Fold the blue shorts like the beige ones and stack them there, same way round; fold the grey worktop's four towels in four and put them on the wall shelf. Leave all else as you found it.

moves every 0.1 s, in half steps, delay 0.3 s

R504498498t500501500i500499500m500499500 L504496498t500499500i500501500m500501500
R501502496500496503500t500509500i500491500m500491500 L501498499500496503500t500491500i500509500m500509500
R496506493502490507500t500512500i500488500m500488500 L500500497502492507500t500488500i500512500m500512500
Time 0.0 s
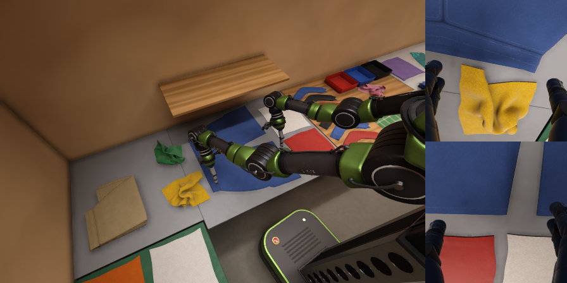C553 R582739436500600500449500586126t500425646i512574647m488574647e636656398 L489739381500600500551500414126t500575645i512426647m488426647e542656342

R490512487505482513500t500511500i500489500m500489500 L497500497503484514500t500489500i500511500m500511500
R485518481506474517500t500510499i500490499m500490499 L497500494505476521500t500489500i500511500m500511500
R482520475506468520500t500511500i500489500m500489500 L498498493506468525500t500489500i500511500m500511500
R481522471508464521500t500511500i500489500m500489500 L500496492508466527500t500489500i500511500m500511500
R481520471508464521500t500512500i500488500m500488500 L500496492508464524500t500489500i500511500m500511500
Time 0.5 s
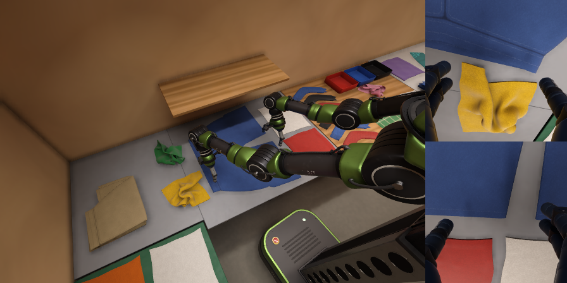C553 R581740436497600501444498583109t500436646i512562647m488562647e636657397 L488740381497600501555502416109t500564646i512438647m488438647e543657341

R484520471506464520500t500511500i500489500m500489500 L498498493508464524500t500489500i500511500m500511500
R487516471507462518500t500511500i500489500m500489500 L497498492506464522500t500489500i500511500m500511500
R491510472507462518500t500511500i500488500m500488500 L498500493506464522500t500489500i500511500m500511500
R496506469506462517500t500507500i500494500m500494500 L500500492508464521500t500489500i500511500m500511500
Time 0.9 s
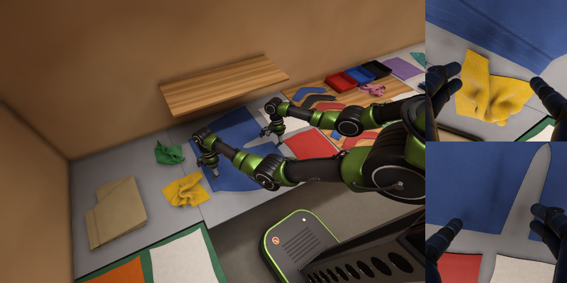C553 R577744431484599503430487570083t500449646i512549647m488549647e639661391 L487740380481598502569515429084t500551646i512450647m488450647e549664335

R499502469506462517500t500508499i500494499m500494499 L500500492509462520500t500496499i500503499m500503499
R502500469507462515500t500504500i500496500m500496500 L501500490509462520500t500486497i500511498m500511498
R506498470507460515500t500507499i500494499m500494499 L498498490509462520500t500497499i500503499m500503499
R509500470507460513500t500517496i500486498m500486498 L500500492509462517500t500488498i500509499m500509499
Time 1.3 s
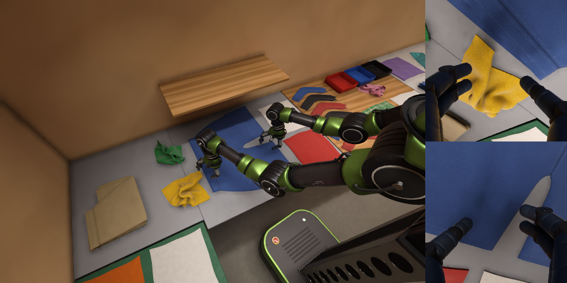C553 R574747426473596502418476552057t500462646i512537647m488537647e643666386 L486740379468595500580527446057t500538646i512463647m488463647e554668331

R512500470507460513500t500504500i500497500m500497500 L500500492510462515500t500504501i500499501m500499501
R513500469507460513500t500496501i500502501m500502501 L503500491510460515500t500504501i500498501m500498501
R515498470507460513500 L501500490510460515500
R516496471507460510500 L504500490510460513500
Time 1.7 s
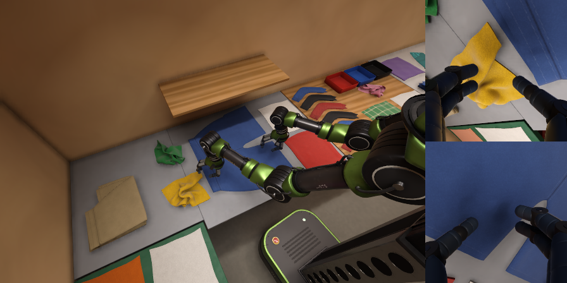C553 R575747421465594498410467530041t500471644i512530646m488530646e649671380 L485740377458591496586539468042t500529644i512470646m488470646e558671328

R519494471507460510500 L503500489510460513500
R521492473509460508500 L504500490512460511500
R523492473509460508500 L504500490510460510500
R525492474509460508500 L504500490511460508500
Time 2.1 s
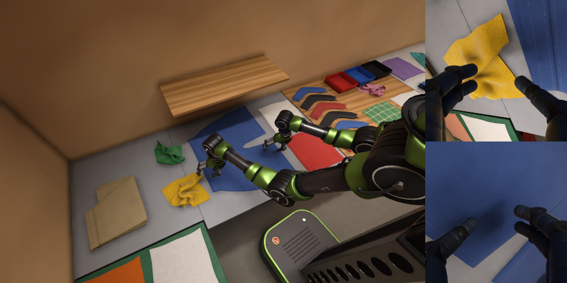C553 R576747416459591493409460506046t500468645i512531647m488531647e655674375 L485740376452587491587548492047t500533645i512469646m488469646e561673325

R526492475507460507500 L504500490511460508500
R526490478509458505500 L505502489511460508500
R526490478509458505500 L505500491513460507500
R525494477510458504500 L505500491513460507500
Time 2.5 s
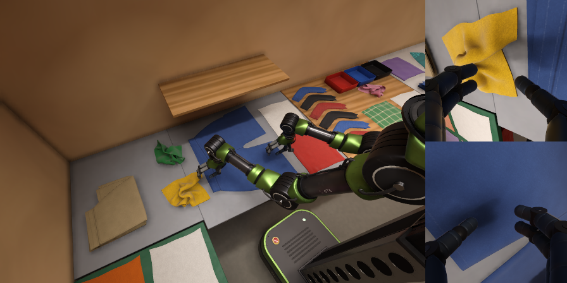C553 R580745411457590487412456481047t500468645i512531647m488531647e662677370 L485740374450585484584553516047t500533645i512468647m488468647e563674323

R522498474510460504500 L507500490514460505500
R519500474511460503500 L508502491513460504500
R518500473511460503500 L508500491514458503500
R519500474510460501500 L508500491514458503500
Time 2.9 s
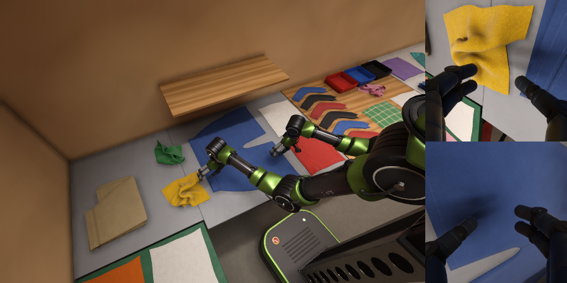C553 R584744407459589481422454458047t500468645i512531647m488531647e668679366 L486741372451584478574554540047t500533645i512468647m488468647e565675321

R519502474510458501500 L508500491516460501500
R521502475511458500500 L508502491516460501500
R519502477511460500500 L510502493516460501500
R519500477513460498500 L510502493516460498500
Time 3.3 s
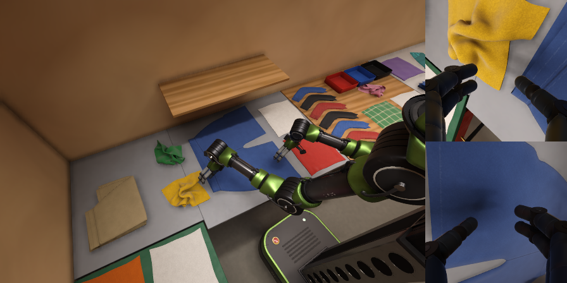C553 R587744402463590477435457437047t500468645i512531647m488531647e673680363 L487741371456585473560551561047t500533645i512468647m488468647e567676319

R519500477513460498500 L510500493516460498500
R522500477513460498500 L510500493517460497500
R522500480513460498500 L510502493517462497500
R524502481514460497500 L510502493517462497500
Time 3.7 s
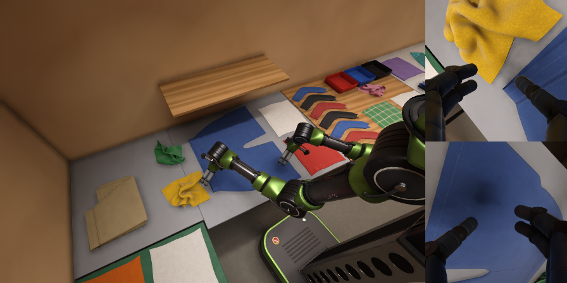C553 R590745398469592475453462420047t500468645i512531647m488531647e677681360 L488742369463588471543544579047t500533645i512468647m488468647e568677317

R522500483514462497500 L510502496518462495500
R522500483515462495500 L510500496518462495500
R522500483515462495500 L510502496520462494500
R522500483515460495500 L510502496520462494500
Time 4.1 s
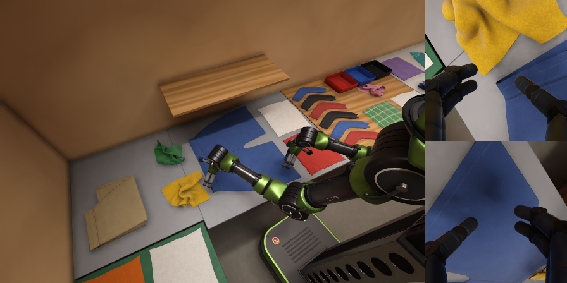C553 R594745395477594476474470408047t500468645i512531647m488531647e682681357 L490743368472592472524535591047t500533645i512468647m488468647e570677315

R524500484515460495500 L510502496520462494500
R522498485517462494500 L511500497521462492500
R522500485517464494500 L511502497520464491500
R521498487518464493500 L511504497521464490500
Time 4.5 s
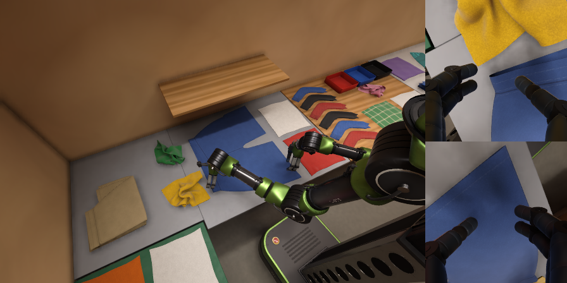C553 R598745392485597480495479402047t500468645i512531647m488531647e686681355 L492743368481596477503524597047t500533645i512468647m488468647e571678313

R522498488518464493500 L510502498521464490500
R521498490518464493500 L508502500522466491500
R521500490517468494500 L508502500520470491500
R517498491514474497500 L508502497515476493500
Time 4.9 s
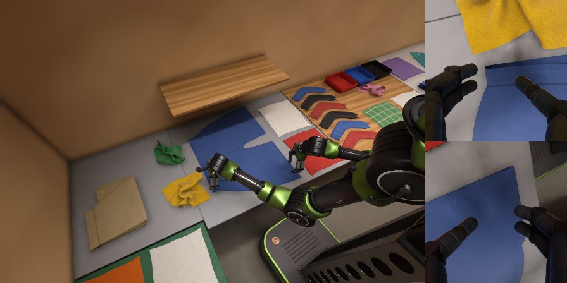C553 R602745390493599487517489402047t500468645i512531647m488531647e691681354 L493744368491599486481512597047t500533645i512468647m488468647e573679310

R513498493511482497500 L507500498511482494500
R508500497507488498500 L504500498508488497500
R504500498
hold
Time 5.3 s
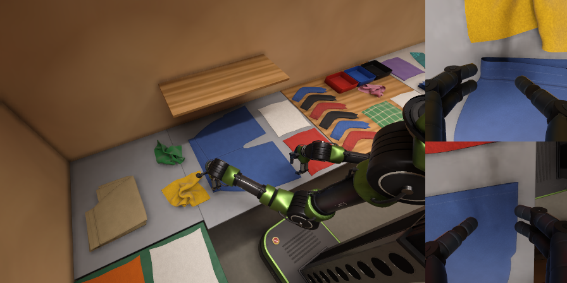C553 R605745388499600497536498407047t500468645i512531647m488531647e696680353 L495745368498600497464503593047t500533645i512468647m488468647e575679308

hold
hold
hold
R503498497 L504496498
hold
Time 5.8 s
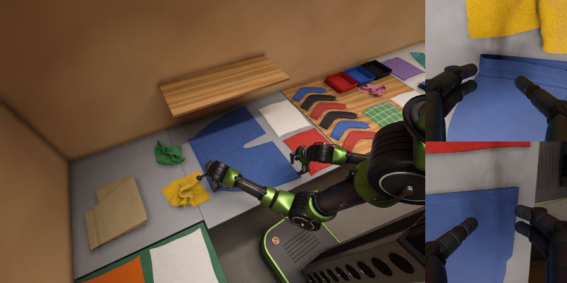C553 R606745388500600500541500409047t500468645i512531647m488531647e697680353 L495745368500600500459500591047t500533645i512468647m488468647e576680308

R504498498
hold
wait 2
R501500499
R501504499 L503504500
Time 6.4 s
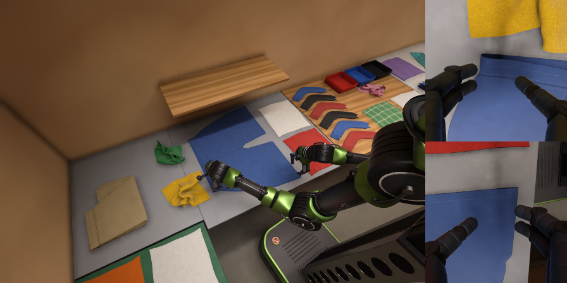C553 R606745388500600500541500409047t500468645i512531647m488531647e698680353 L495745368500600500459500591047t500533645i512468647m488468647e576680307

R503508497 L503508500
R503512497 L504512501
R503514497 L504512501
R501514499 L507512501
R501512499 L507512501
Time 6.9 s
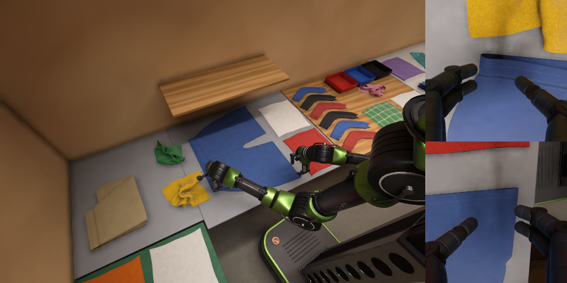C553 R606746388499600500541500409047t500468645i512531647m488531647e698680353 L496746368500600500459500591047t500533645i512468647m488468647e576680307

R503512500 L507512501
R504512498 L504512501
R504512498 L504512501
R501512499500500500500 L504512501
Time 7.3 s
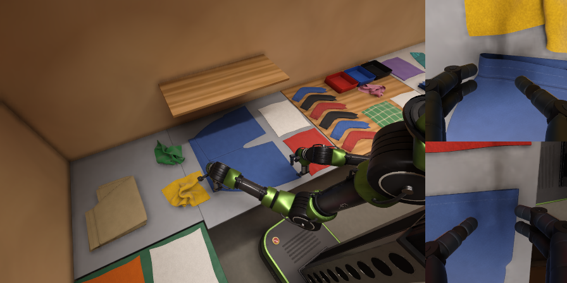C553 R606748387500600500541500409047t500468645i512531647m488531647e698680353 L496748368500600500459500591047t500533645i512468647m488468647e577680308

R501512499 L506512503
R501512499 L506512503
R504512498 L504512501
R504512498 L504510501
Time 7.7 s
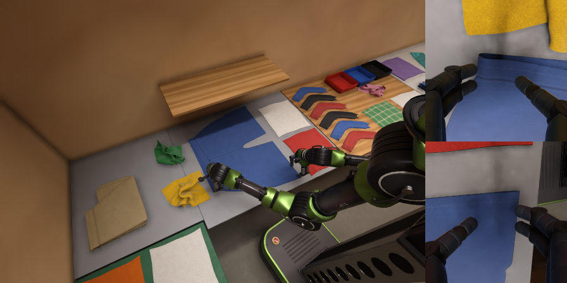C553 R607751387500600500541500409047t500468645i512531647m488531647e698680353 L497751369500600500459500591047t500533645i512468647m488468647e576680308

R503512497 L504510501
R501514499 L506512503
R501514499 L504512501
R501512499 L504512501
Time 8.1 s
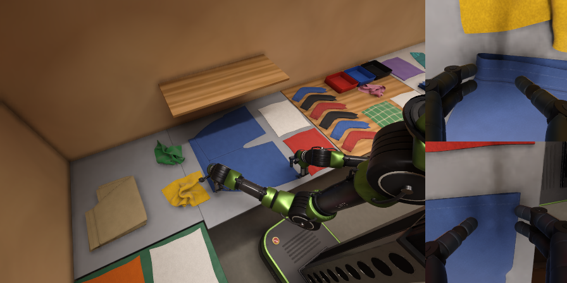C553 R607753387500600500541500409047t500468645i512531647m488531647e697680354 L497753369500600500459500591047t500533645i512468647m488468647e576680308

R504512498 L504512501
R503512497 L507512501
R504512498 L504510501
hold
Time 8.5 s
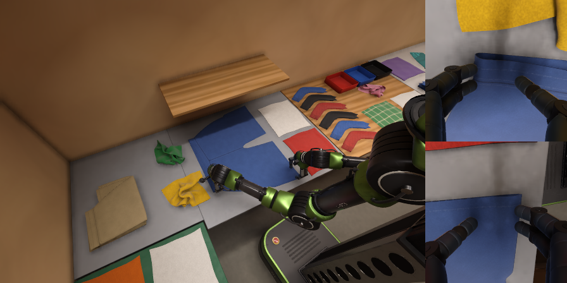C553 R607755387500600500541500409047t500468645i512531647m488531647e697680354 L498755370500600500459500591047t500533645i512468647m488468647e576679308

R501502499500500500500
R500500500
hold
hold
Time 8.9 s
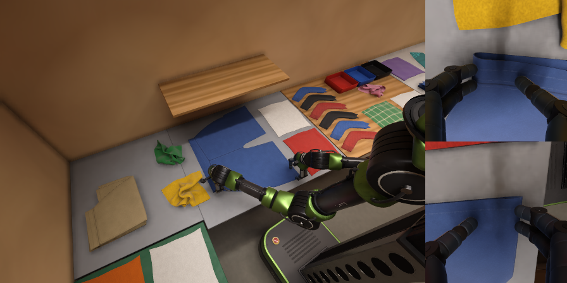C553 R607757387500600500541500409047t500468645i512531647m488531647e697680354 L498757370500600500459500591047t500533645i512468647m488468647e576679308

L503500500
R503502500 L503502500
R501506499 L503504500
R501508499 L501504499
R501508499 L501506499
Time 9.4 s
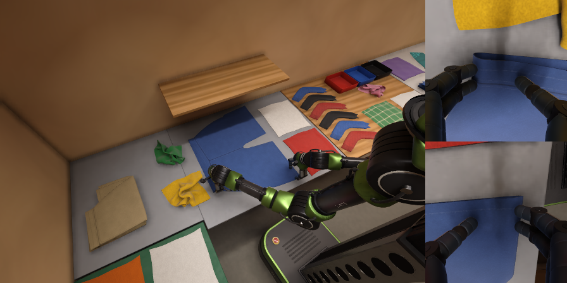C553 R607757387500600500541500409047t500468645i512531647m488531647e696680354 L498757370500600500459500591047t500533645i512468647m488468647e576679308

R503506500 L501506499
R503506500 L501506499
R503506500 L501504499
R501508499 L501504499
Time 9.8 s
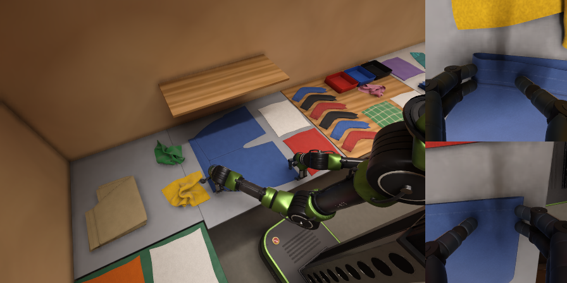C553 R607759387500600500541500409047t500468645i512531647m488531647e696680354 L498758370500600500459500591047t500533645i512468647m488468647e576679309

R501508499 L501506499
R501508499 L501506499
L501506499
Rt500499500i500501500m500501500 L503506500
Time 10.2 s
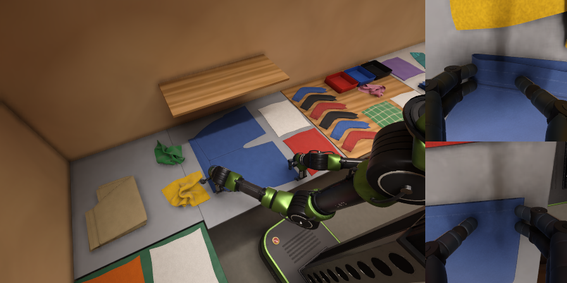C553 R607760387500600500541500409047t500468645i512531647m488531647e696680354 L498759370500600500459500591047t500533645i512468647m488468647e575679309

hold
hold
Rt500501500i500499500m500499500 L501506499t500499500i500501500m500501500
Rt500504500i500496500m500495500 Lt500496500i500505500m500504500
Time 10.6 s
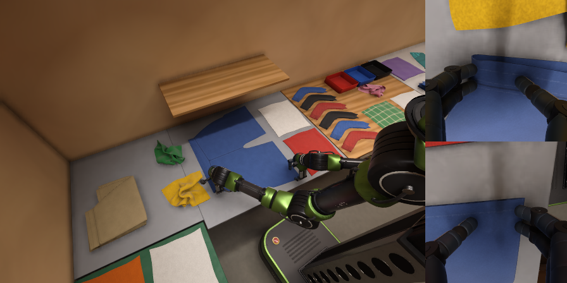C553 R607760387500600500541500409047t500468645i512531646m488531646e695680354 L498760370500600500459500591047t500533645i512468646m488468646e575679309

L501504499
R501504499t500504500i500496500 Lt500496500
Rt500504500i500496500m500496500 Lt500496500i500505500m500504500
Rt500504500i500496500m500496500 Lt500496500m500504500
R504506498t500504500i500496500m500496500 Lt500496500i500505500
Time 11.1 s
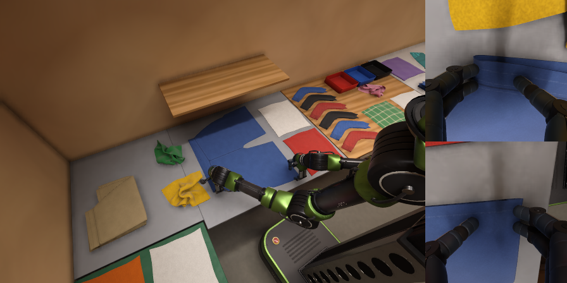C553 R607760387500600500541500409042t500470645i512529646m488528646e695680354 L498760370500600500459500591042t500530645i512471646m488471646e575679309

Rt500504500i500496500m500496500 Lt500496500i500504500m500504500
Rt500504500i500496500m500496500 Lt500495500i500504500
Rt500504500i500496500m500496500 Li500504500m500504500
Rt500504500i500496500m500496500 Lt500495500i500504500
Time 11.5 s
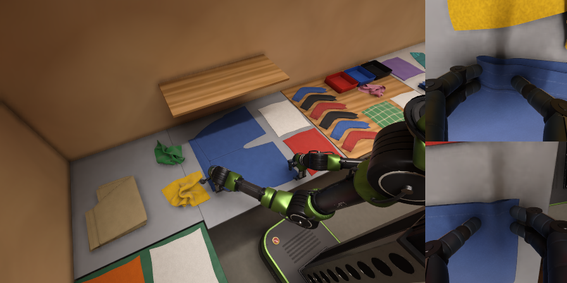C553 R607760387499600500541500409035t500473645i512525646m488524646e695680354 L498760370500600500459500591036t500527645i512475646m488474646e575679309

Ri500496501m500496501 Lt500495500i500504500m500503500
Rt500504501m500496501 Lt500495500i500504501m500503501
Ri500496500m500496500 Lt500495500i500504501m500503501
Rt500504500i500495500m500495500 L503506497t500495500i500504500m500504500
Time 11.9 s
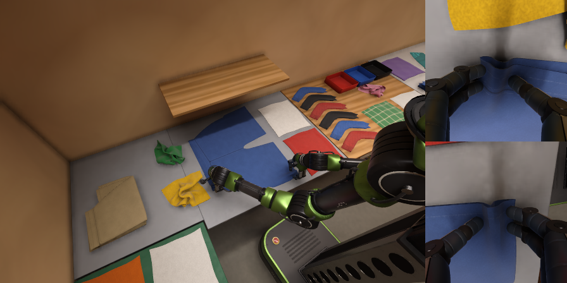C553 R607760387499600500541501409027t500476645i512520646m488520646e695680354 L498760370500600500459499591028t500524645i512479646m488477646e575679309

Rt500506500i500495500m500494500 L503506497t500495500i500506500m500505500
Ri500495500 Lt500495500m500505500
Rt500505500i500495500m500495500 L503504497t500494500i500505500
R506506497t500505500i500495500m500494500 Lt500494500i500505500m500505500
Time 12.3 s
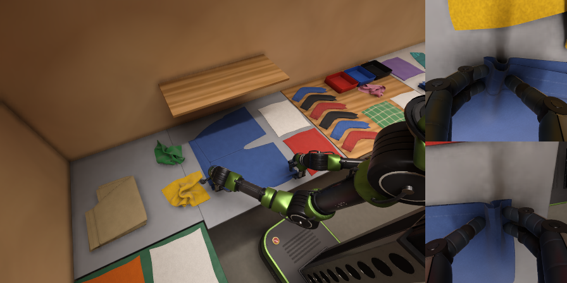C553 R607760387499600500541501409020t500478646i512516646m488516647e695680354 L498760370500600500459499591020t500519646i512483647m488480646e575679309

Rt500500499i500495500m500494500 Lt500494500i500505500m500505500
Rt500499500i500495500m500494500 Lt500494500i500506500m500505500
Ri500495500m500493499 Lt500494499i500506500m500505500
Ri500495500m500493499 L503506497t500499499i500506500m500505500
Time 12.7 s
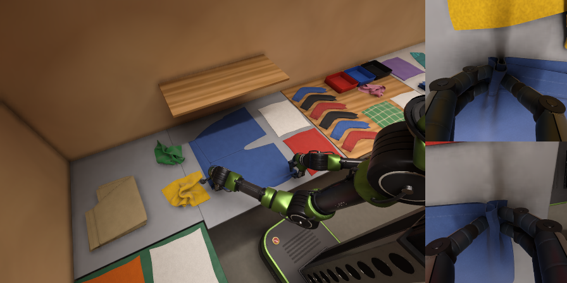C553 R607760387499600500541501409011t500483646i512511647m488511647e695680354 L498760370500600501459499591011t500514646i512488647m488484647e575679309

Ri500494500m500493499 Li500507499m500506500
Ri500494499m500498499 L503506497i500502499m500506500
Rt500504499i500497499m500496499 Lm500506499
Rt500515495i500491495m500489495 Lm500507499
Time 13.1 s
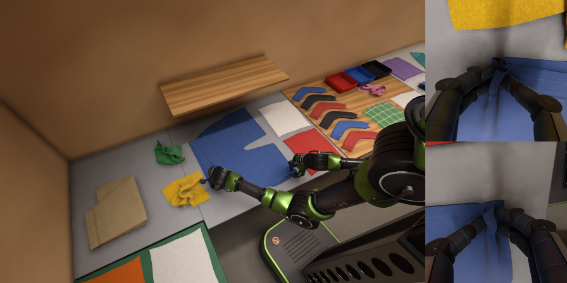C553 R607760387499600500541500409009t500480646i512506647m488506647e696680354 L498760370500600501459499591006t500513646i512492648m488488647e575679309

Rt500524489i500484491m500481490 Lt500491496i500507497m500506497
Rt500527486i500482489m500479488 L501504499t500482492i500515494m500513494
Rt500523488i500483491 Lt500474486i500521489m500519490
R504504498m500483491 Lt500473485i500521489m500519490
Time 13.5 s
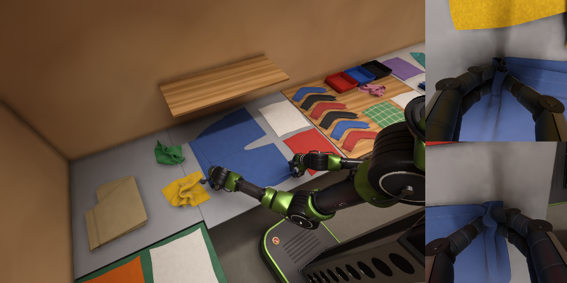C553 R607760387499600500541500409001t500484645i512501646m488502646e696680354 L498760370500600500459499591005t500514646i512493647m488492647e575679309

R504506498i500484491 L503504497
Lt500474486
hold
hold
L501506499
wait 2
R504508498 L503504497
hold
R504506498
hold
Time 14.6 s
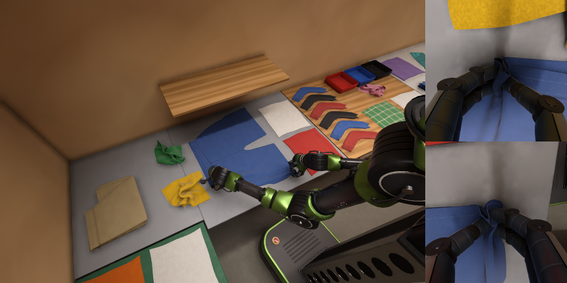C553 R607760387499600500541500409000t500486644i512500645m488500645e695680354 L498760370500600501459499591001t500512645i512495646m488494645e575679309

L501506499
hold
hold
L503504497
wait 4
L501506499
hold
hold
R504496498 L501496496
R504482498 L503488494
R504462498500500497500 L503474491499500499500
R504448498 L505464489
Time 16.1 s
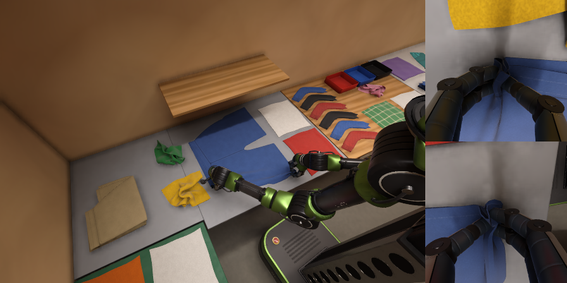C553 R607760387499600500541500409000t500486644i512500645m488500645e695680354 L498760370500600501459499591001t500512645i512495646m488494645e575679309

R504442496 L508462483
R506446494 L512468479499500501500
R510450484 L516474469
R514454474 L519478460
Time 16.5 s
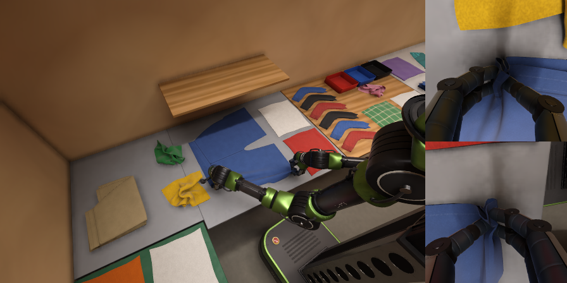C553 R607756387500600500541500409000t500486644i512500645m488500645e697680354 L498758370500600500459500591001t500512645i512495646m488494645e576680308

R519458460 L524482449
R524460451 L527484443
R527464446 L531486438
R528470444 L531488438
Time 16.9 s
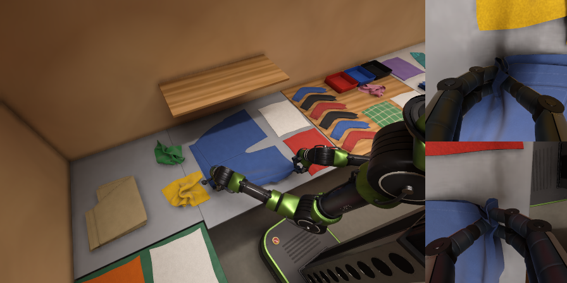C553 R608746385500600500541500409000t500486644i512500645m488500645e700680354 L501752364500600499459501591001t500512645i512495646m488494645e581680305

R527474446 L530490440
R527478448 L527490443
R524478449 L526492444
R524480449 L526492444
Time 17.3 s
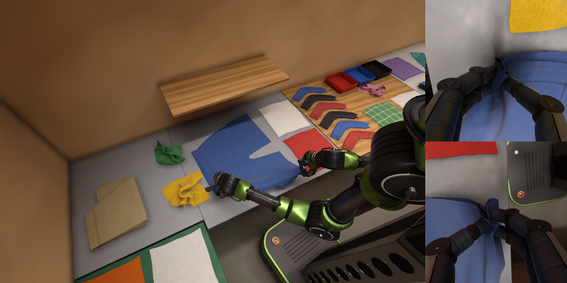C553 R612740376500600500541500409000t500486644i512500645m488500645e705679355 L506749354500600500459500591001t500512645i512495646m488494645e589681300

R524480449 L527494443
R524482449 L527492443
R526484447 L528494444
R526488447 L528494444
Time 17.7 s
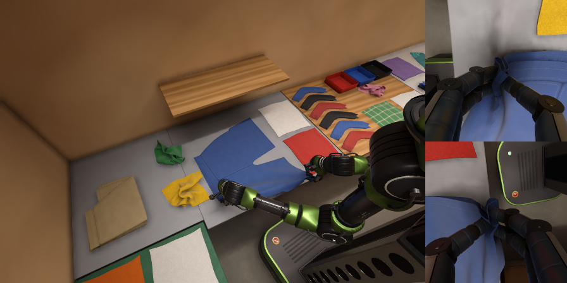C553 R616736367500600500541500409000t500486644i512500645m488500645e709678358 L510748344500600500459500591001t500512645i512495646m488494645e597681297

R523490450 L524496449
R520492456 L522498454
R516494466 L516498463
R514498474 L512498473
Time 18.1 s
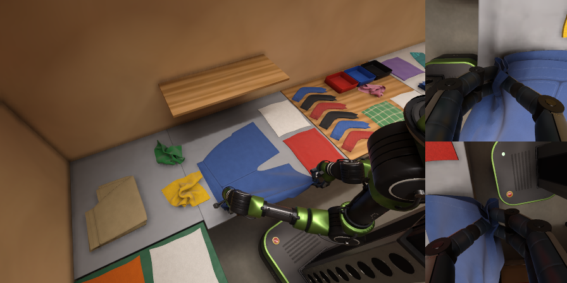C553 R620733358500600501541500409000t500486644i512500645m488500645e711677363 L515747335500600500459500591001t500512645i512495646m488494645e605680295

L507498484
R504500493
hold
L501500499
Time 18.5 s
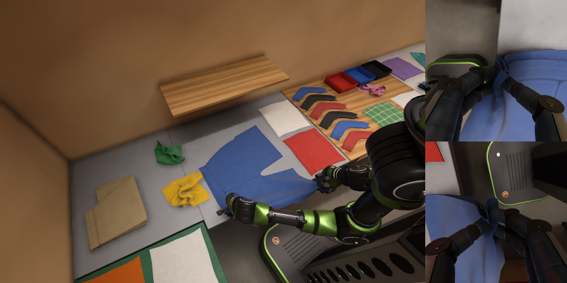C553 R623732351500600500541500409000t500486644i512500645m488500645e711677366 L518747328500600500459500591001t500512645i512495646m488494645e609679296

hold
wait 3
R497486506 L497490506
R493470516 L495482511
R486452529 L488470521
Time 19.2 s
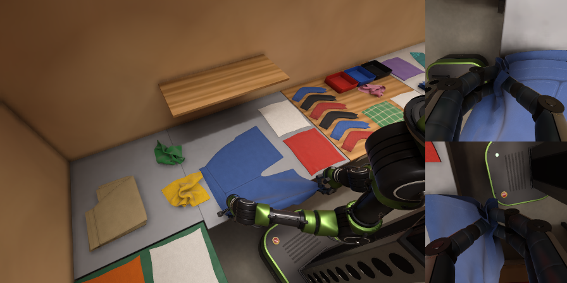C553 R624732351501600500541500409000t500486644i512500645m488500645e710677367 L518747327500600499459501591001t500512645i512495646m488494645e610679296

R482440539 L486464529
R478434546 L482460533
R477434550 L481460534501500499500
R476438551500502500500 L481462534
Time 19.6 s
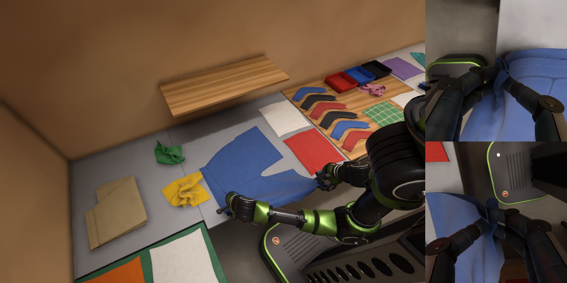C553 R622727354501600500541500409000t500486644i512500645m488500645e711677365 L517744329500600499459501591001t500512645i512495646m488494645e609679296

R476444554 L484468534
R474452556 L482472536
R473460557501500501500 L482476536
R469464562 L482478536
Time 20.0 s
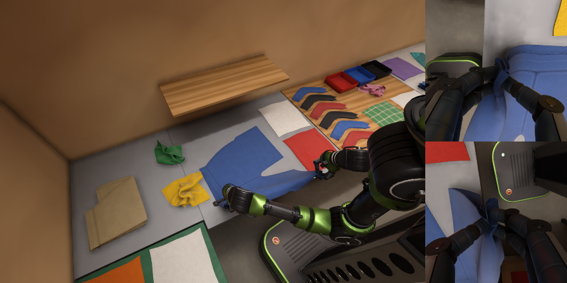C553 R618716363501600499541499409000t500486644i512500645m488500645e708678360 L514737335501600500459501591001t500512645i512495646m488494645e604680295

R469466564501498501500 L482480536
R468468569 L482482536
R468470571 L482482536
R465474574 L482486536500498500500
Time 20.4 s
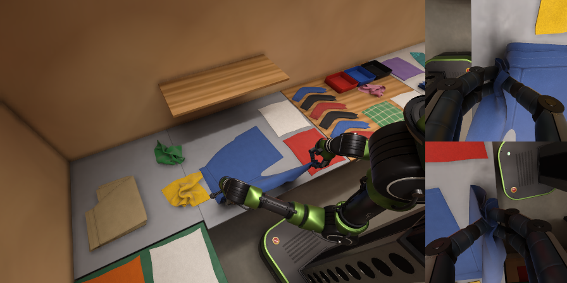C553 R612709373500600499541499409000t500486644i512500645m488500645e702679356 L511733342501600499459501591001t500512645i512495646m488494645e599680296

R465476574 L482486536
R465480574 L482488536
R465484574501498501500 L482490536
R466488573 L484494534
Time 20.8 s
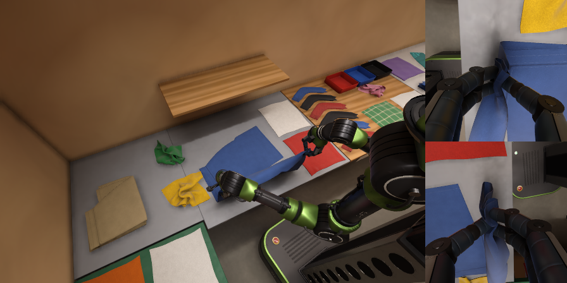C553 R606704386500600499542499409000t500486644i512500645m488500645e693681355 L507730348501600499458501591001t500512645i512495646m488494645e594681298

R466494570 L485496533501498501500
R468502569 L485498533
R468508569 L484502534
R468516569 L484506534
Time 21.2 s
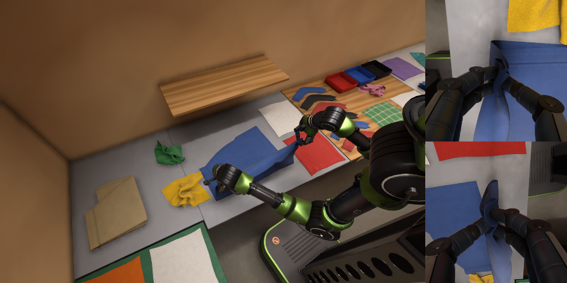C553 R600701399500600499542499409000t500486644i512500645m488500645e683681357 L504729355501600499458501591001t500512645i512495646m488494645e589681300

R468520569500498500500 L484510534
R468526569 L484512534
R468530566 L484514534
R469534564 L485516533500498500500
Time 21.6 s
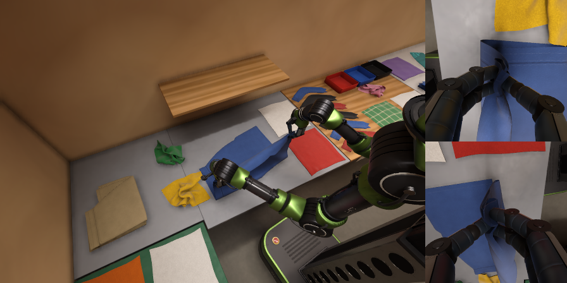C553 R593703411500600499542499409000t500486644i512500645m488500645e674680361 L501730361501600500457501590001t500512645i512495646m488494645e584681303

R469536562 L485516530
R472538559 L486516529
R473538554501498501500 L488518527
R477538550 L489518526
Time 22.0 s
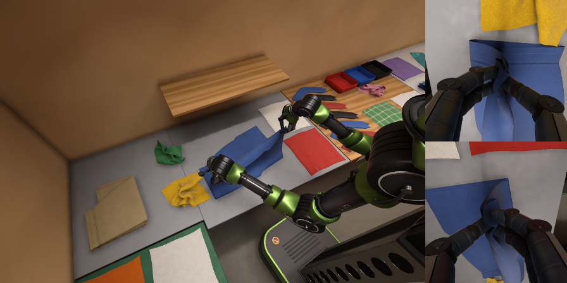C553 R587709423501600498543498410000t500486644i512500645m488500645e667679366 L498733367501600500457501590001t500512645i512495646m488494645e579680306

R478536546 L491518524501498501500
R481538543 L489516523
R480540541 L491518521
R482544539 L492520520
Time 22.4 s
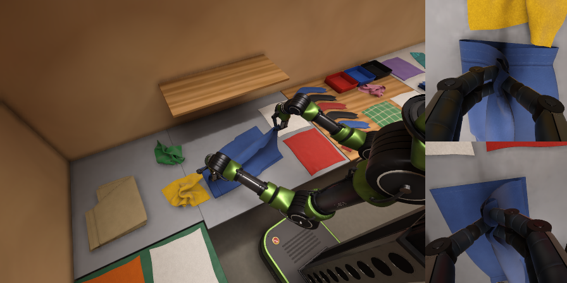C553 R582716433501600499544498410000t500486644i512500645m488500645e661677371 L496737372501600499456501590001t500512645i512495646m488494645e576679309

R481544537501498501500 L492520520
R485546536 L492522520
R484546534 L492522517
R487548531 L493522516500498500500
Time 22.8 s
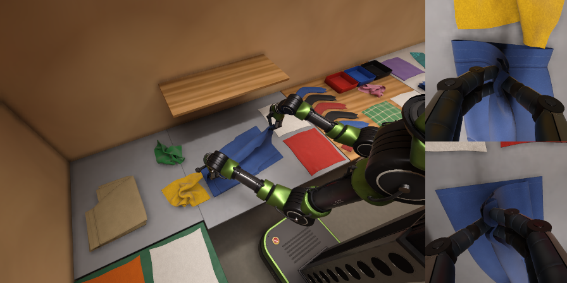C553 R578724440501600499544498410000t500486644i512500645m488500645e657675375 L494740376500600500455500590001t500512645i512495646m488494645e573679311

R487548531 L493522516
R488548530 L495522514
R486544529 L495520514
R488542527501498501500 L495518514
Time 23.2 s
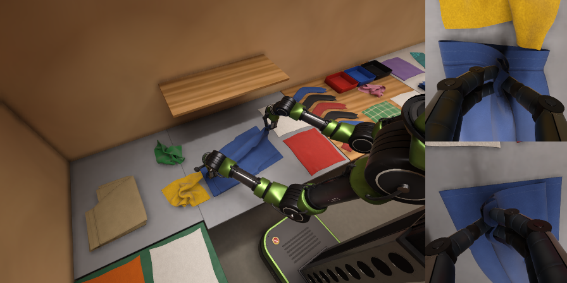C553 R575732446501600499545499411000t500486644i512500645m488500645e653672379 L492744379501600500455500589001t500512645i512495646m488494645e570678314

R489540526 L496520513
R489538526 L495518511
R491538524 L495516511
R489536523 L496516510
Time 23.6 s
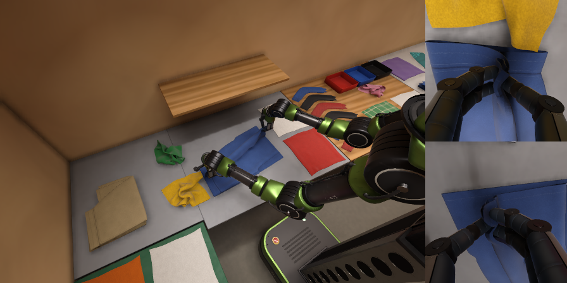C553 R572741452500600499546499411000t500486644i512500645m488500645e649669384 L491749382501600500455501589000t500512645i512495646m488494645e567677316

R491536521 L497516509
R491534521 L496514510
R493534521 L496512510
R493530519 L497512509
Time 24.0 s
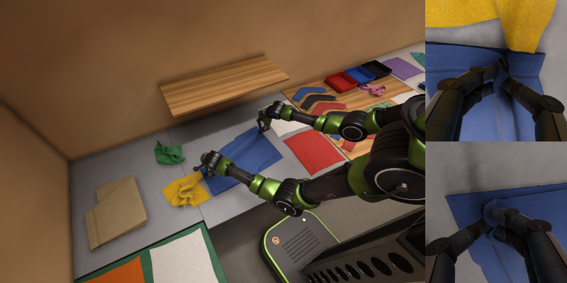C553 R570748456500600499546499411000t500486644i512500645m488500645e643665389 L489752384501600500455501589001t500512645i512495646m488494645e565676318

R497526514 L499510507
R499518510 L499508504
R502510504e442416549
R504502498e454430539 L501502501
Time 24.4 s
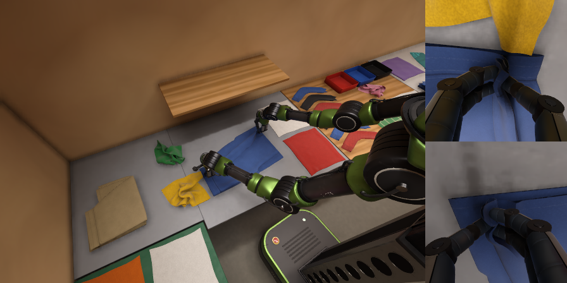C553 R568754460500600499546499411000t500486644i512500645m488500645e636657395 L489755386501600500455501589000t500512645i512495646m488494645e563675320

Re474458522
hold
hold
R506496497
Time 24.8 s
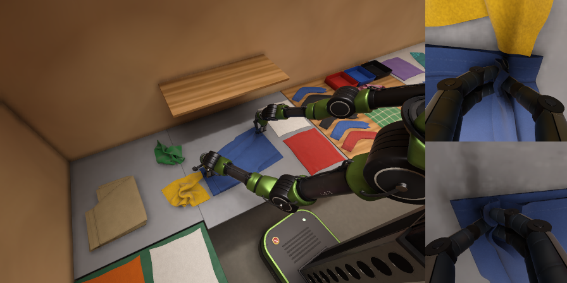C553 R567756461500600499546499411000t500486644i512500645m488500645e627645403 L488756387501600500455500589000t500512645i512495646m488494645e562674321

L503498497
hold
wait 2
R506496500
Re517526488
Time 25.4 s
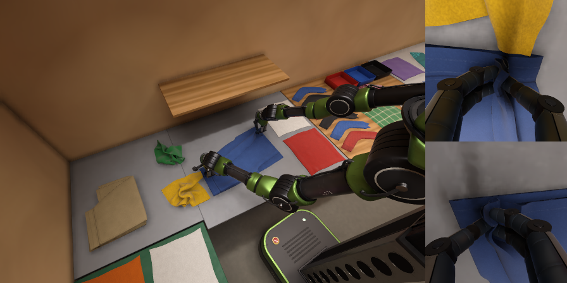C553 R567756460500600499546499411000t500486644i512500645m488500645e626643404 L488756387501600500455500589000t500512645i512495646m488494645e562674321

R507496498e528542480 L504496498
R510494496e538558469 L506494497
R513490493 L507492496
R513490493
hold
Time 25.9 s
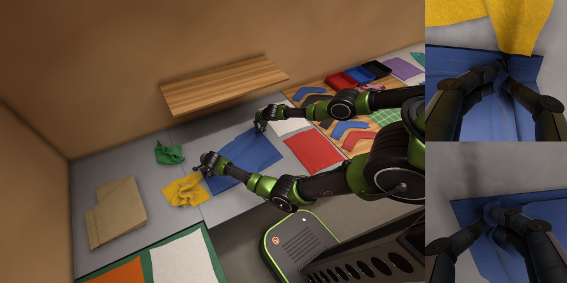C553 R568756461500600499546499411000t500486644i512500645m488500645e629647402 L488756387501600500455500589000t500512645i512495646m488494645e562674321

R506494497
hold
hold
hold
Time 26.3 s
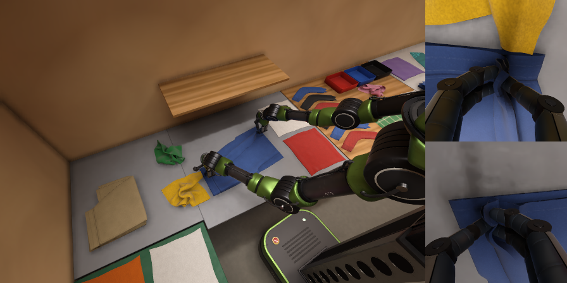C553 R569755460500600499546499411000t500486644i512500645m488500645e635655397 L489755386501600500455500589000t500512645i512495646m488494645e563675320

R507482493 L504490493
R512464484 L507480487
R518442470 L511468480
R523426458 L514460474
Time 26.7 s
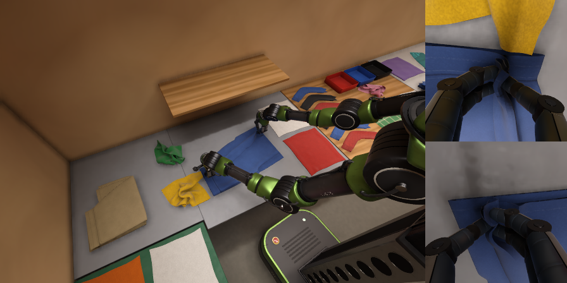C553 R569755460500600499546499411000t500486644i512500645m488500645e635656397 L489755386501600500455500589000t500512645i512495646m488494645e563675320

R526420450 L515458473501498501500
R529420447 L515460470
R527426446501500499500 L515464470
R528430444 L516468469
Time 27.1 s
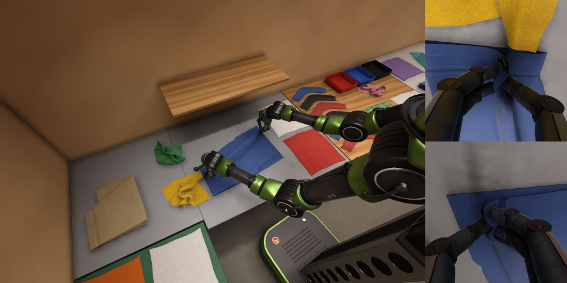C553 R571745455500600500546500411000t500486644i512500645m488500645e644665389 L490750383500600500455500589000t500512645i512495646m488494645e566676317

R530438440 L516470469
R534442436 L518474467499500501500
R538446426500502500500 L519476463
R542446418 L522480460
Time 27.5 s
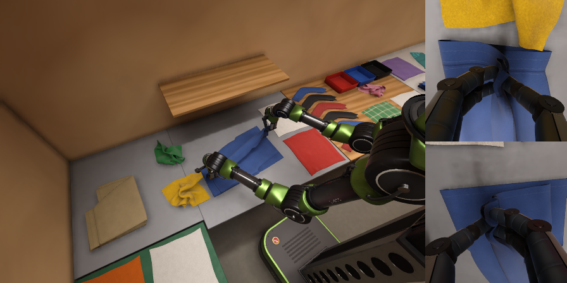C553 R576733445500600501546501411000t500486644i512500645m488500645e653672379 L493744378500600501454499589000t500512645i512495646m488494645e571678313

R547448407 L524480454500502500500
R552450403 L524482454
R553454401 L526484453
R550458404499502499500 L525484457
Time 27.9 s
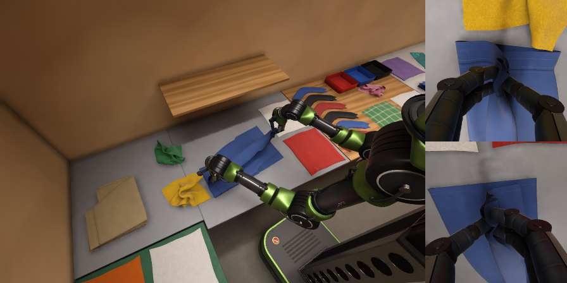C553 R582723432500600501545501411000t500486644i512500645m488500645e662677371 L496741371499600500454499589000t500512645i512495646m488494645e576679309

R545464416 L523486461
R538470428 L519490468499502499500
R526480450 L514494477
R515490473
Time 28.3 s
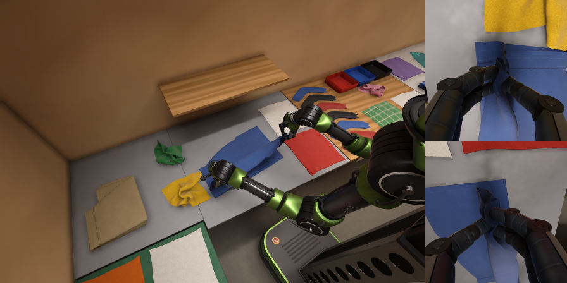C553 R591715415500600501545501411000t500486644i512500645m488500645e673680362 L500738363499600501455499589000t500512645i512495646m488494645e582680304

R500502500 L500500500
R489514526 L495504511
R477524550 L489508523
R469534567 L484512531
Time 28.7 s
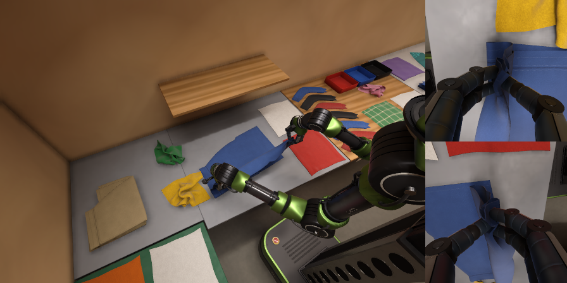C553 R595712407500600501544501410000t500486644i512500645m488500645e679681359 L502737360500600500455500590000t500512645i512495646m488494645e585681302

R464540579 L482514536
R461546581 L482516539
R464548579 L484518537
R466546573 L484516534
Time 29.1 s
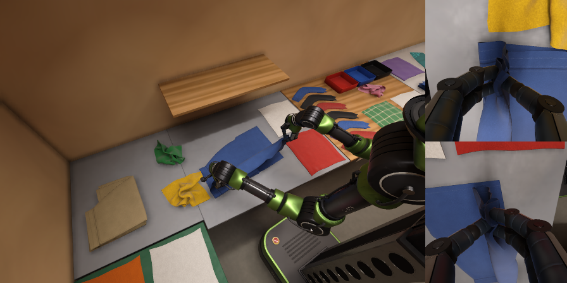C553 R591717416501600500544500410000t500486644i512500645m488500645e674680361 L500739364500600500455500590000t500512645i512495646m488494645e582681304

R473544563 L488516527
R476544554 L489516523
R480546547 L492518520
R480548544 L492518520501498501500
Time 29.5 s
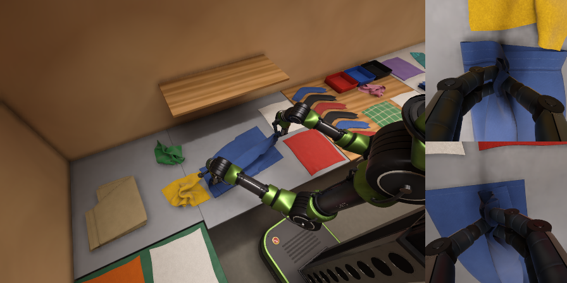C553 R584725429501600500544500410000t500486644i512500645m488500645e666678368 L496742371500600500455500590000t500512645i512495646m488494645e577680308

R481550540 L493518519
R482550539 L493520516
R482548539501498501500 L493518516
R484548537 L493520516
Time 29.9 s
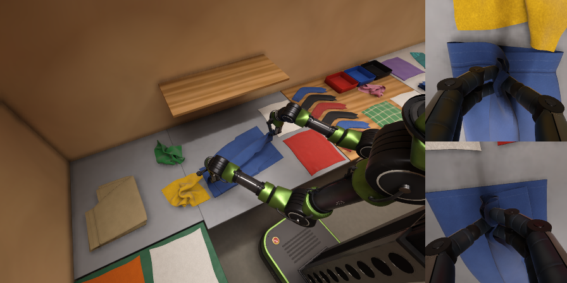C553 R580734438501600500544500410000t500486644i512500645m488500645e660676373 L494746374500600500455500589000t500512645i512495646m488494645e574679310

R487546534 L495520514
R487544531 L495520514500498500500
R488540530 L495518514
R489538529 L495518514
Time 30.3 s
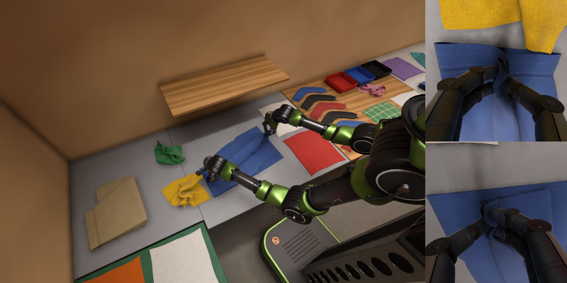C553 R576743445501600500545500411000t500486644i512500645m488500645e654673378 L493750377500600500455500589000t500512645i512495646m488494645e571678312

R491534524 L495516514
R491532524 L496516513
R493530521 L497516511
R495526517 L497514511
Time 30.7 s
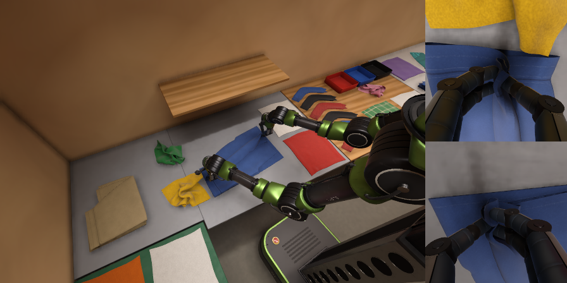C553 R573750450500600500545500411000t500486644i512500645m488500645e648669384 L492753380500600500454500589000t500512645i512495646m488494645e568677315

R497518511 L497510509
R499512507 L499506504
R502506504500500500500 L501502501
hold
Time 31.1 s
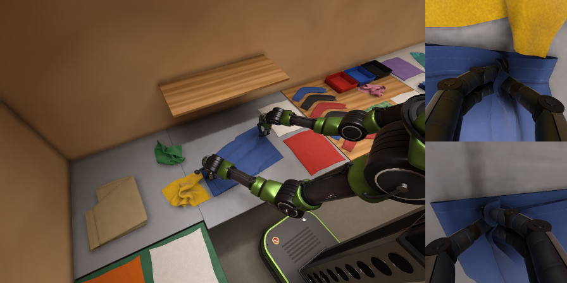C553 R572756454500600500545500411000t500486644i512500645m488500645e642664389 L491756382500600500454500589000t500512645i512495646m488494645e566676317

hold
hold
R502498504503500503500
R499498510506500503500 L500498503
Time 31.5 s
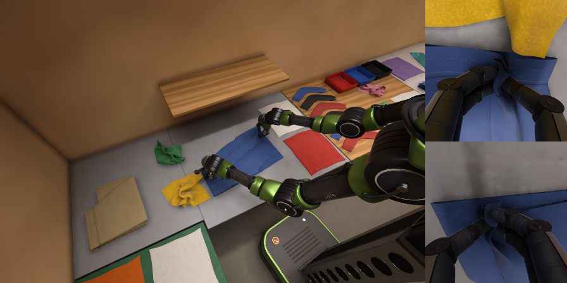C553 R571757455500600500545500411000t500486644i512500645m488500645e640662391 L490757383500600500454500589000t500512645i512495646m488494645e565676318

R496498513507500504500
R495498514509498503500 L499498504
R495498514510498504500
R495498514510500504500 L500498503500502503500
R499498510
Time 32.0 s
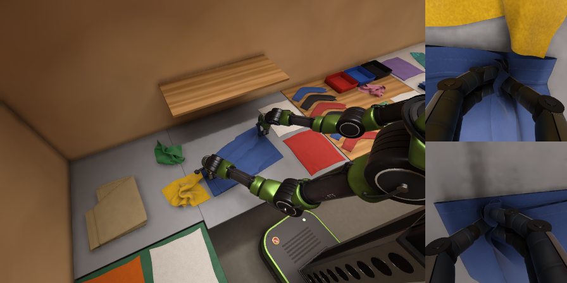C553 R570757456499600503545503411000t500486644i512500645m488500645e640662391 L490757383500600500454500589000t500512645i512495646m488494645e565676318

hold
R504498501 L500498500500500500500
R504498501500500500500
hold
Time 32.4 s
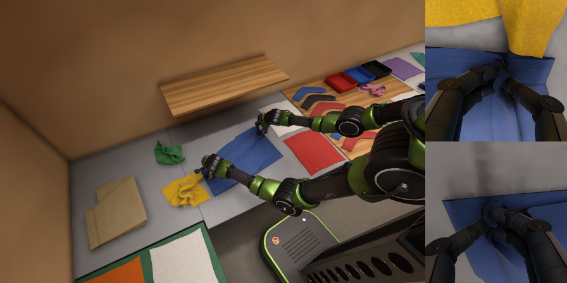C553 R569757458497600507546508411000t500486644i512500645m488500645e639661392 L490757384500600500454500589000t500512645i512495646m488494645e565675318

hold
hold
hold
Rt500521489m500484491 Lt500475486i500520490m500516492
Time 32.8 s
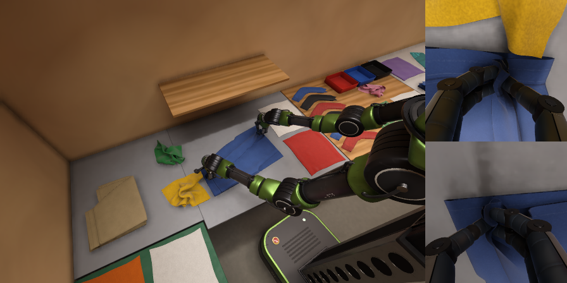C553 R569757459496600508546509412000t500486644i512500645m488500645e639661392 L490757384500600500454500589000t500512645i512495646m488494645e564675318

Rt500512494i500496496m500496496 Lt500486492i500508495m500506496
R504500498t500492500i500518501m500518501 Lt500507499i500486500m500486501
Rt500478502i500528502m500533502 Lt500523501i500476501m500477502
Rt500475503i500534502m500532502 Lt500526501i500475501m500470502
Ri500524501m500523501 Li500477500m500478501
Rt500493501i500512500m500510500 L504498498t500508500i500488500m500489500
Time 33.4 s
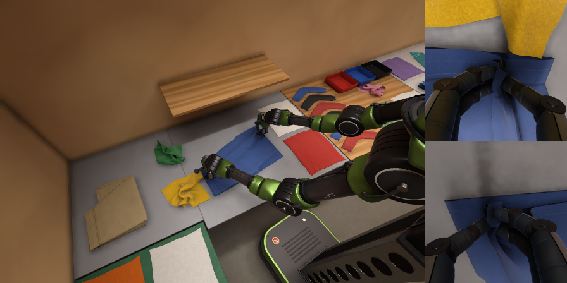C553 R569757459496600508546508412007t500484643i512508645m488508645e639661392 L490757384500600500454500589008t500515644i512489646m488489645e564675318

Rt500499500 Lt500501500
hold
hold
hold
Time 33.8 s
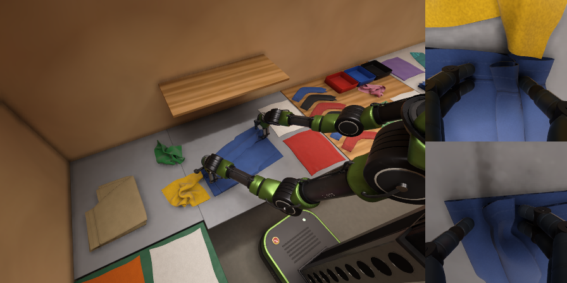C553 R569757459497600508546508412055t500463646i512536647m488535647e639661392 L490757384500600500454500589056t500538645i512465647m488465647e564675318

hold
hold
R504496498
R506496500
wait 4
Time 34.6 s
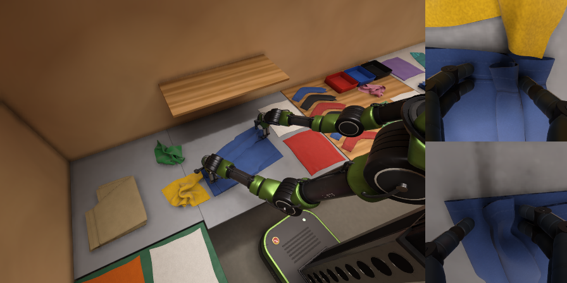C553 R569757459497600508546508412055t500463646i512536647m488535647e639661392 L490757384500600500454500589055t500537645i512464647m488465647e564675318

R501496499 L503496500
Re506514497 Le499510501
Re510526493 Le501518499
R504496498e515540490 Le504526498
Re515542490 L501496499e504530498
Re517548488 Le506536497
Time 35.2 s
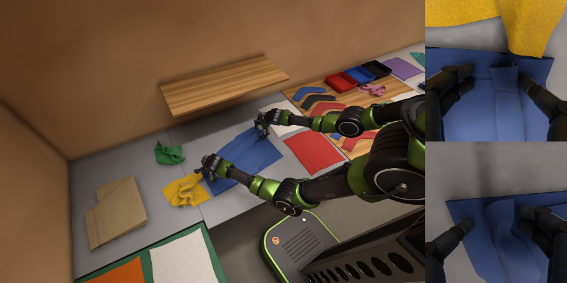C553 R569757459497600508546508411055t500463646i512536647m488535647e639661392 L490757384500600500454500589055t500537645i512464647m488465647e565676318

Re515554490 Le506542497
Re515558490 Le506548497
Re513560490 Le504552498
Re511560491 Le504552498
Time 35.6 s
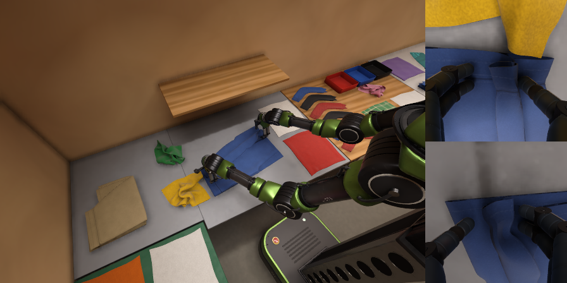C553 R569756459496600508546509412055t500463646i512536647m488535647e642669389 L490757384499600500454500589055t500537645i512464647m488465647e566681317

Re510560493 Le501552499
Re508558494 Le500552500
Re507556496 Le499552501
Re506554497 Le499550501
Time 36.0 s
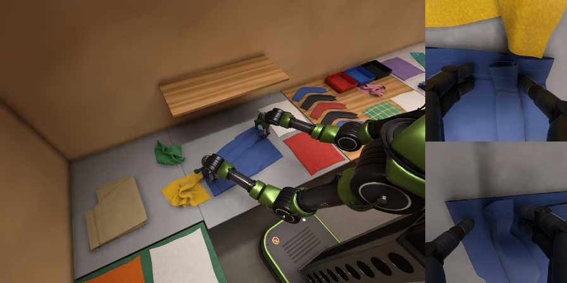C553 R569756459496600508546509412055t500463646i512536647m488535647e645680387 L490757384499600500454500589055t500537645i512464647m488465647e567690316

Re503550497 Le497548503
Re501544499 Le497542503
R503500500e500538500 Le496538504
Re499532501 Le496530504
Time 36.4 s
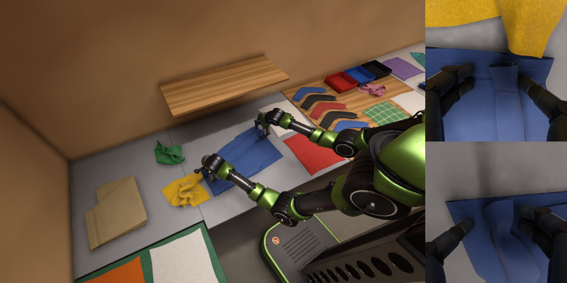C553 R569756459496600508546509412055t500463646i512536647m488535647e647691386 L490757384499600500454500589055t500537645i512464647m488465647e568699316

Re499526501 L503500500e496524504
Le497518503
hold
hold
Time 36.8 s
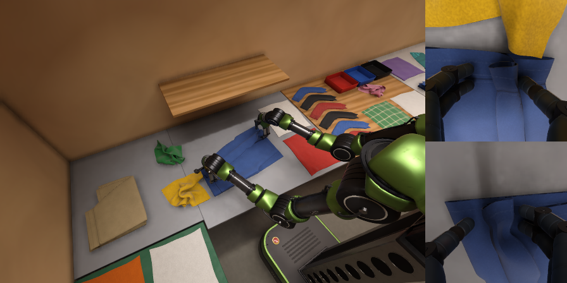C553 R569756459496600508546509412055t500463646i512536647m488535647e648698385 L490757384499600500454500589055t500537645i512464647m488465647e568707316

hold
hold
R499500501504500501500 L500500503503500503500
R494500503507498504500 L500498506507502504500
R490502507513498507500 L499498513511504505500
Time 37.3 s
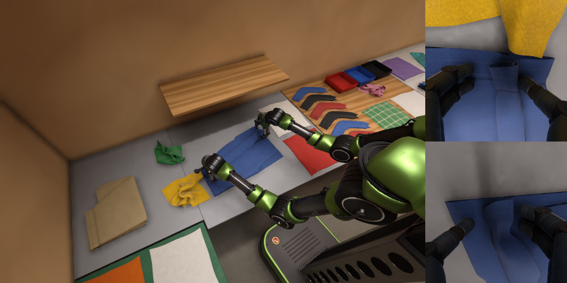C553 R569756459497600508546508412055t500463646i512536647m488535647e647701385 L490757384500600500454500589055t500537645i512464647m488465647e567709316

R486502512517496508500 L499498518516506507500
R482500516517496508500 L499498524517508508500
R479498519516496507500 L498498528517508508500
R478496523514496505500 L496496533516510510500
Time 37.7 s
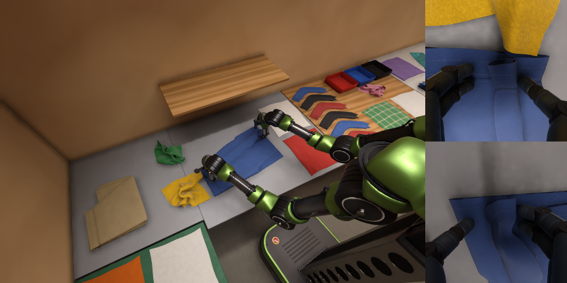C553 R568757460494599513546514412055t500463646i512536647m488535647e648701385 L490757385497600504456495590055t500537645i512464647m488465647e568709316

R476496525514496505500 L497494538514510508500
R475496523514498505500 L498494540514510508500
R476496519513498507500 L501496540513508507500i500501499
R478498515 L502498538509506505500
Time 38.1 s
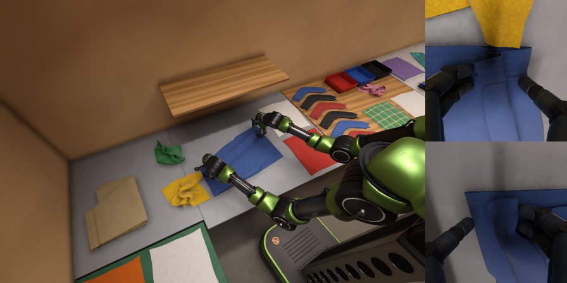C553 R564757463491597521548523415055t500463646i512536647m488535647e647701385 L489757390494599513460485591056t500537645i512464647m488464647e569710315

R478498509 L505498538
R476498505 L508498538
R475498503 L508498538501500501500
R475498501 L511498538
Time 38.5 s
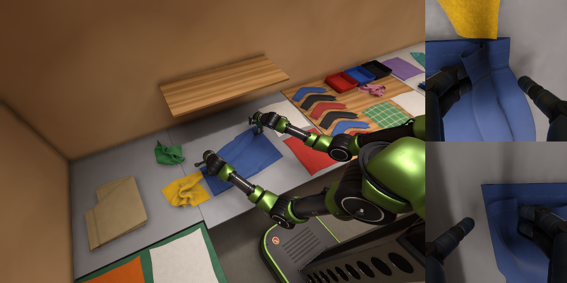C553 R559756468487595528548530418055t500463646i512536647m488536647e645699386 L488756398490597521466477591055t500537645i512464646m488464647e568709316

R473498499 L512498537
R473498496 L514498538i500500501
R472498495 L514498538
R474498492 L515498536
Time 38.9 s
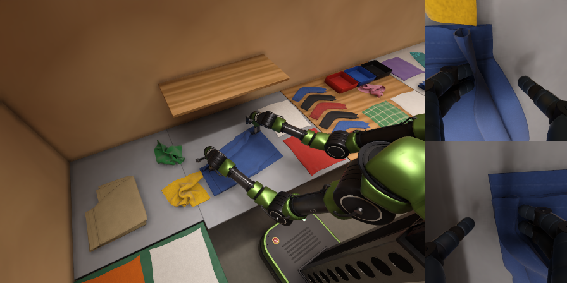C553 R554756468487595528548531418055t500463646i512536647m488536647e641696388 L489756405490597522466476591055t500537645i512465646m488464647e567708319

R474498489m500500499 L518500536
R476498488 L518498534
R474496486 L519498535
R474498486 L521498533
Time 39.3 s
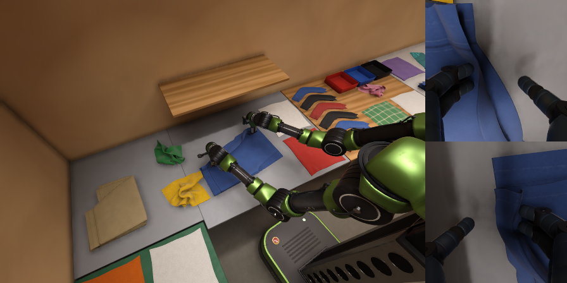C553 R549756468487595528548531418055t500463646i512536647m488536647e636693389 L492757412490597522466476591055t500537645i512464647m488464647e566707323

R476498485m500500501 L521498533
R474498484 L521498533
R476498482 L522496532
R476496485 L522498529
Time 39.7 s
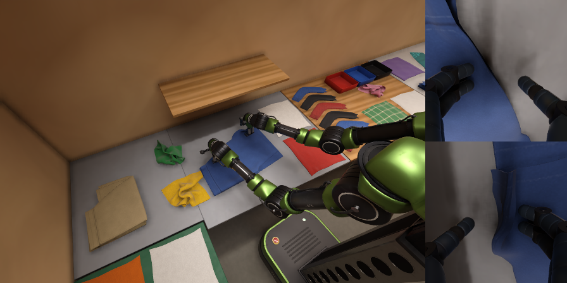C553 R544756465487595528548531418055t500463646i512536647m488535646e632690390 L495757418490597522466476591055t500537645i512464647m488464647e565706325

R480498486 L520498525
R484498488 L519498521
R488498489m500501500 L513498515
L509498508
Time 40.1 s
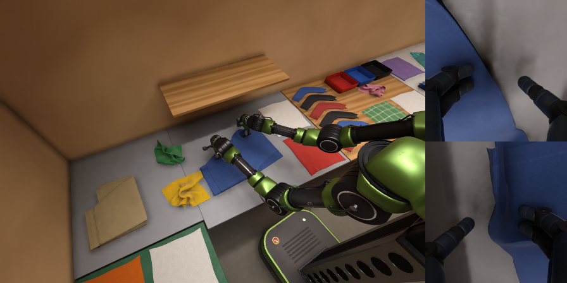C553 R540756463487595528548531418055t500463646i512536647m488535647e628687390 L498757423490597522466476591055t500537645i512464647m488464647e565705328

R500498497m500501499
hold
hold
R503496506503500500500 L503492497
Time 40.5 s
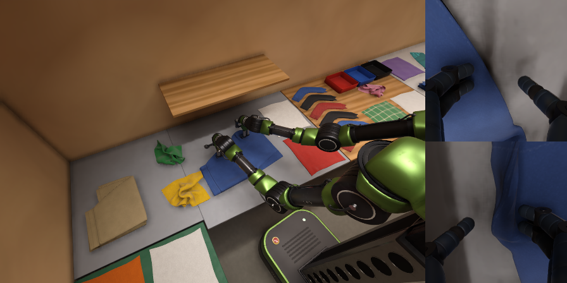C553 R537756461487595528548531418055t500463646i512536647m488535647e626684390 L500757426490597522466476591055t500537645i512464647m488464647e566705330

R505496513504500501500 L503486497
R509494522506500503500m500500501 L503478497
R513494529506500503500 L503472497
R516496532506502503500 L504470496
R518496534506502503500 L504472493500502500500
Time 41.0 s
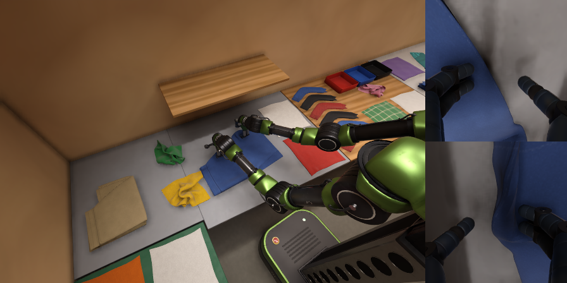C553 R537756462487595529548532418056t500463646i512536647m488536646e625684390 L500756426490597522466476591055t500537645i512464647m488464647e566705330

R521496533507502504500 L505474491500504500500
R525496535 L505474489499506501500
R528496535506502503500 L508474489499506501500
R528496535504502504500 L507476487499506501500
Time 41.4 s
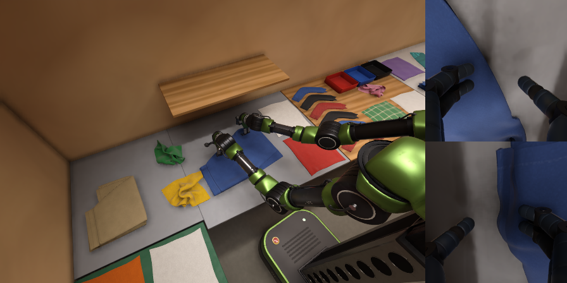C553 R539756468486594532547535419056t500463646i512536647m488536647e626683392 L500751425490597522467476591055t500537645i512464647m488464647e566705329

R530498535504502504500 L507480487500508500500
R532498533504502504500 L508480486501508501500
R530496532 L508482486500508503500
R530496535 L510482484500508503500
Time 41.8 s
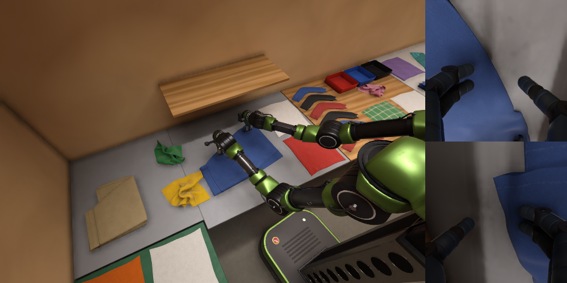C553 R542755473485592535546538420056t500463646i512536647m488536647e628685394 L501748423490597522470476592055t500537645i512464647m488464647e567706328

R530496535 L510484484499510501500
R530498535 L510484484499510501500
R530498532 L510486484499510501500
R532496528 L509486481497510503500
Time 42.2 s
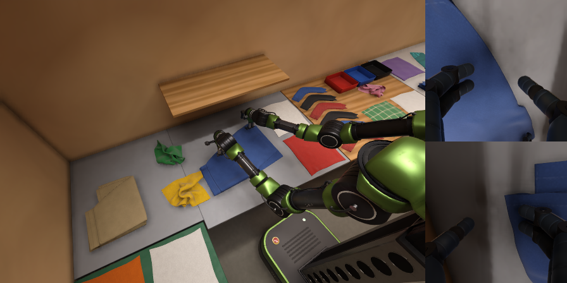C553 R548755480483591537544541420056t500463646i512536647m488536647e632686396 L502744421490597522475476594055t500537645i512464647m488464647e568707326

R534490522 L509486481497512503500
R537484516 L511486480499514504500
R537476510 L509486481500516503500
R534470505 L509488481500514503500
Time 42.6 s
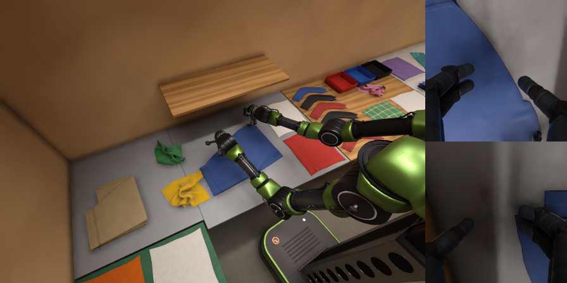C553 R553755486483591537544541420056t500463646i512536647m488536647e634686398 L503742418490597522481476595055t500537645i512464647m488464647e568707324

R527470501 L507490487499512501500
R520474500 L507494490499508501500
R514484500
hold
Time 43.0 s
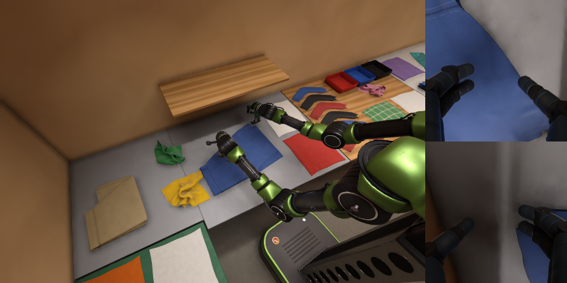C553 R558752489483591537544541420056t500463646i512536647m488536647e639691397 L505740415490597523490476597055t500537645i512464647m488464647e569708322

L503498497
hold
hold
R507496493499506501500t500496500i500504500m500504500 L514498497499506501500t500504500i500496500m500496500
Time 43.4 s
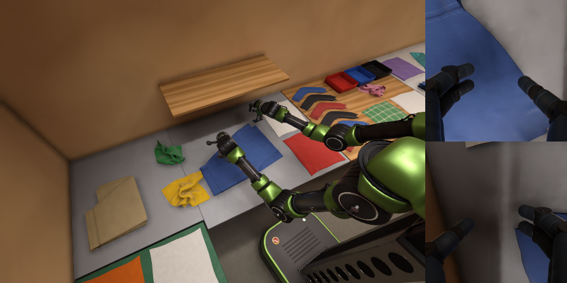C553 R561749489483591537544541420056t500463646i512536647m488536647e641693396 L505739414490597522493477597055t500537645i512464647m488464647e569708322

R514494486497514506500t500494500i500505500m500505500 L527498495499512504500t500505500i500495500m500495500
R524490475496524510500t500495500 L548498493497520506500m500495500
R530488468493532513500 L562498490497526509500
R533486465492538514500 L571498490496530510500
R533488462490540516500 L572500489496532510500
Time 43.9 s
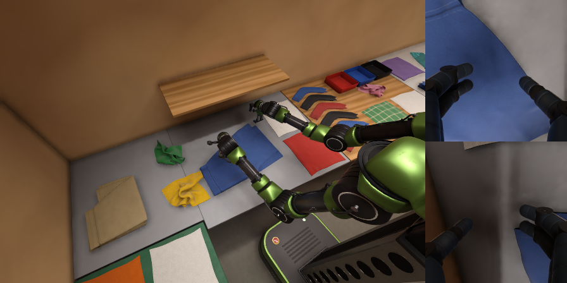C553 R561749488483591537542541419059t500462646i512538647m488537647e642694395 L506739413490597522495477597058t500539645i512463647m488463647e570709321

R533488462490540516500 L573500490495532509500
R533488465490540516500 L573502490495532509500
R533490468490538513500 L573500490496532507500
R532490467490538513500 L572500489497532509500
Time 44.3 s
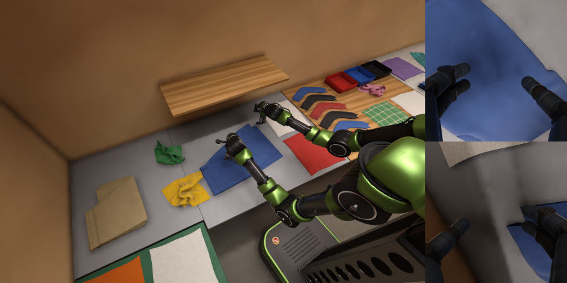C553 R567747482483592536520539410065t500458646i512541647m488541647e645698390 L518739412488597522514480597065t500542645i512460647m488459647e575710317

R532492467490538513500 L572500489496532507500
R530492468490540516500 L572500489495532509500
R532494470490540516500 L573500490495532509500
R530494471489540514500 L573502490496532510500
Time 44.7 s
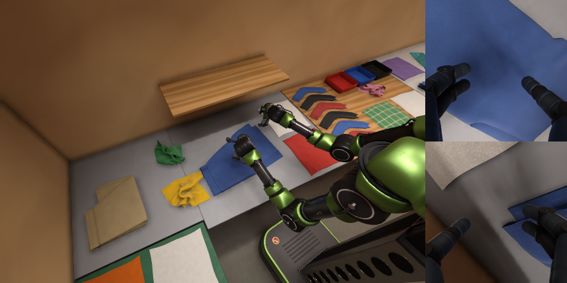C553 R572745476483592535494535406066t500458646i512541647m488541647e648701386 L531740410487597522533484593065t500542645i512460647m488459647e580712313

R530494471490538513500 L572502489497532509500
R530496471490538513500 L572502489496532507500
R530498471490540516500 L572500489496532507500
R529498472490540516500 L572502489495532509500
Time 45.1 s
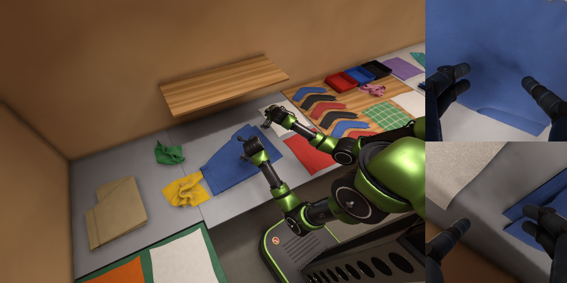C553 R578744471482592534469528409066t500458646i512541647m488541647e650703383 L543740408486597522552489585065t500542645i512460647m488459647e584713310

R528498474490540516500 L572502489496532510500
R529498475490538513500 L572504489496532510500
R528498477489538514500 L572504489496532507500
R528498477489538514500 L572504489496532507500
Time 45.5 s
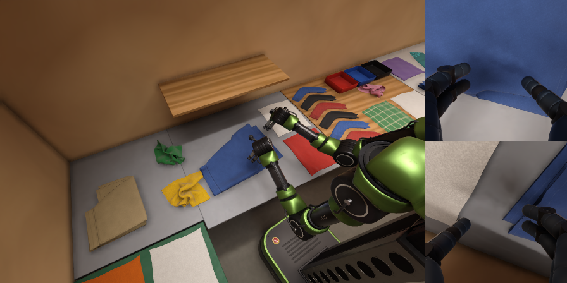C553 R583744466482593533446518418066t500458646i512541647m488541647e652704381 L555740406485596522568494573065t500542645i512460647m488459647e587713306

R528500477489540514500 L573504490496532507500
R528498477492540514500 L573504490496532510500
R528498477490540516500 L572504489496532510500
R526498478490538516500 L572504489495532509500
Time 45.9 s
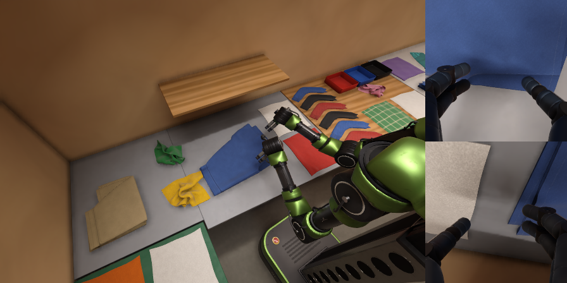C553 R587744462481593532427508432066t500458646i512541647m488541647e653705380 L568741404484596523581500559065t500542645i512460647m488459647e589713303

R526500478489538514500 L572506489495532509500
R525500480490538513500 L572506489496532507500
R524498481490536513500 L566506489496530507500
R521498484492532511500 L558504489497526506500
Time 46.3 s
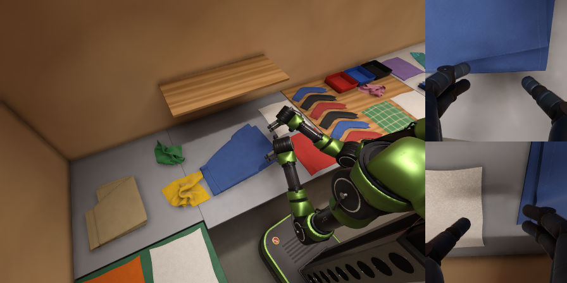C553 R592743458479593532413497451066t500458646i512541647m488541647e655705379 L580742403482595524590507542065t500542645i512460647m488459647e590713301

R517498488493524510500 L547504492497520506500
R513498493496518507500 L534502494499514504500
L520502497499508501500
R503498497499504501500
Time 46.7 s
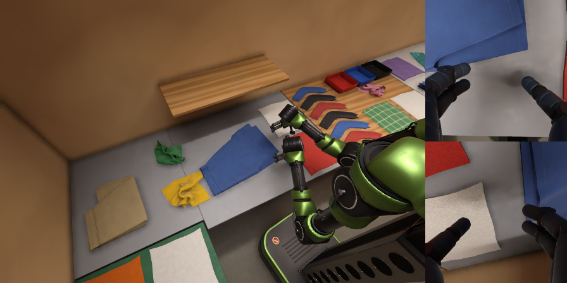C553 R596744455479593531405488472066t500458646i512541647m488541647e657706379 L592743401482595525596512525065t500542645i512460647m488459647e590713300

hold
hold
hold
hold
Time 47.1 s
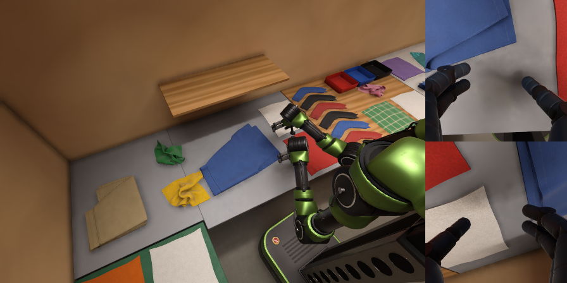C553 R597743454478593531403484480066t500458646i512541647m488541647e657706379 L596744400482595525597514519065t500542645i512460647m488459647e590713300

hold
R500500497
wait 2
R500496497 L501494499
R500482497e499484501 L501482499e500484503
R501464499e499466501 L501462499e500466503
R500444500e497450503 L501444499e500452503
R501438499e497446503 L501438499e500448503
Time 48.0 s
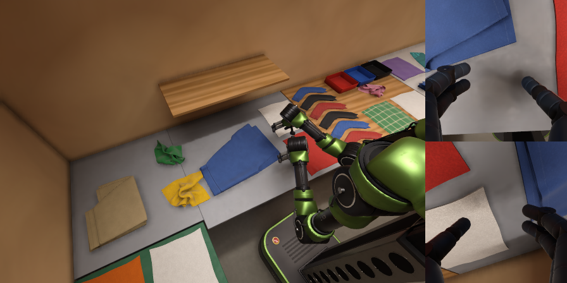C553 R597743454478593531403484480066t500458646i512541647m488541647e657706379 L596743400482595525597514519065t500542645i512460647m488459647e590713300

R501438499e497446503 L501438499e500448503
R501444499e499446501 L501444499e500448503
R500448500e499446501 L501448499e500448500
R501458499e500448500 L501458499e500448497
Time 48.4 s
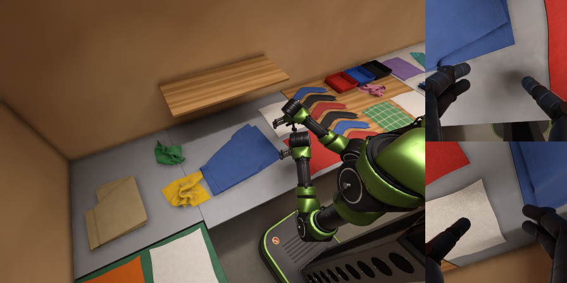C553 R597734454478593531403484480066t500458646i512541647m488541647e657699379 L596734400482595525597514519065t500542645i512460647m488459647e590707301

R501474499e500462500 Le500462497
hold
L500498497
hold
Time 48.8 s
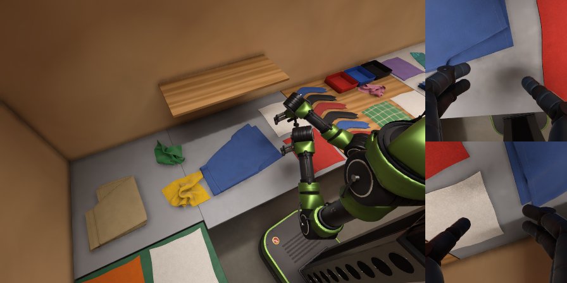C553 R597726454478593531403484480066t500458646i512541647m488541647e657690379 L596726400482595525597514519065t500542645i512460647m488459647e590697301

hold
hold
B501501503
B506506515
B512512532
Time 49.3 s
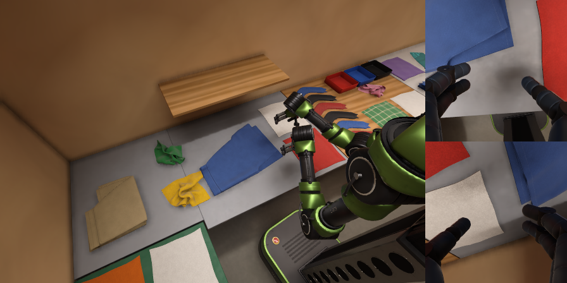C553 R597725454478593531403484480066t500458646i512541647m488541647e657688379 L596725400482595525597514519065t500542645i512460647m488459647e590695300

B518519549
R490500498 B522523561
B524526566
B523526565
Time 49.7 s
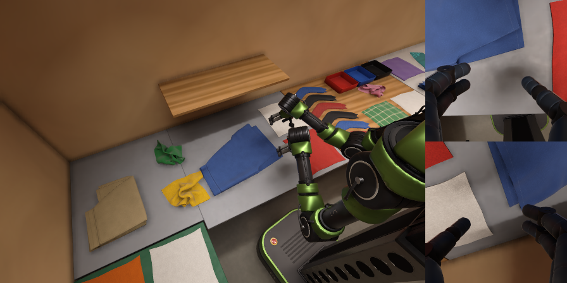C553 R585725452476593529405483474066t500458646i512541647m488541647e651688380 L588725398480595524596514524065t500542645i512460647m488459647e587695299

B521523559
B516518548
B510511531
B504505513
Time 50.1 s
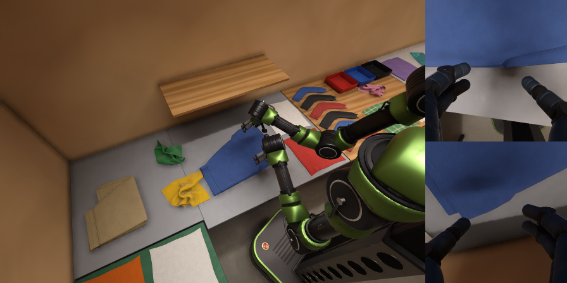C553 R544726440472593524411484457066t500458646i512541647m488541647e625688382 L556725388477595520590513542065t500542645i512460647m488459647e577695290

hold
hold
hold
hold
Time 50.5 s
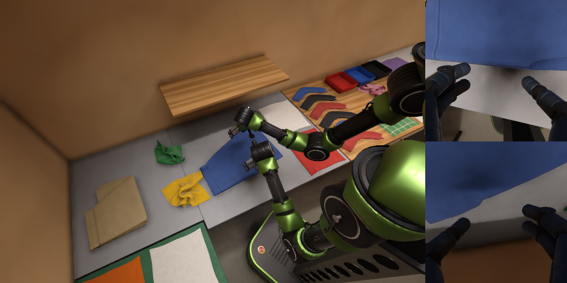C553 R529725432470593522415484450066t500458646i512541647m488541647e611688381 L546725381475595518586513549065t500542645i512460647m488459647e572695285

hold
hold
hold
hold
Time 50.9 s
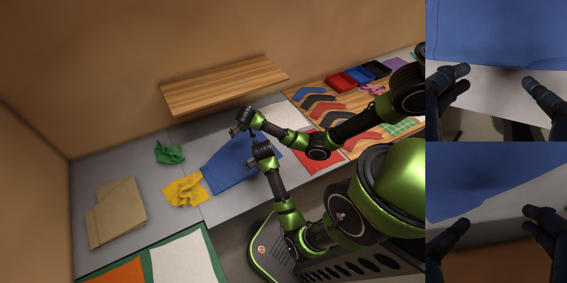C553 R530725433470593522415484450066t500458646i512541647m488541647e611688381 L547725382475595518586514548065t500542645i512460647m488459647e572695285

R501508502498500496500 L504508507498500496500
R498518505494500492500 L505518513495500494500
R495534512490500485500 L506534524492500489500
R493544517486500482500 L508544532490500485500
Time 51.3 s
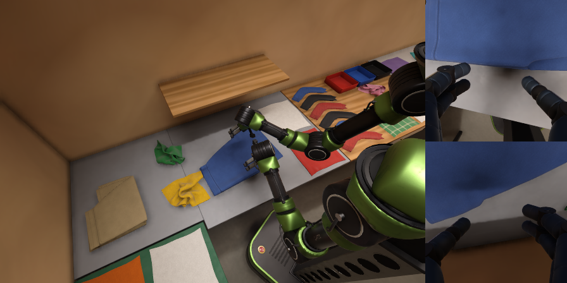C553 R530725433470593522415484450066t500458646i512541647m488541647e611688381 L546725382475595518586514548065t500542645i512460647m488459647e572695285

R492550520484500479500 L509552538489500483500
R492552520484500479500 L510552540488500481500
R492552520484500479500 L512552539488498481500
R494552519484500479500 L511552537488498481500
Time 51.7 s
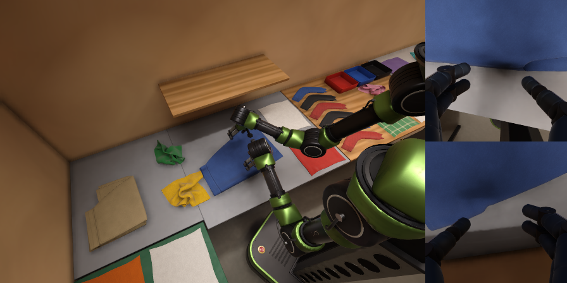C553 R529732435478596516414488451066t500458646i512541647m488541647e607686383 L548732386482598513587510548065t500542645i512460647m488459647e570695290

R493546517485500481500 L511548535489500483500
R496540514488500481500 L510544531490500485500
R497532511491500487500 L509534525493500488500
R499522507493500490500 L505524518495500491500
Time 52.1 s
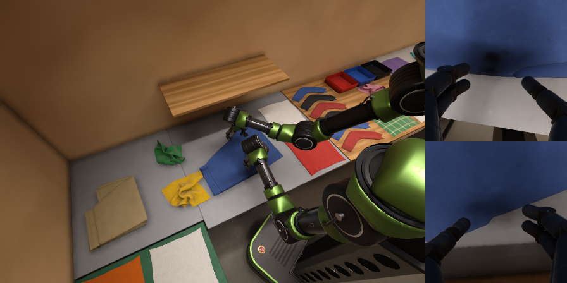C553 R528741438491599506412495452066t500458646i512541647m488541647e597680389 L549741393493600505588504548065t500542645i512460647m488459647e567693299

hold
R502502499
L502500499
hold
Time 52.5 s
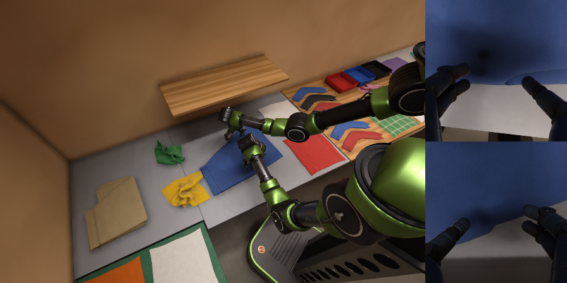C553 R527747440499600500412500452066t500458646i512541647m488541647e589672394 L551747397500600500588500548065t500542645i512460647m488459647e564692307

hold
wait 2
R502498499
L501500497
hold
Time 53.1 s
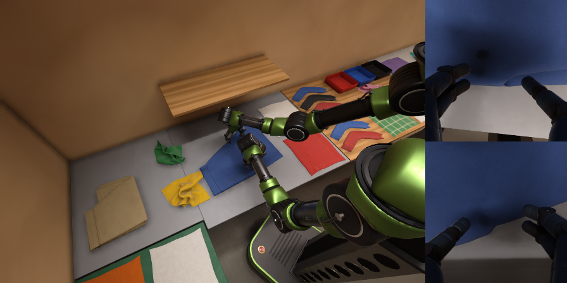C553 R527747440500600500412500452066t500458646i512541647m488541647e588671395 L551748397500600500588500548065t500542645i512460647m488459647e564692307

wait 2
R502500499
R502504499 L502502499
R504508498 L502508499
R505510497 L504512498
R504512495 L504512498
R504512495 L505512497
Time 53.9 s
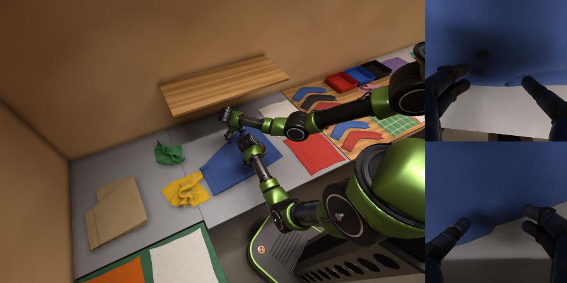C553 R527748440500600500412500452066t500458646i512541647m488541647e588671395 L551748397500600500588500548065t500542645i512460647m488459647e564692307

R503512496 L504512498
R504512498 L503512496
R505512497 L504512498
R505512497 L504512498
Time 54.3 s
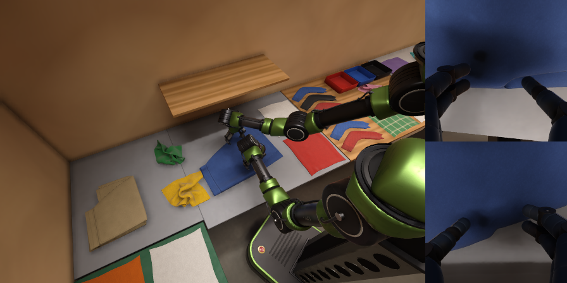C553 R528750440500600500412500452066t500458646i512541647m488541647e588671395 L551750397500600500588500548065t500542645i512460647m488459647e564692307

R505510497 L505514497
R504512498 L504512498
R505512497501500497500 L505512497
R505512497 L504512498
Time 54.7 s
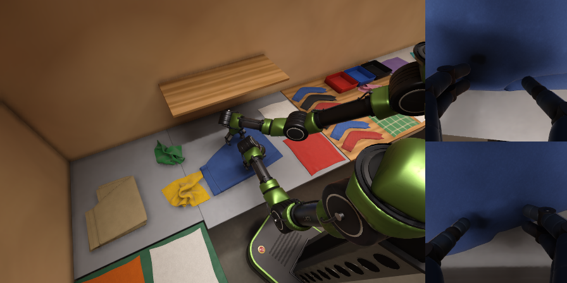C553 R528753440500600500412500452066t500458646i512541647m488541647e588671395 L551752397500600500588500548065t500542645i512460647m488459647e564692307

R503510496 L504514498
R503510496 L503514496
R503508496
R504504498
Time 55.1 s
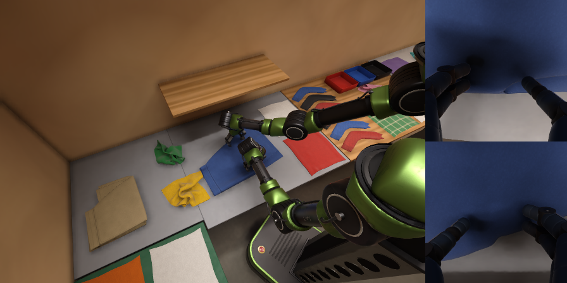C553 R529755440501600500412501452066t500458646i512541647m488541647e587670396 L552755397500600500588500548065t500542645i512460647m488459647e565692307

L502500499
hold
hold
hold
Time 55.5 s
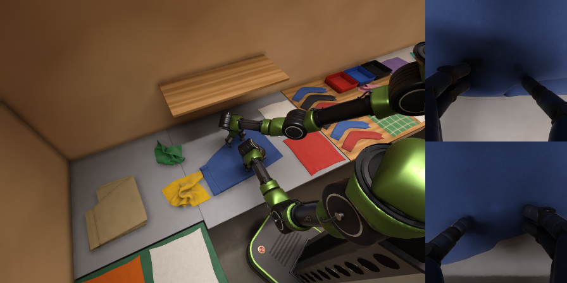C553 R529757439501600500412501452066t500458646i512541647m488541647e586669396 L552757397500600500588500548065t500542645i512460647m488459647e565692307

R504500498 L502500499
R504504498 L502504499
R504506498 L502508499
R502508499 L501510497
R501508497 L501510497
R501508497 L501508497
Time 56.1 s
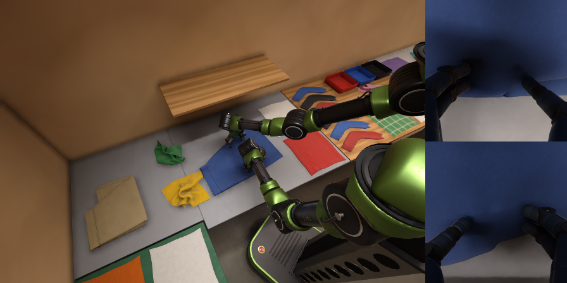C553 R529758439501600500412501452066t500458646i512541647m488541647e586669396 L552757397500600500588500548065t500542645i512460647m488459647e565692307

R501506497 L502508499
R502506499 L502508499
R504506498m500501500 L502510499i500499500
R504506498500500500500
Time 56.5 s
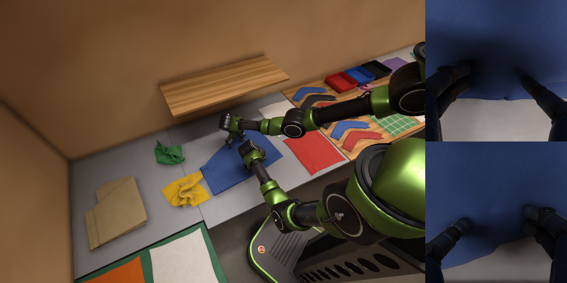C553 R529759439501600500412501452065t500458646i512540647m488540647e584668397 L552759397500600500588500548065t500542645i512460647m488459647e565692307

L499508498i500499500
Ri500502500m500502500 Lt500501500
Li500499500
Ri500502501
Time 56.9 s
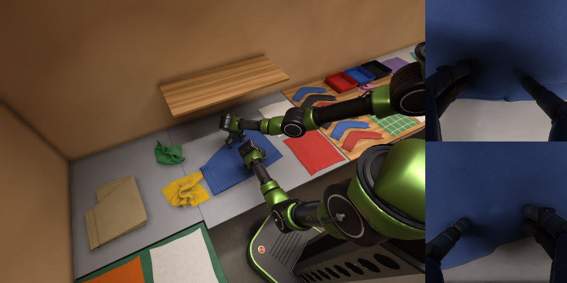C553 R529759439500600500412500452065t500458646i512540646m488540646e584667397 L553759397499600500588501548065t500542645i512459647m488459646e565691307

R504504498i500502501
Rm500502501
Ri500503501m500503501
Rt500503500i500499501m500499501 L501506497t500498500i500502500m500503500
Rt500505500i500495500m500495500 Lt500495500i500505500m500505500
hold
Rt500505500i500495500m500495500 Lt500495500i500505500m500505500
R506506499t500505500i500495500m500495500 Lt500495500i500505500
Rt500505500i500495500m500495500 Lt500495500m500505500
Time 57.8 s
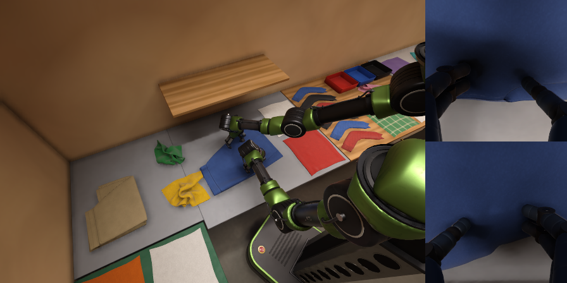C553 R529759439500600500412500452063t500459646i512539647m488540647e584667397 L552760397499600500588501548063t500541645i512460646m488460646e564692308

Rt500505500i500495500m500495500 Lt500495500i500505501m500505501
Rt500505500i500495500m500495500 Lt500495500m500505501
Rt500505500m500495500 Lt500495500i500505500
Rt500505499i500495500m500495500 Lt500495500i500505500m500505500
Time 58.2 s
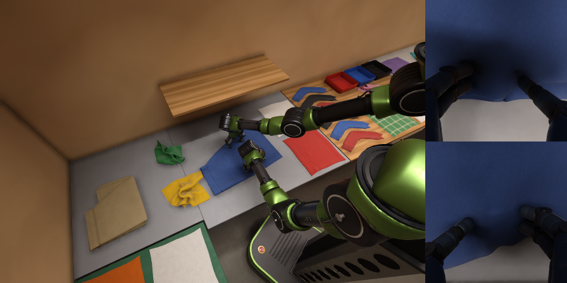C553 R528759439500600500412500452055t500464646i512536646m488536646e584667397 L552760397499600500588501548056t500536645i512463646m488462646e564692307

Rt500506499 Lt500495500i500505500m500505500
Rt500505500i500496500m500495500 L502508499t500495500i500505500m500505500
Rt500504500i500496500 Lt500495500i500505500m500505500
Rt500504500i500496500m500496500 Lt500495500i500505500m500505500
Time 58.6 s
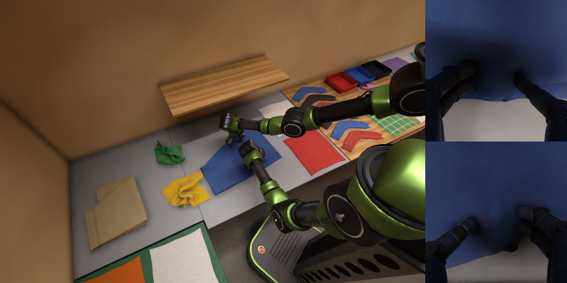C553 R529759440500600500412500452048t500468646i512533646m488532646e584667397 L552759397499600500588501548049t500531646i512466647m488465647e564692308

Rt500505500i500496500m500496500 Lt500495500i500505500
Ri500496500m500496500 Lt500495500i500505500m500499500
Rt500505500m500496500 L503506496t500494500i500505500m500499500
Rt500505500i500496500m500496500 Lt500494500i500505500
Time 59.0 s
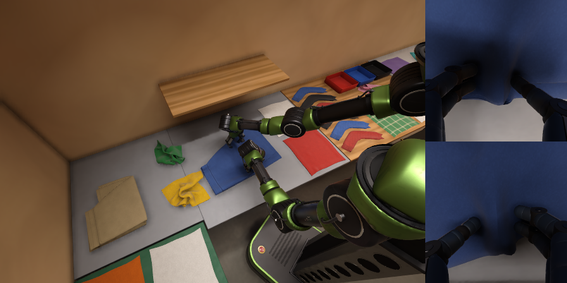C553 R529759440500600500412500452041t500472645i512530646m488530646e584667397 L552759397499600500588501548041t500527646i512469647m488468646e564691308

Rt500505500i500501500m500496500 L503508496t500494500i500500501
Rt500505500i500502501m500496501 Lt500494500i500499500
Rt500505500m500501501 Lt500494500
Rt500505500m500501500 Lt500494500
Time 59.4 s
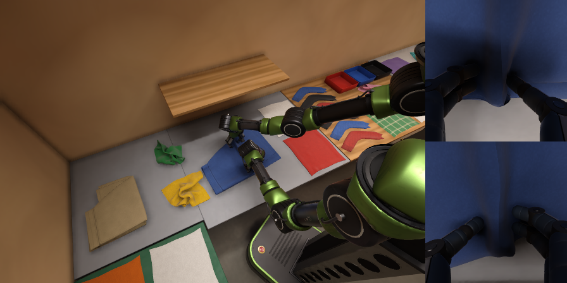C553 R529759440500600500412500452034t500477645i512528646m488527646e584667397 L552759397499600500588501548034t500521646i512471647m488468646e564692308

R505508497t500505500 Lt500494499
Rt500505500 L500506496t500493499
R505506497t500505500 Lt500494499
Rt500505500 L500508496t500494500m500499501
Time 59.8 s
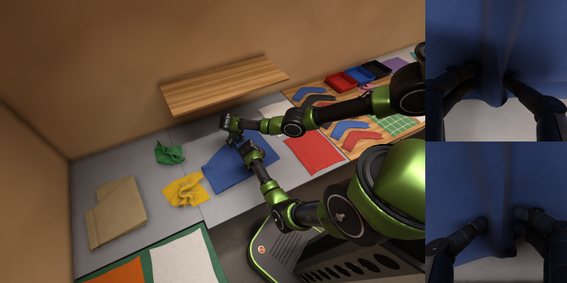C553 R529759440500600500412500452029t500481646i512528646m488527647e584667397 L552759397499600500588500548030t500516646i512470646m488467646e564692308

Rt500505500 Lt500495500
R505504497t500506500 Lt500494499
Rt500506500 Lt500493499
Rt500506499
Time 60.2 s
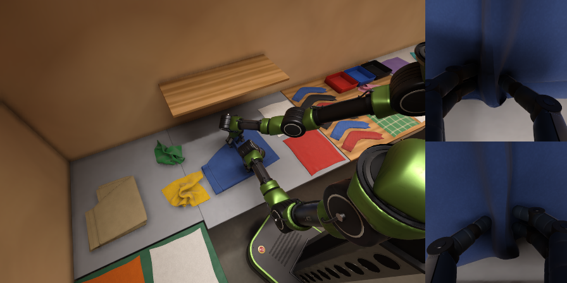C553 R529759440500600500412500452024t500486646i512528646m488527646e584667397 L552759397499600500588500548025t500510646i512470646m488467646e564692308

R504506498t500506499
Rt500506499 Lt500492496i500507499m500507499
Rt500505500 Lt500483490i500515497m500515497
Rt500503499i500497500m500498500 Lt500476484i500522494m500522495
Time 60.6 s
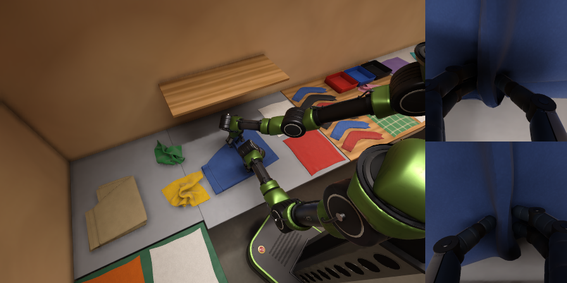C553 R529759440500600500412500452019t500492646i512529646m488527646e584667397 L552759397499600500588500548020t500505646i512470646m488467646e564692308

Rt500511494i500489498m500489498 L503506496t500481487i500520494m500519495
Rt500520487i500481495m500481495 Lt500484490i500518495m500517496
Rt500522485i500479494m500480494 L504506498
Rm500481494 L503508496
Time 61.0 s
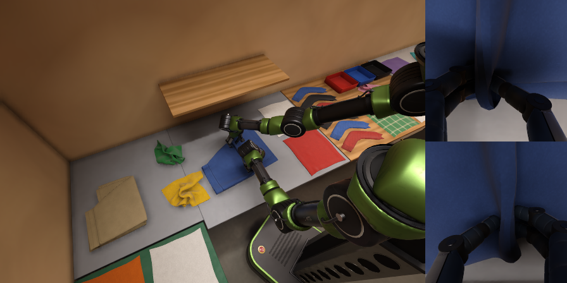C553 R529759440500600500412500452014t500497645i512528646m488527646e583666397 L552760397499600500588501548004t500496641i512475645m488474645e564692308

Rt500519488
Li500518495
R506504499 Lt500484489
hold
R506506499
hold
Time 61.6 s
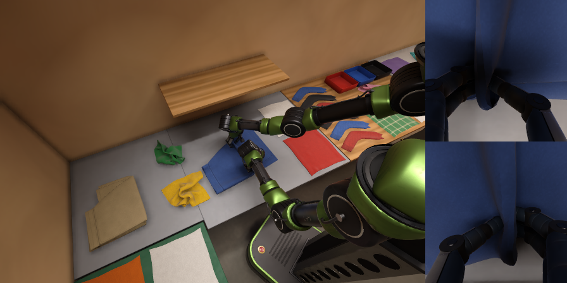C553 R528760439500600500412500452005t500501642i512523645m488523645e583667397 L552760397499600500588501548003t500496641i512476645m488475645e564691308

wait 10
R506498499503500501500 L504500495500500500500
R508490498502500504500 L506492495502498504500
R509476495504500507500 L505476493502500508500m500516495
R508460494503500510500 L506462490503500510500t500483489m500516495
R507450492504500512500 L504452491504500512500m500516495
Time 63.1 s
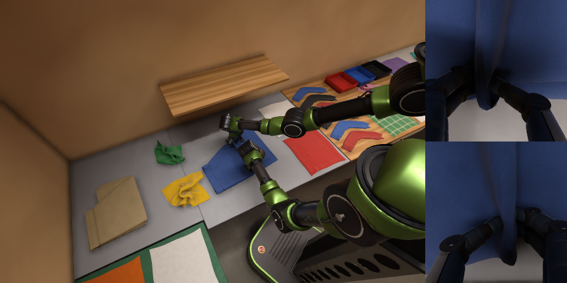C553 R529759439499600500412499452005t500501642i512523645m488523645e584667397 L552760397499600500588501548003t500496641i512476645m488475645e564692308

R506446490505502513500 L503448489505500513500
R504444491505502518500 L501444488503502519500
R502442490503504523500 L498442488503504523500i500518494
R499440489503506528500 L497438486503504528500
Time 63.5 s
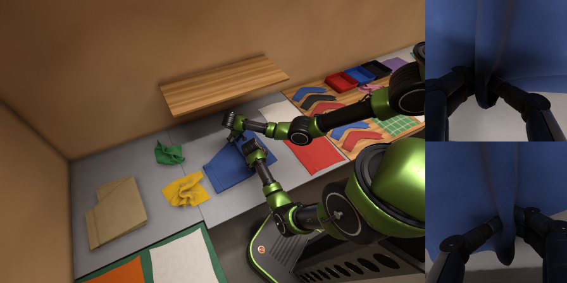C553 R529753439493600502413495452004t500501642i512522645m488523645e593676393 L552753396493600502587505548002t500495641i512477645m488476645e566693304

R498436488502506530500 L492436481502506530500
R496432484503506532500 L487432480502506533500
R493430483504506534500 L481432476502506533500
R492430484503508535500 L479430477502506533500
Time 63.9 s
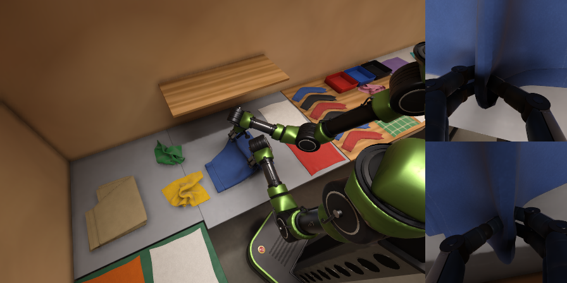C553 R529743437479598505413484454004t500502642i512522645m488523646e602682388 L552743394479598505587516547002t500495641i512477646m488476645e568693300

R492432484503508535500 L476432476502508533500m500517495
R492432484500510534500 L474432477500510534500
R492432484498512535500 L473432478496512536500
R493432486496514536500 L467430477495512537500
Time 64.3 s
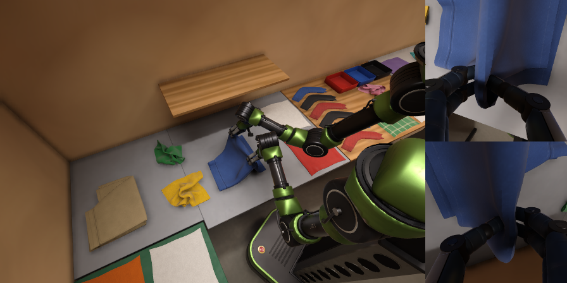C553 R527731434460591508416467457004t500502642i512523645m488524646e610687385 L548731390461592507584533544002t500495641i512477646m488476645e570694296

R493436486495514534500 L469434476494512535500
R495454491495510525500i500482494 L477454483497510524500
R499476494498504513500 L490476489
hold
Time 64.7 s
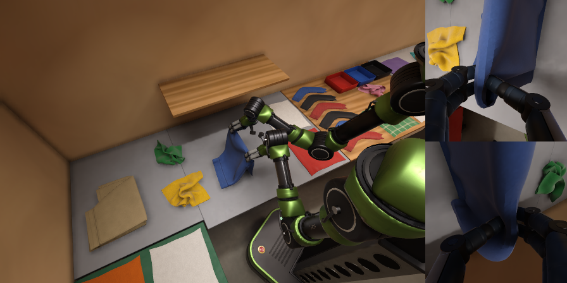C553 R526719432443581511422450463003t500503642i512523646m488524646e617690382 L542719387443582509578550537001t500495641i512477646m488475646e571694295

L501498497499500503500
hold
R500498500
hold
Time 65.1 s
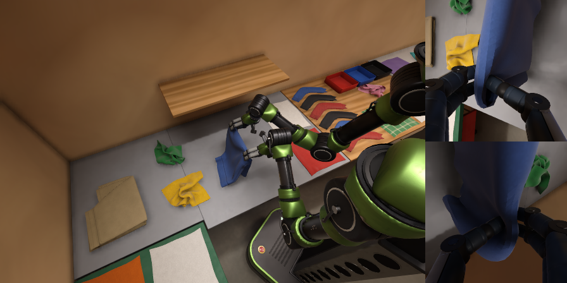C553 R525714431437577511425443466003t500503642i512523646m488524646e619691381 L539715385437577511575557534001t500495641i512477646m488475646e571694294

hold
hold
hold
hold
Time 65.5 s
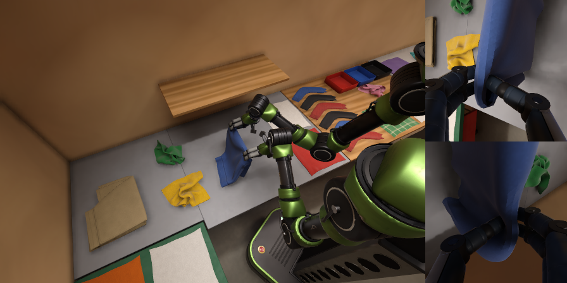C553 R525714431437577511425443466003t500503642i512523646m488524646e619690381 L539715385437577510575557534001t500495641i512477646m488475646e571694294

hold
hold
hold
hold
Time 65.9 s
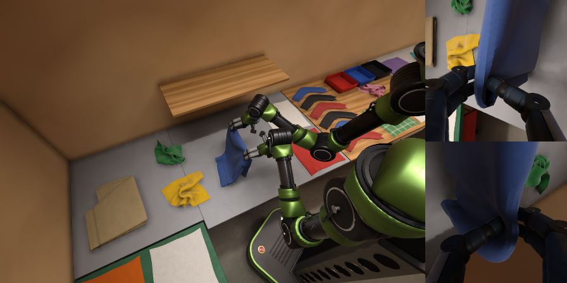C553 R525714431437577511425443466003t500503642i512523646m488524646e619690381 L539715385437577510575557534001t500495641i512477646m488475646e571694294

hold
hold
hold
hold
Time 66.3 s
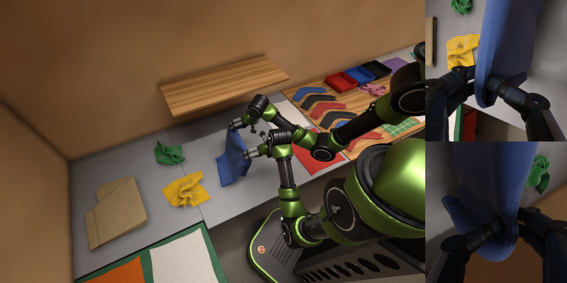C553 R525714431437577511425443466003t500503642i512523646m488524646e619690381 L539715385437577510575557534001t500495641i512477646m488475646e571694294

hold
hold
hold
hold
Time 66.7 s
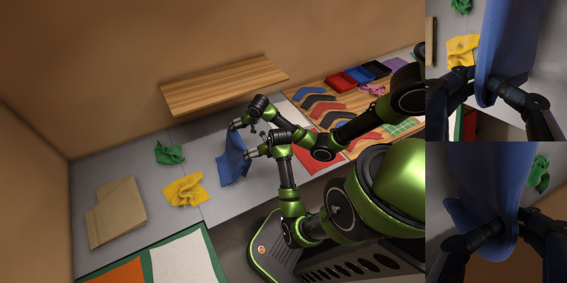C553 R525714431437577511425443466003t500503642i512523646m488524646e619690381 L539715385437577510575557534001t500495641i512477646m488475646e571694294

hold
hold
hold
hold
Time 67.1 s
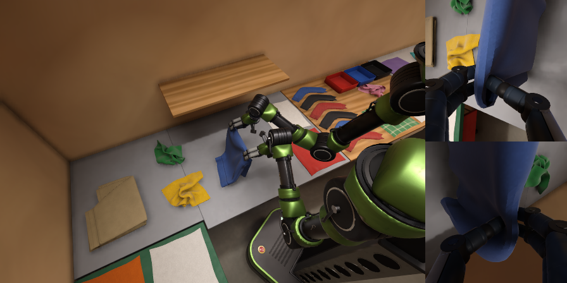C553 R525714431437577511425443466003t500503642i512523646m488524646e619690381 L539715385437577510575557534001t500495641i512477646m488475646e571694294

hold
hold
hold
hold
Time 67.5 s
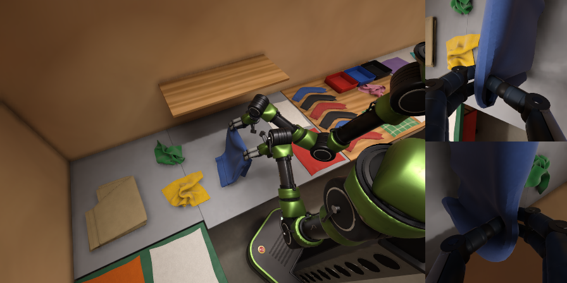C553 R525714431437577511425443466003t500503642i512523646m488524646e619690381 L539715385437577510575557534001t500495641i512477646m488475646e571694294

hold
hold
hold
hold
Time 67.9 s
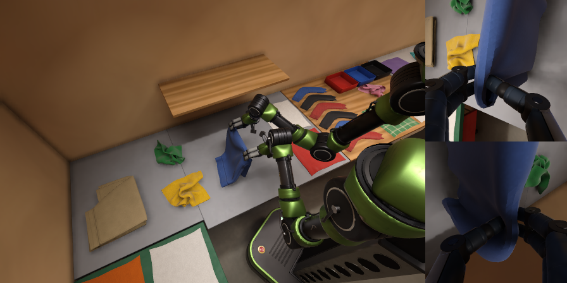C553 R525714431437577511425443466003t500503642i512523646m488524646e619690381 L539715385437577510575557534001t500495641i512477646m488475646e571694294

hold
hold
hold
hold
hold
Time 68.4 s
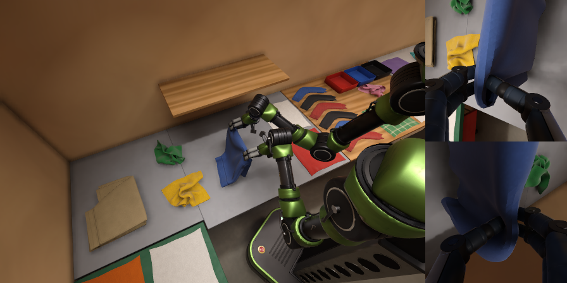C553 R525714431437577511425443466003t500503642i512523646m488524646e619690381 L539715385437577510575557534001t500495641i512477646m488475646e571694294

hold
R497472495499506514500 L488472490498504513500
R493446490496510527500 L473446483498510526500
R489428488495514537500 L463426477495512534500
R490428485495512537500 L461426473495514537500
R490430485493512533500 L460428476492512536500
R488430486490510532500 L458432477490510532500
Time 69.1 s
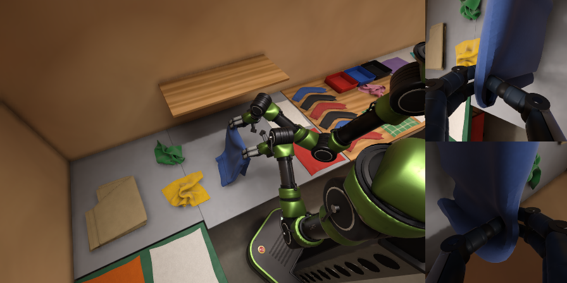C553 R524709430430571512429436469003t500503641i512523646m488524646e620691381 L536709384431571512571564530001t500495641i512477646m488476646e571694294

R486432487490510532500 L458432479490508532500
R486434487489508531500 L458432481491508530500
R488438486492508527500 L462436484493508529500
R489442488492508524500 L467444484492506524500
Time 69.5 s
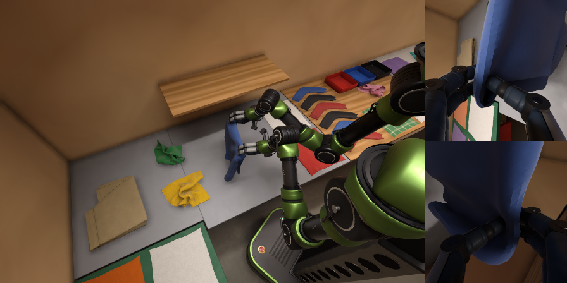C553 R522698428420558514440423476003t500504641i512523646m488524646e623692379 L530698380420558514560577523002t500495641i512477646m488475646e571694293

R490454489495506521500 L473456487493504522500
R492466493495504516500 L481468490495502516500
R495480496 L490480494
hold
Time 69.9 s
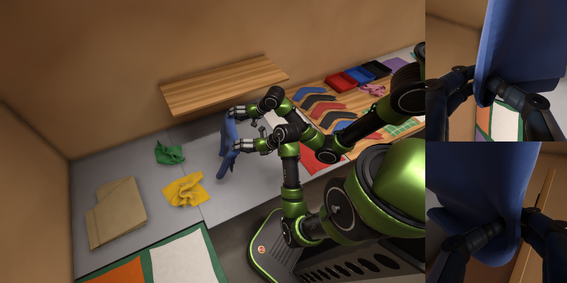C553 R519687426412545516453413484002t500504641i512523646m488524646e624692379 L522687378412545516547587516001t500494641i512477646m488475646e571694294

hold
hold
hold
hold
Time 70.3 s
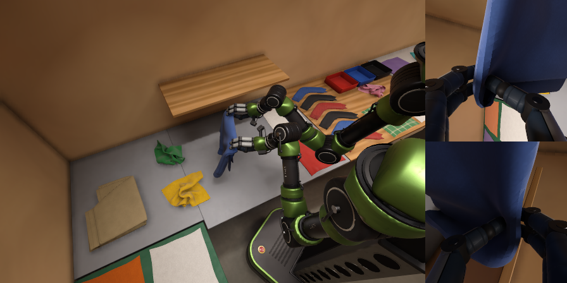C553 R518683425410539516459410486002t500504641i512524646m488524646e624692379 L519683377409539516541590514001t500494641i512477646m488475646e571694295

hold
hold
hold
hold
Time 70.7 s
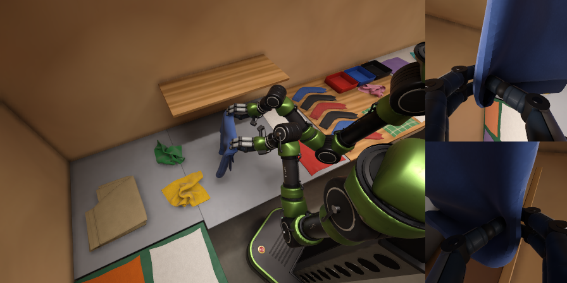C553 R518683425409539516459410486002t500504641i512524646m488524646e624692379 L519683377409539516541590514001t500494641i512477646m488475646e571694295

hold
hold
hold
hold
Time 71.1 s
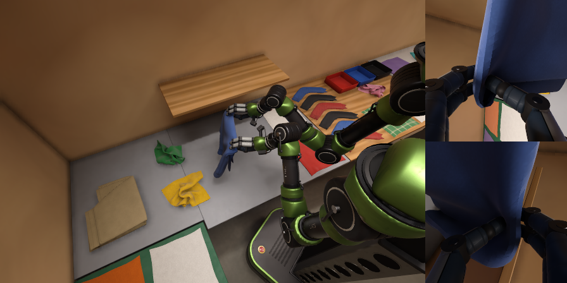C553 R518683425409539516459410486002t500504641i512524646m488524646e624692379 L519683377409539516541590514001t500494641i512477646m488475646e571694295

hold
hold
hold
hold
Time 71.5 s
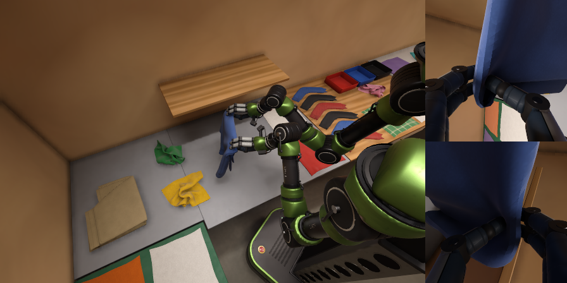C553 R518683425409539516459410486002t500504641i512524646m488524646e624692379 L519683377409539516541590514001t500494641i512477646m488475646e571694295

hold
hold
hold
hold
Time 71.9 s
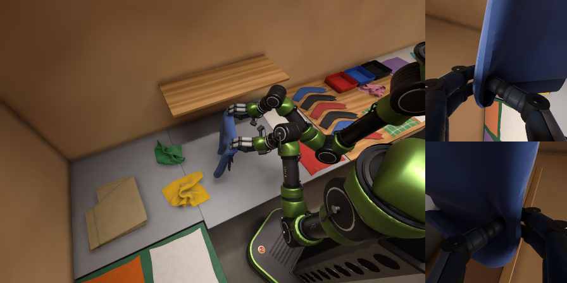C553 R518683425409539516459410486002t500504641i512524646m488524646e624692379 L519683377409539516541590514001t500494641i512477646m488475646e571694295

hold
hold
hold
hold
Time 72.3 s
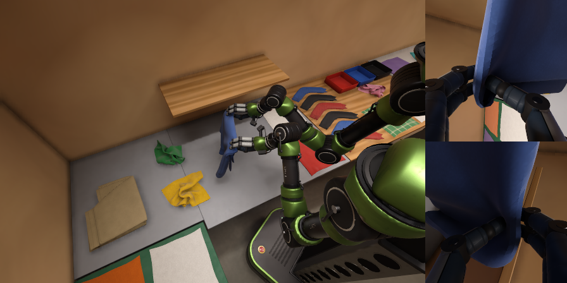C553 R518683425409539516459410486002t500504641i512524646m488524646e624692379 L519683377409539516541590514001t500494641i512477646m488475646e571694295

hold
B503501505
B510504516
B518508529
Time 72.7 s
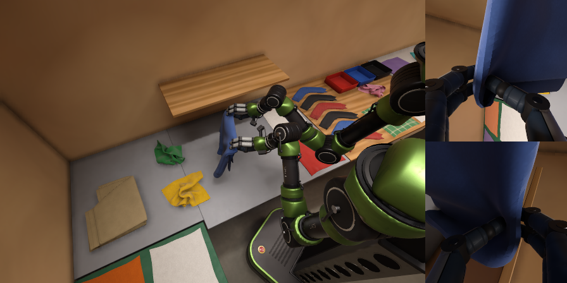C553 R518683425409539516459410486002t500504641i512524646m488524646e624692379 L519683377409539516541590514001t500494641i512477646m488475646e571694295

B526512542
B533515553
B539519563
Rm500480493 B544521570
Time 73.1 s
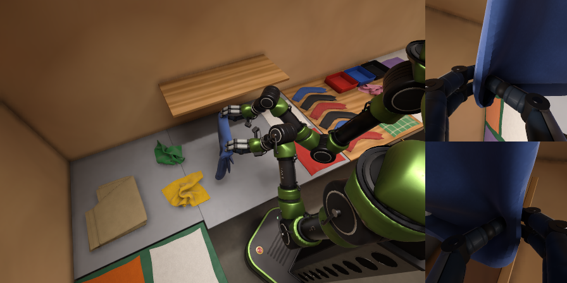C553 R507682421408539511460410484002t500504641i512524646m488524646e618692380 L512683373408539511540590516001t500494641i512477646m488475646e568694294

B547523576
B548523579
B547524579
B546523577
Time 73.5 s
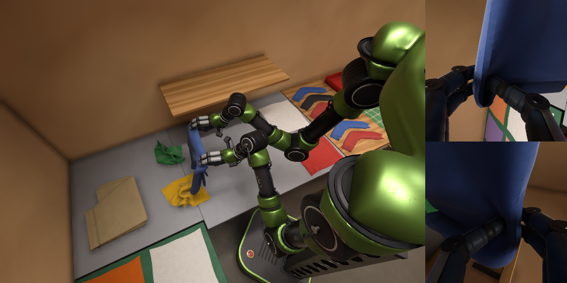C553 R470683402408539494463410477002t500505640i512524646m488524646e589692382 L483683355408539493537590523001t500494640i512477646m488475646e555694289

B544522573
B540519566
B535516557
B528513546
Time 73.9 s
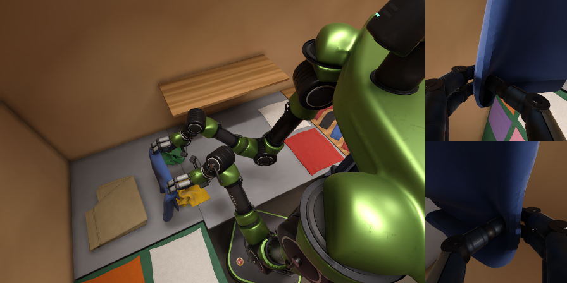C553 R433683369412539474469410469002t500505640i512524646m488524646e553692377 L456683327412539473531590531001t500494640i512477646m488475646e541694279

B521509534
B513505520
hold
hold
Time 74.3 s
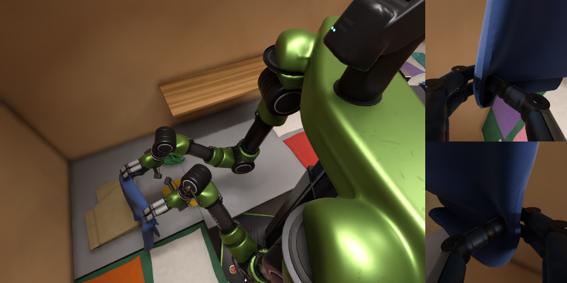C553 R411683342417539460474410464002t500505640i512524646m488523646e527692368 L441683304417539460525590535001t500494640i512477646m488475646e532694269

hold
hold
hold
hold
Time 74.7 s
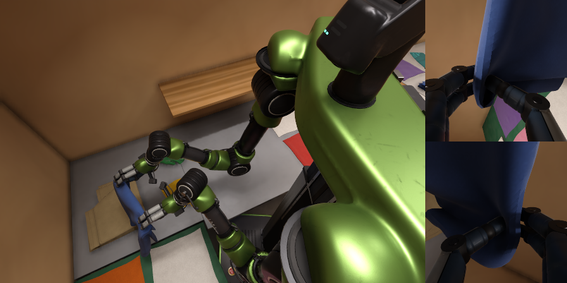C553 R409683338418539458475410464002t500505640i512524646m488523646e522692366 L440683301418539458524590536001t500494640i512477646m488475646e531694267

hold
hold
hold
hold
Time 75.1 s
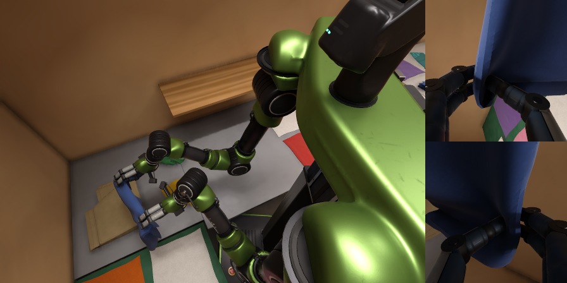C553 R409683338418539458475410464002t500505640i512524646m488523646e522692366 L439683301418539458525590536001t500494640i512477646m488475646e530694267

hold
hold
hold
hold
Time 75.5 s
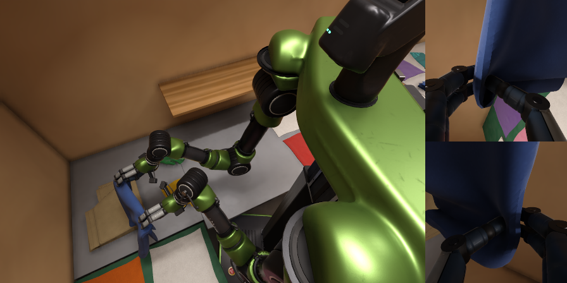C553 R409683338418539458475410464002t500505640i512524646m488523646e522692366 L440683301418539458524590536001t500494640i512477646m488475646e530694267

hold
hold
hold
hold
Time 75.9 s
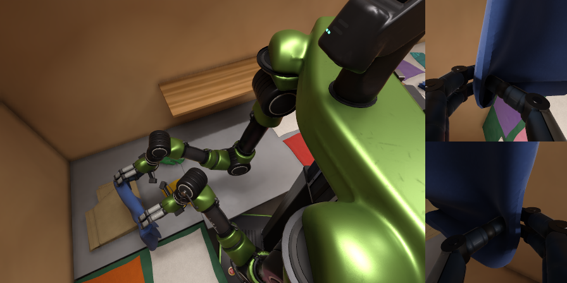C553 R409683338418539458475410464002t500505640i512524646m488523646e522692366 L440683301418539458524590536001t500494640i512477646m488475646e530694267

hold
hold
hold
hold
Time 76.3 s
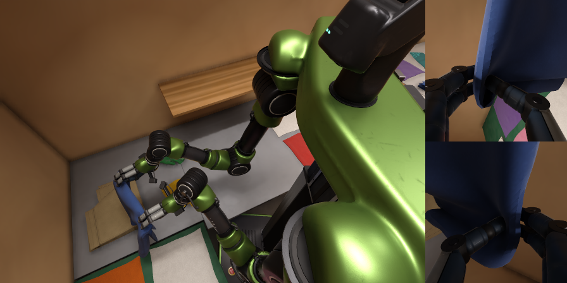C553 R409683338418539458475410464002t500505640i512524646m488523646e522692366 L440683301418539458524590536001t500494640i512477646m488475646e530694267

hold
hold
hold
hold
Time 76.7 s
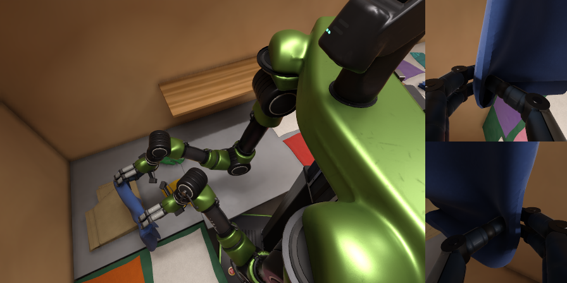C553 R409683338418539458475410464002t500505640i512524646m488523646e522692366 L440683301418539458524590536001t500494640i512477646m488475646e530694267

hold
hold
hold
hold
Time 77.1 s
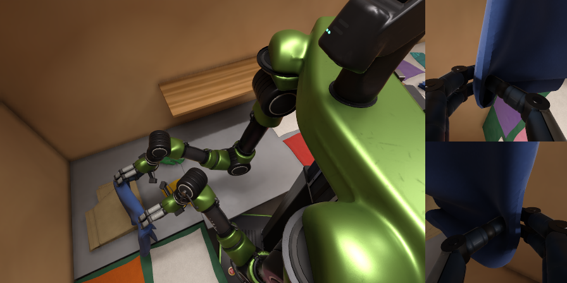C553 R409683338418539458475410464002t500505640i512524646m488523646e522692366 L440683301418539458524590536001t500494640i512477646m488475646e530694267

hold
hold
hold
hold
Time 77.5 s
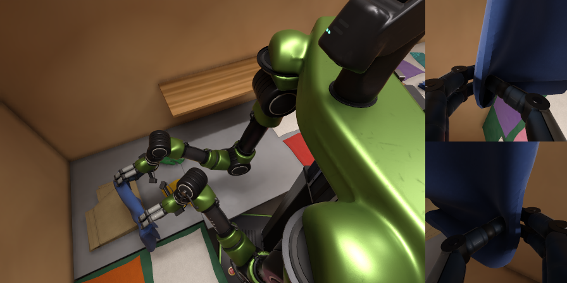C553 R409683338418539458475410464002t500505640i512524646m488523646e522692366 L440683301418539458524590536001t500494640i512477646m488475646e530694267

hold
hold
hold
hold
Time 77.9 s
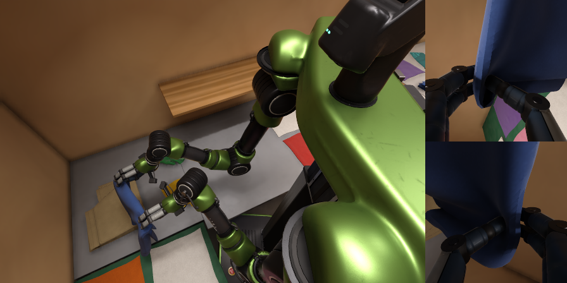C553 R409683338418539458475410464002t500505640i512524646m488523646e522692366 L440683301418539458524590536001t500494640i512477646m488475646e530694267

hold
R491498503 L489498502
R479498507498500500500 L477498504498500500500
R460498511496500499500 L456498509496500499500
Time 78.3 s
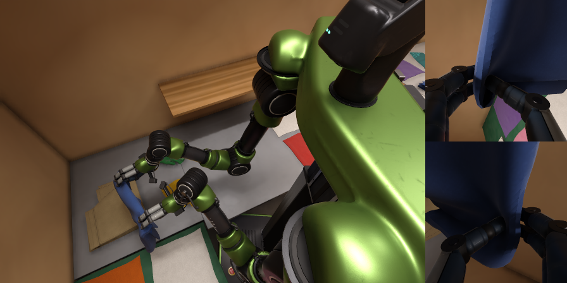C553 R409683338418539458475410464002t500505640i512524646m488523646e522692366 L440683301418539458524590536001t500494640i512477646m488475646e530694267

R447498515494500499500 L443500511494500499500
R440498516492498499500 L433498511492500499500
R438498518492498499500 L433498511492500499500
R438498516492500499500 L431498511494500499500
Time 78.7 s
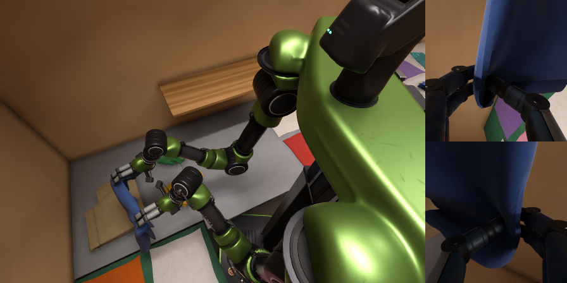C553 R404683340418539458475410465002t500505640i512524646m488523646e519691366 L435683302418539457525590535001t500494640i512477646m488475646e528694269

R439498514494500499500 L434498509494500499500
R439498512494500497500 L432498507494500499500
R439498512492500497500 L432498507492500499500
R438496510492500499500 L432498505494500499500
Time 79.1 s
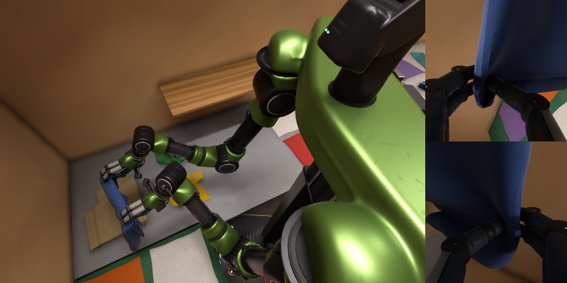C553 R393683343419538455474408469002t500505640i512523646m488523646e510688367 L422683304419538455526592531001t500494640i512477646m488475646e520692275

R438498510492500499500 L432498505494500499500
R438496508494498499500 L433498503494500499500
R440498506494500499500 L433496501492500499500
R440498506494500499500 L433498499
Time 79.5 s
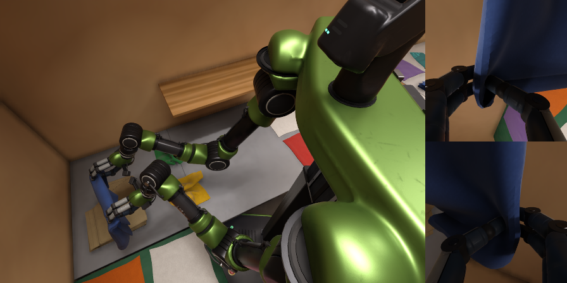C553 R382683345420537453473408473002t500505640i512523646m488523646e501684368 L410683305420537453527593527001t500494640i512477646m488475646e511688280

R440498504 L433498499496502499500
R439498504496502499500 L433500499498502500500
R439500500 L434500497498502500500
R439502500498504500500 L432502495498502500500
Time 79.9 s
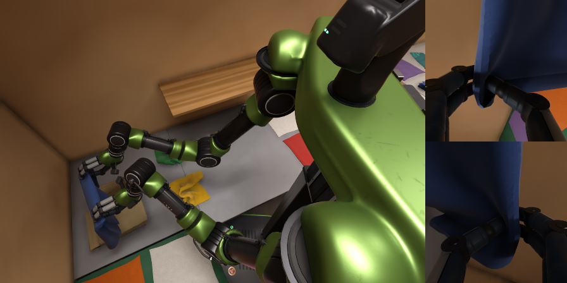C553 R370683346420536452472407477002t500505640i512523646m488523646e492679369 L398683306420536452528593523001t500494640i512477646m488475646e503684284

R439502500498504500500 L432502493498504500500
R441502498 L432504493498504500500
R440502498498502500500 L432504493498504500500
R440504496498502500500 L432506493498502500500
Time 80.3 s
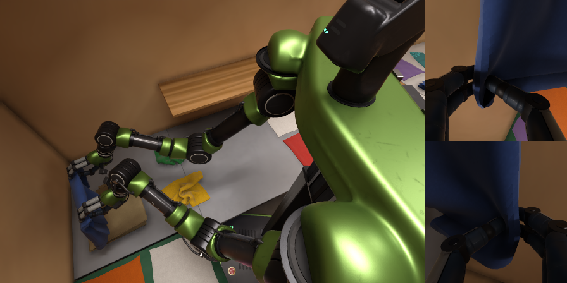C553 R359684346420536452471407478002t500505640i512523646m488524646e483672369 L385684306420536452528593522001t500494640i512477646m488475646e495680286

R438504496496504499500 L433506491498502500500
R440506496 L433508491498502500500
R440506496 L435508489498504502500
R446506495498502500500 L439506488498504502500
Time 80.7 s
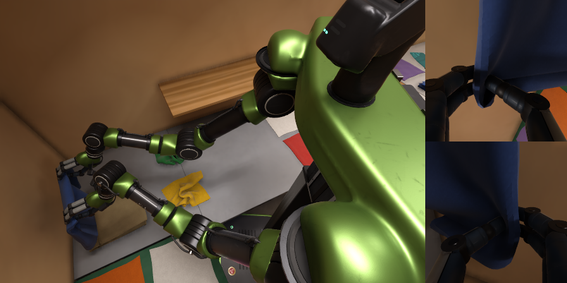C553 R349685346419535453471406480002t500505640i512523646m488524646e475664369 L374685305419535453529594520001t500494640i512477646m488475646e487674287

R452504494 L447506487
R464502494498504500500 L459504489498502500500
R476500496 L471502493
R490498498
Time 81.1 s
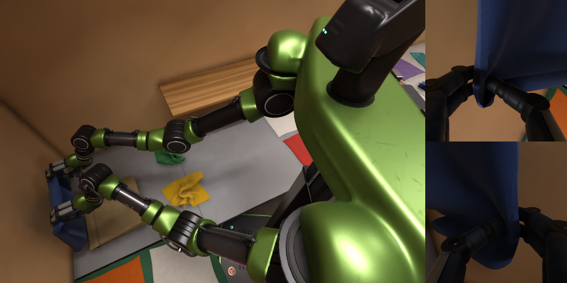C553 R337687345419535453470406482002t500505640i512523646m488524646e465652369 L361687303418534454529594518001t500494640i512476646m488476646e479668288

L497498495
hold
L503498496
hold
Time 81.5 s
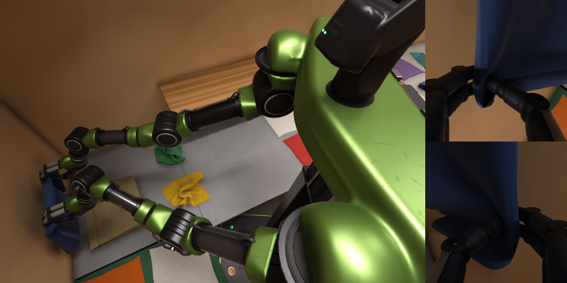C553 R331688344418535454470406483002t500505640i512523646m488524646e459640368 L356687303418534454530594517001t500494640i512476646m488476646e474663289

hold
hold
hold
hold
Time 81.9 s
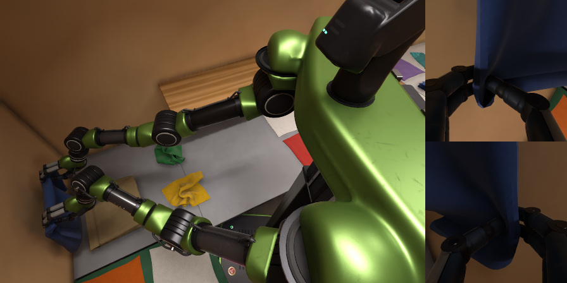C553 R331688344418535454470406483002t500505640i512523646m488524646e458639368 L356687302418534454530594517001t500494640i512476646m488476646e474663289

hold
hold
hold
hold
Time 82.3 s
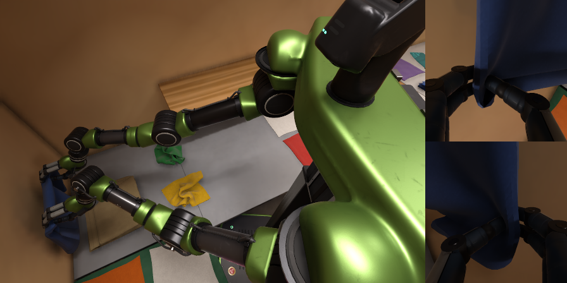C553 R331688344418535454470406483002t500505640i512523646m488524646e458639368 L355687302418534454530594517001t500494640i512476646m488476646e474663289

hold
hold
hold
hold
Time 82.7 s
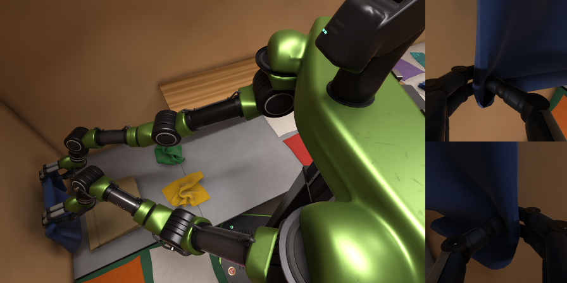C553 R331688344418535454470406483002t500505640i512523646m488524646e458639368 L355687302418534454530594517001t500494640i512476646m488476646e474663289

hold
hold
hold
hold
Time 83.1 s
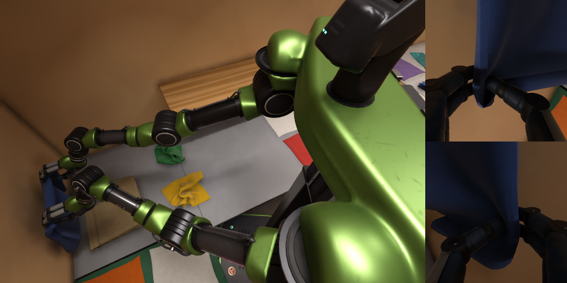C553 R331688344418535454470406483002t500505640i512523646m488524646e458639368 L355687302418534454530594517001t500494640i512476646m488476646e474663289

hold
hold
hold
hold
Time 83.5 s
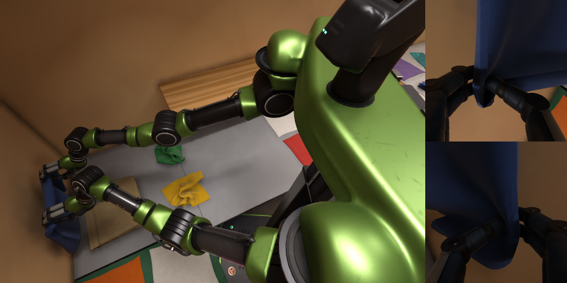C553 R331688344418535454470406483002t500505640i512523646m488524646e458639368 L355687302418534454530594517001t500494640i512476646m488476646e474663289

hold
hold
hold
hold
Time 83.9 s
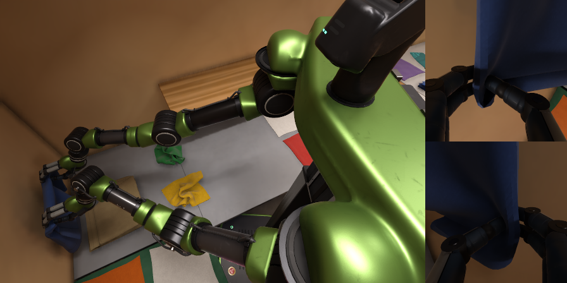C553 R331688344418535454470406483002t500505640i512523646m488524646e458639368 L355687302418534454530594517001t500494640i512476646m488476646e474663289

hold
hold
hold
hold
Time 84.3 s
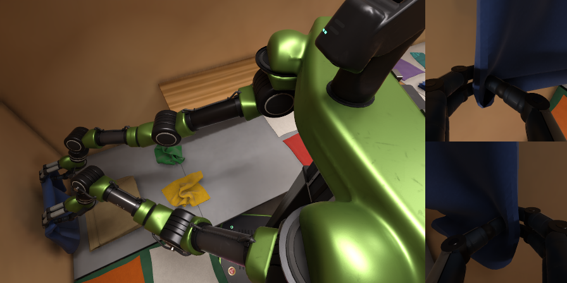C553 R331688344418535454470406483002t500505640i512523646m488524646e458639368 L355687302418534454530594517001t500494640i512476646m488476646e474663289

hold
hold
hold
R508500501 L504502499
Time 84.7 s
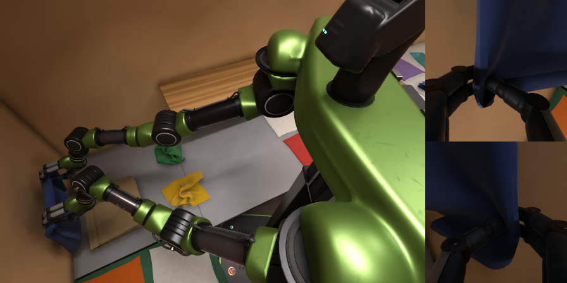C553 R331688344418535454470406483002t500505640i512523646m488524646e458639368 L355687302418534454530594517001t500494640i512476646m488476646e474663289

R508514501e496508501 L504516499e496514501
R508532501e496528501 L504534499e496532501
R506548499e496542501 L505550497e496548499
R504550499e496544501 L503552496e496550499
R506542499e496540501 L503544496e496544499
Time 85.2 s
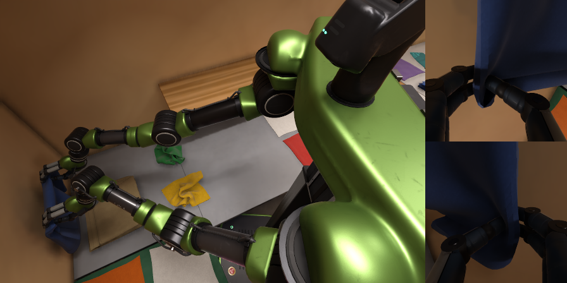C553 R331688344418535454470406483002t500505640i512523646m488524646e458639368 L355688302418534454530594517001t500494640i512476646m488476646e474664289

R506524501e496524501 L502526498e496526501
R508506501e496506501 L504508499
Re496490501
hold
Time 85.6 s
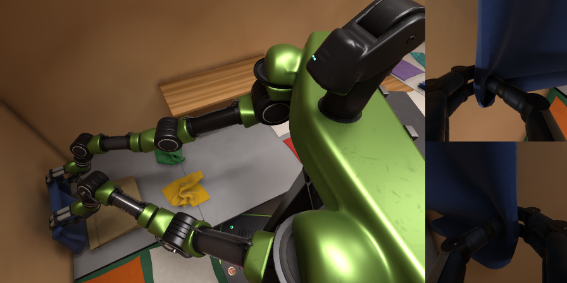C553 R331697344418535454470406483002t500505640i512523646m488524646e458649368 L355696302418534454530594517001t500494640i512476646m488476646e474673289

hold
hold
hold
hold
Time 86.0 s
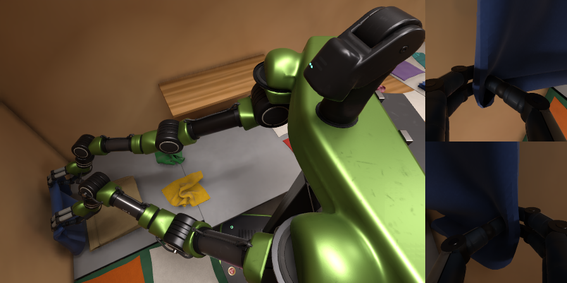C553 R332699345418535454470406483002t500505640i512523646m488523646e458651368 L356698303418534454530594517001t500494640i512476646m488476646e474675289

hold
hold
hold
hold
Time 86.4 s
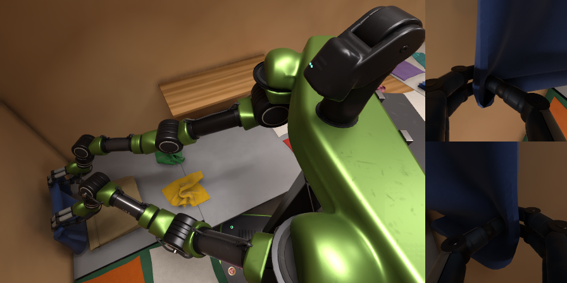C553 R331699345418535454470406483002t500505640i512523646m488524646e458651368 L355699302418534454530594517001t500494640i512476646m488476646e474675289

hold
hold
R512500504 L508504501500500500500
R517504509 L513510506500500498500
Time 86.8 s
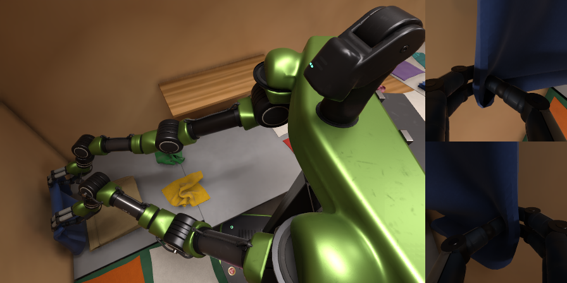C553 R332699345418535454470406483002t500505640i512523646m488524646e458651368 L356699302418534454530594517001t500494640i512476646m488476646e474675289

R525514518500500498500 L522518514503500496500
R533520524501500496500 L527524519503500494500
R536526524503500494500 L533530522503500494500
R539530523503500494500 L535534520503500494500
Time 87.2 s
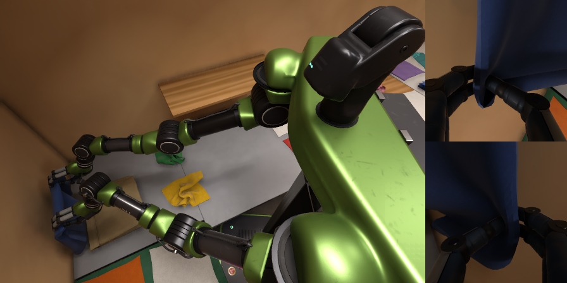C553 R332700345418535454470406483002t500505640i512523646m488524646e459653368 L356700303418535454530594517001t500494640i512476646m488476646e475675289

R541532523503500494500 L539536521503500494500
R543536523503500494500 L539538519503500494500
R543538523503500492500 L541540521503500492500
R543540521503500492500 L543542521503500492500
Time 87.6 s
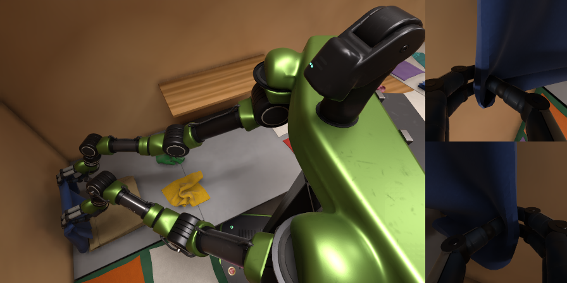C553 R337704349419538455467407481002t500505640i512523646m488524646e464661370 L361705307419538455533592518001t500494640i512476646m488476646e477677290

R543540521503500492500 L543542521505500493500
R543542521503498494500 L543544519505500493500
R541542521503498494500 L541540519505500493500
R541540521503500492500 L541542519503498492500
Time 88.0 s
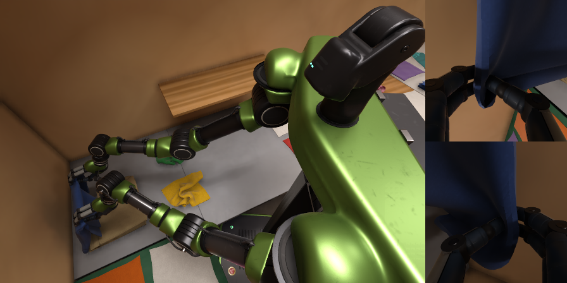C553 R344711353421542456463409480002t500505640i512523646m488523646e469668371 L367711311421542456537591520001t500494640i512476646m488476646e481680290

R541540521505500493500 L541542519503498492500
R539538519505500493500 L537540518503500492500
R528526513 L526526513
L515512505
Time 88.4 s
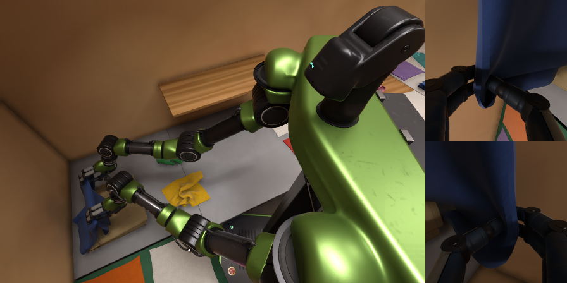C553 R351719357423546456460411478002t500505641i512523646m488523646e474674373 L374719314423547457541588523001t500494640i512476646m488476646e485683290

R506502501
hold
hold
L502498498
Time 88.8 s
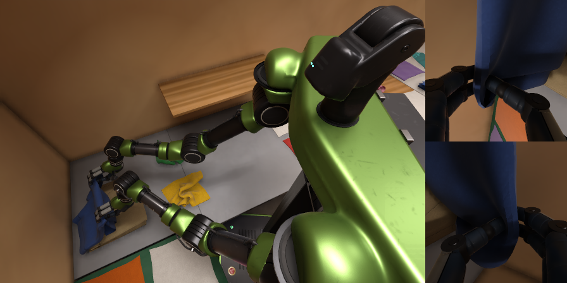C553 R356724360424549457457413476002t500505641i512523646m488523646e477678373 L379725317424550458544587524001t500494640i512477646m488476646e487685291

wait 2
R502496498
hold
R508498501500500498500 L508500501
R515502507 L517504505502498498500
R528508515501500496500 L528508513503498496500
R537512520503502494500 L537512518503500494500
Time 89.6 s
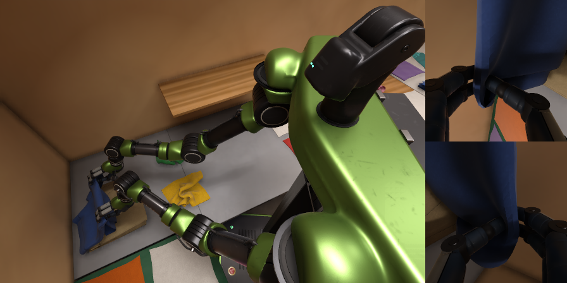C553 R356725360424549457457413476002t500505641i512523646m488523646e477678373 L379725317424550458544587524001t500494640i512477646m488476646e487685291

R543514523503502492500 L543516521503500494500
R545518524503500492500 L545520522505500495500
R541520521503500492500 L543522521505498493500
R539524521505500493500 L541524519505498493500
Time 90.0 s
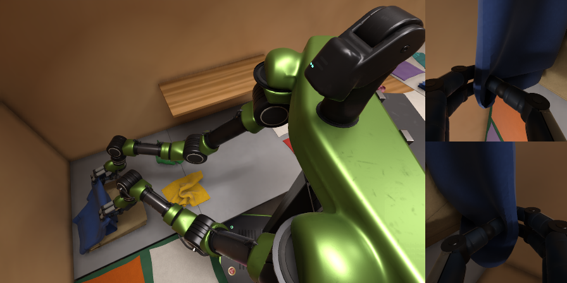C553 R359726362425552458455414475002t500505641i512523646m488523646e480681374 L383726319425552458545586525001t500494640i512477646m488476646e489686291

R537524518505500493500 L537524518505500493500
R537528518506500491500 L537526518506500491500
R535528518506500491500 L535528518506500491500t500484490
R534532518506500491500 L534532516506500489500
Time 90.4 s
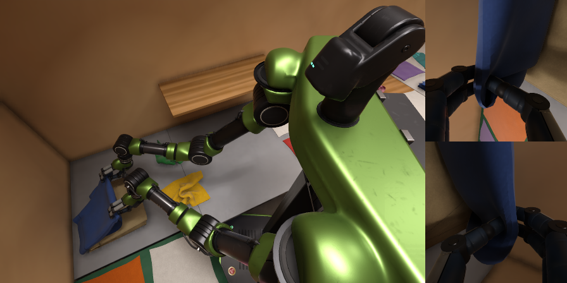C553 R367730366428556459451417473002t500504641i512523646m488523646e485685375 L390730323428556459548583528001t500494640i512477646m488476646e493688291

R532532517506500491500 L532534516506500489500i500519494
R530534515506500489500 L530534515506500489500
R528532513506500489500 L528534513506500491500
R524532512506500489500 L525532510506500491500m500518494
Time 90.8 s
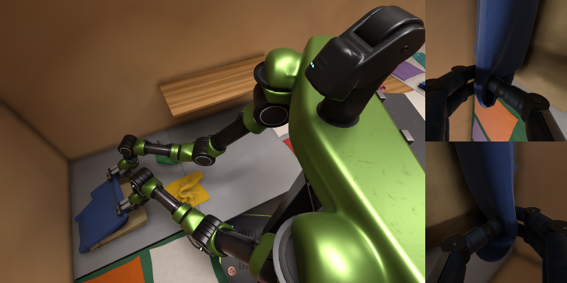C553 R373736369431561461447421470002t500504641i512523646m488523646e488687375 L396736327431561461553579530001t500494641i512477646m488476646e495689291

R523530510506500491500 L523530510506500491500
R521528510506500491500 L521528510506500491500
R521528510506500491500 L521528510506500491500
R519526509504500490500 L519528507506500491500
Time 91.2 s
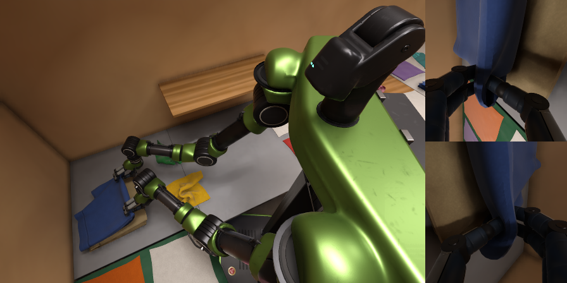C553 R377742372435567464442425468002t500504641i512523646m488523646e490688376 L401742330435566463558575533001t500494641i512477646m488476646e496690291

R515524507503500492500 L515526505505500493500
R513522504503500492500 L513522504505500493500
R510516504505500495500 L510516502
R508512501 L508512501503500494500
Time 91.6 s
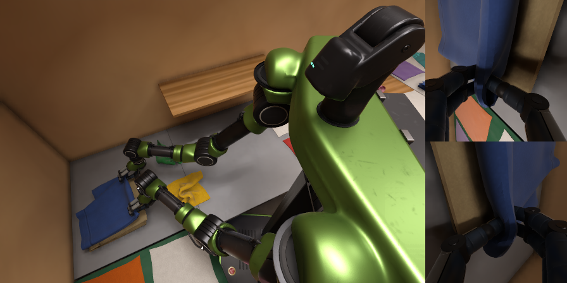C553 R381748374439571466438430466002t500504641i512523646m488523646e490689376 L404748332439571465562570535001t500494641i512476646m488476646e496690292

L504508499
R504504499500500498500
L502502498
hold
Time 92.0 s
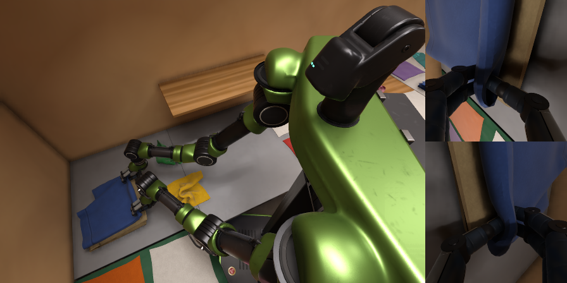C553 R382751375441574467435433464002t500504641i512523646m488523646e489688376 L406751333441574467564568537001t500494641i512476646m488476646e496690292

hold
R506496501 L506496499
R510494502500500498500 L510494500
R515492505502500498500 L518492501500502498500
R519490505503500496500 L522490502
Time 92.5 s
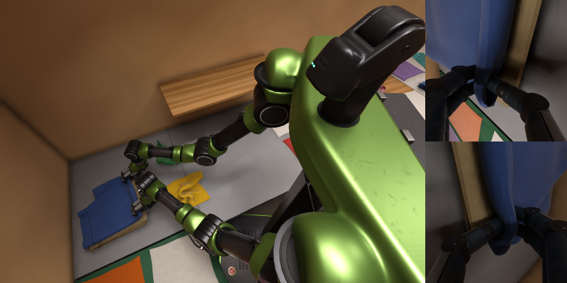C553 R383752375442574467435433464002t500504641i512523646m488523646e489688376 L406752333442574467565567537001t500494641i512476646m488476646e495689292

R523492506 L526492502503500496500
R526494504 L526496502
R526500504502500498500 L526500502
R522502504 L524504502500500498500
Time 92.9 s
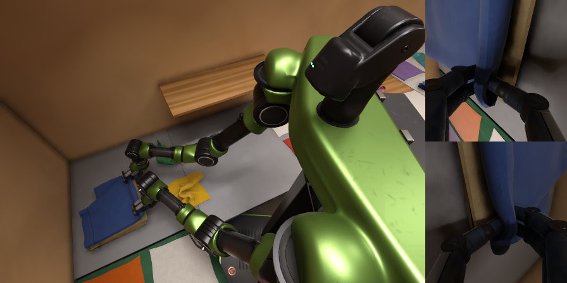C553 R385751375443575468434434463002t500504641i512523646m488523646e491689376 L408751333442575468566566536001t500494641i512476646m488476646e497691291

R518502503 L518502501
R514502502500500498500 L514502500
hold
hold
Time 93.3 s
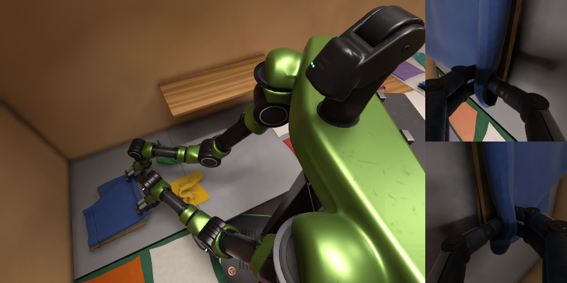C553 R388751376443576469434435463002t500504641i512523646m488523646e494692376 L412751334443576468566565537001t500494641i512476646m488476646e499692290

hold
R502498498
hold
Rt500516490
Rt500504496i500488496m500487496 Lt500496496i500513496m500512496
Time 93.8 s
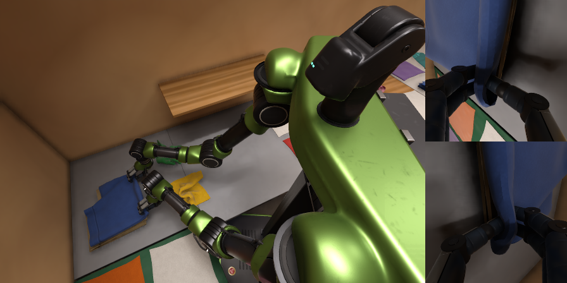C553 R390752377444577469433436463002t500504641i512523646m488523646e495692376 L414751334443576468567565537001t500494641i512476646m488476646e500693290

Rt500481503i500500499m500499499 Lt500520503i500501499m500501499
Rt500468504i500508500m500508500 Lt500535504i500493500m500493500
Rt500469504i500511501m500510501 Lt500533504i500490501m500491501
Rt500475501i500509501m500510501 Lt500526501
Rt500489500m500504501 Lt500511500i500496501
Rt500497500 Lt500503500i500499500
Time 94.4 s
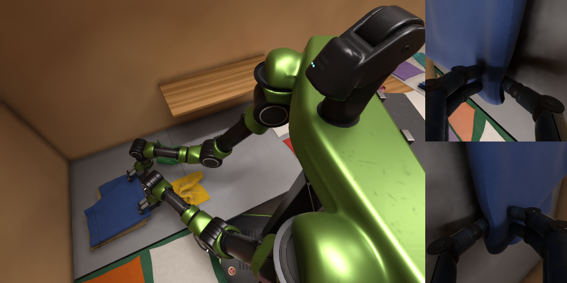C553 R390751377444577469433436463026t500482645i512526646m488525646e495692376 L414751334444576468567565537026t500518645i512474646m488474646e500693290

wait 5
R506496501 L506498501
R512494504 L513494506
R521488510500500502500 L523488510
R530480513 L530480513
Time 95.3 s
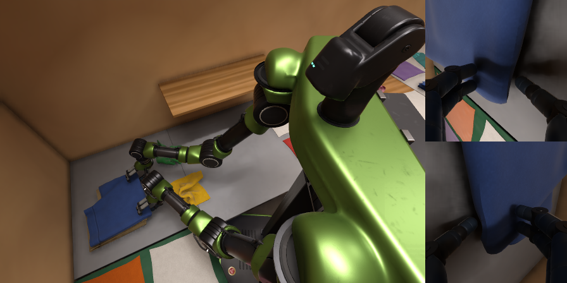C553 R390751377444577469433436463048t500467646i512532646m488532647e495692376 L414751334444576468567565537048t500533645i512468647m488468646e500693290

R536474514499500504500 L534474516500500502500
R540468515 L538468515
R544460514499502504500 L543460511499502504500
R549452512 L550454506
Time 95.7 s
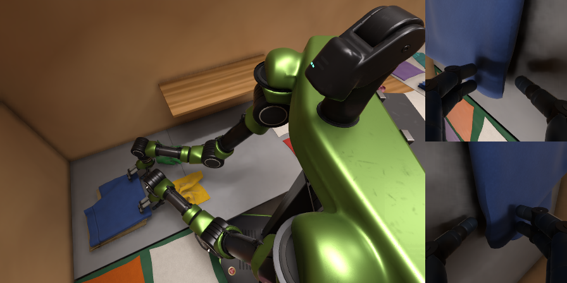C553 R393750378444576469433435463048t500467646i512532646m488532647e498694376 L417750336444576468567565537048t500533645i512468647m488468646e502693290

R555446511499504504500 L554446503499504504500
R557444510 L557444499
R561444510501504504500 L561444496501504504500
R559448512503504505500 L562448494503504507500
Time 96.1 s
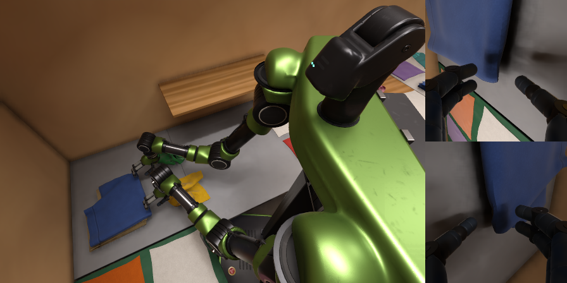C553 R400744381442575469434434464048t500467646i512532646m488532647e506698376 L424744338442575469566566536048t500533645i512468647m488468646e507696289

R557454512503504507500 L560454494503504507500
R551460511501504506500 L556460495501504506500
R541470509 L545470495501502504500
R531478507502502502500 L535478496
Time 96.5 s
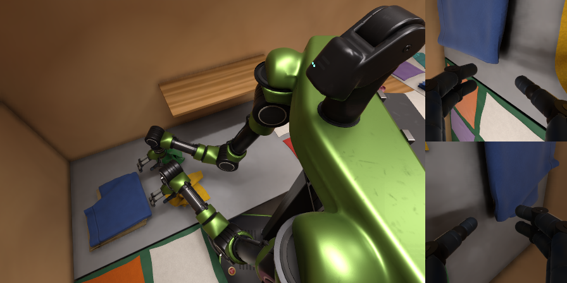C553 R410734383439574471435433465048t500467646i512532646m488532647e515701375 L434734338439574471565567535048t500533645i512468647m488468646e513699286

R518488503 L521488495
R508494499
hold
hold
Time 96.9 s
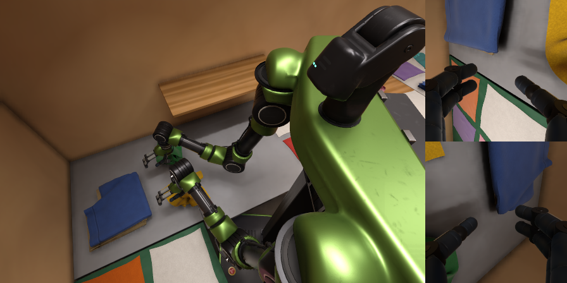C553 R418728385436572472437431465048t500467646i512532646m488532647e521703375 L442728338437572473564569535048t500533645i512468647m488468646e519701283

R502498498
hold
R502494498 L502496498
R502484498e500488500 L500486498e500488500
R500470498e500472500 L500470498e500472500
R500454498e500456500 L500454498e500456500
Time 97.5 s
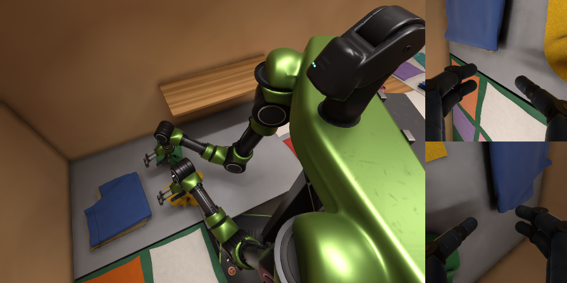C553 R419728385436572473437431465048t500467646i512532646m488532647e522703375 L443728337437572473564569535048t500533645i512468647m488468646e519701282

R502440498e498448502 L502440498e498448502
R502434498e496446501 L502436498e497446504
R502438498e498446502 L502440498e498446502
R500442498e498446502 L502442498e500446502
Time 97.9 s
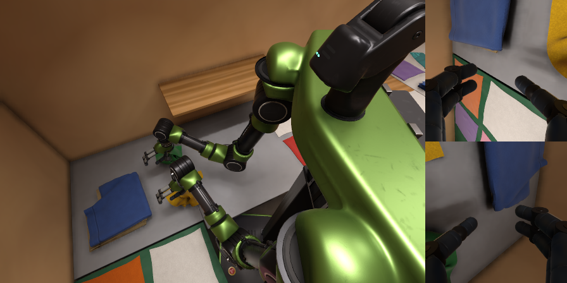C553 R418722385436572473437431465048t500467646i512532646m488532647e522700375 L443722337437572473564569535048t500533645i512468647m488468646e519698282

R502446498e500446500 L502446498e500446500
R502444498e500446500 L502444498e500446500
R502444498e500446500 L502446498e500446500
R502446498e500446500 L502446498e500446500
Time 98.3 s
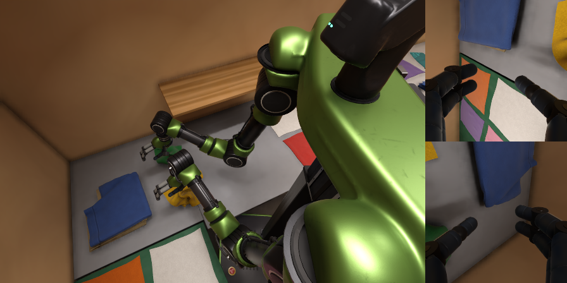C553 R418712386436572473437431465048t500467646i512532646m488532647e522690375 L443712337437572473564569535048t500533645i512468647m488468646e519688283

R502446498e500446500 L502446498e500446500
R502448498e500446500 L500448498e500446500
R500454498e502448500 L500456498e500448498
R500468498e502458498 L500470498e503458496
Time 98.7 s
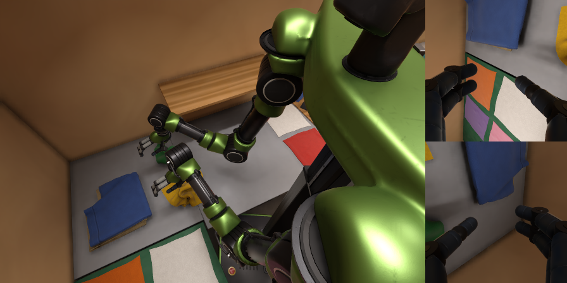C553 R419702386436572473437431465048t500467646i512532646m488532647e522681375 L443702337437572473564569535048t500533645i512468647m488468646e519679283

L502484498
hold
hold
hold
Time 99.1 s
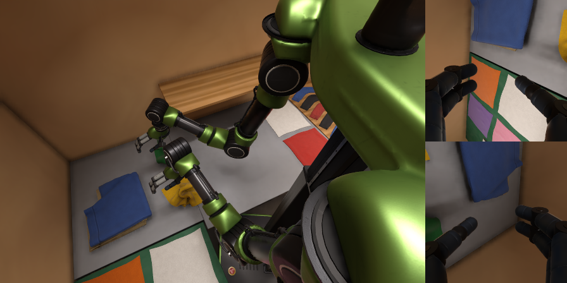C553 R418695386436572473437431465048t500467646i512532646m488532647e522672375 L443695337437572473564569535048t500533645i512468647m488468646e519670282

hold
R512508500502502498500 L514510500504502499500
R524522502505502497500 L526524502507502493500
R539540507509504493500 L541544507514504488500
R549552510512504492500 L551558511519504485500
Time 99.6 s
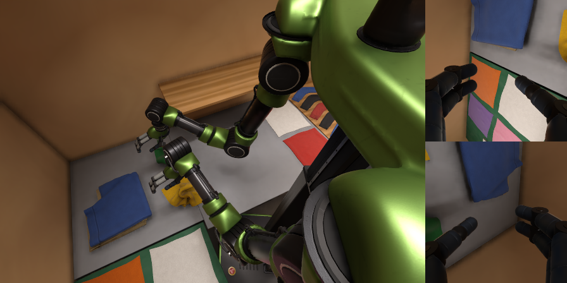C553 R418695386436572473437431465048t500467646i512532646m488532647e522671375 L443695338437573473564569535048t500533645i512468647m488468646e519669282

R555560513514506490500 L559568514521506483500
R559562514516506489500 L560570514521506481500
R559562514516506489500 L558570516522506479500
R558562516516506489500 L554570515522504479500
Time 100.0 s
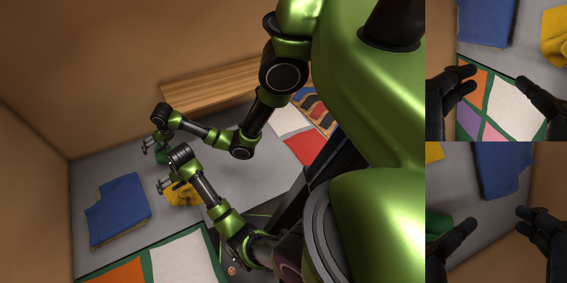C553 R425703387439576478433435463048t500467646i512532646m488532647e527672373 L450703339441579480569561539048t500533645i512468647m488468646e522670279

R560562516514506488500 L552570517524504480500
R560560518514506488500 L550572517522504479500
R562558519513506486500 L550572518518504477500
R561558520509506483500 L547570520513504474500
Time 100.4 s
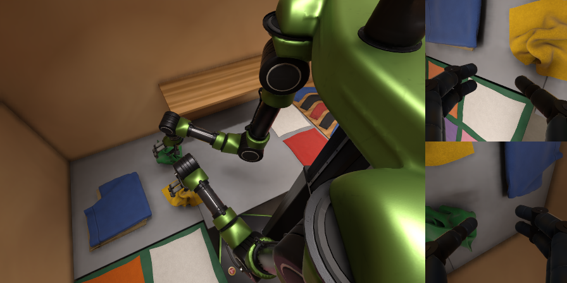C553 R435714390444582488427444460048t500467646i512532646m488532647e536673371 L460716343451587492577547544048t500533645i512468647m488468646e527672273

R563558523505504481500 L543570521505502470500
R563556525504504478500 L541570523502500466500
R563556525502502476500 L538570525498500463500
R563554523502502476500 L537568522498500463500
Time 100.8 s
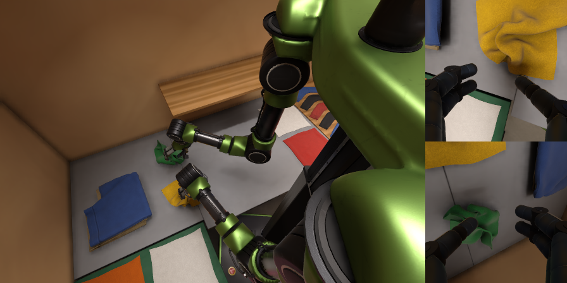C553 R446725394451587495422453459048t500467646i512532646m488532647e542674370 L469729346464593502583531546048t500533645i512468647m488468646e529672270

R559550522502502478500 L533562522498500465500
R555542521501502482500 L529556519499500469500
R544532517500502486500 L524544516500500476500
R533522512502502490500 L516532511501500484500
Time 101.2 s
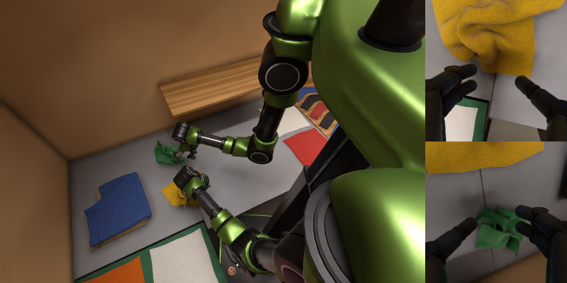C553 R457735399463593496415465460048t500467646i512532646m488532647e545674369 L476742351485599501588513546048t500533645i512468647m488468646e524671276

R519512505501502492500 L509518506500500490500
hold
hold
hold
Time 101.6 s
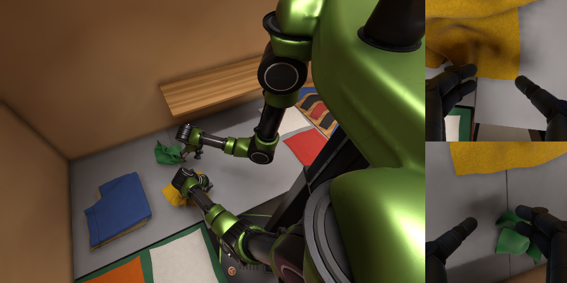C553 R464741402471596497412472461048t500467646i512532646m488532647e546674369 L480750354498600500589501546048t500533645i512468647m488468646e519669282

L502498498
hold
hold
R500498498 L503498496
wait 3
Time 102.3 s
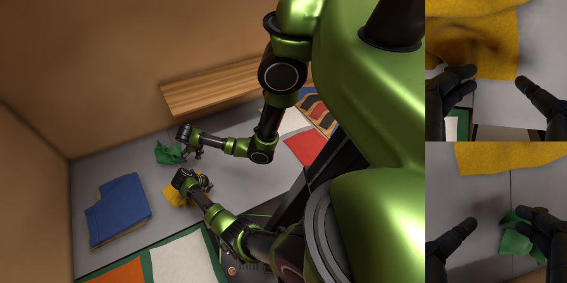C553 R465741402472596497412474461048t500467646i512532646m488532647e546674369 L480750354500600500589500546048t500533645i512468647m488468646e518668283

hold
L502502500
L502508498
L500512498
L500514498
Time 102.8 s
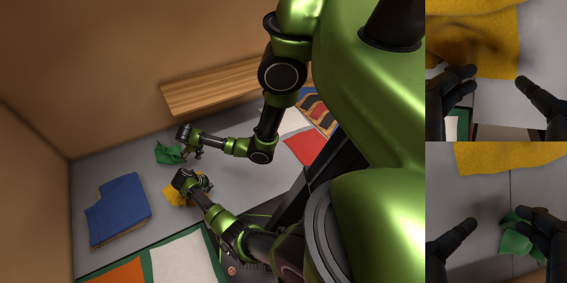C553 R464741402473596497412474461048t500467646i512532646m488532647e546674369 L480750354500600500589500546048t500533645i512468647m488468646e518668283

L500514498
L502512498
L503512496
L502512498
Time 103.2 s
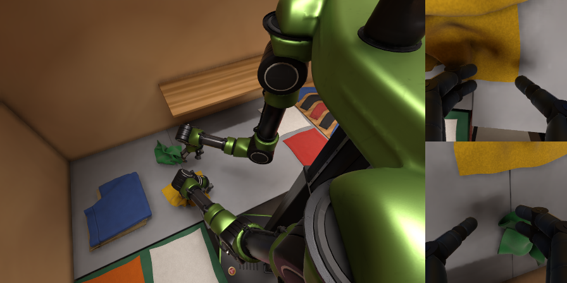C553 R464741402472596497412474461048t500467646i512532646m488532647e546674369 L480752354500600500589500545048t500533645i512468647m488468646e517668283

L500514498
L500514498
L500512498
L500512498502500500500
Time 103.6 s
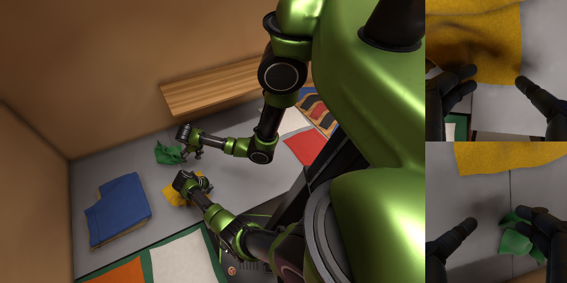C553 R464741402472596497412474461048t500467646i512532646m488532647e546674369 L480755354500600500589500546048t500533645i512468647m488468646e517668284

L500510498
hold
hold
L502500498
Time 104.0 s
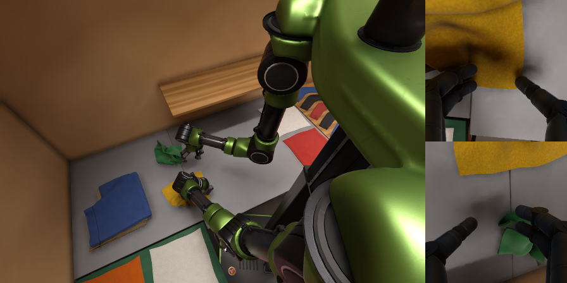C553 R464741402473596497412474461048t500467646i512532646m488532647e546674369 L480757353500600500589500546048t500533645i512468647m488468646e516667285

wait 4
L500500498
L500502498
L500504500
L502506500
L502506498
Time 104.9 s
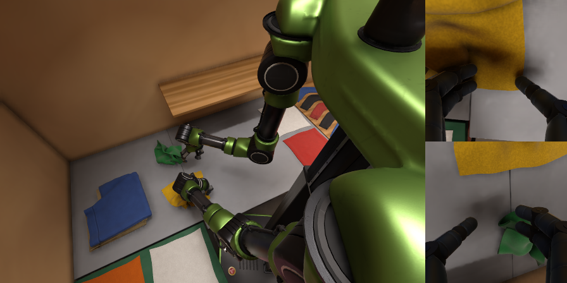C553 R464741402472596497412474461048t500467646i512532646m488532647e546674369 L480758353500600500589500545048t500533645i512468647m488468646e516667285

L503506496
L503506496
L502506498
hold
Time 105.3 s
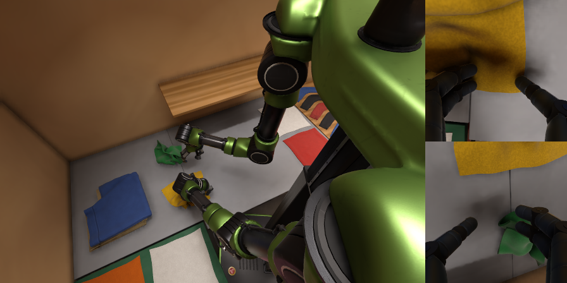C553 R464741402472596497412474461048t500467646i512532646m488532647e546674369 L480759354500600500589500546048t500533645i512468647m488468646e515667286

hold
hold
L502504498500500500500t500495500i500505500m500505500
hold
Lt500495500
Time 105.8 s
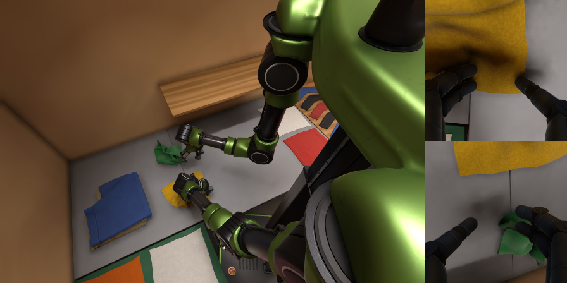C553 R464741402472596497412474461048t500467646i512532646m488532647e546674369 L480760354500600500589500546048t500533645i512468646m488468646e515666286

Lt500495500i500505500m500504500
Lt500495500i500505500m500504500
Lt500495500m500504500
Lt500495500i500505500m500504500
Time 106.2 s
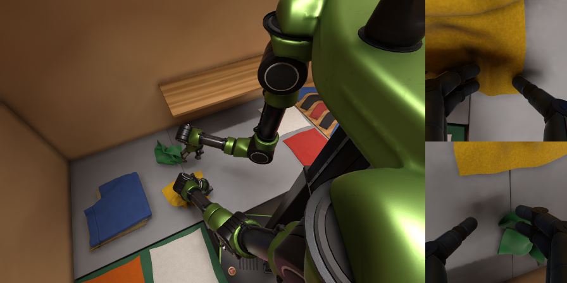C553 R464741402472596497412474461048t500467646i512532646m488532647e546674369 L480760354500600500589500546039t500529645i512472646m488472646e515666286

Lt500495500i500504500m500504500
L503502496t500495500i500504500
Lt500495500i500504500m500504500
L503504496t500495500i500504500
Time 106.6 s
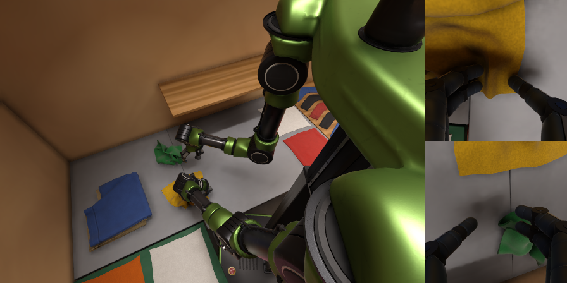C553 R464741402472596497412474461048t500467646i512532646m488532647e546674369 L480760354500600500589500546029t500523645i512477646m488476646e515666286

Lt500495500i500504500m500503500
Lt500496500i500504500m500503501
Lt500496500i500504500m500503501
Lt500496500i500504500m500504500
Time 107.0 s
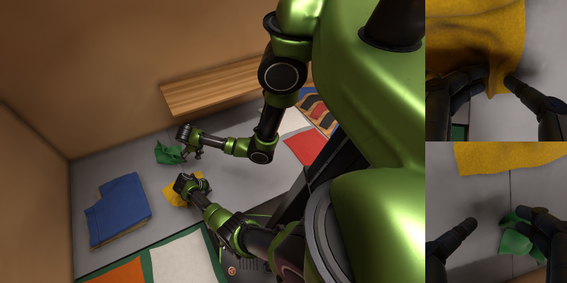C553 R464741402472596497412474461048t500467646i512532646m488532647e546674369 L480760354500600500589500546020t500517645i512481646m488480646e515667286

Lt500495500i500504500m500505500
Lt500495500i500505500m500505500
Lt500495500i500505500
L503504496t500495500i500505500m500505500
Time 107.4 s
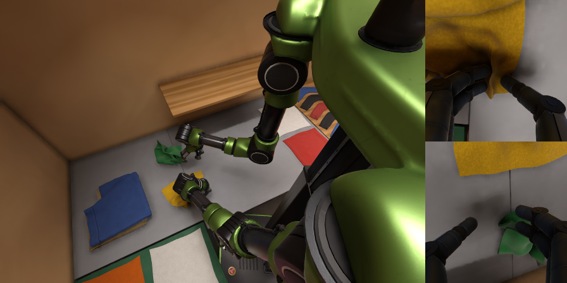C553 R464741402472596497412474461048t500467646i512532646m488532647e546674369 L480760354500600500589500546013t500514645i512484647m488482646e515666286

Lt500494500i500506500m500505500
L503502496t500494500i500506500m500505500
Lt500499500i500506500m500505500
L503504496i500507499m500506499
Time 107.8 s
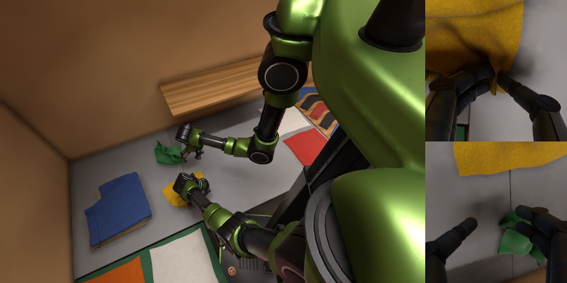C553 R464741402472596497412474461048t500467646i512532646m488532647e546674369 L480760354500600501589500546005t500509646i512488647m488487647e515666286

Lt500499499i500508499m500507499
Li500508499m500507499
Li500502499m500507499
Lt500496498i500504498m500503499
Lt500486494i500511495m500509496
Lt500477488i500519491m500517492
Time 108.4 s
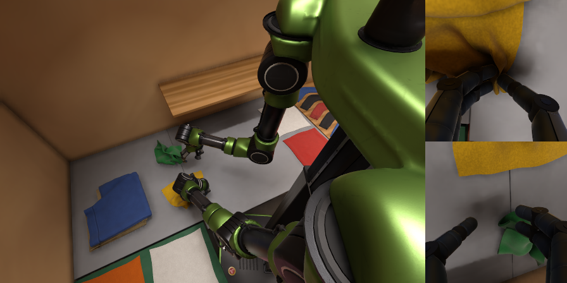C553 R464741402472596497412474461048t500467646i512532646m488532647e545674369 L479759354500600501589500546001t500511647i512493648m488491648e515667286

Lt500471482i500524487m500522488
Lt500472483
hold
hold
L503504496m500520490
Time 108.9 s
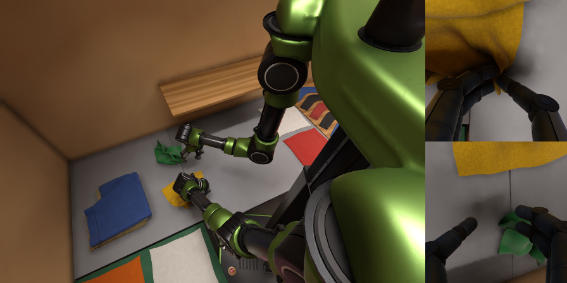C553 R464741402472596497412474461048t500467646i512532646m488532647e546674369 L480759354500600500589500546000t500509646i512494647m488493647e515667286

hold
L503506496
hold
L503504496i500523488
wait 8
L507498493
L510492488
L515484480
L518480477498500500500
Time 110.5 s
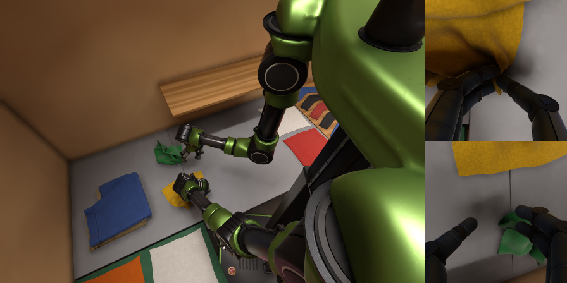C553 R464741402472596497412474461048t500467646i512532646m488532647e546674369 L480760354500600501589500546000t500508646i512494647m488493646e515666286

R503498496 L519484473
L521490471
L524496467
L524496467
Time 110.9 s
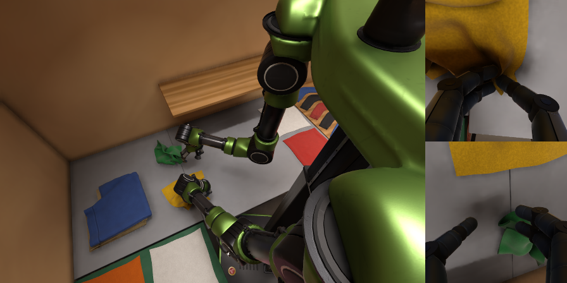C553 R464741402473596497412474461048t500467646i512532646m488532647e546674369 L482757351500600500589500546000t500508646i512494647m488494646e518668282

L526498464
L526498464
L526498464
L524498467
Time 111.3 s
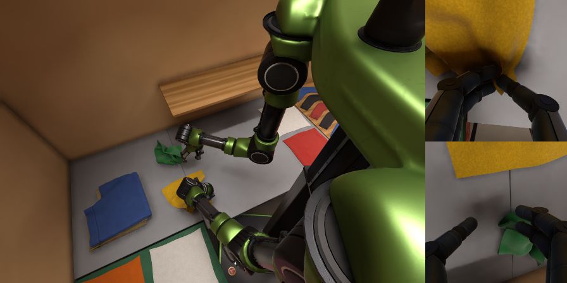C553 R464741402473596497412474461048t500467646i512532646m488532647e546674369 L486756345500600500589500546000t500508646i512494647m488494646e522671277

L519500473
L514500480
L508500487
hold
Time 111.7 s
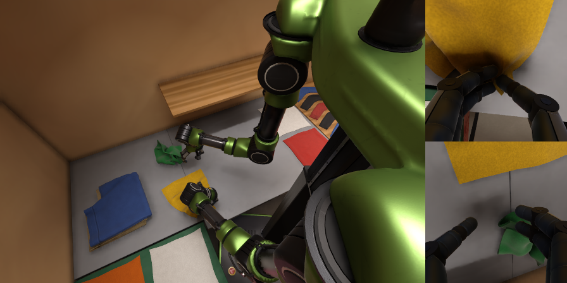C553 R464741402472596497412474461048t500467646i512532646m488532647e546674369 L490756340500600500589500546000t500508646i512494647m488494646e528672271

hold
hold
R506504491501500496500
R512510480501498492500
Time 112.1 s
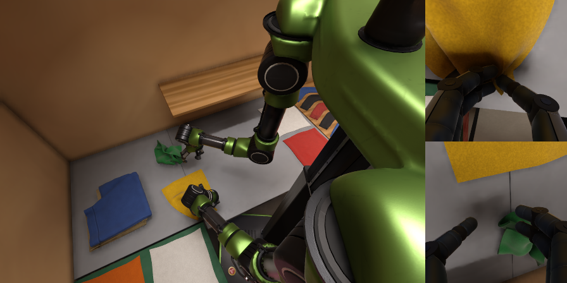C553 R464741402473596497412474461048t500467646i512532646m488532647e546674369 L491756337500600500589500546000t500508646i512494647m488494646e530673268

R516518464502498486500
R520524455503496480500
R520532453504498476500
R520536455504498476500
R517538458502498476500
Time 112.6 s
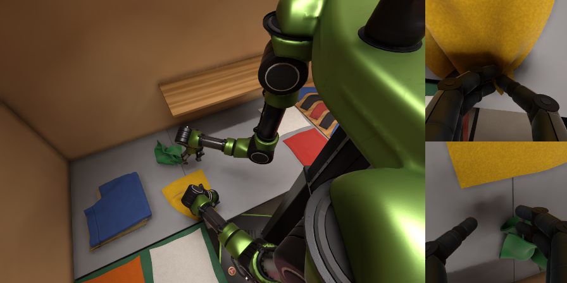C553 R466743399477597498411477461048t500467646i512532646m488532647e545674369 L491756338500600500589500546000t500508646i512494647m488494646e530673268

R516536464502498478500
R511528473501500482500
R509522481500500488500
R504512488
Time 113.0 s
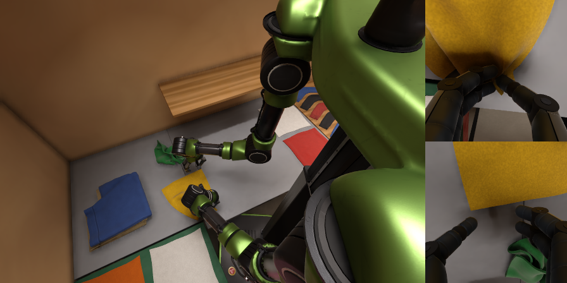C553 R469749391491600500409491459048t500467646i512532646m488532647e542674370 L491756337500600500589500546000t500508646i512494647m488494646e530673268

hold
hold
R502498498500500500500
hold
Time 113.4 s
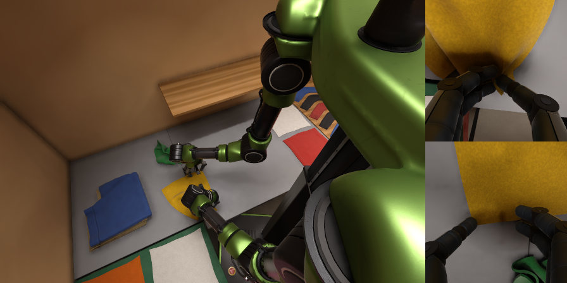C553 R471754387499600500409500459048t500467646i512532646m488532647e538673370 L491756338500600500589500546000t500508646i512494647m488494646e530673268

hold
R500504500
R500508498
R502512498
R502512498
R502514498500502498500
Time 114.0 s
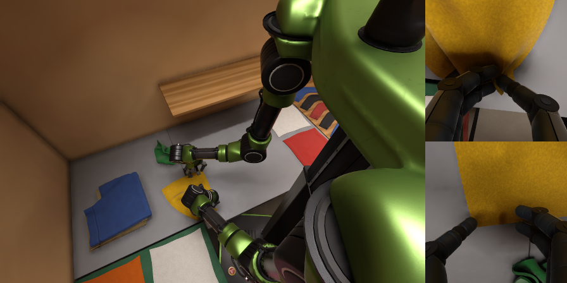C553 R471754387500600500409500459048t500467646i512532646m488532647e537673370 L491756337500600500589500546000t500508646i512494647m488494646e530673268

R502514498
R500510498
R502506498
hold
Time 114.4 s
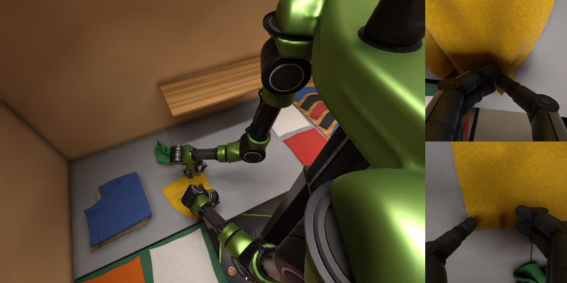C553 R471757387500600500409500459048t500467646i512532646m488532647e536673370 L491756337500600500589500546000t500508646i512494647m488494646e530673268

hold
hold
hold
hold
R500502500
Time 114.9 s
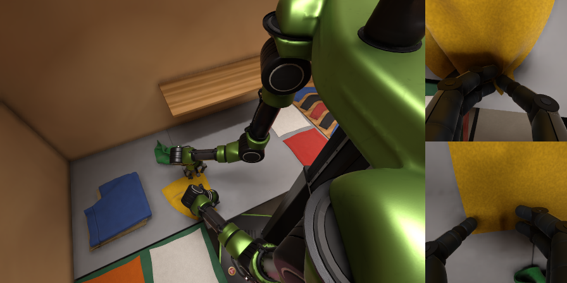C553 R471758387500600500409501459048t500467646i512532646m488532647e536673370 L491756338500600500589500546000t500508646i512494647m488494646e530673268

R500504500
R502506498
R502506498
R502506498
hold
R502504498
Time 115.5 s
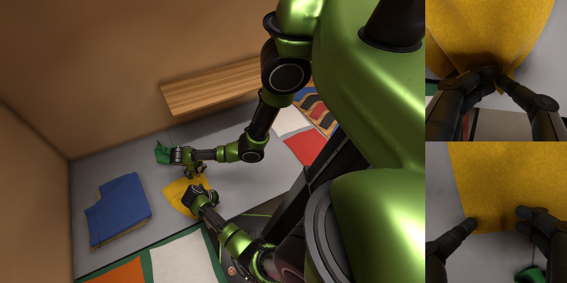C553 R471759387501600500409501459048t500467646i512532646m488532647e535673370 L491756337500600500589500546000t500508646i512494647m488494646e530673268

hold
hold
Rt500503500i500497501m500496500
Rt500505500i500496500m500495500
Rt500505500i500495500m500495500
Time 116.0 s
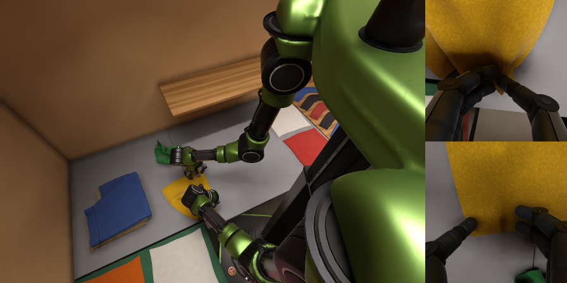C553 R471760387500600500409500459047t500467646i512532646m488532647e535673370 L491756337500600500589500546000t500508646i512494647m488494646e530673268

Rt500505500i500495500m500495500
R502504500t500505500i500495500m500495500
Rt500505500i500495500m500495500
Rt500505500i500495500m500495500
Rt500505500i500495500m500495500
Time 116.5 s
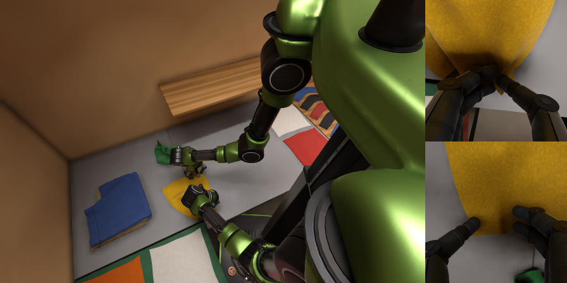C553 R471760387500600500409500459039t500472646i512528646m488528647e535673370 L491756337500600500589500546000t500508646i512494647m488494646e530673268

Rt500505500i500496500m500495500
Rt500505500i500496500m500496500
Rt500505500i500496500m500496500
Rt500505500i500496500m500496500
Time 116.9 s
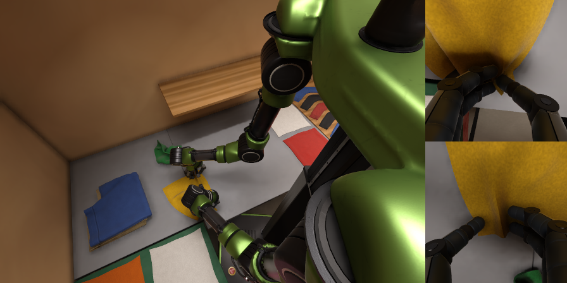C553 R471760387500600500409500459028t500478645i512522646m488522646e535673370 L491756337500600500589500546000t500508646i512494647m488494646e530673268

Rt500505500i500496500m500496500
Rt500505500i500496500m500496500
Rt500505500i500496500m500496500
Rt500505500i500496500
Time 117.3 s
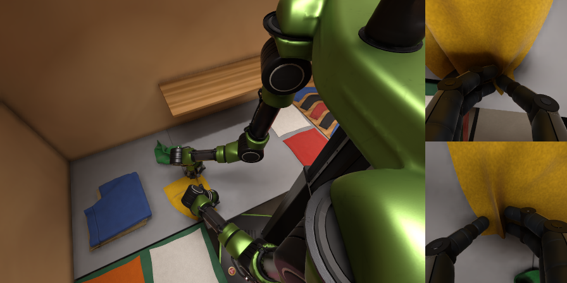C553 R471760387500600500409500459018t500483645i512518646m488518646e535673370 L491756337500600500589500546000t500508646i512494647m488494646e530673268

Rt500505500i500496501m500496501
Rt500501499i500495500m500496500
Rt500500499i500494500m500495500
Ri500493499m500494499
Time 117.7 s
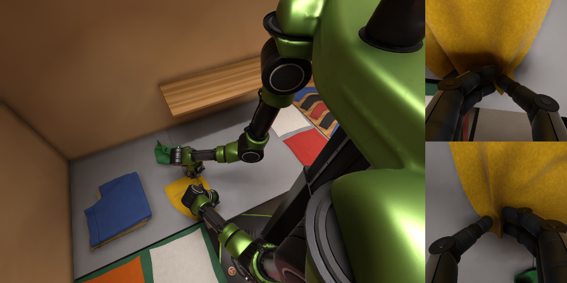C553 R471760387500600500409501459010t500488646i512515647m488514647e535673370 L491756337500600500589500546000t500508646i512494647m488494646e530673268

R504504499
Rt500501500i500493499m500495500
Rm500495500
Ri500494500m500495500
Ri500493499m500494499
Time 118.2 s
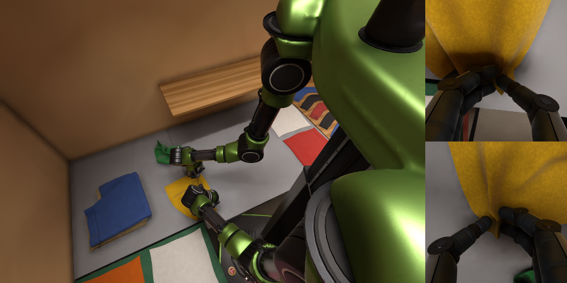C553 R470760387500600500409500459007t500486646i512511647m488510647e535673370 L491756337500600500589500546000t500508646i512494647m488494646e530673268

Ri500493499m500494499
Ri500493499m500494499
R504504501t500505498i500496498m500497499
Rt500515493i500488494m500490495
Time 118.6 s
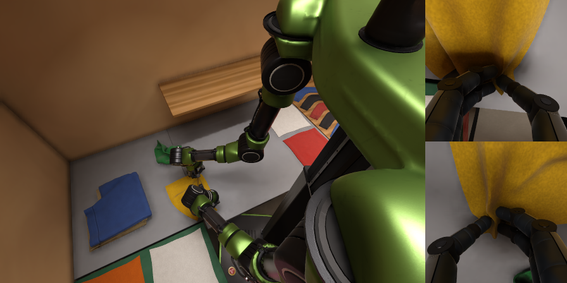C553 R471759387500600500409500459004t500486646i512507648m488507647e535673370 L491756337500600500589500546000t500508646i512494647m488494646e530673268

Rt500525488i500482490m500483491
Rt500528485i500479489m500480489
Ri500479489
hold
hold
hold
R502506500
hold
R504504501
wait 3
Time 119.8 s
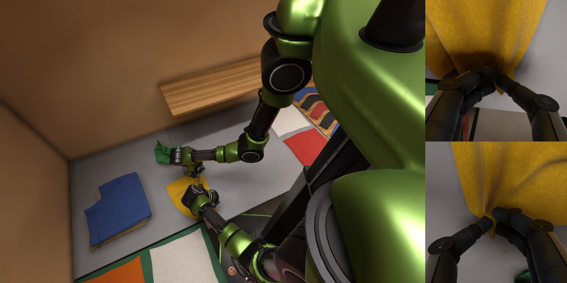C553 R471760387500600500409501459000t500488645i512504647m488504646e535673370 L491756337500600500589500546000t500508646i512494647m488494646e530673268

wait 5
R502496498499500504500 L502496500501502504500
R502488498501502508500 L502492500501504508500
R502474498500502514500 L502482500500508512500
R502462498501504518500 L500474498501510516500
R501452496500504522500 L499466496501512520500
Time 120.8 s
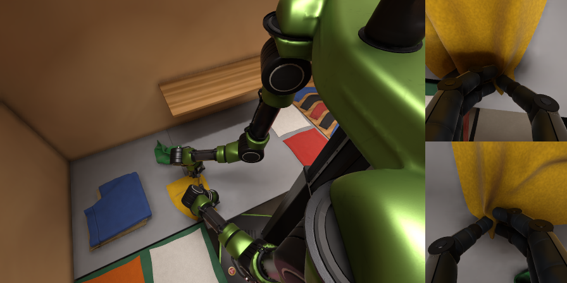C553 R471759387499600500409500459000t500488645i512504647m488504646e535673370 L491756338499600500589501545000t500508646i512494647m488494646e530673268

R499446494500506524500t500525486 L499462494500512524500
R495442491500508526500 L491454490500510526500
R493438491499508528500 L486446487499510528500
R490436486499508528500 L477438482499510530500
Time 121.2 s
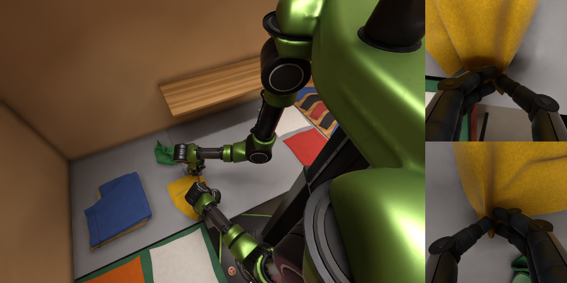C553 R471753387488599500408489461000t500489645i512504647m488504646e543674369 L490751337489599501591510540000t500508645i512494647m488494646e533673265

R489432484497508530500 L473432477497510530500
R489432482497510530500 L468430472497510530500
R489432480497510532500 L466430472497510530500
R490434476497512530500 L467434468495510532500
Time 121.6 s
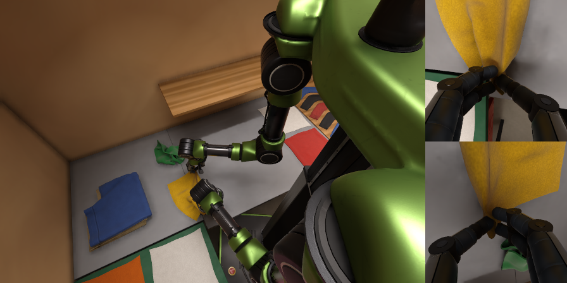C553 R469742385472596501410474466000t500489645i512504647m488504646e552673368 L487742335472596502590526534000t500508645i512494647m488494646e537674260

R488436474495512530500 L465436466495510532500
R487436469493512529500 L464436461493512531500
R487438467493512531500 L460436459493512531500
R488438463493512531500 L459438457493512531500
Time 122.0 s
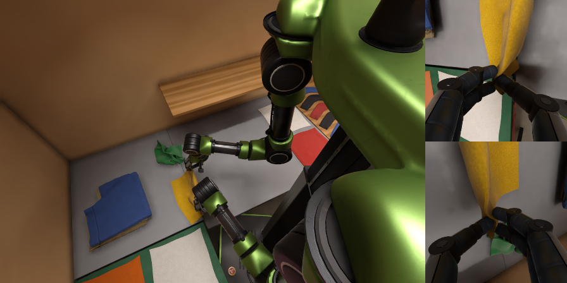C553 R466730381455589502414457472000t500489645i512504647m488504646e561672368 L480730330455589502586542528000t500508645i512494647m488494646e541673255

R486440463493512531500 L459440455493512529500
R486442461491512529500 L457442452491510529500
R482444461491512527500 L457444452491510527500
R481446458490510523500 L455446454490510523500
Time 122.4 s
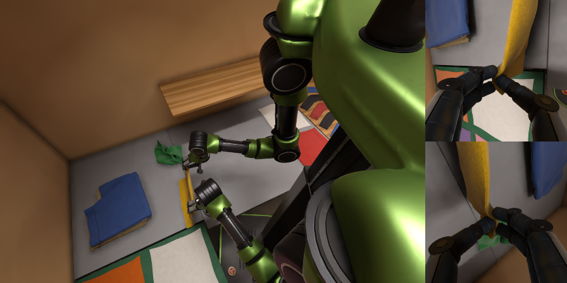C553 R463719376440580502421442480000t500489644i512504647m488504646e568671368 L473718323440580503579558520000t500508645i512494647m488494646e544673251

R479446458491508519500 L453448452490508521500
R477448456491508517500 L451450451491508519500
R475450453491508517500 L451452451491508517500
R474452451491508517500 L451452451489508516500
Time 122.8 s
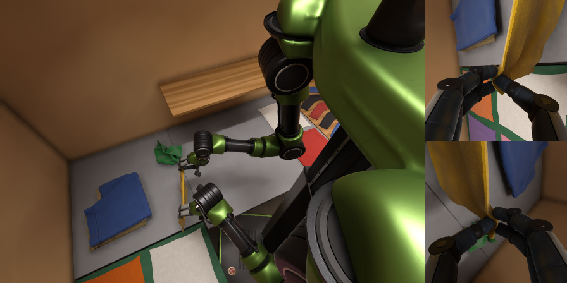C553 R459709368429570503430429489000t500489644i512504647m488504647e572669371 L465708315429570504570570512000t500507645i512494647m488494646e548672247

R474454451489508516500 L452454449489506516500
R475458453491508515500 L453458452489506516500
R477464458492506513500 L459464457491506515500t500474485
R482472464494504511500 L467472466494504511500
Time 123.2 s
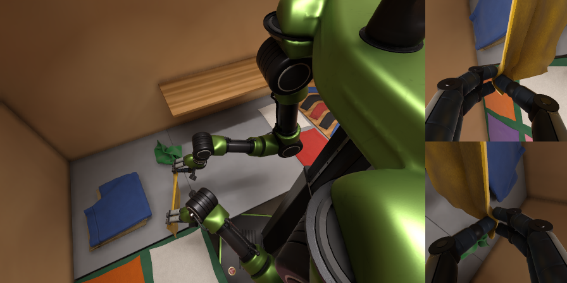C553 R455700360422563504437422496000t500489644i512504647m488504647e570670374 L456700307422563504563577504000t500507645i512494647m488494646e550672248

R486480473494502509500 L478480474497504508500
L486488486497502506500
R497494493 L495494493497500504500
hold
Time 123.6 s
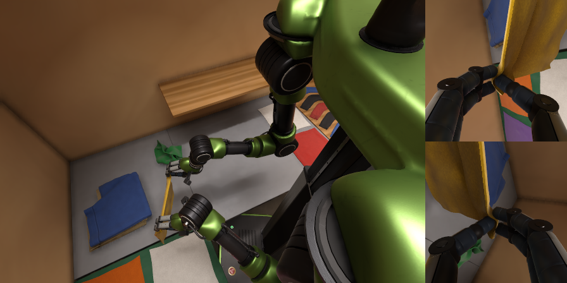C553 R450694353418557504443418502000t500489644i512504647m488504647e566671376 L448694299418557504557582499000t500507645i512493647m488493646e551672249

R502498500
hold
hold
hold
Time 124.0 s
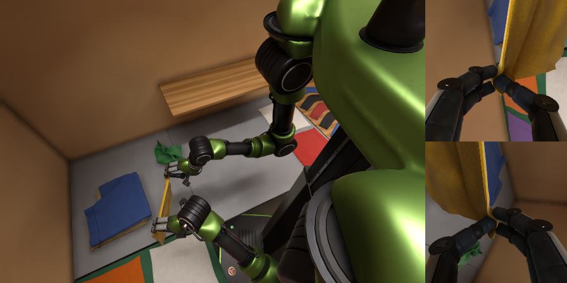C553 R450693352417556503444417503000t500489644i512504647m488504647e565671376 L447693298417556504556583498000t500507645i512493647m488493646e551672250

hold
R502500502500502500500 L502500500
hold
hold
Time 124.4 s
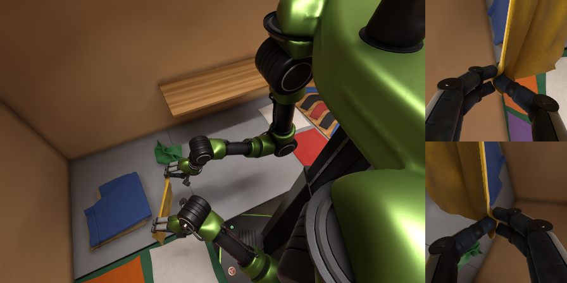C553 R450693352417556503444417503000t500489644i512504647m488504647e565671376 L447693298417556504556583498000t500507645i512493647m488493646e551672250

hold
hold
hold
hold
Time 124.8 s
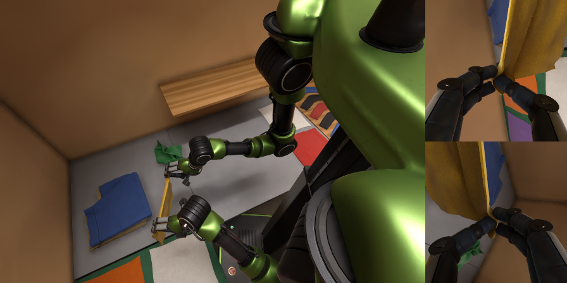C553 R450693352417556504444417503000t500489644i512504647m488504647e565671376 L447693298417556504556583498000t500507645i512493647m488493646e551672250

B500500495
B499501487
B498503477
B497504468
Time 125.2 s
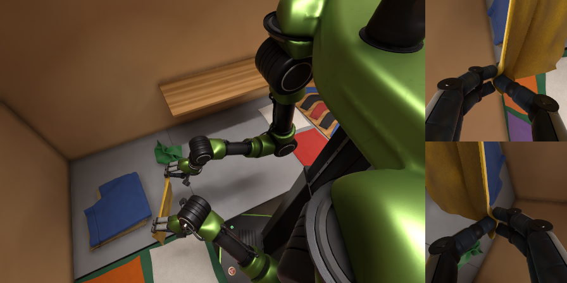C553 R450693352417556504444417503000t500489644i512504647m488504647e565671376 L447693298417556504556583498000t500507645i512493647m488493646e551672250

B496504459
B495505451
B495506443
B494507435
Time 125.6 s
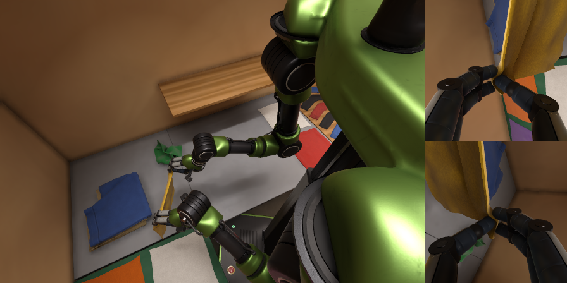C553 R454693359418556510445417507000t500489644i512504647m488504647e570671374 L447693306418556510555583493000t500507645i512493647m488493646e548672249

L502500500 B494507429
B493508425
B493508421
B493508417
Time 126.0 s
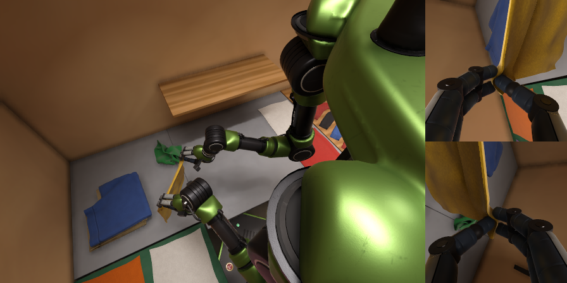C553 R465693374421556524447417517000t500489644i512504647m488504647e581671370 L449693323420556524553583484000t500507645i512493648m488493646e540672250

B493509415
B493509415
B493509416
B493508417
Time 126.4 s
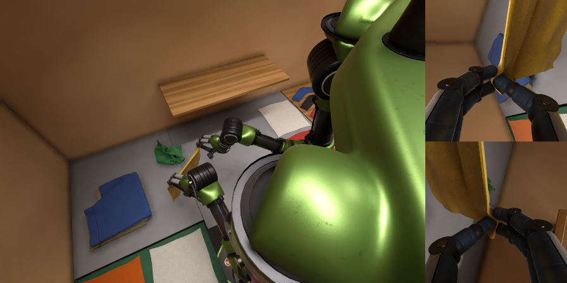C553 R485693391428556542452417528000t500489644i512504647m488504647e596671360 L457693345428556542548583472000t500507645i512493648m488493646e529672253

B492508420
B493508423
B494508428
B494507434
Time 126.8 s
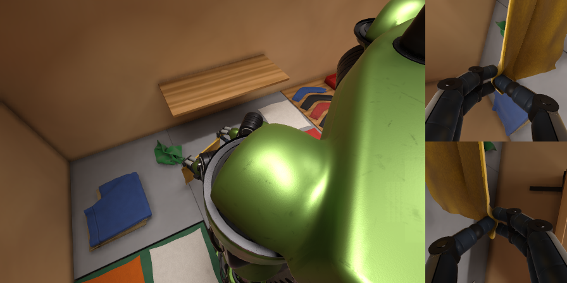C553 R509693403441556558460417539000t500489644i512504647m488504647e609671346 L471693365440556558540583461000t500507645i512494647m488493646e518672258

B495506442
B496505449
B496504457
B496503465
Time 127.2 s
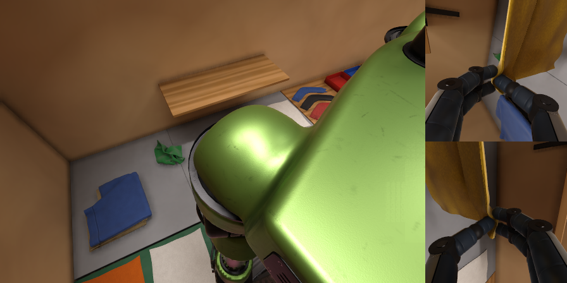C553 R530693409454556569469417546000t500489644i512504647m488504647e618671332 L485693379453556569531583454000t500507645i512494647m488493646e510672265

B498503475
B499502484
hold
hold
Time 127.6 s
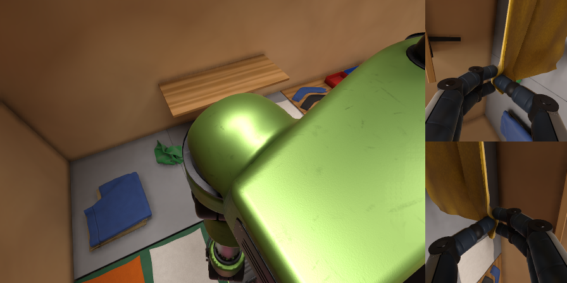C553 R543693410462556574475417550000t500489644i512504647m488504647e621671322 L495693385462556574526583451000t500507645i512494647m488493646e506672270

hold
hold
hold
hold
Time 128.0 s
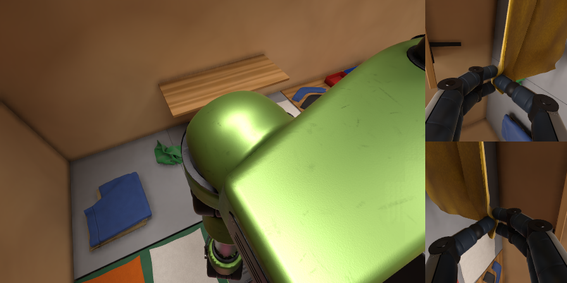C553 R545693410463556575476417550000t500489644i512504647m488504647e622671320 L497693386463556574525583450000t500507645i512494647m488493646e505672272

hold
hold
hold
hold
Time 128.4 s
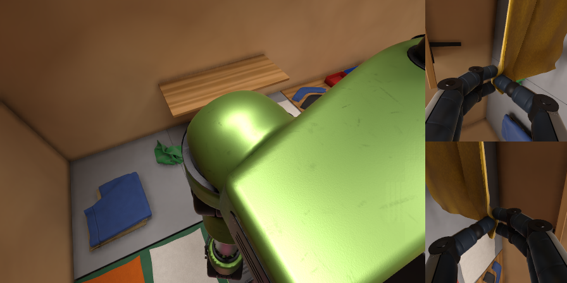C553 R545693410463556575476417550000t500489644i512504647m488504647e622671320 L497693386463556574525583450000t500507645i512494647m488493646e505672272

hold
hold
hold
hold
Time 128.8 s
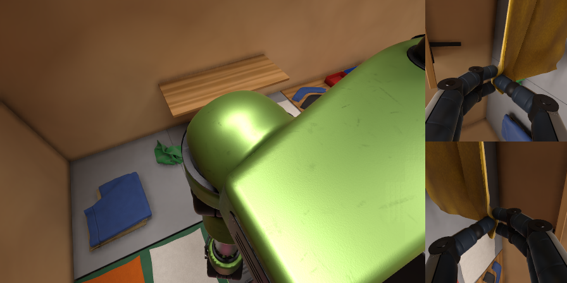C553 R545693410463556575476417550000t500489644i512504647m488504647e622671320 L497693386463556574525583450000t500507645i512494647m488493646e505672272

hold
R500510497498500499500 L498510499498502499500
R498524496494502498500 L497524498494502498500
R496540492489504494500 L494542498489504494500
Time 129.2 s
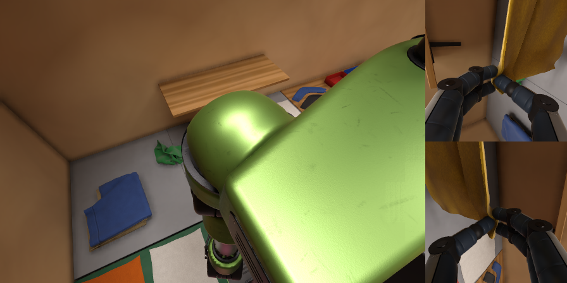C553 R545693410463556575476417550000t500489644i512504647m488504647e622671320 L497693386463556574525583450000t500507645i512494647m488493646e505672272

R497550490487504494500 L492552497487504494500
R498552486485504493500 L495554493485504493500
R502550481485502493500 L499550489485504493500
R507544472488502493500 L506542477487502494500
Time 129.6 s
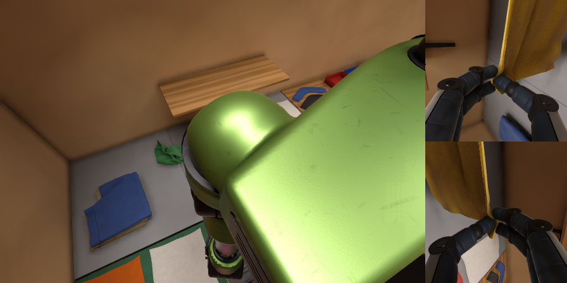C553 R545698409466559573475420554000t500489644i512504647m488504647e621671321 L496698386465559573526581447000t500507645i512494647m488493646e505672272

R513540462488500493500 L511540463488502496500
R518538455488500496500 L516538454488500496500
R519538451487500494500 L520538449488500493500
R520540452487500494500 L520540449486500492500
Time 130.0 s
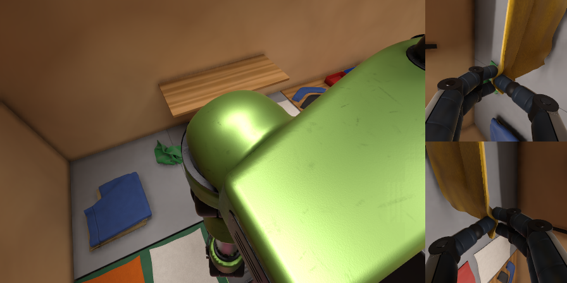C553 R545706407469566569473425560000t500489644i512503647m488504647e620671322 L496706385469566568527575440000t500507645i512494647m488493646e506672272

R520544452485500493500 L519544451485500493500
R520546452483500492500 L519548451483500492500
R521548451483500492500 L521548451483500492500
R523550449483500492500 L521550448483500492500
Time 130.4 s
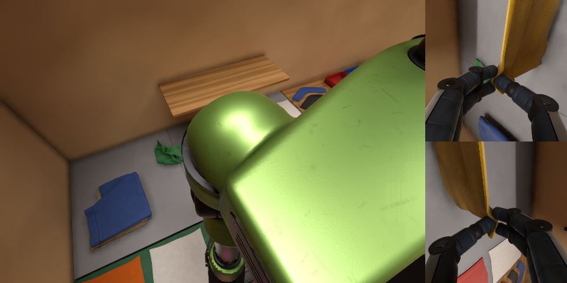C553 R548714398472573563470431566000t500489644i512503647m488504647e624670320 L499714375472573563530569434000t500507645i512494647m488493646e505671267

R522552446482500494500 L522552446482500494500
R522550446482500494500 L521550448482502494500
R522550446482500494500 L524550447483502492500
R523550449483500492500 L523550449483500492500
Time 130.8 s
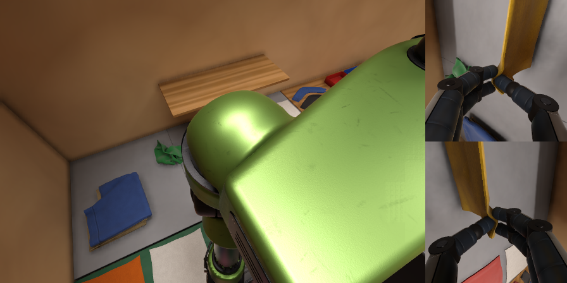C553 R552723389475580555467440572000t500489644i512503647m488504646e628669318 L503723367475580555533560428000t500507645i512494647m488493646e504670263

R523550449483500492500 L521550448483500492500
R523550449483500492500 L521550448483500492500
R522552446482500494500 L522552446483500492500
R522550446482500494500 L522552446483500492500
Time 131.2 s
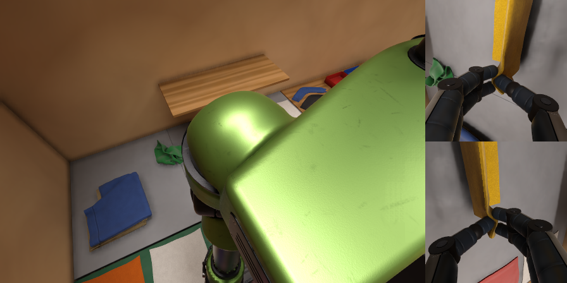C553 R556732380479586547465449578000t500489644i512503646m488504646e631668317 L507732357479586547535551422000t500507645i512494647m488494646e503669260

R522550446483500492500 L522550446483500492500
R523544449483500492500 L524544447483500492500
R524540447483500492500 L524538447483500492500
R526530444482500494500 L524530445483500492500
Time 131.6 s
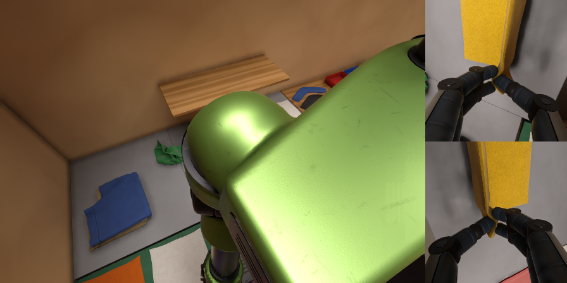C553 R560741370483591538463458583000t500489644i512503646m488504646e633668317 L511741348482591538538542417000t500507645i512494647m488494646e502669258

R526524442485500493500 L526524442485500493500
R529518438487500494500 L529518438485502493500
R529514438487500494500 L529514438488500493500
R526514444487500494500 L524514445488500493500
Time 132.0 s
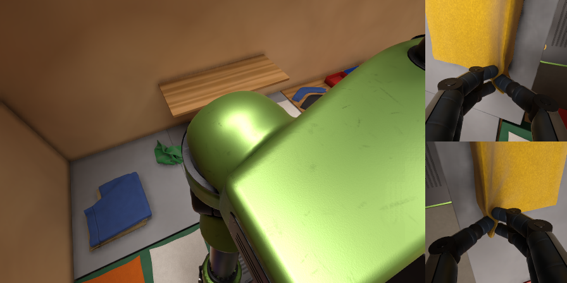C553 R564748361487595529461469587000t500489644i512503646m488504646e635667318 L515748338487595529539532414000t500507645i512494647m488494646e501668256

R522516453487500494500 L520516455489500494500
R515520466488500496500 L515520466489500494500
R513524474488500496500 L511524473489500494500
R508526483491500495500 L508528481491500495500
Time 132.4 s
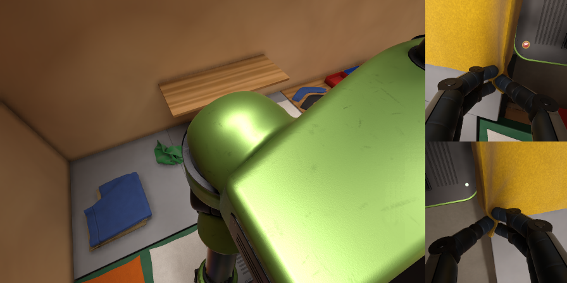C553 R569751350491597522460477589000t500489644i512503646m488504646e640665319 L519751328490597521540524412000t500507645i512494647m488494646e497666253

R506526489492500497500 L507528488492500497500
R503522492494500498500 L503522492494500498500
R501518496 L502516497494500498500
R501510498 L501510498
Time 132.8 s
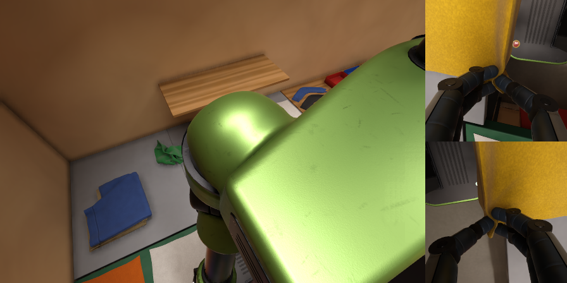C553 R571755346493599515460483590000t500489644i512503646m488504646e641666319 L522755323493599516541517410000t500507645i512494647m488494646e497666253

R501506498498500499500
hold
R500500500
hold
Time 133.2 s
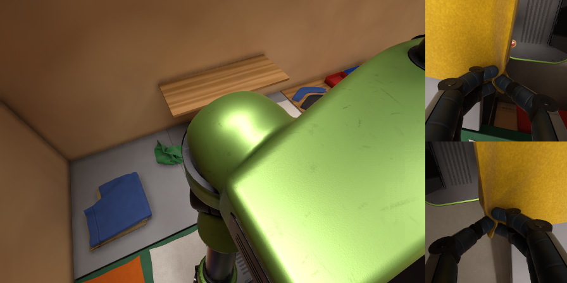C553 R571758345494599513459485590000t500489644i512503646m488504646e639666320 L522758323494599513541514410000t500507645i512494647m488494646e497667255

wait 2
R498500503498500499500 L498500503498500499500
R497502508496500499500 L495502506497502498500
R493502515492500497500 L492504514492502497500
R492504519490500497500 L491504518491500495500
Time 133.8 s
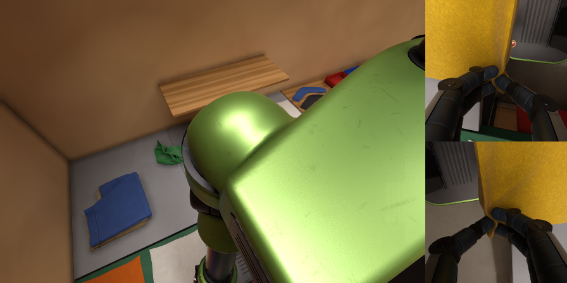C553 R571758345494599513459486590000t500489644i512503646m488504646e638666320 L522758323494599513541514410000t500507645i512494647m488494646e497667255

R490502523491500495500i500481489 L490502523491500495500
R490502523491500495500 L488500521491500495500
R490500523492500497500 L490500523492500497500
R490500523492500497500 L490500523494500498500
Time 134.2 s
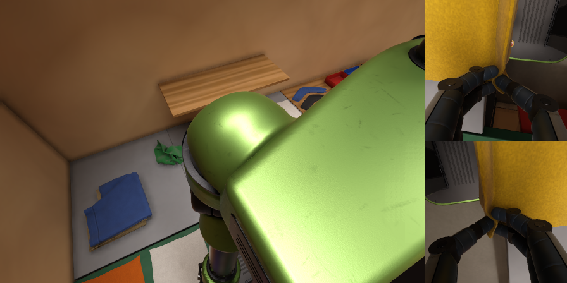C553 R570759347496600508459491591000t500489644i512503646m488504646e635668319 L521759325496600509541509409000t500507645i512494647m488494646e500668258

R490500523495500496500 L490500523496500499500
R490500523495500496500 L489500524496500499500
R491500521 L490502523494500498500
R492500519497500498500 L491502521
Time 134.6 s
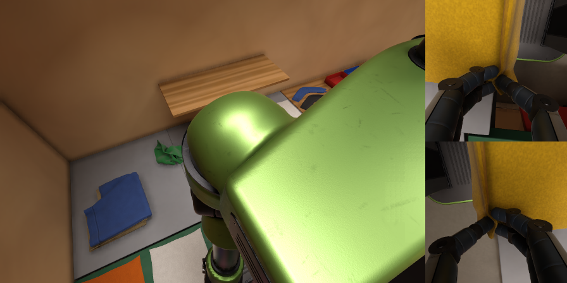C553 R568759351498600504459495591000t500489644i512503646m488504646e628669320 L519759328499600504541504409000t500507645i512495647m488494646e503670262

R493502515497500498500 L492502517496500499500
R496502512 L494502511
L496502505
hold
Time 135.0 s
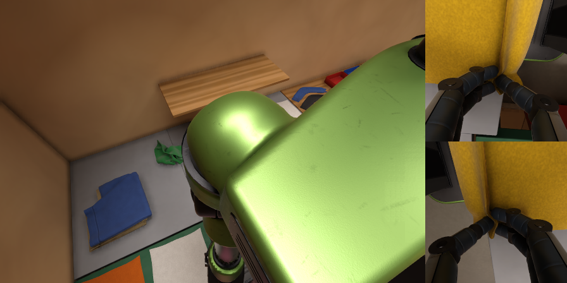C553 R567759355499600501459499591000t500489644i512503646m488504646e624671322 L518759332500600501541501409000t500507645i512495647m488494646e505671267

hold
R500498500t500524487m500481490 L500498500t500475485m500519490
R500494500t500515492i500491494m500491494 L500496500t500485491i500512493m500510494
Rt500497498i500510499m500510499 L500496500t500505498i500493498m500492499
Rt500484501i500519501m500522501 Lt500520500i500481499m500480500
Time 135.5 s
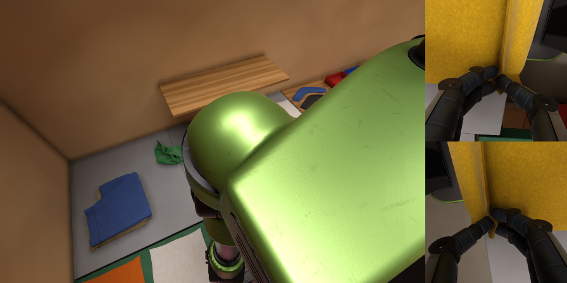C553 R566759356500600500459500591000t500489644i512503646m488504646e622671323 L517759333500600500541500409000t500507645i512495647m488494646e505672269

Rt500480502i500523501m500524501 Lt500523501i500477500m500479501
Rt500483502i500520501m500519501 Lt500519502i500481501
Rt500492501i500510500m500508500 Lt500508500i500491500m500493500
Rt500499500m500502500 Lt500501500i500498500m500498500
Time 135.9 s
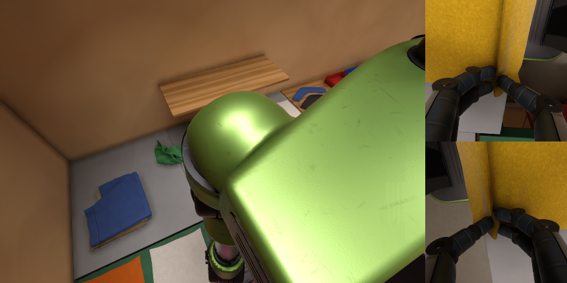C553 R566758356500600500459500591008t500486643i512510645m488511645e622671322 L517758333500600500541500409008t500513644i512489646m488487646e505672269

hold
hold
hold
hold
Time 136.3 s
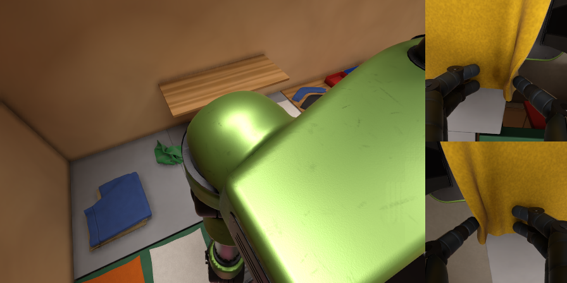C553 R566758356500600500459500591041t500470646i512528646m488529647e622671322 L517758333500600500541500409041t500530645i512471646m488472646e505672269

R498488499505500504500 L502488501506500502500
R497476500511500506500 L502476504512500504500
R496464502520500511500 L504464508521500509500
R494460508524500511500 L503458512526500513500
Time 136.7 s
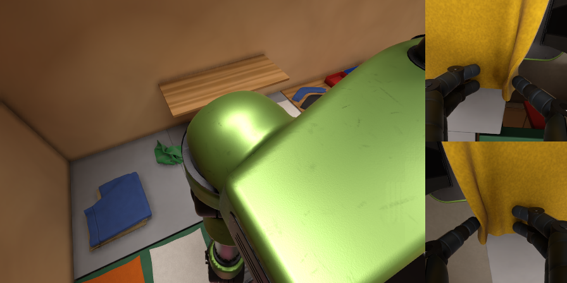C553 R566758356500600500459500591040t500471645i512528646m488528647e622671322 L517758333500600500541500409040t500529645i512472646m488472647e505672269

R492462514523500510500 L502462520524500511500
R490470523517500508500 L498470529517500508500
R485478532512500504500 L493478538512500504500
R482484542509500505500 L491482547508500503500
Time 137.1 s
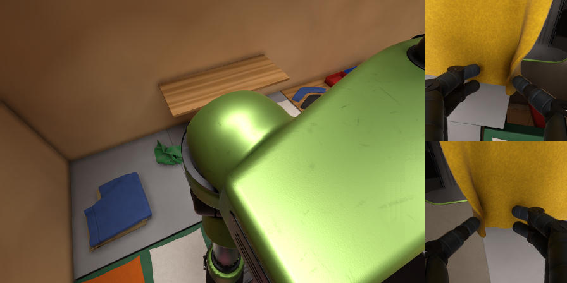C553 R565753357495599510459489591040t500471645i512528646m488528647e628670320 L517753335496599510541511409040t500529645i512472646m488472647e504670263

R481488546508500503500 L487488548508500503500
R482492545506500502500 L487492546
R485494539504500501500 L487496538504500501500
R488496528504500501500 L492496529503500502500
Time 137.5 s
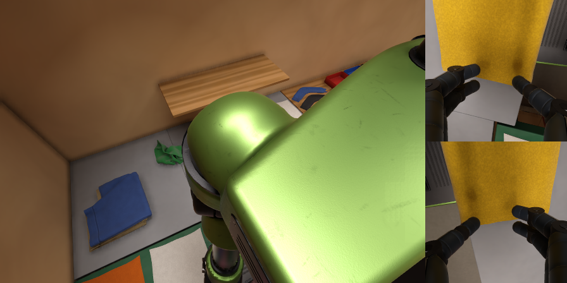C553 R563748362491598518460480589040t500471645i512528646m488528647e629669319 L516748341492598519540521411040t500529645i512472646m488472647e503670263

R492498517 L495498519
hold
hold
hold
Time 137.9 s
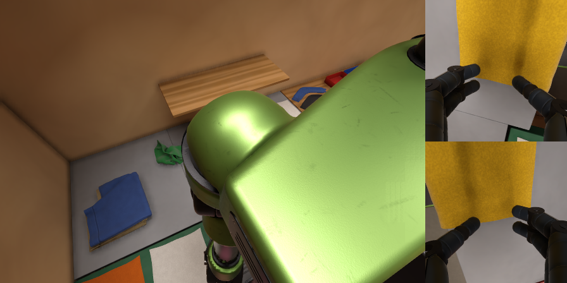C553 R560747369490597521460477589040t500471645i512528646m488528647e624671321 L514747349491597522540523411040t500529645i512472646m488472647e504672268

hold
hold
hold
hold
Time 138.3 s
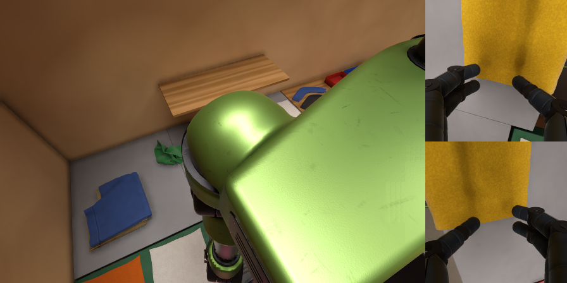C553 R559747370490597522460476588040t500471645i512528646m488528647e624671321 L514747350490597522540524412040t500529645i512472646m488472647e504672269

hold
hold
hold
hold
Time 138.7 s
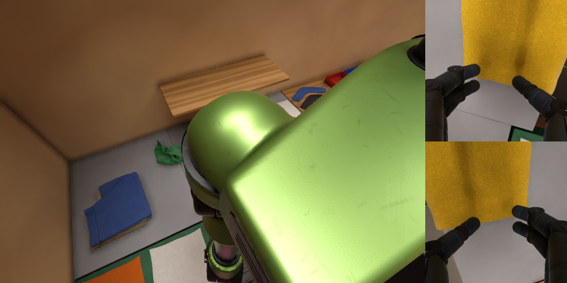C553 R559747370490597522460476588040t500471645i512528646m488528647e624671321 L514747350490597522540524412040t500529645i512472646m488472647e504672269

hold
hold
hold
R502500501 L500500500
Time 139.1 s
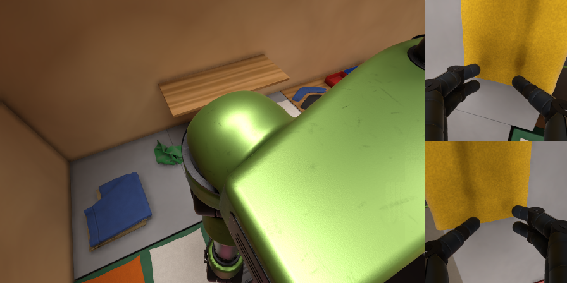C553 R559747370490597522460476588040t500471645i512528646m488528647e624671321 L514747350490597522540524412040t500529645i512472646m488472647e504672269

R499502504498500499500 L498502503498500499500
R495504509496500499500 L495504509497500498500
R494506511494500498500 L494506511495500496500
R494508511494500498500 L496506512494500498500
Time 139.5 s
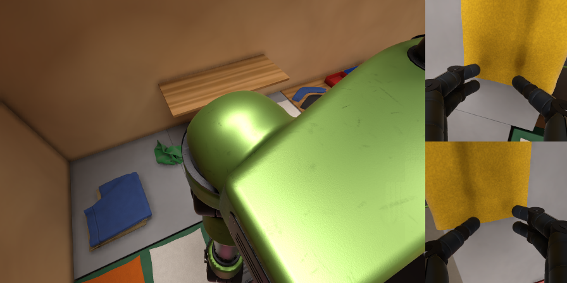C553 R559747370490597522460476588040t500471645i512528646m488528647e624671321 L514747350490597522540524412040t500529645i512472646m488472647e504672269

R496508512494500498500 L495508509494500498500
R497508510495500496500 L495508509494500498500
R497506510495500496500 L495508509494500498500
R495508509495500496500 L495508509494500498500
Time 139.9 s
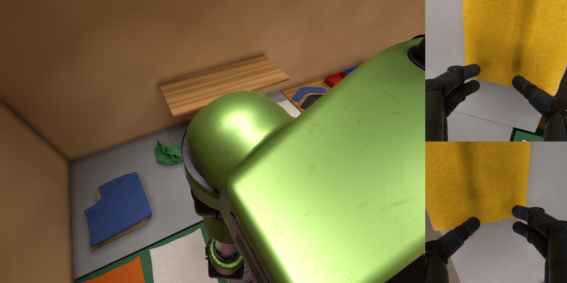C553 R559748372491598519460479589040t500471645i512528646m488528647e621672323 L513748351492598520540521411040t500529645i512472646m488472647e505672272

R495508509494500498500 L497508510494500498500
R495508509494500498500 L495508509494500498500
R497510508494500498500 L497510508494500498500
R498510506492500497500 L497510508494500495500
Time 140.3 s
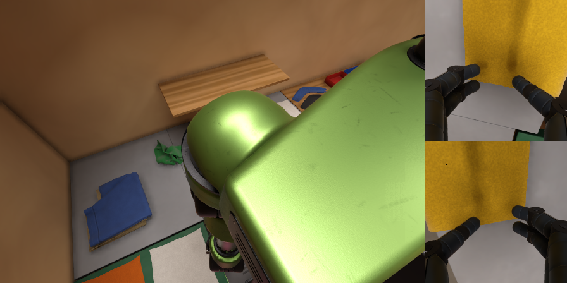C553 R558750374493598516459483590040t500471645i512528646m488528647e617672325 L512750353493598516541517410040t500529645i512472646m488472647e506673276

R496512505492500497500 L498512506494500495500
R496512505492500497500 L499512504492500497500
R499512504494500498500 L499512504494500498500
R499512504494500498500 L498512503494500498500
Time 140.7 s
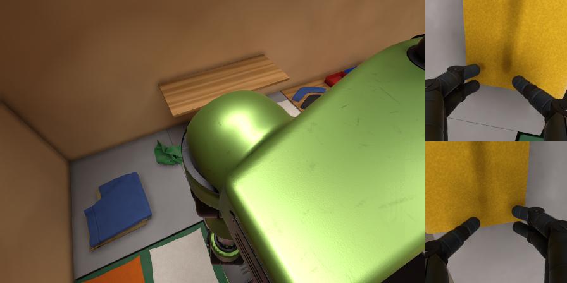C553 R557752375494599512459487590040t500471645i512528646m488528647e614673327 L512752355495599512541513410040t500529645i512472646m488472647e506673280

R500512503495500496500 L499512502492500497500
R499514502494500495500 L499512502492500497500
R499514502492500497500 L500514500492500497500
R500514500492500497500 L499514502494500498500
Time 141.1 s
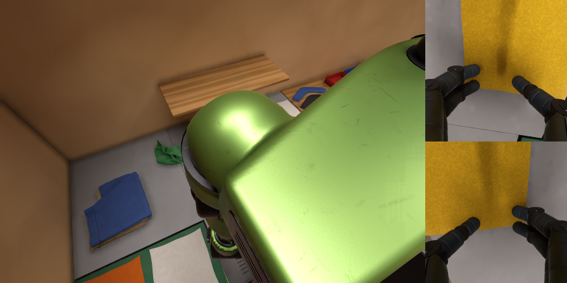C553 R557754376496600508459491591040t500471645i512528646m488528647e611673330 L511754356497600508541509409040t500529645i512472646m488472647e506674284

R500512500494500498500 L499512502494500498500
R500512500494500498500 L500512500494500498500
R501510498 L501510498
R501506498497500498500 L501506498497500498500
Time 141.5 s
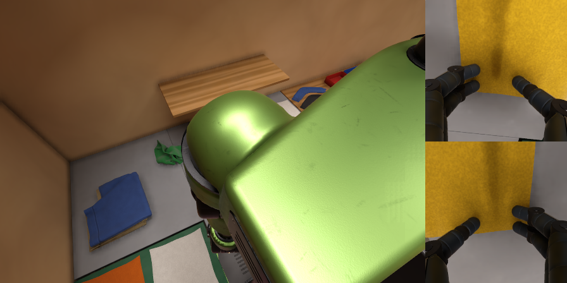C553 R557757377498600503459497591040t500471645i512528646m488528647e608674333 L511757356499600503541504409040t500529645i512472646m488472647e506674288

hold
hold
hold
hold
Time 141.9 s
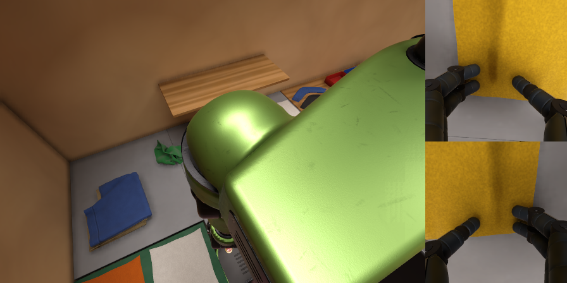C553 R557759377500600500459500591040t500471645i512528646m488528647e607674335 L511758356500600501541501409040t500529645i512472646m488472647e506674291

hold
R500500500 L501502498
R500502500
hold
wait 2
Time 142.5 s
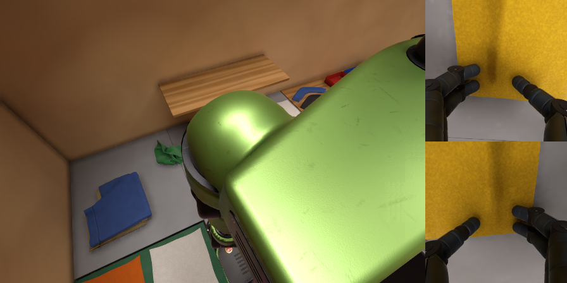C553 R557759377500600500459500591040t500471645i512528646m488528647e606674335 L511759356501600500541500409040t500529645i512472646m488472647e506674291

L500500500
R497500508 L495500509
R492502517 L491502518
R484502533 L484502533
R480502545 L480502545
R476500553 L476500553
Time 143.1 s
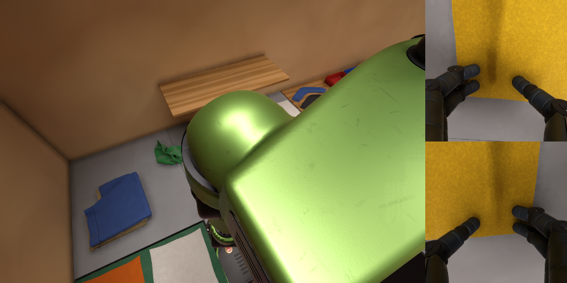C553 R557759377500600500459500591040t500471645i512528646m488528647e606674335 L511759357501600500541500409040t500529645i512472646m488472647e506673292

R475500554 L475502554
R476500553 L475502554
R476500553 L476500553
R476500553 L476500553
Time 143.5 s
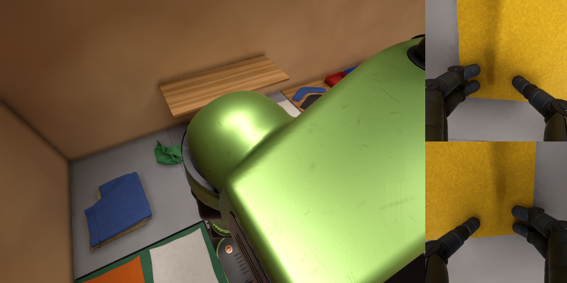C553 R553759384500600500459500591040t500471645i512528646m488528646e601673341 L508759364501600500541500409040t500529645i512472646m488472646e505673299

R475500554 L475500551
R476500550t500501500 L477500548t500500501
R479500542i500501501 L481500543i500499501
R485500532 L484500533m500499501
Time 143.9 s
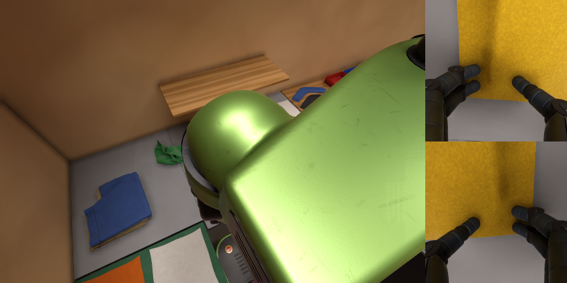C553 R549759394500600500459500591040t500471645i512528646m488528646e594672349 L503759373501600500541500409039t500529645i512473646m488473646e504671310

R490500523 L489500524t500499500
R494500513
L498502503m500498500
L500502500502500501500
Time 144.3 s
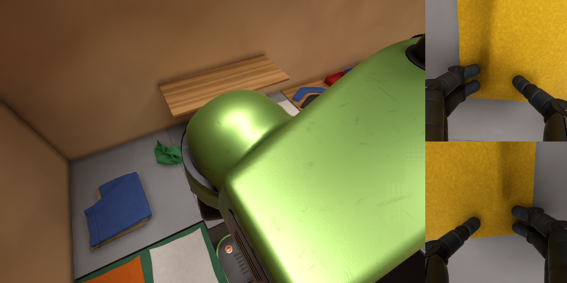C553 R545759402500600500459500591039t500471645i512528647m488528646e588669357 L500759381501600500541500409040t500530646i512472647m488473646e502668319

hold
hold
R502494497502500501500t500499500i500502500m500501501 L501494498502500501500i500498500
R502488494503500502500 L501488496503500502500m500498500
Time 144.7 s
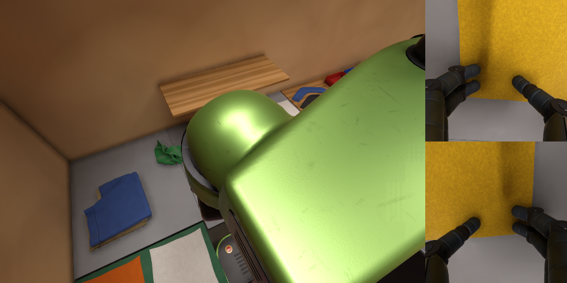C553 R544759404500600500459500591039t500471645i512527647m488528646e587669358 L499759383501600500541500409039t500529646i512472647m488473647e502667321

R503482490505500504500i500502500 L503480490505500504500t500500499
R504478482505500504500i500501500 L508478481505500504500i500500499m500500501
R512480466506500502500i500499500m500500499 L515480466505500504500t500501500i500501500m500501500
R517486452 L520486452
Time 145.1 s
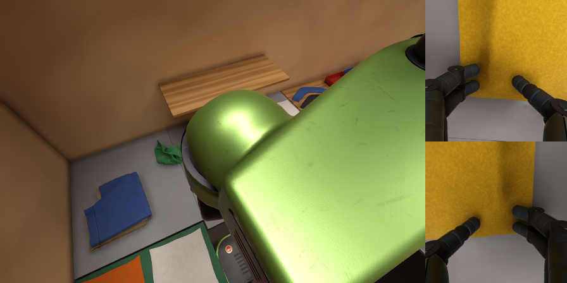C553 R545759404500600501459499591041t500471645i512529647m488528647e588669357 L499759383500600501541501409040t500529646i512471647m488471647e502668320

R524492440 L523492442
R526496439502500501500 L524496437503500500500
R526500442500500500500 L523500442500500500500
R523502449497500500500 L521504448498500499500
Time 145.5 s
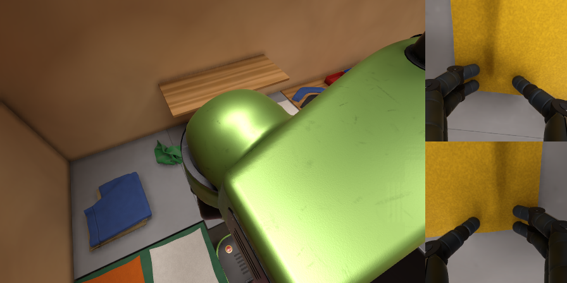C553 R546756399498600504459496591041t500471645i512529647m488528647e593672350 L501756379498600504541504409041t500530645i512471647m488471647e504671311

R518506458496500499500 L519506457497500498500
R515508466496500499500 L516508464497500498500
R511508473497500498500 L511508473497500498500
R509508479 L508508481
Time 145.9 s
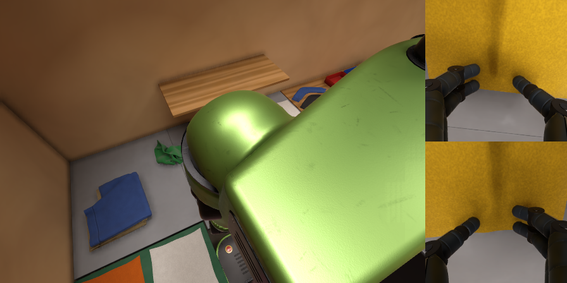C553 R550755389498600504459495591041t500471645i512528647m488529646e600673342 L504755369498600504541505409041t500530646i512472647m488472647e505673300

hold
R502502494
hold
L501498498
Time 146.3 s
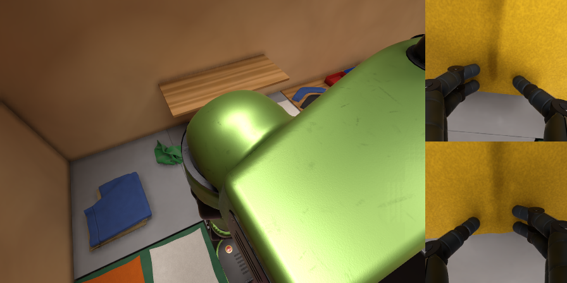C553 R552757384499600502459498591041t500471645i512528647m488529646e602673339 L507757363499600502541502409041t500530646i512472647m488472647e506673297

hold
L501500498
R501502498497500500500 L501502498497500500500
R500506497 L501506498
R500508497 L501508498496500499500
R500508497498500499500 L502508497
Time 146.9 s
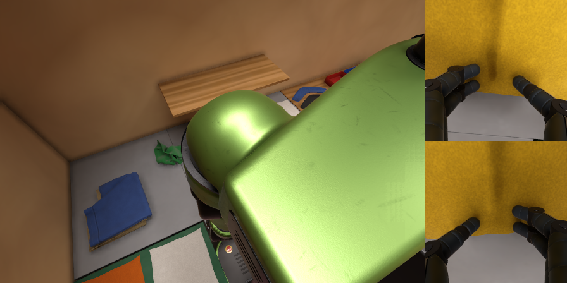C553 R553757383499600502459498591041t500471645i512528647m488529646e602673339 L507757363499600502541502409041t500530646i512472647m488472647e506673296

hold
R501502498
L500500497
hold
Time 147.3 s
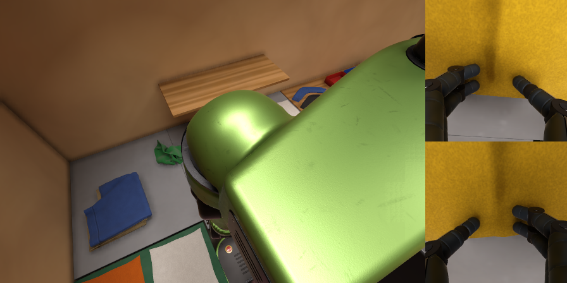C553 R553759383499600500459500591041t500471645i512528647m488529646e602673340 L507759363499600500541500409041t500530646i512472647m488472647e506673298

hold
L501500498
R500502500 L501502498
R501506498 L501504498
R501506498 L500504500
R500506497 L500504500
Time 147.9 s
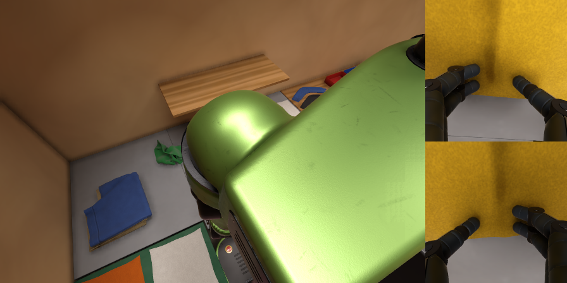C553 R553759383500600500459500591041t500471645i512528647m488529646e601673340 L507759362500600500541500409041t500530646i512472647m488472647e506673298

R500506497 L501506498
L501504498
R501504498i500501500m500500501 Li500499500
hold
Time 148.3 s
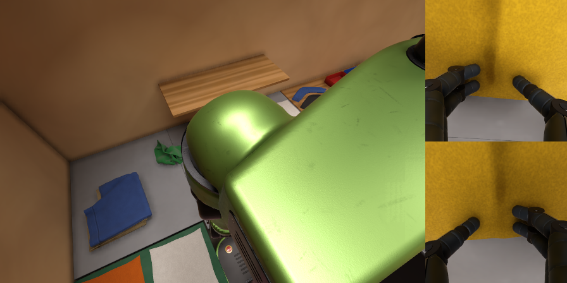C553 R553760383500600500459500591041t500470645i512528647m488528646e601673340 L507759363500600500541500409041t500530646i512472647m488472646e506673298

hold
Rt500505500i500495500m500495500 Lt500495500i500505500m500504500
hold
Rm500495500 Lt500495500m500504500
Rt500505500i500496500m500495500 L500504497t500495500i500505500m500504500
Ri500496500m500495500 Lt500495500m500504500
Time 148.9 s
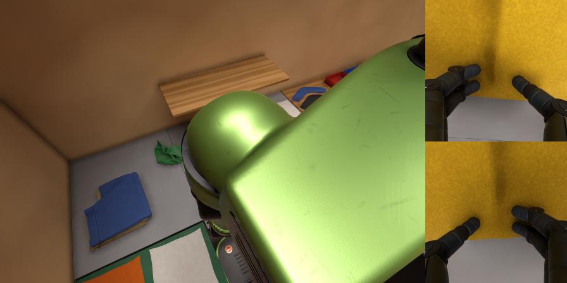C553 R552760383500600500459500591037t500472645i512527646m488526647e601673341 L507760363499600500541500409037t500528646i512474646m488473646e506673298

R502502497t500504500i500496500m500495500 Lt500495500i500504500m500504500
Rt500504500i500496500m500496500 Lt500495500i500504500m500504500
R501504498t500504500i500496500m500496500 Lt500495500i500504500m500504500
Rt500505500i500496500m500496500 Lt500495500i500504501m500504501
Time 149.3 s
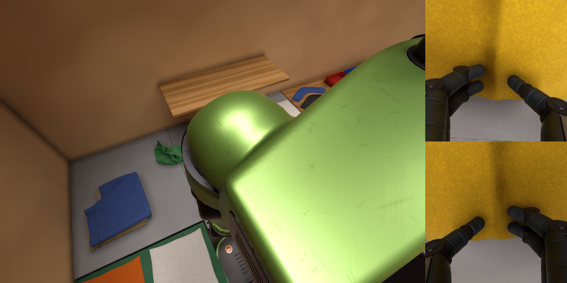C553 R552760383500600500459500591027t500477645i512522646m488521646e601673341 L507760363500600500541500409027t500522646i512478646m488478646e505673298

Rt500505500i500496500m500496500 L501502498t500495500i500504501
Rt500505500i500496500m500496500 Lt500495500i500504500m500504500
Rt500505500i500496500m500496500 Lt500495500i500506500m500505500
Rt500505500i500496501m500496501 Lt500495500i500506500m500505500
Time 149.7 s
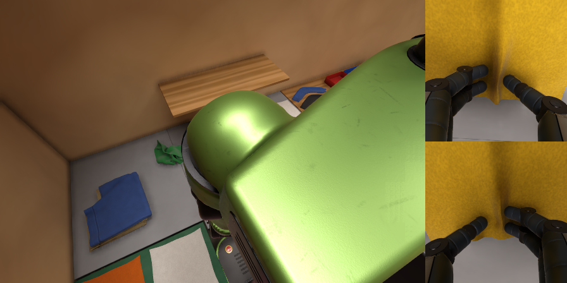C553 R552760383500600500459500591020t500481645i512518646m488517646e601673341 L507760363500600500541500409018t500517645i512482647m488482646e505673298

Rt500505500i500497501m500496501 L500504497t500495500m500504500
Rt500505500i500496501m500496501 Lt500495500i500505500m500505500
Rt500506500i500495500m500495500 Lt500495500i500506500m500505500
Rt500506500i500495500m500494500 Lm500505500
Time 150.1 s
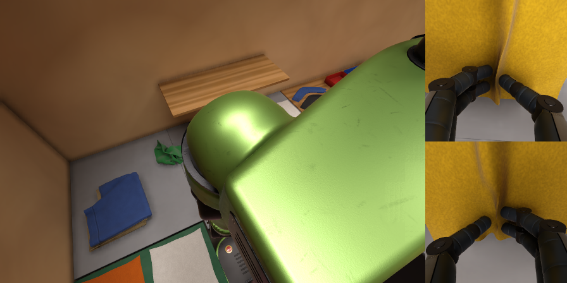C553 R553760383500600500459500591012t500485646i512514646m488513646e601673341 L507760363500600500541500409008t500512645i512487647m488486646e505673298

R502504497t500504500i500494500m500494500 Lt500499499i500502499m500505500
Rt500501499i500494499m500493499 Lm500506500
Ri500493499m500498499 Lm500507499
Rt500509496i500494497m500494497 L501504496m500507499
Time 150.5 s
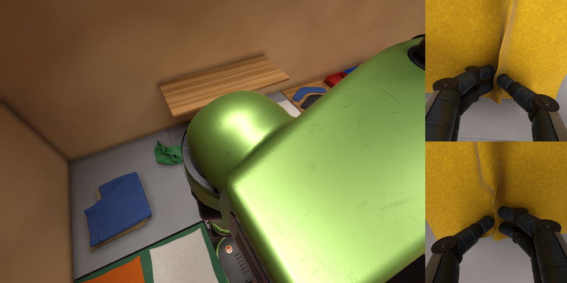C553 R552759383500600500459500591004t500489647i512511647m488509647e601673341 L507759363500600500541500409003t500510647i512490648m488489647e505673299

R501504496t500519492i500487494m500487494 Lt500493497i500505498m500505497
Rt500527486i500481490m500480490 Lt500483492i500513495m500512494
Rt500528484i500479489m500478489 Lt500475486i500520491m500519490
R502504497 Lt500474485i500521490m500520489
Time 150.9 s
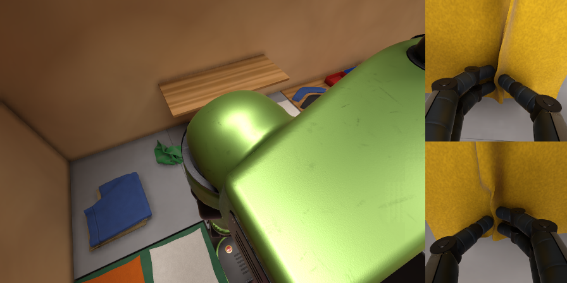C553 R552759383500600500459500591002t500489646i512508647m488508647e601673341 L507759363500600500541500409003t500511646i512490647m488493648e505673299

hold
L500504497
hold
hold
L500504497
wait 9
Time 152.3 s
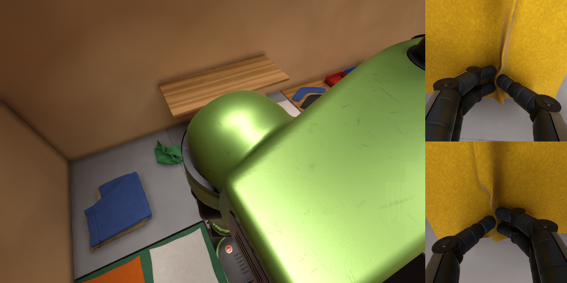C553 R552759383499600500459500591000t500491646i512508646m488508647e601673341 L507760363500600500541500409000t500509645i512492646m488493646e505673298

hold
R502496497502500501500 L500496497502500501500
R504488498506500502500 L500486497506500502500
R504474498512500504500 L498474496513500506500
R504462498518500506500 L498460496517500508500
R503452500521500509500 L498452496521500509500
R502450501521500509500 L498450499521500509500
R500450503521500509500 L497450500521500509500
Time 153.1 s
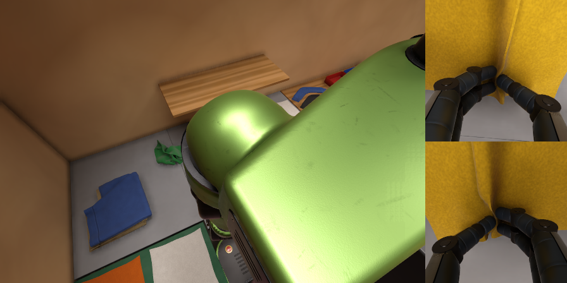C553 R553758383498600503459497591000t500491645i512508646m488508647e603674338 L507758363499600503541503409000t500509645i512492646m488493646e506673295

R498448506521498509500 L496448505521500509500
R496444512523500510500 L493444512523500510500
R491440518524500511500 L491440518524500511500
R490440525526500513500 L487440526526500513500
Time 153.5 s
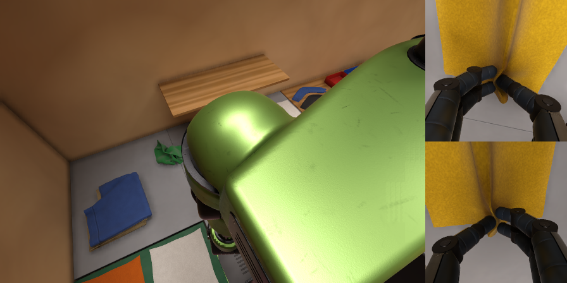C553 R553749384493599515459483590000t500491645i512508646m488508647e609673332 L507749363493599516541517410000t500509645i512493646m488493646e506674286

R485440532526500513500 L485440532526500513500
R485448534524500511500 L485448534524500511500
R483454538524500511500 L483454538524500511500
R482464539519500508500 L482464539518500509500
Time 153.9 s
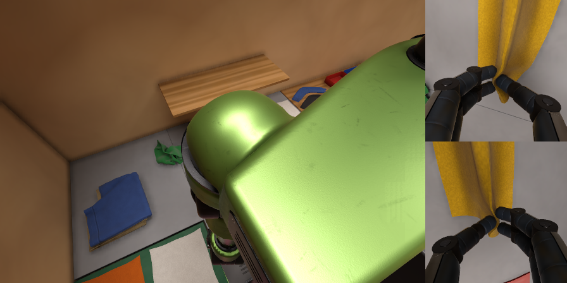C553 R551739387487595529461468586000t500491645i512508647m488508647e614673327 L505739366487595529539532414000t500509645i512493646m488493646e506673279

R481470543515500507500 L479470542515500507500
R478476547512500504500 L478476547512500504500
R479480549512500504500 L477478548511500506500
R478484547510500503500 L478484547509500505500
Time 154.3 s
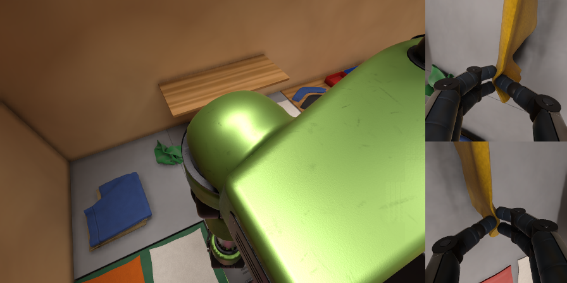C553 R548731394481589542463454581000t500492645i512508647m488508647e615673326 L502731373481589542537546419000t500508644i512492646m488493646e506673278

R481488543509500505500 L479488542509500505500
R485492534 L483494535
R489496524506500502500 L487496526505500504500
R494498513 L494498513503500502500
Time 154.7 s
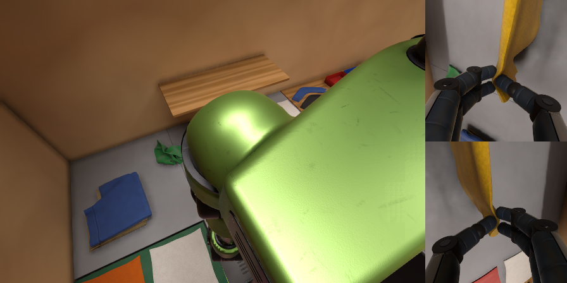C553 R544727403478585548465448578000t500492645i512508647m488508647e612673330 L498727382479585548535552422000t500508644i512492646m488493646e506673283

hold
R500498500 L500498500
hold
hold
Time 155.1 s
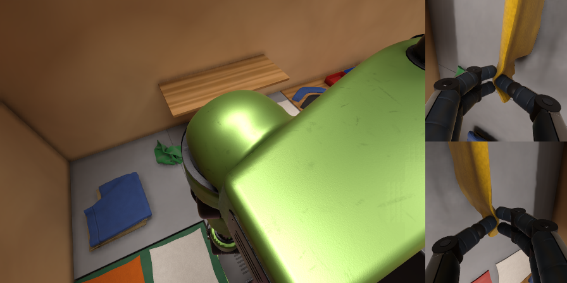C553 R542726408477583550465445576000t500492645i512508647m488508647e609673332 L495726387477584550534555424000t500508644i512492646m488493646e506674287

hold
hold
hold
hold
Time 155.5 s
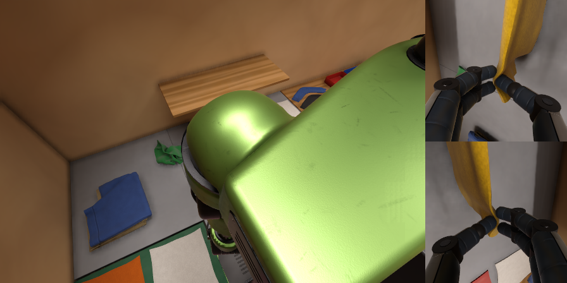C553 R541726408477583551465444576000t500492645i512508647m488508647e609673332 L495726388477583551534555424000t500508644i512492646m488493646e506674287

hold
hold
hold
hold
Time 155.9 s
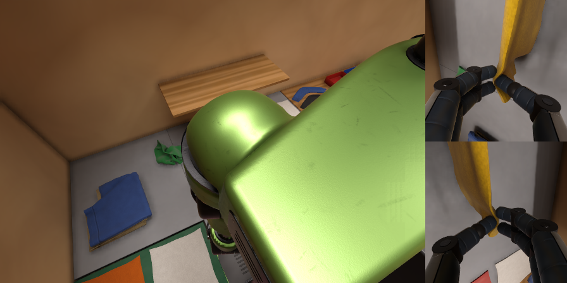C553 R541726409477583551465444576000t500492645i512508647m488508647e609673332 L495726388477583551534555424000t500508644i512492646m488493646e506674287

hold
hold
hold
hold
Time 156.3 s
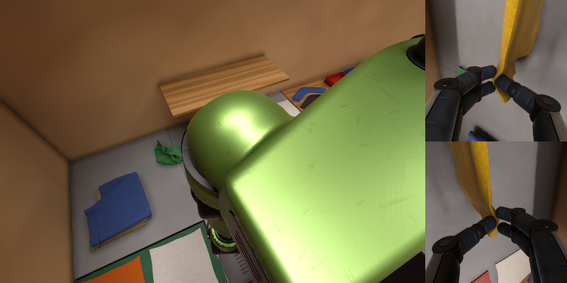C553 R541726409477583551465444576000t500492645i512508647m488508647e609673332 L495726388477583551534555424000t500508644i512492646m488493646e506674287

hold
hold
hold
hold
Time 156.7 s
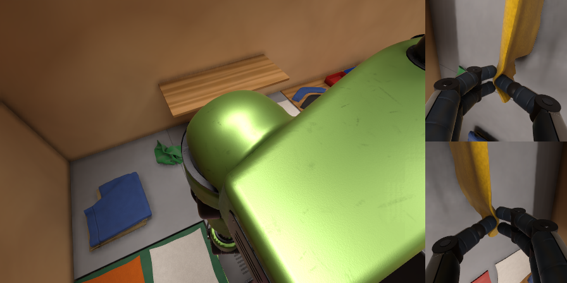C553 R541726409477583551465444576000t500492645i512508647m488508647e609673332 L495726388477583551534555424000t500508644i512492646m488493646e506674287

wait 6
R502506497 L502506494
R503514492 L505512491
R506524487 L507524485
R508530481 L509530482
R510532477 L510534477
R513532474 L511532476502498501500
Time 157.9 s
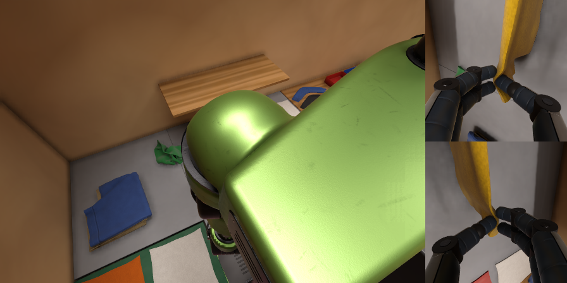C553 R542727408477583551466444576000t500492645i512508647m488508647e609673332 L495727387477583551534555424000t500508644i512492646m488493646e506674286

R513530474 L511530473
R514528470 L512528472
R514528470500500503500 L514528470
R515526468 L515526468
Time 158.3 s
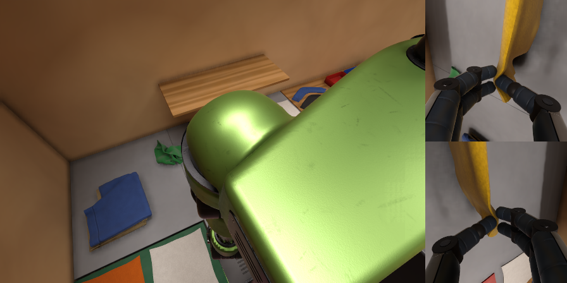C553 R543733405477583551466444576000t500492645i512508647m488508647e611673330 L497733384477583551534556424000t500508644i512492646m488493646e506673283

R515528468 L513528467
R514528470 L512528469
R514528470 L514528470
R515528471 L514528470
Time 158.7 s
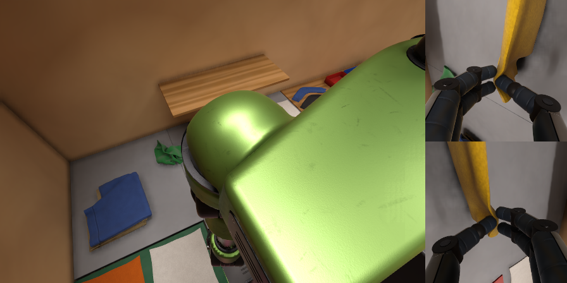C553 R545738400477583551466444576000t500492645i512508647m488508647e615673327 L499738379476583551535556425000t500508644i512492646m488493646e506673278

R515528471 L514528470
R515528471 L514528470
R514528470 L514528470
R514528470 L512528472
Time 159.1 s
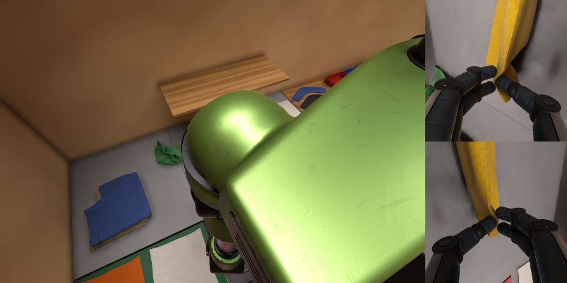C553 R547743395476583551466444576000t500492645i512508647m488508647e619672324 L502743374476583551535556425000t500508644i512492646m488493646e506673274

R514528470 L512528472
R514528470 L514528470
R512528472 L514528470
R514528470 L514528470
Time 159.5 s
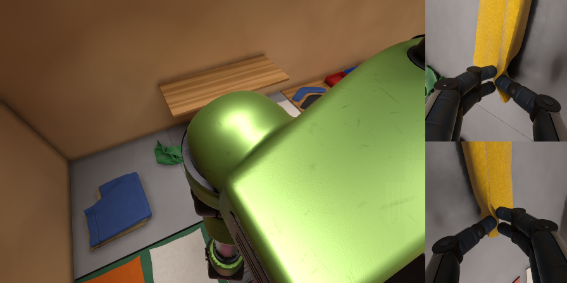C553 R550748390476583551466444576000t500492645i512508647m488508647e622671322 L504748369476583551535556425000t500508644i512492646m488493646e505672270

R514526473 L512526472
R511522476 L511522476
R509516482 L508516481
R507512485 L506512487
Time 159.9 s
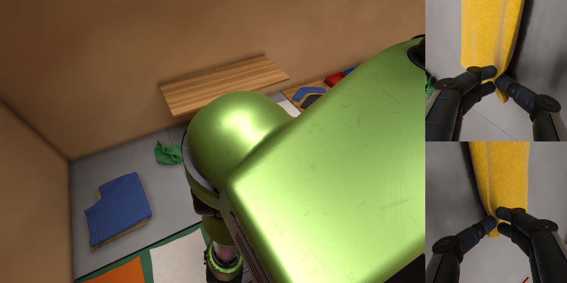C553 R552753385476583551466444576000t500492645i512508647m488508647e625670321 L506753364476583551535556425000t500508644i512492646m488493646e504671267

L505508491
hold
R501500498
hold
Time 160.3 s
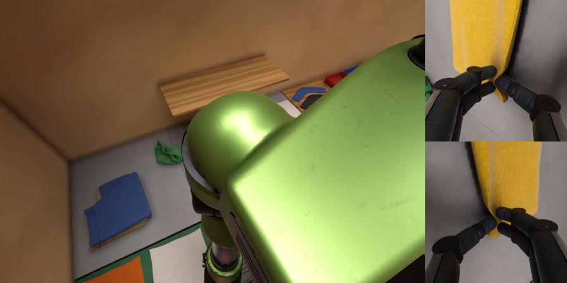C553 R553756382476583551466444576000t500492645i512508647m488508647e627670321 L508756361476583551535556425000t500508644i512492646m488493646e503671266

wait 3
R498488503498500499500 L498486503498500499500
R497474508495500496500 L494472508495502496500
R494454513492500494500 L492452514492502497500
R493440515489500494500 L492440514489500494500
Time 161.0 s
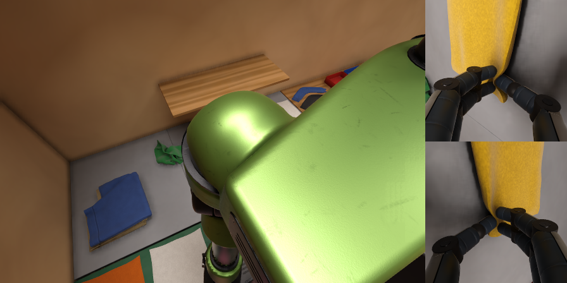C553 R554757381476583551466444576000t500492645i512508647m488508647e627670320 L508757360476583551535556425000t500508644i512492646m488493646e503671265

R494432513489500494500 L494430513489500494500
R495428509489500494500 L495428509489500494500
R500422503 L498422503
R502416497 L500418497497500500500
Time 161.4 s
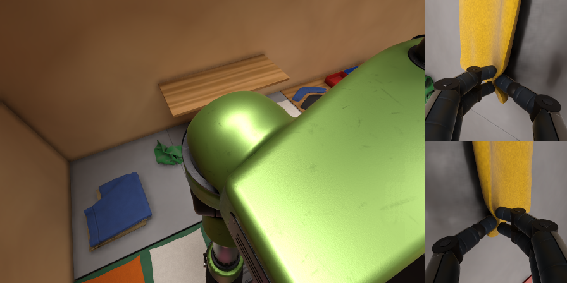C553 R553750383478585547465448578000t500492645i512508647m488508647e626670321 L507750362479585548535552422000t500508644i512492646m488493646e504671266

R505416491503500500500 L503416490502500501500
R506420487504500501500 L507420485503500502500
R506438482 L509438482
R509460479 L509460479
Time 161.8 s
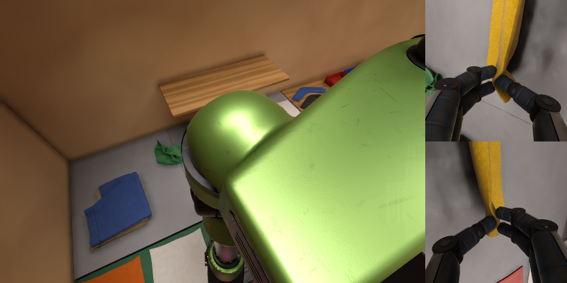C553 R552739384480588543463453580000t500492645i512508647m488508647e624671321 L506739363481588544536548420000t500508644i512492646m488493646e505671267

R514486473498500499500 L512486472
R515504468497500498500 L513504467496500499500
R514516473494500498500 L512514472494500498500
R508520483494500498500 L507520485492500497500
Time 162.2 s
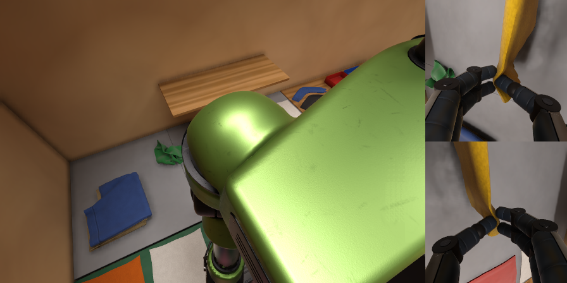C553 R554725381480587545464451579000t500492645i512508647m488508647e628670319 L508725360480587545536549421000t500508644i512492646m488493646e504670264

R500524500492500497500 L499524502492500497500
R493528515491500495500 L493528515491500495500
R489532524491500495500 L490532523491500495500
R489532527491500495500 L487532526491500495500
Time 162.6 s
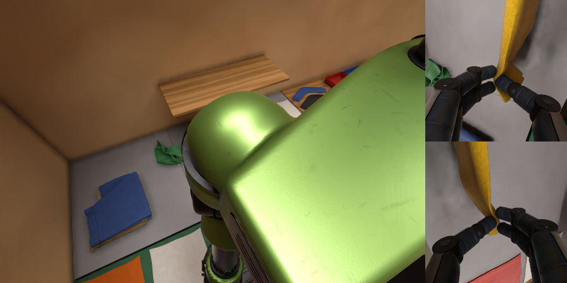C553 R556727377481589542463454581000t500492645i512508647m488508647e631669318 L510727356481589543536547419000t500508644i512493646m488493646e503670261

R489530527491500495500 L486532527491500495500
R488530528488500496500 L488530528490500497500
R488530528488500496500 L486528530488500496500
R486528530489500494500 L485528532488500496500
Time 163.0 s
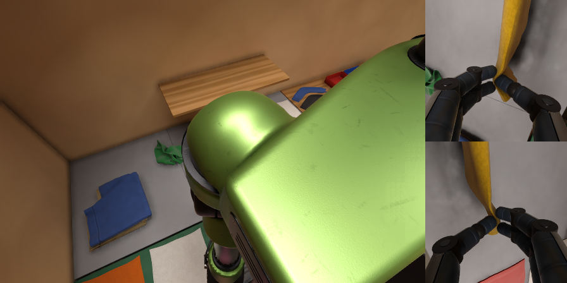C553 R554733380483591538462459583000t500492645i512508647m488508647e625670321 L508732359484591538538541417000t500508644i512493646m488493646e505671267

R485528532489500494500 L485528532489500494500
R485528532489500494500 L486528530491500495500m500520490
R488528531489500494500 L486528530489500494500
R488528528489500494500 L486528530487500494500
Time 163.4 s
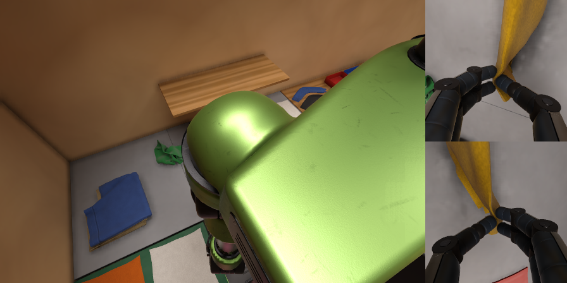C553 R552738385486594531461466585000t500492645i512508646m488508647e617672325 L506738364486594531539534414000t500508644i512493646m488493646e506673276

R488528528487500494500 L486528530487500494500
R486528530487500494500 L486528530487500494500
R486528530487500494500 L485528529487500494500
R486528530488500493500 L485528529487500494500
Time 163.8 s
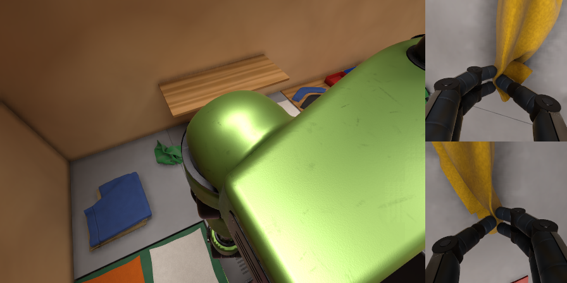C553 R550743390489596525460473587000t500492645i512508646m488508647e609673332 L503743370490596525540527412000t500508644i512493646m488493646e506674286

R486528530488500493500 L488528528487500494500
R486528530487500494500 L488528528488500496500
R488530528487500494500 L488528528489500494500
R488530528488500496500 L488528528489500494500
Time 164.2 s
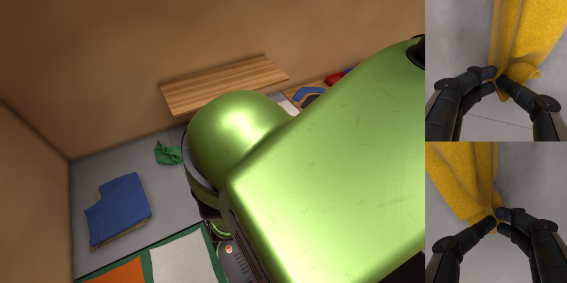C553 R547749396493598517459482589000t500492645i512507646m488507647e602673340 L501748375493598517541518410000t500508644i512493646m488493646e505673297

R489528527489500494500 L489526527489500494500
R490522523491500495500 L489524524490500497500
R494516518492500497500i500480490 L491518518492500497500
R496512512 L493512512494500498500
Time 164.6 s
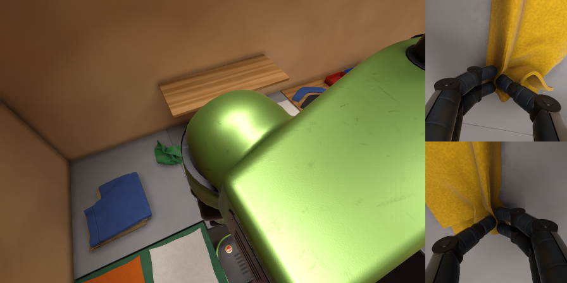C553 R545754401496600509459491591000t500492645i512507646m488507647e594672349 L499754380496599509541510409000t500508644i512493646m488493646e504671309

R498506506498500499500
hold
R500500500
hold
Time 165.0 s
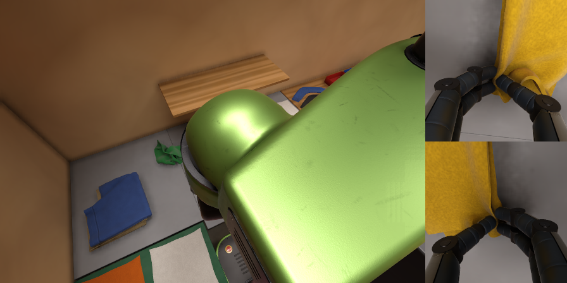C553 R543758405498600504459496591000t500491645i512507646m488507647e588670356 L497758384499600504541504409000t500508644i512493646m488493646e502668318

hold
R500498500t500525485i500481490m500479489 Lt500476486i500517491m500519490
R500496500t500515491i500490494m500489493 L500498500t500486492i500508495m500510494
Rt500494498i500508499m500508498 Lt500506499i500491499m500491499
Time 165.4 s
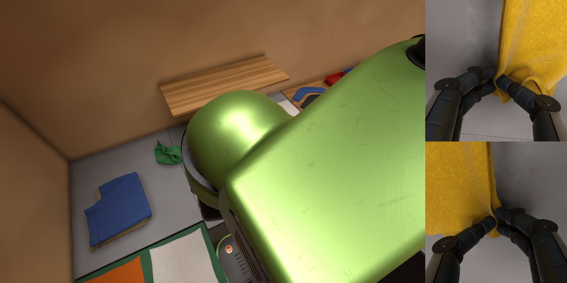C553 R543758405499600504459496591000t500491645i512507646m488507647e588669357 L497758384499600503541504409000t500508644i512493646m488493646e502668319

Rt500480501i500521501m500520500 Lt500521501i500479501m500479501
Rt500476502i500523502m500523501 Lt500524502i500477501m500477501
Ri500518501 Lt500523501i500483501m500483501
Rt500492500i500508500m500508500 Lt500516500i500493500m500493500
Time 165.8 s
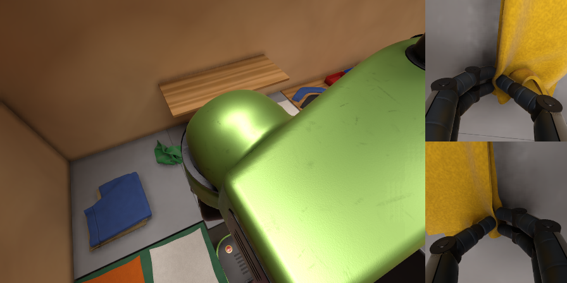C553 R543758405499600504459496591003t500490643i512510645m488510645e588669357 L497758384499600503541504409003t500510643i512489645m488489645e502668319

Ri500502500 Lt500510500
hold
Lt500501500
Lt500499500
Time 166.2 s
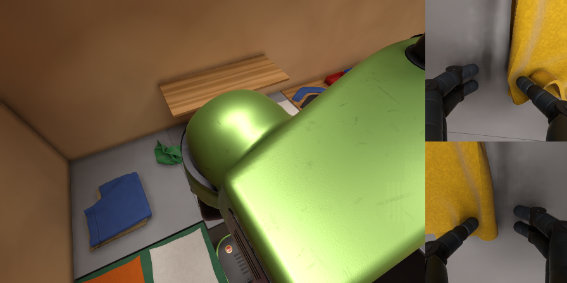C553 R543758405499600504459496591044t500469646i512530647m488530647e588669357 L497758384499600503541504409049t500536645i512470647m488470647e502668319

Lt500497500
Lt500496501
Lt500495501
Lt500495500
Lt500495500
hold
Lt500497500
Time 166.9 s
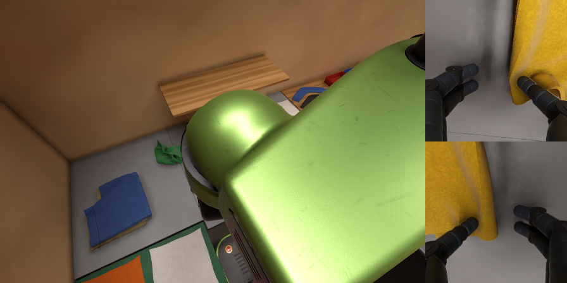C553 R543758405499600504459496591044t500469645i512530647m488530646e588669357 L497758384499600503541503409048t500535646i512470647m488470647e502668319

hold
R501496498 L501496498
R503486500502502501500 L498486499502500501500
R503472502505506504500 L497474498506500502500
R505458504508508506500 L494460498509500505500t500501500
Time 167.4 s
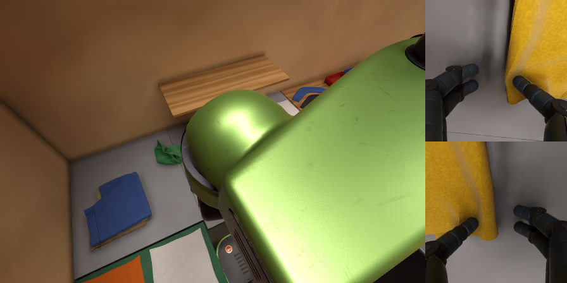C553 R543758405499600504459496591044t500469645i512530647m488530646e588669357 L497758384499600503541503409043t500530646i512470647m488470647e502668319

R508452503512512507500 L491452495513500506500
R509454502511520509500 L488450493515500507500
R512460502509526507500 L484454488515500507500
R512464502508530509500t500501500 L482458488514500508500
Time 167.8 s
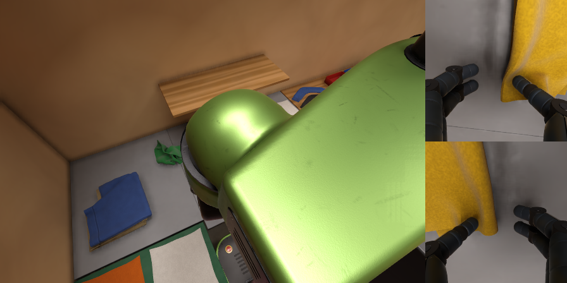C553 R543754406497600506461494592044t500469645i512530647m488530646e590670355 L496754384498600506541506409042t500530646i512470647m488470647e502669316

R510468500508530509500 L477462487514500508500
R511472499508530509500 L472466483515500507500
R512476497508528509500 L469472481515500507500
R512482494508526509500 L471476479515500507500
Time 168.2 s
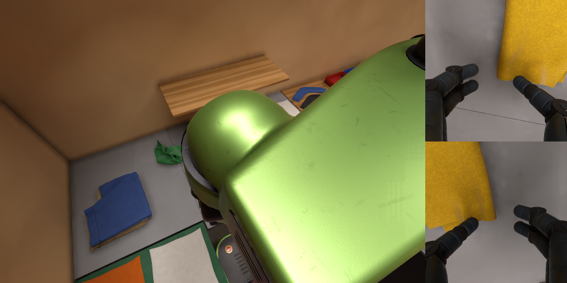C553 R545746406494599513474486596044t500469645i512530647m488530646e595672349 L494746383494599515541516410043t500530646i512470647m488470647e503672307

R512488494507524508500 L471482482512500507500
R508492496505518507500 L477488484509500505500
R507496498502514504500 L483492489508500503500
R504498498
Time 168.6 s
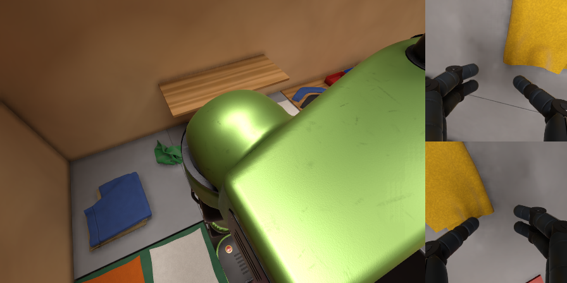C553 R547742406491598519492481598044t500469645i512530647m488530646e600673343 L489740381490597524540526412043t500531646i512470647m488470647e504673299

hold
hold
hold
R496500492499506502500t500494500i500506500m500506500 L495498496500494500500
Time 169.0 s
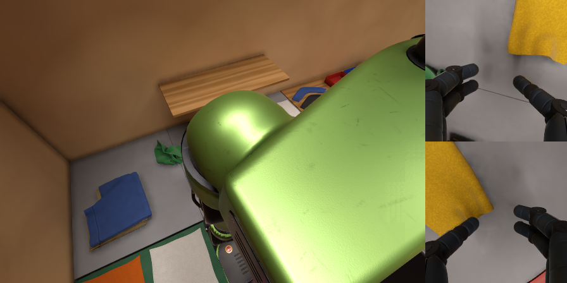C553 R548741406490597521502479598044t500469645i512530647m488530646e602673341 L485739379488595528539531413043t500531646i512470647m488470647e505673294

R490500487499514502500t500492500i500507500m500508500 L488498496501490498500
R483500479495524503500i500507500 L477496494504482495500
R479500475492532504500 L469494494505476494500
R477502474492536504500 L464494494506472492500
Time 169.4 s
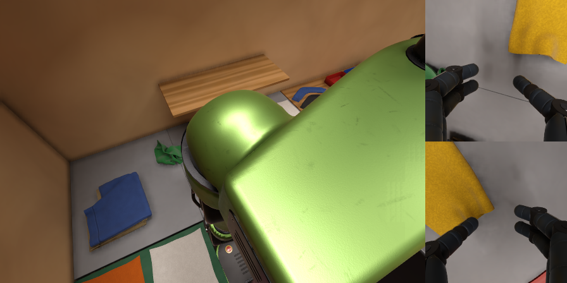C553 R548741406490597521504479598049t500467645i512533647m488532646e602673340 L484739379487595528541531414043t500531646i512470647m488470647e505673294

R476502473492538504500 L464494494506472492500
R477504471492538504500 L464494494506472492500
R477504471491540505500 L464494494506472492500
R477506471491540505500 L462494493506470492500
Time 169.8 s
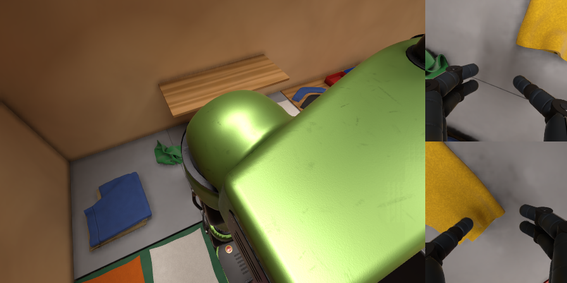C553 R544742402493598519523483596059t500462645i512538647m488538646e603673339 L479738378487595529553532422043t500531646i512470647m488470647e504673294

R477506471491538505500 L461494495506470492500
R475508470492538504500 L461496495506470492500
R475508470492538504500 L461496495506468492500
R475510470492538501500 L459496493506466489500
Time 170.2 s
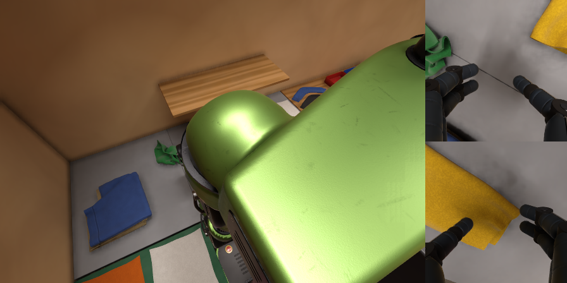C553 R540743397494599515546489588059t500462645i512538647m488538646e604674337 L472737377486594530568531433043t500531646i512470647m488470647e504673294

R476512469492538501500 L459494493506464489500
R475516467492538501500 L458494492506464489500
R476518469492540501500 L458496492506464489500
R477520471490538500500 L458496495506464489500
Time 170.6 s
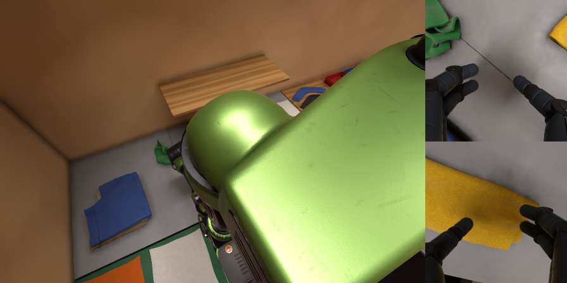C553 R535744392496599511565494576059t500462645i512538647m488538646e605674336 L465737377486594531581529449043t500531646i512470647m488470647e503673294

R480522474490538500500 L461496495504462488500
R482524478492534501500 L465496495504464488500
R485526483493532502500 L470498496506466489500
R488528486494522501500 L476498499506472492500
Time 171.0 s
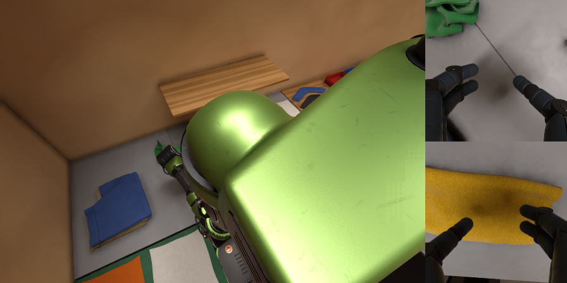C553 R531748387499600506581497559059t500462645i512538647m488538646e606674335 L458736376486594531592524469043t500531646i512470647m488470647e501673295

R493528489496514499500 L481498498505476494500
R495524493 L487498500502482494500
R498518496500504500500 L491500498501488496500
R498510499 L496500499501494498500
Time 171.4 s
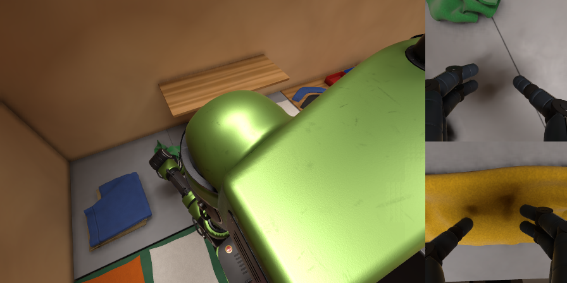C553 R528753384500600501590500544059t500462645i512538647m488538646e606674335 L452736375486594531598519489043t500531646i512470647m488470647e500673295

hold
R501500498
hold
hold
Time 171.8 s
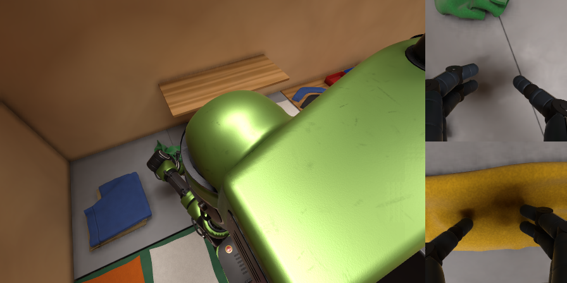C553 R527756383500600501591499541059t500462645i512538647m488538646e605674336 L450736375486594530599516496043t500531646i512470647m488470647e499673296

hold
R501500498
R501504498
R500506500497500500500
R502508501
R502508501
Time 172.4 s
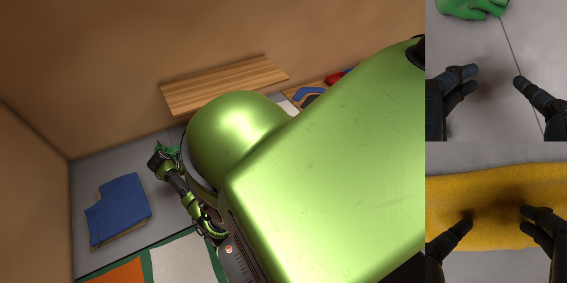C553 R527756383500600501591500541059t500462645i512538647m488538646e605674336 L451736376485594531599517496043t500531646i512470647m488470647e499673295

R502506501
hold
hold
hold
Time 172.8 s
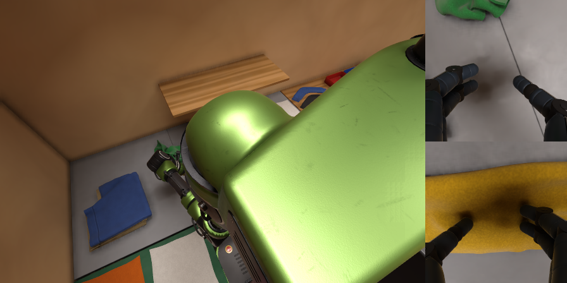C553 R527758383500600500591500541059t500462645i512538647m488538646e605674336 L451736376485594531599517496043t500531646i512470647m488470647e499673295

R501500498
R501502498
R501506498
R501506498
R501506498
R501506498
hold
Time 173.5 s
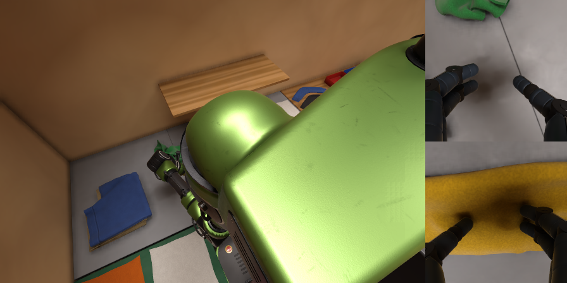C553 R527758383500600500591500541059t500462645i512538647m488538646e604674337 L451736375485594531599517496043t500531646i512470647m488470647e499673295

Rt500499500
hold
hold
Rt500505500i500495500m500495500
R501504498
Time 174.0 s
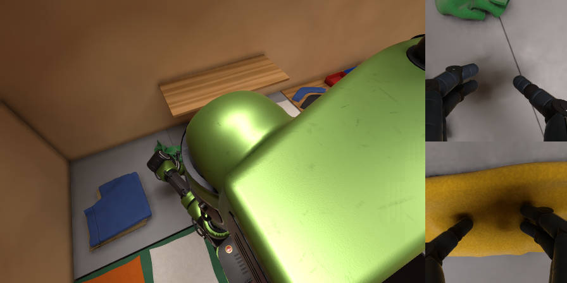C553 R527759383500600500591500541060t500461645i512538647m488538646e604674337 L451736375485594531599517496043t500531646i512470647m488470647e499673295

Ri500495500
Rt500505500i500495500m500495500
Rt500505500i500495500
R504506498t500505500i500495500m500495500
Rt500505500i500495500
Rt500505500i500495500m500496500
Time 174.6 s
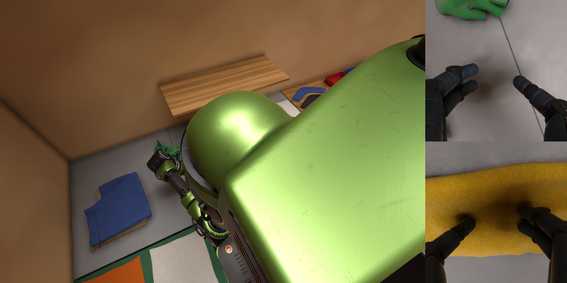C553 R527759384500600500591500541052t500466645i512534647m488534646e604674337 L451736375485594531599517496043t500531646i512470647m488470647e499673295

R502504497t500505500i500495500m500496500
Rt500505500i500495500m500496500
R502506497t500505500i500495500m500496500
Rt500505500i500495500m500496500
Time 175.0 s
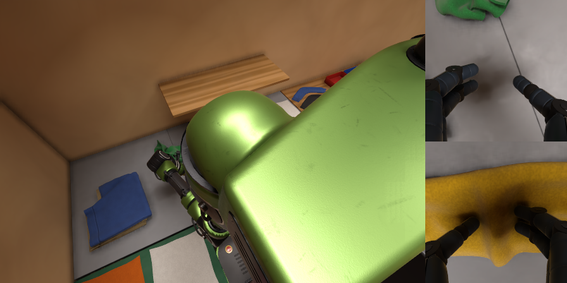C553 R527759384500600500591500541043t500471645i512530647m488531646e604674337 L451736375485594531599517496043t500531646i512470647m488470647e499673295

Rt500505500i500495500m500496500
Rt500505500i500495500m500496501
Rt500505500i500495500m500496501
Rt500505500i500495500m500496500
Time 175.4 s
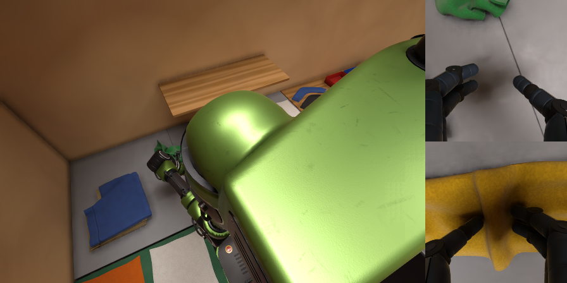C553 R527759384500600500591500541034t500476645i512526647m488527646e604674337 L451736375485594531599517496043t500531646i512470647m488470647e499673295

R502504497t500505500i500495500m500495500
Rt500505500i500495500m500495500
Rt500505500i500495500m500496500
R504506498t500505500i500495500m500495500
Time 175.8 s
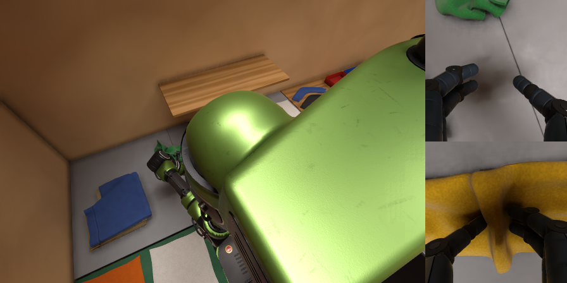C553 R527759384500600500591500541025t500481645i512522647m488523647e604674337 L451736375485594531599517496043t500531646i512470647m488470647e499673295

Rt500505500i500494500m500495500
Rt500505500i500494500
Rt500500499i500493500m500495500
R502506497t500500499i500493499m500495500
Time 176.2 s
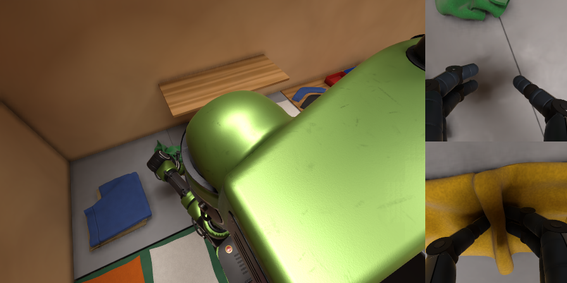C553 R527759384500600500591500541016t500485646i512518647m488519646e604674337 L451736375485594531599517496043t500531646i512470647m488470647e499673295

Ri500498499m500494500
R502504497i500499499m500494500
Rt500500501m500494499
Rm500493499
R502506497m500493499
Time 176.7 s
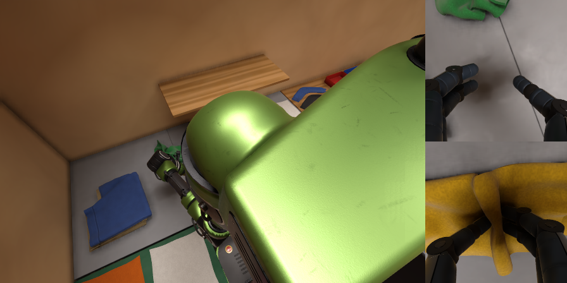C553 R527759384500600500591500541012t500486645i512515648m488515647e604674337 L451736375485594531599517496043t500531646i512470647m488470647e499673295

Rt500500499m500493499
Rt500507497i500494498m500494497
Rt500517493i500486495m500487494
R502504497t500526487i500480491m500481490
R502504497t500526486i500479491m500479490
Ri500481491m500480490
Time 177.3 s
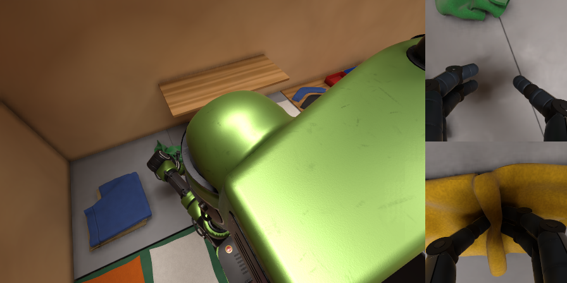C553 R527759384500600500591500541011t500485645i512515647m488511647e604674337 L451736375485594531599517496043t500531646i512470647m488470647e499673295

hold
R502506497
hold
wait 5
R504506498
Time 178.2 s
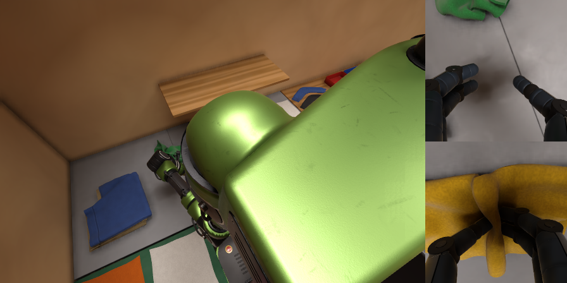C553 R527759384500600500591500541005t500489644i512511646m488510646e604674337 L451736375485594531599517496043t500531646i512470647m488470647e499673295

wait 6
R502498497
R502488497501498498500
R502474497501498496500
R504460498502496494500
R501450498502496494500
R501446498504496495500
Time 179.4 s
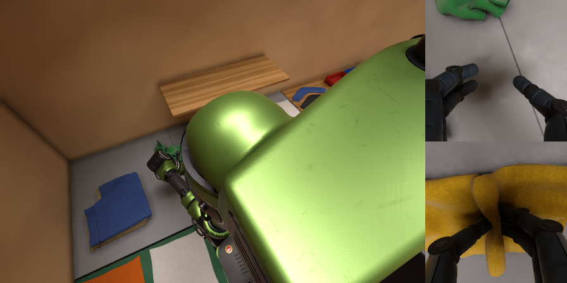C553 R527758383500600500591500542005t500489644i512511646m488510646e604674337 L450736376485594531599517496043t500531646i512470647m488470647e499673295

R501446498506492492500
R501446498509484489500
R500444500511478483500
R499442502515472481500
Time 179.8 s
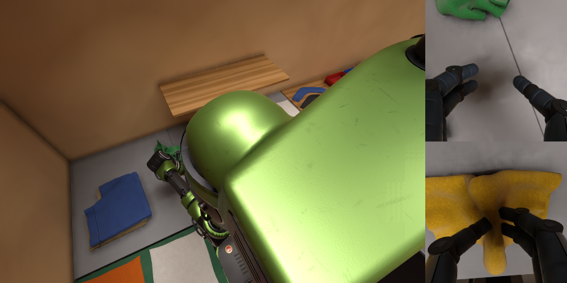C553 R527750383504600502590496544005t500489644i512511646m488510646e605674336 L451736375485594531599517496043t500531646i512470647m488470647e499673295

R500440503516470480500
R499440502515470481500
R499440504515470481500
R498440506516470480500
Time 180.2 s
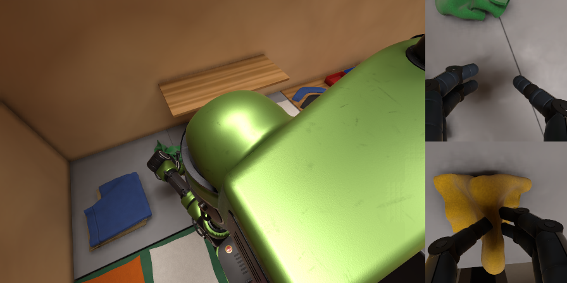C553 R527740384512599511582484555004t500489644i512511646m488510646e604674336 L451736376485594531599517496043t500531646i512470647m488470647e499673295

R499440507516468480500
R498438506516470480500
R499438507519470482500
R501440506522472485500
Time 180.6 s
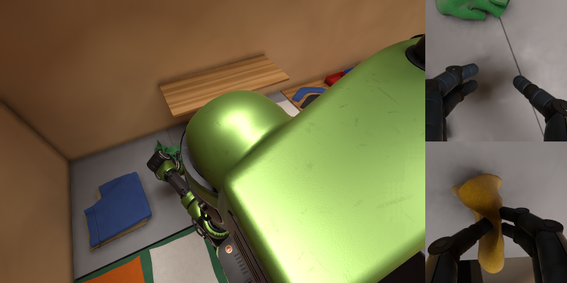C553 R527729385521595523568469567004t500489644i512511646m488510646e602673338 L451736375485594531599517496043t500531646i512470647m488470647e499673295

R499440507526474487500
R499442507527474488500
R498442509527474488500
R498442512527474488500
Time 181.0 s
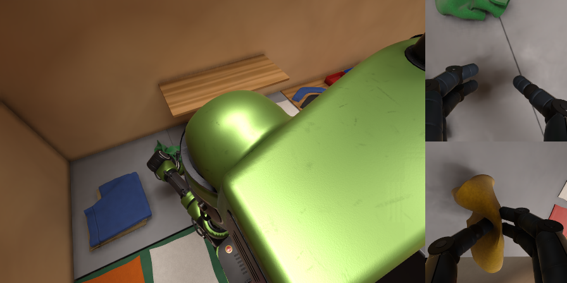C553 R527719387525589538551455573004t500490644i512511646m488510646e599673339 L450736376486594531599517496043t500531646i512470647m488470647e499673295

R497442513527474488500t500522488
R499444514527476488500
R500460510519482492500
hold
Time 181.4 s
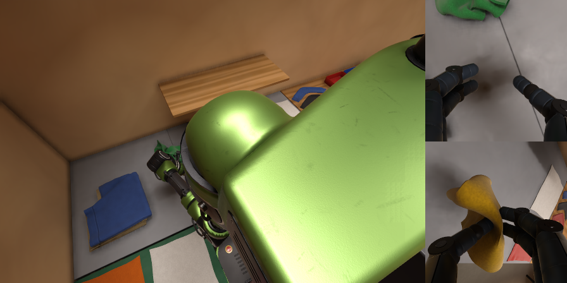C553 R526708389523580556537440571004t500490643i512512646m488510646e598673339 L451736375486594531599517496043t500531646i512470647m488470647e499673295

hold
hold
hold
hold
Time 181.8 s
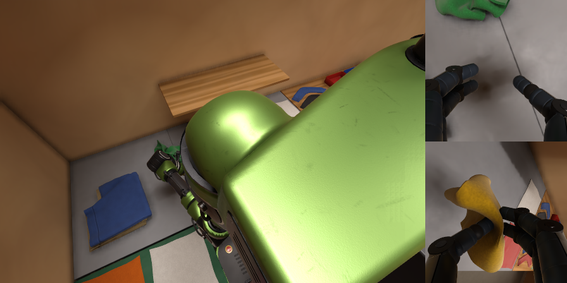C553 R526702391520572566527431567004t500490643i512512646m488510646e598673338 L450736375486594531599517496043t500531646i512470647m488470647e499673295

hold
hold
hold
hold
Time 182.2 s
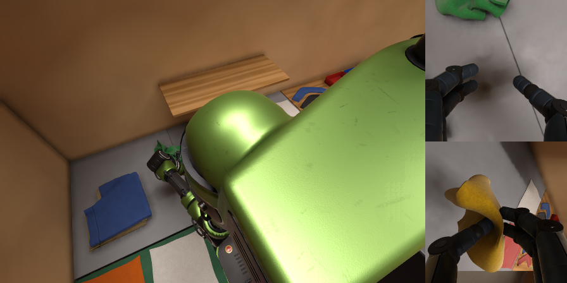C553 R526702391520572566527431567004t500490643i512512646m488510646e598673338 L450736376486594531599517496043t500531646i512470647m488470647e499673295

hold
hold
hold
hold
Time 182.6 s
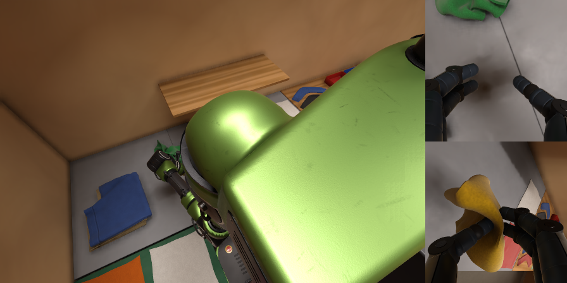C553 R526702391520572566527431567004t500490643i512512646m488510646e598673338 L450736375485594531599517496043t500531646i512470647m488470647e499673295

hold
hold
hold
R501476506511490496500
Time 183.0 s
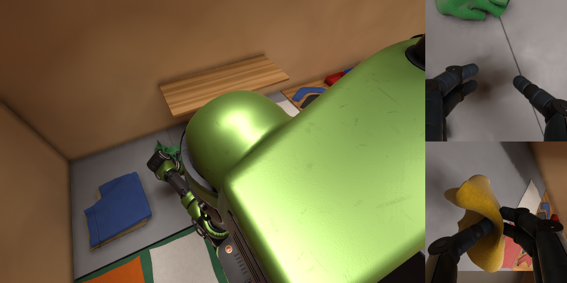C553 R526702391520572566527431567004t500490643i512512646m488510646e598673338 L450736375486594531599517496043t500531646i512470647m488470647e499673295

R498452512520482491500
R496436518527476488500
R497432520529474490500
R495432522529474490500
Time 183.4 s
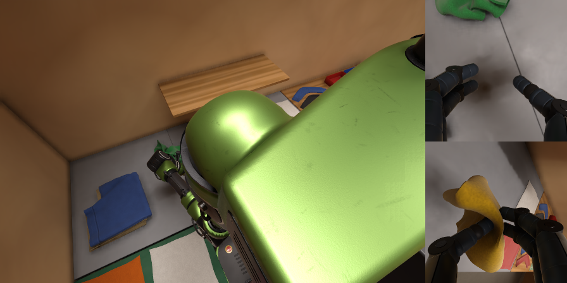C553 R526700392519570569524429566004t500490643i512512646m488510646e598673338 L450736376486594531599517496043t500531646i512470647m488470647e499673295

R497430523529474490500
R494426526529474492500
R494422531530472498500
R493414535530472501500
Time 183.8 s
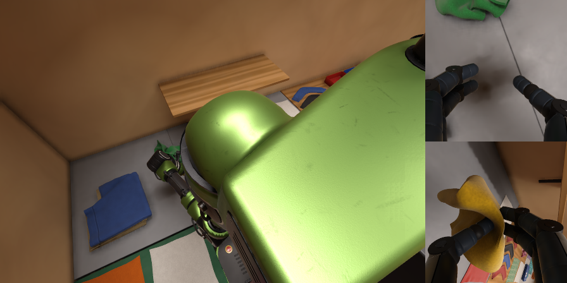C553 R524688396512557582510418556004t500490643i512512646m488510647e597673338 L450736375486594531599517496043t500531646i512470647m488470647e499673295

R492410539530474504500
R488406544530474504500
R487406548530472504500
R485406552530472501500
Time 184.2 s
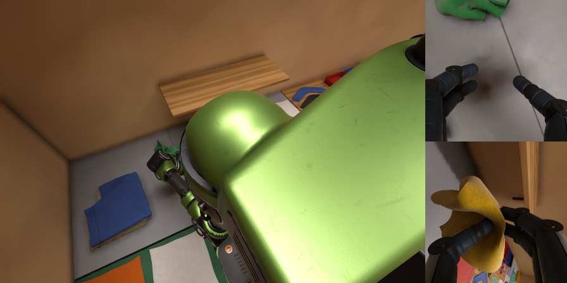C553 R523674402498541591500409541003t500491643i512512646m488510647e598673337 L450736375486594531599517496043t500531646i512470647m488470647e499673295

R484408556530474501500
R480412561526476503500
R479416565523476503500
R476416573516480502500
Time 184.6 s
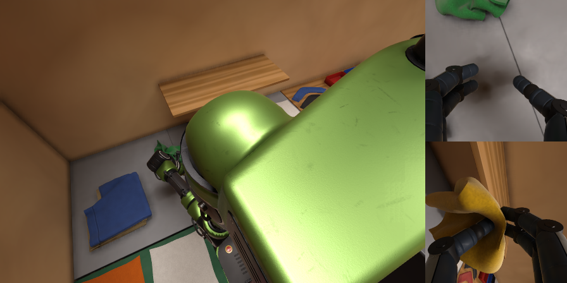C553 R519657411482525595497403525003t500491643i512512646m488510647e598673338 L450736375486594531599517496043t500531646i512470647m488470647e499673295

R471414579512482502500
R466418588508484503500
R463430591506484502500
R464452594502486501500
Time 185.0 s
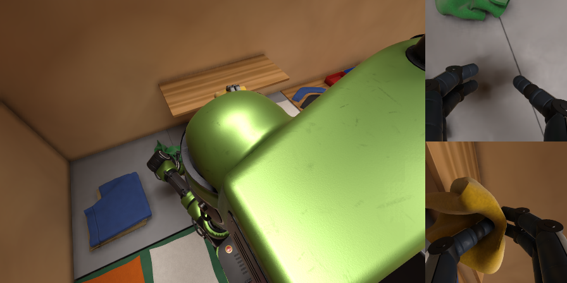C553 R515642423469513594496401512003t500491643i512512646m488511647e593672342 L451736375485594531599517496043t500531646i512470647m488470647e499673295

R462472593498490499500
R462488593492494497500
R461494591489498494500
R459496593487500494500
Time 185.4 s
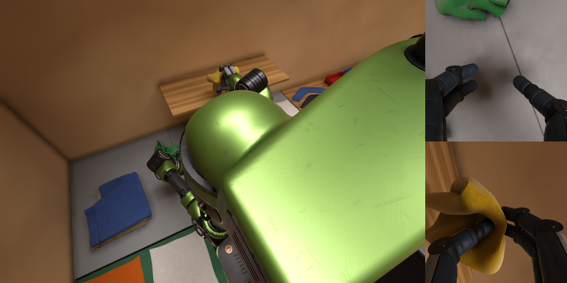C553 R508631439460511591495401510003t500491643i512512646m488511647e581669353 L450736376486594531599517496043t500531646i512470647m488470647e499673295

R459498593487500494500
R458500594487500494500
R458500594485500493500
R462500590487500494500
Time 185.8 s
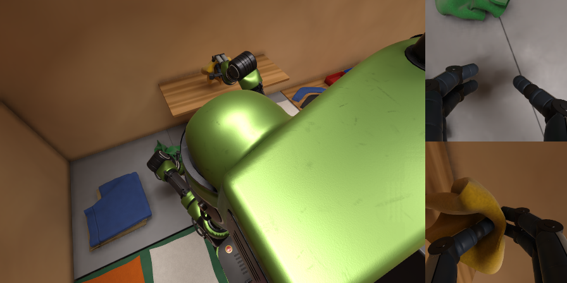C553 R500631456460518590492402516003t500491643i512512646m488510647e571662365 L450736375485594531599517496043t500531646i512470647m488470647e499673295

R468500579489498494500
R474500561491498495500
R482500542492500497500
R491498524
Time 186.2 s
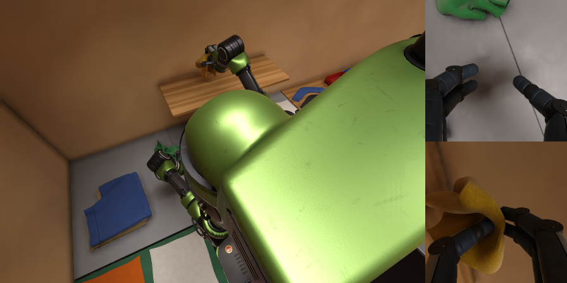C553 R493631473461527588489404524003t500491643i512512646m488510647e563652377 L450736376485594531599517496043t500531646i512470647m488470647e499673295

hold
hold
hold
hold
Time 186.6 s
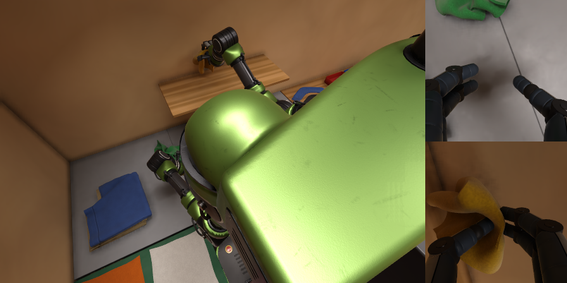C553 R489632481461531587487405528003t500491643i512512646m488510647e559645384 L450736376485594531599517496043t500531646i512470647m488470647e499673295

hold
hold
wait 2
R503500500498498499500
R502504501497498498500
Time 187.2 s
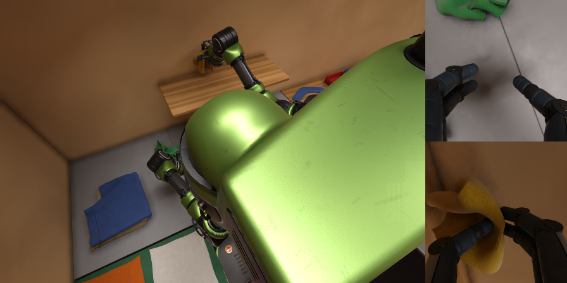C553 R489632481461531587487405528003t500491643i512512646m488510647e559645384 L450736376486594531599517496043t500531646i512470647m488470647e499673295

R502508504494500498500
R502510504494500498500
R502510504492500497500
R500510503492500497500
R502510501491500495500
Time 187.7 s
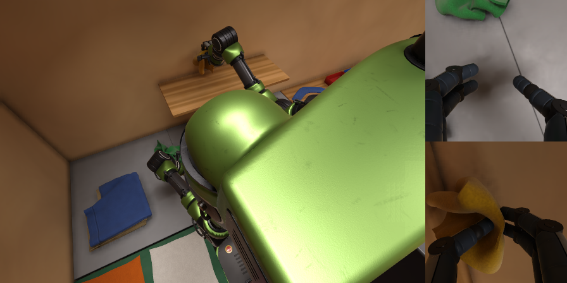C553 R489633481461533586486406530004t500490643i512512646m488510646e559644385 L450736375485594531599517496043t500531646i512470647m488470647e499673295

R502510501491500495500
R502510501491498495500
R502512501492498497500
R503512500494500498500
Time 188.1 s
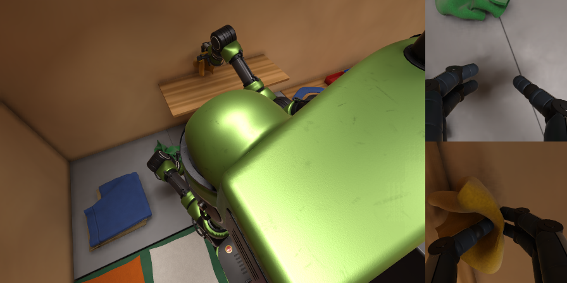C553 R489635482462538584484408535004t500490643i512512646m488510646e558642386 L450736376485594531599517496043t500531646i512470647m488470647e499673295

R505512497496500499500
R504510495496500499500
R505512494
R505510494497500498500
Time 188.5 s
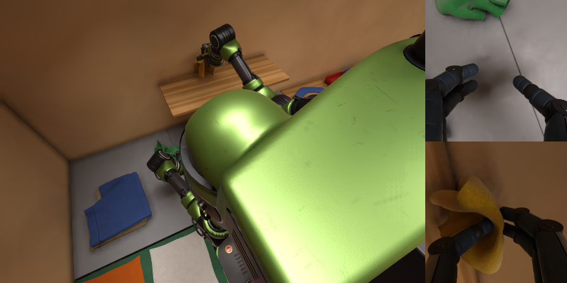C553 R489638482463543582482410539004t500490643i512512646m488510646e557641388 L450736376486594531599517496043t500531646i512470647m488470647e499673295

R506510492
R507508491
R507508488498500499500
R507508488
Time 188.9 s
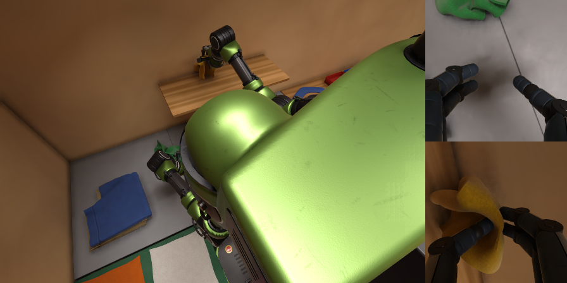C553 R489640482463545581481410540004t500490643i512512646m488510646e558641388 L450736375486594531599517496043t500531646i512470647m488470647e499673295

R507506488497500500500
R506508489
R507508491
R507508491498500499500
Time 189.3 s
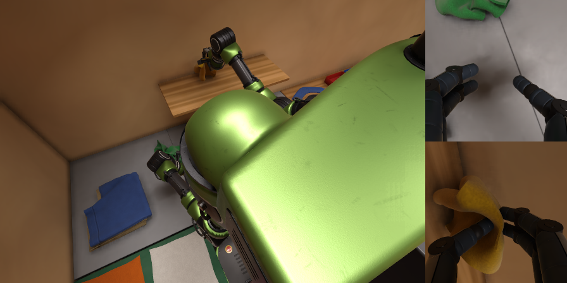C553 R490642480463545581481411541004t500490643i512512646m488510646e558643387 L450736375486594531599517496043t500531646i512470647m488470647e499673295

R507508488
R507508488
R507508488498500499500
R506508489
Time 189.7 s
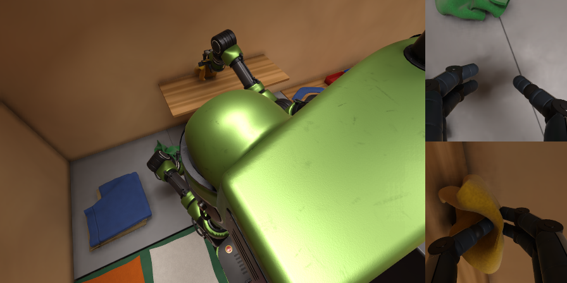C553 R491643478463546581481411542004t500490643i512511646m488510646e559644386 L450736375486594531599517496043t500531646i512470647m488470647e499673295

R506508489
R506508489498500499500
R507508491
R507508491
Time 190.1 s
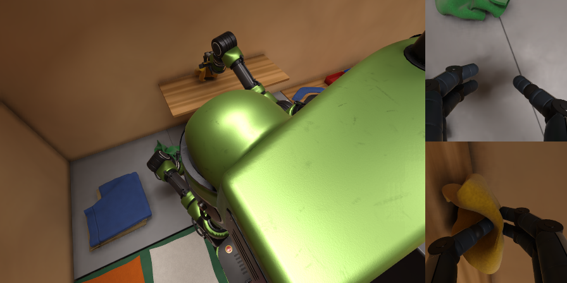C553 R491645477464547580480412543004t500490643i512511646m488510646e560645384 L450736375486594531599517496043t500531646i512470647m488470647e499673295

R507508488497498500500
R507508488
R507508488498500499500
R507508491498500499500
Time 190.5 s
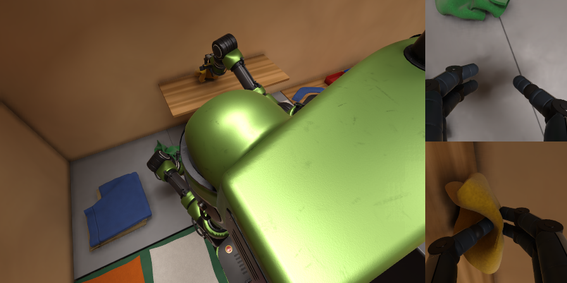C553 R492647475464548580480412543004t500490643i512511646m488510646e561647383 L450736375486594531599517496043t500531646i512470647m488470647e499673295

R506508489
R506508489498500499500
R506508489498500499500
R507508491
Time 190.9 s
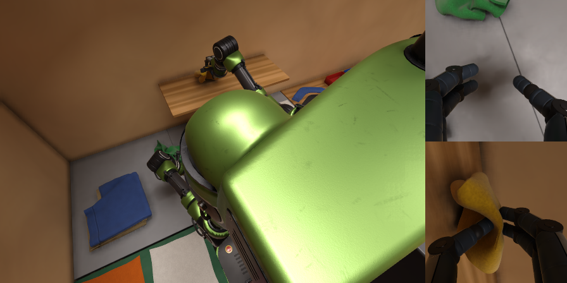C553 R493648473464549579479413544004t500490643i512511646m488510646e561648382 L450736375486594531599517496043t500531646i512470647m488470647e499673295

R507508491
R509508489498500499500
R507508488
R506508489497500500500
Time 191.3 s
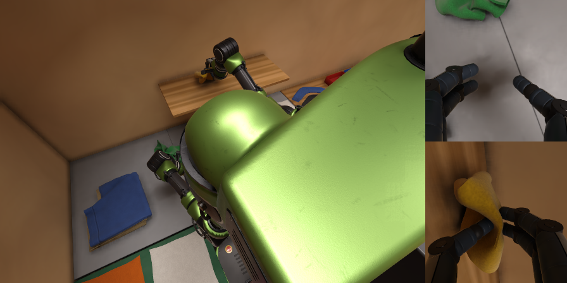C553 R494650472464550579479413545004t500490643i512511646m488510646e562649381 L450736375486594531599517496043t500531646i512470647m488470647e499673295

R506508489497500500500
R507508491
R509508489498500499500
R506508489
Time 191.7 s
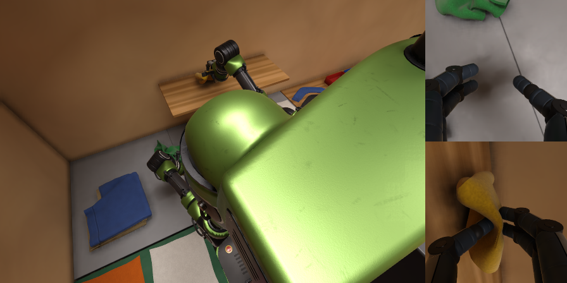C553 R494652470464551578479414546004t500490643i512511646m488510646e563650380 L450736375486594531599517496043t500531646i512470647m488470647e499673295

R506508489498500499500
R506508489498500499500
R509508489
R507508488498500499500
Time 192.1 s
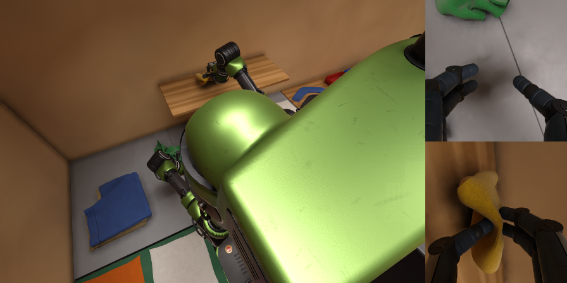C553 R495654469464552578478414547004t500490643i512511646m488510646e564651379 L450736375486594531599517496043t500531646i512470647m488470647e499673295

R507508491
R506508489498500499500
R507508491
R506508489498500499500
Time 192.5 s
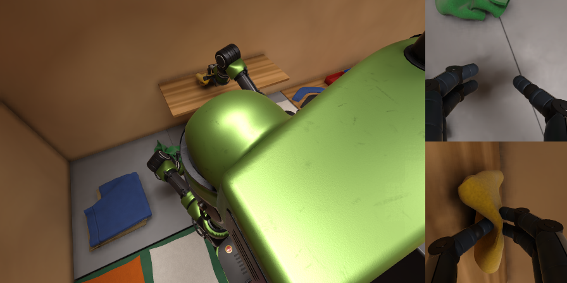C553 R496655467465553577478415548004t500490643i512511646m488510646e565653378 L450736375486594531599517496043t500531646i512470647m488470647e499673295

R506508489
R506508489497500500500
R507508488
R509508489497500500500
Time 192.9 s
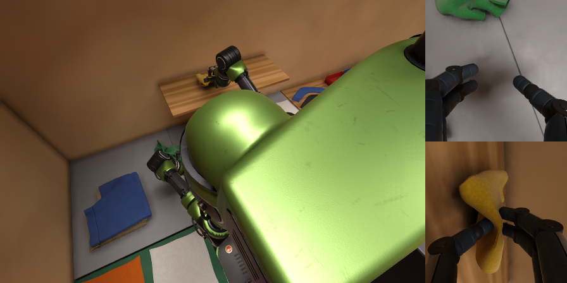C553 R497657465465553577477415548004t500490643i512511646m488510646e565654377 L450736375486594531599517496043t500531646i512470647m488470647e499673295

R509508489498500499500
R506508489
R506508489498500499500
R507508488
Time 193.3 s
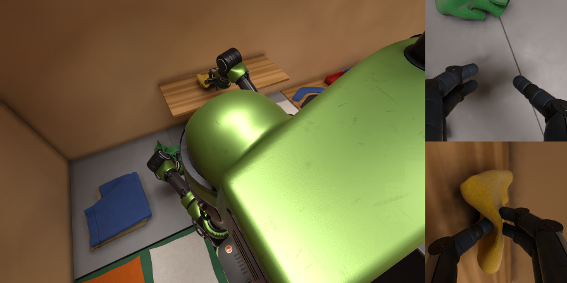C553 R497659464465554576478416550004t500490643i512511646m488510646e566655376 L450736375486594531599517496043t500531646i512470647m488470647e499673295

R507508488498500499500
R507508488498498499500
R507506488
R507506488498500499500
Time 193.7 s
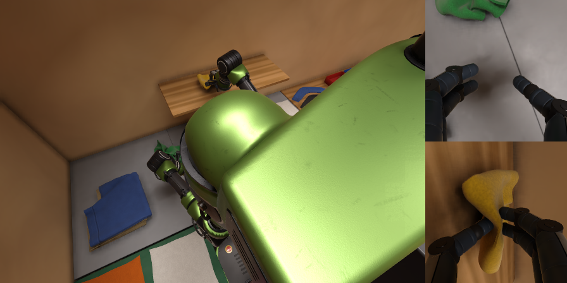C553 R498661462466555576477417550004t500490643i512511646m488510646e567656375 L450736375486594531599517496043t500531646i512470647m488470647e499673295

R507506488
R507508488498500499500
R507508488
R507506488497500500500
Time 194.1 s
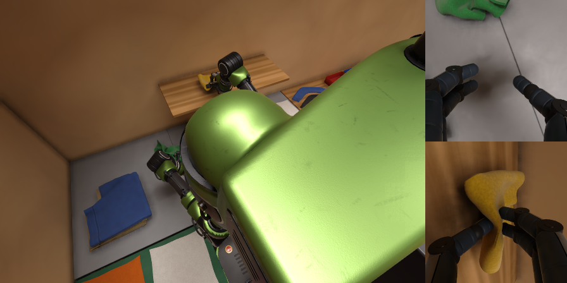C553 R499662460466556575476417551004t500490643i512511646m488510646e568657373 L450736375486594531599517496043t500531646i512470647m488470647e499673295

R507506488497500500500
R507506488
R507506488
R507506488498500499500
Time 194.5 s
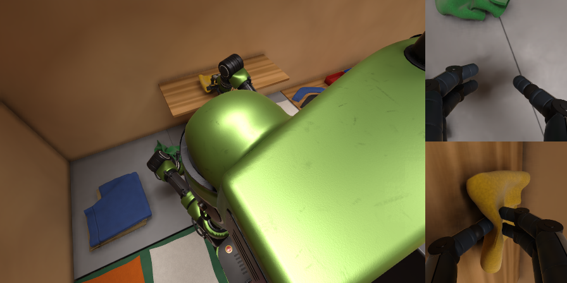C553 R500664458466557575476418552004t500490643i512511646m488510646e569658372 L450736375486594531599517496043t500531646i512470647m488470647e499673295

R507506488
R507506488
R507506488498500499500
R507506488
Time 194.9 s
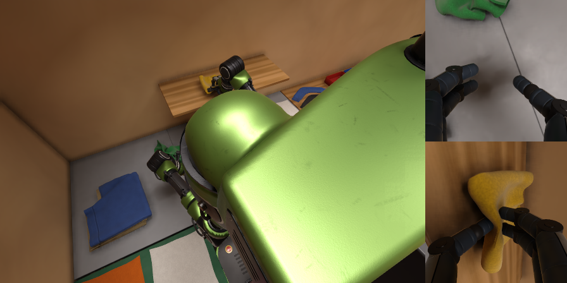C553 R501665456466558574476418553004t500490643i512511646m488510646e570659371 L450736375486594531599517496043t500531646i512470647m488470647e499673295

R507504491
R505502494
hold
hold
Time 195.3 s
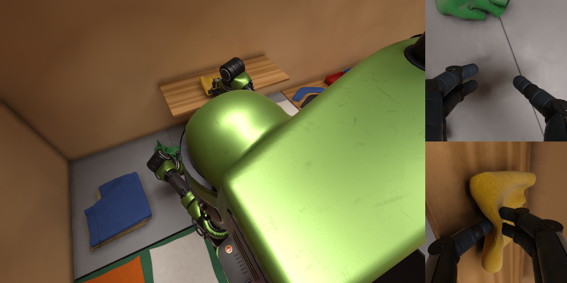C553 R502666455467559574476419553004t500490643i512511646m488510646e571660370 L450736375486594531599517496043t500531646i512470647m488470647e499673295

hold
R503496500i500482492m500481491
R504492498t500513493i500490495m500489494
R504490498t500496500i500504499m500504499
R502490497t500484502i500514501m500515501
R501490498t500482502i500515500m500516500
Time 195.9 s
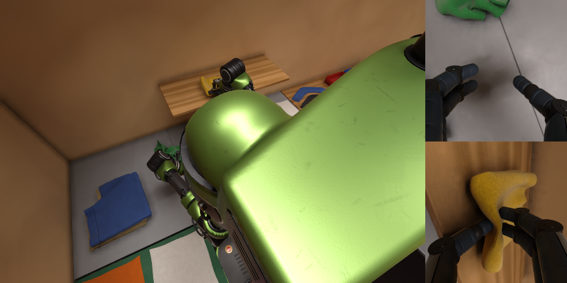C553 R502666454467559574475419553004t500490643i512511646m488510646e571660369 L450736376486594531599517496043t500531646i512470647m488470647e499673295

R502490497t500483502i500513501m500514501
R502490497t500494500i500505500m500506500
R504490495t500499500
Rt500502500
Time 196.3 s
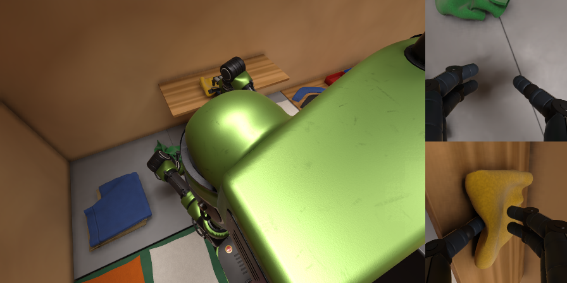C553 R502665454467559574475419553032t500475645i512524646m488523646e571660369 L450736375485594531599517496043t500531646i512470647m488470647e499673295

R504494495
hold
R504496498
hold
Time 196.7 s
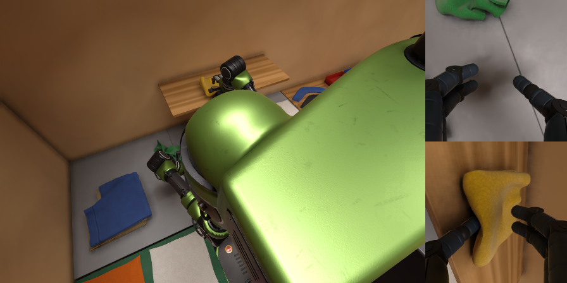C553 R502664454467559574475419553038t500472645i512527646m488527647e570660370 L450736375486594531599517496043t500531646i512470647m488470647e499673295

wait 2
R504494495502500501500
R506490489503500502500
R512484479508500503500
R516482470509500505500
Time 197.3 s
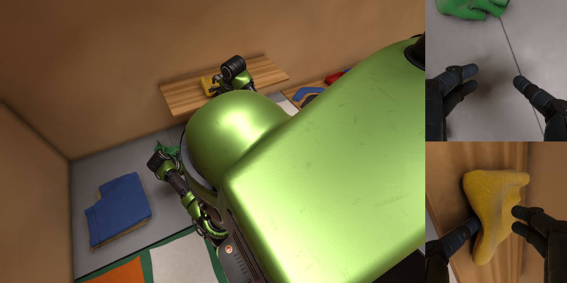C553 R502663454467559574475419553038t500472646i512527646m488527647e570660370 L450736375486594531599517496043t500531646i512470647m488470647e499673295

R520484462511500506500
R523486455511500506500
R529492447512500507500
R537498440515500507500
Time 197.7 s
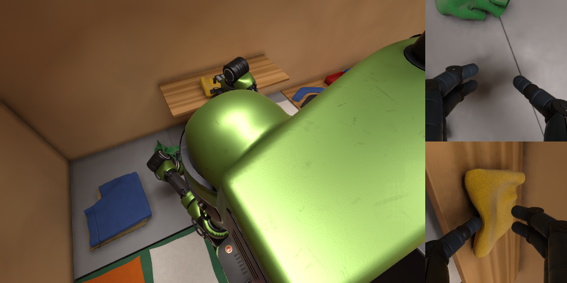C553 R504661450465555576477416550038t500472646i512527646m488527647e572661367 L450736376486594531599517496043t500531646i512470647m488470647e499673295

R549502435517500508500
R559504429517500508500
R566504433515502507500
R569508439
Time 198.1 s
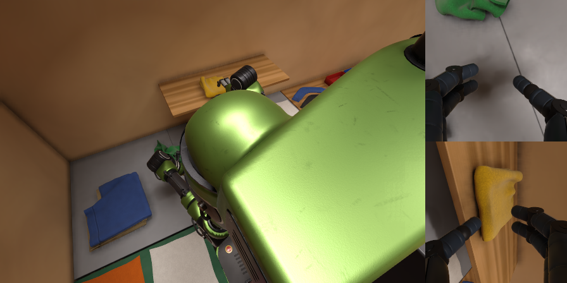C553 R509660441463547580480412543038t500472646i512527646m488527647e578666359 L450736375486594531599516496043t500531646i512470647m488470647e499673295

R570518451
R570534461497500498500
R573552469492500497500
R574566474491500495500
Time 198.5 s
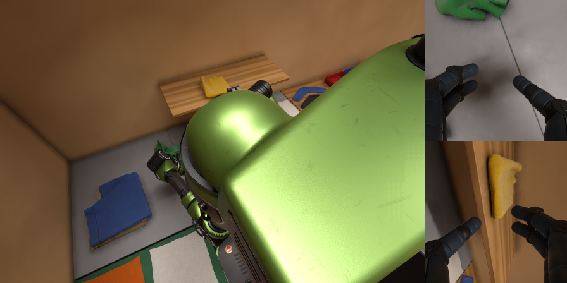C553 R520660430462540584484408536038t500472646i512527646m488527647e592672347 L451736375486594531599517496043t500531646i512470647m488470647e499673295

R573574482492500497500
R567574487492500497500
R553562494494500498500
R539548495
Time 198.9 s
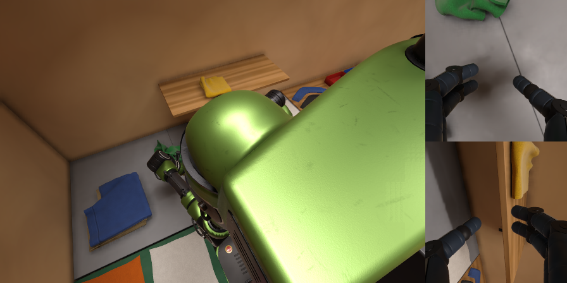C553 R532670424463544582482410540038t500472646i512527646m488527647e604674337 L450736376486594531599516496043t500531646i512470647m488470647e499673295

R522528497498500499500
hold
hold
hold
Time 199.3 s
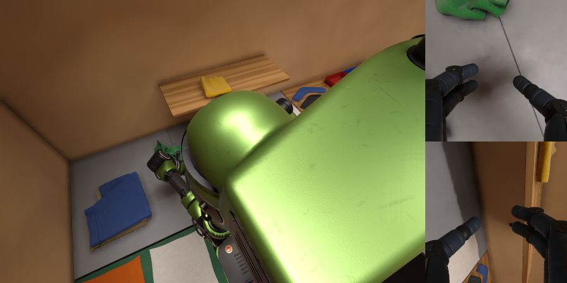C553 R541681423463547580481411543038t500472646i512527646m488527647e612673329 L451736375485594531599517496043t500531646i512470647m488470647e499673295

R502500497 L500494500500504503500
R502502494498502499500 L499490502501512508500
R504504488496502499500 L498484503502522514500
R502506484494502498500 L495482503503528518500
R503508480494502498500 L493480505504532521500
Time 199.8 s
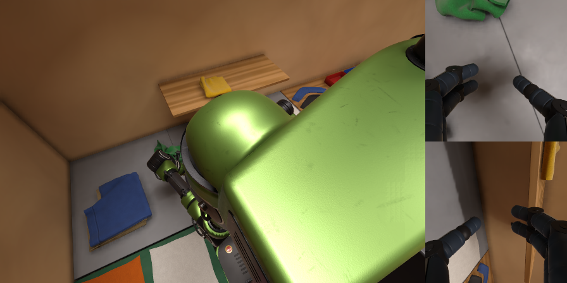C553 R542682423463547580481412543038t500472646i512527646m488527647e613673328 L450736376485594531598517495043t500531646i512470647m488470647e499673295

R503508480 L491478505504534524500
R505510481496502499500 L492478507504536524500
R504510482496502499500 L492478507504536524500
R502510481494504498500 L492480507503534522500
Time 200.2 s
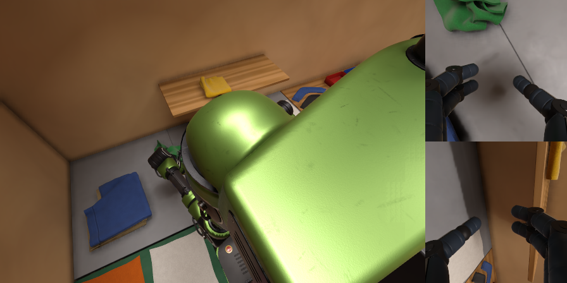C553 R542683421465550579480413546038t500472646i512527646m488527647e613673327 L449733377481591536594528479043t500531646i512470647m488470647e500673295

R502510481 L491480508503534522500
R502510481495502496500 L491480508503534522500
R502510481494502498500 L491480508503534522500
R503510480494502498500 L491478508504534524500
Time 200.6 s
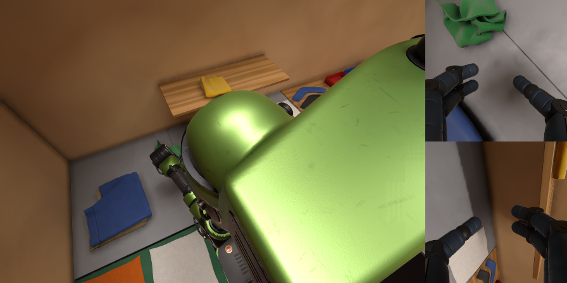C553 R542685418467552578480415549038t500472646i512527646m488527647e615673327 L447729378476587543582541461043t500531646i512470647m488470647e500673295

R503510480494502498500 L490480510504534524500
R503510480 L488480508505534522500
R502510481496502499500 L488480508503534522500
R501512480494504498500 L488480508501536521500
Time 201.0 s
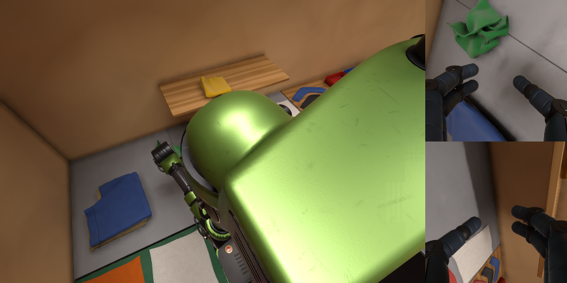C553 R543687414469555577479417551038t500472646i512527646m488527647e616673326 L446725380474583550566553446043t500531646i512470647m488470647e501673294

R501512480492504497500 L488480511498536522500
R501514480492502497500 L487480513495536522500
R502514481492502497500 L487482513493534522500
R502514478492502497500 L487482513493534522500
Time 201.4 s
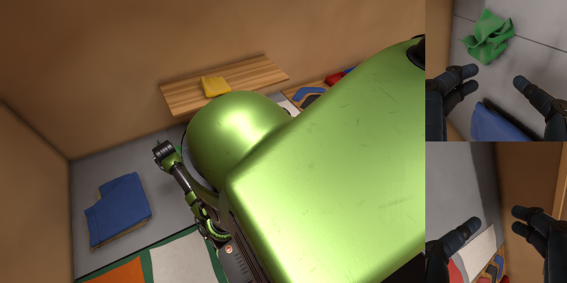C553 R543689411471558576479419554038t500472646i512527646m488527647e617672326 L443722382475579556545561435043t500531646i512470647m488470647e502673294

R502514478492502497500 L489482514494534521500
R502514478494502498500 L488480516495534522500
R501514480494502498500 L486480514495534522500
R501514480493504499500 L486482514495536522500
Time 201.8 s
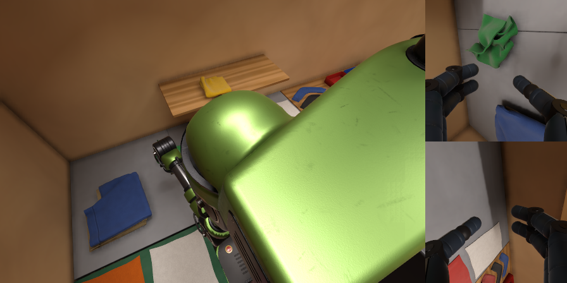C553 R543692408473562574478422558038t500472646i512527646m488527647e617672326 L441719385477578558522563425043t500531646i512470647m488470647e500673296

R499514479491504498500 L486482514494536521500
R499514479491502498500 L486482514494536521500
R498512480492502497500 L487482513494534521500
R499512482491502498500 L487482510494534521500
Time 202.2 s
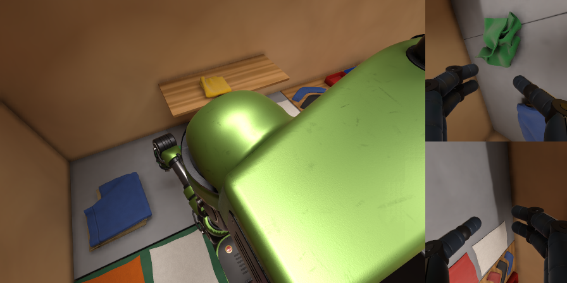C553 R543695405475565572479424562038t500472646i512527646m488527647e618672326 L438716388480577561497562421043t500531646i512470647m488470647e499673297

R499512482490502500500 L487482510492536519500
R501512480489500501500 L485482509492536517500
R498510480489498504500 L485482509489538514500
R498510480488498506500 L485482506488536511500
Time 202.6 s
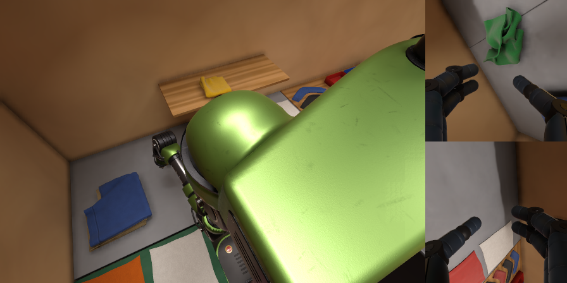C553 R542697401477569568478428566038t500472646i512527646m488527647e618672327 L436713390484577562473557422043t500531646i512470647m488470647e498673299

R497510482487498507500 L485482506488538511500
R498510480485498506500 L484482508488538511500
R498510480485498506500 L484482508486538512500
R498510480485498506500 L485482506486536512500
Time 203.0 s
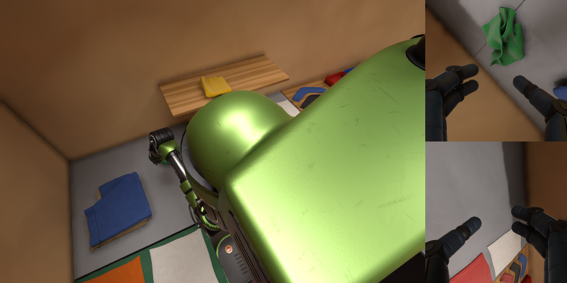C553 R542699398475573563480432571038t500472646i512527646m488527647e618672326 L433710392492580559452549427043t500531646i512470647m488470647e496672302

R497510482487498507500 L485482506487536510500
R497508482487498507500 L485484503488538511500
R497508482488498506500 L483482505488538511500
R497508485486498504500 L486484502488534511500
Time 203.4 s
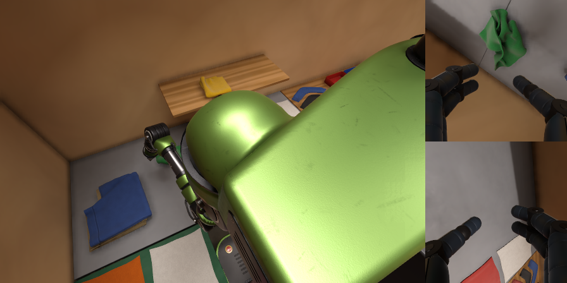C553 R541701395472578556481438576038t500472646i512527646m488527647e618672326 L431708393499584554433539437043t500531646i512470647m488470647e493671306

R497508485489498504500 L488484503490530510500
R497504488492500504500 L492488501492524507500
R497502490495500503500 L494492501493518505500
R499500494496500502500
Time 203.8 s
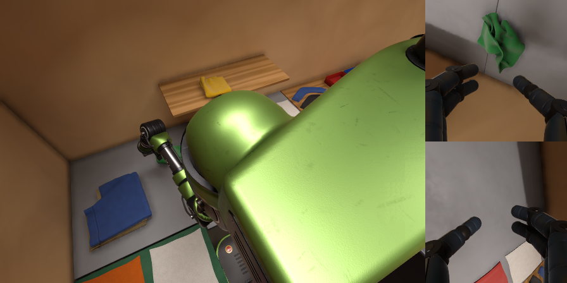C553 R540703392468581549482444581038t500472646i512527646m488527647e618672325 L428705394505588547418530451043t500531646i512470647m488470647e490670309

L498496499499504502500
hold
hold
hold
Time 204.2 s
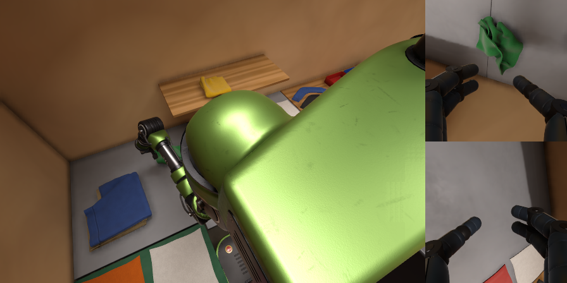C553 R539704390467582547483446583038t500472646i512527646m488527647e618672325 L427704394507590543413526459043t500531646i512470647m488470647e489669310

R501500498
R501508498e500508500 L503506500e500508500
R501522498e500524500 L503522500e500522500
R501540498e500540500 L501540498e500540500
R501556498e501550498 L501556498e500550500
R501562498e501552498 L501560498e501554498
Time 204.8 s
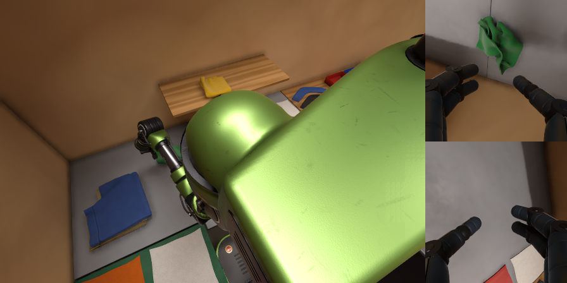C553 R539704390467582546483446583038t500472646i512527646m488527647e618672325 L426704394507590543413527459043t500531646i512470647m488470647e489669310

R501560498e501552498 L501558498e501552498
R502552497e500550500 L501552498e500552500
R502550497e500552500 L501548498e500550500
R503550500e500552500 L501548498e499552502
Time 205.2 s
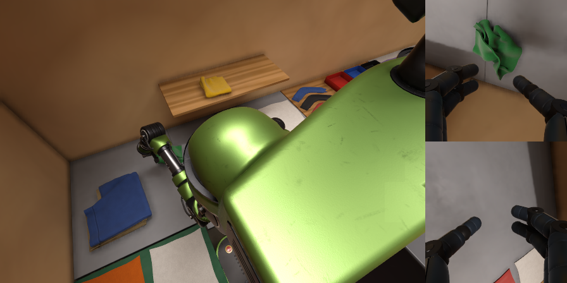C553 R539713390467582546483446583038t500472646i512527646m488527647e618680325 L426713394507590543413527459043t500531646i512470647m488470647e489677310

R503550500e499552502 L501548498e499552502
R501544498e496552502 L501544498e499552502
R501532498e495548503 L501532498e498546503
hold
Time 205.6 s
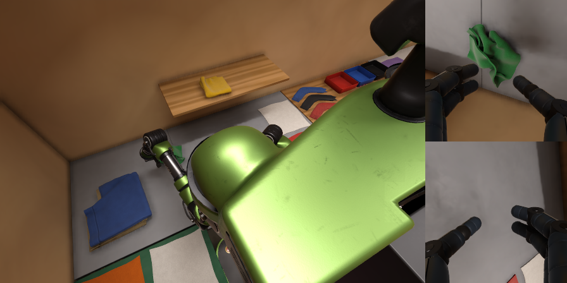C553 R539722390467582546483446583038t500472646i512527646m488527647e618689325 L426722394507590543413527459043t500531646i512470647m488470647e489686310

hold
hold
hold
hold
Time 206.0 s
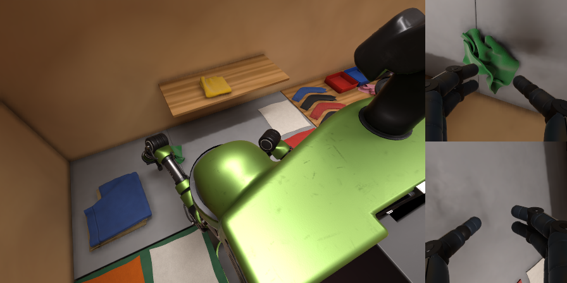C553 R539729390467582546483446583038t500472646i512527646m488527647e618697325 L426729394507590543413526459043t500531646i512470647m488470647e489694310

hold
B501500500
B502500500
B504501500
B506501500
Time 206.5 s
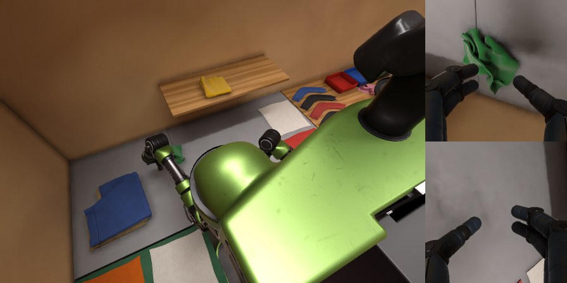C553 R539729390467582546483446583038t500472646i512527646m488527647e618697325 L426729394507590543413527459043t500531646i512470647m488470647e489694310

B507501500
B508501500
B508501500
B509501500
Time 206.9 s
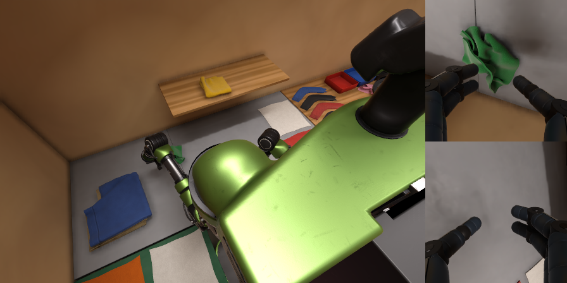C553 R538729392467582546483446583038t500472646i512527646m488527647e617697326 L425729396507590543413527459043t500531646i512470647m488470647e488694312

B510501500
B511501500
B511501500
B511501500
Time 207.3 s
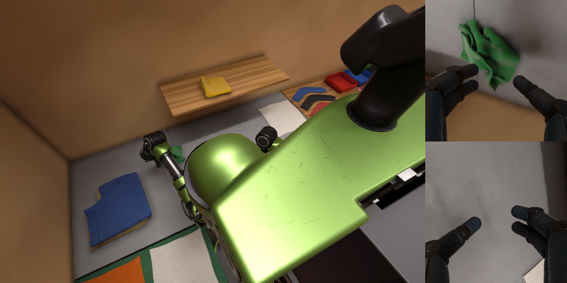C553 R536729395467582546483446583038t500472646i512527646m488527647e615697329 L423729399507590543413527459043t500531646i512470647m488470647e486694315

B510501500
B510501500
B509501500
B509501500
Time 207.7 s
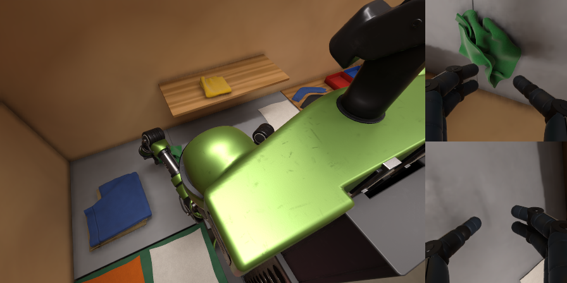C553 R534729399467582546483446583038t500472646i512527646m488527647e613697333 L421729403507590543413527459043t500531646i512470647m488470647e484694319

B507501500
B506501500
B505501500
hold
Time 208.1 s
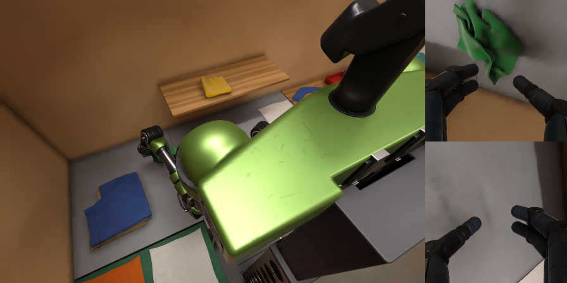C553 R532729402467582546483446583038t500472646i512527646m488527647e611697336 L419729406507590543413527459043t500531646i512470647m488470647e482694322

B502500500
hold
hold
hold
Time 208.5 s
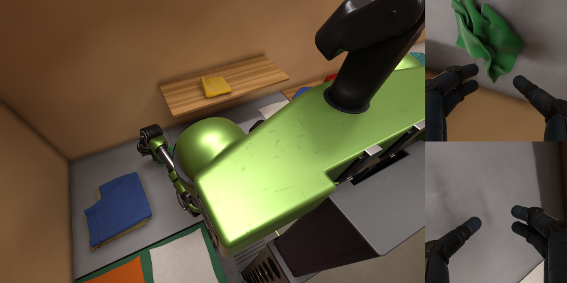C553 R531729404467582546483446583038t500472646i512527646m488527647e610697338 L418729407507590543413527459043t500531646i512470647m488470647e480694324

hold
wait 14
L499502507
L498508516
L494516531
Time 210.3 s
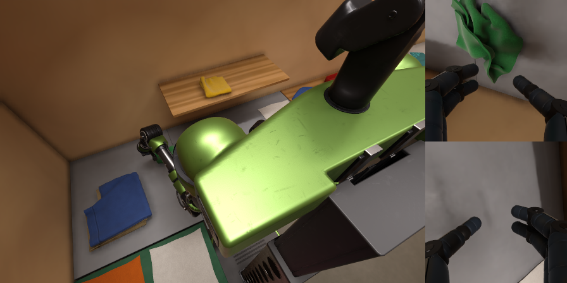C553 R531729404467582546483446583038t500472646i512527646m488527647e609697338 L418729408507590543413527459043t500531646i512470647m488470647e480694324

L492522539500502500500
L490524545
L491524547
L491524547502502501500
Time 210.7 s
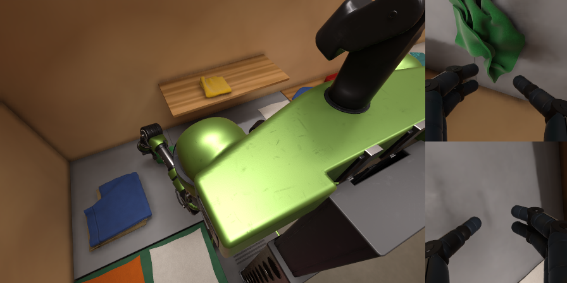C553 R531729404467582546483446583038t500472646i512527646m488527647e610697338 L417731411507590543413527459043t500531646i512470647m488470647e479693326

L491524547
L490522545
L490524545500502500500
L490522541
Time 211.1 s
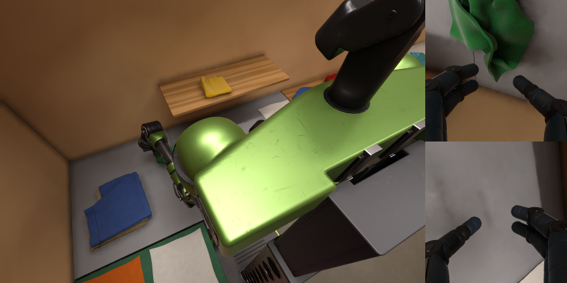C553 R531729404467582546483446583038t500472646i512527646m488527647e610697338 L415735420508590543412527460043t500531646i512470647m488470647e476691331

L491518537
L495514529
L497508520
L498504512
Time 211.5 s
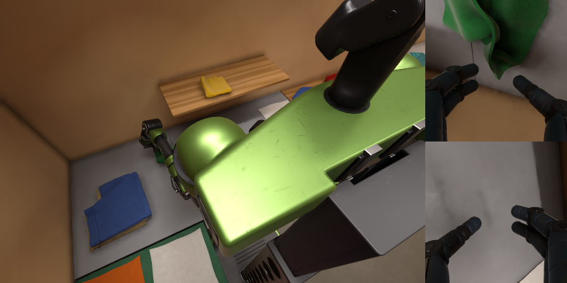C553 R531729404467582546483446583038t500472646i512527646m488527647e610697338 L413740427508590543412527461043t500531646i512470647m488470647e473687338

hold
hold
hold
L501500498
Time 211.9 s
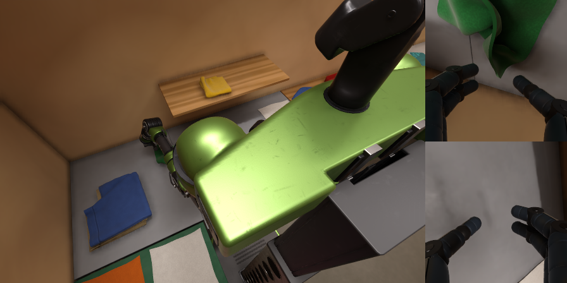C553 R531729404467582546483446583038t500472646i512527646m488527647e610697338 L412742431508590543412527461043t500531646i512470647m488470647e471685342

L502504501499500502500
L500506503499500504500
L501508506498498506500
L499508507
L499510507496498505500
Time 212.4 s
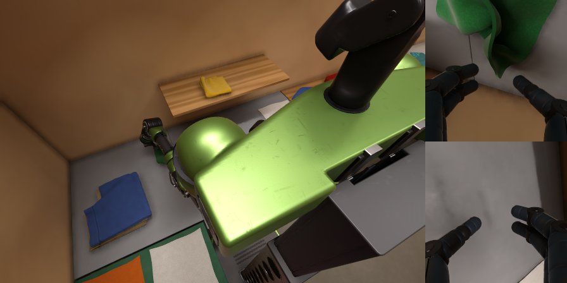C553 R531729404467582546483446583038t500472646i512527646m488527647e610697338 L412742431508590543412526461043t500531646i512470647m488470647e471685342

L499510504
L499510504496498505500
L499510504
L501510506498498506500
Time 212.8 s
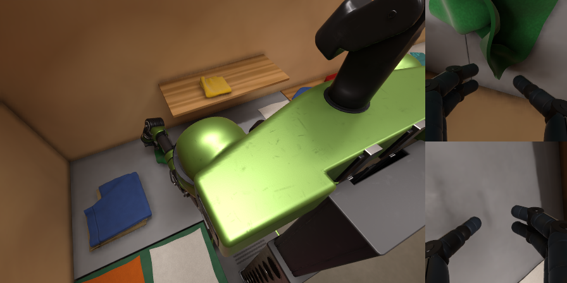C553 R531729404467582546483446583038t500472646i512527646m488527647e610697338 L412744433505591541411523460043t500531646i512470647m488470647e471684343

L501510506
L501510506498498506500
L499510507
L499510507496496505500
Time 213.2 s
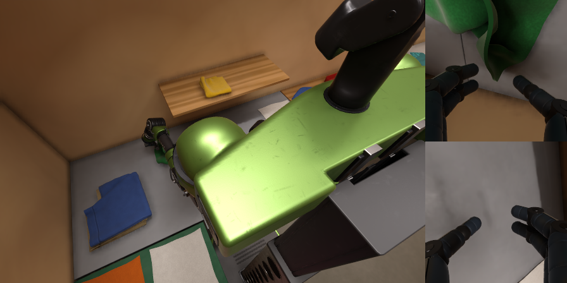C553 R531729404467582546483446583038t500472646i512527646m488527647e610697338 L412746434502592540411520458043t500531646i512470647m488470647e471683345

L498510506
L499510504498498503500
L500510503
L501510506500500503500
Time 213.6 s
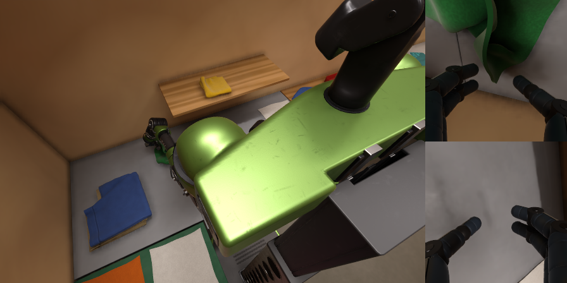C553 R531729404467582546483446583038t500472646i512527646m488527647e610697338 L411749435499592539411517457043t500531646i512470647m488470647e471682347

L501510506
L501510506499498502500
L499510504
L499510504499500502500
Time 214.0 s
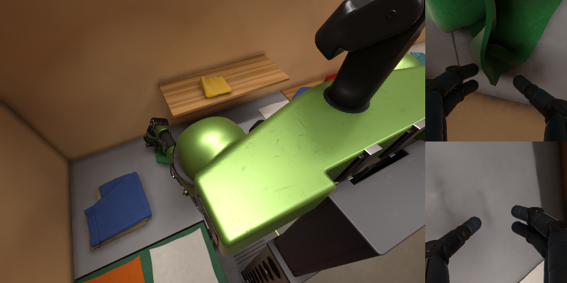C553 R531729404467582546483446583038t500472646i512527646m488527647e610697338 L411751436498593538411516456043t500531646i512470647m488470647e470681349

L499512504
L501510506
L499510504
L499510504
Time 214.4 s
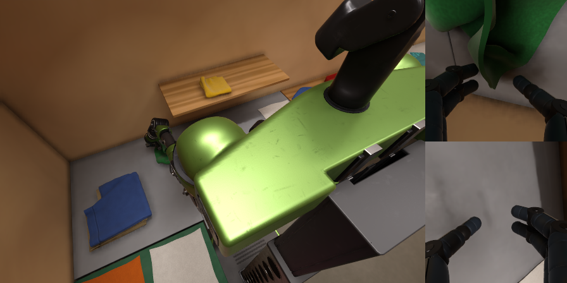C553 R531729404467582546483446583038t500472646i512527646m488527647e610697338 L411753437497593537412515456043t500531646i512470647m488470647e470679351

L499512504
L500508503
hold
hold
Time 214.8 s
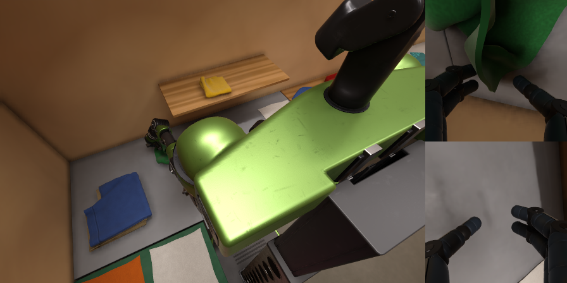C553 R531729404467582546483446583038t500472646i512527646m488527647e610697338 L410755438497593537411515456043t500531646i512470647m488470647e469678353

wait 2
Lt500499500i500501500m500501500
Lt500495500i500505500m500505500
hold
Lt500495500i500505500m500505500
Lt500495500i500505500m500505500
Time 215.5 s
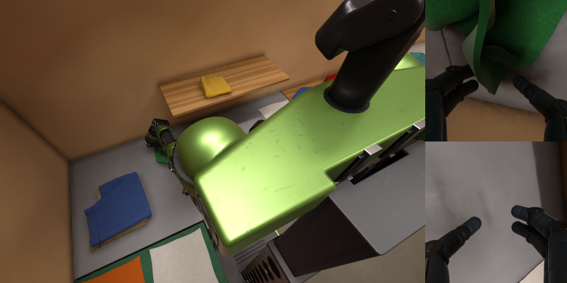C553 R531729404467582546483446583038t500472646i512527646m488527647e610697338 L410756439497593537411515456043t500530646i512470647m488470647e468677354

Lt500495500i500505500m500505500
Lt500495500i500505500m500505500
Lt500495500i500505500m500505500
Lt500495500i500505500m500505500
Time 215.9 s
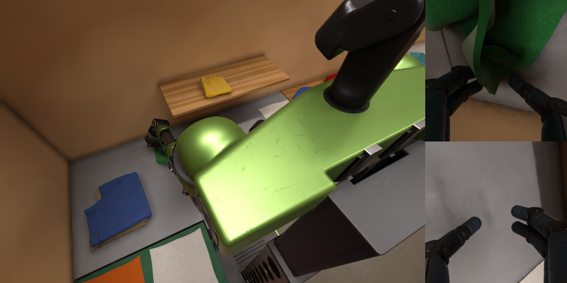C553 R531729404467582546483446583038t500472646i512527646m488527647e610697338 L410756439497593537411515456030t500524646i512476646m488477647e468677354

Lt500495500i500505500m500505500
Lt500495500i500505500m500505500
Lt500495500i500505500m500505500
Lt500495500i500505500m500505500
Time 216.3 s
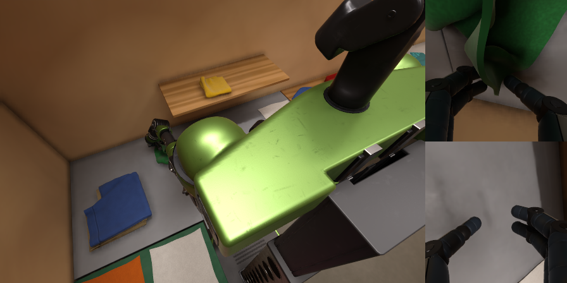C553 R531729404467582546483446583038t500472646i512527646m488527647e610697338 L410756439497593537411515456018t500518646i512482646m488482647e468677354

Lt500495500i500505500m500505500
Lt500495500i500505500m500505500
Lt500495500i500505500m500505500
Lt500494500i500505500m500505500
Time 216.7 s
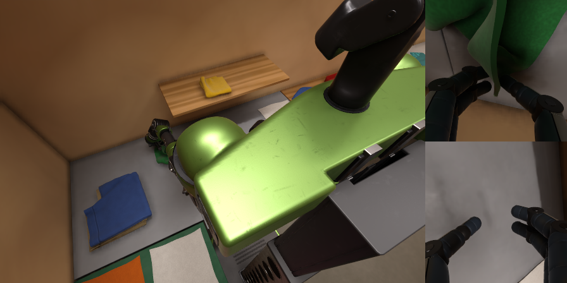C553 R531729404467582546483446583038t500472646i512527646m488527647e610697338 L410756439497593537411515456007t500512646i512488647m488488647e468677354

Lt500494500i500505500m500506500
Lt500493499i500506499m500507499
Lt500498498i500507499m500509498
Lt500494497i500504498m500506497
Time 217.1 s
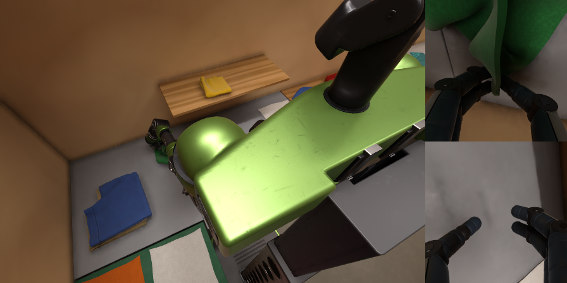C553 R531729404467582546483446583038t500472646i512527646m488527647e610697338 L410756439497593537411515456000t500508646i512492647m488491647e468677354

Lt500483492i500511495m500513494
Lt500473486i500517491m500519490
Lt500469481i500522488m500524487
hold
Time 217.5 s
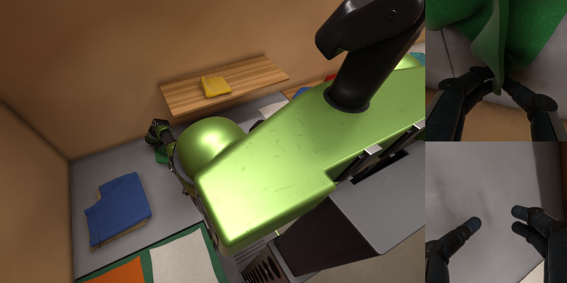C553 R531729404467582546483446583038t500472646i512527646m488527647e610697338 L410756439497593537411515456000t500509647i512494648m488493648e468677354

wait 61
L500492497
L499486494503498500500
L497476490503496500500
L497468485503496500500
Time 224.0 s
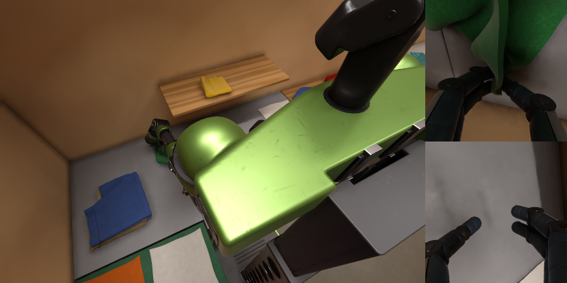C553 R531729404467582546483446583038t500472646i512527646m488527647e610697338 L410756439497593537411515456000t500507647i512495647m488493648e468677354

L498460480503496500500
L500458477506496499500
L503452477506494499500
L506450474507490498500
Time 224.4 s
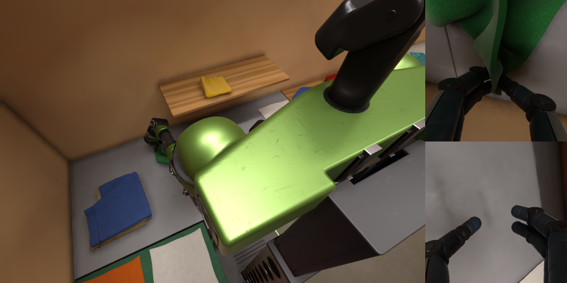C553 R531729404467582546483446583038t500472646i512527646m488527647e610697338 L410752437496592539412515455000t500507647i512495647m488493648e469679351

L509446469510484497500
L511444463512480494500
L514440457513478493500
L516436454513478493500
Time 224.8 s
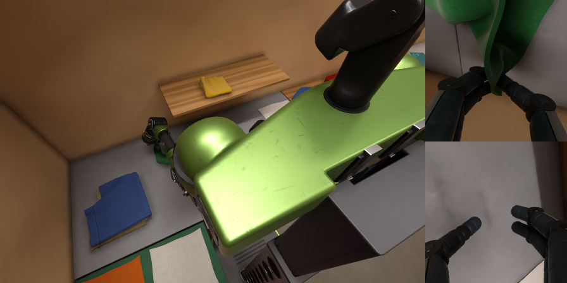C553 R531729404467582546483446583038t500472646i512527646m488527647e610697338 L410744434495591542415518451000t500507647i512495647m488493648e472683345

L519434451515478494500
L520432449515476494500
L521434448515476494500
L521436451516476492500
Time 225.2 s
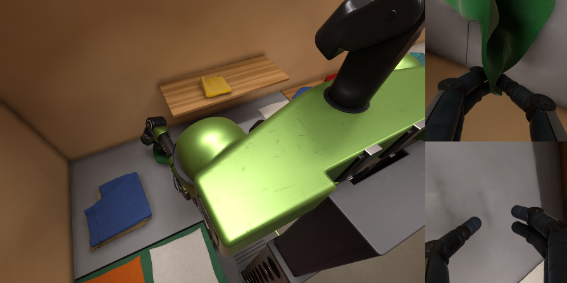C553 R531729404467582546483446583038t500472646i512527646m488527647e610697338 L412733426492587548422525442000t500507646i512495647m488493648e475688338

L523440452517476491500
L525442456522476489500
L526444457524474486500
L530444460527474486500
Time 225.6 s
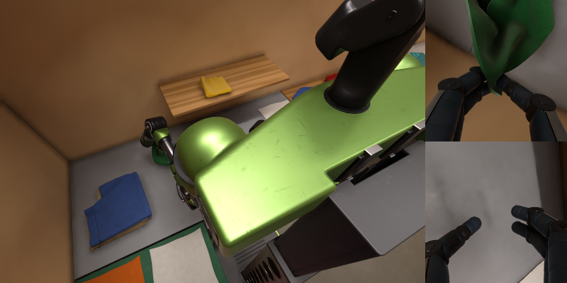C553 R531729404467582546483446583038t500472646i512527646m488527647e610697338 L416722418488583555433534434000t500507646i512495647m488493648e479692330

L532446459527474486500
L534448461526474487500
L534452463523476487500
L531458468519478489500
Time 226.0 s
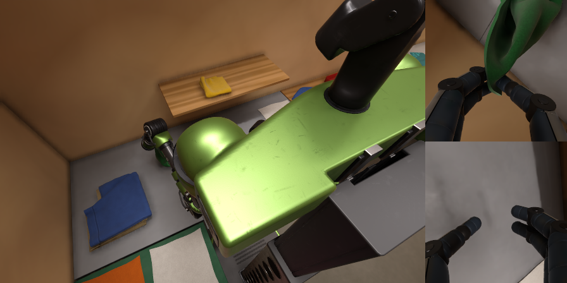C553 R531729404467582546483446583038t500472646i512527646m488527647e610697338 L420712411485575565447549431000t500506646i512495647m488493648e483695323

L524468476516484492500
L519476482512488494500
hold
hold
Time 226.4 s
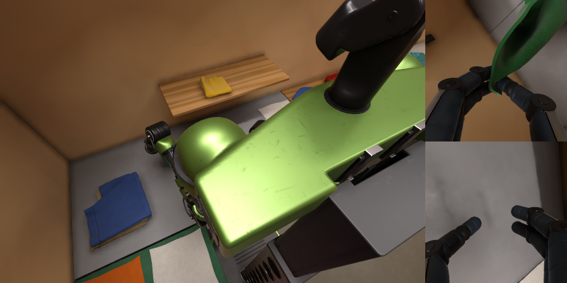C553 R531729404467582546483446583038t500472646i512527646m488527647e609697338 L425704405480567571461561431000t500506646i512495647m488493648e487697316

L502498497501500498500
hold
hold
hold
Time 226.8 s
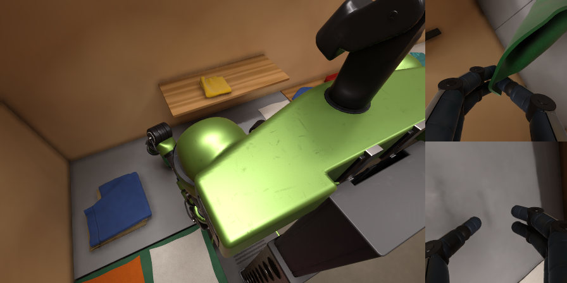C553 R531729404467582546483446583038t500472646i512527646m488527647e609697338 L427702403478564573464565433000t500506646i512495647m488493648e489697313

hold
hold
R501498498 L501496498
R501490498e499492502 L501490498e499492502
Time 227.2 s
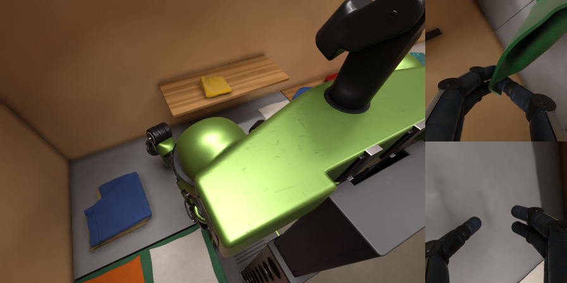C553 R531729404467582546483446583038t500472646i512527646m488527647e609697338 L427702403479564574465565433000t500506646i512495647m488493648e489697313

R501478498e499478502 L501476498e499478502
R501460498e499462502 L501460498e499462502
R501444498e498452503 L501444498e496452505
R501438498e498450503 L501438498e496448505
R501440498e498450503 L501438498e496448505
R501446498e499450502 L501444498e498448503
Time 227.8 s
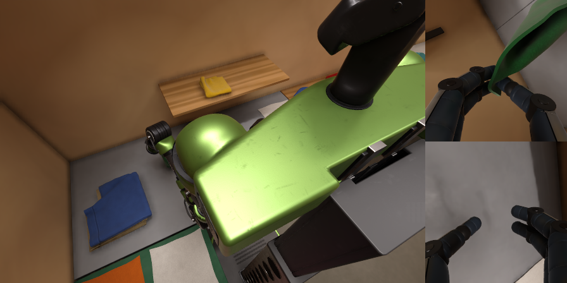C553 R531725404467582546483446583038t500472646i512527646m488527647e609694338 L427698403479564574465565433000t500506646i512495647m488493648e489694313

R501450498e500450500 L501448498e499448502
R501450498e500450500 L501450498e500448500
R501450498e500448500 L501450498e500450500
R501448498e500448500 L501448498e500448500
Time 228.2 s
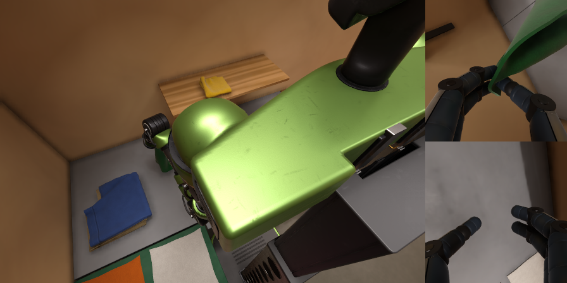C553 R531715404467582546483446583038t500472646i512527646m488527647e609685339 L427688403479564574465565433000t500506646i512495647m488493648e488685314

R501452498e500448500 L501450498e501448498
R501460498e502448497 L501460498e504450495
Re502464497 L502476497e504466495
hold
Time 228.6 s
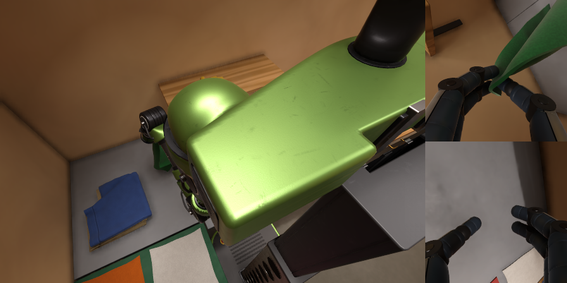C553 R531706404467582546483446583038t500472646i512527646m488527647e609676339 L427679403479564574465565433000t500506646i512495647m488493648e488676314

hold
hold
hold
hold
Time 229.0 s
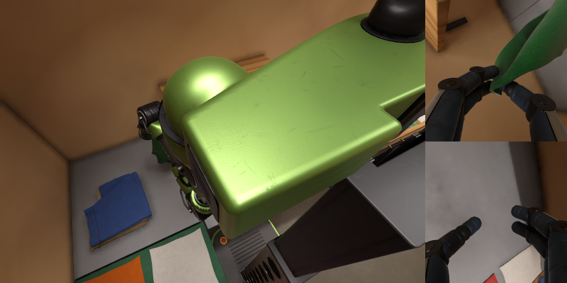C553 R531701404467582546483446583038t500472646i512527646m488527647e610669338 L427674403479564574465565433000t500506646i512495647m488493648e489670313

hold
hold
L501498498
hold
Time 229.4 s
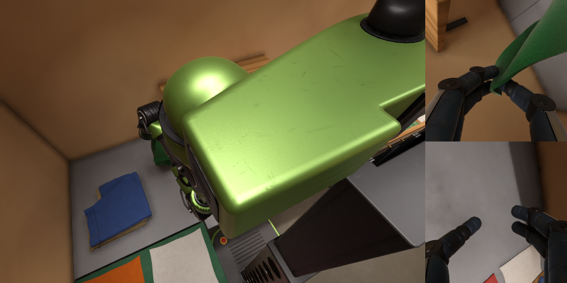C553 R531701404467582546483446583038t500472646i512527646m488527647e610670338 L427674403479564574465565433000t500506646i512495647m488493648e489670313

hold
hold
hold
hold
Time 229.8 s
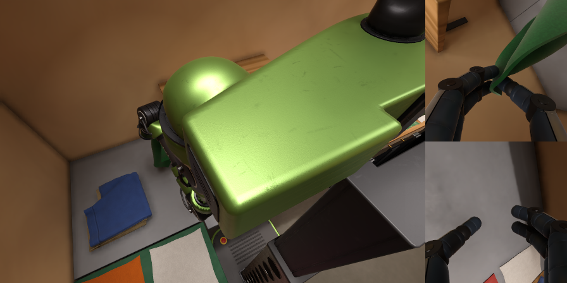C553 R531701404467582546483446583038t500472646i512527646m488527647e610670338 L427674403479564574465565433000t500506646i512495647m488493648e489670313

hold
hold
hold
R504502495499504504500t500495500i500504500m500504500 L512496492502496497500
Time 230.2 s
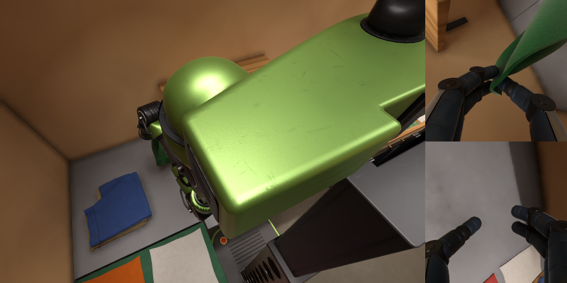C553 R531701404467582546483446583038t500472646i512527646m488527647e610670338 L427674403479564574465565433000t500506646i512495647m488493648e489670313

R506508492498510512500t500491500i500509500m500509500 L522494485507492495500
R508518486498516519500i500508500m500508500 L540492476510488490500
R509524482496520525500 L552488470514486488500
R509526479496524528500 L560488466516484487500
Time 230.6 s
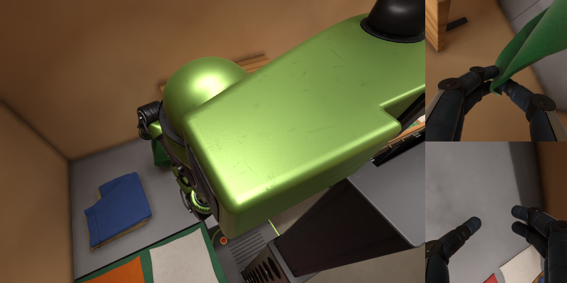C553 R531701404467582546484446583039t500471646i512528646m488528647e610670338 L427674403478564574465565433000t500506646i512495647m488493648e489670313

R506528479496524530500 L562490467517484485500
R506528479496524530500 L561492472517482485500
R505528478496524530500 L561492477517482485500
R505526478495524529500 L561492482517482485500
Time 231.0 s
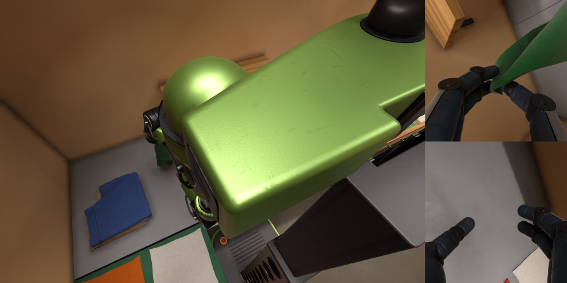C553 R532705401462579549500447585054t500464645i512535646m488535647e616668332 L435672399476560576475572436000t500506646i512495647m488493648e494671306

R503526477495524529500 L560492486517484485500
R503526477496524530500 L559494490516482487500t500471482
R504526475495522532500 L559494496516482487500
R503526474494516533500 L561496500513480490500
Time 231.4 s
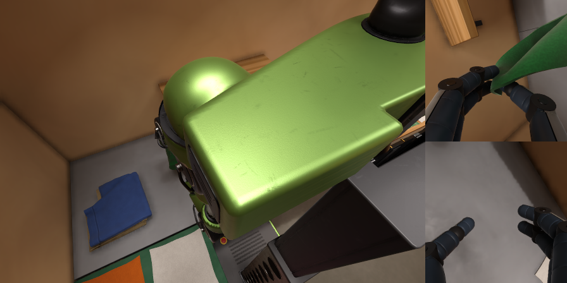C553 R532710398456573553522451585055t500463645i512535646m488535647e624664324 L445671394472554579489580441000t500506646i512495647m488493648e500671297

R500526474493512535500 L562496503512480492500
R497526475493510538500 L562496506511480493500
R496526473493510538500 L562496509512480494500
R494524472493508538500 L563496511512480494500
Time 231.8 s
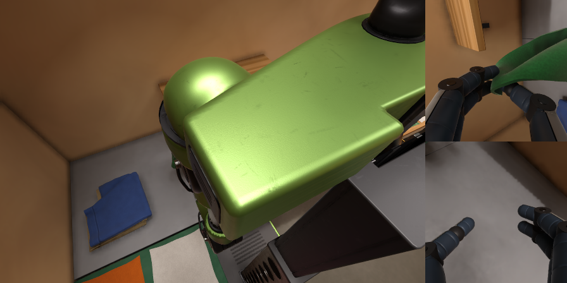C553 R533714394451566557541460582055t500463645i512535646m488535647e630660318 L456670393467549581501585448000t500506646i512495647m488493648e503670289

R492524471494508536500 L564496513511478493500
R491524470493508538500 L564498515511478493500
R488526470494510536500 L565498518511478493500
R488522473494508533500 L562500519511482493500
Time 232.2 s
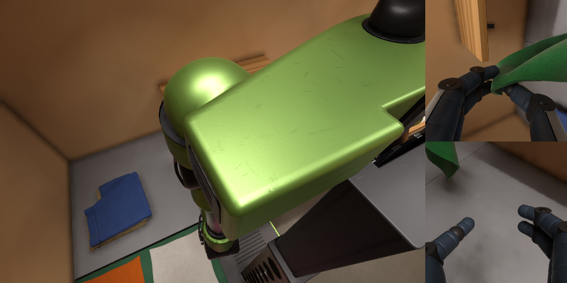C553 R531719390440556558554474580055t500463645i512535646m488535647e633657314 L466669395459545579510589455000t500506646i512495647m488493648e501669284

R489520476494508531500 L556498519509484495500
R491514480494506523500 L543498516508488496500
R492512484496504518500 L531500512505490497500
L518500506
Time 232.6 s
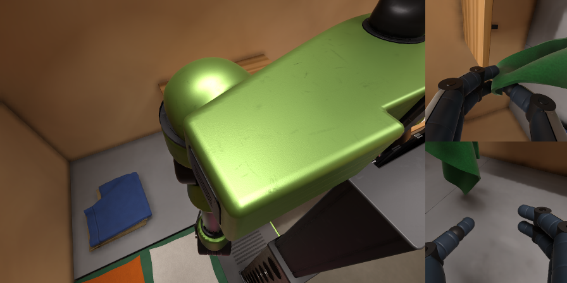C553 R529723384433544559562490578055t500463645i512535646m488535647e636656316 L477669398450542575520591462000t500506646i512495647m488493648e497670286

R499504494499502504500
hold
hold
hold
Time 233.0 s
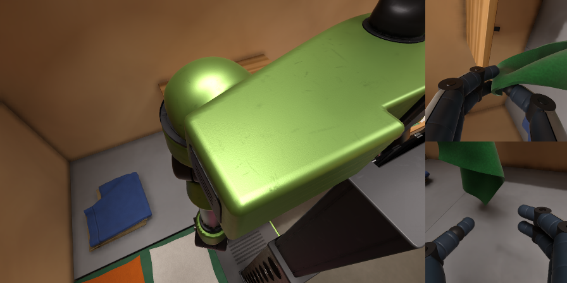C553 R528725382430538560565499576055t500463645i512535646m488535647e638657321 L484669400446540573524591467000t500506646i512495647m488493648e496670290

hold
hold
R498498499 L498500499
R497500500
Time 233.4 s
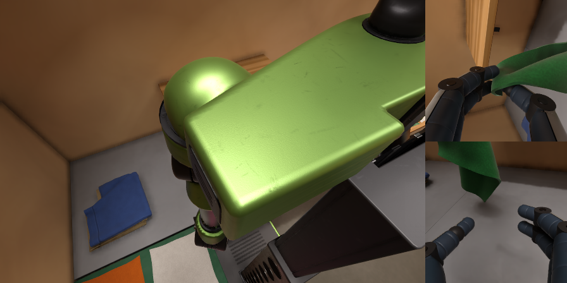C553 R528725382430538561565500576055t500463645i512535646m488535647e639657322 L484669400446541574524591467000t500506646i512495647m488493648e496670290

hold
L498500499
hold
hold
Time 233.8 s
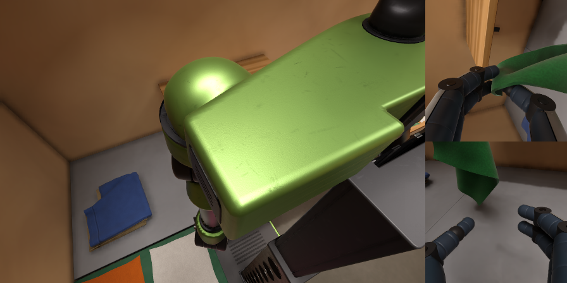C553 R528725382430538561565500576055t500463645i512535646m488535647e639657322 L484669400446541574524591467000t500506646i512495647m488493648e496670290

hold
hold
hold
hold
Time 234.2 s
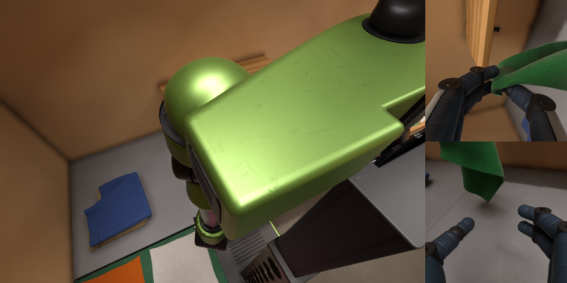C553 R528725382430538561565500576055t500463645i512535646m488535647e639657322 L484669400446541574524591467000t500506646i512495647m488493648e496670290

hold
hold
hold
hold
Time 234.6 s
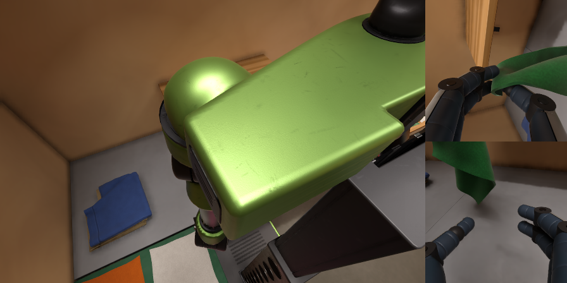C553 R528725382430538561565500576055t500463645i512535646m488535647e639657322 L484669400446541574524591467000t500506646i512495647m488493648e496670290

hold
hold
hold
hold
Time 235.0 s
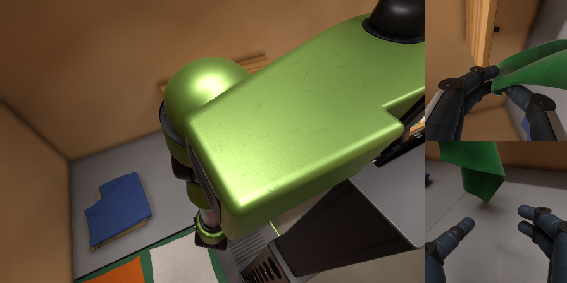C553 R528725382430538561565500576055t500463645i512535646m488535647e639657322 L484669400446541574524591467000t500506646i512495647m488493648e496670290

hold
hold
hold
hold
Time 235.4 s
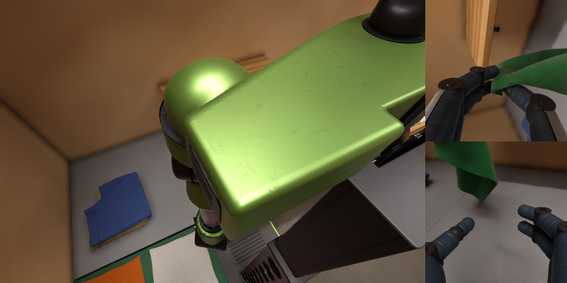C553 R528725382430538561565500576055t500463645i512535646m488535647e639657322 L484669400446541574524591467000t500506646i512495647m488493648e496670290

hold
hold
hold
hold
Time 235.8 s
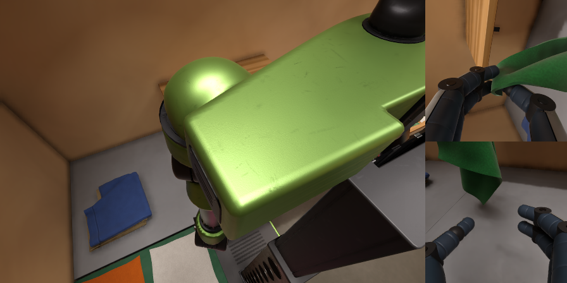C553 R528725382430538561565500576055t500463645i512535646m488535647e639657322 L484669400446541574524591467000t500506646i512495647m488493648e496670290

hold
hold
hold
hold
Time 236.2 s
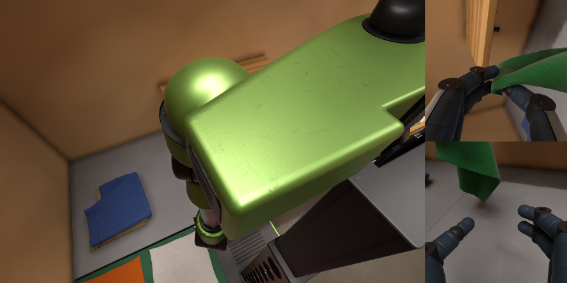C553 R528725382430538561565500576055t500463645i512535646m488535647e639657322 L484669400446541574524591467000t500506646i512495647m488493648e496670290

hold
hold
hold
hold
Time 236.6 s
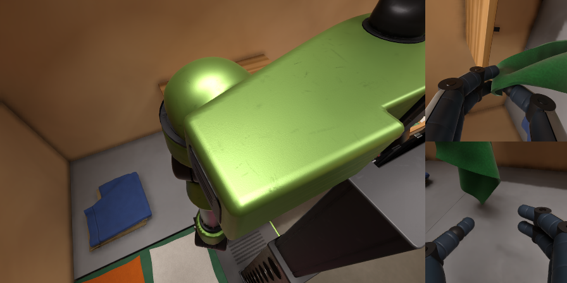C553 R528725382430538561565500576055t500463645i512535646m488535647e639657322 L484669400446541574524591467000t500506646i512495647m488493648e496670290

hold
hold
hold
hold
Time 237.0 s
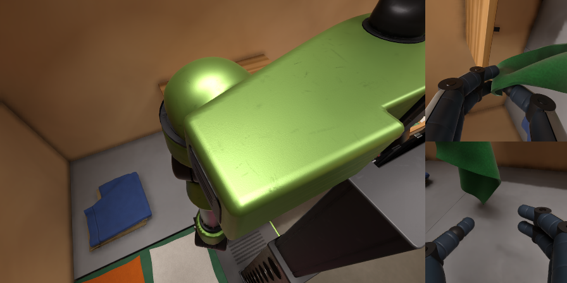C553 R528725382430538561565500576055t500463645i512535646m488535647e639657322 L484669400446541574524591467000t500506646i512495647m488493648e496670290

hold
hold
hold
hold
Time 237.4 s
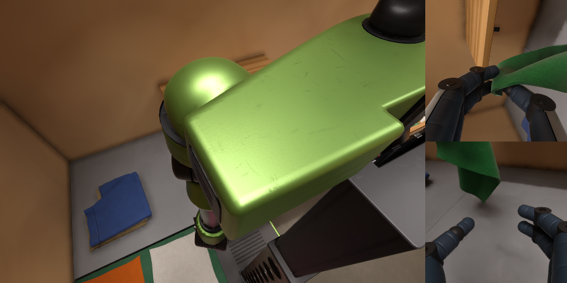C553 R528725382430538561565500576055t500463645i512535646m488535647e639657322 L484669400446541574524591467000t500506646i512495647m488493648e496670290

hold
hold
hold
hold
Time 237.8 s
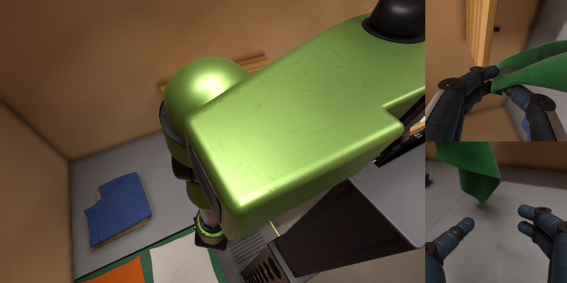C553 R528725382430538561565500576055t500463645i512535646m488535647e639657322 L484669400446541574524591467000t500506646i512495647m488493648e496670290

hold
hold
hold
hold
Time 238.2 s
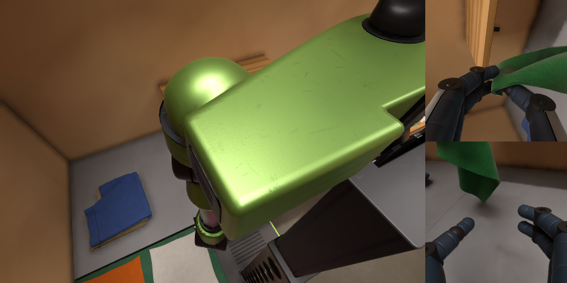C553 R528725382430538561565500576055t500463645i512535646m488535647e639657322 L484669400446541574524591467000t500506646i512495647m488493648e496670290

hold
hold
hold
hold
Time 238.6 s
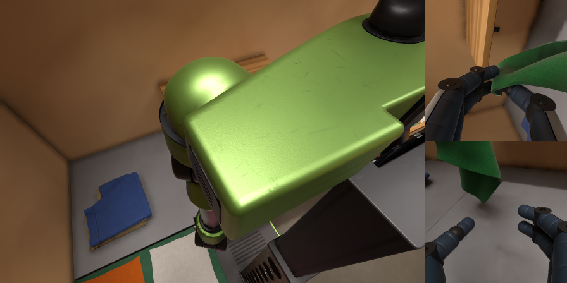C553 R528725382430538561565500576055t500463645i512535646m488535647e639657322 L484669400446541574524591467000t500506646i512495647m488493648e496670290

hold
hold
hold
hold
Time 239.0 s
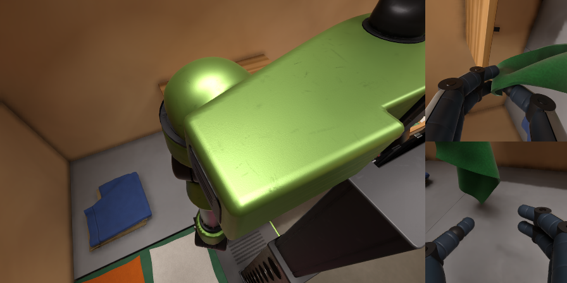C553 R528725382430538561565500576055t500463645i512535646m488535647e639657322 L484669400446541574524591467000t500506646i512495647m488493648e496670290

hold
hold
hold
hold
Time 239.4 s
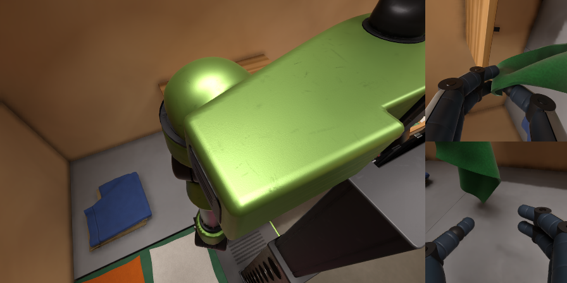C553 R528725382430538561565500576055t500463645i512535646m488535647e639657322 L484669400446541574524591467000t500506646i512495647m488493648e496670290

hold
hold
hold
hold
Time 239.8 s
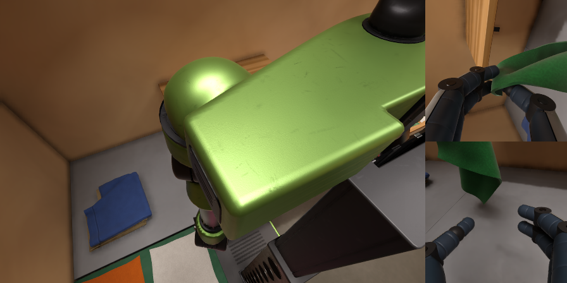C553 R528725382430538561565500576055t500463645i512535646m488535647e639657322 L484669400446541574524591467000t500506646i512495647m488493648e496670290

hold
hold
hold
hold
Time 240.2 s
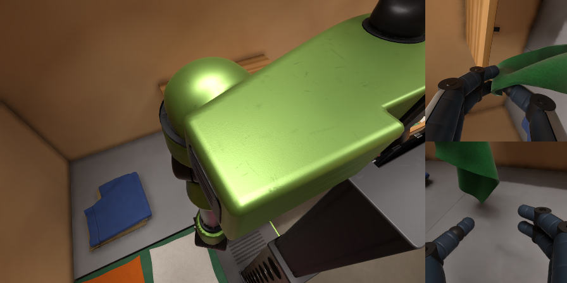C553 R528725382430538561565500576055t500463645i512535646m488535647e639657322 L484669400446541574524591467000t500506646i512495647m488493648e496670290

hold
hold
hold
hold
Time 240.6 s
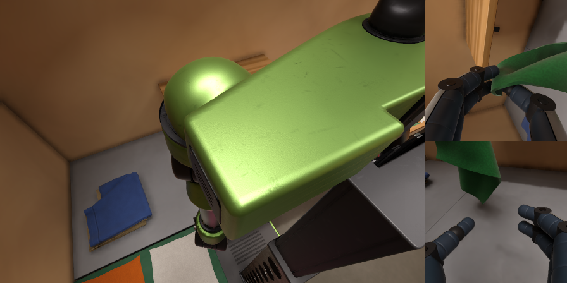C553 R528725382430538561565500576055t500463645i512535646m488535647e639657322 L484669400446541574524591467000t500506646i512495647m488493648e496670290

hold
hold
hold
hold
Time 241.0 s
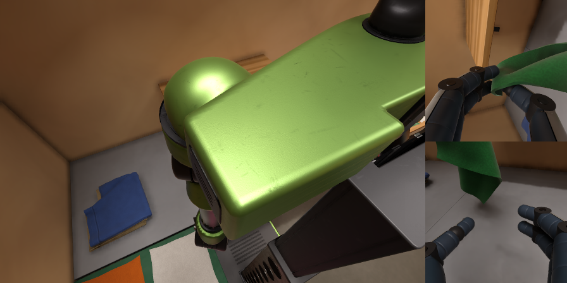C553 R528725382430538561565500576055t500463645i512535646m488535647e639657322 L484669400446541574524591467000t500506646i512495647m488493648e496670290

hold
hold
hold
hold
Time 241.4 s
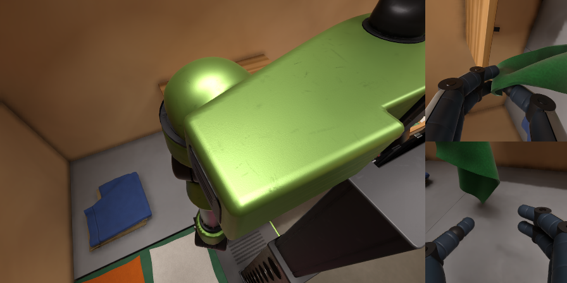C553 R528725382430538561565500576055t500463645i512535646m488535647e639657322 L484669400446541574524591467000t500506646i512495647m488493648e496670290

hold
hold
hold
hold
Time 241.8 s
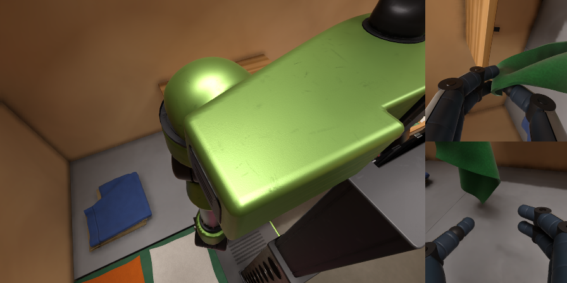C553 R528725382430538561565500576055t500463645i512535646m488535647e639657322 L484669400446541574524591467000t500506646i512495647m488493648e496670290

hold
hold
hold
hold
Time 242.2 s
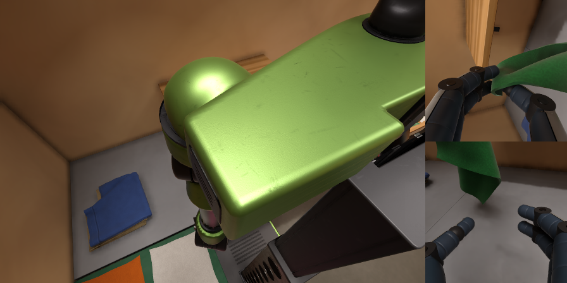C553 R528725382430538561565500576055t500463645i512535646m488535647e639657322 L484669400446541574524591467000t500506646i512495647m488493648e496670290

hold
hold
hold
hold
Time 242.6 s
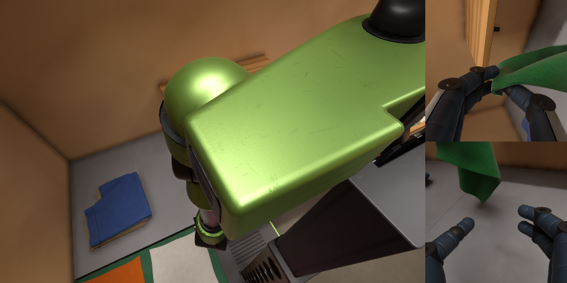C553 R528725382430538561565500576055t500463645i512535646m488535647e639657322 L484669400446541574524591467000t500506646i512495647m488493648e496670290

hold
hold
hold
hold
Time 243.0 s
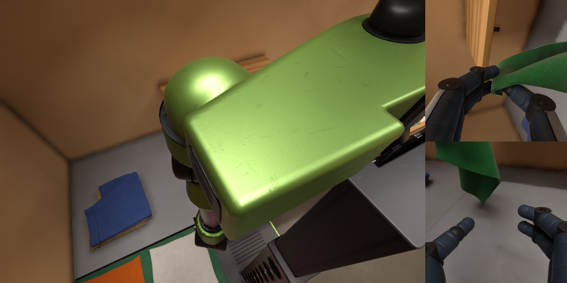C553 R528725382430538561565500576055t500463645i512535646m488535647e639657322 L484669400446541574524591467000t500506646i512495647m488493648e496670290

hold
hold
hold
hold
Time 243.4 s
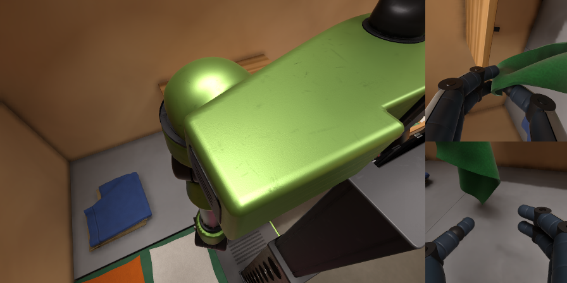C553 R528725382430538561565500576055t500463645i512535646m488535647e639657322 L484669400446541574524591467000t500506646i512495647m488493648e496670290

hold
hold
hold
hold
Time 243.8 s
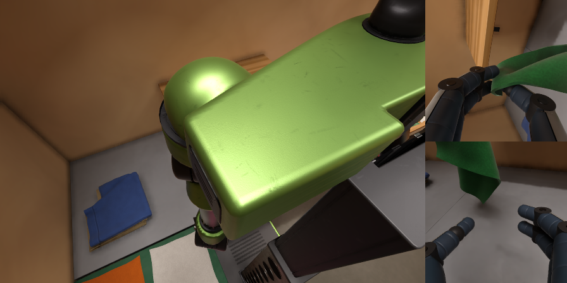C553 R528725382430538561565500576055t500463645i512535646m488535647e639657322 L484669400446541574524591467000t500506646i512495647m488493648e496670290

hold
hold
hold
hold
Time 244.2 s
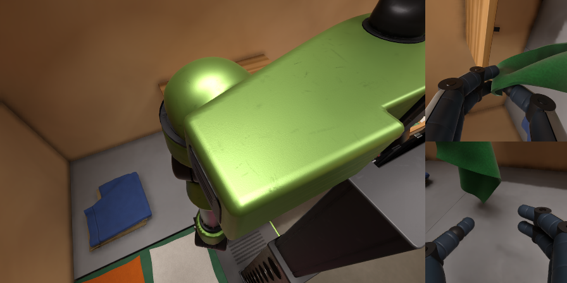C553 R528725382430538561565500576055t500463645i512535646m488535647e639657322 L484669400446541574524591467000t500506646i512495647m488493648e496670290

hold
hold
hold
hold
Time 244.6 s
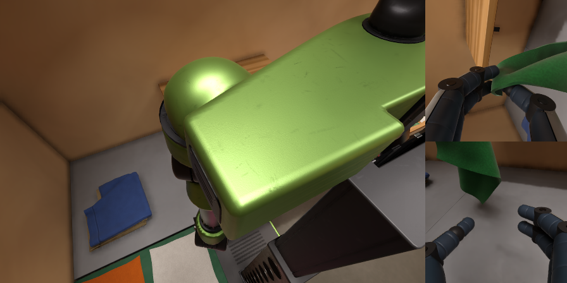C553 R528725382430538561565500576055t500463645i512535646m488535647e639657322 L484669400446541574524591467000t500506646i512495647m488493648e496670290

hold
hold
hold
hold
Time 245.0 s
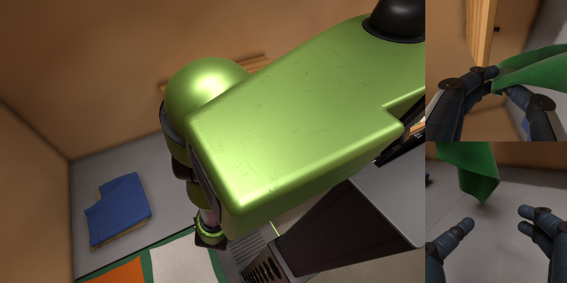C553 R528725382430538561565500576055t500463645i512535646m488535647e639657322 L484669400446541574524591467000t500506646i512495647m488493648e496670290

R502496504502496501500t500501500m500499500 L498498499500504500500
R504492511502492504500t500508499i500495500m500494500 L500498497502510501500
R507488521503486505500t500503500i500497500m500497500 L500500497503516500500
R507488526503482505500t500507499i500494499m500494499 L498500496503522500500
R505486529503480505500t500516496i500487497m500487497 L495500496503524500500
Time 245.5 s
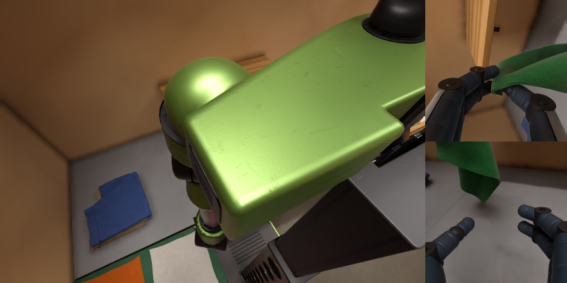C553 R528725382429537560565500576055t500464645i512535646m488535647e638657321 L484669400446541574524591467000t500506646i512495647m488493648e496670290

R502486532503480505500t500503500i500497500m500497500 L495500496502526501500
R498486534503478505500t500496501i500502501m500503501 L497500498503528502500
R497486536503478505500 L498500499503528502500
R494486536503478505500t500495501 L498498499503526502500
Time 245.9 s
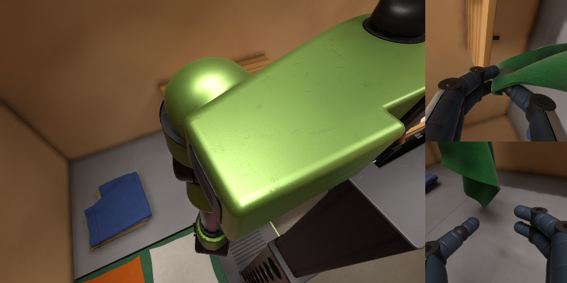C553 R529723386423534554557500582038t500473644i512528645m488528646e625659311 L484669400455540580520592466000t500506646i512495647m488493648e496670285

R493486535503478505500m500501500 L498498499503526500500
R488486534502478507500 L498498499503526500500
R485486534502476507500 L498500499503526500500
R480486535502476507500 L498500499503526502500
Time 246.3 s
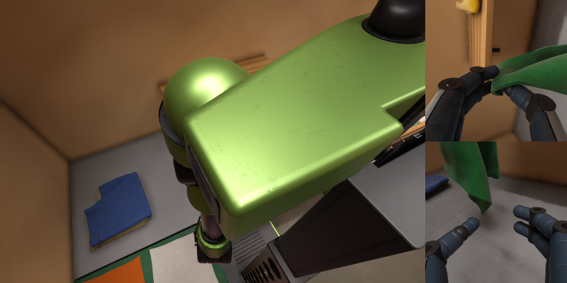C553 R528720392415530544546500589043t500470645i512530646m488530647e612663313 L483669400468538587513593464000t500506646i512495647m488493648e498669280

R476486537503474505500 L497500498503526502500
R470486538502474504500 L497500498504526501500
R467488535501474506500 L498498499503526500500
R465488534501476506500 L498500499503524500500
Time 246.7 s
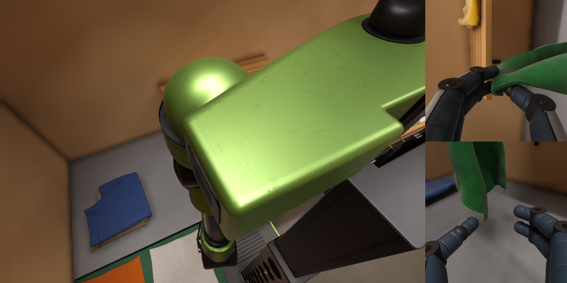C553 R525718398409526532533500594044t500469645i512530646m488530647e606667322 L483669400483537591507593464000t500506646i512495647m488493648e500668278

R466490529502478504500 L498500499502522501500
R473490524500482503500 L500500497502518501500
R480492515500488503500 L500498497502512501500
R489494507 L501498498501508498500
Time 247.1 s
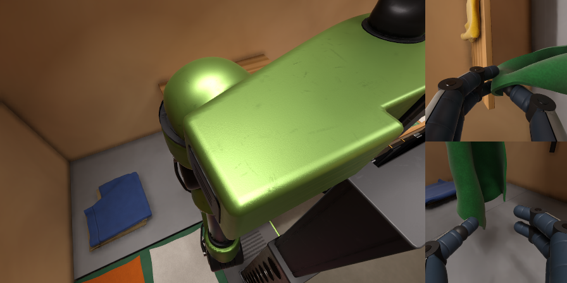C553 R520716404404522518519500598044t500469645i512530646m488530647e602670336 L483669400497535594501594465000t500506646i512495647m488493648e504668277

hold
R500498497500498500500
hold
hold
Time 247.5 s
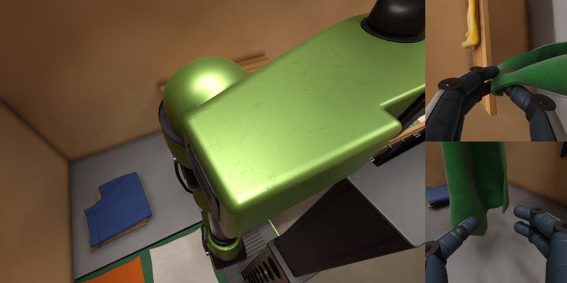C553 R516715407403520510510500599044t500469645i512530646m488530647e599671344 L483669400505534594498594466000t500506646i512495647m488493648e505668278

hold
hold
hold
L502498497
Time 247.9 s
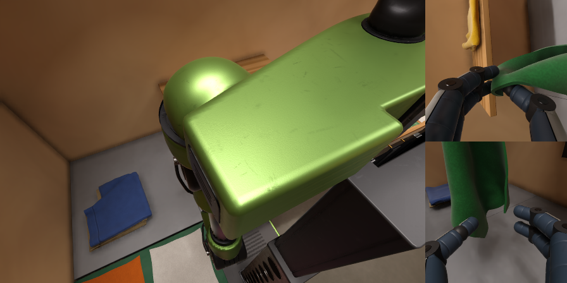C553 R516715407403520509509500600044t500469645i512530646m488530647e599671344 L483669400506534594498594466000t500506646i512495647m488493648e505668279

hold
hold
hold
hold
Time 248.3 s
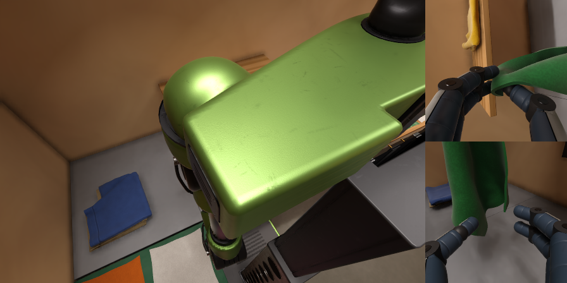C553 R516715407403520509509500600044t500469645i512530646m488530647e599671344 L483669400506534594498594466000t500506646i512495647m488493648e505668279

hold
hold
hold
hold
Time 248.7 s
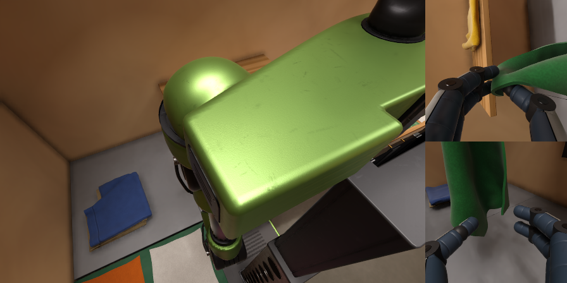C553 R516715407403520509509500600044t500469645i512530646m488530647e599671344 L483669400506534594498594466000t500506646i512495647m488493648e505668279

hold
hold
hold
hold
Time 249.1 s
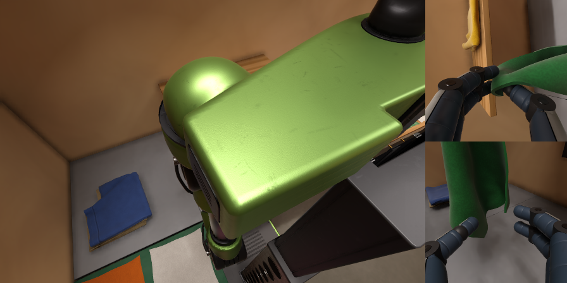C553 R516715407403520509509500600044t500469645i512530646m488530647e599671344 L483669400506534594498594466000t500506646i512495647m488493648e505668279

hold
hold
hold
hold
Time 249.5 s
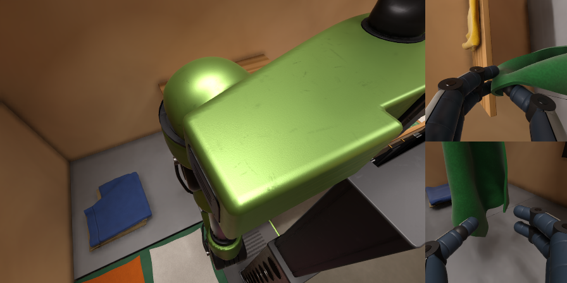C553 R516715407403520509509500600044t500469645i512530646m488530647e599671344 L483669400506534594498594466000t500506646i512495647m488493648e505668279

hold
hold
hold
hold
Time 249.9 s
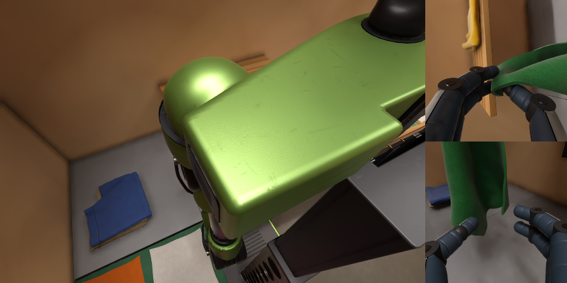C553 R516715407403520509509500600044t500469645i512530646m488530647e599671344 L483669400506534594498594466000t500506646i512495647m488493648e505668279

hold
hold
hold
hold
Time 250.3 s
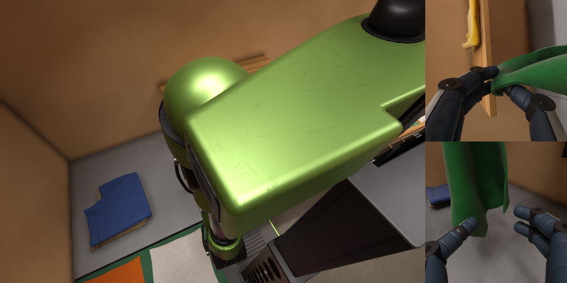C553 R516715407403520509509500600044t500469645i512530646m488530647e599671344 L483669400506534594498594466000t500506646i512495647m488493648e505668279

R492502504502502501500
R482506506502504501500
R468510511502508501500
R459512513500510503500
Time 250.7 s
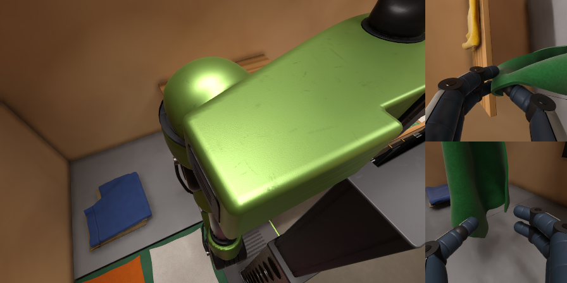C553 R516715407403520509509500600044t500469645i512530646m488530647e599671344 L483669400506534594498594466000t500506646i512495647m488493648e505668279

R455512515500510503500
R456512514502510504500
R458510510502510504500
R460508509502508504500
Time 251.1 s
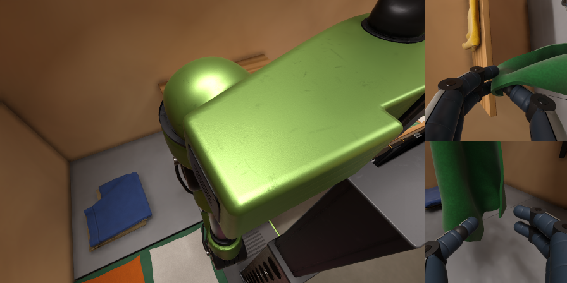C553 R511716409403519513513500599044t500469645i512530646m488530647e598671346 L483669400506534594498594466000t500506646i512495647m488493648e505668279

R463508509500506503500
R464508507500506503500
R465506505
R468506505500504503500
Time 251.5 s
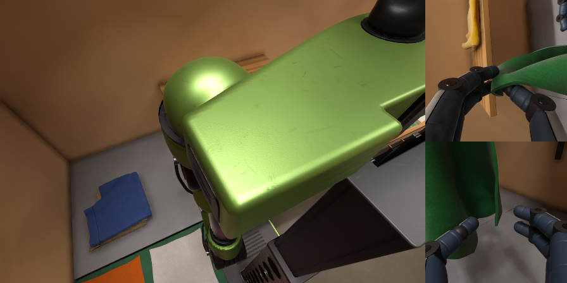C553 R503718412403517518519500598044t500469645i512530646m488530647e597671350 L483669400506534594498594466000t500506646i512495647m488493648e505668279

R471504505500504503500
R475504503500504503500
R482502501
R488500498502502501500
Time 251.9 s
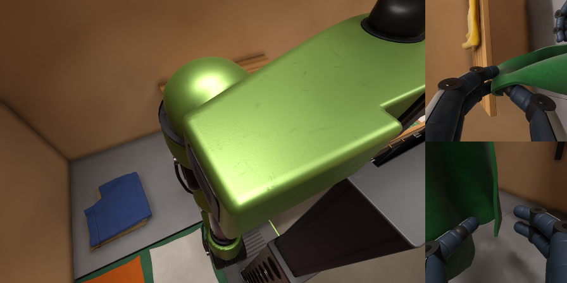C553 R497719413403515521521500598044t500469645i512530646m488530647e594671353 L483669400506534594498594466000t500506646i512495647m488493648e505668279

hold
R498498499
hold
hold
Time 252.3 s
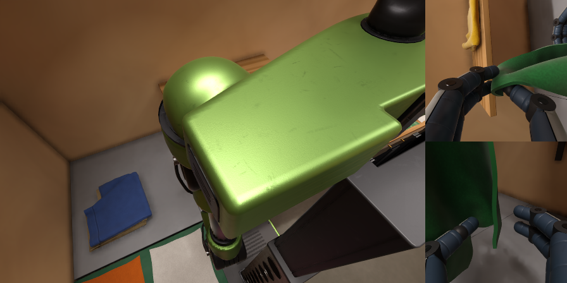C553 R493720414404514523523500597044t500469645i512530646m488530647e593671355 L483669400506534594498594466000t500506646i512495647m488493648e505668279

hold
hold
hold
hold
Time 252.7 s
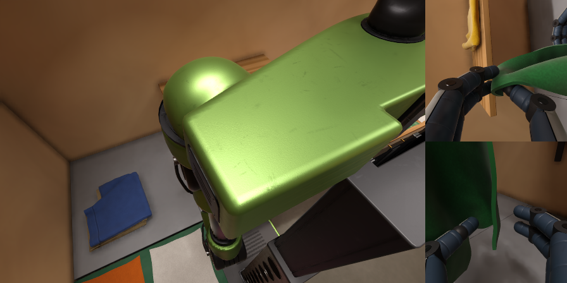C553 R492720414404514524524499597044t500469645i512530646m488530647e593671355 L483669400506534594498594466000t500506646i512495647m488493648e505668279

hold
hold
hold
hold
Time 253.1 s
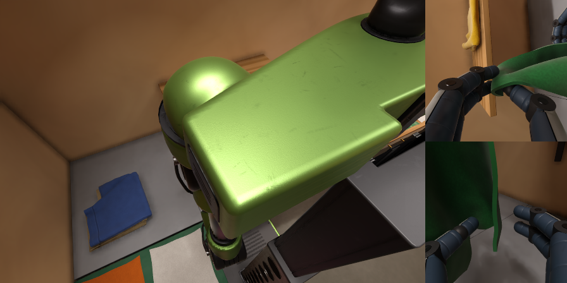C553 R492720414404514523524499597044t500469645i512530646m488530647e593671355 L483669400506534594498594466000t500506646i512495647m488493648e505668279

hold
hold
hold
hold
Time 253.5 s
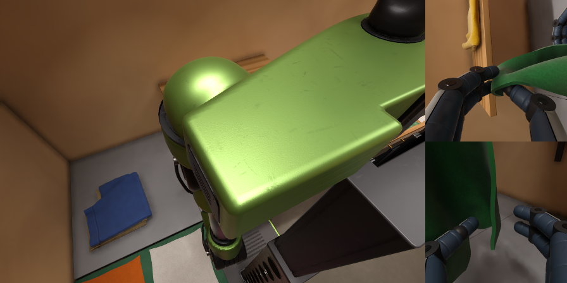C553 R492720414404514523524499597044t500469645i512530646m488530647e593671355 L483669400506534594498594466000t500506646i512495647m488493648e505668279

Rt500505500i500495500m500495500
hold
Rt500505500m500495500
Rt500505500i500496500m500495500
Rt500505500i500496500m500495500
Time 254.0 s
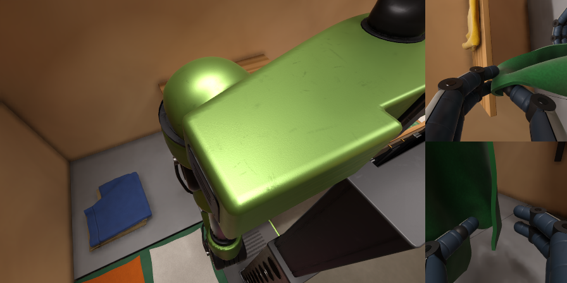C553 R492720414404514523524499597043t500470645i512529646m488529647e593671355 L483669400506534594498594466000t500506646i512495647m488493648e505668279

Rt500505500i500496500m500495500
Rt500505500i500496500m500495500
Rt500505500i500496500m500495500
Rt500505500i500496500m500495500
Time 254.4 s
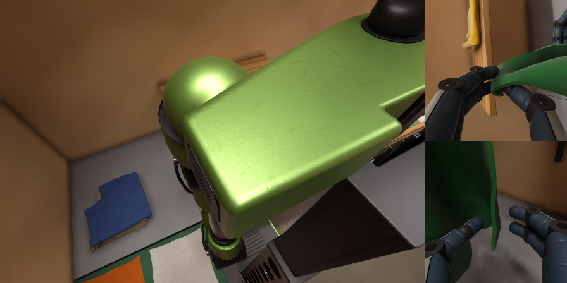C553 R492720414404514523524499597030t500476645i512524646m488523646e593671355 L483669400506534594498594466000t500506646i512495647m488493648e505668279

Rt500505500i500496500m500495500
Rt500505500i500496500m500495500
Rt500505500i500496500m500495500
Rt500505500i500496500m500495500
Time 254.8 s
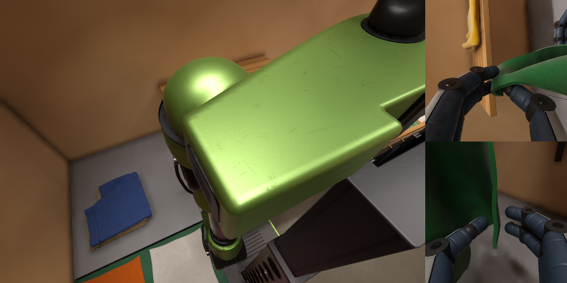C553 R492720414404514523524499597019t500482645i512519646m488517647e593671355 L483669400506534594498594466000t500506646i512495647m488493648e505668279

Rt500505500i500496500m500495500
Rt500505500i500496500m500495500
Rt500505500i500496500m500495500
Rt500505500i500496500m500495500
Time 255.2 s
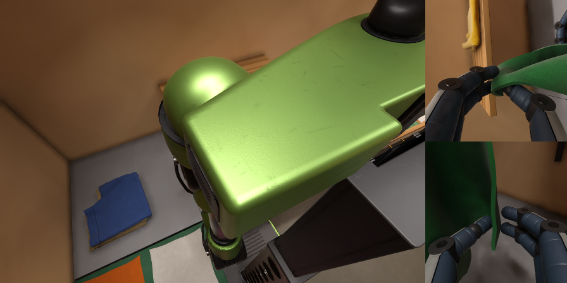C553 R492720414404514523524499597008t500488645i512515646m488512647e593671355 L483669400506534594498594466000t500506646i512495647m488493648e505668279

Rt500505500i500495500m500494500
Rt500506499i500495500m500493499
Rt500502499i500495500m500492499
Ri500494499m500496498
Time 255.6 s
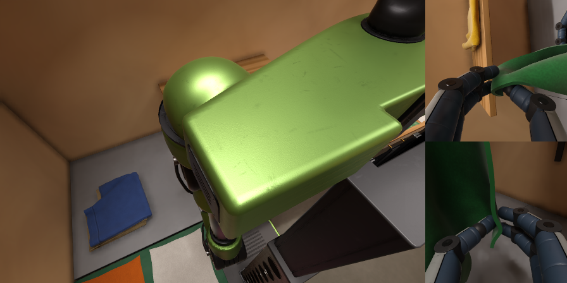C553 R492720414404514523524499597000t500493646i512510646m488508647e593671355 L483669400506534594498594466000t500506646i512495647m488493648e505668279

Ri500493499
Ri500493499
Rt500507497i500496498m500493497
Rt500517491i500489494m500485493
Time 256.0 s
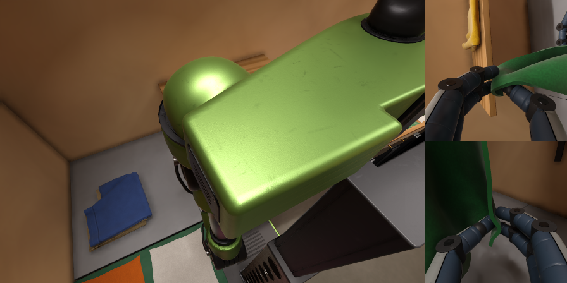C553 R492720414404514523524499597000t500492647i512507647m488506649e593671355 L483669400506534594498594466000t500506646i512495647m488493648e505668279

Rt500526485i500482490m500478489
Rt500529482i500479488m500476487
Rt500528483
Ri500480489
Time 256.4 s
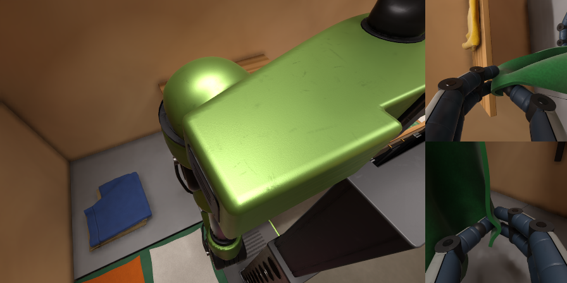C553 R492720414404514523524499597000t500492647i512506647m488506648e593671355 L483669400506534594498594466000t500506646i512495647m488493648e505668279

hold
hold
hold
hold
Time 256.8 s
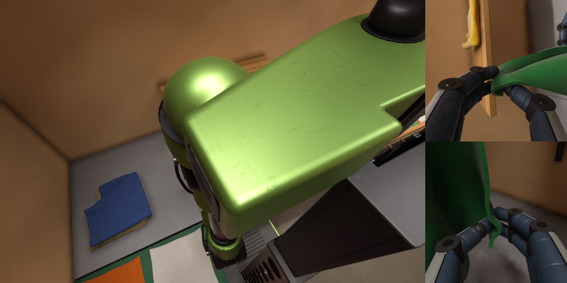C553 R492720414404514523524499597000t500493646i512505646m488504647e593671355 L483669400506534594498594466000t500506646i512495647m488493648e505668279

hold
hold
hold
hold
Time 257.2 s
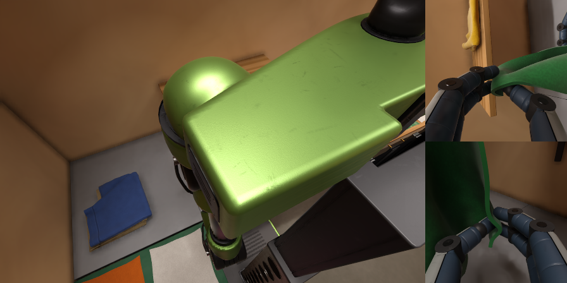C553 R492720414404514523524499597000t500493646i512505646m488504647e593671355 L483669400506534594498594466000t500506646i512495647m488493648e505668279

hold
hold
hold
hold
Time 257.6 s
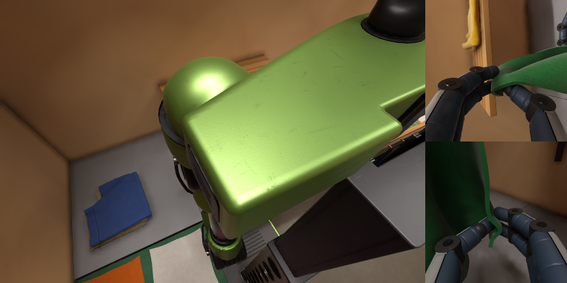C553 R492720414404514523524499597000t500493646i512505646m488504647e593671355 L483669400506534594498594466000t500506646i512495647m488493648e505668279

hold
hold
hold
hold
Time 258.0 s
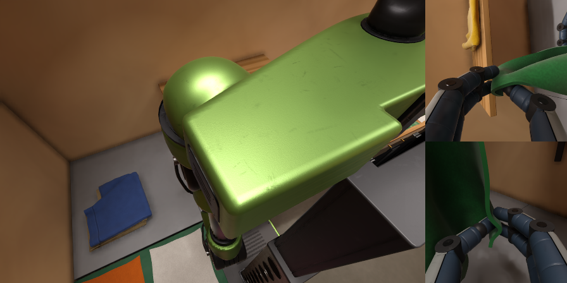C553 R492720414404514523524499597000t500493646i512505646m488504647e593671355 L483669400506534594498594466000t500506646i512495647m488493648e505668279

hold
hold
hold
hold
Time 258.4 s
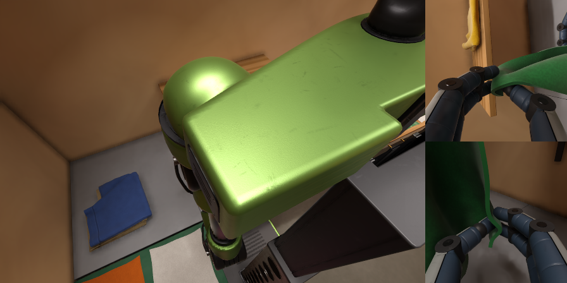C553 R492720414404514523524499597000t500493646i512505646m488504647e593671355 L483669400506534594498594466000t500506646i512495647m488493648e505668279

hold
hold
hold
hold
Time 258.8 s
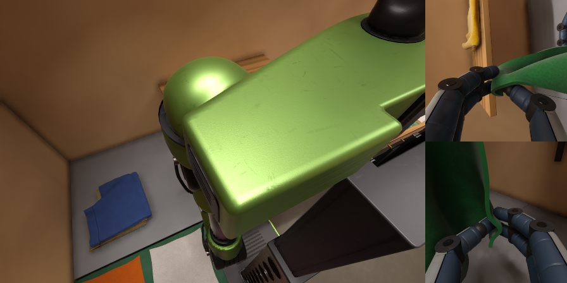C553 R492720414404514523524499597000t500493646i512505646m488504647e593671355 L483669400506534594498594466000t500506646i512495647m488493648e505668279

hold
hold
hold
hold
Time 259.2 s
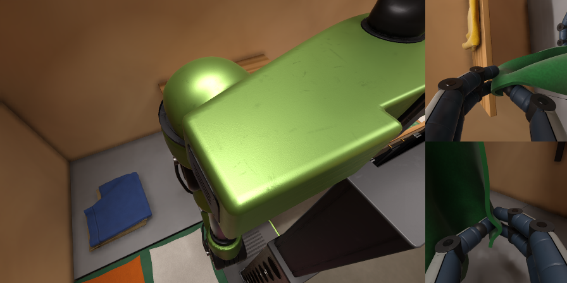C553 R492720414404514523524499597000t500493646i512505646m488504647e593671355 L483669400506534594498594466000t500506646i512495647m488493648e505668279

hold
hold
hold
hold
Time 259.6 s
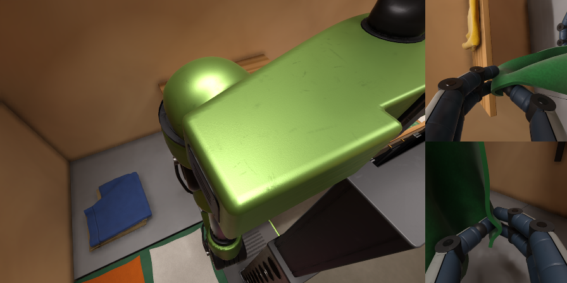C553 R492720414404514523524499597000t500493646i512505646m488504647e593671355 L483669400506534594498594466000t500506646i512495647m488493648e505668279

hold
hold
hold
hold
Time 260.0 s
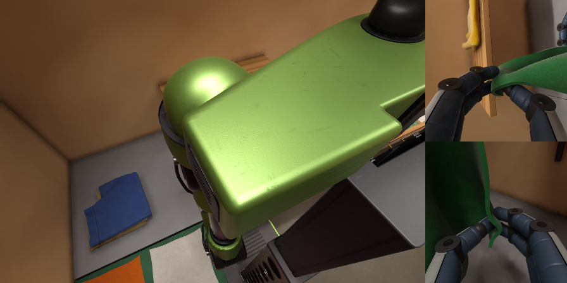C553 R492720414404514523524499597000t500493646i512505646m488504647e593671355 L483669400506534594498594466000t500506646i512495647m488493648e505668279

hold
hold
hold
hold
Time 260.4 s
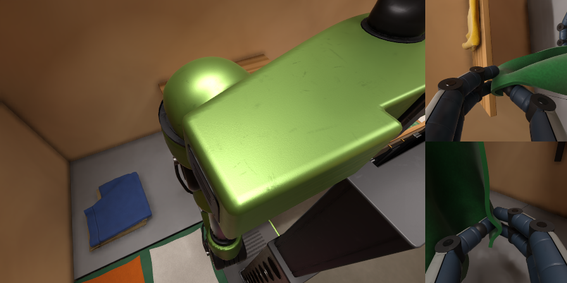C553 R492720414404514523524499597000t500493646i512505646m488504647e593671355 L483669400506534594498594466000t500506646i512495647m488493648e505668279

hold
hold
hold
hold
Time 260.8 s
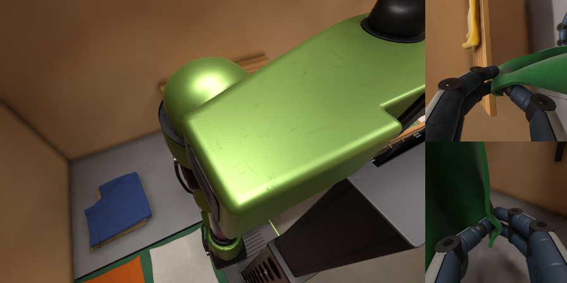C553 R492720414404514523524499597000t500493646i512505646m488504647e593671355 L483669400506534594498594466000t500506646i512495647m488493648e505668279

hold
R508496499504500495500 L501498496
R517490501507502491500
R530484501512502482500 L502500494
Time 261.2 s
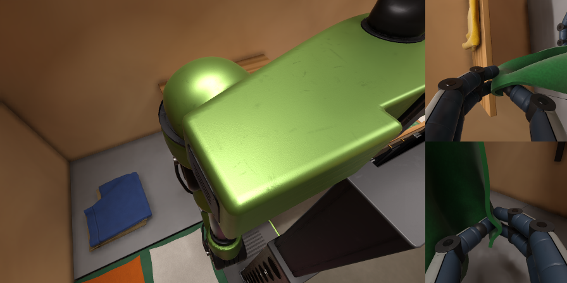C553 R492720414404514523524499597000t500493646i512505646m488504647e593671355 L483669400506534594498594466000t500506646i512495647m488493648e505668279

R540480501517502475500 L503500492499502502500
R546476503520502472500 L502500491
R546476503521504471500 L502500491
R543476504521504471500 L501502493500502500500
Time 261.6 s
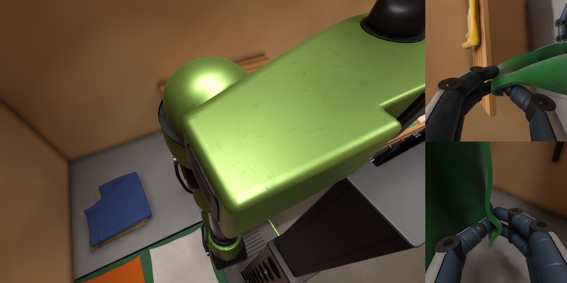C553 R496719414405520525524493597000t500493646i512505646m488504647e595671352 L483669400506534594498594466000t500506646i512495647m488493648e505668278

R542476502521504471500 L501502493500504500500
R540476501521502471500 L499502492
R540476501521502471500 L500502490
R538476500521502471500 L500504490499502502500
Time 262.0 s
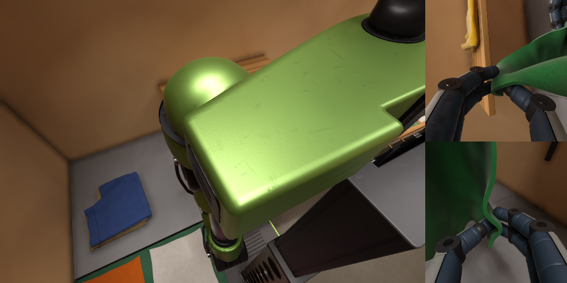C553 R503715415410533530523477595000t500494646i512505646m488504647e600671344 L483670399507535594497594466000t500506646i512495647m488493648e506668278

R537476499521504471500 L500506490
R538476497521504471500 L497508490499504502500
R537476499520504472500 L497512490
R537476499520504472500 L497518490498504499500
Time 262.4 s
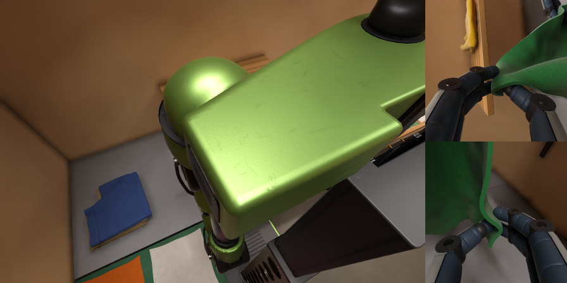C553 R510711416418544536519462591000t500494646i512505646m488504647e603670339 L483670397509535593496594465000t500506646i512495647m488493648e507667277

R537476499521502471500 L497524488
R535476497521502471500 L497530488498504499500
R534476496521502471500 L497532488
R529476495521504471500 L496534489499504502500
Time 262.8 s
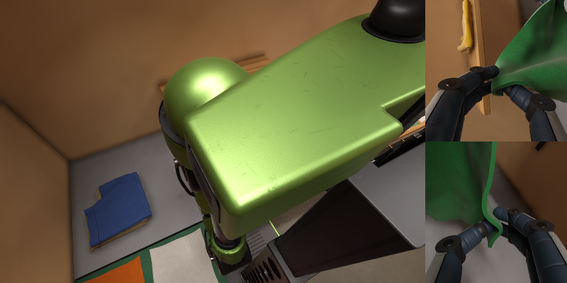C553 R517707416427553543513448585000t500494646i512505646m488504647e606669334 L483673396510536593496593465000t500506646i512495647m488493648e508667276

R528478494521504471500 L496536489
R522480495521504471500 L496536489499504502500
R518482494521504471500 L494538488
R515484491521502471500 L494540488
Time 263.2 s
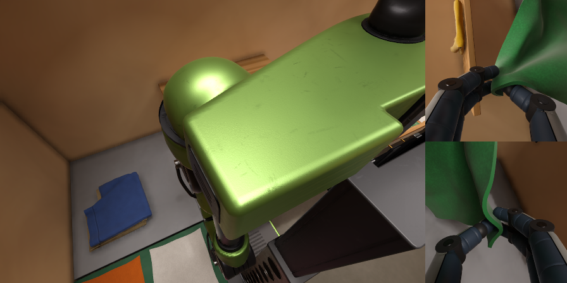C553 R523704415438559551503437577000t500494646i512505646m488504647e610669332 L482679394512536592495593464000t500506646i512495647m488493648e510666274

R513486490521502471500 L496542489499504502500
R513486490519502469500 L496544489
R510486490521504471500 L496546489498504499500
R507488491518504474500 L496546489498502499500
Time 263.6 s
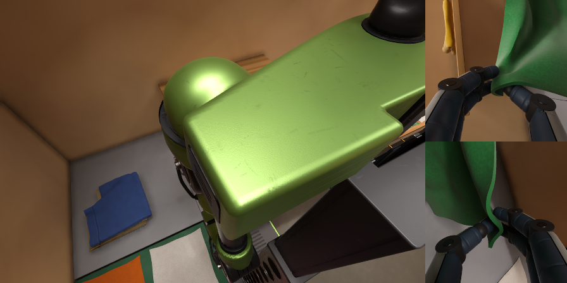C553 R527701414450562560493428569000t500494646i512505646m488504647e613668333 L481686392514537592494593464000t500506646i512495647m488493647e512665272

R506490492516502477500 L496542492
R503492492512502482500 L498534493499502502500
R502494494510502485500 L498524496
L498514496
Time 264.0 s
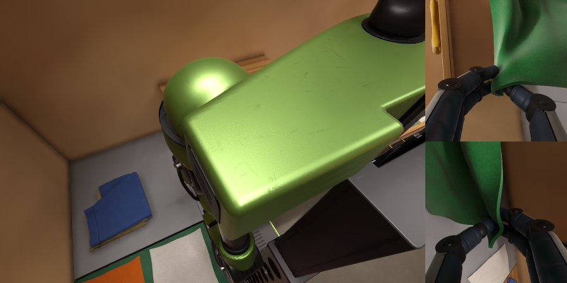C553 R529699413462563568481423560000t500494646i512505646m488504647e615669336 L480694391516537591494593463000t500506646i512495647m488493647e514665271

hold
L501500498
hold
hold
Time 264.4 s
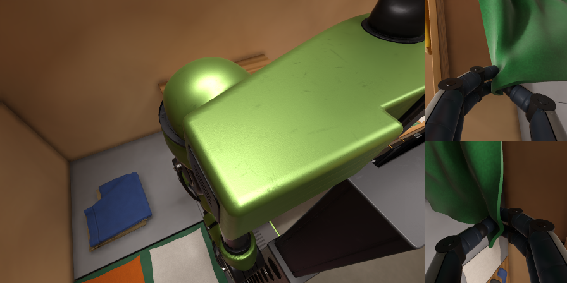C553 R529698412468562572475421557000t500494646i512505646m488504647e614669338 L480698390516538591493593463000t500506646i512495647m488493647e515664271

hold
hold
hold
hold
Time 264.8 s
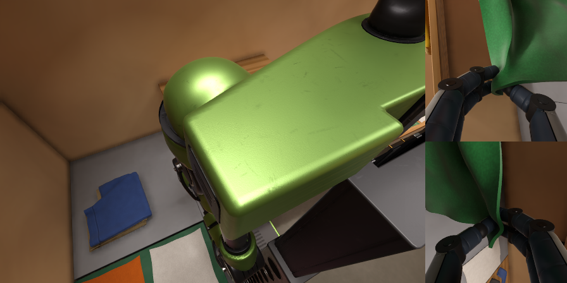C553 R529698412468562572475421557000t500494646i512505646m488504647e614669338 L480698390516538591493593463000t500506646i512495647m488493647e515664271

hold
hold
hold
hold
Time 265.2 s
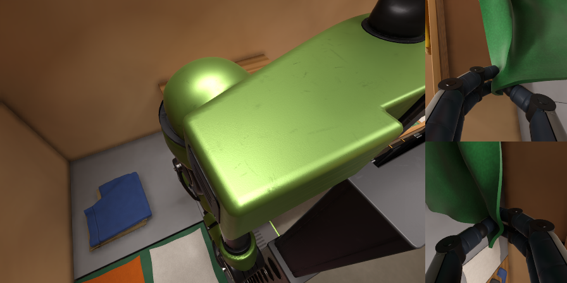C553 R529698412468562572475421557000t500494646i512505646m488504647e614669338 L480698390516538591493593463000t500506646i512495647m488493647e515664271

hold
hold
hold
hold
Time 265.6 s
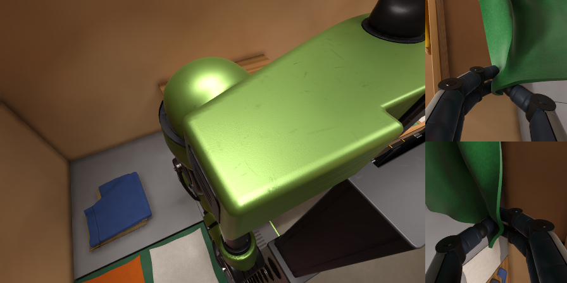C553 R529698412468562572475421557000t500494646i512505646m488504647e614669338 L480698390516538591493593463000t500506646i512495647m488493647e515664271

hold
hold
hold
hold
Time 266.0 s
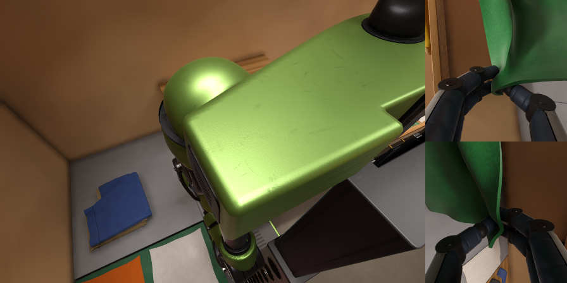C553 R529698412468562572475421557000t500494646i512505646m488504647e614669338 L480698390516538591493593463000t500506646i512495647m488493647e515664271

hold
hold
hold
R505506494 L502506494497502500500
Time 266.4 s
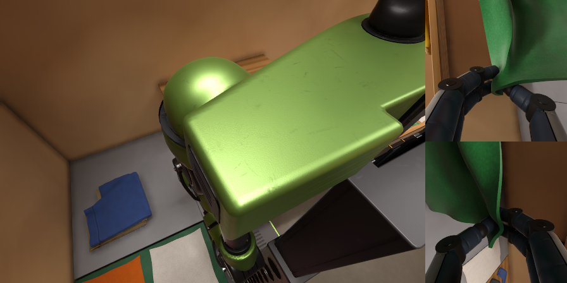C553 R529698412468562572475421557000t500494646i512505646m488504647e614669338 L480698390516538591493593463000t500506646i512495647m488493647e515664271

R507514488497500498500 L504512488494504501500
R515524478495498496500 L507522478489506501500
R517530472491498495500 L511528470486506502500
R519532467491498495500 L513532464483506502500
R519528464489500494500 L516530464482506503500
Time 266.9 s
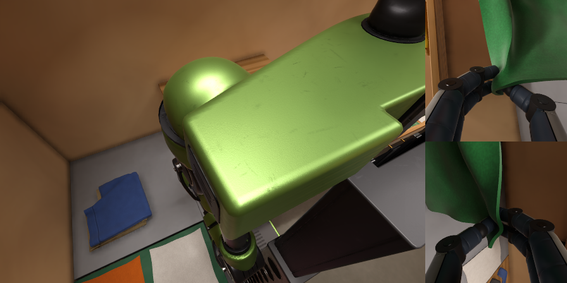C553 R529699412468562571475422557000t500494646i512505646m488504647e615669338 L480699389517539590492592462000t500506646i512495647m488493647e515664271

R520526459489500494500 L517526460482506503500
R521522458489500494500 L518522458481506505500
R521520458490500497500 L519520457481506505500
R522520456490500497500 L519518457482506506500
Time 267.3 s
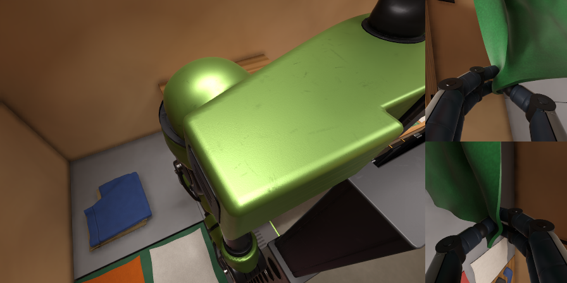C553 R532704406469567568472426561000t500494646i512505646m488504647e618668337 L482704384520547586490588454000t500506646i512495647m488493647e516664269

R521522458488500496500 L519522457483506505500
R521526461489500494500 L520524459483506505500
R519530464488500493500 L517528462483504505500
R517534465489500494500 L515532466483504505500
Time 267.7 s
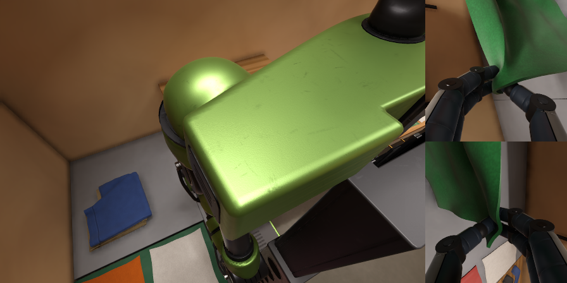C553 R536708399471572563470430565000t500494646i512505646m488504647e623667336 L485708376521557579485582445000t500506646i512495647m488493647e517662266

R516536467487500494500 L515536466485504503500
R516536467487500494500 L515536468485504503500
R515536468487500494500 L516536467485504506500
R515536468485500493500 L515536468485504506500
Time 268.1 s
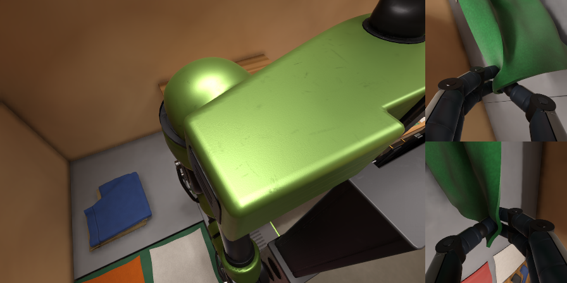C553 R539713392474577558468436570000t500494646i512505646m488504647e626666335 L489713369522565573481576438000t500506646i512495647m488493647e516661262

R515538468483500492500 L513536467485504506500
R515538468483500492500 L513538467486504504500
R515538471483500492500 L515536468486504504500
R515538471483500492500 L514538470486504504500
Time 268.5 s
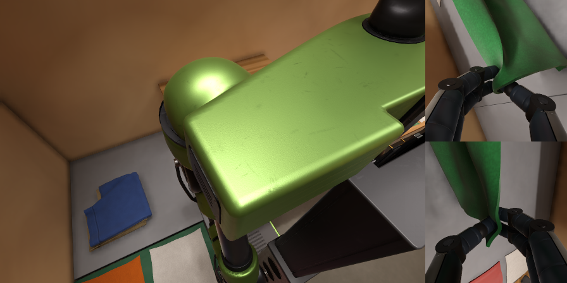C553 R542720386476582552466443575000t500494646i512505646m488504647e627665335 L491720364521572566478569432000t500506646i512495647m488493647e514659259

R514538473483500492500 L514538470485504506500
R514538473483500492500 L514538470485502506500
R513536474483500492500 L514536473486502504500
R513532477485500493500 L511532476488502503500
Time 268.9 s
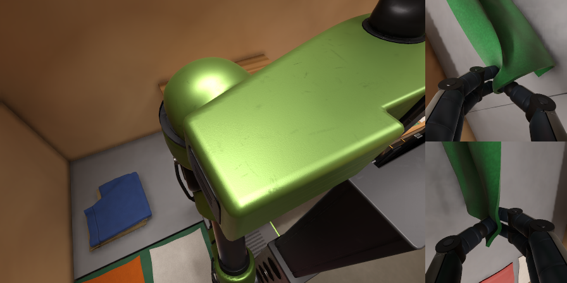C553 R544727381480588544463452580000t500494646i512505646m488504647e627665335 L494727358521578559474563427000t500506646i512495647m488493647e511659256

R509526482488500496500 L508526481490502503500
R507518488492500497500 L506518487493502502500
R505512494 L503510492496502502500
L501504496
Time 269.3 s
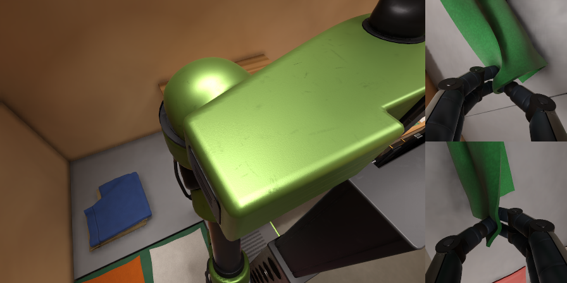C553 R546733376484592535462462584000t500494646i512505646m488504647e626666335 L496733353519583553471556422000t500506646i512495647m488493647e507659255

hold
hold
R496502505497498498500 L497502500500498500500
R494506511494496498500 L495508503503496500500
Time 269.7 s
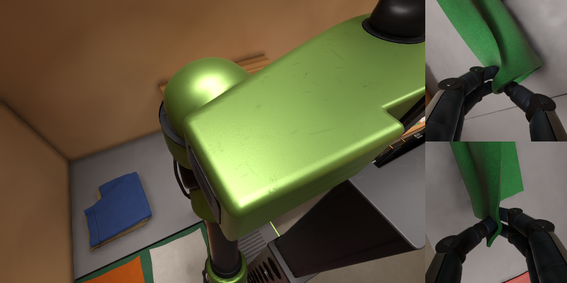C553 R547736374486594532461465585000t500494646i512505646m488504647e626666336 L497736351519585550470553421000t500506646i512495647m488494647e506659255

R488514518492494497500 L491514508506494499500
R484520526491492495500 L490518510508492496500
R480522528489492494500 L488522511510490497500
R482524529488492493500 L488522511510490497500
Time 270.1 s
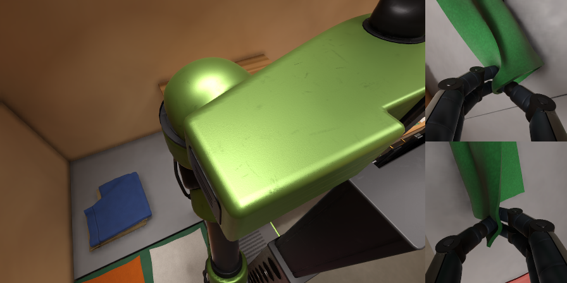C553 R547737375486595529460467586000t500494646i512505646m488504647e624666336 L496737352519584551471554421000t500506646i512495647m488494647e506659255

R482524526488492493500 L488524511510490497500
R482524526488490493500 L490524510510490497500
R482524526488490493500 L491524508510490497500
R483526525488490493500 L491524508510490497500
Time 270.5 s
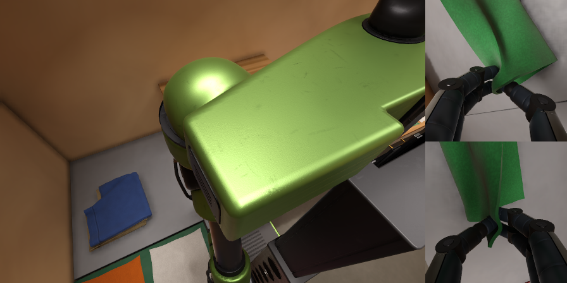C553 R544741379488597522455475585000t500494646i512505646m488504647e616668338 L495741354517581556476559423000t500506646i512495647m488493647e508659256

R483526525488492493500 L491526508510492497500
R483528525491492493500 L491526508508492499500
R484528523491492493500 L492526507508492499500
R483528522489492491500 L493526505508490499500
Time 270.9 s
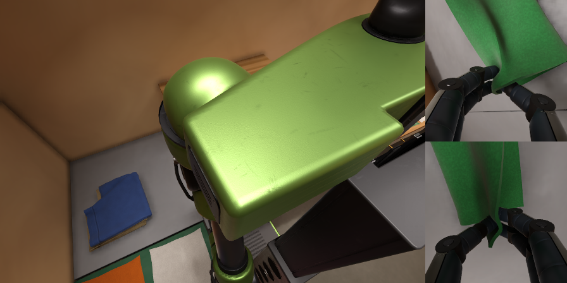C553 R540746384491599514449483584000t500494646i512505646m488504647e607670342 L493745355515577562482563425000t500506646i512495647m488493647e511659257

R484528520488492493500 L492528504508492499500
R484528520488492493500 L493528502508492499500
R487528520491492493500 L493526505508492499500
R488526518492492494500 L495524503
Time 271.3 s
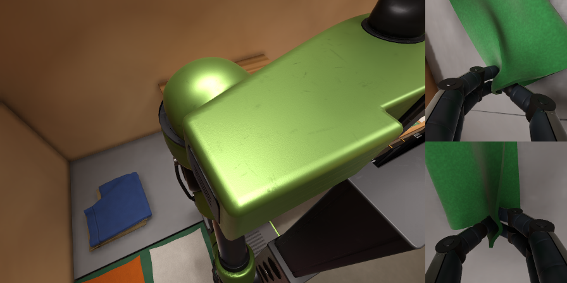C553 R537751388495600507444491582000t500494646i512505646m488504647e598671348 L491750357513574566486568428000t500506646i512495647m488493647e512660259

R490520513494494495500 L498518503506494499500
R494514508495496496500 L497512500
hold
L501502498
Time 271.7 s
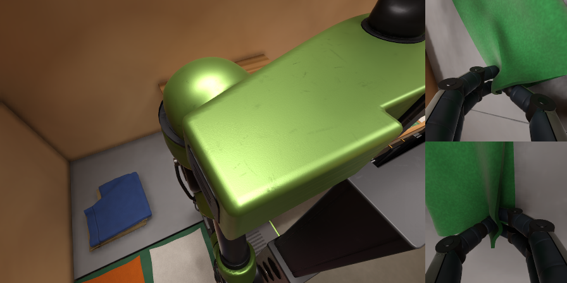C553 R535756391499600501440498580000t500494646i512505646m488504647e590671354 L490754358510571570490571430000t500506646i512495647m488493647e513661261

L501500498
hold
hold
Rt500526484i500481490m500479488 Lt500472483i500520489m500523488
R500498500t500515490i500491494m500489493 L501496498t500482489i500511493m500513492
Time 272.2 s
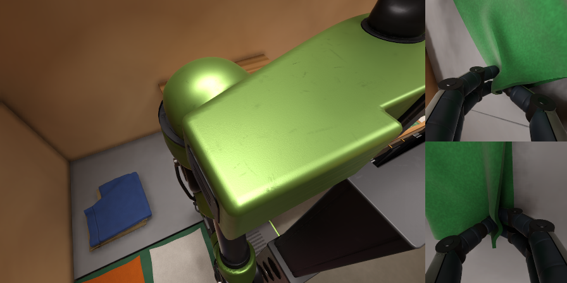C553 R534757392500600500439500579000t500494646i512505646m488504647e587670357 L490756358510570571491572431000t500506646i512495647m488493647e513661261

Rt500494497i500509499m500508498 Lt500504497i500493499m500495498
R500496500t500481500i500521501m500516500 L501494498t500515499i500486499m500483499
Rt500476501i500524501m500523500 L500494500t500522500i500479501m500481500
Ri500518501m500521501 L500494500t500520501i500482501m500484501
R501498498t500491500i500508500m500512500 L500494500t500510501i500490501m500493501
R501496498t500498500i500502500m500504500 L501494498t500502500i500497500m500498500
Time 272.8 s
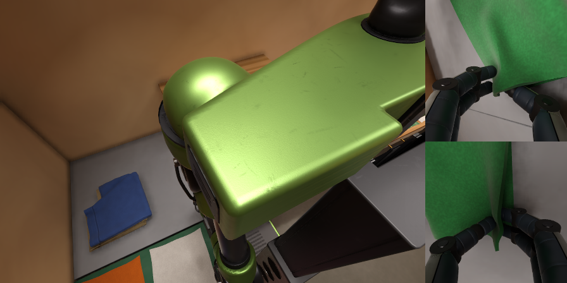C553 R534757392500600500439500579000t500491643i512508645m488507645e587670357 L490755358510570571491572431000t500508645i512492646m488491646e513661261

Rt500501500 L501494498
hold
hold
L501498498
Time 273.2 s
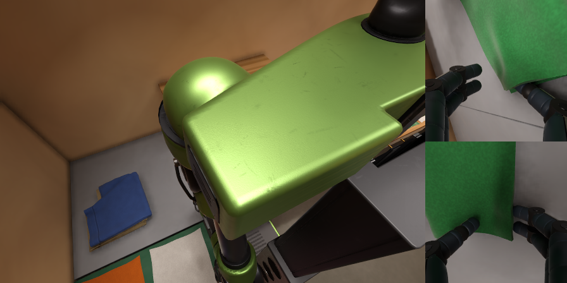C553 R534756392500600500439500579041t500470645i512528646m488528646e587670357 L490754358509570571491572431037t500528646i512474647m488474647e513661261

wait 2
R502496501502500501500 L497498495
R502492501503502502500 L492498488
R504486501506502505500 L485498478
R506480502509502507500 L480496471
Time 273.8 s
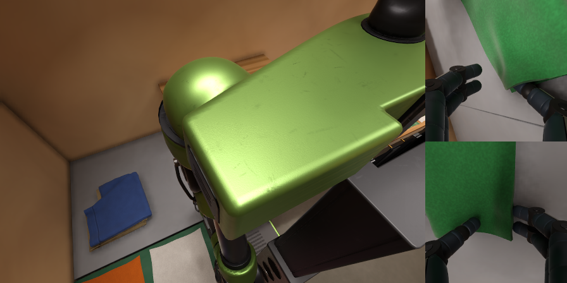C553 R534756392500600500439500579040t500471645i512528646m488528646e587670357 L490754358509570571491572431036t500527645i512474647m488474646e514660260

R510476503511502509500 L478494470
R513472506511502509500 L478492473500498500500
R519470505513504510500 L483490476497492500500
R526466506515506510500 L486486479493486499500
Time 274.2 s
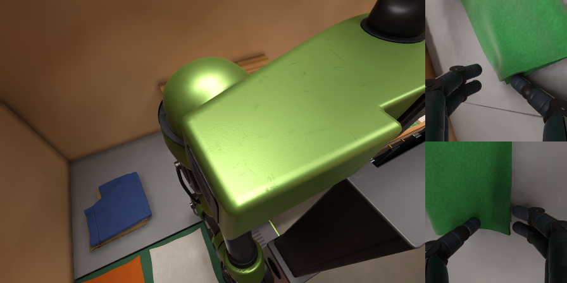C553 R534754392497600504440495580040t500471645i512528646m488528646e590670355 L487753354510570571491572431036t500527645i512474647m488474646e519660261

R539460508518510512500 L488480480487478500500
R551454510520510513500 L488474480484472500500
R563450511520510513500 L491470483483470499500
R570452512520510513500 L493468487483470499500
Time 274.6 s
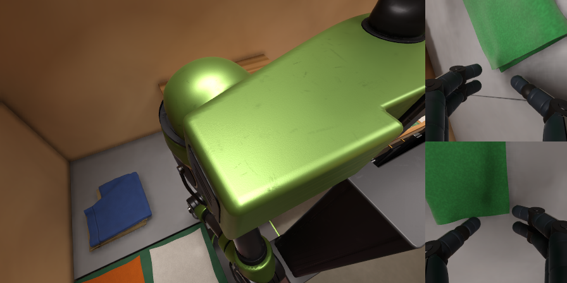C553 R538748394492599512443486581040t500471645i512528646m488528646e596671349 L484752350506571570494570429036t500527645i512474647m488474646e525658263

R565458511518510512500 L496472492483470499500
R560466512518510509500 L500476497484468498500
R553470511515508507500 L502480501485466496500
R548474510512506504500 L502480501487466494500
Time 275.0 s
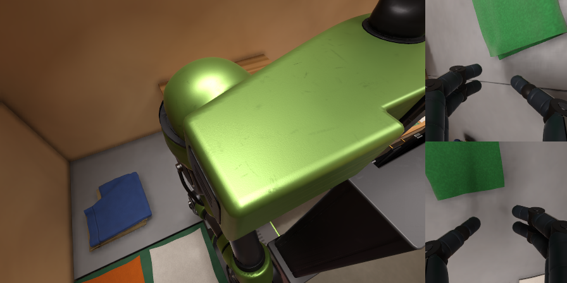C553 R548740396484596524450471582040t500471645i512528646m488528646e608670339 L482747347495578562508562422036t500527645i512474647m488474646e523657259

R548476510509506505500 L503482502488466493500
R547478509508506503500 L505482504486466492500
R547478509508506503500 L506484505486466492500
R544480509509506502500 L508484506488466493500
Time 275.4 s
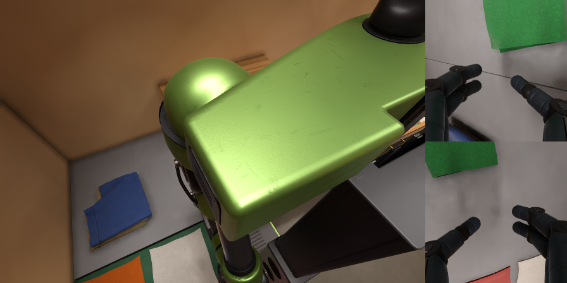C553 R558734398481593533455463581040t500471645i512528646m488528646e614667329 L482743347485584553526555420036t500527645i512474647m488474646e516658256

R541480510508506503500 L511486506488466493500
R539484508508506503500 L511486506488466493500
R538486507508506503500 L512488507488466493500
R538488507509504502500 L515488510489466491500
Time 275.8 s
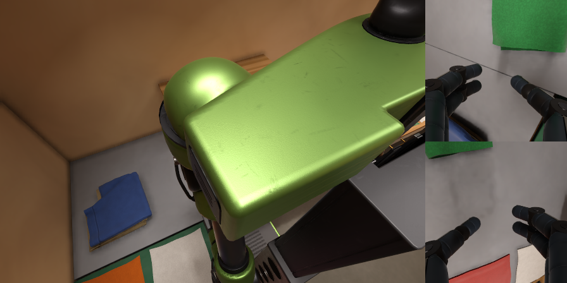C553 R566731400481591537459458581040t500471645i512528646m488528646e615665322 L482740348478588542544547424036t500527645i512474647m488474646e511659258

R533490506509504502500 L515490510489468491500
R530494504508504503500 L517492508491472493500
R522496502 L514496508491478495500
R514498501503502502500 L512498504492486497500
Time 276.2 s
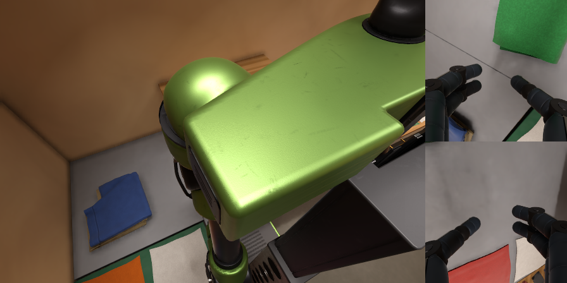C553 R572728401480588542462453580040t500471645i512528646m488528646e614663315 L485738349475592531562540432036t500527645i512474647m488474646e507662261

R507500501 L506498505497492498500
R504500501503502500500
R502500501
L501500498
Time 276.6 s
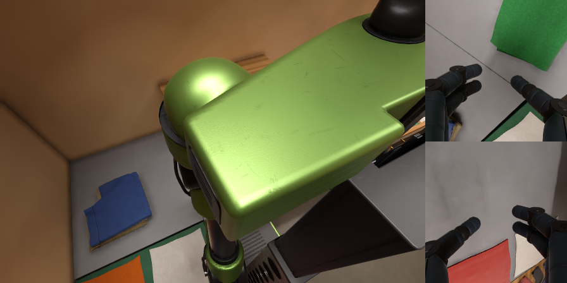C553 R576727402479587545464451579040t500471645i512528646m488528646e612662311 L487737350474594523571534438036t500527645i512474647m488474646e505663265

R500500500500500500500
L503500500500498500500t500504500i500495500m500495500
L506500505498492499500t500512500i500488500m500488500
L514500508498486496500t500511500
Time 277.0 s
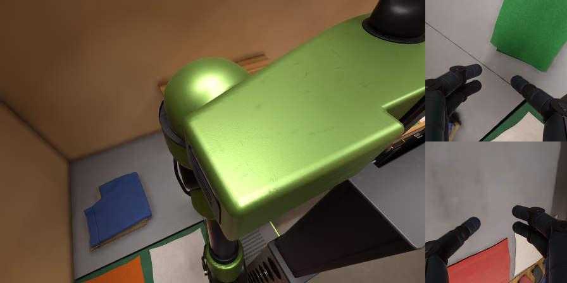C553 R576728402480586546465450579040t500471645i512528646m488528646e612662310 L487737350474594522572534439036t500527645i512474647m488474646e505664265

L522502515498476493500
L528502517497468490500
L532504521496462489500
L534506522496460489500
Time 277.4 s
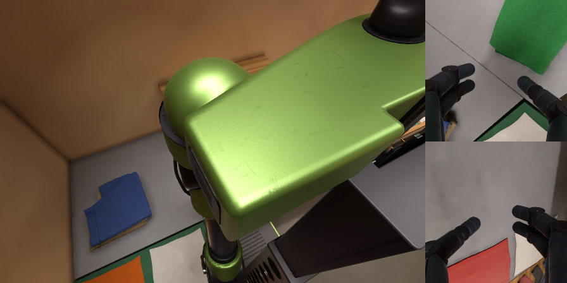C553 R576728402479587546465450579040t500471645i512528646m488528646e612662311 L489737350474594520575533443056t500537645i512464647m488464647e504664266

L534508522496458489500
L532508521496458489500
L532508521496460489500
L531510519497460488500
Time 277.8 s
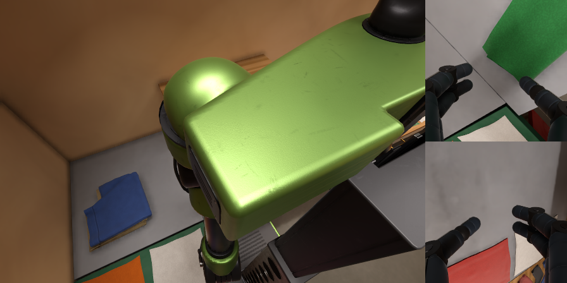C553 R576728402479587546465450579040t500471645i512528646m488528646e612662311 L494738354476596512588527461059t500539645i512462647m488462646e502665269

L532510521497460488500
L531512519497460488500
L529512518499460489500
L529512518500458490500
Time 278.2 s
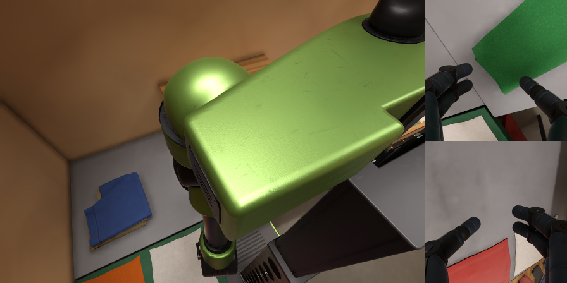C553 R576728402479587546465450579040t500471645i512528646m488528646e612662311 L500740357480598504597520483059t500539645i512462647m488462646e500667273

L528516517503458490500
L528518517505460491500
L528520517505460491500
L528522517503460490500
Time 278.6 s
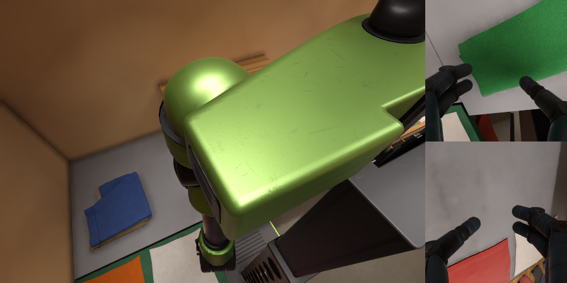C553 R576728402479587546465450579040t500471645i512528646m488528646e612662311 L505742361486599499599514508059t500539645i512462647m488462646e499667275

L528524517504460488500
L526526516504460488500
L523526513505462491500
L520524511503466492500
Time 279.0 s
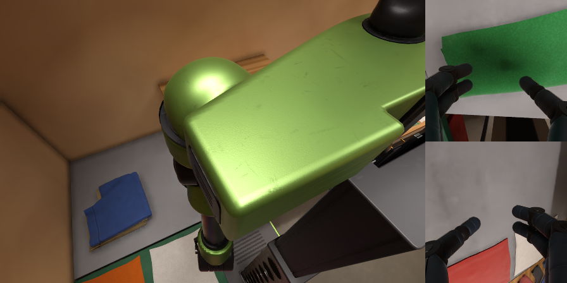C553 R576728402479587546465450579040t500471645i512528646m488528646e612662311 L510746364492600498594508532059t500539645i512462647m488462646e498668276

L515518510502474494500
L511512506504482495500
L506506505502490497500
hold
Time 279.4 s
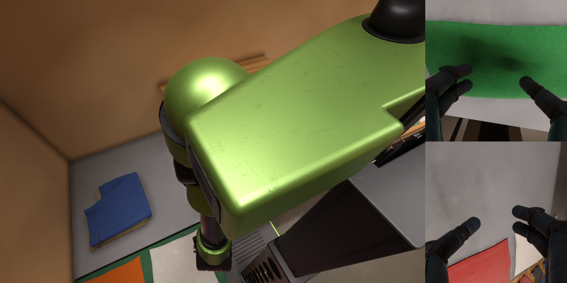C553 R576728402479587546465450579040t500471645i512528646m488528646e612662311 L514751366498600499585502552059t500539645i512462647m488462646e497668276

hold
L501500498
hold
hold
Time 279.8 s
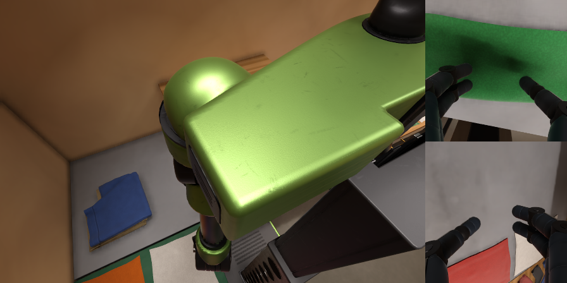C553 R576728402479587546465450579040t500471645i512528646m488528646e612662311 L515752367500600500582500558059t500539645i512462647m488462646e496668276

L500504500
L500510500
L500514500
L500514500
L500512500
L500512500
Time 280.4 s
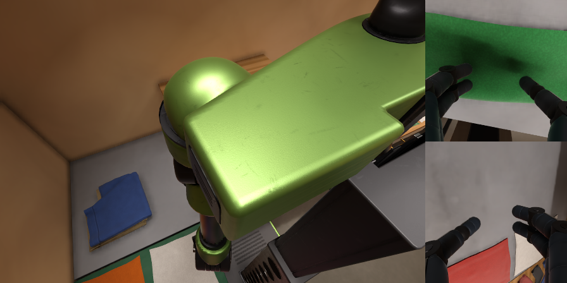C553 R576728402479587546465450579040t500471645i512528646m488528646e612662311 L516753367500600500582500558059t500539645i512462647m488462646e496668276

L500512500
L500514500502498501500
L500514500
L500512500
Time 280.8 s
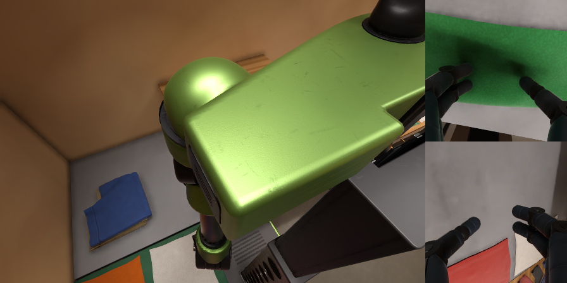C553 R576728402479587546465450579040t500471645i512528646m488528646e612662311 L516755367500600500582500558059t500539645i512462647m488462646e496668277

L500506500
hold
hold
hold
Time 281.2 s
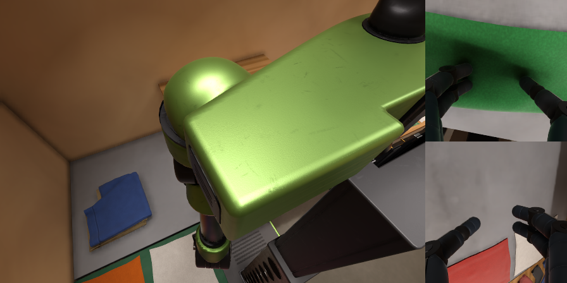C553 R576728402479587546465450579040t500471645i512528646m488528646e612662311 L516758367500600500581500558059t500539645i512462647m488462646e496668277

L500502500
L500504500
L500506500
L501508498
L501508498
hold
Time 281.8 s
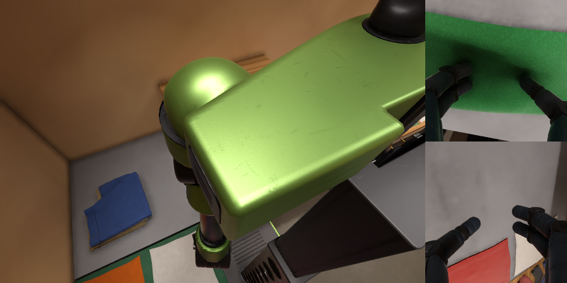C553 R576728402479587546465450579040t500471645i512528646m488528646e612662311 L516758367500600500581500558059t500539645i512462647m488462646e496668278

hold
L498504499
hold
hold
Lt500497500i500503500m500503500
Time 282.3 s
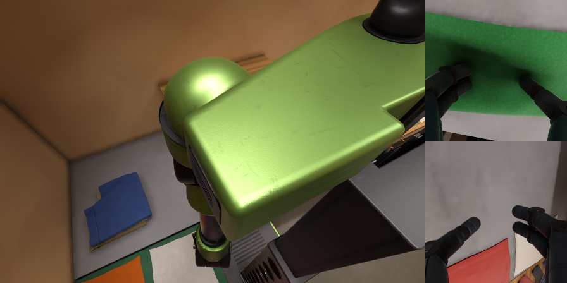C553 R576728402479587546465450579040t500471645i512528646m488528646e612662311 L516759367499600500581500558059t500538645i512462646m488462646e496668278

Lt500495500i500505500m500505500
hold
L501506498t500495500i500505500m500505500
Lt500495500i500505500m500505500
hold
L500504497t500495500i500505500m500505500
hold
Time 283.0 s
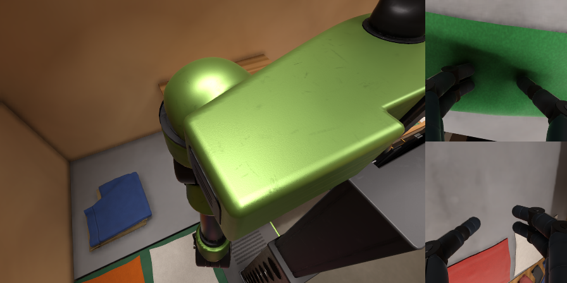C553 R576728402479587546465450579040t500471645i512528646m488528646e612662311 L515759367499600500581500558052t500535645i512466646m488466646e496668278

Lt500495500i500505500m500504500
Lt500495500m500504500
Li500504500m500504500
Lt500496500i500504500m500504500
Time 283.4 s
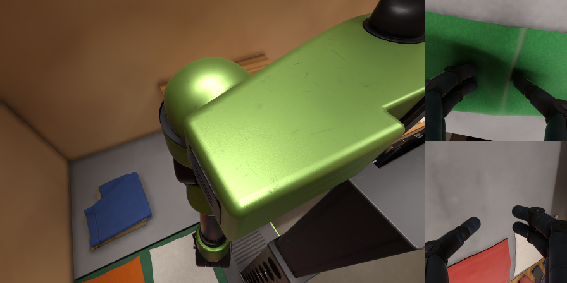C553 R576728402479587546465450579040t500471645i512528646m488528646e612662311 L516759367499600500581500558044t500530645i512469646m488469646e496668278

Lt500496500i500504500m500504500
Lt500496500i500504500m500504500
L500506497t500496500i500504500m500504500
Lt500496500i500504500m500504500
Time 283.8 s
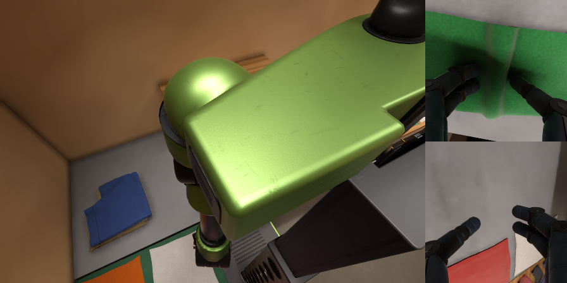C553 R576728402479587546465450579040t500471645i512528646m488528646e612662311 L516759367499600500581500558035t500526645i512473646m488473646e496668278

Lt500496500i500504500
Lt500496500m500504500
Lt500496500i500504500
Lt500496500m500504500
Lt500496500i500504500
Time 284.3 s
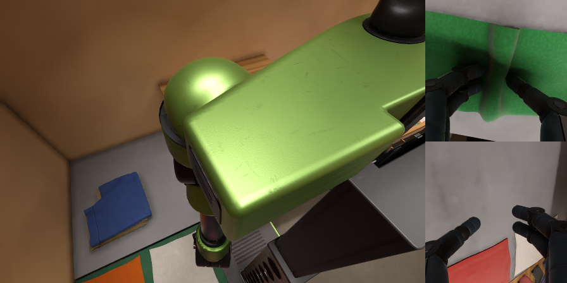C553 R576728402479587546465450579040t500471645i512528646m488528646e612662311 L516759367499600501581500558027t500521645i512477646m488477646e496668278

Lt500496500m500504500
Lt500496500i500504500
Lt500496500i500504500m500504500
Lt500496500i500504500m500504500
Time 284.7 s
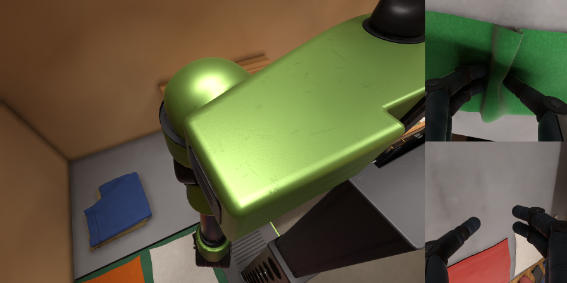C553 R576728402479587546465450579040t500471645i512528646m488528646e612662311 L515759367499600501581500558020t500517645i512480646m488480646e496668278

Lt500496500i500504500m500504500
Lt500496500i500505500m500504500
Lt500501500m500505500
Lt500501500i500506500
Li500501500m500506500
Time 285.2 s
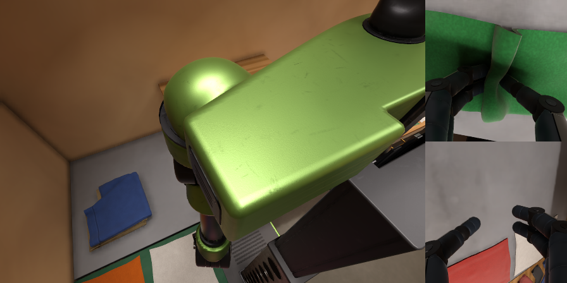C553 R576728402479587546465450579040t500471645i512528646m488528646e612662311 L515759367499600501581500558013t500512645i512483647m488482647e496668278

L501506498m500506499
L501504498m500506499
Lt500496498i500505498m500504498
L501506498t500486494i500513495m500511495
Lt500478489i500520492m500518492
Lt500476487i500520491m500520491
Lt500478488m500518492
Li500518492
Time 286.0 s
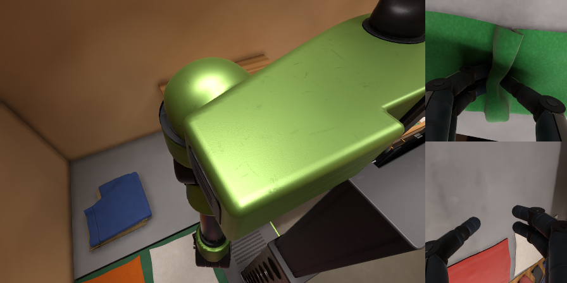C553 R576728402479587546465450579040t500471645i512528646m488528646e612662311 L515759367499600500581500558009t500512644i512486646m488487646e496668278

L500506497
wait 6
L498506496
hold
hold
L500506497
hold
hold
hold
hold
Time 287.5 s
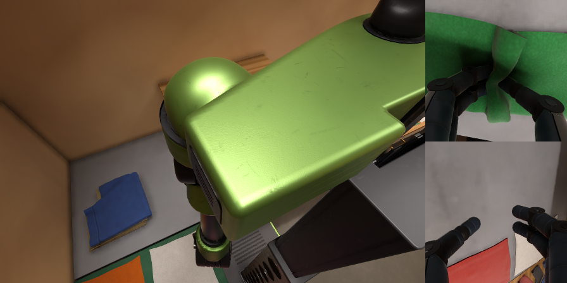C553 R576728402479587546465450579040t500471645i512528646m488528646e612662311 L516759367499600501581500558005t500510644i512488645m488489645e496668278

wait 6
L498498496
L498488496497502500500
L500474497496504502500
L501460498498504503500
L501452498496504505500
L498450499496506505500
L498448499494510508500
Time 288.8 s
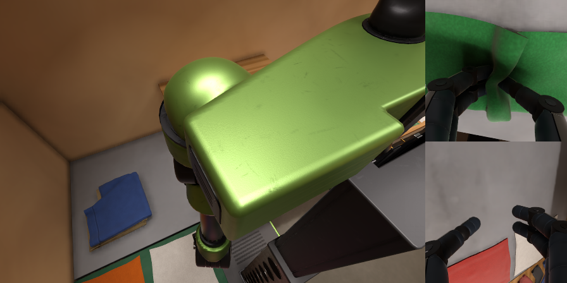C553 R576728402479587546465450579040t500471645i512528646m488528646e612662311 L515757367499600499582501557004t500510644i512488645m488489645e496668278

L497446500494516511500
L496444505494524518500
L495444509492528519500
L493444512493532522500
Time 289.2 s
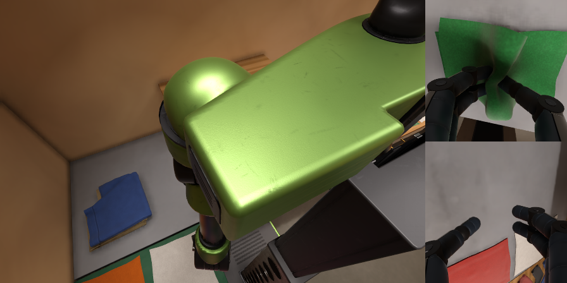C553 R576728402479587546465450579040t500471645i512528646m488528646e612662311 L515749367496600497584505554004t500510644i512488645m488489645e496668276

L490442515491534524500
L488442518491534524500
L487440523491534524500
L485442522491534524500
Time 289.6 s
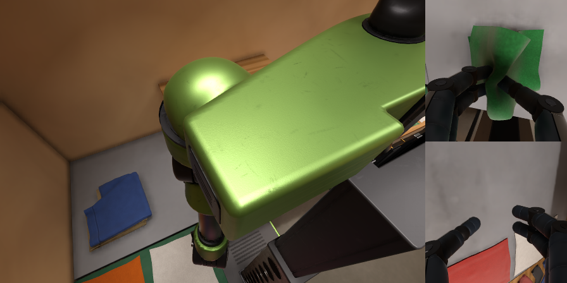C553 R576728402479587546465450579040t500471645i512528646m488528646e612662311 L514739368484599495590516540004t500510643i512488645m488489645e495668279

L487440520491534524500
L486442517493534525500
L488442516497532526500
L488444516502532527500
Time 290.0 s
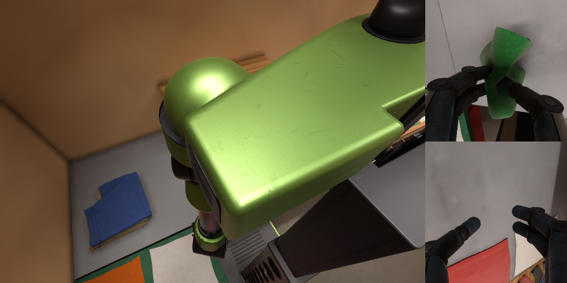C553 R576728402479587546465450579040t500471645i512528646m488528646e612662311 L511729371469595496593531520003t500509643i512487646m488490645e495670286

L488444516506530528500
L488446516506530528500
L488446516509530527500
L486448514508532529500
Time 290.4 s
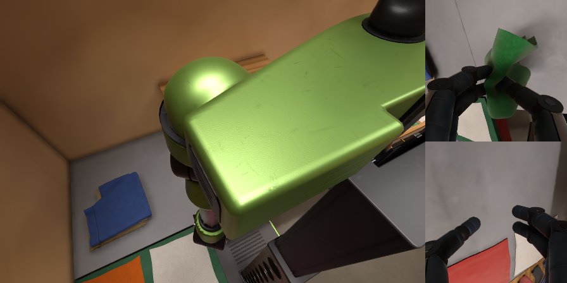C553 R576728402479587546465450579040t500471645i512528646m488528646e612662311 L509720374457590500590543503003t500508643i512487646m488489645e495670291

L486446514508532529500
L484446513506530528500
L485444516507530526500
L485444516507530526500
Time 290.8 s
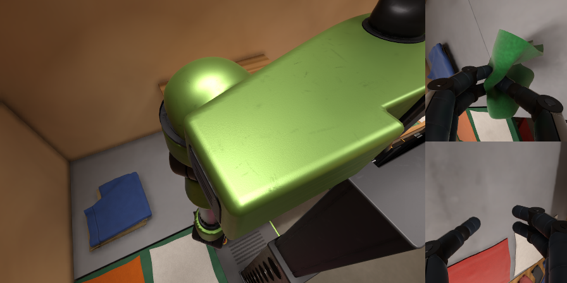C553 R576728402479587546465450579040t500471645i512528646m488528646e612662311 L506709378442580515579560488002t500508642i512488646m488489645e495671292

L484442518508530529500
L481438518508530529500
L478436521508532529500
L477432523512530527500
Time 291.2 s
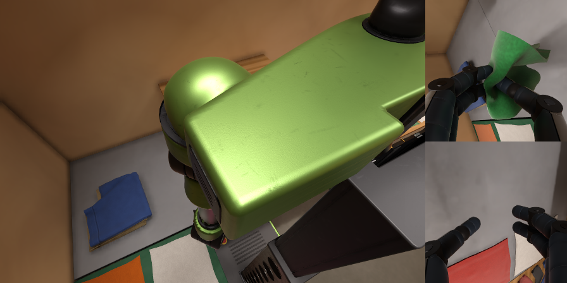C553 R576728402479587546465450579040t500471645i512528646m488528646e612662311 L503699381434569530565572477001t500507642i512488646m488490645e494671293

L477428525513530526500
L475420529519528525500
L471412530520528523500
L467406535523528523500
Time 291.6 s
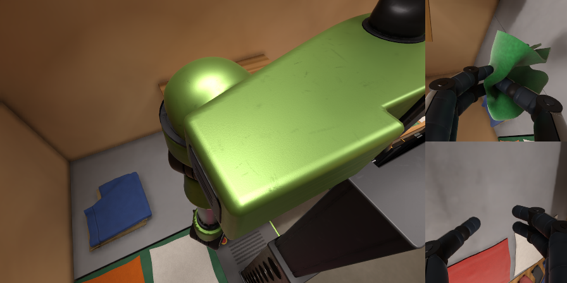C553 R576728402479587546465450579040t500471645i512528646m488528646e612662311 L500688385431556546547583471000t500507642i512490645m488490645e493670292

L465400538523528523500
L464400543523530523500
L461400546523528523500
L459406549522528520500
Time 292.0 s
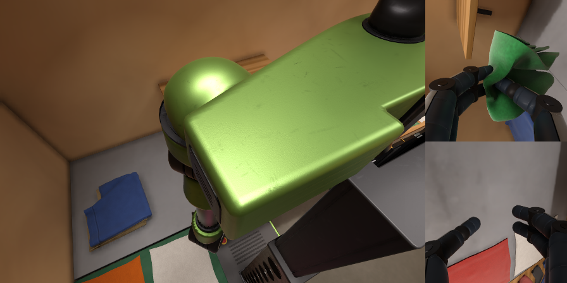C553 R576728402479587546465450579040t500471645i512528646m488528646e612662311 L495673391434540564531592474000t500507642i512490645m488490645e493670290

L458412553521526519500
L456416559517522514500
L455418564513518510500
L451420571508516506500
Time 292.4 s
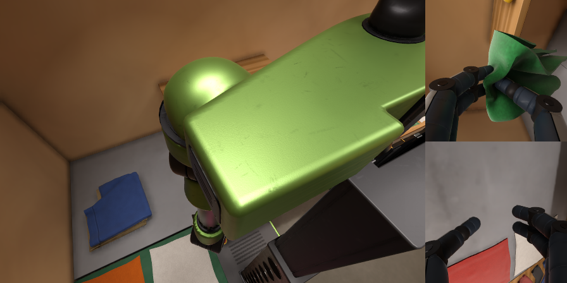C553 R576728402479587546465450579040t500471645i512528646m488528646e612662311 L489657399441525577516597481000t500506642i512490645m488490645e494670290

L450426575505516504500
L449440580505514504500
L451456581504514501500
L454476581500510500500
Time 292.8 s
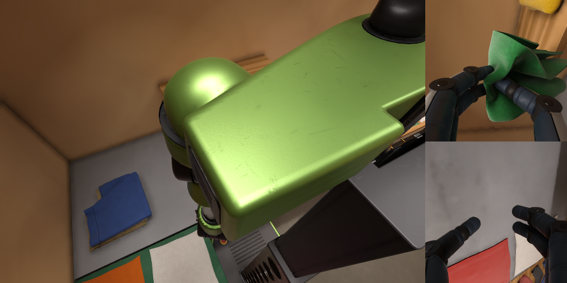C553 R576728402479587546465450579040t500471645i512528646m488528646e612662311 L481641411452512587507599489000t500506642i512490645m488490645e498671299

L455488582494504498500
L458494582488500496500
L460498583487500494500
L460498583487500494500
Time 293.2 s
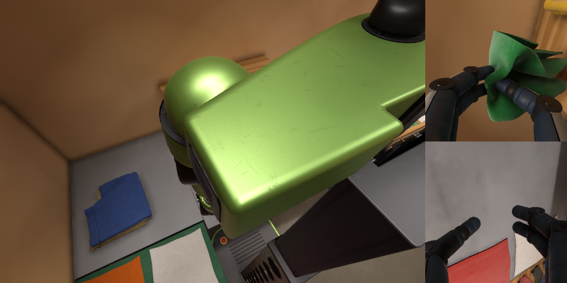C553 R576728402479587546465450579040t500471645i512528646m488528646e612662311 L472632426459511591505599491000t500506642i512490645m488490645e497670316

L458500584487500494500
L458498584487500494500
L460500583488500493500
L462500577488500493500
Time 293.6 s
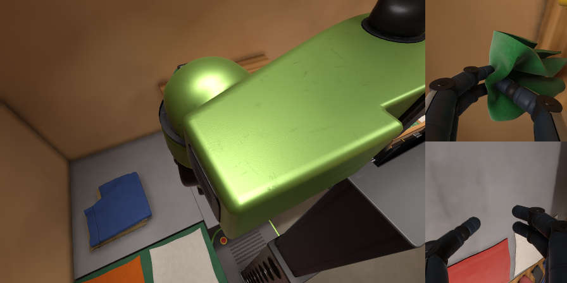C553 R576728402479587546465450579040t500471645i512528646m488528646e612662311 L465632441460518590508598484000t500506642i512490645m488490645e494665333

L465502569489502494500
L475500554492502497500
L480500538494500498500
L489498520
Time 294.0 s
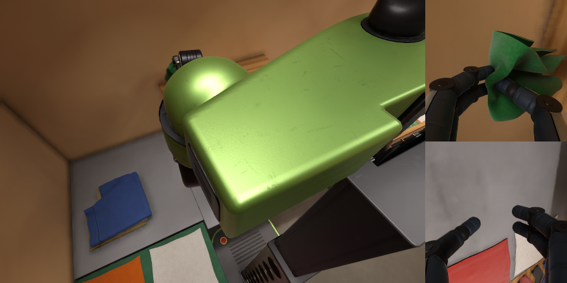C553 R576728402479587546465450579040t500471645i512528646m488528646e612662310 L458632455460526588511597477000t500507642i512490645m488490645e489658348

hold
hold
hold
hold
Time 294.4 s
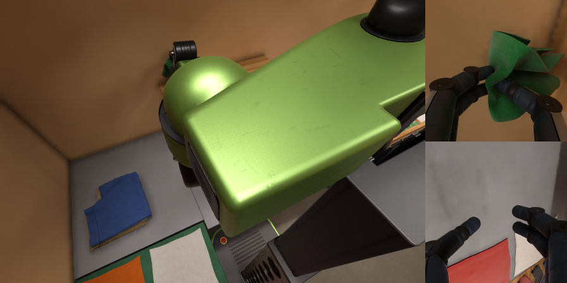C553 R576728402479587546465450579040t500471645i512528646m488528646e612662310 L454633465461531587513595472000t500507642i512490645m488490645e487653355

hold
hold
hold
hold
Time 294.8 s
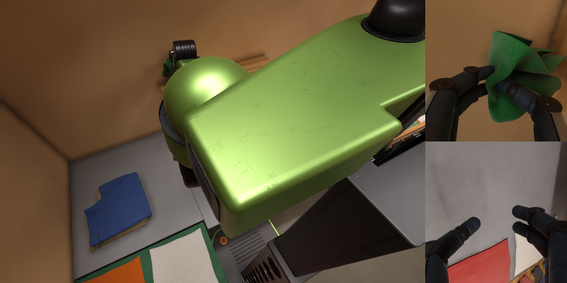C553 R576728402479587546465450579040t500471645i512528646m488528646e612662310 L453633465461531587513595472000t500507642i512490645m488490645e486653356

L502506501494502498500
L501514506488502496500
L499524507481502492500
L500530503478500493500
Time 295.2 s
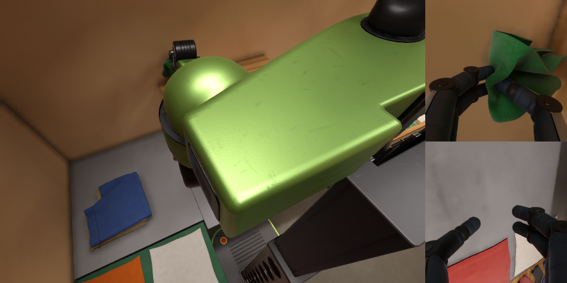C553 R576728402479587546465450579040t500471645i512528646m488528646e612662310 L453633465461531587513595472000t500507642i512490645m488490645e487653356

L503534492482500494500
L509534479488500496500
L514534470492500497500
L516530464495500496500
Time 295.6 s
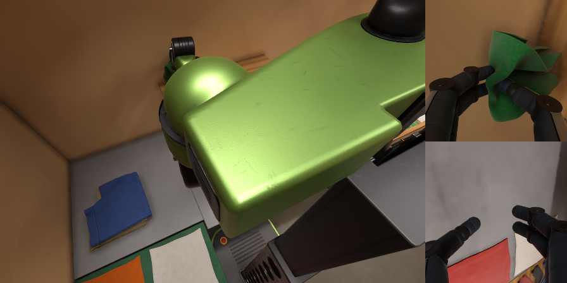C553 R576728402479587546465450579040t500471645i512528646m488528646e612662310 L454638466463542583517591461000t500507642i512490645m488490644e486650359

L516532464495500496500
L515530466494500498500
L515532468494500498500
L514532470494500498500
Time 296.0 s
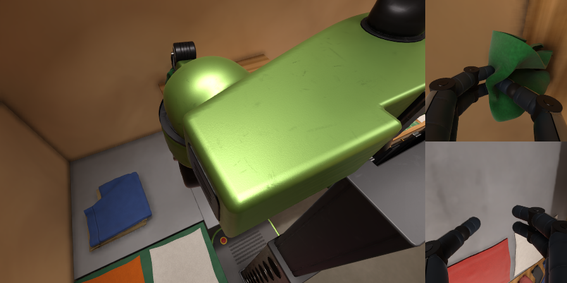C553 R576728402479587546465450579040t500471645i512528646m488528646e612662310 L456644462464547581519588457000t500507642i512490645m488490644e486652356

L513532467494500498500
L513532467494500498500
L513530467494500498500
L513530467
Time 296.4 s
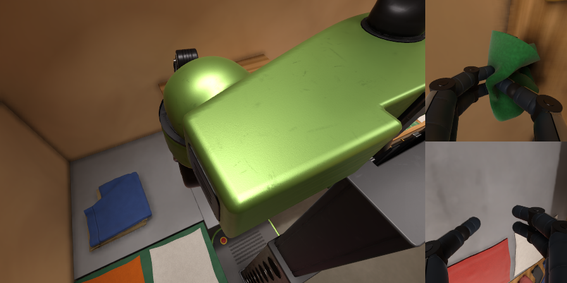C553 R576728402479587546465450579040t500471645i512528646m488528646e612662310 L458650456465550579520587454000t500507642i512490645m488490644e488656351

L513530467495500496500
L513530467495500496500
L515530466494500498500
L515530466494500498500
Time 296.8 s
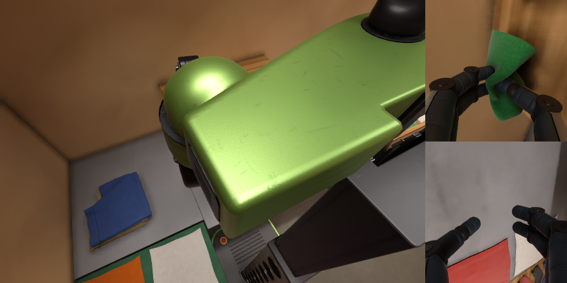C553 R576728402479587546465450579040t500471645i512528646m488528646e612662310 L460656451465553577521585452000t500507642i512490645m488490644e489659347

L516528464
L516526464494500498500
L515522466
L514520470496502499500
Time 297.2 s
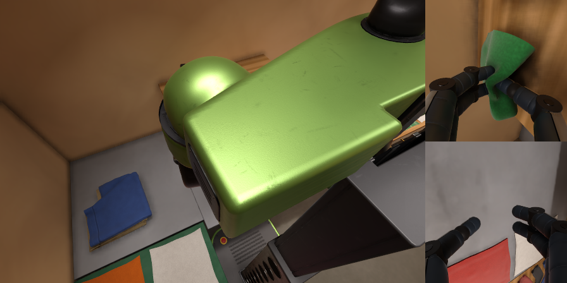C553 R576728402479587546465450579040t500471645i512528646m488528646e612662310 L463661445466556576523583449000t500507642i512490645m488490644e491662341

L511516476
L508510481498500499500
L504504488498500499500
hold
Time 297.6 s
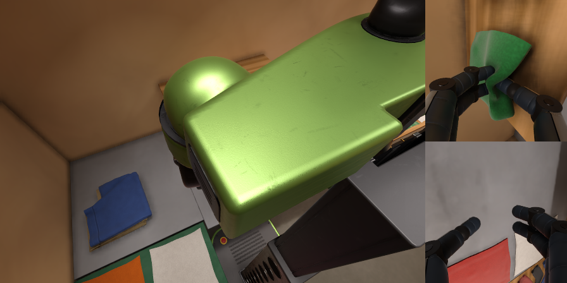C553 R576728402479587546465450579040t500471645i512528646m488528646e612662310 L465665440467558574523581447000t500507642i512490645m488490644e492664336

hold
hold
Lt500485492i500513494m500513495
L500494497503500500500t500499498i500501498m500501499
L501492496504500501500t500515502i500488501m500488501
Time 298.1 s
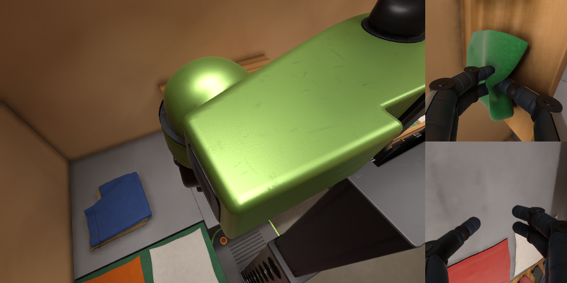C553 R576728402479587546465450579040t500471645i512528646m488528646e612662310 L466667438467559574524581446000t500507642i512490645m488490644e492665334

L501490496t500520503i500484502m500483502
L502492497503498502500t500521503i500483502m500483502
L502492497503498502500t500511501i500491501m500491501
L502492497t500503500
L501492496504500501500t500499500
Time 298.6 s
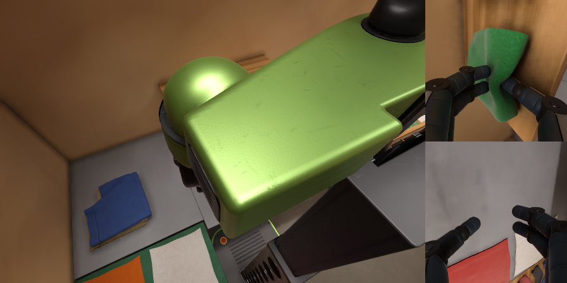C553 R576728402479587546465450579040t500471645i512528646m488528646e612662310 L466666438467557575523582447019t500518644i512482645m488482645e492665333

L500492497m500501500
L501492496504500501500
L502490494504500501500
L506488487506500502500
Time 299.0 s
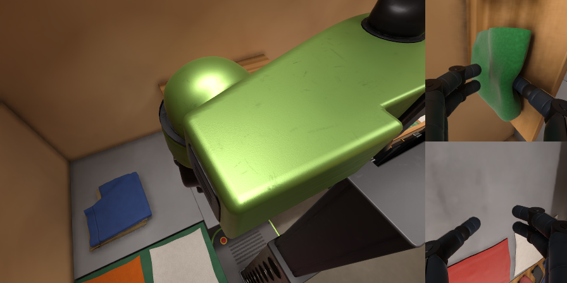C553 R576728402479587546465450579040t500471645i512528646m488528646e612662310 L466664438466556575523583449038t500528645i512473646m488473646e493665333

L510484477508500503500
L515480466509500505500
L519482457509500505500
L523488449511500506500
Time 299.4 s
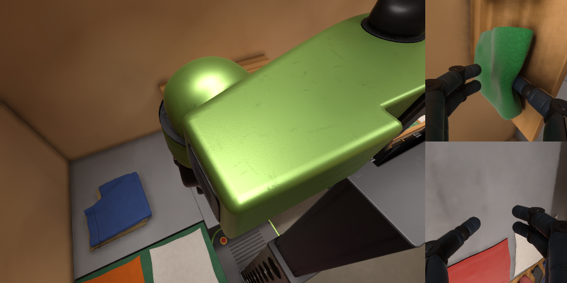C553 R576728402479587546465450579040t500471645i512528646m488528646e612662310 L467663437465554577523584451037t500528645i512473646m488474646e493666332

L529494438513500506500
L533500426515500507500
L539502416517500508500
L541506410517500508500
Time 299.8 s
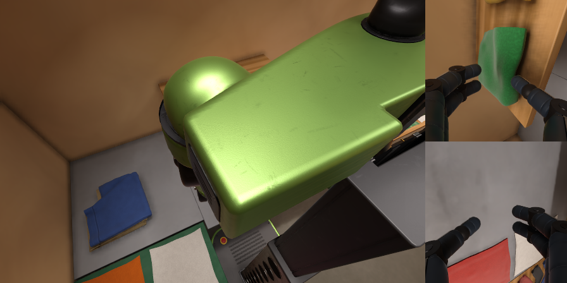C553 R576728402479587546465450579040t500471645i512528646m488528646e612662310 L470660431464549580520587456037t500528645i512473646m488474646e495668325

L538510413
L535520421504500501500
L530542430495500496500
L529564438491500495500
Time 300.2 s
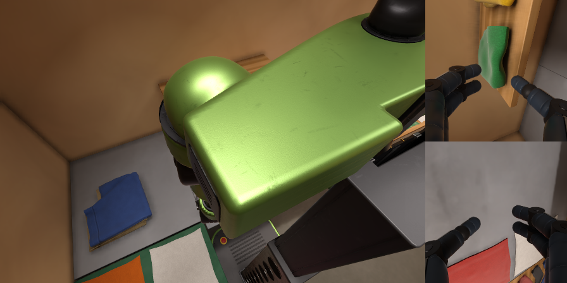C553 R576728402479587546465450579040t500471645i512528646m488528646e612662311 L476660417462539584516592464037t500528645i512473646m488474646e498671306

L524580447487500494500
L519584457487500494500
L515574468
L510556477492500497500
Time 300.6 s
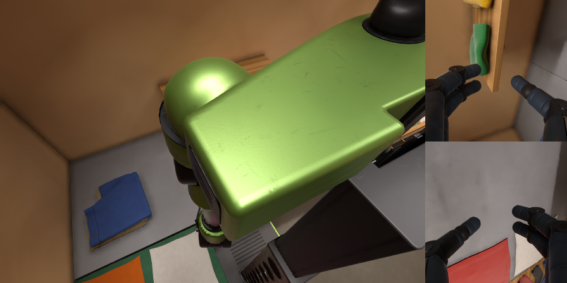C553 R576728402479587546465450579040t500471645i512528646m488528646e612662311 L481666404462540584517592464037t500528645i512473646m488474646e498670289

L507534488
hold
hold
hold
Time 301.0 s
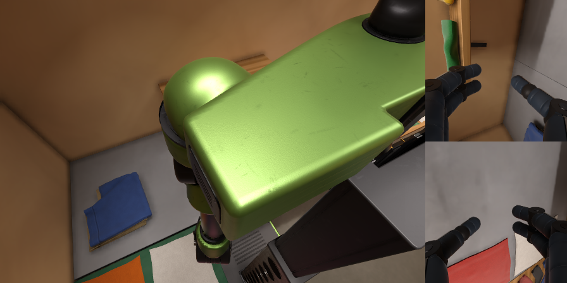C553 R576728402479587546465450579040t500471645i512528646m488528646e612662311 L484680398463546581519589458037t500528645i512473647m488474646e497669280

hold
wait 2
B498495500
B494486499
B490474499
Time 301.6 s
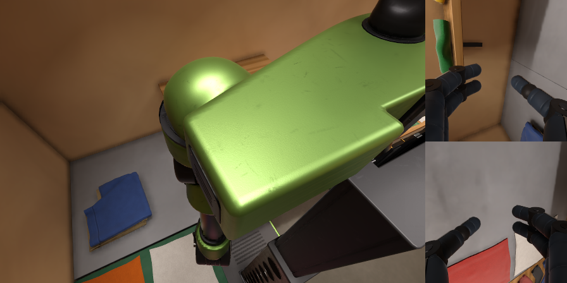C553 R576728402479587546465450579040t500471645i512528646m488528646e612662311 L485682398463547580520588457037t500528645i512473646m488474646e496668279

B486464499
B482455499
B479448498
L504498498 B477442498
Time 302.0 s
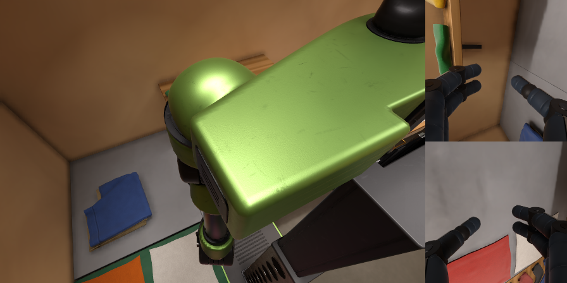C553 R581727402480587546464450579040t500471645i512528646m488528646e618662311 L489682398464547580520588457037t500528645i512473646m488474646e502668280

B476438498
B475436498
B474436497
B475437497
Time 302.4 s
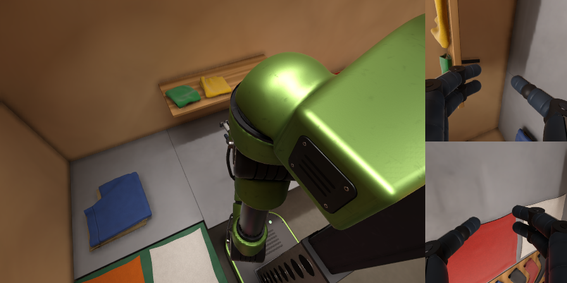C553 R605728404480587546465450579040t500471645i512528646m488528646e640662312 L513682400464547581519588457037t500528645i512473647m488474646e524668282

B476440498
B478445498
B481452498
B484460498
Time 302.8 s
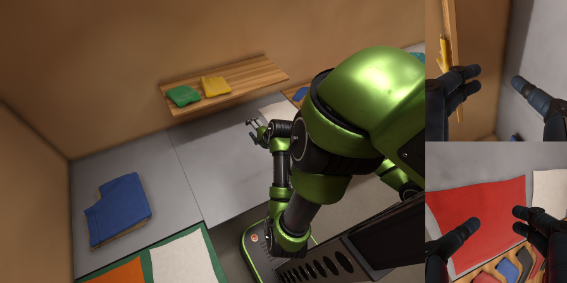C553 R634728406480587546466450579040t500471645i512528646m488528646e669662313 L543682402464547581519588457037t500528645i512473647m488474646e553668284

B488470499
B492480499
B496490500
B499492500
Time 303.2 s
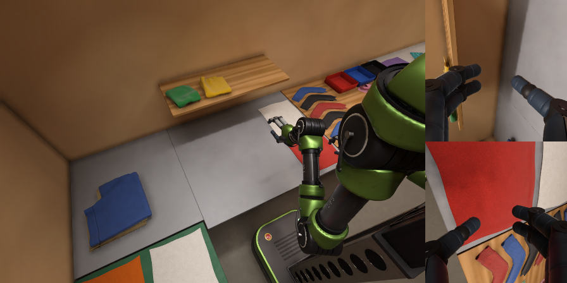C553 R658728407480586546466450580040t500471645i512528646m488528646e691662314 L566681404465547581518588457037t500528645i512473647m488474646e575668285

B500483500
B499468500
B498455500
B498447500
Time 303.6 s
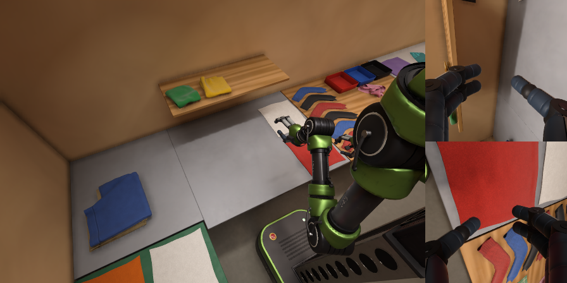C553 R664728407480586546466450580040t500471645i512528646m488528646e698662315 L572682404465547581519588457037t500528645i512473647m488474646e582668286

B497442500
B497443500
B498449500
B499459500
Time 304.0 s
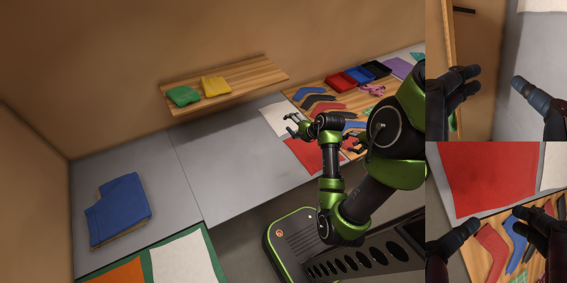C553 R678728414481587546466450580040t500471645i512528646m488528646e712662321 L587682411465547581519588457037t500528645i512473646m488474646e596669293

B499472500
B499486500
hold
hold
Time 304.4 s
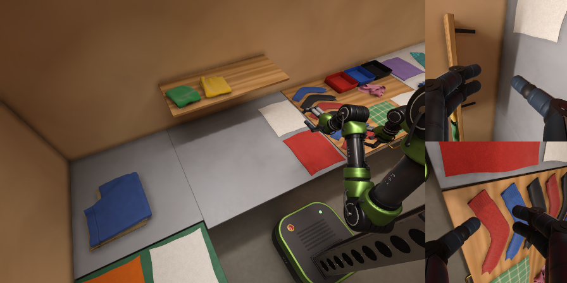C553 R700728422480587546466450580040t500471645i512528646m488528646e733662329 L608681419465547581518588457037t500528645i512473646m488474646e617668300

hold
hold
hold
hold
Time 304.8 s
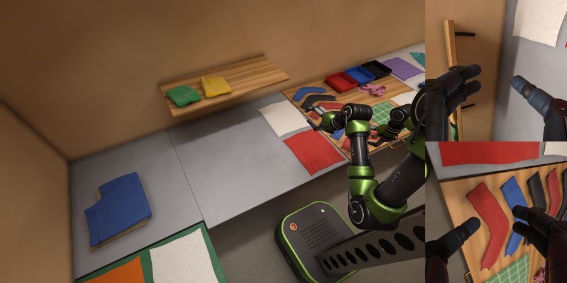C553 R702728423480587546466450580040t500471645i512528646m488528646e737662331 L610682420465547581519588457037t500528645i512473646m488474646e620668301

hold
hold
hold
R488502503498500499500 L504520498494500498500t500501500i500499500m500498500
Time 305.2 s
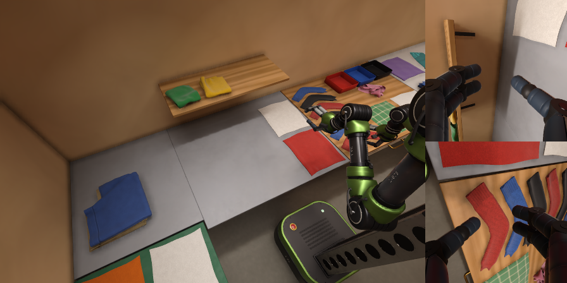C553 R702728423480587546466450580040t500471645i512528646m488528646e736662330 L611682420465547581519588457037t500528645i512473646m488474646e620668301

R476506509496500499500 L512544497486500495500
R458510518492498497500 L521576496477500490500
R448516526489498494500 L525596497472498487500
R441518528488498493500 L527608498468498486500
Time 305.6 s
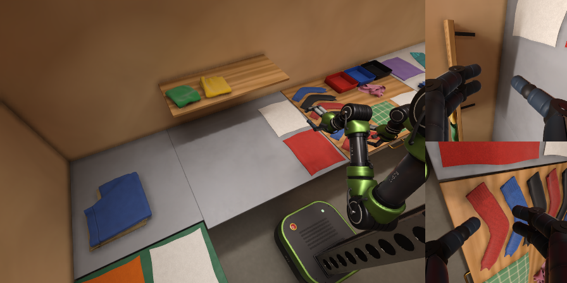C553 R702728423481587546466450580040t500471645i512528646m488528646e736662331 L611682420465547581519588456037t500528645i512473647m488474646e620668302

R441522528486498495500 L527610498467498485500
R443524525486498495500 L525606497465500483500
R446524524486498495500 L524604495465500483500
R451526525488498496500 L520598497465500483500
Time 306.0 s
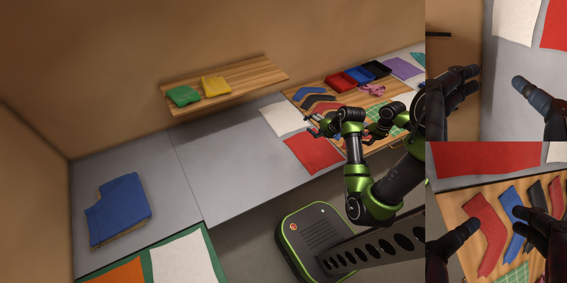C553 R694730427483590541464455582040t500471645i512528646m488528646e736666342 L615698419468561572525579444039t500529645i512472647m488472646e620669305

R455528523488498496500 L518594499465498483500
R459530524486498495500 L517590501465498483500
R460530523485498493500 L516586502465498483500
R463532522480500493500 L512582504463500482500
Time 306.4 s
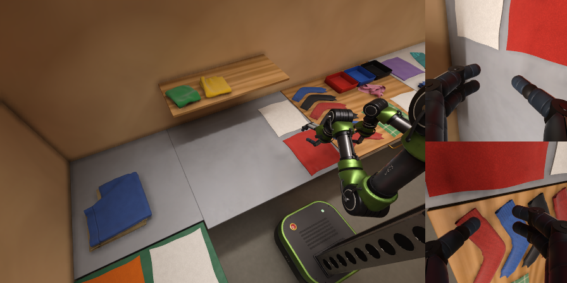C553 R684735431486593534462463585040t500471645i512528646m488528646e731669355 L619717419474578558532563429039t500529645i512472647m488472646e621671314

R466536522480500493500 L512578504463500482500
R470540520479500491500 L510576503463500482500
R471540518482500491500 L510572503465500483500
R475538516482500491500 L508564503467500485500
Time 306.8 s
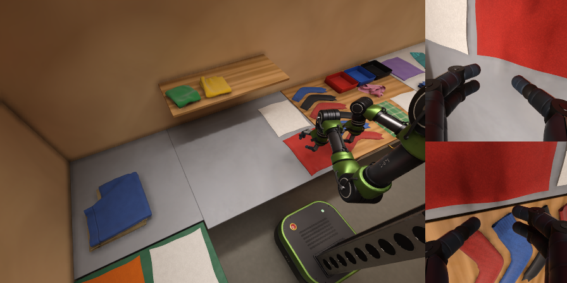C553 R677741435489596525460473587040t500471645i512528646m488528646e724671366 L622733419482590539538543418039t500529645i512472647m488472646e622671325

R479534514483500492500 L508554503471500485500
R487528510486500495500 L503540502477500490500
R492520507491500496500 L502528501483500492500
R496512502
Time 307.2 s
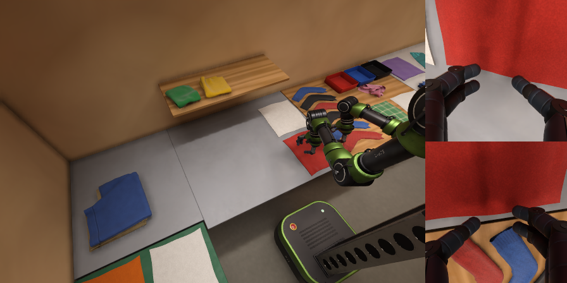C553 R672748439494599513459486590040t500471645i512528646m488528646e716670378 L624746419491598519541520411039t500529645i512472647m488472646e622669340

L501504498
hold
hold
hold
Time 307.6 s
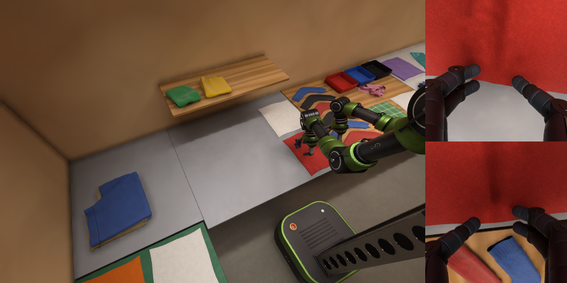C553 R670752441497600506459493591040t500471645i512528646m488528646e711669385 L624753420497600507542508409039t500529645i512472647m488472646e621667350

L501500498
R500504500497500500500 L501504498498500499500
R500508500 L501508498497500498500
R500512500496500499500 L501512498495500496500
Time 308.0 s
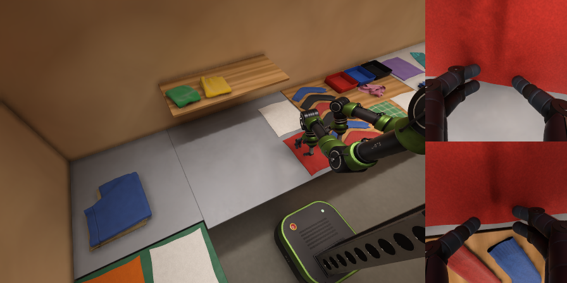C553 R670753440497600506459493591040t500471645i512528646m488528646e711669385 L624753420497600507542507409039t500529645i512472647m488472646e621667350

R501512498 L501512498
R501512498497500498500 L501512498497500498500
R501512498497500498500 L501512498496500499500
R501512498494500498500 L501512498494500498500
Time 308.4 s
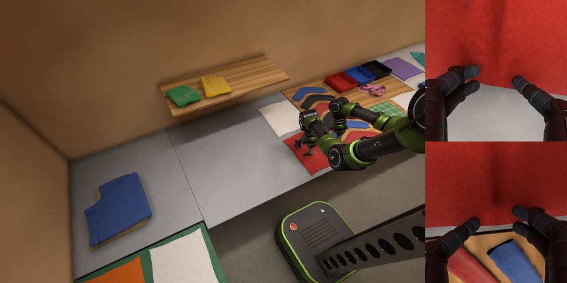C553 R670754441498600504458495591040t500471645i512528646m488528646e710669387 L624754420498600505542505409039t500529645i512472647m488472646e621666352

R500514500 L501512498
R501514498496500499500 L500512500495500496500
R500510500 L501510498
R501504498498500499500
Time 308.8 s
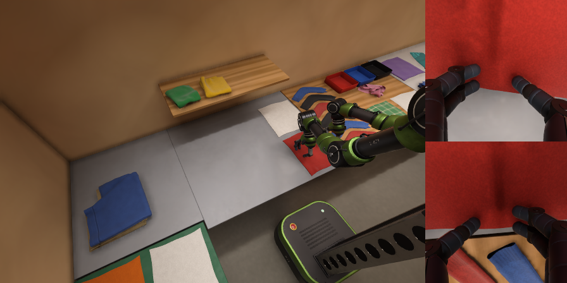C553 R670757441499600502458498591040t500471645i512528646m488528646e709668389 L625757420499600502542502409039t500529645i512472647m488472646e621665355

R501500498
hold
hold
hold
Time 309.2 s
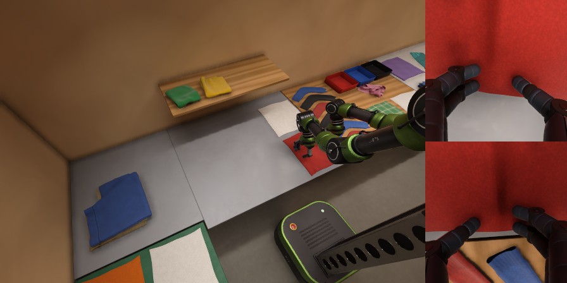C553 R670758441499600500458500591040t500471645i512528646m488528646e707667391 L625758420501600500542500409039t500529645i512472647m488472646e620664358

L498500499
R500502497 L498502499
hold
R501502498 L501502498
R501500498
R501502498 L501502498
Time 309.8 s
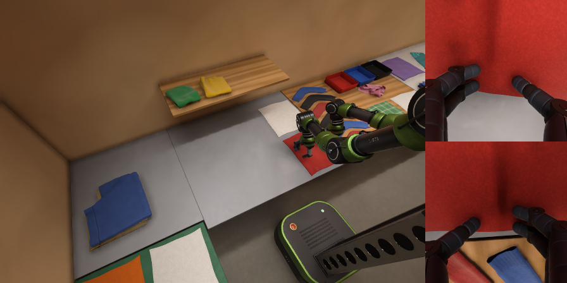C553 R670759441500600500458500591040t500471645i512528646m488528646e707667391 L625759420501600500542500409039t500529645i512472647m488472646e620664358

hold
L500502497
L500502497
hold
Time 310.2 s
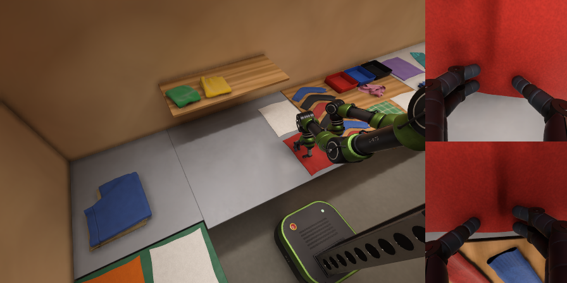C553 R670759441500600500458500591040t500471645i512528646m488528646e707667391 L625759420501600500542500409039t500529645i512472647m488472646e620664359

hold
Rt500501500i500499500m500499500 Lt500499500i500501500m500501500
R501500498t500504500i500495500m500496500 Lt500496500i500505500m500505500
R501502498 L501502498
Rt500504500m500496500 Lt500496500i500505500
Rt500504500i500495500m500496500 L501502498t500496500i500505500m500504500
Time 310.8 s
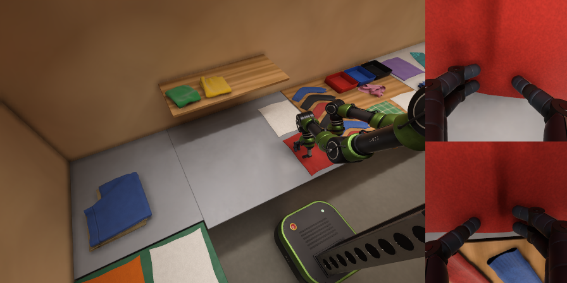C553 R670759441500600500458500591039t500472645i512528646m488528646e707667392 L625759420501600500542500409039t500528645i512473647m488472646e620664359

Rt500504500m500496500 Lt500496500i500505500m500504500
R498502499t500504500i500496500m500496500 L500504497t500496500i500505500m500504500
Rt500504500i500495500m500496500 Lt500496500i500505500m500504500
Rt500504500m500496500 Lt500496500i500505500m500504500
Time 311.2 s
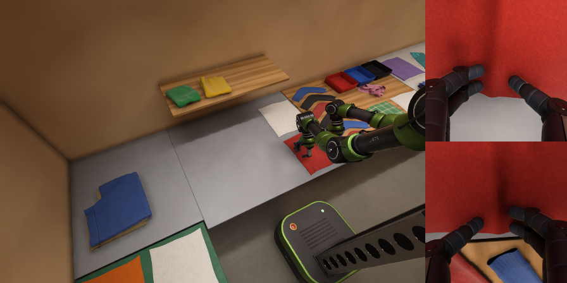C553 R670759441500600500458500591029t500477645i512523646m488523646e707667392 L625760420501600500542500409029t500524645i512478646m488477646e620664359

Rt500504500i500496500m500496500 L500502497t500496500i500505500m500504500
R501502498t500504500i500496500m500496500 Lt500496500i500505500m500504500
Rt500504500i500496500 Lt500496500i500504500
Rt500504500i500496500m500496500 Lt500496500i500504500m500503500
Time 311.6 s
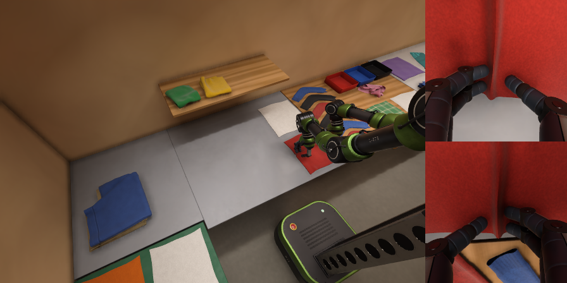C553 R670760441500600500458500591020t500481645i512518646m488519646e707667392 L625760420501600500542500409019t500519645i512484646m488482646e620664359

Rt500504500i500496500 L501504498t500496500i500505500m500503500
Rt500504500i500496500m500497500 Lt500496500m500503500
R501504498t500504500i500496500m500496500 Lt500496500i500505500m500503501
Rt500504500i500495500 L500502497t500496500i500505500m500503501
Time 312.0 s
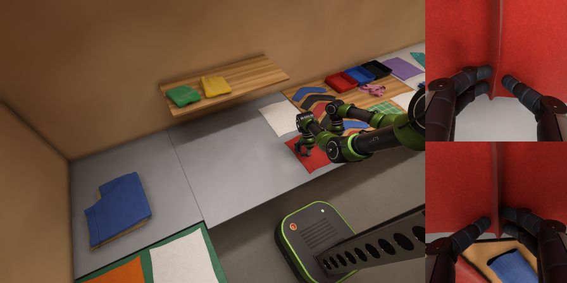C553 R670760441500600500458500591012t500485645i512514646m488515646e707667392 L625760420501600500542500409012t500515645i512487647m488485646e620664359

Rt500505500i500495500m500496501 Lt500501500i500506499m500504500
R501502498t500500499i500494500m500496501 L500504497i500507499m500506500
Rt500500499i500493499m500495500 Li500507499m500506500
R501504498i500493499m500494499 Li500507499m500506500
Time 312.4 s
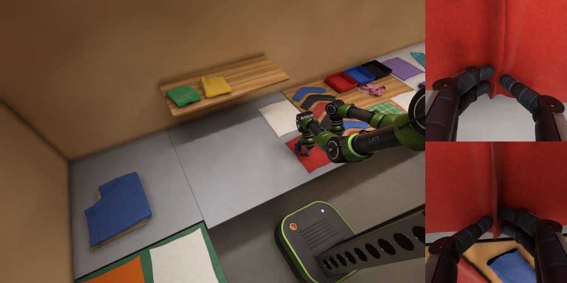C553 R670760441499600500458500591007t500487646i512511647m488512646e707667392 L625759420501600500542500409007t500513646i512490647m488488647e620664359

Ri500492499m500493499 Li500507499m500506499
Rt500501500 Li500503499m500507499
Rt500501500i500498499m500494500 Li500502499m500507499
Rt500501500m500494500 Lt500498499i500504498m500503499
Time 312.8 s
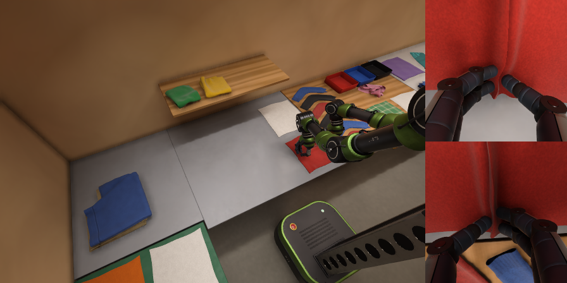C553 R670759441499600500458500591006t500486646i512508648m488509647e707667392 L625759420501600500542500409005t500516646i512494648m488492647e620664359

R501502496t500502499i500496498m500495499 Lt500488495i500512495m500509495
Rt500512495i500487495m500491495 L501504496t500478490i500519491m500516491
R502504497t500522489i500480491m500485491 Lt500474487i500522488m500520489
Rt500527486i500477488m500481489
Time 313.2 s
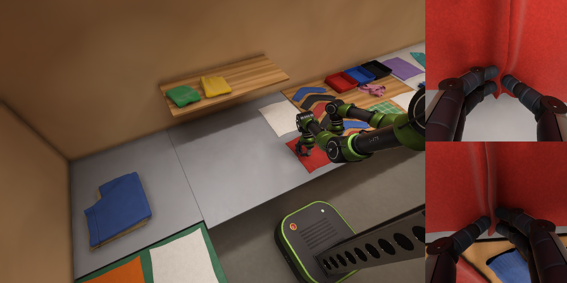C553 R670759441499600500458500591004t500485646i512507648m488505648e707667392 L625759420501600500542500409004t500516645i512495647m488495647e620664359

hold
Rt500525487
R501502498
hold
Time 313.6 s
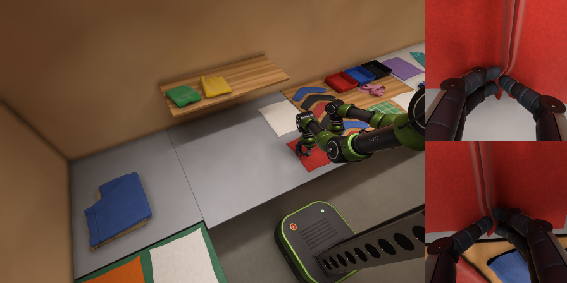C553 R670759441499600500458500591000t500487645i512504647m488503646e707667392 L625759420501600500542500409000t500512644i512497646m488497646e620664359

hold
hold
L499506494
hold
L499504494
R501504498 Lt500478488
hold
hold
R501502498
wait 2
R501496498504500501500 L498498496503500502500
R502488497508500503500 L498490496506500505500
R504476498514500505500 L499478494512500507500
R504466498518500509500 L500466497517502511500
R503458500521500509500t500524487 L500458497520502510500
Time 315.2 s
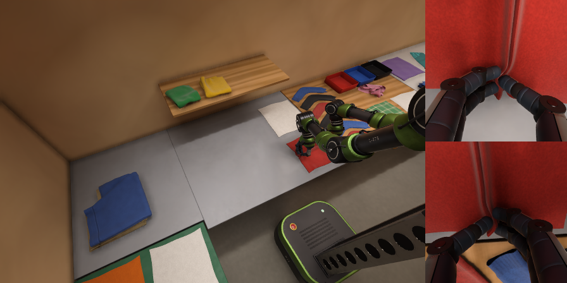C553 R670759441499600500458499591000t500487645i512504647m488503646e707667392 L625759420501600501542500409000t500512644i512497646m488497646e620664359

R501454498521498509500 L498456499522500511500
R499452502521498509500 L498454499522500511500
R499452504523500510500 L496454502522500511500
R497450508526500512500 L495450506523500513500
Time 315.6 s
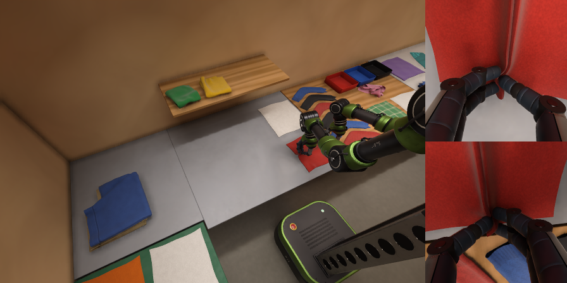C553 R670754441495599510459489590000t500488644i512504647m488503646e712669384 L625754420496599510541510409000t500512644i512497646m488498646e621667349

R496448509528500513500 L493446510528500513500
R495442514530500513500 L493442512529500515500
R494440518530500513500 L491440516529500515500
R491442521530500513500 L490442520529500515500
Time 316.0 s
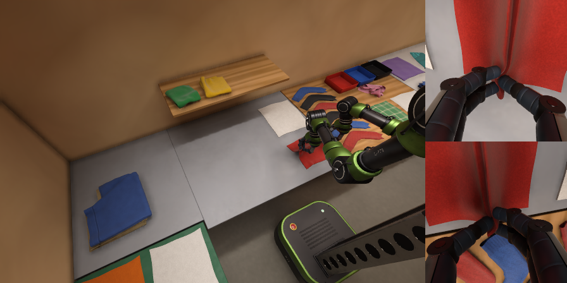C553 R669746442489597523459475588000t500488644i512504647m488503646e718671376 L624746421489597522540525412000t500512643i512497646m488498646e622670340

R490446523529500515500 L489446522529500515500
R489452524526500512500 L487452523528500513500
R489456524523500510500 L487458523523500510500
R489460524520500507500 L486460525518500509500
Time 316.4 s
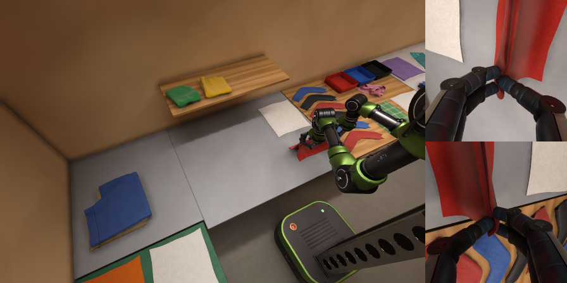C553 R668736445482590539462457582000t500488644i512504647m488504646e723671369 L623736424482590539537543418000t500511643i512497647m488498646e622671331

R490464523517500508500 L487466523515500507500
R492474517 L491476516511500506500
R496486509508500503500
R502504497500500500500 L501504496499500502500
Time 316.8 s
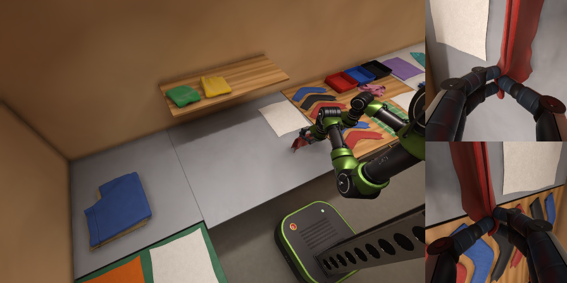C553 R666728450476583551465444575000t500488644i512504647m488504646e725671365 L620728429476583551534556425000t500511643i512497647m488498646e622671328

R508518486494500495500 L507518485494500498500
R513528477489500494500 L511528476488500496500
R515532471488500493500 L513532470486500495500
R517534465485500493500 L515534464485500493500
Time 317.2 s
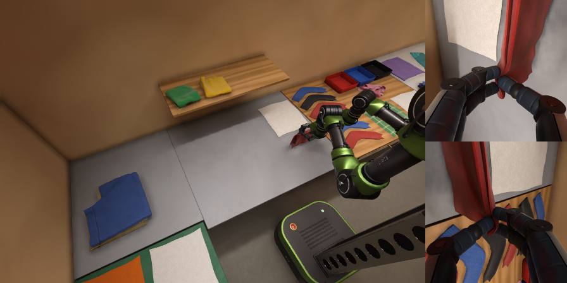C553 R665725452474579555467439572000t500488644i512504647m488504646e725671365 L619725431475580555533560427000t500511643i512497647m488498646e622671327

R519534462483500492500 L516534459485500493500
R520536460483500492500 L517534458483500492500
R520536460483500492500 L516536459483500492500
R519536462483500492500 L515538461483500492500
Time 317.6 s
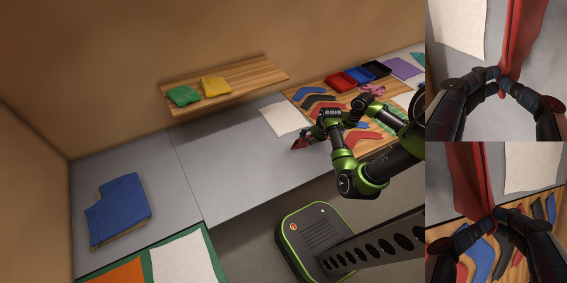C553 R667730448477584549465446576000t500488644i512504647m488504646e726671365 L622731427477584549535554423000t500511643i512497647m488498646e622671327

R518538463483500492500 L516538462483500492500
R518538463484500491500 L515538464483500492500
R517540465486500492500 L515538464483500492500
R517538465485500493500 L515538464485500493500
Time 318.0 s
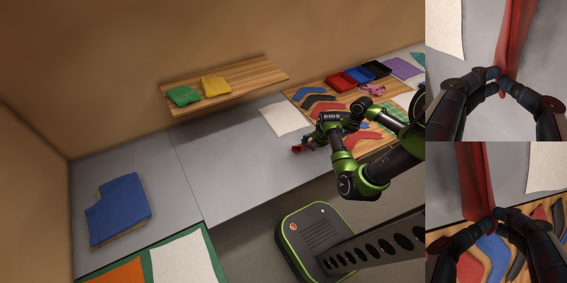C553 R670737441481589541463455581000t500488644i512504647m488504646e726671364 L625737420481589541537545419000t500511643i512497646m488498646e622671326

R517538465485500493500 L515538464485500493500
R518538463486500495500 L515540464486500495500
R518540463489500494500 L515540464488500496500
R519540465491500496500 L515540464492500497500
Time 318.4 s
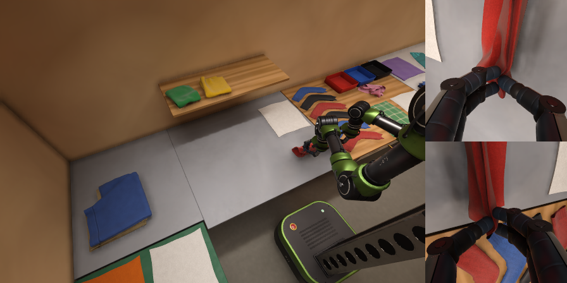C553 R673743435485593533461464585000t500488644i512504647m488504646e726671364 L627744414485594532539535415000t500511643i512498646m488498646e622671326

R518540466494500495500 L515540461492500497500
R517536468495500496500 L514536465494500498500
R515532471495500496500 L511532468494500498500
R511526476 L509526474
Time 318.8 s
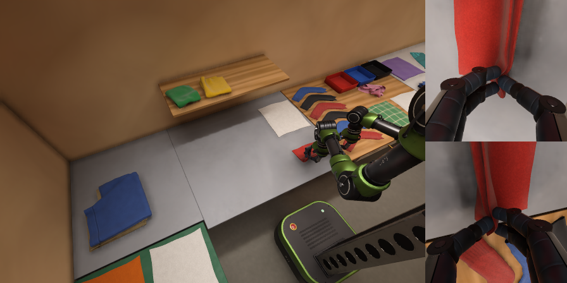C553 R676750428488596526460471587000t500488644i512504647m488503646e727671363 L630751408488596526540528413000t500511643i512498646m488498646e622671325

R508520483496500499500 L506520479497500498500
R506512489 L502512487
hold
hold
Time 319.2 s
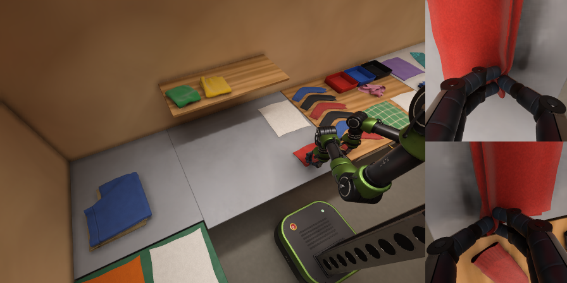C553 R678756424490597523460475588000t500488644i512504647m488503646e728671362 L632756403489597523540525412000t500511643i512498646m488498646e622671324

hold
R505500494503500500500 L502502491
R507500488 L504502488502500501500
R509500484504500501500 L507500485503500502500
R509500484504500501500 L506500482505500504500
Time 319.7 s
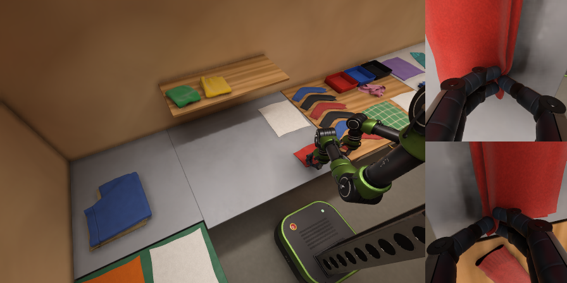C553 R678758422490597522460476588000t500488644i512504647m488503646e728671362 L633758401490597522540525412000t500511643i512498646m488498646e622671324

R509500484506498502500 L506500482505500504500
R508500486506498502500 L506502482
R508500486506500502500 L507500485504500501500
R508500486 L507500485504500501500
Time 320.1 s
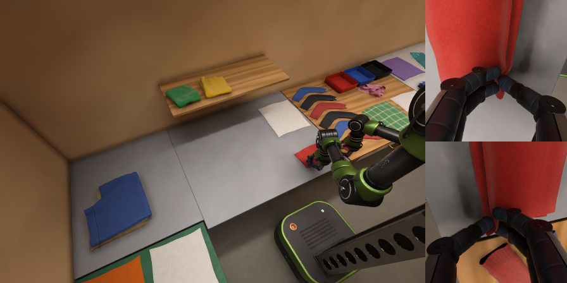C553 R679757420489596524460474588000t500488644i512504647m488503646e730670360 L634757400489596524540527412000t500511643i512498646m488498646e622671321

R506500489
R502500494502500501500
R502500497
hold
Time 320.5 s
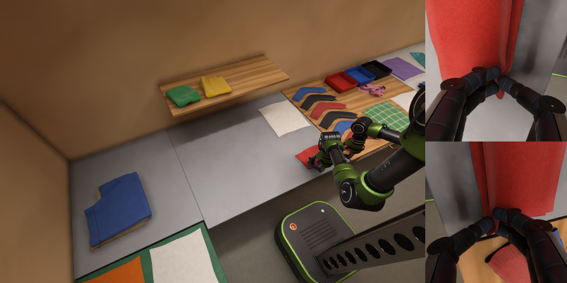C553 R681757418488595527460470587000t500488644i512504647m488503646e733670357 L635757397488596527540529413000t500511643i512498646m488498646e621671317

hold
hold
Rt500520489i500483490m500485491 L500500497t500482491i500516491m500513492
R501498498t500506496i500499496m500500497 L500498497t500496498i500500497m500498498
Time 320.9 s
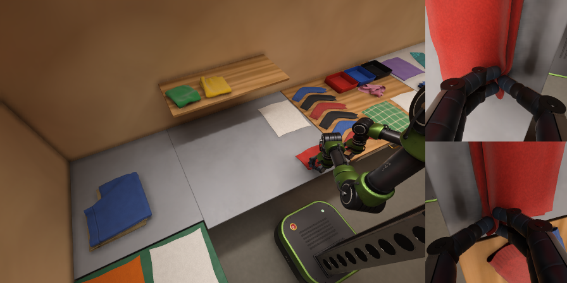C553 R681757418487595528460469586000t500488644i512504647m488503646e734669356 L635757397488595527540530413000t500511643i512498646m488498646e621671317

Rt500489500i500517499m500518500 L500496497t500512502i500481500m500481501
R501496498t500483502i500523500m500521501 L500496497t500518502i500481500m500476501
R501496498t500480503i500523501m500524502 L500496497t500520502i500475500m500476501
R501494498t500489502i500513501m500513501 L501496498t500510501i500486500m500487500
R501494498t500497500i500505500 L500494500i500493500m500495500
Rm500501500
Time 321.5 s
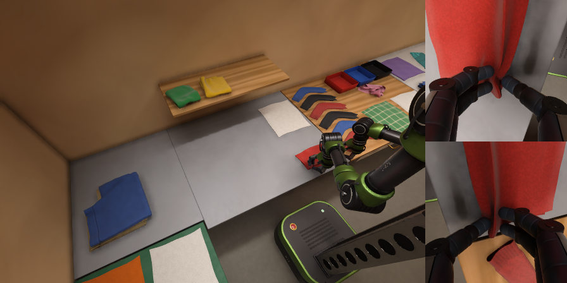C553 R681757418487595528460469586018t500481644i512516646m488516646e734669356 L635757397487595527540530413018t500520644i512485646m488484646e621671316

R498494499t500501500i500499500 L500494500t500499500
R498494499 L501494498502500501500
R500490500 L501490498m500501500
R501486498 L500484497502498501500
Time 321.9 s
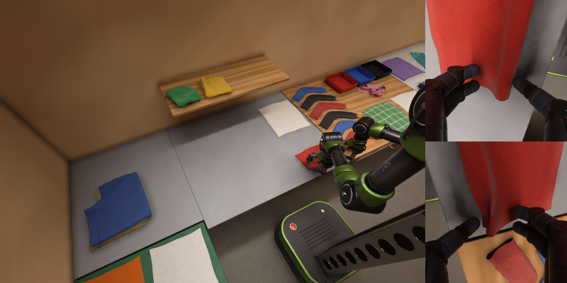C553 R681756418487595528460469587041t500471645i512528647m488528647e734669355 L635756397488595527540530413041t500530645i512472646m488472646e621671316

R503476500 L500474497500494500500
R504468501 L498468496500492500500
R506462502504500501500 L497464498500486500500
R509462504506500502500 L495464496500482500500
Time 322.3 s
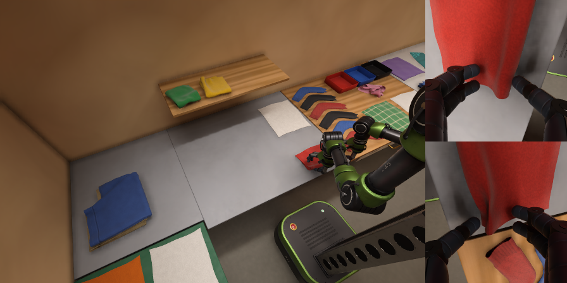C553 R681755418487595528460469587040t500471646i512528647m488528647e734669355 L635755397487595528540531414040t500529645i512472646m488472646e620671315

R516460512509500504500 L494464498500476500500
R520460523511500506500 L490466497500470500500
R528458536514500505500 L487466498498468499500
R533458545514500505500 L482468497498466499500
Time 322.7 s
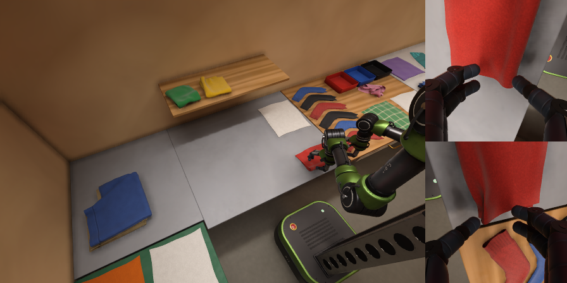C553 R682749418487595529460468586040t500471646i512528647m488528647e736669353 L635749396485595526546530417040t500529645i512472646m488472646e620670314

R539456557514500505500 L480468497498466499500
R543456566514500505500 L477470497498468499500
R545460570514500505500 L477474497498470499500
R543464566512500504500 L477476497498474499500
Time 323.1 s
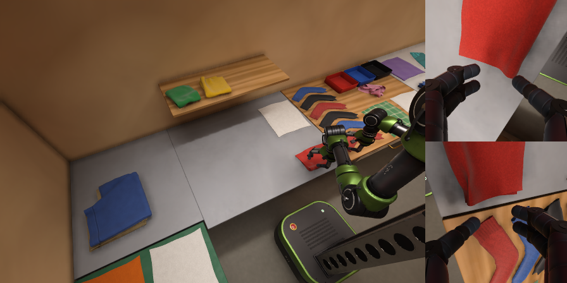C553 R686742424483592536461461583040t500471646i512527647m488528647e736668349 L632743396481596523561530426040t500529645i512472646m488472646e620670312

R536470555510500503500 L482482497498478499500
R527478541509500502500 L487486498500484500500
R517488523
R507494510 L497496498
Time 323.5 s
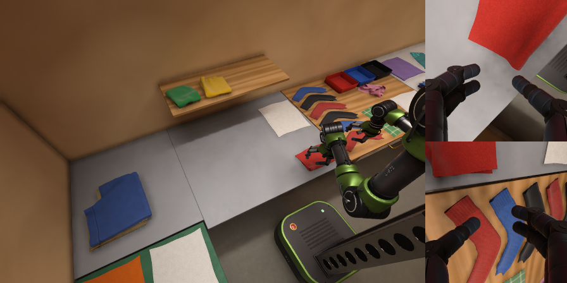C553 R694734436480588542463453580040t500471646i512527647m488528647e731668347 L628738395478596518574528439040t500529645i512472646m488472646e621670311

hold
L498498499500500500500
hold
L500500500500498500500t500505500i500496500m500495500
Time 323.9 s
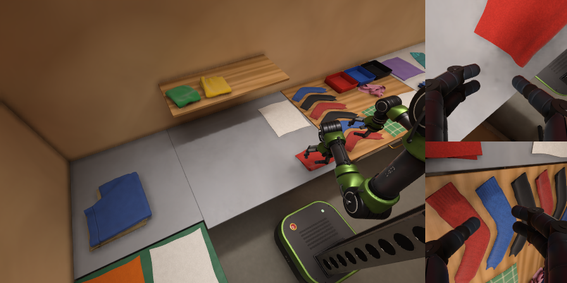C553 R697732442479587545463450578040t500471646i512527647m488528647e729668348 L626737395477596516578528444040t500529645i512472646m488472646e621670310

L506502502498494499500t500510500i500491500m500490500
L511502508498486496500
L521504516498476493500
L526506522499466492500
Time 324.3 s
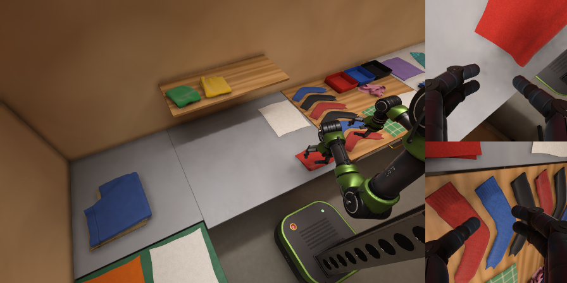C553 R697732442479587546463450578040t500471646i512527647m488528647e729668348 L626737395477596516578528445044t500531645i512470646m488470646e621670311

L529510525497462490500
L529510525497460490500
L529512525497460490500
L530514523497460490500
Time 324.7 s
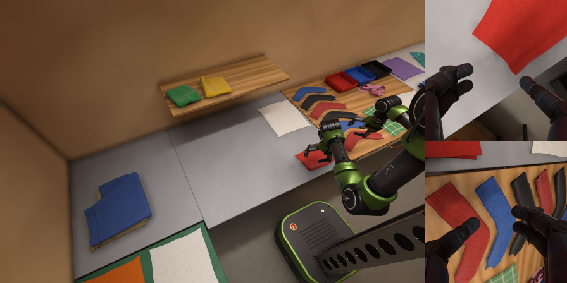C553 R697732442479587546463450578040t500471646i512527647m488528647e729668348 L630738398479597511587524457058t500539645i512463646m488463646e621671314

L532514524498460489500
L530516523498460489500
L530516523498460489500
L530518523501460488500
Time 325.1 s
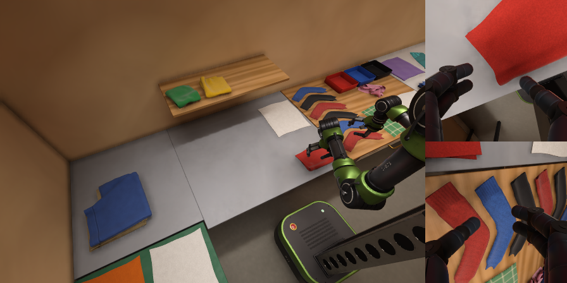C553 R697732442479587546463450578040t500471646i512527647m488528647e729668348 L635740403482598504596518479059t500539645i512463646m488463646e621671318

L530522523501460488500
L530524523504460488500
L530526523504460488500
L531528521504462488500
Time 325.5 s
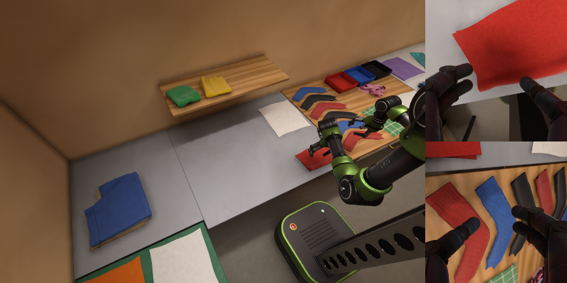C553 R697732442479587546463450578040t500471646i512527647m488528647e729668348 L640743407488599499599512503059t500539645i512463646m488463646e622671322

L528526519503464490500
L525526517503468490500
L519520512503474492500
L514514508504482495500
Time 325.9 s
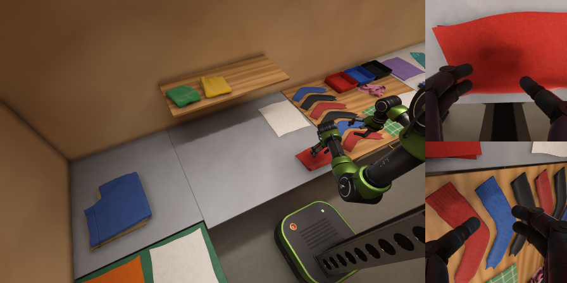C553 R697732442479587546463450578040t500471646i512527647m488528647e729668348 L646748411495600499596505527059t500539645i512463646m488463646e622671324

L510508503502490497500
hold
hold
hold
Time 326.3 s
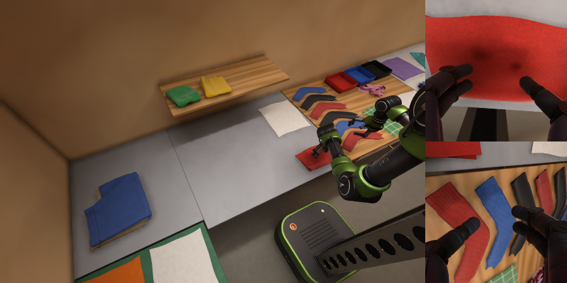C553 R697732442479587546463450578040t500471646i512527647m488528647e729668348 L649752414500600500591501541059t500539645i512463646m488463646e622671325

hold
L498502499
L498506499
L498510499
L501512498
L501512498
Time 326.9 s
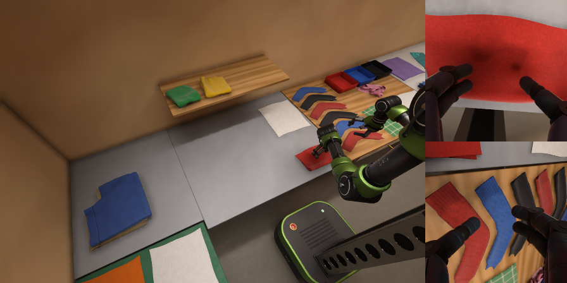C553 R697732442479587546463450578040t500471646i512527647m488528647e729668348 L650752414500600500591500542059t500539645i512463646m488463646e622671325

L501512498
L500514497
L500514497
L500514497
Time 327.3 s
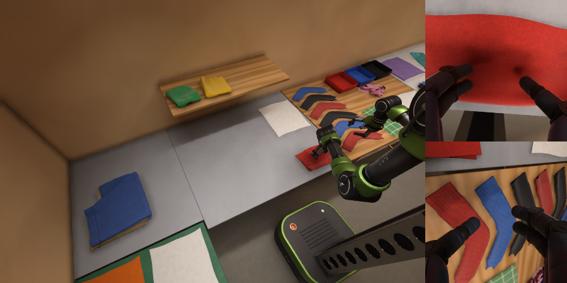C553 R697732442479587546463450578040t500471646i512527647m488528647e729668348 L650754414500600500591500542059t500539645i512463646m488463646e622671326

L501512498
hold
hold
L500500497
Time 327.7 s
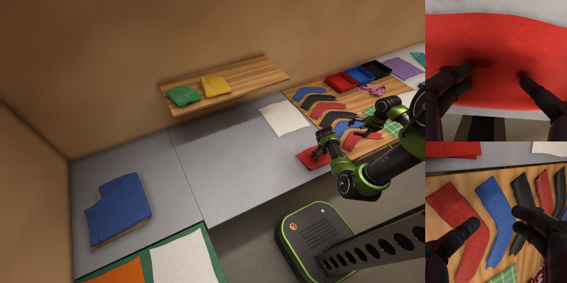C553 R697732442479587546463450578040t500471646i512528647m488528647e729668348 L650757414500600500591500542059t500539645i512463646m488463646e622671326

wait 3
L500502497
L501504498
L501504498
L500504500
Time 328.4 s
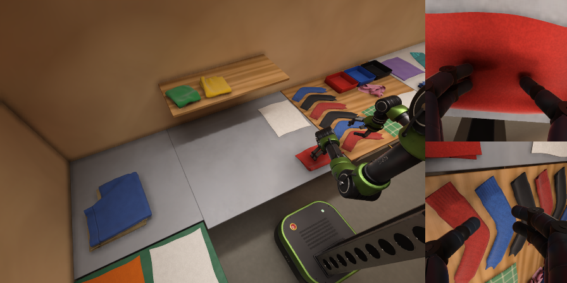C553 R697732442479587546463450578040t500471646i512527647m488528647e729668348 L650758414500600500591500542059t500539645i512463646m488463646e622671327

L498506499
L498506499
L500506497i500499500
Li500499501
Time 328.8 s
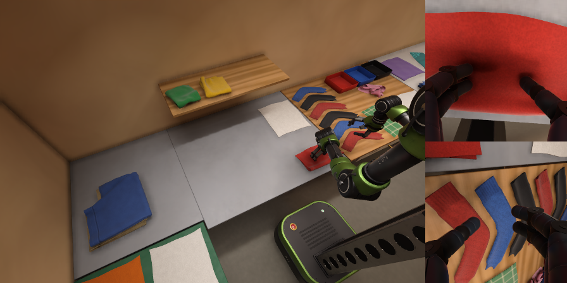C553 R697732442479587546463450578040t500471646i512527647m488528647e729668348 L650759414500600500591500542059t500539645i512463646m488462646e622671327

Lm500499501
Li500499501
hold
L500504497500500500500
hold
Lt500500501
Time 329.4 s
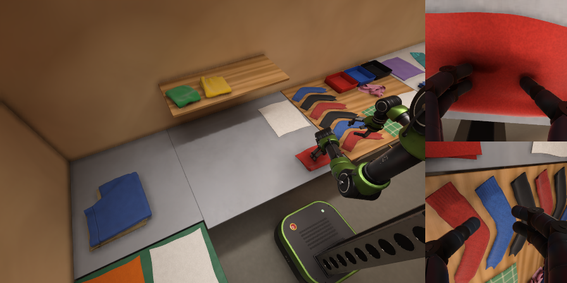C553 R697732442479587546463450578040t500471646i512527647m488528647e729668348 L650759414500600500591500542059t500539645i512463647m488462647e622671327

Lt500495500i500505500m500505500
hold
Lt500495500
Lt500495500i500505500m500505500
Lt500495500i500505500m500505500
L500506497t500495500i500505500m500505500
Lt500495500i500505500m500505500
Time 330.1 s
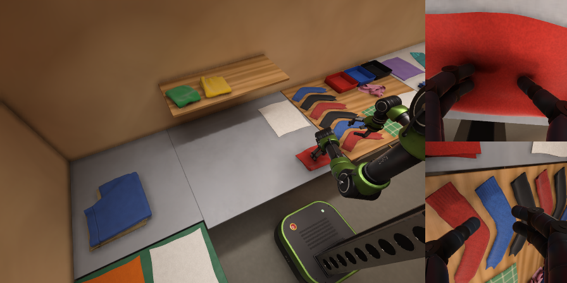C553 R697732442479587546463450578040t500471646i512527647m488528647e729668348 L650759414500600500591500542053t500535645i512466647m488465647e622671327

Lt500495500i500505500m500505500
Lt500495500i500505500m500505500
Lt500495500i500505500m500505500
Lt500495500i500505500m500505500
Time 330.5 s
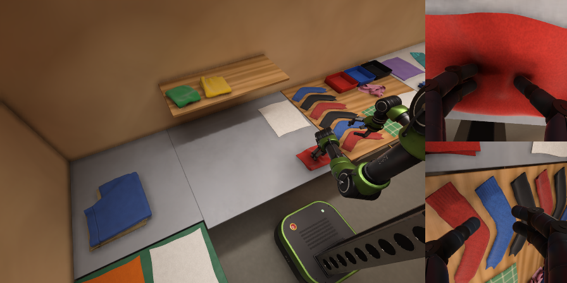C553 R697732442479587546463450578040t500471646i512527647m488528647e729668348 L650759414500600500591500542044t500531646i512469647m488469647e622671327

Lt500495500i500505500m500505500
Lt500495500i500505500m500505500
L500504497t500495500i500505500m500505500
Lt500495500i500505500m500505500
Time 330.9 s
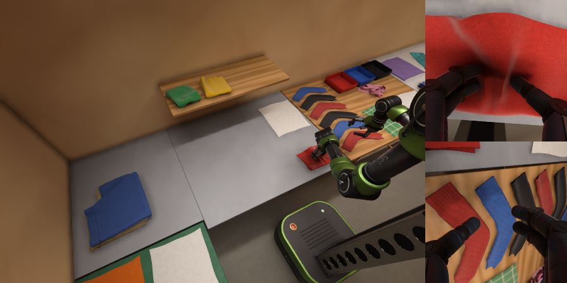C553 R697732442479587546463450578040t500471646i512527647m488528647e729668348 L650759414500600500591500542035t500526646i512474647m488473646e622671327

Lt500495500i500505500
L501506496t500495500i500505500m500504500
Lt500494500i500505500m500504500
Lt500494500i500505500m500504500
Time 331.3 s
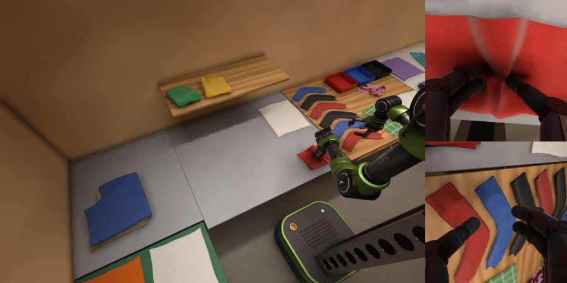C553 R697732442479587546463450578040t500471646i512527647m488528647e729668348 L650759414500600500591500542026t500521646i512478646m488478646e622671327

Lt500496499i500505500m500504500
L500506497t500499499i500505500m500505500
Li500506500
Li500501499m500505500
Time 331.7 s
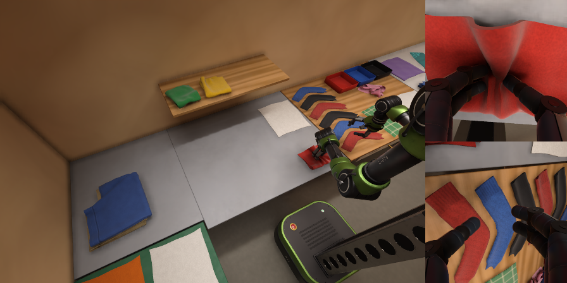C553 R697732442479587546463450578040t500471646i512527647m488528647e729668348 L650759414500600500591500542018t500517646i512482647m488481646e622671327

L501504496m500505500
Lm500505500
Lm500505500
L501506498m500502499
Lt500488495i500508498m500509497
Lt500478490i500515495m500516493
Lt500474486i500519492m500520491
Lt500477488
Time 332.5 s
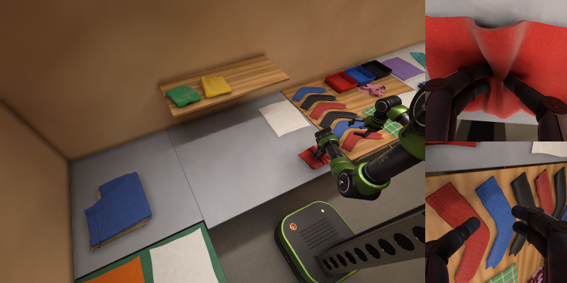C553 R697732442479587546463450578040t500471646i512527647m488528647e729668348 L650759414500600500591500542017t500518646i512483646m488485647e622671327

hold
Li500515494
L498504496
L500506497
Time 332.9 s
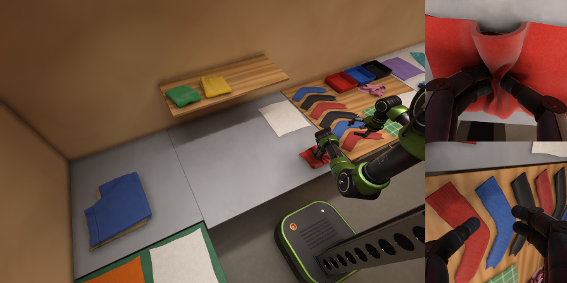C553 R697732442479587546463450578040t500471646i512527647m488528647e729668348 L650759414500600500591500542007t500513644i512487644m488489645e622671328

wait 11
L499498494499500502500
L499490494
L501480496499502504500
L502468497499502504500
L502458497498504506500
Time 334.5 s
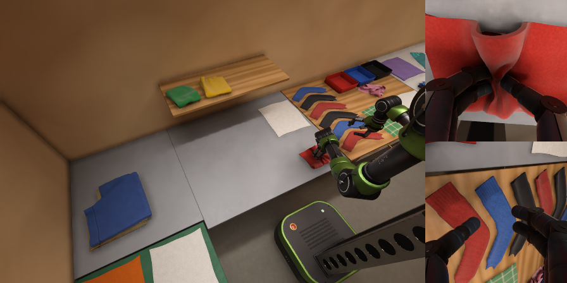C553 R697732442479587546463450578040t500471646i512527647m488528647e729668348 L650759414500600500591500542007t500513644i512488644m488490644e622671328

L502454497496504505500
L501452498498506506500
L500450500497508508500
L496446502498516513500
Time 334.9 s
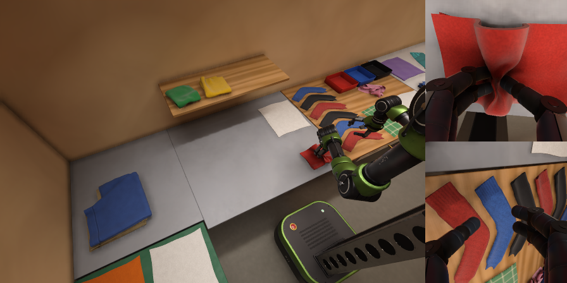C553 R697732442479587546463450578040t500471646i512527647m488528647e729668348 L650754413497600499591503540007t500513644i512488644m488490644e622671326

L492444507497524520500
L486440509496530525500
L480438513495532526500
L472436517494532528500
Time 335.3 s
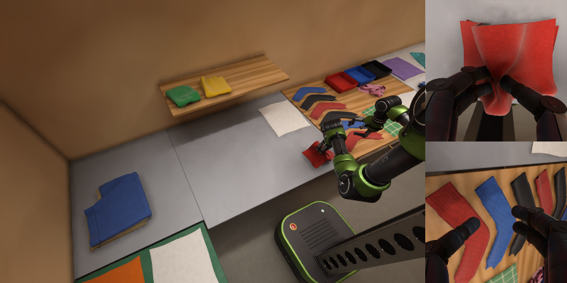C553 R697732442479587546463450578040t500471646i512527647m488528647e729668348 L650745414491600498594509534007t500512643i512487644m488490644e622671326

L470436520494532528500
L466434522494532528500
L464434521495532526500m500516493
L463432519497532528500
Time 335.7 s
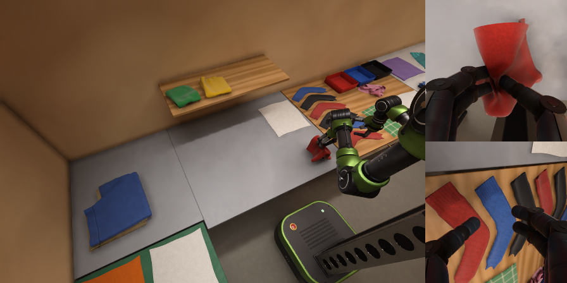C553 R697732442479587546463450578040t500471646i512527647m488528647e729668348 L645734416475597499596525516006t500511643i512487645m488490644e623671330

L463434519499532527500
L461434518504530528500
L457434517508530529500
L452432516510528530500
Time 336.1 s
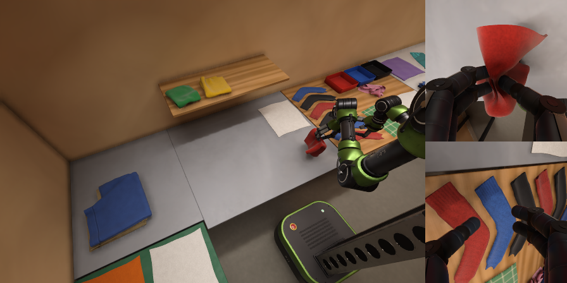C553 R697732442479587546463450578040t500471646i512527647m488528647e729668348 L639723421460591503591540497005t500511643i512487645m488490645e625670335

L449434517510530530500
L447434517510528530500
L444432518508530529500
L441432518510530530500
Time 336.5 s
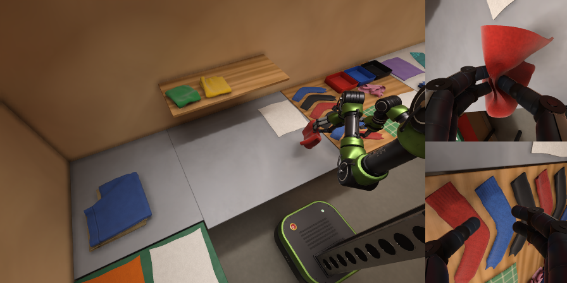C553 R697732442479587546463450578040t500471646i512527647m488528647e729668348 L631711424446583515581556484005t500510642i512487645m488489645e625670336

L438430518509530532500
L437430517509528532500
L437428517510528530500t500482491
L437428517511528528500
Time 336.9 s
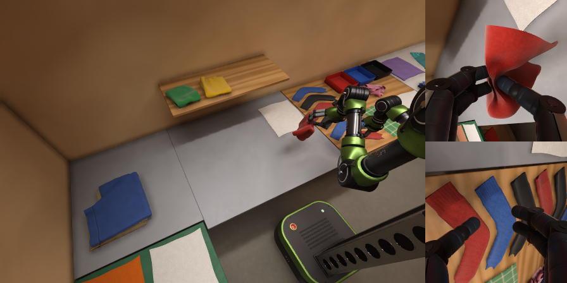C553 R697732442479587546463450578040t500471646i512527647m488528647e729668348 L621699428437572531567570474005t500510642i512486645m488489645e625670335

L437426517513528525500
L435422516513526522500
L432418516515526519500
L431414515517524518500i500517492
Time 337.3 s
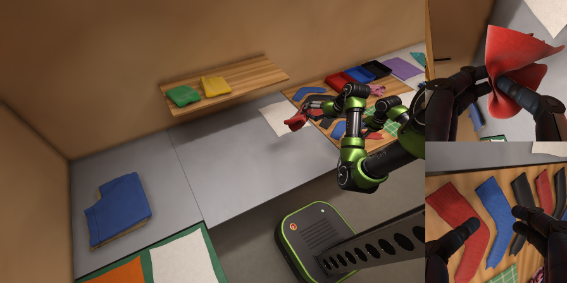C553 R697732442479587546463450578040t500471646i512527647m488528647e729668348 L609686432433558546549581468004t500509642i512486646m488489645e624670333

L429414514517524518500
L429414514517524518500
L428414515517524518500m500517492
L425416519517524518500
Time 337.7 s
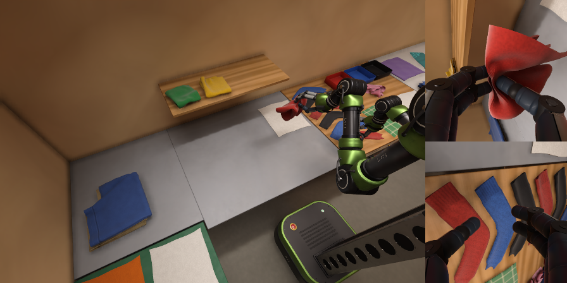C553 R697732442479587546463450578040t500471646i512527647m488528647e729668348 L597672436435546561535589470004t500509642i512486646m488489645e623671331

L424420520517524518500
L423424525516524515500
L424428527513522512500
L420428532511518508500
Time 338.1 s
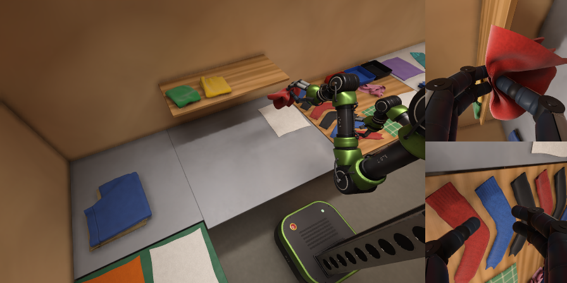C553 R697732442479587546463450578040t500471646i512527647m488528647e729668348 L585657440442534574522594474004t500509642i512486646m488489645e621671332

L417430537505514506500
L414432543505512504500
L414436550503512502500
L418448555503512502500
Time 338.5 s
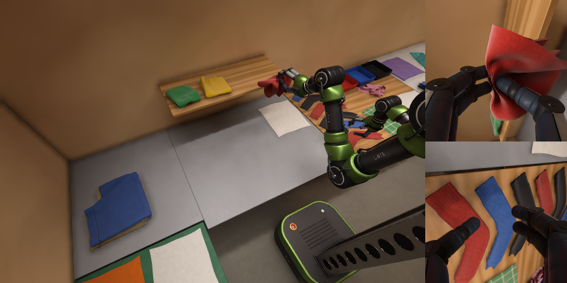C553 R697732442479587546463450578040t500471646i512527647m488528647e729668348 L571644446450524583513597479004t500508642i512486646m488489645e617670339

L422460559503512502500
L428474565500510500500
L431486571494506498500
L433492578491502496500
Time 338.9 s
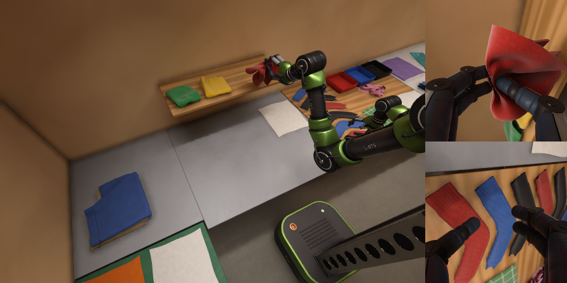C553 R697732442479587546463450578040t500471646i512527647m488528647e729668348 L556634455456522587510598480004t500508642i512486646m488489645e608665353

L436494584488500496500
L439494587488500496500
L442496586486500495500
L450496582486500495500
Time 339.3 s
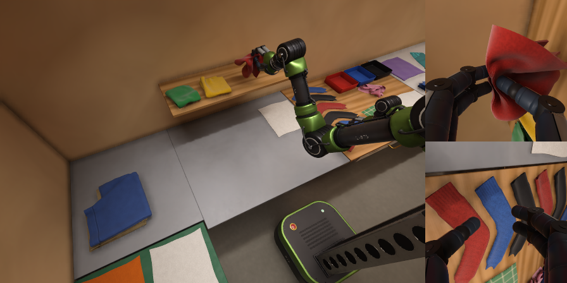C553 R697732442479587546463450578040t500471646i512527647m488528647e729668348 L544632468460526588511597477004t500509642i512486646m488489645e598658365

L458498578486500495500
L465500576486500495500
L468502571485500493500t500482491
L473504562485500493500
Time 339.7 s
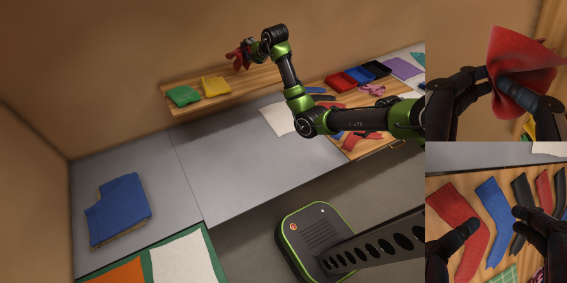C553 R697732442479587546463450578040t500471646i512527647m488528647e729668348 L534632484461534585514594469004t500509642i512486645m488489645e590646378

L478506551488500493500
L484506538491500496500
L489504524492500497500
L495500514
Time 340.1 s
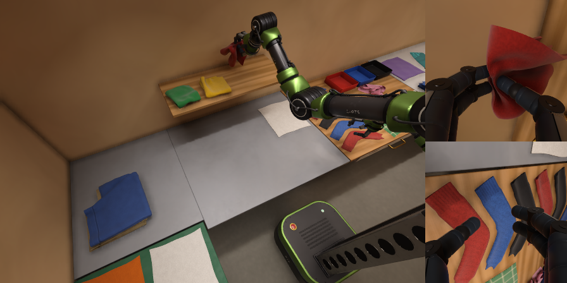C553 R697732442479587546463450578040t500471646i512527647m488528647e729668348 L528633497462543582518590461004t500509642i512486645m488489645e584633389

Li500517493
hold
hold
hold
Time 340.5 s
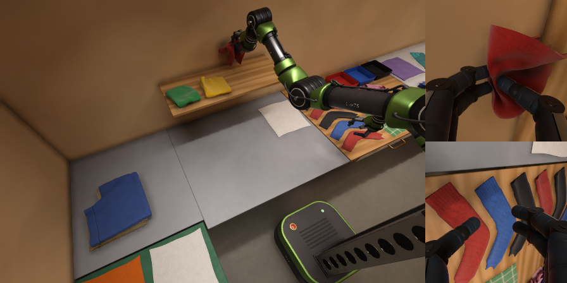C553 R697732442479587546463450578040t500471646i512527647m488528647e729668348 L526634501463547580519588457004t500509642i512487645m488489645e582625394

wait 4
L501506498
L501514498498500499500
L501524498
L501530498496500499500
L501532498496500499500t500481490
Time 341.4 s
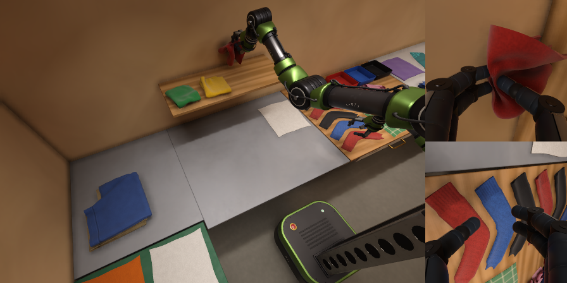C553 R697732442479587546463450578040t500471646i512527647m488528647e729668348 L526634502463547580519588457004t500509642i512487645m488489645e582624394

L504528495
L508522486498500499500
L511518476
L515516467
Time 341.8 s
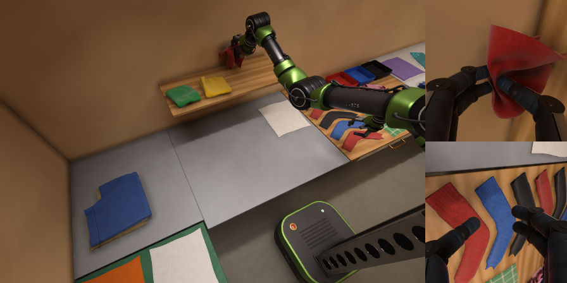C553 R697732442479587546463450578040t500471646i512527647m488528647e729668348 L526640502463549579520587455004t500509642i512487645m488489645e582625394

L516516462
L518516463
L515516467
L516518469
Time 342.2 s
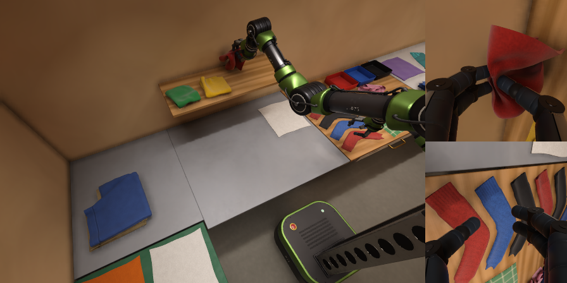C553 R697732442479587546463450578040t500471646i512527647m488528647e729668348 L527643498463550579521587455004t500509642i512487645m488489645e583629392

L515520471
L513516472
L511514476
L510510480
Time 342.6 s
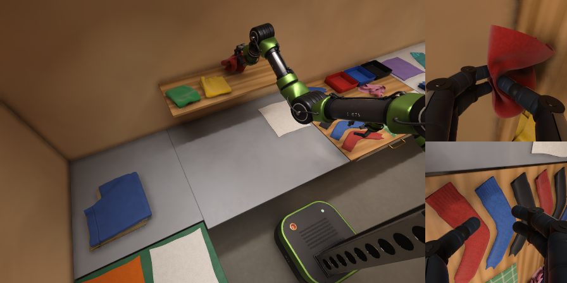C553 R697732442479587546463450578040t500471646i512527647m488528647e729668348 L530647492463550579521587455004t500509642i512487645m488489645e586636387

L508510486
L504504491
hold
hold
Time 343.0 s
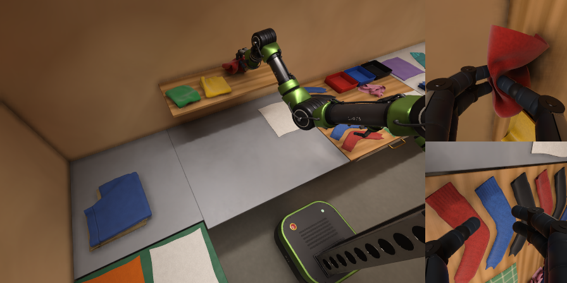C553 R697732442479587546463450578040t500471646i512527647m488528647e729668348 L532649489463550579521587455004t500509642i512487645m488489645e587640384

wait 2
L505502494
L506506489
L509514482
L511516478498500499500
L512520474
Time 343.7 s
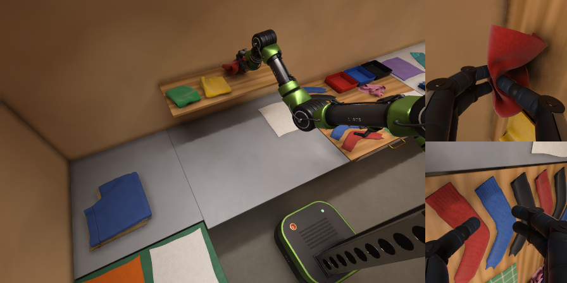C553 R697732442479587546463450578040t500471646i512527647m488528647e729668348 L532650488463550579521587455004t500509642i512487645m488489645e588641383

L513522472497502500500
L513522472497502500500
L513522472
L512520474498500499500
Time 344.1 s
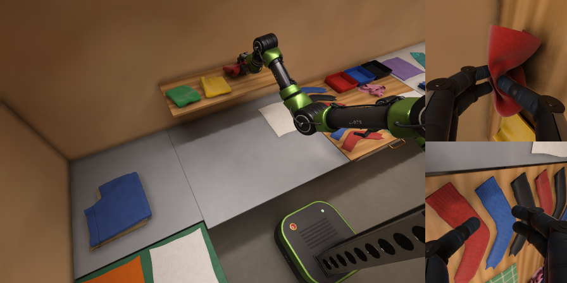C553 R697732442479587546463450578040t500471646i512527647m488528647e729668348 L533653485464551578522586454004t500509642i512487645m488489645e589644380

L512522474497500498500
L512520474
L513520472496500499500
L513520472496500499500
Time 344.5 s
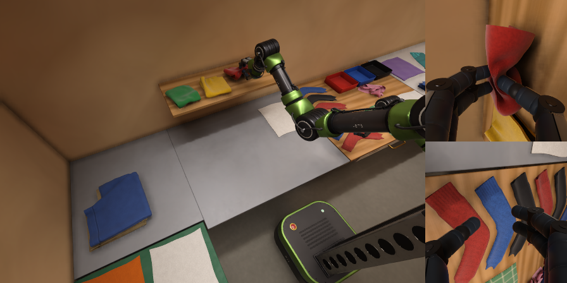C553 R697732442479587546463450578040t500471646i512527647m488528647e729668348 L535657480464552578521586453004t500509643i512487645m488489645e591648376

L515518474
L513518472497500498500
L513516472
L513518472
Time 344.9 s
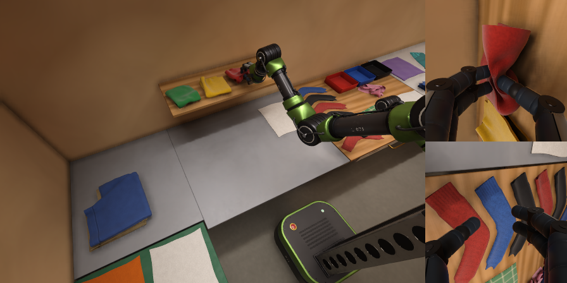C553 R697732442479587546463450578040t500471646i512527647m488528647e729668348 L537661476465554577522584451004t500510643i512487645m488489645e593651373

L511514476497500500500
L510512480
L507506485
hold
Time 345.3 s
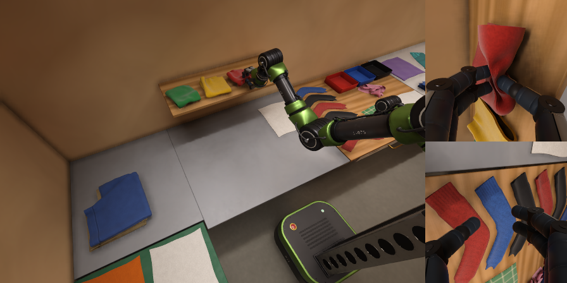C553 R697732442479587546463450578040t500471646i512527647m488528647e729668348 L540665471465555576523584450004t500510643i512487645m488489645e595654370

hold
L502500497
hold
hold
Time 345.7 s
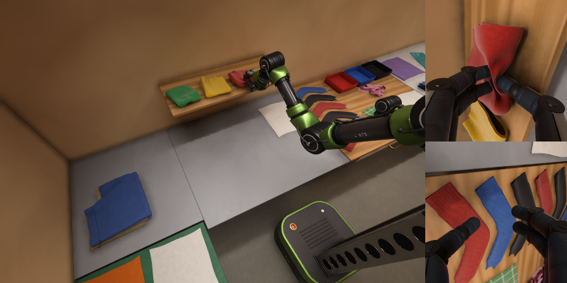C553 R697732442479587546463450578040t500471646i512527647m488528647e729668348 L541666469465556575523583449004t500510643i512487645m488489645e596656367

L501498498
Lt500481490
L501496498t500489495i500510496m500509496
L502494497t500505501i500497500m500495500
L502492497503502500500t500516502i500488501m500485501
L502492497t500518502i500486501m500484501
L501492496t500516502i500487501m500486501
L501490496502500501500t500506501i500494501m500494501
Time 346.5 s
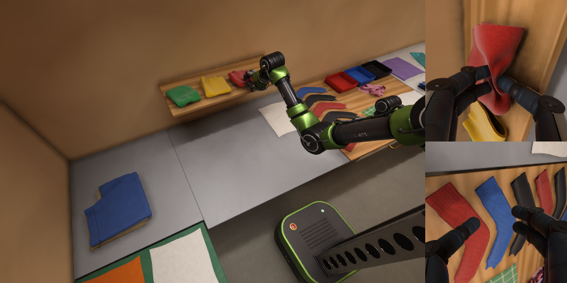C553 R697732442479587546463450578040t500471646i512527647m488528647e729668348 L541666469465556575523583449007t500511643i512486646m488488645e596656367

Li500499500m500499500
L502492497t500499500m500501500
L502492497502500501500t500499500
L502490497i500501500m500501500
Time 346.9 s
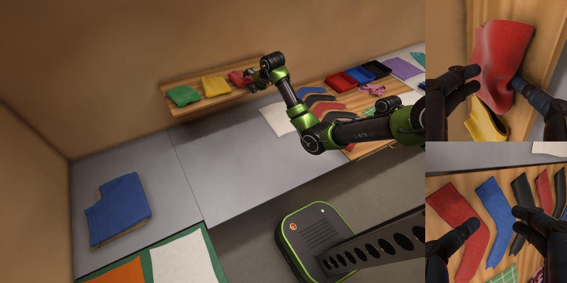C553 R697732442479587546463450578040t500471646i512527647m488528647e729668348 L541665468466555576523584450038t500529645i512473647m488473646e596656367

L502492497503500500500
L502492497503500500500
L503490492504500501500
L506486489505500504500
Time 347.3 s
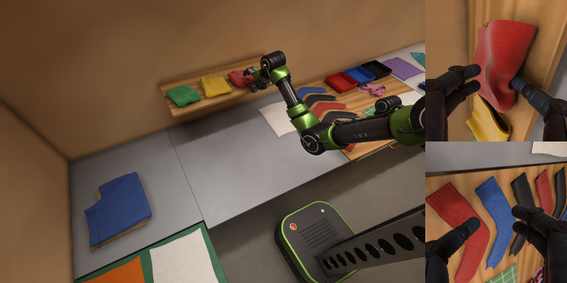C553 R697732442479587546463450578040t500471646i512527647m488528647e729668348 L541664468465554577522584451038t500528646i512473647m488473646e596656367

L509482479506500505500
L515480471508500503500
L518482463509500504500
L519486459509500504500
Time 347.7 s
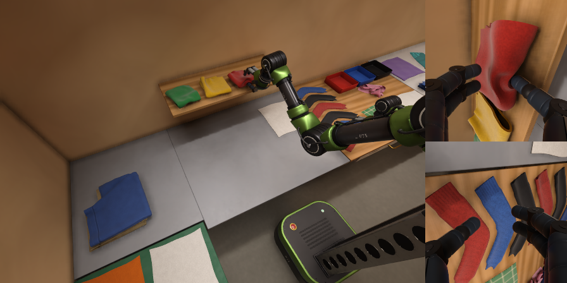C553 R697732442479587546463450578040t500471646i512527647m488528647e729668348 L541662467465552578522585452038t500528646i512473647m488473646e597657366

L522492454509500504500
L523496450509500504500
L528500446509500504500
L530502440509500504500
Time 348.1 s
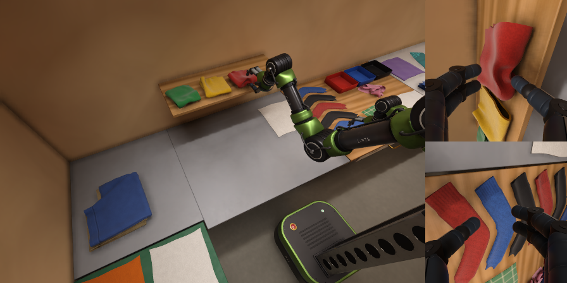C553 R697732442479587546463450578040t500471646i512527647m488528647e729668348 L544659462464548580520588457037t500528646i512473647m488473646e599660361

L533504440509500504500
L532504444508500503500
L527504455506500502500
L521504466504500501500
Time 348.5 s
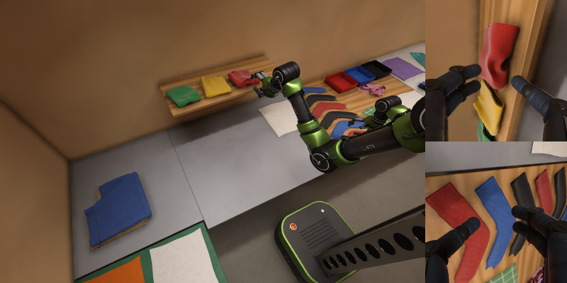C553 R697732442479587546463450578040t500471646i512527647m488528647e729668348 L548659453463542583517591461037t500528646i512473647m488473646e605665351

L511502478
hold
hold
L501500498
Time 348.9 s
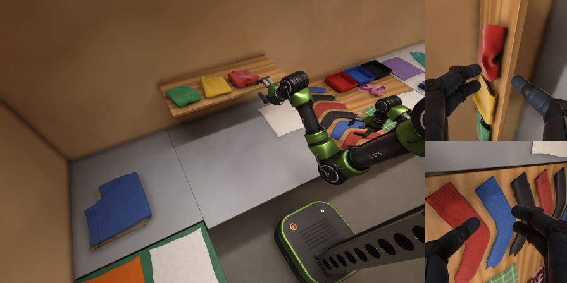C553 R697732442479587546463450578040t500471646i512527647m488528647e729668348 L553660445462538584516592465037t500528646i512473647m488473646e610668342

hold
L502498501
L500488513498500499500
L497478530494500498500
L492464554488500496500
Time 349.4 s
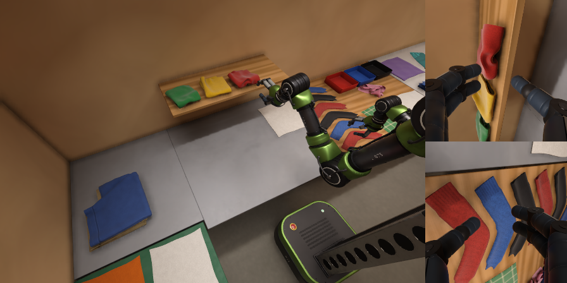C553 R697732442479587546463450578040t500471646i512527647m488528647e729668348 L554660444462538584516592465037t500528646i512473647m488473646e611669341

L487456570485500493500
L484454581483498492500
L483460582483498492500
L479472580483500492500
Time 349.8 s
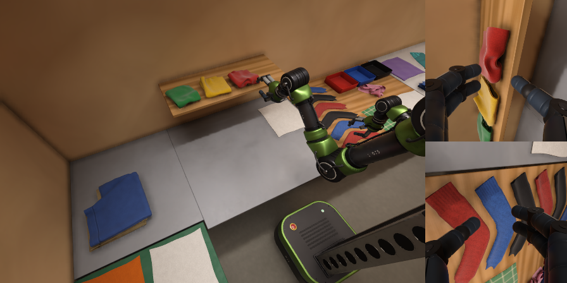C553 R697732442479587546463450578040t500471646i512528647m488528647e729668348 L553658448462541583517591463037t500528646i512473647m488473646e608667347

L478482579483500492500
L475490582483500492500
L473494585483500492500
L471496584483500492500
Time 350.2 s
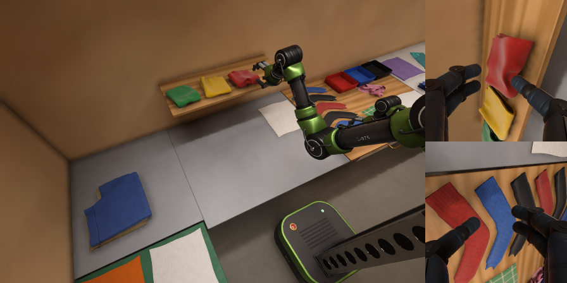C553 R697732442479587546463450578040t500471646i512527647m488528647e729668348 L550651463464551578521586454037t500528646i512473647m488473646e599658366

L473500575483500492500
L480502555486500495500
L486508535491500496500
L493516520494500498500
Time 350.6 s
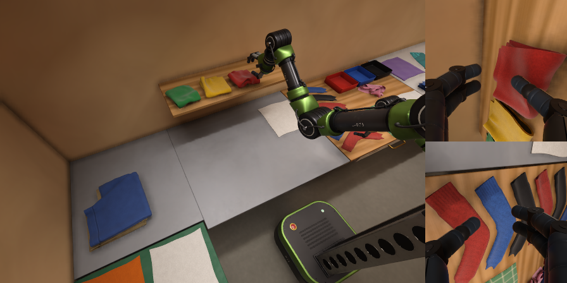C553 R697732442479587546463450578040t500471646i512527647m488528647e729668348 L545651478467561572525579445037t500528646i512473647m488473646e593646380

L496522509497500498500
L499522504
L499520502498500499500
hold
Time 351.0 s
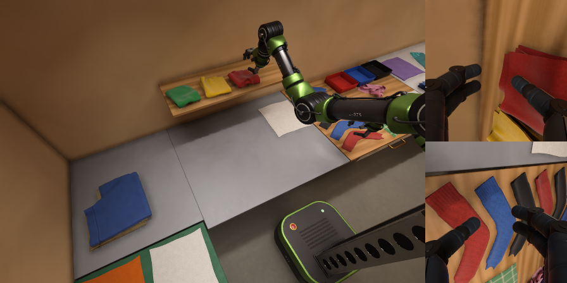C553 R697732442479587546463450578040t500471646i512527647m488528647e729668348 L542652486468567568528575439037t500528646i512473647m488473646e590637388

hold
L502500497
hold
hold
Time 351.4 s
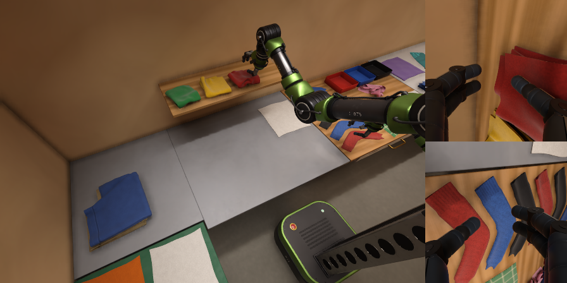C553 R697732442479587546463450578040t500471646i512527647m488528647e729668348 L541656487469568567528574438037t500528646i512473647m488473646e589637388

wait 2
L501500498
L500504497
L500508497
L500510497
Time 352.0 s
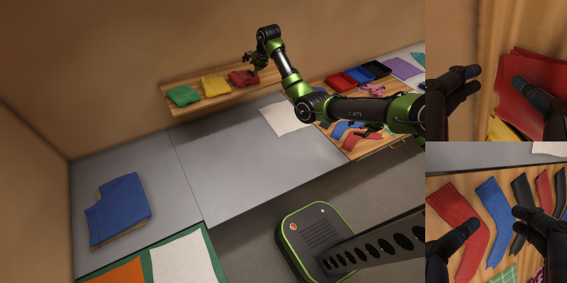C553 R697732442479587546463450578040t500471646i512527647m488528647e729668348 L542656487469568567528573438037t500528646i512473647m488473646e590637388

L501510498
L501510498
L501510498
L502510497
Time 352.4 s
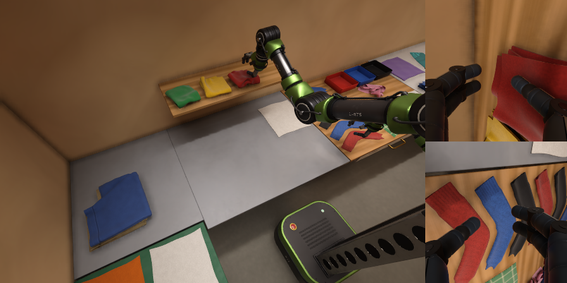C553 R697732442479587546463450578040t500471646i512527647m488528647e729668348 L541658487469568567528573438037t500528646i512473647m488473646e590637388

L502510497
L502510497
L501510498
L501512498
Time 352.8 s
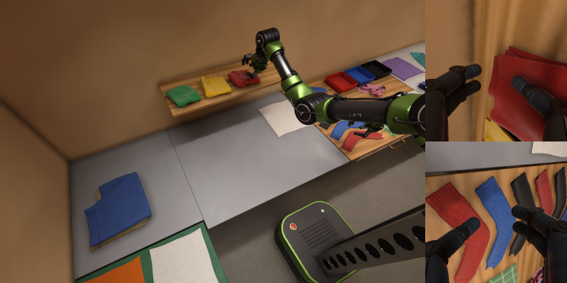C553 R697732442479587546463450578040t500471646i512527647m488528647e729668348 L541660487469568567528573438037t500528646i512473647m488473646e590638388

L500512497
L500512497
L500510497
L501496498
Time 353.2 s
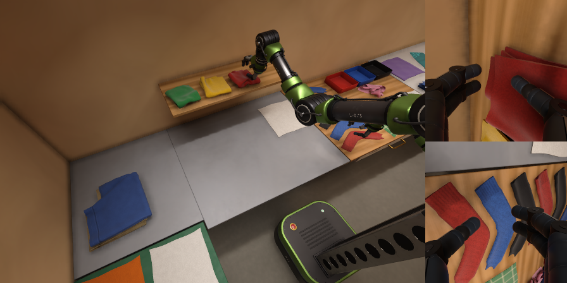C553 R697732442479587546463450578040t500471646i512527647m488528647e729668348 L541662487469568567528573438037t500528646i512473647m488473646e590638387

hold
hold
hold
Lt500502500
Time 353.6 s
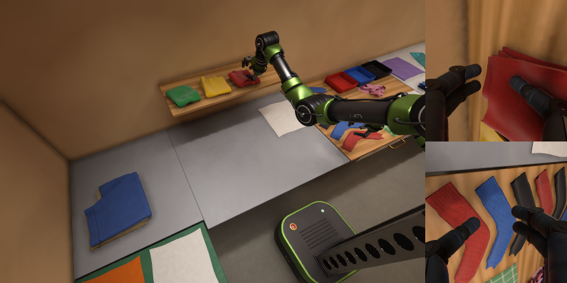C553 R697732442479587546463450578040t500471646i512527647m488528647e729668348 L542663487469568567528573438036t500526645i512473647m488473646e590639387

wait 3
L501500498t500502501
L503502500
L506500499t500502501
L510500503
L515500507
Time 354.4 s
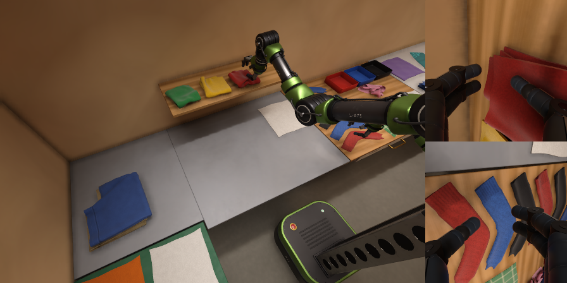C553 R697732442479587546463450578040t500471646i512527647m488528647e729668348 L541662487469568567528573438037t500527645i512473647m488473646e590638387

L520500510
L522500511
L522500511
L522500511t500503500
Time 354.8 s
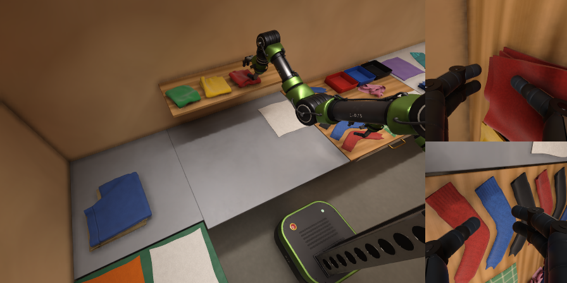C553 R697732442479587546463450578040t500471646i512527647m488528647e729668348 L543663488469568567528573438037t500527646i512473647m488473646e591638387

L523500510
L523500510
L522498511
L522498511
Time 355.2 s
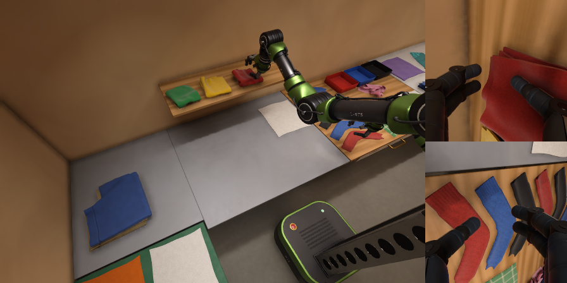C553 R697732442479587546463450578040t500471646i512527647m488528647e729668348 L547663490469568566528573438037t500527646i512473647m488473646e592638388

L522500511
L520500510
L517498508
L512498507500500500500
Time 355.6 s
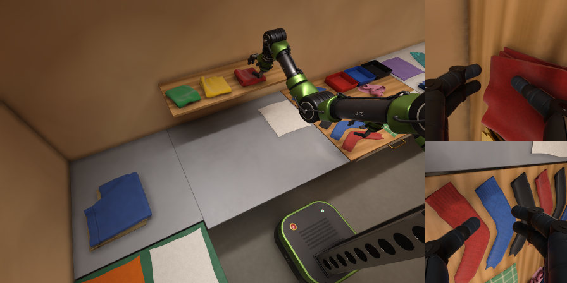C553 R697732442479587546463450578040t500471646i512527647m488528647e729668348 L550663492469568566528573438037t500528645i512473647m488473646e594638390

L509500504
hold
hold
Lt500502501
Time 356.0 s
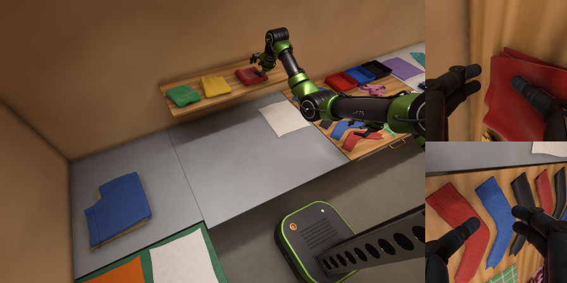C553 R697732442479587546463450578040t500471646i512527647m488528647e729668348 L553663494469568566528573438037t500528645i512473647m488473646e595637390

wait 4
L503498500
L508498503
L515500507
L522500511
L528498513
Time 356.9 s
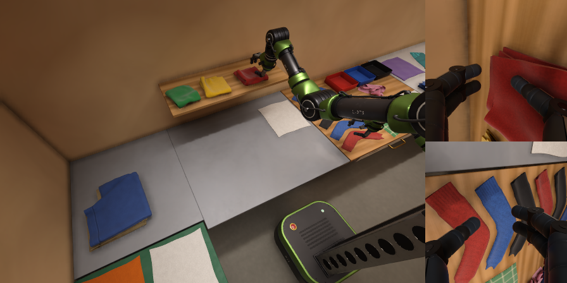C553 R697732442479587546463450578040t500471646i512527647m488528647e729668348 L553663494469568566528573438037t500527646i512473647m488473646e595637391

L531498516
L533500515t500503500
L533500515
L532500514
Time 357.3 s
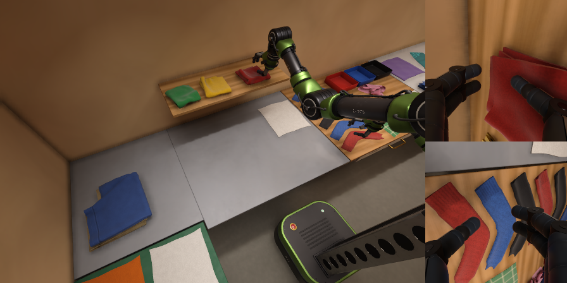C553 R697732442479587546463450578040t500471646i512527647m488528647e729668348 L557663496469568566528573438037t500527646i512473647m488473646e597636392

L531498516
L531498516
L531500516
L532500514
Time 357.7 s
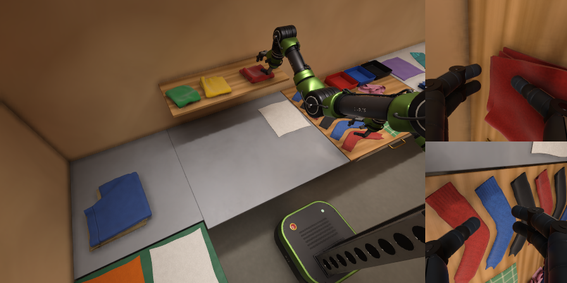C553 R697732442479587546463450578040t500471646i512527647m488528647e729668348 L563663499469568566528573438037t500528645i512473647m488473646e599636393

L532500514
L532498514
L528498513
L524500511
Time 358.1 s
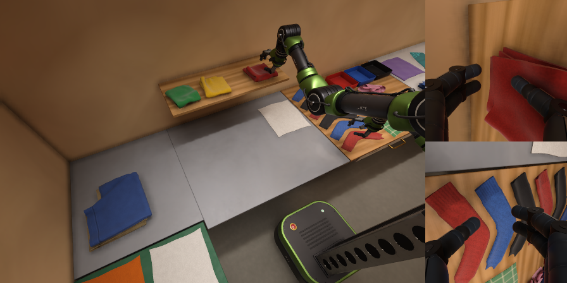C553 R697732442479587546463450578040t500471646i512527647m488528647e729668348 L568663502469568566528573438037t500528645i512473647m488473646e602634395

L518500509t500502501
L514500505
hold
hold
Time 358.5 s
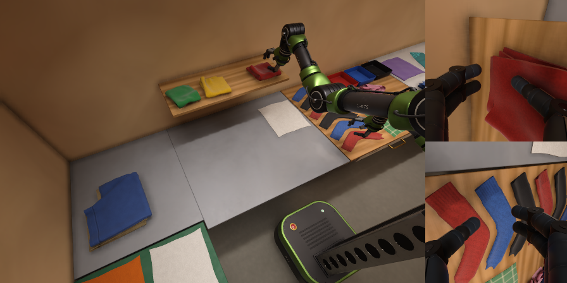C553 R697732442479587546463450578040t500471646i512527647m488528647e729668348 L572663504469568566528573438037t500528645i512473647m488473646e604633397

hold
L501492498
L501484498503500500500
L502472497504500501500
L501464496506500502500
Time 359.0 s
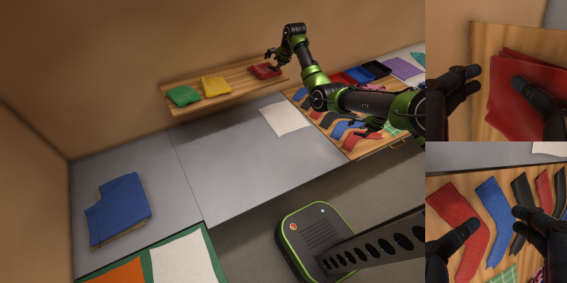C553 R697732442479587546463450578040t500471646i512527647m488528647e729668348 L574663505469568566528573438037t500527646i512473647m488473646e605633397

L502462491506500502500
L504464485508500503500t500499499
L512468471510500503500t500498499
L521468456512500504500
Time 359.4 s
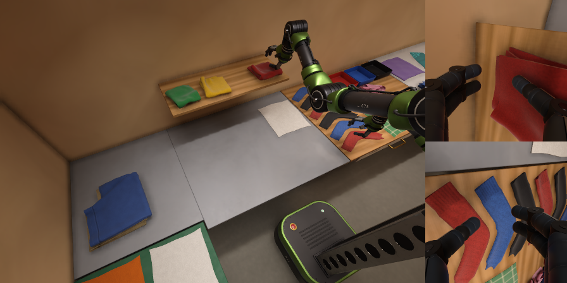C553 R697732442479587546463450578040t500471646i512527647m488528647e729668348 L574658505469567568528575440039t500529646i512473647m488473646e605633397

L534470435514500505500
L542474422515500507500
L547484415514500508500
L544492416514500508500
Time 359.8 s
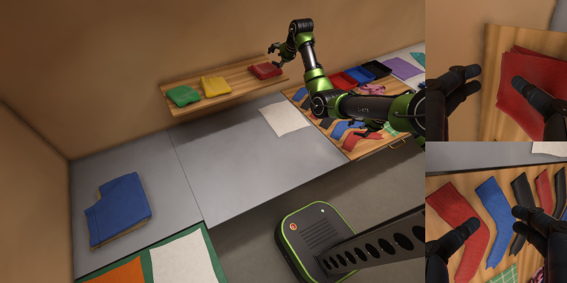C553 R697732442479587546463450578040t500471646i512527647m488528647e729668348 L576653500468562572526579444037t500528645i512473647m488473646e606638393

L545500418512500507500
L543508420512500504500
L543518420510500503500
L545526421509500504500
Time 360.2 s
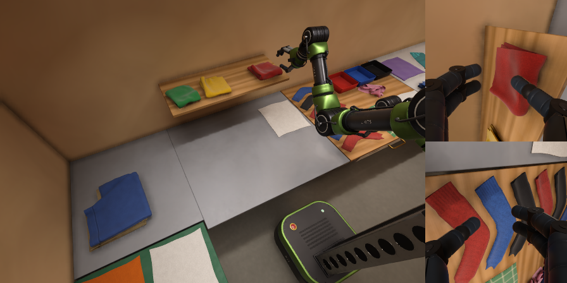C553 R697732442479587546463450578040t500471646i512527647m488528647e729668348 L584650486465554577523584451037t500528645i512473647m488473646e611650382

L543530424509500504500
L539530432509500504500
L531526446508500503500
L523522460
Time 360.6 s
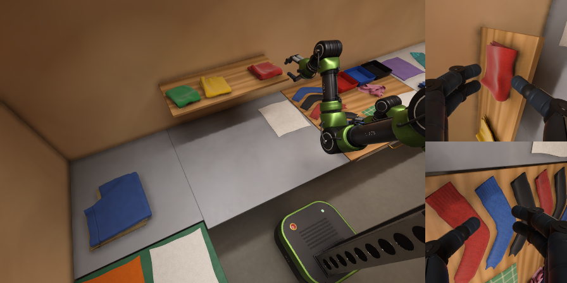C553 R697732442479587546463450578040t500471646i512527647m488528647e729668348 L592653472464548580520588456037t500528645i512473647m488473646e616660367

L513512477503500502500
L506506489
hold
hold
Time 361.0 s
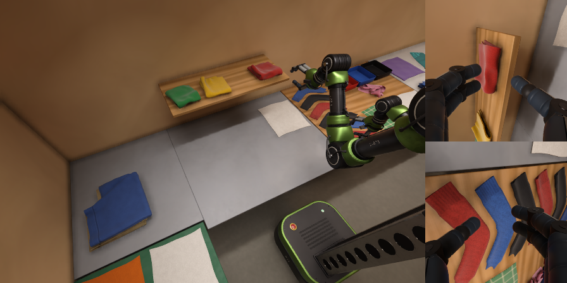C553 R697732442479587546463450578040t500471646i512527647m488528647e729668348 L597658463463544582519590460037t500528645i512473647m488473646e619666355

hold
B501504500
B504515500
B508530501
B512543501
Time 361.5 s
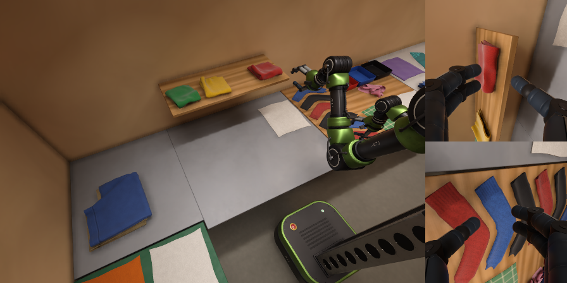C553 R697732442479587546463450578040t500471646i512527647m488528647e729668348 L597658463463543582518590461037t500528645i512473647m488473646e620666353

B515552501
L486502495 B516556501
B516554502
L508498499500500500500 B513545501
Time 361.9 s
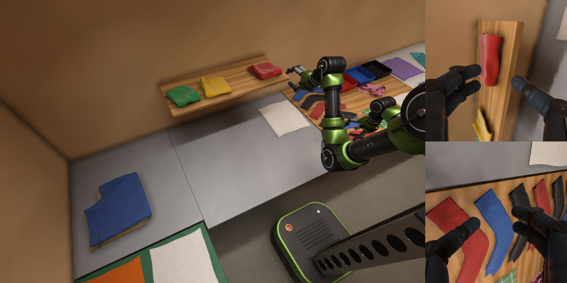C553 R687732440479586545463450578040t500471646i512527647m488528647e718668347 L588658461463543582518590460037t500528645i512473647m488473646e609666351

B509532501
B504516500
L516494499
hold
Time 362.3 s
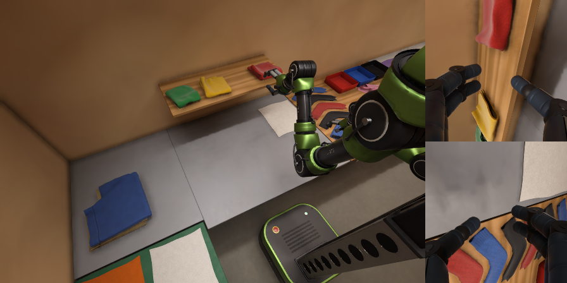C553 R661731437480587546462450578040t500471646i512528647m488528647e696668343 L561658457463544582519590461037t500528645i512473647m488473646e586666347

hold
hold
hold
hold
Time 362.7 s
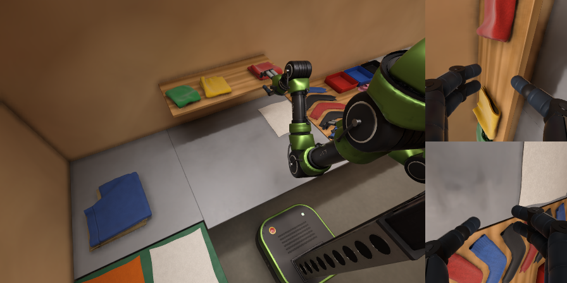C553 R659732436479587546463450578040t500471646i512527647m488528647e691668342 L559658456463544582519590461037t500528645i512473647m488473646e582666346

hold
hold
hold
L504498498
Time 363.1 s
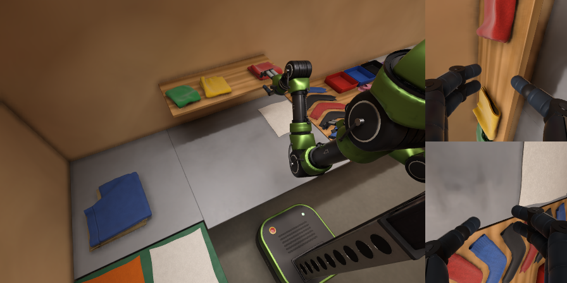C553 R659732436479587545463450578040t500471646i512527647m488528647e692668343 L558658456463544582519590461037t500528645i512473647m488473646e582666347

hold
hold
L487494500
L474486505498500499500
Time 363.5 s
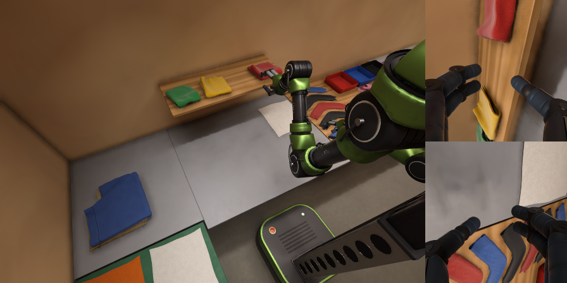C553 R659732436479587545463450578040t500471646i512527647m488528647e692668343 L559658456463544582519590461037t500528645i512473647m488473646e582666346

L452478513496500499500
L434470520492500497500
L420468525492500497500
L415468525492500497500
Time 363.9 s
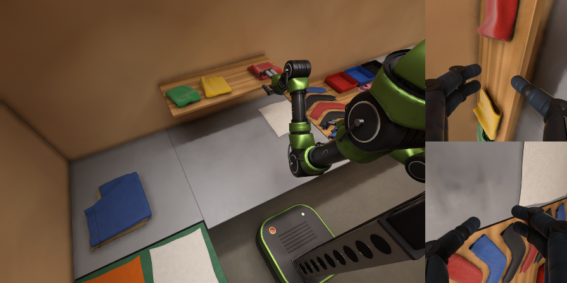C553 R659732436479587545463450578040t500471646i512527647m488528647e692668343 L557657457463544582519590460037t500528645i512473647m488473646e581666347

L416474524492500497500
L417478522492500497500
L417484522492500497500
L416490521492500497500
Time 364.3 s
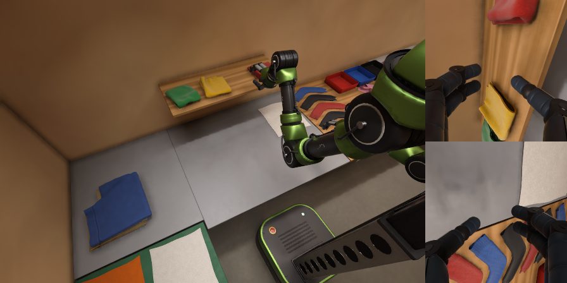C553 R659732436479587545463450578040t500471646i512527647m488528647e692668343 L545653461464548580520588456037t500528645i512473647m488473646e576662357

L410496522491500495500
L406500524491498495500
L405502522491500495500
L407504522492500497500
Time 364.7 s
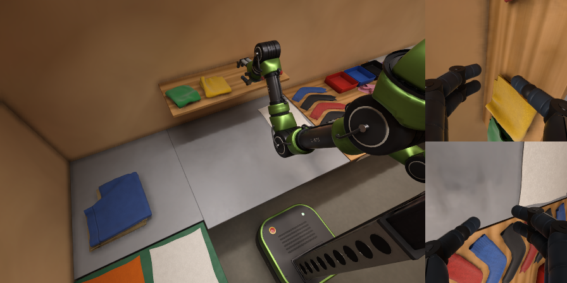C553 R659732436479587545463450578040t500471646i512527647m488528647e692668343 L530650466465553577522585452037t500528645i512473647m488473646e568656365

L418506518492500497500
L433508514492500497500
L454512510491500495500
L474516508491500495500
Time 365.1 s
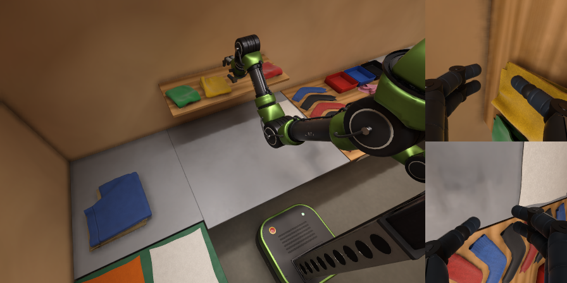C553 R659732436479587545463450578040t500471646i512527647m488528647e692668342 L513651470466558574524581447037t500528645i512473647m488473646e559649371

L486522505490498497500
L493526502491498498500
L496524502494500498500
L499520502495500496500
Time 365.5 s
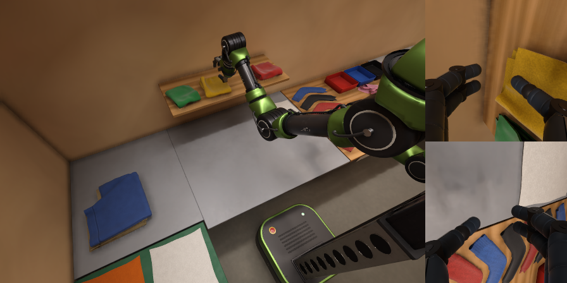C553 R659732436479587545463450578040t500471646i512527647m488528647e692668342 L504653473468563571527578443037t500528645i512473647m488473646e553644375

L500512500497500498500
hold
hold
hold
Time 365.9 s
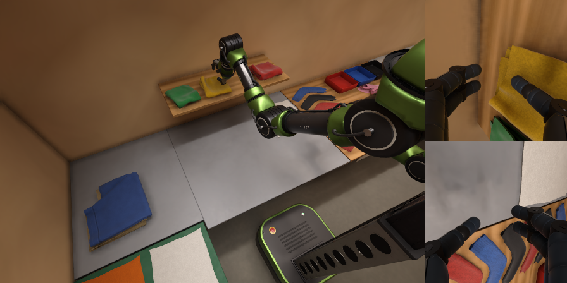C553 R659732436479587545463450578040t500471646i512528647m488528647e692668342 L503658474469566568528575440037t500528645i512473647m488473646e552643376

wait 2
L502502497
L502506497
L502510497
L501510498
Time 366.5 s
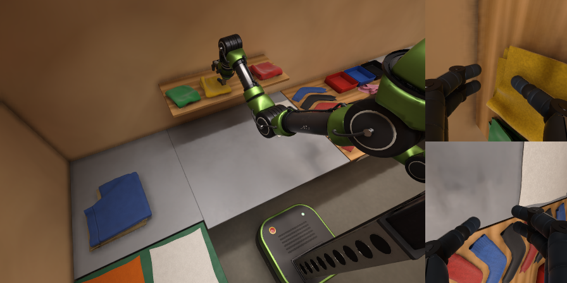C553 R659732436479587545463450578040t500471646i512527647m488528647e692668342 L503658474469567567528574439037t500528645i512473647m488473646e552642377

L501512498
L502512497
L502512497
L502512497
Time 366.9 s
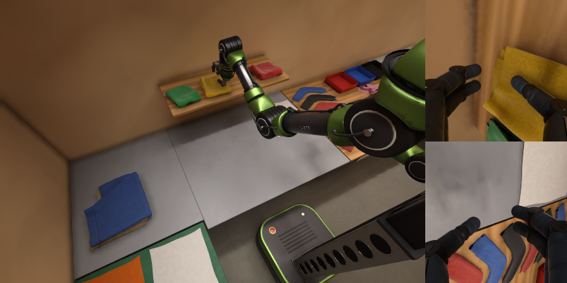C553 R659732436479587545463450578040t500471646i512527647m488528647e692668342 L503660474469567567528574439037t500528645i512473647m488473646e553643376

L501512498
L501512498
L501510498500502503500t500502501
L501498498500500500500
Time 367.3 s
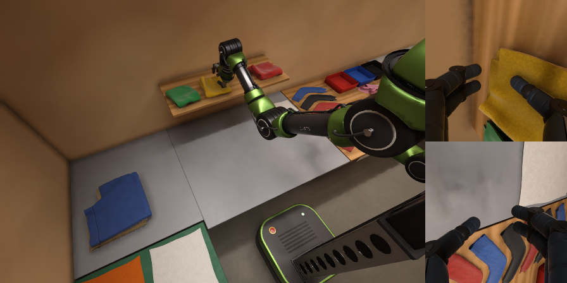C553 R659732436479587545463450578040t500471646i512527647m488528647e692668342 L503663473469567567528574439036t500527645i512473647m488473646e553644376

L501496498500500500500
Lt500504501
Lt500504501
Lt500504501
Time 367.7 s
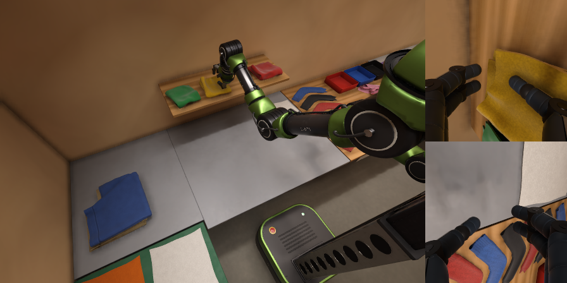C553 R659732436479587546463450578040t500471646i512527647m488528647e692668342 L503663473469567567528574439035t500525645i512473647m488473646e553644375

Lt500504501
Lt500504501
Lt500505501
hold
L504500501
L512500504
L523500510
L532500514
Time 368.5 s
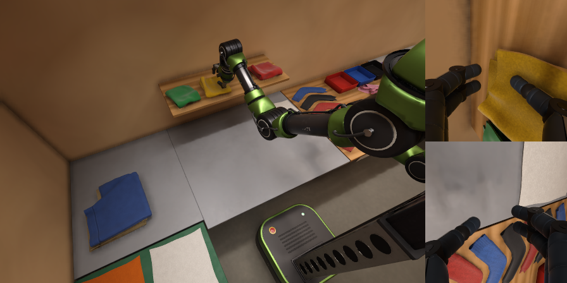C553 R659732436479587545463450578040t500471646i512527647m488528647e692668342 L503663473469567567528574439036t500527646i512473647m488473646e553644375

L538500516
L541500519t500505500
L542500517
L542500517
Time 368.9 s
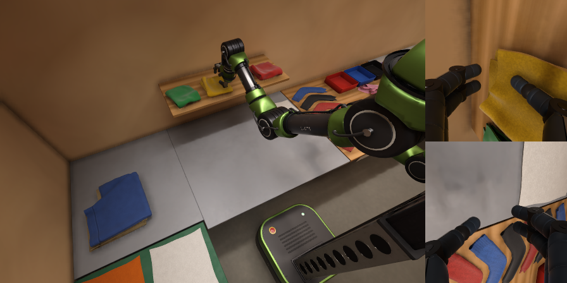C553 R659732436479587546463450578040t500471646i512527647m488528647e692668342 L505663475469567567528574439037t500527646i512473647m488473646e554644376

L542500517
L539502518t500503501
L539500518
L539500518
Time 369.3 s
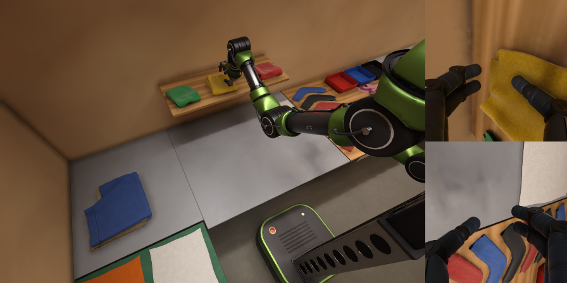C553 R659732436479587545463450578040t500471646i512527647m488528647e692668342 L512663478469567567528574439038t500529645i512473647m488473646e557644378

L541500519t500503501
L541500519
L539500518t500502501
L541500516
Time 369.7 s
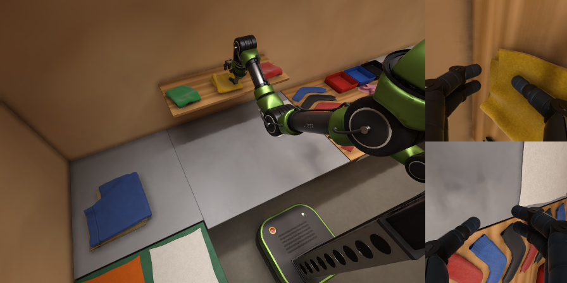C553 R659732436479587546463450578040t500471646i512527647m488528647e692668342 L519663481469567567528574439038t500529645i512473647m488473646e560643379

L541502516
L539500518
L539500518
L539500518t500502500
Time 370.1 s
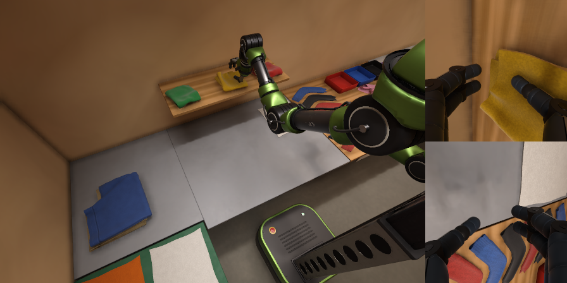C553 R659732436479587545463450578040t500471646i512527647m488528647e692668342 L525663485469567567528574439037t500528646i512473647m488473646e563643381

L538502516
L535500514
L527500511
L522500507
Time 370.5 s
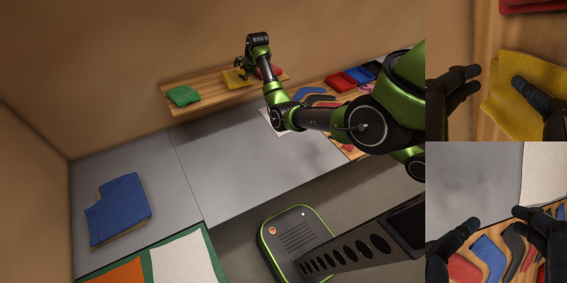C553 R659732436479587545463450578040t500471646i512527647m488528647e692668342 L532663488469567567528574439037t500528646i512473647m488473646e566642383

L515500504t500503500
hold
hold
hold
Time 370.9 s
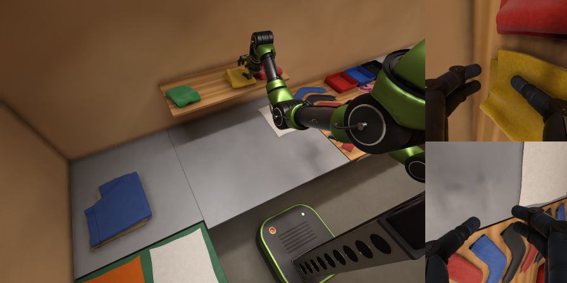C553 R659732436479587545463450578040t500471646i512527647m488528647e692668342 L537663490469567567528574439037t500527645i512473647m488473646e568641384

L500492497502500501500
L500482497503500502500t500503501
L501472496508500503500
L499464494508500503500
L499460492509500505500t500500501
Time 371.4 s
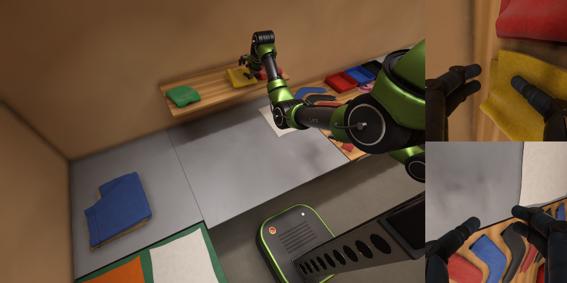C553 R659732436479587545463450578040t500471646i512527647m488528647e692668342 L538663490469567567528574439037t500528645i512473647m488473646e569641384

L495460491509500505500t500498500
L491466488509500505500
L481468485508498503500t500498499
L460472474506496502500
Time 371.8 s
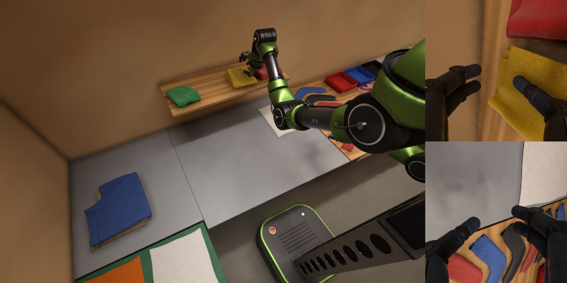C553 R659732436479587545463450578040t500471646i512527647m488528647e692668342 L538657490468564570526577442040t500530646i512473647m488473646e569642383

L435472463
L409476450503496502500
L393478443503494502500
L387484441
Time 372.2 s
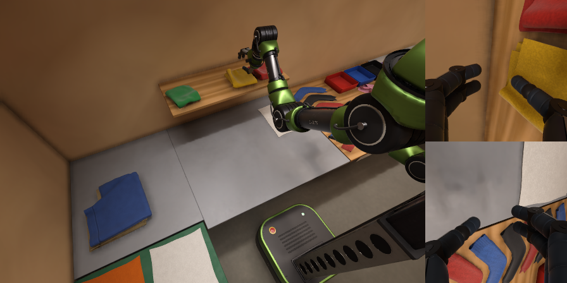C553 R659732436479587545463450578040t500471646i512527647m488528647e692668342 L534652488466559573525580446037t500528646i512473647m488473646e568643382

L387488443503494500500
L390494446
L392498447500496500500
L390500446497496500500
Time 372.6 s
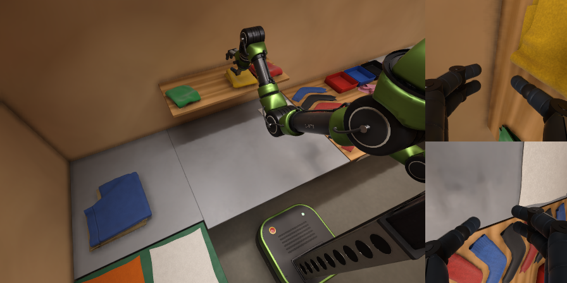C553 R659732436479587545463450578040t500471646i512527647m488528647e692668342 L517648479463558573526582448037t500527645i512473647m488473646e560645378

L389500445496496499500
L387502443497496498500
L390504446497496498500
L398506449498496499500
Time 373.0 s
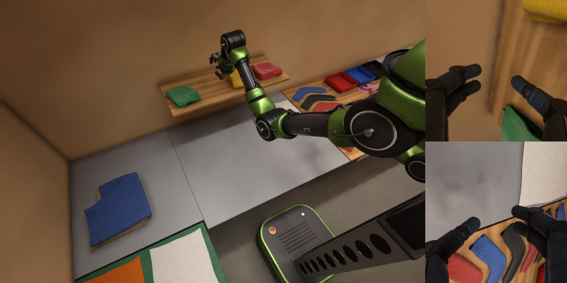C553 R659732436479587545463450578040t500471646i512527647m488528647e692668342 L498648470462558572527582449037t500527645i512473647m488473646e551644374

L409506455497496500500
L427508464497496500500
L444510472496496499500
L459514481494496498500
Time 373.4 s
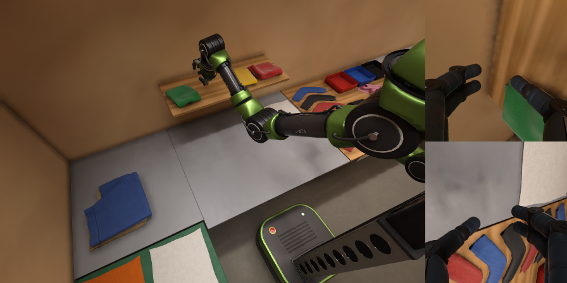C553 R659732436479587545463450578040t500471646i512527647m488528647e692668342 L478649461461560570530580448037t500527645i512473647m488473646e542641371

L470518487492498497500
L479524491491500495500
L486524495494500495500
L493520500495500496500
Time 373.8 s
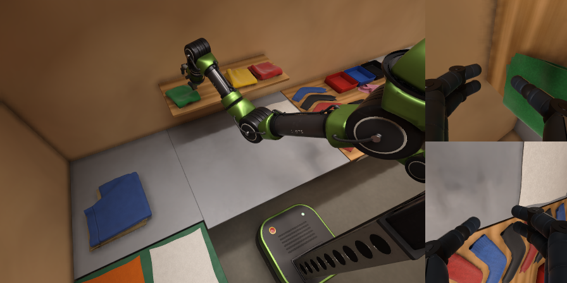C553 R659732436479587546463450578040t500471646i512527647m488528647e692668342 L466651456460562568531579447037t500527645i512473647m488473646e536638370

L498516499497500498500
L501510498
hold
hold
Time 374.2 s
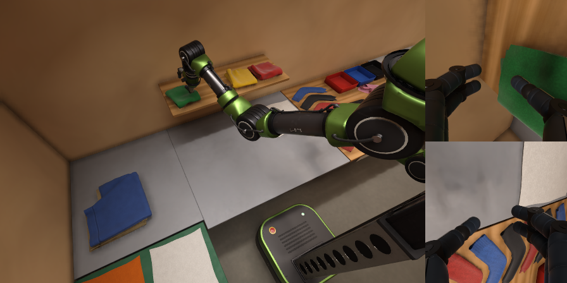C553 R659732436479587545463450578040t500471646i512527647m488528647e692668342 L463655455462566565534575443037t500527645i512473647m488473646e534636370

L503498500
hold
hold
L501502498
L502506497
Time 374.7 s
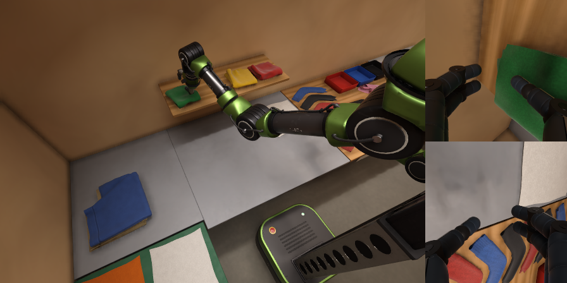C553 R659732436479587546463450578040t500471646i512527647m488528647e692668342 L463657455462567564534575443037t500527645i512473647m488473646e534636370

L502510497
L504510498
L503510500
L503510500
L504510498
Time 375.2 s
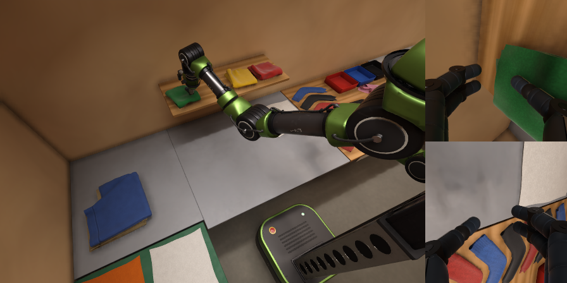C553 R659732436479587545463450578040t500471646i512527647m488528647e692668342 L463658455462567564534575443037t500527645i512473647m488473646e534636370

L504510498
L504510498
L501510498
L501510498
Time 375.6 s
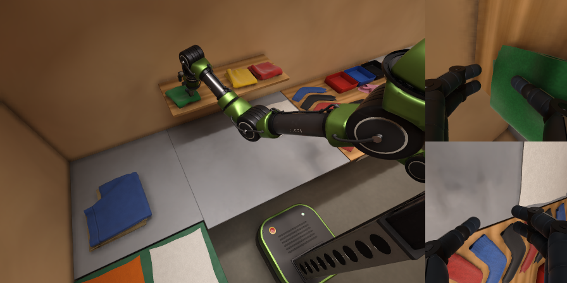C553 R659732436479587545463450578040t500471646i512527647m488528647e692668342 L463660455462567564534575443037t500527645i512473647m488473646e534637370

L501510498498498499500
L504512498
L504512498
L503510500t500502501
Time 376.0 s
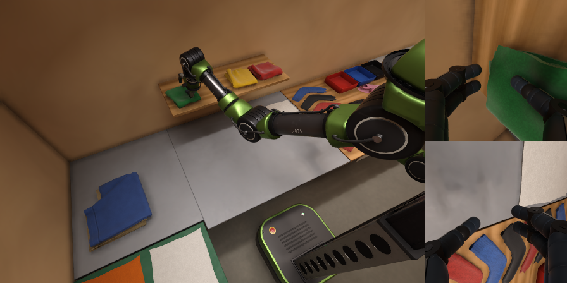C553 R659732436479587546463450578040t500471646i512527647m488528647e692668342 L463662455462566564534575443037t500527645i512473647m488473646e535637369

L501496498t500503501
Lt500505501
hold
Lt500505501
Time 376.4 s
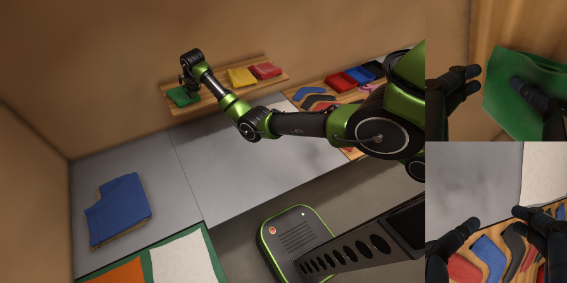C553 R659732436479587546463450578040t500471646i512527647m488528647e692668342 L463664455462567563535574442034t500525645i512473647m488473646e535637369

hold
Lt500505501
L503500500502500501500
hold
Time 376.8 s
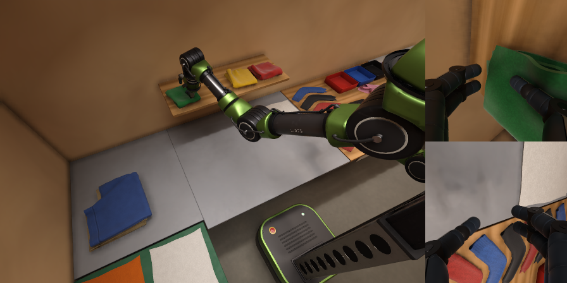C553 R659732436479587545463450578040t500471646i512527647m488528647e692668343 L463663455462567563535574442036t500527645i512473647m488473646e535637370

L506502499
L510502503500502500500
L518502506
L529502512
L536502515502502501500
L539500518502504501500
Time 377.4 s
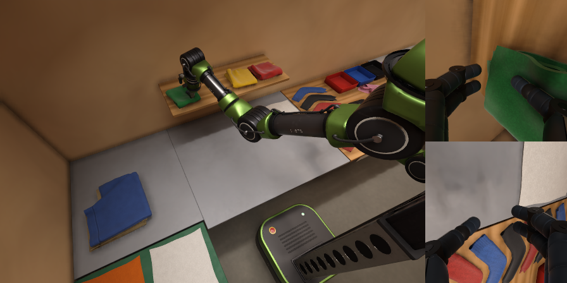C553 R659732436479587546463450578040t500471646i512527647m488528647e692668342 L463663455462567564534574442037t500528646i512473647m488473646e535637370

L541500516
L542502517500504500500
L541502516500504500500
L539502518500504500500
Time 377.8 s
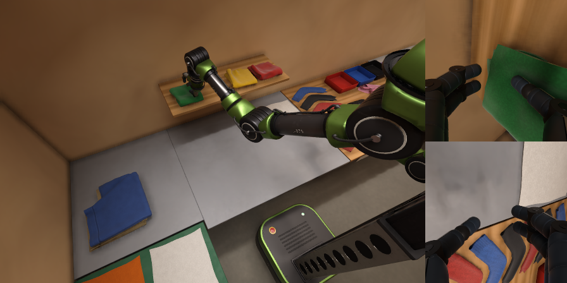C553 R659732436479587546463450578040t500471646i512528647m488528647e692668342 L468663458463567564533574442037t500528646i512473647m488473646e537639370

L539502518500504500500t500503500
L541502519500504500500
L541502516
L542502517501504498500
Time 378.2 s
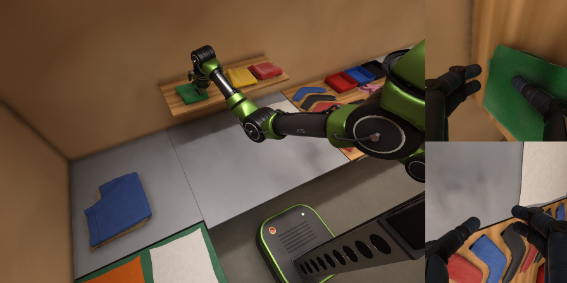C553 R659732436479587546463450578040t500471646i512528647m488528647e692668342 L475663461464567565532574441037t500528646i512473647m488473646e540640371

L541502516t500503501
L541502516500504500500
L539502518502504501500
L539500518502504501500t500503501
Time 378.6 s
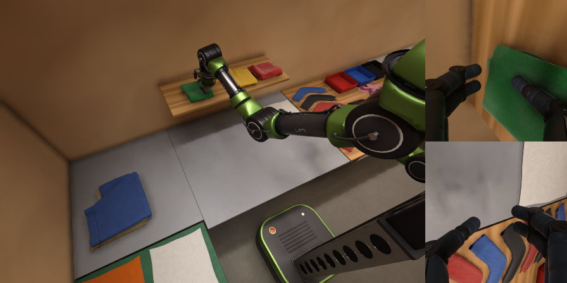C553 R659732436479587546463450578040t500471646i512527647m488528647e692668342 L480663464465567566531574440037t500528645i512473647m488473646e543641372

L539502518
L541502519500504500500
L541502516
L541502516500504500500
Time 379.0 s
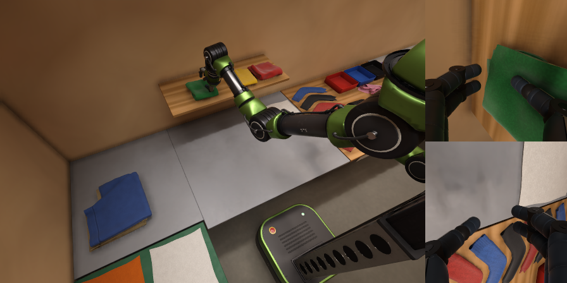C553 R659732436479587546463450578040t500471646i512527647m488528647e692668342 L488663467467566567529575440037t500528645i512473647m488473646e546642373

L541502516500504500500
L536502515
L531502512501504498500
L525502510
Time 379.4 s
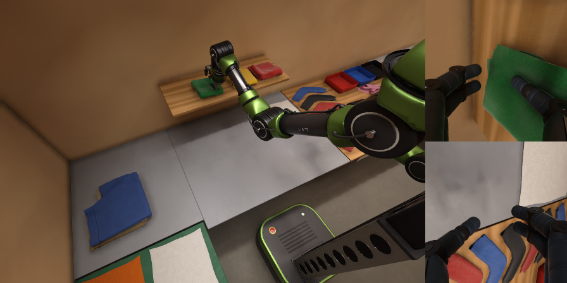C553 R659732436479587545463450578040t500471646i512527647m488528647e692668342 L494663471468567567528575439037t500528646i512473647m488473646e549643374

L518502506
hold
hold
hold
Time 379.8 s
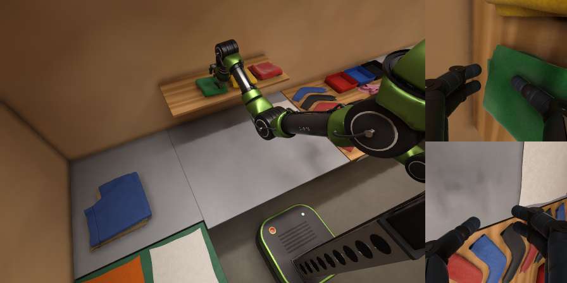C553 R659732436479587546463450578040t500471646i512527647m488528647e692668342 L499663473470567568527575439037t500528646i512473647m488473646e551643375

L504494498502500501500t500503500
L504486498503500502500
L502474497506498502500
L502466497508498503500
L502460494508496503500
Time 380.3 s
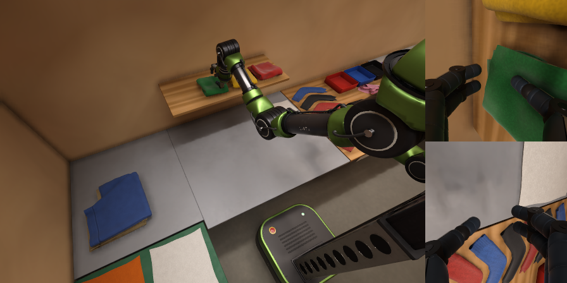C553 R659732436479587546463450578040t500471646i512527647m488528647e692668342 L500663474470566568526575439037t500528646i512473647m488473646e552643375

L505462491509498505500t500499500
L507466488509498505500t500498500
L511472483512498504500
L520476467514498505500t500498500
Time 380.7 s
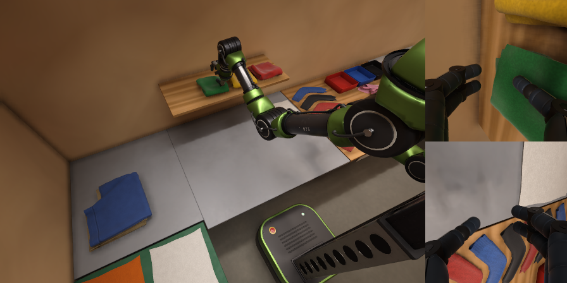C553 R659732436479587545463450578040t500471646i512527647m488528647e692668342 L501658474468563570526577442040t500530646i512473647m488473646e552644375

L532478452514500505500
L544480433514500508500
L554482423514500508500
L557488420515500507500
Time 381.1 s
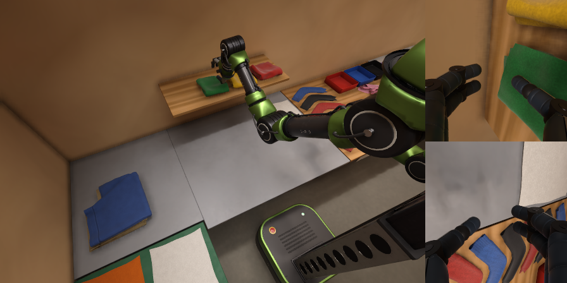C553 R659732436479587545463450578040t500471646i512527647m488528647e692668342 L502653471466558574524582448038t500528646i512473647m488473646e554647372

L559494424514500505500
L562504429511500506500
L568512434509500505500
L576520437508500503500
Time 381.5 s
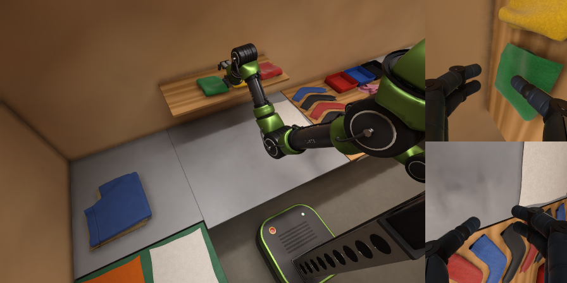C553 R659732436479587545463450578040t500471646i512527647m488528647e692668342 L511649459463550579521587455037t500527646i512473647m488473646e561657361

L585526439508500503500
L590534443508500503500
L591538447508500503500
L588542454508502503500
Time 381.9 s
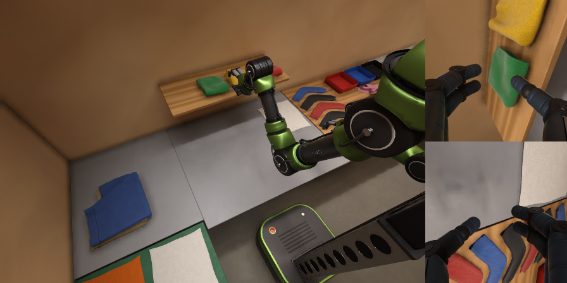C553 R659732436479587545463450578040t500471646i512527647m488528647e692668343 L522651447462544581518590460037t500527646i512473647m488473646e569665348

L584544463
L579550473500504500500
L576554480494506498500
L573564483491506495500
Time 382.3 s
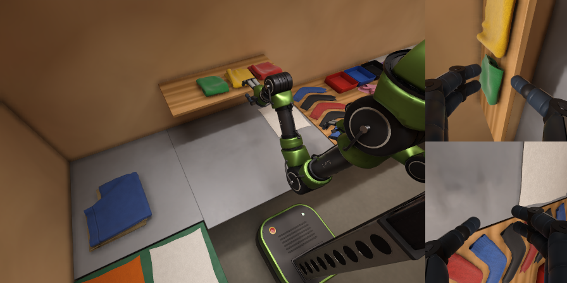C553 R659732436479587545463450578040t500471646i512527647m488528647e692668343 L537657438461539583516592464037t500527646i512473647m488473646e579670332

L573570488489508494500
L566572493489508494500
L558568497491506495500
L546556500492504497500
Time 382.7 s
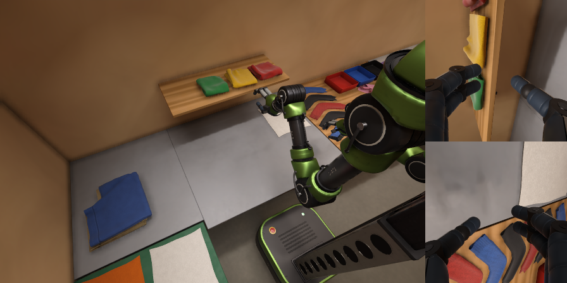C553 R659732436479587545463450578040t500471646i512527647m488528647e691668343 L551667434463541583516591462037t500527646i512473647m488473646e583671321

L534542501494504498500
L520524500
hold
hold
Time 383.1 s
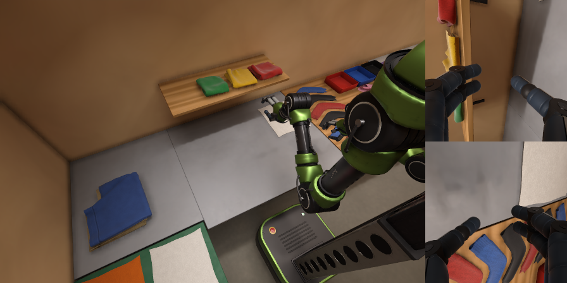C553 R659732436479587545463450578040t500471646i512528647m488528647e691668343 L562679433467547582517588456037t500527646i512473647m488473646e584671316

hold
R498500509502500501500 L509514502498502499500t500502500i500499500m500499500
R496500522503500502500 L522532507497502498500
R489502540506500502500 L538560516492504497500t500501500
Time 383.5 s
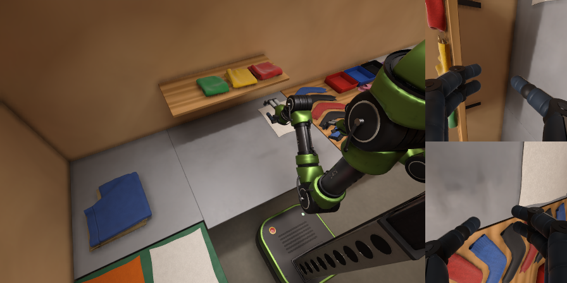C553 R659732436479587545463450578040t500471646i512527647m488528647e691668343 L564682434468548582517588455037t500527646i512473647m488473646e584671316

R487504553508500503500 L550578521490506497500
R485508562509502505500 L556588526488506496500
R485510562509502505500 L559590525486506495500
R485510562509502505500 L559588525488506493500
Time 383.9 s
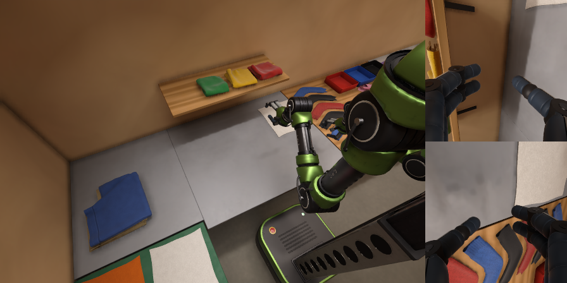C553 R658732440478585547463448577040t500471646i512527647m488528647e690669345 L568689435470551581517586452039t500529646i512473647m488473646e584671316

R486510560509500505500 L557586524488508493500
R486512560511500506500 L556582523489508494500
R486514560509500505500 L555582527488506496500
R485518562509500505500 L554582534490504497500
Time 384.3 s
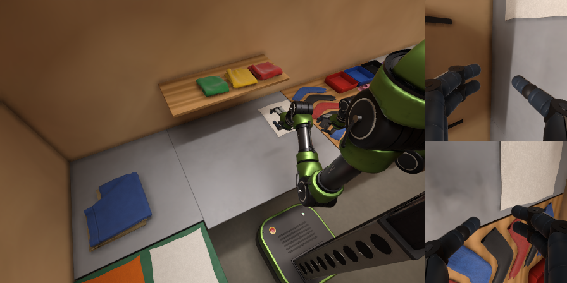C553 R655734452476582552465443575040t500471646i512528647m488528647e688670353 L578705440474558578518582445039t500529646i512473647m488473646e584671321

R484520566508500503500 L553582546491504498500
R485522569509500505500 L551582555492504497500
R486524567508500503500 L548580559492504497500
R487526563508500503500 L545576560491502495500
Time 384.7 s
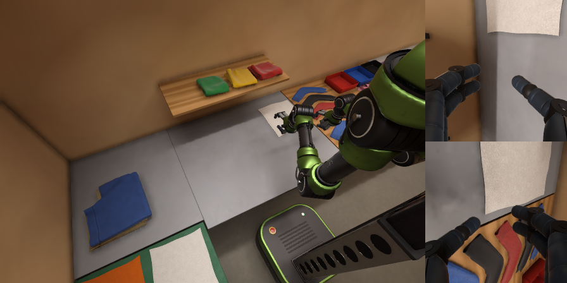C553 R652737463474578556467438571040t500471646i512528647m488528647e685671361 L588720446478563574518577439039t500529646i512473647m488473646e586670328

R488528559508500503500 L539572558491502495500
R489530550509500505500 L531566552491502495500
R491530541509500505500 L523560543492504497500
R491530531 L517554531
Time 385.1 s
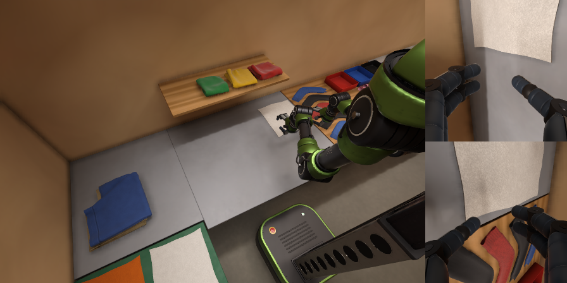C553 R650741475472575560468434568040t500471646i512528647m488528647e682671371 L597735457480567571518574435039t500529646i512473647m488472646e589667342

R492528524506500502500 L511548521496502499500
R495528516 L506540515
R497526510 L504532511
R499520504 L501522506
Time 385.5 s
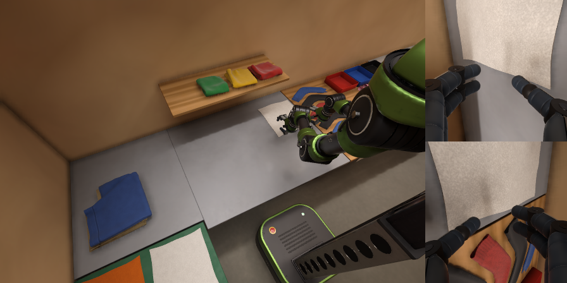C553 R648747483471572563470431565040t500471646i512528647m488528647e681670378 L601746464482570569518571432039t500529646i512473647m488472646e592661358

R499514502 L499514502
R498506499 L498506499
R498502499
hold
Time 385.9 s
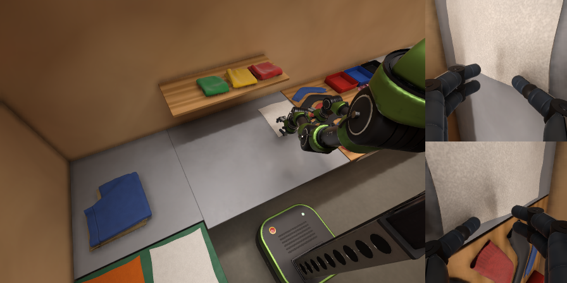C553 R648752485470571564470430565040t500471646i512528647m488528647e680669382 L602752466482571568518570431039t500529646i512473647m488472646e594657366

hold
R500498497502500501500 L500498497
hold
hold
hold
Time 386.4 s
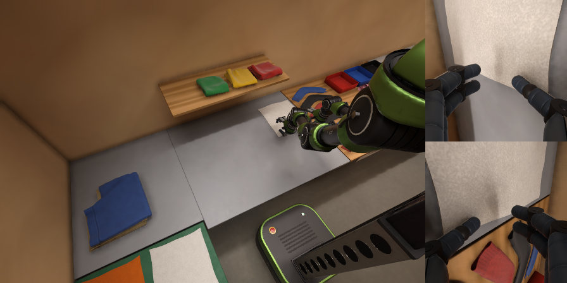C553 R648752486470571564470430564040t500471646i512528647m488528647e679669383 L602752467482571568518570431039t500529646i512473647m488472646e594656367

hold
hold
R498496496 L497498498
hold
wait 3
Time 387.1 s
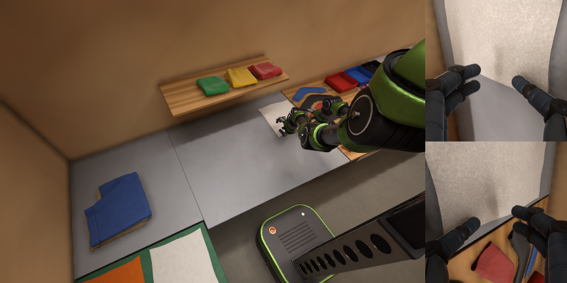C553 R648752485470571564471429564040t500471646i512528647m488528647e679669383 L601752467482571568518570431039t500529646i512473647m488472646e594656367

R500502500 L500502497
R500508500 L500506497
R500510500 L500508497
R500512497 L500510497
R500510497501500498500 L500510497
R500510497 L500510497
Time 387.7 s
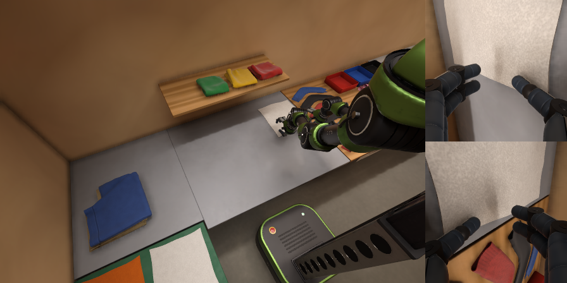C553 R648753486470570564471429564040t500471646i512528647m488528647e679669383 L601753467482571568518570431039t500529646i512473647m488472646e594655368

R500512497 L498510496502500501500
R500512497 L500510497
R498512499 L498512499t500501500
R498496499t500497501 L498496499
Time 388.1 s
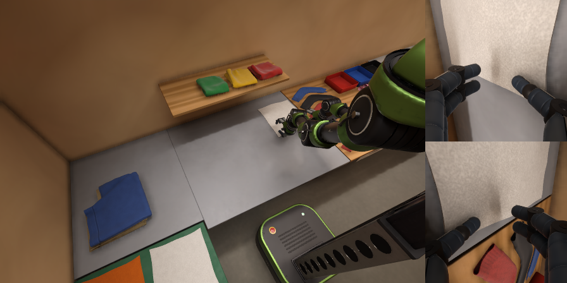C553 R648755486470570565470429564040t500471646i512528647m488528647e679669384 L601755466482571568518570431039t500529646i512473647m488472646e595654370

Rt500495501 Lt500505501
Rt500494501
Rt500494501 Lt500505501
hold
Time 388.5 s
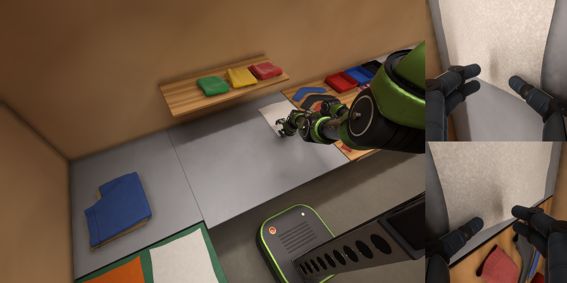C553 R648756485470570565470429564036t500475645i512528647m488528647e679668385 L601756467482570569518571432035t500525644i512473647m488472646e595652373

Rt500495501 Lt500504501
R501500496498500499500t500495501 L499500494498500499500t500504501
R502500494494500498500 L499500494497500498500t500504501
R502500491491500495500 L502500491492500497500
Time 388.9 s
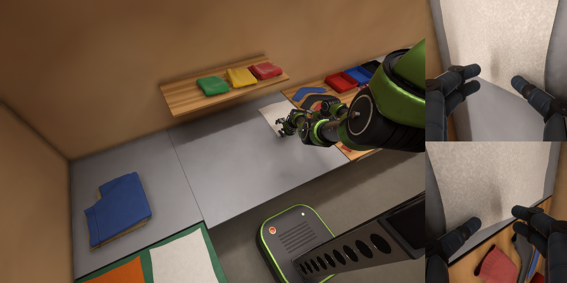C553 R648755486470570564470429564039t500472645i512528647m488528647e679668384 L601755467482571569518571432038t500528645i512473647m488472646e595653371

R504500488486502495500 L503500487487500497500t500505501
R505500484486502495500t500495501 L505500484485498496500
R507500480490500497500 L507500478
R508500476 L508500473
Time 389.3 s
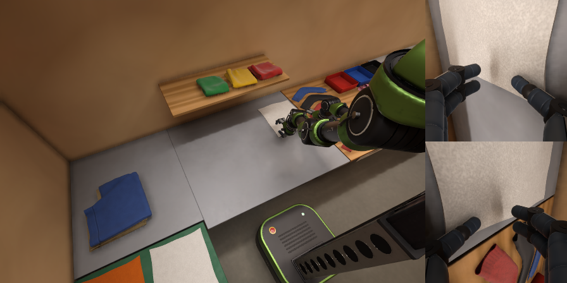C553 R648755485471572563469431566039t500472645i512528647m488528647e679668385 L601755466483572567518570431038t500528645i512473647m488472646e595653371

R509500472 L508500466
R510500467 L510500465500498500500
R510500465500498500500 L508500463
R511500463t500496500 L509500462
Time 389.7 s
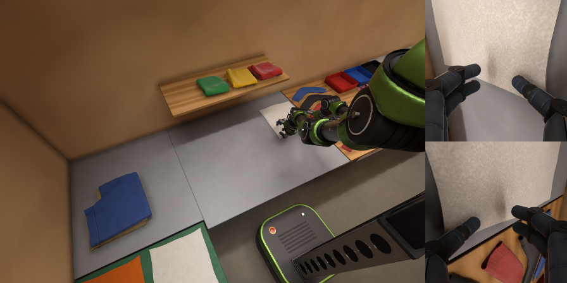C553 R649755483473577558468436570040t500471646i512528647m488528647e679668385 L602756464483576563520565426039t500529646i512473647m488472646e595654371

R512500461 L511500460500498500500
R512500459 L511502456t500503500
R513500454 L513502454500498500500
R514500453500498500500 L512500449
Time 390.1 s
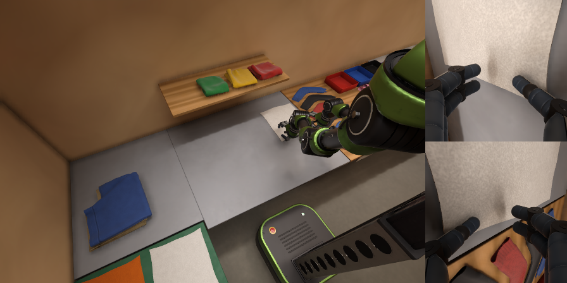C553 R651755477473577558467436570040t500470646i512528647m488528647e680670379 L604755458483576562521565427040t500530646i512473647m488472646e594659362

R513500450 L513500447500498500500
R515500448t500498501 L513500444
R514500445 L516502444500498500500
R514500443 L515502441
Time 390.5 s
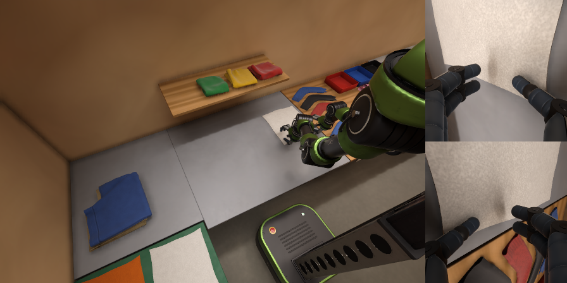C553 R653755470472577557467436570041t500470645i512528647m488528647e682671372 L606755451482576562521565427040t500529645i512473647m488472646e594663354

R515500438500498500500 L516500437500498500500t500502500
R514500435t500498500 L517500432
R517500432 L517500429500498500500
R517500429 L518500428t500502501
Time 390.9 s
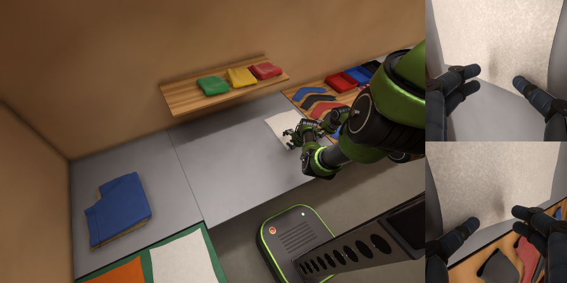C553 R655755461472577557467436569041t500470646i512528647m488528647e685671363 L609755441482576562522564427040t500530645i512473647m488472646e592667344

R518498428502498501500t500498500 L519500426500498500500
R517498425 L520502422
R520500422 L522502419500498500500
R519500419500498500500t500499500 L522500416t500501500
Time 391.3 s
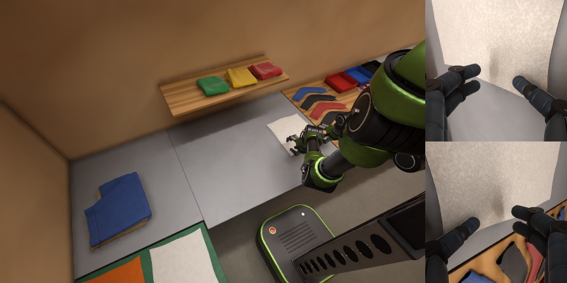C553 R658755452471577557466436569040t500471646i512528647m488528647e687670352 L612755432481576562523564427040t500530645i512473647m488472646e590669333

R521500417 L522500413500498500500
R521498417 L522500413
R520500422 L521500417
R515500431t500500501 L518500428
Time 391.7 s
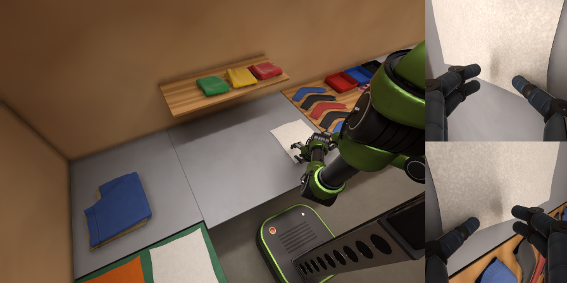C553 R661755437471577557466436569041t500470645i512527647m488528647e690668340 L616755417480576561524565427039t500529646i512473647m488472646e587671323

R512500446 L514500445
R509500462 L509500462
L506502479
Rt500499500
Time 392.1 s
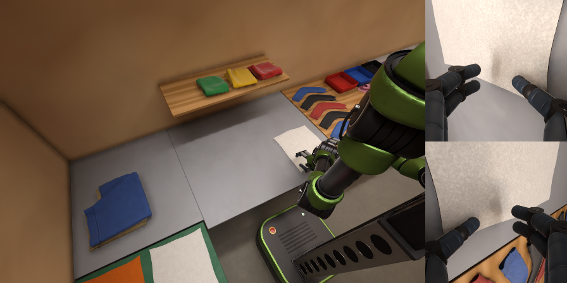C553 R665755424470577557465436568041t500470645i512527647m488528647e693664328 L619755402479576561524565428039t500529645i512473647m488472646e582671314

L501500498500498500500
hold
hold
hold
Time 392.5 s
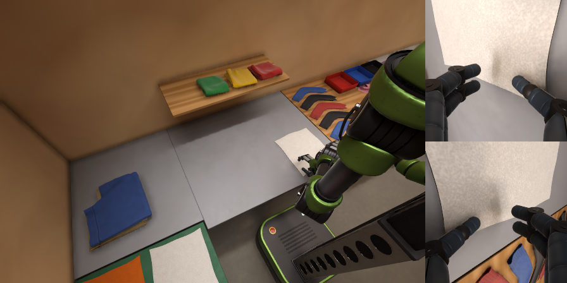C553 R666755419470577557465436568040t500471646i512527647m488528647e694662324 L620755397480576561524565428039t500529645i512473647m488472646e580671311

R499494502497500498500 L499494502497500498500
R496486505495500496500t500499499 L497484508492500497500
R493476512490500493500 L495474514489500494500
R491470518486500492500t500500499 L493470520485498493500t500499500
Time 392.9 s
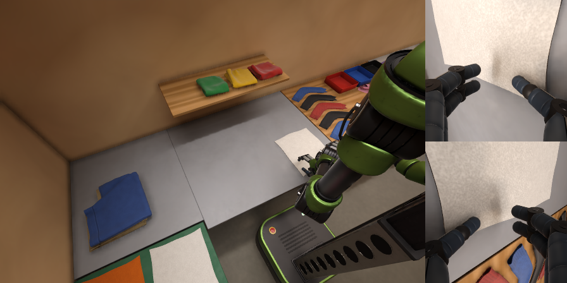C553 R666755419470577557465436568040t500471646i512527647m488528647e694662324 L620755397479576561525565428039t500529645i512473647m488472646e580671311

R489476527483502489500t500501500 L490476525480496493500
R487484530479502489500 L487484533476494492500
R485494536474502488500 L484494538473494489500
R483498542471502485500 L483496542471494488500
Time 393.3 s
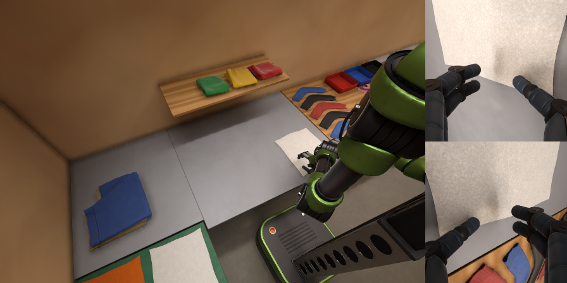C553 R665751421474581552463442572041t500470645i512527647m488528647e695663327 L620751400481581555527558423040t500530646i512473647m488472646e581671312

R480498545471502485500 L482498547469494488500
R479498547469504484500 L479498550469494488500
R479498547468504486500 L479498550469494488500
R480498545468504486500 L480498545470492487500
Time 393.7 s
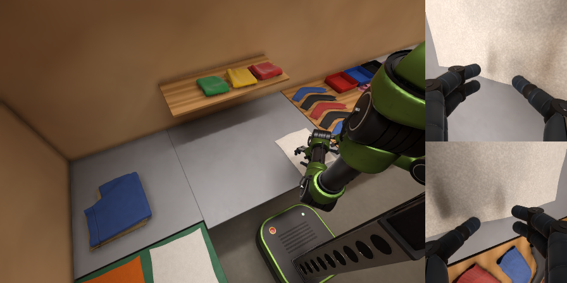C553 R662750427481590539460457581040t500471645i512527647m488528647e692667339 L617750406485590541533543416039t500529646i512473647m488472646e586671320

R482500539471502485500 L484500541470494487500
R484504533473502486500 L485504536471496488500
R489510527476500489500 L488512529475498490500
R490516523477500490500 L490518523479498491500
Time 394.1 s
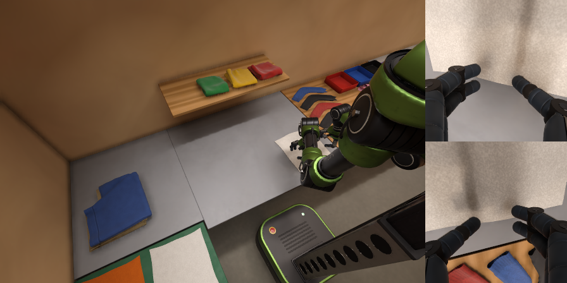C553 R659751435490597522459476588040t500471645i512527647m488528647e687671358 L614750414491597522539524411039t500529646i512473647m488472646e590669335

R493518515483500492500 L493518512485500493500
R495514509489500494500 L494514508489500494500
hold
R498502499497500498500 L498502499
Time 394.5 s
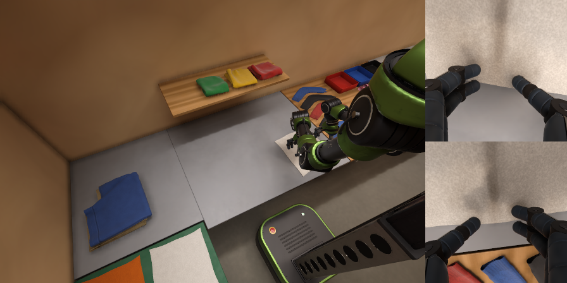C553 R657753440497600507458492590040t500471645i512527647m488528647e681670373 L612753419497600507542508409039t500529646i512473647m488472646e591664351

hold
R500498497500500500500 L501498498500500500500
hold
hold
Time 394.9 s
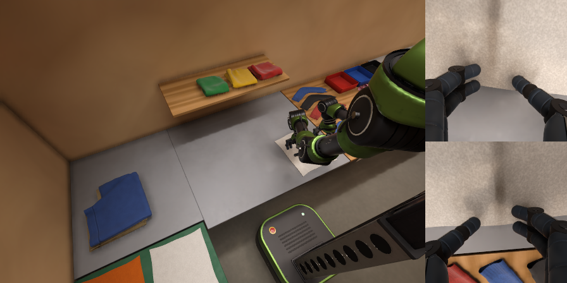C553 R657754441499600503458496591040t500471645i512527647m488528647e679670378 L611755420499600503541504409039t500529646i512473647m488472646e591662357

R498500499 L500500497
R498504499498500499500 L498504496498500499500
R498510499 L498510496
R500512500 L500512497496500499500
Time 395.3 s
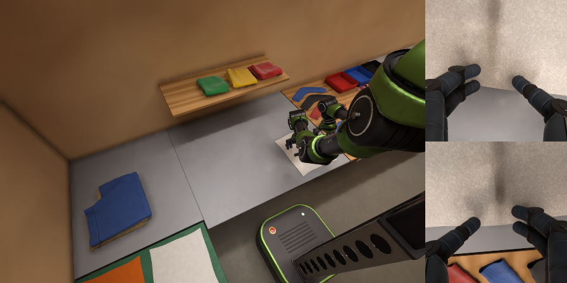C553 R657754441499600503458497591040t500471645i512527647m488528647e679670378 L612754420499600503541503409039t500529646i512473647m488472646e591662357

R500512500497500500500 L498512499
R500512500496500499500 L498512499496498499500
R500512500 L498512496
R501510498 L500508497
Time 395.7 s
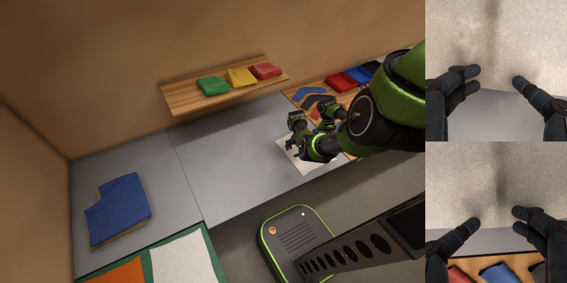C553 R657756441499600502458498591040t500471645i512527647m488528647e678669380 L611756420499600502541502409039t500529646i512473647m488472646e591661359

R500504497
R500500497500502500500
L500500497
hold
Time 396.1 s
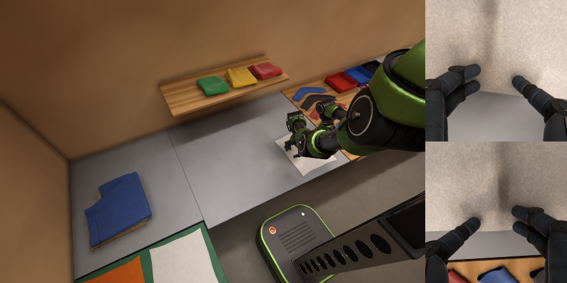C553 R657759441500600500458500591040t500471645i512527647m488528647e677669382 L611758420500600500542500409039t500529646i512473647m488472646e592659362

hold
L500498497
hold
hold
R500500497 L500502497
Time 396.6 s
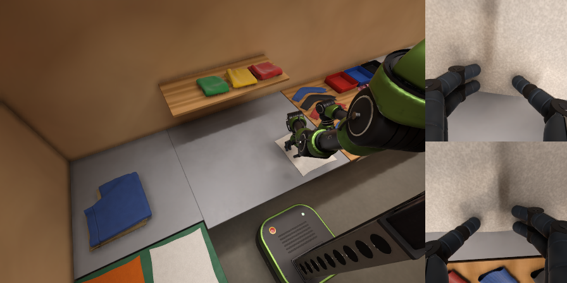C553 R657759441500600500458500591040t500471645i512527647m488528647e677669382 L611758420500600500542500409039t500529646i512473647m488472646e592659362

R500502497 L500504497
R500504497 L500504497
L500504497
R500504497 L498506499
R500504497m500499500 L498506499
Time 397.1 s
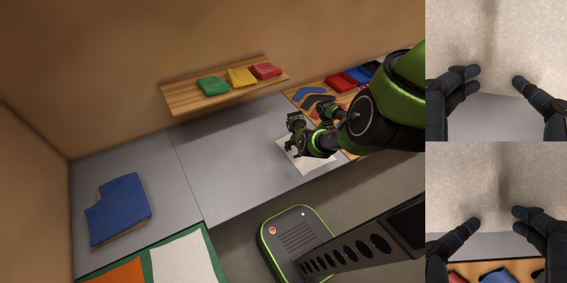C553 R657759441500600500458500591040t500471645i512527647m488528647e677669382 L611759420500600500542500409039t500529646i512473647m488472646e592659362

R500506497 L500506497
Li500499500
R501506498i500501500
Lm500499501
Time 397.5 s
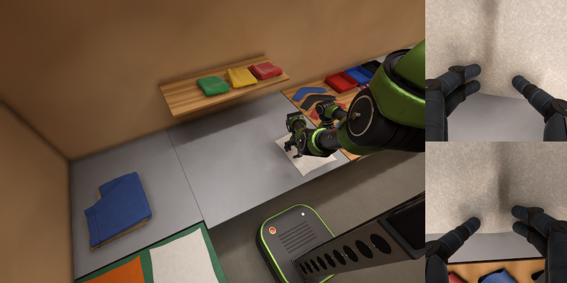C553 R657759441500600500458500591039t500471645i512527647m488528647e677669383 L611760420500600500542500409039t500529646i512473646m488473646e592658363

hold
R500504497
Rt500500501
Rt500504500i500496500m500495500 Lt500495500i500504500m500504500
Rt500505500 Lm500505500
Rt500505500m500495500 L500502497t500495500
Rt500505500i500496500m500495500 Lt500495500i500504500m500504500
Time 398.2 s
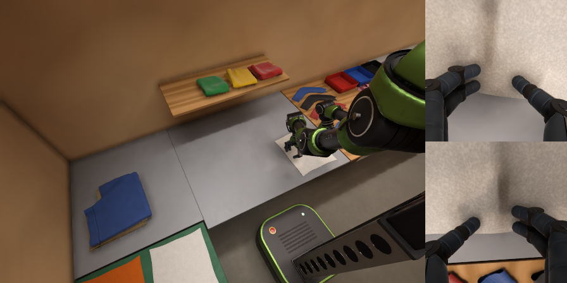C553 R657760441500600500458499591039t500471646i512527646m488528647e677669383 L611760420500600500542500409039t500529645i512473646m488473646e592658364

Rt500505500i500496500m500495500 Lt500495500i500504500m500504500
Rt500505500 Lt500495500m500504500
Rt500505500i500496500m500496500 Lt500495500i500504500m500504500
Rt500504500m500496500 Lt500495500m500504500
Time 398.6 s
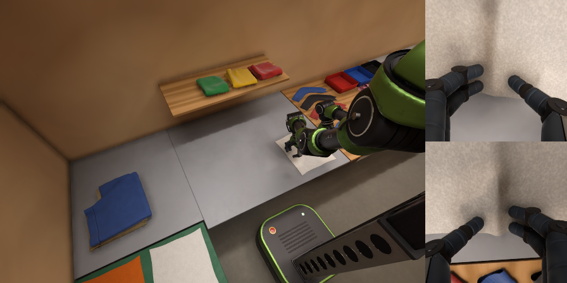C553 R657760441500600500458500591029t500476645i512523646m488522646e677669383 L611760420500600500542500409029t500523645i512477646m488477646e592658364

Rt500504500i500497500m500496500 L500504497t500495500i500504500m500504500
Rt500504501i500497501m500496501 Lt500496500m500504500
Rt500504501i500497501m500496501 Lt500496501i500504501m500504501
Rt500505500i500497500m500496500 Lt500496501
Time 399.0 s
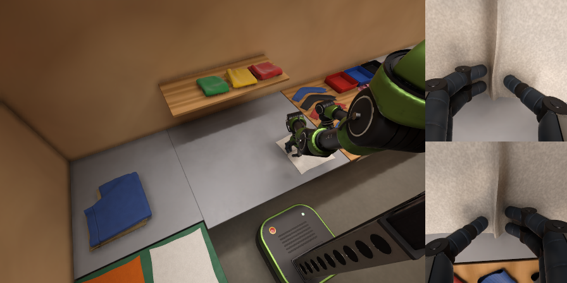C553 R657760441500600500458500591020t500482645i512519646m488518646e677669383 L611760420500600500542500409019t500517645i512481646m488481646e592658364

Rt500506500i500495500m500495500 Lt500495500i500504500m500504500
Rt500506500m500495500 Lt500494500i500505500m500505500
R501504498t500505500i500496500m500495500 L498504496t500494500i500505500m500505500
Rt500506500i500496500m500495500 Lt500499500i500505500m500505500
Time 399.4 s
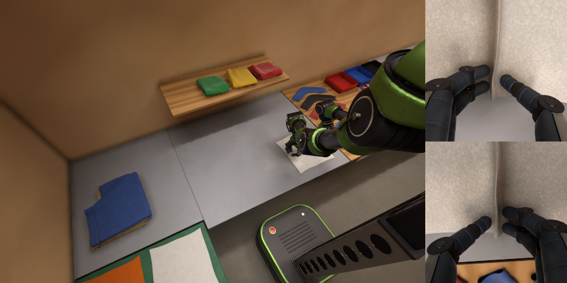C553 R657760441500600500458500591011t500487646i512516646m488514647e677669383 L612760420500600500542500409011t500513646i512484647m488485647e592658364

Rt500501499i500495500m500494499 L498504496i500506500m500506500
R501504498i500495500m500494499 Li500506499m500506499
Ri500494500m500498499 Li500507499m500507499
Ri500494499 L499504494i500507499m500507499
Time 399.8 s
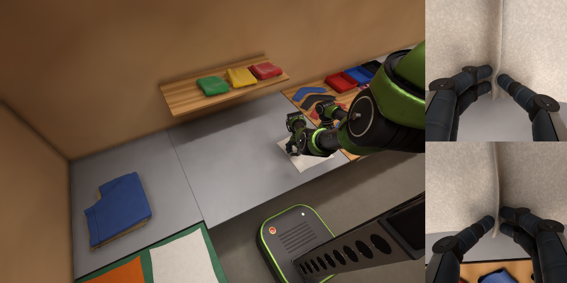C553 R657759441500600500458500591005t500490647i512513647m488511647e677669383 L611759420500600500542500409006t500511646i512487647m488488647e592658364

Ri500494499 Lm500507499
Ri500493500 Li500507499m500501499
R501504496t500509496i500493497m500494497 L500504493i500507499
Rt500518491i500486493m500486494 Li500507499
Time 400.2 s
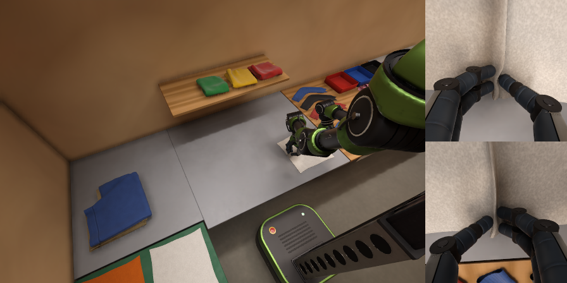C553 R657759442500600500458500591004t500488646i512509647m488509647e677669383 L611759421500600500542500409003t500512646i512491647m488492648e592658363

R501504496t500527485i500480489m500479490 Lt500490496i500508496m500509497
Rt500526485 Lt500480490i500514492m500517493
Lt500473484i500521488m500523489
hold
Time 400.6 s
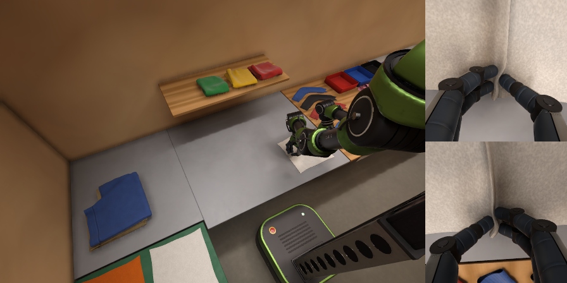C553 R657759441500600500459500591001t500490645i512506646m488508646e677669383 L611759420500600500542500409003t500512647i512494648m488491647e592659363

hold
hold
R502504497
hold
L498504496
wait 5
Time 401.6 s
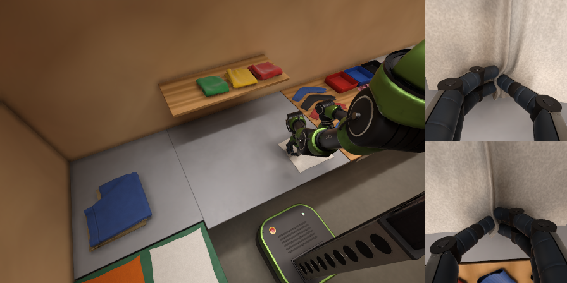C553 R657760441499600500458500591000t500490645i512506646m488507646e677669383 L612760420500600500542500409000t500509645i512495647m488494646e592658364

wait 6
R501498496504500501500 L498498496503502502500
R501490496508500503500 L499490494508502503500
R501478496514498505500 L499478494512500507500
R501466498520498507500 L498466496518500509500
R501458498523500510500 L498458496521500511500
R500454497523500510500 L497454498524500511500
R500452500523500510500 L497454498524500511500
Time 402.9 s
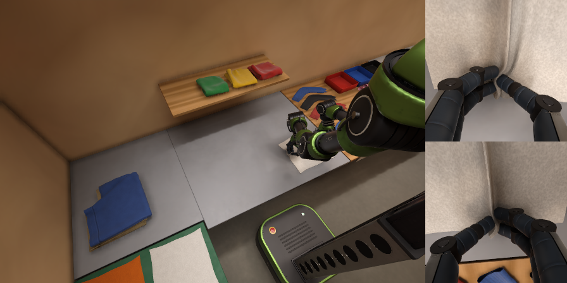C553 R657759441498600503458497591000t500491644i512506646m488507646e679669380 L612759420499600503542503409000t500509645i512495647m488495646e592661359

R499452502523500510500 L496452502524500511500
R498450506526500512500 L496450505526502512500
R495448509529500512500 L495446509527502514500
R492442514530500513500 L492442514529500515500
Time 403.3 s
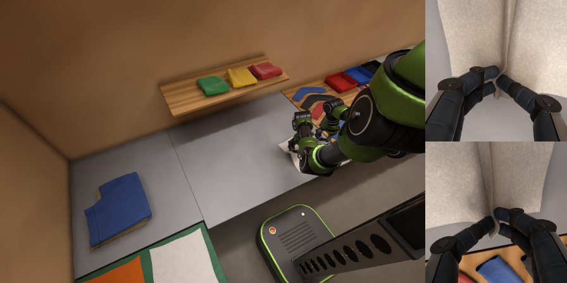C553 R657751441492598517459481589000t500491644i512506646m488507646e682671369 L611750421492598517541519411000t500509644i512495647m488495646e591666346

R489440517530500513500 L489442517529500515500
R490442520530500513500 L487444520530500513500
R490446523529500515500 L487446523530500513500
R489452524526500512500t500524487 L489452521526500512500
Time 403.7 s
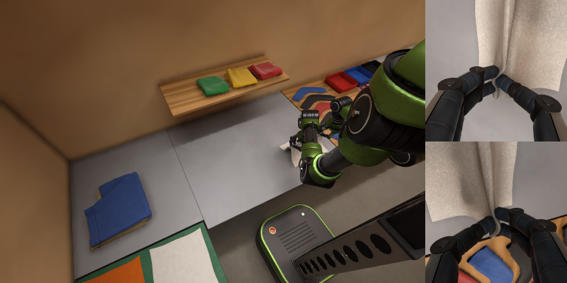C553 R656741444485593533461464585000t500491644i512506646m488507646e686671360 L610741423485593533538536415000t500509644i512495647m488494646e590669337

R489456521523500510500 L489456521521500511500
R489460521518500506500 L489460521517500508500
R490464520515500507500 L489464521515500507500
R492474517511500506500 L491474515511500506500
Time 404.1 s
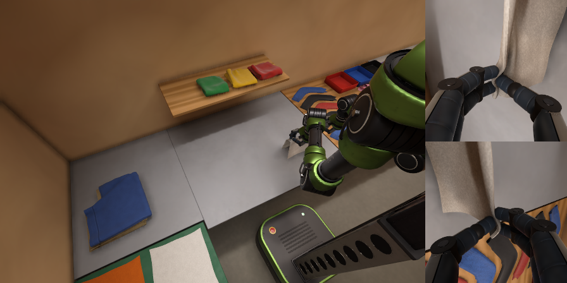C553 R654733447479586546464449578000t500491644i512506646m488507646e688670353 L608733427479586547536551422000t500509644i512495647m488494646e589670331

R495486509509500505500 L495486506508500503500
R501502496502500501500 L502502494
R508516483498498499500 L505516484498500499500
R512526474494498498500 L510528475494500498500
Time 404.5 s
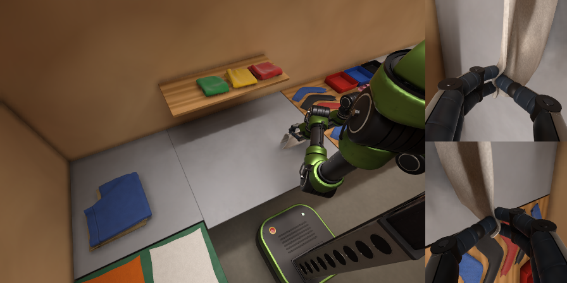C553 R652725452475579556467439572000t500491644i512506646m488507646e689670352 L606725431475579556533561428000t500509644i512495647m488494646e588670330

R514532468492500497500 L512534469491500495500
R517534465491500495500 L515536464491500495500
R516534462489500494500 L516534459489500494500
R518534461489500494500 L516534459491500495500
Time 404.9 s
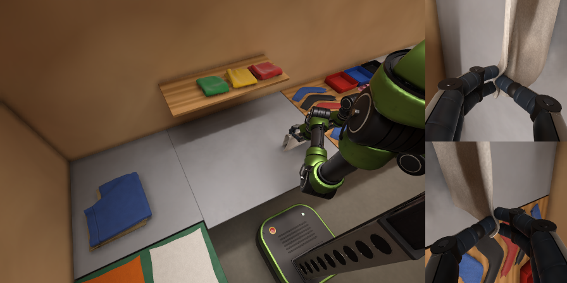C553 R652727451474579556466439571000t500491644i512506646m488507646e689670351 L607727430475579556533561428000t500509644i512495647m488494646e588670329

R518536461491500495500 L516534459491500495500
R518536461492500497500 L518538461492500497500
R519536462492500497500 L518538461492500497500
R518538463494500495500 L516538462492500497500
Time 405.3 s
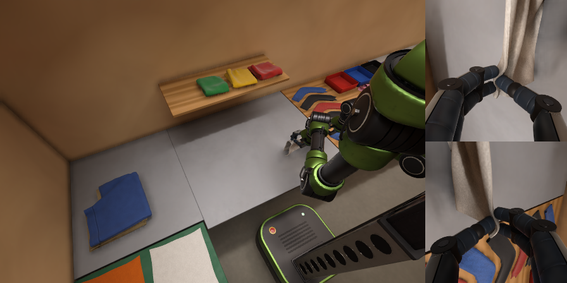C553 R655733444476583551465444575000t500491644i512506646m488507646e690670348 L610733423477583551534556425000t500509644i512495647m488494646e588670327

R518538463495500496500 L515538461492500497500
R516538462495500496500 L515538464492500497500
R516538462494500498500 L516538462
R518538463 L515538461496500499500
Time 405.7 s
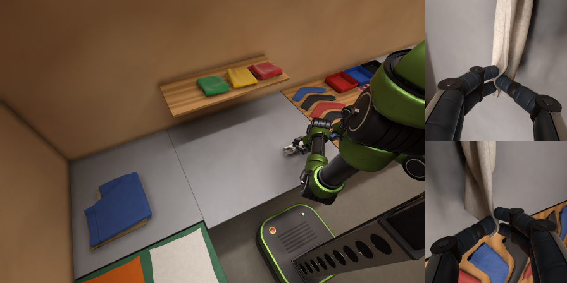C553 R658740438478586547464449578000t500491644i512506646m488507646e691669345 L613740417479586547535552422000t500509644i512495647m488494646e587671325

R518538463497500498500 L515538461497500498500
R518538461 L515538461
R516536462498500499500 L515538461
R516532467 L515536464498500499500
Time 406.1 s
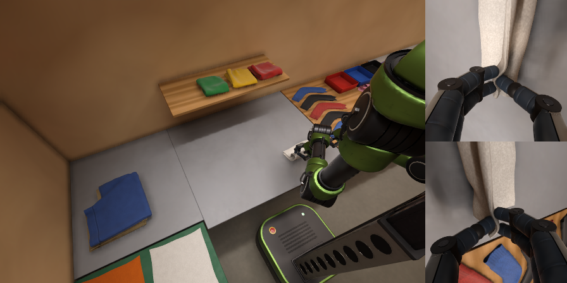C553 R661747432479587544463451579000t500491644i512506646m488507646e692668342 L616747411480587544536549420000t500509644i512495647m488494646e587671323

R513530470 L513532467
R511522476 L510524475
R509518482498500499500 L507518480
L504510488
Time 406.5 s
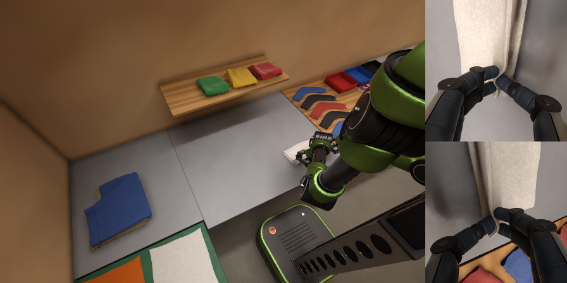C553 R664754425480588543462453580000t500491644i512506646m488507646e692667338 L618754404480588543536548420000t500509644i512495647m488494646e586671321

hold
R501500498
hold
hold
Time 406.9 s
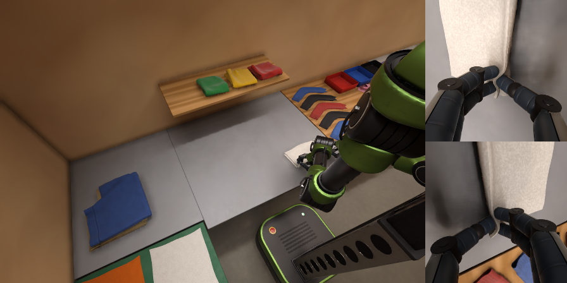C553 R666757422480588542462453580000t500491644i512506646m488507646e693667336 L620757401481588543537547420000t500509644i512495647m488494646e586671320

R501496498t500520489i500485492m500485492 L498498499t500480489i500516491m500517491
R502494497t500505496i500499497m500499497 L500496497t500495496i500501497m500501497
R502494497t500487500i500516500m500515500 L500494497t500513501i500484500m500484500
R501494496t500480501i500521501m500520501 L500492497t500520501i500480500m500479500
R500492497t500478502i500522501m500520501 L500492497t500522502i500477501m500478501
R500492497t500488501i500512501m500511501 L501492498t500512501i500487500m500488500
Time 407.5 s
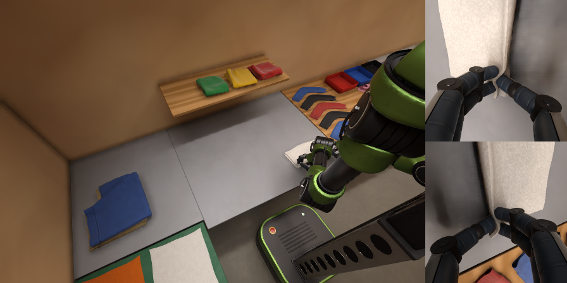C553 R666757422480589542462454580000t500491644i512507646m488508646e693667336 L620757401481588543537547420000t500509644i512494646m488494646e586671320

R500492497t500496500i500504500 L501492498t500504500i500495500m500496500
R500492497 L501492498
R500492497t500501500i500499500 Lt500499500
R501492498m500499500 L500494497
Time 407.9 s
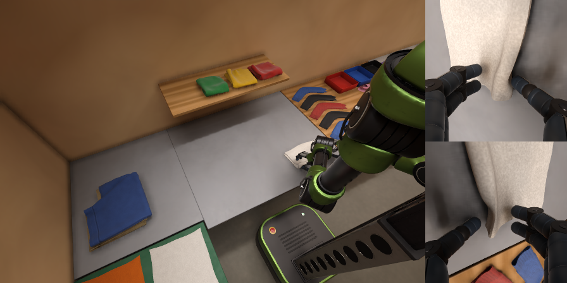C553 R666756422481589542462454580040t500470645i512528646m488527646e693666335 L620756400481588543537547420040t500529645i512472647m488472647e585671319

R501494498 L500494497
R501492498 L500492497
R501490496 L501488496497498500500
R502484494 L502484494
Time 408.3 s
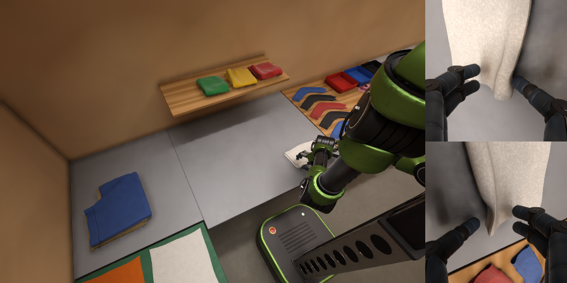C553 R666755421480589542462454580040t500471645i512528646m488528647e693666335 L620755400481588543537547420040t500529645i512472646m488472646e585671319

R504478495500502500500 L502476494496494499500
R502470497 L500470493497494498500
R504466498498502499500 L499466494495490496500
R506464499498504499500 L498468493494488498500
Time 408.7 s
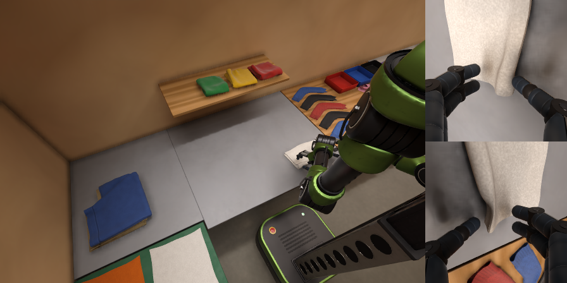C553 R666754421481589542462454580040t500471645i512528646m488528647e693666334 L620754400480589542537546420040t500529645i512472646m488472646e585671318

R510464507500506500500 L495470496494482498500
R511464516503508502500 L493470500495476496500
R514464528503510502500 L490472500494472495500
R518464536504510501500 L487472497494470495500
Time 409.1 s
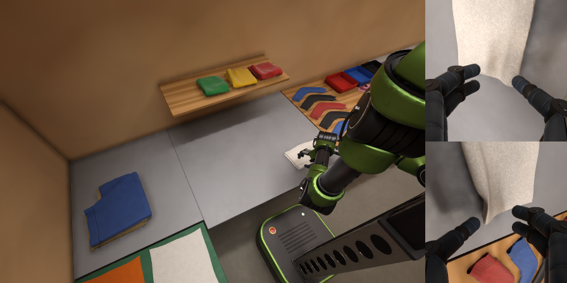C553 R667749421481589542463454581040t500471645i512528646m488528647e693665332 L620749399480590539541544420040t500529645i512472646m488472646e584671317

R521464549504510501500 L482472497494470495500
R526464555504510501500 L480474497494470495500
R529462568504512501500 L477476497495472494500
R531462574504512501500 L476476499495472494500
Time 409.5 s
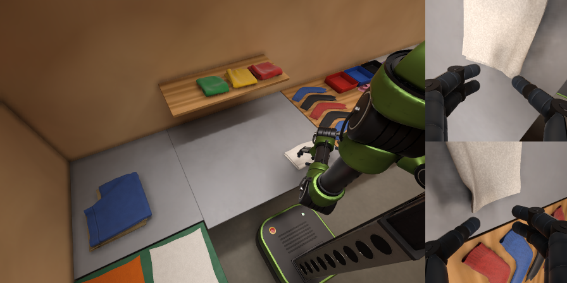C553 R669742425483588544468453582040t500471645i512528646m488528647e691666332 L619743399476592531555539426040t500529645i512472646m488472646e585671318

R531464574504510501500 L474478498494474495500
R530470569504508501500 L477482500495476496500
R524476557503506500500 L480486500495482496500
R520482543503506500500 L486490499497486498500
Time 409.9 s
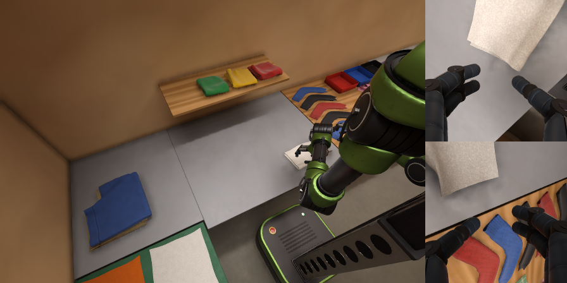C553 R674735436485587547474450583040t500471645i512528646m488528647e687668339 L615739398475594524569534436040t500529645i512472646m488472646e584671317

R512488524 L491494498
hold
hold
hold
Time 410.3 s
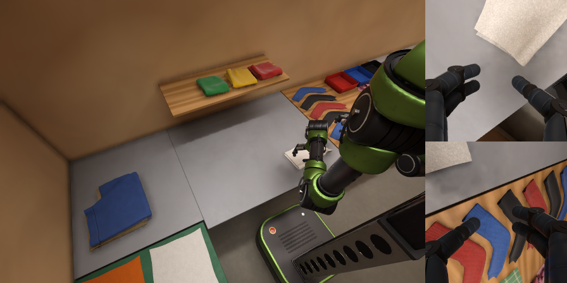C553 R679731447487586550478449583040t500471645i512528646m488528647e685670348 L611736398475595518577531444040t500529645i512472646m488472646e584671317

hold
hold
hold
L500500500
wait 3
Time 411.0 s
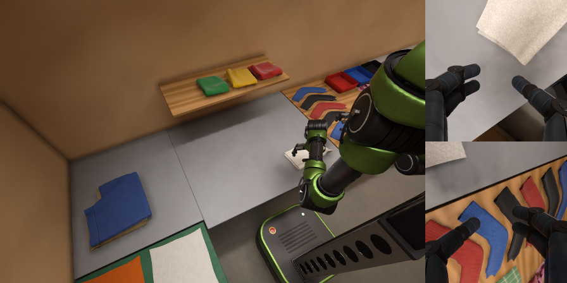C553 R680730449487586550478448583040t500471645i512528646m488528647e685670349 L611736398475595517578531445040t500529645i512472646m488472646e584671317

L506500502500494497500t500505500i500496500m500496500
L511502509499486494500t500510500i500490500m500490500
L519504517498474493500
L524508524497466490500
L528510526497462488500
L529512528497460488500
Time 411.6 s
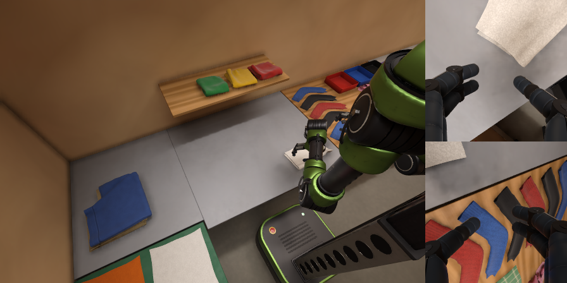C553 R680730449487586550478448583040t500471645i512528646m488528647e685670349 L611736399475596516580529447047t500533645i512469646m488469646e584671318

L529512528497460488500
L529514528497460488500
L529516525497462488500
L529516525499462489500
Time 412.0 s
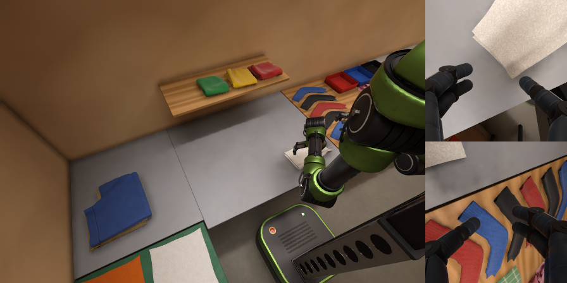C553 R680730449487586550478448583040t500471645i512528646m488528647e685670349 L615738403478597510590524463059t500538645i512463646m488463646e586671323

L529518525500460487500
L529518525503460487500
L530522523503460487500
L529524522504460488500
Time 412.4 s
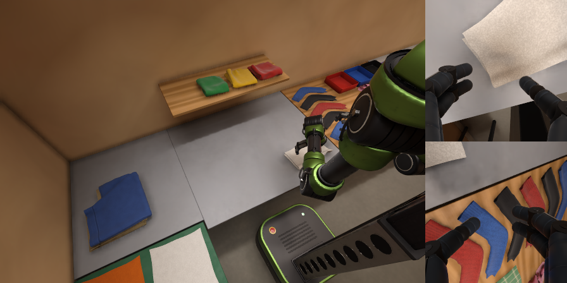C553 R680730449487586550478448583040t500471645i512528646m488528647e685670349 L621741408484599502598516488059t500539645i512462646m488462646e588670328

L530526523504460488500
L529526522504460488500
L527526521503464490500
L523524516502468491500
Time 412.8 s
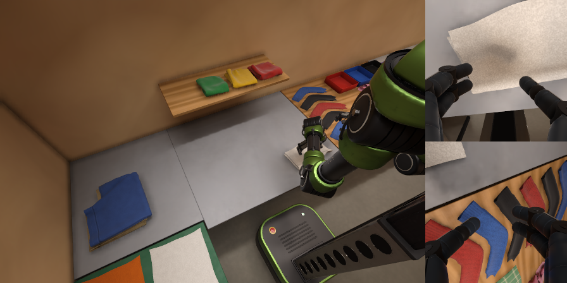C553 R680730449487586550478448583040t500471645i512528646m488528647e685670349 L627745413491600499599509512059t500539645i512462646m488462646e589670331

L519520512503476492500
R498498499 L514514508502482494500
L508508503502490497500
hold
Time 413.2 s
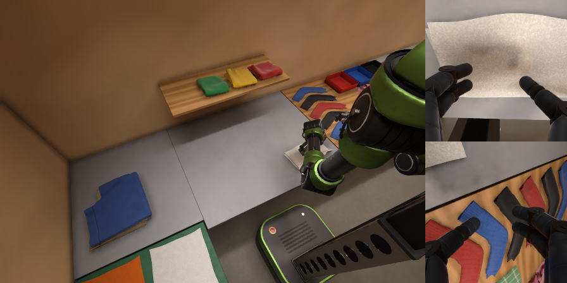C553 R680730449487586550478448583040t500471645i512528646m488528647e685670349 L632750417497600499594503534059t500539645i512462646m488462646e590670333

L500500500
hold
hold
hold
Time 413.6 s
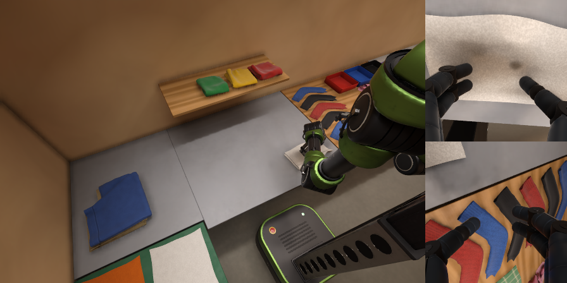C553 R680730449487586550478448583040t500471645i512528646m488528647e685670349 L634752418500600500591500542059t500539645i512462646m488462646e590669333

L500504497
L500508497
L500512497
L500512497
L500514497
L498514499
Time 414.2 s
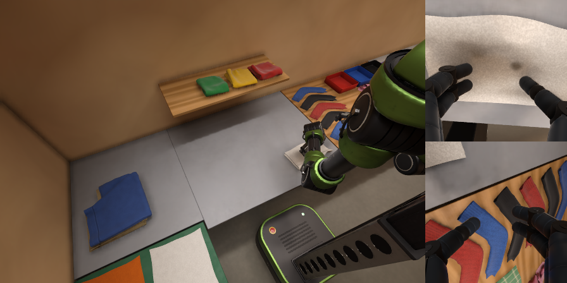C553 R680730449487586550478448583040t500471645i512528646m488528647e685670349 L634752418500600500591500542059t500539645i512462646m488462646e590669334

L498514499
L500512500
L500512497
L500510497
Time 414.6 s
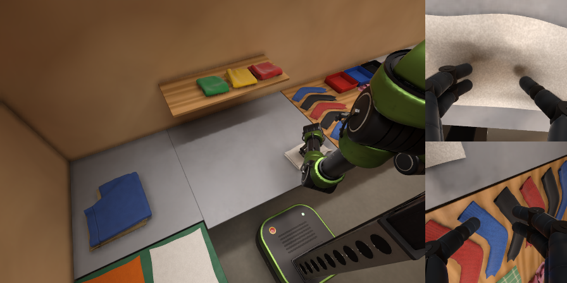C553 R680730449487586550478448583040t500471645i512528646m488528647e685670349 L634755418500600500591500542059t500539645i512462646m488462646e590669334

L500506497
hold
hold
hold
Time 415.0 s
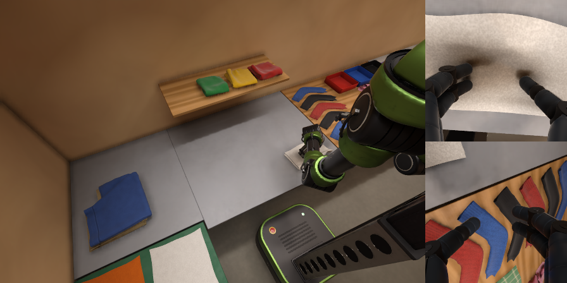C553 R680730449487586550478448583040t500471645i512528646m488528647e685670349 L634757418500600500591500542059t500539645i512462646m488462646e591669335

hold
L501502498
L501506498
L500508497
L498508499
L498508499
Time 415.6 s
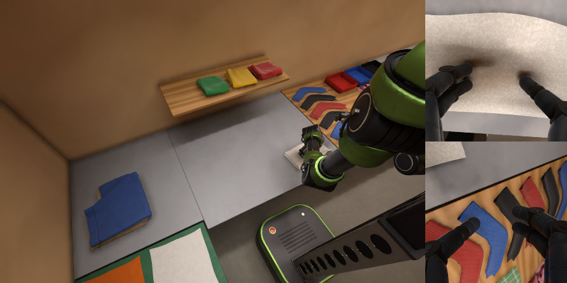C553 R680730449487586550478448583040t500471645i512528646m488528647e685670349 L634758418500600500591500542059t500539645i512462646m488462646e591669336

hold
L500504497
hold
hold
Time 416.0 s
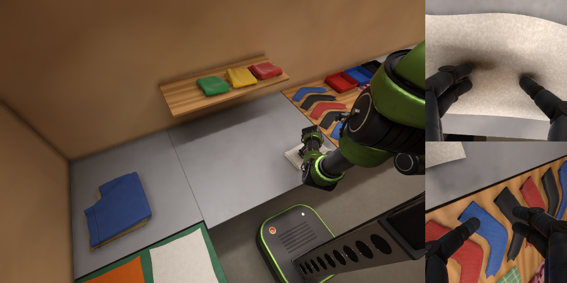C553 R680730449487586550478448583040t500471645i512528646m488528647e685670349 L634759418500600500591500542059t500538645i512462646m488462646e591669336

Lt500495500i500505500m500505500
hold
Lt500495500
Lt500495500i500505500m500505500
Lt500495500m500505500
Lt500495500i500505500
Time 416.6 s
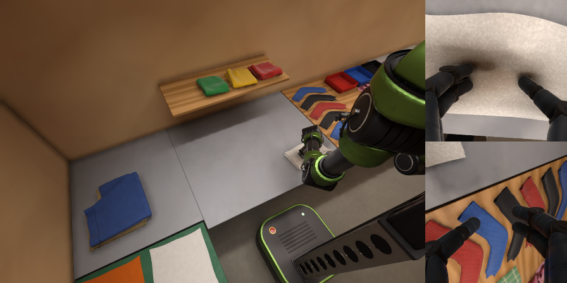C553 R680730449487586550478448583040t500471645i512528646m488528647e685670349 L634759418500600500591500542057t500537645i512463646m488463646e591669336

Lt500495500m500505500
Lt500495500i500504500
Lt500495500i500504500m500504500
Lt500495500i500504500m500504500
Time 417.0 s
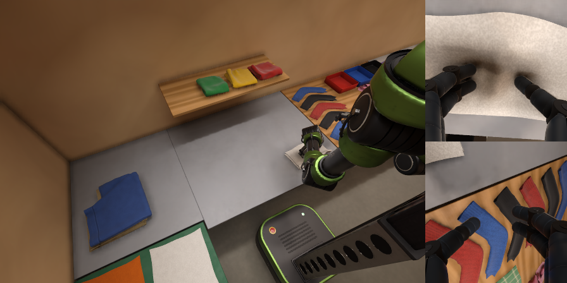C553 R680730449487586550478448583040t500471645i512528646m488528647e685670349 L634759418500600500591500542048t500532645i512467646m488467646e591669336

Lt500495500i500504500m500504500
L498506496t500495500i500504500m500504500
Lt500495500i500504500m500504500
Lt500495500i500504500m500504500
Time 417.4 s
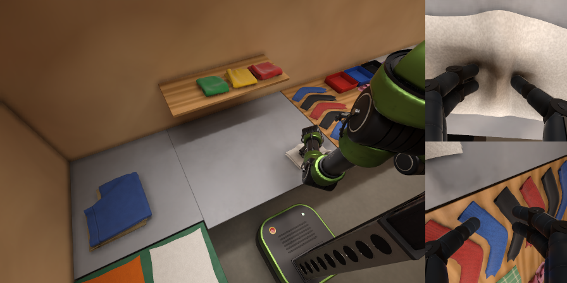C553 R680730449487586550478448583040t500471645i512528646m488528647e685670349 L634759418500600500591500542038t500527645i512471646m488471646e591669336

L498504496t500495500i500504500m500504500
Lt500495500i500504500m500504500
L498506496t500495500i500504500m500504500
Lt500495500i500504500m500504500
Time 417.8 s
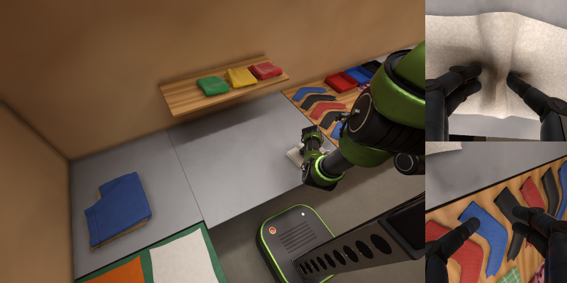C553 R680730449487586550478448583040t500471645i512528646m488528647e685670349 L634759419500600500591500542031t500522645i512474646m488474646e591669336

Lt500495500i500504500m500504500
Lt500495500
Lt500494499i500504500m500504500
Lt500494500i500504501m500504501
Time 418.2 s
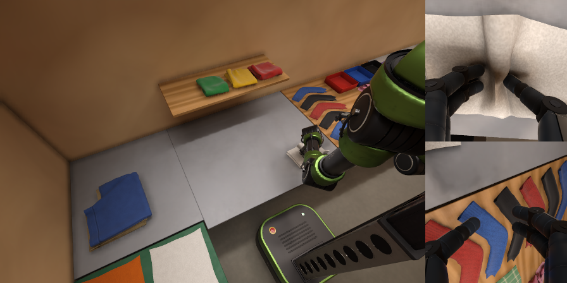C553 R680730449487586550478448583040t500471645i512528646m488528647e685670349 L634759419500600500591500542023t500517646i512477646m488477646e591669337

Lt500495500m500504500
Lt500495500i500505500m500505500
L499506494t500494500i500506500m500506500
Lt500499500i500506500
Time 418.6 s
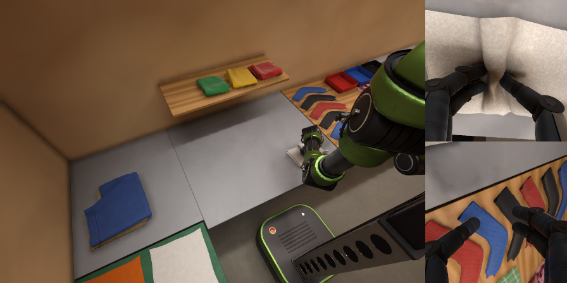C553 R680730449487586550478448583040t500471645i512528646m488528647e685670349 L634759419500600501591500542014t500512645i512481646m488480647e591669337

L499506494498500499500i500506499m500506499
Li500503499m500507499
Lt500499499m500507499
hold
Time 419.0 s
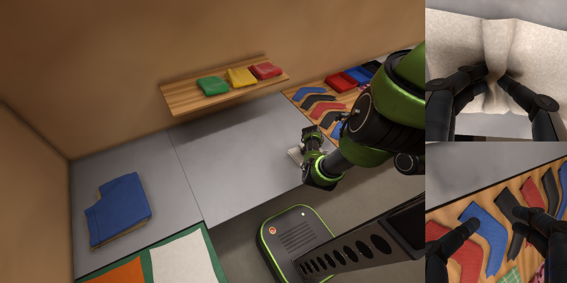C553 R680730449487586550478448583040t500471645i512528646m488528647e685670349 L634759419500600501591500542010t500510647i512483648m488483647e591669336

Lt500494497i500505498m500504498
Lt500484493i500512496m500511495
Lt500476487i500519492m500518492
Lt500474485i500521491m500521491
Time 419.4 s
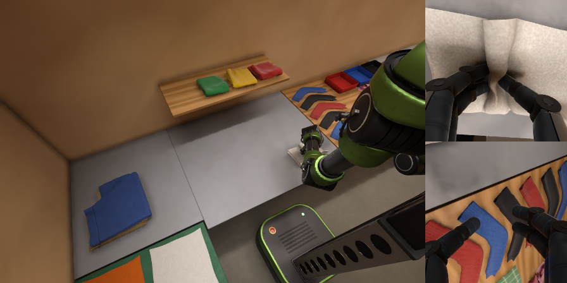C553 R680730449487586550478448583040t500471645i512528646m488528647e685670349 L634759419500600500591500542009t500511646i512484647m488486647e591669337

Lm500520491
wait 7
L498506496
hold
hold
hold
hold
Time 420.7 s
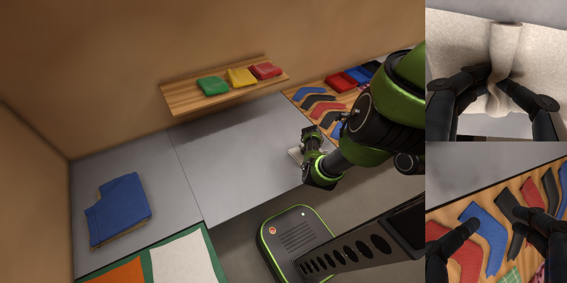C553 R680730449487586550478448583040t500471645i512528646m488528647e685670349 L634759419500600500591500542003t500507644i512487646m488488646e591669337

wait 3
L499498494
L499490494499500502500
L499478494499502504500
L501466496499502504500
L502456497499502504500
L500454497499504504500t500477486
L500452497498506506500
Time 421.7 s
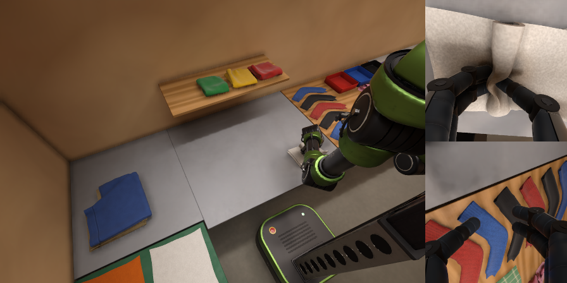C553 R680730449487586550478448583040t500471645i512528646m488528647e685670349 L634758418499600499591501541003t500507644i512487646m488488646e591669336

L497450498497510510500
L493446500495516516500
L484442501496524522500
L474440500496530525500
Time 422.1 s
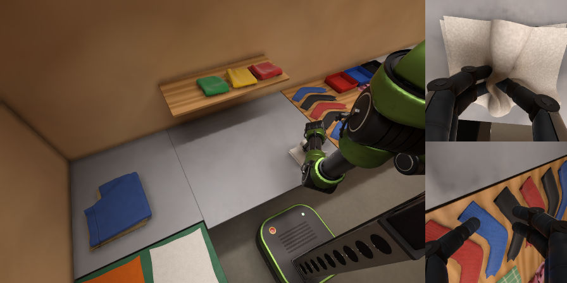C553 R680730449487586550478448583040t500471645i512528646m488528647e685670349 L634750418496600499592504539002t500507644i512487646m488488646e591669334

L466438499495532526500
L457434500495532526500
L452432501494534528500
L446432501494534528500
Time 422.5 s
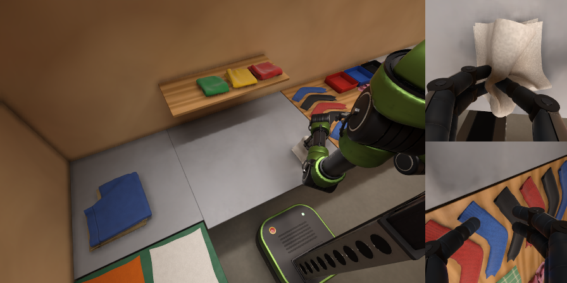C553 R680730449487586550478448583040t500471645i512528646m488528647e685670349 L631740418485599498595515527002t500506644i512487646m488488646e591669335

L444434500494532528500t500478487
L441434498498530529500
L440434496502530530500
L433434492505530529500
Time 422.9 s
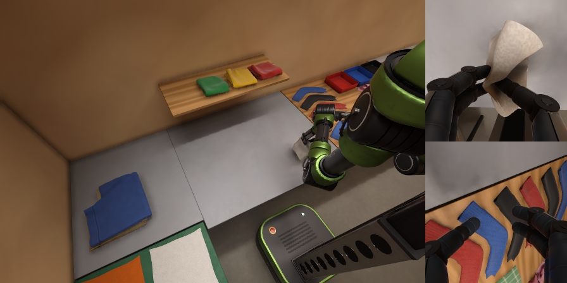C553 R680730449487586550478448583040t500471645i512528646m488528647e685670349 L623729419469595500595531507001t500506643i512487646m488488646e592669337

L427434489508530529500
L421432487508528529500
L415432485510528530500
L411432484510528530500
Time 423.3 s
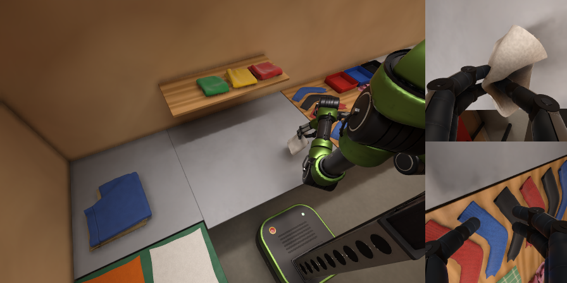C553 R680730449487586550478448583040t500471645i512528646m488528647e685670349 L612717419454588508588547491001t500506643i512486646m488488646e591669336

L414436484508528529500
L439454488504518521500
L469476494
hold
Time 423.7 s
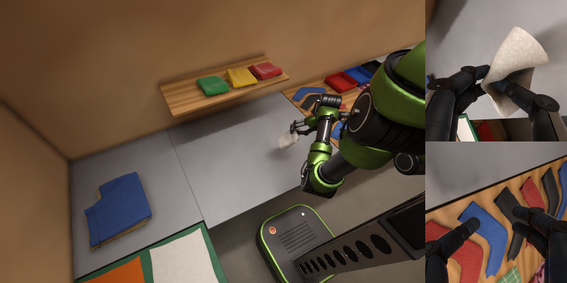C553 R680730449487586550478448583040t500471645i512528646m488528647e685670349 L599707417444580520578560481001t500505643i512486646m488488646e588670329

hold
L501500498502500501500
hold
hold
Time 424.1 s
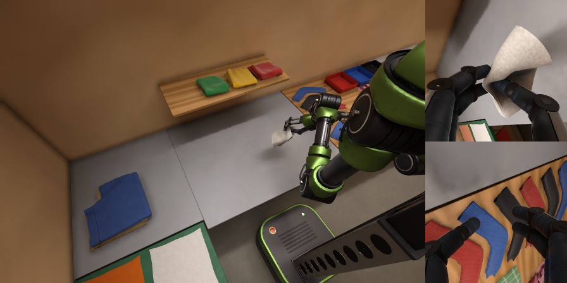C553 R680730449487586550478448583040t500471645i512528646m488528647e685670349 L589699416438573528569568475001t500505643i512486647m488488646e587671326

hold
hold
hold
hold
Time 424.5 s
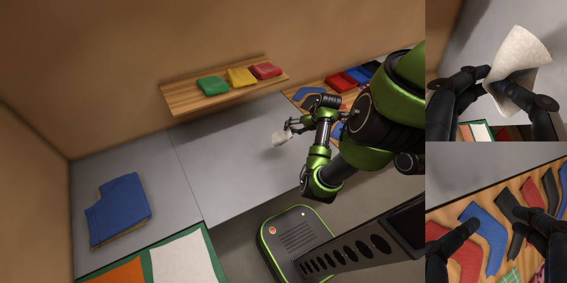C553 R680730449487586550478448583040t500471645i512528646m488528647e685670349 L589700416437573528568569475001t500505643i512486647m488488646e587671326

hold
L500498497500502500500
hold
hold
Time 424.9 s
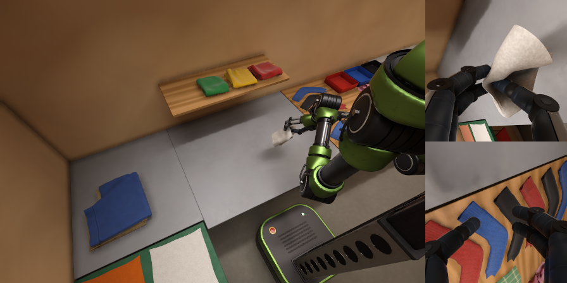C553 R680730449487586550478448583040t500471645i512528646m488528647e685670349 L589700416437573528568569475001t500505643i512486647m488488646e587671326

hold
hold
hold
hold
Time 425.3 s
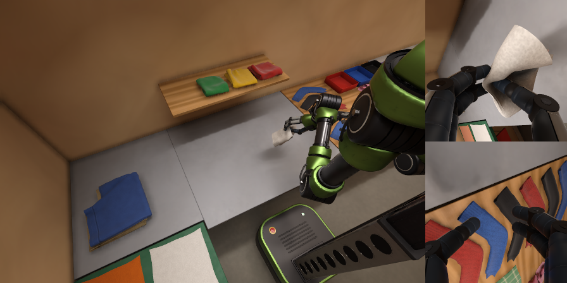C553 R680730449487586550478448583040t500471645i512528646m488528647e685670349 L589699416438573529568569475001t500505643i512486647m488488646e587671325

hold
hold
L485488496502504504500
L468476496503510510500
L443458492505518516500
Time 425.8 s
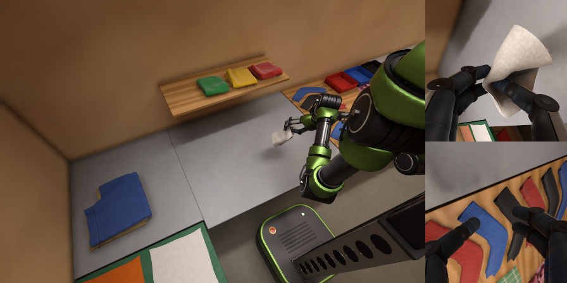C553 R680730449487586550478448583040t500471645i512528646m488528647e685670349 L589699416438573529568569475001t500505643i512486647m488488646e587671325

L427446489507522523500
L414438487509526525500
L410436489510526526500
L409436490510526523500
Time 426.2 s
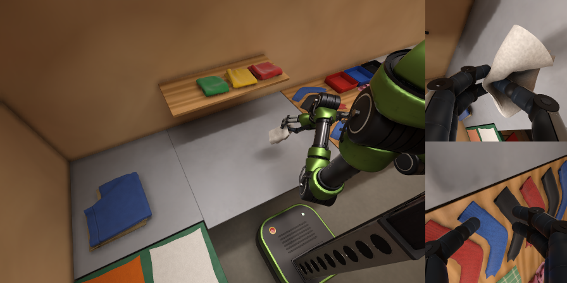C553 R680730449487586550478448583040t500471645i512528646m488528647e685670349 L583695416436568535562573472001t500505643i512486647m488488646e586671323

L409436490511522521500
L408432492512520517500
L406432491513520515500
L405430492513520515500
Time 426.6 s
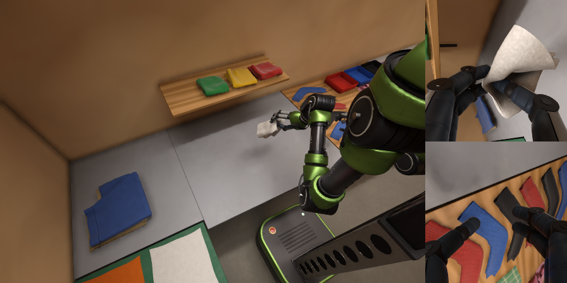C553 R680730449487586550478448583040t500471645i512528646m488528647e685670349 L567684415434557549547582468000t500505643i512486647m488488646e584671316

L405432490513518515500
L403432491513518515500
L403432491515518514500
L404434494515520514500
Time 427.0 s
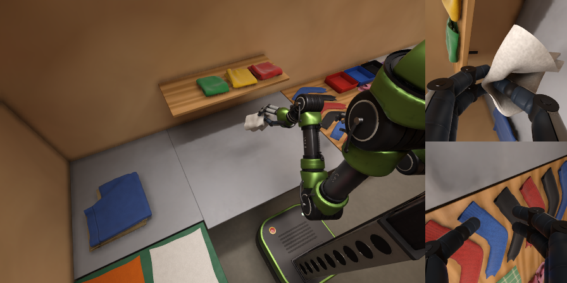C553 R680730449487586550478448583040t500471645i512528646m488528647e685670349 L551672414436547561535588469000t500504643i512486647m488488646e584671310

L404434497515520514500
L402438500513520515500
L400440502512518514500
L400442502511516511500
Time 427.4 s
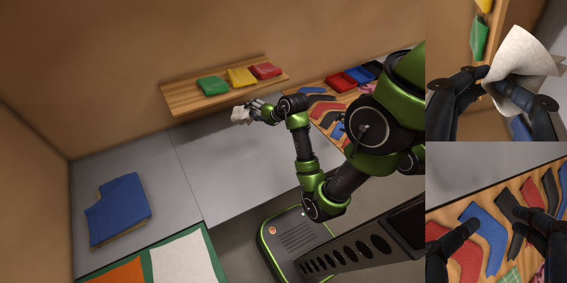C553 R680730449487586550478448583040t500471645i512528646m488528647e685670349 L536661414440538570527592473000t500504642i512486647m488488646e586671310

L399444503510516510500
L395444508507514508500
L391442510505512506500
L391442514503510502500
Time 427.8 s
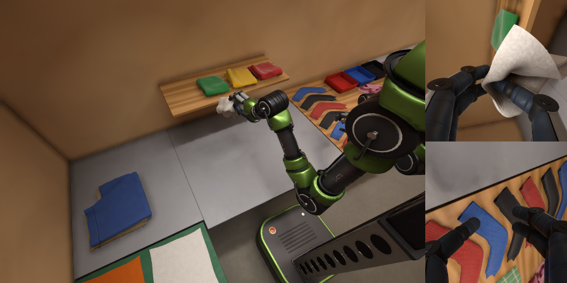C553 R680730449487586550478448583040t500471645i512528646m488528647e685670349 L517649415447527580516596478000t500504642i512486647m488488646e584671318

L389444516503510502500
L390448521502508501500
L394454527503508502500
L402464533502510501500
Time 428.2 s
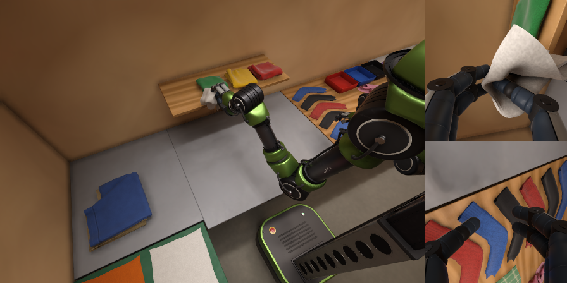C553 R679730449487586550478448583040t500471645i512528646m488528647e685670349 L498640417453523585511597480000t500504642i512486647m488488646e571669330

L408476538502510501500
L413484547498506499500
L416490557494502498500
L419492566490500497500
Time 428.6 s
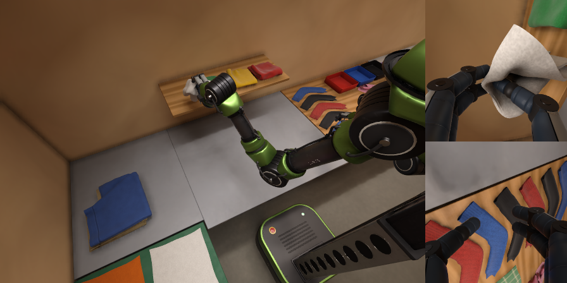C553 R679730449487586550478448583040t500471645i512528646m488528647e685670349 L479633423458522588509598480000t500504642i512486647m488488646e554663339

L421494573488500496500
L427496578486500495500
L435496578486498495500
L447496578486498495500
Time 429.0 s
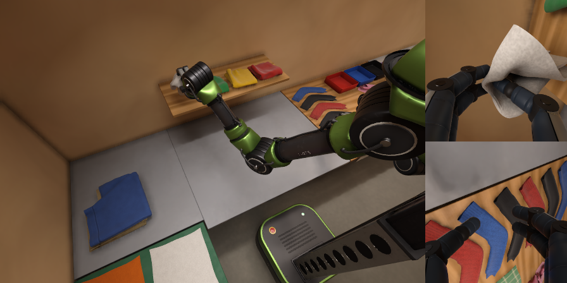C553 R679730449487586550478448583040t500471645i512528646m488528647e685670349 L464631433460526588511597477000t500504642i512486647m488488646e541655348

L457498575486498495500
L465500574486500495500
L471502571485500493500
L476504564485500493500
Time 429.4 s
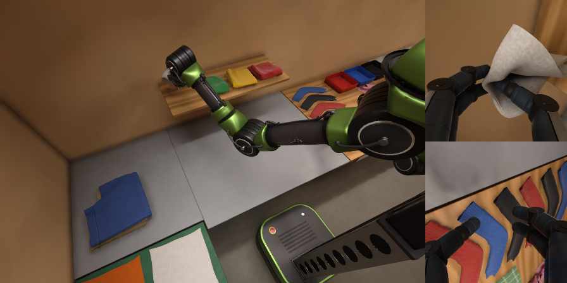C553 R679730449487586550478448583040t500471645i512528646m488528647e685670349 L452631447461534586514594469000t500504643i512486647m488488646e530642358

L478504554486500495500
L484504541491500495500
L489502527492500497500
hold
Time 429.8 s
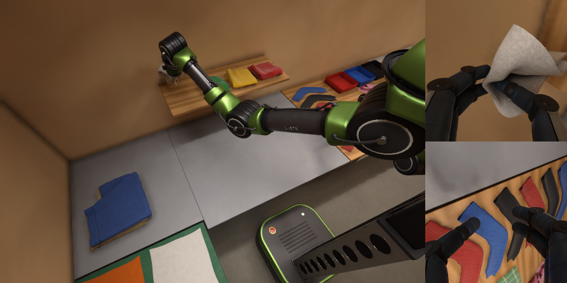C553 R679730449487586550478448583040t500471645i512528646m488528647e685670349 L446632460463543582518590461000t500504643i512486647m488489646e524629368

L502498504
hold
hold
hold
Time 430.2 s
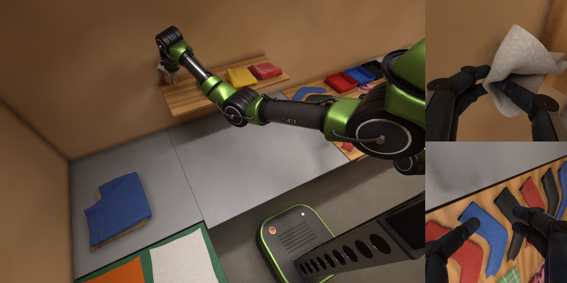C553 R679730449487586550478448583040t500471645i512528646m488528647e685670349 L444633465464547581520588457000t500504643i512486647m488489646e522620373

hold
L503496500
hold
hold
L504496498
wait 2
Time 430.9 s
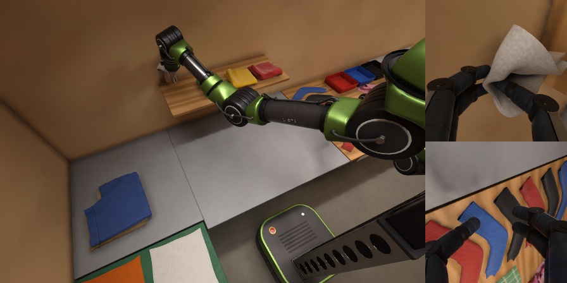C553 R679730449487586550478448583040t500471645i512528646m488528647e685670349 L444633465464547581520588457000t500504643i512486647m488489646e522620373

L504498498
hold
L504502498
L504508498
L501520498497498500500
L501528498496498499500
L501534498496498499500
L502532497496498499500
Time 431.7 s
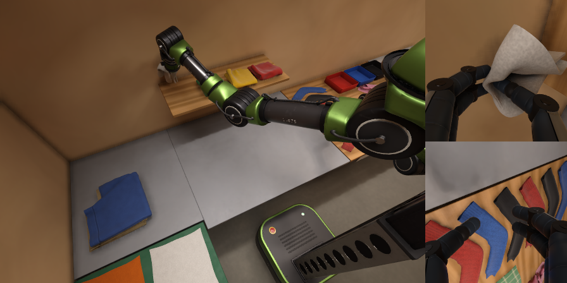C553 R679730449487586550478448583040t500471645i512528646m488528647e685670349 L444634465464547581520588457000t500504643i512486647m488489646e522620373

L506528492
L509522485
L514518475
L517514468
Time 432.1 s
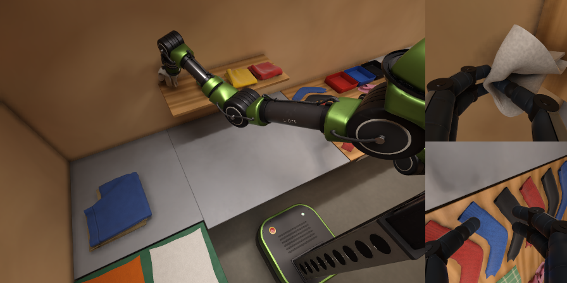C553 R679730449487586550478448583040t500471645i512528646m488528647e685670349 L444640465463549579521587456000t500504643i512486647m488489646e523621373

L520516465
L520516465
L518518466
L517518468
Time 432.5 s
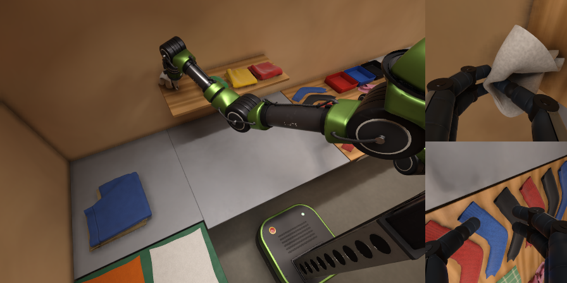C553 R679730449487586550478448583040t500471645i512528646m488528647e685670349 L446644462463550578521587455000t500505643i512486647m488489646e524626370

L516518469
L515518471
L516520469498500499500
L516520469
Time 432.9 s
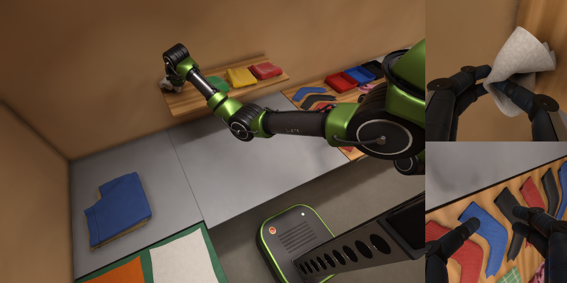C553 R679730449487586550478448583040t500471645i512528646m488528647e685670349 L448647456463550579521587455000t500505643i512486647m488489646e527633366

L515522471
L515522471
L515522471497502500500
L515520471
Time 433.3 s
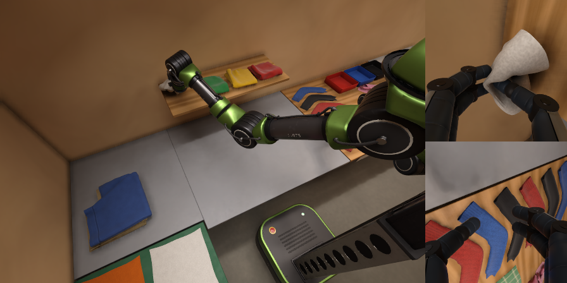C553 R679730449487586550478448583040t500471645i512528646m488528647e685670349 L450650452463550578521587455000t500505643i512486647m488489646e529638363

L515522474496500499500
L515522474497500498500
L516522472497500498500
L515522471497500498500
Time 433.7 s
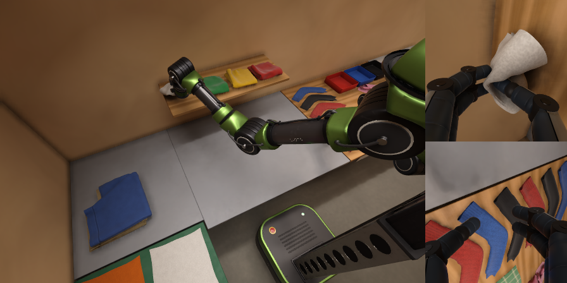C553 R679730449487586550478448583040t500471645i512528646m488528647e685670349 L453655446464551578521586454000t500505643i512486647m488489646e532643360

L515522471
L514522473496500499500
L515522471
L515520471496500499500
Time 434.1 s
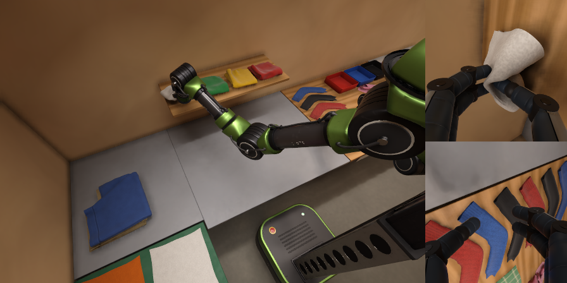C553 R679730449487586550478448583040t500471645i512528646m488528647e685670349 L455659441464553577522585452000t500505643i512486646m488489646e534646357

L515518471
L515516474
L513512477498500499500
L511510483
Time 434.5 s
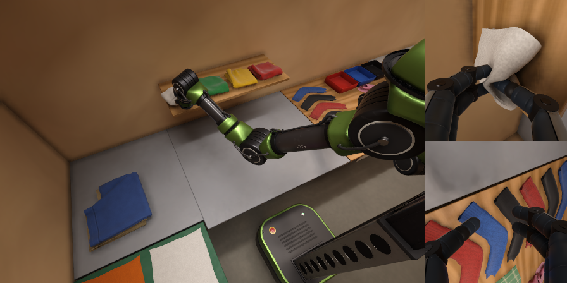C553 R679730449487586550478448583040t500471645i512528646m488528647e685670349 L457663437464554576523584451000t500505643i512486646m488489646e537650354

L507504488
hold
hold
hold
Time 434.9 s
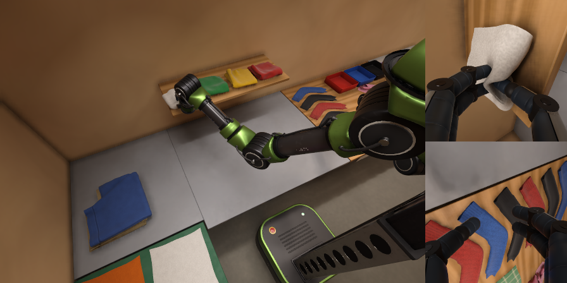C553 R679730449487586550478448583040t500471645i512528646m488528647e685670349 L459666433464555575523583450000t500505643i512486646m488489646e539652351

L502496497t500480488m500518492
L502494497t500489493i500512494m500511495
L502492497502502501500t500508500i500498498m500496499
L502492497t500521502i500489500m500486501
L502492497t500523503i500487501m500484501
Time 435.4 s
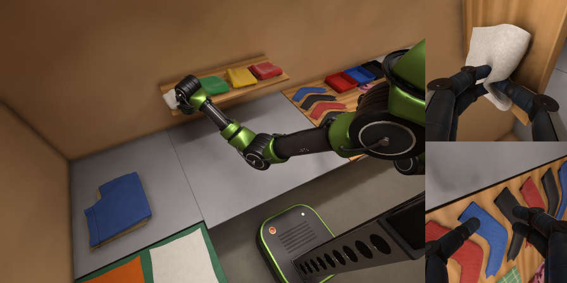C553 R679730449487586550478448583040t500471645i512528646m488528647e685670349 L459666432465556575524583450000t500505643i512486646m488489646e539653351

L502492497t500519502i500488501m500487501
L502490497502500501500t500508501i500495501m500494501
Lt500502500m500499500
L502492497t500499500
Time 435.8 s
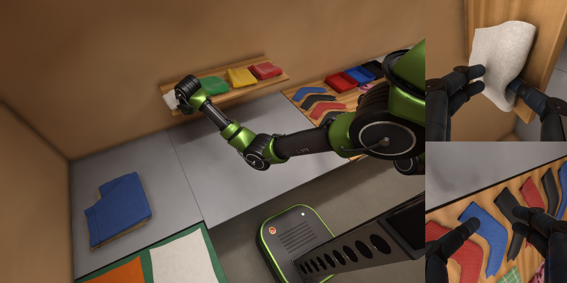C553 R679730449487586550478448583040t500471645i512528646m488528647e685670349 L460665432465555576523584450031t500524645i512476646m488476646e539653350

L502492497503500500500t500498500
L502490497
L502490497t500499500
L507492488503500502500
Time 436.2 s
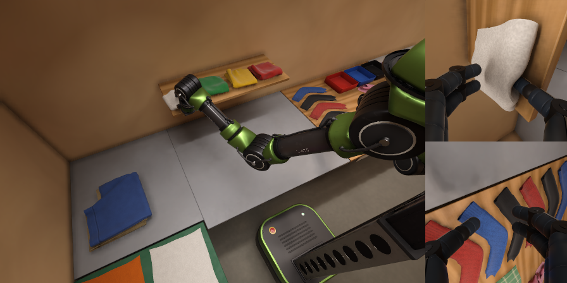C553 R679730449487586550478448583040t500471645i512528646m488528647e685670349 L460664431465554576522584450038t500529645i512473647m488473647e539653350

L511492479
L517490465506500502500
L521484460508500503500
L518480463509500505500
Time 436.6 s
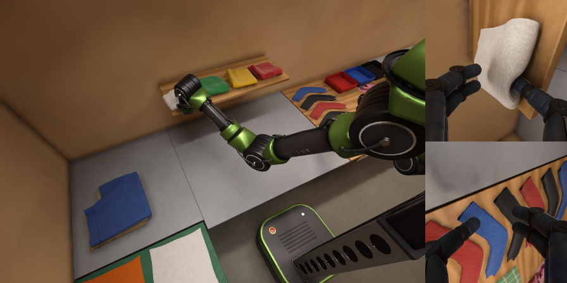C553 R679730449487586550478448583040t500471645i512528646m488528647e685670349 L460663430465553577522585452037t500528645i512473647m488473646e539653350

L515476474508500503500
L513470487
L511464499502498501500
L514460505499496502500
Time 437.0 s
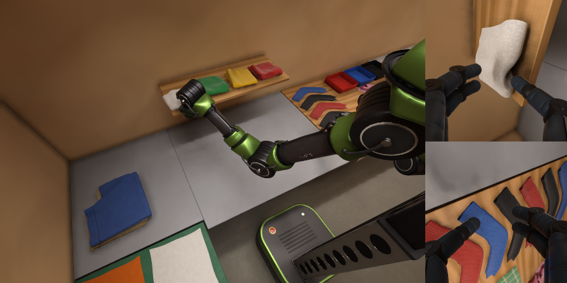C553 R679730449487586550478448583040t500471645i512528646m488528647e685670349 L463661424463549579521587456037t500528645i512473647m488473646e543657345

L515460509497496500500
L515464509498496499500
L512472507
L508482503
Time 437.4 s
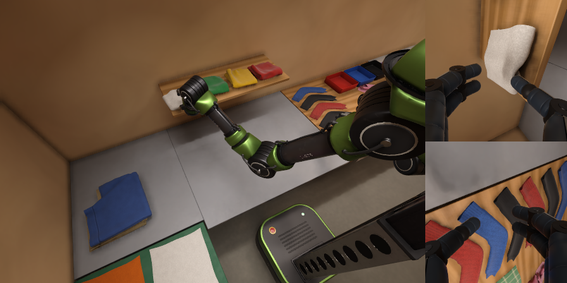C553 R679730449487586550478448583040t500471645i512528646m488528647e685670349 L464655424462548579521588456037t500528645i512473647m488473646e543657345

hold
hold
L501498498
hold
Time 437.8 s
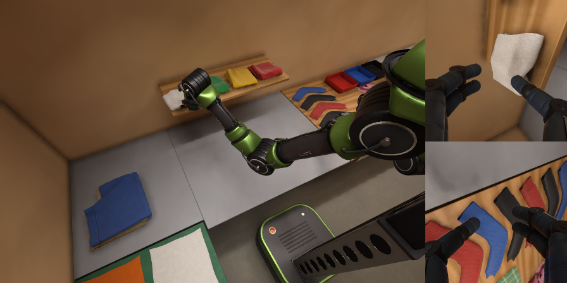C553 R679730449487586550478448583040t500471645i512528646m488528647e685670349 L466651425461549578522587456037t500528645i512473647m488473646e542656347

L502498501
L498498516498498499500
L493498535494498498500
L486498560491496495500
L483498578489494494500
L482498582488492493500
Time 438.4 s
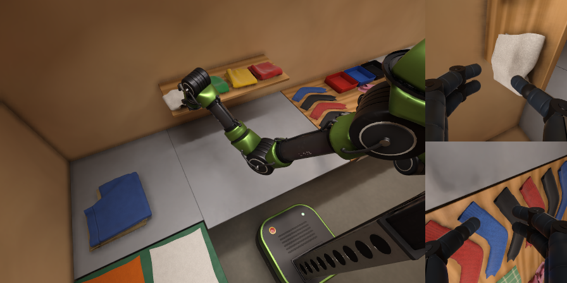C553 R679730449487586550478448583040t500471645i512528646m488528647e685670349 L466650426461549578522587456037t500528645i512473647m488473646e542655348

L485498575488492493500
L489498560488492493500
L492500547488494493500
L493506535489496494500
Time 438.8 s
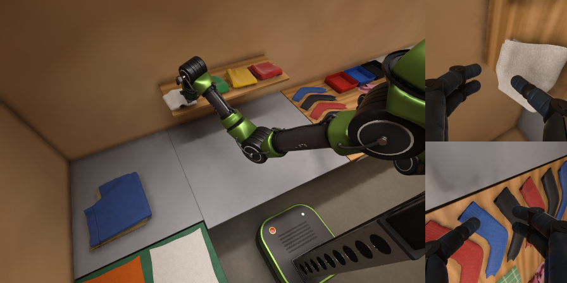C553 R679730449487586550478448583040t500471645i512528646m488528647e685670349 L463651438460555574526584452037t500528645i512473647m488473646e537648357

L496514528491498495500
L498524519491500495500
L499526512492500497500
L501524506494500498500
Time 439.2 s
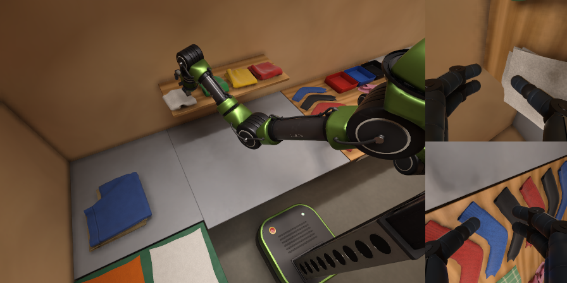C553 R679730449487586550478448583040t500471645i512528646m488528647e685670349 L461651448460562568532579447037t500528645i512473647m488473646e534640365

L500516503497500498500
L503508500
hold
hold
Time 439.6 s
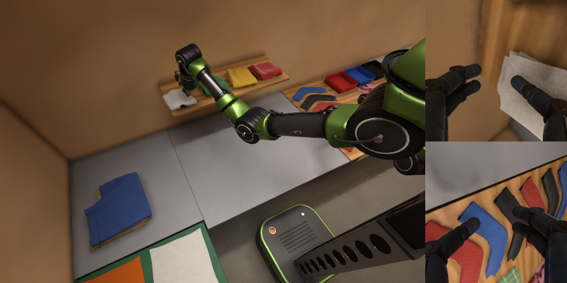C553 R679730449487586550478448583040t500471645i512528646m488528647e685670349 L460656451461566564534575443037t500528645i512473647m488473646e533637368

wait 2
L501502498
L501508498
L501510498
L503512500
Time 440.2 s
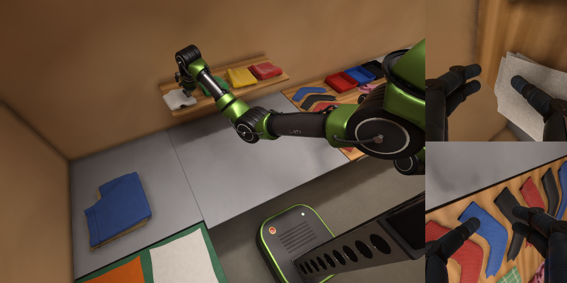C553 R679730449487586550478448583040t500471645i512528646m488528647e685670349 L460658451462567564534574443037t500528645i512473647m488473646e533637368

L503510500
L504512498
L502510497
L502512497
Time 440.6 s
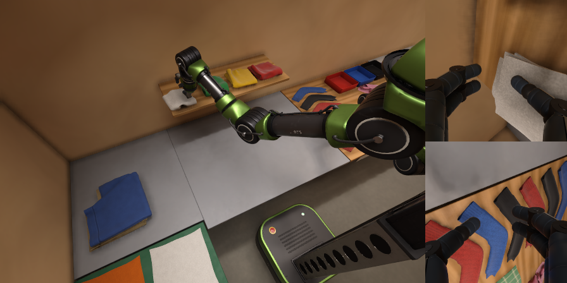C553 R679730449487586550478448583040t500471645i512528646m488528647e685670349 L460659451462567564534574443037t500528645i512473647m488473646e533637368

L501512498
L503512500
L503512500
L501498498
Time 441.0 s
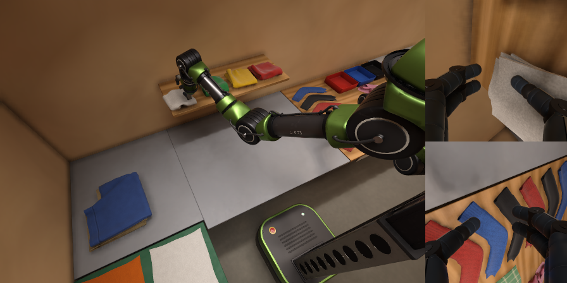C553 R679730449487586550478448583040t500471645i512528646m488528647e685670349 L460661451462567564534574443037t500527645i512473647m488473646e533638367

L501494498t500502501
hold
Lt500503501
hold
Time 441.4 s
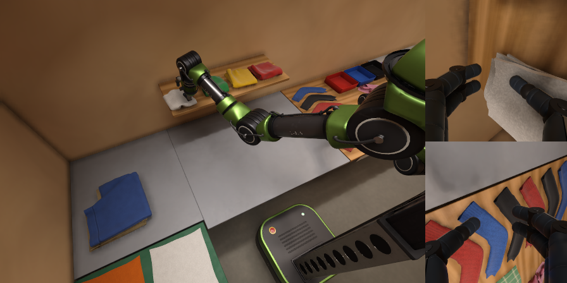C553 R679730449487586550478448583040t500471645i512528646m488528647e685670349 L460663451462567564534574442035t500526645i512473647m488473646e534638367

hold
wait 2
L503500500
L504502501
L508500503t500503500
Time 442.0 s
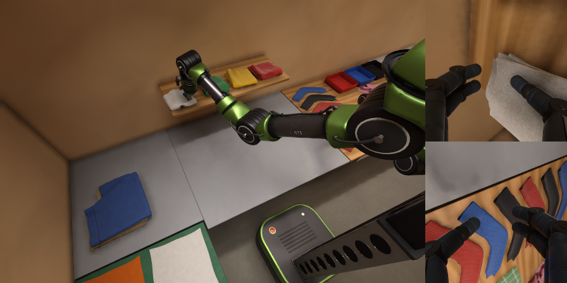C553 R679730449487586550478448583040t500471645i512528646m488528647e685670349 L460662451462567564534574443037t500527646i512473647m488473646e533638367

L511500506500502500500
L515500509500504500500
L519500512500506500500
L520500513
L520500513500504500500
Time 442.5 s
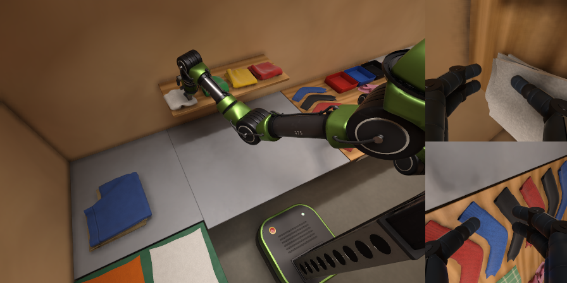C553 R679730449487586550478448583040t500471645i512528646m488528647e685670349 L461663452462567564534574442037t500528645i512473647m488473646e534638368

L519500512500504500500
L519500512500506500500
L519500512500506500500
L520500513500506500500
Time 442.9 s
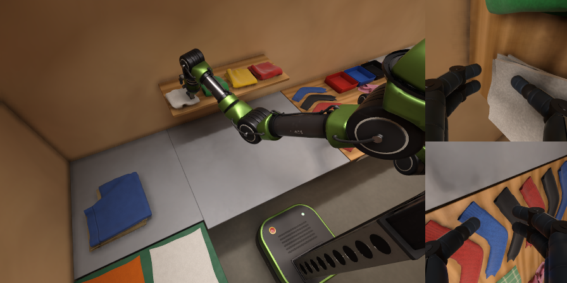C553 R679730449487586550478448583040t500471645i512528646m488528647e685670349 L464663454464567565532574441037t500528645i512473647m488473646e535638368

L520500513500506500500
L519500515t500502501
L517500513500504500500
L516500512500504500500
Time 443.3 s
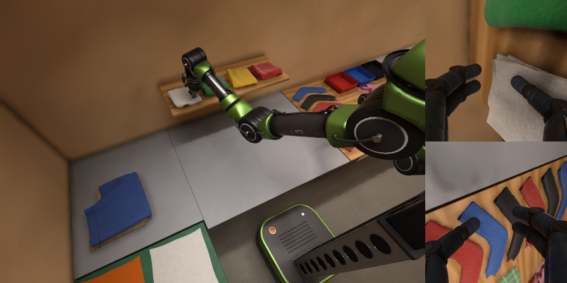C553 R679730449487586550478448583040t500471645i512528646m488528647e685670349 L467663457467567566530574440037t500528645i512473647m488473646e536638369

L517500511500506500500
L514500508
L512500507
hold
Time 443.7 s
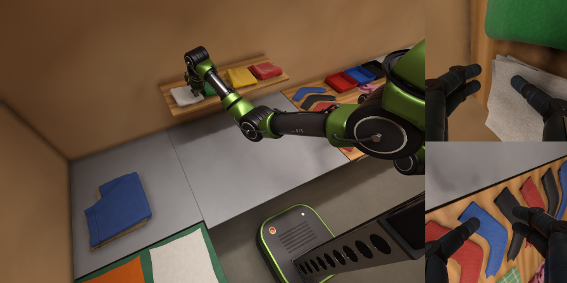C553 R679730449487586550478448583040t500471645i512528646m488528647e685670349 L470663459468568567528574439037t500527646i512473647m488473646e537638371

hold
Lt500503500
hold
hold
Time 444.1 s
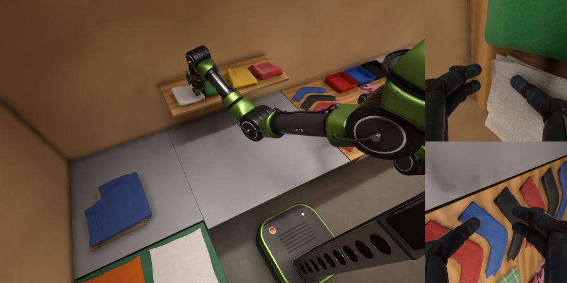C553 R679730449487586550478448583040t500471645i512528646m488528647e685670349 L471663460469568567527574438037t500527646i512473647m488473646e537638371

hold
Lt500503501
hold
L504500498
L506500499t500503501
L507500500
L509500502
L510500503
L510502503
L509502502
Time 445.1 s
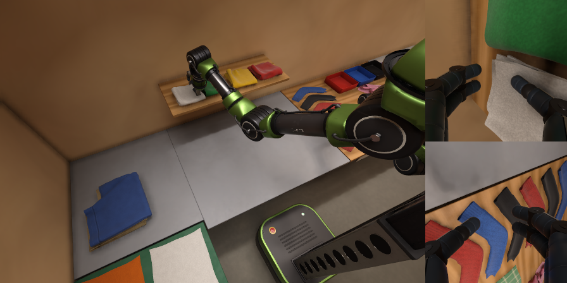C553 R679730449487586550478448583040t500471645i512528646m488528647e685670349 L472663461469567567527574438037t500528646i512473647m488473646e538638371

L507500500
hold
hold
hold
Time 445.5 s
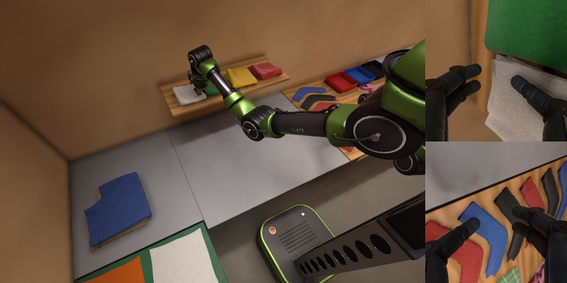C553 R679730449487586550478448583040t500471645i512528646m488528647e685670349 L473663461469567567527574438037t500528646i512473647m488473646e538639371

L502494497503500500500t500503500
L502484497504500501500
L502472497508500503500
L502464494509500505500
L503460492510498503500t500501500
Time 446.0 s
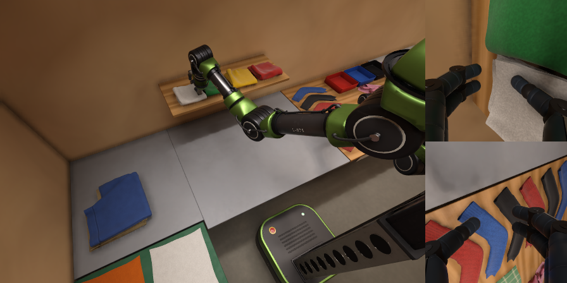C553 R679730449487586550478448583040t500471645i512528646m488528647e685670349 L474662461469567568527574439038t500528646i512473647m488473646e539639371

L505462491510498503500t500498500
L506466489512498504500
L509472482512500507500
L518476463514500505500
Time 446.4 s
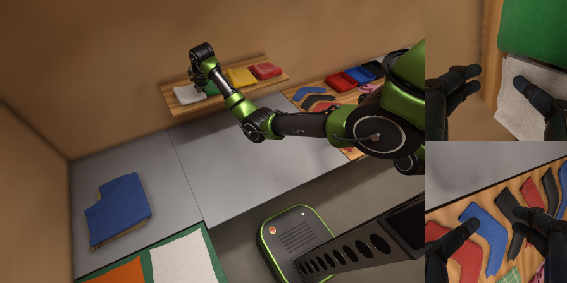C553 R679730449487586550478448583040t500471645i512528646m488528647e685670349 L474657461468563571526578443040t500530646i512473647m488473646e539640370

L530478445515500507500
L540480425515500507500
L548484415515500507500
L547488413512500507500
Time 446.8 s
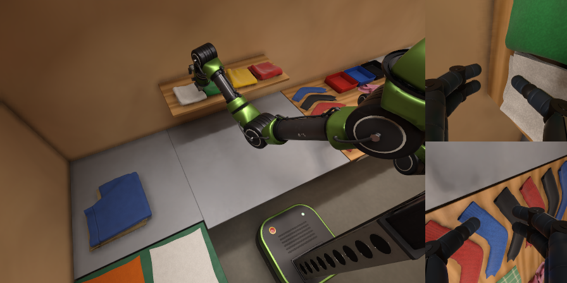C553 R679730449487586550478448583040t500471645i512528646m488528647e685670349 L476652457466556575524583449038t500528646i512473647m488473646e541644367

L546496417511500506500
L545504421509500505500
L547510423508500503500
L549518424508500503500
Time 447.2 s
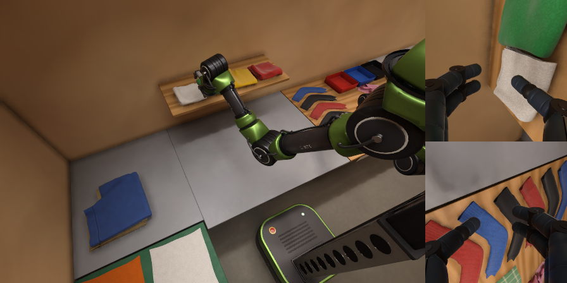C553 R679730449487586550478448583040t500471645i512528646m488528647e685670349 L482649445464549579521587456038t500528646i512473647m488473646e548655356

L551524423508502503500
L549528429
L544528436506500502500
L536524450
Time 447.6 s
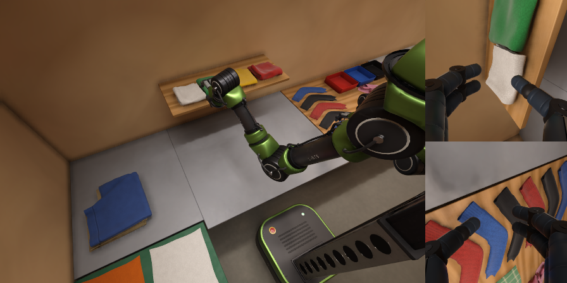C553 R679730449487586550478448583040t500471645i512528646m488528647e685670349 L491651430462544582519590461038t500528646i512473647m488473646e556663344

L526520462
L514512478
hold
L502500497
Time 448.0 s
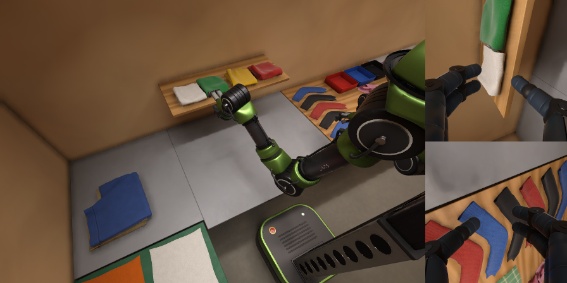C553 R680730449487586550478448583040t500471645i512528646m488528647e685670349 L498656419462541583517591463038t500528646i512473647m488473646e567668333

hold
hold
L509508495t500508500i500492500m500492500
L519518489t500516500i500483500m500484500
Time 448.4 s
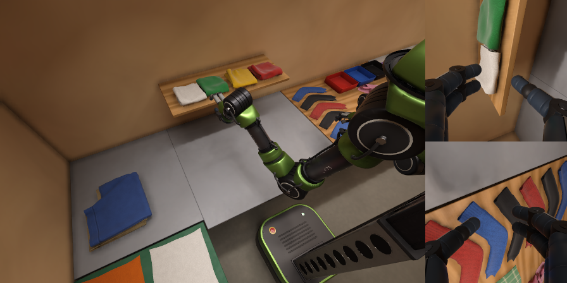C553 R679730449487586550478448583040t500471645i512528646m488528647e685670349 L499657417462541583517591463038t500528646i512473647m488473646e569669330

L532534482497498500500t500523500i500476500m500476500
L541546476496496499500t500526500i500473500m500473500
L547554475496494499500t500520500i500480499m500480500
L547558475497496498500
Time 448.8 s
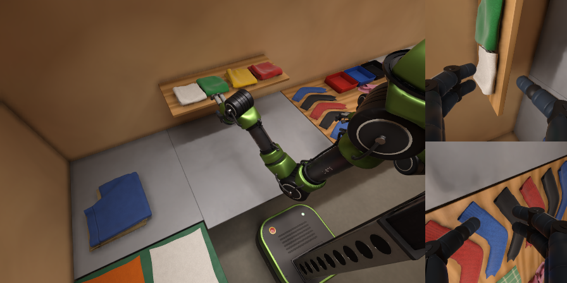C553 R679730449487586550478448583040t500471645i512528646m488528647e685670349 L501659416462541583518591463058t500538646i512463647m488463647e571669329

L545558474496496499500
L545558474494496498500
L545558474492496497500
L542558475491496495500
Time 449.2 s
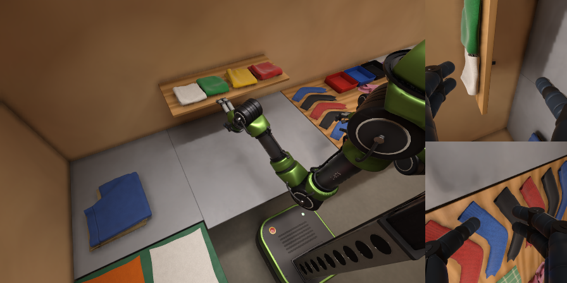C553 R680730449487586550478448583040t500471645i512528646m488528647e685670349 L509669412460543581519590461104t500561646i512440647m488440647e580671322

L541558476489498494500
L540560475488500493500
L540560475486500492500
L540560475485500491500
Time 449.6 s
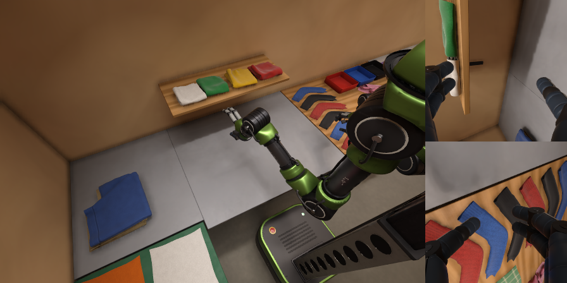C553 R679730449487586550478448583040t500471645i512528646m488528647e685670349 L516679408459548578522588458105t500562646i512439647m488440647e587671314

L538560476485498491500
L538562476485498491500
L537562475486498492500
L538562476486500492500
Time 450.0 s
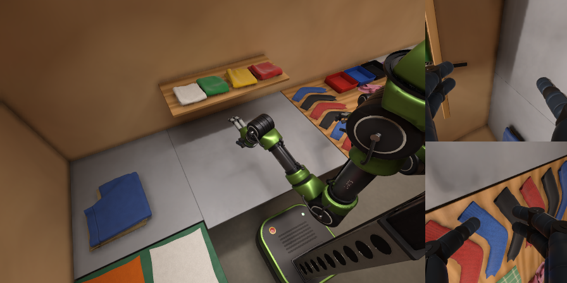C553 R679730449487586550478448583040t500471645i512528646m488528647e685670349 L523690404461556573526583451105t500562646i512439647m488440647e591670308

L534558478486500492500
L529550482488500493500
L522540484491500495500
L515530487492500497500
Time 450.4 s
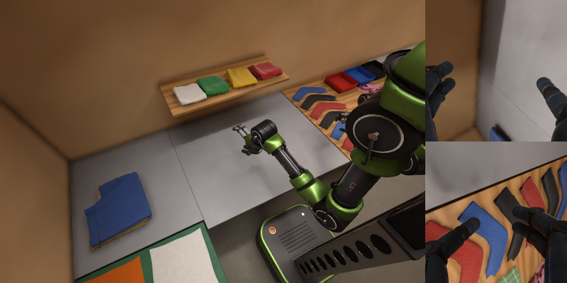C553 R680730449487586550478448583040t500471645i512528646m488528647e685670349 L529701400463564568531577444105t500562646i512439647m488440647e594670304

L509516492
hold
hold
hold
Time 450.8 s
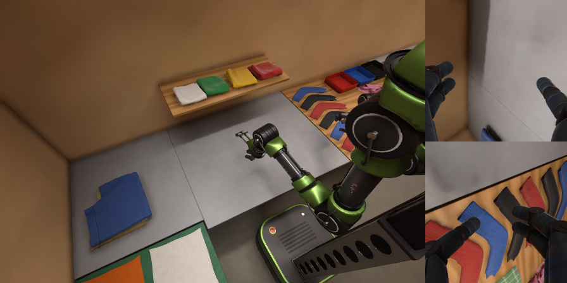C553 R680730449487586550478448583040t500471645i512528646m488528647e685670349 L533709398465569564533573439105t500562646i512439647m488440647e595669302

hold
hold
L498500499
hold
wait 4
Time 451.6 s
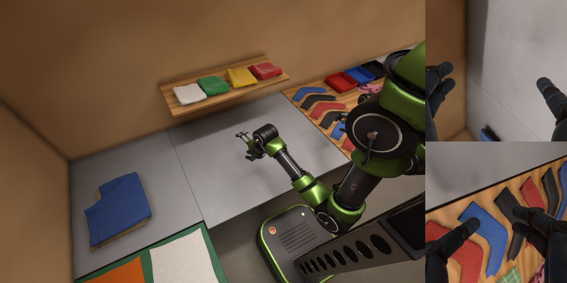C553 R680730449487586550478448583040t500471645i512528646m488528647e685670349 L533709397465569563533572439105t500562646i512439647m488440647e594669302

hold
hold
hold
hold
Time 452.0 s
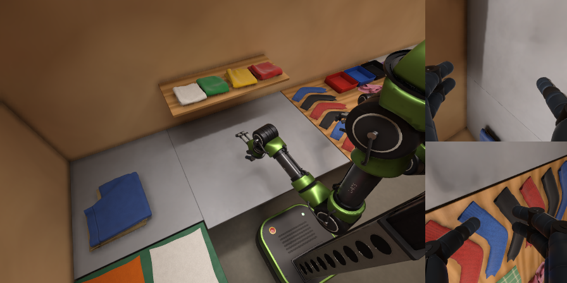C553 R680730449487586550478448583040t500471645i512528646m488528647e685670349 L533709397465569563533572439105t500562646i512439647m488440647e594669302

hold
hold
hold
hold
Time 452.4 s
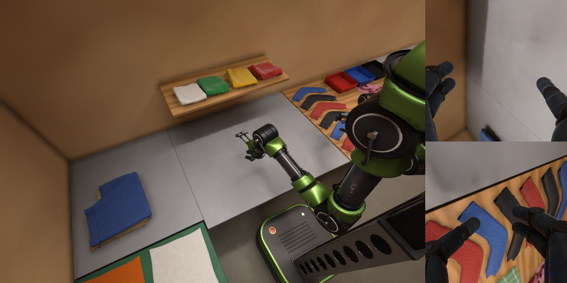C553 R680730449487586550478448583040t500471645i512528646m488528647e685670349 L533709397465569563533572439105t500562646i512439647m488440647e594669302

done
